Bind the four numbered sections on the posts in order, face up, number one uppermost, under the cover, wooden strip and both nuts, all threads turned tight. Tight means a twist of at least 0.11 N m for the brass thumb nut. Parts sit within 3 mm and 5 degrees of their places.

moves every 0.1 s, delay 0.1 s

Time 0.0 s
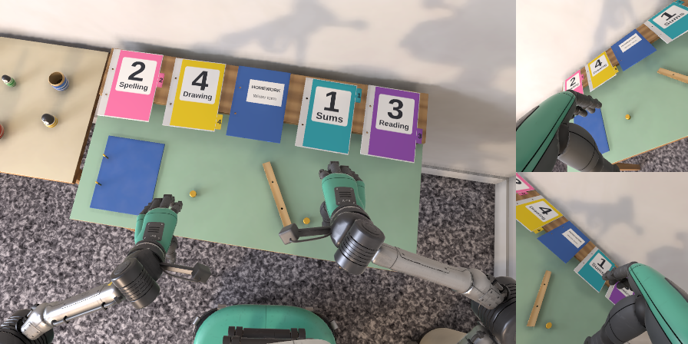C575 R536699288499600500503500600096t515488623i521606624m504606625r487607622l472604602e610683236 L457716275501600500498500400096t515512623i521394624m504394625r487393622l472396602e387708221

hold
R500496499 L500496499
R500489498501500500500e498497502 L500489498501500500500e502497502
R500480497e497492502 L500480498e504491502
R500474497e496485500 L500474498e505484501
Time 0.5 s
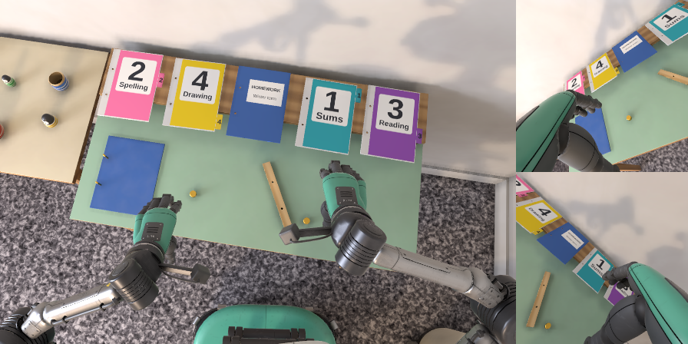C575 R536694287499600501503499600096t515488623i521606624m504606625r487607622l472604602e609681236 L457711275501600501498501400096t515512623i521394624m504394625r487393622l472396602e388707222

R500472498e495481499 L500472498e506482502
R499474499e495480497 L500474499e506483501
R499478501e497480496 L501478501e504482499
R500481501e498482496 L500481501e503483498
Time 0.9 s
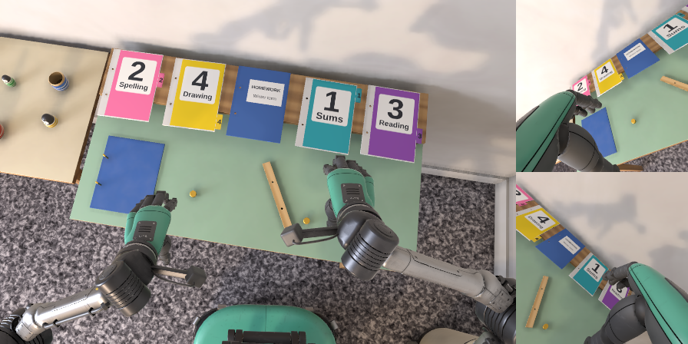C575 R536683286499600501503499600096t515488623i521606624m504606625r487607622l472604602e607675235 L457700274501600501498501400096t515512623i521394624m504394625r487393622l472396602e390701222

R501483501e498484496 L500482501e503486498
R500482501e498484497 L500482500e504486499
R500483501e497484497 L501483501e505487499
R500489501e499486497 L501488501e504489497
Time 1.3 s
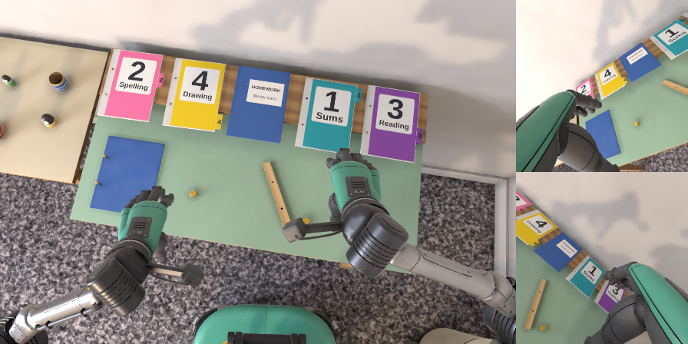C575 R536675287500600501503499600096t515488623i521606624m504606625r487607622l472604602e606665234 L457691274501600501498501400096t515512623i521394624m504394625r487393622l472396602e392692221

R500495502499500500500 L500495501499500500500e503496498
L500500501
R500502501
hold
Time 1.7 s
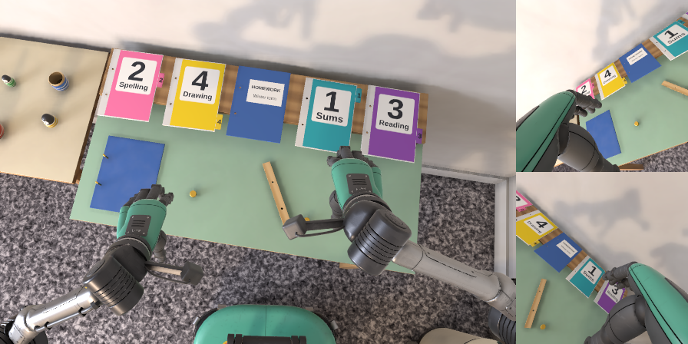C575 R536674287500600500503500600096t515488623i521606624m504606625r487607622l472604602e606663233 L457691274501600500498500400096t515512623i521394624m504394625r487393622l472396602e393691221

hold
hold
B500503499
B501511498
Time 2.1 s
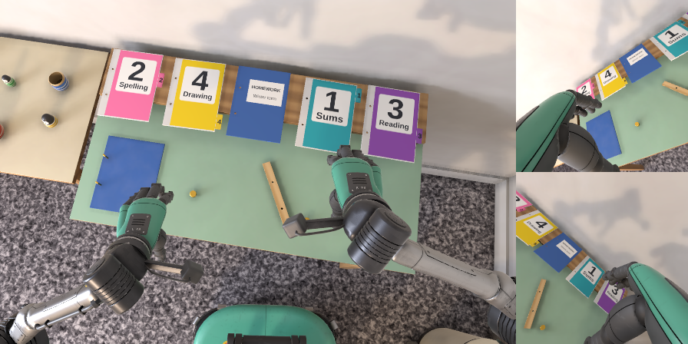C575 R536674287499600500503500600096t515488623i521606624m504606625r487607622l472604602e605663233 L457690275501600500498500400096t515512623i521394624m504394625r487393622l472396602e392691221

B501520496
B502529494
B503538492
B504545491
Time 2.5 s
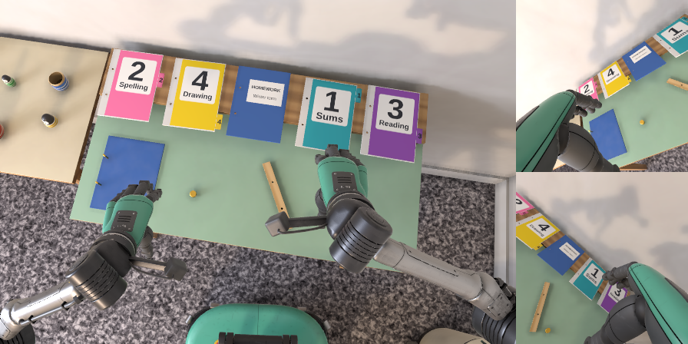C575 R529674288499600500505500600096t515488623i521606624m504606625r487607622l472604602e599663233 L449690276500600500496500400096t515512623i521394624m504394625r487393622l472396602e386691223

B504550489
B504554488
B504557488
B504559488
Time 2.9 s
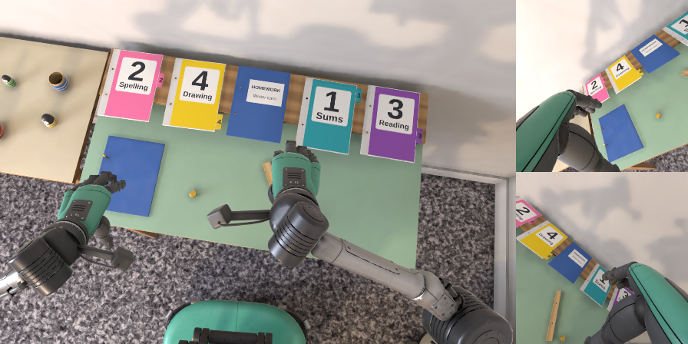C575 R510674290499600500508500600096t515488623i521606624m504606625r487607622l472604602e579663232 L430690281501600500493500400096t515512623i521394624m504394625r487393622l472396602e366691230

B505561487
B505560487
B505557488
B504553489
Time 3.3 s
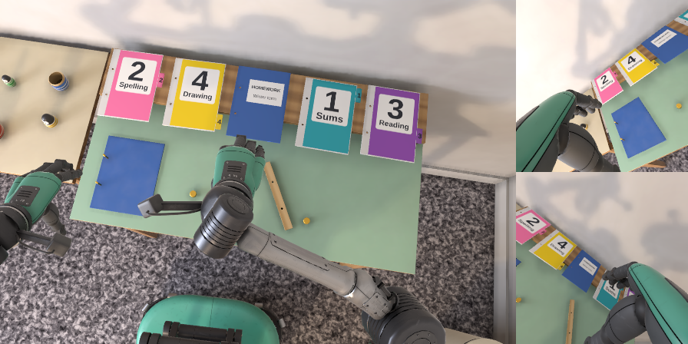C575 R485674293500600500512500599096t515488623i521606624m504606625r487607622l472604602e550663233 L405690288501600500489500401096t515512623i521394624m504394625r487393622l472396602e337691240

B503549490
B503542491
B503535493
B502527494
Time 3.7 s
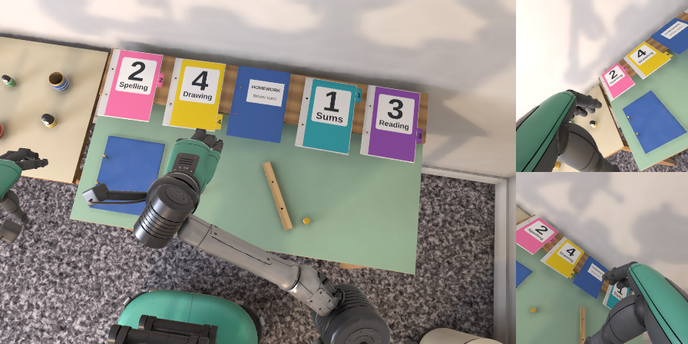C575 R471674296500600500515500599096t515488623i521606624m504606625r487607622l472604602e536663233 L391690292501600500486500401096t515512623i521394624m504394625r487393622l472396602e323691245

B501519496
B501509498
hold
hold
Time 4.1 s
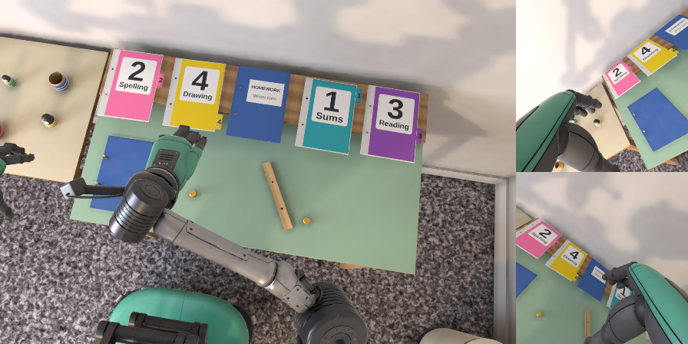C575 R466674297500600500516500599096t515488623i521606624m504606625r487607622l472604602e529663234 L385690294501600500485500401096t515512623i521394624m504394625r487393622l472396602e316691249

hold
hold
hold
hold
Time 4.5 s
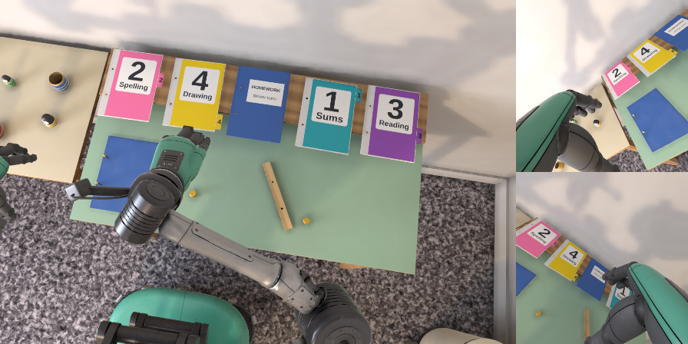C575 R466674297500600500516500599096t515488623i521606624m504606625r487607622l472604602e529663234 L386690294501600500485500401096t515512623i521394624m504394625r487393622l472396602e316691249

hold
hold
hold
R498501500500500501500
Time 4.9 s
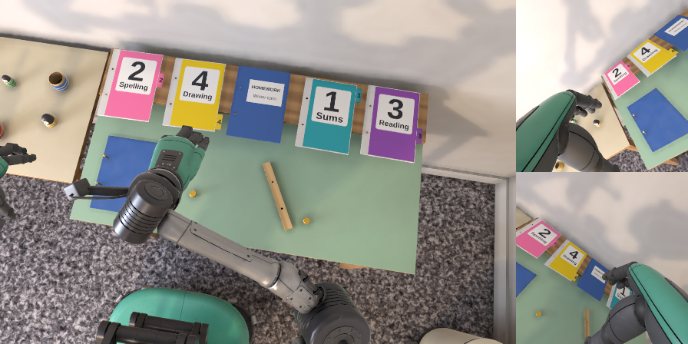C575 R466674297500600500516500599096t515488623i521606624m504606625r487607622l472604602e529663234 L386690294501600500485500401096t515512623i521394624m504394625r487393622l472396602e316691249

R494503499499500504500
R489505498497499508500
R485507497496499512500e502504499
R479509495495499516500e504505498
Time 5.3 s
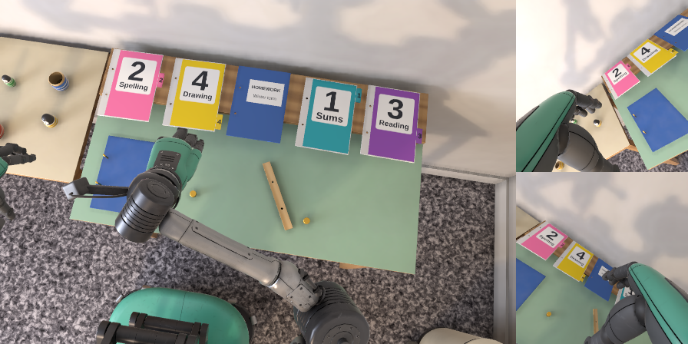C575 R461676296488599497515505599096t515488623i521606624m504606625r487607622l472604602e529665234 L386690294501600500485500401096t515512623i521394624m504394625r487393622l472396602e316691249

R474509492493500521500e505508498
R469507490490501525500e506511498
R466505488487502529500e505510498
R464500486484503533500e507514497
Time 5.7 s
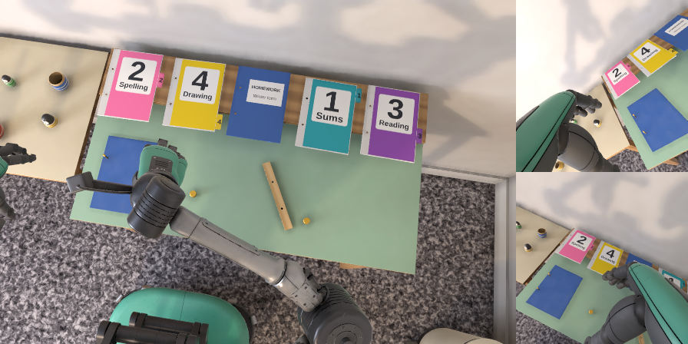C575 R447679291454587484510524597096t515488623i521606624m504606625r487607622l472604602e531668233 L386690294501600500485500401096t515512623i521394624m504394625r487393622l472396602e316691249

R463494484480505536500e507516497
R465486484476508539500e507516496
R468476486471510542500e507515495
R474469490466512544500e508518494
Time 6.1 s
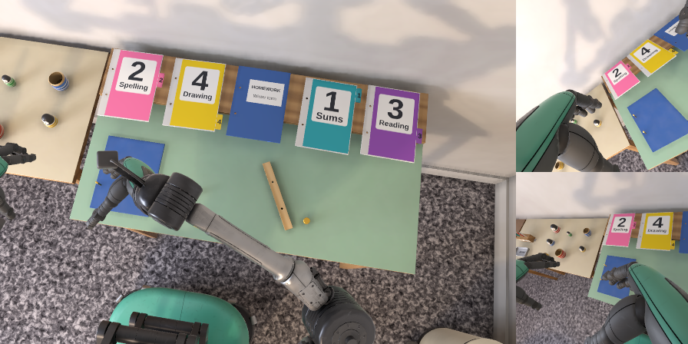C575 R432673285417547469499553585096t515488623i521606624m504606625r487607622l472604602e533673233 L386690294501600500485500401096t515512623i521394624m504394625r487393622l472396602e316691249

R483463498461513545500e508518493
R494459508456514546500e508519492
R507460519451515546500e508520491
R519465530446516546500e508520490
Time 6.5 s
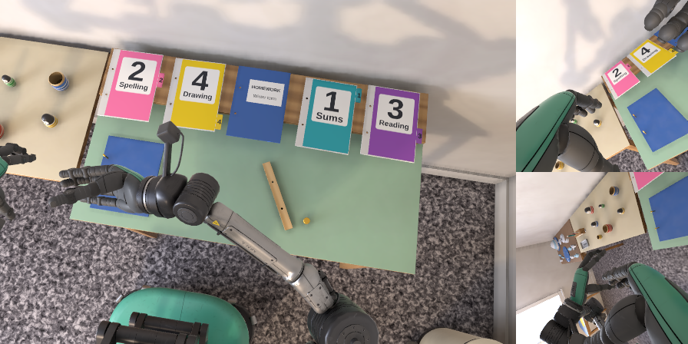C575 R425654286407468484464582545096t515488623i521606624m504606625r487607622l472604602e536681230 L386690294501600500485500401096t515512623i521394624m504394625r487393622l472396602e316691249

R531474541443516547500e508519489
R542490549440515548500e508519488
R551509555438515547500
R555530555437516547500
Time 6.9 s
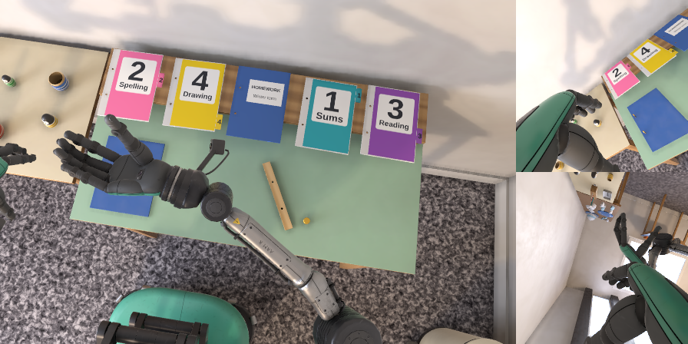C575 R445645311459433562411545491096t515488623i521606624m504606625r487607622l472604602e540690224 L386690294501600500485500401096t515512623i521394624m504394625r487393622l472396602e316691249

R556550549437516547500
R555569539437517547500
R553581527438519545500
R550585513441522542500e505512485
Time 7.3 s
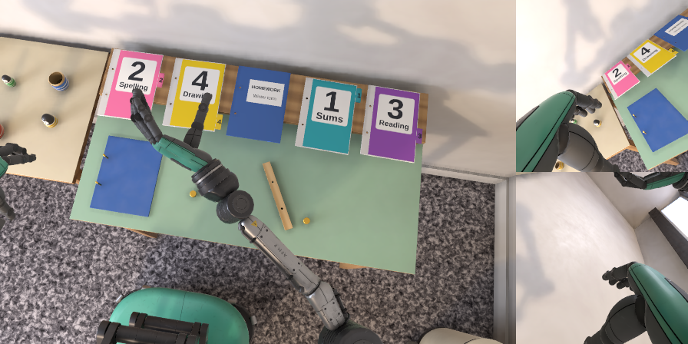C575 R468671329504493600402479502096t515488623i521606624m504606625r487607622l472604602e543695219 L386690294501600500485500401096t515512623i521394624m504394625r487393622l472396602e316691249

R549578500447525538500
R548565490454527532500
R549550485461528525500e505503489
R547536480467527520500e504503490
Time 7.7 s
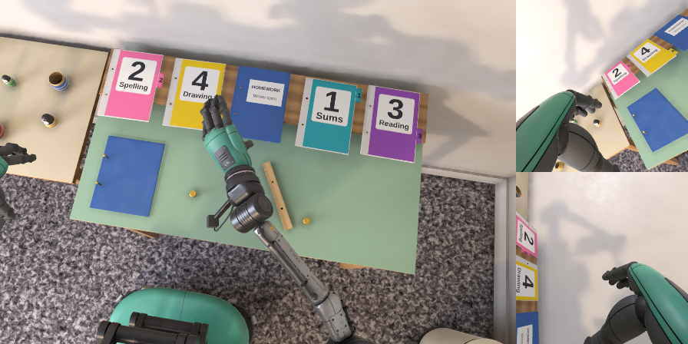C575 R490705327520568570435455562096t515488623i521606624m504606625r487607622l472604602e545699213 L386690294501600500485500401096t515512623i521394624m504394625r487393622l472396602e316691249

R543528476471526517500e504501491
R538522473473524515500e503499492
R533518471475522513500e502500494
R527514470478520511500e502499494
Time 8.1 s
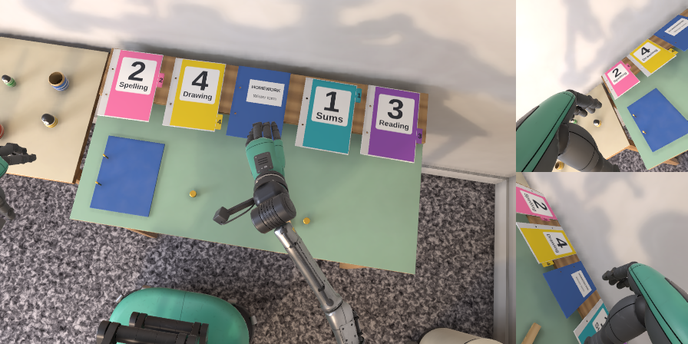C575 R509719313515596523479481596096t515488623i521606624m504606625r487607622l472604602e547699208 L386690294501600500485500401096t515512623i521394624m504394625r487393622l472396602e316691249

R521511470480518509500e502499495
R518507472482516508500e502499496
R514505474484514507500e501499497
R511503477486511505500e501499497
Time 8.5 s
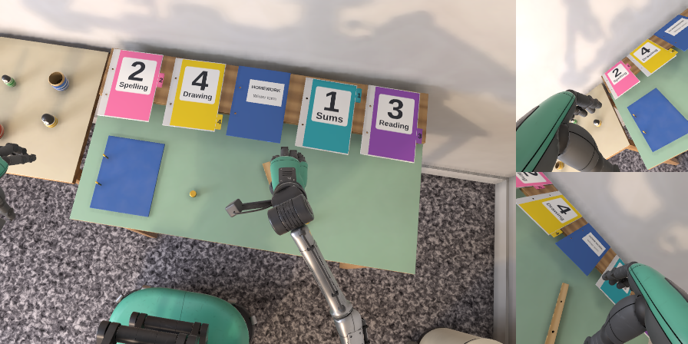C575 R516723301505600496502503600096t515488623i521606624m504606625r487607622l472604602e548699205 L386690294501600500485500401096t515512623i521394624m504394625r487393622l472396602e316691249

R509501481489509504500e501499498
R506501485492507503500
R504500490494504502500
R502499495497502501500
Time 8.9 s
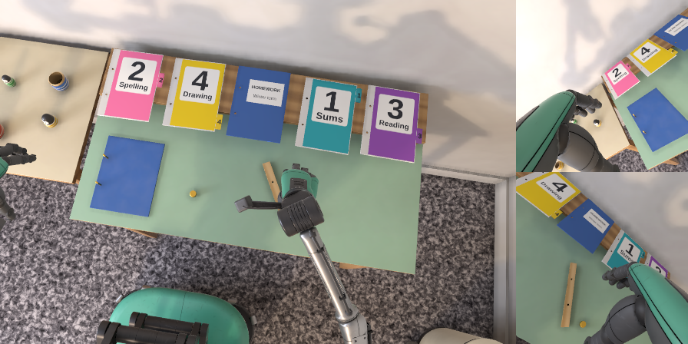C575 R519724292497598482514519597096t515488623i521606624m504606625r487607622l472604602e548699204 L386690294501600500485500401096t515512623i521394624m504394625r487393622l472396602e316692249

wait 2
R500500500
hold
R500501500t500502501i500498501m500497500r500497500l500498501 L501500500t500499500r500501500l500501500
R500504500499500500500t500508501i500492501m500492500r500492500l500494503 L504502501501503503500t500495502i500503501m500502500e501494501
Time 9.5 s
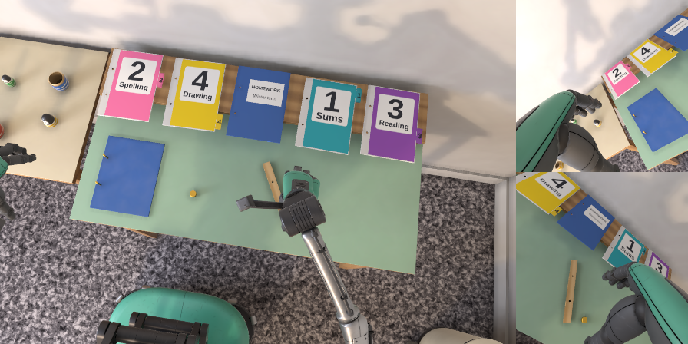C575 R519723291497598480515520597096t515488623i521606624m504606625r487607622l472604602e549698204 L386690294501600500485500401096t515512623i521394624m504394625r487393622l472396602e316691249

R500509499t500511501i500489501m500488500r500488500l500492504 L508504502501507507500t500499501i500502501r500502500l500501501e503490504
R500511500t500512500i500487500m500488500r500488500 L515506503502513512500t500494501m500501500r500504500l500502502e509487510
R500511500t500512500i500489500m500488500r500488500l501495502 L522509505503518517500t500486503i500505502m500503501r500505500l500504502e516488517
Rt500513500i500488500m500488500r500488500l501493503 L525511506503520520500t500495500i500504500m500505500l500502501e520487520
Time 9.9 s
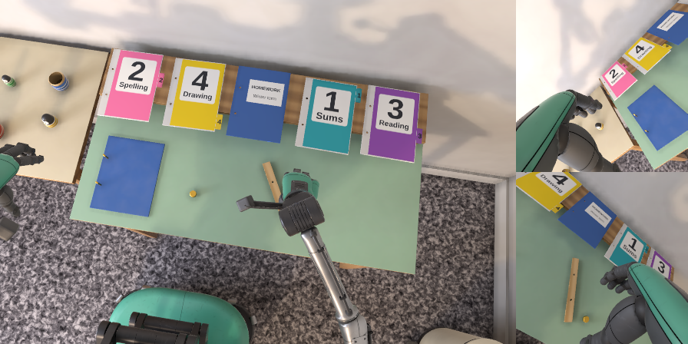C575 R519727291497598479515521597080t515499624i521593625m504594625r488595622l472597606e548699203 L389692295490600502475499403096t515508624i521397625m504395625r488396622l472397603e318688251

R501502500t500514500i500488500m500488500r500488500l500488503 L526513505503521521500t500497500i500506500m500507500r500505500l500504502e523489520
Rt500513500i500489500m500488500r500488500l500485502 L526513505504522522500m500509499r500505500l500503502
Rt500510500i500488500m500488500r500488500l500487500 L526514505504523522500t500498500i500504500m500506500r500507500l500505502
Rt500509500i500488500m500488500r500488500l500490499 L526514505504523521500t500498499i500504500m500505500e524489515
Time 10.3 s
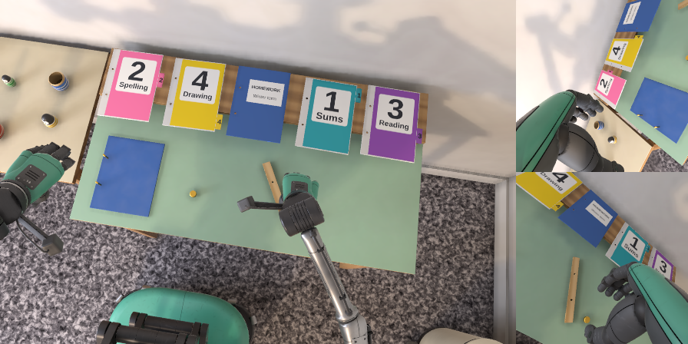C575 R519728291497598479515521597045t515517624i521577626m504577625r488577622l473581610e549699203 L401698298458589517444489418082t515501625i521404626m504405625r488403622l472405607e331684262

Rt500509500i500487500m500488500r500488500l500489500 L526514505504522521500t500495499i500507500m500505500r500507500l500504502e523486513
Rt500509500i500494500m500492500r500495500l500488500 L525514504504522521500t500492500i500504500m500505500l500506502e524490512
Rt500509500i500494500m500495500r500495500l500495500 L525514504503522521500t500494500i500506500m500507500r500507500l500508501
Rt500503500m500496500r500496500l500495500 L524514504503522521500t500495500r500505500l500504500
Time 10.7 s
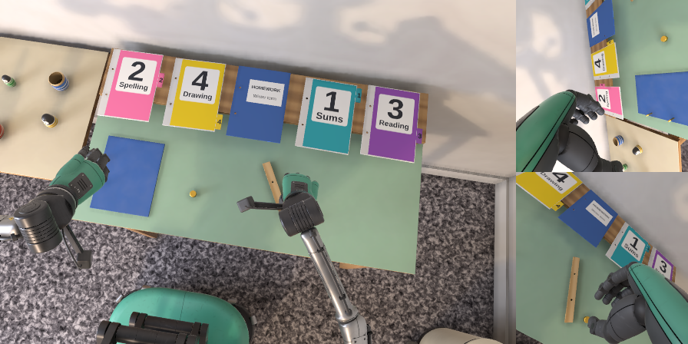C575 R519728291497598479515521597023t515526624i521564626m504565625r488566622l472569609e549699203 L410703301442574535427474436071t515496624i521410626m504410625r488410622l473410609e339679267

Rt500501500i500499500m500499500 L524515505503522521500t500494500i500506500m500507500r500505500l500503499
Rt500505498i500496498m500497499 L523515504503523521500t500496500r500505500l500503500
Rt500502500i500500499m500499500 L523516504502524521500t500496500i500506500m500505500r500505500l500505500
Rt500503499i500498499 L522517505500524520500t500496500m500505500r500505500l500505500
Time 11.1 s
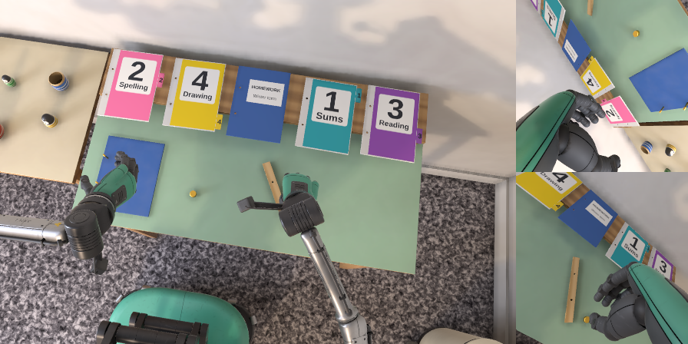C575 R519729291497598479515521597015t515531624i521561625m504562625r488562622l472564609e549699203 L421709304437551559422451461057t515489624i521416626m504418625r488416622l473417609e350678271

Rt501507498i500497499m500498499 L522517505499524519500t500496500i500507500m500505500r500505500l500504500
Rt501512496i500493498m500496498 L522517505499524519500t500496500m500505500r500505500l500504500
Rt501509497i500495499m500497499 L522517505499524520500t500496500i500505500m500505500r500505500l500504500e516497503
Rt500504499i500498500 L521517505499525520500t500496500i500506500m500505500r500505500l500504500e516495502
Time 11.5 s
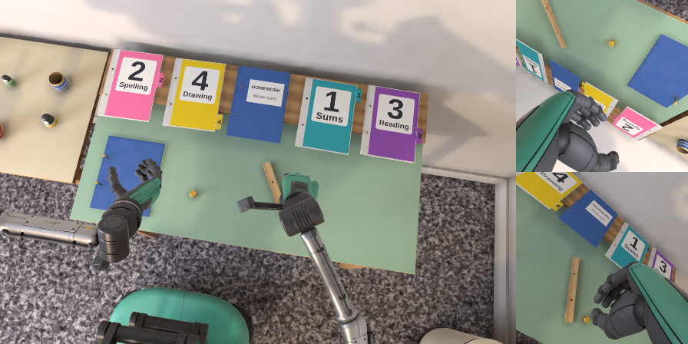C575 R519728291497598479515521597004t516539622i521557623m504559624r488562622l472564609e549699203 L431716307450534580432428488046t515485624i521423626m504424625r488423622l473422609e358678273

Rt499490503i500506502m500504501 L521517505499525520500t500496500i500506500m500505500r500505500l500504500
Rt499490504i500506502m500504501 L521516506499524519500t500496500i500506500m500505500r500505500l500504500
Rm500503501 L521516507499524519500t500496500i500506500m500505500r500505500l500505500
L521517507499524520500t500495500m500504500r500505500l500504500
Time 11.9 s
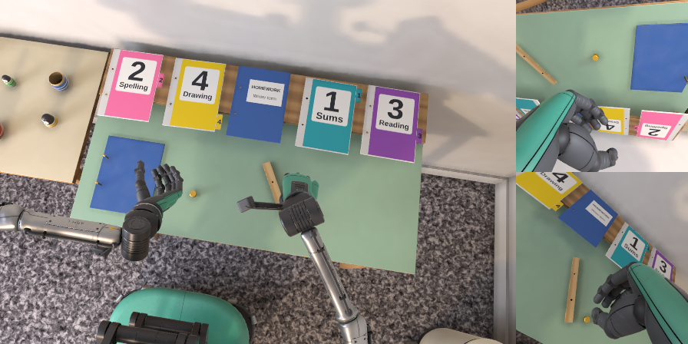C575 R519728291497598479515521597010t515535623i521559625m504561625r488562622l472564609e549699203 L441723310473523594457410509035t515480624i521430626m504430625r488429622l473428609e365677273

Rt500499500 L520518508499524520500t500495500i500504500m500505500r500505500l500505500
L520521513499522518500t500495500l500503500
L518526519499519515500t500495500i500502500l500502500
L514531526500513510500t500496499i500503499
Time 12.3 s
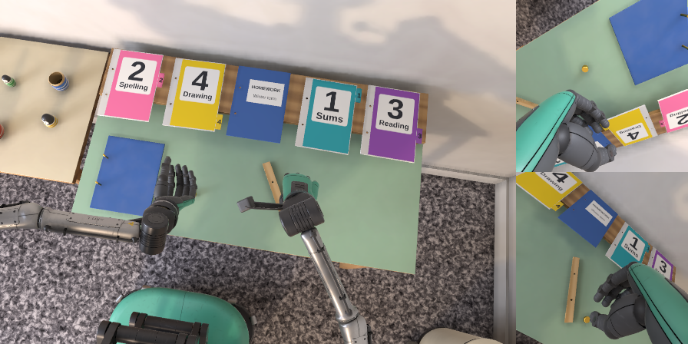C575 R519728291497598479515521597014t515532624i521561625m504562625r488562622l472564609e549699203 L453732316504520598493402520023t515474625i521436626m504436625r488435622l472433609e374678274

L509534530500507505500t500491497i500506498m500503499
L506534530t499498500i501500500m499500500e513516499
L504530528500501500500t500498500i500501500m500501500
L503522521t500495499i500502499m500501499
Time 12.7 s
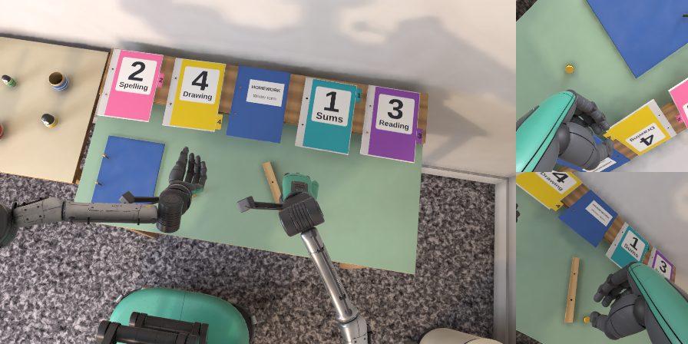C575 R519728291497598479515521597014t515532624i521561625m504562625r488562622l472564609e549699203 L457747329511521597503402520015t515468623i521439625m504437625r488436622l472434609e380685273

L502515513t500502500i500498500m500499500
L501507506t500503501i500497501
L500501502
hold
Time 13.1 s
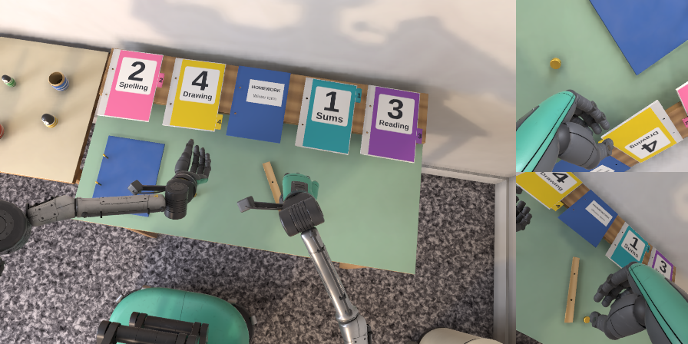C575 R519728291497598479515521597014t515532624i521561625m504562625r488562622l472564609e549699203 L458753334511520597503402520017t515469624i521437625m504437625r488436622l472434609e382688273

hold
L500502502
L501506506
L502511511500501500500
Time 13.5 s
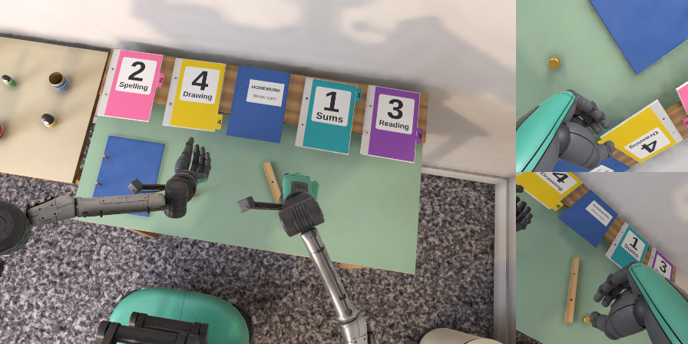C575 R519728291497598479515521597014t515532624i521561625m504562625r488562622l472564609e549699203 L458753335512521597502402520018t515470624i521437625m504437625r488436622l472434609e382688273

L502515515
L503518518
L504520520
L504515521
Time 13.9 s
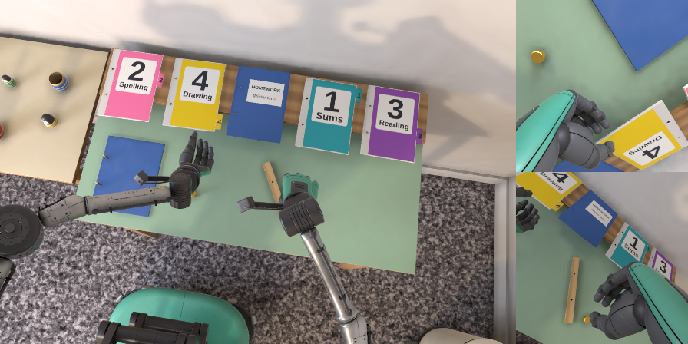C575 R519728291497598479515521597014t515532624i521561625m504562625r488562622l472564609e549699203 L459760342512521597502402520018t515470624i521437625m504436625r488436622l472434609e386693272

L503509520
L503504517e511513494
L502502514e508514494
L501500510e506511495
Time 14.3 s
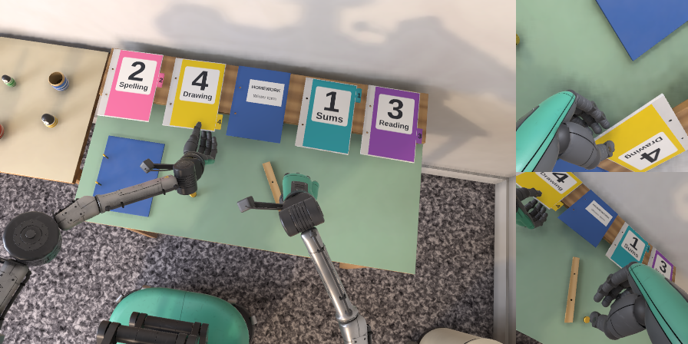C575 R519729291497598479515521597014t515532624i521561625m504562625r488562622l472564609e549699203 L461764350512521597502402521018t515470624i521437625m504436625r488436622l472434609e392699269

L501499507e504506496
L500500503
hold
hold
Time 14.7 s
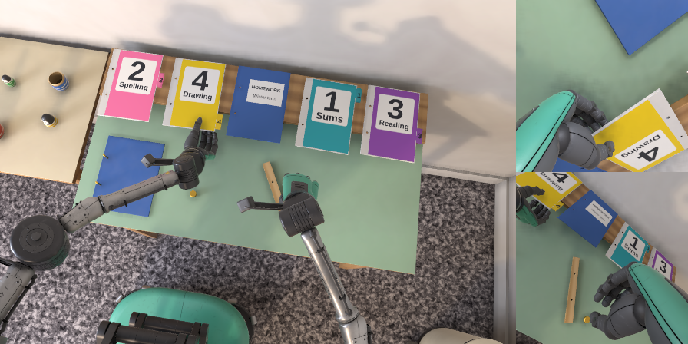C575 R519729291497598479515521597014t515532624i521561625m504562625r488562622l472564609e549699203 L461765353512521597503402521018t515470624i521437625m504436625r488436622l472434609e395703267

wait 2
Lt500497500i500503500m500502500r500503500l500503500
L500499500t500495500i500505500m500504500r500505500l500505500
Li500506500m500504500r500505500l500505500e500504499
Lt500496500i500506500m500505500r500505500l500506500
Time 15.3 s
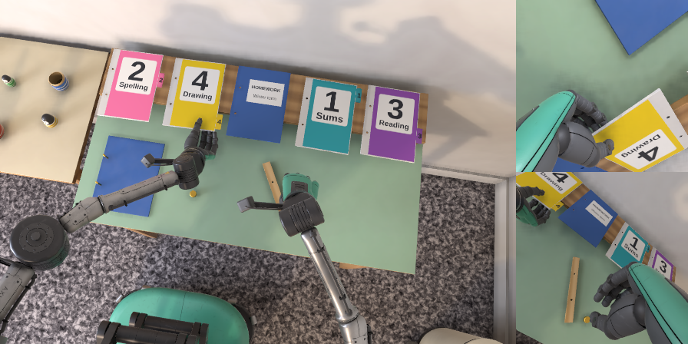C575 R519728291497598479515521597014t515532624i521561625m504562625r488562622l472564609e549699203 L461764353512521597502402521010t515466624i521441626m504440625r488440622l472438609e394703267

L500497498501500500500t500496500i500502500m500505500r500505500l500506500
L500492496503501500500t500496500i500500499m500505500r500505500l500506500
L499485492507500499500t500496500m500505500r500505500l500505500e484498506
L498480486510500498500t500496500i500499500m500505500r500505500
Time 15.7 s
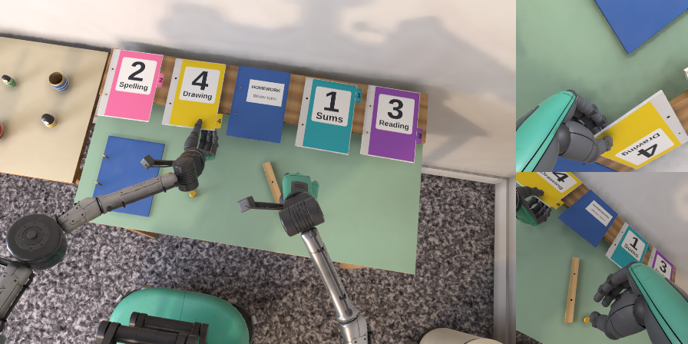C575 R519729291497598479515521597014t515532624i521561625m504562625r488562622l472564609e549699203 L461761351512516598502401515003t515462625i521443625m504445626r488445622l472445610e391703268

L496480475510500498500t500494498i500503499m500502499
R499499499500500499500 L495482465509500499500t502480491i499511496m501504497
L494488455506500499500t504468482i499518492m501508494
L493494450t504466480i499519491m501510494r501505498
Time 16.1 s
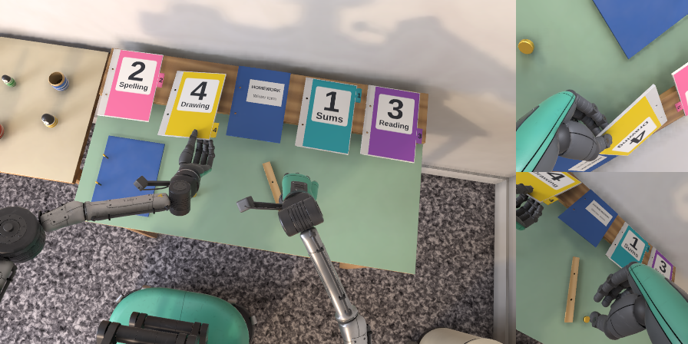C575 R519729291497598479515521597014t515532624i521561625m504562625r488562622l472564609e549699203 L459753337513503599500400503000t516458623i521443625m504446625r488449622l472447609e380701271

L493496451502499500500t504468481i499520491r501506497
L494497456t503468482e494499501
L496498467t502468482e498498501
L498499480501500500500i503522490m500508496r500501499
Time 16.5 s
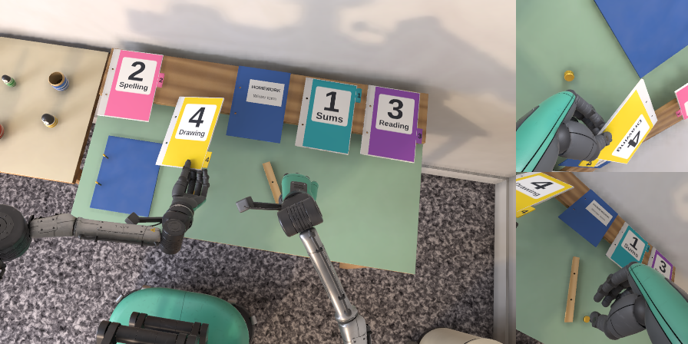C575 R519729291497598479515521597014t515532624i521561625m504562625r488562622l472564609e549699203 L457751319513501599500400501000t517456623i516443625m504448624r489454620l472447609e376700272

L499500490
hold
R500499500 Lt500470483
hold
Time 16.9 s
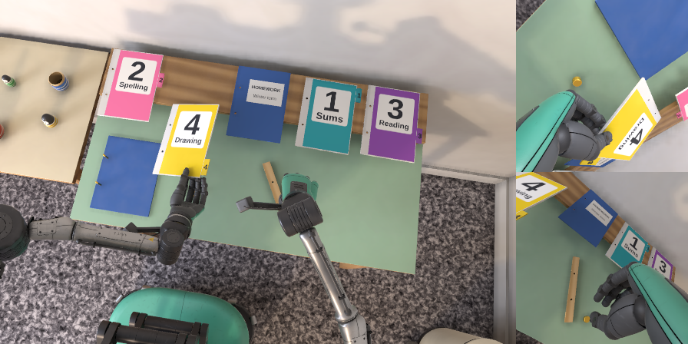C575 R519728291497598479515521597014t515532624i521561625m504562625r488562622l472564609e549699203 L456751316513501599500400501000t518457623i519442625m504448624r488453620l472447609e375700272

R499500501
R491501503 L495500497501499502500
R479502507 L489501493501499504500
R463504514 L479501488502499506500
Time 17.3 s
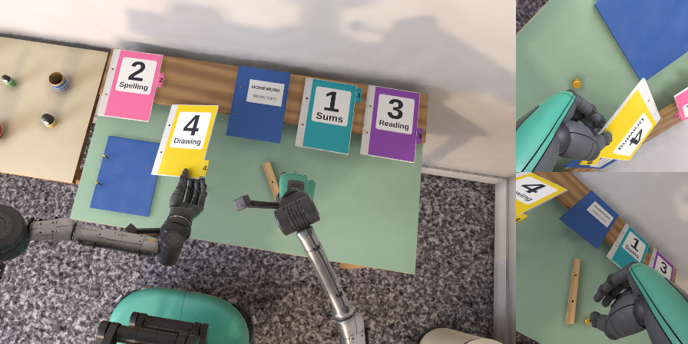C575 R517729292497598479515521597014t515532624i521561625m504562625r488562622l472564609e548700204 L455752315512501599502400500000t518457623i519443625m504447624r488453620l472447609e375700272

R448506519 L471502483502499509500t499470483m501507497r500502499
R438507523 L463504480502499511500
R434508524 L460506478502498511500
R433508524 L458508478502498509500t498470483m501508496
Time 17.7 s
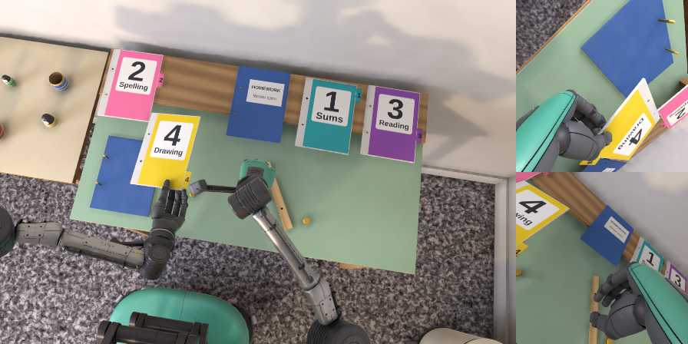C575 R494732301497598479515522597014t515532624i521561625m504562625r488562622l472564609e539706219 L441753307512500599515401498000t518457623i519443625m504447624r488453619l472447609e369699272

R433508524 L459510480501499507500
R433508524 L463511483501499504500
R433508524e452499535 L468511487501499502500
R433508525e449495531 L477508491t497471483r501503499
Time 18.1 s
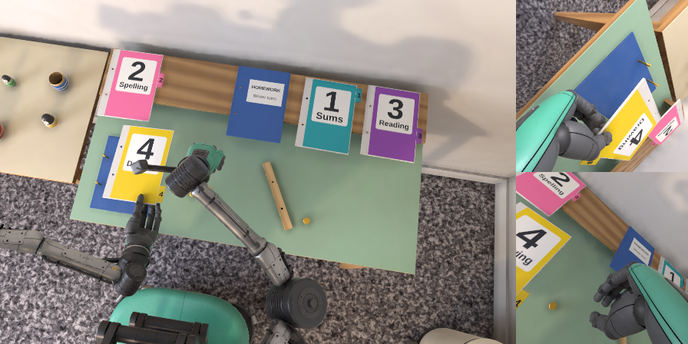C575 R465736312497598478515522596014t515532624i521561625m504562625r488562622l472564609e520710238 L425758299510499599524403497000t517457623i519443625m505447624r488453619l472447609e359700271

R433508525e445494527 L486505494
R434508524e442492522 L493503497
R435508524e439489517
R437508523e440479513
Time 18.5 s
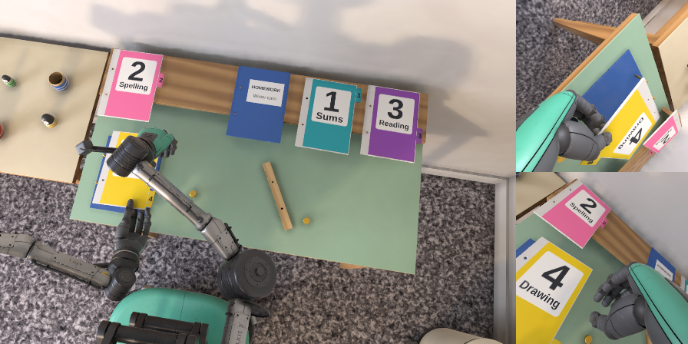C575 R436739323497597478515522596014t515532624i521561625m504562625r488562622l472564609e496707251 L419760297510499600524403497000t517457623i519443625m505447624r489454620l472447609e354700270

R443508521e444470508 Lt496471484m500507497
R459505516502500500500e456472504
R475502511e470481499
R489501506e485492498
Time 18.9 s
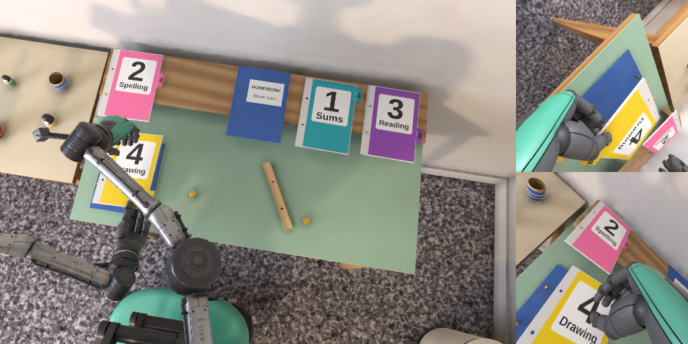C575 R413742332498598479515521597014t515532624i521561625m504562625r488562622l472564609e468694255 L419760297510499600524403497000t517457623i519443625m504447624r489454620l472447609e354700270

R498500503501500501500e497498500
R501500501
Lt495471484r500503498
hold
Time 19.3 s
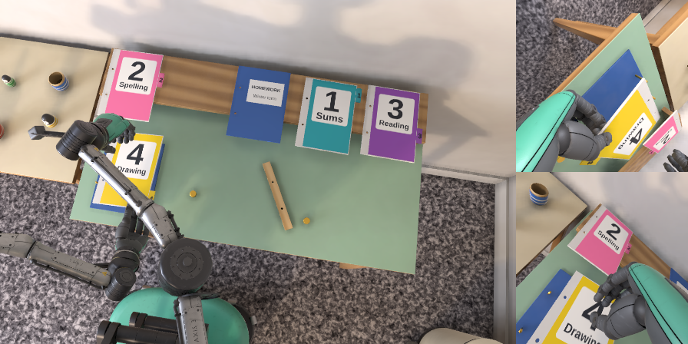C575 R412742333497598479514521597014t515532624i521561625m504562625r488562622l472564609e467694255 L419760297510499600524403497000t517457623i519443625m504447624r488454620l472447609e354700270

hold
L499499499
L497500500
L495501500
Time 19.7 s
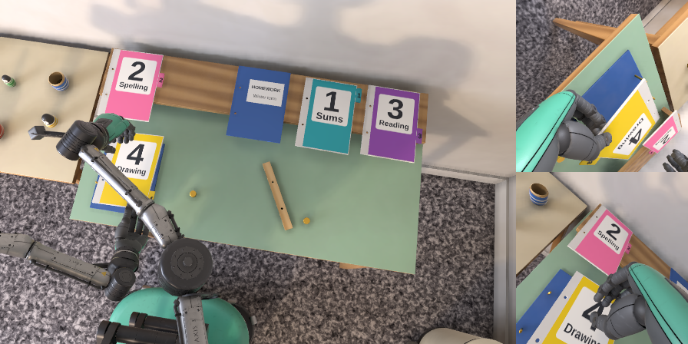C575 R412742333497598479515521597014t515532624i521561625m504562625r488562622l472564609e467694255 L419760297510499600524403497000t517457623i519443625m504448624r488454619l472447609e353700270

L492501500
L489501499t494471484
L488501499
L489501500500500499500
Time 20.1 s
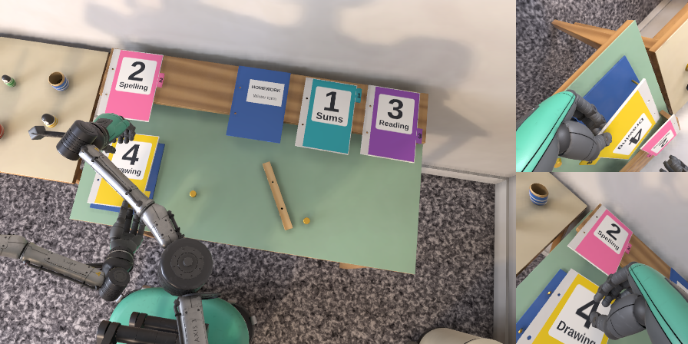C575 R412742333497598479514521597014t515532624i521561625m504562625r488562622l472564609e467694255 L414761297510499600524403497000t516458623i519443625m504448624r488454619l472447609e349700269

L491501500
L494501500
L496500500501500500500
hold
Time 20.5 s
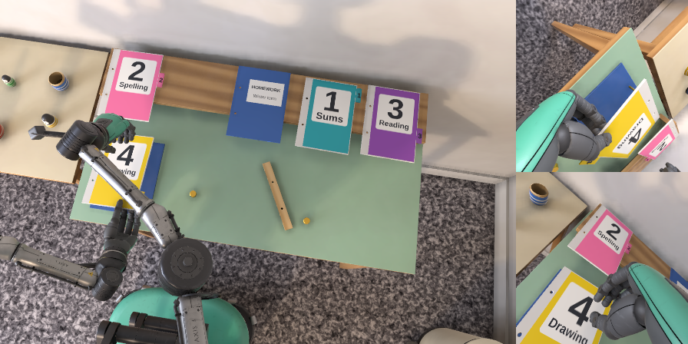C575 R412742333497598479515521597014t515532624i521561625m504562625r488562622l472564609e467694255 L411761297510499599524403497000t516458623i519443625m504448624r488454619l472447609e347699268

hold
hold
L500500500t493471484i500523489m500506497
L500503500
L500505500i500521490r501504498e503499501
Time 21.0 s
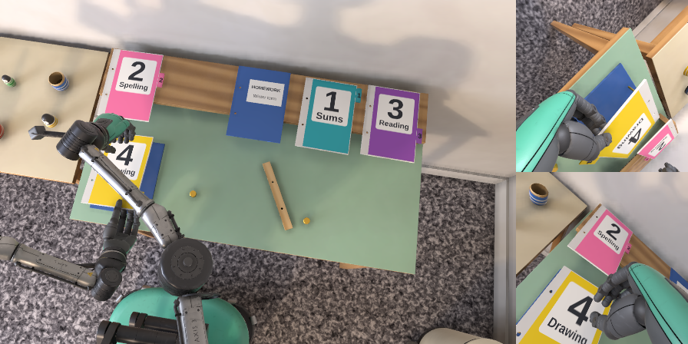C575 R412742333497598479515521597014t515532624i521561625m504562625r488562622l472564609e467694255 L411761297510499599524403496000t516458623i521444625m504447624r488453620l472447609e346699268

L500505500t493469482i498517492r502506497
L500504500
L500505500i500520491m501505498
L500505500
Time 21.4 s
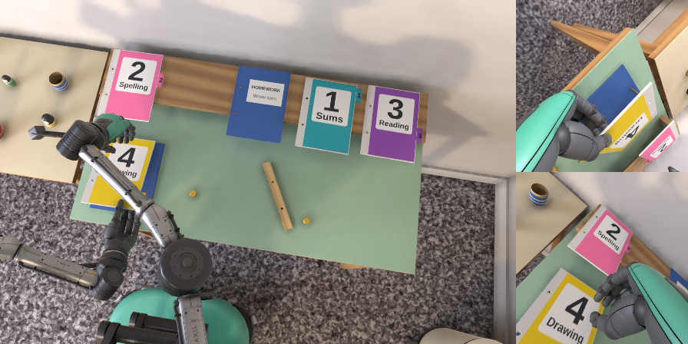C575 R412742333497598479514521597014t515532624i521561625m504562625r488562622l472564609e467694255 L411764297510499599524403496000t515459624i520444625m504448624r489453620l472447609e348700268

L499505499
L500505499t494469483i499519491
L500505500
L500505500i498517492r500506496
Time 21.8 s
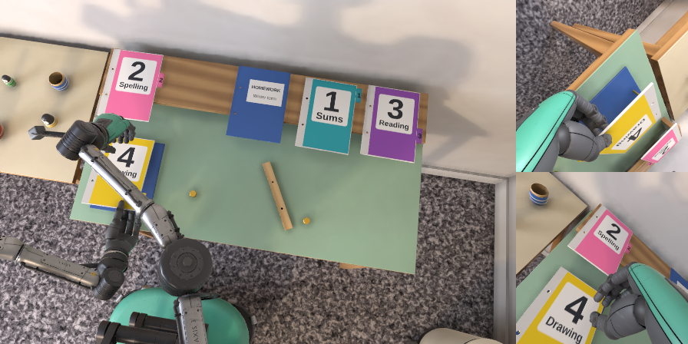C575 R412742333497598479514521597014t515532624i521561625m504562625r488562622l472564609e467694255 L411766297510499599524403496000t516459624i522445625m504447625r489452620l472447609e348701268

L500505500i497515493m500506497
L500504499i498517492
Li501521490
hold
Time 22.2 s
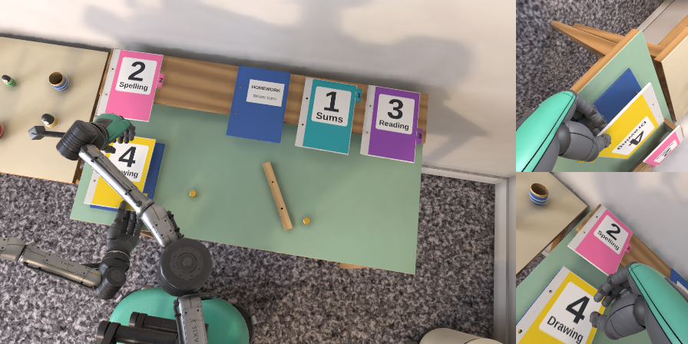C575 R412742333497598479515521597014t515532624i521561625m504562625r488562622l472564609e467694255 L411768297510498599524403496000t514459623i519444625m504447625r488452619l472447609e348702268

hold
L500501500493500498500i499519491m501505498
L500503501486500497500
L500502501484500496500i497515493
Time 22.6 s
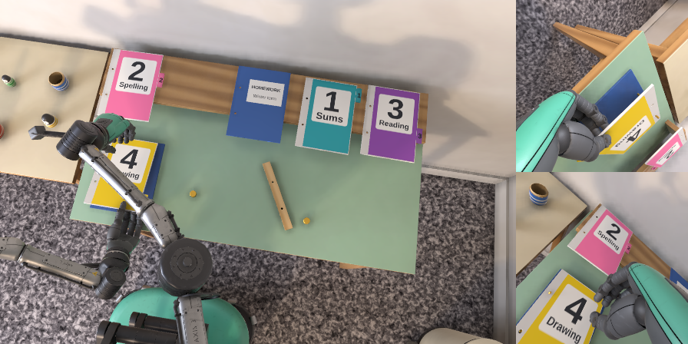C575 R412742333497598479515521597014t515532624i521561625m504562625r488562622l472564609e467694255 L411769297510506599522402504000t514460624i526446625m504447625r487451620l472447609e346700267

L500501501483500496500i493508497r502508496
L500502501483500496500t497467482i494509496m500505497
L500502501483500496500t499469483i497514493r503511494
L500503502483500496500t500471484i498519491m500507496
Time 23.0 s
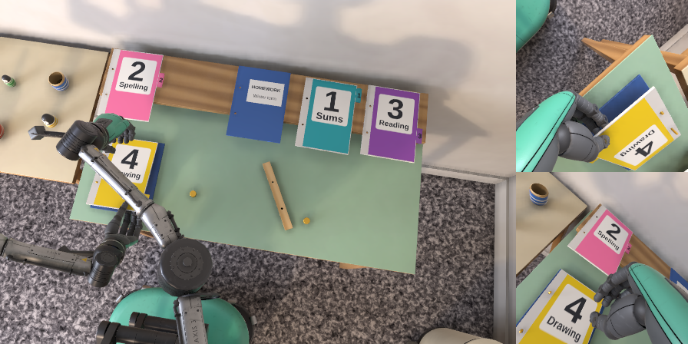C575 R412742333497598479514521597014t515532624i521561625m504562625r488562622l472564609e467694255 L411771298511530595516405528000t512458623i522443625m504446625r487449621l472447609e339696266

L500503502483500496500t499478490i499515494m500506497r502508496
L500501502484500496500t499493497i500505498m500502499r500503499
L499499501485500497500t500501500i500499500m501500500r499500500
L499499498490500498500t499501500m501499500r499500499l500499500
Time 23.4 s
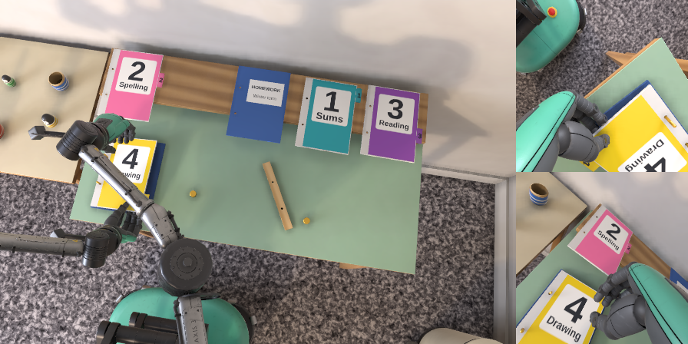C575 R412742333497598479515521597014t515532624i521561625m504562625r488562622l472564609e467694255 L411773298513551585511414550000t512459623i522442626m503445626r488447622l472445610e335693264

L499499495t499501500i500499500m500498500r500499499l500498500
L499500490t499501500i500498500m500497500r500499499
L498500487t499503500i500496500m500496500r500497499l500496499
L497499485t499504499i500497499r500497499
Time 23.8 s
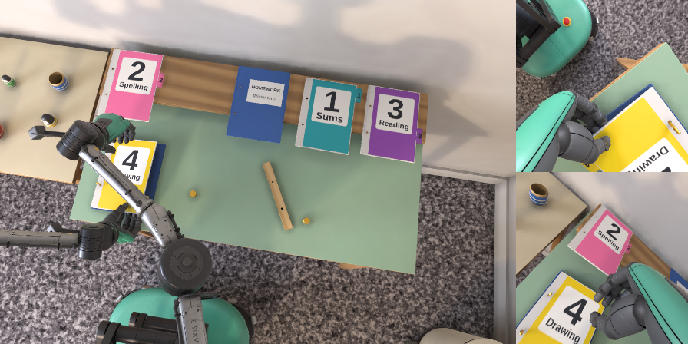C575 R412742333497598479515521597014t515532624i521561625m504562625r488562622l472564609e467694255 L411773295514556582510417555006t512462623i522439626m504442626r487445621l472443610e334693264

L497497486t500502500l500498500
L498492488502500499500t501504501i500499500m500497500r500493500l500493500
L499486491504500499500t502505501m500497499r500494501
L500479495508500499500t502504501i499500500l501495500e496492499
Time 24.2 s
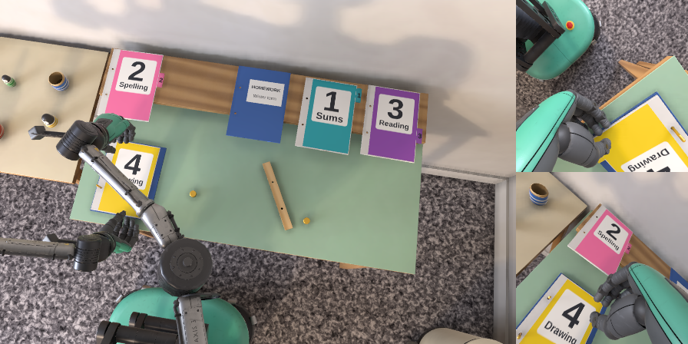C575 R412742333497598479514521597014t515532624i521561625m504562625r488562622l472564609e467694255 L410771290515555582509416554012t512465623i522437625m504439626r487441620l472439609e332693262

L500476498512500498500e497491499
L500479502512500498500t501501500e497496498
L501485504511500498500t501501500e498500499
L501492503507500499500
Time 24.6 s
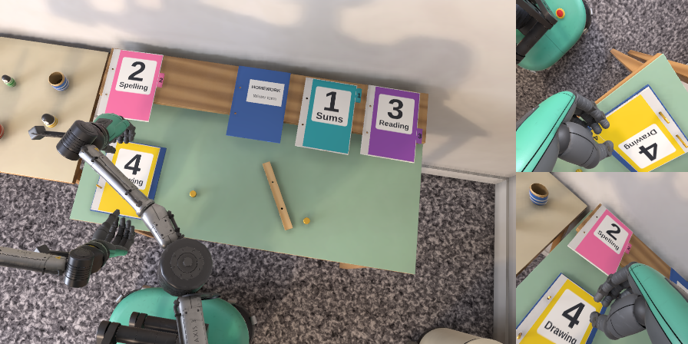C575 R412742333497598479514521597014t515532624i521561625m504562625r488562622l472564609e467694255 L410762289516542589507409541017t514469624i521437625m504437625r487437621l473434609e330690262

hold
hold
hold
hold
B502496500
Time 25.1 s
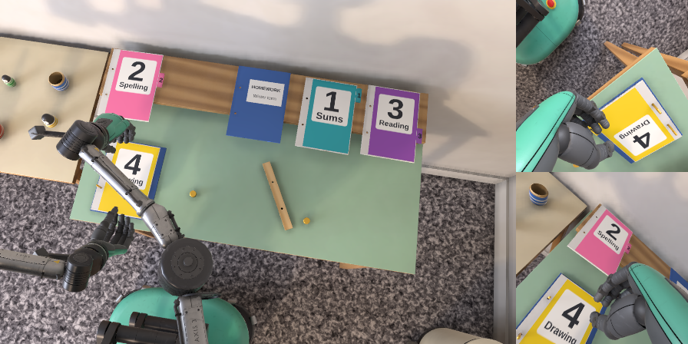C575 R412742333497598480515521597014t515532624i521561625m504562625r488562622l472564609e467694255 L410759290516536592506407535018t515469624i521437625m504437625r487437621l473434609e330690262

B504489500
B507480500
L503500500500500500500 B510472500
B513464500
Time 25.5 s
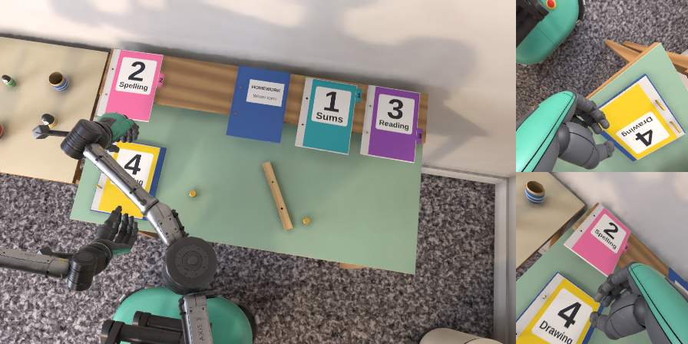C575 R418742334497598480515521597014t515532624i521561625m504562625r488562622l472564609e475694257 L415759291516536592506407535018t515469624i521437625m504437625r487437621l473434609e338690263

B516458500
B518452500
B520447500
B521442500
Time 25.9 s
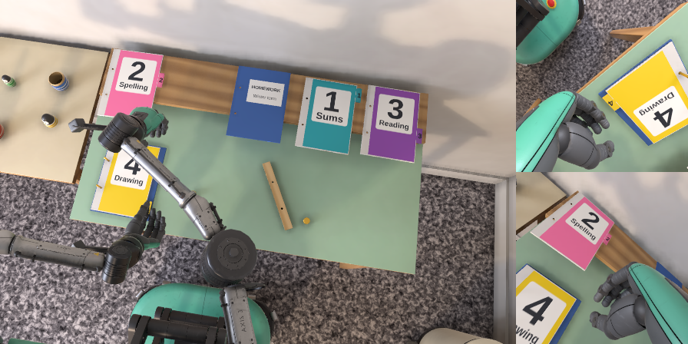C575 R438742338497598479515521597014t515532624i521561625m504562625r488562622l472564609e497694261 L436760295516536592506407535018t515469624i521437625m504437625r487437621l473434609e360690268

L502499500 B522439499
B523436499
B524435500
B524435500
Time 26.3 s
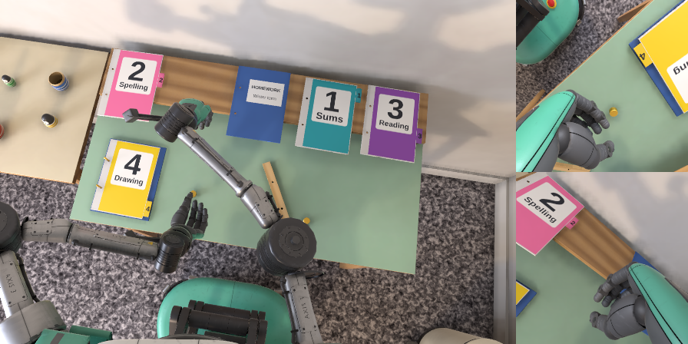C575 R463742343497598480515521597014t515532624i521561625m504562625r488562622l472564609e518694265 L461759300516536592506407535018t515469624i521437625m504437625r487437621l473434609e381690272

B524435500
B523437500
B522440500
B521444499
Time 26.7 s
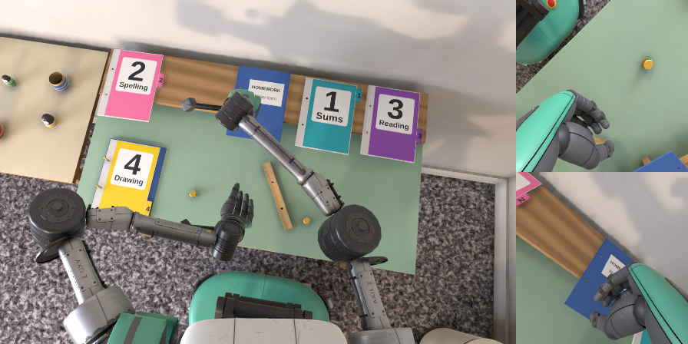C575 R497742349497598479515521597014t515532624i521561625m504562625r488562622l472564609e555694272 L494759307516536592506407536018t515469624i521437625m504437625r487437621l473434609e418690279

B519448499
B517454500
B515460500
B512467500
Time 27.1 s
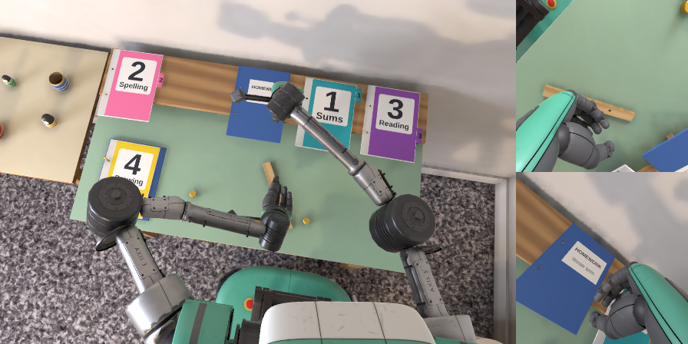C575 R518742354497598479515521597014t515532624i521561625m504562625r488562622l472564609e572694276 L515759311516536592506407536018t515469624i521437625m504437625r487437621l473434609e435690283

B509475500
B506483500
B504491500
hold
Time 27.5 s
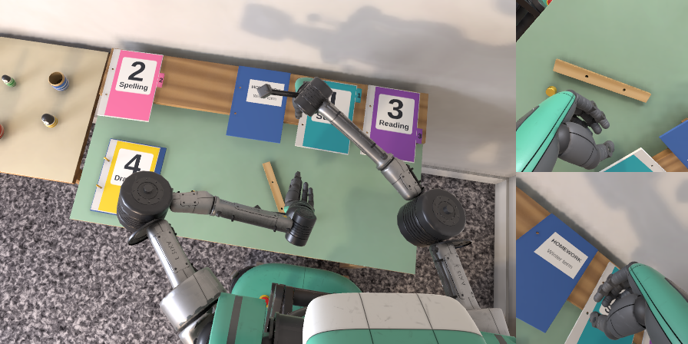C575 R530742356497598479515521597014t515532624i521561625m504562625r488562622l472564609e584694278 L528759313516536592506407536018t515469624i521437625m504437625r487437621l473434609e447690285

hold
hold
hold
hold
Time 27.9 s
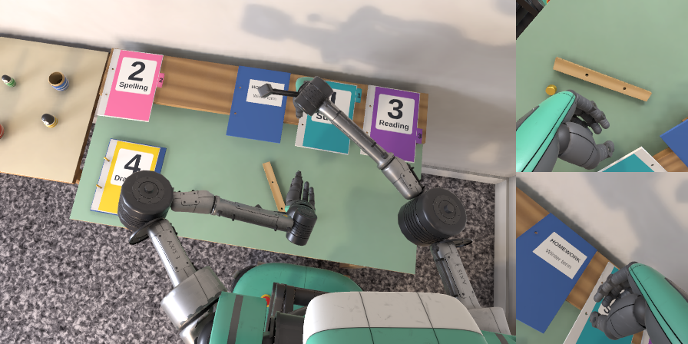C575 R530742356497598479515521597014t515532624i521561625m504562625r488562622l472564609e585694278 L527759314516536592506407536018t515469624i521437625m504437625r487437621l473434609e448690285

hold
hold
hold
R509498497 L507497499
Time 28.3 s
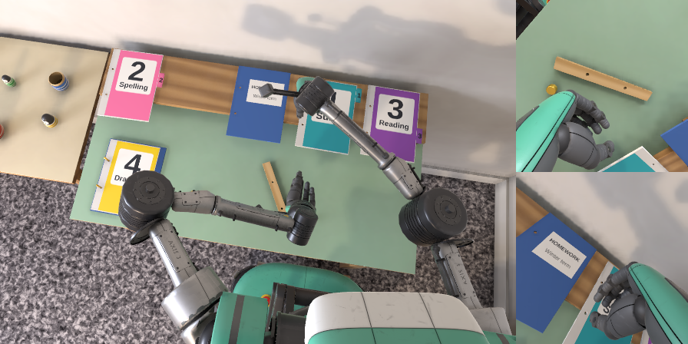C575 R530742356497598479515521597014t515532624i521561625m504562625r488562622l472564609e585694278 L528759314516536592506407535018t515469624i521437625m504437625r487437621l473434609e448690285

R520498493e530500504 L516495499
R536497489e548504502 L529492499
R549495485e559508498 L540490500501500500500
R559494481e565508491 L550489499502500500500
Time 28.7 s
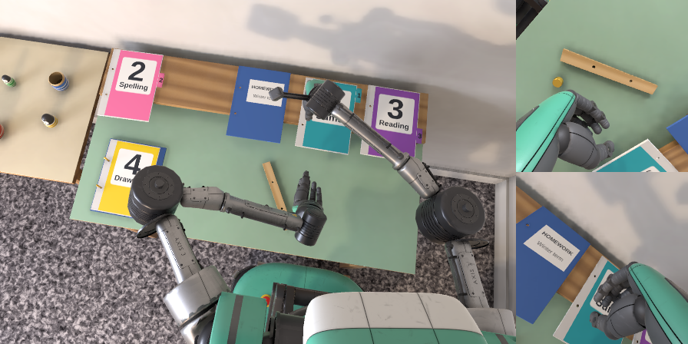C575 R538741353497598480515520597014t515532624i521561625m504562625r488562622l472564609e597695279 L534757313516536592506407536018t515469624i521437625m504437625r487437621l473434609e455690289

R564493479e565506485 L555490498503500500500
R565492478e563504479 L557492498504500499500
R565493478e558503475 L557496498504500499500
R565493478e554500470 L557498499505500499500
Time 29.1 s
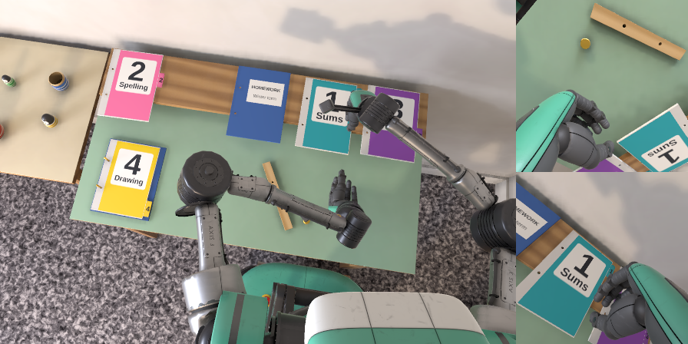C575 R565739344497598481515520597014t515532624i521561625m504562625r488562622l472564609e625698273 L558753313516532593506405532018t515470624i521437625m504437625r487437621l473434609e478692296

R566493479e550498466 L556500499506500499500
R566492479e546497463 L553500499506501499500
R565493478e542496460 L546500499505501499500e542512490
R565493479e537494458 L534500499504501499500e527517489
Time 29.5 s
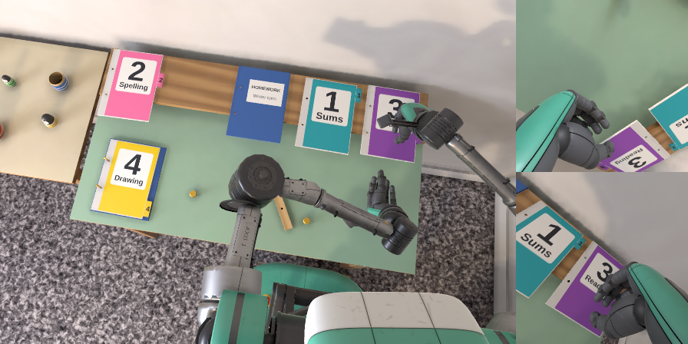C575 R593736335497598480515520597014t515532624i521561625m504562625r488562622l472564609e647697258 L582753312516525596505403525018t515470624i521437625m504437625r487437621l473434609e503695295

R564493479e532492457 L521500500503501499500e515517491
R564493479499500500500e528490456 L509500500e505511496
R564493479
R565492479
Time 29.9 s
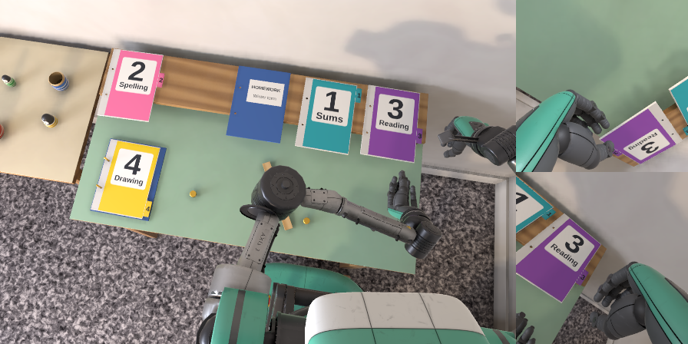C575 R621733325497598480515520597014t515532624i521561625m504562625r488562622l472564609e662694239 L593753312516521596504402521018t515470624i521437625m504437625r487437621l473434609e511702291

R564493479
R560494480
R553494482
R539496487
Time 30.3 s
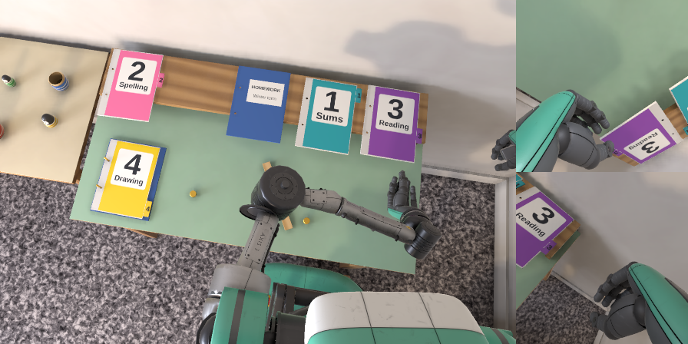C575 R649730316497598480515520597014t515532624i521561625m504562625r488562622l472564609e669690221 L593753312517521596504402521018t515470624i521437625m504437625r487437621l473434609e511702291

R525497492
R512498496
hold
hold
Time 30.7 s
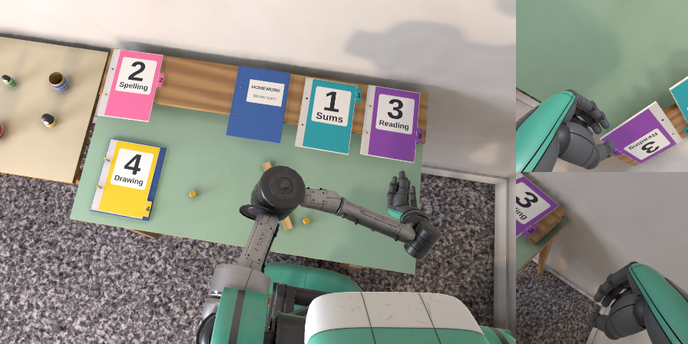C575 R661729312497598480515521597014t515532624i521561625m504562625r488562622l472564609e670688215 L593753312517521596504402520018t515470624i521437625m504437625r487437621l473434609e511702292

hold
hold
R500500500 L501502503
L502506506e499509497
L504510510e499517495
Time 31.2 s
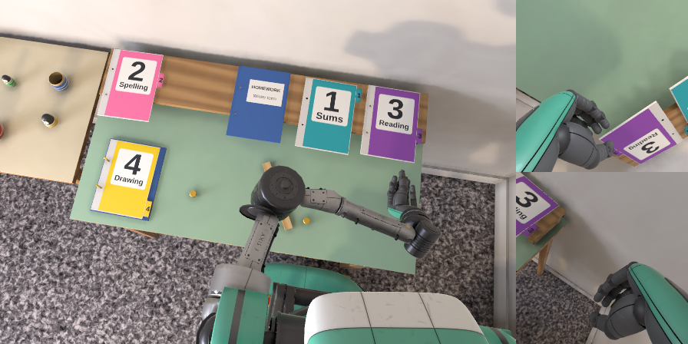C575 R661729312497598480515521597014t515532624i521561625m504562625r488562622l472564609e670688215 L593754313517521596504402520018t515470624i521437625m504437625r487437621l473434609e511702291

L505514514e500520493
L506518518500500499500e501523491
L507518520e501524489
L506514520500500500500e502521490
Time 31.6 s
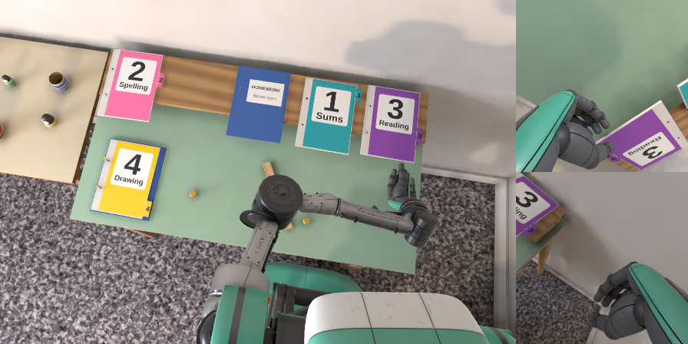C575 R661729312497598480515521597014t515532624i521561625m504562625r488562622l472564609e670688215 L595760320516521596503402521018t515470624i521437625m504437625r487437621l473434609e511710288

L505508519e503515492
L504504517e503507496
L503501514
L502500510
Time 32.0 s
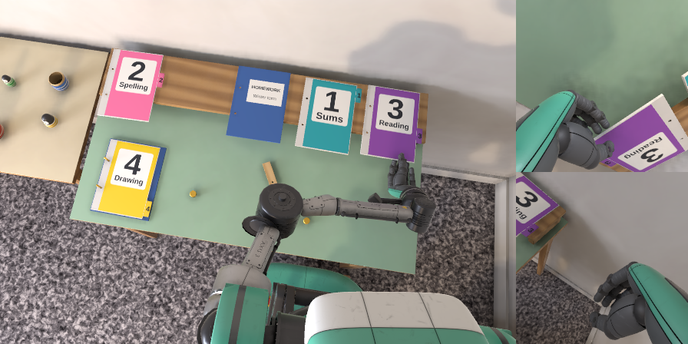C575 R661729312497598480515521597014t515532624i521561625m504562625r488562622l472564609e670688215 L597764329516521596503402521018t515470624i521437625m504437625r487437621l473434609e513717285

L501500506
L500500503
hold
hold
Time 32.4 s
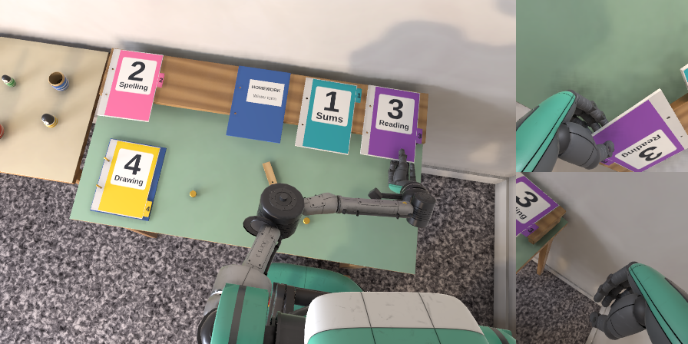C575 R661729312497598480515521597014t515532624i521561625m504562625r488562622l472564609e670688215 L598764331516521596503402521018t515470624i521437625m504437625r487437621l473434609e513716285

hold
Lt500495500i500504500m500505500r501505500l500505500
L500499499
Li500504500m500505500r500505500l500506500
L500498499501500500500t500496500i500504500m500505500r500505500l500506500
L500496498502500500500t500496500i500504500m500505500r500505500l500506500
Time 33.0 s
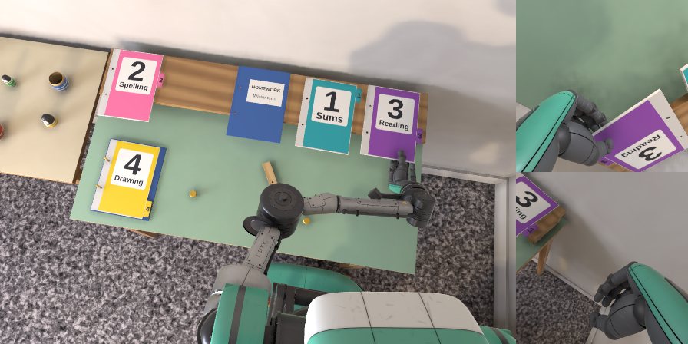C575 R661729312497598480515521597014t515532624i521561625m504562625r488562622l472564609e670688215 L597764330516521596503402521009t515465624i521441625m504442625r487441622l473440610e513716285

L499492496504500499500t500496500i500504500m500505500r500505500l500506500
L498486492507500499500t500496500i500505500m500505500r500505500
L497480486509500498500t500501500i500505500m500501499e495504499
L496479475510500498500t500499499m500502499r500503500e495510496
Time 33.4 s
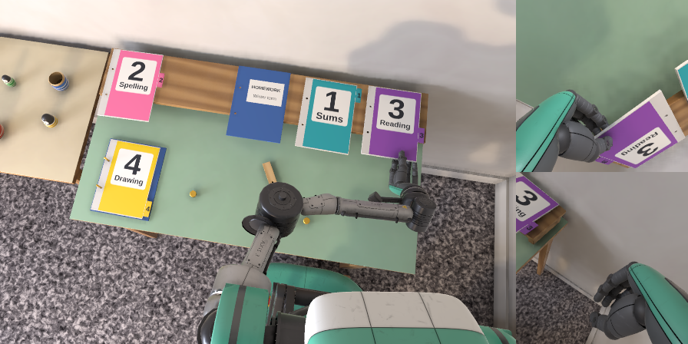C575 R661729312497598480515521597014t515532624i521561625m504562625r488562622l472564609e670688215 L597759328517513598502401513001t515462625i521445626m504446626r487447622l473447610e511717285

L494482464509500498500t502483494i500506497m500505498r500504500l500503500e496515493
L493489455506500499500t504468486i499512494m501508496r501504498e497521488
L492493451t506460478i498518490m501511494r501505498e499526483
L492496451502499500500t505463479i498520490r501505498e501528479
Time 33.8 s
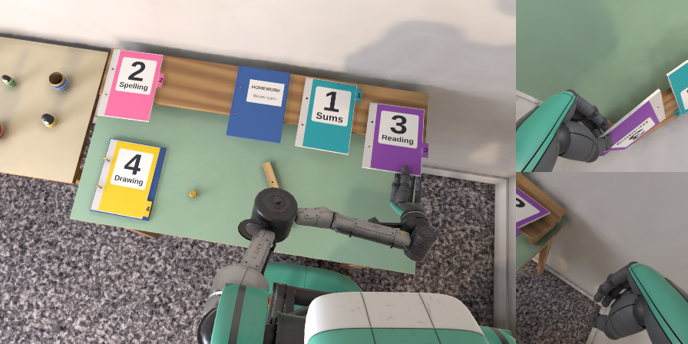C575 R661729312497598479515521597014t515532624i521561625m504562625r488562622l472564609e670688215 L594752312517502598500400502000t516460624i521445626m504448625r488451622l473449610e509725281

L493497456502499500500i498522489m501511494r500503499e502525478
L495497467502500500500e502519481
L497498479t503464480i498522489r500503499e501515485
L498500490e501509491
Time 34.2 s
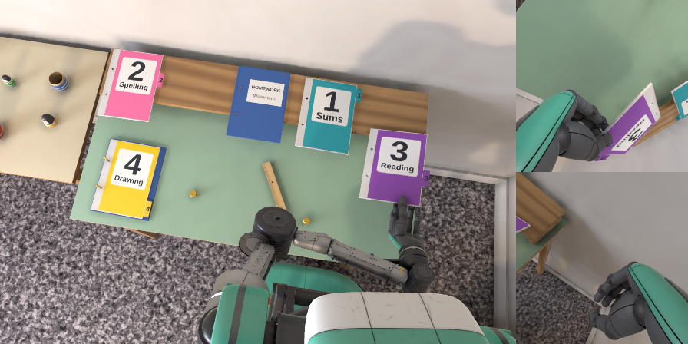C575 R661729312497598480515521597014t515532624i521561625m504562625r488562622l472564609e670688215 L591751295517501599500400501000t517459624i520445625m505449625r488453621l473450610e510734273

hold
hold
hold
hold
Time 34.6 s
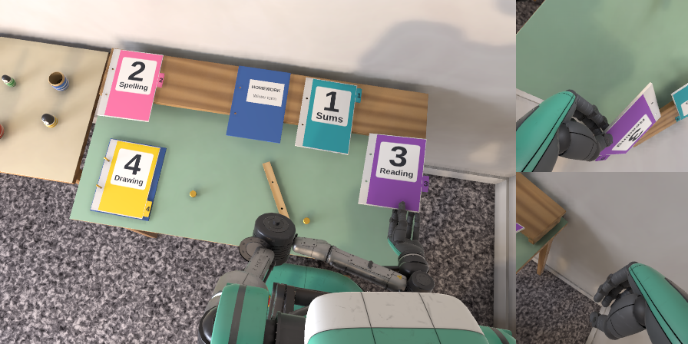C575 R661729312497598480515521597014t515532624i521561625m504562625r488562622l472564609e670688215 L591751294517500599500400500000t517459624i521445626m505449625r487453621l473450610e510735272

L500499500501500500500 B499503500
Lt502465480 B497509500
B495515500
L497499499 B493521500
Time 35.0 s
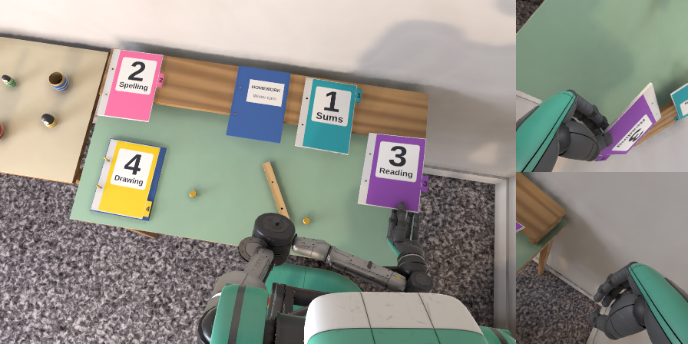C575 R660729311497598479515521597014t515532624i521561625m504562625r488562622l472564609e668688215 L590751293517500599501400500000t517459624i521445626m505449625r487453621l473450610e508735272

B490527500
B488532500
B487537500
B486541500
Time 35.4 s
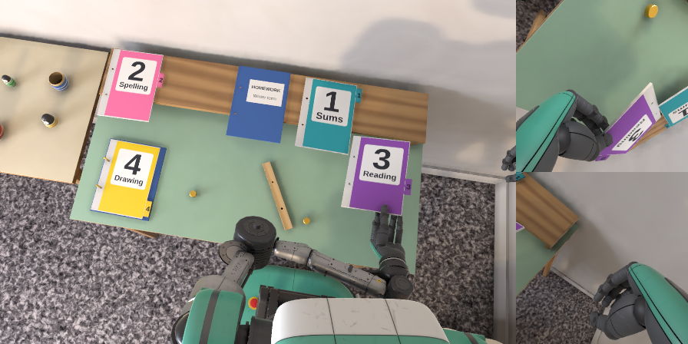C575 R648729309497598479515521597014t515532624i521561625m504562625r488562622l472564609e657688213 L578751291517500599500400500000t517459624i521445626m505449625r487453621l473450610e496735269

Lt501465481i498523489 B484545500
B483549500
B482553500
B481555500
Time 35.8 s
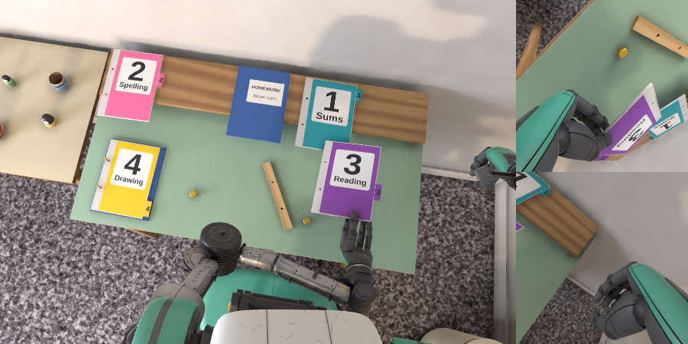C575 R628729306497598479515521597014t515532624i521561625m504562625r488562622l472564609e636688209 L558751287517500599500400500000t517459624i521445626m505449625r487453621l473450610e476735266

B480556500
B479558500
B479559500
Lt500465480 B480558500
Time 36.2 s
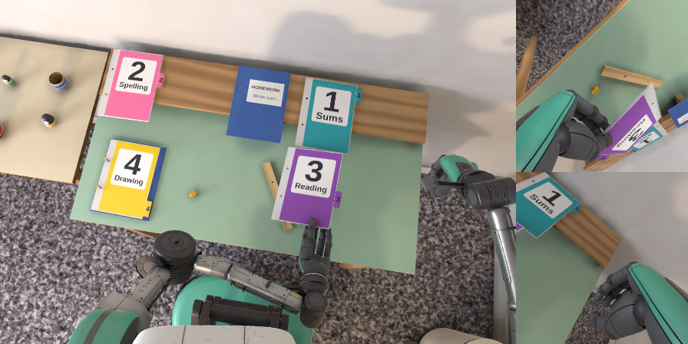C575 R602729301497598479515521597014t515532624i521561625m504562625r488562622l472564609e610688205 L532751283517500599500400500000t517459624i522445626m505449625r487453621l473450610e450735261

B480557500
B480556500
B481554500
B483551500
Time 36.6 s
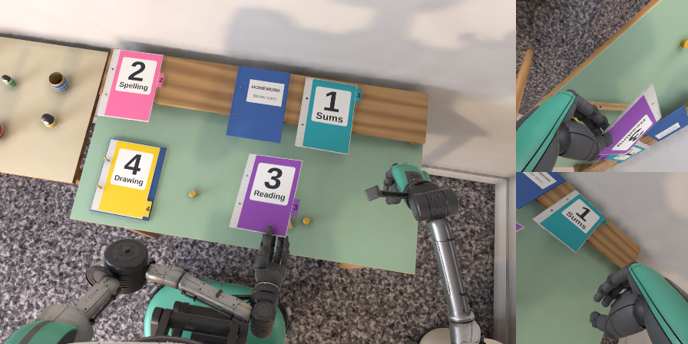C575 R575729296497598479515521597014t515532624i521561625m504562625r488562622l472564609e584688200 L505751278517500599500400500000t516459624i522445626m505449625r487453621l473450610e424735256

B484548500
B484544500
B486539500
B488534500
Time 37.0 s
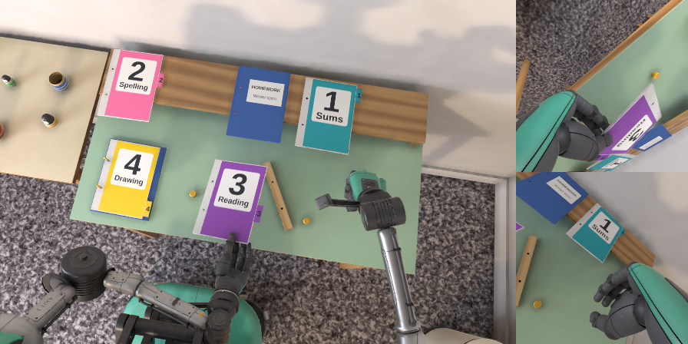C575 R551729292497598479515521597014t515532624i521561625m504562625r488562622l472564609e558688195 L481751274517500599500400500000t516459624i522445626m505449625r487453621l473450610e398735252

B490530500
B491525500
B493518500
Lt499465481i498523488m500510495r501503499 B496512500
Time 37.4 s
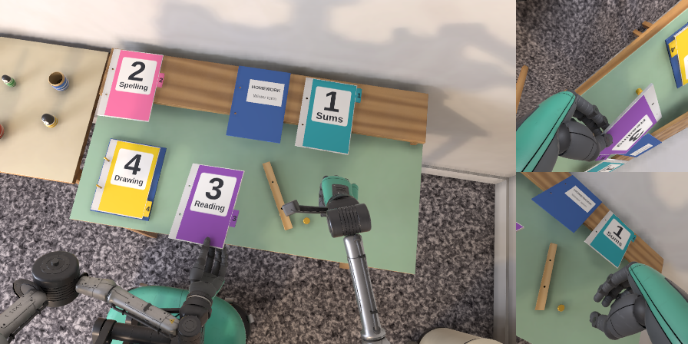C575 R539729290497598480515521597014t515532624i521561625m504562625r488562622l472564609e548688193 L469751271517500599500400500000t516459624i522445626m505449625r487453621l473450610e388735250

B498506500
hold
hold
hold
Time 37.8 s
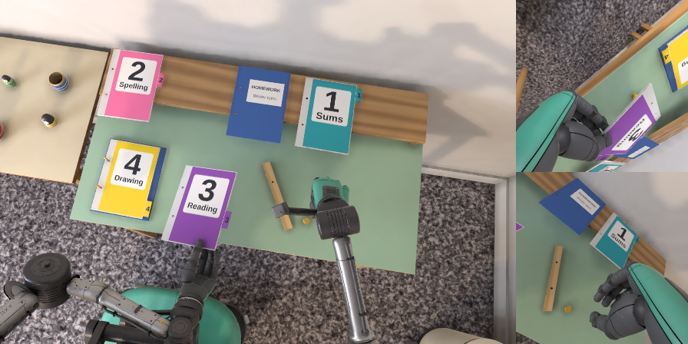C575 R536729289497598480515521597014t515532624i521561625m504562625r488562622l472564609e545688193 L466751271517500599500400500000t516460624i520445625m503449625r488453622l473450610e385735249

hold
R497499500 L498499500r500501499
R490500503 L494500502
R480502506 L488501506501499501500
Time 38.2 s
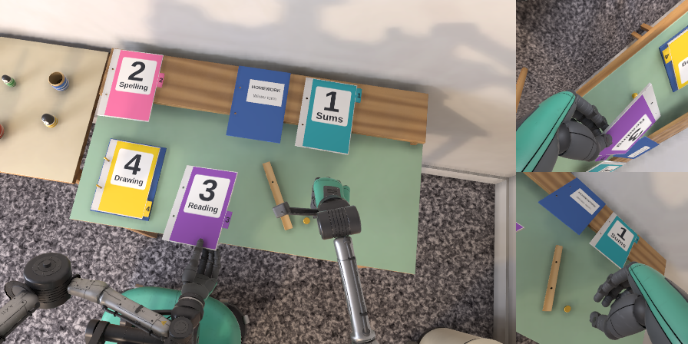C575 R536729289497598480515521597014t515532624i521561625m504562625r488562622l472564609e545688193 L466751271517500599500400500000t516460624i520445625m503449625r488453622l473450610e384735249

R464504511 L477502511503499503500t499465481r501503499
R448506516 L467502516504499504500
R438507520 L460503519504498504500
R434507521 L456505520503498504500
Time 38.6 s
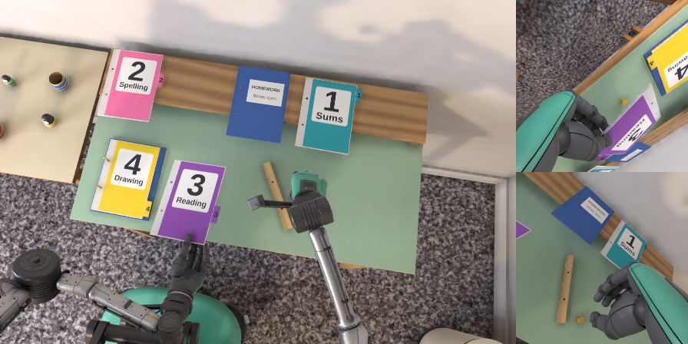C575 R517731295497598479515521597014t515532624i521561625m504562625r488562622l472564609e542692204 L454752276515497599505400496000t515460624i520445625m503449625r488453622l473450610e372734254

R433507521e481510545 L455507520503498504500
R433507521 L456508519503498503500
R433506521 L456510518503499502500
R432507520 L457511517502499502500
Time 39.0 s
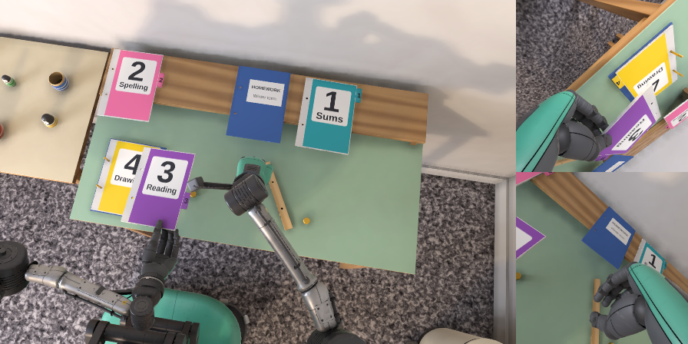C575 R488734305497598479515521597014t515532624i521561625m504562625r488562622l472564609e532697224 L435755285513493599510401492000t515460624i520445625m503449625r488453622l473450610e353732256

R432507520e462506543 L461512515
R433508520e458503541 L466511513
R433507521 L475509508
R433507521 L484506505
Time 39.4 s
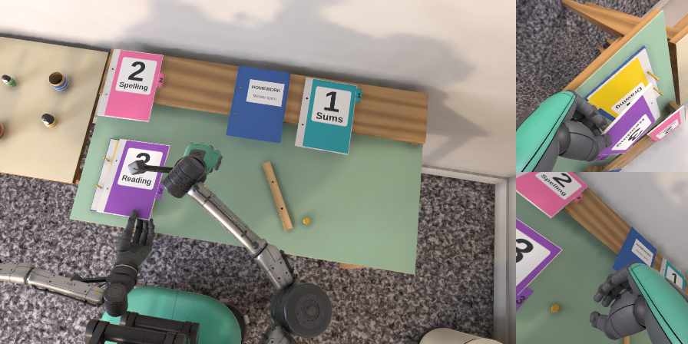C575 R463737313497598479515521597014t515532624i521561625m504562625r488562622l472564609e519699238 L420760291513492599511401491000t515460624i520445625m503449625r488453622l473450610e340728255

R434507521501499500500 L493502502
R434507520
R437507519e442495520
R444506517e445492514
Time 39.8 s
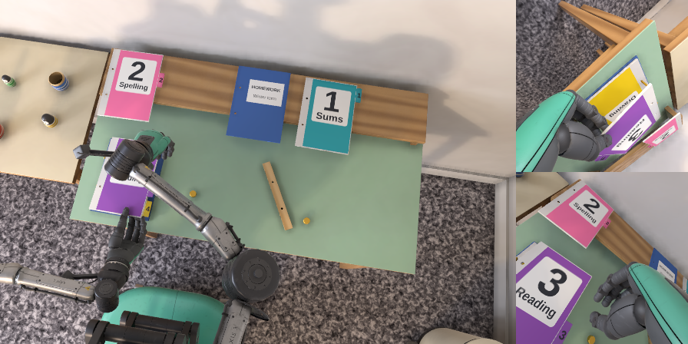C575 R430741323498598479514521597014t515532624i521561625m504562625r488562622l472564609e488699254 L416761292513492599511401491000t515460624i520445625m503449625r488453622l473450610e336728254

R459504513e457494507
R474503508e472493503
R489502505e487495502
R498500502
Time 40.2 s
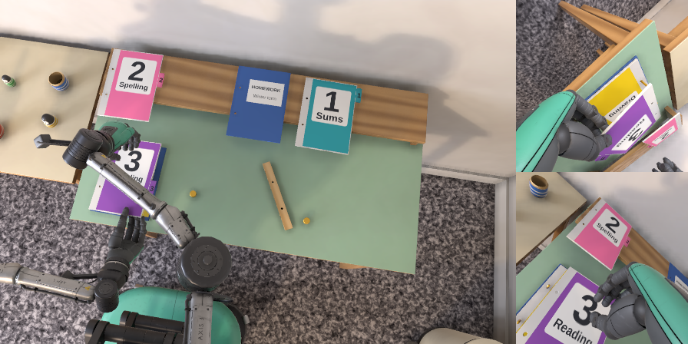C575 R414743328498598479514521597014t515532624i521561625m504562625r488562622l472564609e475697256 L416761292513492599511401491000t515460624i520445625m503449625r488453622l473450610e336727254

R500500500
hold
Lt498465481i499523488r500502499
L499500501
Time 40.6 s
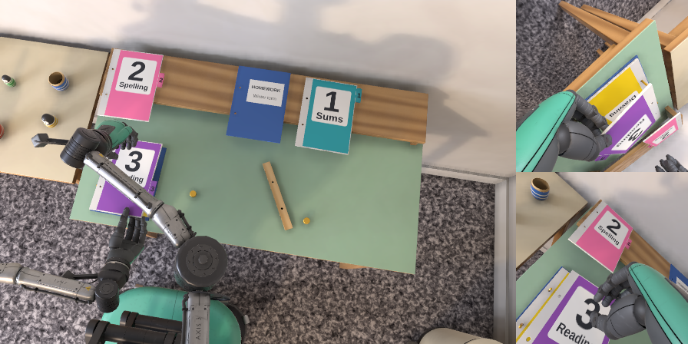C575 R414743329497598479514521597014t515532624i521561625m504562625r488562622l472564609e474696256 L416761292513492599511401491000t515460624i520445625m503449625r488453622l473450610e336727254

L497501502
L495501503
L493501503501499500500
L492500504
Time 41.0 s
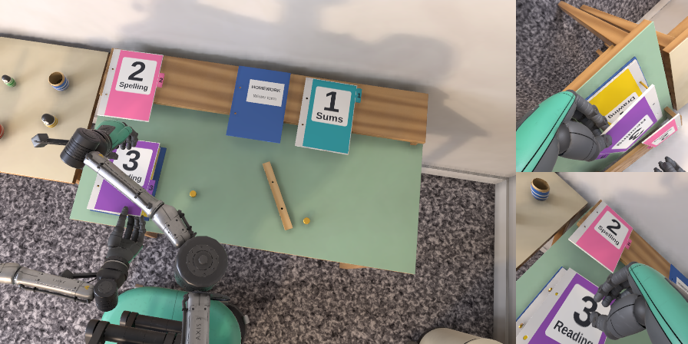C575 R414743329497598479514521597014t515532624i521561625m504562625r488562622l472564609e474696256 L415762293513492599511401491000t515460624i521446625m503449625r487452622l473450610e335727254

L492501504501500500500
L494500503
L496500501501500500500
hold
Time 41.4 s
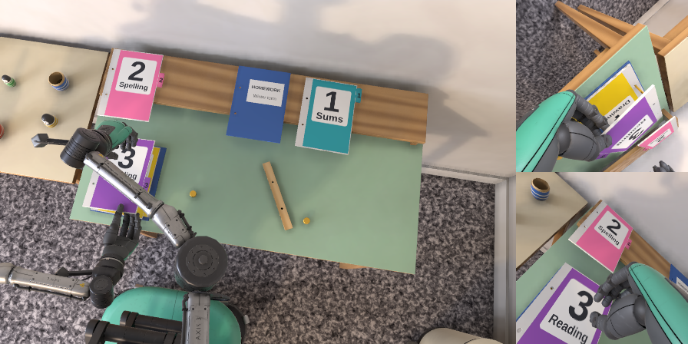C575 R414743329497598479514521597014t515532624i521561625m504562625r488562622l472564609e474696256 L411762295512491599511401490000t515460624i521446625m503449625r487452622l473450610e332726253

L500500500
hold
hold
hold
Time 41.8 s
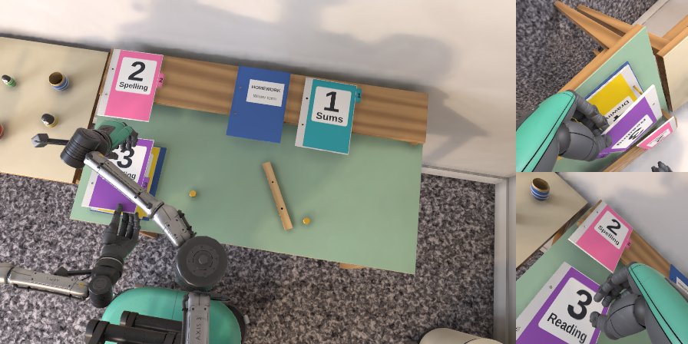C575 R414743329497598479514521597014t515532624i521561625m504562625r488562622l472564609e474696256 L411762295512491599511401490000t515460624i521446625m503449625r487452622l473450610e332726253

L500502499
L500504499500501500500
L500505499
L499505500501501500500
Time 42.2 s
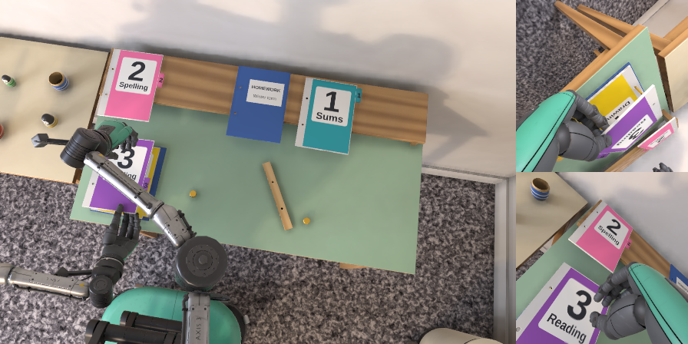C575 R414743329497598479514521597014t515532624i521561625m504562625r488562622l472564609e474696256 L411764295513491599511401490000t515460624i521446625m503449625r487452622l473450610e331726253

L500505500
L500504500
L501505499
L500505499500500500500
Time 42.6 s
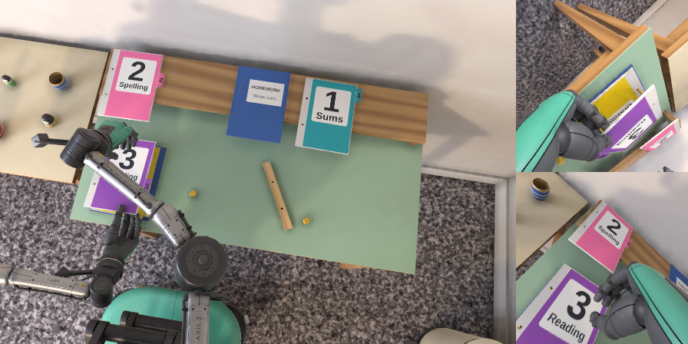C575 R414743329497598479514521597014t515532624i521561625m504562625r488562622l472564609e474696256 L411766295514490599511401489000t515460624i521446625m503449625r487452622l473450610e331727252

L500505500
L500504500
L500502500
hold
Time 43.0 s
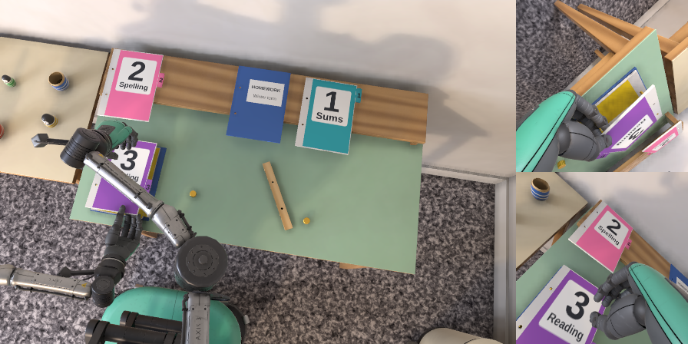C575 R414743329497598479514521597014t515532624i521561625m504562625r488562622l472564609e474696256 L411768295514491599511401489000t515460624i521446625m503449625r487452622l473450610e332727252

L500500500
hold
hold
L500499499499500500500
L501499498498500500500
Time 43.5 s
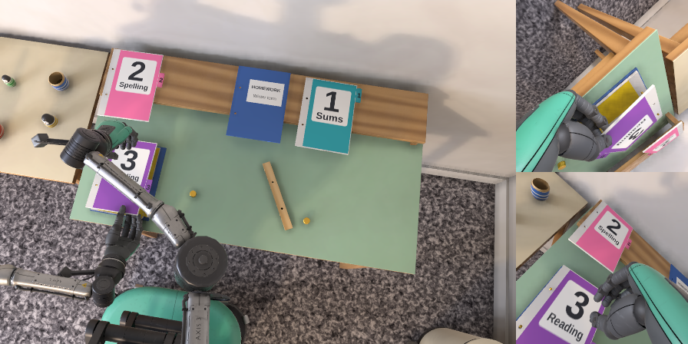C575 R414743329497598479514521597014t515532624i521561625m504562625r488562622l472564609e474696256 L411768294514492599511401490000t515460624i521446625m503449625r487452622l473450610e332727252

L501500500498500500500
L500500501498500500500
L499500501498500501500
L498499500498500501500t497465481i498522489r501504498
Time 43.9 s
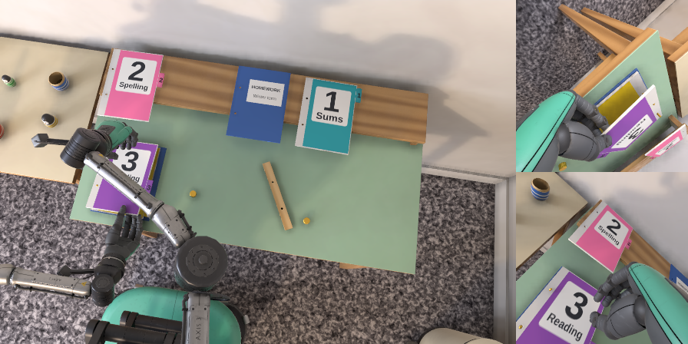C575 R414743329497598479514521597014t515532624i521561625m504562625r488562622l472564609e474696256 L411769295514495599511401494000t515460624i521446625m503449625r487452622l473450610e331727252

L499499499498500500500
L500499498498499500500
L501500499
L501500500499500500500
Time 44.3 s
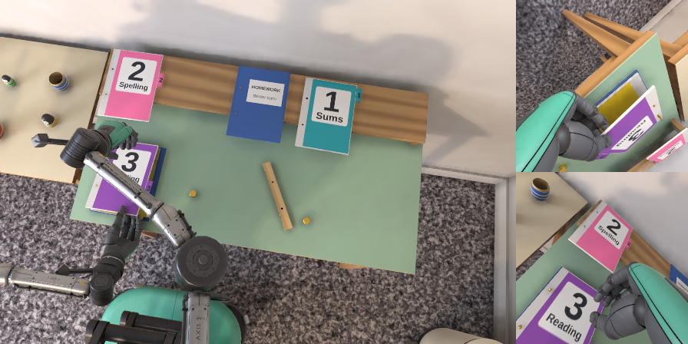C575 R414743329497598479514521597014t515532624i521561625m504562625r488562622l472564609e474696256 L411769294513498599512401497000t515460624i521446625m503449625r487452622l473450610e331727252

L501500500499500500500
hold
hold
hold
L499501500492500500500
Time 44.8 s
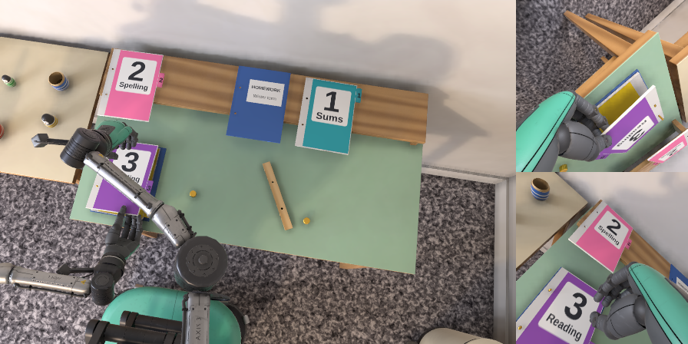C575 R414743329497598479514521597014t515532624i521561625m504562625r488562622l472564609e474696256 L411769294513499599512401498000t515460624i521446625m503449625r487452622l473450610e332727252

L499502500485500499500
L500502501483501499500
L500502501482501499500r502506497
L499502501482500499500
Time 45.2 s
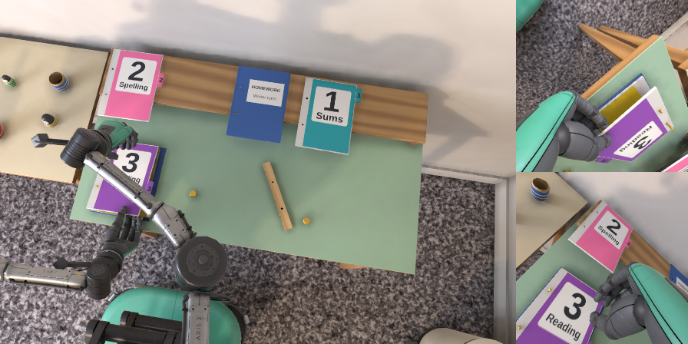C575 R414743329497598479514521597014t515532624i521561625m504562625r488562622l472564609e474696256 L411771294514520597511402518000t514460624i521446625m503448625r486450623l473450610e329724253

L500502501482500499500t498474487i498517492m501509495r502506497
L500501502482500499500t499491497i499506498m501503499r500502499
L499499501483501499500t500501500i502500500m500500499r499500500
L499499498490501499500t501502500i503499500m500499499r500500499l501500500
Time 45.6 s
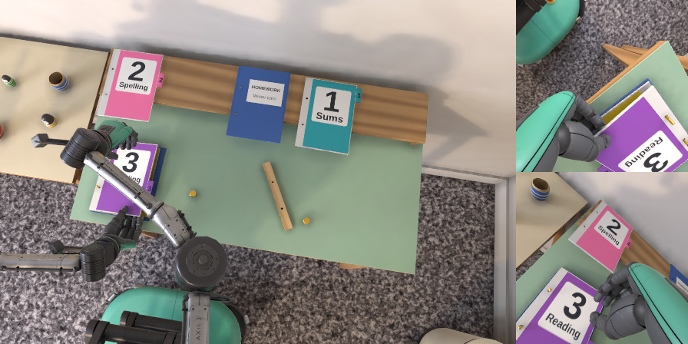C575 R414743329497598479514521597014t515532624i521561625m504562625r488562622l472564609e474696256 L411772294515544588510410543000t514460624i518445626m503447626r486449623l472448610e328721255

L499499495496500499500t500502500i501499499m500499499r500499499l500498500
L499500491t500502500i501499499m500498500r500498499l500498500
L498500487t500504500i501495500m500493500r500493500l500496499
L497499485t500505500i501494500r500492500l500491500
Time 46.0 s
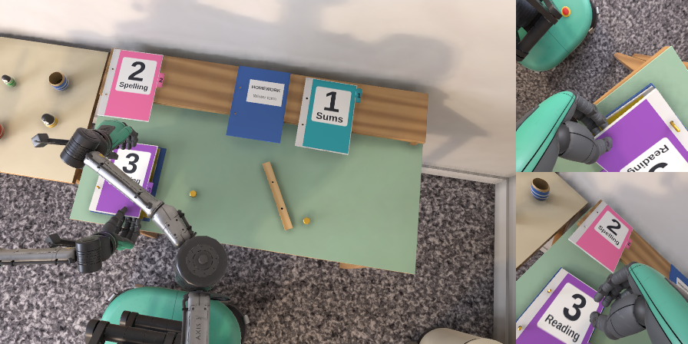C575 R414743329497598479514521597014t515532624i521561625m504562625r488562622l472564609e474696256 L411772292516550585509413549005t514464624i521442625m503445626r486446622l472447610e327721254

L497497486t501502500i500497500m501497500r501492499l500493500
L498492488502500500500t501503500i500498500m501497500r501494499l499492500
L499486491505500499500l500494499
L499480495509500498500m500497500
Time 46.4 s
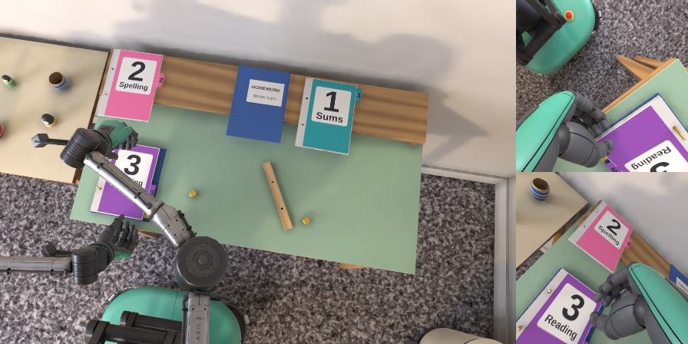C575 R414743329497598479514521597014t515532624i521561625m504562625r488562622l472564609e474696256 L410771286516549586509413548013t515467624i521438625m504439626r487438622l472439610e326721253

L500476498512499498500
L500479502512499498500t500501500
L501485504511500498500
L501492503
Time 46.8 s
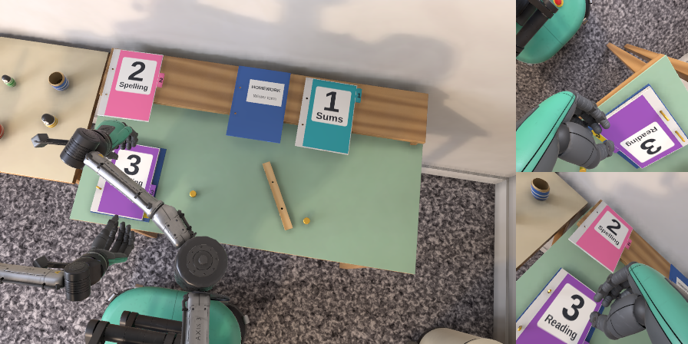C575 R414743329497598479514521597014t515532624i521561625m504562625r488562622l472564609e474696256 L409760286517533593506405532017t515469624i522437625m504437626r487436622l473434609e324720253

L500497501502500500500
hold
L500500500
R502499499 L500500501
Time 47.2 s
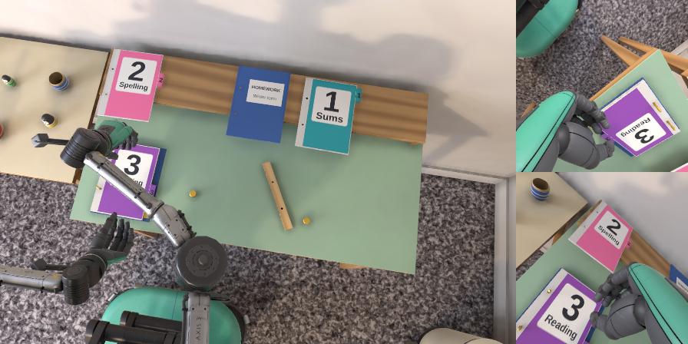C575 R414743329497598479514521597014t515532624i521561625m504562625r488562622l472564609e474696256 L410759287517529594506404529018t515469624i522437625m504436626r487436622l473434609e324719253

R508498496 L500497507
R518496491 L500494515
R534492484 L501491529
R548488477 L501489541
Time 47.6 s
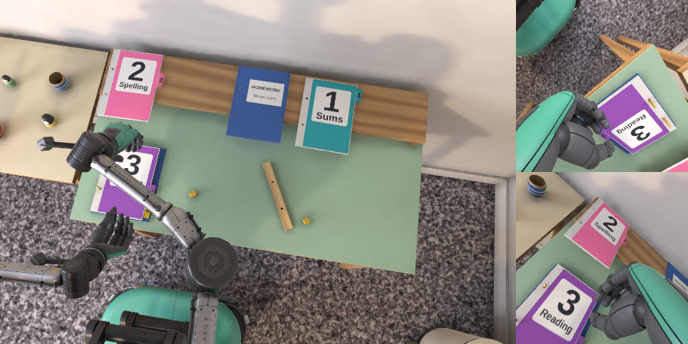C575 R419742326497598480514520597014t515532624i521561625m504562625r488562622l472564609e479697256 L409757291517529594505404529018t515469624i522437625m504436626r487436622l473434609e324718253

R557486472e562500482 L501489550500499500500
R561485469e562497476 L501492556500498500500
R562484468e559497470 L501495558501498500500
R562485469e555496465 L502498557501498500500
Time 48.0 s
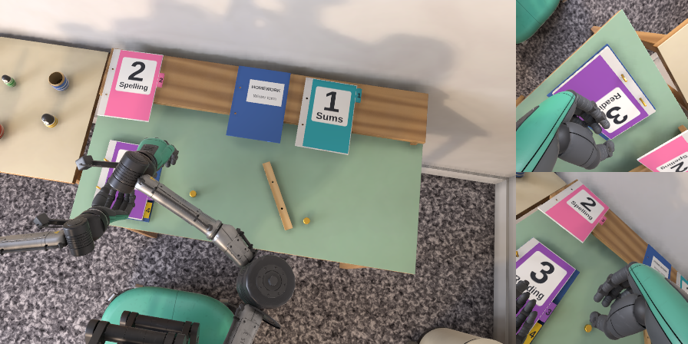C575 R447735312497598481514520597014t515532624i521561625m504562625r488562622l472564609e511697245 L410753317515529595505404529018t515469624i522437625m504436626r487436622l473434609e328713259

R559486470 L501500554500498500500
R553487473 L501500547500498500500
R539490480 L501500534
R525493488499500500500 L501501521
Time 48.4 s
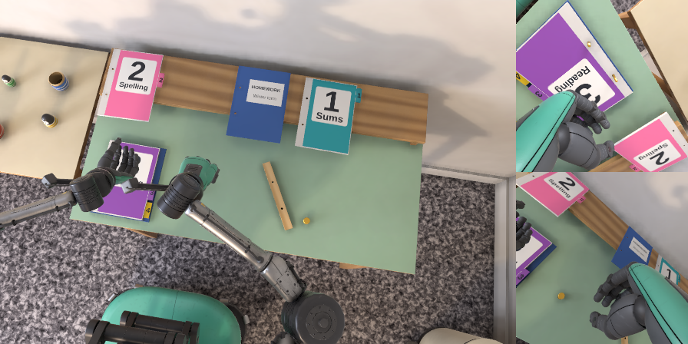C575 R469730300497598480514520597014t515532624i521561625m504562625r488562622l472564609e528696229 L410753338512529595504404529018t515469624i522437625m504436626r487436622l473434609e335712263

R512496494 L500501510500500500500
hold
hold
hold
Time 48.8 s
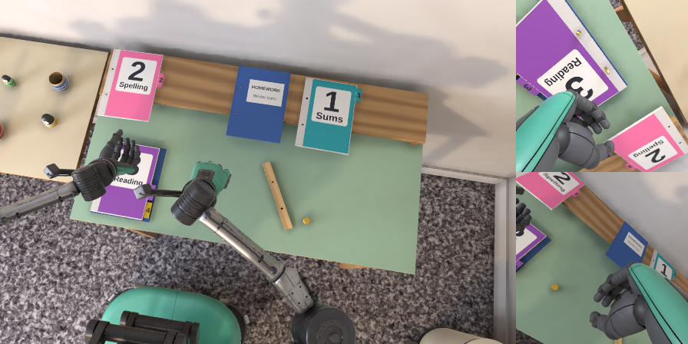C575 R472729298497598480514520597014t515532624i521561625m504562625r488562622l472564609e530695227 L410753340512529595504404529018t515469624i522437625m504436626r487436622l473434609e336712264

L500502503
R500500500 L501505507
L503510512
L504514516
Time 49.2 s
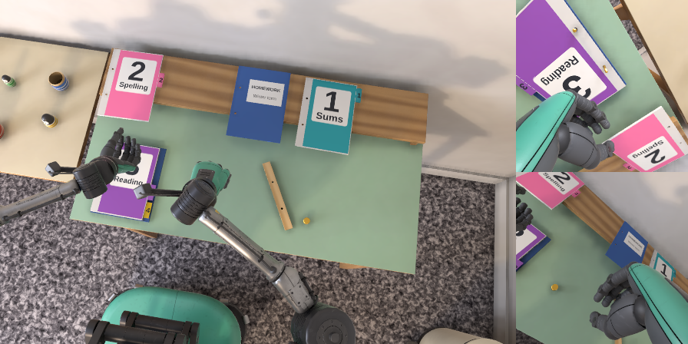C575 R472729298497598480514521597014t515532624i521561625m504562625r488562622l472564609e530695227 L411755342512529595504404529018t515469624i522437625m504436626r487436622l473434609e337712264

L505517520
L505517522
L504513522
L504508521500501500500
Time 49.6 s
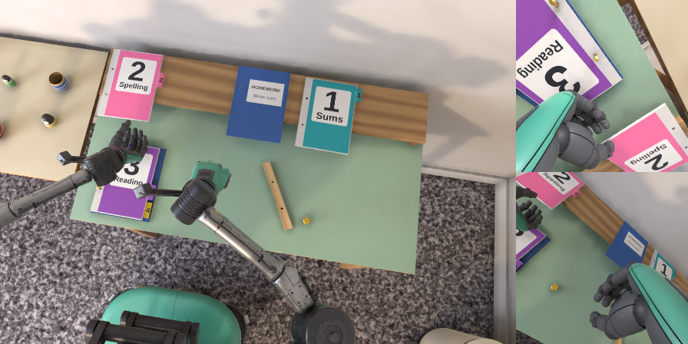C575 R472729299497598480514521597014t515532624i521561625m504562625r488562622l472564609e530695227 L413762352512529595504404529018t515469624i522437625m504436626r487436622l473434609e344714266

L503504519
L502501515
L501500510
L501500506
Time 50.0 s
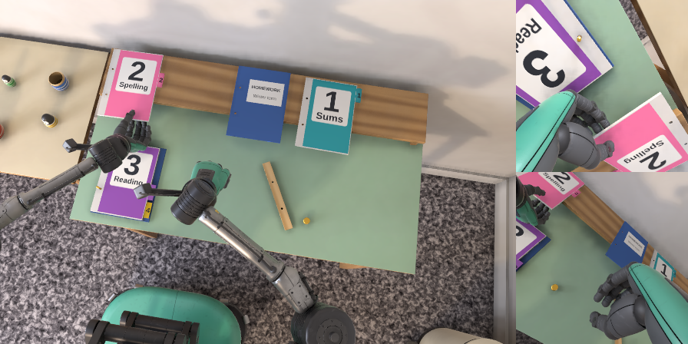C575 R472729299497598480514521597014t515532624i521561625m504562625r488562622l472564609e530695227 L414764360512529595504404529018t515469624i522437625m504436626r487436622l473434609e351714267

L501499503
hold
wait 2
L499500500t500496500i499504500m500506500r500505500l500504500
hold
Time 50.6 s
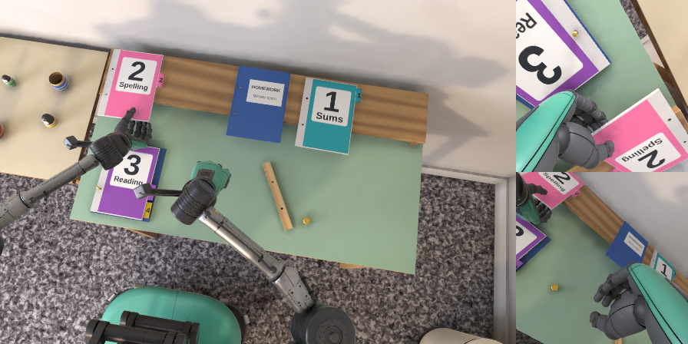C575 R472729299497598480514521597014t515532624i521561625m504562625r488562622l472564609e530695227 L414764360513529595504404529018t515469624i522437625m504436626r487436622l473434609e352714268

Lt500496500i500505500m500506500r500505500l500504500
Lt500496500i500505500m500506499r500505500l500504500
L500497498502500499500t500496500i500505500m500506499r500505500l500504500
L499492495505500499500t500496500i500505500m500503500r500505500l500504500
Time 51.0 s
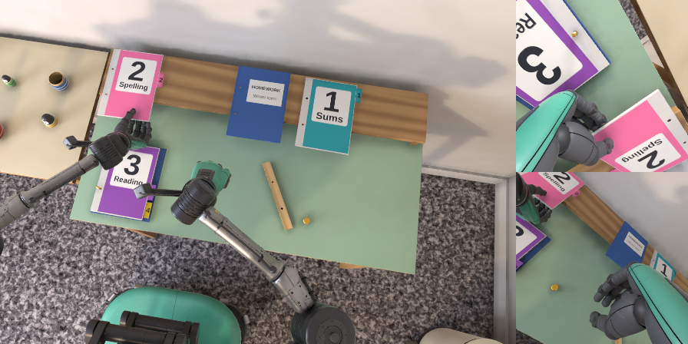C575 R472729299497598480514521597014t515532624i521561625m504562625r488562622l472564609e530695227 L414764360513529595504404529005t515464624i521443625m504444626r487443622l473440609e351714267

L499486491510500499500t500496500i500505500m500499500r500505500l500504500e484498497
L499482486514500498500t500493498i500503499m500502499r500506500l500507500
L497480476515500498500t502479491i499510495m501506497r501504499
L495483465513500498500t504466482i499517491m501510495r501506498
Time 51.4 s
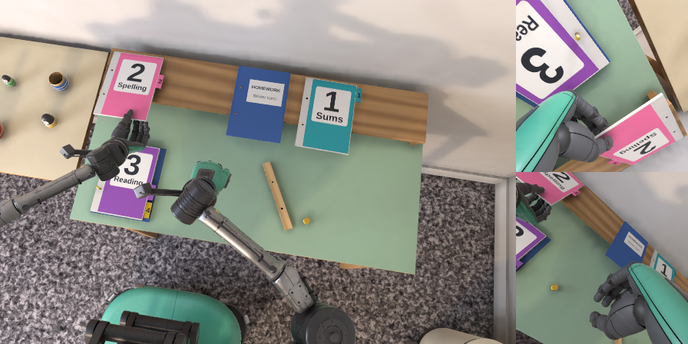C575 R472729299497598480514521597014t515532624i521561625m504562625r488562622l472564609e530695227 L413757356513513598502401513001t515462625i521446626m504446625r487448622l472446609e342714265

L494488455509500498500t505465480i498520489m501510495r501505498l500502500
L494494449i500523489m500510495l500502500
L494496450502500500500t503468482m500509496r501503499
L494496456502500500500
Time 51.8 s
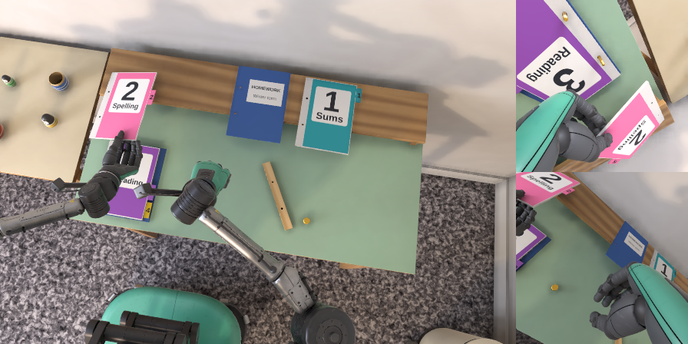C575 R472729299497598480514521597014t515532624i521561625m504562625r488562622l472564609e530695227 L411753339513502599500400502000t518459623i521445626m505448624r488452621l473449609e333716260

L495497467r501504498
L497499479501499500500
L499500491
L500500498
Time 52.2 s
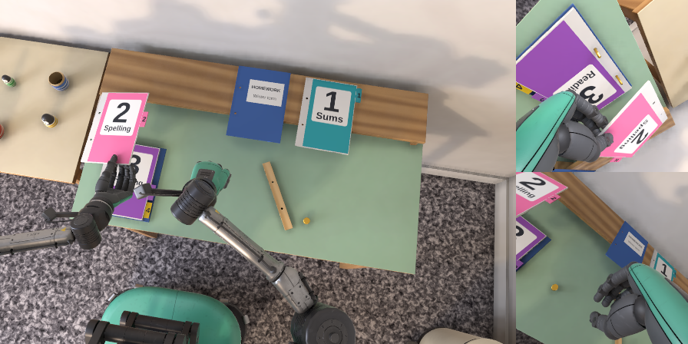C575 R472729299497598480514521597014t515532624i521561625m504562625r488562622l472564609e530695227 L409751324513500599500400501000t518459623i522445626m504449624r488453621l473450609e327717256

hold
Lt500467482r500503499
R499500500 L500500499
R492501504 L501501494501500501500
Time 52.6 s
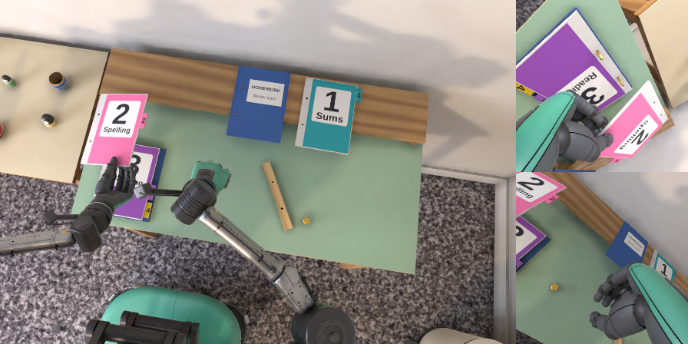C575 R472729299497598480514521597014t515532624i521561625m504562625r488562622l472564609e530695227 L409752323513500599500400500000t518459623i522445626m504449624r488453621l473450609e327717256

R482504509 L503503487501501502500
R467507517 L505507477501501503500t499467482
R454510523e466503534 L507511468501501504500
R445513527500500500500e457502537 L509513463501502505500
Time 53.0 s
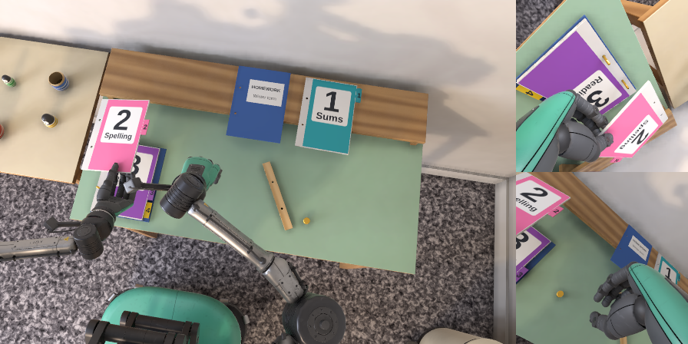C575 R464731303497598479514521597014t515532624i521561625m504562625r488562622l472564609e524696234 L411753317514500599502400500000t518459623i522445626m504449624r487453621l473450609e327719255

R441514530e450503536 L509513460501502505500
R439514531e444503532 L509512461501502504500
R439514530e440501527 L509511464501501504500t498467482m501507496r501504498
R442513528e440499521 L506508474502501503500
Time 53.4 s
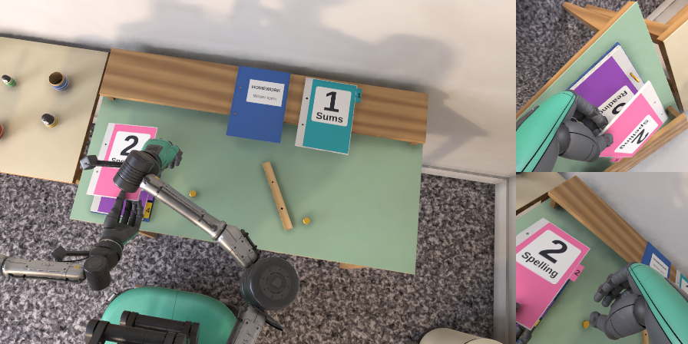C575 R440737316497598478514522597014t515532624i521561625m504562625r488562622l472564609e503697249 L415759301517500599509400499000t518459624i522445626m504449624r487453621l473450609e331725253

R449512526e443498514 L504505483501501502500
R462509519 L502502492
R476505512
R490503506
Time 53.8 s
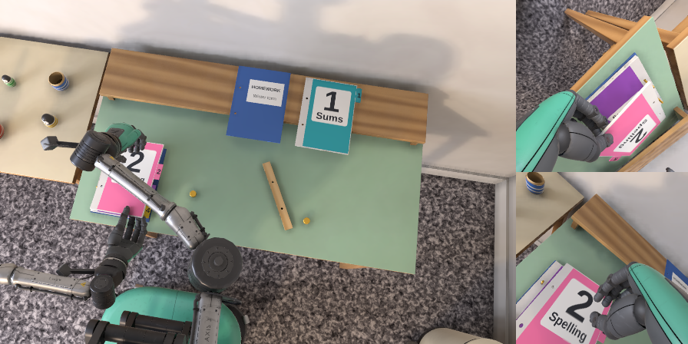C575 R418742327497598478514522597014t515532624i521561625m504562625r488562622l472564609e479696256 L416762293518500598513401497000t518460624i522445626m505449624r488454621l473450609e334728252

R498500502
Lt497467482i497523488m500507497
hold
hold
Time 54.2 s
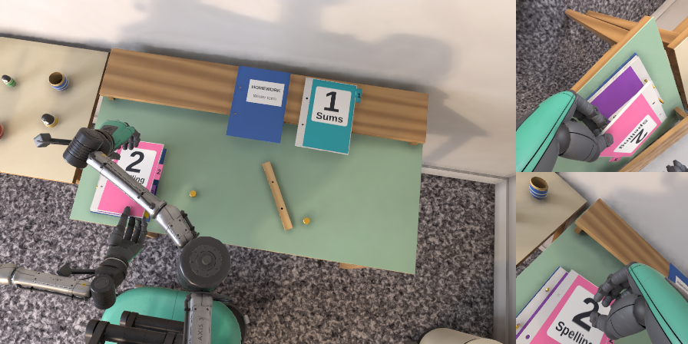C575 R415743329497598479514521597014t515532624i521561625m504562625r488562622l472564609e475696256 L417762293518500598513401498000t518460624i522446626m505449625r488454621l473450609e334728252

L498500500
L497500501501500500500
L495500501501499500500
L492500502502499500500
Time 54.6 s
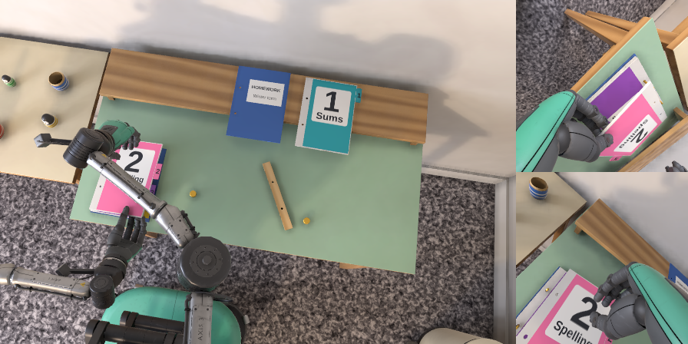C575 R415743329497598479514521597014t515532624i521561625m504562625r488562622l472564609e475696256 L416762293518499598513401497000t517460624i522446625m505449625r488454621l473450609e333727252

L491500503502499499500
L491501502t496467481r501504498
L494500501501499500500
L496500501
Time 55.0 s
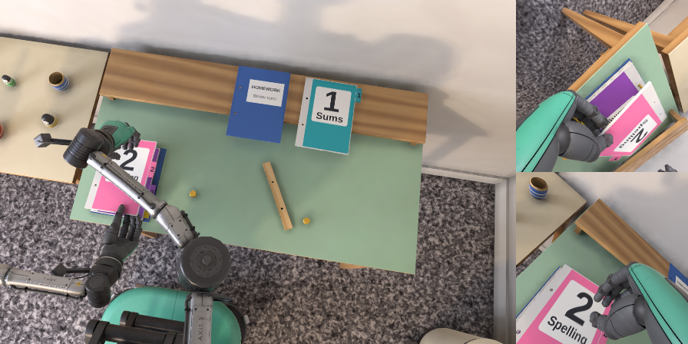C575 R415743329497598479514521597014t515532624i521561625m504562625r488562622l472564609e475696256 L412762294516498599512401496000t517460624i522446625m505449625r488454621l473450609e330727251

L498500501
hold
hold
hold
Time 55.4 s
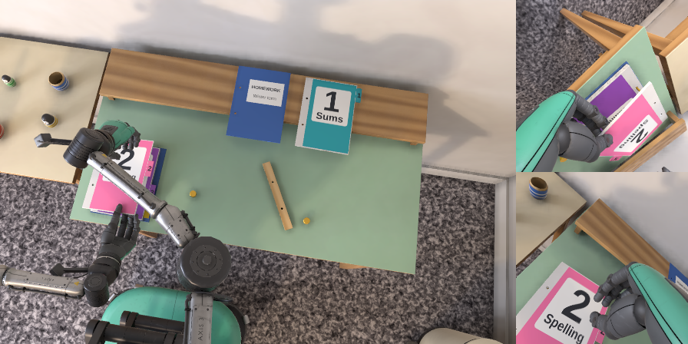C575 R415743329497598479514521597014t515532624i521561625m504562625r488562622l472564609e475696256 L411762294516497599512401495000t517460624i522446625m505449625r488453621l473450609e329726251

Lt496467482r501505497
hold
L501499499
hold
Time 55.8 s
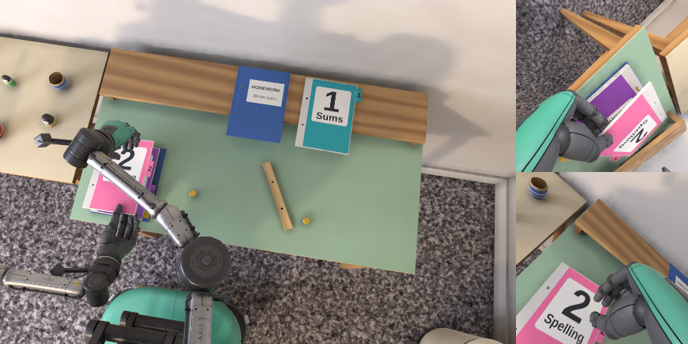C575 R415743329497598479514521597014t515532624i521561625m504562625r488562622l472564609e475696256 L411762294516497599512401495000t517460624i522446625m505449625r487454621l473450609e329726251

L500499500
hold
L500499500
Lt495467482m500506497
L500501500
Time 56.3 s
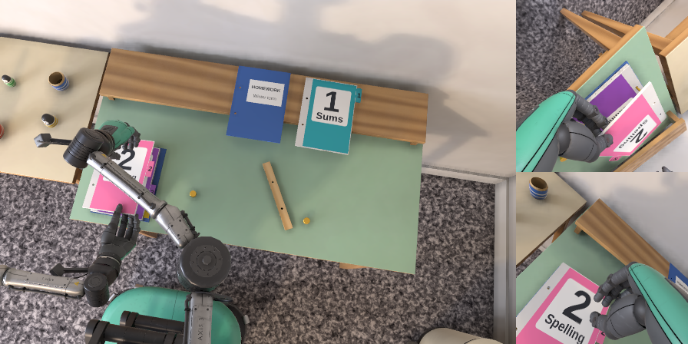C575 R415743329497598479514521597014t515532624i521561625m504562625r488562622l472564609e475696256 L411762294516497599512401495000t517460624i522446625m505449625r487454621l473450609e329726251

L499503500
L499505500
L500505500
L500504499
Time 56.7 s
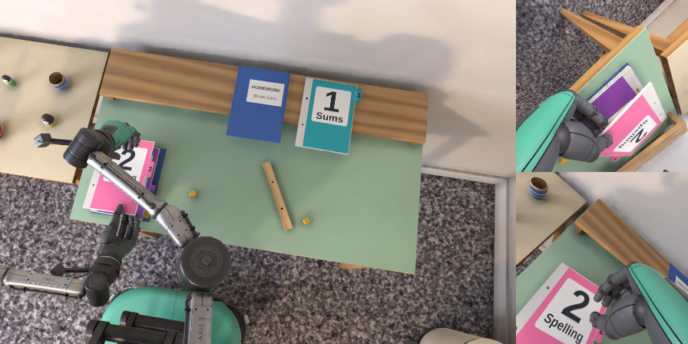C575 R415743329497598479514521597014t515532624i521561625m504562625r488562622l472564609e475696256 L411764294516497599512401495000t517460624i522446625m504449625r487454621l473450609e329727250

L500504499
L500505500t494467482r502506497
L500504500
L500504500
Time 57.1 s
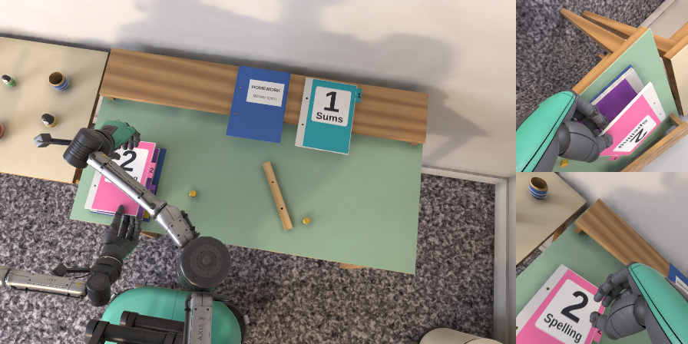C575 R415743329497598479514521597014t515532624i521561625m504562625r488562622l472564609e475696256 L411766294516497599512401495000t516460624i522446625m504449625r487454621l473450609e330727250

L500504500
L500504499
L500504499
L500503500
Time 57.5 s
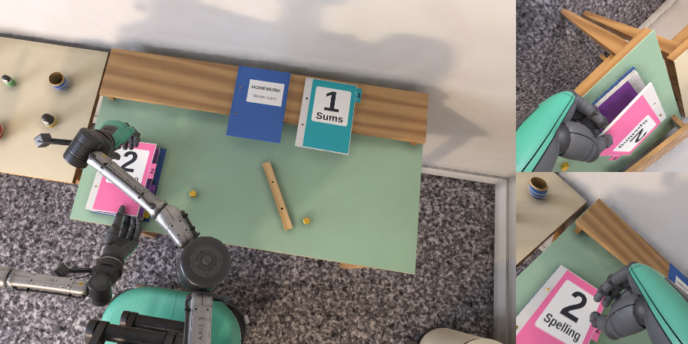C575 R415743329497598479514521597014t515532624i521561625m504562625r488562622l472564609e475696256 L411768294516497599512401495000t516460624i522446625m504449625r488454621l473450609e330728250

hold
hold
hold
L500500500494500499500
L500501500487500499500
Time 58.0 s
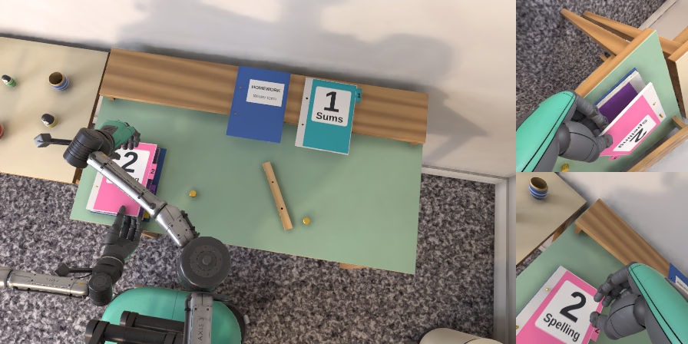C575 R415743329497598479514521597014t515532624i521561625m504562625r488562622l472564609e475696256 L411769294516498599512401496000t516460624i522446625m504449625r488454621l473450609e329728250

L500502500484500499500
L500502500484500498500
L500501501484500498500t494467482r502508496
L499500501484500499500t498476489i498517492m500505498r502506497
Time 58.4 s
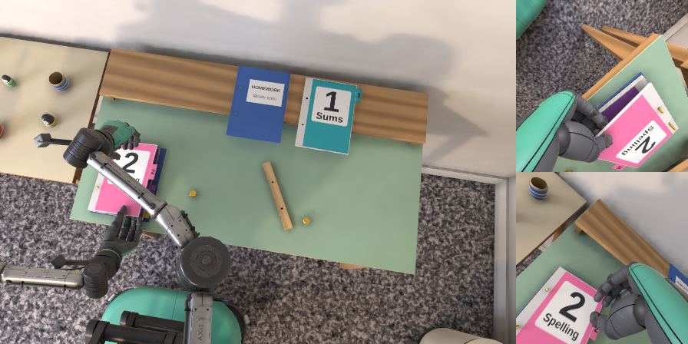C575 R415743329497598479514521597014t515532624i521561625m504562625r488562622l472564609e475696256 L411770294516518597510402517000t516460624i522446625m504449625r487453621l473450609e328726250

L499499501484500499500t498491497i499506498m500502499r501503499
L500498501485500499500t500501500i499500500m500500499r500501499
L499499498491499499500t500501500i499499500m500499500r500500499l500499500
L499500495t500501500i500498500m500498500r500499499l500498500
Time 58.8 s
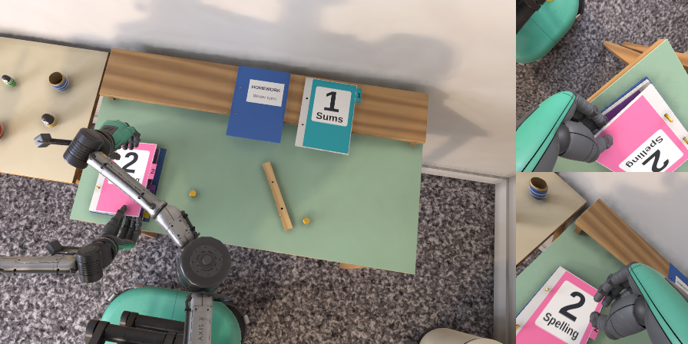C575 R415743328497598479514521597014t515532624i521561625m504562625r488562622l472564609e475696256 L411771294517540590509408539000t516461624i522445626m504448625r488451622l472449609e327723252

L498500491t499501500i500498500m500498500r500499499e497498500
L498500487t499505499i500495499m500493499r500492501l500493500
L498500485t499505500m500494500r499486501l500489500
L497498485t499502500i499499500m500497500r500492499l500494500
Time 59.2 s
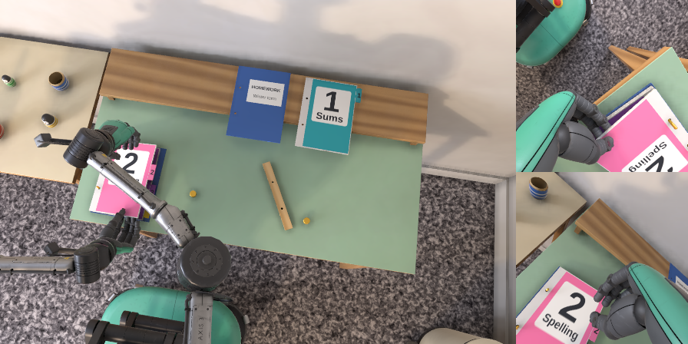C575 R415743329497598479514521597014t515532624i521561625m504562625r488562622l472564609e475696256 L410771290517542589508409541009t516465624i522441625m504443625r487445622l473444609e326722252

L497491488501500499500t499502500i499498500m500497500r500495499l500493500
L498485491504500499500t499502500i499497500m500496500r501498499l500495500
L499480495508500499500i500497500
L500477498512500498500
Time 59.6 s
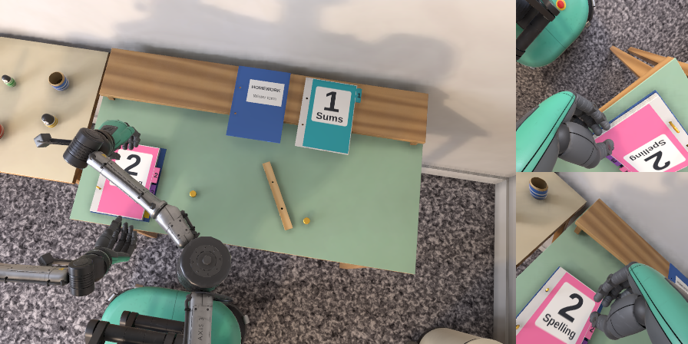C575 R415743329497598479514521597014t515532624i521561625m504562625r488562622l472564609e475696256 L409767285517538591507407537016t515468624i521438625m504438625r488437621l473435609e324722251

L501479502513500497500
L501484505511500498500
L501491504507500499500
hold
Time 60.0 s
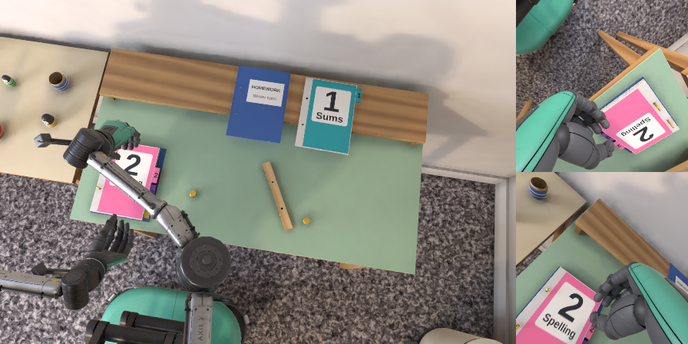C575 R415743328497598479514521597014t515532624i521561625m504562625r488562622l472564609e475696256 L409758286518523596504403522017t515469624i521437625m504437625r488436621l473434609e323721251

hold
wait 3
L500501500
hold
hold
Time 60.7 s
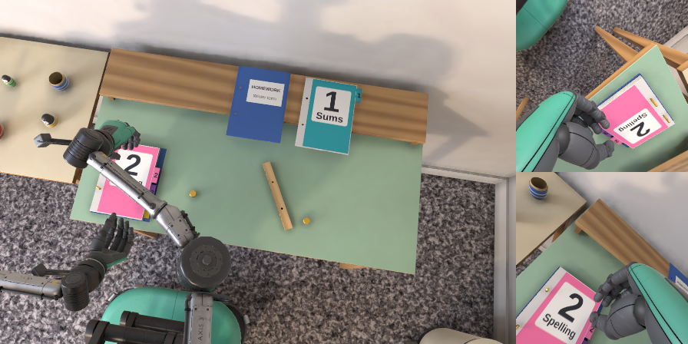C575 R415743329497598479514521597014t515532624i521561625m504562625r488562622l472564609e475696256 L410758287518520596504402520017t515469624i521437625m504437625r488436621l473434609e323721251

hold
B501497500
B503490500
B505480500
B508469500
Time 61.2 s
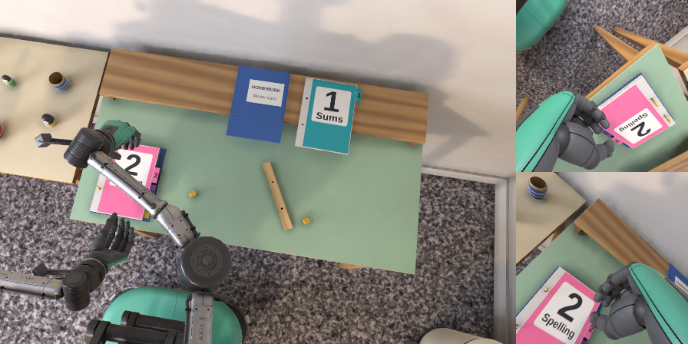C575 R416743329497598479514521597014t515532624i521561625m504562625r488562622l472564609e477696256 L411758287518520596503402520017t515469624i521437625m504437625r488436621l473434609e325721251

B510459500
B512450500
B514444500
B516440499
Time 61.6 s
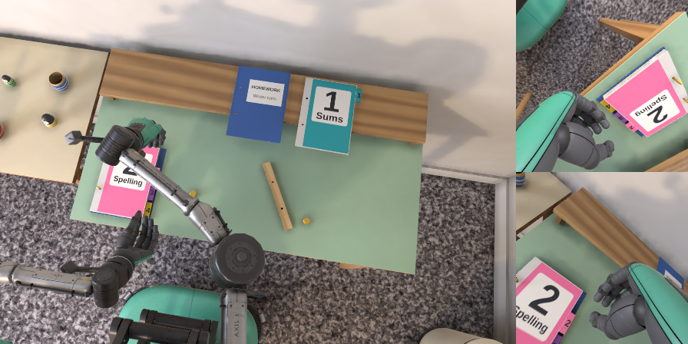C575 R434743330497598479514521597014t515532624i521561625m504562625r488562622l472564609e495696258 L428758288518520596503402520017t515469624i521437625m504437625r488436621l473434609e342721252

B516438499
L500500500 B516436500
B516437500
B516440500
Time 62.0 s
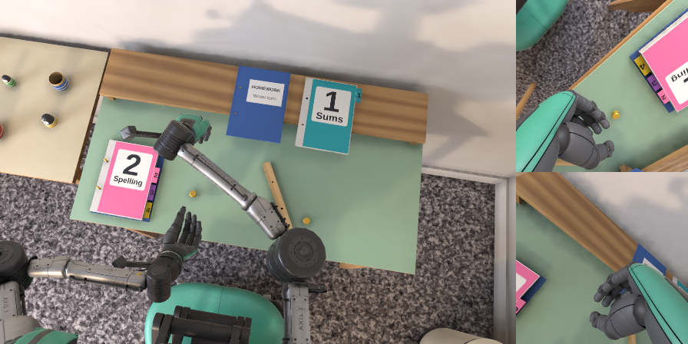C575 R463743333497598479514521597014t515532624i521561625m504562625r488562622l472564609e523696260 L457758291518520596504402520017t515469624i521437625m504437625r488436621l473434609e370721255

B514445500
B513451500
B511459499
B508468499
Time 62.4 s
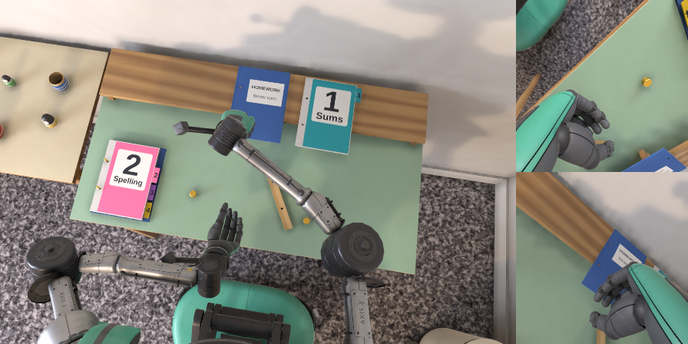C575 R491743335497598479514521597014t515532624i521561625m504562625r488562622l472564609e552696263 L485758293518520596504402520017t515469624i521437625m504437625r488436621l473434609e400721258

B505478500
B503489500
hold
hold
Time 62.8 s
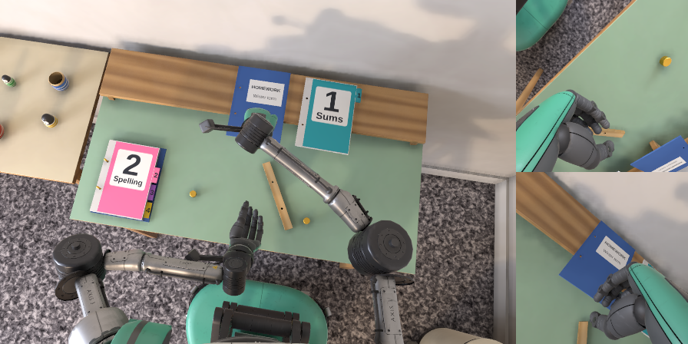C575 R499743336496598479514521597014t515532624i521561625m504562625r488562622l472564609e559696264 L493758294518520596504402520017t515469624i521437625m504437625r488436621l473434609e406721258

hold
hold
hold
hold
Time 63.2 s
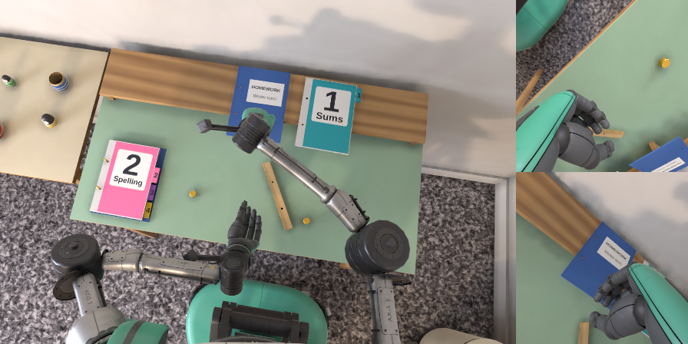C575 R498743336497598479514521597014t515532624i521561625m504562625r488562622l472564609e558696264 L492758294519520596504402520017t515469624i521437625m504437625r488436621l473434609e406721258

hold
R501499499 L501499500
R508499497 L508497502
R518498494 L517495506
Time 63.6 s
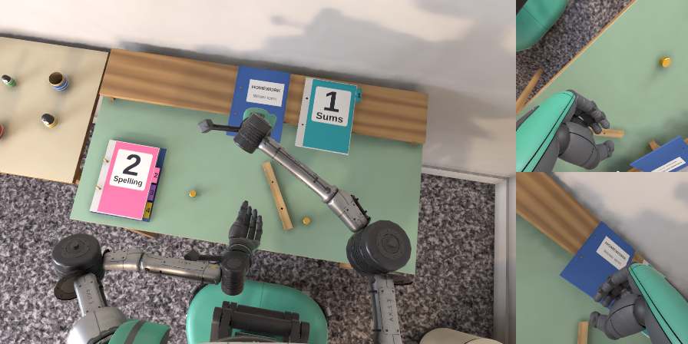C575 R499743336497598479514521597014t515532624i521561625m504562625r488562622l472564609e559696264 L493758294519520596504402520017t515469624i521437625m504437625r488436621l473434609e406721259

R534496490 L532493511
R548494485 L545491516
R558493482e556502483 L554491520
R563493480e558500478 L557492522
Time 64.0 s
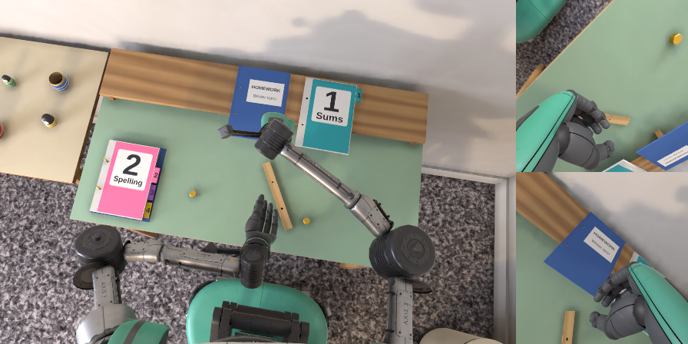C575 R512741332497598480514520597014t515532624i521561625m504562625r488562622l472564609e573698261 L505755299518520596504402520017t515469624i521437625m504437625r488436621l473434609e420724265

R565492480e555499473 L558494524500499500500
R564492479e551499469 L557498524500499500500
R564491479e547496465 L554499524
R565493479e543496462 L549500522500500500500
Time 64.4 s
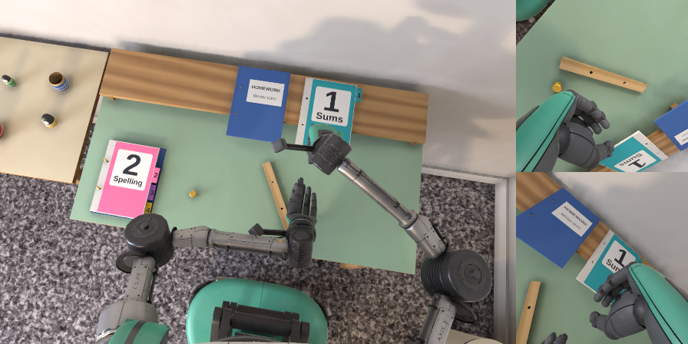C575 R539738323497598480515520597014t515532624i521561625m504562625r488562622l472564609e597698249 L531753309517521596504402521017t515469624i521437625m504437625r488436621l473434609e445725270

R565492480e539494460 L536500516
R564492480e534492459 L522500510500500500500
R563492480 L510500505
R563492480
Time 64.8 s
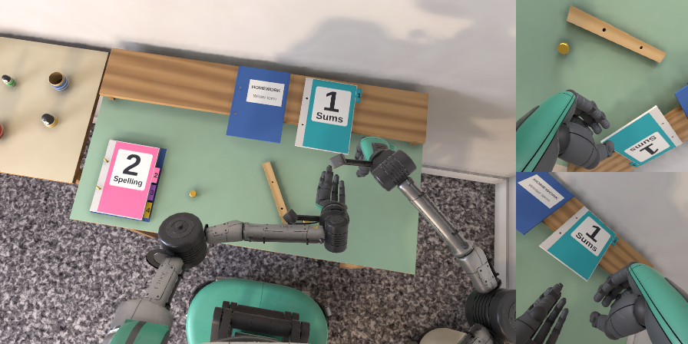C575 R571734312497598480514520597014t515532624i521561625m504562625r488562622l472564609e618695227 L548753317516521596504402521017t515469624i521437625m504437625r488436621l473434609e463721270

R563492479
R563492480
R560493481
R553494483
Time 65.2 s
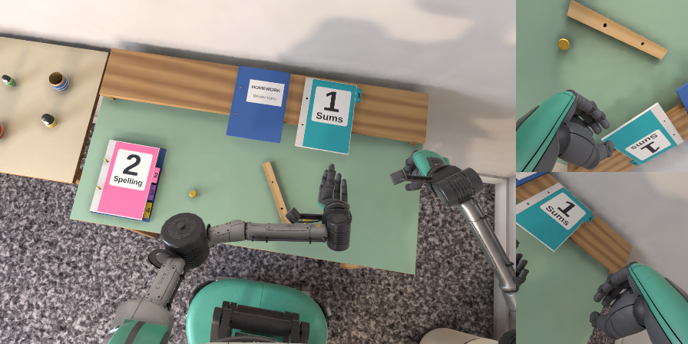C575 R595731304497598480514520597014t515532624i521561625m504562625r488562622l472564609e624692213 L548753317516521596504402521017t515469624i521437625m504437625r488436621l473434609e462722270

R538495488
R524497492
R511498496
R504499499
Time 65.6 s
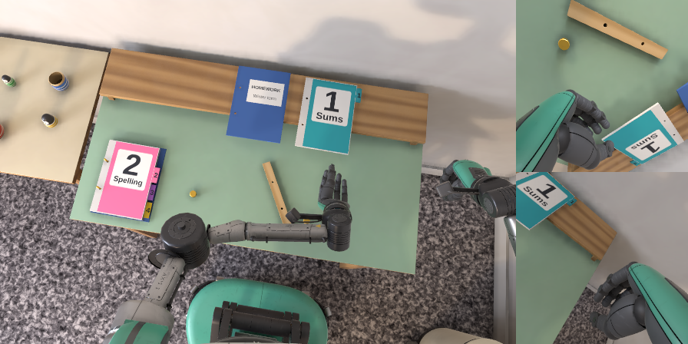C575 R613729298497598480514521597014t515532624i521561625m504562625r488562622l472564609e627689203 L548753317516521596504402521017t515469624i521437625m504437625r488436621l473434609e462722270

hold
hold
L501502503
L502505507
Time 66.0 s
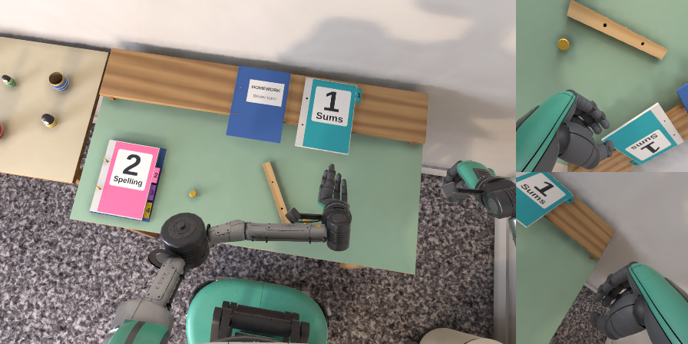C575 R614729298497598480514521597014t515532624i521561625m504562625r488562622l472564609e627689203 L548753317516521596504402521017t515469624i521437625m504437625r488436621l473434609e462722270

L504510512
L505515516
L505518520e507493502
L506519522e509485506
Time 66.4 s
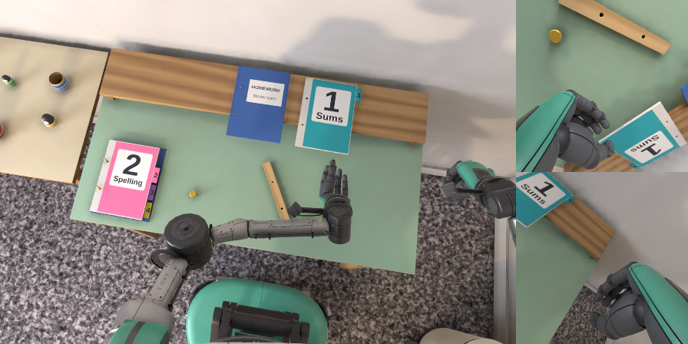C575 R614729298497598480514521597014t515532624i521561625m504562625r488562622l472564609e627689203 L549758322516521596504402521017t515469624i521437625m504437625r488436621l473434609e465722269

L505514523501500499500e510484505
L504509521e510490501
L504504518e509495499
L502502515
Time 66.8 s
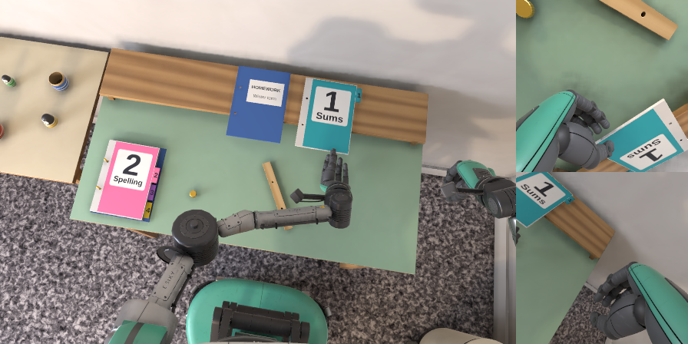C575 R614729298497598480514521597014t515532624i521561625m504562625r488562622l472564609e627689203 L552764332516520597503402520017t515469624i521437625m504437625r488436621l473434609e469716271

L502500511
L501499507
hold
hold
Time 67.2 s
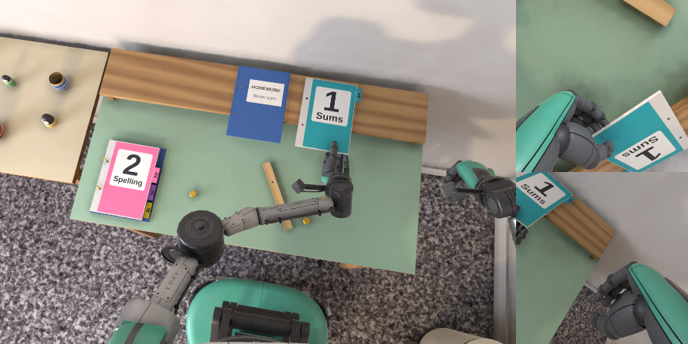C575 R614729298497598480514521597014t515532624i521561625m504562625r488562622l472564609e627689203 L552765337516520597503402520017t515469624i521437625m504437625r488436621l473434609e472715270

L500500500
hold
hold
Lt500498500i500503500m500502500r500502500l500503500
L500499499499500501500t500496500i500505500m500505500r500504500l500505500
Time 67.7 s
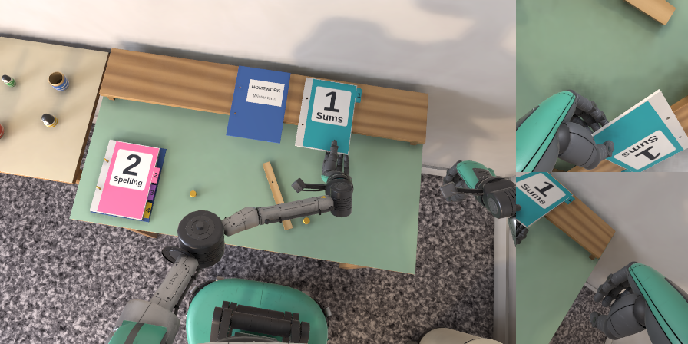C575 R614729298497598480514521597014t515532624i521561625m504562625r488562622l472564609e627689203 L553765337516520597503402520017t515469624i521437625m504437625r488436621l473434609e472715270

Li500505500l500505500
Lt500496500i500505500m500505500r500504500l500505500
L499496498502500500500t500497500i500505500m500505500r500504500l500505500
L499492495504500499500t500497500i500506500m500505500r500504500l500505500
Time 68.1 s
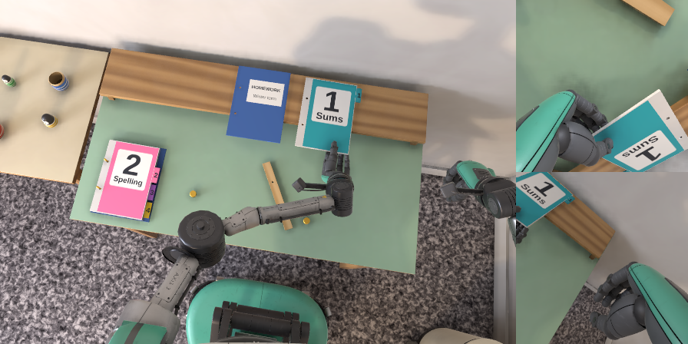C575 R614729298497598480514521597014t515532624i521561625m504562625r488562622l472564609e627689203 L552764336516520597504402520006t515464624i521443626m504443625r488442621l473442609e472715270

L498485492507500498500t500497501i500506500m500505500r500504500l500505500
L497480487509500498500t500496501m500505500r500504500l500504500
L496480476510500499500t501494498i499505498m500502499r500506500l500505500
L494482464509500499500t503479490i499512494m501505496r500507500l500504500
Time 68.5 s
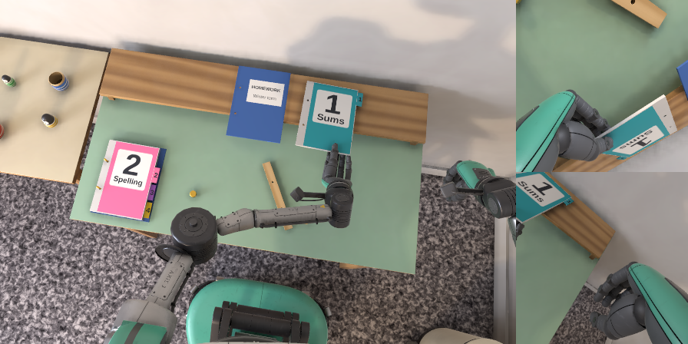C575 R614729298497598480514521597014t515532624i521561625m504562625r488562622l472564609e627689203 L552757332517510598502400510001t515463626i521447626m504447626r488446621l473447609e468715272

L492488455506500499500t505466482i498519491m501508495l500503500
L491494451503500499500t505463479i498521489m501509495r501504498
L491497451502500500500i497523489r501505498l500501500
L493497455502499500500
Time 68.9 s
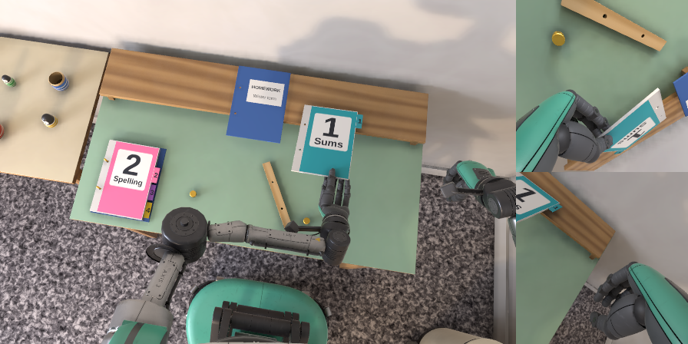C575 R614729298497598479514521597014t515532624i521561625m504562625r488562622l472564609e627689203 L548752310518502598500400502000t516461624i521447626m504448624r488451621l473450609e462718272

L495498467r500503498
L497499479i497524488r500503498
L498500490
L499500497501500500500
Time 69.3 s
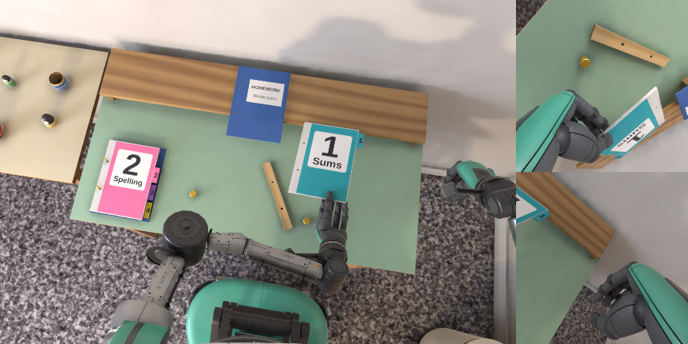C575 R614729298497598480514521597014t515532624i521561625m504562625r488562622l472564609e627689203 L546752300517501599500400501000t517460624i522447626m505449624r488451621l473451609e462720271

hold
hold
Lt502465481 B499502500
B498508500
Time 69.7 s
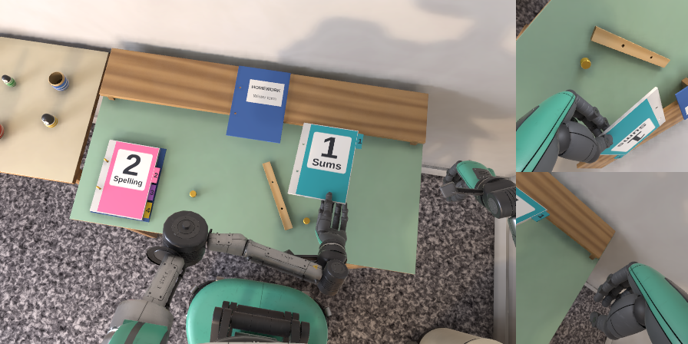C575 R614729298497598480514521597014t515532624i521561625m504562625r488562622l472564609e627689203 L546752300517500599500400500000t517460624i522447626m505449624r487451621l473451609e462720271

B495517500
B492526500
B490534500
B489541500
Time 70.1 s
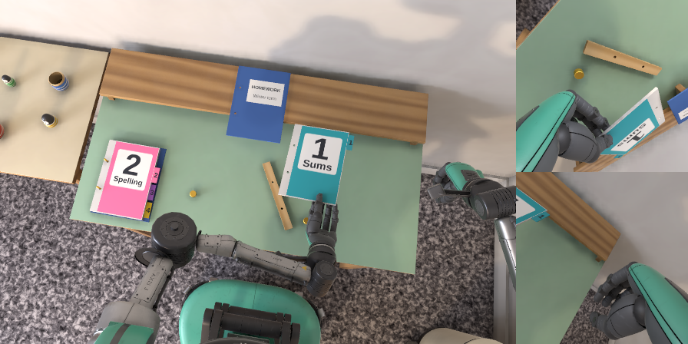C575 R603729297497598479514521597014t515532624i521561625m504562625r488562622l472564609e616689201 L535752298517500599501400500000t516460624i522447626m505449624r487451621l473451609e451720269

B487547500
Li497525488m500507497 B485551500
B484554500
B484556500
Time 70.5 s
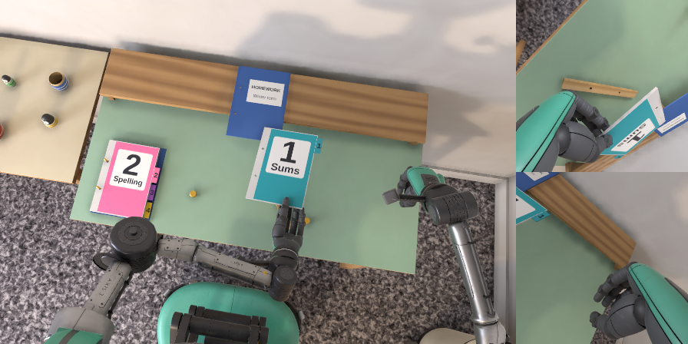C575 R580729294497598479514521597014t515532624i521561625m504562625r488562622l472564609e593689199 L513752296517500599500400500000t516461624i521447626m504449625r487451621l473451609e428720267

B484556500
B484554500
B484552500
B486548500
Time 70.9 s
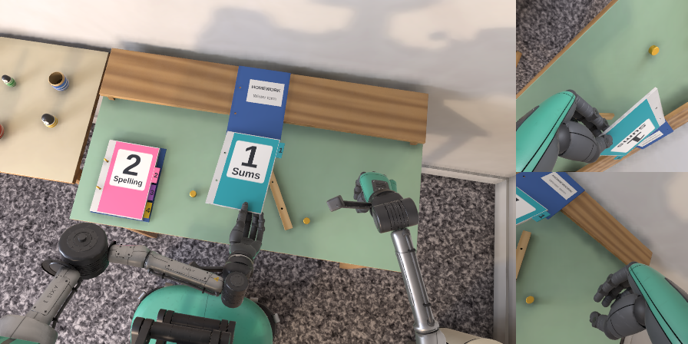C575 R558729292497598479514521597014t515532624i521561625m504562625r488562622l472564609e574689196 L490752293517500599500400500000t516461624i521447626m504449625r487452621l473451609e409720264

B488542500
B490536500
B492528500
Lt501465481i498525487 B494520500
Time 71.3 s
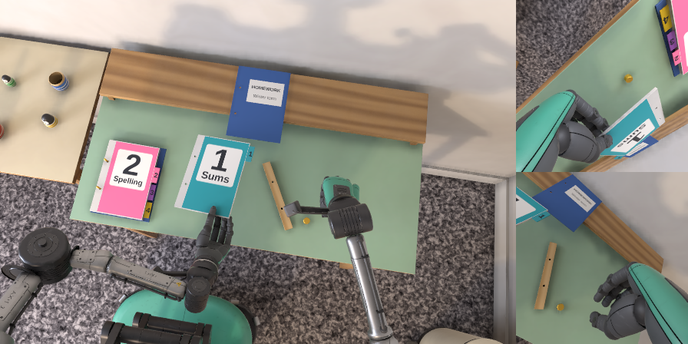C575 R539729289497598480514521597014t515532624i521561625m504562625r488562622l472564609e555689194 L472752291517500599500400500000t516461624i521447626m504449625r487451621l473451609e390720262

R502501500 B496511500
hold
hold
hold
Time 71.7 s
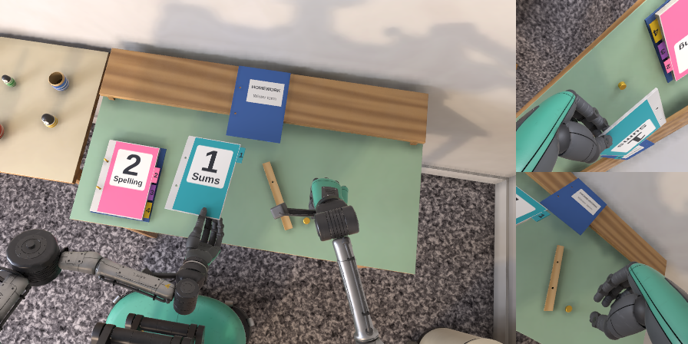C575 R535729289497598480514521597014t515532624i521561625m504562625r488562622l472564609e549689193 L468752290517500599500400500000t516461624i521447626m504449625r487451621l473451609e384720261

hold
hold
hold
hold
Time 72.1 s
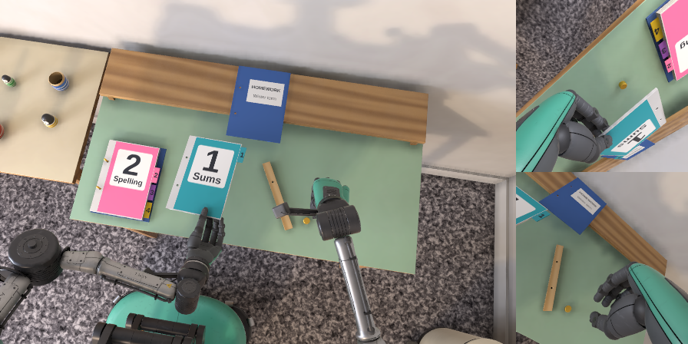C575 R535729289497598480514521597014t515532624i521561625m504562625r488562622l472564609e549689193 L468752290517500599500400500000t516461624i521447626m504449625r487451621l473451609e384720261

hold
R491501503 L494500500
R479502506 L486500500501499500500
R462503511 L475501500502498500500
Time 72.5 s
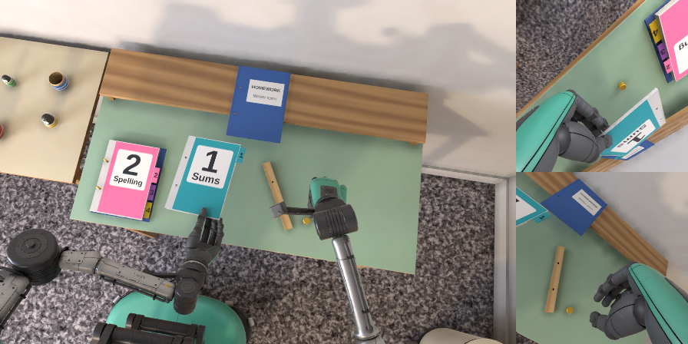C575 R532730290497598480514521597014t515532624i521561625m504562625r488562622l472564609e548690195 L465752290516500599500400500000t515461624i521447626m504449625r487451621l473451609e382720262

R448505516 L465502500502498501500
R439506519 L458504501503498501500
R434507520 L454505502503497501500t501465480m501506497r501504498
R433507520e479510544 L453507502
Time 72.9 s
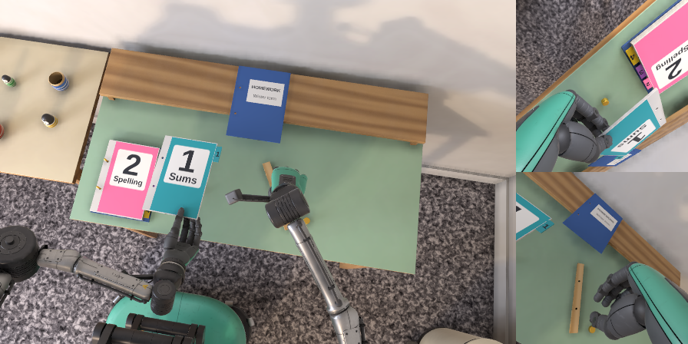C575 R510732297497598479514521597014t515532624i521561625m504562625r488562622l472564609e545694206 L451753290514497599502400497000t515461624i521447626m504449625r487451621l473451609e371721263

R433507520e474508545 L453509501502498500500
R433506520e469508544 L454510501502498500500
R433507520e464508543 L455511502
R433507520e460506541 L460512502501499500500
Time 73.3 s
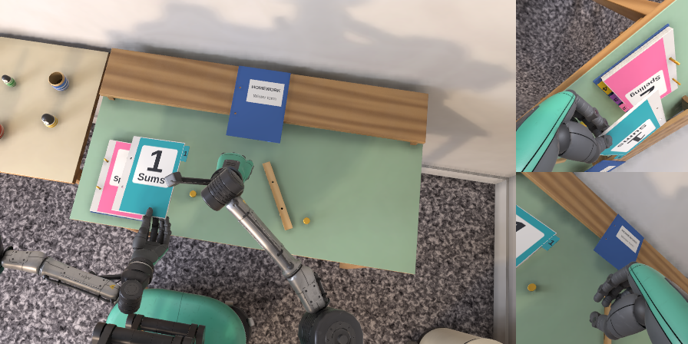C575 R481735306497598479514521597014t515532624i521561625m504562625r488562622l472564609e534698225 L430757291511495599502400495000t515461624i521447626m505449625r488451621l473451609e353719262

R433508520500499500500e456505539 L465512501
R434507520e452503535 L475509501
R434507520e448501531 L485506501
R433506520e443498527 L493502500
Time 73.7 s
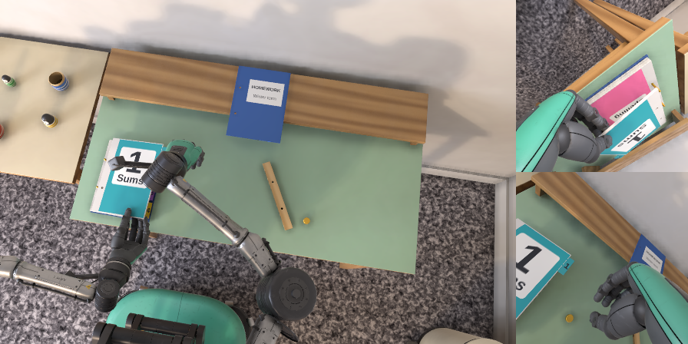C575 R452739316498598478514522597014t515532624i521561625m504562625r488562622l472564609e514700243 L417762292511494599502400494000t515461624i521447626m505449625r488451621l473451609e339717258

R434507520e440498521
R438506519e440496516
R444506517e443493510
R458505513e456491504
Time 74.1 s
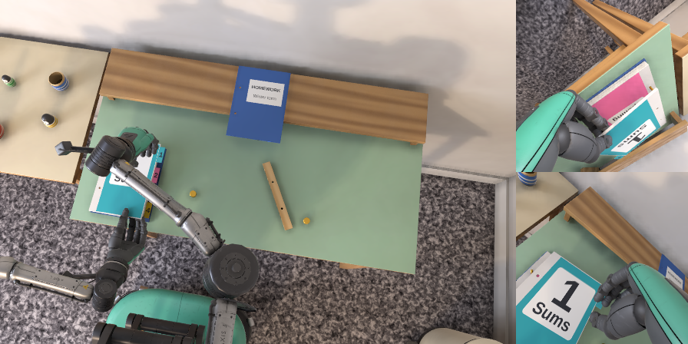C575 R424742324497598478514522597014t515532624i521561625m504562625r488562622l472564609e488698253 L416763292511494599502400494000t515461624i521447626m505449625r488451621l473451609e337717258

R474502508e473489501
R489501504e489492500 L501499500
Re498498500 Lt500465481m500505498
hold
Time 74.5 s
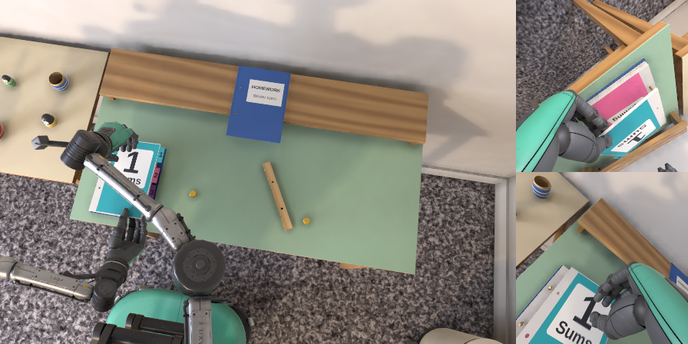C575 R414743327497598479514522597014t515532624i521561625m504562625r488562622l472564609e474694254 L416762292511494599502400494000t515461624i521447626m505449625r488451621l473451609e337717258

R501500500501500500500
hold
hold
L499499500
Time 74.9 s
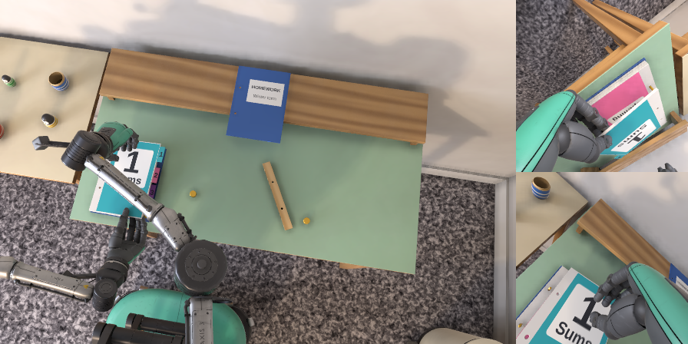C575 R414743328497598480514521597014t515532624i521561625m504562625r488562622l472564609e474694254 L416762292511494599502400494000t515461624i521447626m505448625r488451621l473451609e337717258

L497499501
L494499502500500500500
L492499502499500500500
L492499503
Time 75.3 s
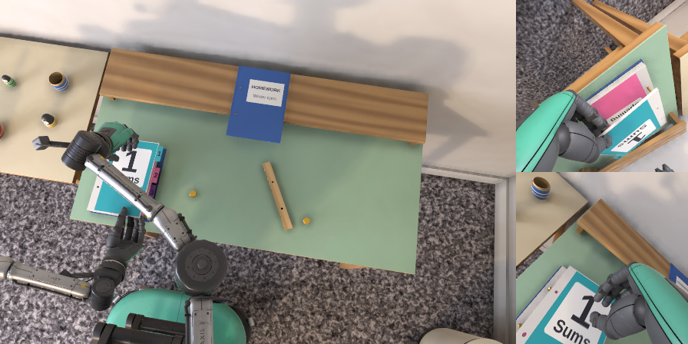C575 R414743328497598480514521597014t515532624i521561625m504562625r488562622l472564609e474695254 L414762292511495599502400495000t515461624i521447626m505448625r488451621l473451609e336716258

L492499503499501500500
L494499502
L496499501
hold
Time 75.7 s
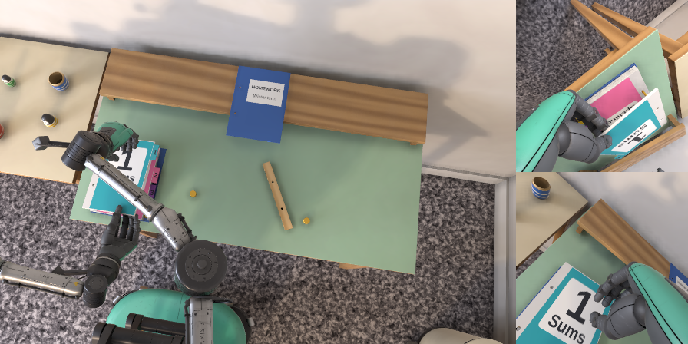C575 R414743328497598480514521597014t515532624i521561625m504562625r488562622l472564609e474695254 L411762294512496599502400496000t515461624i521447626m505448625r488451621l473451609e332714256

hold
hold
L500501500
L500503500
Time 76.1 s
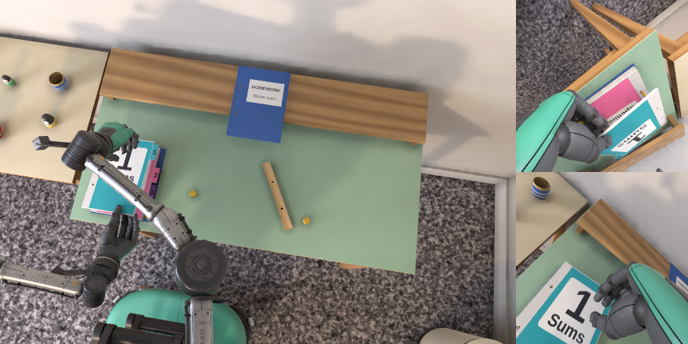C575 R414743328497598480514521597014t515532624i521561625m504562625r488562622l472564609e474695254 L411762294512496599502400496000t515461624i521447626m505448625r488451621l473451609e332714256

L500505500
L500505500
L500505500
L500504500
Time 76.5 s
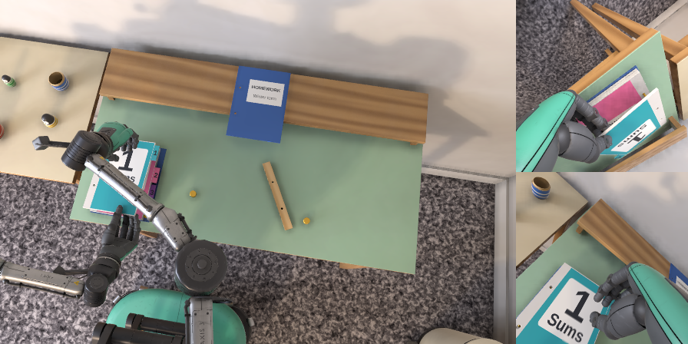C575 R414743328497598480514521597014t515532624i521561625m504562625r488562622l472564609e474695254 L411765294512496599502400496000t515461624i521447626m505448625r488451621l473451609e332715256

L500504499
L500505499
L500505500
L500505500
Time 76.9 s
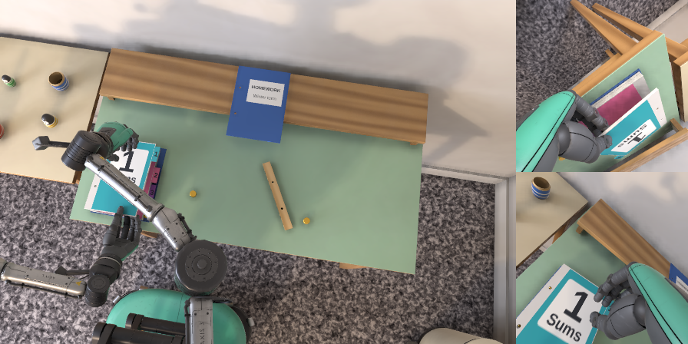C575 R414743328497598480514521597014t515532624i521561625m504562625r488562622l472564609e474695254 L411767294512496599502400496000t515461624i521447626m505448625r488451621l473451609e333716256

L500505500
L500505499
L500503499
L500499500
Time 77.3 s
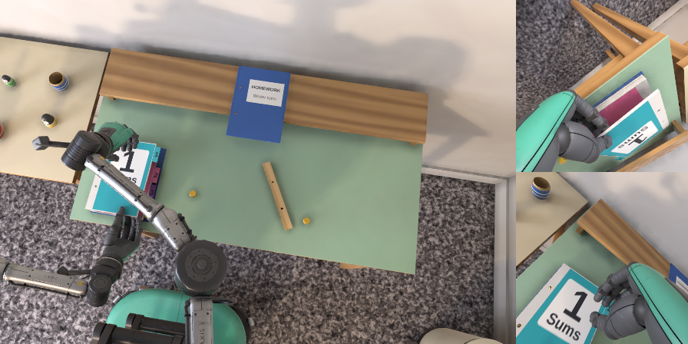C575 R414743327497598480514521597014t515532624i521561625m504562625r488562622l472564609e474694254 L411769294512496599502400496000t515461624i521447626m505449625r488451621l473451609e333716255

hold
hold
hold
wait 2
L500502500493501500500
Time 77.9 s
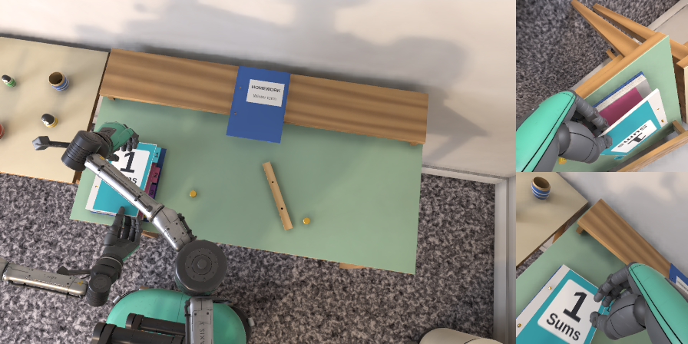C575 R414743328497598480514521597014t515532624i521561625m504562625r488562622l472564609e474695254 L411768294512496599502400496000t515461624i521447626m505449625r488451621l473451609e333716255

L499505500486502501500
L499504500483503502500
L499502500482503502500t499473487i498519491m500503499r501504498
L499501501482503502500t499490497i500507498m500501500r500502499
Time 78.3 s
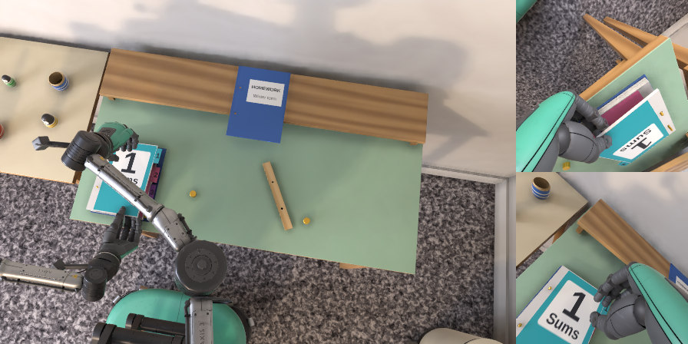C575 R414743327497598480514521597014t515532624i521561625m504562625r488562622l472564609e474695254 L411770294515516598504401516000t515461624i521448626m505449625r487450621l473451610e329711256

L499499501484503502500t500501500i499499500m500499500r500500499
L498499498490502501500t500501500i499499500m500499499r500500499l500499500
L498500494496500500500t500501500i499498500m500498499r500499499l500498500
L498501490t500501500i500498500m500497500r500498500l501497500
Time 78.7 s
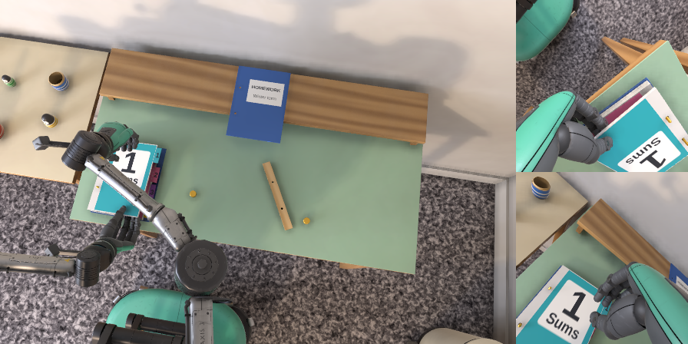C575 R414743328497598479514521597014t515532624i521561625m504562625r488562622l472564609e474695254 L411770293518534592506406534002t515464624i521446626m505448625r487449621l472449610e328708256

L498501487t500504499i499493499m500493500r500493500l500495500
L498500486t500505499i500493499r500491500l500489500
L498497486t500501500i500497499m500498500r501494500l499493500
L498491488502500500500t500503501i500497500m500496500r500495500l501495499
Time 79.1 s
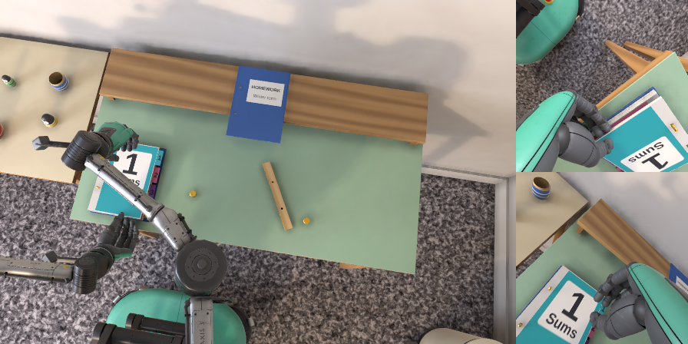C575 R414743328497598480514521597014t515532624i521561625m504562625r488562622l472564609e474695254 L410771288517535592506406534011t515467624i521441625m504441625r487443621l473443610e327709255

L498485491504500499500i500497500m500496500r500496500l500495499
L499479495508500498500
L500476498511500498500
L500478502509500499500
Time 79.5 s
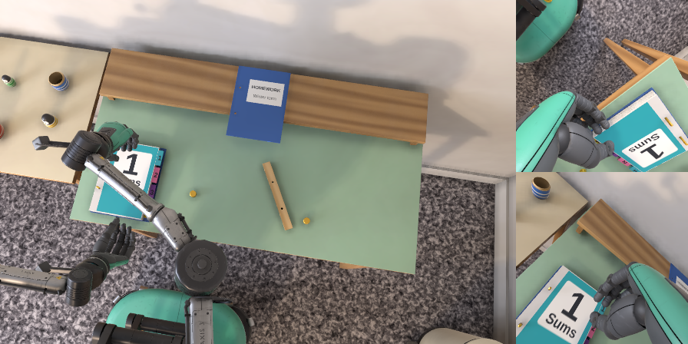C575 R414743328497598480514521597014t515532624i521561625m504562625r488562622l472564609e474695254 L409765284518529594505404528017t515469625i521437625m504437625r487437621l473436609e325709254

L501483505
L501491505
hold
hold
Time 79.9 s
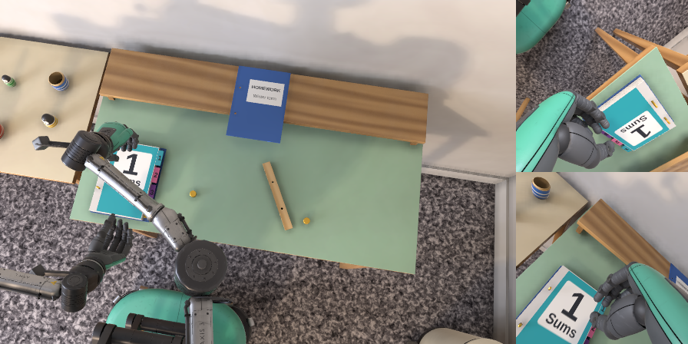C575 R414743328497598480514521597014t515532624i521561625m504562625r488562622l472564609e474695254 L409757286518521596504402521018t515470625i521436625m504437625r487436621l473434609e325707254

hold
B502496500
B507486500
B514473500
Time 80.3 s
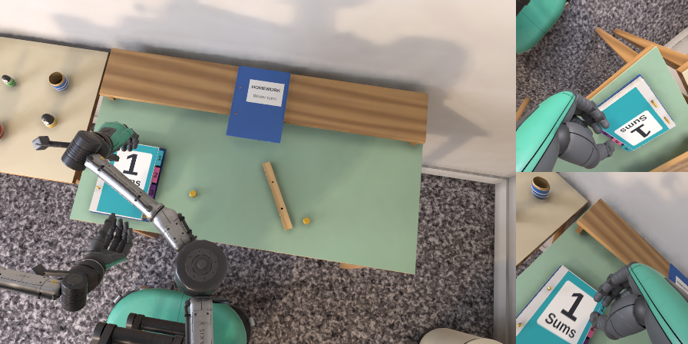C575 R415743328498598480514520597014t515532624i521561625m504562625r488562622l472564609e475695255 L410757286518521596503402521018t515470625i521436625m504437625r487436621l473434609e325707255

L504500501500500500500 B521461500
B525454499
B525452499
B522456500
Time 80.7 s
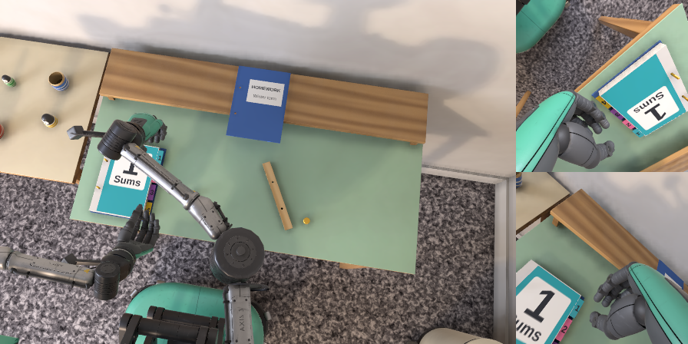C575 R438743336497598479514521597014t515532624i521561625m504562625r488562622l472564609e497695262 L433757294519521596504402521018t515470625i521436625m504437625r487436621l473434609e347707262

B517466500
B511480500
B504493500
hold
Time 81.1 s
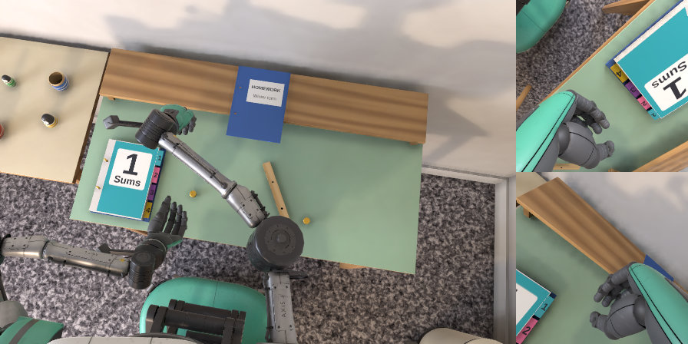C575 R449743339497598479514521597014t515532624i521561625m504562625r488562622l472564609e508695265 L444757297518521596504402521018t515470625i521436625m504437625r487436621l473434609e358707266

hold
hold
L503500500
hold
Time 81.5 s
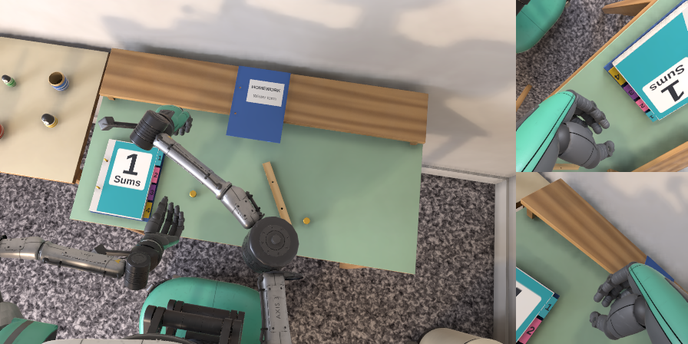C575 R448743338497598480514521597014t515532624i521561625m504562625r488562622l472564609e507695265 L443757297519521596503402521018t515470625i521436625m504437625r487436621l473434609e358707265

hold
hold
hold
hold
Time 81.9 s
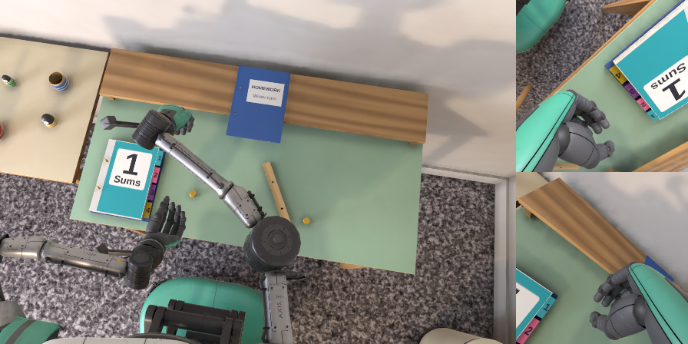C575 R448743339497598480514521597014t515532624i521561625m504562625r488562622l472564609e508695265 L443757297519521596503402521018t515470625i521436625m504437625r487436621l473434609e358707265

R509499497e512498501 L507498502
R520497494e525498500 L515497506
R536496490e541501497 L526495511
R549494485e554502492 L537493516
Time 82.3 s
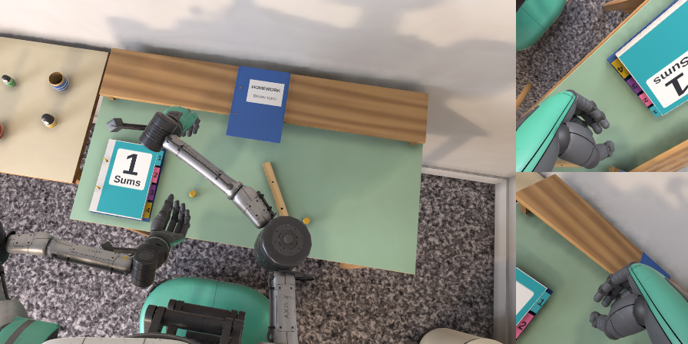C575 R453742337497598480514520597014t515532624i521561625m504562625r488562622l472564609e513694265 L447757299519521596503402521018t515470625i521436625m504437625r487436621l473434609e361708267

R559494481e560503487 L546493519
R564492480e562501480 L550494522500499500500
R566492480e559500475 L551496524
R566492480e555499470 L551497524501499500500
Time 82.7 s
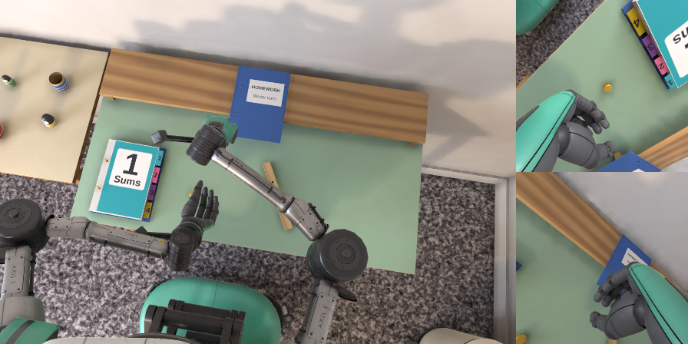C575 R479740329497598481514520597014t515532624i521561625m504562625r488562622l472564609e538695260 L467754308517521596503402521018t515470625i521436625m504437625r487436621l473434609e379710276

R566492479e550498466 L550499525501499500500
R566492480e546496463 L550500525500499500500
R566492480e542495460 L546501523500499501500
R565492480e537495458 L540501521500499500500
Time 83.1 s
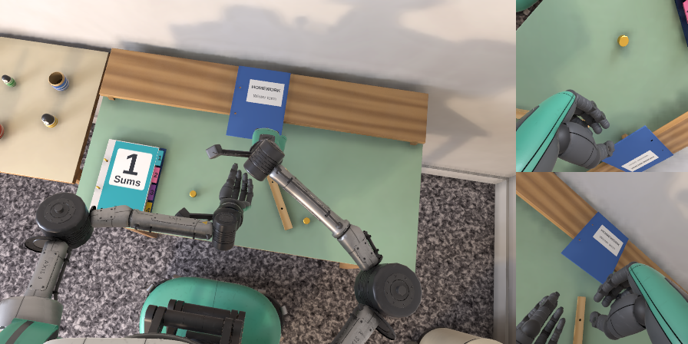C575 R507736319497598480514520597014t515532624i521561625m504562625r488562622l472564609e560694245 L489754319515521597503402521018t515470625i521436625m504437625r487436621l473434609e402711279

R565492479499500500500e532493456 L529500516
R565492480 L517500509500500500500
R564492480 L507500504
R563492480
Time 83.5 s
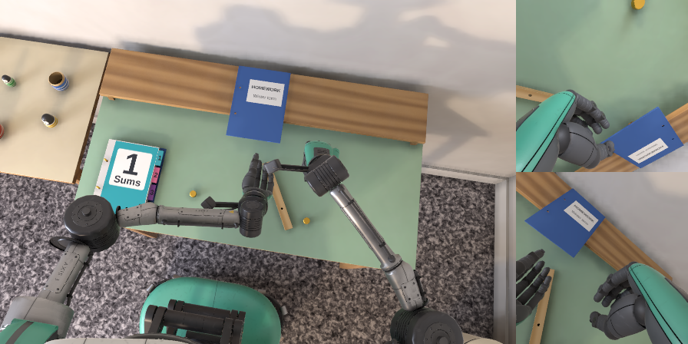C575 R536733310497598480514520597014t515532624i521561625m504562625r488562622l472564609e575691226 L500754324513521597503402521018t515470625i521436625m504437625r487436621l473434609e416710277

R560492481
R554494483
R540495488
R525496492
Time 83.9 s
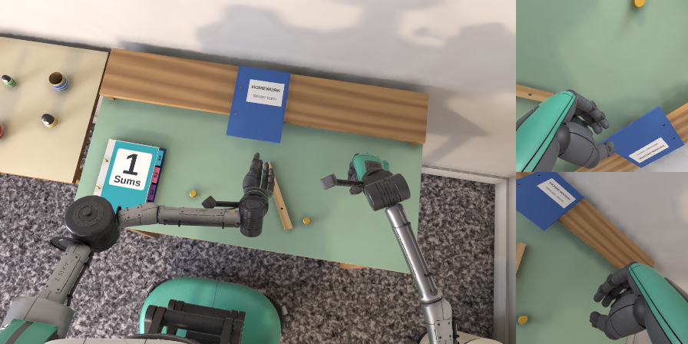C575 R562730302497598480514520597014t515532624i521561625m504562625r488562622l472564609e582688207 L500754324514521597503402521018t515470625i521436625m504437625r487436621l473434609e416710277

R512498496
R503500499
hold
hold
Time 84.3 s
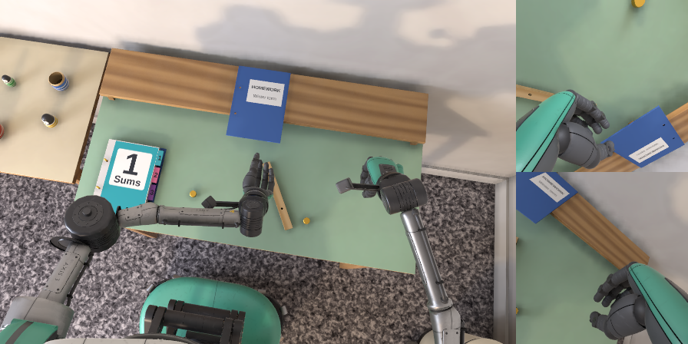C575 R565729301497598480514520597014t515532624i521561625m504562625r488562622l472564609e582688205 L500754325514521597503402521018t515470625i521436625m504437625r487436621l473434609e416710277

L501502503
L502505507
L504509512
L506513518
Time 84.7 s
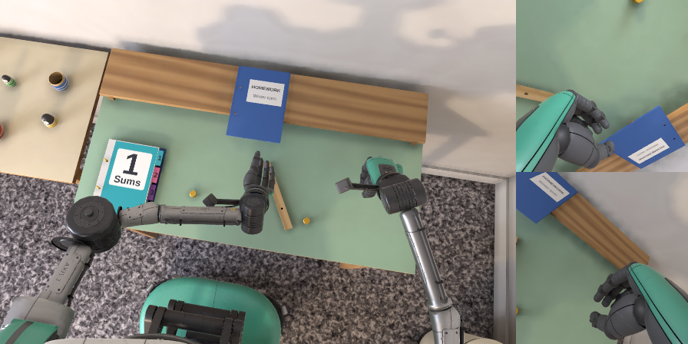C575 R565729301497598480514521597014t515532624i521561625m504562625r488562622l472564609e582688206 L501757328514521597503402521018t515470625i521436625m504437625r487436621l473434609e418710277

L508516522
L508517523501501499500
L507513522
L505509521500501500500
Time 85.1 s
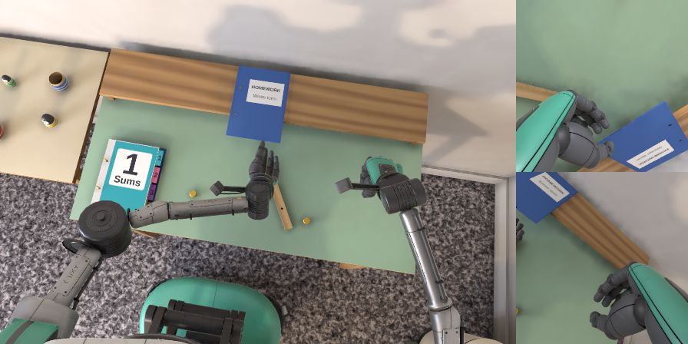C575 R565730301497598480514521597014t515532624i521561625m504562625r488562622l472564609e582688206 L504763336514520597503402520018t515470625i521436625m504437625r487436621l473434609e422712275

L504504518
L502502516
L502500511
L501499507
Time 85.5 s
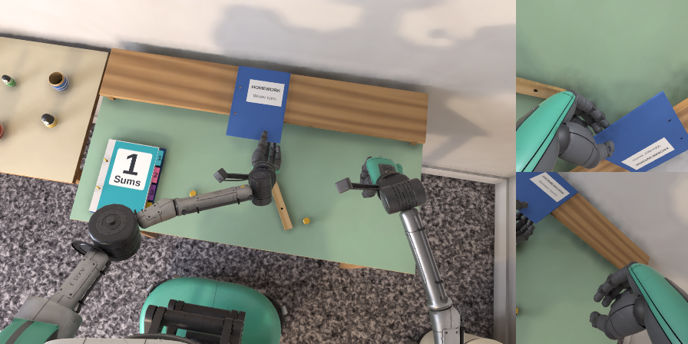C575 R565729301497598480514521597014t515532624i521561625m504562625r488562622l472564609e582688206 L505765344514520597503402520018t515470625i521436625m504437625r487436621l473434609e428711273

L500499503
hold
hold
L500500500t500496500i500502500m500503500r500502500l500502500
Lt500494500i500505500m500505500r500504500l500504500
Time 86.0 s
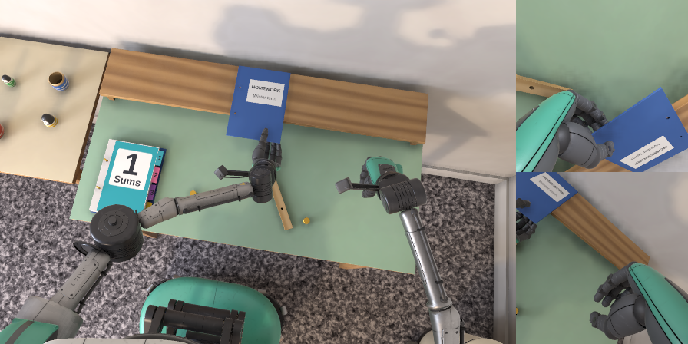C575 R565729301497598480514521597014t515532624i521561625m504562625r488562622l472564609e582688206 L506765345515520597503402520018t515470625i521436625m504437625r487436621l473434609e429711273

Lt500494500r500504500l500504500
L500500499t500494500i500505500m500505500r500504500l500504500
L500497498501500500500t500495500i500505500m500505500r500505500l500504500
L499492496503500499500t500495500i500505500m500505500l500504500
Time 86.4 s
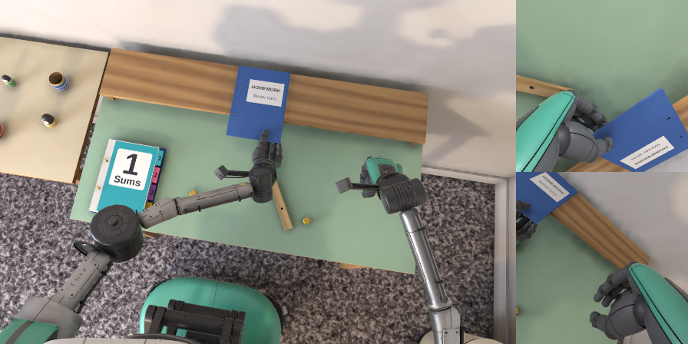C575 R565730301497598480514521597014t515532624i521561625m504562625r488562622l472564609e582688206 L506765345515520597503402520005t515462625i521442625m504443625r487441621l473439609e429711273

L498485492507500499500t500495500i500505500m499500500r500505500l500504500
L497480486510500499500t500498499m500501499r500506500l500505500
L496480475510500498500t502484494i500507497m500505498r500506500l500506500
L495482464509500498500t504470485i499515493m501509496r501504499e482510502
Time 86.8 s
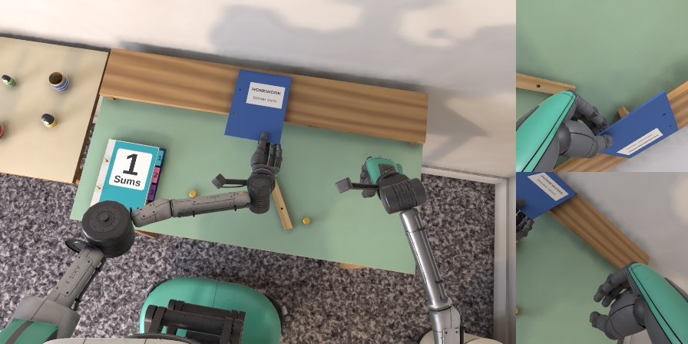C575 R565730301497598480514521597014t515532624i521561625m504562625r488562622l472564609e582688206 L505757339515508599501400508000t515460625i521446626m504446625r487448622l473446609e422711275

L494488455506500499500t505461477i498520489m500510495r501505498e485514499
L493494450503499500500t505463478i498521489e489511499
L492496451502499500500i498522489
L493497456502499500500t504464479i497522489
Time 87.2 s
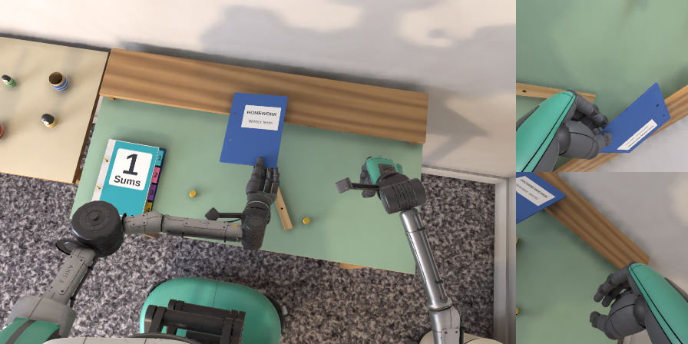C575 R565730301497598480514521597014t515532624i521561625m504562625r488562622l472564609e582688206 L502753321515502599500400502000t516457624i522445626m503447624r487450621l473449609e417715275

L495498467i498523489
L497499479501500500500
L499500490
L500500497
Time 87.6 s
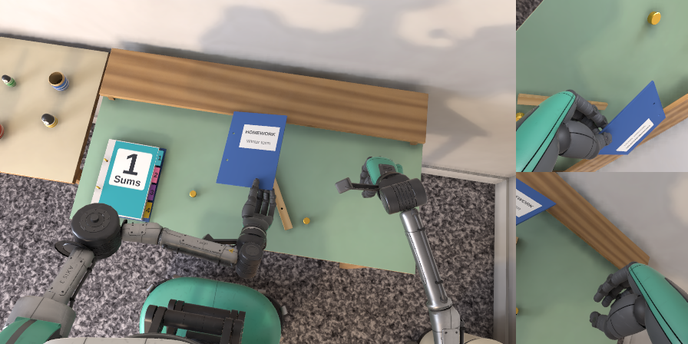C575 R565729301497598480514521597014t515532624i521561625m504562625r488562622l472564609e582688206 L500752308515500599500400501000t516457624i521444626m503447624r488451621l473449609e416717274

Lt503465480m502509496
hold
hold
B497506500
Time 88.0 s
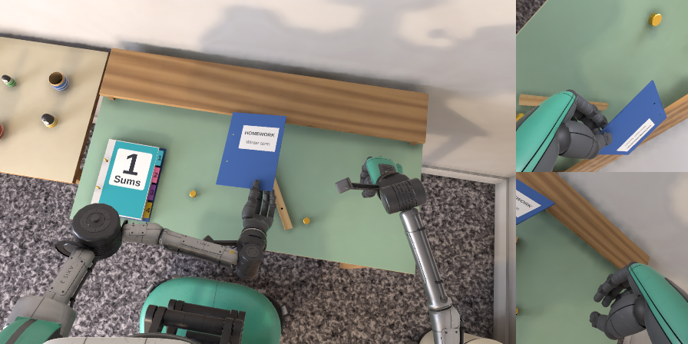C575 R565730301497598480514521597014t515532624i521561625m504562625r488562622l472564609e582688206 L500752308515500599500400500000t516457624i521444626m504447625r488451621l473449609e416717274

B491517500
B484528500
B479536500
B477541501
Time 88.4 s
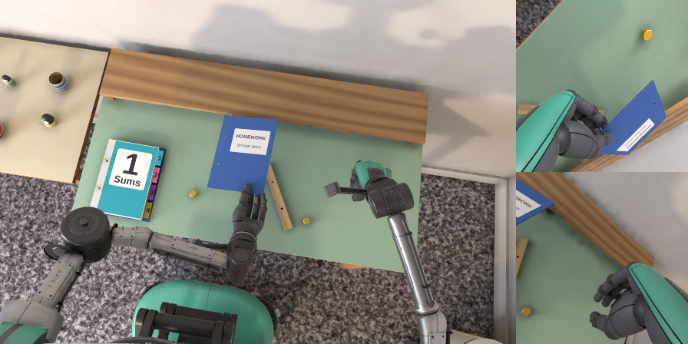C575 R557730298497598479514521597014t515532624i521561625m504562625r488562622l472564609e575688203 L492753305515501599500400501000t516457624i521444626m504447625r488451621l473449609e409717272

L498499499501500500500 B477541501
B479538500
B483531500
Lt502465480i498524488 B488521500
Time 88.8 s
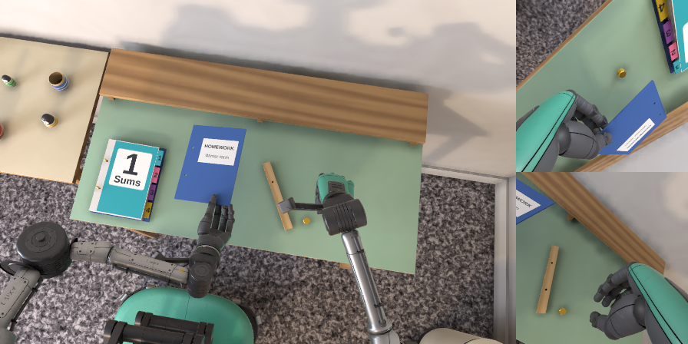C575 R537729291498598480514520597014t515532624i521561625m504562625r488562622l472564609e556688196 L472752298515500599500400500000t516457624i521444626m504447625r488451621l473449609e390717265

B495509500
hold
hold
hold
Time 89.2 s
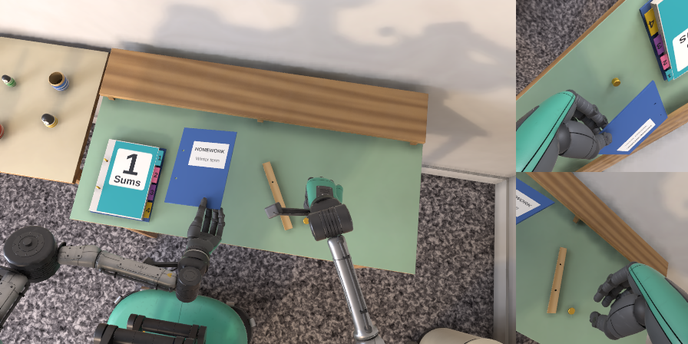C575 R533729289497598480514520597014t515532624i521561625m504562625r488562622l472564609e550688194 L468752297515500599500400500000t516457624i521444626m504447625r487451621l473449609e384717263

hold
hold
hold
hold
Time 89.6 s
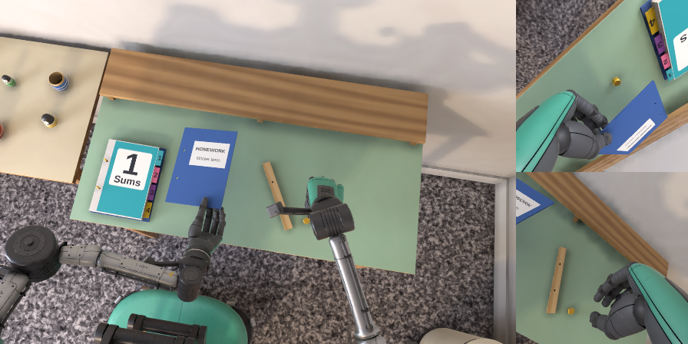C575 R533729289497598480514520597014t515532624i521561625m504562625r488562622l472564609e550688194 L468752297515500599500400500000t516457624i521444626m504447625r487451621l473449609e384717263

Lt501465480
hold
hold
R492500502 L495500499
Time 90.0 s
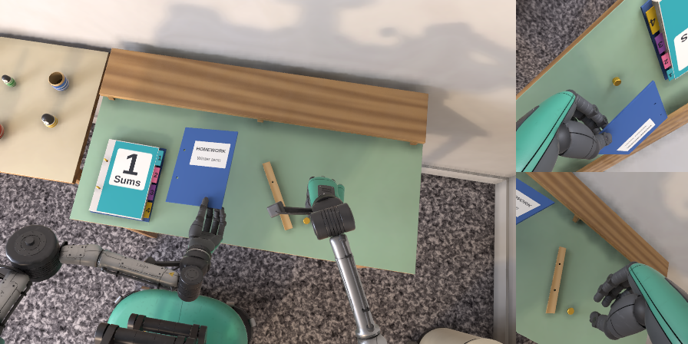C575 R533730290497598480514521597014t515532624i521561625m504562625r488562622l472564609e550688194 L468752297515500599500400500000t516457624i521444626m504447625r487451621l473449609e384717263

R483501505 L489500498501500501500
R468503510 L478501497501500502500
R453505515 L467502497502500502500
R442507518 L459504496502499503500
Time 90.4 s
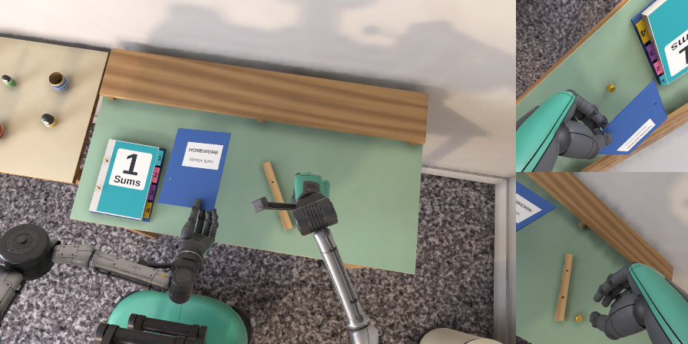C575 R520731294497598480514521597014t515532624i521561625m504562625r488562622l472564609e548690202 L459753295515499599502400498000t516457624i521444626m504447625r487451621l473449609e376717264

R436507520 L454504495503499503500
R434507521e479507544 L453505495503500503500
R434506521 L453507495t500466481
R435506521 L454509496501499502500
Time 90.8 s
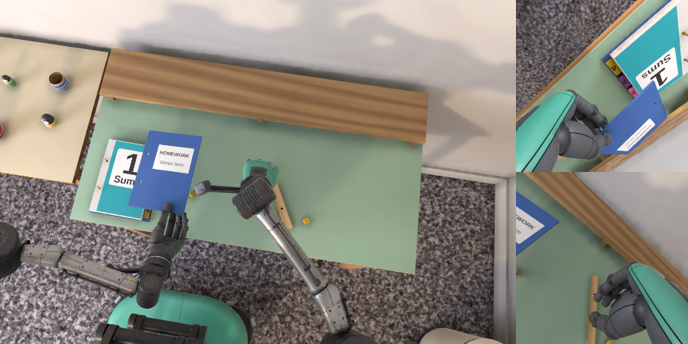C575 R496734302497598479514521597014t515532624i521561625m504562625r488562622l472564609e542693216 L442755294515496599506400496000t516457624i521444626m504447625r487451621l473449609e364717265

R435507520 L455510497
R434507520e460504541 L459510497501499501500
R434507520e456501538 L463510498
R435506520e452501535 L473508499
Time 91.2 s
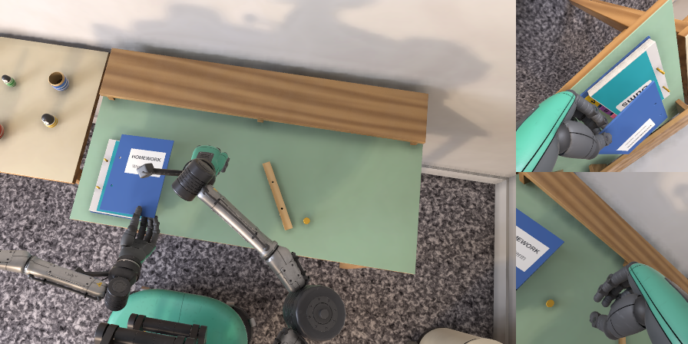C575 R467737311497598479514521597014t515532624i521561625m504562625r488562622l472564609e527696235 L423759292515496599508400495000t516458624i521444626m504447625r487451621l473449609e346715262

R435507520e447502531 L483505499
R435507521e443500527 L492502499
R436506521e439498522 L497501500
R439507519e439497515
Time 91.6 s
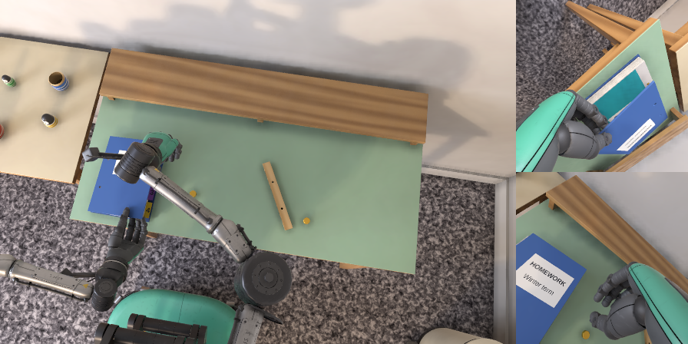C575 R438740321497598479514522597014t515532624i521561625m504562625r488562622l472564609e503696249 L416761292514496599508400494000t516458624i521444626m504447625r487450621l473449609e338714259

R443506517e440493510
R457504513e452489505
R472503509e468488501
R487500506e484492500
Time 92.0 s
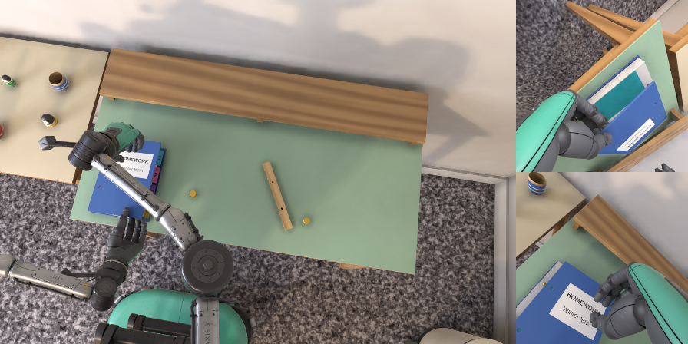C575 R417743328497598479514522597014t515532624i521561625m504562625r488562622l472564609e478693254 L416761292514496599508400494000t516458624i521445626m504447625r487450621l473449609e338714259

R497500502501499500500e496498500
hold
hold
R500500500 L499499500
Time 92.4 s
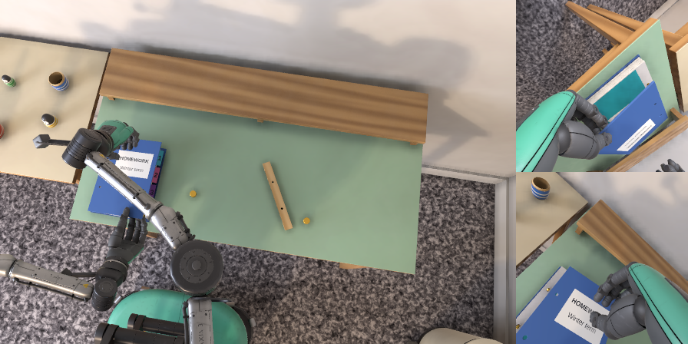C575 R415743329498598479513521597014t515532624i521561625m504562625r488562622l472564609e473691254 L416761292514496599508400494000t516458624i521444626m504447625r487450621l473449609e338714259

L497499501
L494499502
L492499502500500499500
L492499502
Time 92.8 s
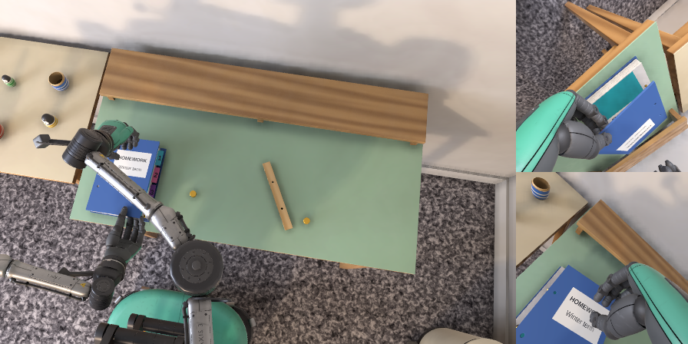C575 R415743329498598479513521597014t515532624i521561625m504562625r488562622l472564609e473691254 L414761293514496599507400495000t516458624i521445626m504447625r487450621l473449609e336712258

L492499502500501499500t499466481i498525487m500509495
L494499502
L496499501
L499500500
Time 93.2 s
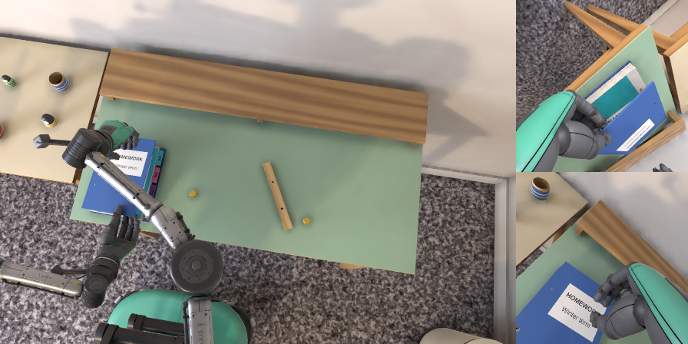C575 R415743329498598479513521597014t515532624i521561625m504562625r488562622l472564609e473691254 L411761294515496599506400495000t515458624i520445625m503448624r487451621l473449609e332711257

hold
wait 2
L500500500
L500502500500499500500
L500504500500498500500
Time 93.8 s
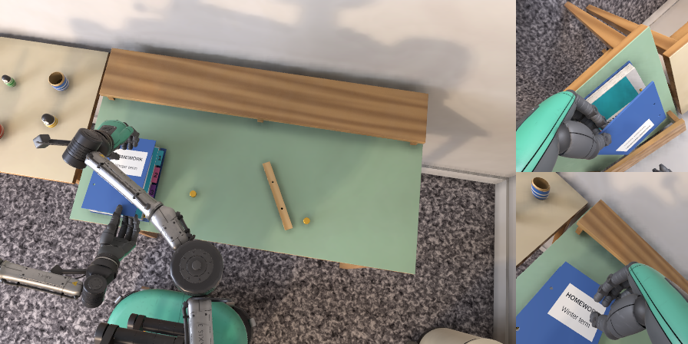C575 R415743329498598479513521597014t515532624i521561625m504562625r488562622l472564609e473691254 L411761294515496599506400495000t515458624i520445625m503448624r487451621l473449609e333711257

L501505500
L501504500
L500504499
L499505499
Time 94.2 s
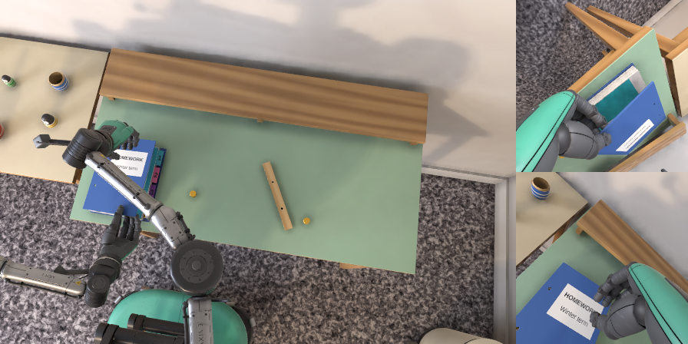C575 R415743329498598479513521597014t515532624i521561625m504562625r488562622l472564609e473691254 L411764294513496599506400495000t515458624i520445625m503448624r487451621l473449609e334713257

L500505500
L500504500
L500504499t499466481m502510495
L500504499
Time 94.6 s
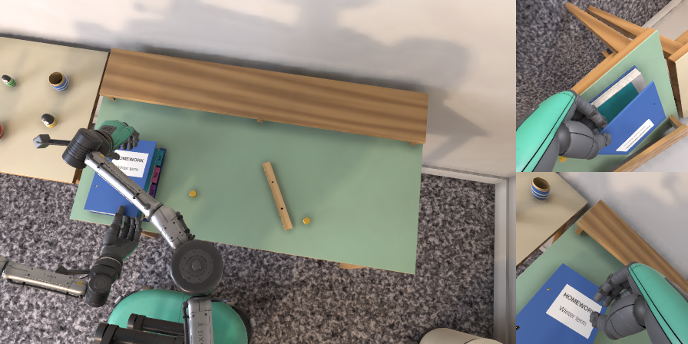C575 R415743329498598479513521597014t515532624i521561625m504562625r488562622l472564609e473691254 L411765294513496599506400495000t515458624i520445625m503448624r487451621l473449609e334713257

L500505500
L500505500
L500500500m500508495
hold
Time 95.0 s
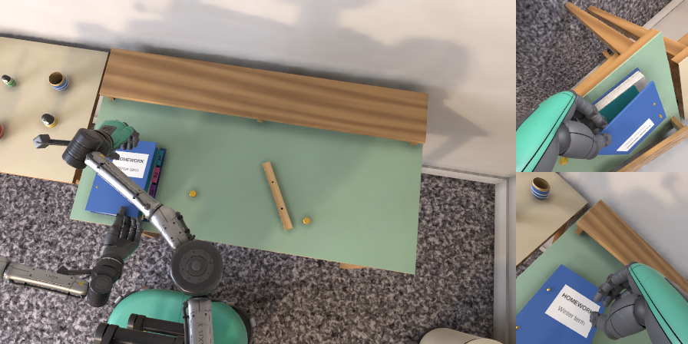C575 R415743329498598479513521597014t515532624i521561625m504562625r488562622l472564609e473691254 L411767294513496599506400495000t515458624i520445625m505448624r488451621l473449609e334714257

hold
L500499500
hold
hold
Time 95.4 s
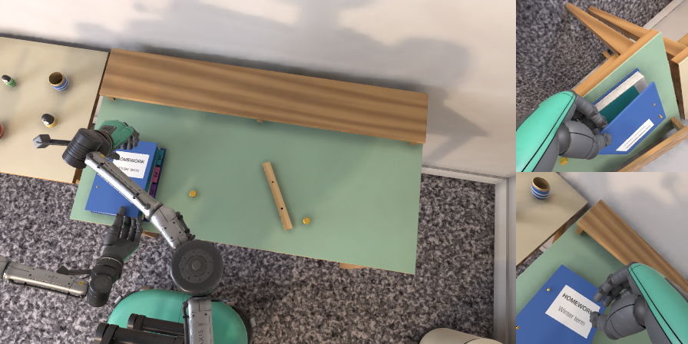C575 R415743329498598479513521597014t515532624i521561625m504562625r488562622l472564609e473691254 L411767294513496599506400495000t515458624i520445625m504448624r488451621l473449609e334714257

L500500500500500500500
L500503500495501500500
L500507500489501499500
L499506500486501499500
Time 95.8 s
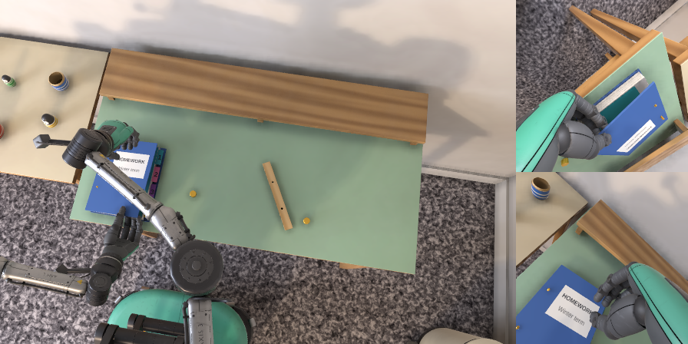C575 R415743328498598480513521597014t515532624i521561625m504562625r488562622l472564609e473691254 L411768294514504599506400503000t515458624i520446625m504449624r488451621l473449609e333713256

L499503500485502500500t499473487i499518491m500505497r500501500
L499502501485502500500t499490497i500506498m500502499
L499501500486501499500t500501500i498499500m500500499r500500499l500499500
L499500497491501500500i496497500m500498499r500500499l500498500
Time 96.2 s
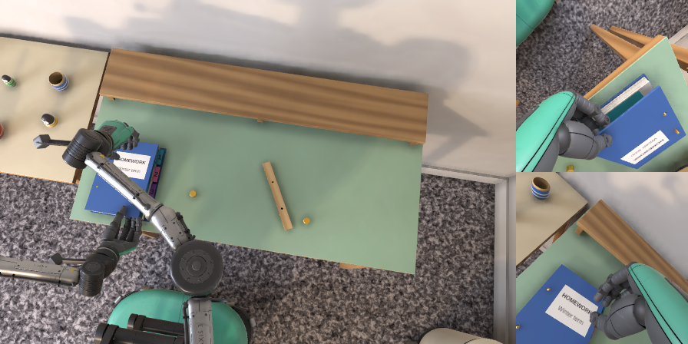C575 R415743329498598479513521597014t515532624i521561625m504562625r488562622l472564609e473691254 L411769294517524596505403524000t515460625i522445625m504448624r487449622l473448609e329708256

L499500494t500501499i499498500m500498499r500499499l500497500
L499502490499500500500t500501499i499498500m500497500r500498500l500497500
L498503487t500506499i499494500m500494500r499492501l500494500
L497501486t500507500i500495500m500493501r499489501l500494500
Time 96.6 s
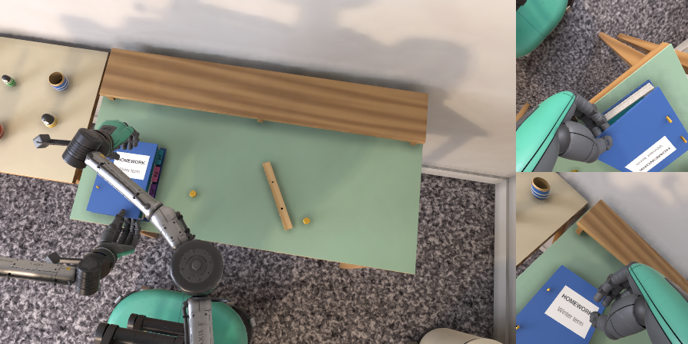C575 R415743329498598479513521597014t515532624i521561625m504562625r488562622l472564609e473691254 L411770290517528595505404527005t515463624i520441625m504444624r487446621l473444609e329709255

L497497486t500504500i501498500m500496501r501493500l500493500
L498491488502500499500t500503500i501499500m500496501r501495500l500494500
L499484491504500499500t500502500i500498500l500494500
L499478495505500500500
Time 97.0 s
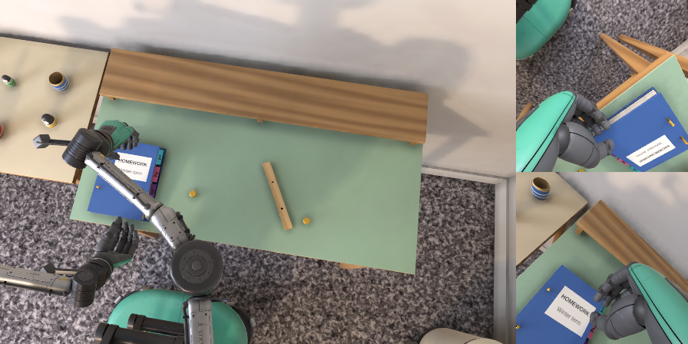C575 R415743329498598479513521597014t515532624i521561625m504562625r488562622l472564609e473691254 L410768285517525595504403525015t515468624i521439625m504438625r487438622l473437609e327709254

L500474499504500499500
L501477503503500499500
L501482506
L502481509505500499500
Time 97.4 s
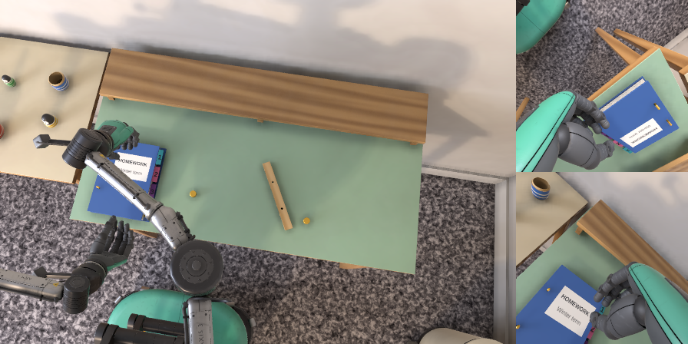C575 R415743329498598479513521597014t515532624i521561625m504562625r488562622l472564609e473691254 L410757286518520596504402520018t515469624i521437625m504437625r487437622l473434609e326706255

L502479512509500499500
L502483512510500499500e502495503
L502488510509500498500e502496503
L502493506506500498500
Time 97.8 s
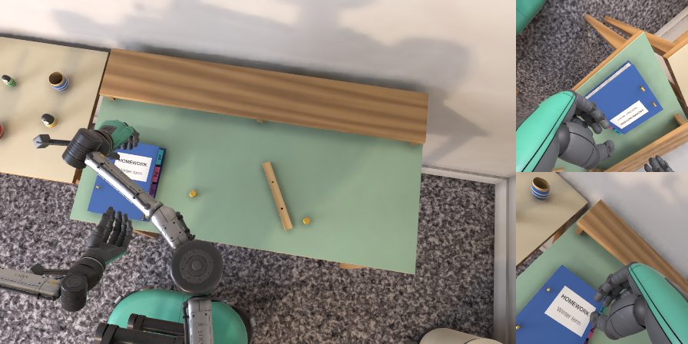C575 R415743329498598479513521597014t515532624i521561625m504562625r488562622l472564609e473691254 L411749290518508598502400508018t515469624i521437625m504437625r487437622l473434609e326704255

L501498502
hold
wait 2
Lt500505502i500494502m500503498r500500499
Lt499518503i498480503m501515486r501510493l501506498
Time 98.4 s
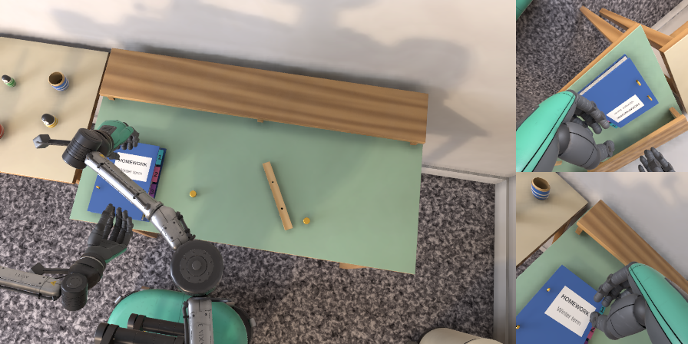C575 R415743329498598479513521597014t515532624i521561625m504562625r488562622l472564609e473691254 L411748291518505598501400505018t515469624i521436625m504437625r487437622l473434609e326703256

Lt500532501i496467500m501518469r502523474l505521487
Lt500535497i495466496m502515458r503523455l506526471
Lt500526496m501505466r501511456l505519461
Lt500514497m501501485r500499476l501507469
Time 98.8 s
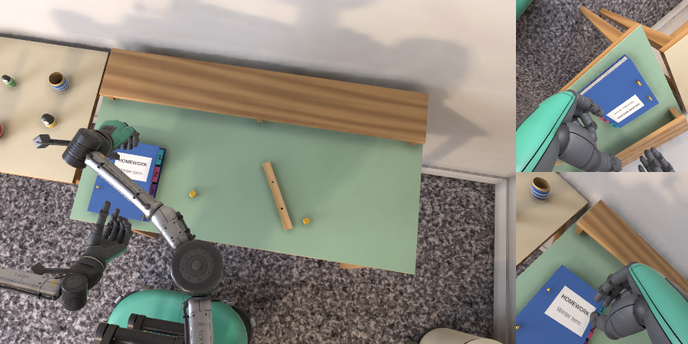C575 R415743329498598479513521597014t515532624i521561625m504562625r488562622l472564609e473691254 L411748291518505598501400505053t515499626i517404627m505456593r489460594l478455595e326703256

Lm500500494r500497491l500500481
Lm500500497r500499497
Ll500499496
Lr500500498 B502494500
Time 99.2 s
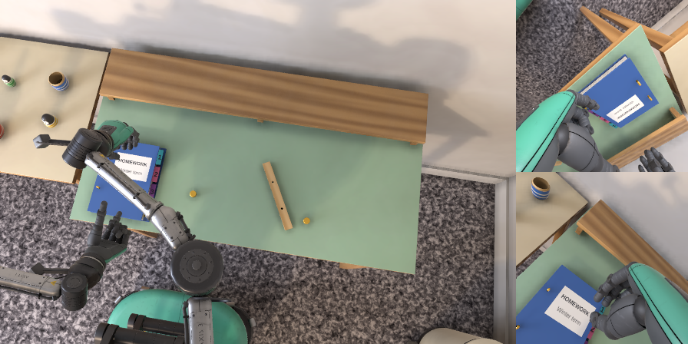C575 R415743329498598479513521597014t515532624i521561625m504562625r488562622l472564609e473691254 L411748291518505598501400505072t515512623i515395624m506457576r490459568l479461562e326703256

Lr500501499 B505484500
B510472500
B514461500
B517451500
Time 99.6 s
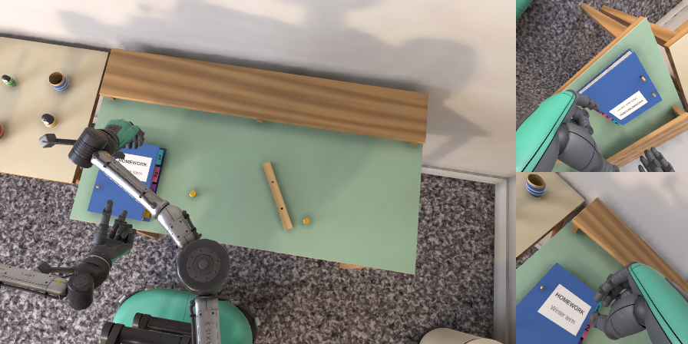C575 R420743329498598480513520597014t515532624i521561625m504562625r488562622l472564609e480691256 L416748292518505598500400505072t515513623i515395624m506457574r490460566l478461560e333703257

B518445501
B519442501
B520441501
B520443500
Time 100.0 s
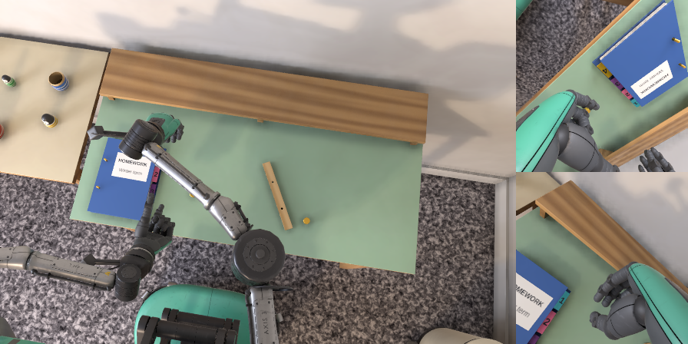C575 R449743334498598479513521597014t515532624i521561625m504562625r488562622l472564609e511691261 L445748297518505598501400505072t515513623i515395624m506457574r490460566l478461560e364703262

B518448500
B515454500
B512463500
B509474500
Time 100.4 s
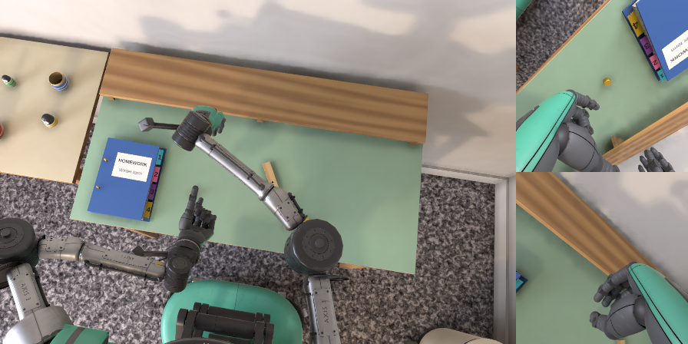C575 R470743338497598479513521597014t515532624i521561625m504562625r488562622l472564609e528691264 L466748301518505598501400505072t515513623i515395624m506457574r490460566l478461560e381704265

B505486500
L496500500500500500500
hold
hold
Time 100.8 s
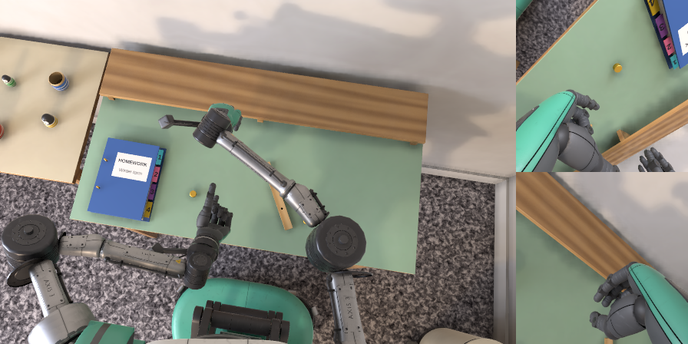C575 R478743339497598479513521597014t515532624i521561625m504562625r488562622l472564609e536691265 L474748302518505598501400505072t515513623i515395624m506457574r490460566l478461560e389704266

hold
hold
hold
hold
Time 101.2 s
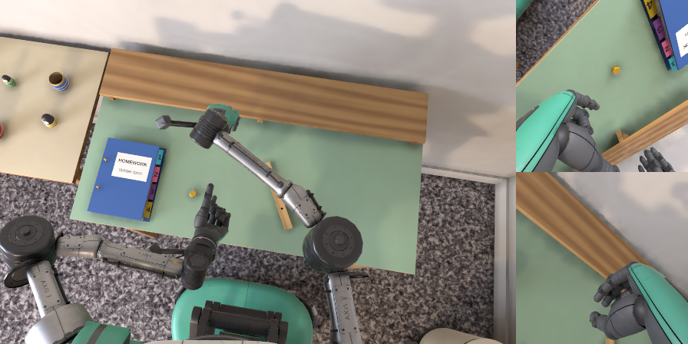C575 R477743339498598479513521597014t515532624i521561625m504562625r488562622l472564609e536691265 L473748302518505598501400505072t515513623i515395624m506457574r490460566l478461560e389703266

hold
hold
hold
hold
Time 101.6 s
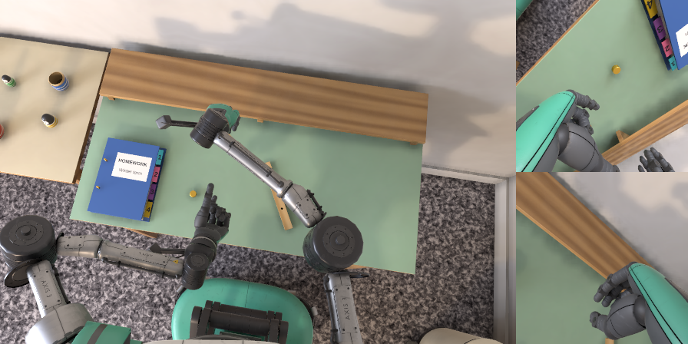C575 R477743339498598479513521597014t515532624i521561625m504562625r488562622l472564609e536691265 L473748302518505598501400505072t515513623i515395624m506457574r490460566l478461560e389703266

R509499497500498500500 L503500501498497498500t501499500i500501500
R521498492501496500500 L506501502495494495500t500497501i499503501
R538497487502494501500 L512502502492489491500t500495502i500506502
R551496482502492501500t500501500 L517502502489484487500t500494501i500506501
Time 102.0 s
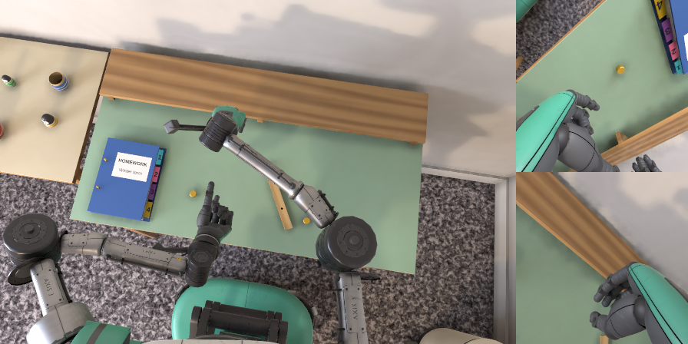C575 R485742336499598481507519598014t515532624i521561625m504562625r488562622l472564609e549693265 L475749302509511599492401511068t515510624i515398625m506457574r490460566l478461560e392705268

R560495478502490501500m500499500e572501482 L519503502487482485500t500493502i500508502r500500499l501500499
R564495476502489501500m500499500r500499500l500499500e571499474 L519503502487481484500t500498500i500501500
R565494476502489501500i500499500e566500467 L519502502487480484500t500498500i500501500
R565495476502489501500e561500461 L518502503486480484500t500489501i500511501m500500498r500499498l500500499
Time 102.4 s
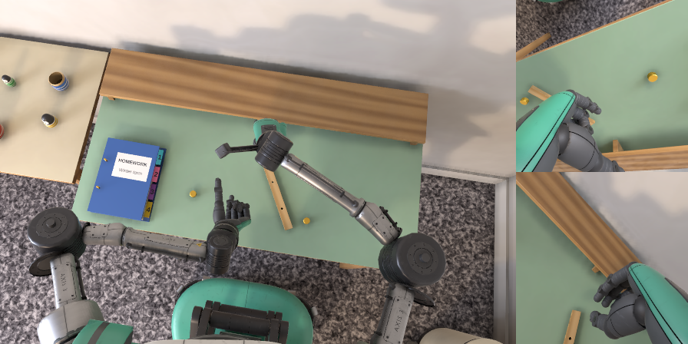C575 R509741327500599485494515599013t515533624i521561625m504561625r488561622l472563609e572693258 L482751303489528595468408523060t515504625i515403626m506457574r490460566l479461559e399709271

R565495476502489501500 L518503504486481483500t500500499i500500499m500499500r500500501l500500501
R565495477502489501500 L518503505486481483500t500497499i500501499m500500501r500500501l500500501
R565494477502489501500t500501500m500499500 L518502505486480483500i500500499m500500501
R565494476502489501500t499500500m499500500r500499500l500499500 L518502505486481484500t500496500i500506496
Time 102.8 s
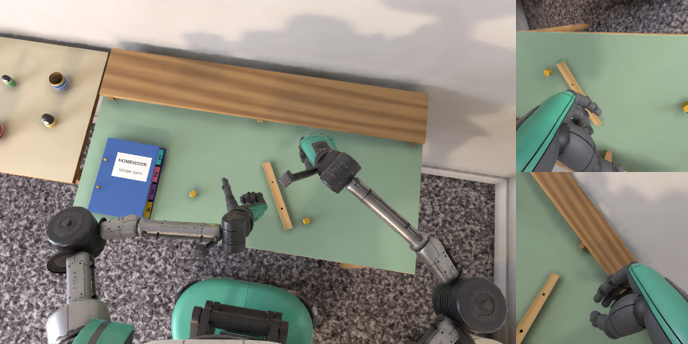C575 R537738317501599489478510597012t515533624i521560625m504561625r488561622l472563609e597693239 L489753304472553580439426527054t515500624i515407625m506456574r490460566l479461560e407714272

R565495476502489501500t500504499i500498500m500499500 L517503505486481484500t500495497
R565495477502489501500t500501500i500499500m500499500e523490448 L517503506487480483500t500493492i500505492
R565495477502489500500t501504499i500498499e517488451 L516503506487480483500i500504492
R565494477502489500500t500500501i500499500m500499500 L516503505487481484500t500495491i500505492
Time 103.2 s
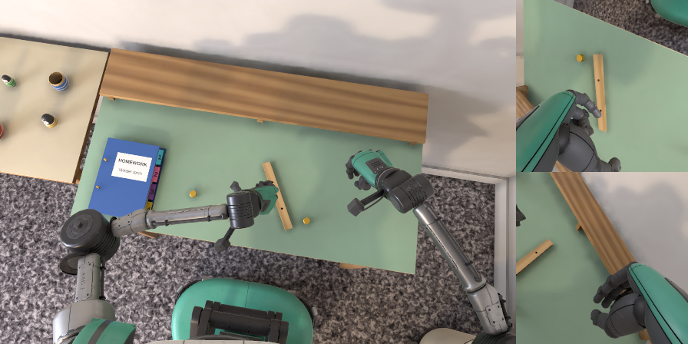C575 R565736306501600493462506592009t515535624i521559625m504559625r488560622l472562609e610691215 L497755306467575557416449518042t515492619i515415619m506456574r490460566l479461560e412719272

R565495476502489501500i500500501 L515503505486481484500t500494491i500504493
R564495476503489501500t500498500i500502500r500499500l500499500 L516504506486481483500t500494492i500504493
R561495478503490501500i500501500 L515504506487481483500t501495494i501504495
R555496480502491500500i500500499 L515504505487480483500t501494497i501504498
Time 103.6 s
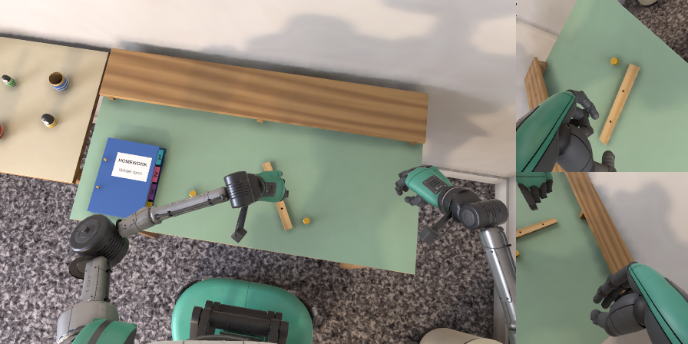C575 R596734295500600499446501584009t515535624i521559625m504559625r488559622l472561609e614686194 L505758307477594527403477497031t516485608i516422608m506456574r490460566l479461560e416725269

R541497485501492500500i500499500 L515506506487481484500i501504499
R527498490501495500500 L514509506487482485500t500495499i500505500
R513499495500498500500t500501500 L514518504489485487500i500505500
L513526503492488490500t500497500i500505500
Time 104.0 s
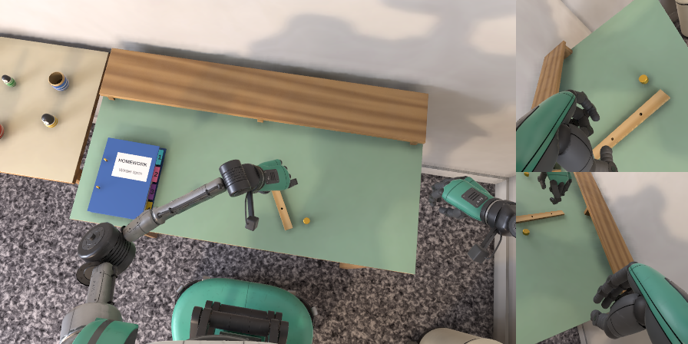C575 R609733290500600501440499580009t515535624i521558625m504559625r488559622l472561609e614685191 L511762309493600506403494475023t516479607i516427608m506456574r490460566l479461560e418729266

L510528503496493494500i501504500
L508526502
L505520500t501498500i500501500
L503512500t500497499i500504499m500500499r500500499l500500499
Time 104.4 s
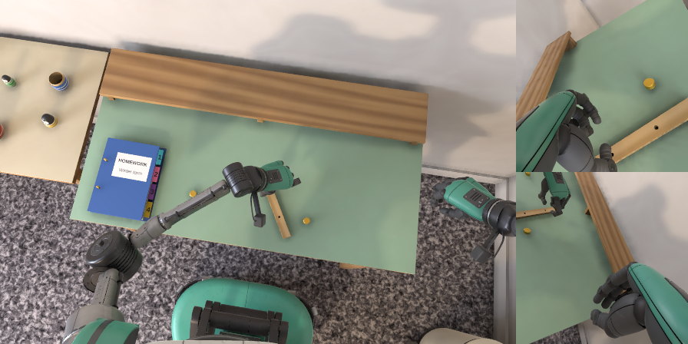C575 R609733290500600500440500580008t515535624i521558625m504559625r488559622l472561609e614685191 L515774310500600499406500467018t516477607i517431608m506456574r490460566l479461560e420734262

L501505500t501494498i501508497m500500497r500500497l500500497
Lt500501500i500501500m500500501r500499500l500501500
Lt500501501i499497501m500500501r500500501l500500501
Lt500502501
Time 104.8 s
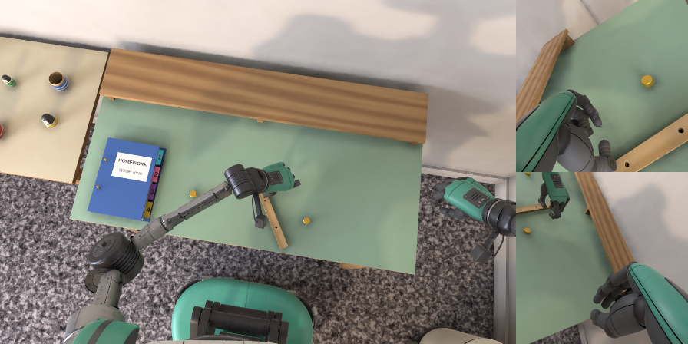C575 R609733290500600500440500580008t515535624i521558625m504559625r488559622l472561609e614685191 L516776310500600500406500467015t517475606i517434607m506457574r490460565l478461559e421735261

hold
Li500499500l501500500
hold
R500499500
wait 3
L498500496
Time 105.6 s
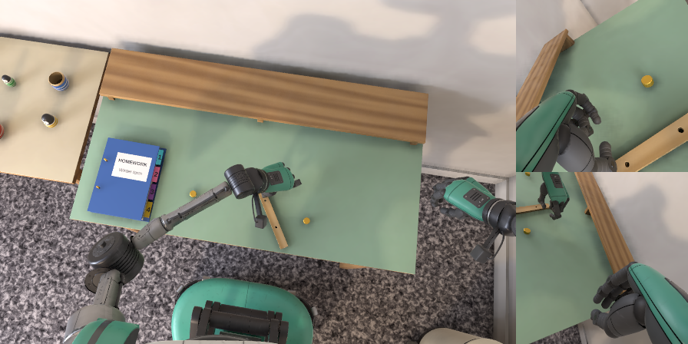C575 R609732290500600500440500580008t515535624i521558625m504559625r488559622l472561609e614685191 L516776310500600500406500467016t517475606i517431608m506457574r490460566l479461560e421735261

L496500491500499500500
L493500483500498500500e486503495
L491501476500498500500
L490501474500498500500
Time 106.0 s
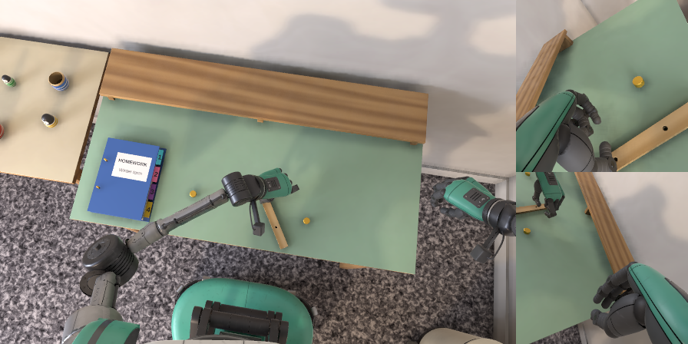C575 R609733290500600500440500580008t515535624i521558625m504559625r488559622l472561609e614685191 L514776304500600500406500465016t517475606i517431608m506457574r490460566l479461560e418736260

L491501475500498499500
L493501481499498500500
L495501488
L497500494
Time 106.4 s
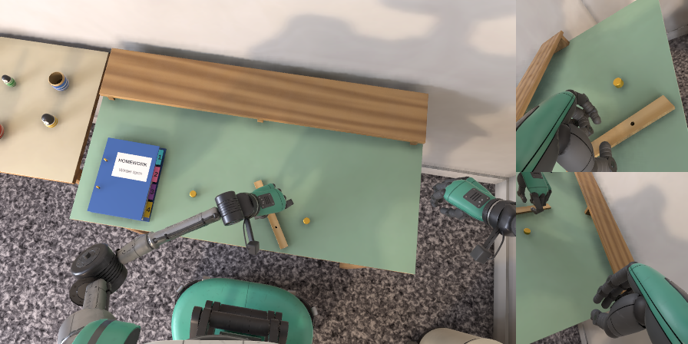C575 R609732290500600500440500580008t515535624i521558625m504559625r488559622l472561609e614685191 L510776295500600500407500462016t517475606i517431608m506457574r490460566l479461560e410739254

L499500498500500500500
hold
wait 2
L501502500
L500504500
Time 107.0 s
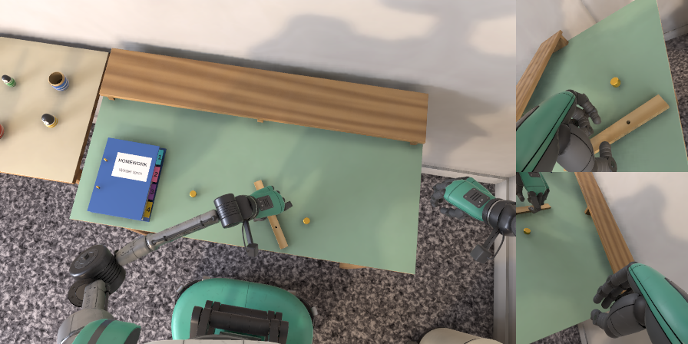C575 R609732290500600500440500580008t515535624i521558625m504559625r488559622l472561609e614685191 L510776294500600500407500462016t517475606i517431608m506457574r490460566l479461560e410739254

L500505500
L500505500
L500504500
L500504500
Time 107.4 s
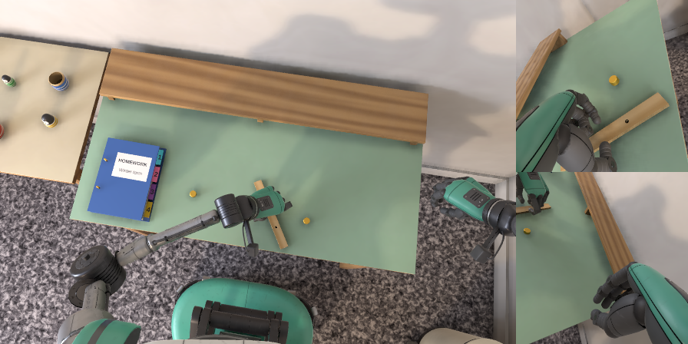C575 R609732290500600500440500580008t515535624i521558625m504559625r488559622l472561609e614685191 L510779294500600500407500462016t517475606i517431608m506457574r490460566l479461560e410739253

L500505499
L500505499
L500505500
L500505500
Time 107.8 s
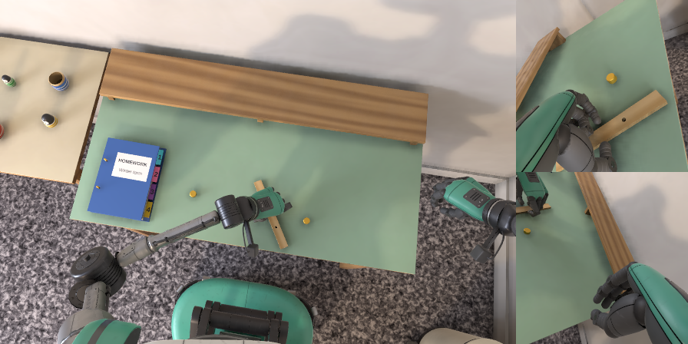C575 R609732290500600500440500580008t515535624i521558625m504559625r488559622l472561609e614685191 L510781294500600500407500462016t517475606i517431608m506457574r490460566l479461560e410740253

L500504500
L500504500
L500500500
hold
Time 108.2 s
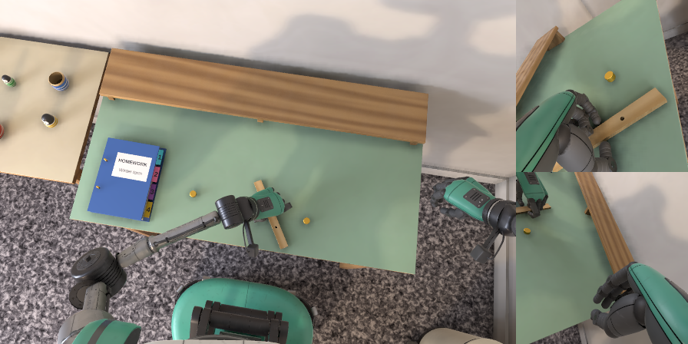C575 R609732290500600500440500580008t515535624i521558625m504559625r488559622l472561609e614685191 L510782294500600500407500462016t517475606i517432607m506457574r490460566l479461560e410740252

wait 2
Li500499501
hold
Lt500498500i500501501
L499500500500499500500t500495500i500504501
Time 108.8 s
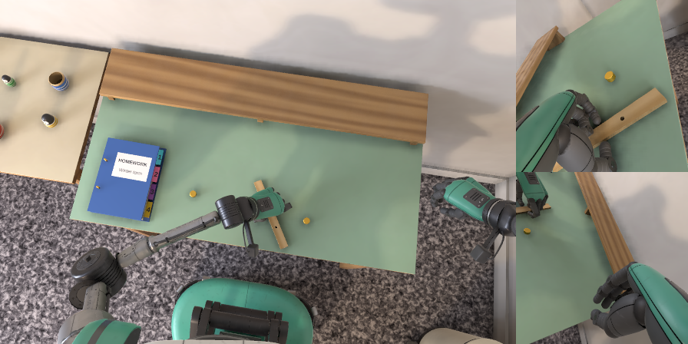C575 R609732290500600500440500580008t515535624i521558625m504559625r488559622l472561609e614685191 L510782294500600500407500462015t517475606i517432607m506457574r490460566l479461560e410740253

Li500505500
L499500499i500505500
Li501505500
L500500500t500502500i500501500
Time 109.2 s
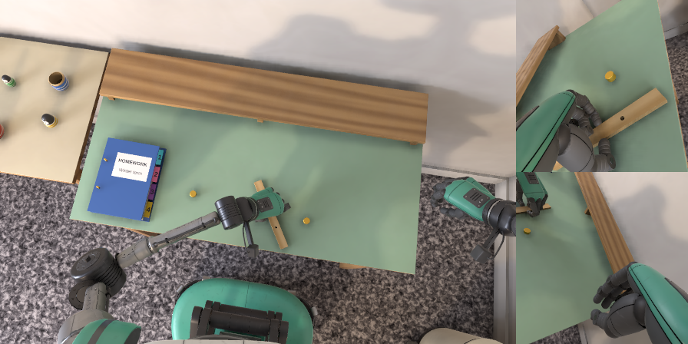C575 R609732290500600500440500580008t515535624i521558625m504559625r488559622l472561609e614685191 L510782294500600500408500461009t517471607i518436608m506457574r490460566l479461560e410740252

Lt500499498i500503498m500500499r500500499l500500499
L500498500t501495497i501505497m500500497r500500497l500500497
L500495500t501494497
L499490501t501493498i501507498m500500497r500500497l501500497
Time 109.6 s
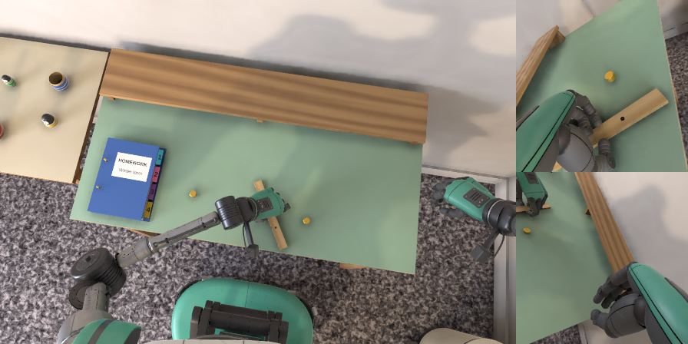C575 R609732290500600500440500580008t515535624i521558625m504559625r488559622l472561609e614685191 L510781294500600500408500462009t518471606i518437607m506457572r490460564l479461558e410740252

L498486501m500500497r500500497l501499498
L494478501m500500497l501499498
L488472502i501507497m500500497r500500497l500500498
L478471505500501500500
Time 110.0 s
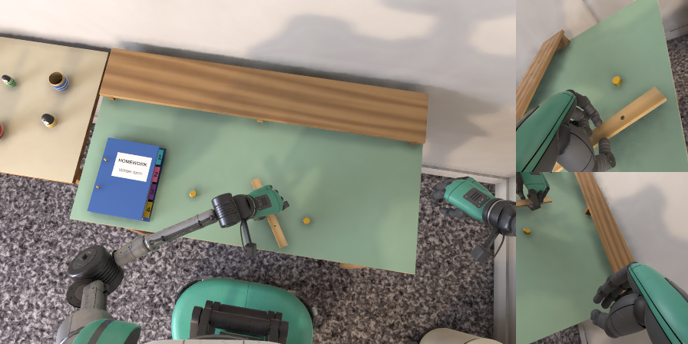C575 R609732290500600500440500580008t515535624i521558625m504559625r488559622l472561609e614685191 L508774295500600500408500462008t518470606i518437608m506456568r490460561l479460555e409738254

L468475507499503501500m500500497r500499497l500500498
L458485509499505501500
L451496511500507500500m500500497r500499498l500499498
L448501512500508500500
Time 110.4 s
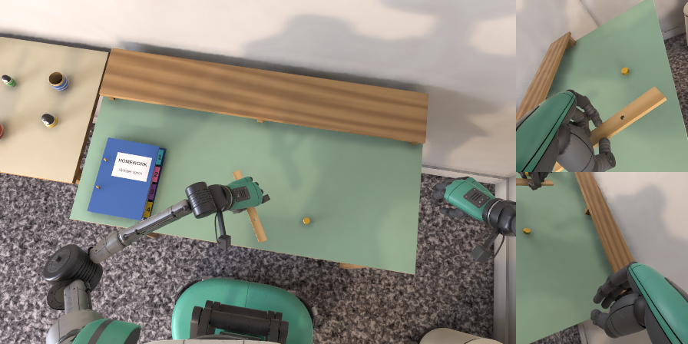C575 R609732290500600500440500580008t515535624i521558625m504559625r488559622l472561609e614685191 L493765298500600500406500467008t518470606i518437608m506456565r490459558l479460553e399733254

L448501513499508500500
L448501513499508500500t500494497m500499499r499499499l500499499
L447502512499507500500
L447502512500507500500
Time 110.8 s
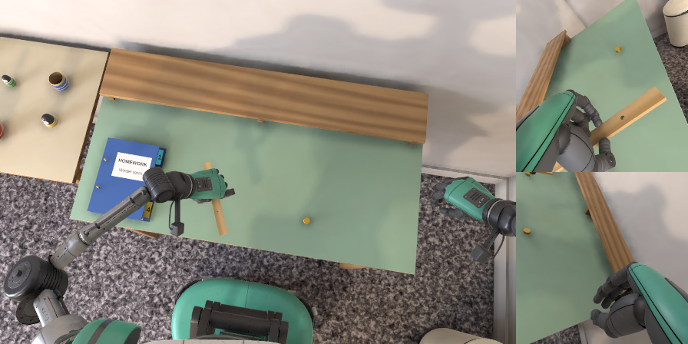C575 R609732290500600500440500580008t515535624i521558625m504559625r488559622l472561609e614685191 L470766304500600500402500478008t518470606i518437608m506456563r490459557l478459551e383724248

L447502512500508500500r500498499
L448502512499508500500
L448501512499508501500
L447502512500508501500
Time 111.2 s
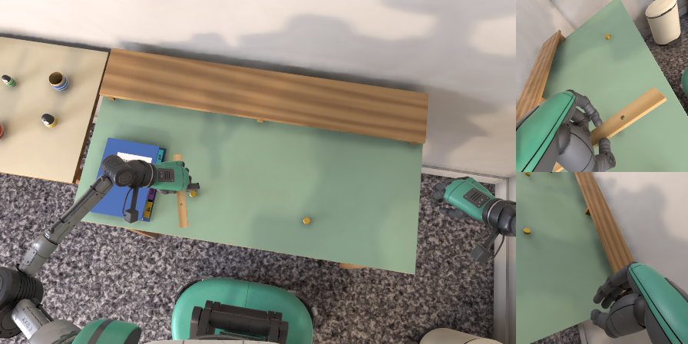C575 R609732290500600500440500580008t515535624i521558625m504559625r488559622l472561609e614685191 L444766309500600500400500491009t518470606i518437608m506455563r490457556l478458551e373715242

L447502512500508500500
L447501512500508500500
L448501513500508501500
L448502513500508501500
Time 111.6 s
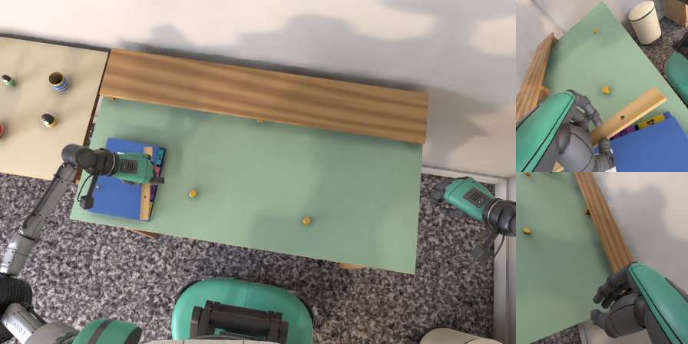C575 R609732290500600500440500580008t515535624i521558625m504559625r488559622l472561609e614685191 L421767315500600500400500503009t518470606i518437608m506455563r490457556l478458551e371712241

L448501512500508501500
L450501511500507501500
L455501511500507501500
L466501509499506501500
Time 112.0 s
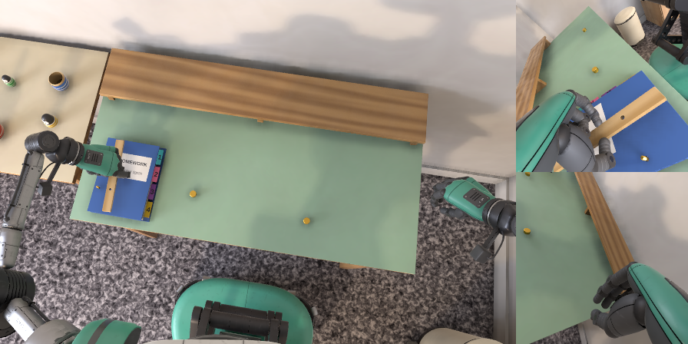C575 R609732290500600500440500580008t515535624i521558625m504559625r488559622l472561609e614685191 L399768320501600500401501514009t518470606i518437608m506455563r490457556l478458551e373712245

L477501506499504501500t499495498i501508496
L489500503
hold
hold
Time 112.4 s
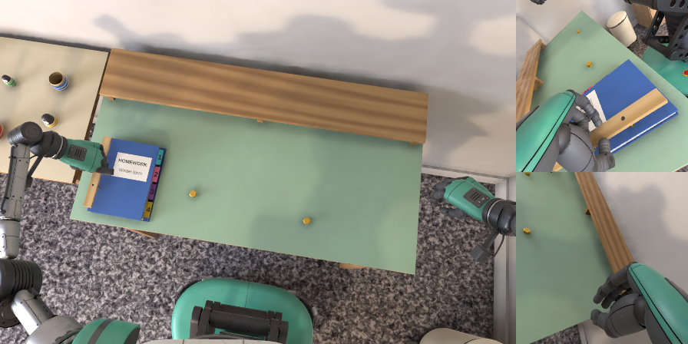C575 R609732290500600500440500580008t515535624i521558625m504559625r488559622l472561609e614685191 L393768321501600499402501517009t517470607i518437608m506455563r490457556l478458551e375712248

L500500500
L500502500
L500504500
L500505500
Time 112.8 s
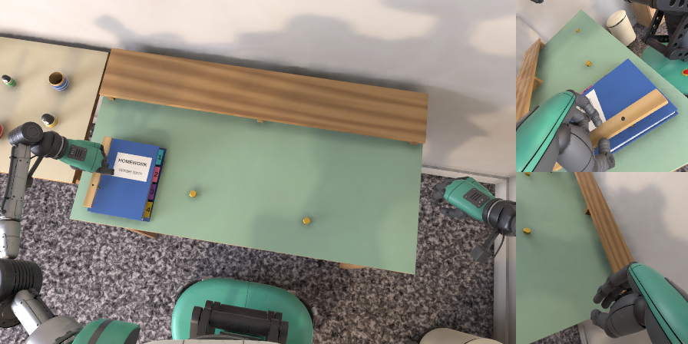C575 R609732290500600500440500580008t515535624i521558625m504559625r488559622l472561609e614685191 L393769321500600499402500517009t517470607i518437608m506455563r490457556l478458551e376712248

L501505500
L501505500500499500500
L501505500
L500505500
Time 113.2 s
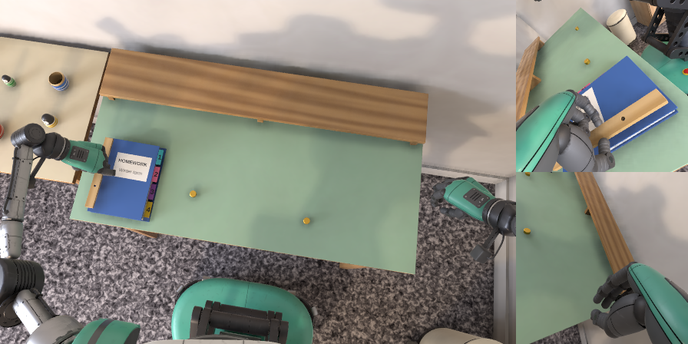C575 R609732290500600500440500580008t515535624i521558625m504559625r488559622l472561609e614685191 L393771321500600499401500517009t517470607i518437608m506455563r490457556l478458551e376713248

L500505500
L500505500
L500505500
L500505500
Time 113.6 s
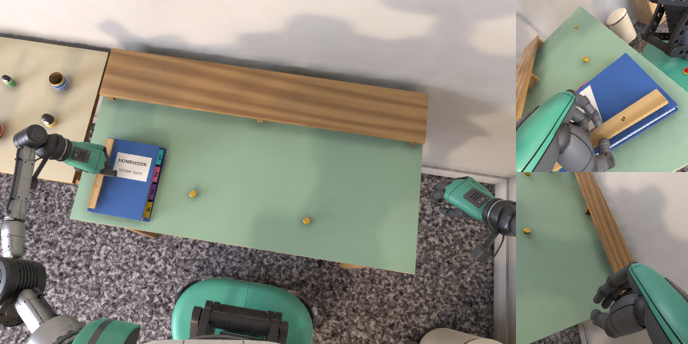C575 R609732290500600500440500580008t515535624i521558625m504559625r488559622l472561609e614685191 L393773321500600499401500516009t517470607i518437608m506455563r490457556l478458551e377714248

L500504500
L500504499
L500505499
L500505500
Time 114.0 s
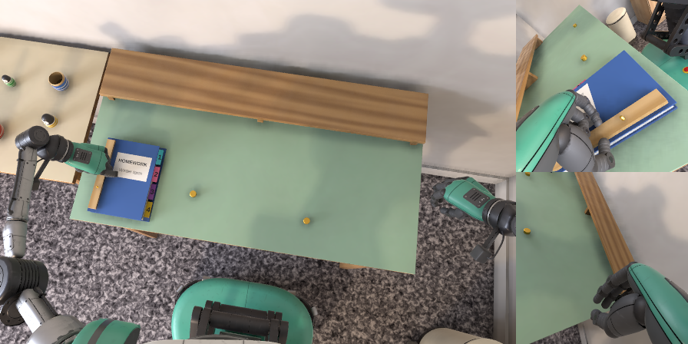C575 R609732290500600500440500580008t515535624i521558625m504559625r488559622l472561609e614685191 L393775321500600499401500516009t517470607i518437608m506455563r490457556l478458551e377715249

L500505500
L500499500
hold
hold
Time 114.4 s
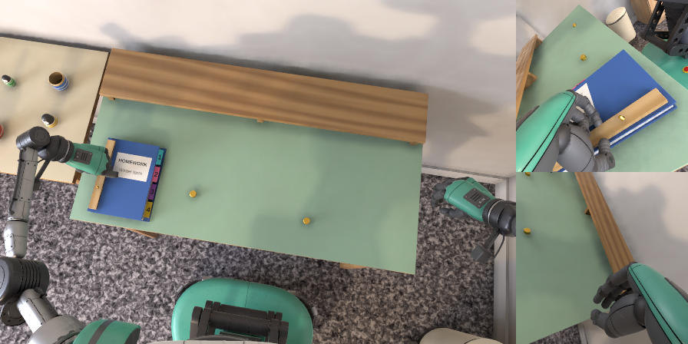C575 R609733290500600500440500580008t515535624i521558625m504559625r488559622l472561609e614685191 L393776321500600499401500517009t517470607i518437608m506455563r490457556l478458551e377715249

hold
hold
hold
L500500500t500497498i501504498
Lt500499500i500501500
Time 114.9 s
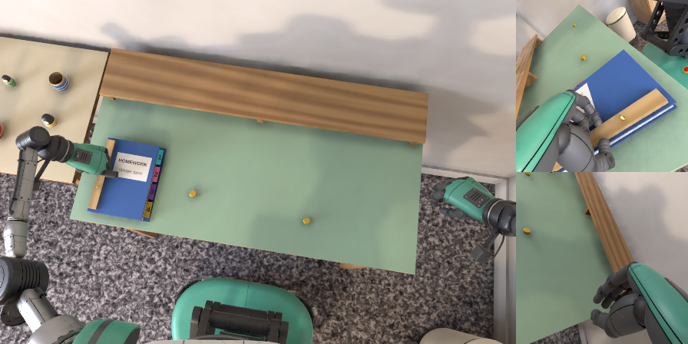C575 R609732290500600500440500580008t515535624i521558625m504559625r488559622l472561609e614685191 L393776321500600499401500516009t517470607i518437608m506455563r490457556l478458551e377715249

Lt500501500i500499500
Lt500502500i500498500
Lt500503501i500498500
Lt500504501i500497500
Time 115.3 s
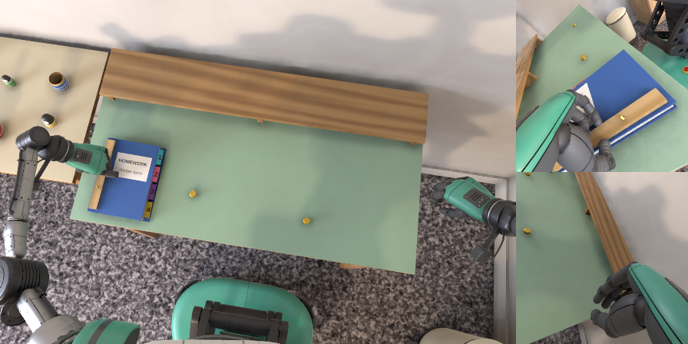C575 R609732290500600500440500580008t515535624i521558625m504559625r488559622l472561609e614685191 L393776321500600499401500516011t517472607i518435608m506455563r490457556l478458551e377715249

Lt499503500i499497500
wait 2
Li500499500
L500498500
L500494500
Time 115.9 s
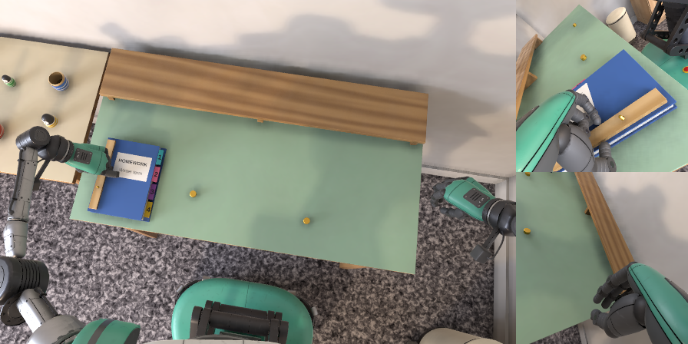C575 R609732290500600500440500580008t515535624i521558625m504559625r488559622l472561609e614685191 L393776321500600499401500516016t516475607i517432608m506455563r490457556l478458551e377715249

L501486500m500501503r500502502l500501502
L502477499501499500500t501500500m500500506r500501504l500501503
L513476497501495500500m500500506r500502507l501503504
L533483493500487500500m500500506l501501505
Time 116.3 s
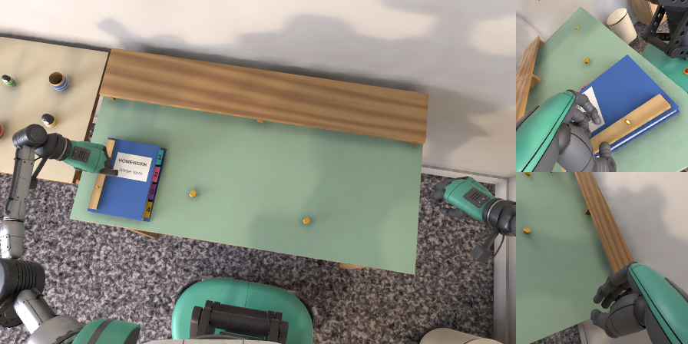C575 R609732290500600500440500580008t515535624i521558625m504559625r488559622l472561609e614685191 L393770321500600500401500516016t516475607i517432608m506456566r490458558l478459552e376713247

L550491489500481500500m500501505r500500504
L558496486500478499500m500500504r500500502l500500503
L560499486500477499500r500500502e488491483
L560500487500477499500m500500501l500500502
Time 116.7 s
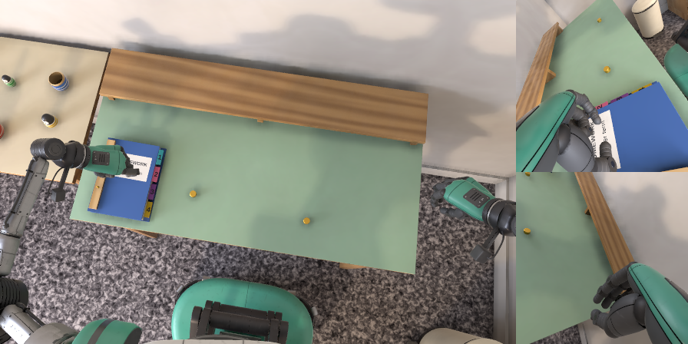C575 R609732290500600500440500580008t515535624i521558625m504559625r488559622l472561609e614685191 L412765317499600500400499491016t517475607i517432608m506457573r490459564l478461557e369711238

L560500487500477499500r500500502
L560499488501477499500r500501501
L561499487501477499500
L561499487501477499500
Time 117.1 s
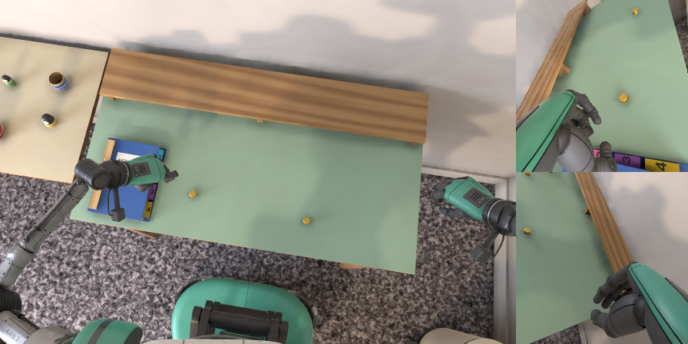C575 R609732290500600500440500580008t515535624i521558625m504559625r488559622l472561609e614685191 L438765312499600499409499458016t517475607i517432608m506457574r490459566l478461559e368710236

L560499488501477500500
L560499488501477500500
L560499488501477499500
L559498488501477499500
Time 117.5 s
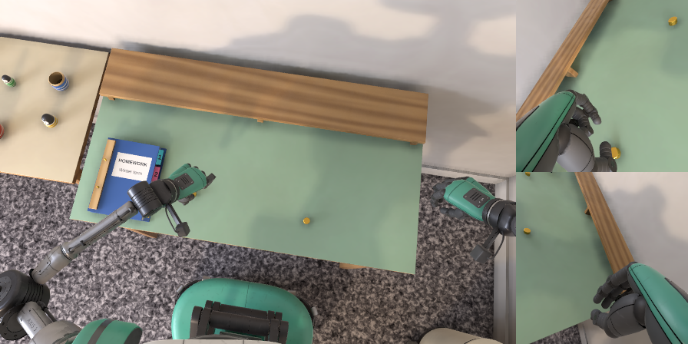C575 R609732290500600500440500580008t515535624i521558625m504559625r488559622l472561609e614685191 L468765305500600500432500427016t517475607i517432608m506457574r490460566l478461559e383728243

L559498489501477500500
L559498489501477500500
L559499488501477500500
L559499487500477500500
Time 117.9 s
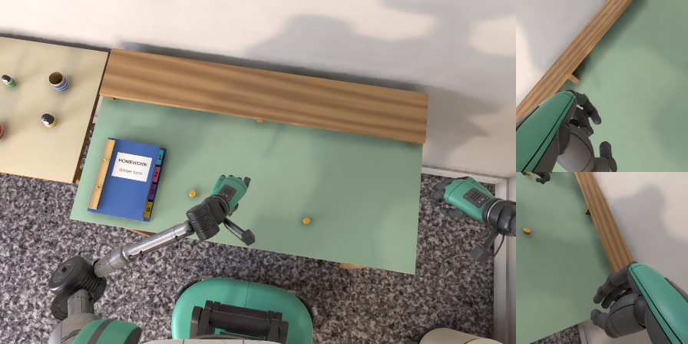C575 R609732290500600500440500580008t515535624i521558625m504559625r488559622l472561609e614685191 L494765300500600500461500408016t517475607i517432608m506457574r490460566l478461559e411743249

L560499488500477500500e574508508
L560499488501477500500e574500504
L557501488501479500500e570495499
L553508488501481500500e560487502
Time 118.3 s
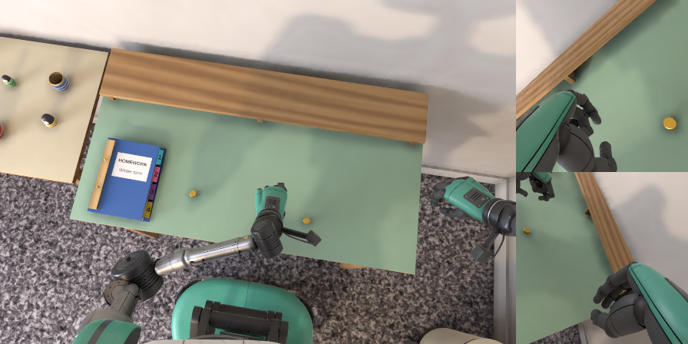C575 R609732290500600500440500580008t515535624i521558625m504559625r488559622l472561609e614685191 L520765295500600500494500400016t517475607i517432608m506457574r490460566l478461559e443744251

L542515490501485500500e542482508
L524521495500492500500e520485511
L510523498e504491509
L503518500e499496506
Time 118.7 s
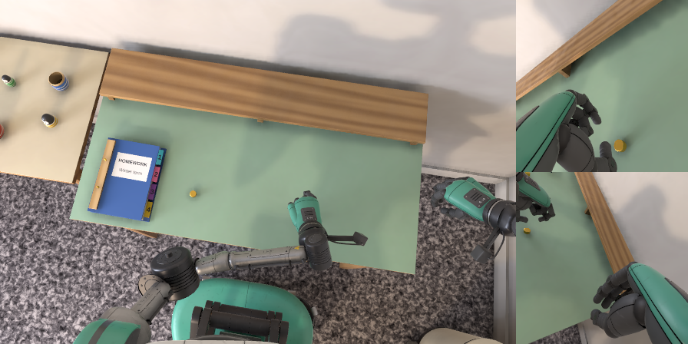C575 R609733290500600500440500580008t515535624i521558625m504559625r488559622l472561609e614685191 L534771291499600501512501401016t517475607i517432608m506457574r490460566l478461559e454738254

L501510500500500499500e498498504
L500504500
L500501500
hold
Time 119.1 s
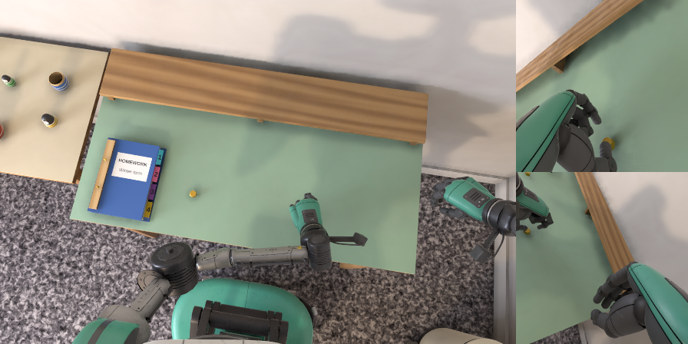C575 R609732290500600500440500580008t515535624i521558625m504559625r488559622l472561609e614685191 L536776292500600501513501401016t517475607i517432608m506457574r490460566l478461559e454737255

hold
hold
L499500497
L498501495e497498503
L497502494e496496506
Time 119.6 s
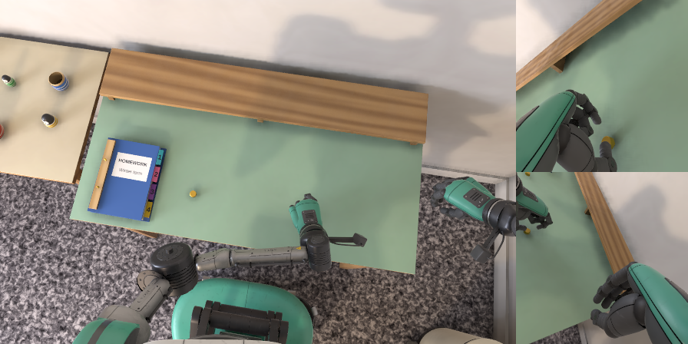C575 R609732290500600500440500580008t515535624i521558625m504559625r488559622l472561609e614685191 L535777290500600500513501401016t517475607i517432608m506457574r490460566l478461559e453737256

L497501494e496497505
L499500496499500500500
L500500499
hold
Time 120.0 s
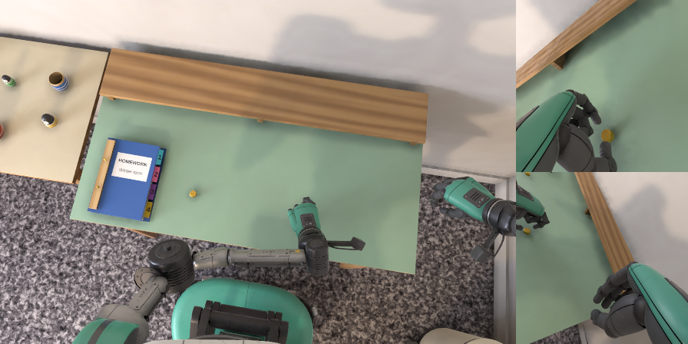C575 R609732290500600500440500580008t515535624i521558625m504559625r488559622l472561609e614685191 L535777289500600500513500401016t517475607i517432608m506457574r490460566l478461559e453736257

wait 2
L500502500
L500504500e498497504
L500505500e498495507
L499505500e498495506
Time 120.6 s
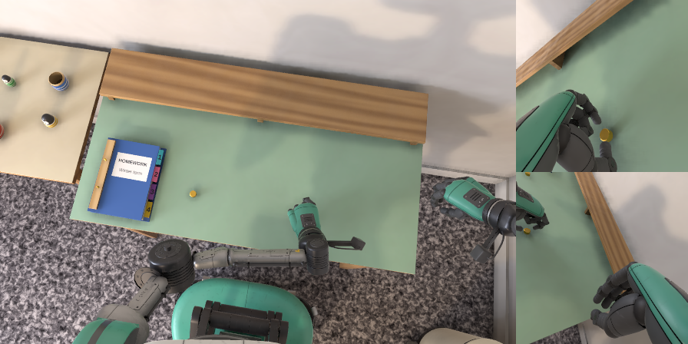C575 R609732290500600500440500580008t515535624i521558625m504559625r488559622l472561609e614685191 L535778289500600500513500401016t517475607i517432608m506457574r490460566l478461559e452736258

L499505500e498496504
L500505500e499496504
L500505500e499496504
L500505500e499496504
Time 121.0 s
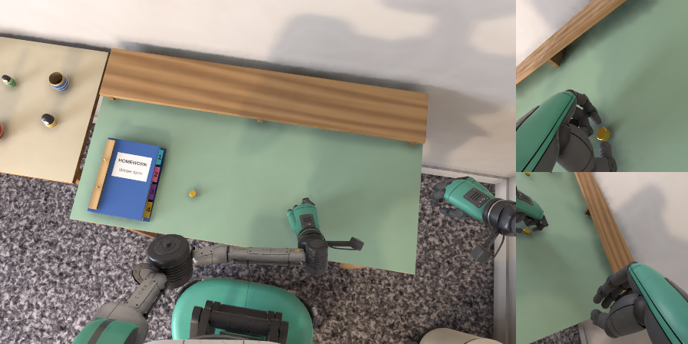C575 R609732290500600500440500580008t515535624i521558625m504559625r488559622l472561609e614685191 L535781289500600500513500401016t517475607i517432608m506457574r490460566l478461559e452734260

L500505500e499496504
L500505500e499496504
L500499500e500501499
hold
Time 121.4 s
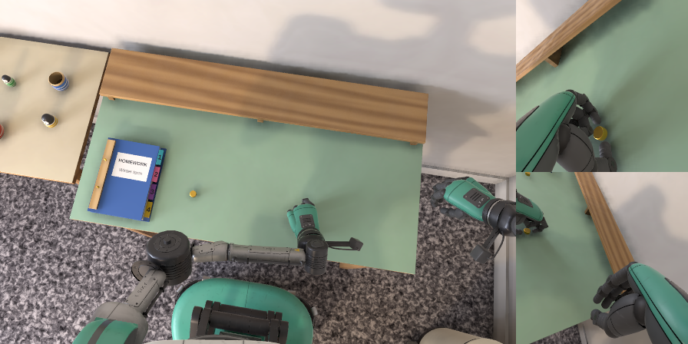C575 R609732290500600500440500580008t515535624i521558625m504559625r488559622l472561609e614685191 L535782289500600500513500401016t517475607i517432607m506457574r490460566l478461559e452732262

hold
L500500500
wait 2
Lt500497500i500503500
Lt500495500i500505500e499496504
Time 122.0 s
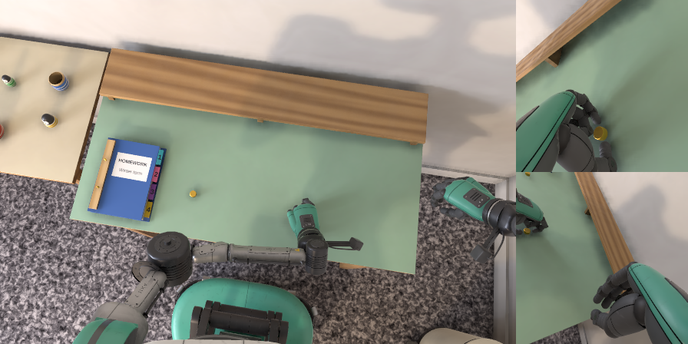C575 R609732290500600500440500580008t515535624i521558625m504559625r488559622l472561609e614685191 L535782289500600500513500401016t517475607i517432608m506457574r490460566l478461559e452733261

hold
Li500505500
Lt500498499i500505500
L500499500i500505500
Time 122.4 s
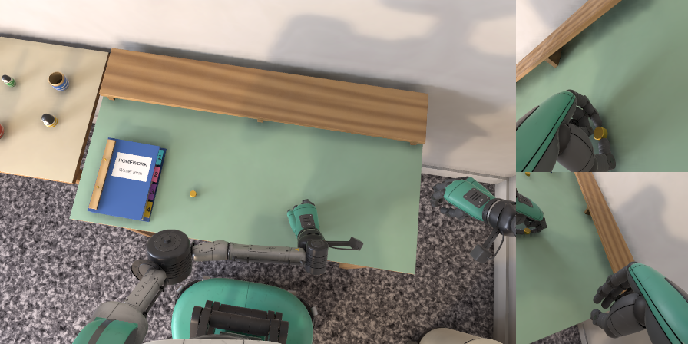C575 R609733290500600500440500580008t515535624i521558625m504559625r488559622l472561609e614685191 L535782289500600500513500401009t517470607i518437608m506457574r490460566l478461559e452732262

L500498500t500497500i500505500
L500495500t500500499i500501499e499493506
L499491500t501497498i501503497m500500498r500499498l501500498e499487511
L498485501t501494497i501506496m500500497r500500497e498485512
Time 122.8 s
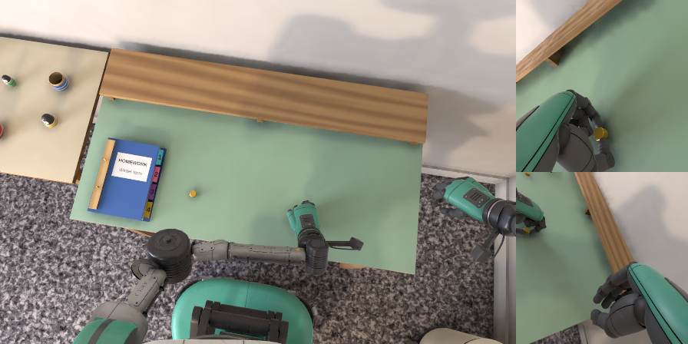C575 R609732290500600500440500580008t515535624i521558625m504559625r488559622l472561609e614685191 L535781289500600500513500401006t517469607i518440609m506457574r490460566l478461559e452731263

L496477501m500500497r500500497l501500497e496484513
L492470502t500494497i501508497m500500497r500500497e493480517
L480470506m500500497r500500497l501500498e482483517
L467476510500499500500t500494497m500500497r500500497l500500498e470490514
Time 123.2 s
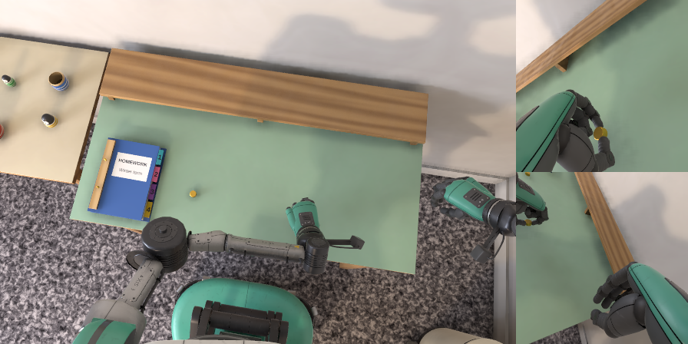C575 R609733290500600500440500580008t515535624i521558625m504559625r488559622l472561609e614685191 L532770290500600500513500401005t518468606i518440608m506457570r490460562l479461556e448722271

L455486513500498500500m500500497r500500497l500500498e459496510
L448495515500497500500e451498505
L445499516500497500500m500500497r500499497l500499498e448497501
L444500516499497501500e448496498
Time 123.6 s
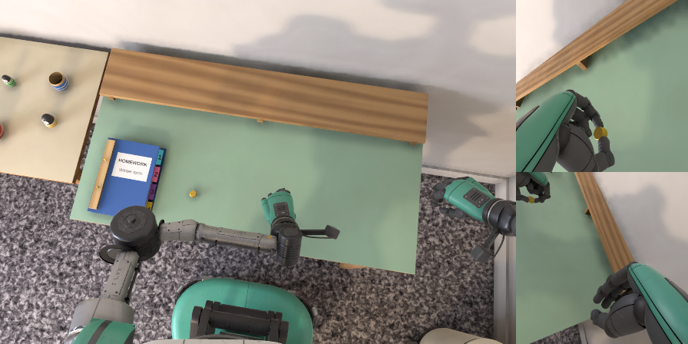C575 R609732290500600500440500580008t515535624i521558625m504559625r488559622l472561609e614685191 L515765295501600501515501401005t518468607i518440608m506457567r490460559l479460554e433720274

L444501516499497501500e448494495
L445501517500497500500m500499498r500499499l500499498e449492491
L445500516500496500500e451489487
L445500515e453487484
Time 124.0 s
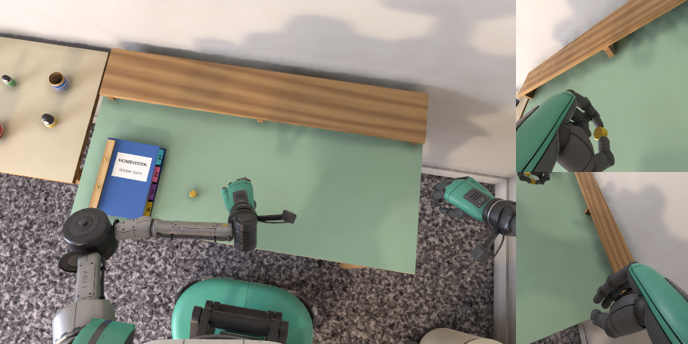C575 R609733290500600500440500580008t515535624i521558625m504559625r488559622l472561609e614685191 L490765302501600501520501402005t518468607i518440608m506456564r490459557l478459552e409718271

L445500516500497500500m500499499r499499499e455488480
L445500517500496501500e458489477
L445500517500497501500
L445500516499497500500
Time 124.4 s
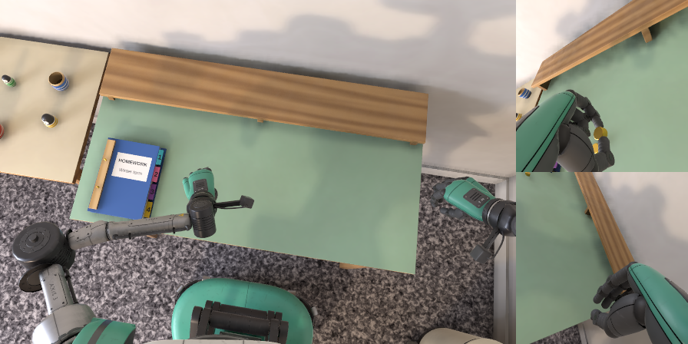C575 R609732290500600500440500580008t515535624i521558625m504559625r488559622l472561609e614685191 L466765309500600501525501403006t518468607i518440608m506455562r490458556l478459551e389712263

L445500516500497500500
L445500516500497500500
L445500516500496500500
L445499516500496500500
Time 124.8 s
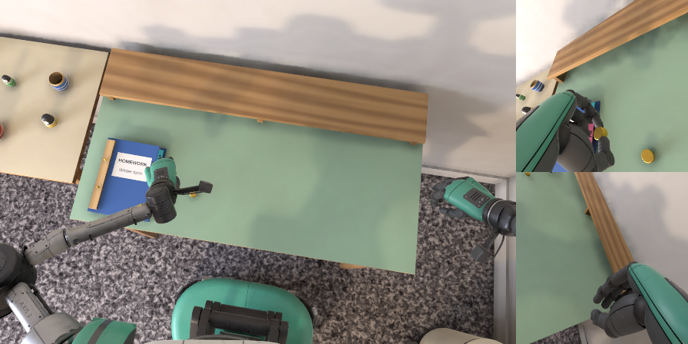C575 R609732290500600500440500580008t515535624i521558625m504559625r488559622l472561609e614685191 L439765317500600500529500404006t518468607i518440608m506455562r490458556l478459551e372703248

L445500516500497500500
L445500517500497500500
L445500516500497500500
L446500516501497500500
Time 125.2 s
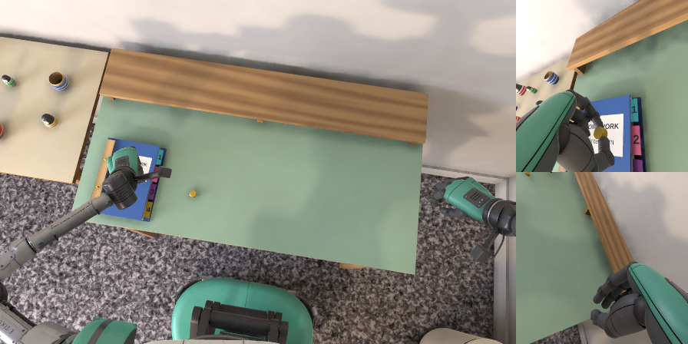C575 R609732290500600500440500580008t515535624i521558625m504559625r488559622l472561609e614685191 L418765324500600500534500406006t518468607i518440608m506455562r490458556l478459551e367697241

L452501514
L460503511500498501500
L473503508
L485502505
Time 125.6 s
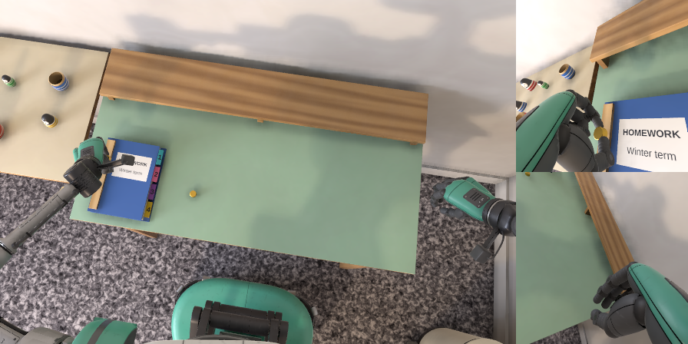C575 R609732290500600500440500580008t515535624i521558625m504559625r488559622l472561609e614685191 L397766330500600500537500407006t518468607i518440608m506455562r490458556l478459551e364693236

L493501502
hold
hold
hold
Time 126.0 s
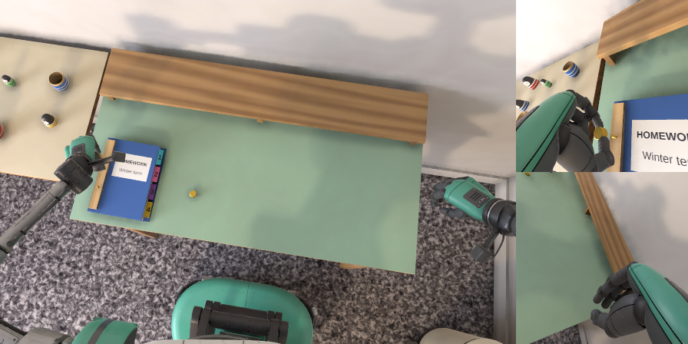C575 R609732290500600500440500580008t515535624i521558625m504559625r488559622l472561609e614685191 L393767331500600500537500407006t518468607i518440608m506455562r490458556l478459551e363693236

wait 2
L501501500
L503503500
L503505500500500499500
L502505500
L502504500
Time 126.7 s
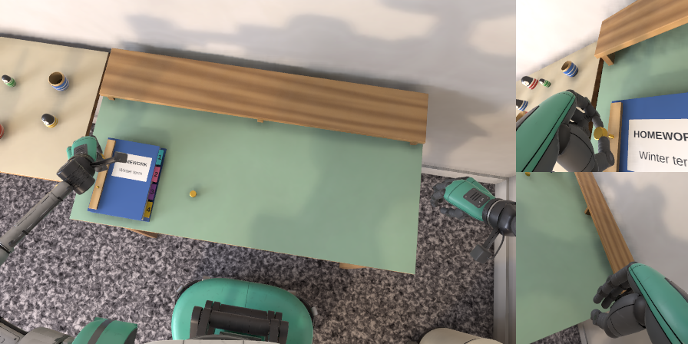C575 R609732290500600500440500580008t515535624i521558625m504559625r488559622l472561609e614685191 L394768331500600500537500407006t518468607i518440608m506455562r490458556l478459551e364694236

L502504501
L501505500
L501505500
L500505500
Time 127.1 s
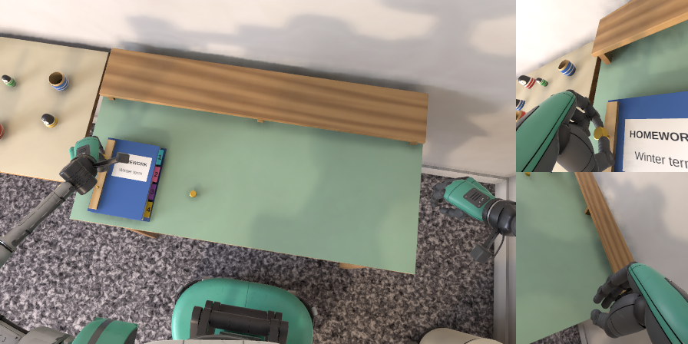C575 R609732290500600500440500580008t515535624i521558625m504559625r488559622l472561609e614685191 L394770331501600500537500407006t518468607i518440608m506455562r490458556l478459551e364695237

L500505500
L500505499
L500505499
L500505500e501498503
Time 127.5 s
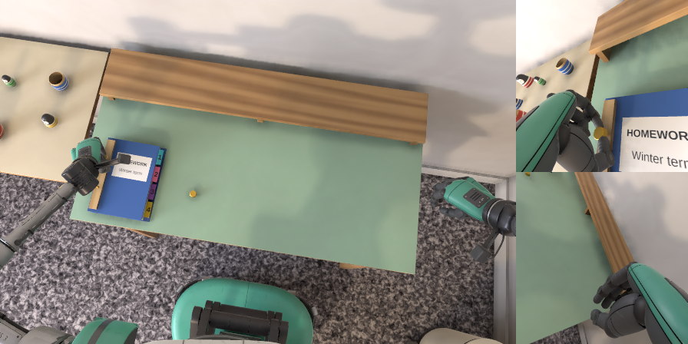C575 R609732290500600500440500580008t515535624i521558625m504559625r488559622l472561609e614685191 L394773331500600500537500407006t518468607i518440608m506455562r490458556l478459551e364696237

L500499500e500500500
hold
Lt500495497i502509495r500499500
hold
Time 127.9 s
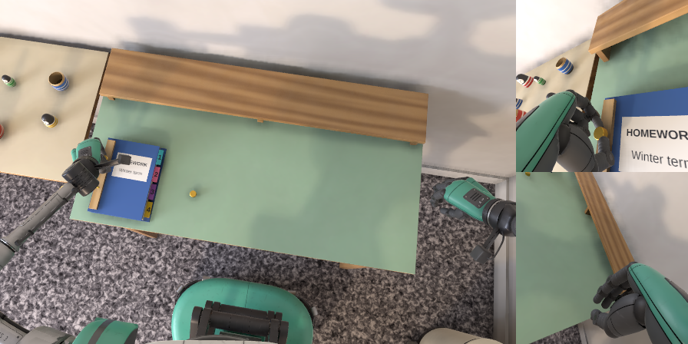C575 R609733290500600500440500580008t515535624i521558625m504559625r488559622l472561609e614685191 L394773331500600500537500407006t518468607i518440608m506455562r490458556l478459551e364696237

hold
hold
Lt500496498i501506497
Lt500499500i500501500
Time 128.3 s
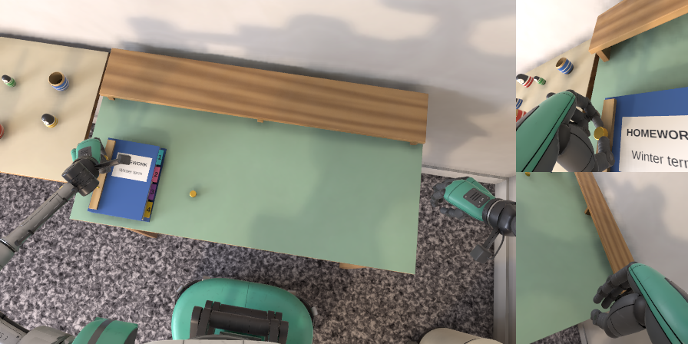C575 R609732290500600500440500580008t515535624i521558625m504559625r488559622l472561609e614685191 L394773331500600500537500407006t518468607i518440608m506455562r490457556l478459551e364696237

Lt500501500i500499500
Lt500502500i500498500
L500500500t500503500i500498499
Lt500503501i500497500
Lt500506500i499493500m500501503r500501502l500501501
Lt500504500i499494500m500501506r500500504l501502505
Lt499502499r500501504l500501504
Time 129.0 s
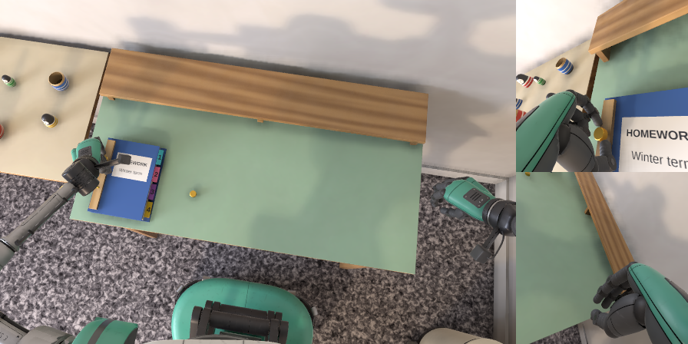C575 R609732290500600500440500580008t515535624i521558625m504559625r488559622l472561609e614685191 L394773331501600500537500407016t518475607i518432608m506456565r490458558l478460552e364696237

Lm500500506r500503504l500501503
L500499500m500500506r500503504l500501504
L500495500m500501505
L502489499500501500500r500500502l501500504
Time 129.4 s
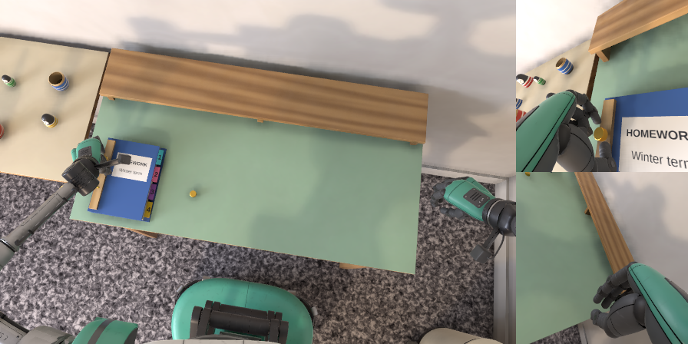C575 R609732290500600500440500580008t515535624i521558625m504559625r488559622l472561609e614685191 L394772331501600500537500407016t517475607i517431608m506456572r490461563l478461557e364696237

L508482496r500500502l501500502
L519479493500502500500m500500501
L537486487500505500500r500499502
L550495481499506500500
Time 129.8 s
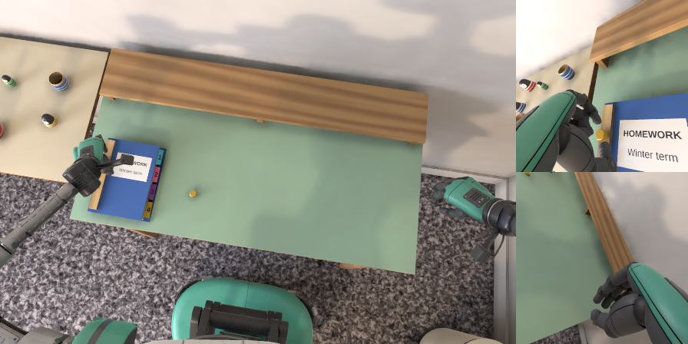C575 R609732290500600500440500580008t515535624i521558625m504559625r488559622l472561609e614685191 L403765328500600501533500406016t517475607i517431608m506457574r490460565l479461560e364694236

L555499479499506500500
L555499480500507500500
L555500480500507500500
L555500480500507500500e514515520
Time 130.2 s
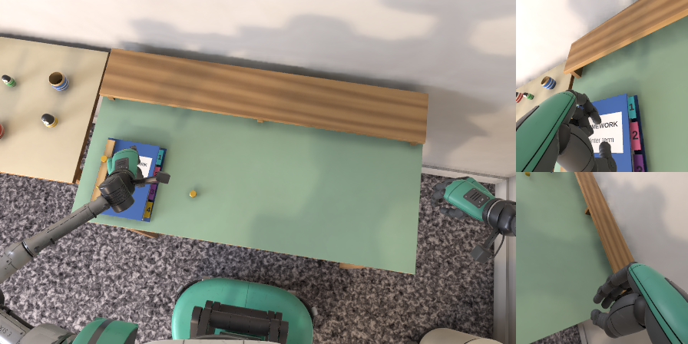C575 R609732290500600500440500580008t515535624i521558625m504559625r488559622l472561609e614685191 L424764320500600500525500403016t517475607i517431608m506457574r490460566l479461560e366698240

L556499479499507500500
L554501480499506500500
L548508482500505500500
L538515486500504500500
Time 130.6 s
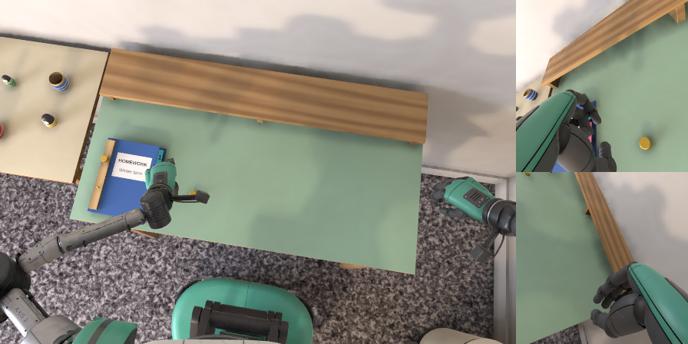C575 R609732290500600500440500580008t515535624i521558625m504559625r488559622l472561609e614685191 L450766311500600500515500401016t517475607i517431608m506457574r490460566l479461560e376708251

L523521491500503500500
L511522496
L504518498
L502510499
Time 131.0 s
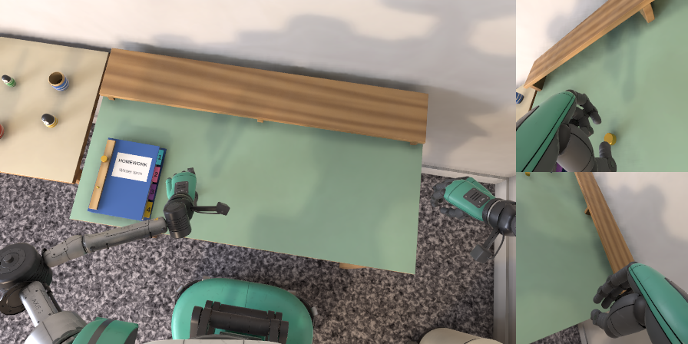C575 R609732290500600500440500580008t515535624i521558625m504559625r488559622l472561609e614685191 L457775308500600500512500401016t517475607i517431608m506457574r490460566l479461560e381714253

L500504499
hold
hold
L498501501
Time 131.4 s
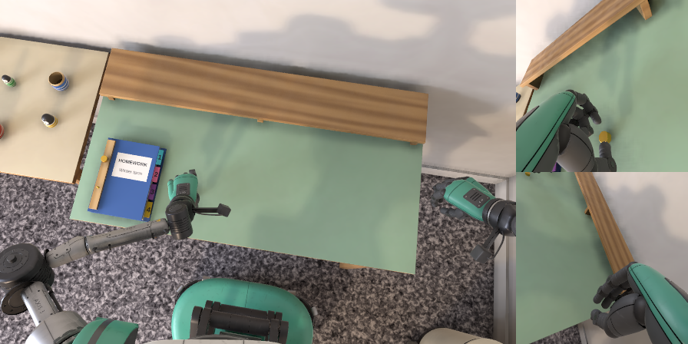C575 R609732290500600500440500580008t515535624i521558625m504559625r488559622l472561609e614685191 L457776308500600500512500401016t517475607i517431608m506457574r490460566l479461560e381715253

L496502501
L495503501
L495503501500500499500
hold
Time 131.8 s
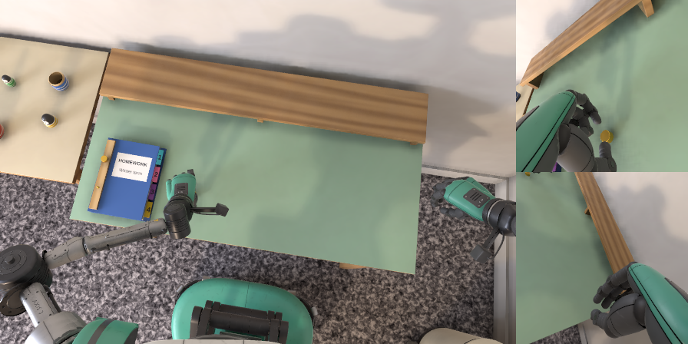C575 R609732290500600500440500580008t515535624i521558625m504559625r488559622l472561609e614685191 L456777308500600500512500401016t517475607i517431608m506457574r490460566l479461560e380715252

hold
hold
L501501500
L501503499
L501504499
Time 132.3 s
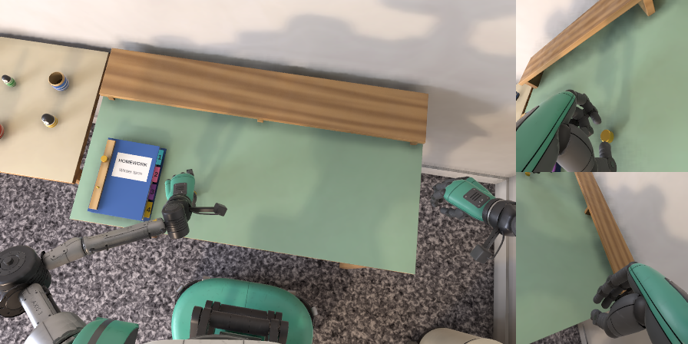C575 R609732290500600500440500580008t515535624i521558625m504559625r488559622l472561609e614685191 L455778308500600500513500401016t517475607i517431608m506457574r490460566l479461560e380715252

L500505500
L500505500
L500505499
L500505499
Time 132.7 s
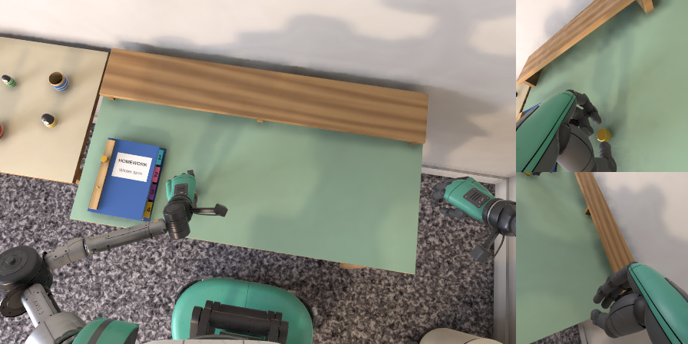C575 R609732290500600500440500580008t515535624i521558625m504559625r488559622l472561609e614685191 L456780308501600500513500401016t517475607i517431608m506457574r490460566l479461560e380716252

L500506500
L500505500501500501500
L499505500e501499502
L500499500499500500500
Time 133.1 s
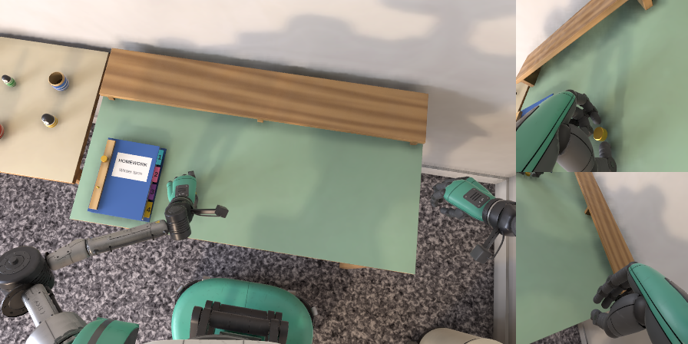C575 R609732290500600500440500580008t515535624i521558625m504559625r488559622l472561609e614685191 L456782308500600501513501401016t517475606i517432607m506457574r490460566l479461560e381716252

hold
hold
hold
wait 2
L499500500501500500500t501495500i500504500e500503497
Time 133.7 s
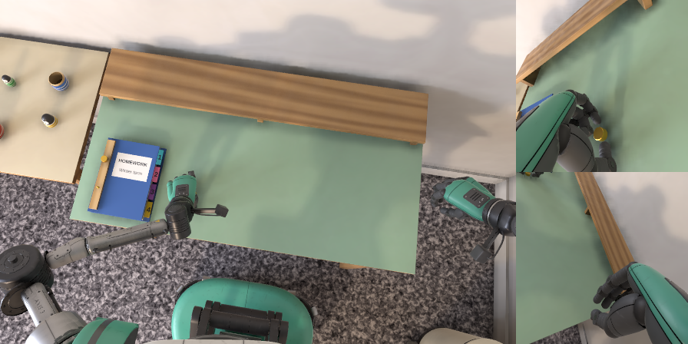C575 R609732290500600500440500580008t515535624i521558625m504559625r488559622l472561609e614685191 L456782308500600500513500401016t517475606i517432608m506457574r490460566l479461560e381715252

L499500499i501505500
Li500505500
Lt500498500i500505500
Li500505500
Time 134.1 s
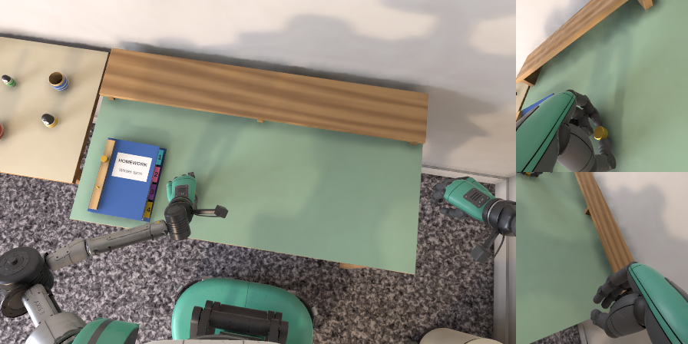C575 R609732290500600500440500580008t515535624i521558625m504559625r488559622l472561609e614685191 L455782308500600500513500401009t518471607i518436608m506457574r490460566l479461560e380716251

L500499500t500498500i501505500
L500498500t500499500i500501500
L500496500t500499498i500502498m500500499r500500499
L500493500t501496497i501504497m500500497r500500497l500500498
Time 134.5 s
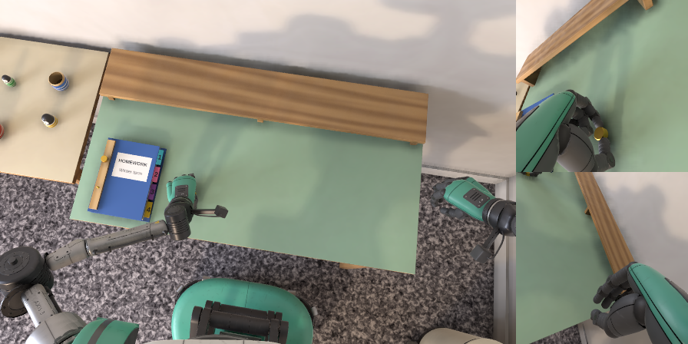C575 R609732290500600500440500580008t515535624i521558625m504559625r488559622l472561609e614685191 L455781308500600500513500401006t517470607i518440608m506457574r490460566l479461560e380716251

L499489500t501494497i501506497l501500497
L497482500m500500497r500500497
L495475500t500494498i501508497m500500497r500500497l501499497
L495473500t500496499i501506498m500500497r500500497
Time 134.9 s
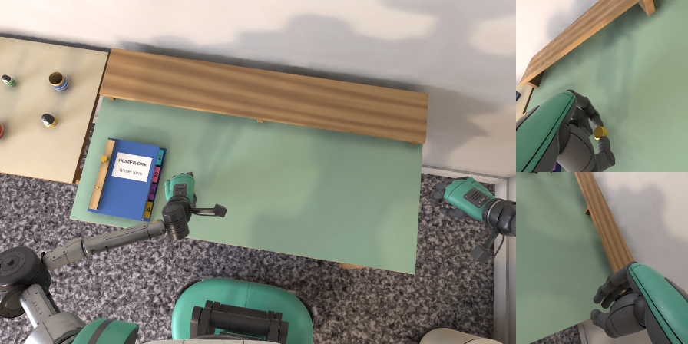C575 R609732290500600500440500580008t515535624i521558625m504559625r488559622l472561609e614685191 L455775308500600501512501401005t518468606i518440608m506457571r490460563l479461557e378713251

L495476500t500498499i501504498m500500497r500500497l500500498
L496482500m500500497r500499497l500500498
L497489500l500499498
L499494500m500499498l500499499
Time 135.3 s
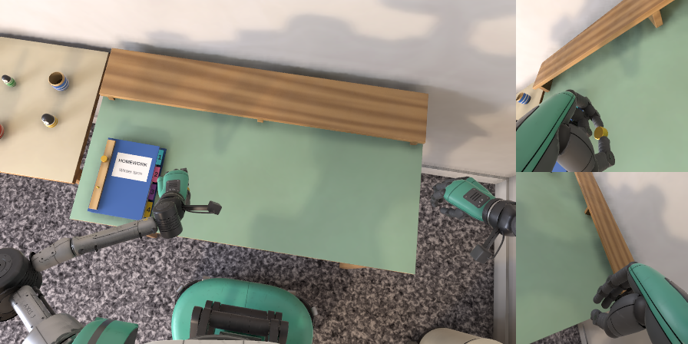C575 R609732290500600500440500580008t515535624i521558625m504559625r488559622l472561609e614685191 L453766308500600501513501401005t518468606i518440608m507457567r490460560l479461554e376710251

hold
Lt499498499r500499500l500499500
Li500505498
Li501505498r500499499 B500501500
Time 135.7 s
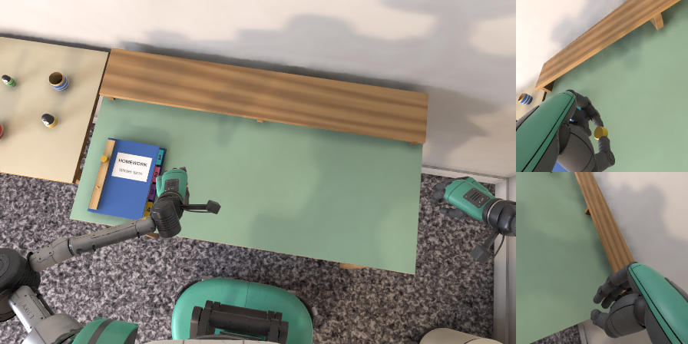C575 R609732290500600500440500580008t515535624i521558625m504559625r488559622l472561609e614685191 L452765308500600500512500401005t518468606i518440608m507456565r490459558l479460553e376710251

Lm500500499l500500499 B501508500
L499500500 B502520500
Lt500497498m500500499 B503534500
Li500506497m500500499r499499499 B504545500
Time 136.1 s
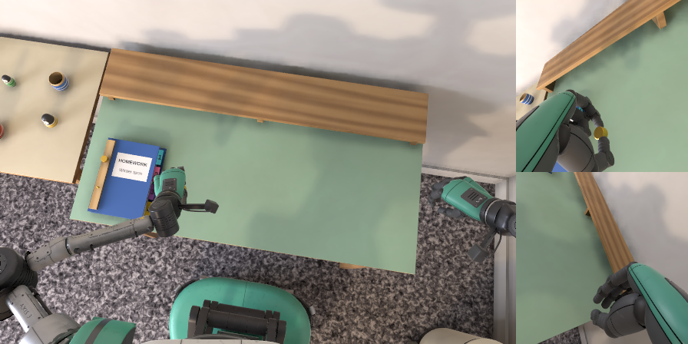C575 R605733291499600500440499580008t515535624i521558625m504559625r488559622l472561609e606685193 L448765309499600501512501401005t517468606i519440608m507456565r490458558l478459552e368710253

Ll500499499 B505553500
Li501506497 B505557499
B505556499
Lt500498499i501505498r500500499 B504550500
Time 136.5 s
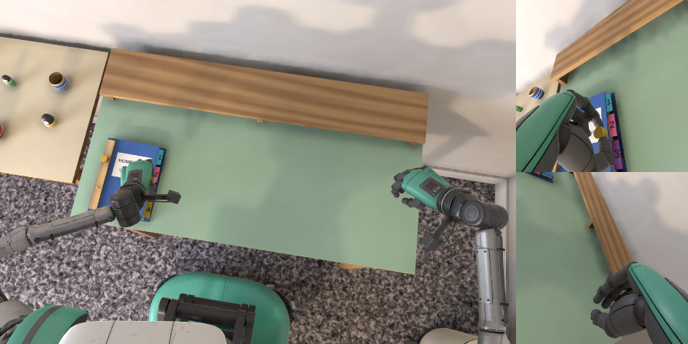C575 R584732297500600500440500580008t515535624i521558625m504559625r488559622l472561609e589685197 L427765315500600500512500401005t518468606i518440608m507456564r490457557l478458551e351709257

Lt500499499r500501500l501501501 B504542500
Lm500500501r500501501 B503531500
B502518500
Lt500498499r500500501
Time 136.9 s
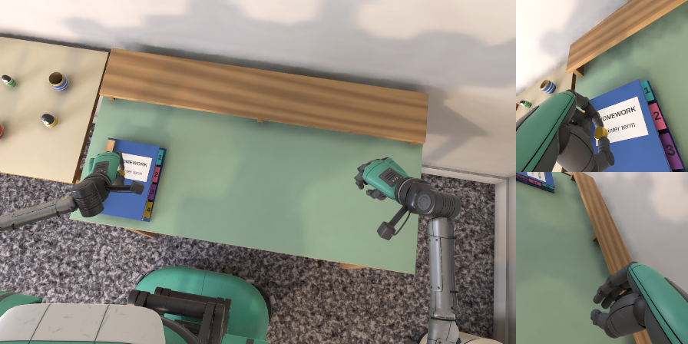C575 R565732301500600500440500580008t515535624i521558625m504559625r488559622l472561609e570685202 L408765320501600500512500401005t518468607i518440608m507456564r490458557l478459552e332709262

Lm500500501
Li501505497
hold
Lm500500499
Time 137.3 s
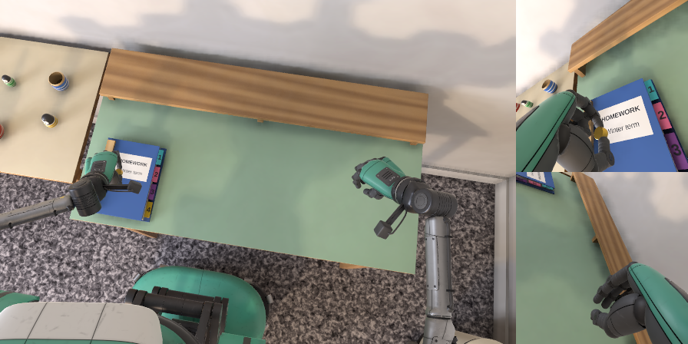C575 R565733301500600500440500580008t515535624i521558625m504559625r488559622l472561609e569685202 L408765320500600500512501401005t518468607i518440608m507456565r490458558l478459552e331709262

Lr500500499
hold
hold
R492501500500500501500 L496499496500497500500
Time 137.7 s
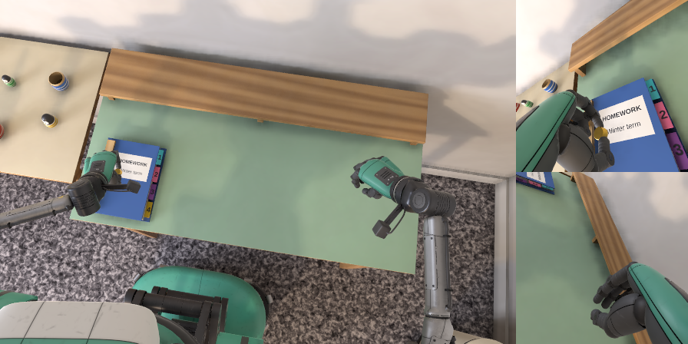C575 R564732302500600500440500580008t515535624i521558625m504559625r488559622l472561609e569685202 L407765320500600500512500401005t518468607i518440608m507456564r490458557l478459552e331709262

R480502502500500502500 L489500492500493500500
R465504503501500503500 L479500486500487500500
R453506504501500505500 L472500481500484500500
R445508504501501506500 L469501484500486500500t501497498i501506497m500500499r500499499l500499499
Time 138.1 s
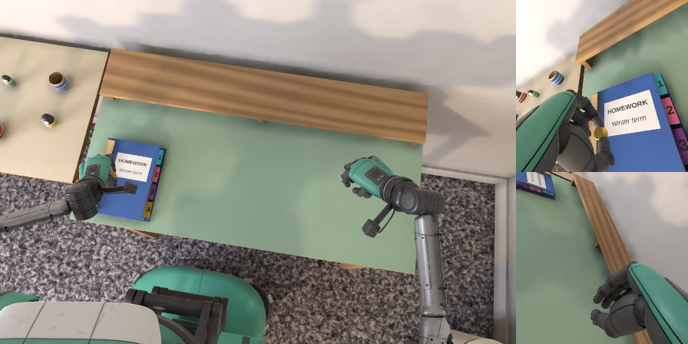C575 R556734302497600500440498580008t515535624i521558625m504559625r488559622l472561609e569685202 L403765316500600500523500403005t518468607i518440608m507456564r490458557l478459552e329708260

R442508505501501506500 L472503490499491500500t501496498
R440508505501500507500 L480504496499496500500
R439509506501500507500 L488503499t500496498m500499499
R440509506501501507500 Lr500500499
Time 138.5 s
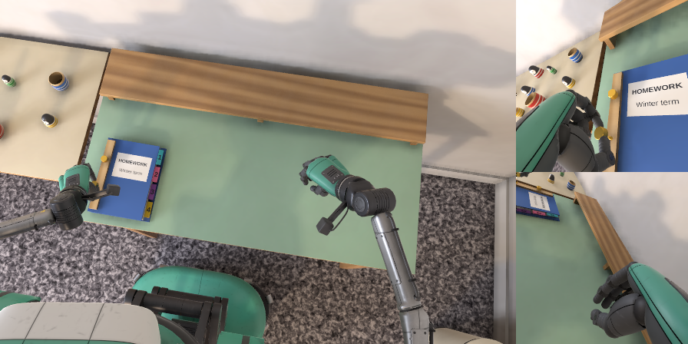C575 R531737305488599502441492580008t515536624i521558625m504559625r488559622l472561609e569687205 L391766311500600500537500407005t518468607i518440608m507456564r490457557l478458551e323703253

R440508505502501507500 L499500500
R440509505502500507500e496510524
R440509505501500506500
R440508505501501506500
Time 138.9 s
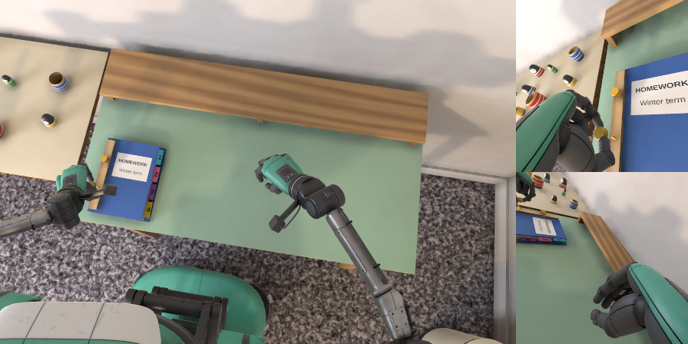C575 R501742308477597504443484580008t515536624i521558625m504559625r488559622l472561609e567693217 L390766311500600500537500407006t518468607i518440608m507455563r490457556l478458551e323702252

R439509505501501507500
R440508505501500507500
R440508505502500507500e483518534
R440509505502501506500
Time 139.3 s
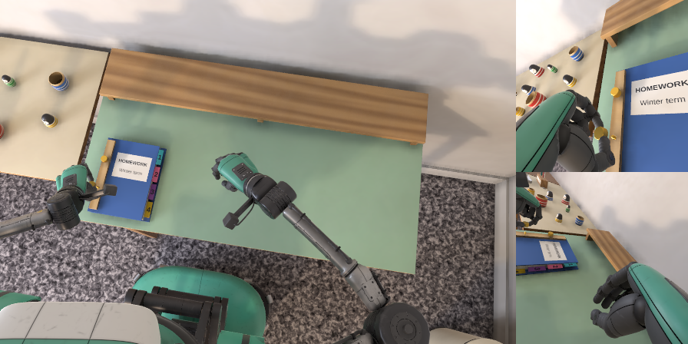C575 R474746311468595505445477580008t515536624i521558625m504559625r488559622l472561609e561701232 L390766312500600500537500407006t518468607i518440608m507455563r490457556l478458551e323702252

R440508505501501506500
R440509505501501507500
R440509506502501507500
R441509506502501506500
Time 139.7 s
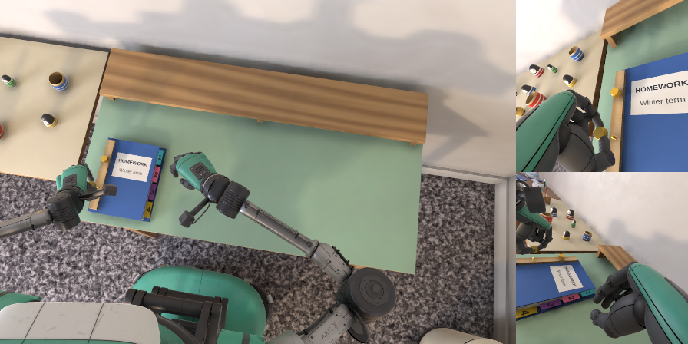C575 R447750313459591507448471580008t515536624i521558625m504559625r488559622l472561609e548714246 L390767312500600500537500407006t518468607i518440608m507455563r490457556l478458551e323702252

R443511505501501506500e460529521
R453520504501501505500e464527513
R466529503501501504500
R483532502 L500499500
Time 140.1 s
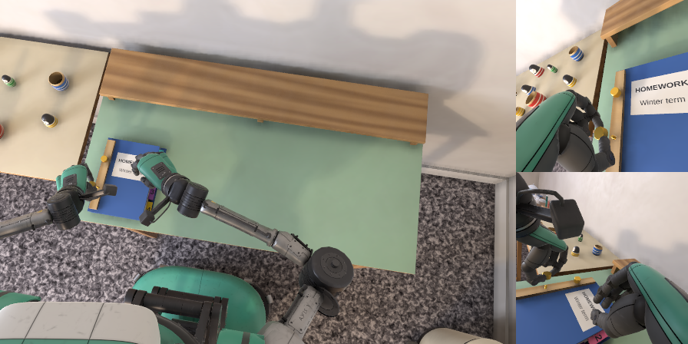C575 R426755315452588508451466580008t515536624i521558625m504559625r488559622l472561609e535723252 L390767312500600500537500407006t518468607i518440608m507455563r490457556l478458551e323703252

R495531501
R501525501
R501516501 Lt499496498i501507496
R501507500
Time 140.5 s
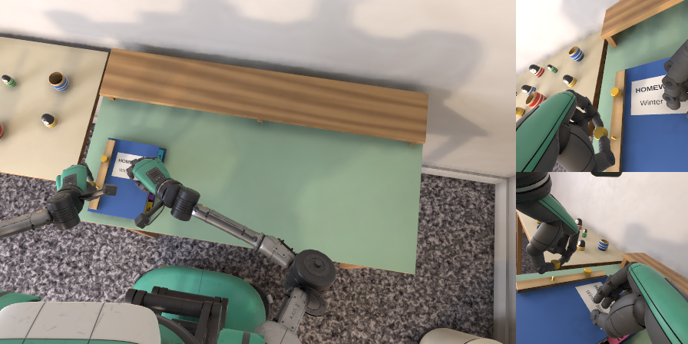C575 R421767316451587509452465580008t515536624i521558625m504559625r488559622l472561609e529730250 L390766312500600500537500407006t518468607i518440608m507455563r490457556l478458551e322702252

R501502500
Lt500497499i501506497
Lt500499499i501505497m500501501r500500501
Lm500501502l501501501
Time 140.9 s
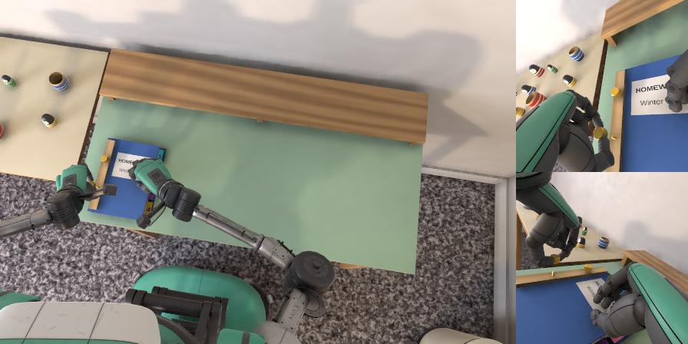C575 R421769316451587509452465580008t515536624i521558625m504559625r488559622l472561609e529731250 L390766312500600500537500407006t518468607i518440608m507455563r490457556l478458551e322702252

L501502500r500501502
L501504500m500500502l501501502
L501505499
L501505499
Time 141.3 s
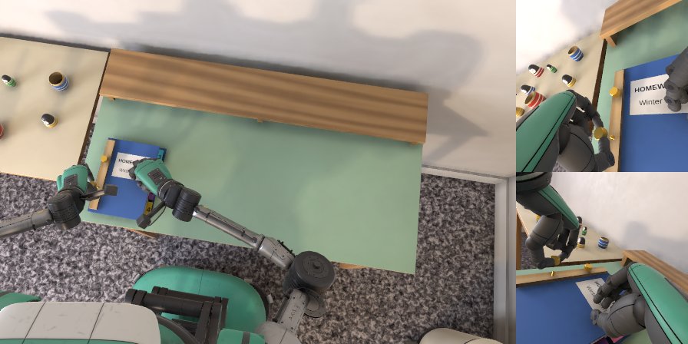C575 R421769316451587509452465580008t515536624i521558625m504559625r488559622l472561609e529731250 L390767312500600500537500407006t518468607i518440608m507456565r490458558l479459552e323703252

L502505500
L501504500
L500504500
L500505500
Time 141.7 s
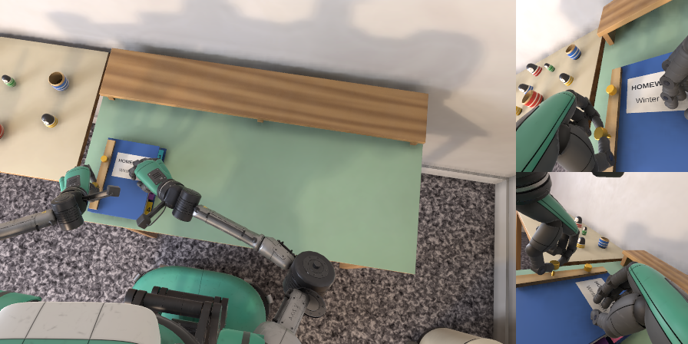C575 R421769316451587509452465580008t515536624i521558625m504559625r488559622l472561609e529731250 L391770311500600500537500407006t518468607i518440608m507455566r490458558l479459553e323704253

L501505500
L501505500
L500505500
L500505499
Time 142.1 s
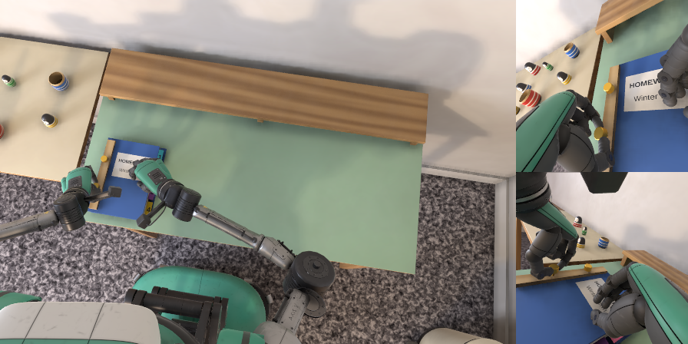C575 R421769316451587509452465580008t515536624i521558625m504559625r488559622l472561609e529731250 L391772312500600500537500407006t518468607i518440608m507455566r490458558l479459553e324705253

L500505499
L500505499t499498499
L500499499t499497499i501506498m500500499l500500499
Lr500499499l500499499
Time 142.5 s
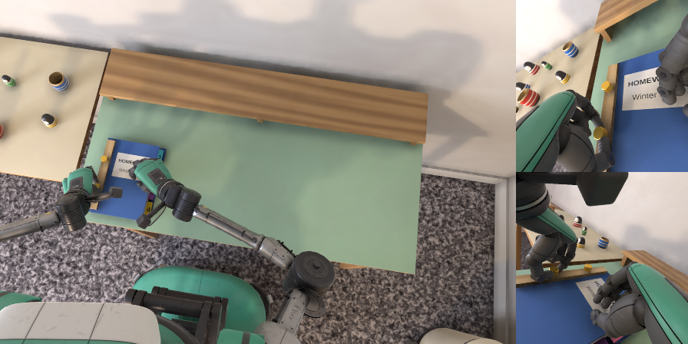C575 R421769316451587509452465580008t515536624i521558625m504559625r488559622l472561609e529730250 L391774312500600501537500407006t518468606i518440607m507455566r490458558l479459553e324706253

Li501506497m500500498r500499498
Lt500497498l500499499
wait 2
R500501500
R500504500
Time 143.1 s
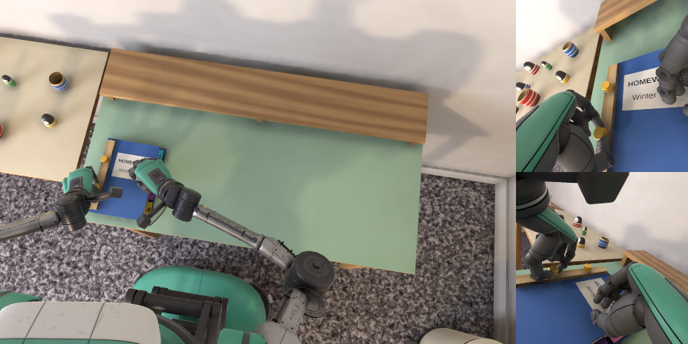C575 R421769316451587509452465580008t515536624i521558625m504559625r488559622l472561609e529731250 L391773312500600500537500407006t518468607i518440608m507455564r490457557l478458552e324706253

R500506499
R500506499
R500507500
R500508500t499498501 Lt499496498i501507497m500499499
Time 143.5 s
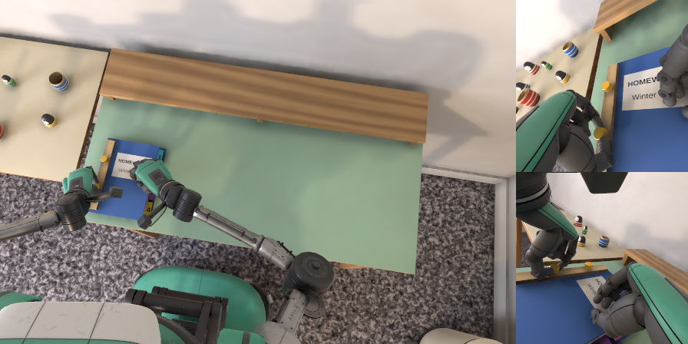C575 R421771316451587509452464580006t516537623i521558625m504559625r488559622l472561609e529731249 L391773312500600500537500407006t518468607i518440608m507455564r490457557l478458552e324706253

R500508500t499499501i500499500m500499500 Lt500496498i502507496l500500499
Rt499503499i500497499m500498499 Lt500495498i502508496
R500508500t500504499i500496499m500497499 Lt500495497i502509495
Rt499502499i500498499m500499499
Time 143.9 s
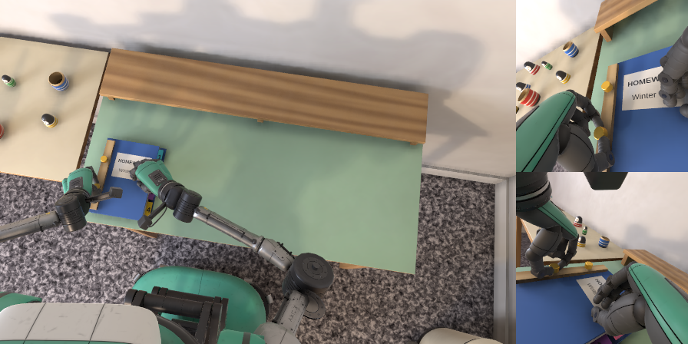C575 R421771316451586510452464580003t516539623i521557625m504558625r488559621l472561609e529732249 L391773311500600500537500407006t518468607i519440608m507455563r490457556l478458551e324706253

Rt499494502i500503501m500502501
R501508500m500502501 L500499500500503500500t500492496i501511494
R501510500r499501501 L500500500500510500500
Rt499494502 L499500501500520500500
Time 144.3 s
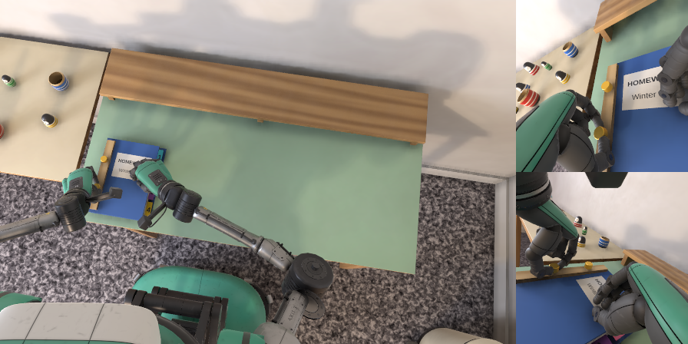C575 R421771316451586510452463580003t516540623i521558625m504558625r488558621l472561609e528732249 L391773311500600500535500406006t518468607i518440608m507454563r490457556l478458551e324706252

R501511499t499493502 L499500501500529500500
Rt499491502r499501502 L500500501500535500500
R501512500t499490502 L500500501499537500500
Rt499489503 L500500501499537499500
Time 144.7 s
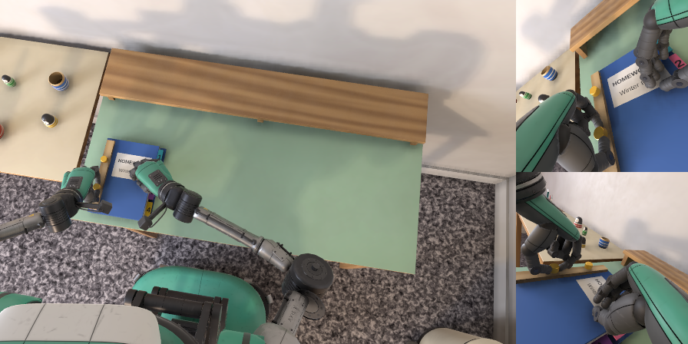C575 R421771316450586510452463579003t515540623i521558625m504558625r488558621l472561609e528732249 L391773312499600500489500401006t518468607i518440608m507454563r490457556l478458551e318696245

Rt499489503r499502502 L500500501500537499500
Rt499488503 L499500501500534499500
Rt499487503r499503502 L499500502500527499500
Rt499486503 L500500502500517500500
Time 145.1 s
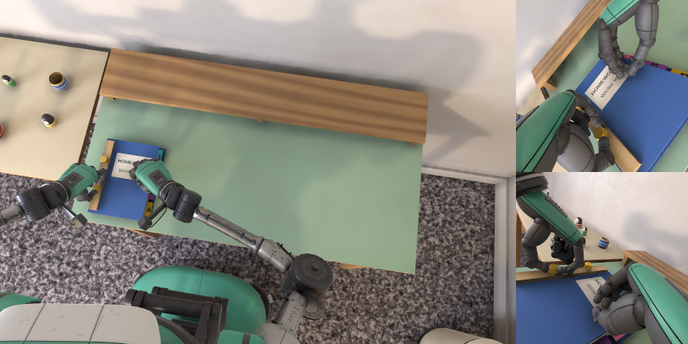C575 R421771316450586511452463579004t515540623i521558625m504558625r488558621l472561609e528732249 L391773311500600499442499419006t518468607i518440608m507454563r490457556l478458551e317692243

Rt499485503 L500500502500508500500
Rt499484503
Rt499483503r499504502 Lt499496498i501507496r500499499
Rt499483504 Lt499495498i501508496
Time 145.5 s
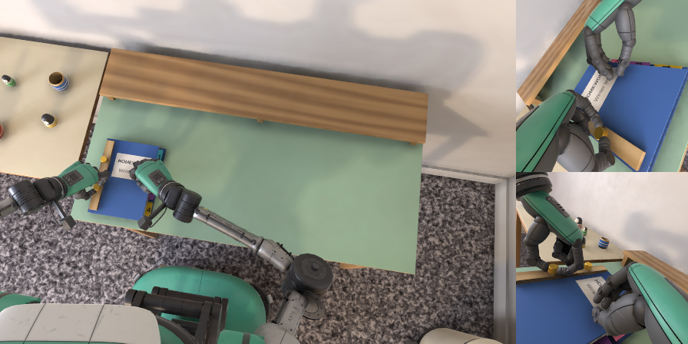C575 R421771316450586511452463579004t515539623i521558625m504558625r488558621l472561609e528732249 L391773312500600500433500426006t518468607i518440608m507454563r490457556l478458551e317692243

Rt499482504 L499500502500503500500t500493497i502509495
Rt499481504r499505502 L499500502500511500500t500492496i502510494
L499500502500523500500i502511494
Rt498479503 L500501502499537500500t499491496
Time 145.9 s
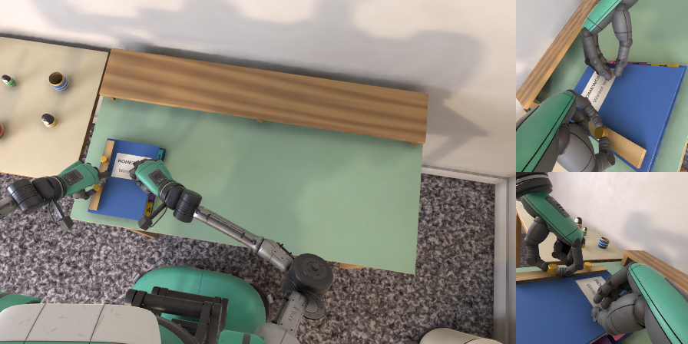C575 R421771316450586510452463579004t516539623i521558625m504558625r488559622l472561609e528732249 L391773312499600500428500431006t518468607i518440608m507454563r490456556l478458550e317692243

L500501502499548500500
Rt497478503 L500500502500553499500
Rt497477504 L500500502500553499500
Rt497477504 L501500502499553499500
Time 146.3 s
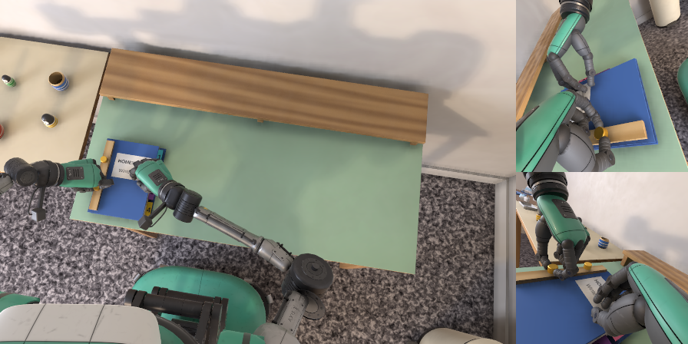C575 R421771316450586510452463580005t516539623i521558625m504558625r488559621l472561609e528732249 L391773311499600500401499489006t518468607i518440608m507454563r490456556l478458550e320697249

Rt496476504 L501500502499553500500
L500500502500553500500
Rt496475503 L500500502500550500500
Rt495474503 L500500502499538500500
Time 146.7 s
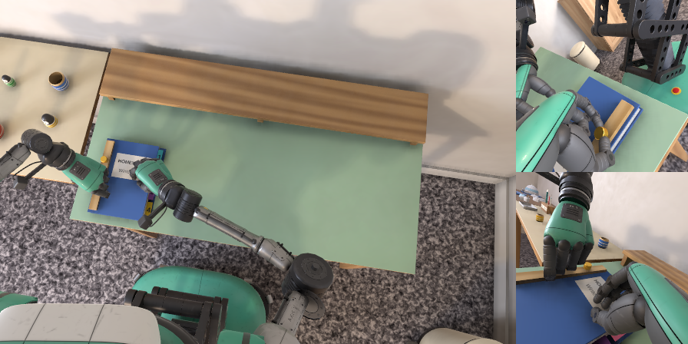C575 R421771316450586510452463580005t517539624i521558625m504558625r487562623l472561609e528732249 L392773311500600501428500569006t518468607i518440608m507454563r490456556l478458550e333709265

Rt495473503r500499500 L500499502499525500500
L500499502500513500500
Rt494473503
Rt494472503r500499499
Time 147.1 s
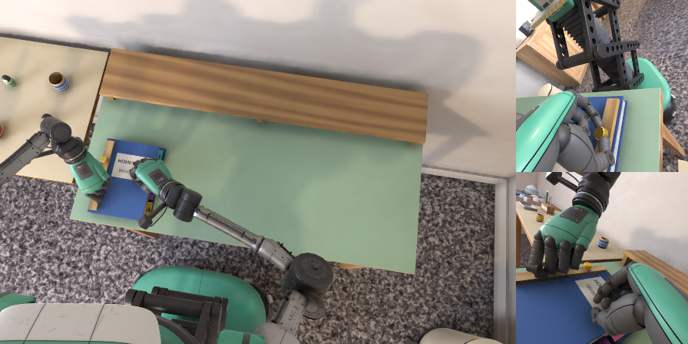C575 R421771316450586510452463580005t517538624i521558625m504558625r487561623l472561609e528732249 L392773311501600500453500588006t518468607i518440608m507454563r490456556l478458550e337710269

Rr500498499
Lt500493497i502509495
Rt493472502 L501499503500500501500t500498499i501503499
Rt493471502 L501498504500499502500t500501500i500499500
Rr501500500 L501498504499493501500t500502500
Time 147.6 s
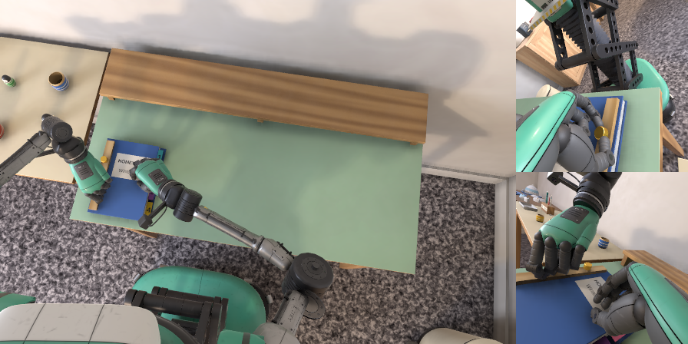C575 R421771316450586510452463580006t516538623i521558625m504558625r487559622l472561609e528732249 L392773311500600500453500588006t518468607i518439609m507454563r490456556l478458550e337710269

L501499503500483500500t500503500i500499499
Rt493472503 L500500502500467500500t500503500i500499499
L499500501500454500500i500498499e473487474
Rt492472503 L499500501500448500500i499498500
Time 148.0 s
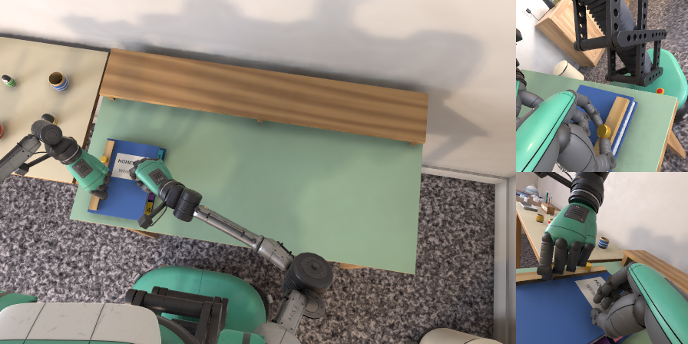C575 R421771316450586510452463580006t516537623i521558625m504558625r488559622l472561609e528732249 L392772312499600500425500566011t518471607i518437608m507454563r490456556l478458550e334709266

L499500501500446500500i499498500m500501503r500501502l500501501
L499500500500446500500t499500500m500501506r500504504l501502505
L499500500501448500500r500502504l501501504
L499500500501454500500m500500506r500503504l501502504
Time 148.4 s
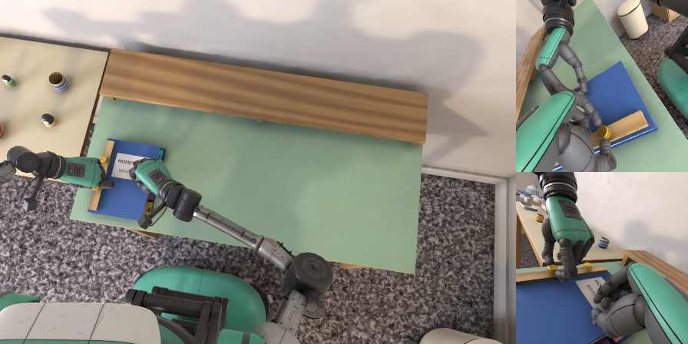C575 R421771316450586510452463580006t516537623i521558625m504558625r488559622l472561609e528732249 L391772312498600500401498483012t518472607i517434608m507456568r490459559l478460554e320698249

L500500500501461499500m500500505r500500506l500501504
L500500500501465499500m500501505l500501504
Rt492471503 L500500500500467500500
L500500500500468500500r500500502l501500502
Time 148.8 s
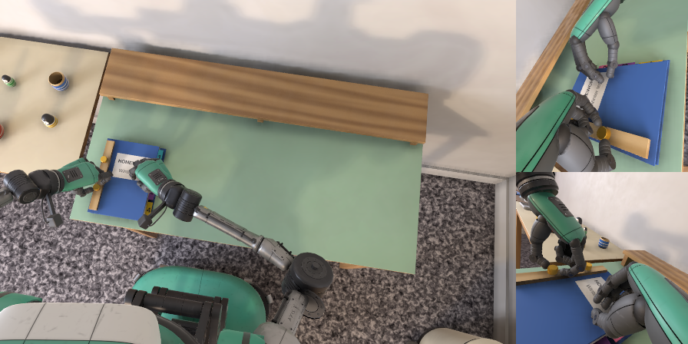C575 R421771316450586510452463580006t516537623i521558625m504558625r488559622l472561609e528732249 L391772312499600500424499435011t517472607i517434608m507457574r490460565l478461559e317692243

Rt492472503 L500500500500468500500
L500501500500464500500
Rt492473503 L500500501501459500500
L500499502501455501500
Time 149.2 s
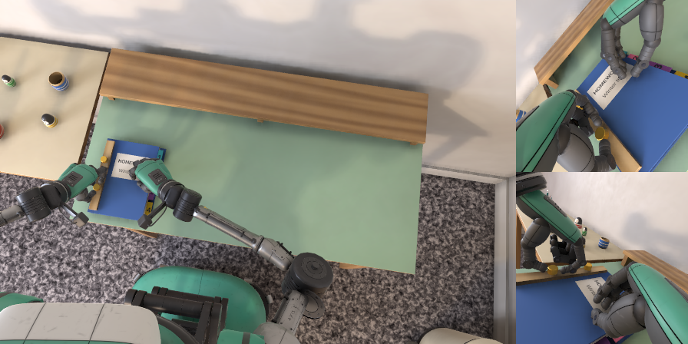C575 R421771316450586510452463580006t515537623i521558625m504558625r488559622l472561609e528732249 L391773312499600499461499408011t517472607i517434608m507457574r490460566l479461560e317693243

L500500502500451501500e513529520
L500500502501452501500
Rt493473503 L500501502501464501500
L500503502500478501500
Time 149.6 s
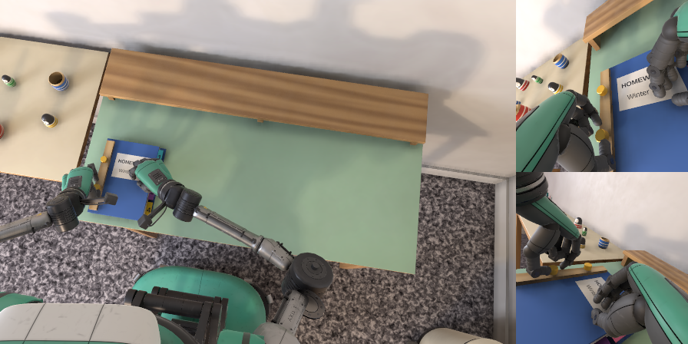C575 R421771316450586510452463580006t515537623i521558625m504558625r488559622l472561609e528732249 L391772312500600501532501405011t517472607i517434608m507457574r490460566l479461560e323706251

L500502501499490501500
L500501501t500499499
hold
L500501501500500500500
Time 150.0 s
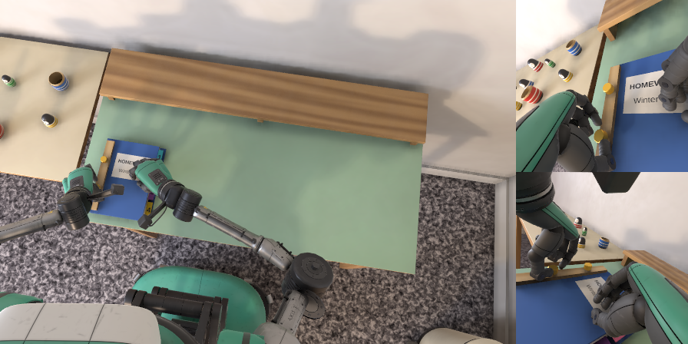C575 R421771316450586510452463580006t516537623i521558625m504558625r488559622l472561609e528732249 L391773312499600500541500409011t517472606i517434608m507457574r490460566l479461560e325709253

hold
Lt500499500
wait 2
L500501502t500499500
hold
L499501502
hold
Lt500498500
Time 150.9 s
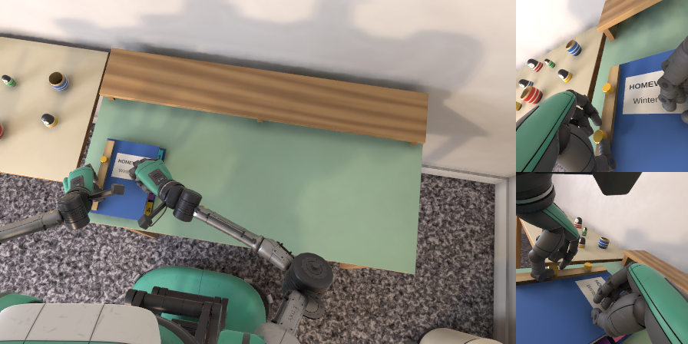C575 R421771316450586510452463580006t516537623i521558625m504558625r488559622l472561609e528732249 L391773312500600500541500409012t517472607i517434608m507457574r490460566l479461560e325709253

Rt492473503 Lt500499500i500502500
L499501499i501506500
L499501497
L499501497i501506500
Li501506500
L500501500499505500500t500499499i500501499
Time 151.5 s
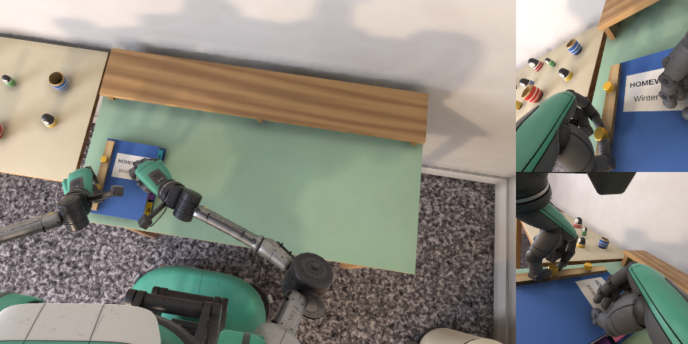C575 R421771316450586510452463580006t515537624i521558625m504558625r488559622l472561609e528732249 L391773311499600500541501409008t518471607i518440609m507457574r490460566l479461560e325709252

R502513498 L500501500499513500500t500496498i500504497m500500499r500500499l500500499
L500501500499523500500t501492497i501507495m500500497r500500497l500500497
L500501500500532500500t501491496i502510494
L500501500500536499500m500500497r500500497l501500497
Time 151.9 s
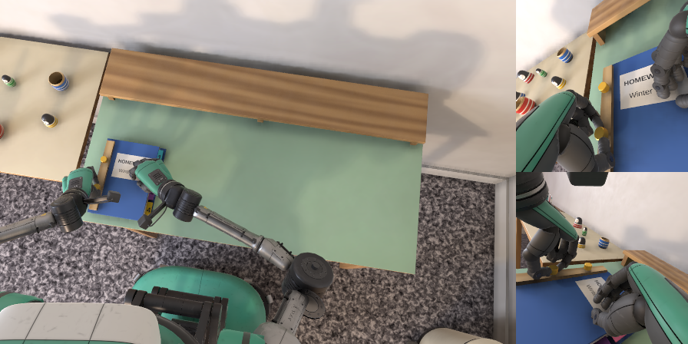C575 R421771316450586510452463580006t515537624i521558625m504558625r488559622l472561609e528732249 L390773311499600500517500401005t518469606i518441608m507457572r490460564l479461558e320702248

L501501500499537499500t500491496i503512494m500500497r500500497l501499497
L501501501499537499500i502512494m500500497
R502513499t493473503 L501501500499537499500m500500497r500500497l500500498
L501501500500532499500m500500497r499500497l500500498
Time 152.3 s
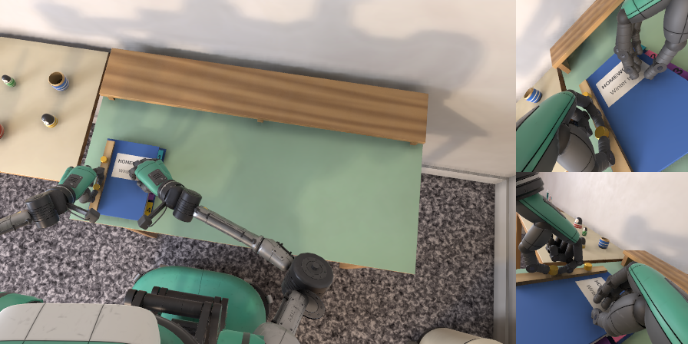C575 R421771316450586510452463580006t515537624i521558625m504558625r488559622l472561609e528732249 L390773312499600500469499405005t518468606i520440608m507457569r491460561l479460555e317694243

L500501501500524499500
L500501501500514500500m500500497r500499498l500499498
Rt493473502
Lt499493496i502511494m500499498r500499498
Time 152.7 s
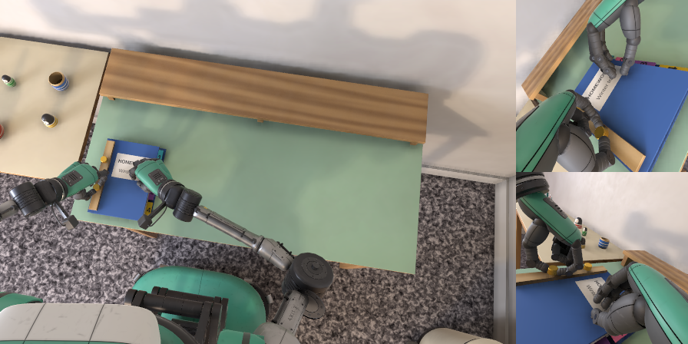C575 R421771316450586510452463580006t515537624i521558625m504558625r488559622l472561609e528732249 L391773312499600500436499423005t518468606i518440608m507456565r490460558l479460552e317692242

Lt499492496i502512494r499499499l500499499
Lm500499499
L500501501500506500500t499496498i502509496m500499499r500499499l500499499
Rt493472503 L500501501499514500500r500498499
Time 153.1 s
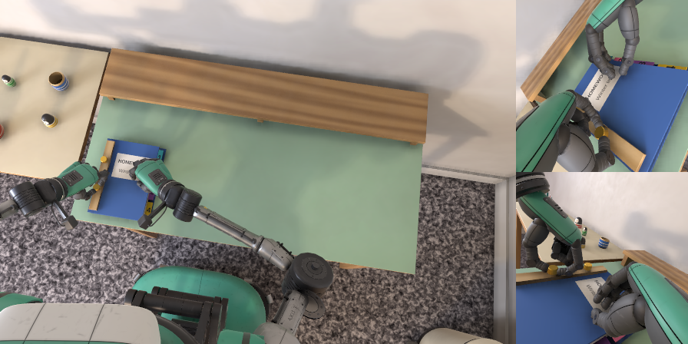C575 R421771316450586510452463580006t516537623i521558625m504558625r488559622l472561609e528732249 L391773312499600500435499424005t518468606i518440609m507455563r490459557l478459551e317692242

L500501501498526500500t499495497i502510495
L500502501498539500500t499494496i502511494
L500502501500549499500t499492496i502512494
Rt492472502 L500501501500553499500
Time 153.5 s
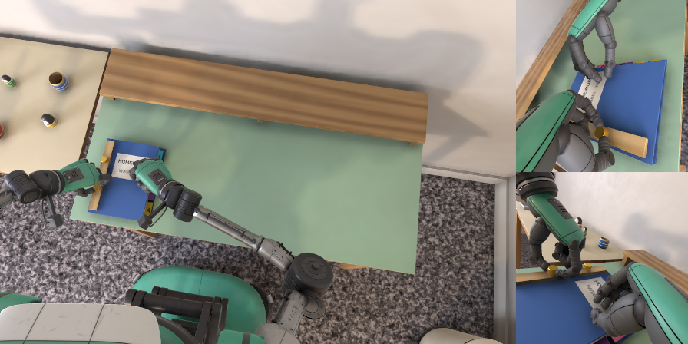C575 R421771316450586510452463580006t516537624i521558625m504558625r488559622l472561609e528732249 L391773312498600499408498460005t518468606i518440608m507455563r490457556l478458551e319696247

L500501501500553499500
L500501501500552499500
L500501501499552500500
L500501501499552500500
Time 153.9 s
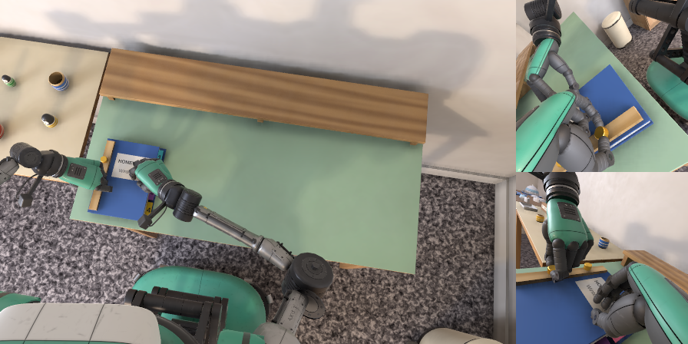C575 R421771316450586510452463580007t516537623i521558625m504558625r488559622l472561609e528732249 L392773311500600501404500528005t518468606i518440609m507455563r490457556l478458551e325704255

L500501502500546500500
L500500502500534501500
Rt492473503 L499500502500521501500
L499500502500509501500
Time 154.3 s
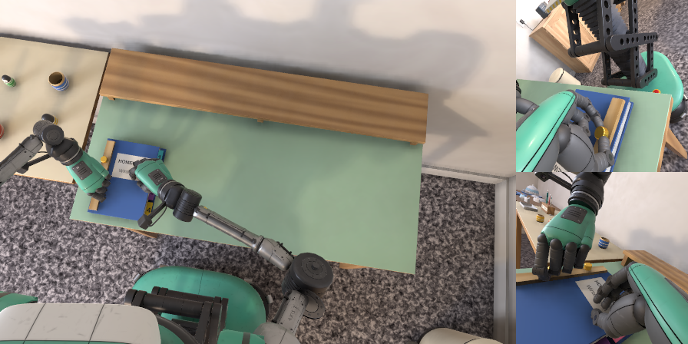C575 R421771316450586510452463580007t515537623i521558625m504558625r488559622l472561609e528732249 L392773311501600500441500581005t518468606i518440609m507455563r490457556l478458551e335711266

hold
hold
Lt500495497i501508496
L500499502500499501500t500499500i500501500
L500499503500492502500t500501500i500499500
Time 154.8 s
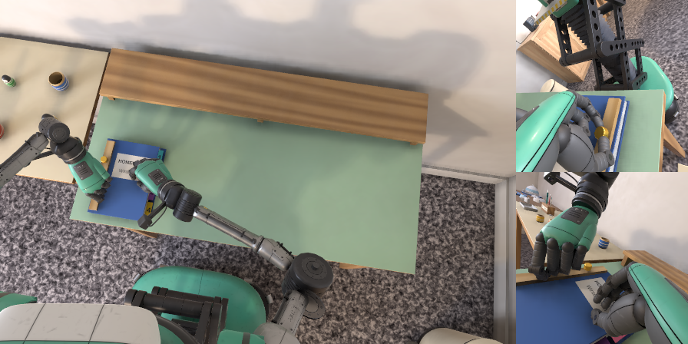C575 R421771316450586510452463580007t515537624i521558625m504558625r488559622l472561609e528732249 L392773311501600500448500585005t518468607i518440609m507455563r490457556l478458551e337711268

L500499503500483501500t500502500i500498500
L500500502501468500500t500503499i500498499
L499500501501455500500t500503500i500498500
L498501501500449500500i500497499e471479469
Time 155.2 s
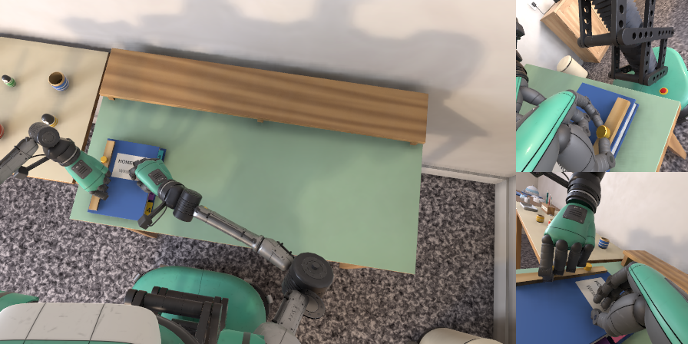C575 R421771316450586510452463580007t515537624i521558625m504558625r488559622l472561609e528732249 L392773312499600501421499562009t518470606i518437609m507455563r490457556l478458551e333710264

L499501501500447500500i500497499m500501504r500501502l500501501
L499500501500447500500m500501506r500502506l500502505
L499500500501449500500t500499500m500500506r500501504l500501504
L499500500501455500500i500501500m500500506r500503504l501502504
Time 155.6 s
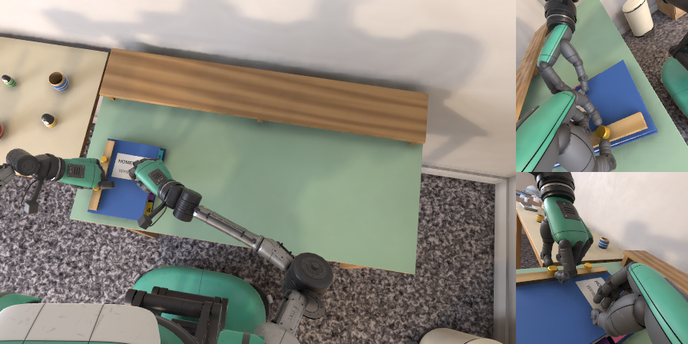C575 R421771316450586510452463580007t515537624i521558625m504558625r488559622l472561609e528731249 L391773312498600500401498488012t518472607i518434608m507456567r490459560l478460554e321701250

L500500500501462499500m500501505r500502504l501501504
L500500500501466499500m500501504l501501504
L500501499500467500500
Rt493474502 L500500500500468500500r500499502
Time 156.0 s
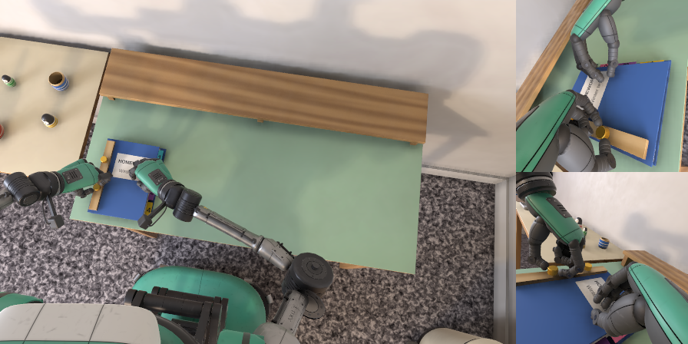C575 R421771316450586510452463580007t515537624i521558625m504558625r488559622l472561609e528731249 L391773312499600500422499437010t518471607i518435608m507457573r490461564l479461558e317693243

L500500501500467500500
L500500501500463500500
L500500501501458500500
L499500502501454501500
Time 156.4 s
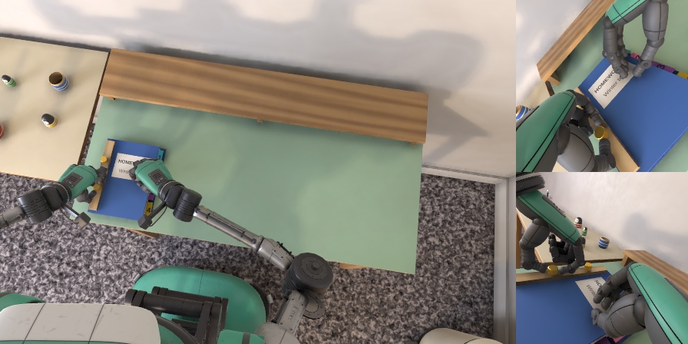C575 R421771316450586510452463580006t515537623i521558625m504558625r488559622l472561609e528731249 L391773311500600499473499404010t518471607i518435608m507457574r490460566l479461559e317695243

L499500502501451501500
L500500501501455501500e518535521
L500502500500467501500
L500502501500480501500
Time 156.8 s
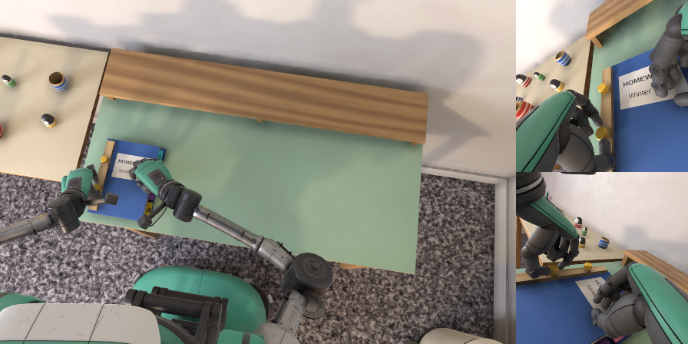C575 R421771316450586510452463580007t516537623i521558625m504558625r488559622l472561609e528731249 L391773311500600501534501406010t518471607i518435608m507457574r490460566l479461559e323708250

hold
hold
hold
Rt492474503 Lt500498500i500503500
L501501500t500495500i500505500
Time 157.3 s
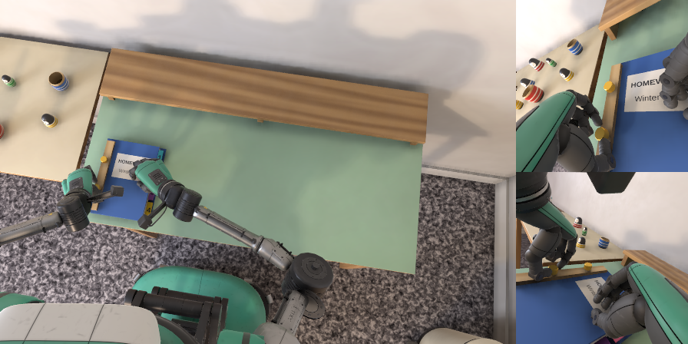C575 R421771316450586510452463580007t516537623i521558625m504558625r488559622l472561609e528731249 L390773311499600501541501409009t518471607i518436608m507457574r490460566l479461559e325710251

L501502499i500505500
Lt500501500i501505500
Lt500500499i500502499
L500501501499507500500t500496497i501506496m500500498r500500498l500499499
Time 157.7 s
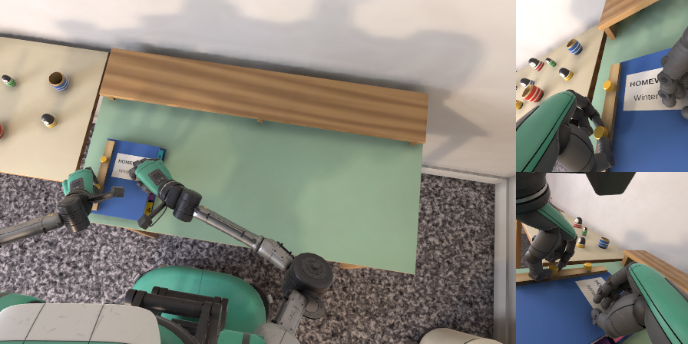C575 R421771316450586510452463580007t516537623i521558625m504558625r488559622l472561609e528731249 L391773311499600501541501409006t518469607i518439609m507457574r490460566l479461559e325710251

L500501500499516500500t501491495i502509494m500500497r500500497l501500497
L500501500499530500500t501491496i502509495m500500497l501500497
Rt492475503 L500501501499544499500t501490496i502511495m500500497r500500497l501500497
L500501500499551499500m500500497r500500497
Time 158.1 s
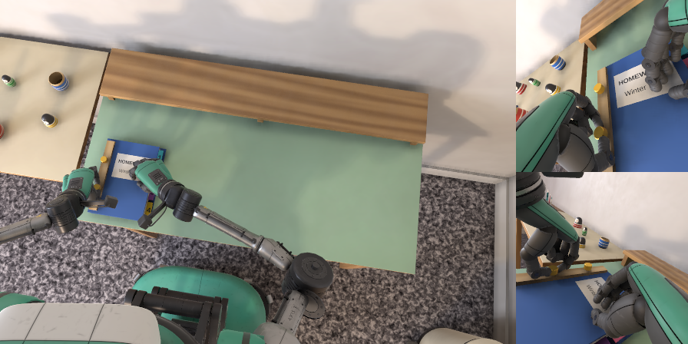C575 R421771316450586510452463580007t515537623i521558625m504558625r488559622l472561609e528731249 L391773311499600499499499400005t518468606i518440608m507456570r490460562l479461556e319700246

L500501500500552499500m500500497l500500498
L500501500499550498500m500500497r500500497l500500498
Rt492476503 L502501500496542494500
L503500500492537492500m500500497r500499497l500499498
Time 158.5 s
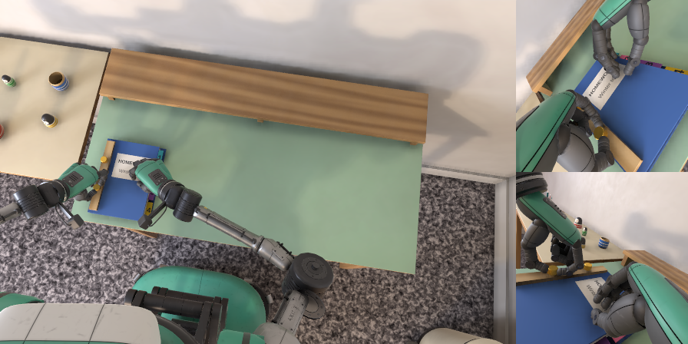C575 R421771316450586510452463580007t515537623i521558625m504558625r488559622l472561609e528731249 L391773311500600498438498421005t517468606i518439608m507456567r490460559l479461554e317693242

L502500500495544496500
L501500501505560500500
L500501502510567500500m500499498r499499499l500499499
L501501502506562499500
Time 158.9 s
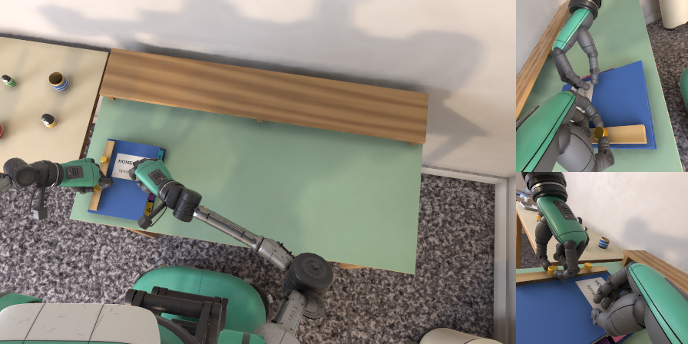C575 R421771316450586510452463580006t515537624i521558625m504558625r488559622l472561609e528731249 L391773311500600497401499484005t518468607i518440608m507456564r490459557l479460552e319698247

Rt493475503 L501501502502555500500
L500500502500553500500r500498499l500499499
L500500501500552500500
R501513499 L500500501500541500500
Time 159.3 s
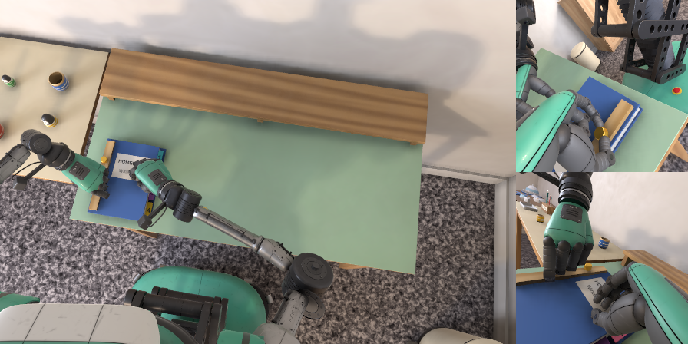C575 R421771316450586510452463580006t515537624i521558625m504558625r488559622l472561609e528731249 L392773311501600501428500570005t519468607i518440608m507455563r490457556l478458551e332711263

L500500502500526501500
Rt493475502 L500500502500513501500
hold
hold
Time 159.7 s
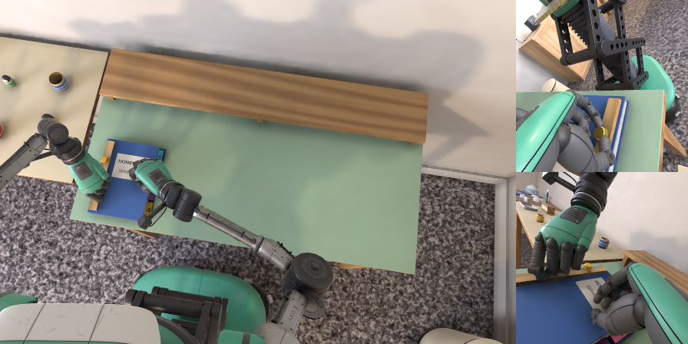C575 R421771316450586510452463580007t515537624i521558625m504558625r488559622l472561609e528731249 L392773311501600500448500585005t519468607i518440609m507455563r490457556l478458551e336712267

hold
L500499502500500501500t499492496i501509495
L500499502500499501500t500497498i501503498
L500499503500492501500t500501500i500499500
L500498503500483501500
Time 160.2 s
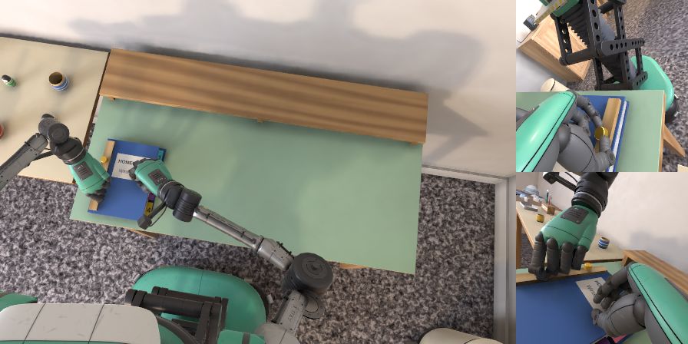C575 R421771316450586510452463580007t515537624i521558625m504558625r488559622l472561609e528731249 L392773311500600500444500583006t519468607i518439609m507455563r490457556l478458551e336712266

L500499502500468500500t500503501i500498500
L499501501500455500500t500503500i500498500
L498501501500449500500t500504500i500497500e471480469
L498501501500447500500t500501499i500497499m500501503r500502502l500501502
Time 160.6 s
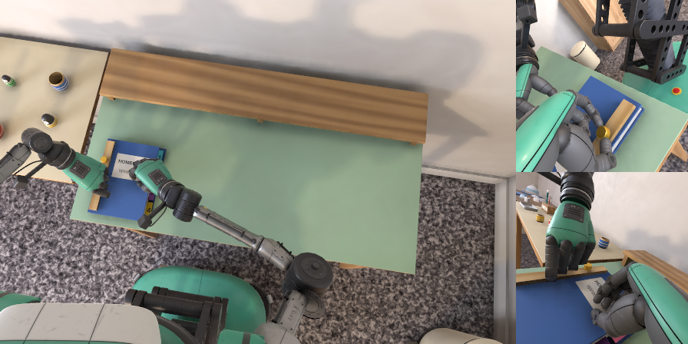C575 R421771316450586510452463580007t515537624i521558625m504558625r488559622l472561609e528731249 L392773312499600500411499545010t519471607i518437609m507455563r490457556l478458551e330710260

L499501501500447500500t499500500m500501507r500501504l500501503
L499501500501449500500m500501508r500503504l501502506
L499500500501456500500t499499500m500500506r500501506l501501504
L499500500501463499500i499501500m499500504r500500504
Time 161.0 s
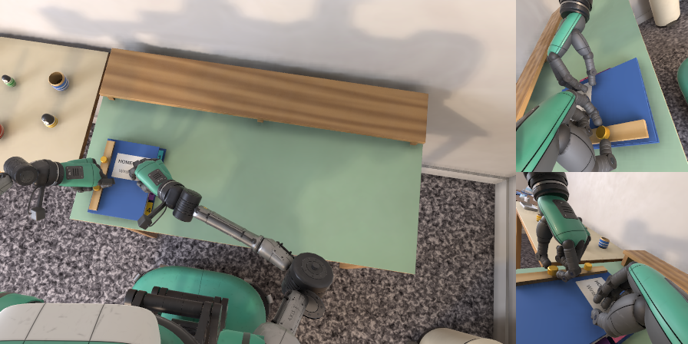C575 R421771316450586510452463580007t515537624i521558625m504558625r488559622l472561609e528732249 L391773312498600500404498471011t518472607i518434608m507457570r490460560l478460555e319699247

L499501500500466499500m499500503r500500504l500500502
L500500500500467500500m500500502
L500500500500467500500r500500502l500500502
Rt494475503 L500500500500467500500
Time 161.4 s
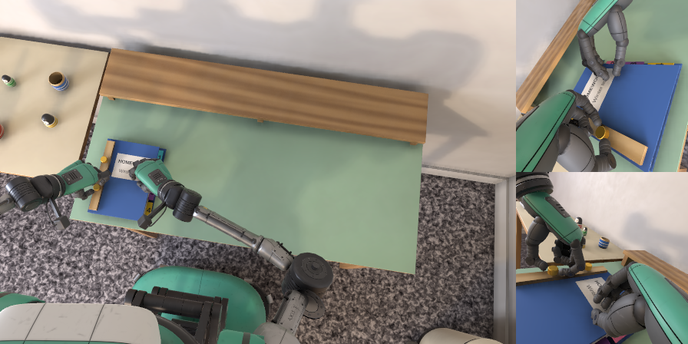C575 R421771316450586510452463580007t515537624i521558625m504558625r488559622l472561609e528732249 L391773311499600500430499428010t518471607i517435608m506457574r490460565l478460558e317693242

L499501500500464500500r500500501
L500500502501458500500
L500500502501454500500l501501501
L499500502501450501500e513535517
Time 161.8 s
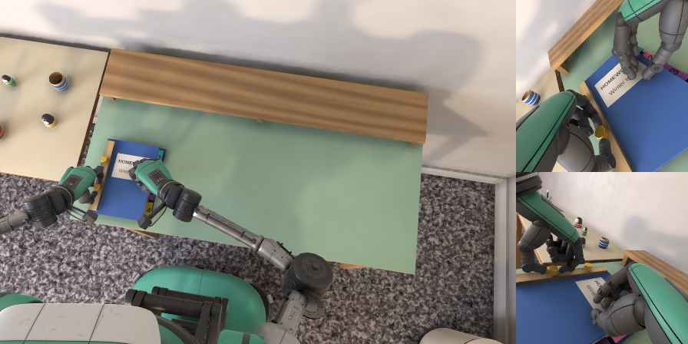C575 R421771316450586510452463580007t515537624i521558625m504558625r488559622l472561609e528732249 L391773311500600500490500401010t518471607i517435608m507457574r490460566l478460559e318699244

L499501501500454501500
L501501501500467501500
L500502501500481501500
L500502501499492501500
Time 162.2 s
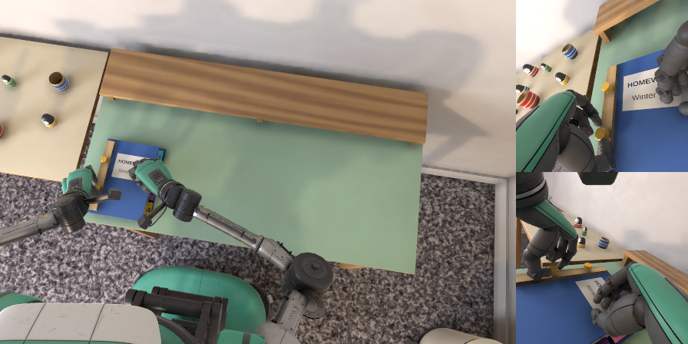C575 R421771316450586510452463580007t515537624i521558625m504558625r488559622l472561609e528732249 L391773311500600501538501407010t518471607i517435608m507457574r490460566l479461560e324709249

hold
hold
hold
Lt500495500i501505500
L500501500
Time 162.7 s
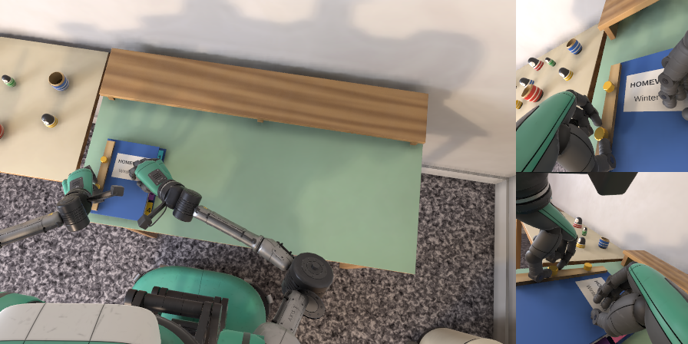C575 R421771316450586510452463580007t515537624i521558625m504558625r488559622l472561609e528732249 L391773311500600500541500409010t518471607i517435608m507457574r490460566l479461560e325712250

L500501499t500498500i501505500
Lt500502500
L499501501500503500500t500499498i500504498r500500499
L500501501500511500500t500494497i501507496m500500497r500500497l500500498
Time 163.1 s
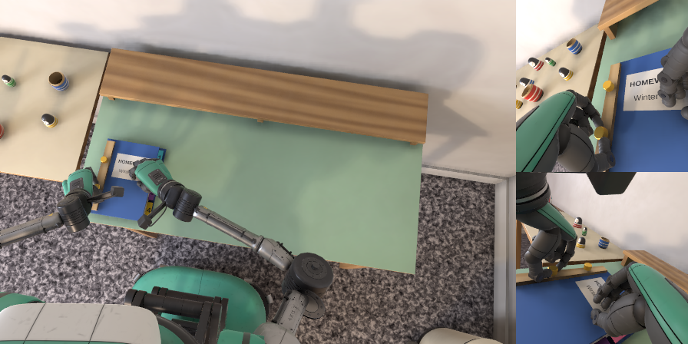C575 R421771316450586510452463580007t515537624i521558625m504558625r488559622l472561609e528732249 L391773311499600500540500408006t518470607i518440608m507457574r490460566l479461560e325711250

L500501500500523500500t501490495i502509494
L500501500499538499500t500493497i501508496m500500497r500500497l501500497
Rt493475502 L500501501499548499500i501508496m500500497r500500497
L500501500499551499500t500492497i502509496m500500497r500500497l501499497
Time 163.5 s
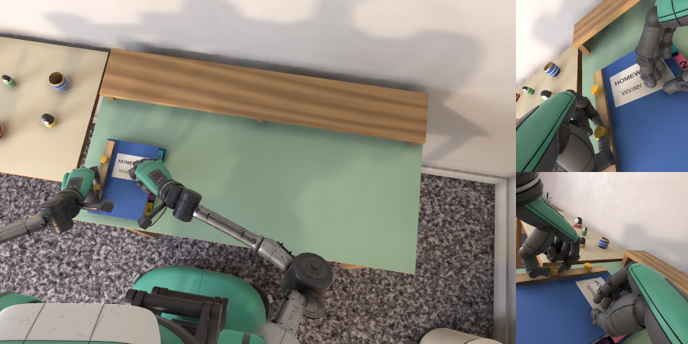C575 R421771316450586510452463580007t515536624i521558625m504558625r488559622l472561609e528731249 L391773311499600500499500400005t518468606i518439608m507457570r490460563l479461557e320703246

L500501500499552499500t500491496i502510495m500500497r500500497
Rt493475503 L502501500497547496500i502511495m500500497r500500497l500500498
L503500499494539493500m500500497l500500498
L503500499494540494500m500500497r500499498l500500498
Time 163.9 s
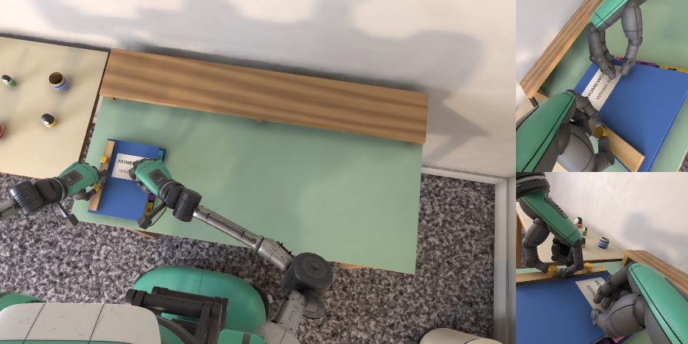C575 R421771316450586510452463580007t515536624i521558625m504558625r488559622l472561609e528732249 L391773311502600495428498430005t518467606i518439608m507457566r490460559l479460554e317693243

L502501500500553499500
R502513499t493476503 L501501501508565501500m500499498r500499498l500499499
L501501502508564500500
L501501502503557499500
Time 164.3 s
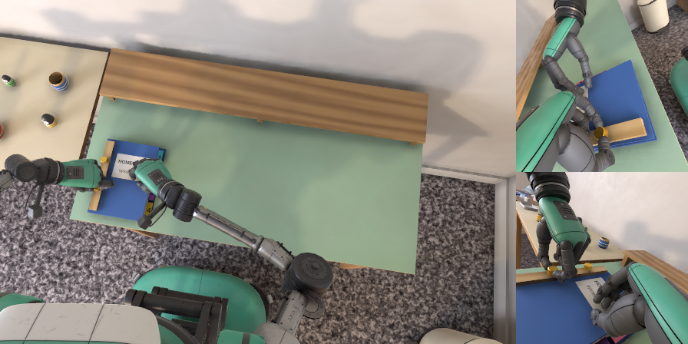C575 R421771316450586510452463580007t515536624i521558625m504558625r488559622l472561609e528731249 L391773311499600500400499498005t518468606i518440608m507456564r491459557l479460552e320700248

L501501501500554500500m500499499r499499499l500499499
L501501501500553500500
L500501501499546501500
L500500501499533501500
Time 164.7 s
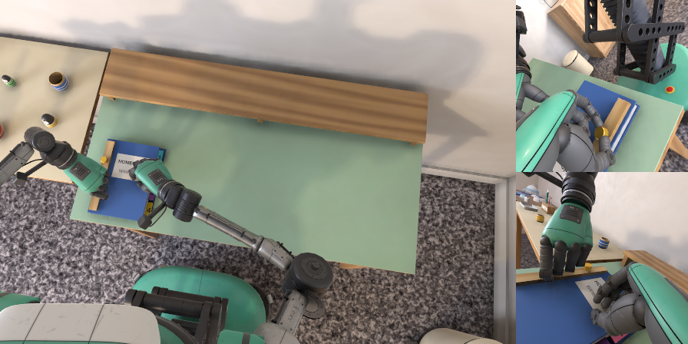C575 R421771316450586510452463580007t515537624i521558625m504558625r488559622l472561609e528731249 L392773311501600502428500570005t519468606i518440608m507455562r490458556l478459551e331711261

L500500501500520501500
Rt493476502
hold
Lt498494497i501508495r500498499
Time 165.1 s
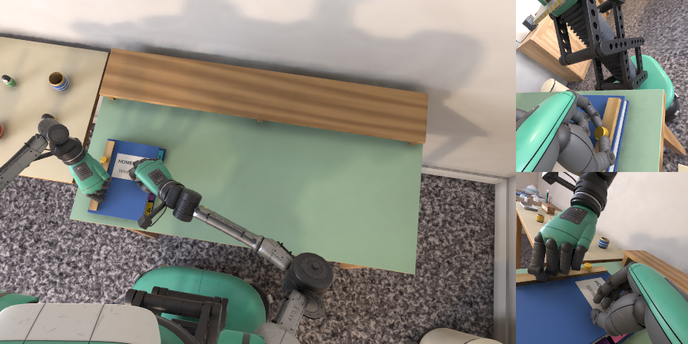C575 R421771316450586510452463580007t515537624i521558625m504558625r488559622l472561609e528731249 L392773311501600501448499585005t519468606i518440608m507455562r490458556l478459551e337714266

R501512499 L500500502500500500500t498497498i501506497
Lr500499500
hold
R502513499 Lt499498499i501504498
L500500502499500501500t500499500i500501500
L500499502499497501500t500501500i500499500
L500499502499489501500t500502500i500498500
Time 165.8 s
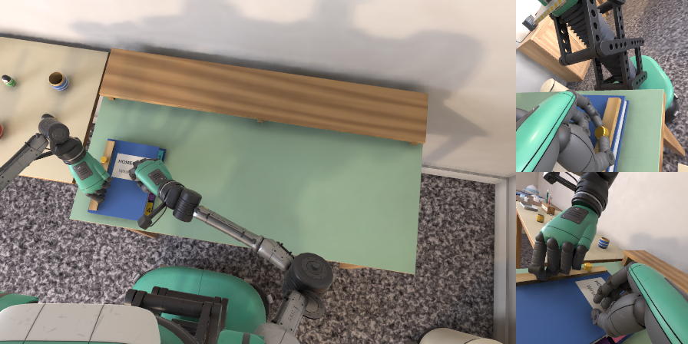C575 R421771316450586510452463580007t515537624i521558625m504558625r488559622l472561609e528732249 L392773311500600501447500585006t518468607i518439609m507455562r490457556l478458551e337714266

L500500501499477500500t500503500i500498499
L500501501500462500500t500503500i500498500
L499501501500452500500i499498500e471483471
L498500501500449500500m500501505r500502503l501502502
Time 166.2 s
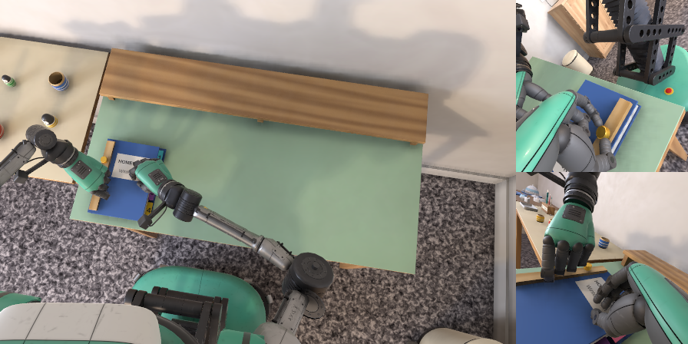C575 R421771316450586509452463580007t516537624i521558625m504558625r488559622l472561609e528731249 L392773311499600500417499555011t518471606i518436608m507455562r490457556l478458551e332712261

L499500500500448500500t499500500i500499499m500501506r500503504l501502505
L499500500500447500500m500500506r500502507l501502505
L499501501501451500500m500500506r500500504l500501503
L499501500501459499500m500501505r500500503l500500502
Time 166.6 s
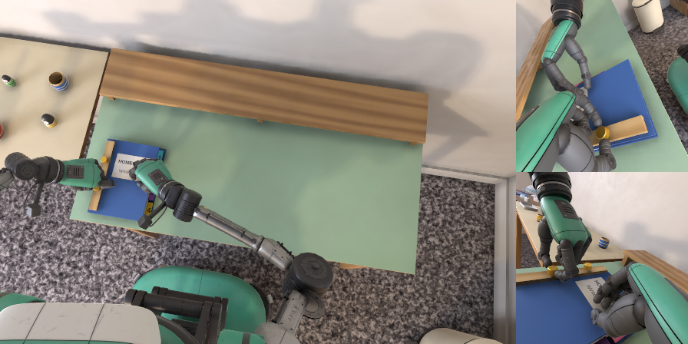C575 R421771316450586510452463580007t516537624i521558625m504558625r488559622l472561609e529732249 L391773312499600500404498473011t518472606i518435608m507456570r490460562l479461556e319699246

L500500500501464499500m500501504r500500502l500500502
L500500500500466500500r500500502
L500501499500467500500r500500502l500500502
L500501500500468500500r500500502
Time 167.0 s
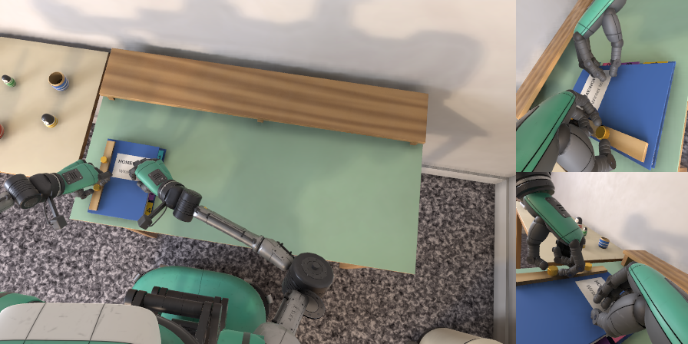C575 R421771316450586510452463580007t516537624i521558625m504558625r488559622l472561609e529732249 L391773311499600500430499429011t518472606i518435608m507457574r490459564l478461558e317693242

L500500501500467500500
L500500501500461500500
L499500501501456500500
Rt492476502 L500500502501452500500
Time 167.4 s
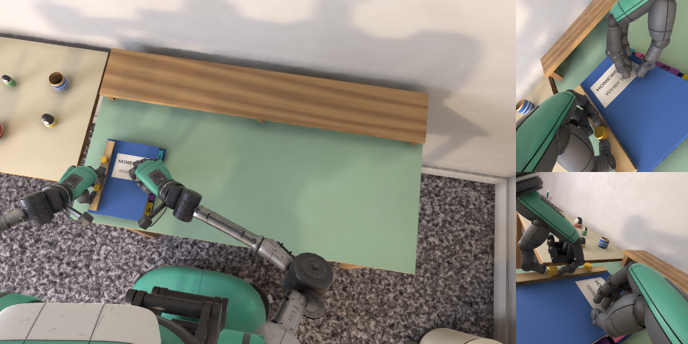C575 R421771316450586510452463580007t516537624i521558625m504558625r488559622l472561609e529732249 L391773311500600500479500402011t518472606i518435608m507457574r490460566l478461559e318697243

L500499502500450501500e516541517
L500501501500459501500
L501502501500473501500
Rt492476503 L500503500499486501500
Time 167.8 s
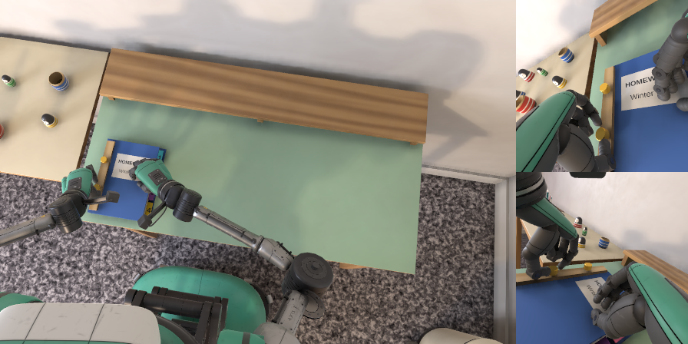C575 R421771316450586509452463580007t515536623i521558625m504558625r488559622l472561609e528732249 L391773311501600501537500407011t518472606i518435608m507457574r490460566l478461559e324712249

hold
hold
hold
Lt500498500i500501500
L501500500t500495500i500505500
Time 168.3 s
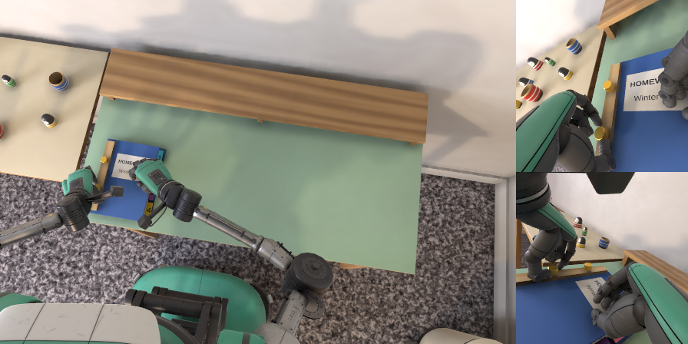C575 R421771316450586510452463580007t515536623i521558625m504558625r488559622l472561609e528732249 L391773311500600500541500409010t518471606i518435608m507457574r490460566l478461559e325713249

hold
Rt492477503 Li501505500
Lt500501499i500501499
L500501500500506500500t501498498i501504498m500500499r500500499l501500499
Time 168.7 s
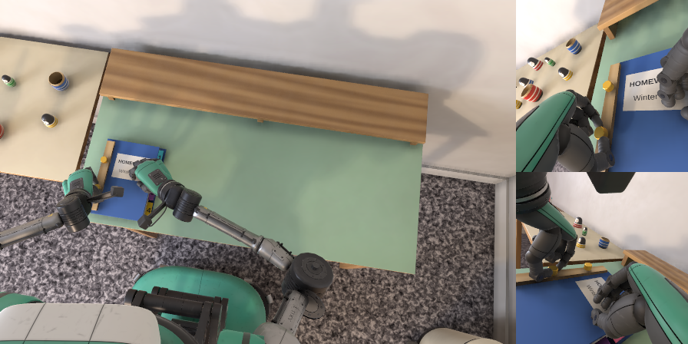C575 R421771316450586510452463580007t515537623i521558625m504558625r488559622l472561609e528732249 L391773311500600500541500409006t517468607i518439608m507457574r490460566l478461559e325713249

Rt492478503 L500501500500514500500t501493496i501508496m500500497r500500497l501500497
L500501501500529500500t501491496i502509495
Rt492479503 L500501501499543499500t500491496i502510495m500500497r500500497
L500501500499550499500i502509496m500500497r500500497l501499498
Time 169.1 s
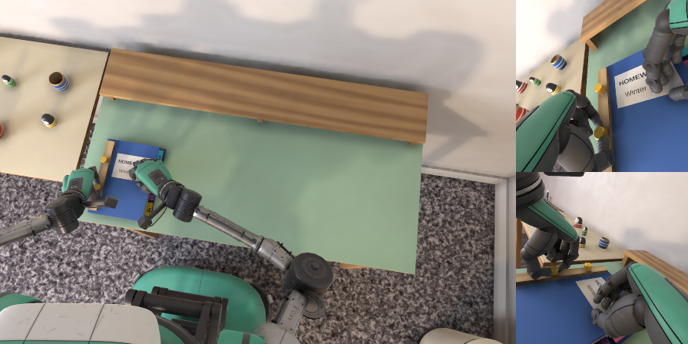C575 R421771316450586510452463580006t515537623i521558625m504558625r488559622l472561609e528732249 L391773311500600500501500400005t518468606i518439607m507457571r490460563l479461556e320702245

Rt493479503 L500502500499552500500i502510495m500500497l501499498
L501502500499551499500m500500497r500500497l500499498
L502501500496544494500m500500497l500500498
L503500500493538492500t502491496m500500497r500499497l500500498
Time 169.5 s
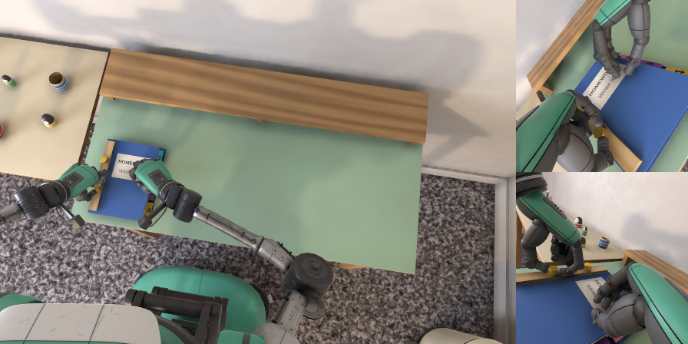C575 R421771316450586509452463580006t515537623i521558625m504558625r488559622l472561609e528732249 L391773311501600497434498425005t516467606i519439607m507457567r490460560l479460554e317693242

Rt493480503 L503500500496545496500
L502501501505560501500m500499498r500499498l500499498
L502501502508566500500
L502501502505560499500m500499498r499499499
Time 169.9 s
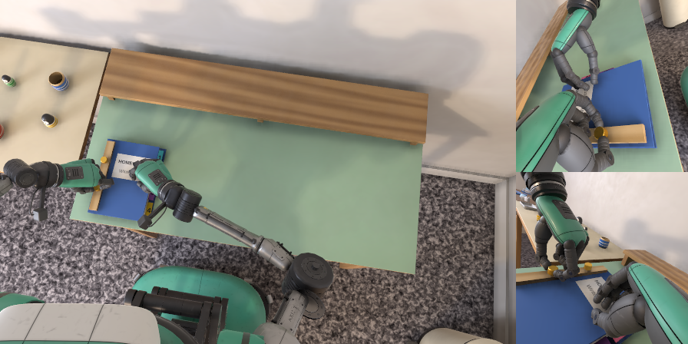C575 R421771316450586510452463580006t515537623i521558625m504558625r488559622l472561609e528732249 L391773311499600499400499496005t518468606i519439608m507456564r490459557l479459551e321702249

L501501501501555499500
L501501501499555500500
L501500500499554500500r500499499l500499500
Rt494480503 L500500500500542500500
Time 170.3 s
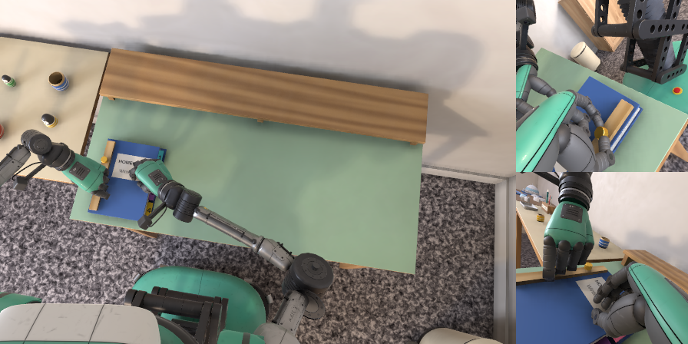C575 R421771316450586509452463580006t515537623i521558625m504558625r488559622l472561609e529732249 L392773311501600501428500570005t519468606i519439608m507455563r490458556l478459551e333713262

L500500500500528500500
Rt494481503 L500500500500515501500
hold
L500500501
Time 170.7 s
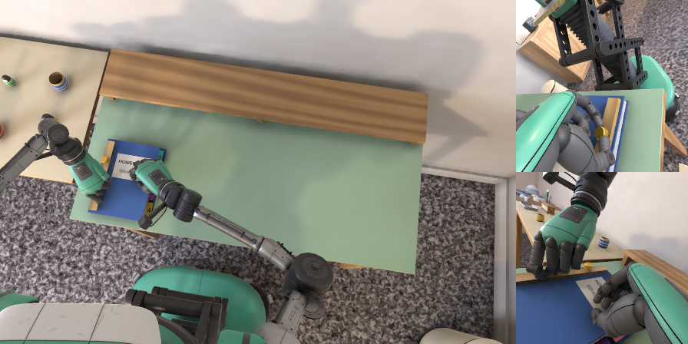C575 R421771316450586509452464580006t515537623i521558625m504558625r488559622l472561609e529732249 L392773311502600501449500586005t519468606i519439608m507455563r490457556l478458551e337715266

hold
L500500501499500500500t500493497i501507496
L500500501499500501500t500497499i500503499
L500499501499499502500t500501500i500499500
Rt494482503 L500499501499494501500
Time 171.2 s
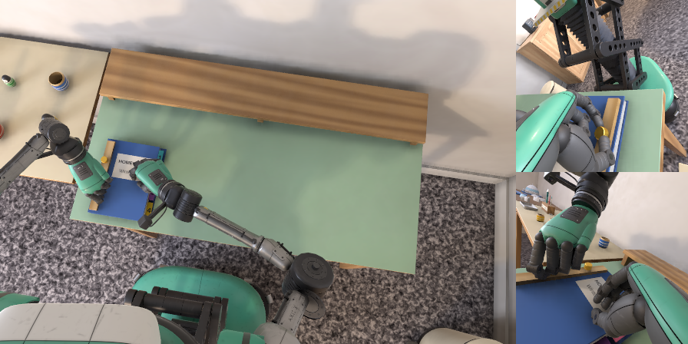C575 R421771316450586509452464580006t515537623i521558625m504558625r488559622l472561609e529731249 L392773311501600500449500586005t519468606i519439608m507455563r490457556l478458551e337715266

L500500501499486500500t500502500i500498500
L500500501500471500500t500503500i500498500
L499500501500456501500i500497500
L498501501500449501500e470481469
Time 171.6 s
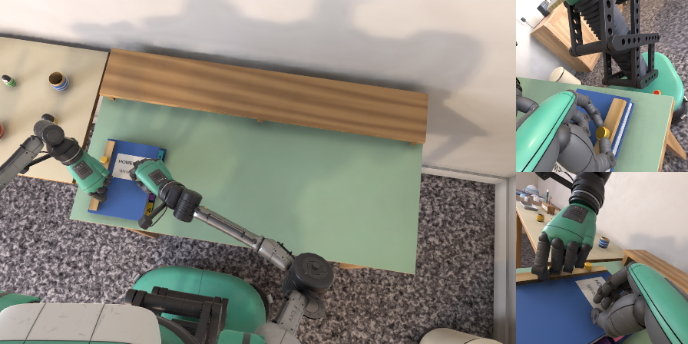C575 R421771316450586509452464580006t516537623i521558625m504558625r488559622l472561609e529731249 L392773311500600500424500565010t519471607i519437608m507455563r490457556l478458551e331713260

L499501501500448500500i499498500m500501504r500500503l501502502
L499500501500448500500t499500500m500501506r500501504l500501503
L498500501501448500500m500500507r500503505l501502506
Rt493482503 L498500501501453500500m500500506r500502505l500501504
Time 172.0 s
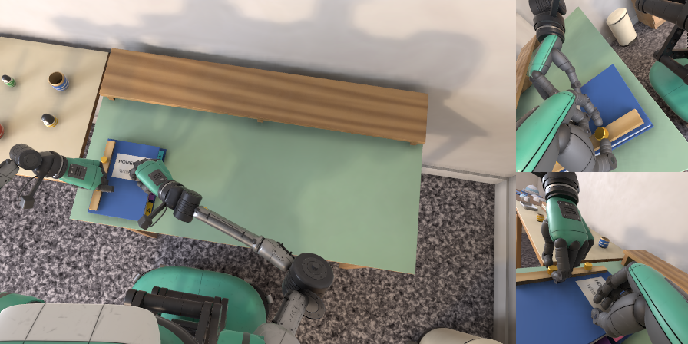C575 R421771316450586509452464580006t516537623i521558625m504558625r488559622l472561609e529731249 L391773311499600499400499503011t519472607i518435608m507456566r490458559l478459553e322705250

L499501500501461500500m500500505r500500504
L500501500501465500500m500500504r500499503l500500502
Rt494482503 L500500500500467499500r500500502l501501502
L500500500500467499500r500500502l500500502
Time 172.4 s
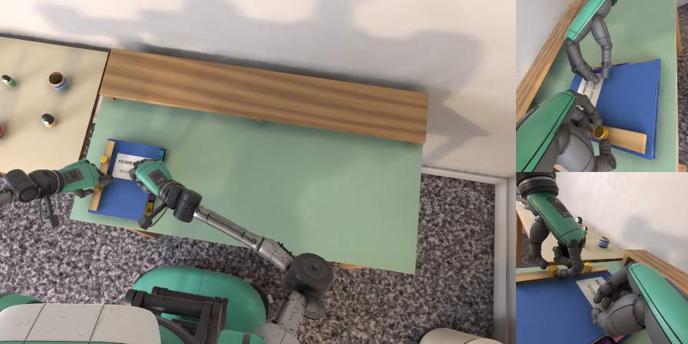C575 R421771316450586509452463580006t515538623i521558625m504558625r488559622l472561609e529731249 L391773311499600499421499439011t518472607i518434608m507456574r490459564l478461558e317693242

L500501501500467500500l500500501
L499500501500464501500r500500501l500500501
L499500501500459501500
L500500502501455500500
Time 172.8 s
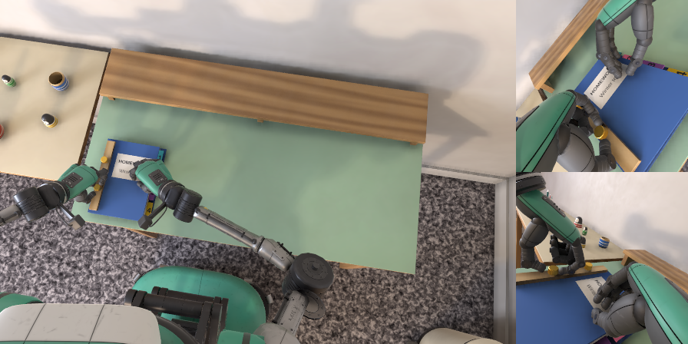C575 R421771316450586509452464580006t515538623i521558625m504558625r488559622l472561609e529731249 L391773310499600499461498408011t518472607i518434608m507456574r490459566l478461559e317696242

Rt494483504 L500500503501451501500e514539514
L499500502500452501500
L500501501500464501500
Rt494481503 L500503501500478501500
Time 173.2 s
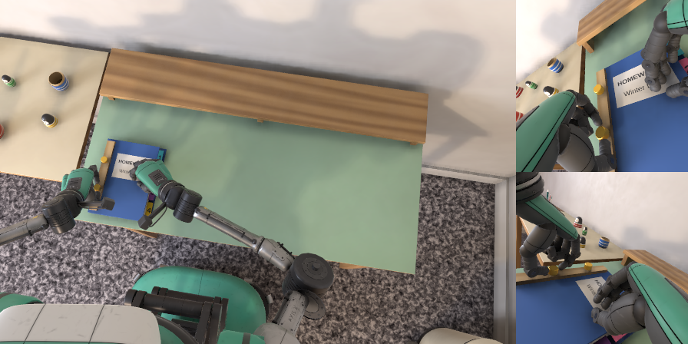C575 R421771316450586509452463580005t515538624i521558625m504558625r488559622l472561609e529731249 L391773311501600500522500402011t518472607i518434608m507456574r490459566l478461560e322708246

Rt494481502 L500502501499490501500
Rt494480502 L499501501499497501500
Rt494480502
Rt494480502
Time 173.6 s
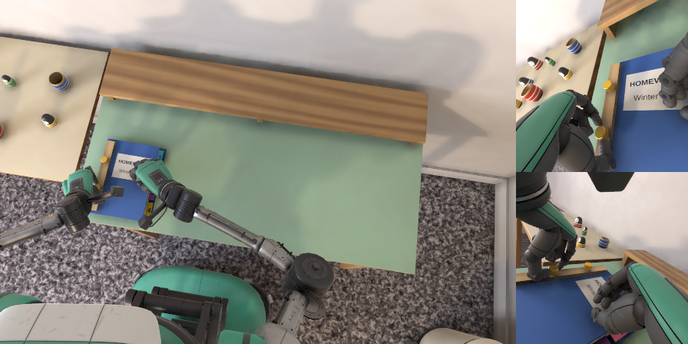C575 R421771316450586509452464580005t516538624i521558625m504558625r488559622l472561609e529731249 L391773311500600500541500409011t518472607i518434608m507456574r490459566l478461560e326715248

Rt494479502 Lt500496500i500504500
Rt494479503 L500502501t500495500i500505500
Rt494479503 Li501506500
Lt499500500i501506500
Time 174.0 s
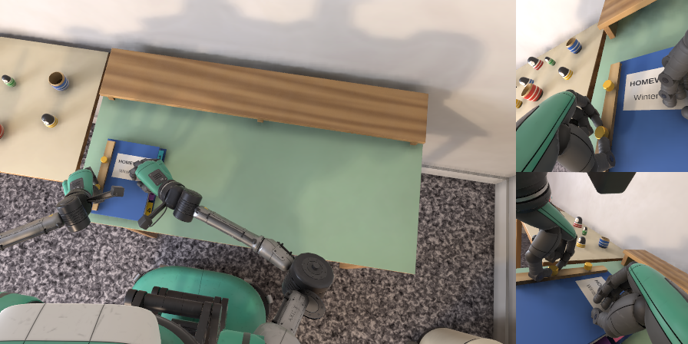C575 R421771316450586509452463580006t516537623i521558625m504558625r488559622l472561609e529731249 L391773311500600500541500409006t518468607i518438609m507456574r490459566l478461560e326715248

Rt494479503 L499501501500502500500t500500498i500503498
L499502501500509500500t501495497i501506496m500500497r500500497l501499498
Rt494478503 L500502501499520500500t501490495i501508494
L500501501499535499500t501491496m500500497r500500497l501499497
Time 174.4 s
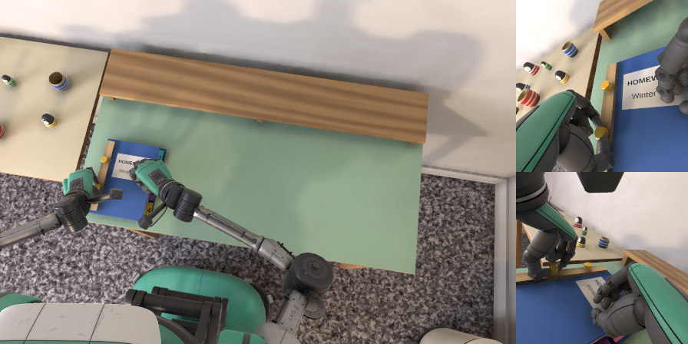C575 R421771316450586509452463580006t516537623i521558625m504558625r488559622l472561609e529731249 L391774311499600500532500405005t518468606i518440608m507456572r490459564l479461558e325713248

L500501501499547499500t501491497i502510496m500500497r500500497
L500501501499551499500m500500497r500500497l500500498
L501501500499552499500t500491496i502511495m500500497r500500497l500500498
Rt494478503 L502502500498549497500m500500497r500500497l500500498
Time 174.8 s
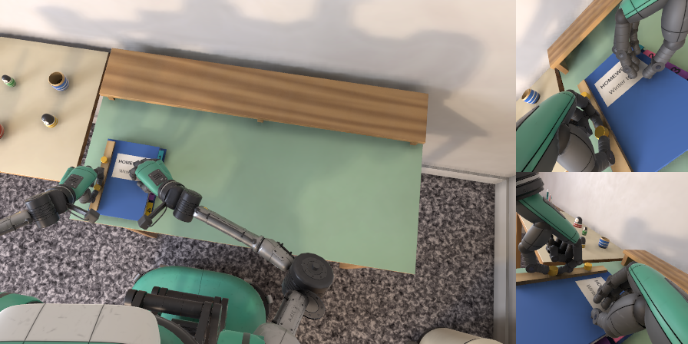C575 R421771316450586510452463580006t516537623i521558625m504558625r488559622l472561609e529731249 L391773311499600499464498407005t518467606i518439608m507456569r490459561l479460556e318698243

L503501499495541493500m500500497l500499498
L503500499494539493500m500500497r500499497l500499498
L502501500499550498500
Rt494479503 L500501501507563501500m500499498l500499498
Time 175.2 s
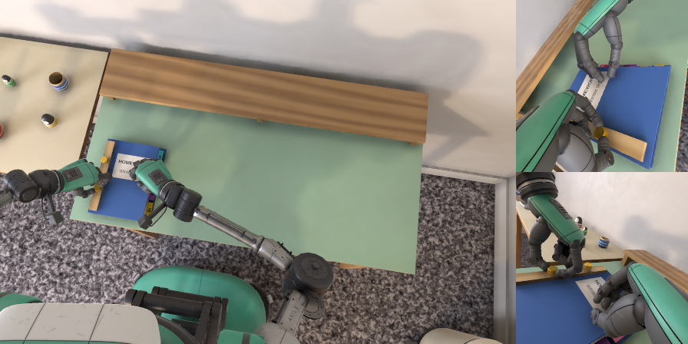C575 R421771316450586509452464580006t516537623i521558625m504558625r488559622l472561609e529731249 L391773311501600494409498458005t517467606i518439608m507456565r490459557l478459553e318698245

L500501501507563499500m500499498r499499499
L501501501503557499500
Rt493479503 L501501501501553499500
Rt493480503 L500501501501552500500
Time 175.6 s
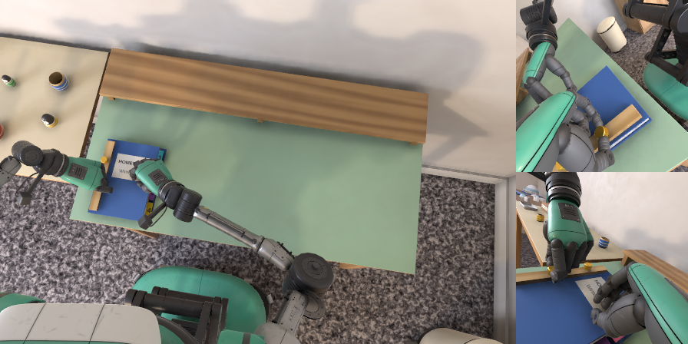C575 R421771316450586509452463580006t516537623i521558625m504558625r488559622l472561609e529731249 L392773311501600501410501543005t518467606i518439608m507455563r490458557l478458551e328711256

L500501501500548500500
L500500501500536500500
L499500501500522501500
L499500501501510501500t500492496r500499499
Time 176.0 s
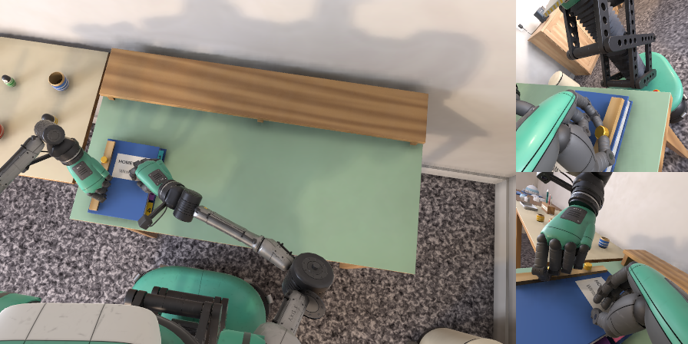C575 R421771316450586509452463580006t516537623i521558625m504558625r488559622l472561609e528731249 L392773311502600500443501582005t518467606i518439608m507455563r490458557l478458551e336716264

Rt493480503 Lt500495498i502508496l500500499
Rt493481503
Lt500494497
Lt500496498i501506497
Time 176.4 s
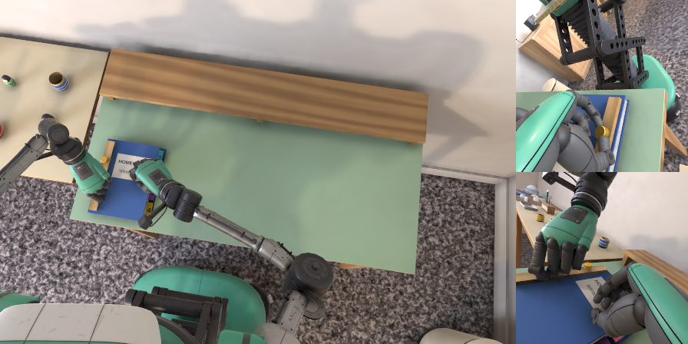C575 R421771316450586509452463580006t516537623i521558625m504558625r488559622l472561609e529731249 L392773311502600501447500585005t518467606i519439609m507455563r490457556l478458551e337716265

L499500501499500501500t500499499i500502499
L499500501498497502500t500501500i499499500
L499499502499490501500t500502500i500499500
L500499501500480500500t500503500i500498500
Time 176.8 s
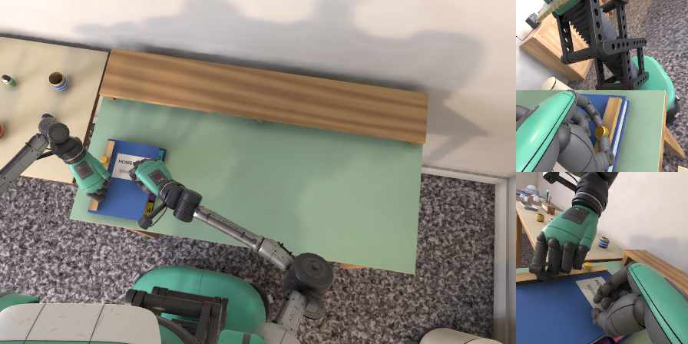C575 R421771316450586509452463580006t516537623i521558625m504558625r488559622l472561609e529731249 L392773311500600499444501583007t518468606i518438609m507455563r490457556l478458550e338716266

L499500501500465500500t500503500i500498500
L499501501500454500500i500497499
Rt494481503 L499501501500449500500m500501504r500501502l501501503e470478468
L499501501500448500500t499500500i499499499m500502507r500502507
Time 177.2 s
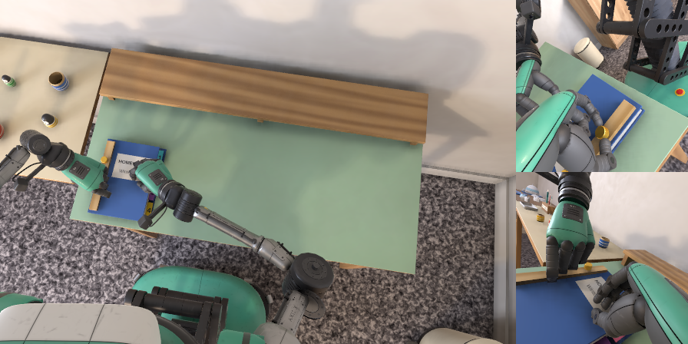C575 R421771316450586509452464580006t515537623i521558625m504558625r488559622l472561609e529731249 L392773311499600499409500541011t518471606i518435608m507455563r490457556l478458551e330713258

Rt494482503 L499500501500448500500m500502508r500501505l501502506
L499500501501450500500m499500506l500501503
L499500501501457500500m499499504r500500502
L499501500501463500500m500499503l500500502
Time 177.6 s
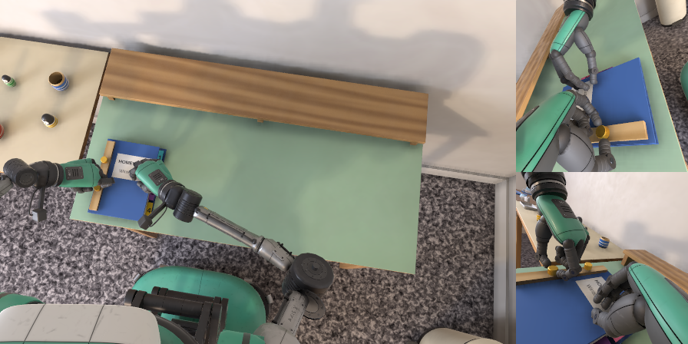C575 R421771316450586509452463580006t516538623i521558625m504558625r488559622l472561609e528731249 L391773312499600499408499461011t518471606i517434608m506457572r490459562l478460556e318698244

L500501500500466500500m500500502r500500502
L500500500500468499500r500500502
L500500500500468499500r500500502l501500502
L500501500500467500500
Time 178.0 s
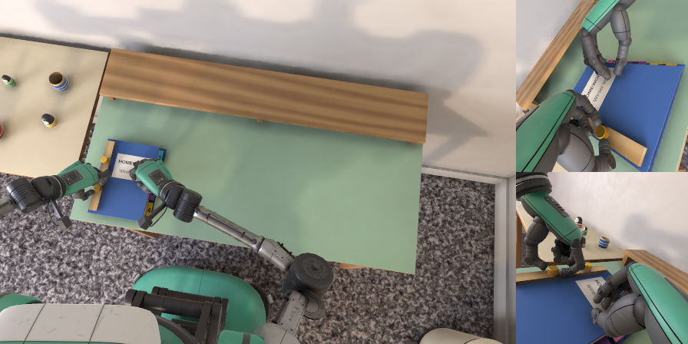C575 R421771316450586509452464580006t516538623i521558625m504558625r488559622l472561609e528731249 L391773311500600499433499426011t517471606i517434608m506457574r490459564l478460558e317693241

Rt494482504 L500501501500462501500r500501501
L499500502500456501500r500501501l500501501
Rt494482503 L499499502501451501500
L499500502501449501500e518546514
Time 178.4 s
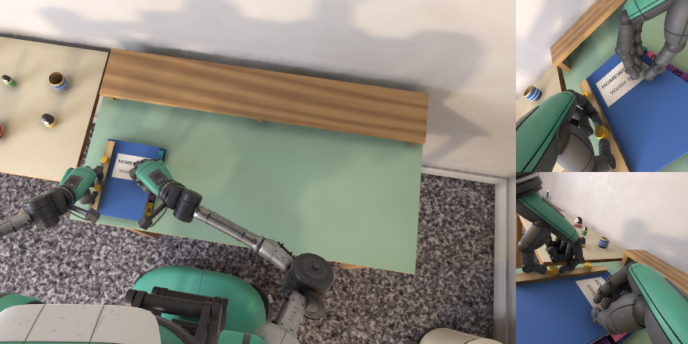C575 R421771316450586509452463580005t516538624i521558625m504558625r488559622l472561609e529731249 L391773311500600499486499401011t517471606i517434608m506457574r490460566l479461560e318698242

L499501502500458501500
Rt494480503 L500502501500471501500
L500502500500484501500
Rt494480503
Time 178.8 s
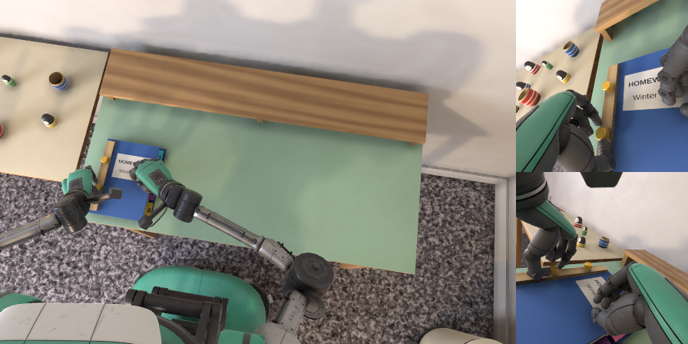C575 R421771316450586509452464580005t516538624i521558625m504558625r488559622l472561609e529732249 L391773311500600500540500408011t517471606i517434608m506457574r490460566l478461560e325714247

Rt494479503
L500501501499500500500
hold
Rt494478503 L500501502t500499500i500501500
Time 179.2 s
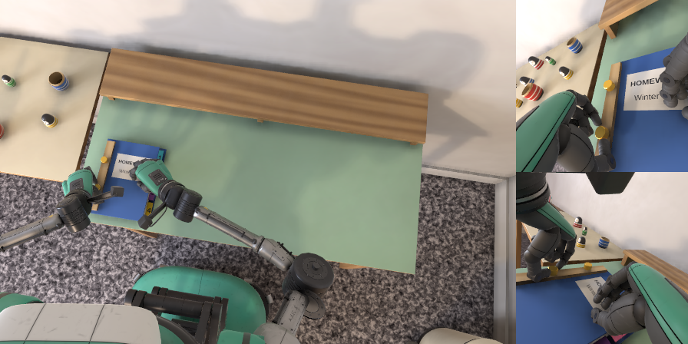C575 R421771316450586509452463580006t516538624i521558625m504558625r488559622l472561609e529731249 L391773311500600500542500409011t517471606i517434608m506457574r490460566l478461560e326716247

Lt500495500i501505500
L501501501
Rt494478502 Li501505500
Lt500503500i500503500
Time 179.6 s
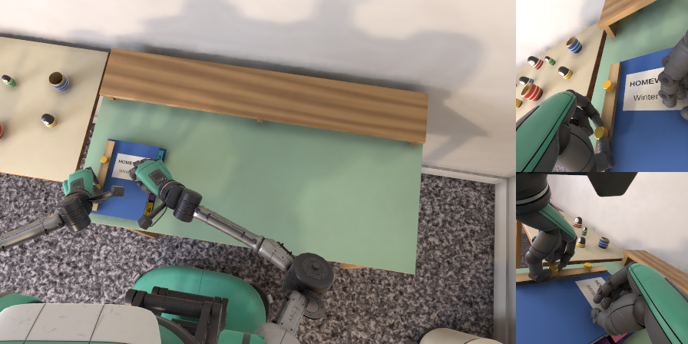C575 R421771316450586510452463580006t516537624i521558625m504558625r488559622l472561609e529731249 L391773311500600500542500409005t517468607i518438608m506457574r490460566l478461560e326717247

Rt494477502 L500501501500506500500t500500499i500503498l501500499
L500501501500514500500t501495497i501506496m500500497r500500497l501500498
L500501501499527500500t501491496i502509495l501500497
L500501501499541499500t501495498i501505497m500500497r500500497
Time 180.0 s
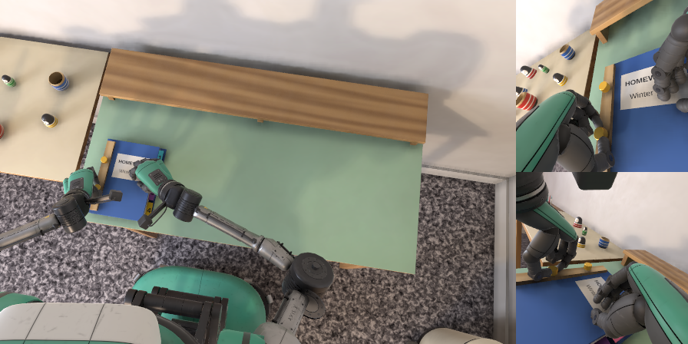C575 R421771316450586509452463580007t516537623i521558625m504558625r488559622l472561609e529732249 L391774311499600500528500404005t518468606i518440607m506457572r490460564l479461558e324714246

L500501501499550499500t501496498i501505498m500500497r500500497l501500497
L500501500499552499500t501495498i501506497m500500497
R501512499 L500502500500551499500t500494497i501507496m500500497r500500497l501499498
L501501500497545495500t500494497i501509496m500500497r500499497l500500498
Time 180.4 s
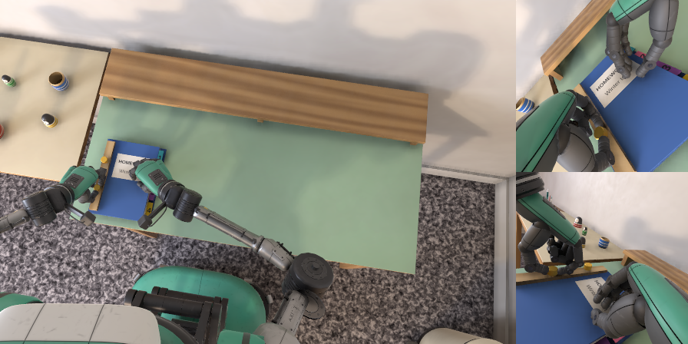C575 R421771316450586510452463580007t516536623i521558625m504558625r488559622l472561609e529731249 L391773311499600499456498410005t518468606i518439607m506457569r490460561l479461555e317697242

L503500500493539493500t500493497m500500497l500500498
Rt493478503 L503500500495545495500m500500497r500499497l500500498
L501501501504559500500t501493496m500500497l500499498
Rt494479503 L501501502508565500500m500499498r500499498
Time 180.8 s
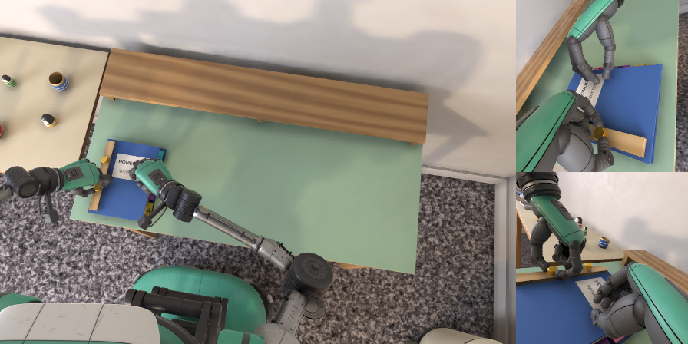C575 R421771316450586510452463580007t515537623i521558625m504558625r488559622l472561609e529732249 L391773311500600496405498469005t518468606i518439608m506456564r490459557l479460552e319700245

L501501502505560499500
Rt494480503 L501501502501555499500
L501501501499555499500m500499499r499498499l500499500
Rt494481504 L500500501499555499500
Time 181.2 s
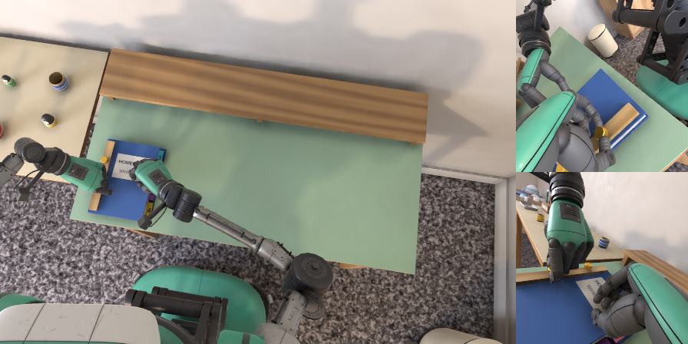C575 R421771316450586510452463580007t515537623i521558625m504558625r488559622l472561609e528732249 L392773311501600501410500543005t519468606i518439608m506456563r490458556l479460551e326711254

L500500501499544500500
L500500501500530500500
L500500501500516500500
Rt494480502
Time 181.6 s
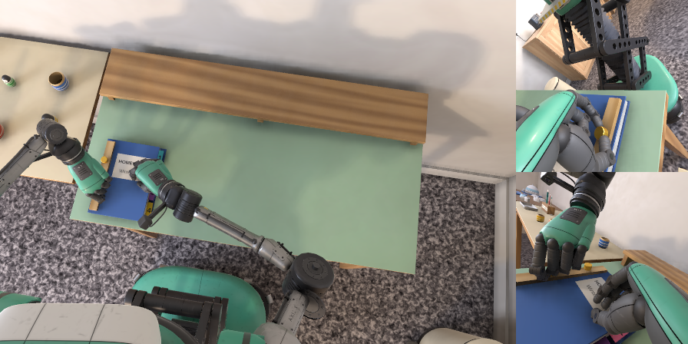C575 R421771316450586510452463580006t515538624i521558625m504558625r488559622l472561609e529731249 L392773311503600500448502586006t519468606i518439608m506455562r490457556l478459551e338717265

hold
hold
Rt495479502 L500499501500500502500
L501499501500499503500t499497498i501504498
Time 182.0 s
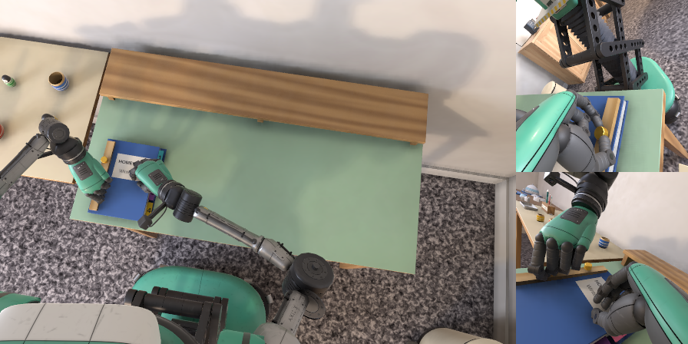C575 R421771316450586509452464580006t515538624i521558625m504558625r488559622l472561609e529732249 L392773311502600500449501586006t519468606i518439608m506455562r490457556l478459551e338717266

L501498501500493503500t500501500i500499500
Rt494479503 L501498501500483501500
L500499501500468500500t500502500i500498500
L499501501501455500500t500503501i500498500
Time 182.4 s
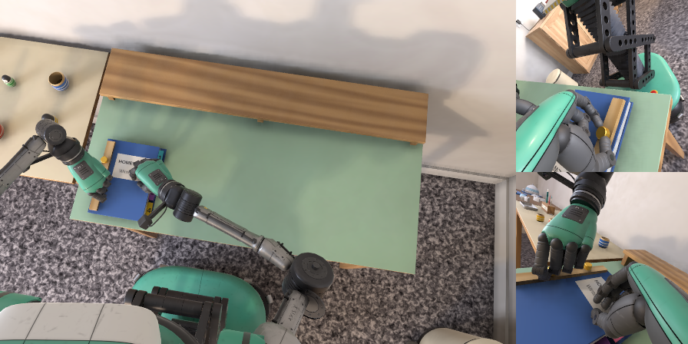C575 R421771316450586509452464580006t516537623i521558625m504558625r488559622l472561609e529732249 L392773311499600500434500575007t519469606i518438608m506455562r490457556l478459551e337717264

L499501501501449500500t500503500i500497500e469480468
L499500500500448500500
L498500500500447500500t499500499m500501504r500502504l500501502
L498501501501448500500m500502507r500501503l501502505
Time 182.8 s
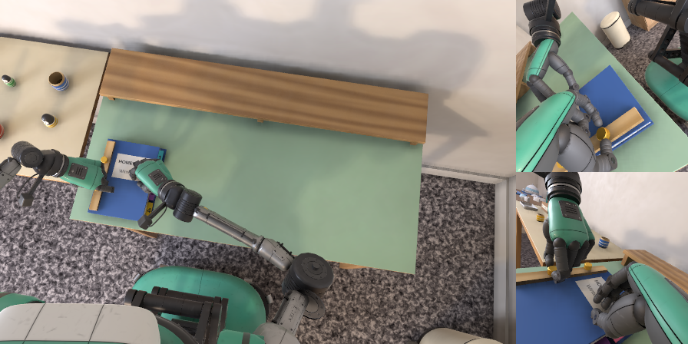C575 R421771316450586509452463580006t516537623i521558625m504558625r488559622l472561609e529731249 L392773311498600499400498499012t519472606i518435608m506455563r490458557l478459552e322706248

L498501501501455500500t499499500m500501508r500502507
Rt494480504 L499501500501461500500m500500507
L499501500501464500500m500500505r500500504l500500502
Rt494481503 L500500500500466499500r500500502l500500502
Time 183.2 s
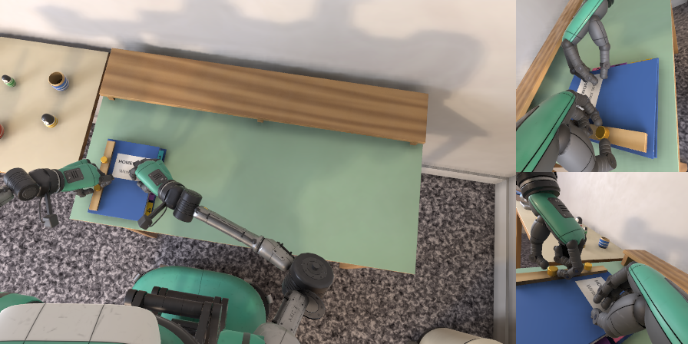C575 R421771316450586509452463580006t516537624i521558625m504558625r488559622l472561609e529731249 L391773311498600500415498447011t518471606i518435608m506456572r490460563l479461556e318697243

R501513500 L500501500500467499500r500500502
Rt494480503 L500501500500466500500l501500502
L500500501500461501500r500500502
Rt494479503 L499500502501455501500
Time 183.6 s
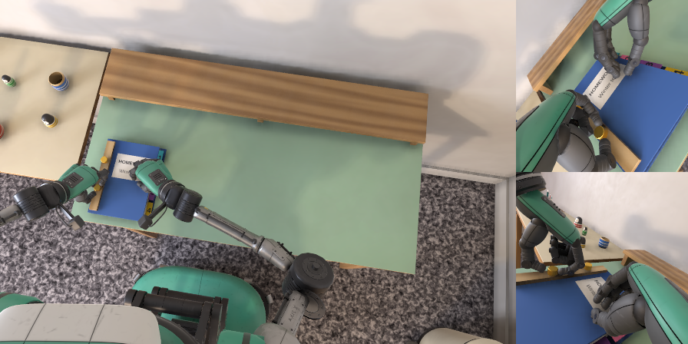C575 R421771316450586509452463580006t516538624i521558625m504558625r488559622l472561609e529731249 L391773310499600499459498409010t518471606i518435608m506457574r490459565l479461559e317696241

L499500502502451501500
L499500502501449501500e519548512
Rt494478502 L500501501500457500500
L501502501500471501500
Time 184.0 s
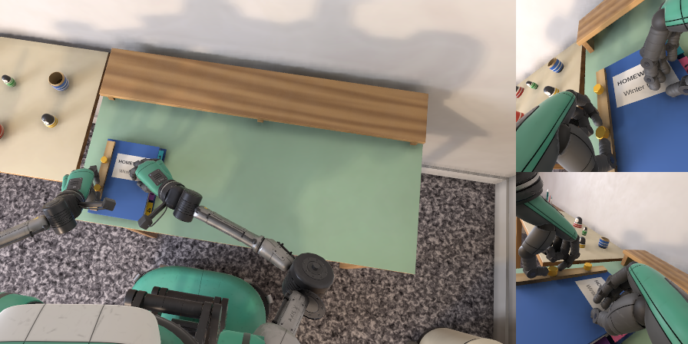C575 R421771316450586509452463580006t516537624i521558625m504558625r488559622l472561609e529731249 L391773311500600500522500402010t518471606i518435608m506457574r490459566l479461559e321709244

L500503500500485501500
R500513499t493478503 L500502501500494501500
hold
hold
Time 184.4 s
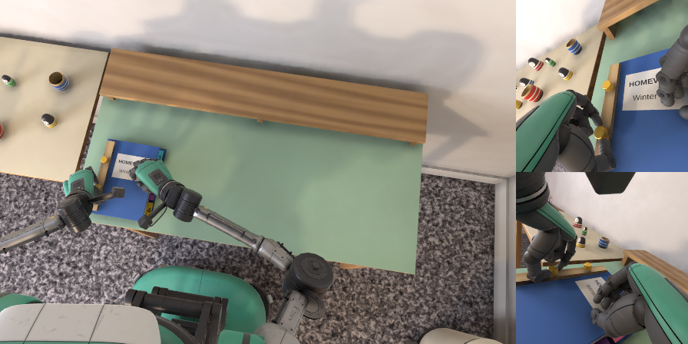C575 R421771316450586510452463580006t516537623i521558625m504558625r488559622l472561609e528731249 L391773311499600501541501409010t518471606i518435608m506457574r490459566l479461559e327718246

Lt500499500i500502500
Lt499495500i500505500
L499501501i500505500
Rt493478503 Li501506500
Lt500502500i500502499
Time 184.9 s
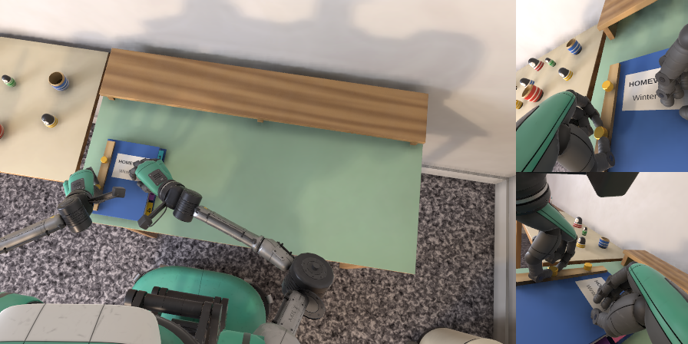C575 R421771316450586510452463580007t516537624i521558625m504558625r488559622l472561609e528731249 L391773311499600500541501409005t517468607i518438609m506457574r490459566l479461559e327718246

Lt501498498i501505497m500500499r500500498l500500499
Lt501493496i501508495m500500497r500500497l500500497
R501513499t493477503 Lt501491495i502510494l501500497
Li502509495m500500497r500500497
Lt500493497i501508496m500500497r500500497l501499497
Li501509496m500500497
R501513499 L500500501499506500500t500496498i501507497m500500497r500500497l500500498
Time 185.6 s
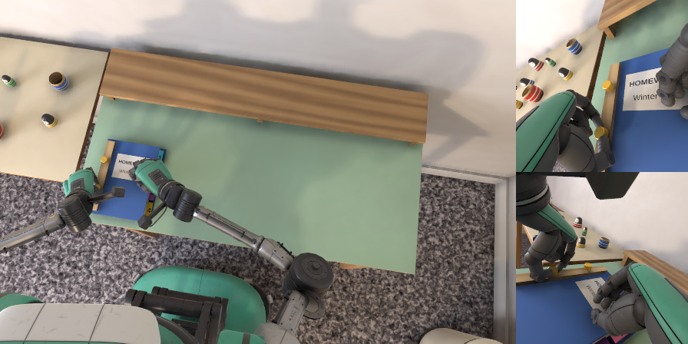C575 R421771316450586510452463580007t515537624i521558625m504558625r488559622l472561609e528731249 L391773311499600500541501409005t518467606i518439608m506457570r490459562l479461556e327718246

L499500501499514500500t500495498m500500497l500500498
Rt494477502 L499501501499527499500t499496498i501506497m500500497r500499497l500500498
L500501501499541499500m500500497l500499498
L500501501499549500500t499494498i501507497m500499498r500499498
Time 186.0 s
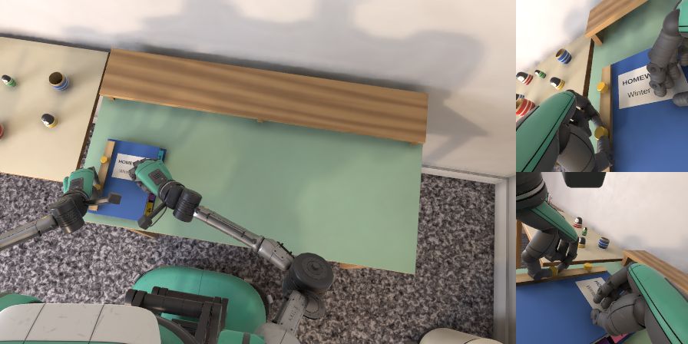C575 R421771316450586510452463580007t515537624i521558625m504558625r488559622l472561609e528731249 L391773311499600499520500402005t518468606i518439608m506457566r490459559l479460553e323712244

L500502500499552499500t500493497i502509496m500499498r500499498l500499499
L500502500499552499500t500492497l500499499
L500501500497546495500t501491496i502511495m500499499r500499499
L502500500494541493500
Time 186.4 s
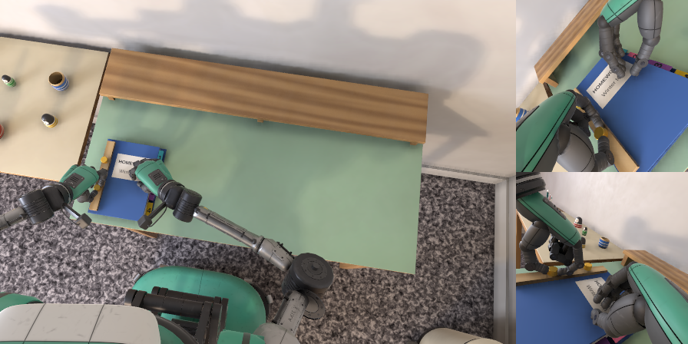C575 R421771316450586510452463580007t515536624i521558625m504558625r488559622l472561609e528731249 L391773311498600499447498415005t517467606i518439608m506456563r490458557l478459551e317695241

L501500501496545496500
L500501502504558500500t501490495
L500501502507563500500i502511494
L501501502504558500500
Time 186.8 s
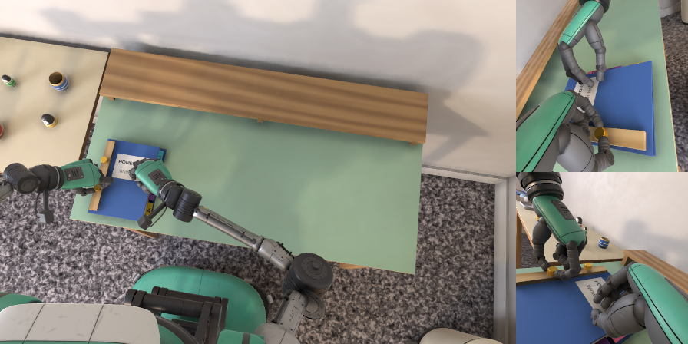C575 R421771316450586510452463580007t515536623i521558625m504558625r488559622l472561609e528731249 L391773311499600499402499483006t518468606i518439608m506455563r490458556l478459551e321704247

L501501502500554500500
L501500502499553499500
L500500501499553499500
L500500501500543500500
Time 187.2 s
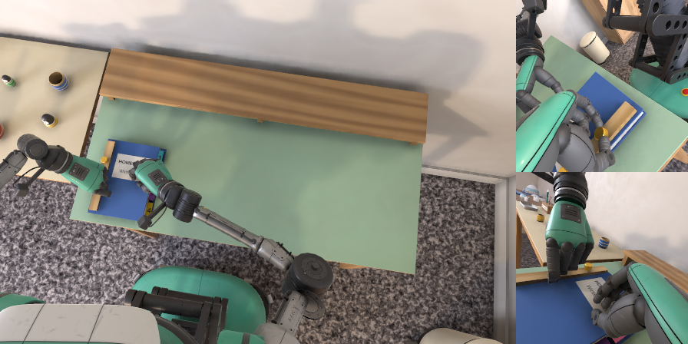C575 R421771316450586510452463580007t515536623i521558625m504558625r488559622l472561609e528731249 L392773311500600501414500552006t519468606i518440608m506455563r490458556l478459551e330714257

L500500501500529501500
L500499501500516501500
hold
Rt494478503
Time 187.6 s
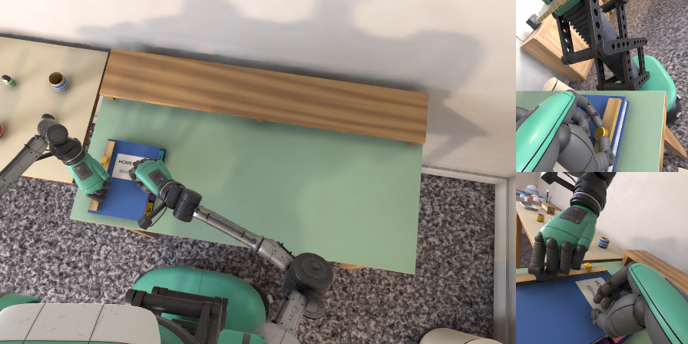C575 R421771316450586509452463580007t515536623i521558625m504558625r488559622l472561609e528731249 L392773310502600500448501585006t519468606i518440609m506455563r490458556l478459551e338718265

Lt499491495r499499499
Rt494479503 Lt499494497i502507496
L501499502t500497499i501503499r500500499
L501499502500500501500t500501500i500499500r501501500
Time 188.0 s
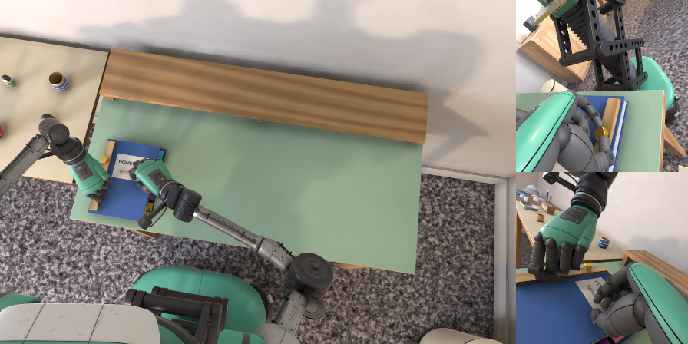C575 R421771316450586510452463580007t515536624i521558625m504558625r488559622l472561609e528731249 L392773310501600500448500585006t519468606i518440609m506455563r490457556l478459551e338718265

L501499502500494502500
Rt494479503 L501499501500486501500t500502500i499498500
L500500501500473500500t500502500i500498500
Rt494479503 L499501501500459500500t500503500i500497500
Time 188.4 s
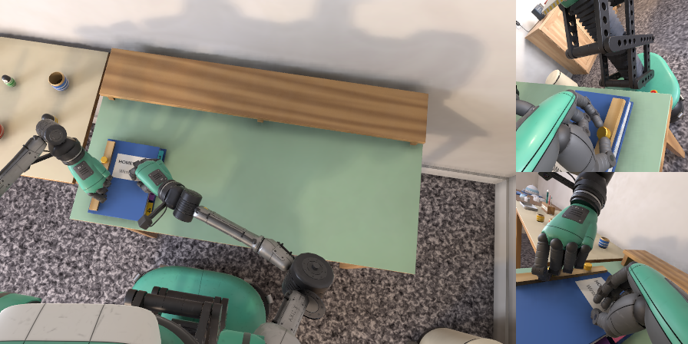C575 R421771316450586509452463580007t516537624i521558625m504558625r488559622l472561609e528731249 L392773311500600500436499576009t519470607i518438609m506455563r491458556l478459551e337717264

L498501501500450500500t500503500
L498501501501448500500t499501500i499498500m500500501r500500501l500500501e468474467
L499500501501448500500t499499500i499499499m500501505r500502503l500501503
Rt494480503 L499500501501448499500i500500499m500502507r499501506l501503504
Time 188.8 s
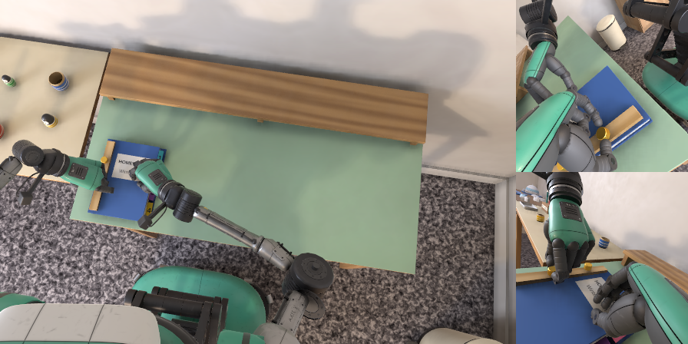C575 R421771316450586509452463580006t515537623i521558625m504558625r488559622l472561609e529731249 L392773311498600500401498514013t518472607i517435609m506455563r491458557l478459551e326711252

L498501501501452499500m500502508r499501504l501502505
L498501500500459499500m500500506l500501503
R501512500 L499501500500464499500m500500504r500500502l500500502
L500500500501466500500r500500502l500500502
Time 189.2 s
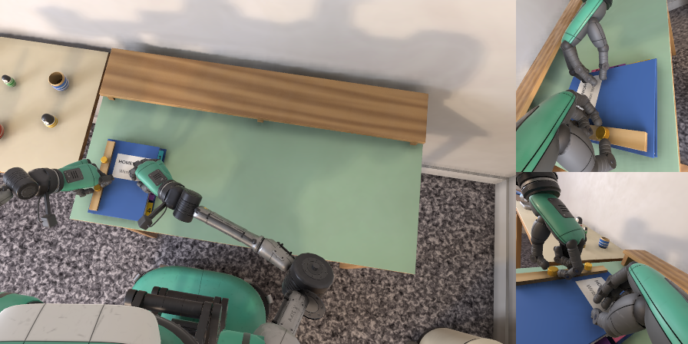C575 R421771316450586509452463580006t515537623i521558625m504558625r488559622l472561609e529731249 L391773311499600500414499449010t518471607i518435608m506457572r490459561l478461556e318697243

L500500500500467500500r500500502
L500500500500467500500m500500501r500500502l501500502
L500501501500462500500r500500502
L500500502501455500500r500500502
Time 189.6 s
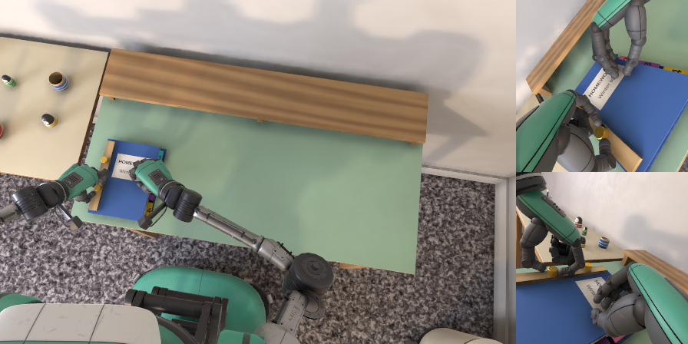C575 R421771316450586509452464580006t516537624i521558625m504558625r488559622l472561609e529731249 L391773311499600500449499414010t518471607i518435608m506457574r490459564l479461558e317694241

L499499502501450500500l500500501e511543502
L499500502501448500500
L499501501500455501500
Rt494480503 L501501501500469501500
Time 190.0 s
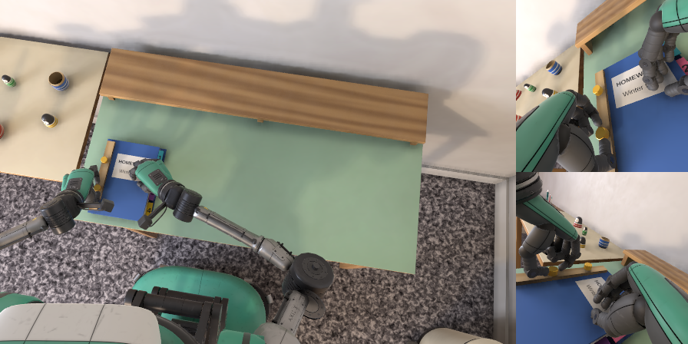C575 R421771316450586509452464580006t516537624i521558625m504558625r488559622l472561609e529732249 L391773311501600501526501403010t518471607i518435608m506457574r490459566l479461560e324716242

L501503501499482501500
hold
L500501501
hold
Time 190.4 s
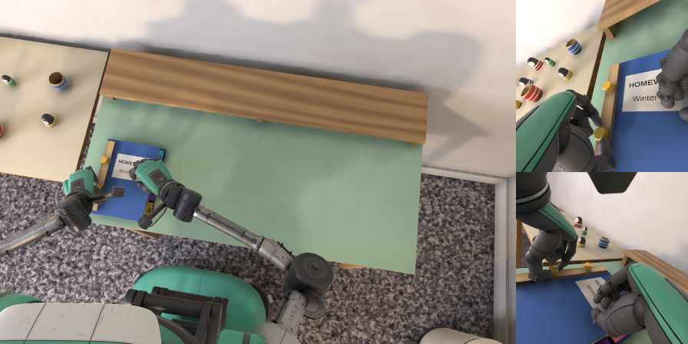C575 R421771316450586509452464580006t516537624i521558625m504558625r488559622l472561609e529732249 L391773311500600500541500409010t518471607i518435608m506457574r490459566l479461560e328722244

hold
L499501501500500500500t500495500i501505500
Rt494481503 L499502500
Li501505500
Lt500502499i500501499
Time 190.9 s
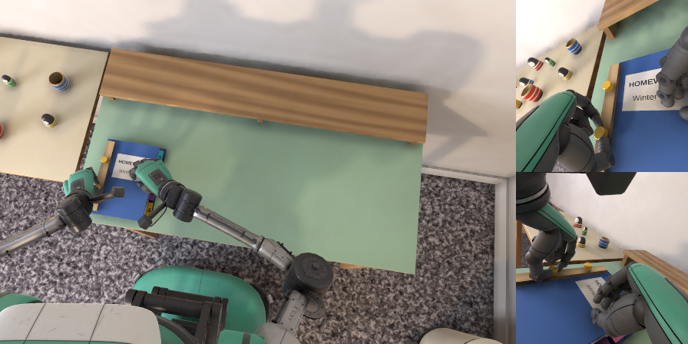C575 R421771316450586509452464580006t516537624i521558625m504558625r488559622l472561609e529732249 L391773311500600500541501409005t518468607i518438608m506457574r490459566l479461560e328722243

L499501501500504500500t500499498i500504498m500500499r500500499l500499499
L499501501500511500500t500494496i501508495m500500497r500500497l501500497
L499501501499524500500t501491496i502510495
L500501501499539500500m500500497r500500497l501499497
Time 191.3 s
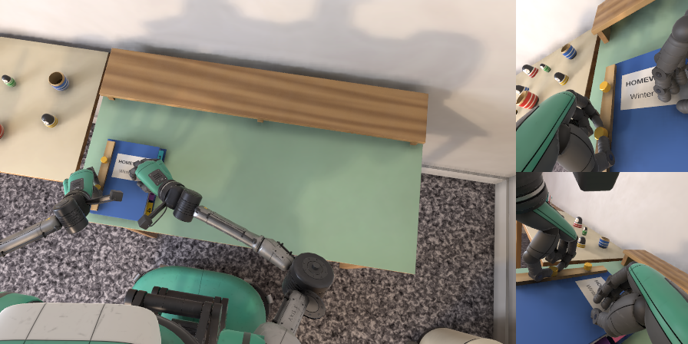C575 R421771316450586509452464580006t516537624i521558625m504558625r488559622l472561609e529732249 L391774311500600500530501404005t518468606i518439607m506457572r490459564l479461558e326720243

L500501500499548500500t500491496i501510495m500500497r500500497l501499497
L500502500499551499500i501510495m500500497
L500502500499552499500m500500497r500500497l500500498
L501501500498548498500m500500497l500500498
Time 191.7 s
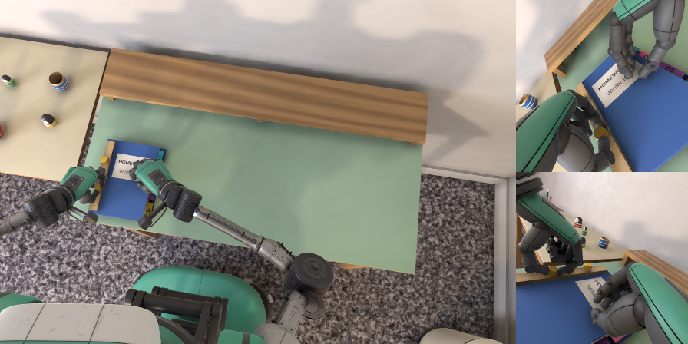C575 R421771316450586509452464580006t516537624i521558625m504558625r488559622l472561609e529732249 L391773311499600499460499409004t518467606i518439608m506457569r490459561l479460555e318700241

L502501500496542495500
L502501500496544496500m500500497r500499498l500499498
L501501501502555500500
L501501502506561500500
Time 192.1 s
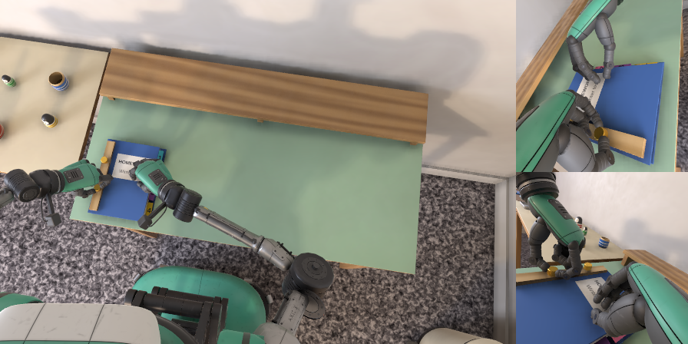C575 R421771316450586509452464580006t516537624i521558625m504558625r488559622l472561609e529732249 L391773311500600496411498455004t518467606i518439608m506457565r490459558l479460552e318698242

L501501502503558499500t500491496m500499498r500499498l500499499
L501501501501554500500
L501501501500554500500
L501501501499554500500
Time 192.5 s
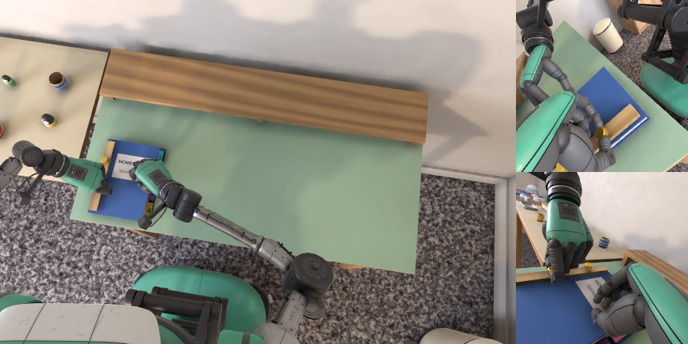C575 R421771316450586509452464580006t515537624i521558625m504558625r488559622l472561609e529732249 L392773311500600502407499537005t519468606i518439608m506456563r490458556l478458551e326713251

L501500500499546500500
Rt494480503 L500500500499532501500
L500500501500519501500
hold
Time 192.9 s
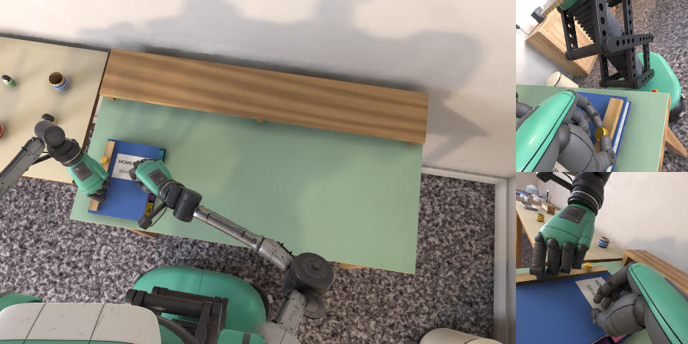C575 R421771316450586509452464580006t516537624i521558625m504558625r488559622l472561609e529732249 L392773310502600501445500584005t521468606i518440608m506456563r490458556l478458551e338719264

hold
Lt496490495m500499500r499499500
hold
L500500501499501501500t498495498i501505498
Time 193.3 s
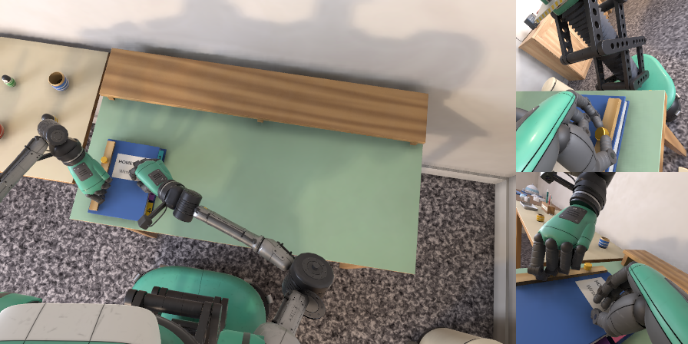C575 R421771316450586509452464580006t516537624i521558625m504558625r488559622l472561609e529732249 L392773310501600501446500584005t521468606i518440608m506455563r490458556l478458551e338719264

Lt501500500i500501500m500501500r501501500
L501500502498496501500t500501500i500499500
L501500502499488501500t500502500i500498500
L500501501500476501500t500503500i500497500
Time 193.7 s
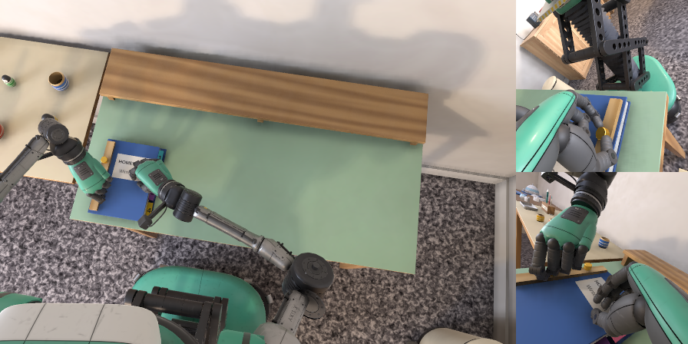C575 R421771316450586509452464580006t516537624i521558625m504558625r488559622l472561609e529732249 L392773311500600499443501582006t521469607i518439608m506456563r491458556l478458551e339720264

L499501501500461500500t500503500i500497500
L499501501500451500500
L498500501500449500500t499501500i499498500m500500501r500500501l500500501e468477466
L498500501500448500500t498500500m500501506r499500503l500502504
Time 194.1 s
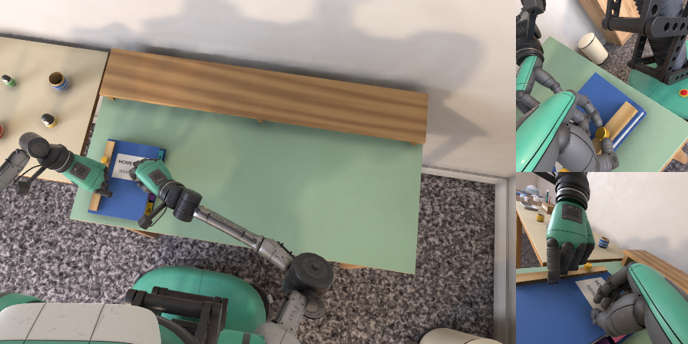C575 R421771316450586509452464580006t516537624i521558625m504558625r488559622l472561609e529732249 L392773311499600499406499535011t521472607i518436608m506456563r491458556l478458551e330717255

Rt494480503 L499501501501448500500t497499500m500502507r499501503l500501503
L499501501501452500500m500501507r500501506l501502505
L499500500500459500500m500499506r500500504l500500503
Rt494479503 L499500500500464500500t499500500r500500503l500500503
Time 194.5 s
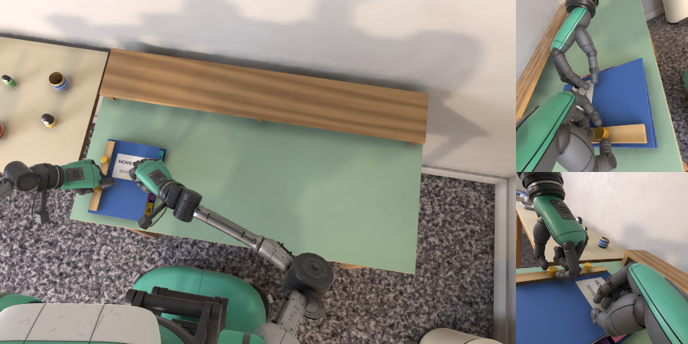C575 R421771316450586509452463580006t516537624i521558625m504558625r488559622l472561609e529731249 L391773311499600499410498457010t518471607i517435608m506457571r490459562l478461556e318700242

L499501500501466500500i500500499r500500502l500500502
L500501500501466500500m500500501r500500502
L500500500500467500500r500500502
L500500501500464500500r500500502l501500501
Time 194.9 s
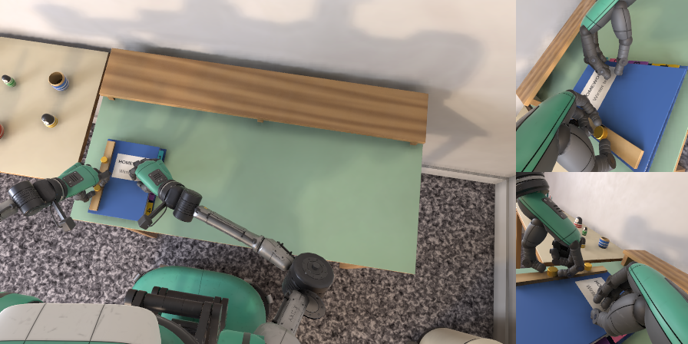C575 R421771316450586509452463580007t516537624i521558625m504558625r488559622l472561609e529731249 L391773310499600499441499419011t518471607i517435608m506457574r490459565l478461558e317695240

L500500502500457500500e505528497
L499500502501451500500
Rt493479502 L498500502501449501500
L499500502500453501500
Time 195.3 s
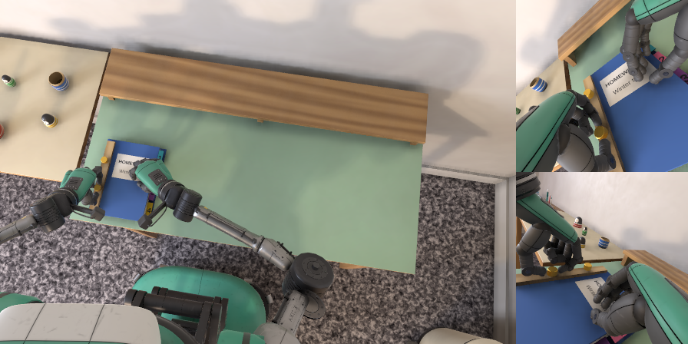C575 R421771316450586509452463580007t516537624i521558625m504558625r488559622l472561609e529731249 L391773310500600500497500400011t518471607i517435607m506457574r490459566l479460559e319705239

L501501501500466501500
L502502501500479501500
Rt493479503 L501503500
L500502500499498501500
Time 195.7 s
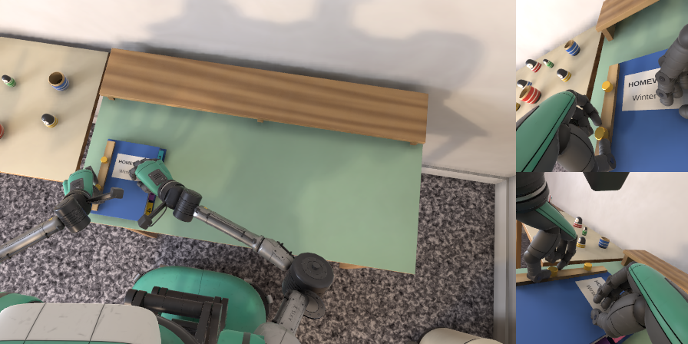C575 R421771316450586509452464580007t516537623i521558625m504558625r488559622l472561609e528731249 L391773310500600500541500409011t518471607i517435607m506457574r490459566l479460559e329726240

hold
hold
Rt494478503 L499501501t500496499i501504500
L498501501t500495499i501505500
Lt500496500
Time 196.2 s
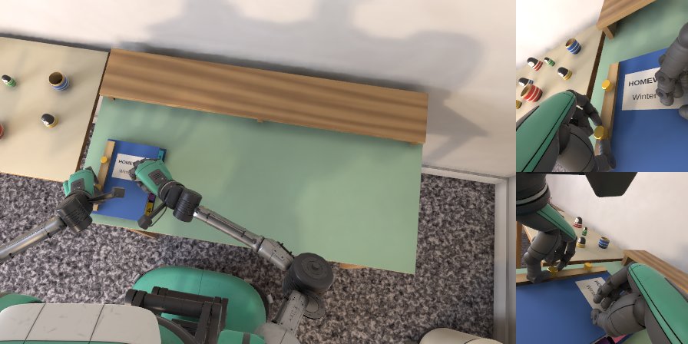C575 R421771316450586509452463580007t515536624i521558625m504558625r488559622l472561609e529731249 L391774310499600500541500409008t518470606i518436608m506457574r490459566l479460559e329726241

Lt500499500i499500500
Lt501495497i501507497m500500499r500500499l500500499
L500501501500503500500t501487492i502514492m500500497r500500497l500500497
L499501502500516500500t502481489i504519488
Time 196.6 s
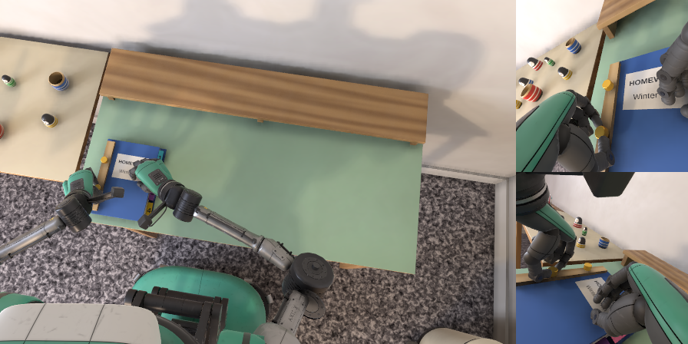C575 R421771316450586509452463580007t516536624i521558625m504558625r488559622l472561609e529731249 L391774310499600500539500408004t518467606i518439607m507457573r490459565l479460558e329725240

L499501502499531499500t502482490m500500497r500500497
L500501502499539499500t501480489i504520488m500500497r500500497l501499498
L500501502500540499500m500500497l501499498
L500502502500540499500m500500497r500500497l500499498
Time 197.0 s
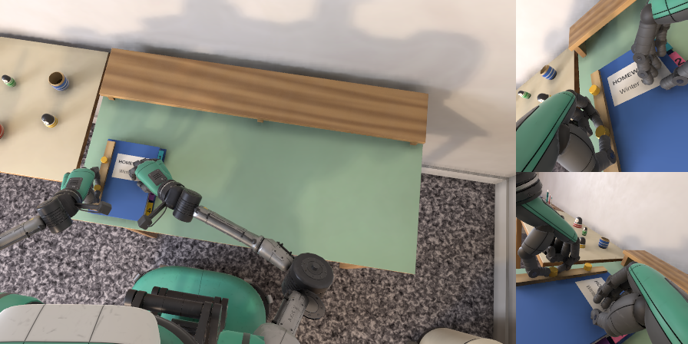C575 R421771316450586510452463580007t515536624i521558625m504558625r488559622l472561609e528731249 L390773311499600500488500401004t520467606i518439608m507457569r490459561l479460555e319707239

L501502501499540500500i504520487m500500497l500500498
L501502501499538500500m500500497r500500497l500500498
L501502501499535499500
L501502501500525499500m500499498r499499498l500499498
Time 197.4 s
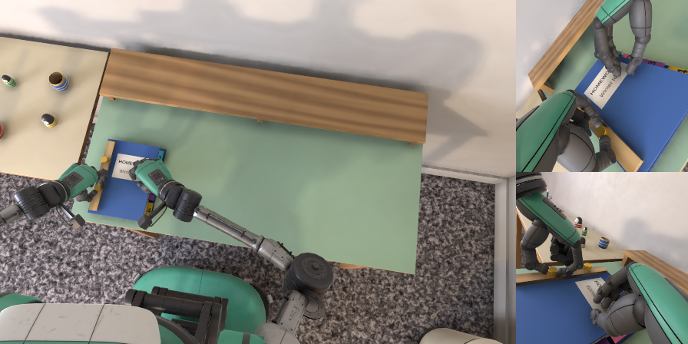C575 R421771316450586509452463580007t515536624i521558625m504558625r488559622l472561609e529731249 L391773311499600499441499419004t520467606i518439608m507457565r491459558l479459553e317697240

hold
hold
Lt498480488m500499498r500499499
L500502500499501500500
L500502500499511500500
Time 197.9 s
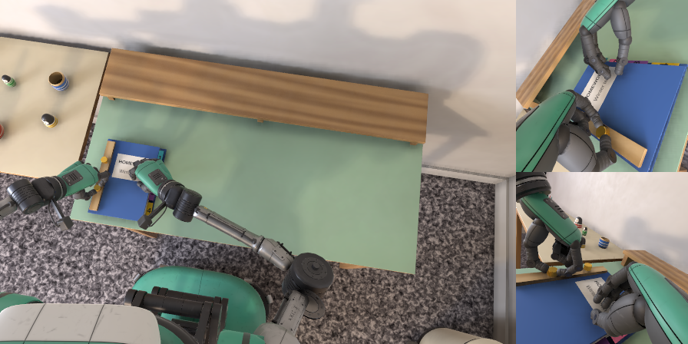C575 R421771316450586509452463580007t515536624i521558625m504558625r488559622l472561609e529731249 L391773311499600500430499429005t521467606i518439608m507455563r490458557l478459551e317696240

L501503501499524500500
L501503502500531500500
L501502501500534500500
L501502501499535499500
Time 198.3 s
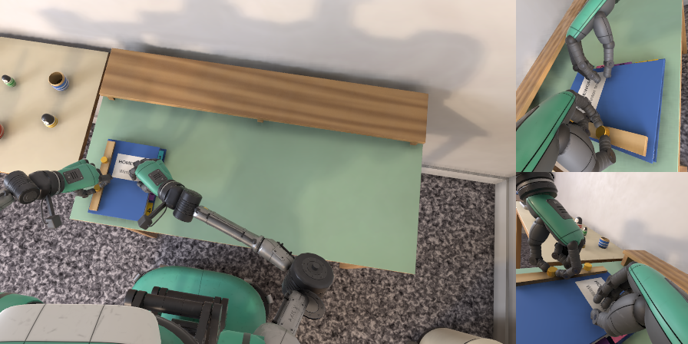C575 R421771316450586510452463580007t515536624i521558625m504558625r488559622l472561609e529731249 L391773311499600500410499457005t520467606i518439608m507455562r490458556l478459551e319702242

L502502501499535499500
L502502500499535500500
L502502500499534500500
Rt494479502 L501502500499525500500
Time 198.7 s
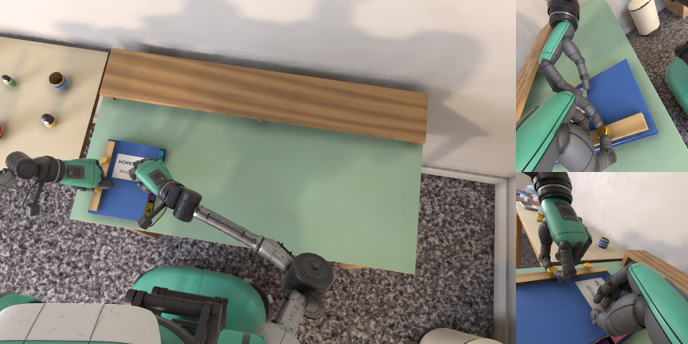C575 R421771316450586509452464580007t516536624i521558625m504558625r488559622l472561609e529731249 L391773312500600500400500500005t521467606i518440608m507455562r490458556l478459551e323711247

hold
hold
hold
L501502500500511501500
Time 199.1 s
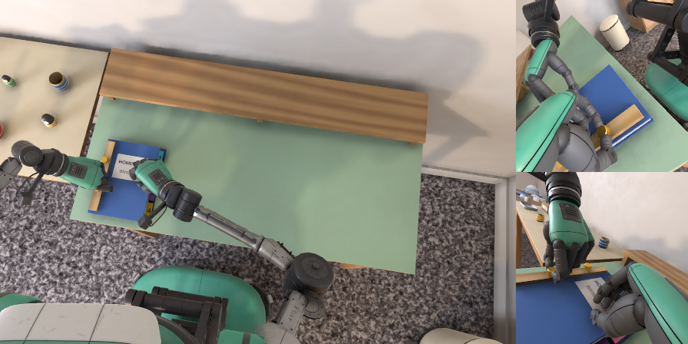C575 R421771316450586509452464580007t516536624i521558625m504558625r488559622l472561609e529731249 L392773312500600500402500521005t522467606i518440608m507455562r490458556l478459551e327715250

L501502500500522501500t496480488i505520486r500499499
Rt493480503 L501502501499526500500
L501501501499524500500
L500501501500515501500
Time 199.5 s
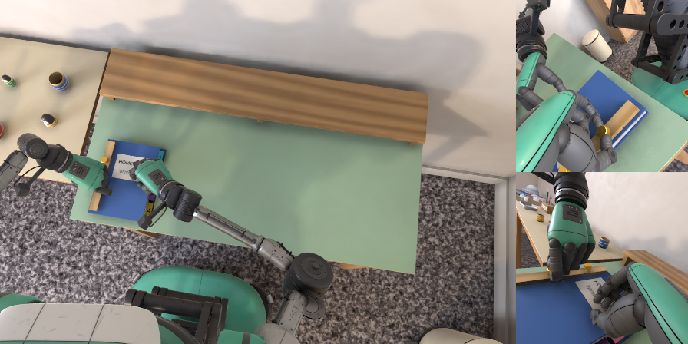C575 R421771316450586509452464580007t516536624i521558625m504558625r488559622l472561609e529731249 L392773311500600500412501548005t522467606i518440608m507455562r490457556l478459551e332719257

L500501501500506501500
hold
Lt494480487i505521485
Lt495485492i503516490
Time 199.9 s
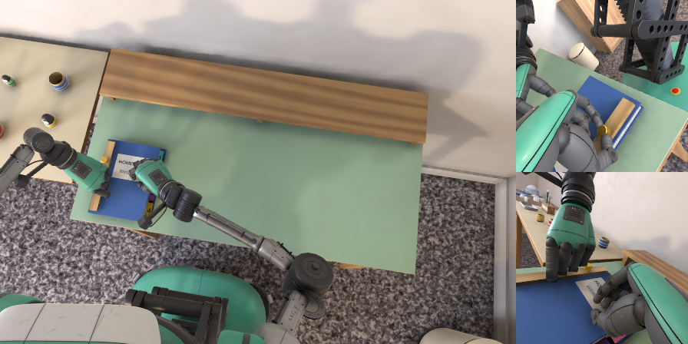C575 R421771316450586509452464580007t515536624i521558625m504558625r488559622l472561609e529731249 L392773311500600500417500555005t523467607i518439608m507455562r490457556l478459551e333719257

Lt498495497i501506497
Lt500501500i499500500
L500502501t500501500i498499500
Lt500502501i499498500
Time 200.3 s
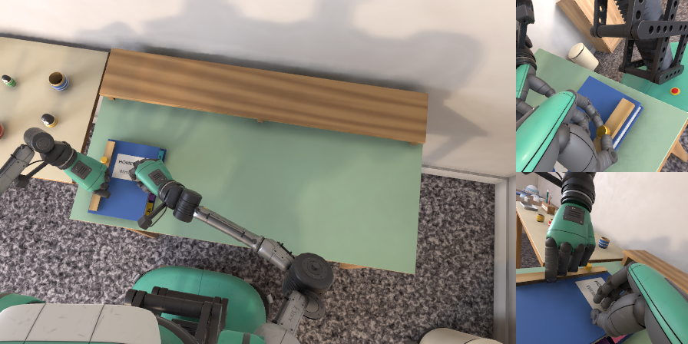C575 R421771316450586509452463580007t516536624i521558625m504558625r488559622l472561609e529731249 L392773311500600500417500556006t523468607i518439608m507455562r490457556l478459551e333719258

Lt500503501i500497500
Lt499506501i499493499m500501502r500501501l500501501
Lt496506499m500501506r500501502l501502503
Lt496503499m500500507r500502506l500502505
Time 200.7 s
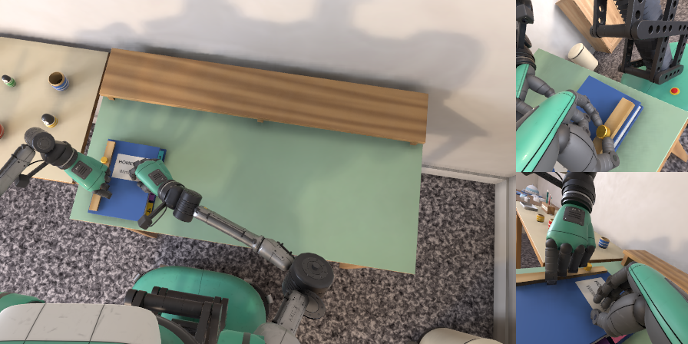C575 R421771316450586509452464580007t516536624i521558625m504558625r488559622l472561609e529731249 L392774311499600500417500556015t521474607i517432608m507456565r490458557l478460552e333719258

Lt497501499i500499500m500500506r500501504
L500500501t498500500m500500505
L500497501500498500500m500501505r500500502l501500502
L499493501500494500500t499500500
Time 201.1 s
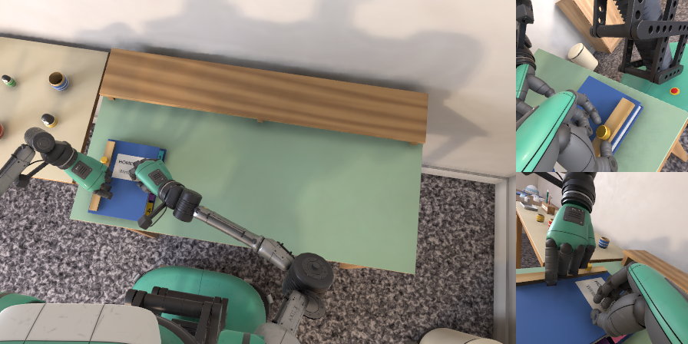C575 R421771316450586509452464580007t516536624i521558625m504558625r488559622l472561609e529731249 L392773311499600500417500555016t518475607i517431608m507456572r490459561l478461556e333719257

L499488502499487500500r500500502e489489494
L500485504500479499500r500500502l500500502
L500490508500469500500r500500502
L501497511500461500500r500500502l500500502
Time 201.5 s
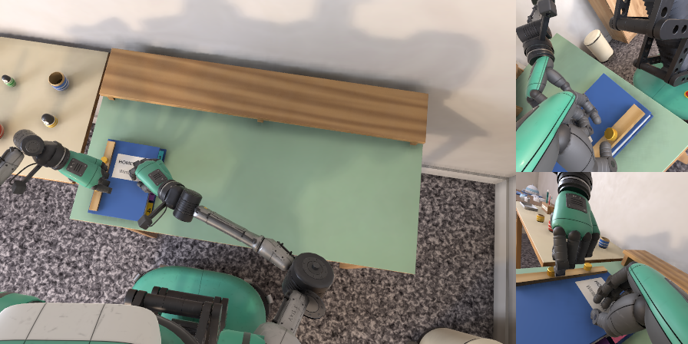C575 R421771316450586509452464580007t516536624i521558625m504558625r488559622l472561609e529732249 L392768312500600500406500534016t517475607i517431608m507457574r490459564l479461558e329715255

L501501513500457500500r500500502
L501501513500457500500
L501501513501457500500r500501501
L501501513501457500500
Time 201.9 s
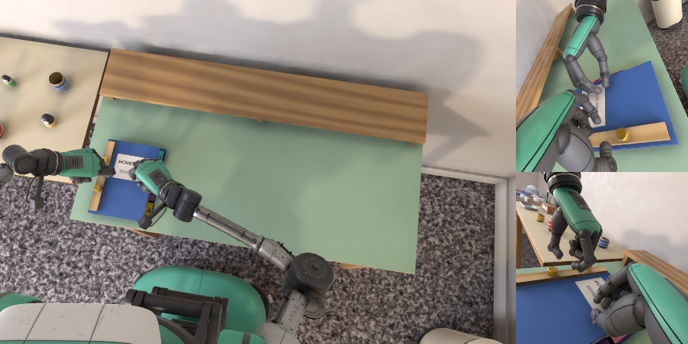C575 R421771316450586509452464580007t516536624i521558625m504558625r488559622l472561609e529732249 L393768318499600499407499463016t517475607i517431608m507457574r490459566l479461560e321706246

L502501512501457500500
L502501512500458500500
L502501512500458500500
L502501513501457501500
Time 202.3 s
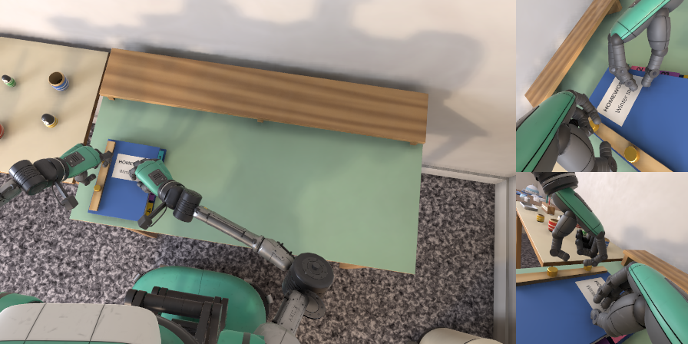C575 R421771316450586509452464580007t516536624i521558625m504558625r488559622l472561609e529732249 L393768323500600498447499415016t517475607i517431608m507457574r490460566l479461560e321706245

L501500515501456501500
L501500515501456501500
L501502514501457501500
L501504512500459501500
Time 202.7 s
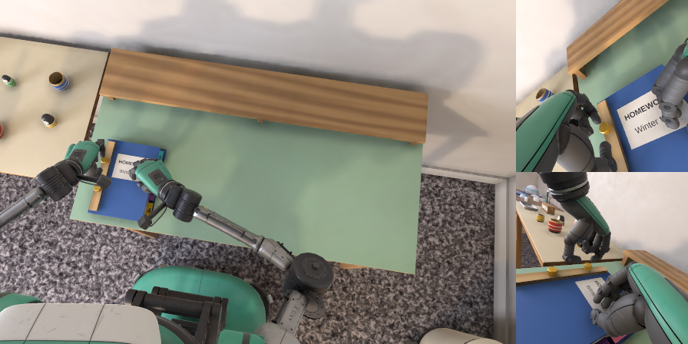C575 R421771316450586509452464580007t516536624i521558625m504558625r488559622l472561609e529732249 L394768328501600500501500400016t517475607i517431608m507457574r490460566l479461560e327718247

L501509508500470502500
L501513503500483502500
L500512501500492501500
L499508500499496500500
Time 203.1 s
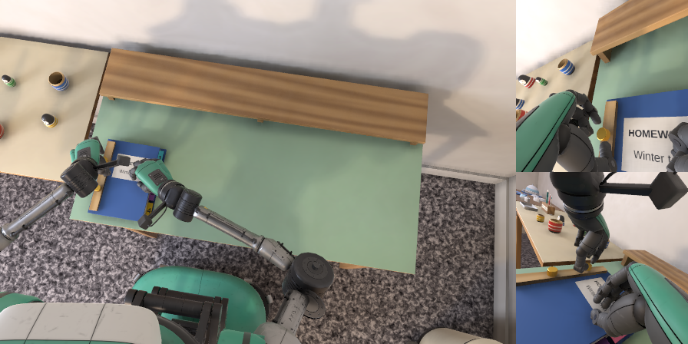C575 R421771316450586509452464580007t516536624i521558625m504558625r488559622l472561609e529732249 L394772330500600500538500408016t517475607i517431608m507457574r490460566l479461560e338730252

L499504501
L500502501
hold
hold
L500500501t500495500i500505500
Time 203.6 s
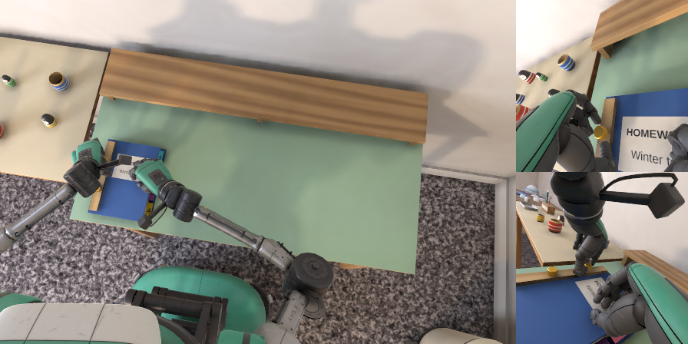C575 R421771316450586509452464580007t516536624i521558625m504558625r488559622l472561609e529732249 L394773330500600500540500408016t517475607i517431608m507457574r490460566l479461560e339731251

hold
L500499501i500505500
Lt500498500i501505500
Li501505500
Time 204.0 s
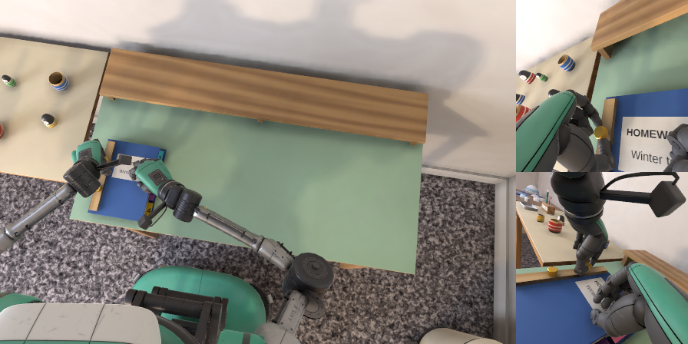C575 R421771316450586509452464580007t516536624i521558625m504558625r488559622l472561609e529732249 L394773330500600500540499408009t517470607i518436608m507457574r490460566l479461560e339731252

Lt500498500i500501500
L500501501500503500500t500497500
L500501501500510500500t500496499i500499499
L499501501500523500500t500500499i500503499
L499502501499538500500t501497498i501506498m500500498r500499498l500500498
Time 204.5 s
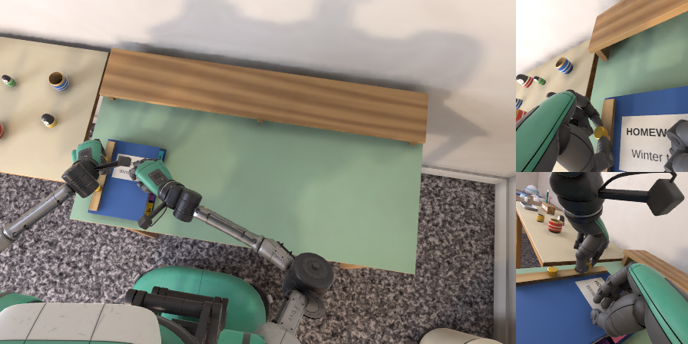C575 R421771316450586509452464580007t516536624i521558625m504558625r488559622l472561609e529732249 L394773330500600500530500404005t517467607i518437608m507457574r490460566l479461560e335728250

L499502501499548500500t501494497i502509497m500500497r500500497l501500497
L500501501499551499500t501492496i502510495m500500497
L500501501499551499500i502510495m500500497r500500497l501499497
L500501501500551499500t500491496i501511495m500500497r500500497
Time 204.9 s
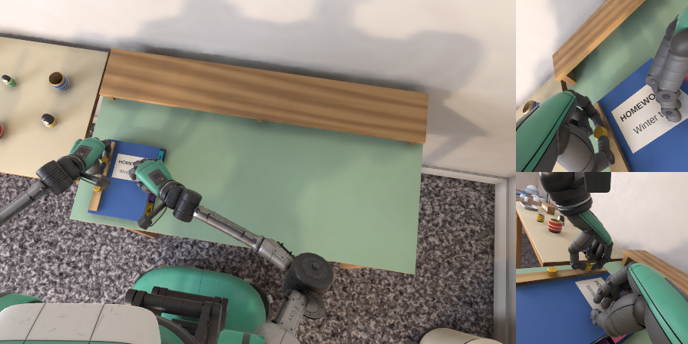C575 R421771316450586509452464580007t515536624i521558625m504558625r488559622l472561609e529732249 L394773330499600499470498405005t518467606i518439608m507456571r490460564l479461557e327718248

L500501502500552499500m500500497r500500497l500500498
L500501502500552499500i502511495m500500497r500500497l500500498
L500501502499552499500m500500497l500500498
L500501502499552499500m500500497r500499497l500499498
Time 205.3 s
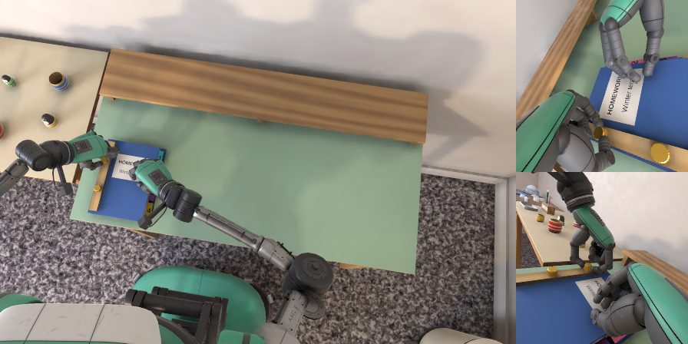C575 R421771316450586509452463580007t516536624i521558625m504558625r488559622l472561609e529732249 L394773330498600500408498462005t519467606i518439608m507456567r491460560l479460554e330716255

L501501502500553499500
L501501502500553499500m500499498l500499498
L500500501499553500500m500499498r499499499
L500500501499553500500
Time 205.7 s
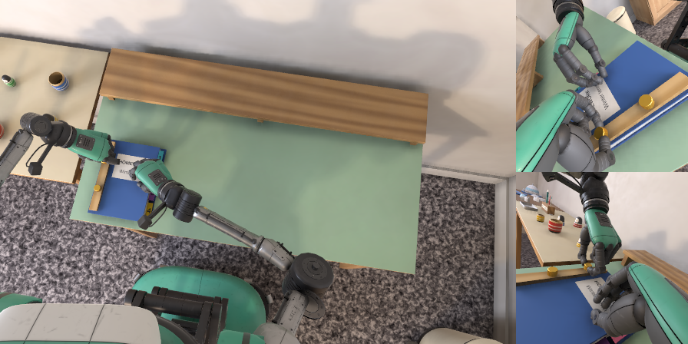C575 R421771316450586509452464580007t515536624i521558625m504558625r488559622l472561609e529732249 L395773330500600501408500538005t519468606i518440608m507456564r491459557l479459552e343720269

L500500501499552500500
L500500501499543500500r500499499l500499500
L500500501499529501500
L500500501500515501500
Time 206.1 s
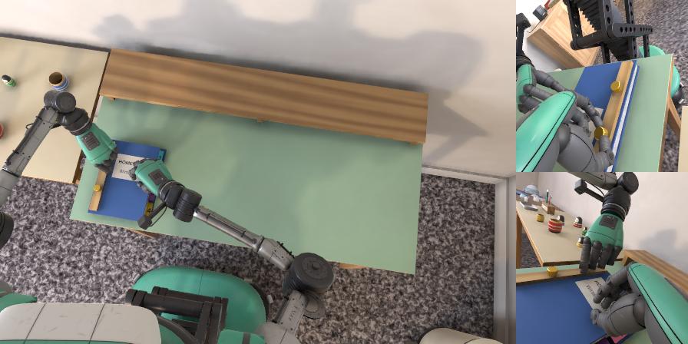C575 R421771316450586509452464580007t516536624i521558625m504558625r488559622l472561609e529732249 L395773330502600500452501588005t519467606i518440609m507455563r490458556l478458551e356718279

L500499501500506501500
Li502510494r500499499
Lt499494497i501507496m500499499
Lt499497498i501504497
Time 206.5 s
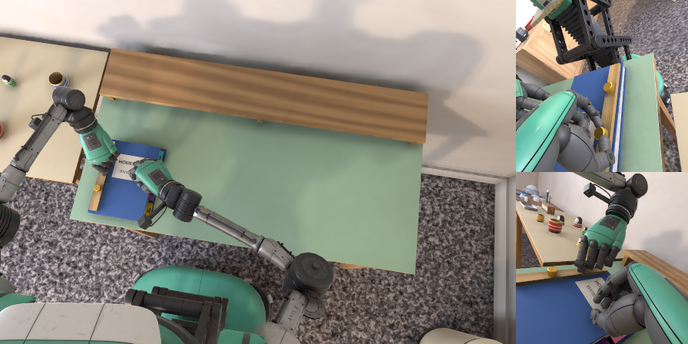C575 R421771316450586509452464580007t516536624i521558625m504558625r488559622l472561609e529732249 L395773330501600500461500592005t519467606i518440609m507455563r490457556l478458551e356717280

Lt500498499i501502499m499500500
L501499501499500501500t501500500i501500500m500501501r500501500e501495503
L501499501499494501500t500501500i500499500e497493502
L500499501499486501500t499502500i499498500
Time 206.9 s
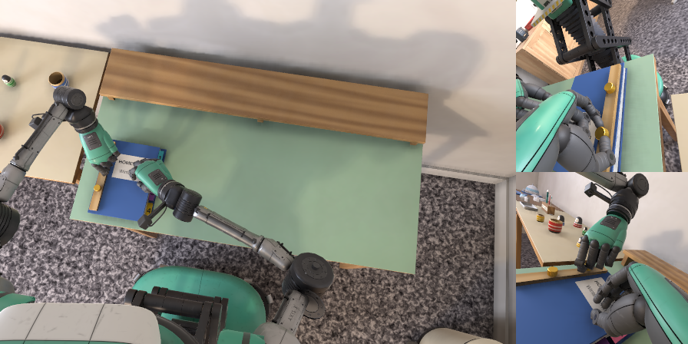C575 R421771316450586509452464580007t516536624i521558625m504558625r488559622l472561609e529731249 L395772330500600500457500590007t519469607i519439609m506455563r490458556l478458551e356716280

L499500501500472500500t499503501i499498500
L500501501500456500500t500504501i499497500
L499501501500448500500t500503500i500497500r500500501
L499501501500445500500t500500499i500498499m500501505r500500503l500500503
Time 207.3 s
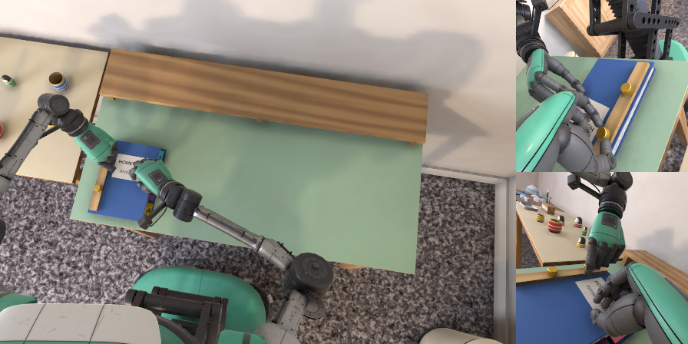C575 R421771316450586509452464580007t516536624i521558625m504558625r488559622l472561609e528731249 L395772330499600499420500561011t519472608i517436609m507456563r490458556l478458551e349717275

L498501501501445500500t499499499m500500506r500501504l501502505
L498501501501445500500m500500506r500502507l501502506
L499501500500448500500m500500506e467484467
L499500500500451499500r500500503l500500502
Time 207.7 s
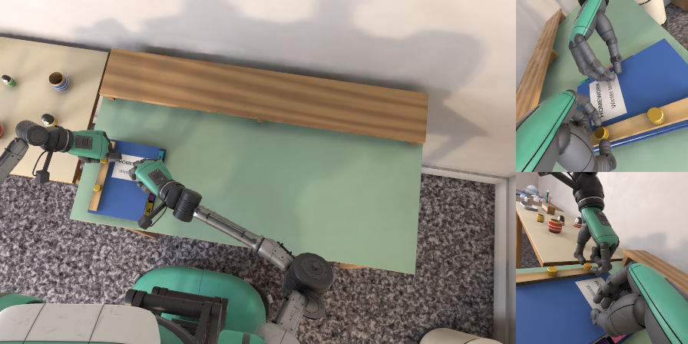C575 R421771316450586509452463580007t516536624i521558625m504558625r488559622l472561609e529731249 L394772330499600499403498475011t518472607i518434608m507456571r490460563l479460557e330715256

L499501500501454500500m500500503r500500502l500500502
L500501500501456500500r500500502e490498482
L501500500501456500500e500518482
L501501500500453500500l500501501e512536482
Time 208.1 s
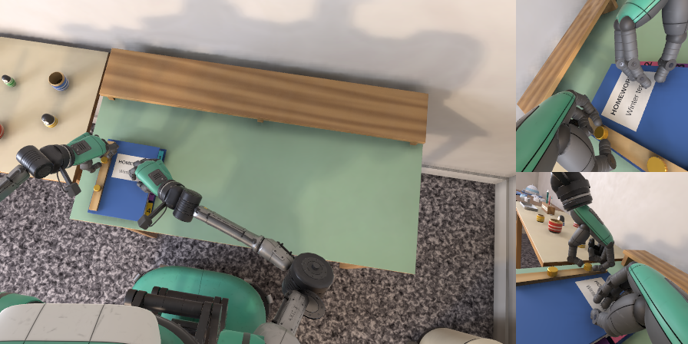C575 R421771316450586509452463580007t516536624i521558625m504558625r488559622l472561609e529732249 L394772330500600499440499420011t518472607i518434608m507456574r490460565l479460559e325715248

L499500501500448500500
Rt493479502 L498500502501444501500
L499500502501445502500
L500501501500457501500
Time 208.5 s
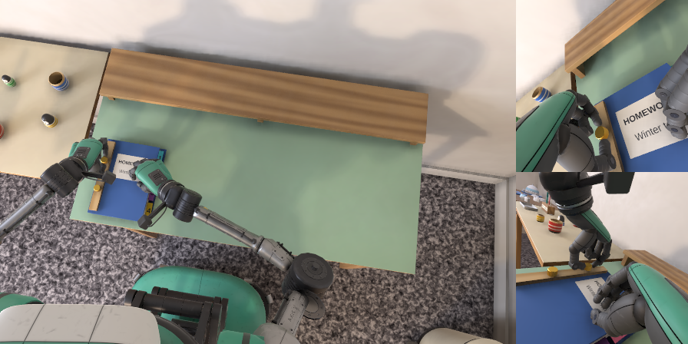C575 R421771316450586509452464580007t516536624i521558625m504558625r488559622l472561609e528731249 L394772330501600500515500401011t518472607i518434608m507456574r490460566l478461560e336731246

L501502501500471501500m500500501
L500503500499485501500
L500502500499495501500
hold
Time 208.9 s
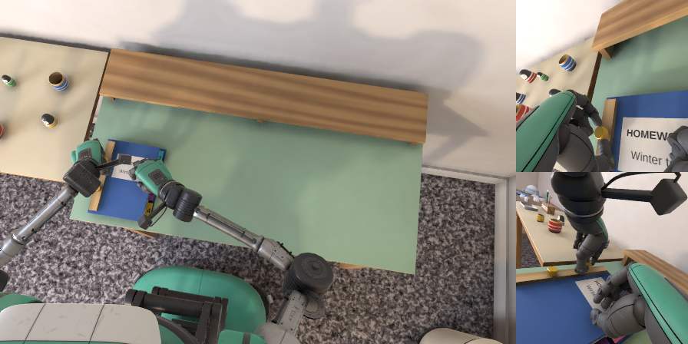C575 R421771316450586509452464580007t516536623i521558625m504558625r488559622l472561609e528731249 L394773330501600500542500409011t518472607i518434608m507456574r490460566l478461560e343737248

hold
Lt500498500i500502500
L499501501t500495500i501505500
hold
L499502501i501505500
Rt492480503 Lt500502499i500501499
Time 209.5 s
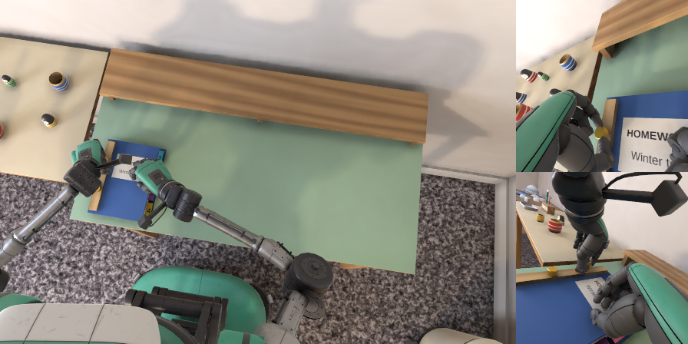C575 R421771316450586509452464580007t516536623i521558625m504558625r488559622l472561609e528731249 L394773330500600500542500409006t518468607i518438608m507456574r490460566l478461560e344737248

L499501501500506500500t500498498i500505498m500500498r500500499l501500498
L499501501500515500500t501494496i501508495m500500497r500500497l501500497
L500501501499529500500t501491496i502509495m500500497
L500502500499543500500m500500497r500500497l501500497
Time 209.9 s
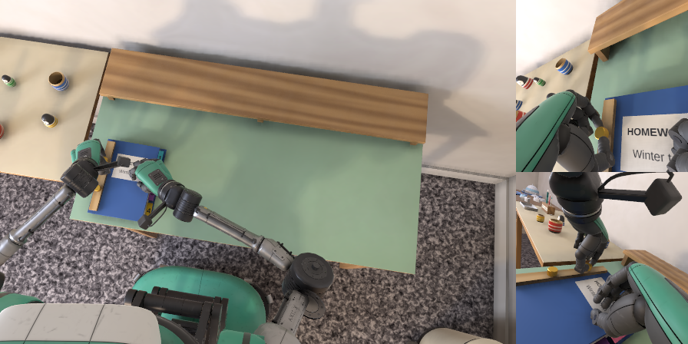C575 R421771316450586509452464580007t516536624i521558625m504558625r488559622l472561609e528731249 L394773330500600500526500404005t518468606i518439607m507456572r490460564l479461558e338733246

L500502500499550499500t500491496i502510495m500500497r500500497
L501502500499552499500m500500497l500500498
L501502500499552499500m500500497r500500497l500500498
L500502501499551499500
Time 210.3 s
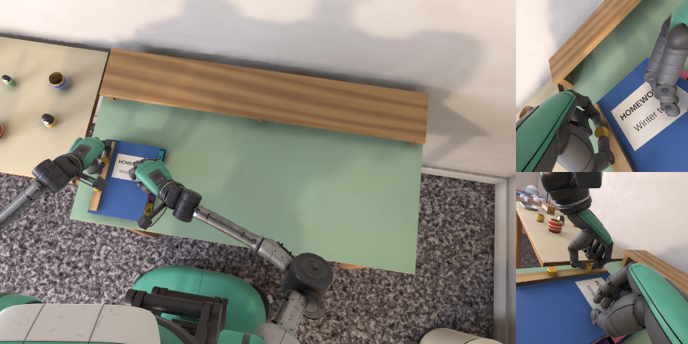C575 R421771316450586509452464580007t516536624i521558625m504558625r488559622l472561609e528731249 L394773330499600499463499407005t518467606i519439607m507456569r491460561l479461555e329722245

L500502501500551499500m500500497r500499497l500499498
L500502501500551499500
L501502501500552499500m500500497r499499498l500499498
L501502501499553499500
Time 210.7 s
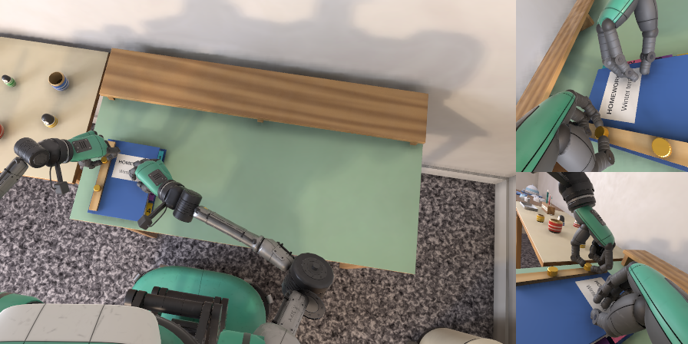C575 R421771316450586509452463580007t516536624i521558625m504558625r488559622l472561609e528731249 L394773331499600500406499467005t518467606i519439607m507456565r491459558l479460553e332720255

L501502501499553500500
L501502500499552500500m500499499r500498499l500499499
L501501500499552500500
L500501500499552500500
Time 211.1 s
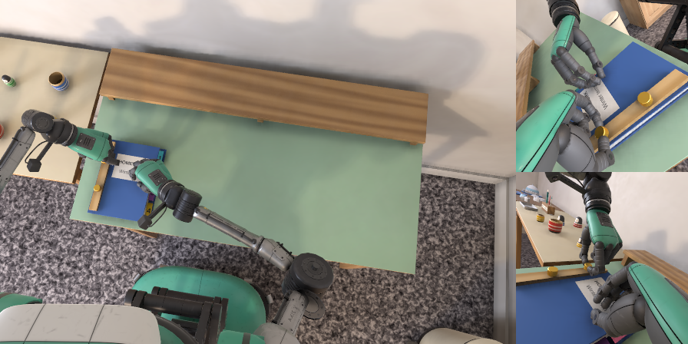C575 R421771316450586509452464580007t516536624i521558625m504558625r488559622l472561609e528731249 L395773330500600501406499534005t518467606i519439607m507456564r490459557l478459552e342722266

L500501500499549500500
L500501500499537500500
L500501501499524500500
L500501501500511501500
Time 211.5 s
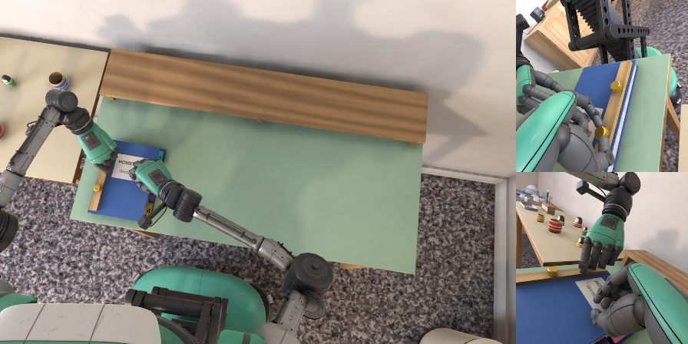C575 R421771316450586509452464580007t516536624i521558625m504558625r488559622l472561609e528731249 L395773330501600500452500588005t518467606i519439608m507455563r490457556l478459551e357719279

L500500501500503501500
hold
hold
Lt500494497i501508496
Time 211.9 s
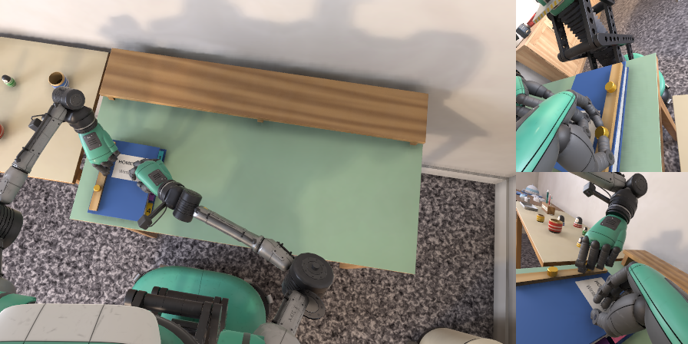C575 R421771316450586509452464580007t516536624i521558625m504558625r488559622l472561609e528731249 L395773330500600500458500591005t518467606i519439608m507455563r490457556l478459551e357719279

L500500501500499500500t500498499i500502499e497496501
L499499501499492500500t500501500i500499500e492494499
L500499501499483500500t500502500i500498500
L500500501500467501500t500503501i500498500
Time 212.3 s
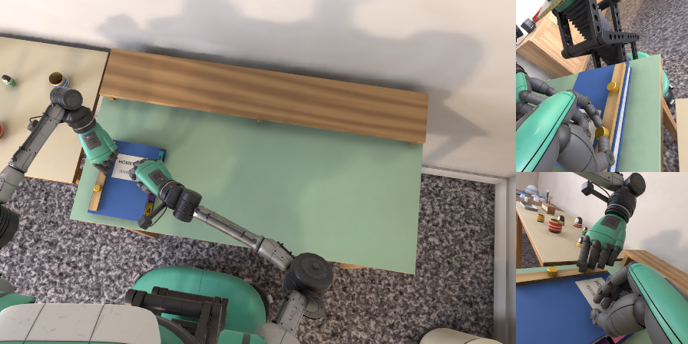C575 R421771316450586509452464580007t516536624i521558625m504558625r488559622l472561609e528731249 L395772330500600499447501585007t518468606i518438608m507455563r490457556l478459551e355717278

L499501501501453501500t500503501i500498500
L499501501500447500500t500502500i500498500
L499501501500446499500m500501503r500501502l500501501
L499501501501446499500m500501506r500503503l501503503
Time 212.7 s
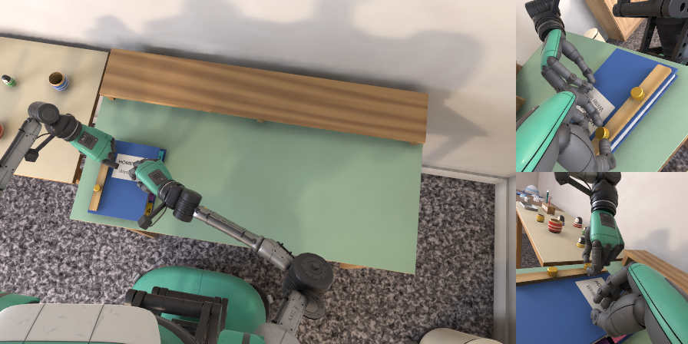C575 R421771316450586509452464580007t516536624i521558625m504558625r488559622l472561609e528731249 L395773330499600499403499526011t518471607i518435608m507455564r490458556l478459551e340720265

Rt493480503 L498500501501446500500i499499500r500502506l501502505
L498500501501446500500m500500506r500501504
L500501500501447499500m499500505r500500503l500500502e478492470
L501501500501450499500m499500504r500500502l500500502e491509471
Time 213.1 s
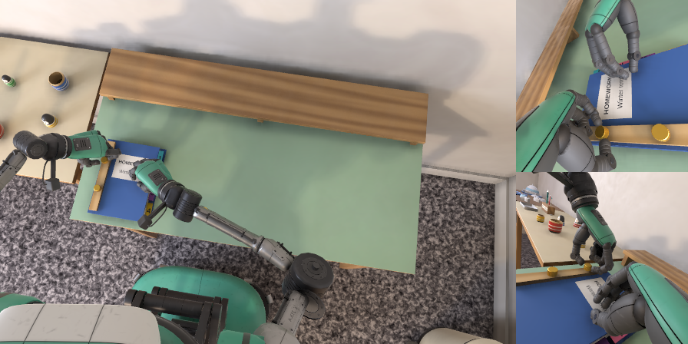C575 R421771316450586509452463580007t516536624i521558625m504558625r488559622l472561609e529731249 L394773330499600499414499448011t518471606i518435608m506456571r490460562l479461556e328717251

Rt493480502 L501500500501451500500m500500503r500500502e505528473
L499500501501449500500r500500502e514533479
L498500502501446500500r500500502l500500502
L499499502501445501500r500500502
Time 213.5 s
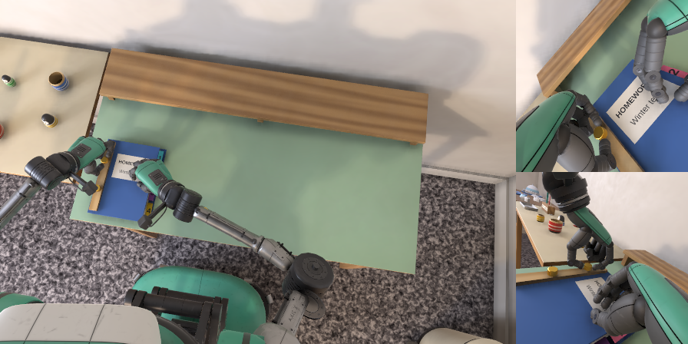C575 R421771316450586509452464580007t516537624i521558625m504558625r488559622l472561609e529731249 L394773330500600499464500407011t518471606i517434608m506456574r490460564l479461557e330726243

L500500501500446501500
L500500501500456501500r500500501
Rt493479502 L500501501500470502500
L500502501500484502500
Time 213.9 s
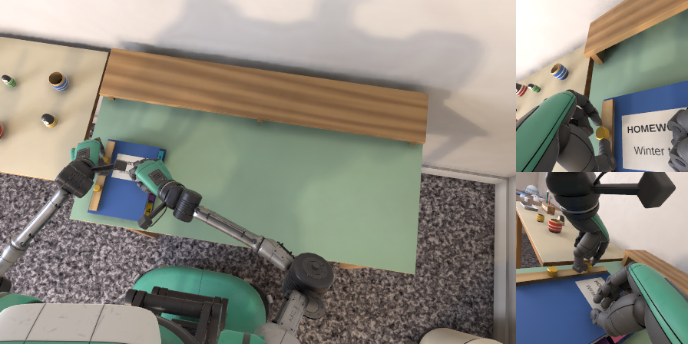C575 R421771316450586509452464580007t516536624i521558625m504558625r488559622l472561609e528731249 L394772330501600500533500406011t518472606i517434608m507456574r490460566l478461559e344740243

L499502501
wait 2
Lt500499500i500501500
Lt500495500i501505500
L500501500
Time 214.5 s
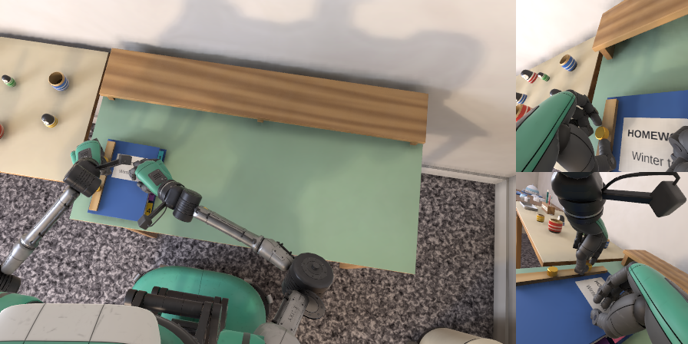C575 R421771316450586509452464580007t516536623i521558625m504558625r488559622l472561609e528731249 L394773330500600500541500409010t518471606i518435608m507456574r490460566l478461559e348742244

Li501505500
Rt492480503 Lt500502499i500501499
L500501501499505500500t500499498i500505497m500500498r500500499l501500499
Rt492481503 L500501501499513500500t500494497i501508496m500500497r500500497l501499497
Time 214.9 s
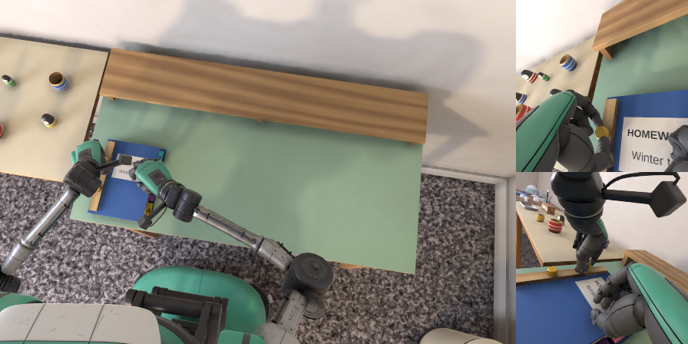C575 R421771316450586509452464580007t516536623i521558625m504558625r488559622l472561609e528731249 L394773330500600500541500409006t518468606i518438608m506456574r490460566l478461559e348742244

L500501501500528499500t501491496i502510495m500500497
L500502500500542499500m500500497r500500497l501500497
L500502500499549500500t501491496i502511495m500500497r500500497l500500498
L501502500499551500500m500500497l500500498
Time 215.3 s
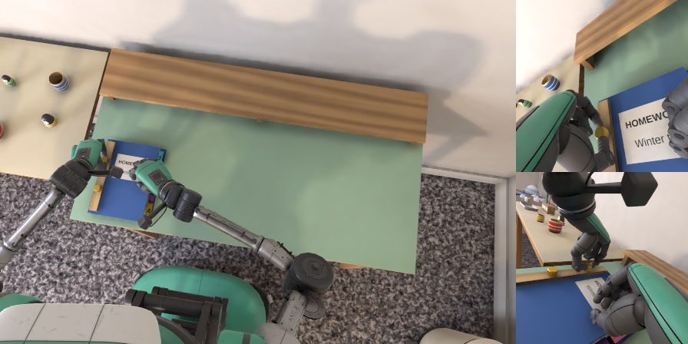C575 R421771316450586509452464580007t516536624i521558625m504558625r488559622l472561609e529731249 L394773330500600500503500400005t518467605i518439607m507456571r490460563l479460556e339736242

L501502501500551499500m500500497r500500497l500500498
L500502501500551499500
L500502501499551499500m500500497r500499497l500499498
L500502501499551500500
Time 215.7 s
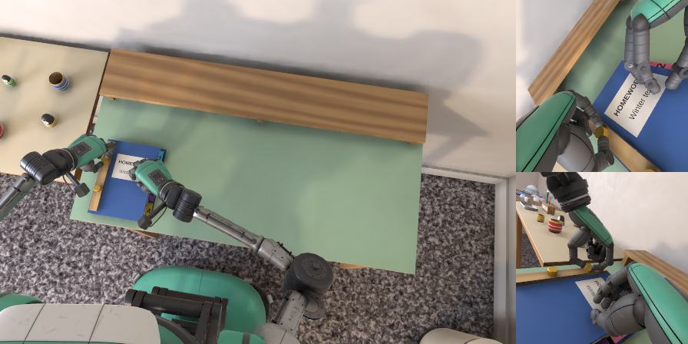C575 R421771316450586509452464580007t516536624i521558625m504558625r488559622l472561609e529731249 L394773330499600500433499426005t518467606i518439608m507456567r491460559l479461554e329723245

L501502501500552500500m500500497
L501502501500553499500m500499498r499499499l500499499
L501502501499552499500
L501502501500552500500
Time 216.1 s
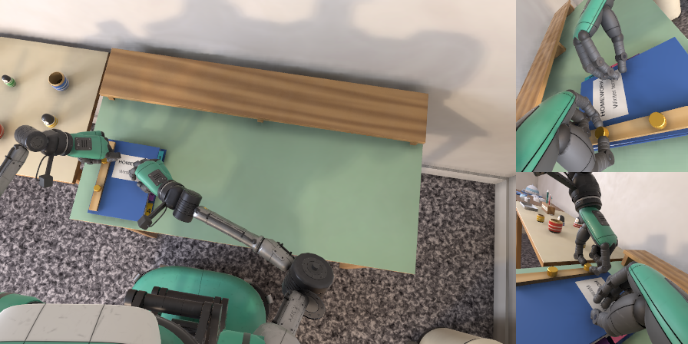C575 R421771316450586509452464580007t516536624i521558625m504558625r488559622l472561609e528731249 L394773330500600501400500504005t518467606i518439608m507456564r490459557l478459552e339724261

Rt493480502 L501502500500552500500m500499499r500499499l500499499
L500501500500552501500
L500501500499550501500
L500501500499538501500
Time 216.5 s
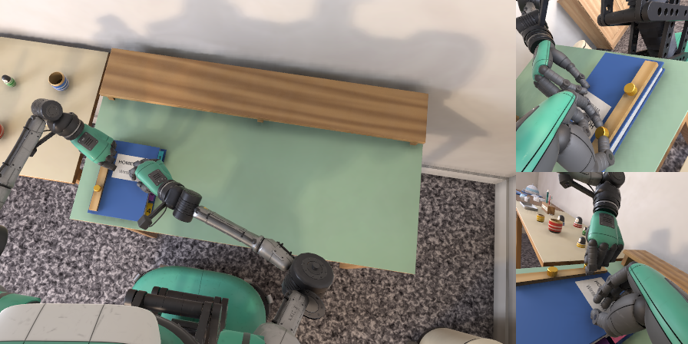C575 R421771316450586509452464580007t516536624i521558625m504558625r488559622l472561609e528731249 L395773330501600502425499566005t518467606i518439608m507455563r490458556l478458551e350722272

L500501500500524500500
L499501501500512500500
hold
Rt492481503
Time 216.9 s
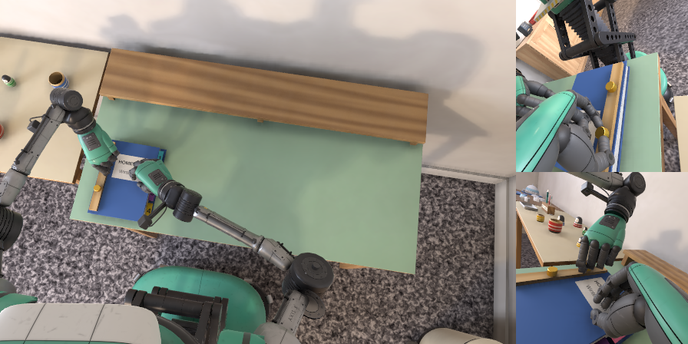C575 R421771316450586509452464580007t516536624i521558625m504558625r488559622l472561609e528731249 L395773330502600501457500590006t518467606i518439608m507454563r490458556l478458551e357720278

hold
L500501501t500493497i501508496r500499500
L500500501499500501500t500498499i500503499r500499500
L500500501499499501500t500501500i500499500r500501500e499496502
L500500501499493501500t500502500r500501500e493494500
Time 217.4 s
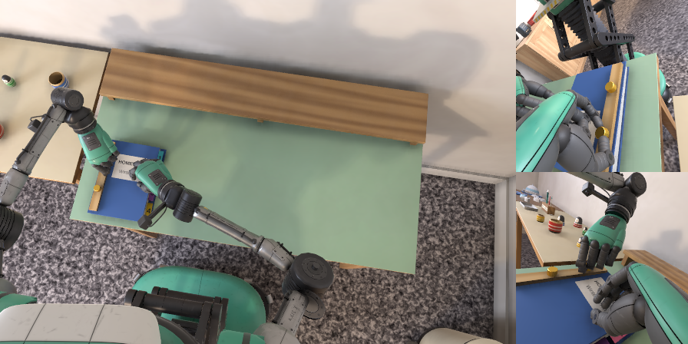C575 R421771316450586509452464580007t516536624i521558625m504558625r488559622l472561609e529731249 L395773330500600500457500590006t518468606i518439608m507454563r490457556l478458551e357719279

L499500501500483501500t500503501i500498500
L499501501500467500500t500503501i500498500
L499501501500453499500t500502500i500497500
L499501501500447499500m500501505r500502502l500501501
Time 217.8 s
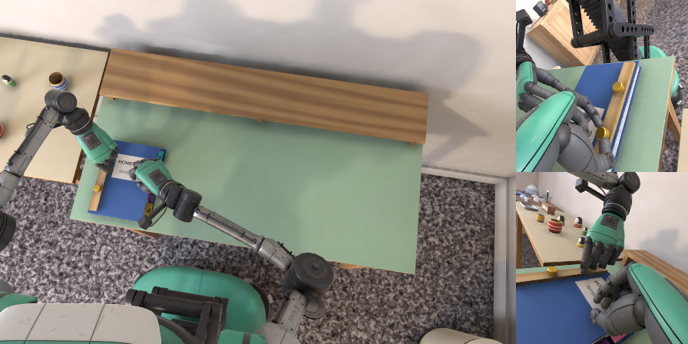C575 R421771316450586509452464580007t516537624i521558625m504558625r488559622l472561609e529731249 L395773330499600500428499569010t518471607i518437608m507454563r490458556l478458551e349721272

Rt492480502 L499501502501446500500m500502507r500501506l501502505
L499501502501446500500m500502507r500501506l500502504
L499500501501446499500m500500506l501502506
L499500500501447499500t499500500m500500505r500500502
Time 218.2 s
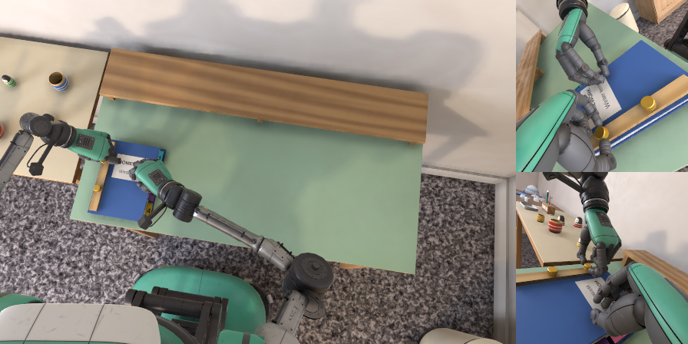C575 R421771316450586509452464580007t516536624i521558625m504558625r488559622l472561609e529731249 L394773330498600500400498505011t518472606i518435608m507456569r490460561l478460554e337722260

L500500500501448499500r500500502l501501504e479493469
L501500501501449499500r500500502e493511471
L501500501501449500500r500500502l500500501e506526473
L499501501500447501500r500500502
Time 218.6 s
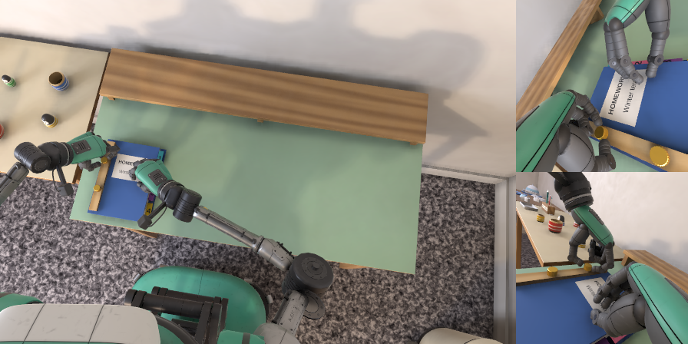C575 R421771316450586509452464580007t516536624i521558625m504558625r488559622l472561609e528731249 L394772330500600500425499434011t517472606i518435608m507457574r490460564l479461559e329721246

L499500501501446501500
L499500501501445501500
L499500501501446501500
L500500502501457501500
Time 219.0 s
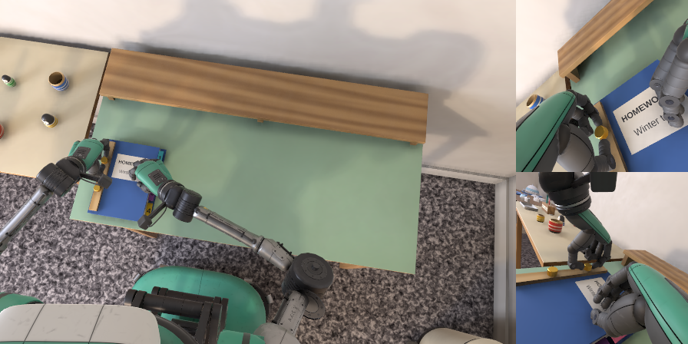C575 R421771316450586509452464580007t516536624i521558625m504558625r488559622l472561609e528731249 L394773330500600499496499400011t517471606i518435608m507457574r490460566l479461559e337735241

L501501501500472501500
L500502501500486501500
L500502501500495501500
hold
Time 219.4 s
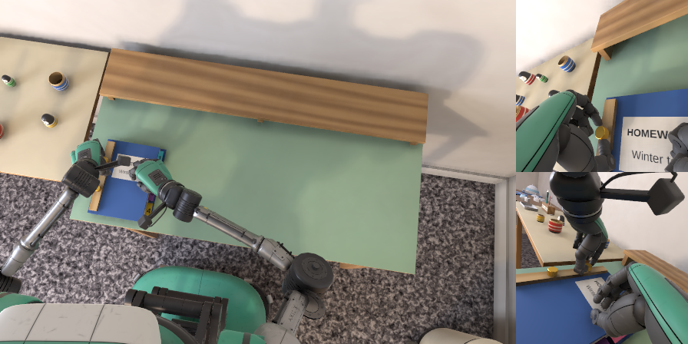C575 R421771316450586509452464580007t516536624i521558625m504558625r488559622l472561609e528731249 L394773330500600501540500409011t517471606i518435608m507457574r490460566l479461559e349743243

hold
Lt500495500i500505500
Li500506500
Li500506500
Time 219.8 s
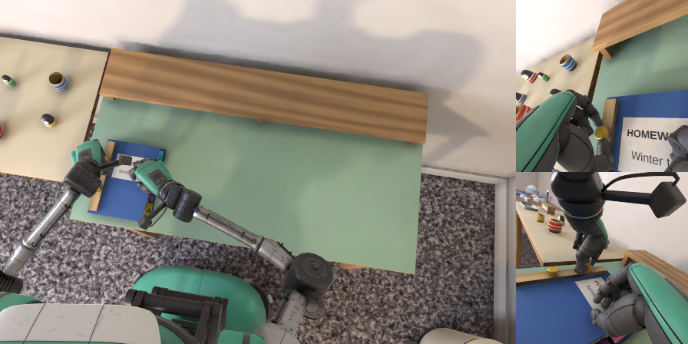C575 R421771316450586509452464580007t516536624i521558625m504558625r488559622l472561609e528731249 L394773330500600501541501409006t517468607i518438609m507457574r490460566l479461559e349743243

Rt492480502 Lt500501500i500502499
Lt501498498i501505497m500500499r500500499l500499499
Lt501494496i502508495m500500497r500500497l501500497
Lt501491495i502510494l501500497
Rt492480503 Lm500500497r500500497l501500497
L501500500499503500500t501491496i502511495m500500497r500500497l501500497
L501500501499510500500t500493497i501509496m500500497r500500497
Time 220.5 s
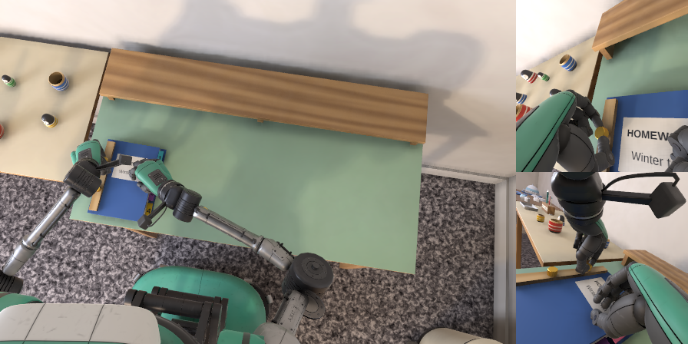C575 R421771316450586509452464580007t516536624i521558625m504558625r488559622l472561609e528731249 L394773330500600500541500409005t518468606i518439608m507456571r490460563l479461556e349743243

L500501501500521500500m500500497r500500497l500500498
L500502501500536500500i502509496m500500497r500500497l500500498
L500502501499547500500t500497498i501506497m500500497
Rt492480502 L500502501499551500500t501496498i502507497m500500497r499499498l500499498
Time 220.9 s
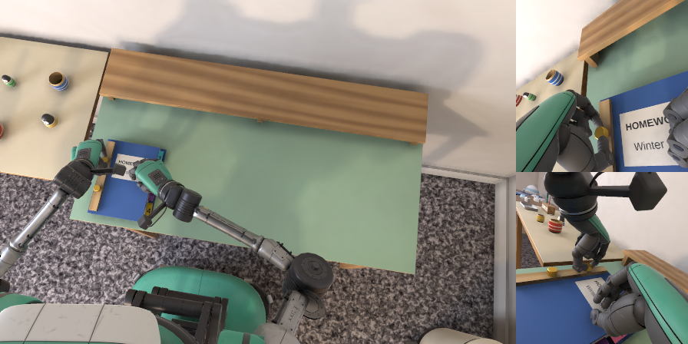C575 R421771316450586509452464580007t516536624i521558625m504558625r488559622l472561609e528731249 L394773330499600500511500401005t517467606i518439608m507456567r491460559l479461553e342738241

L500502501499552499500t501494498i501509496m500500497l500499499
L500502501500552499500t501493497m500499498
L500502501500551499500t501492496i502511494r500499499l500499499
Rt493481503 L500502502500551499500t501491496
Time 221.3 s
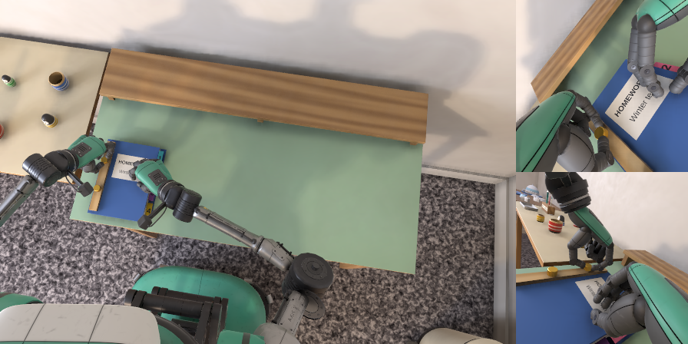C575 R421771316450586509452464580007t516536624i521558625m504558625r488559622l472561609e528731249 L394773330499600500431499428005t517467606i518439608m507456563r490459557l479460552e330723246

L500501502500552499500r500499499
L501501502500552500500r500498499l500499500
L501501502500552500500
Rt493480502 L501501501500552500500
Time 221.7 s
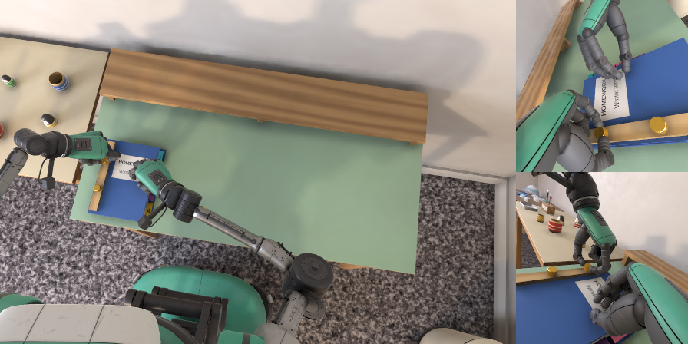C575 R421771316450586509452464580007t516537624i521558625m504558625r488559622l472561609e528731249 L394773330499600501401499487005t518467606i518439608m507455563r490458556l478459551e335724255

L501501501499553500500
L500500501499553500500
L500500501500553500500
L500500501500544500500
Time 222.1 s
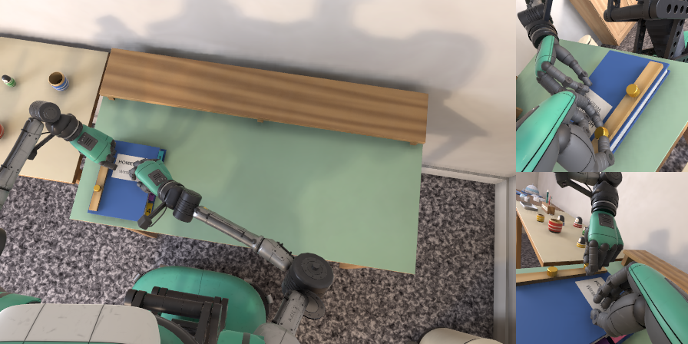C575 R421771316450586509452464580007t516536624i521558625m504558625r488559622l472561609e528731249 L395773330501600501427500568005t518467606i518439608m507455563r490457556l478458551e352722274

L500500501499530501500
L500499501499516501500
L500499501500506501500
Lt500494497i501508496
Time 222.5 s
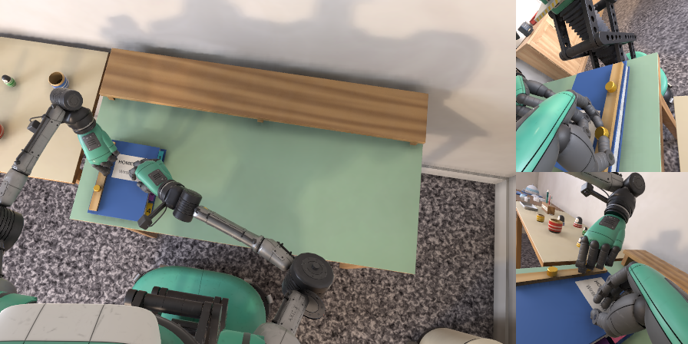C575 R421771316450586509452464580007t516536624i521558625m504558625r488559622l472561609e528731249 L395773330502600501458500591005t518467606i518439608m507455563r490457556l478458551e357720278

Rt492480503 Lt500495498m500499499
Lt500497498i501506497
L500500501499500501500t500498499i501503499
Rt492480502 L500500501t500500499i500499500m500501501
L500499501499496501500t500501500e496495502
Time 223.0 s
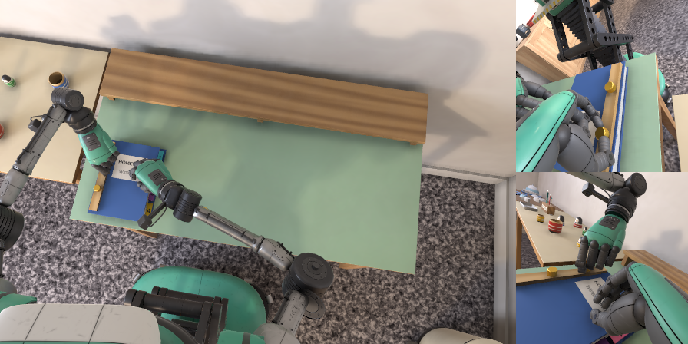C575 R421771316450586509452464580007t516536625i521558625m504558625r488559622l472561609e529731249 L395773330501600501458500591006t518468606i518439608m507454562r490457556l478458551e358720278

L500500501499488501500t500502500i500498500e489493499
L500500502500473500500t500503501i500498500e479495491
L500501501500458500500t500503501i500497500
L499501501500449500500t499502500m500500502r500501502l500501501
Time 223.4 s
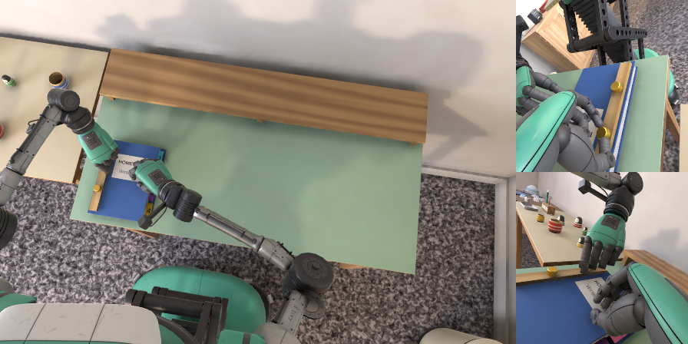C575 R421771316450586509452464580007t516536624i521558625m504558625r488559622l472561609e529731249 L395772330500600500440500580009t518470607i518437609m507456563r490457556l478458551e353718277

L498501501500445500500t499500499i499498499m500501506r500502504l500502504
L498501501500445499500m500501507r500503505l501503504
L499501501501445499500m500501507r500501506l501501505
L499501501501447500500m500500505
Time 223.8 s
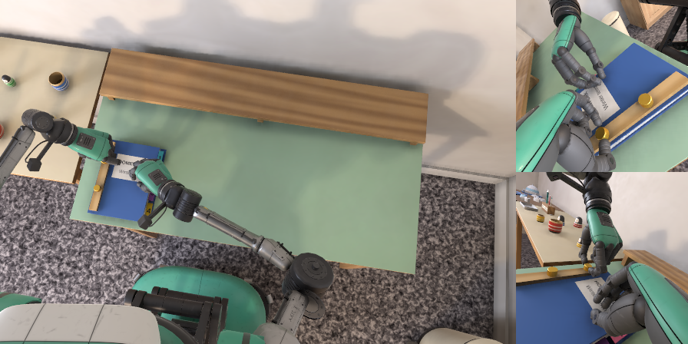C575 R421771316450586509452464580007t516536624i521558625m504558625r488559622l472561609e529731249 L395773330499600499401499514011t517471606i517435608m507457569r490459560l478460554e338720263

L499500501501449500500r500500504l500500503
L500500500501450499500i500501500e484499472
L501500500501451499500m499500501l500500502e498520472
L500501500500450500500r500500501e509531476
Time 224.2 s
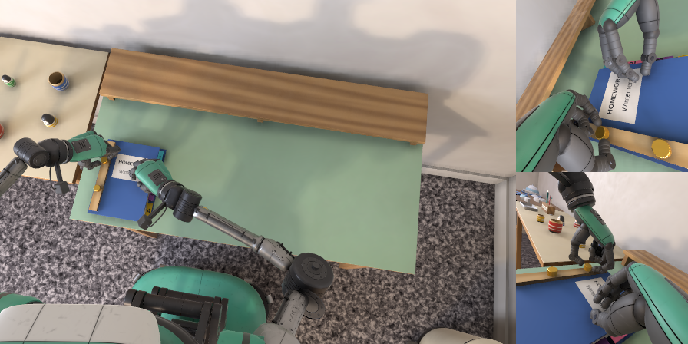C575 R421771316450586509452464580007t516536624i521558625m504558625r488559622l472561609e529731249 L394772330499600499419499441011t517471606i517434608m507457573r490460565l478461558e327717249

Rt492479502 L498500502500448501500m500500501
L498500502501446501500
L499500502501445502500
L500500501501449502500
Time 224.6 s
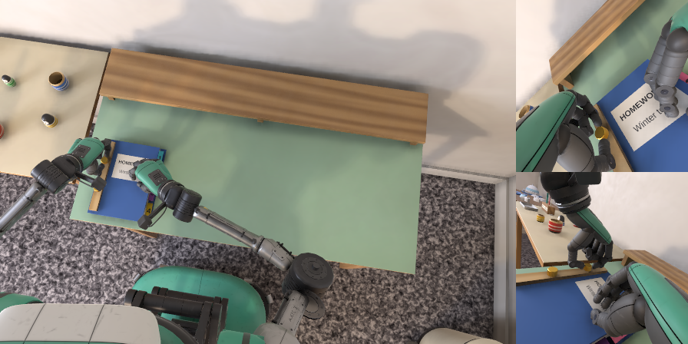C575 R421771316450586509452464580007t516536624i521558625m504558625r488559622l472561609e529731249 L394772330501600499483499401010t517471606i517435608m506457574r490460566l478461559e333730242

L501501501501463501500
L500502501500478501500
L499502500499490501500
L500501500499497501500
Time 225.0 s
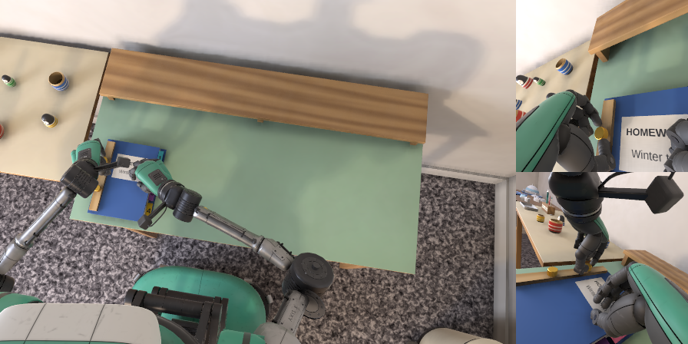C575 R421771316450586509452464580007t516536624i521558625m504558625r488559622l472561609e528731249 L394773330501600500540500408010t517471606i517435608m506457574r490460566l478461559e347741245

L500501501
hold
Lt500496500i500504500
Lt500495500i500505500
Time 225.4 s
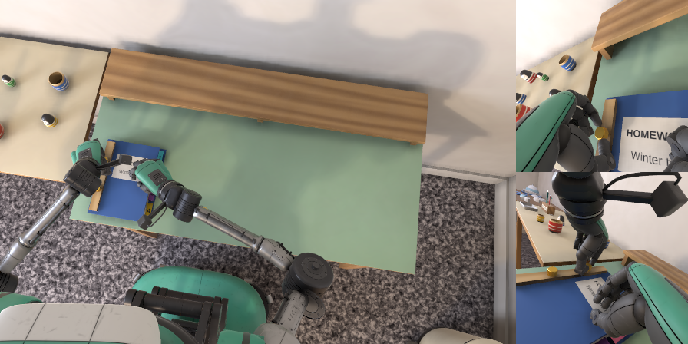C575 R421771316450586509452464580007t516536624i521558625m504558625r488559622l472561609e528731249 L394773330500600500541500409010t517471606i517435608m506457574r490460566l478461559e347741245

L499502501i500505500
Li500500499
L500502501500502500500t501500499i501503498
L500501501500509500500t501496498i501506497m500500497r500500497l501500498
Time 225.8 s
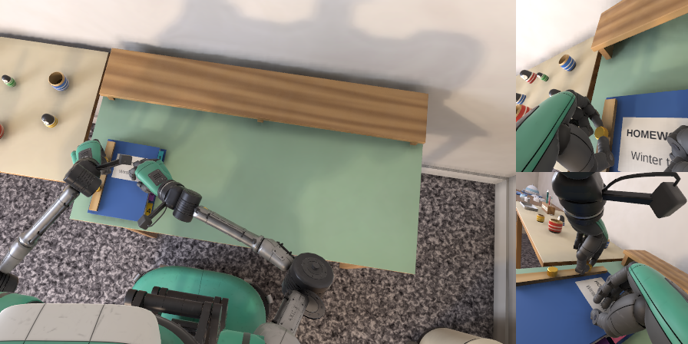C575 R421771316450586509452464580007t516536624i521558625m504558625r488559622l472561609e528731249 L394773330500600500541500409005t517467606i518438608m507457574r490460566l478461559e347741245

L499501501500520500500t501493496i502510496
L500501501499535500500m500500497r500500497l501500497
L500502501499546500500t500491496i502511495m500500497r500500497
L500502501499551499500m500500497r500500497l500500498
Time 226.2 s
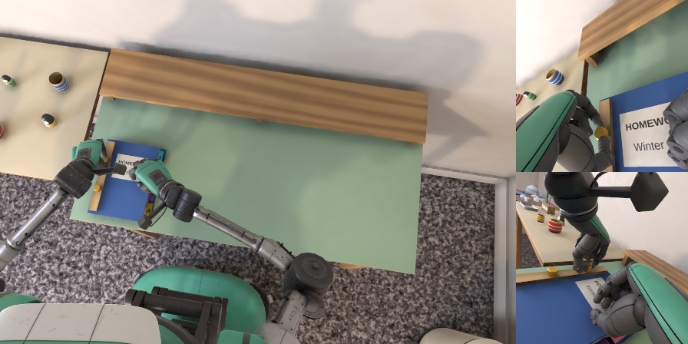C575 R421771316450586509452464580007t516536624i521558625m504558625r488559622l472561609e528731249 L394773330499600500512500401005t518468606i518439608m507457571r490460563l479461557e340736243

L500502500499552499500m500500497r500500497l500500498
L500503501499551499500m500500497r500500497l500499498
L500502501500551499500
L500502501500552499500m500500497r500499497l500499498
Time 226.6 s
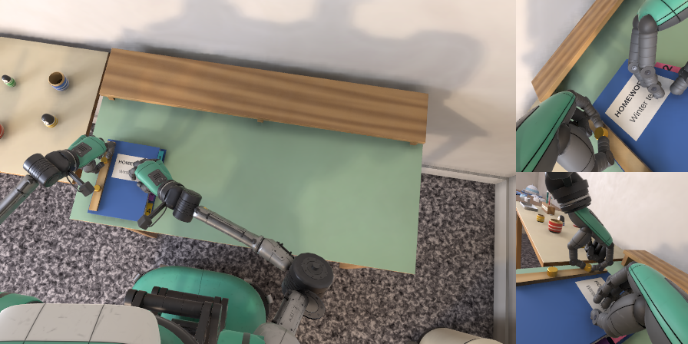C575 R421771316450586509452463580007t516536624i521558625m504558625r488559622l472561609e528732249 L394773330499600499432499426005t518468606i518439608m507457567r490460559l479460554e329721247

L500502502500552499500
L501502502500552499500
Rt493480503 L501502502500552500500m500499498r499499499l500499498
L501502501499553500500
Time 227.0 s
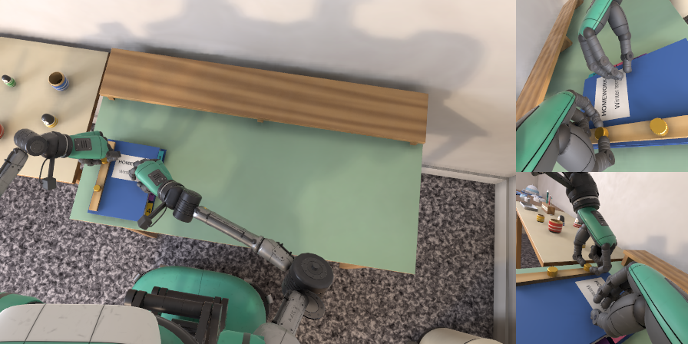C575 R421771316450586509452463580007t515536624i521558625m504558625r488559622l472561609e528732249 L394773330500600501400500495005t518468606i518439608m507457565r491459557l479459552e338724259

L501501501499553499500
L501501501499553499500m500499499r500498499
L501501501500553500500
L500500501500545500500
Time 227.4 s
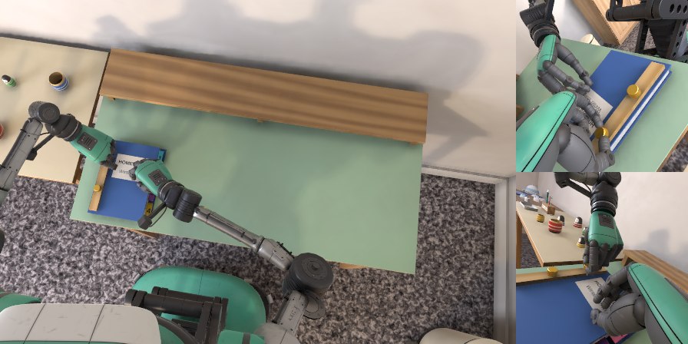C575 R421771316450586509452464580007t516536624i521558625m504558625r488559622l472561609e529731249 L395773330501600501419501559005t518468606i518439608m507455563r490458556l478458551e348723271

Rt493479502 L500500501499531500500
L500500501499518501500
L500500501500508501500
Lt500492496i502509496
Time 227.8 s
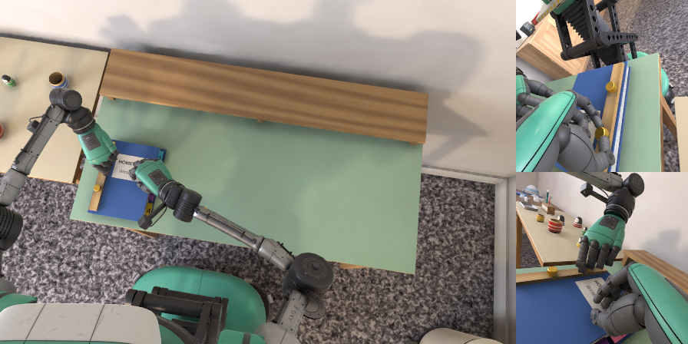C575 R421771316450586509452464580007t516536624i521558625m504558625r488559622l472561609e529731249 L395773330502600500457501590006t518468606i518439608m507455563r490457556l478458551e357720278

Lt499495497i501506497
Lt499496498i501505498
Lt499498499i500502499
L501500501499500501500t501500500i500501500
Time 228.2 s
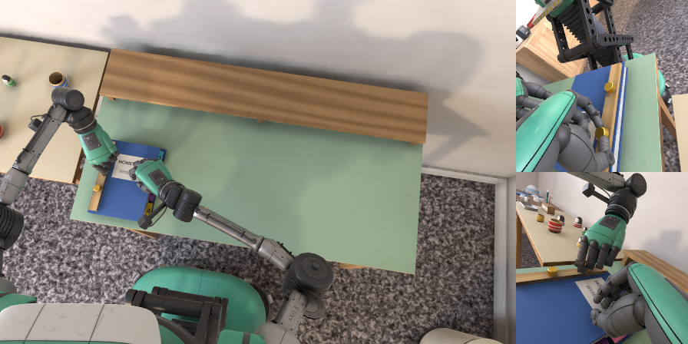C575 R421771316450586509452464580007t516536624i521558625m504558625r488559622l472561609e529731249 L395773330501600501459500591006t518468606i518439608m507455563r490457556l478458551e358720279

L501500501499496502500t500501500i500499500e497494502
L500500501499488501500t500502500i500498500
L500501501500475500500t500503501i500497500
L500501501500460500500t500503500i500497500
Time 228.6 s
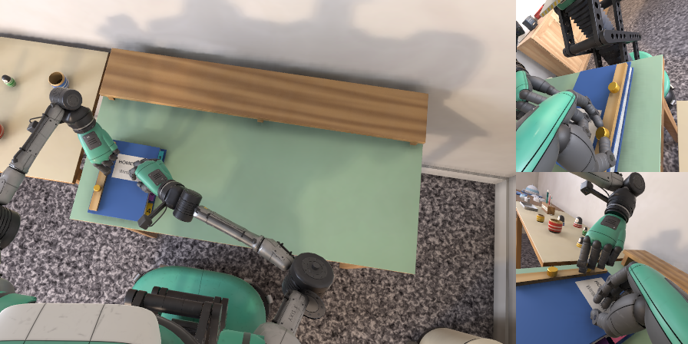C575 R421771316450586509452464580007t516536624i521558625m504558625r488559622l472561609e529731249 L395773330500600500442500581009t518470607i518437609m507455563r490457556l478458551e354719277

Rt492480502 L499501501500449500500
L499501501500446500500i499498499m500501503r500502502l500501502
L499501501501446500500i499499499m500502507r500501504l500501503
Rt492480503 L499501501501445500500t499499500m500502507r500502507l501502506
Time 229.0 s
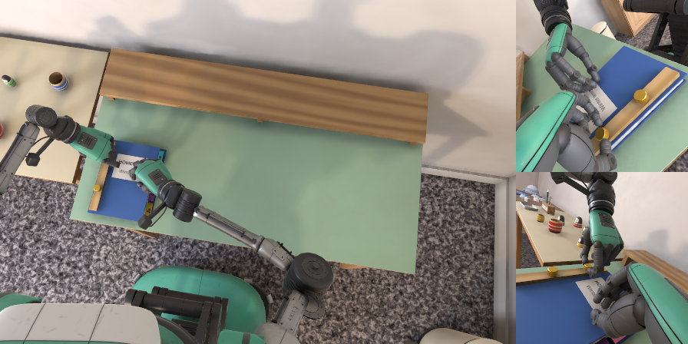C575 R421771316450586509452464580007t516536623i521558625m504558625r488559622l472561609e529731249 L395773330499600499401499517012t519472607i518435608m507456566r490458558l478459552e340722263

L498501501501445499500m500501507l500500504
L498500501501447499500m500500505r500500504l500500502
L500500500500449500500r500500502l500500502e483497472
L502500500501449500500r500500502e500520471
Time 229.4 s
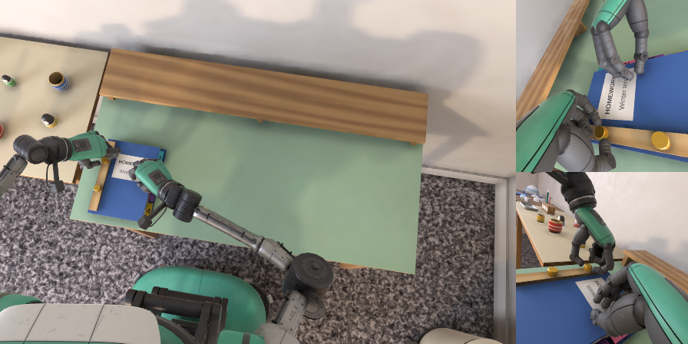C575 R421771316450586509452464580007t515536624i521558625m504558625r488559622l472561609e529731249 L394773330499600499414499449010t518471607i517434608m507457573r490459563l478460556e330720251

L501501501501448500500m500499501e516538472
L498500501501446500500r500500502l500500501
L498500501500445501500r500501501e531537490
Rt493480502 L499500502500445502500l501500501
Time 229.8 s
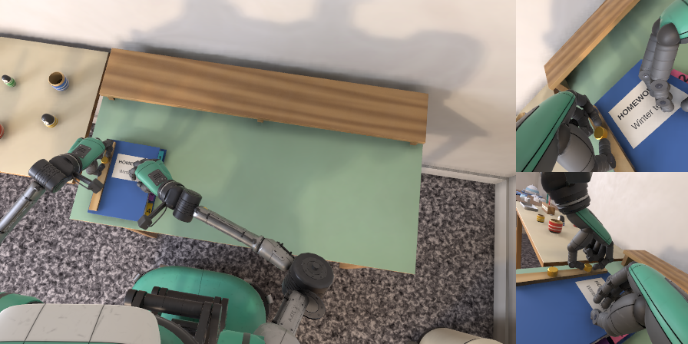C575 R421771316450586509452464580007t515536624i521558625m504558625r488559622l472561609e529731249 L394773330501600499475500403011t518471607i517434608m507456574r490459565l478460558e334731241

L500501501500451502500
L500501501501464501500
L501502501500479501500l500501501
L500502501499491501500
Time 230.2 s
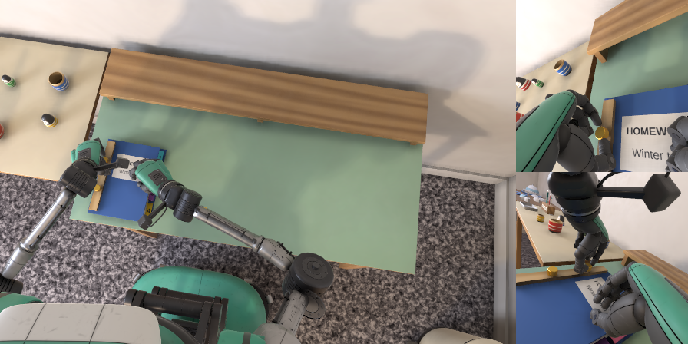C575 R421771316450586509452464580007t516536624i521558625m504558625r488559622l472561609e528731249 L394773330501600500539500408011t518471607i517434608m507456574r490460566l479461559e351745242

hold
hold
L500501501500500501500
hold
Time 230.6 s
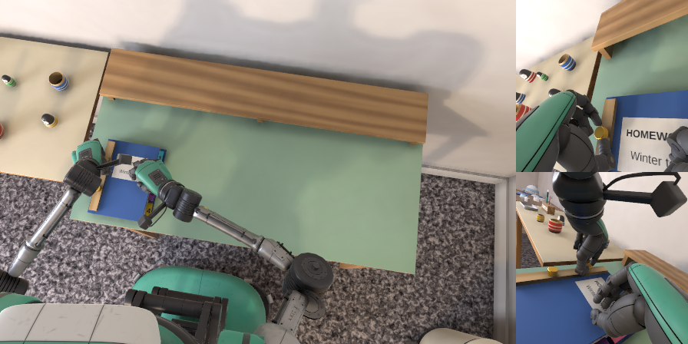C575 R421771316450586509452464580007t516536624i521558625m504558625r488559622l472561609e528731249 L394773330500600500541500409011t518471607i517434608m507456574r490460566l479461560e352745242

hold
Lt500496500i501504500
Rt492481503 Lt500495500i501505500
L499501500i501505500
Li499500500
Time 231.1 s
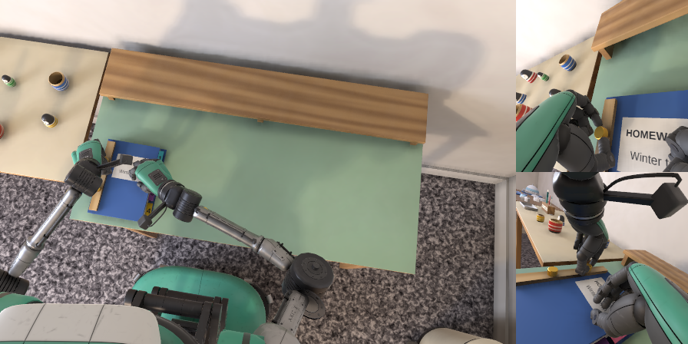C575 R421771316450586509452464580007t516536624i521558625m504558625r488559622l472561609e528731249 L394773330500600500541500409006t518468607i518437608m507456574r490460566l479461560e352745243

Rt492480502 Lt500501498i500503498
Lt500498497i501506497m500500497r500500498l501499498
Lt501494496i502509495r500500497
Lt501493497i502510495m500500497r500500497l501500497
Lm500500497r500500497l500500497
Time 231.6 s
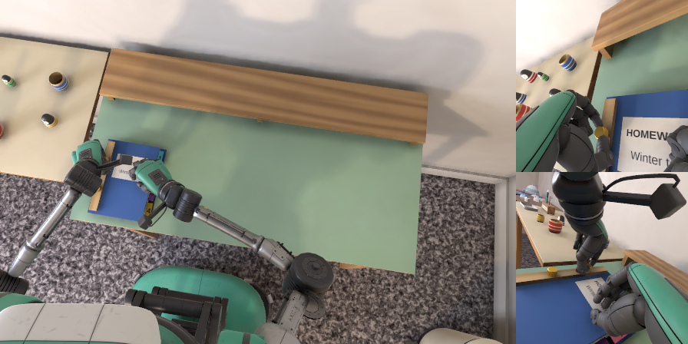C575 R421771316450586509452464580007t516536624i521558625m504558625r488559622l472561609e529731249 L394773330500600500541500409005t518467605i518438608m507456571r490460564l479460558e352745242

L500500501t500492497i501511495m500500497r500500497
L500500501500503500500m500500497r500500497l500500498
L500501501500510500500i502511495m500500497r500500497l501499498
L500501501499521500500t500494498i502509496m500500497l501499498
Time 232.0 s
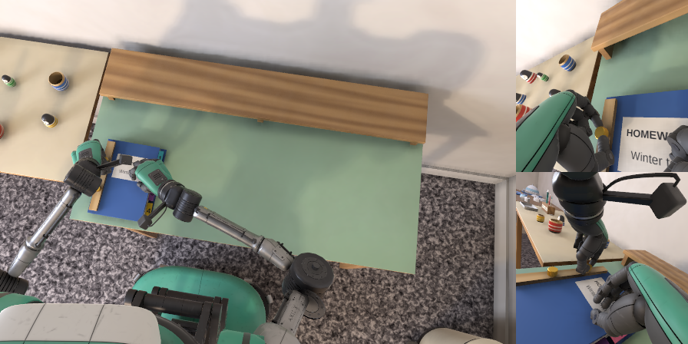C575 R421771316450586509452464580007t516536624i521558625m504558625r488559622l472561609e528731249 L394773330500600500538500407005t518467606i518438608m507456568r490460560l479460555e350744242

L500502501499536499500t500498499i501505497m500500497r500499497l500499498
L500502501499547499500i501506497m500500497l500500498
L500503501500551499500t500496499m500499498l500499498
L500502501500552499500t500495498i501508497m500499498r499499499l500499499
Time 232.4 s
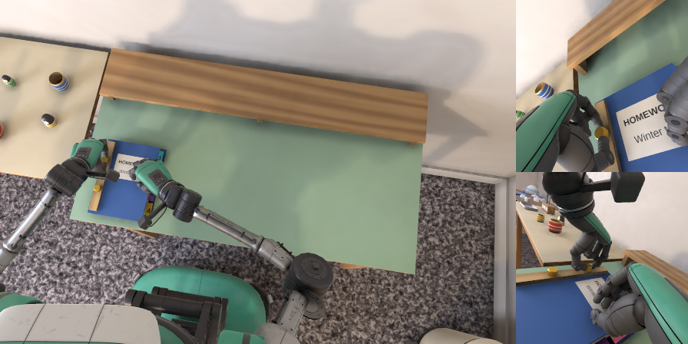C575 R421771316450586509452464580007t516536624i521558625m504558625r488559622l472561609e528731249 L394773330499600499491499400005t518467606i518439608m507456564r491460557l479459552e340737240

L500502501500551499500t500493497i501508496
L500502501500551499500t501492496i502510495r499498499
Rt492480502 L500502501500551499500t501491496
L500502502499552499500
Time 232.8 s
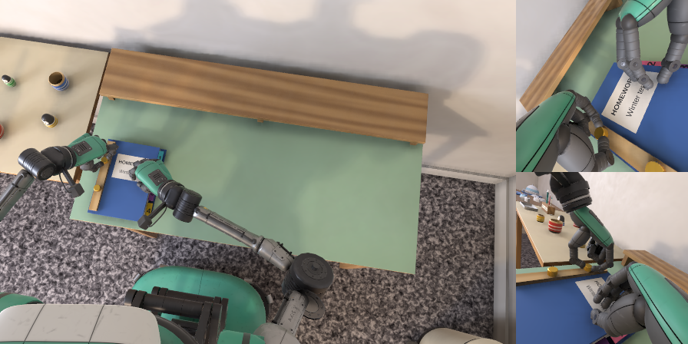C575 R421771316450586509452464580007t516536624i521558625m504558625r488559622l472561609e528731249 L394773330499600500424499435005t518468606i518439608m507455563r490458556l478458551e331725245

L501502502499552500500
L501502501500552500500
L501502501500552500500
L501501501499552500500
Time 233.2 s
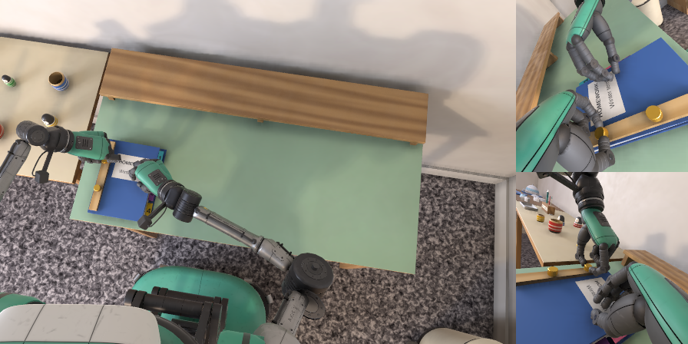C575 R421771316450586509452464580007t516536624i521558625m504558625r488559622l472561609e528731249 L395773330500600501401500516005t518468606i518439608m507455563r490458556l478458551e343725263

L501501501499552500500
L501501501500552500500
L501501501500544501500
L500500501500530501500
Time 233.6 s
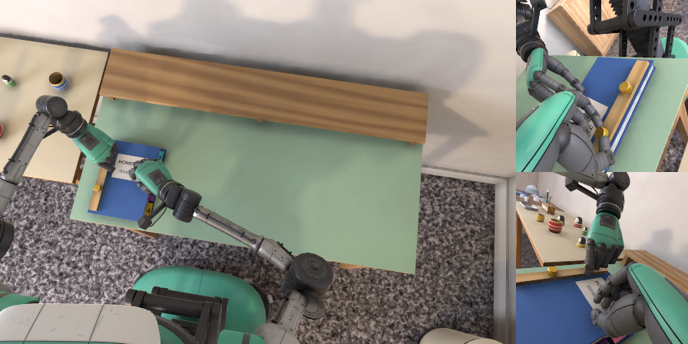C575 R421771316450586509452464580007t516536624i521558625m504558625r488559622l472561609e528731249 L395773330501600501433500574005t519468606i518439608m507455563r490458556l478458551e353723274

L500500501499517501500
hold
Lt499492497
Lt499493497i502508495
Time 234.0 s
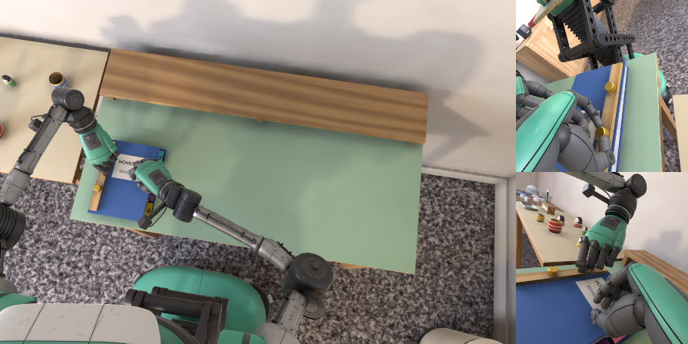C575 R421771316450586509452464580007t516536624i521558625m504558625r488559622l472561609e528731249 L395773330501600500458500591005t519468606i518439608m507455563r490458556l478458551e358721278

Lt498497499i501505497l500500499
Lt499498499i500503498
L500500501500500501500t501500500i499500500l500500501
L501499501500495501500t501501500i500499500l500500501e493495500
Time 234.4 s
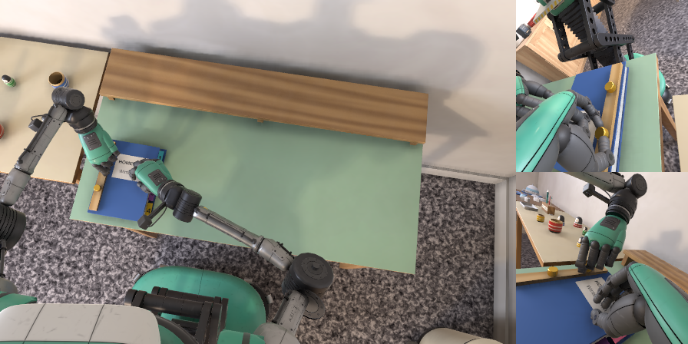C575 R421771316450586509452464580007t516536624i521558625m504558625r488559622l472561609e528731249 L395773330501600500458500591006t518468606i518439608m507455563r490457556l478458551e358721278

L501499501500488500500t501502500i500498500
L500501501500474500500t500503500i500497500e478496490
L499502501500458500500t500503500
Rt493481503 L499501500500448500500
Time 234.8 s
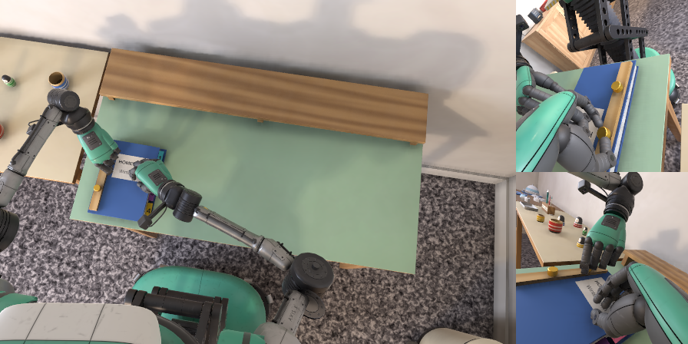C575 R421771316450586509452464580007t516536624i521558625m504558625r488559622l472561609e529732249 L395773330500600501440499580009t519470606i518437608m507455563r489457556l478458551e353719277

L499501501500446499500t499500500i500499500m500501505r500500503l500500501
L498501501500446499500m500502507r500501504l501502505
Rt493481503 L498501501501445499500m500501508r501503505l501501503
L498500501501446500500t499500500m500500506r500502505l501502505
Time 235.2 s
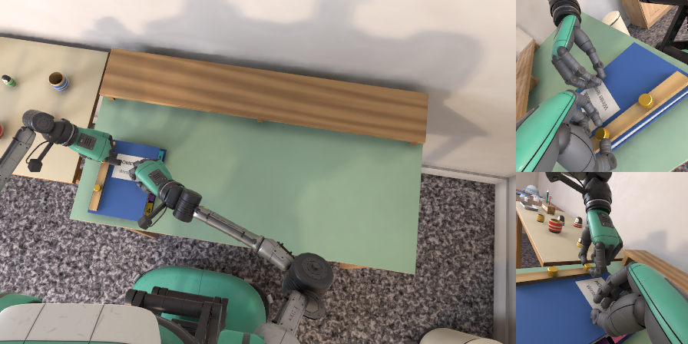C575 R421771316450586509452464580007t516537624i521558625m504558625r488559622l472561609e529732249 L395773330499600500400499504010t518471607i518435608m507457568r490458559l478460554e334720258

L499500500501447499500m500500504r500500504l501501504e475490468
L500501500501448499500m500500503r500499503l501501503e487504470
L501501500501449499500r500500502l500500502e503525470
L500500501501448500500r500500502l500500501e514535475
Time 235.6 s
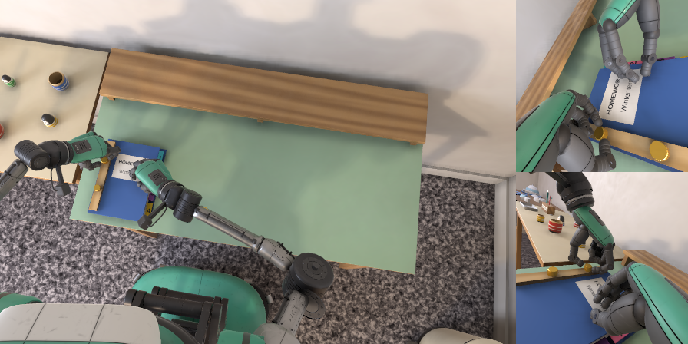C575 R421771316450586509452464580007t516537624i521558625m504558625r488559622l472561609e529731249 L395773330500600500427500432010t518471607i518435608m507457574r490459564l479461559e329722245

L498500502500446501500
Rt493480502 L498500502500445501500r500500501
L498500502501445501500
L499500501501452501500
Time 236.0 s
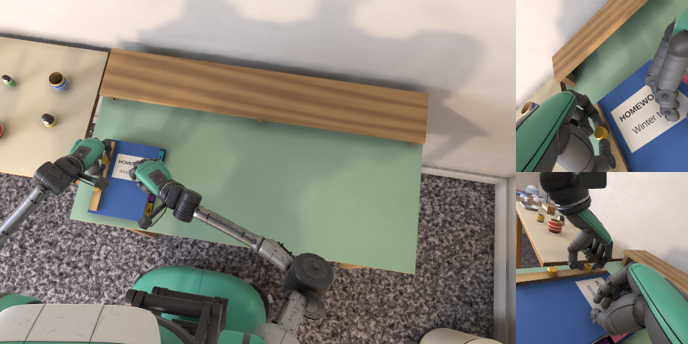C575 R421771316450586509452464580007t516537624i521558625m504558625r488559622l472561609e529731249 L394773330501600500498500400010t518471607i518435608m507457574r490459566l478461559e340737241

L500501501501466501500
L500502501500480501500
hold
L500501501499498501500
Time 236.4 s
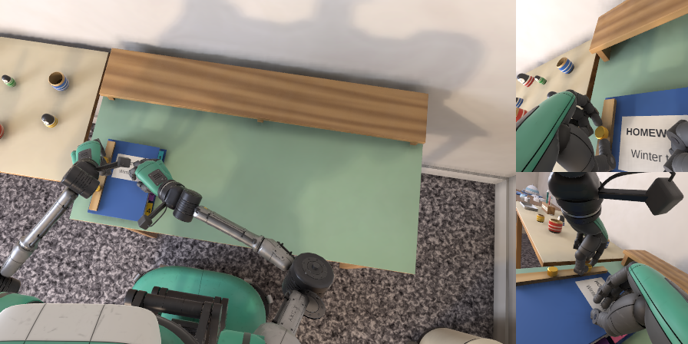C575 R421771316450586509452464580007t516537624i521558625m504558625r488559622l472561609e529731249 L394773330501600501540500408010t518471607i518435608m507457574r490460566l478461559e349743243

hold
Rt493480502
Lt500495500i500505500
L499501501
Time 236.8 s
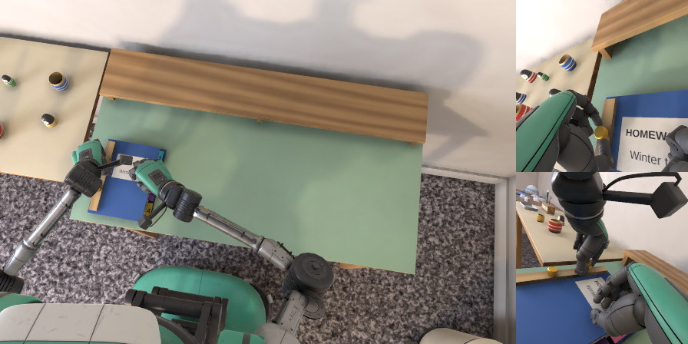C575 R421771316450586509452464580007t516536624i521558625m504558625r488559622l472561609e529731249 L394773330500600500541500409010t518471607i518435608m507457574r490460566l478461559e350743244

Li500505500
Lt500498500i500500499
Rt492480503 L499502501500504500500t500500498i501504497r500500499
L499502501500511500500t501496497i502508496m500500497r500500497l501500498
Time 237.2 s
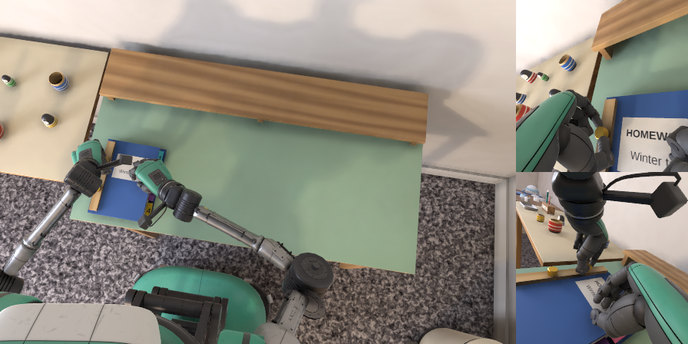C575 R421771316450586509452464580007t516536624i521558625m504558625r488559622l472561609e529731249 L394773330500600500541500409005t518467607i518438609m507457574r490460566l478461559e350743244

L500501501500522500500t501492495i502511495
L500501501500537500500m500500497r500500497l501499497
L500502500499548500500t500491496i502511495m500500497r500500497
L500502500499552500500m500500497l501500498
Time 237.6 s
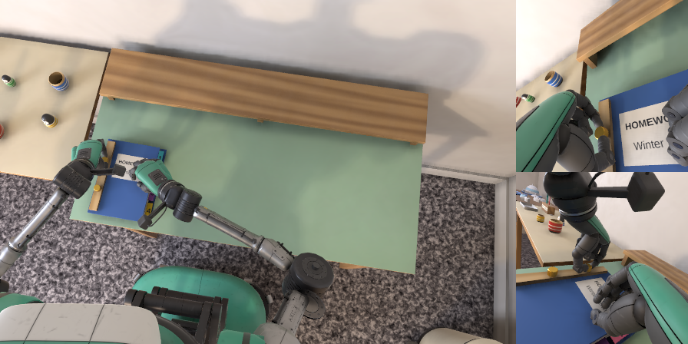C575 R421771316450586509452464580007t516536624i521558625m504558625r488559622l472561609e529731249 L394773330499600500509500400005t518467606i518439608m507457571r490460563l479461557e341738241

L501502500499552499500m500500497r500500497l500500498
L501503501500551499500m500500497l500500498
Rt493480502 L500503501500551499500
L500502501500551499500m500500497r500499497l500499498
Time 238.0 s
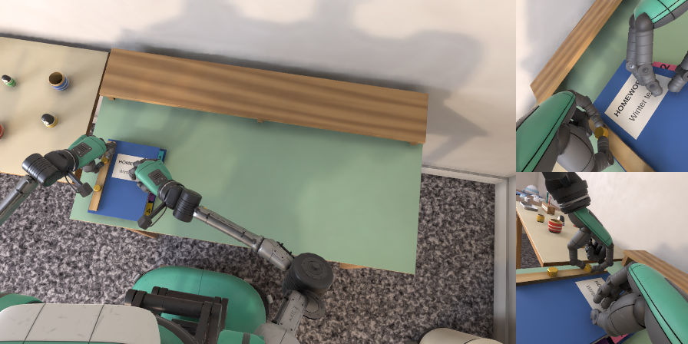C575 R421771316450586509452464580007t516536624i521558625m504558625r488559622l472561609e529731249 L394773330499600501430500429005t517467606i519439608m507457567r490460560l479460554e330723246

L501502501500551499500
L501502501500552500500
L501502501500552500500t501491496m500499498r500499499l500499498
L501502501499553500500
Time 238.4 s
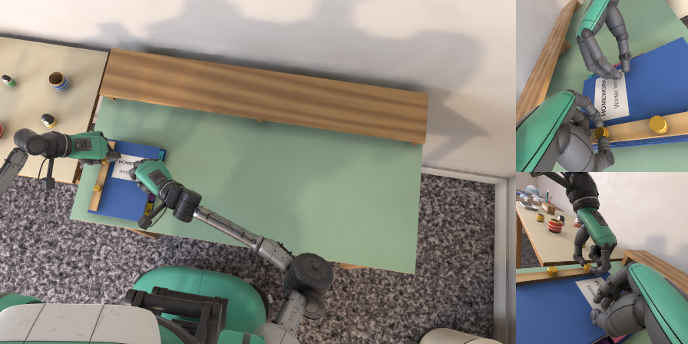C575 R421771316450586509452464580007t516536624i521558625m504558625r488559622l472561609e529731249 L394773330500600502401500488005t518467606i519439608m507457565r490459557l478459552e335724255

L501501501499553500500
L501501500500552500500m500499499r499499499
L500501500500552500500
L500501500499543501500
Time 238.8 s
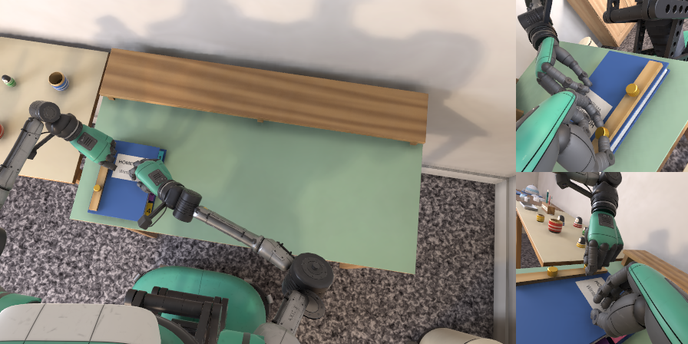C575 R421771316450586509452464580007t516536624i521558625m504558625r488559622l472561609e529731249 L395773330503600502421501561005t518468606i519439608m507455563r490458556l478458551e349723271

L500501501499529502500
L500500501500515501500
Lt501492496i501509495
L500501501500501501500t500494497i500508496
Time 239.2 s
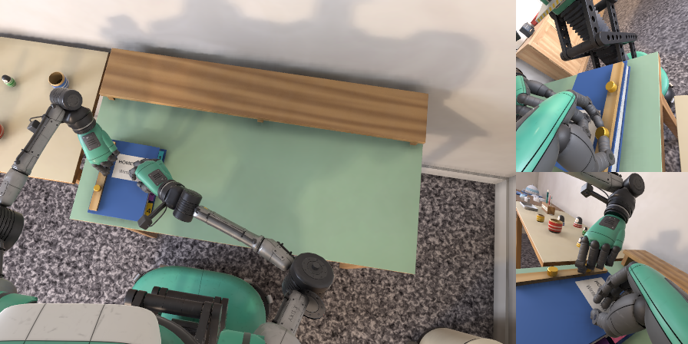C575 R421771316450586509452464580007t516536624i521558625m504558625r488559622l472561609e528731249 L395773330503600501457501590005t518468606i519439608m507455562r490457556l478458551e357720278

Lt500497498i500505497
Li501505498
L500500501499500501500t500499499i501502499
L500500501499500502500t500501500i501500500e500496503
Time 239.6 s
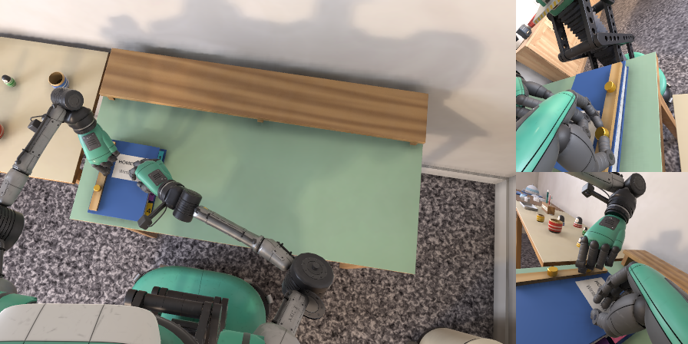C575 R421771316450586509452464580007t516536624i521558625m504558625r488559622l472561609e529731249 L395773330502600501458500591006t519468606i518439608m507455562r490457556l478458551e358720278

Rt492480502 L500500501499495502500i500499500e495494501
L500499501499486501500t499502500i499498500
L500500501500472500500t499503501i499497500
L500501501501457500500t500503501
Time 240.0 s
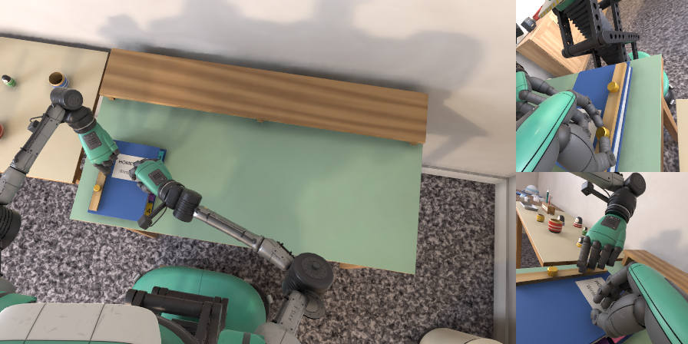C575 R421771316450586509452464580007t516536623i521558625m504558625r488559622l472561609e528732249 L395773330500600500445500583008t518469606i518438609m507455562r490457556l478458551e354720276

Rt492480503 L500501501500448500500t500502500i500497500m500500501r500500501l500500501
L499501501500445500500t500500499m500501505r500500503l500501504
L498501501501445500500i500499499m500502507r500501503l500501503
L498501501501446499500m500502507r500502506l501502505
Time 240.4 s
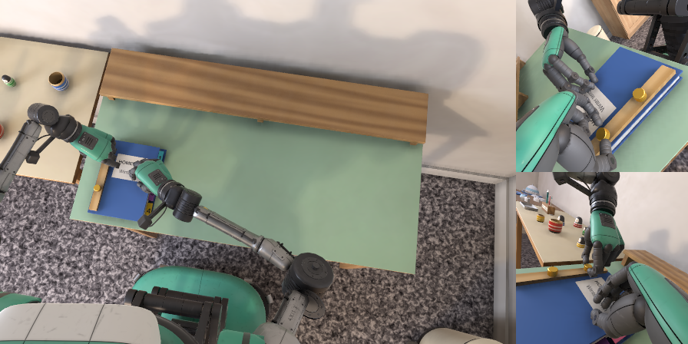C575 R421771316450586509452464580007t516536624i521558625m504558625r488559622l472561609e529731249 L395773330499600499405499532012t518472607i518435609m507455564r490458557l478459552e343723266

L499500501501447499500t499500500m499500506r500501504l500500503
L499500501501447500500m499500505r500500504l500500503
L501500500501448500500r500500502l500500502e488504470
L501500500501449499500r500500502e504525471
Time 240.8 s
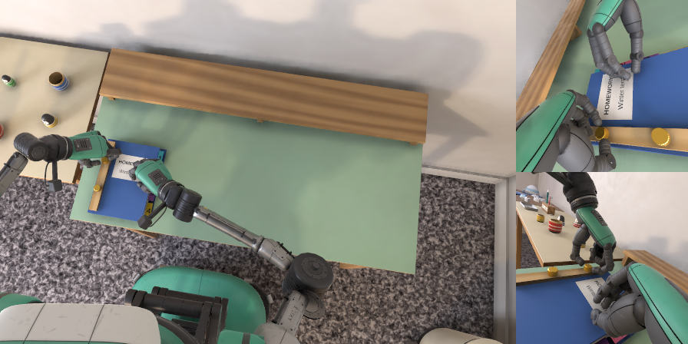C575 R421771316450586509452464580007t516536624i521558625m504558625r488559622l472561609e529731249 L394773330499600499411498453011t518471606i518434608m506457572r490459563l478460557e330720251

L499501501501448500500r500500502l501500501
L498501501501446501500i500501500l501500501e520531486
L499499502501446501500r500501501
L500499501501445501500
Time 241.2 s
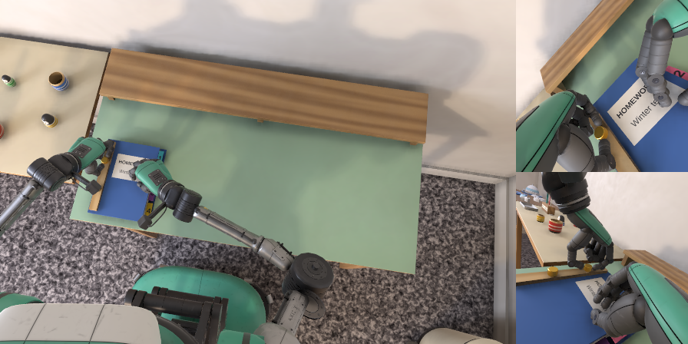C575 R421771316450586509452464580007t516536624i521558625m504558625r488559622l472561609e529732249 L394773330500600499470499405011t517471606i518434608m506457574r490459565l478460558e334731241

L500500501500453501500l500501501
L500501501500467501500
L500502501500482501500
L500502501500493501500
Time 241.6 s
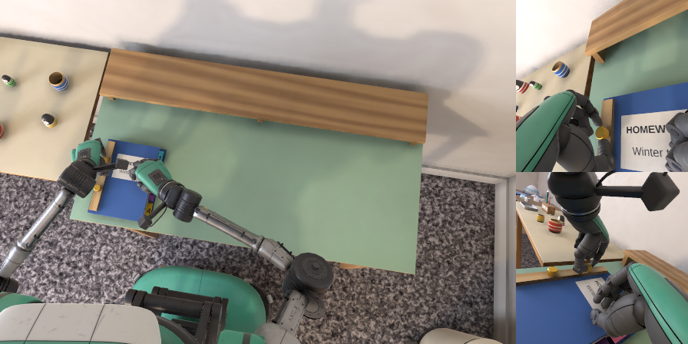C575 R421771316450586509452464580007t516536624i521558625m504558625r488559622l472561609e528732249 L394773330501600500535500406010t517471606i518435608m506457574r490460566l478461560e348743243

Rt492480503
hold
hold
Rt493480502 Lt500495500i500505500
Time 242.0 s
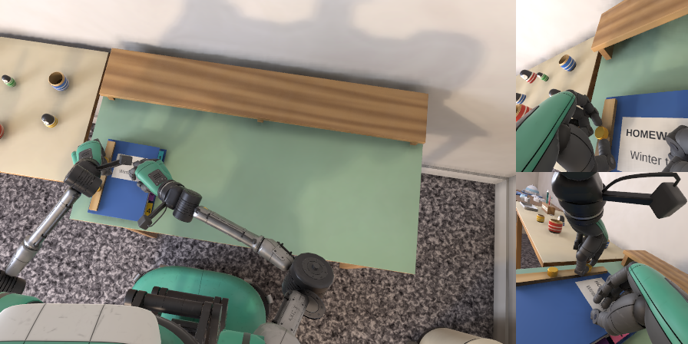C575 R421771316450586509452463580007t515536625i521558625m504558625r488559622l472561609e529731249 L394773330500600500541500409010t517471606i518435608m506457574r490460566l478461560e350744243

hold
L500502501i500505500
Lt500498500i500500499
Lt500501499i500503498
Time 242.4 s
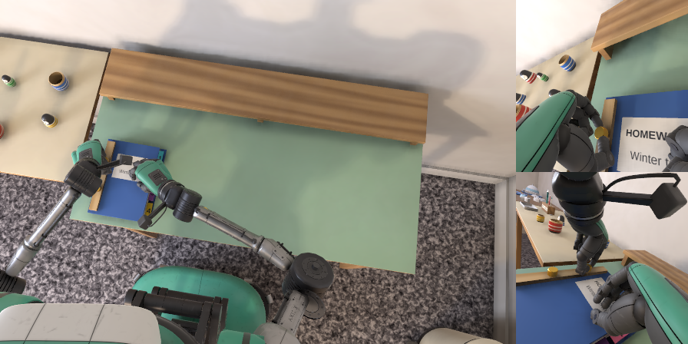C575 R421771316450586509452464580007t516537624i521558625m504558625r488559622l472561609e529731249 L394773330500600500541500409005t517467606i518437608m506457574r490460566l478461560e350744243

Lt501497498i501507497m500500498r500500498l501499498
Lt501494496i502510495m501500497r500500497
Lt501493496i502510495m501500497l501499497
Lt501492497i502511495m500500497r500500497
Lm500500497r500500497l501500498
L500501501499504500500m500500497l500500498
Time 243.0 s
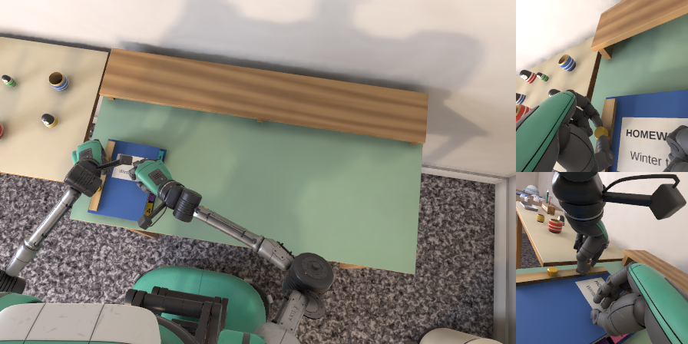C575 R421771316450586509452464580007t516536624i521558625m504558625r488559622l472561609e529731249 L394773330500600500541500409004t518467605i518438608m507457570r490460563l479460557e350744243

L500501501499511500500m500500497r500500497l500500498
Rt493479502 L500502501500524500500t500492496m500500497l500500498
L500502501500539500500
L500502501500548500500m500500497r500499498l500499498
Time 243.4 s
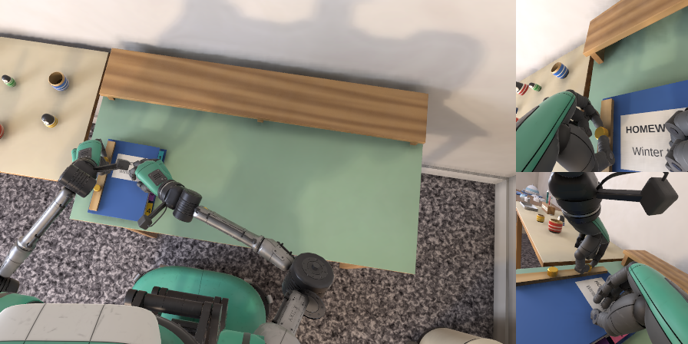C575 R421771316450586509452464580007t516536624i521558625m504558625r488559622l472561609e529731249 L394773330500600500523500403004t518467606i518439608m506457566r490460559l479460554e346742242

L500502501500551499500
L500502501500552499500
L500502501500552500500m500498499r500499499l500499498
L500502502500551500500
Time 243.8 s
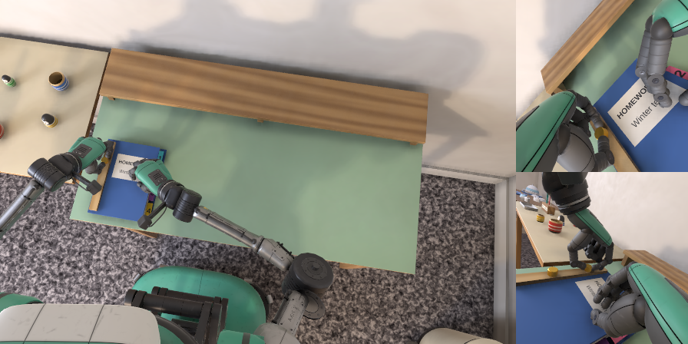C575 R421771316450586509452463580007t516536624i521558625m504558625r488559622l472561609e529731249 L394773330499600500451500413004t518467606i518439608m507457564r490459558l478459552e332728242

L500502502500551499500
L500502502500552499500r500499499
L500501502500552499500
L501501502500552499500
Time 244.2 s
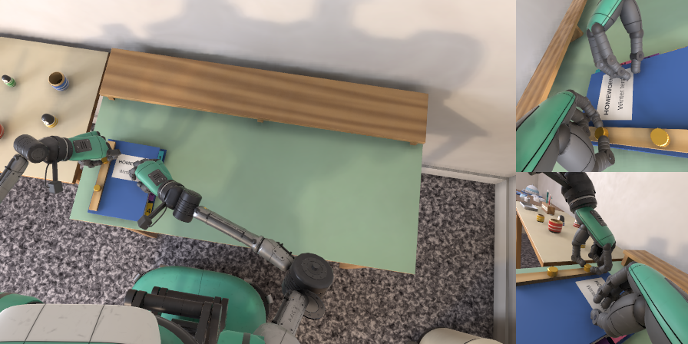C575 R421771316450586509452463580007t516536624i521558625m504558625r488559622l472561609e528732249 L394773330500600501404500471005t518467606i518439608m507455563r490458557l478458551e333724252

L501501501500553500500
L501501501500553500500
L501500501500553500500
L500500501500552500500
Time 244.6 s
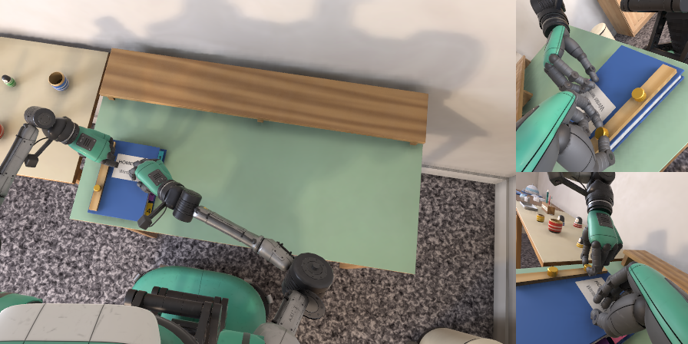C575 R421771316450586509452464580007t516536624i521558625m504558625r488559622l472561609e529731249 L395773330502600501417501555005t519467606i518439608m507455563r490458556l478458550e350723271

L500500501500542501500
L500500501500528501500
Rt493480502 L500500501500514500500
L500500501500505500500
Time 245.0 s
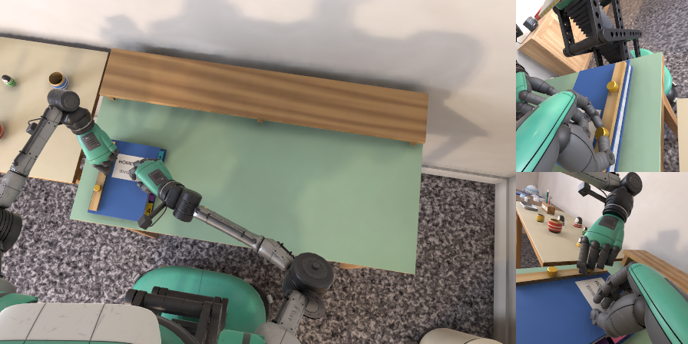C575 R421771316450586509452464580007t516536624i521558625m504558625r488559622l472561609e529731249 L395773330503600501455500589005t519467606i518439608m507455563r490458556l478458550e357721277

hold
Rt493480503
Lt499493497i502509495r500499500
L501500501499500502500t500497499i501504498
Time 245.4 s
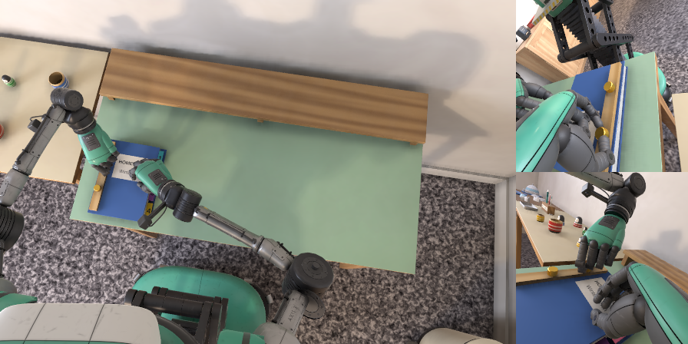C575 R421771316450586509452464580007t516536623i521558625m504558625r488559622l472561609e529732249 L395773330503600501459500591005t519467606i518439608m507455563r490458556l478458550e357721278

L501499501499499503500t500501500i500499500r500501500e502495504
L501499501499494502500r500501500e496493502
Rt492481503 L500499501499486501500t500502500i499498500e488494498
L500501501500470501500t500503500i500497500e477498489
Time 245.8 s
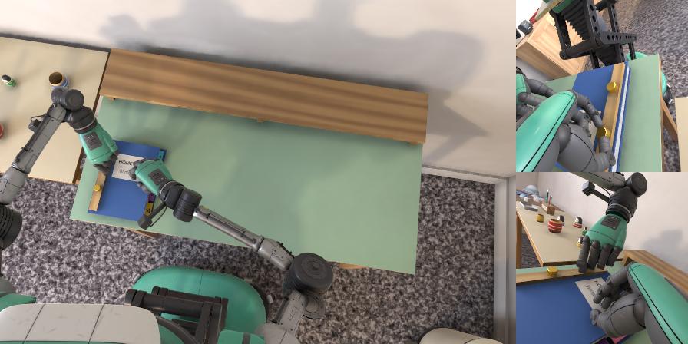C575 R421771316450586509452464580007t516536624i521558625m504558625r488559622l472561609e528731249 L395773330500600500453500588007t519469606i518438608m507455563r490458556l478458550e357719279

L499502501500455500500t500503500i500497500
L499501501500447499500i500498500
L499501501501445499500t499500500m500501505r500502502l500501501
L498501501501445500500m500502507r500501506l501502505
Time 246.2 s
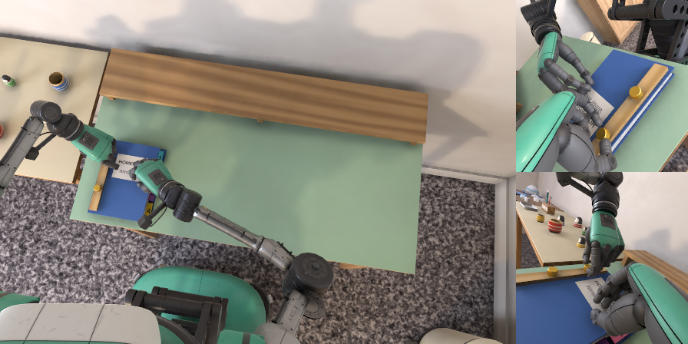C575 R421771316450586509452464580007t516536624i521558625m504558625r488559622l472561609e529731249 L395773330499600500408499540012t519472606i518435608m507455563r490458556l478458550e345720270

L498500501501446500500m500502508r500501506l500502504
Rt493480502 L499500501501446499500m500500506l501501506
L499501501501447499500r500500502e477491469
L500500500501449499500m500499502r500500502l501501504e489506471
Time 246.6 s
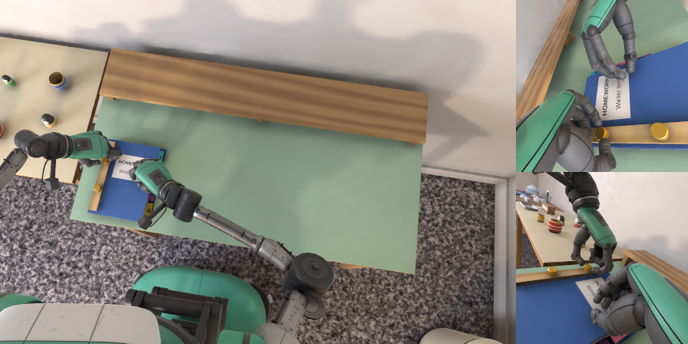C575 R421771316450586509452464580007t516536624i521558625m504558625r488559622l472561609e529731249 L394773330499600499408498461010t518471606i518435608m507457572r490460562l479461556e330717255

L501500500501451500500r500500502l500500502e503526472
L500500501501449501500m500500501r500500502e512533478
L498500502501446501500r500500502l500500501
L498499502501445501500
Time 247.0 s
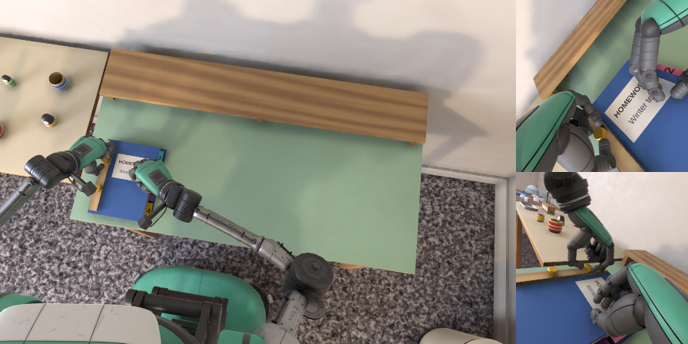C575 R421771316450586509452464580007t516536624i521558625m504558625r488559622l472561609e529731249 L394773330500600499469499405010t518471606i518435608m507456574r490460565l479461559e332728243

L499499502501445501500
L500500502502453501500
L500502501501467501500
L500502501500481501500
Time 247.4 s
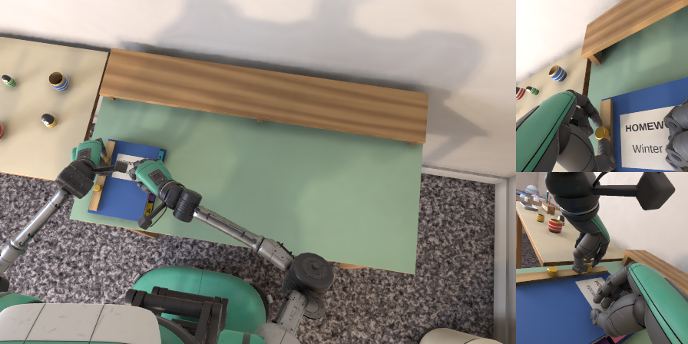C575 R421771316450586509452464580007t516536624i521558625m504558625r488559622l472561609e528731249 L394773330501600500535500406010t518471606i518435608m507456574r490460566l479461560e346741244

hold
hold
L499500501
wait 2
Lt500497500i500503499
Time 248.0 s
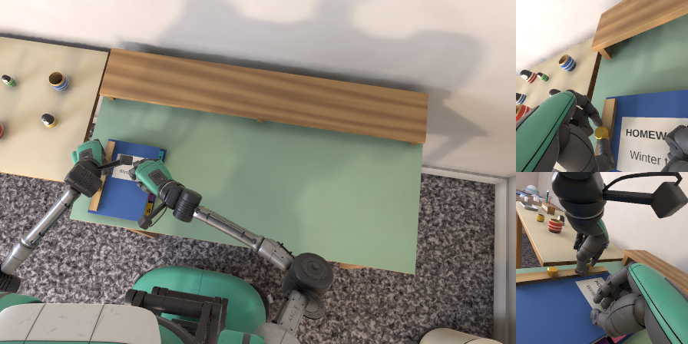C575 R421771316450586509452464580007t516536624i521558625m504558625r488559622l472561609e529731249 L394773330500600500541500409010t518471606i518435608m507456574r490460566l479461560e348742245

L499501501t500495500i501506499
L498502501
Li500499500
L500501501499501500500t500501499i500502499
L500501501500507500500t500497498i501506497m500500498r500500498l500500498
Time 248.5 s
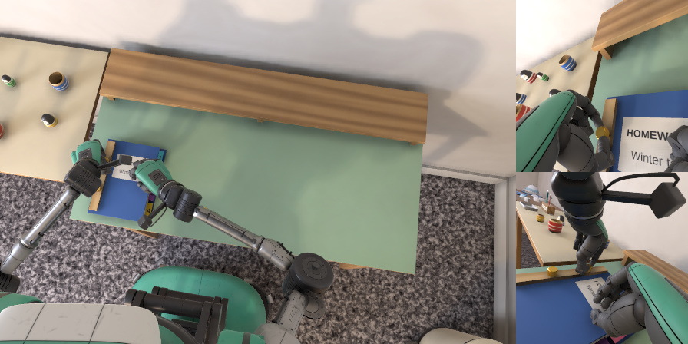C575 R421771316450586509452464580007t516536624i521558625m504558625r488559622l472561609e529731249 L394773330500600500541500409005t518467606i518438608m507456574r490460566l479461560e348742245

L499502501500517500500t501494497i502510496m500500497r500500497l501500497
Rt492479503 L500502501499532500500t501492496i502510495m500500497
L500502501499545500500t500491496i501510495m500500497r500500497l501499497
L500502501499550500500m500500497r500500497
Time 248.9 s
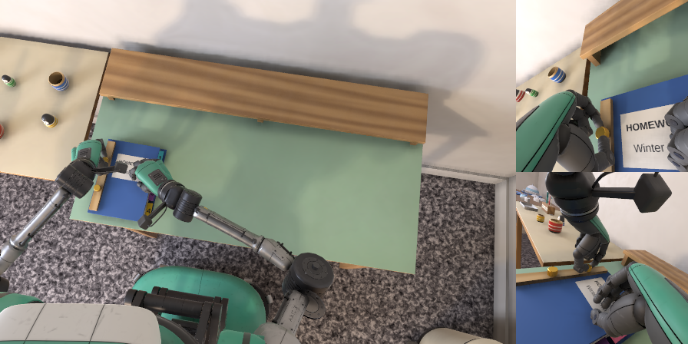C575 R421771316450586509452464580007t516536624i521558625m504558625r488559622l472561609e529731249 L394773330499600500516500401005t518467606i519439607m507456571r491460563l479461557e341738243

L500503500500551499500m500500497l500500498
L500503501500552499500m500500497r499500497l500500498
Rt493480502 L500502501500551499500
L500502501500551498500m500500497r500499497l500499498
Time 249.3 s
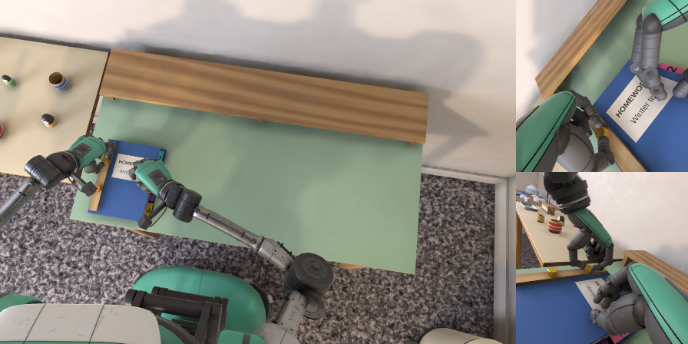C575 R421771316450586509452463580007t515536625i521558625m504558625r488559622l472561609e529731249 L394773330498600500443499418005t518467606i518439607m507456567r490460560l479460555e329724244

L500502501500551499500
L500502501500552500500
Rt493479501 L501502501500552500500i502511495m500499498r499499498l500499498
L501502501499552500500
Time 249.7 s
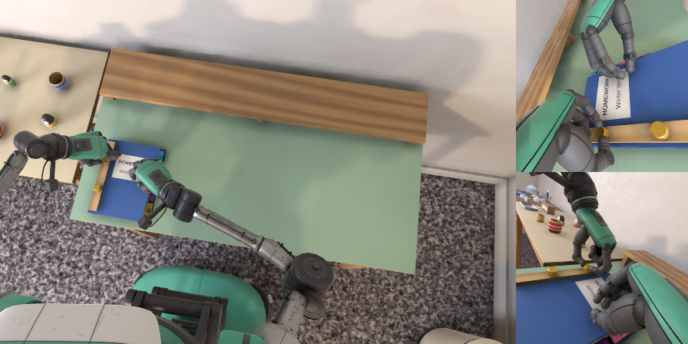C575 R421771316450586509452463580007t516537624i521558625m504558625r488559622l472561609e529731249 L394773330499600501400500490005t518467606i518439608m507456565r490459557l479459553e337724258

L501502501500552500500
L500501501500552500500r500498499
Rt493480503 L500501501500552501500
L500501501500547501500
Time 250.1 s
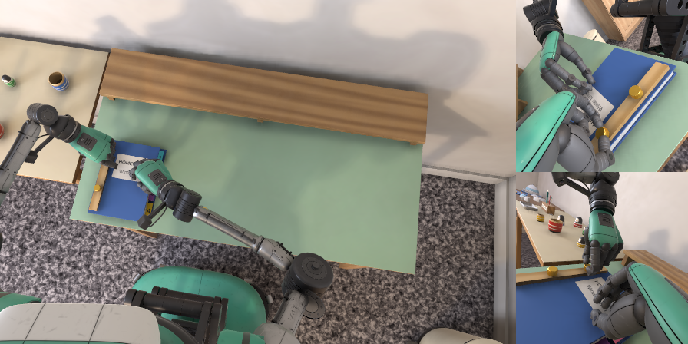C575 R421771316450586509452464580008t516536623i521558625m504558625r488559622l472561609e528732249 L395773330501600502416500555005t518467606i518439608m507455563r490458556l478459551e347723270

L500501501499534501500
L500501501499520501500
Rt493481503 L500501501500509500500
hold
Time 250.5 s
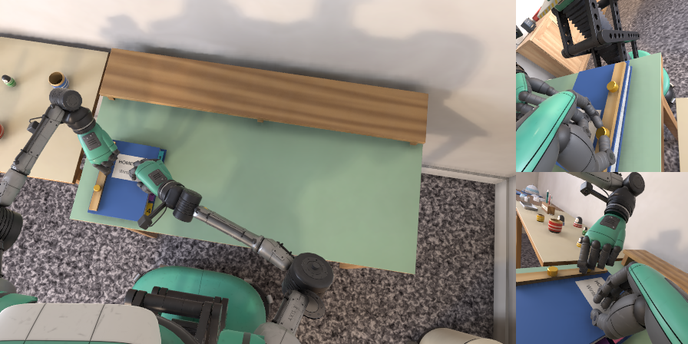C575 R421771316450586509452464580008t516536623i521558625m504558625r488559622l472561609e528732249 L395773330501600501456500590005t519467606i518439608m507455563r490457555l478459551e357720278

hold
Rt492481503 L500501501499500501500t499494498i501506497
L500501501499499502500t500499500i500501500e499495502
Rt492482504 L500501501499492501500t500501500i500499500e493494500
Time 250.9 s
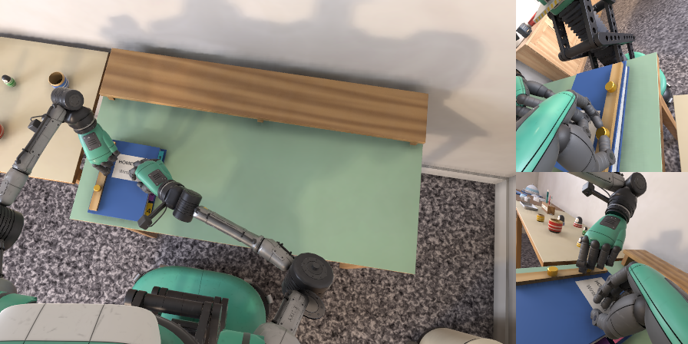C575 R421771316450586509452464580007t516536623i521558625m504558625r488559622l472561609e528732249 L395773330501600501457500590005t519467606i518439608m507455563r490457555l478459551e358720278

Rt492483503 L500501501500483500500t500502500i500498500
L500502501500467500500t500503500i500498500
L499502501500453500500t500503500i500497500
L499501501500447500500t500503500
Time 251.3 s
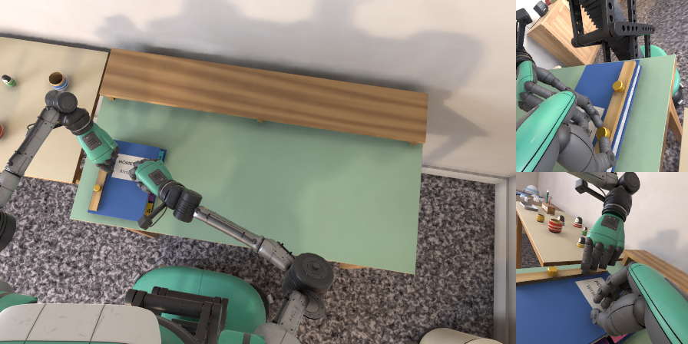C575 R421771316450586509452464580007t516537624i521558625m504558625r488559622l472561609e529731249 L395773330499600500434499575008t519470606i518437608m507455563r490457555l478459551e352720276

L499500501501446499500t500501500m500500502r500501501l500501501
Rt493482503 L498500502501446499500t499500500m500501505r500501502l501503503
L498500501500446499500m500500506r500502506l501502505
L499501501500447499500m500500506r500501504
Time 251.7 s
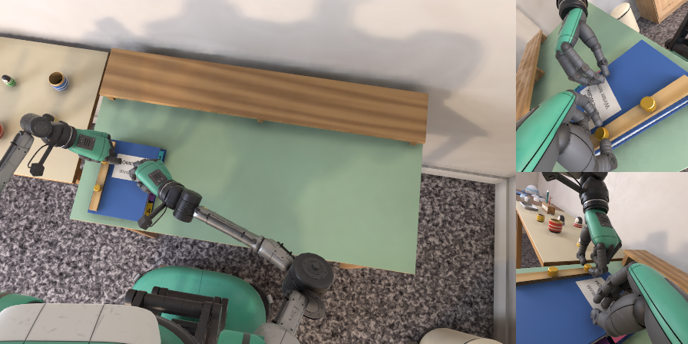C575 R421771316450586509452464580007t516537624i521558625m504558625r488559622l472561609e529731249 L395773330499600500400499505011t519472606i518435608m507456565r490458557l478460552e337722260

L500501501501448500500t499500500m500500506r500501507e478493469
L501500500501449500500m500501505r500501505l500500502e493511470
L500500500501448500500r500501504e505526472
Rt493481502 L499500501501447500500l500500502
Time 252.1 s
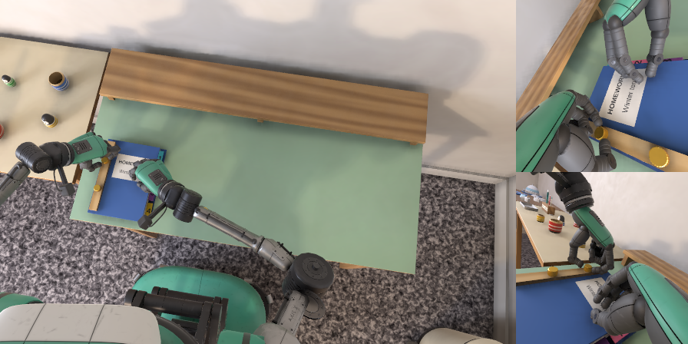C575 R421771316450586509452464580007t516537624i521558625m504558625r488559622l472561609e529731249 L394773330499600499432499427011t518472606i518435608m507456574r490460565l479461557e330725244

L499500502501446500500r500500501
L499499502501445501500l500500502
L499499502501446501500
Rt493481502 L500500501501457501500
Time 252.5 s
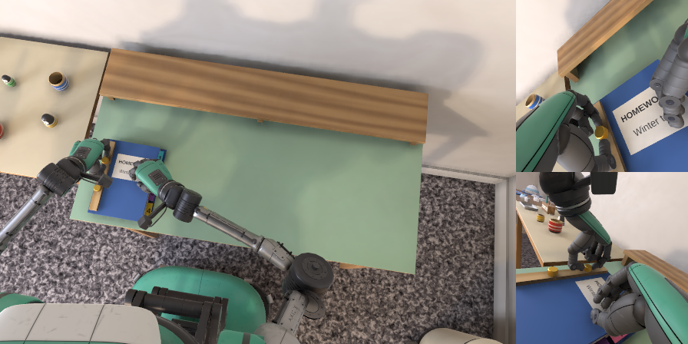C575 R421771316450586509452464580007t516537624i521558625m504558625r488559622l472561609e529731249 L394773330500600499496499400011t518472606i518435608m507457574r490460566l478461558e337735241

L500502501500472501500
L500502501500485501500
Rt493480503
hold
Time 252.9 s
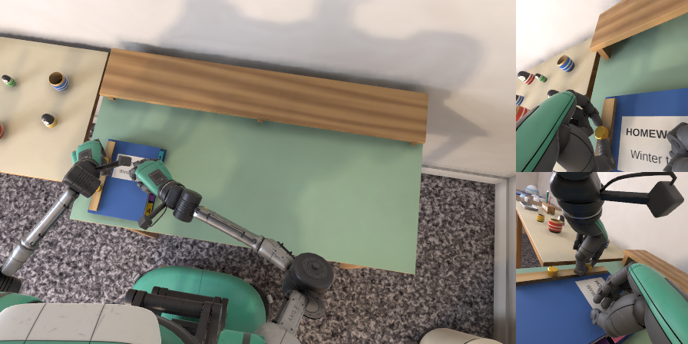C575 R421771316450586509452464580007t516536624i521558625m504558625r488559622l472561609e529732249 L394773330500600500541500409011t518472606i518435608m507457574r490460566l478461559e349743243

hold
L499502501t500498500i500502499
Lt500495500i500506499
Li500505500
L499501500i500500501
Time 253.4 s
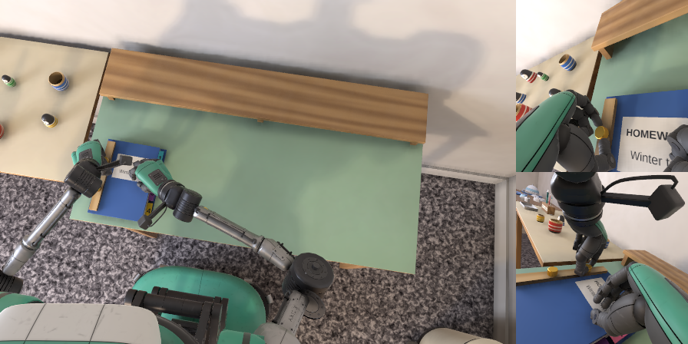C575 R421771316450586509452464580007t516536624i521558625m504558625r488559622l472561609e529731249 L394774330500600501541501409006t518469606i518438608m507457574r490460566l478461559e349743244

Lt500499499i501503498
Rt493480502 L500501501499503500500t501491495i502511493m500500498r500500498l501500498
L500501501499516500500t502484491i504519489m500500497r500500497
L499501501500531500500t502482490i504520488m500500497l501499497
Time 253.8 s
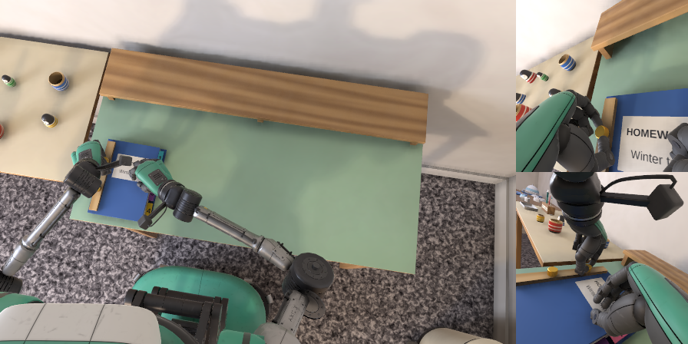C575 R421771316450586509452464580007t516536624i521558625m504558625r488559622l472561609e529731249 L394774330500600500540500408004t518467606i518438607m507457574r490460566l478461559e349743243

L500501501500539500500t501481490i504521488m500500497r500500497
L500502501500540500500t500481489i505521487m500500497r500500497l501500498
L501502501499540499500m500500497r500500497l500500498
L501503501499540499500t498481489i505521486m500500497r500500497l500500498
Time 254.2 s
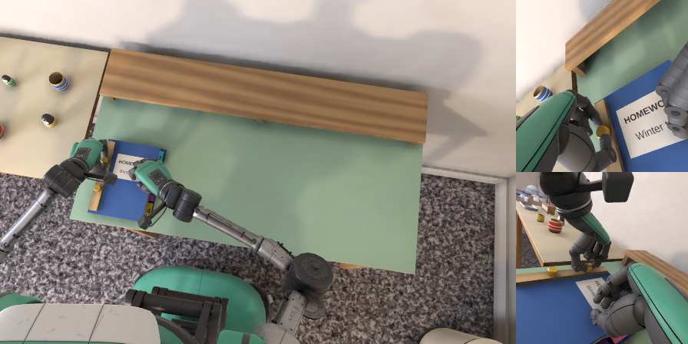C575 R421771316450586509452464580007t515536624i521558625m504558625r488559622l472561609e529731249 L393773330499600500489500401004t521466606i518439608m507456570r490460562l479460556e336734241

L502503501500540499500
L501502501500537500500m500500497r500499497l500499498
L501502501500524500500
Lm500500497l500499498
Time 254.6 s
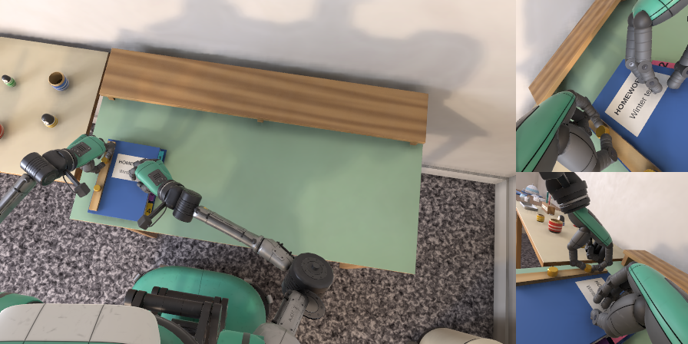C575 R421771316450586509452464580007t516536624i521558625m504558625r488559622l472561609e529732249 L394773331499600500437500423003t522466606i518439608m507456566r490460559l479460553e329724244

Lt496481488i505521485m500499498r499499498
Rt493481503
L501503500499503500500
L501503500499515500500t495481488m500499499r500498499l500499499
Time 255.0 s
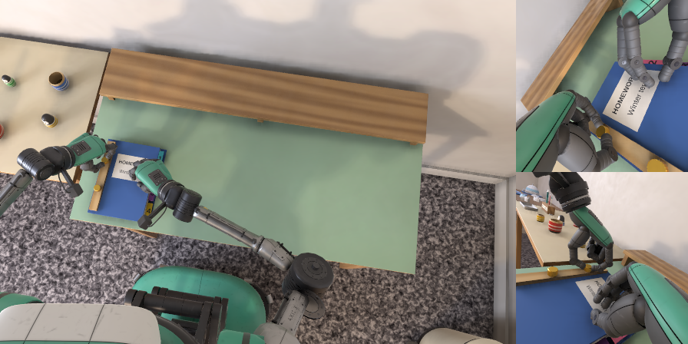C575 R421771316450586509452464580007t516536624i521558625m504558625r488559622l472561609e529732249 L394773331500600501431500428004t523466606i518439609m507456563r490458556l478459551e329723245

L502503500499527500500
L502503501499533500500
L501503501500535500500
L500503502500535500500
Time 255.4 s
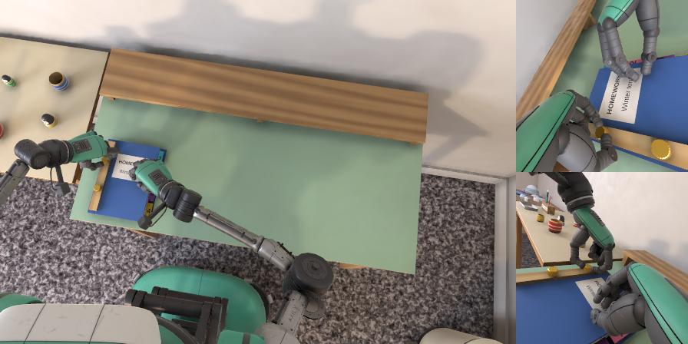C575 R421771316450586509452464580007t516537624i521558625m504558625r488559622l472561609e529732249 L394773330500600500408500460004t523466606i518439608m507455562r490457556l478458551e333724251

Rt492480502 L500503503499534500500
L500502503499534500500
L500502503499532500500t493483489i505521485
L500502504500520500500
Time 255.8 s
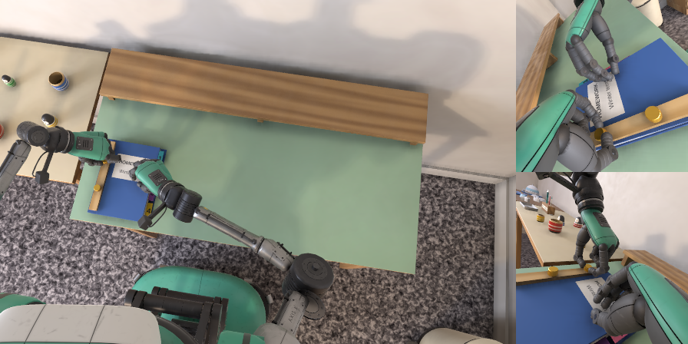C575 R421771316450586510452463580006t515537624i521558625m504558625r488559622l472561609e529732249 L395773330500600500400500509002t524465605i518441608m507455562r490457556l478458551e340725261

Rt493479502
hold
L499502504499500501500
hold
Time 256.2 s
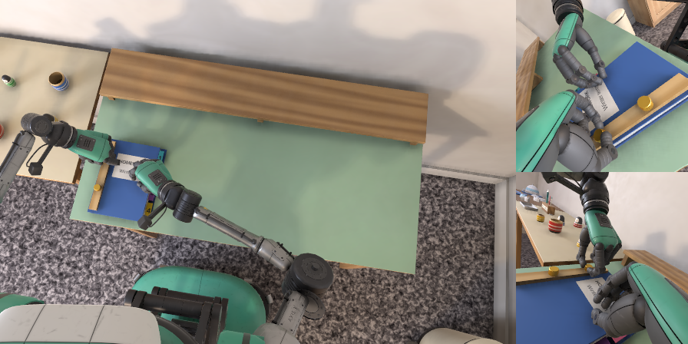C575 R421771316450586510452463580006t515537623i521558625m504558625r488559622l472561609e528732249 L395773330501600501402501521001t524464605i518441608m507455562r490457556l478458551e341725262

R501513500 Lt497488494i503516489
L499501504t497496498i501506497
L499501504499499501500t500501500i499500500
Rt493478503 L499501504499493501500t499502500i499498500
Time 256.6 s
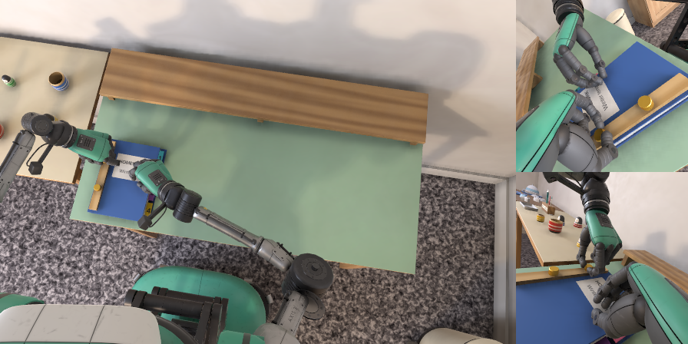C575 R421771316450586510452463580006t515537623i521558625m504558625r488559622l472561609e528732249 L395773330500600500402500521001t525464606i519441608m507455562r490457556l478458551e342725262

L499500505500483501500t499503501i499497500
L499501503500468501500t499503502i500497500
L499501502500455501500t498505501i499495499m500501502r500501501l500501501
Rt493479503 L499501501500450500500t496505501m500501505r500501502
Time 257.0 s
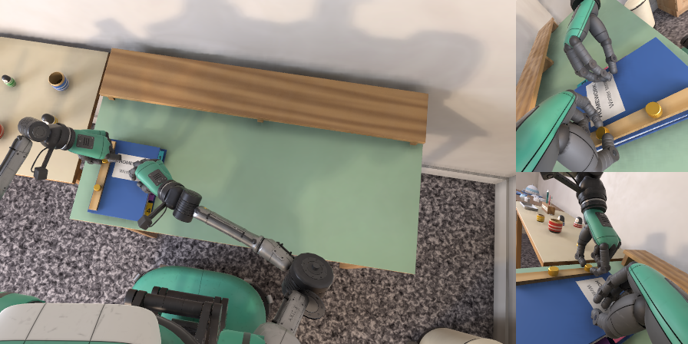C575 R421771316450586509452463580007t515537623i521558625m504558625r488559622l472561609e528732249 L395773331499600500400499494006t525467607i518438608m507455562r490457556l478458551e337725258

L499500500500449500500t495503500i500498500m500501506r500502506l501502505
Rt494480504 L499500500501450500500t495501499m500500506r500501504l501501504
L500500500501451500500i500501500m500500506r500503504l501501506
Rt494481503 L500501501501451500500m499501505r500501505e511521488
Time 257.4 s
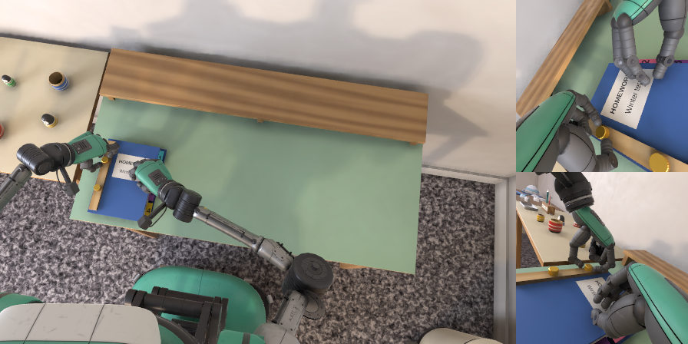C575 R421771316450586509452463580007t515537623i521558625m504558625r488559622l472561609e528732249 L394773331499600499431498428012t519472607i518434608m507456569r490459560l478460555e329722246

L500501501500449501500l500501504
R501513500 L499501501500448501500m500500502r500499503l500500502
Rt494480503 L499500501501449501500l500500501
L500501501501460501500r500500501
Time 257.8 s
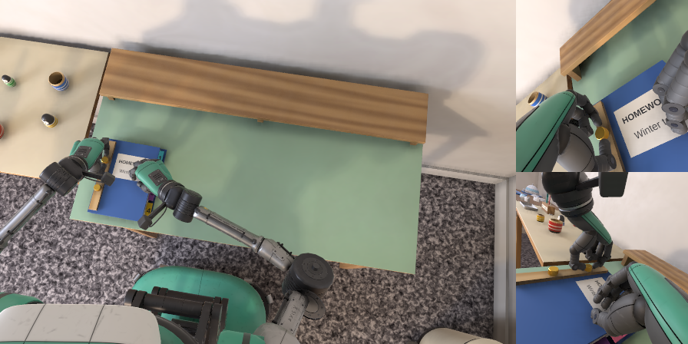C575 R421771316450586509452464580006t516537624i521558625m504558625r488559622l472561609e529731249 L394773330500600500508500400011t518472606i517435608m506457574r490460565l478461559e341737243

L500502502500474501500
Rt493479503 L500503501499487501500
hold
Rt493479502
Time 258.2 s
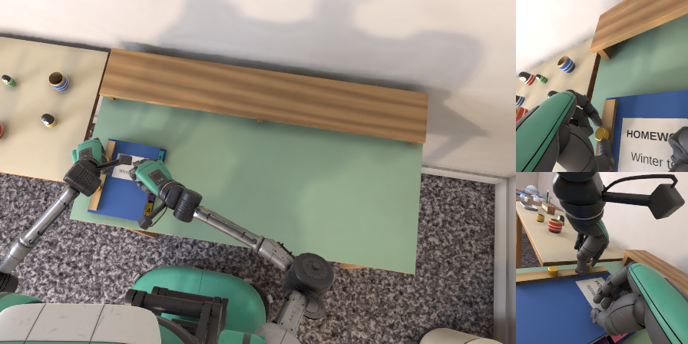C575 R421771316450586509452463580006t516537624i521558625m504558625r488559622l472561609e529731249 L394773331500600500541500409011t518472606i517435608m507456574r490460566l478461560e348741245

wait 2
Rt493479502
Lt500495500i501505500
L500501500
Rt493479503 Li501505500
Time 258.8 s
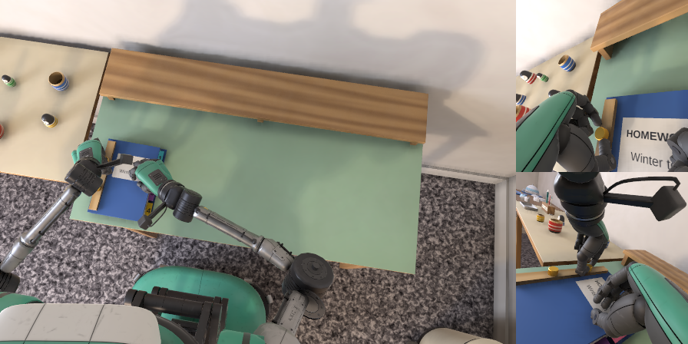C575 R421771316450586509452464580007t516537623i521558625m504558625r488559622l472561609e528731249 L394774330499600500541500409010t518471606i518436608m507456574r490460566l478461560e348741245

Lt500502500i500501500
Lt500495497i501507496m500500499r500500499l501500499
Lt501487493i502514492m500500497r500500497l501500497
Rt493479503 L500501500499507500500t502480489i504519487
L499501501499523500500i504519488m500500497r500500497
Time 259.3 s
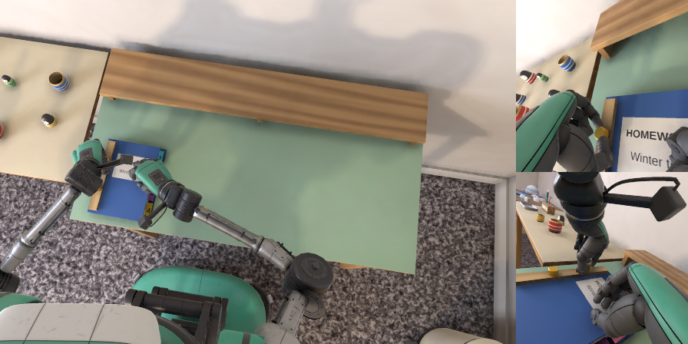C575 R421771316450586509452463580007t516536623i521558625m504558625r488559622l472561609e528731249 L394774330499600499537500407005t518467606i518439608m507456572r490460564l479461557e347741245

L499501501499535500500t502480489i505521487m500500497r500500497l500500498
L500501502500539499500m500500497l500500498e467473495
L501502502500540499500m500500497r500500497l501499498
L501503501499540499500i505521486m500500497r500500497l501499498
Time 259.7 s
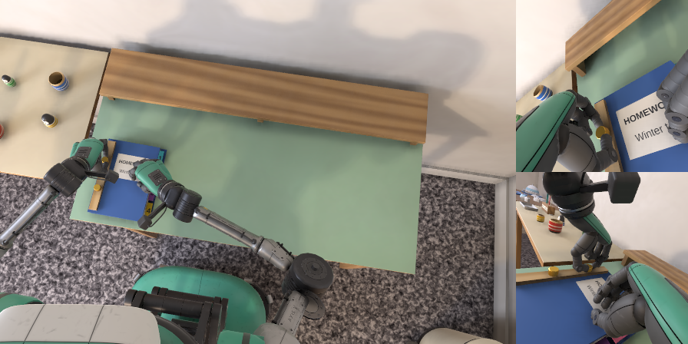C575 R421771316450586510452463580007t515537623i521558625m504558625r488559622l472561609e528732249 L394773331499600499490499400004t523467606i518439608m507456569r490460561l479460555e337734243

L500503501499540499500
L500503502499540499500t496482489m500500497r500499498l500500498
Rt493480503 L499502502500533499500
L498502502501517499500
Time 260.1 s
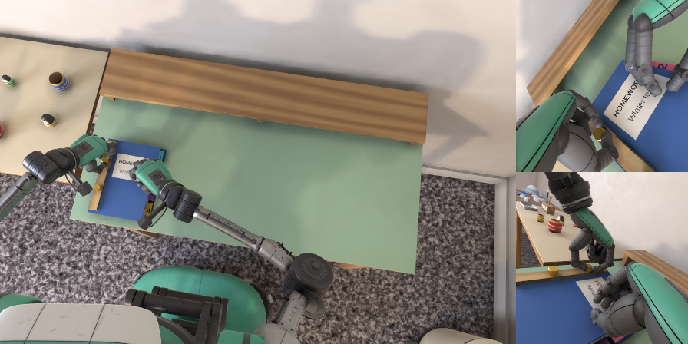C575 R421771316450586509452463580006t516537623i521558625m504558625r488559622l472561609e529732249 L395773331499600499433499426001t524465605i518441608m507456565r491460558l479460553e329722246

L498502502500505500500t494483490m500499498r499499499l500499499
hold
Rt493479503
L498502502500506500500t493484490i505520485r500499499l500499499
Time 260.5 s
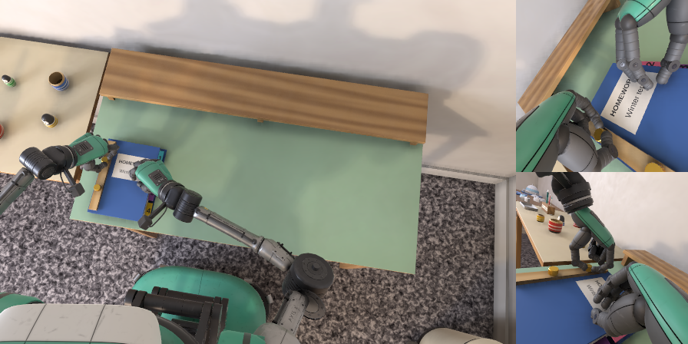C575 R421771316450586510452463580006t516537624i521558625m504558625r488559622l472561609e529732249 L395773331499600500430499429001t525464606i518441608m507455563r490459557l479459552e329722247

L498502503499519500500
L498502503499530500500
L497502503499534500500
L495502505500534500500t498488493i503516491r500499499
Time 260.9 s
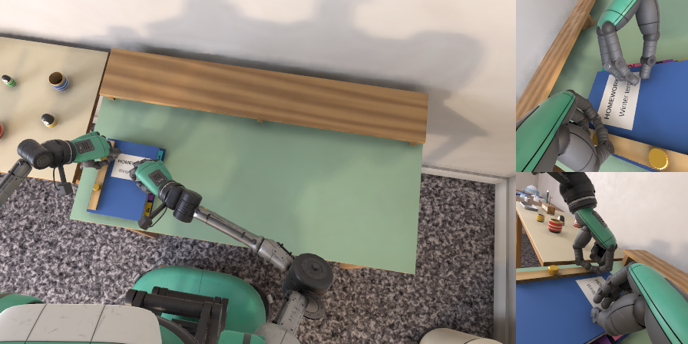C575 R421771316450586510452463580005t516538623i521558625m504558625r488560622l472561609e528732249 L396773330499600500411499454000t522457602i519447604m507455563r490458556l478458551e330722250

R501512500t492477503 L496502505499533500500
R501513500r499499500 L497503505499533500500t498487492
L497504505499534500500t498486491i503517490
Rt493476503 L497504505499528500500t498485491
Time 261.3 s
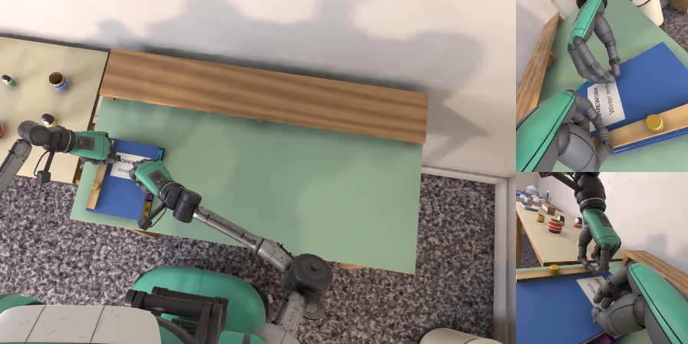C575 R421771316450586510452463580005t516538623i521558625m504558625r487560622l472561609e528732249 L396773330499600500400499502000t522457603i520447605m507455563r490457556l478458551e337724258

L497504506499514500500i503518489
Rt493475503r500499499 Lt499485490
R502514500 Lt498485489i504519488
L499502502t498484489
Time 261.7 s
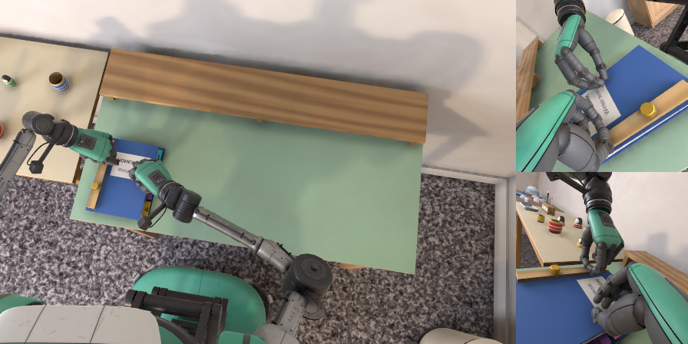C575 R421771316450586510452463579005t516539623i521558625m504558625r487559621l472561609e528732249 L396773330500600500402500521000t523457604i520448606m507455563r490457555l478458551e341724263

Rt493474503 Lt499485489i504518488
Lt499484488i504517487
Rt493474503 Lt499484487
Rt492473503r500501501 Lt499485487
L500501502t499487489i504514489m500499498r499499499l500500499
Rr501501501 Lt498492493i503510493m500499497r499499498l500499498
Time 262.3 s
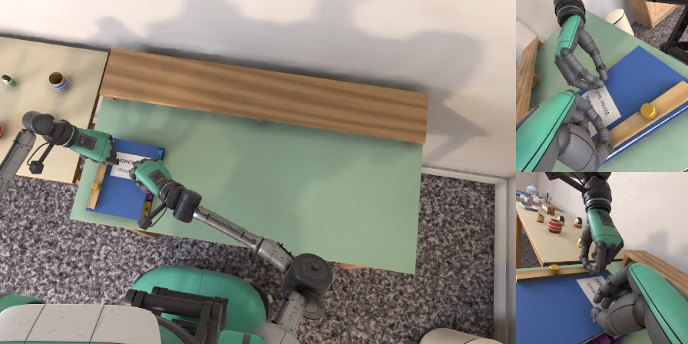C575 R421771316450586510452463580005t516538624i521558625m504558625r487559621l472561609e528732249 L396772330499600499402500521000t522458605i519449607m507455562r490457555l478458551e341724263

Rt492472503 Lt497497496i501505496
Lt496502499i500501499m500499498r500499498l500499498
Lt496504501i500498501m500500501r500499500l500501500
R502514499t492472502 L500501501t496504501i500498501m500501504r500501503l501502503
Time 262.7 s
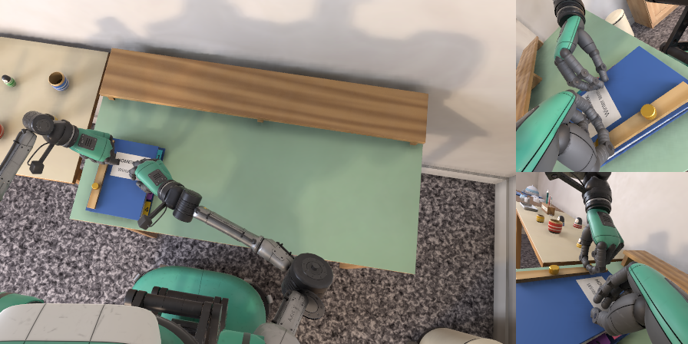C575 R421771316450586510452463580006t516538624i521558625m504558625r488560622l472561609e528732249 L396772330499600499402500521000t522459604i519448606m507454559r490456553l477457548e341724263

L499500502m500502506r500501504l501502504
Rt491471502r499499500 Lm500501505r500502505l501501504
Lm500501504l501501503
Lt497502501i500501500
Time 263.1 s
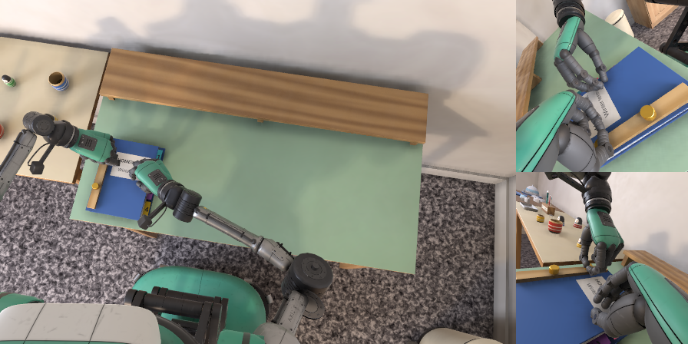C575 R421771316450586510452463580006t516537623i521558625m504558625r488559622l472561609e528732249 L396772329499600499402500521000t521460604i519446607m507456566r490458558l478459553e341724263

Rr500500499 Lt497506502i499496500m500501503r500500502l500500502
Lt497510501i498488501m500500505r500502503l500500503
Lt497514502i498484501m500500506r500502504l500500503
Lt496516504i498487500m499500505r500502504l500500503
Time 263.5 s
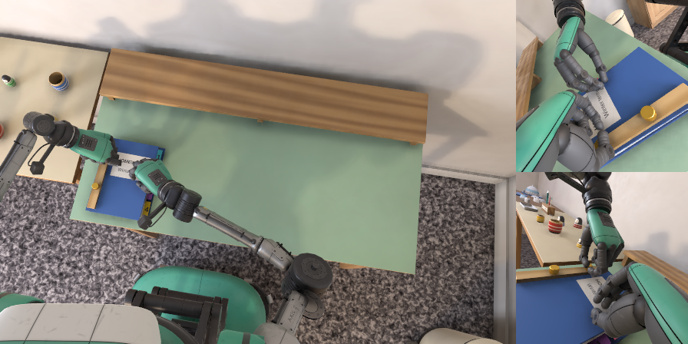C575 R421771316450586510452463580006t516537623i521558625m504558625r487559621l472561609e528732249 L397772329500600499402500521002t521463603i518436608m507457572r490460562l478460556e341724263

Rt491472503 Lt495517505r500500502
Rr500500501 Lt494514503i500499499m500500501r500500502
Lt494509501i500501500l501501501
Lt498501500r500499501
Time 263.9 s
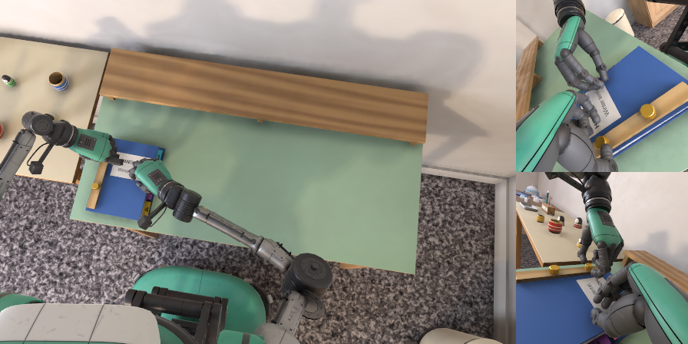C575 R420771316450586510452463580006t516537623i521558625m504558625r487559622l472561609e528732249 L396772330499600499402500520022t516480607i517430607m506457574r490461565l478460558e341724263

Rt491473503 Lt501496499r500499501
Lt502495499l500501501
R502513499
Lt501496499i500501500
Rt491473502
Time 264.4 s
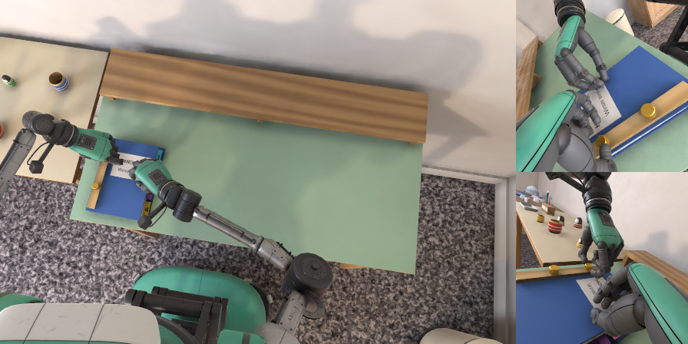C575 R420771316450586510452463580006t516537624i521558625m504558625r487559622l472561609e528732249 L396772330499600499402499521019t516477606i517430608m506457574r490460566l478461560e341724263

Lt501496499
Lt501496500
Lt501496500
L500500501t501495500
L500498502500500499500t501495499
L500492502500499499500
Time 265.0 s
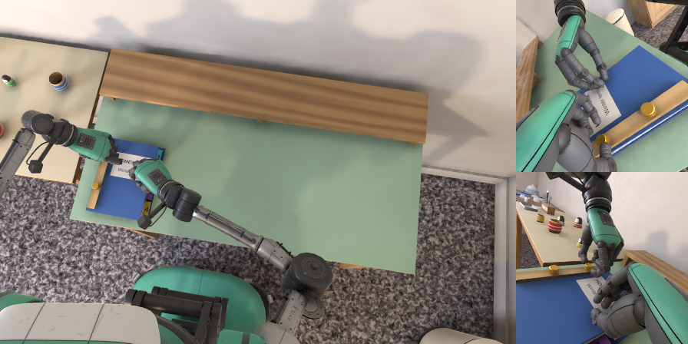C575 R420771316450586510452463580007t516537623i521558625m504558625r487559622l472561609e528732249 L395772330499600499402500521016t517475607i517431608m506457574r490460566l478461560e341724263

Rr500500499 L501488501501494500500
Rt491474503 L500491501501480500500t500498499
L499498500500466500500t500502500
Rt491475503 L499501500500460500500
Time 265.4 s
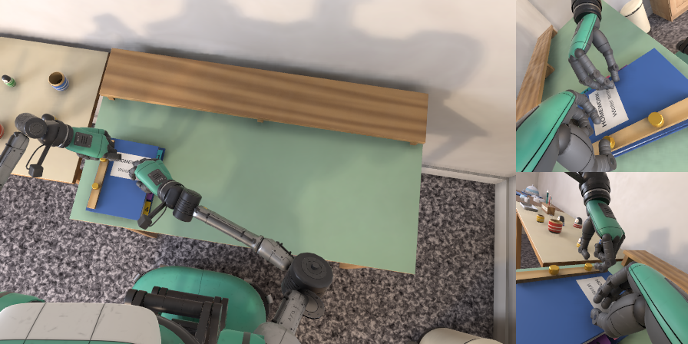C575 R420771316450586510452463580006t516537623i521558625m504558625r487559621l472561609e528732249 L395768331500600500400500500013t518472606i517431608m506457574r490460566l478461560e338723260

L499501501500460500500
Rr500500501 L499501501500460499500
L499501501500459499500
L500501500500459500500
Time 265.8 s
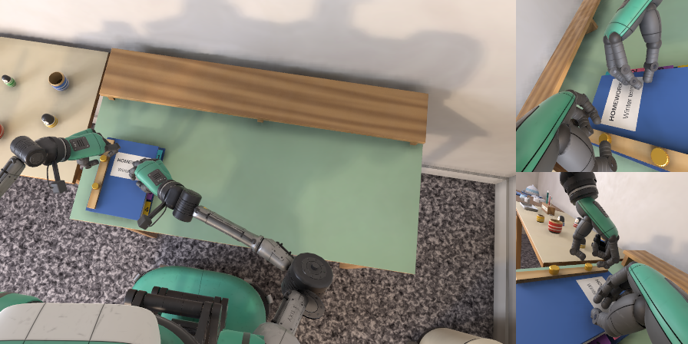C575 R420771316450586510452463580006t516537623i521558625m504558625r487559622l472561609e528732249 L395769330500600500418500443015t518474606i517431608m506457574r490460566l478461560e329720250

L500501501500460500500
L500501501500460500500
L499501501500459500500
L499500502500459500500
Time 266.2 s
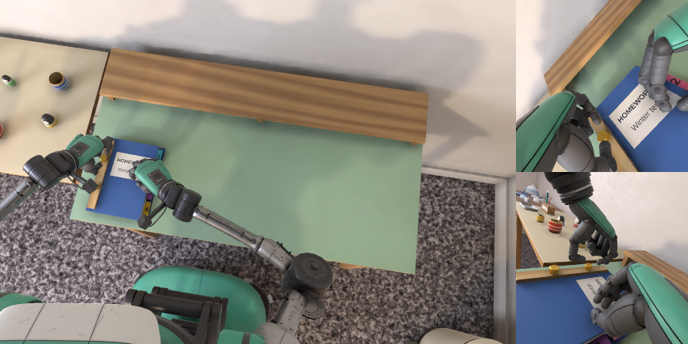C575 R420771316450586510452463580006t516537623i521558625m504558625r487559622l472561609e528732249 L395769330500600500465500406015t518474606i517431608m506457574r490460566l478461560e328721245

L499501502499459501500
L499501502499462501500
Rt491474503 L500501502500467501500
L500501501499476501500
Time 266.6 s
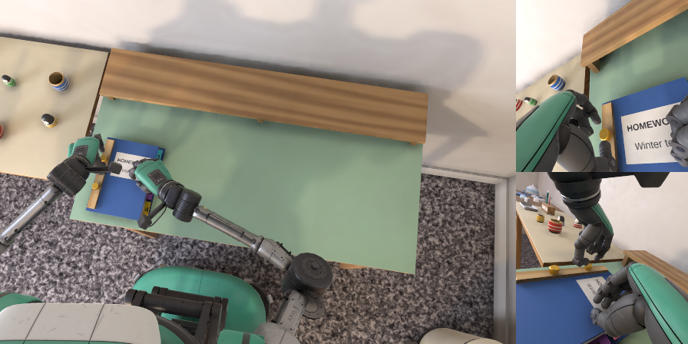C575 R420771316450586510452463580006t516537624i521558625m504558625r487559622l472561609e528732249 L394769331501600501528501404015t518474606i517431608m506457574r490460566l478461560e340735247

L500501501499484501500
hold
Rt491473502 L500502500499498500500
hold
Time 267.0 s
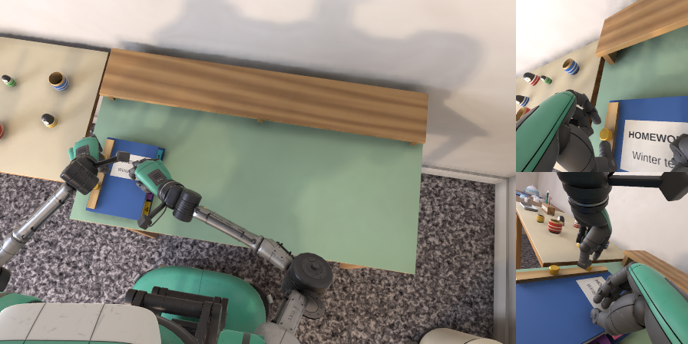C575 R421771316450586510452463580006t516537624i521558625m504558625r487559622l472561609e528732249 L394769331500600500541500409015t518474606i517431608m506457574r490460566l478461560e344737249

hold
L499501502
L499502503
L499505503500500501500
L499508502
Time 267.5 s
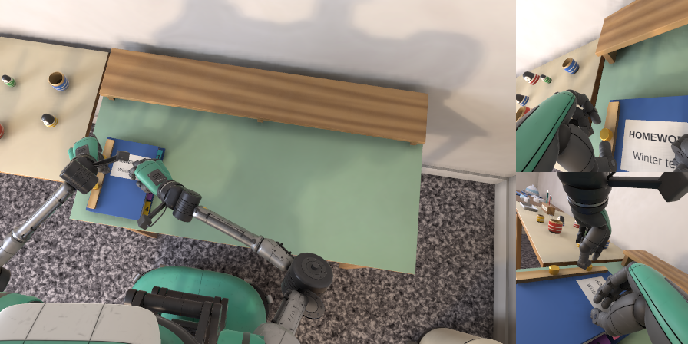C575 R420771316450586510452463580006t516537624i521558625m504558625r487559622l472561609e528732249 L394769331500600500541500409015t518474606i517431608m506457574r490460566l478461560e344737249

L499508502
Rt491473502 L500508501
L500507501
Rt491472502 L500505501
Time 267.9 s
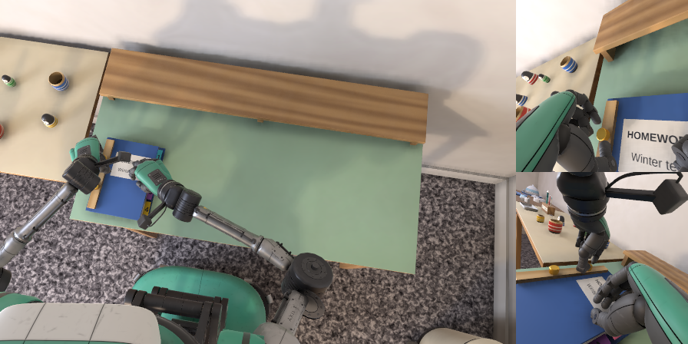C575 R420771316450586510452463580006t516537624i521558625m504558625r487559622l472561609e528732249 L393772331499600500541500409015t518474606i517431608m506457574r490460566l478461560e344738248

hold
hold
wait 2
L499500500t500498500i501503500
L498500500t500495500i501505500
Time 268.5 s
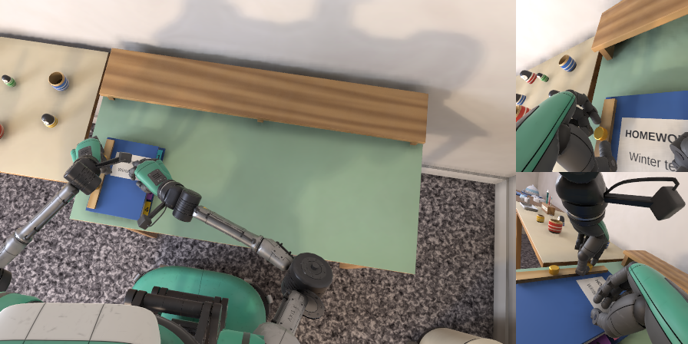C575 R420771316450586510452463580007t516537623i521558625m504558625r487559622l472561609e528732249 L393773331500600500541500409014t518474606i517432608m506457574r490460566l478461560e344738248

Li501505500
Li500505500
Li500505500
Lt500499500i500505500
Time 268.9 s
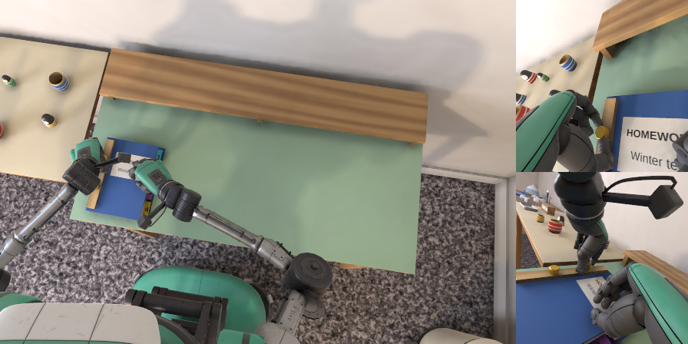C575 R420771316450586510452463580007t516537623i521558625m504558625r487559622l472561609e528732249 L393773331500600500541500409007t518469606i518437608m506457574r490460566l478461560e344738248

Lt500498500i500500499
L500500500500503500500i500499499
L500501500500517500500t501494497i502508496m500500499r500500499l501500499
L500501501499531500500t501487493i503517492m500500497r500500497l501500497
L500501501499538499500t502481489i504521487e469472493
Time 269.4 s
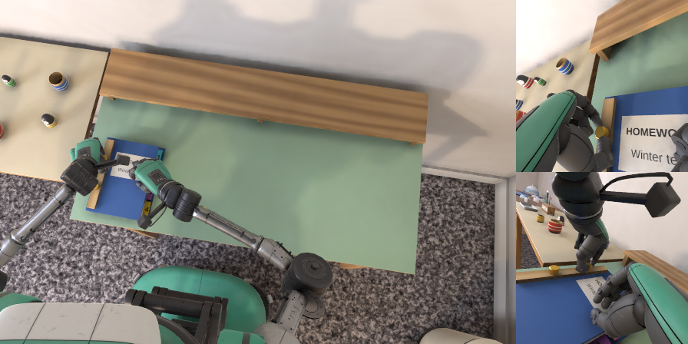C575 R420771316450586510452463580007t516537623i521558625m504558625r487559622l472561609e528732249 L393773331499600500531500405005t518467606i518438608m506457574r490460566l479461560e341736247

Rt491473503 L500501501500540499500m500500497r500500497l501500497
L500501501500540499500t501480489i501521486m500500497r500500497l501499497
Rt491474503 L500501501500540500500m500500497
L500502501500540500500m500500497r500500497l500500498
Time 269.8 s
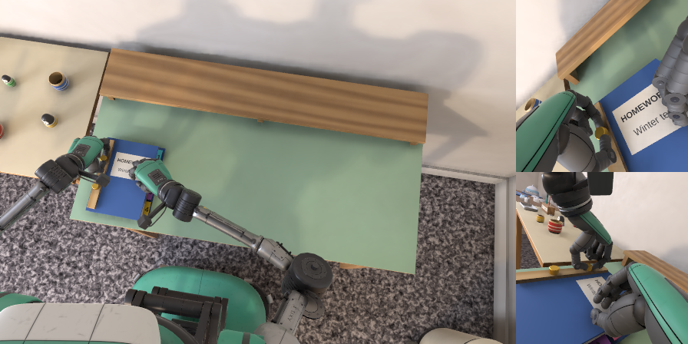C575 R420771316450586510452463580006t516537624i521558625m504558625r487559622l472561609e528732249 L393773332499600500467499406004t522467606i518439609m507457569r490460562l479461555e328722245

L500502501500537499500t497481488i505522485m500500497r500500497l500500498
Rt492473502 L500502501500524499500
Lm500500497r500499497l500499498
hold
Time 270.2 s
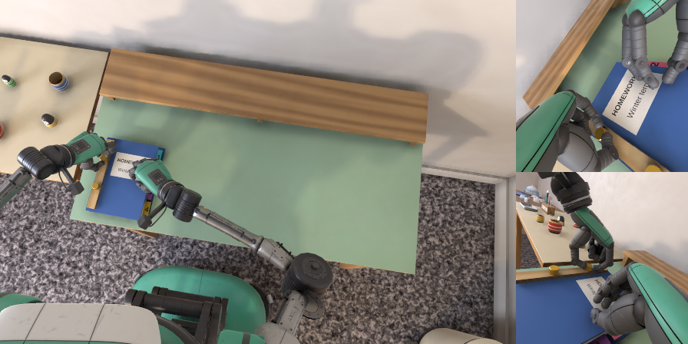C575 R421771316450586510452463580006t516537624i521558625m504558625r487559622l472561609e528732249 L393773332500600500430500428002t524465606i518440609m507456566r490460559l479460553e327718248

hold
L499502502499514500500t494482488m500499498r500499499l500499499
L499502502499528500500
Rt491472502 L499502502500533500500
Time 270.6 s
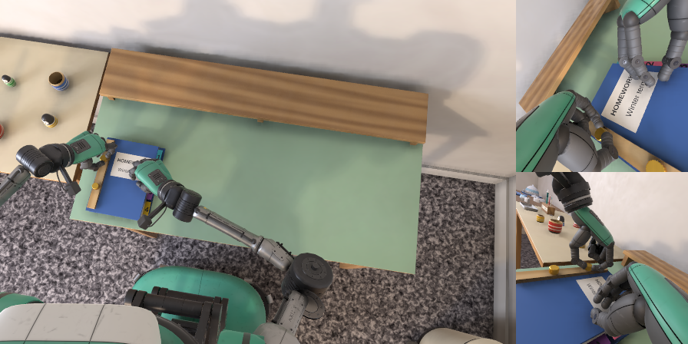C575 R421771316450586510452463580006t516537624i521558625m504558625r487559622l472561609e528732249 L394773332500600500425500434002t525465606i518440609m507456564r490459557l479459551e327718249

L499502503500534500500i505521484r499498499l500499500
L498502504500534500500
L498501504499534500500t496484489i504519486
L498501504499534500500
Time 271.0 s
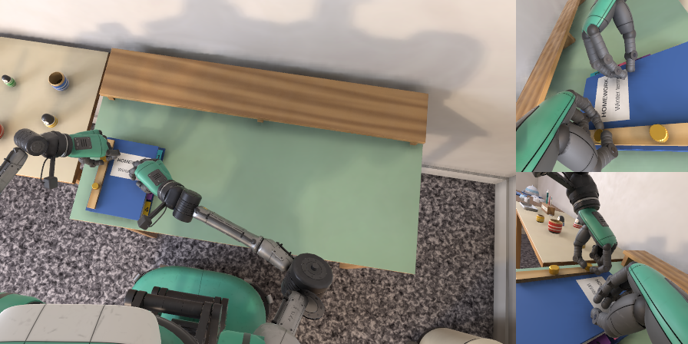C575 R420771316450586510452463580006t516537623i521558625m504558625r487559622l472561609e528732249 L394773331500600500401500484000t526462605i518442608m507455563r490457556l478458551e335722258

Rr500500499 L497501505500532500500t496488494i505520487
L497500505500520500500
Lt495491496i504520487
Lt496491496i505521486
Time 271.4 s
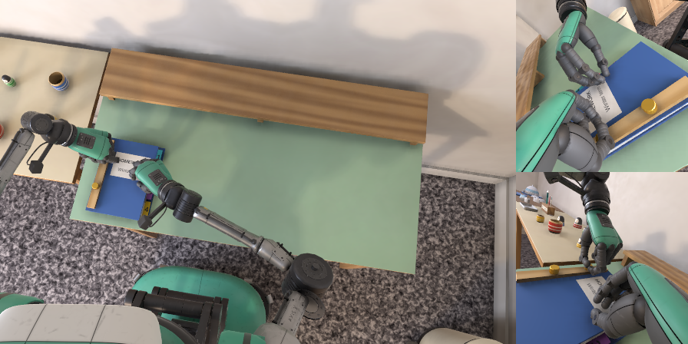C575 R421771316450586510452463580007t516536623i521558625m504558625r488559621l472561609e528732249 L395773331500600500402500520000t525452600i519445608m507455563r490457556l478458551e341722264

Rr500500501 Li505521485
L499501502500500500500t495491494i505522484
Lt495490494
Rt491474503 Li505522483
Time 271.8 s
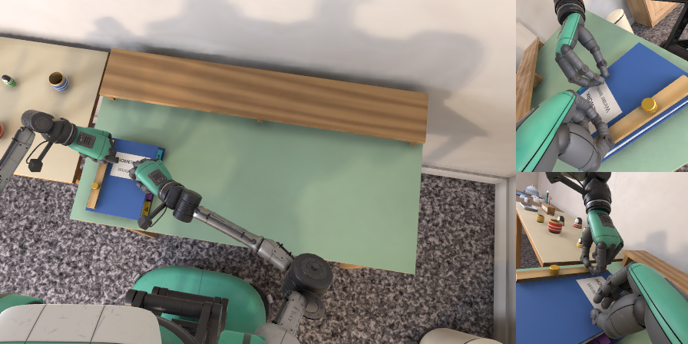C575 R421771316450586510452463580007t516536623i521558625m504558625r487559622l472561609e528732249 L395773331501600501402500522000t525452601i519446609m507455563r490457556l478458551e341722264

L498502502
Rt491475502 L500501501500500500500
Rt491475502 Lt496489493
hold
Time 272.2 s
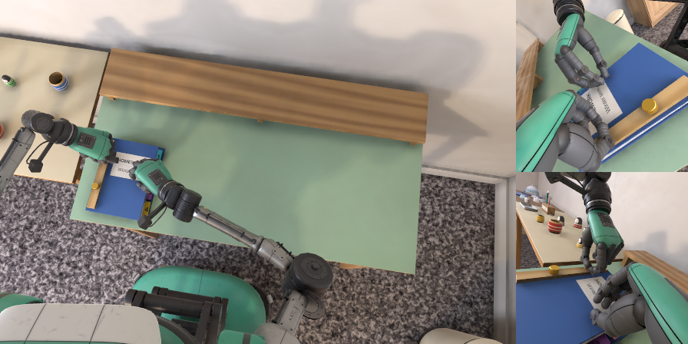C575 R421771316450586510452463580007t516536624i521558625m504558625r487559622l472561609e528732249 L395773331501600501402500522000t526452601i519447609m507456563r490457556l478458551e341722264

hold
Rt491476503 L500501501
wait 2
Rt491476502
hold
Lt497492494i504519485m500500501
Lt496503501i502507492m500500502r500502504l500501501
R502513499t491476502 Lt493516505i499491498m500501506r501504505l501501504
Lt494522506i498483499m500501510r500502509l501502505
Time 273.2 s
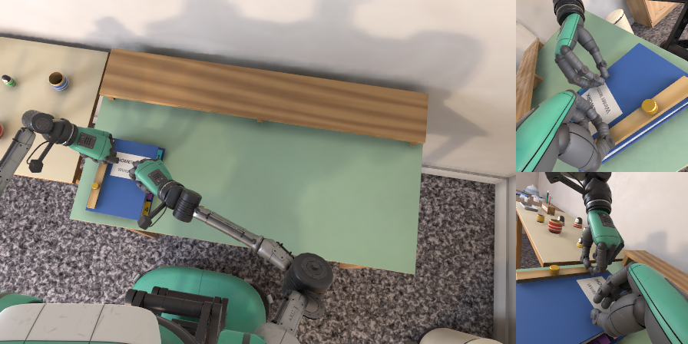C575 R421771316450586509452463580007t516537624i521558625m504558625r487559622l472561609e528732249 L396773331501600501402500522000t526454601i519447609m507456564r490458558l478458552e341723264

Lt493519505
Lt494520506
Lt492520506i500498500m500500502r500500502l500500502
R502513500 Lt491521506
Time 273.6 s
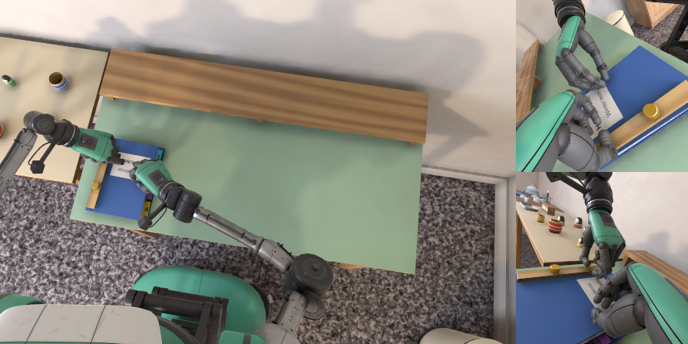C575 R421771316450586510452463580006t516538623i521558625m504558625r487559622l472561609e528732249 L397772330501600501402501522004t523463602i517431608m507457573r490460565l479460556e341723264

Rr500500499 L492502506t489522504l500500502
L489502508499499501500t489521503i500501500
Rt491474503 L489499509t490521502
R501514500 L495493506499500500500t493510500l500501501
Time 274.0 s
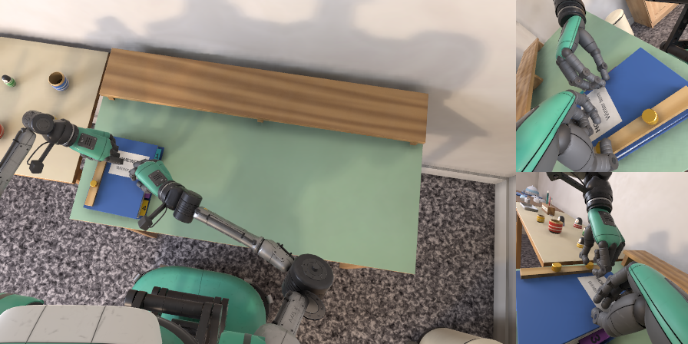C575 R421771316450586510452463580006t515537623i521558625m504558625r488559621l472561609e528732249 L394772332499600501402499521023t514482607i517431608m507457574r490460566l478460558e341722264

L500489502499493500500t504495500
R502514499t492475502 L500492501500477500500t506490500
R502513500r500500501 L498498500500465500500t505490500
L498500500500460500500t502493499l501500500
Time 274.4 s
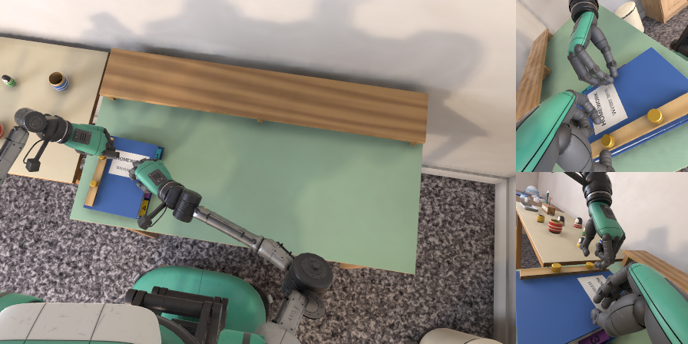C575 R421771316450586510452463580006t516537624i521558625m504558625r487559621l472561609e528732249 L394769332499600500400499505022t515482607i517432608m507457574r490460566l478461559e337721262

L499500500500459500500
R502513499 L500501500500459500500
L499501500500459500500
Rt492476503 L499501500500459500500
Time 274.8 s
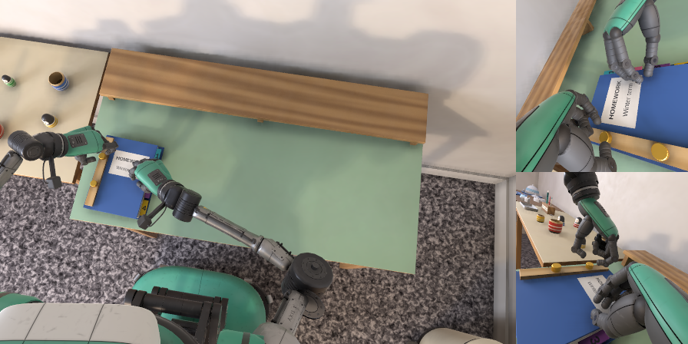C575 R420771316450586509452463580007t516536623i521558625m504558625r487559622l472561609e528732249 L393768332499600499415499447015t517475606i517432608m507457574r490460566l479461559e328717251

L499501501500459500500
L499501501501459500500
L499501502501458500500
L499501502500458501500
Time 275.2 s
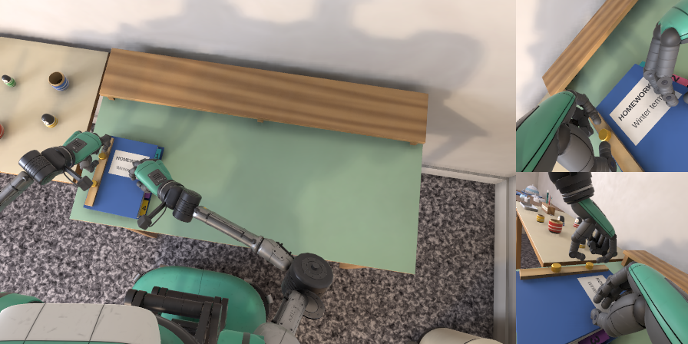C575 R421771316450586510452463580007t516536624i521558625m504558625r487559622l472561609e528732249 L393769332499600499461499408015t517475606i517432608m507457574r490460566l479461559e326718247

L499501501500459501500
Rt493476502 L499501501500462501500
L499501501499468501500
L500501501499477501500
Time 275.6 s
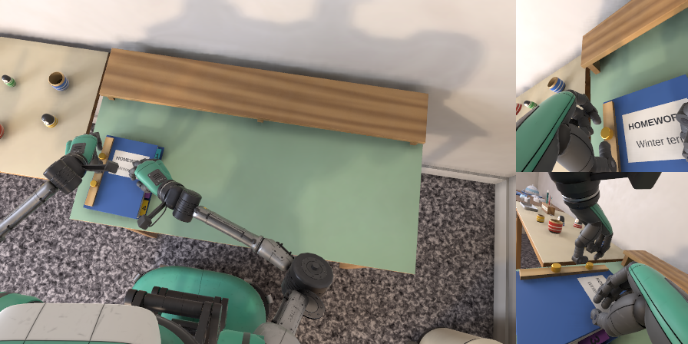C575 R421771316450586510452463580007t516536624i521558625m504558625r487559622l472561609e528732249 L392769332500600500520500402015t517475606i517432608m507457574r490460566l479461559e335729249

L500502501499487501500
hold
L500501500500499500500
hold
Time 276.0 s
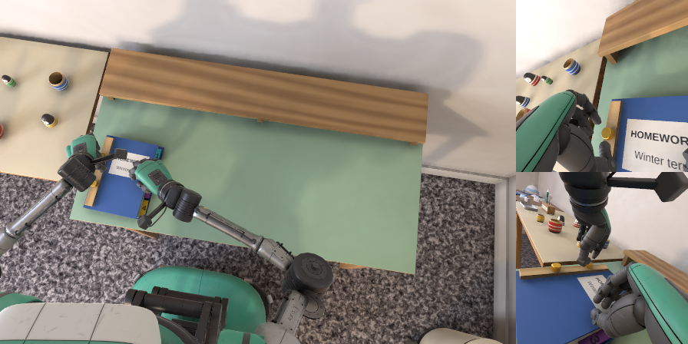C575 R421771316450586510452463580007t516536623i521558625m504558625r487559622l472561609e528732249 L392769332499600500541500409015t517475606i517432608m507457574r490460566l479461559e341733251

Rt492477503
L500501502
L500501503
Rt492478503 L500503503
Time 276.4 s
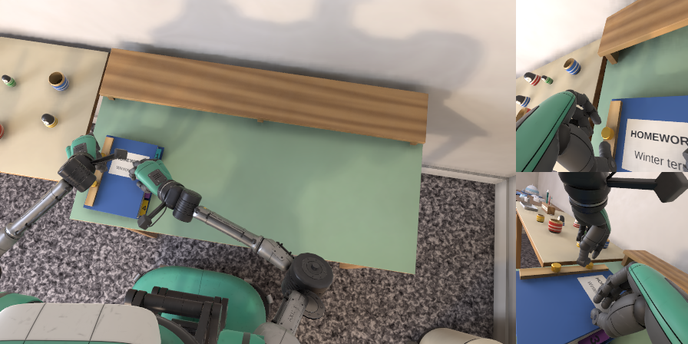C575 R421771316450586510452463580007t516537623i521558625m504558625r487559622l472561609e528732249 L392769332500600500541500409015t517475606i517432608m507457574r490460566l479461559e341733251

L500506503
L500509502
L501509501
L501508501
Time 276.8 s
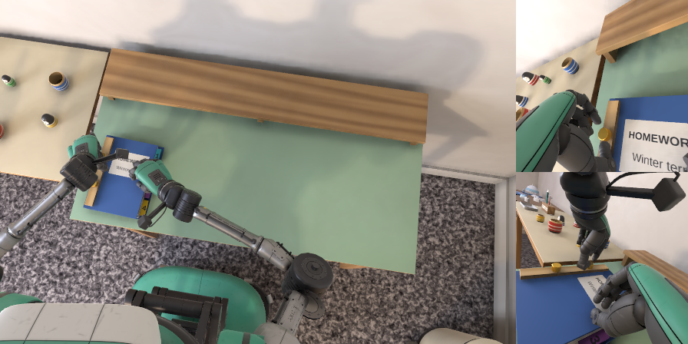C575 R421771316450586509452463580006t516537624i521558625m504558625r487559622l472561609e528732249 L392772333499600500541500409015t517475606i517432608m507457574r490460566l479461559e342734251

L500506501
Le498498501
hold
hold
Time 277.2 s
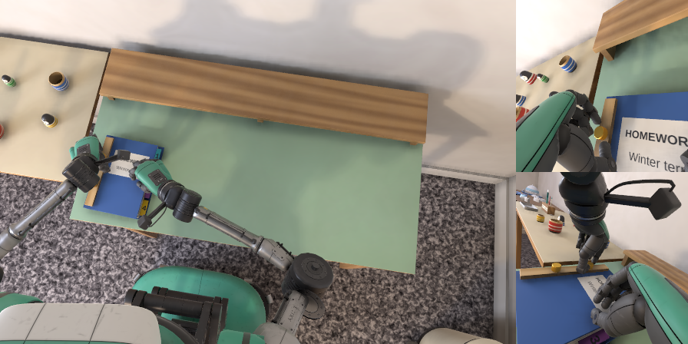C575 R421771316450586509452463580006t516537624i521558625m504558625r487559622l472561609e528732249 L392773333499600500541500409015t517475606i517432608m507457574r490460566l479461559e342734251

L500501501
hold
L499501501t501498500i501505500
L498501501
L498501501t500498500i500505500
Lt500497500i500505500
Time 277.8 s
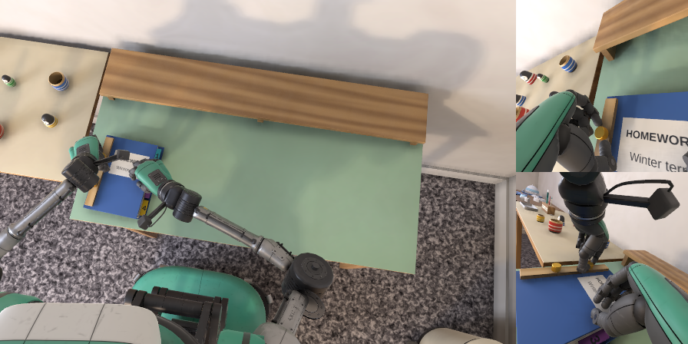C575 R421771316450586509452463580006t516537624i521558625m504558625r487559622l472561609e528732249 L392773333500600500541500409011t518473606i518436608m507457574r490460566l479461559e341734251

Rt492477503 Lt500497500i500505500
Lt500497500i500503500
Lt500497500i500500499
L500501500t500496500
L500501500499507500500t500498499i501505498
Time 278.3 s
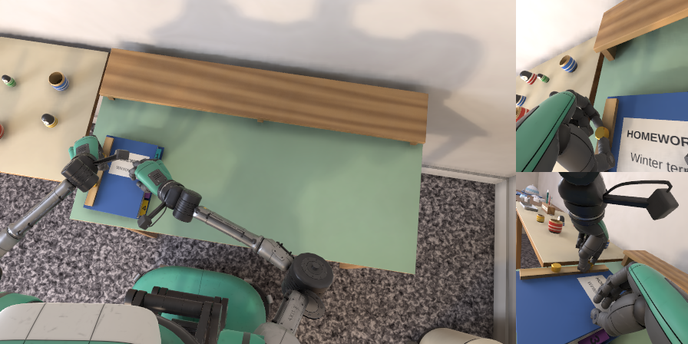C575 R421771316450586509452463580006t516537624i521558625m504558625r487559622l472561609e528732249 L392773333500600500541500409006t517469607i518438608m507457574r490460566l479461559e341734251

L499501501499523500500t501491495i502513494m500500498r500500498l500500498
L499501502500535500500t502484491i504520489m500500497r500500497
L500501501500539499500t502481489i504521487m500500497r500500497l501500497
L501501501499540499500t501480488i505521486m500500497r500500497
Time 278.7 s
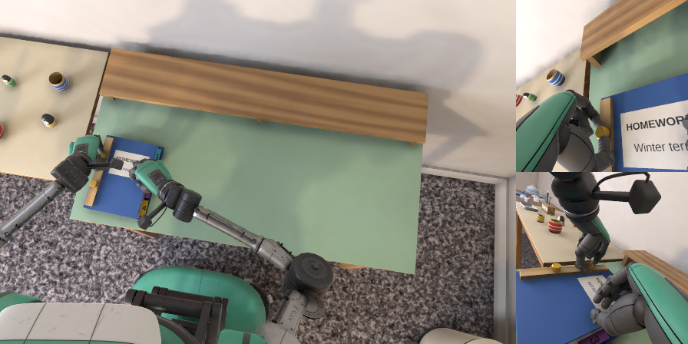C575 R421771316450586509452463580007t516537624i521558625m504558625r487559622l472561609e528732249 L391774333499600499513500401004t519468606i518440608m507457572r490460565l479461558e335728248

Rt493476502 L501502501499540499500t499480488i505522486m500500497r500500497l501499498
L502502501500540499500m500500497r500500497l500500498
L501502501500540499500t497481488m500500497r500500497l500500498
L501502501500533499500
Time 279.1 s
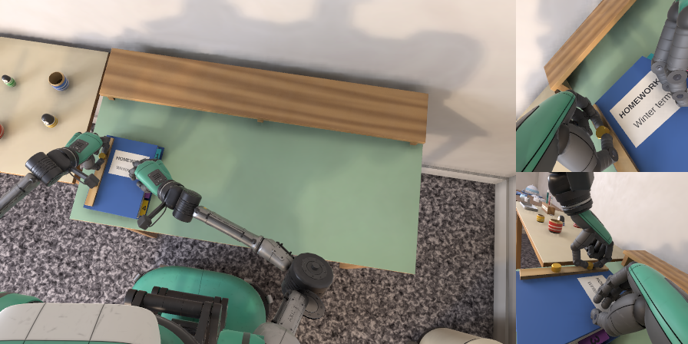C575 R421771316450586510452463580007t516537624i521558625m504558625r487559622l472561609e528732249 L392773334499600500455499411004t523467606i518440609m507457568r490460561l479460555e327718248

L500502501500517499500t495481488i505522484m500500497r500499497l500499498
hold
hold
Lt497484491i504518488m500499499l500499499
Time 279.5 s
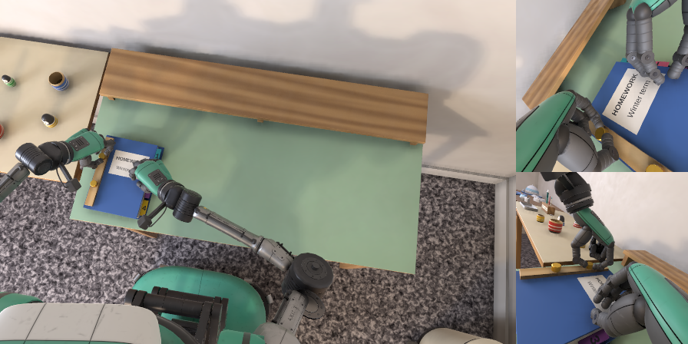C575 R421771316450586510452463580007t516537624i521558625m504558625r487559622l472561609e528732249 L392773334500600500431500428003t524466606i518441609m507457565r490460558l479460553e327716249

Lt498494497i502508496m500499500l500500499
Lt500501500i500499500m500500501r500500501l500500501
Lt500502500
Lt500503501i499498500
Lt500503502i500498500
Lt499505501i499494500m500500501l500501501
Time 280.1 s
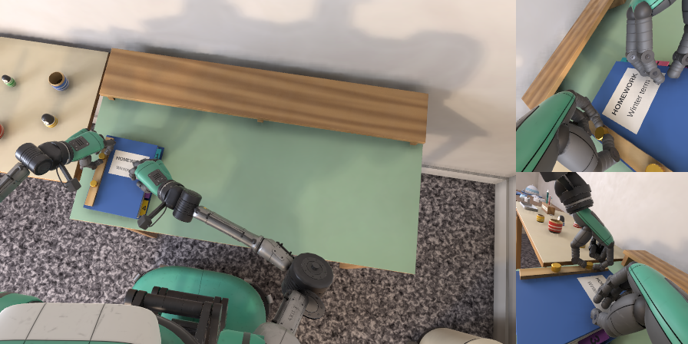C575 R421771316450586510452463580007t516537624i521558625m504558625r487559622l472561609e528732249 L392774334500600500431500428006t525469607i518439609m507456565r490459559l478459553e327716249

Lt496503500i499494499m500500504r500500503l501502503
Lt494501499i499494499m500500506r500500504
Rt492476502 L500500501t495500499i500498499m500500506l501501503
Li500501499m499500504r500500502
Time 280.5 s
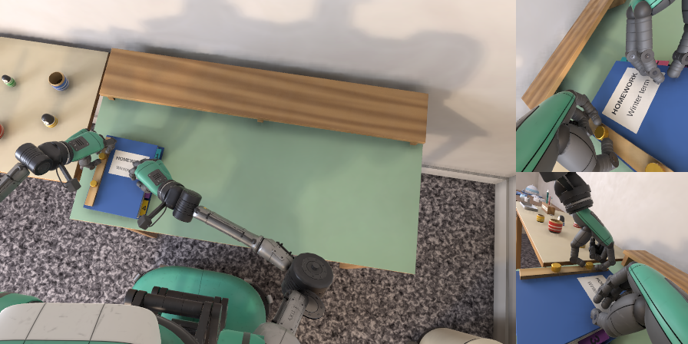C575 R421771316450586509452463580007t516537624i521558625m504558625r487559622l472561609e528732249 L392774334500600500431500428012t519472607i517432608m507457571r490460562l479461556e327716249

Lt498500500i500502500m499500503r500500502l500500502
Rt492476503 Lr500500502
Lr500500502l500500502
Li500501500r500500502
Lt500503500i500498500
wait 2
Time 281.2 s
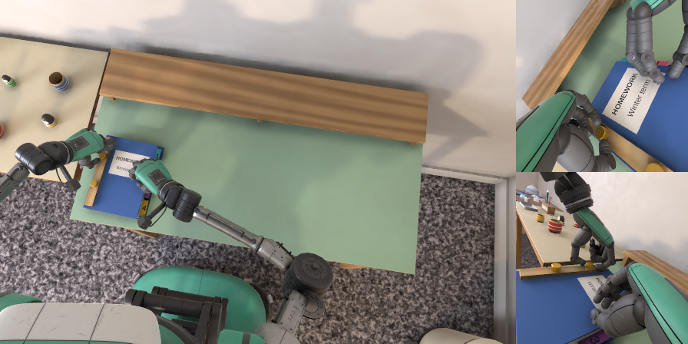C575 R421771316450586510452463580007t516536624i521558625m504558625r487559622l472561609e528732249 L392773334500600500431500428013t517473607i517433608m506457574r490460566l479462559e327716249

hold
hold
L500498501499498500500
L500494500499495500500
L499489498500488500500
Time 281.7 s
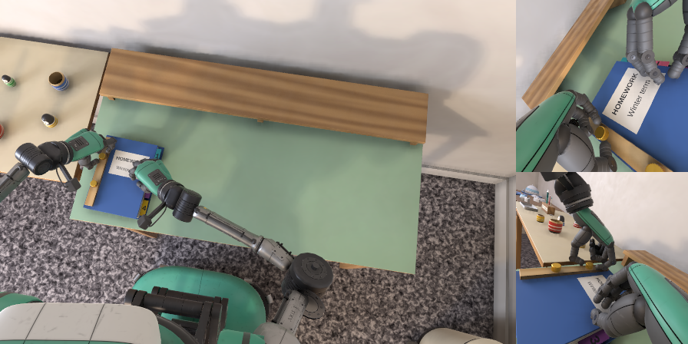C575 R421771316450586510452463580007t516536624i521558625m504558625r487559622l472561609e528732249 L392773334500600499432499426015t517474607i517432608m506457574r490460566l479462559e326715249

L498487494500481500500
L497491484499471501500
L495497475499463501500
L495499470500458500500
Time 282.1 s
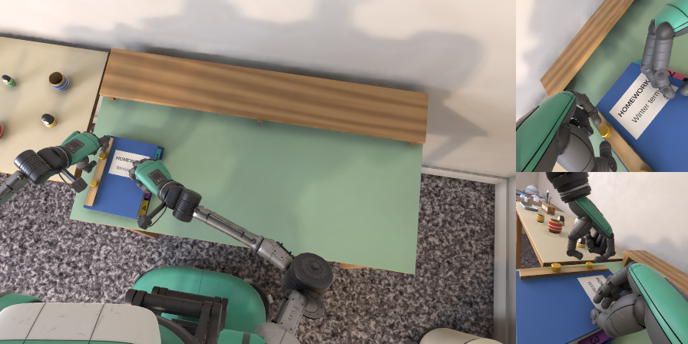C575 R421771316450586509452463580007t516536624i521558625m504558625r487559622l472561609e528732249 L391768330499600499455499411015t517474607i517432608m506457574r490460566l479462559e324713246

L495500470501457500500
Rt492477503 L494503473501460501500
L495506477500464501500
L497510486499475500500
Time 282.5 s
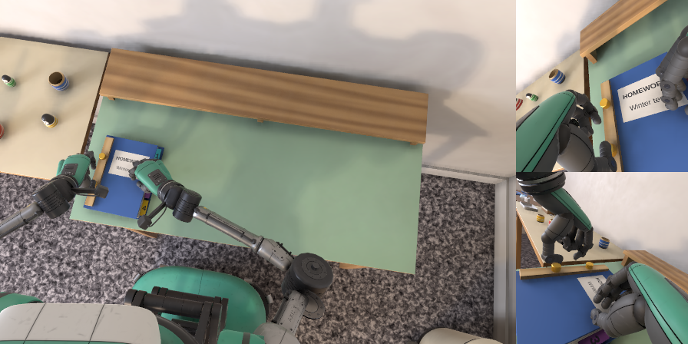C575 R421771316450586510452463580007t516537624i521558625m504558625r487559622l472561609e528732249 L389768317500600500515500401015t517474607i517432608m506457574r490460566l479462559e323716241

L500513495499487500500
L500512500499494501500
L500508501499496501500
hold
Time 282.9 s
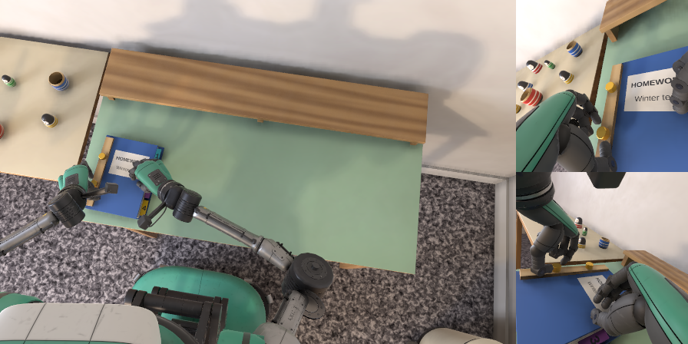C575 R421771316450586510452463580007t516537624i521558625m504558625r487559622l472561609e528732249 L388773313500600500540500408015t517474607i517432608m506457574r490460566l479462559e328724241

Rt492476502
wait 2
Lt500495500i500505500
L499501501
Li501505500
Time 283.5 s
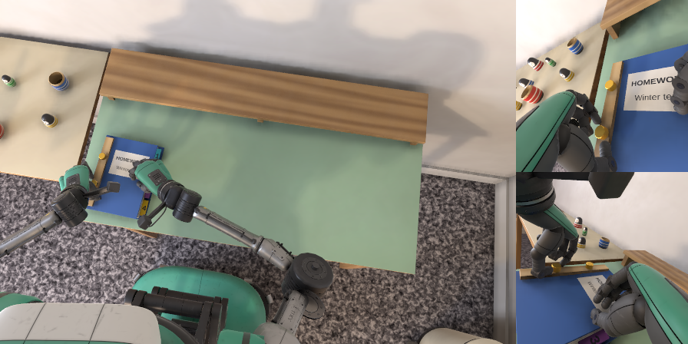C575 R421771316450586510452463580007t516537624i521558625m504558625r487559622l472561609e528732249 L388774313500600500541500409014t517474607i517432608m506457574r490460566l479462559e329725241

Lt500498500i501505500
Li501505500
Lt500498500i500503500
Lt500497500i500500499
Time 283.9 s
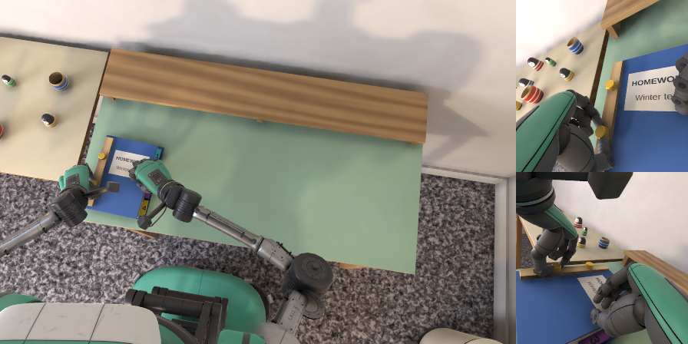C575 R421771316450586509452463580007t516537624i521558625m504558625r487559622l472561609e528732249 L388774313500600500541500409006t517469607i518438609m506457574r490460566l479462559e328725241

L500500501500502500500t500498498i500505497
L500500501500512500500t501490494i502513493m500500498r500500498l500499498e489482499
L499501501499523500500t502483490i504519489m501500497r500500497l501500497
L499501501499528499500t502481489i504520487m501500497l501500497
L500501501500529499500t502480489i505521487m500500497r500500497l501499497
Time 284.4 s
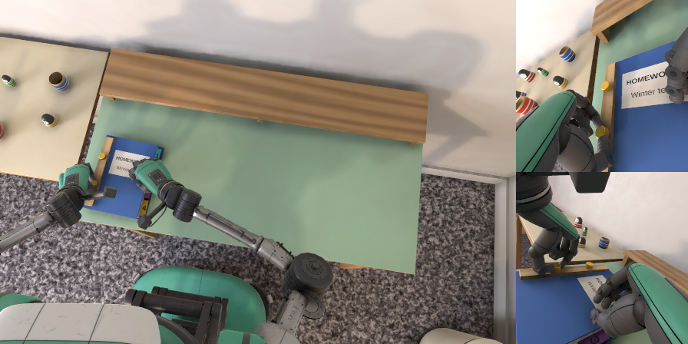C575 R421771316450586510452463580007t516536624i521558625m504558625r487559622l472561609e528731249 L387774314499600499519499402004t519467606i518440608m506457572r491460563l479461557e322714240

L501501501500529499500m500500497r500500497l501500497
L501501501500527499500m500500497l500500498
L501501501500517499500t498481488m500500497r499500497l500500498
hold
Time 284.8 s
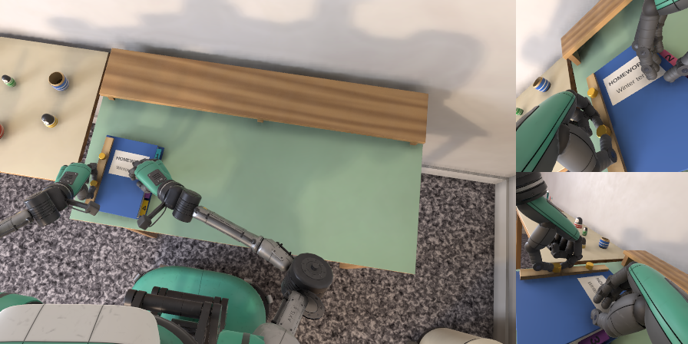C575 R421771316450586510452463580007t515536624i521558625m504558625r487559622l472561609e528732249 L387773314500600500482500402004t522467606i518440608m507457568r491460560l479461554e318703239

Lm500500497r500499497l500499498
hold
L500500501
Lt497481488i505521485m500499498r499499499l500499499
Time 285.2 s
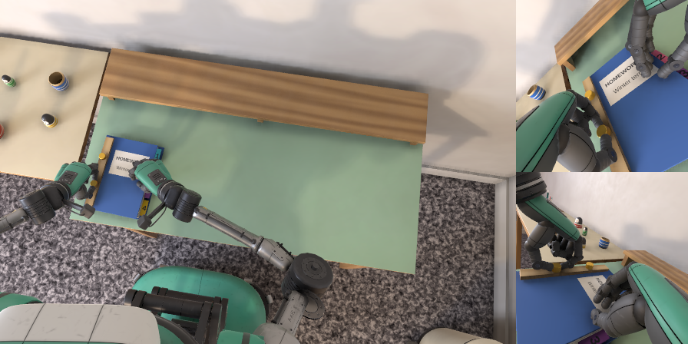C575 R421771316450586510452463580007t515536624i521558625m504558625r487559622l472561609e528732249 L387773314500600500477500403004t522467606i518439609m507457565r490459557l479460552e317701239

hold
hold
R502509499t493474502i500503500m500503500r500503500l500503500 Lt497483491i504519488m500499499r500499499l500499500
R502505499t493472502i500504500m500504500r500504500l500504500 Lt498493497i502509496m500499500
R502496499t494465500i500509500m500509500r500509500l500509500 Lt500501500i500499500m500500501r500501500l500501500
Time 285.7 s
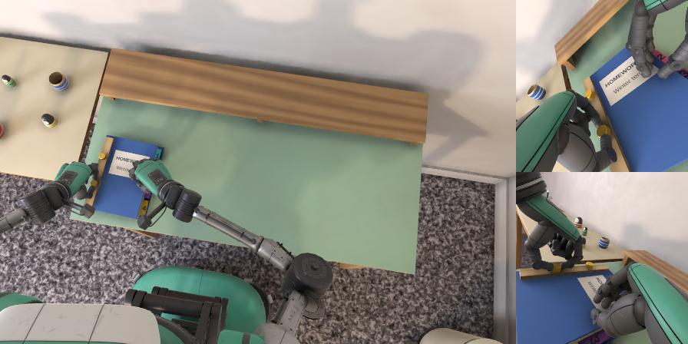C575 R421771316450586509452464580008t515536624i521559625m504559625r487560622l472561609e528732249 L387773314500600500478500403004t522467606i518439609m507456563r490458556l478459551e317701239

R505487498t494471500i500503500m500503500r500503500l500503500 Lt500501500m500501501r500501501l500501500
R512478495t496473498i500506500m500506500r500506500l500506500 L501498500t500502500i499498500
R520470492t501498500i500506500m500506500r500505500l500506500 L501494500t500502500i500497500
R529469487t505509500i500511500m500511500r500511500l500511500 L501486500t499504500i499495500l501500501
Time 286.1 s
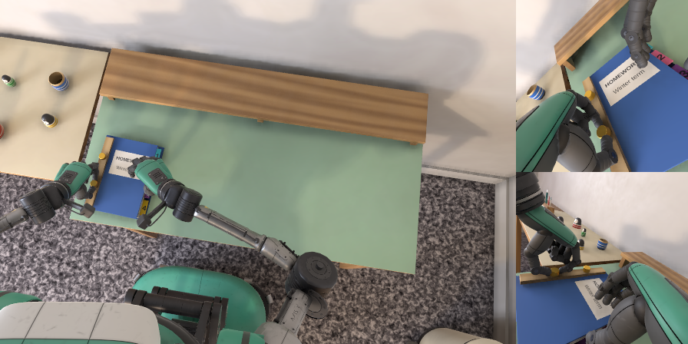C575 R424763314451587509452465580049t510502624i521567625m504567625r487568622l472569609e534728248 L388773314500600500477500403007t522469607i518438609m507456564r490459557l478459551e317700239

R535470485t505500500i500509500m500509500r500510500l500510500 L499479499t498502500i500498500m500501503r500500502l501501502
R537471483t503503500i500502499m500504499 L492473498t497507501i499494499m500500506r500501504l501501505
R537472483t501505500i500504500m500504500r500504499e535470481 L485468496499500500500t497502500i500499499m500501507r500501503
R535474484 L475467492t497506499i499494499m500500506r500501506e502420493
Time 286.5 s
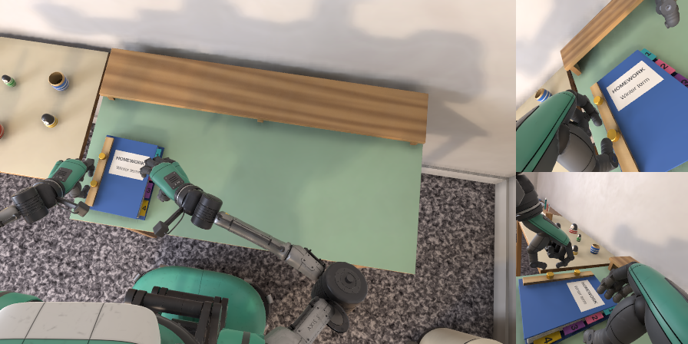C575 R439750308451587509452464580053t515508625i521575625m504576625r487578622l472580609e550717240 L385763314500600500477500403015t520474607i517432608m507457568r490460560l479460555e316683240

R531477487r500501500l500501500 L467468490t498501499i500498500m500500504l500500502e509416482
R522483490 L462468489t498506500i499493500m500499503r500499503
R514489494 L462469489t499502500i500498500r500500502l500500502
R507495497 L464471490t498507500i499493499r500500501
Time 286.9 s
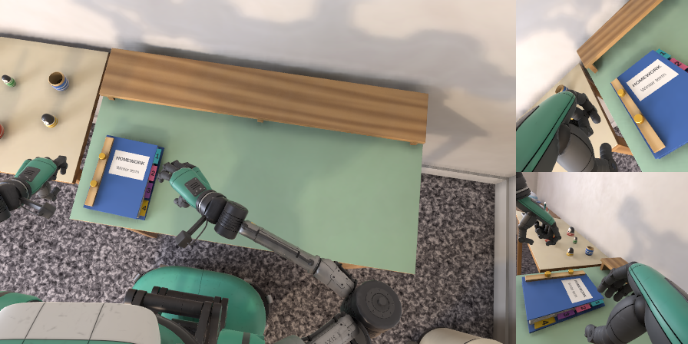C575 R450742303451587509452464580050t515514625i521579625m504579625r487580622l472581609e557710234 L374750310500600500477500403020t517478607i517429608m507457573r490460565l478460557e320656233

L469474491t500502500i500498500r500500501e536446484
L477481494t499505501i499495501l501500501e531461492
L486488497t500503502e522476498
L493495499e512489500
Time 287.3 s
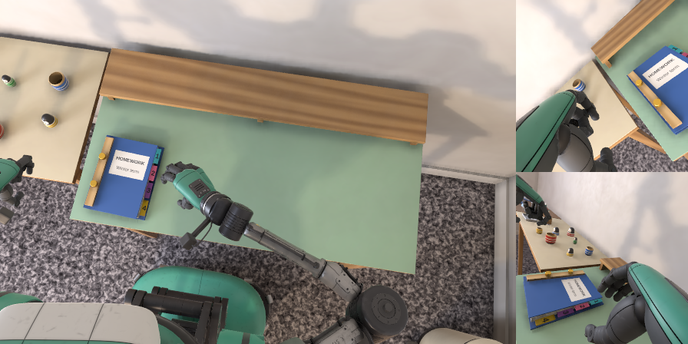C575 R452740302451587509452465580050t515514625i521579625m504579625r487580622l472581609e558708233 L361739306500600500477500403028t516483607i516423608m507456574r490460566l478460559e333634225

Le504497501
hold
hold
L500500499
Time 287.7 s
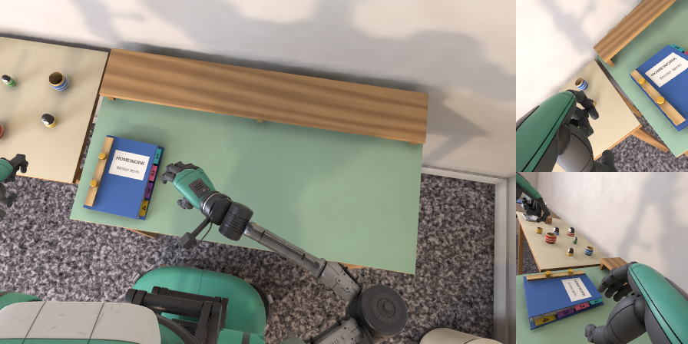C575 R452740302451587509452465580050t515514625i521579625m504579625r487580622l472581609e558708233 L359738306500600499477499403032t516485609i516421609m506456574r490460566l479460559e336631225

hold
hold
hold
hold
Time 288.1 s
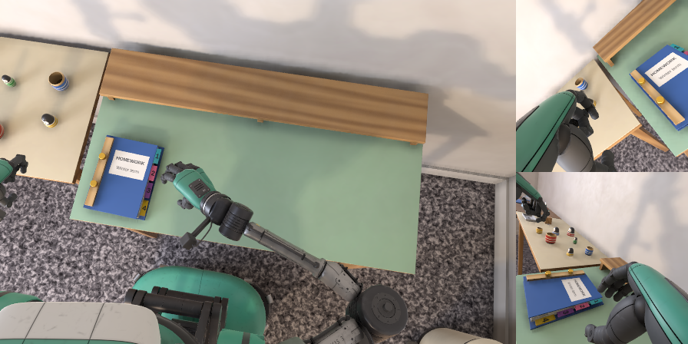C575 R452740302451587509452465580050t515514625i521579625m504579625r487580622l472581609e558708233 L359738306500600499477499403032t516485609i516421609m506456574r490460566l479460559e336631225

hold
hold
hold
hold
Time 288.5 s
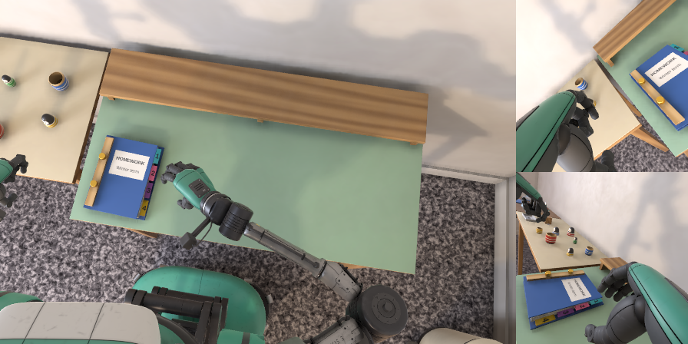C575 R452740302451587509452465580050t515514625i521579625m504579625r487580622l472581609e558708233 L359738306500600499477499403032t516485609i516421609m506456574r490460566l479460559e336631225

done
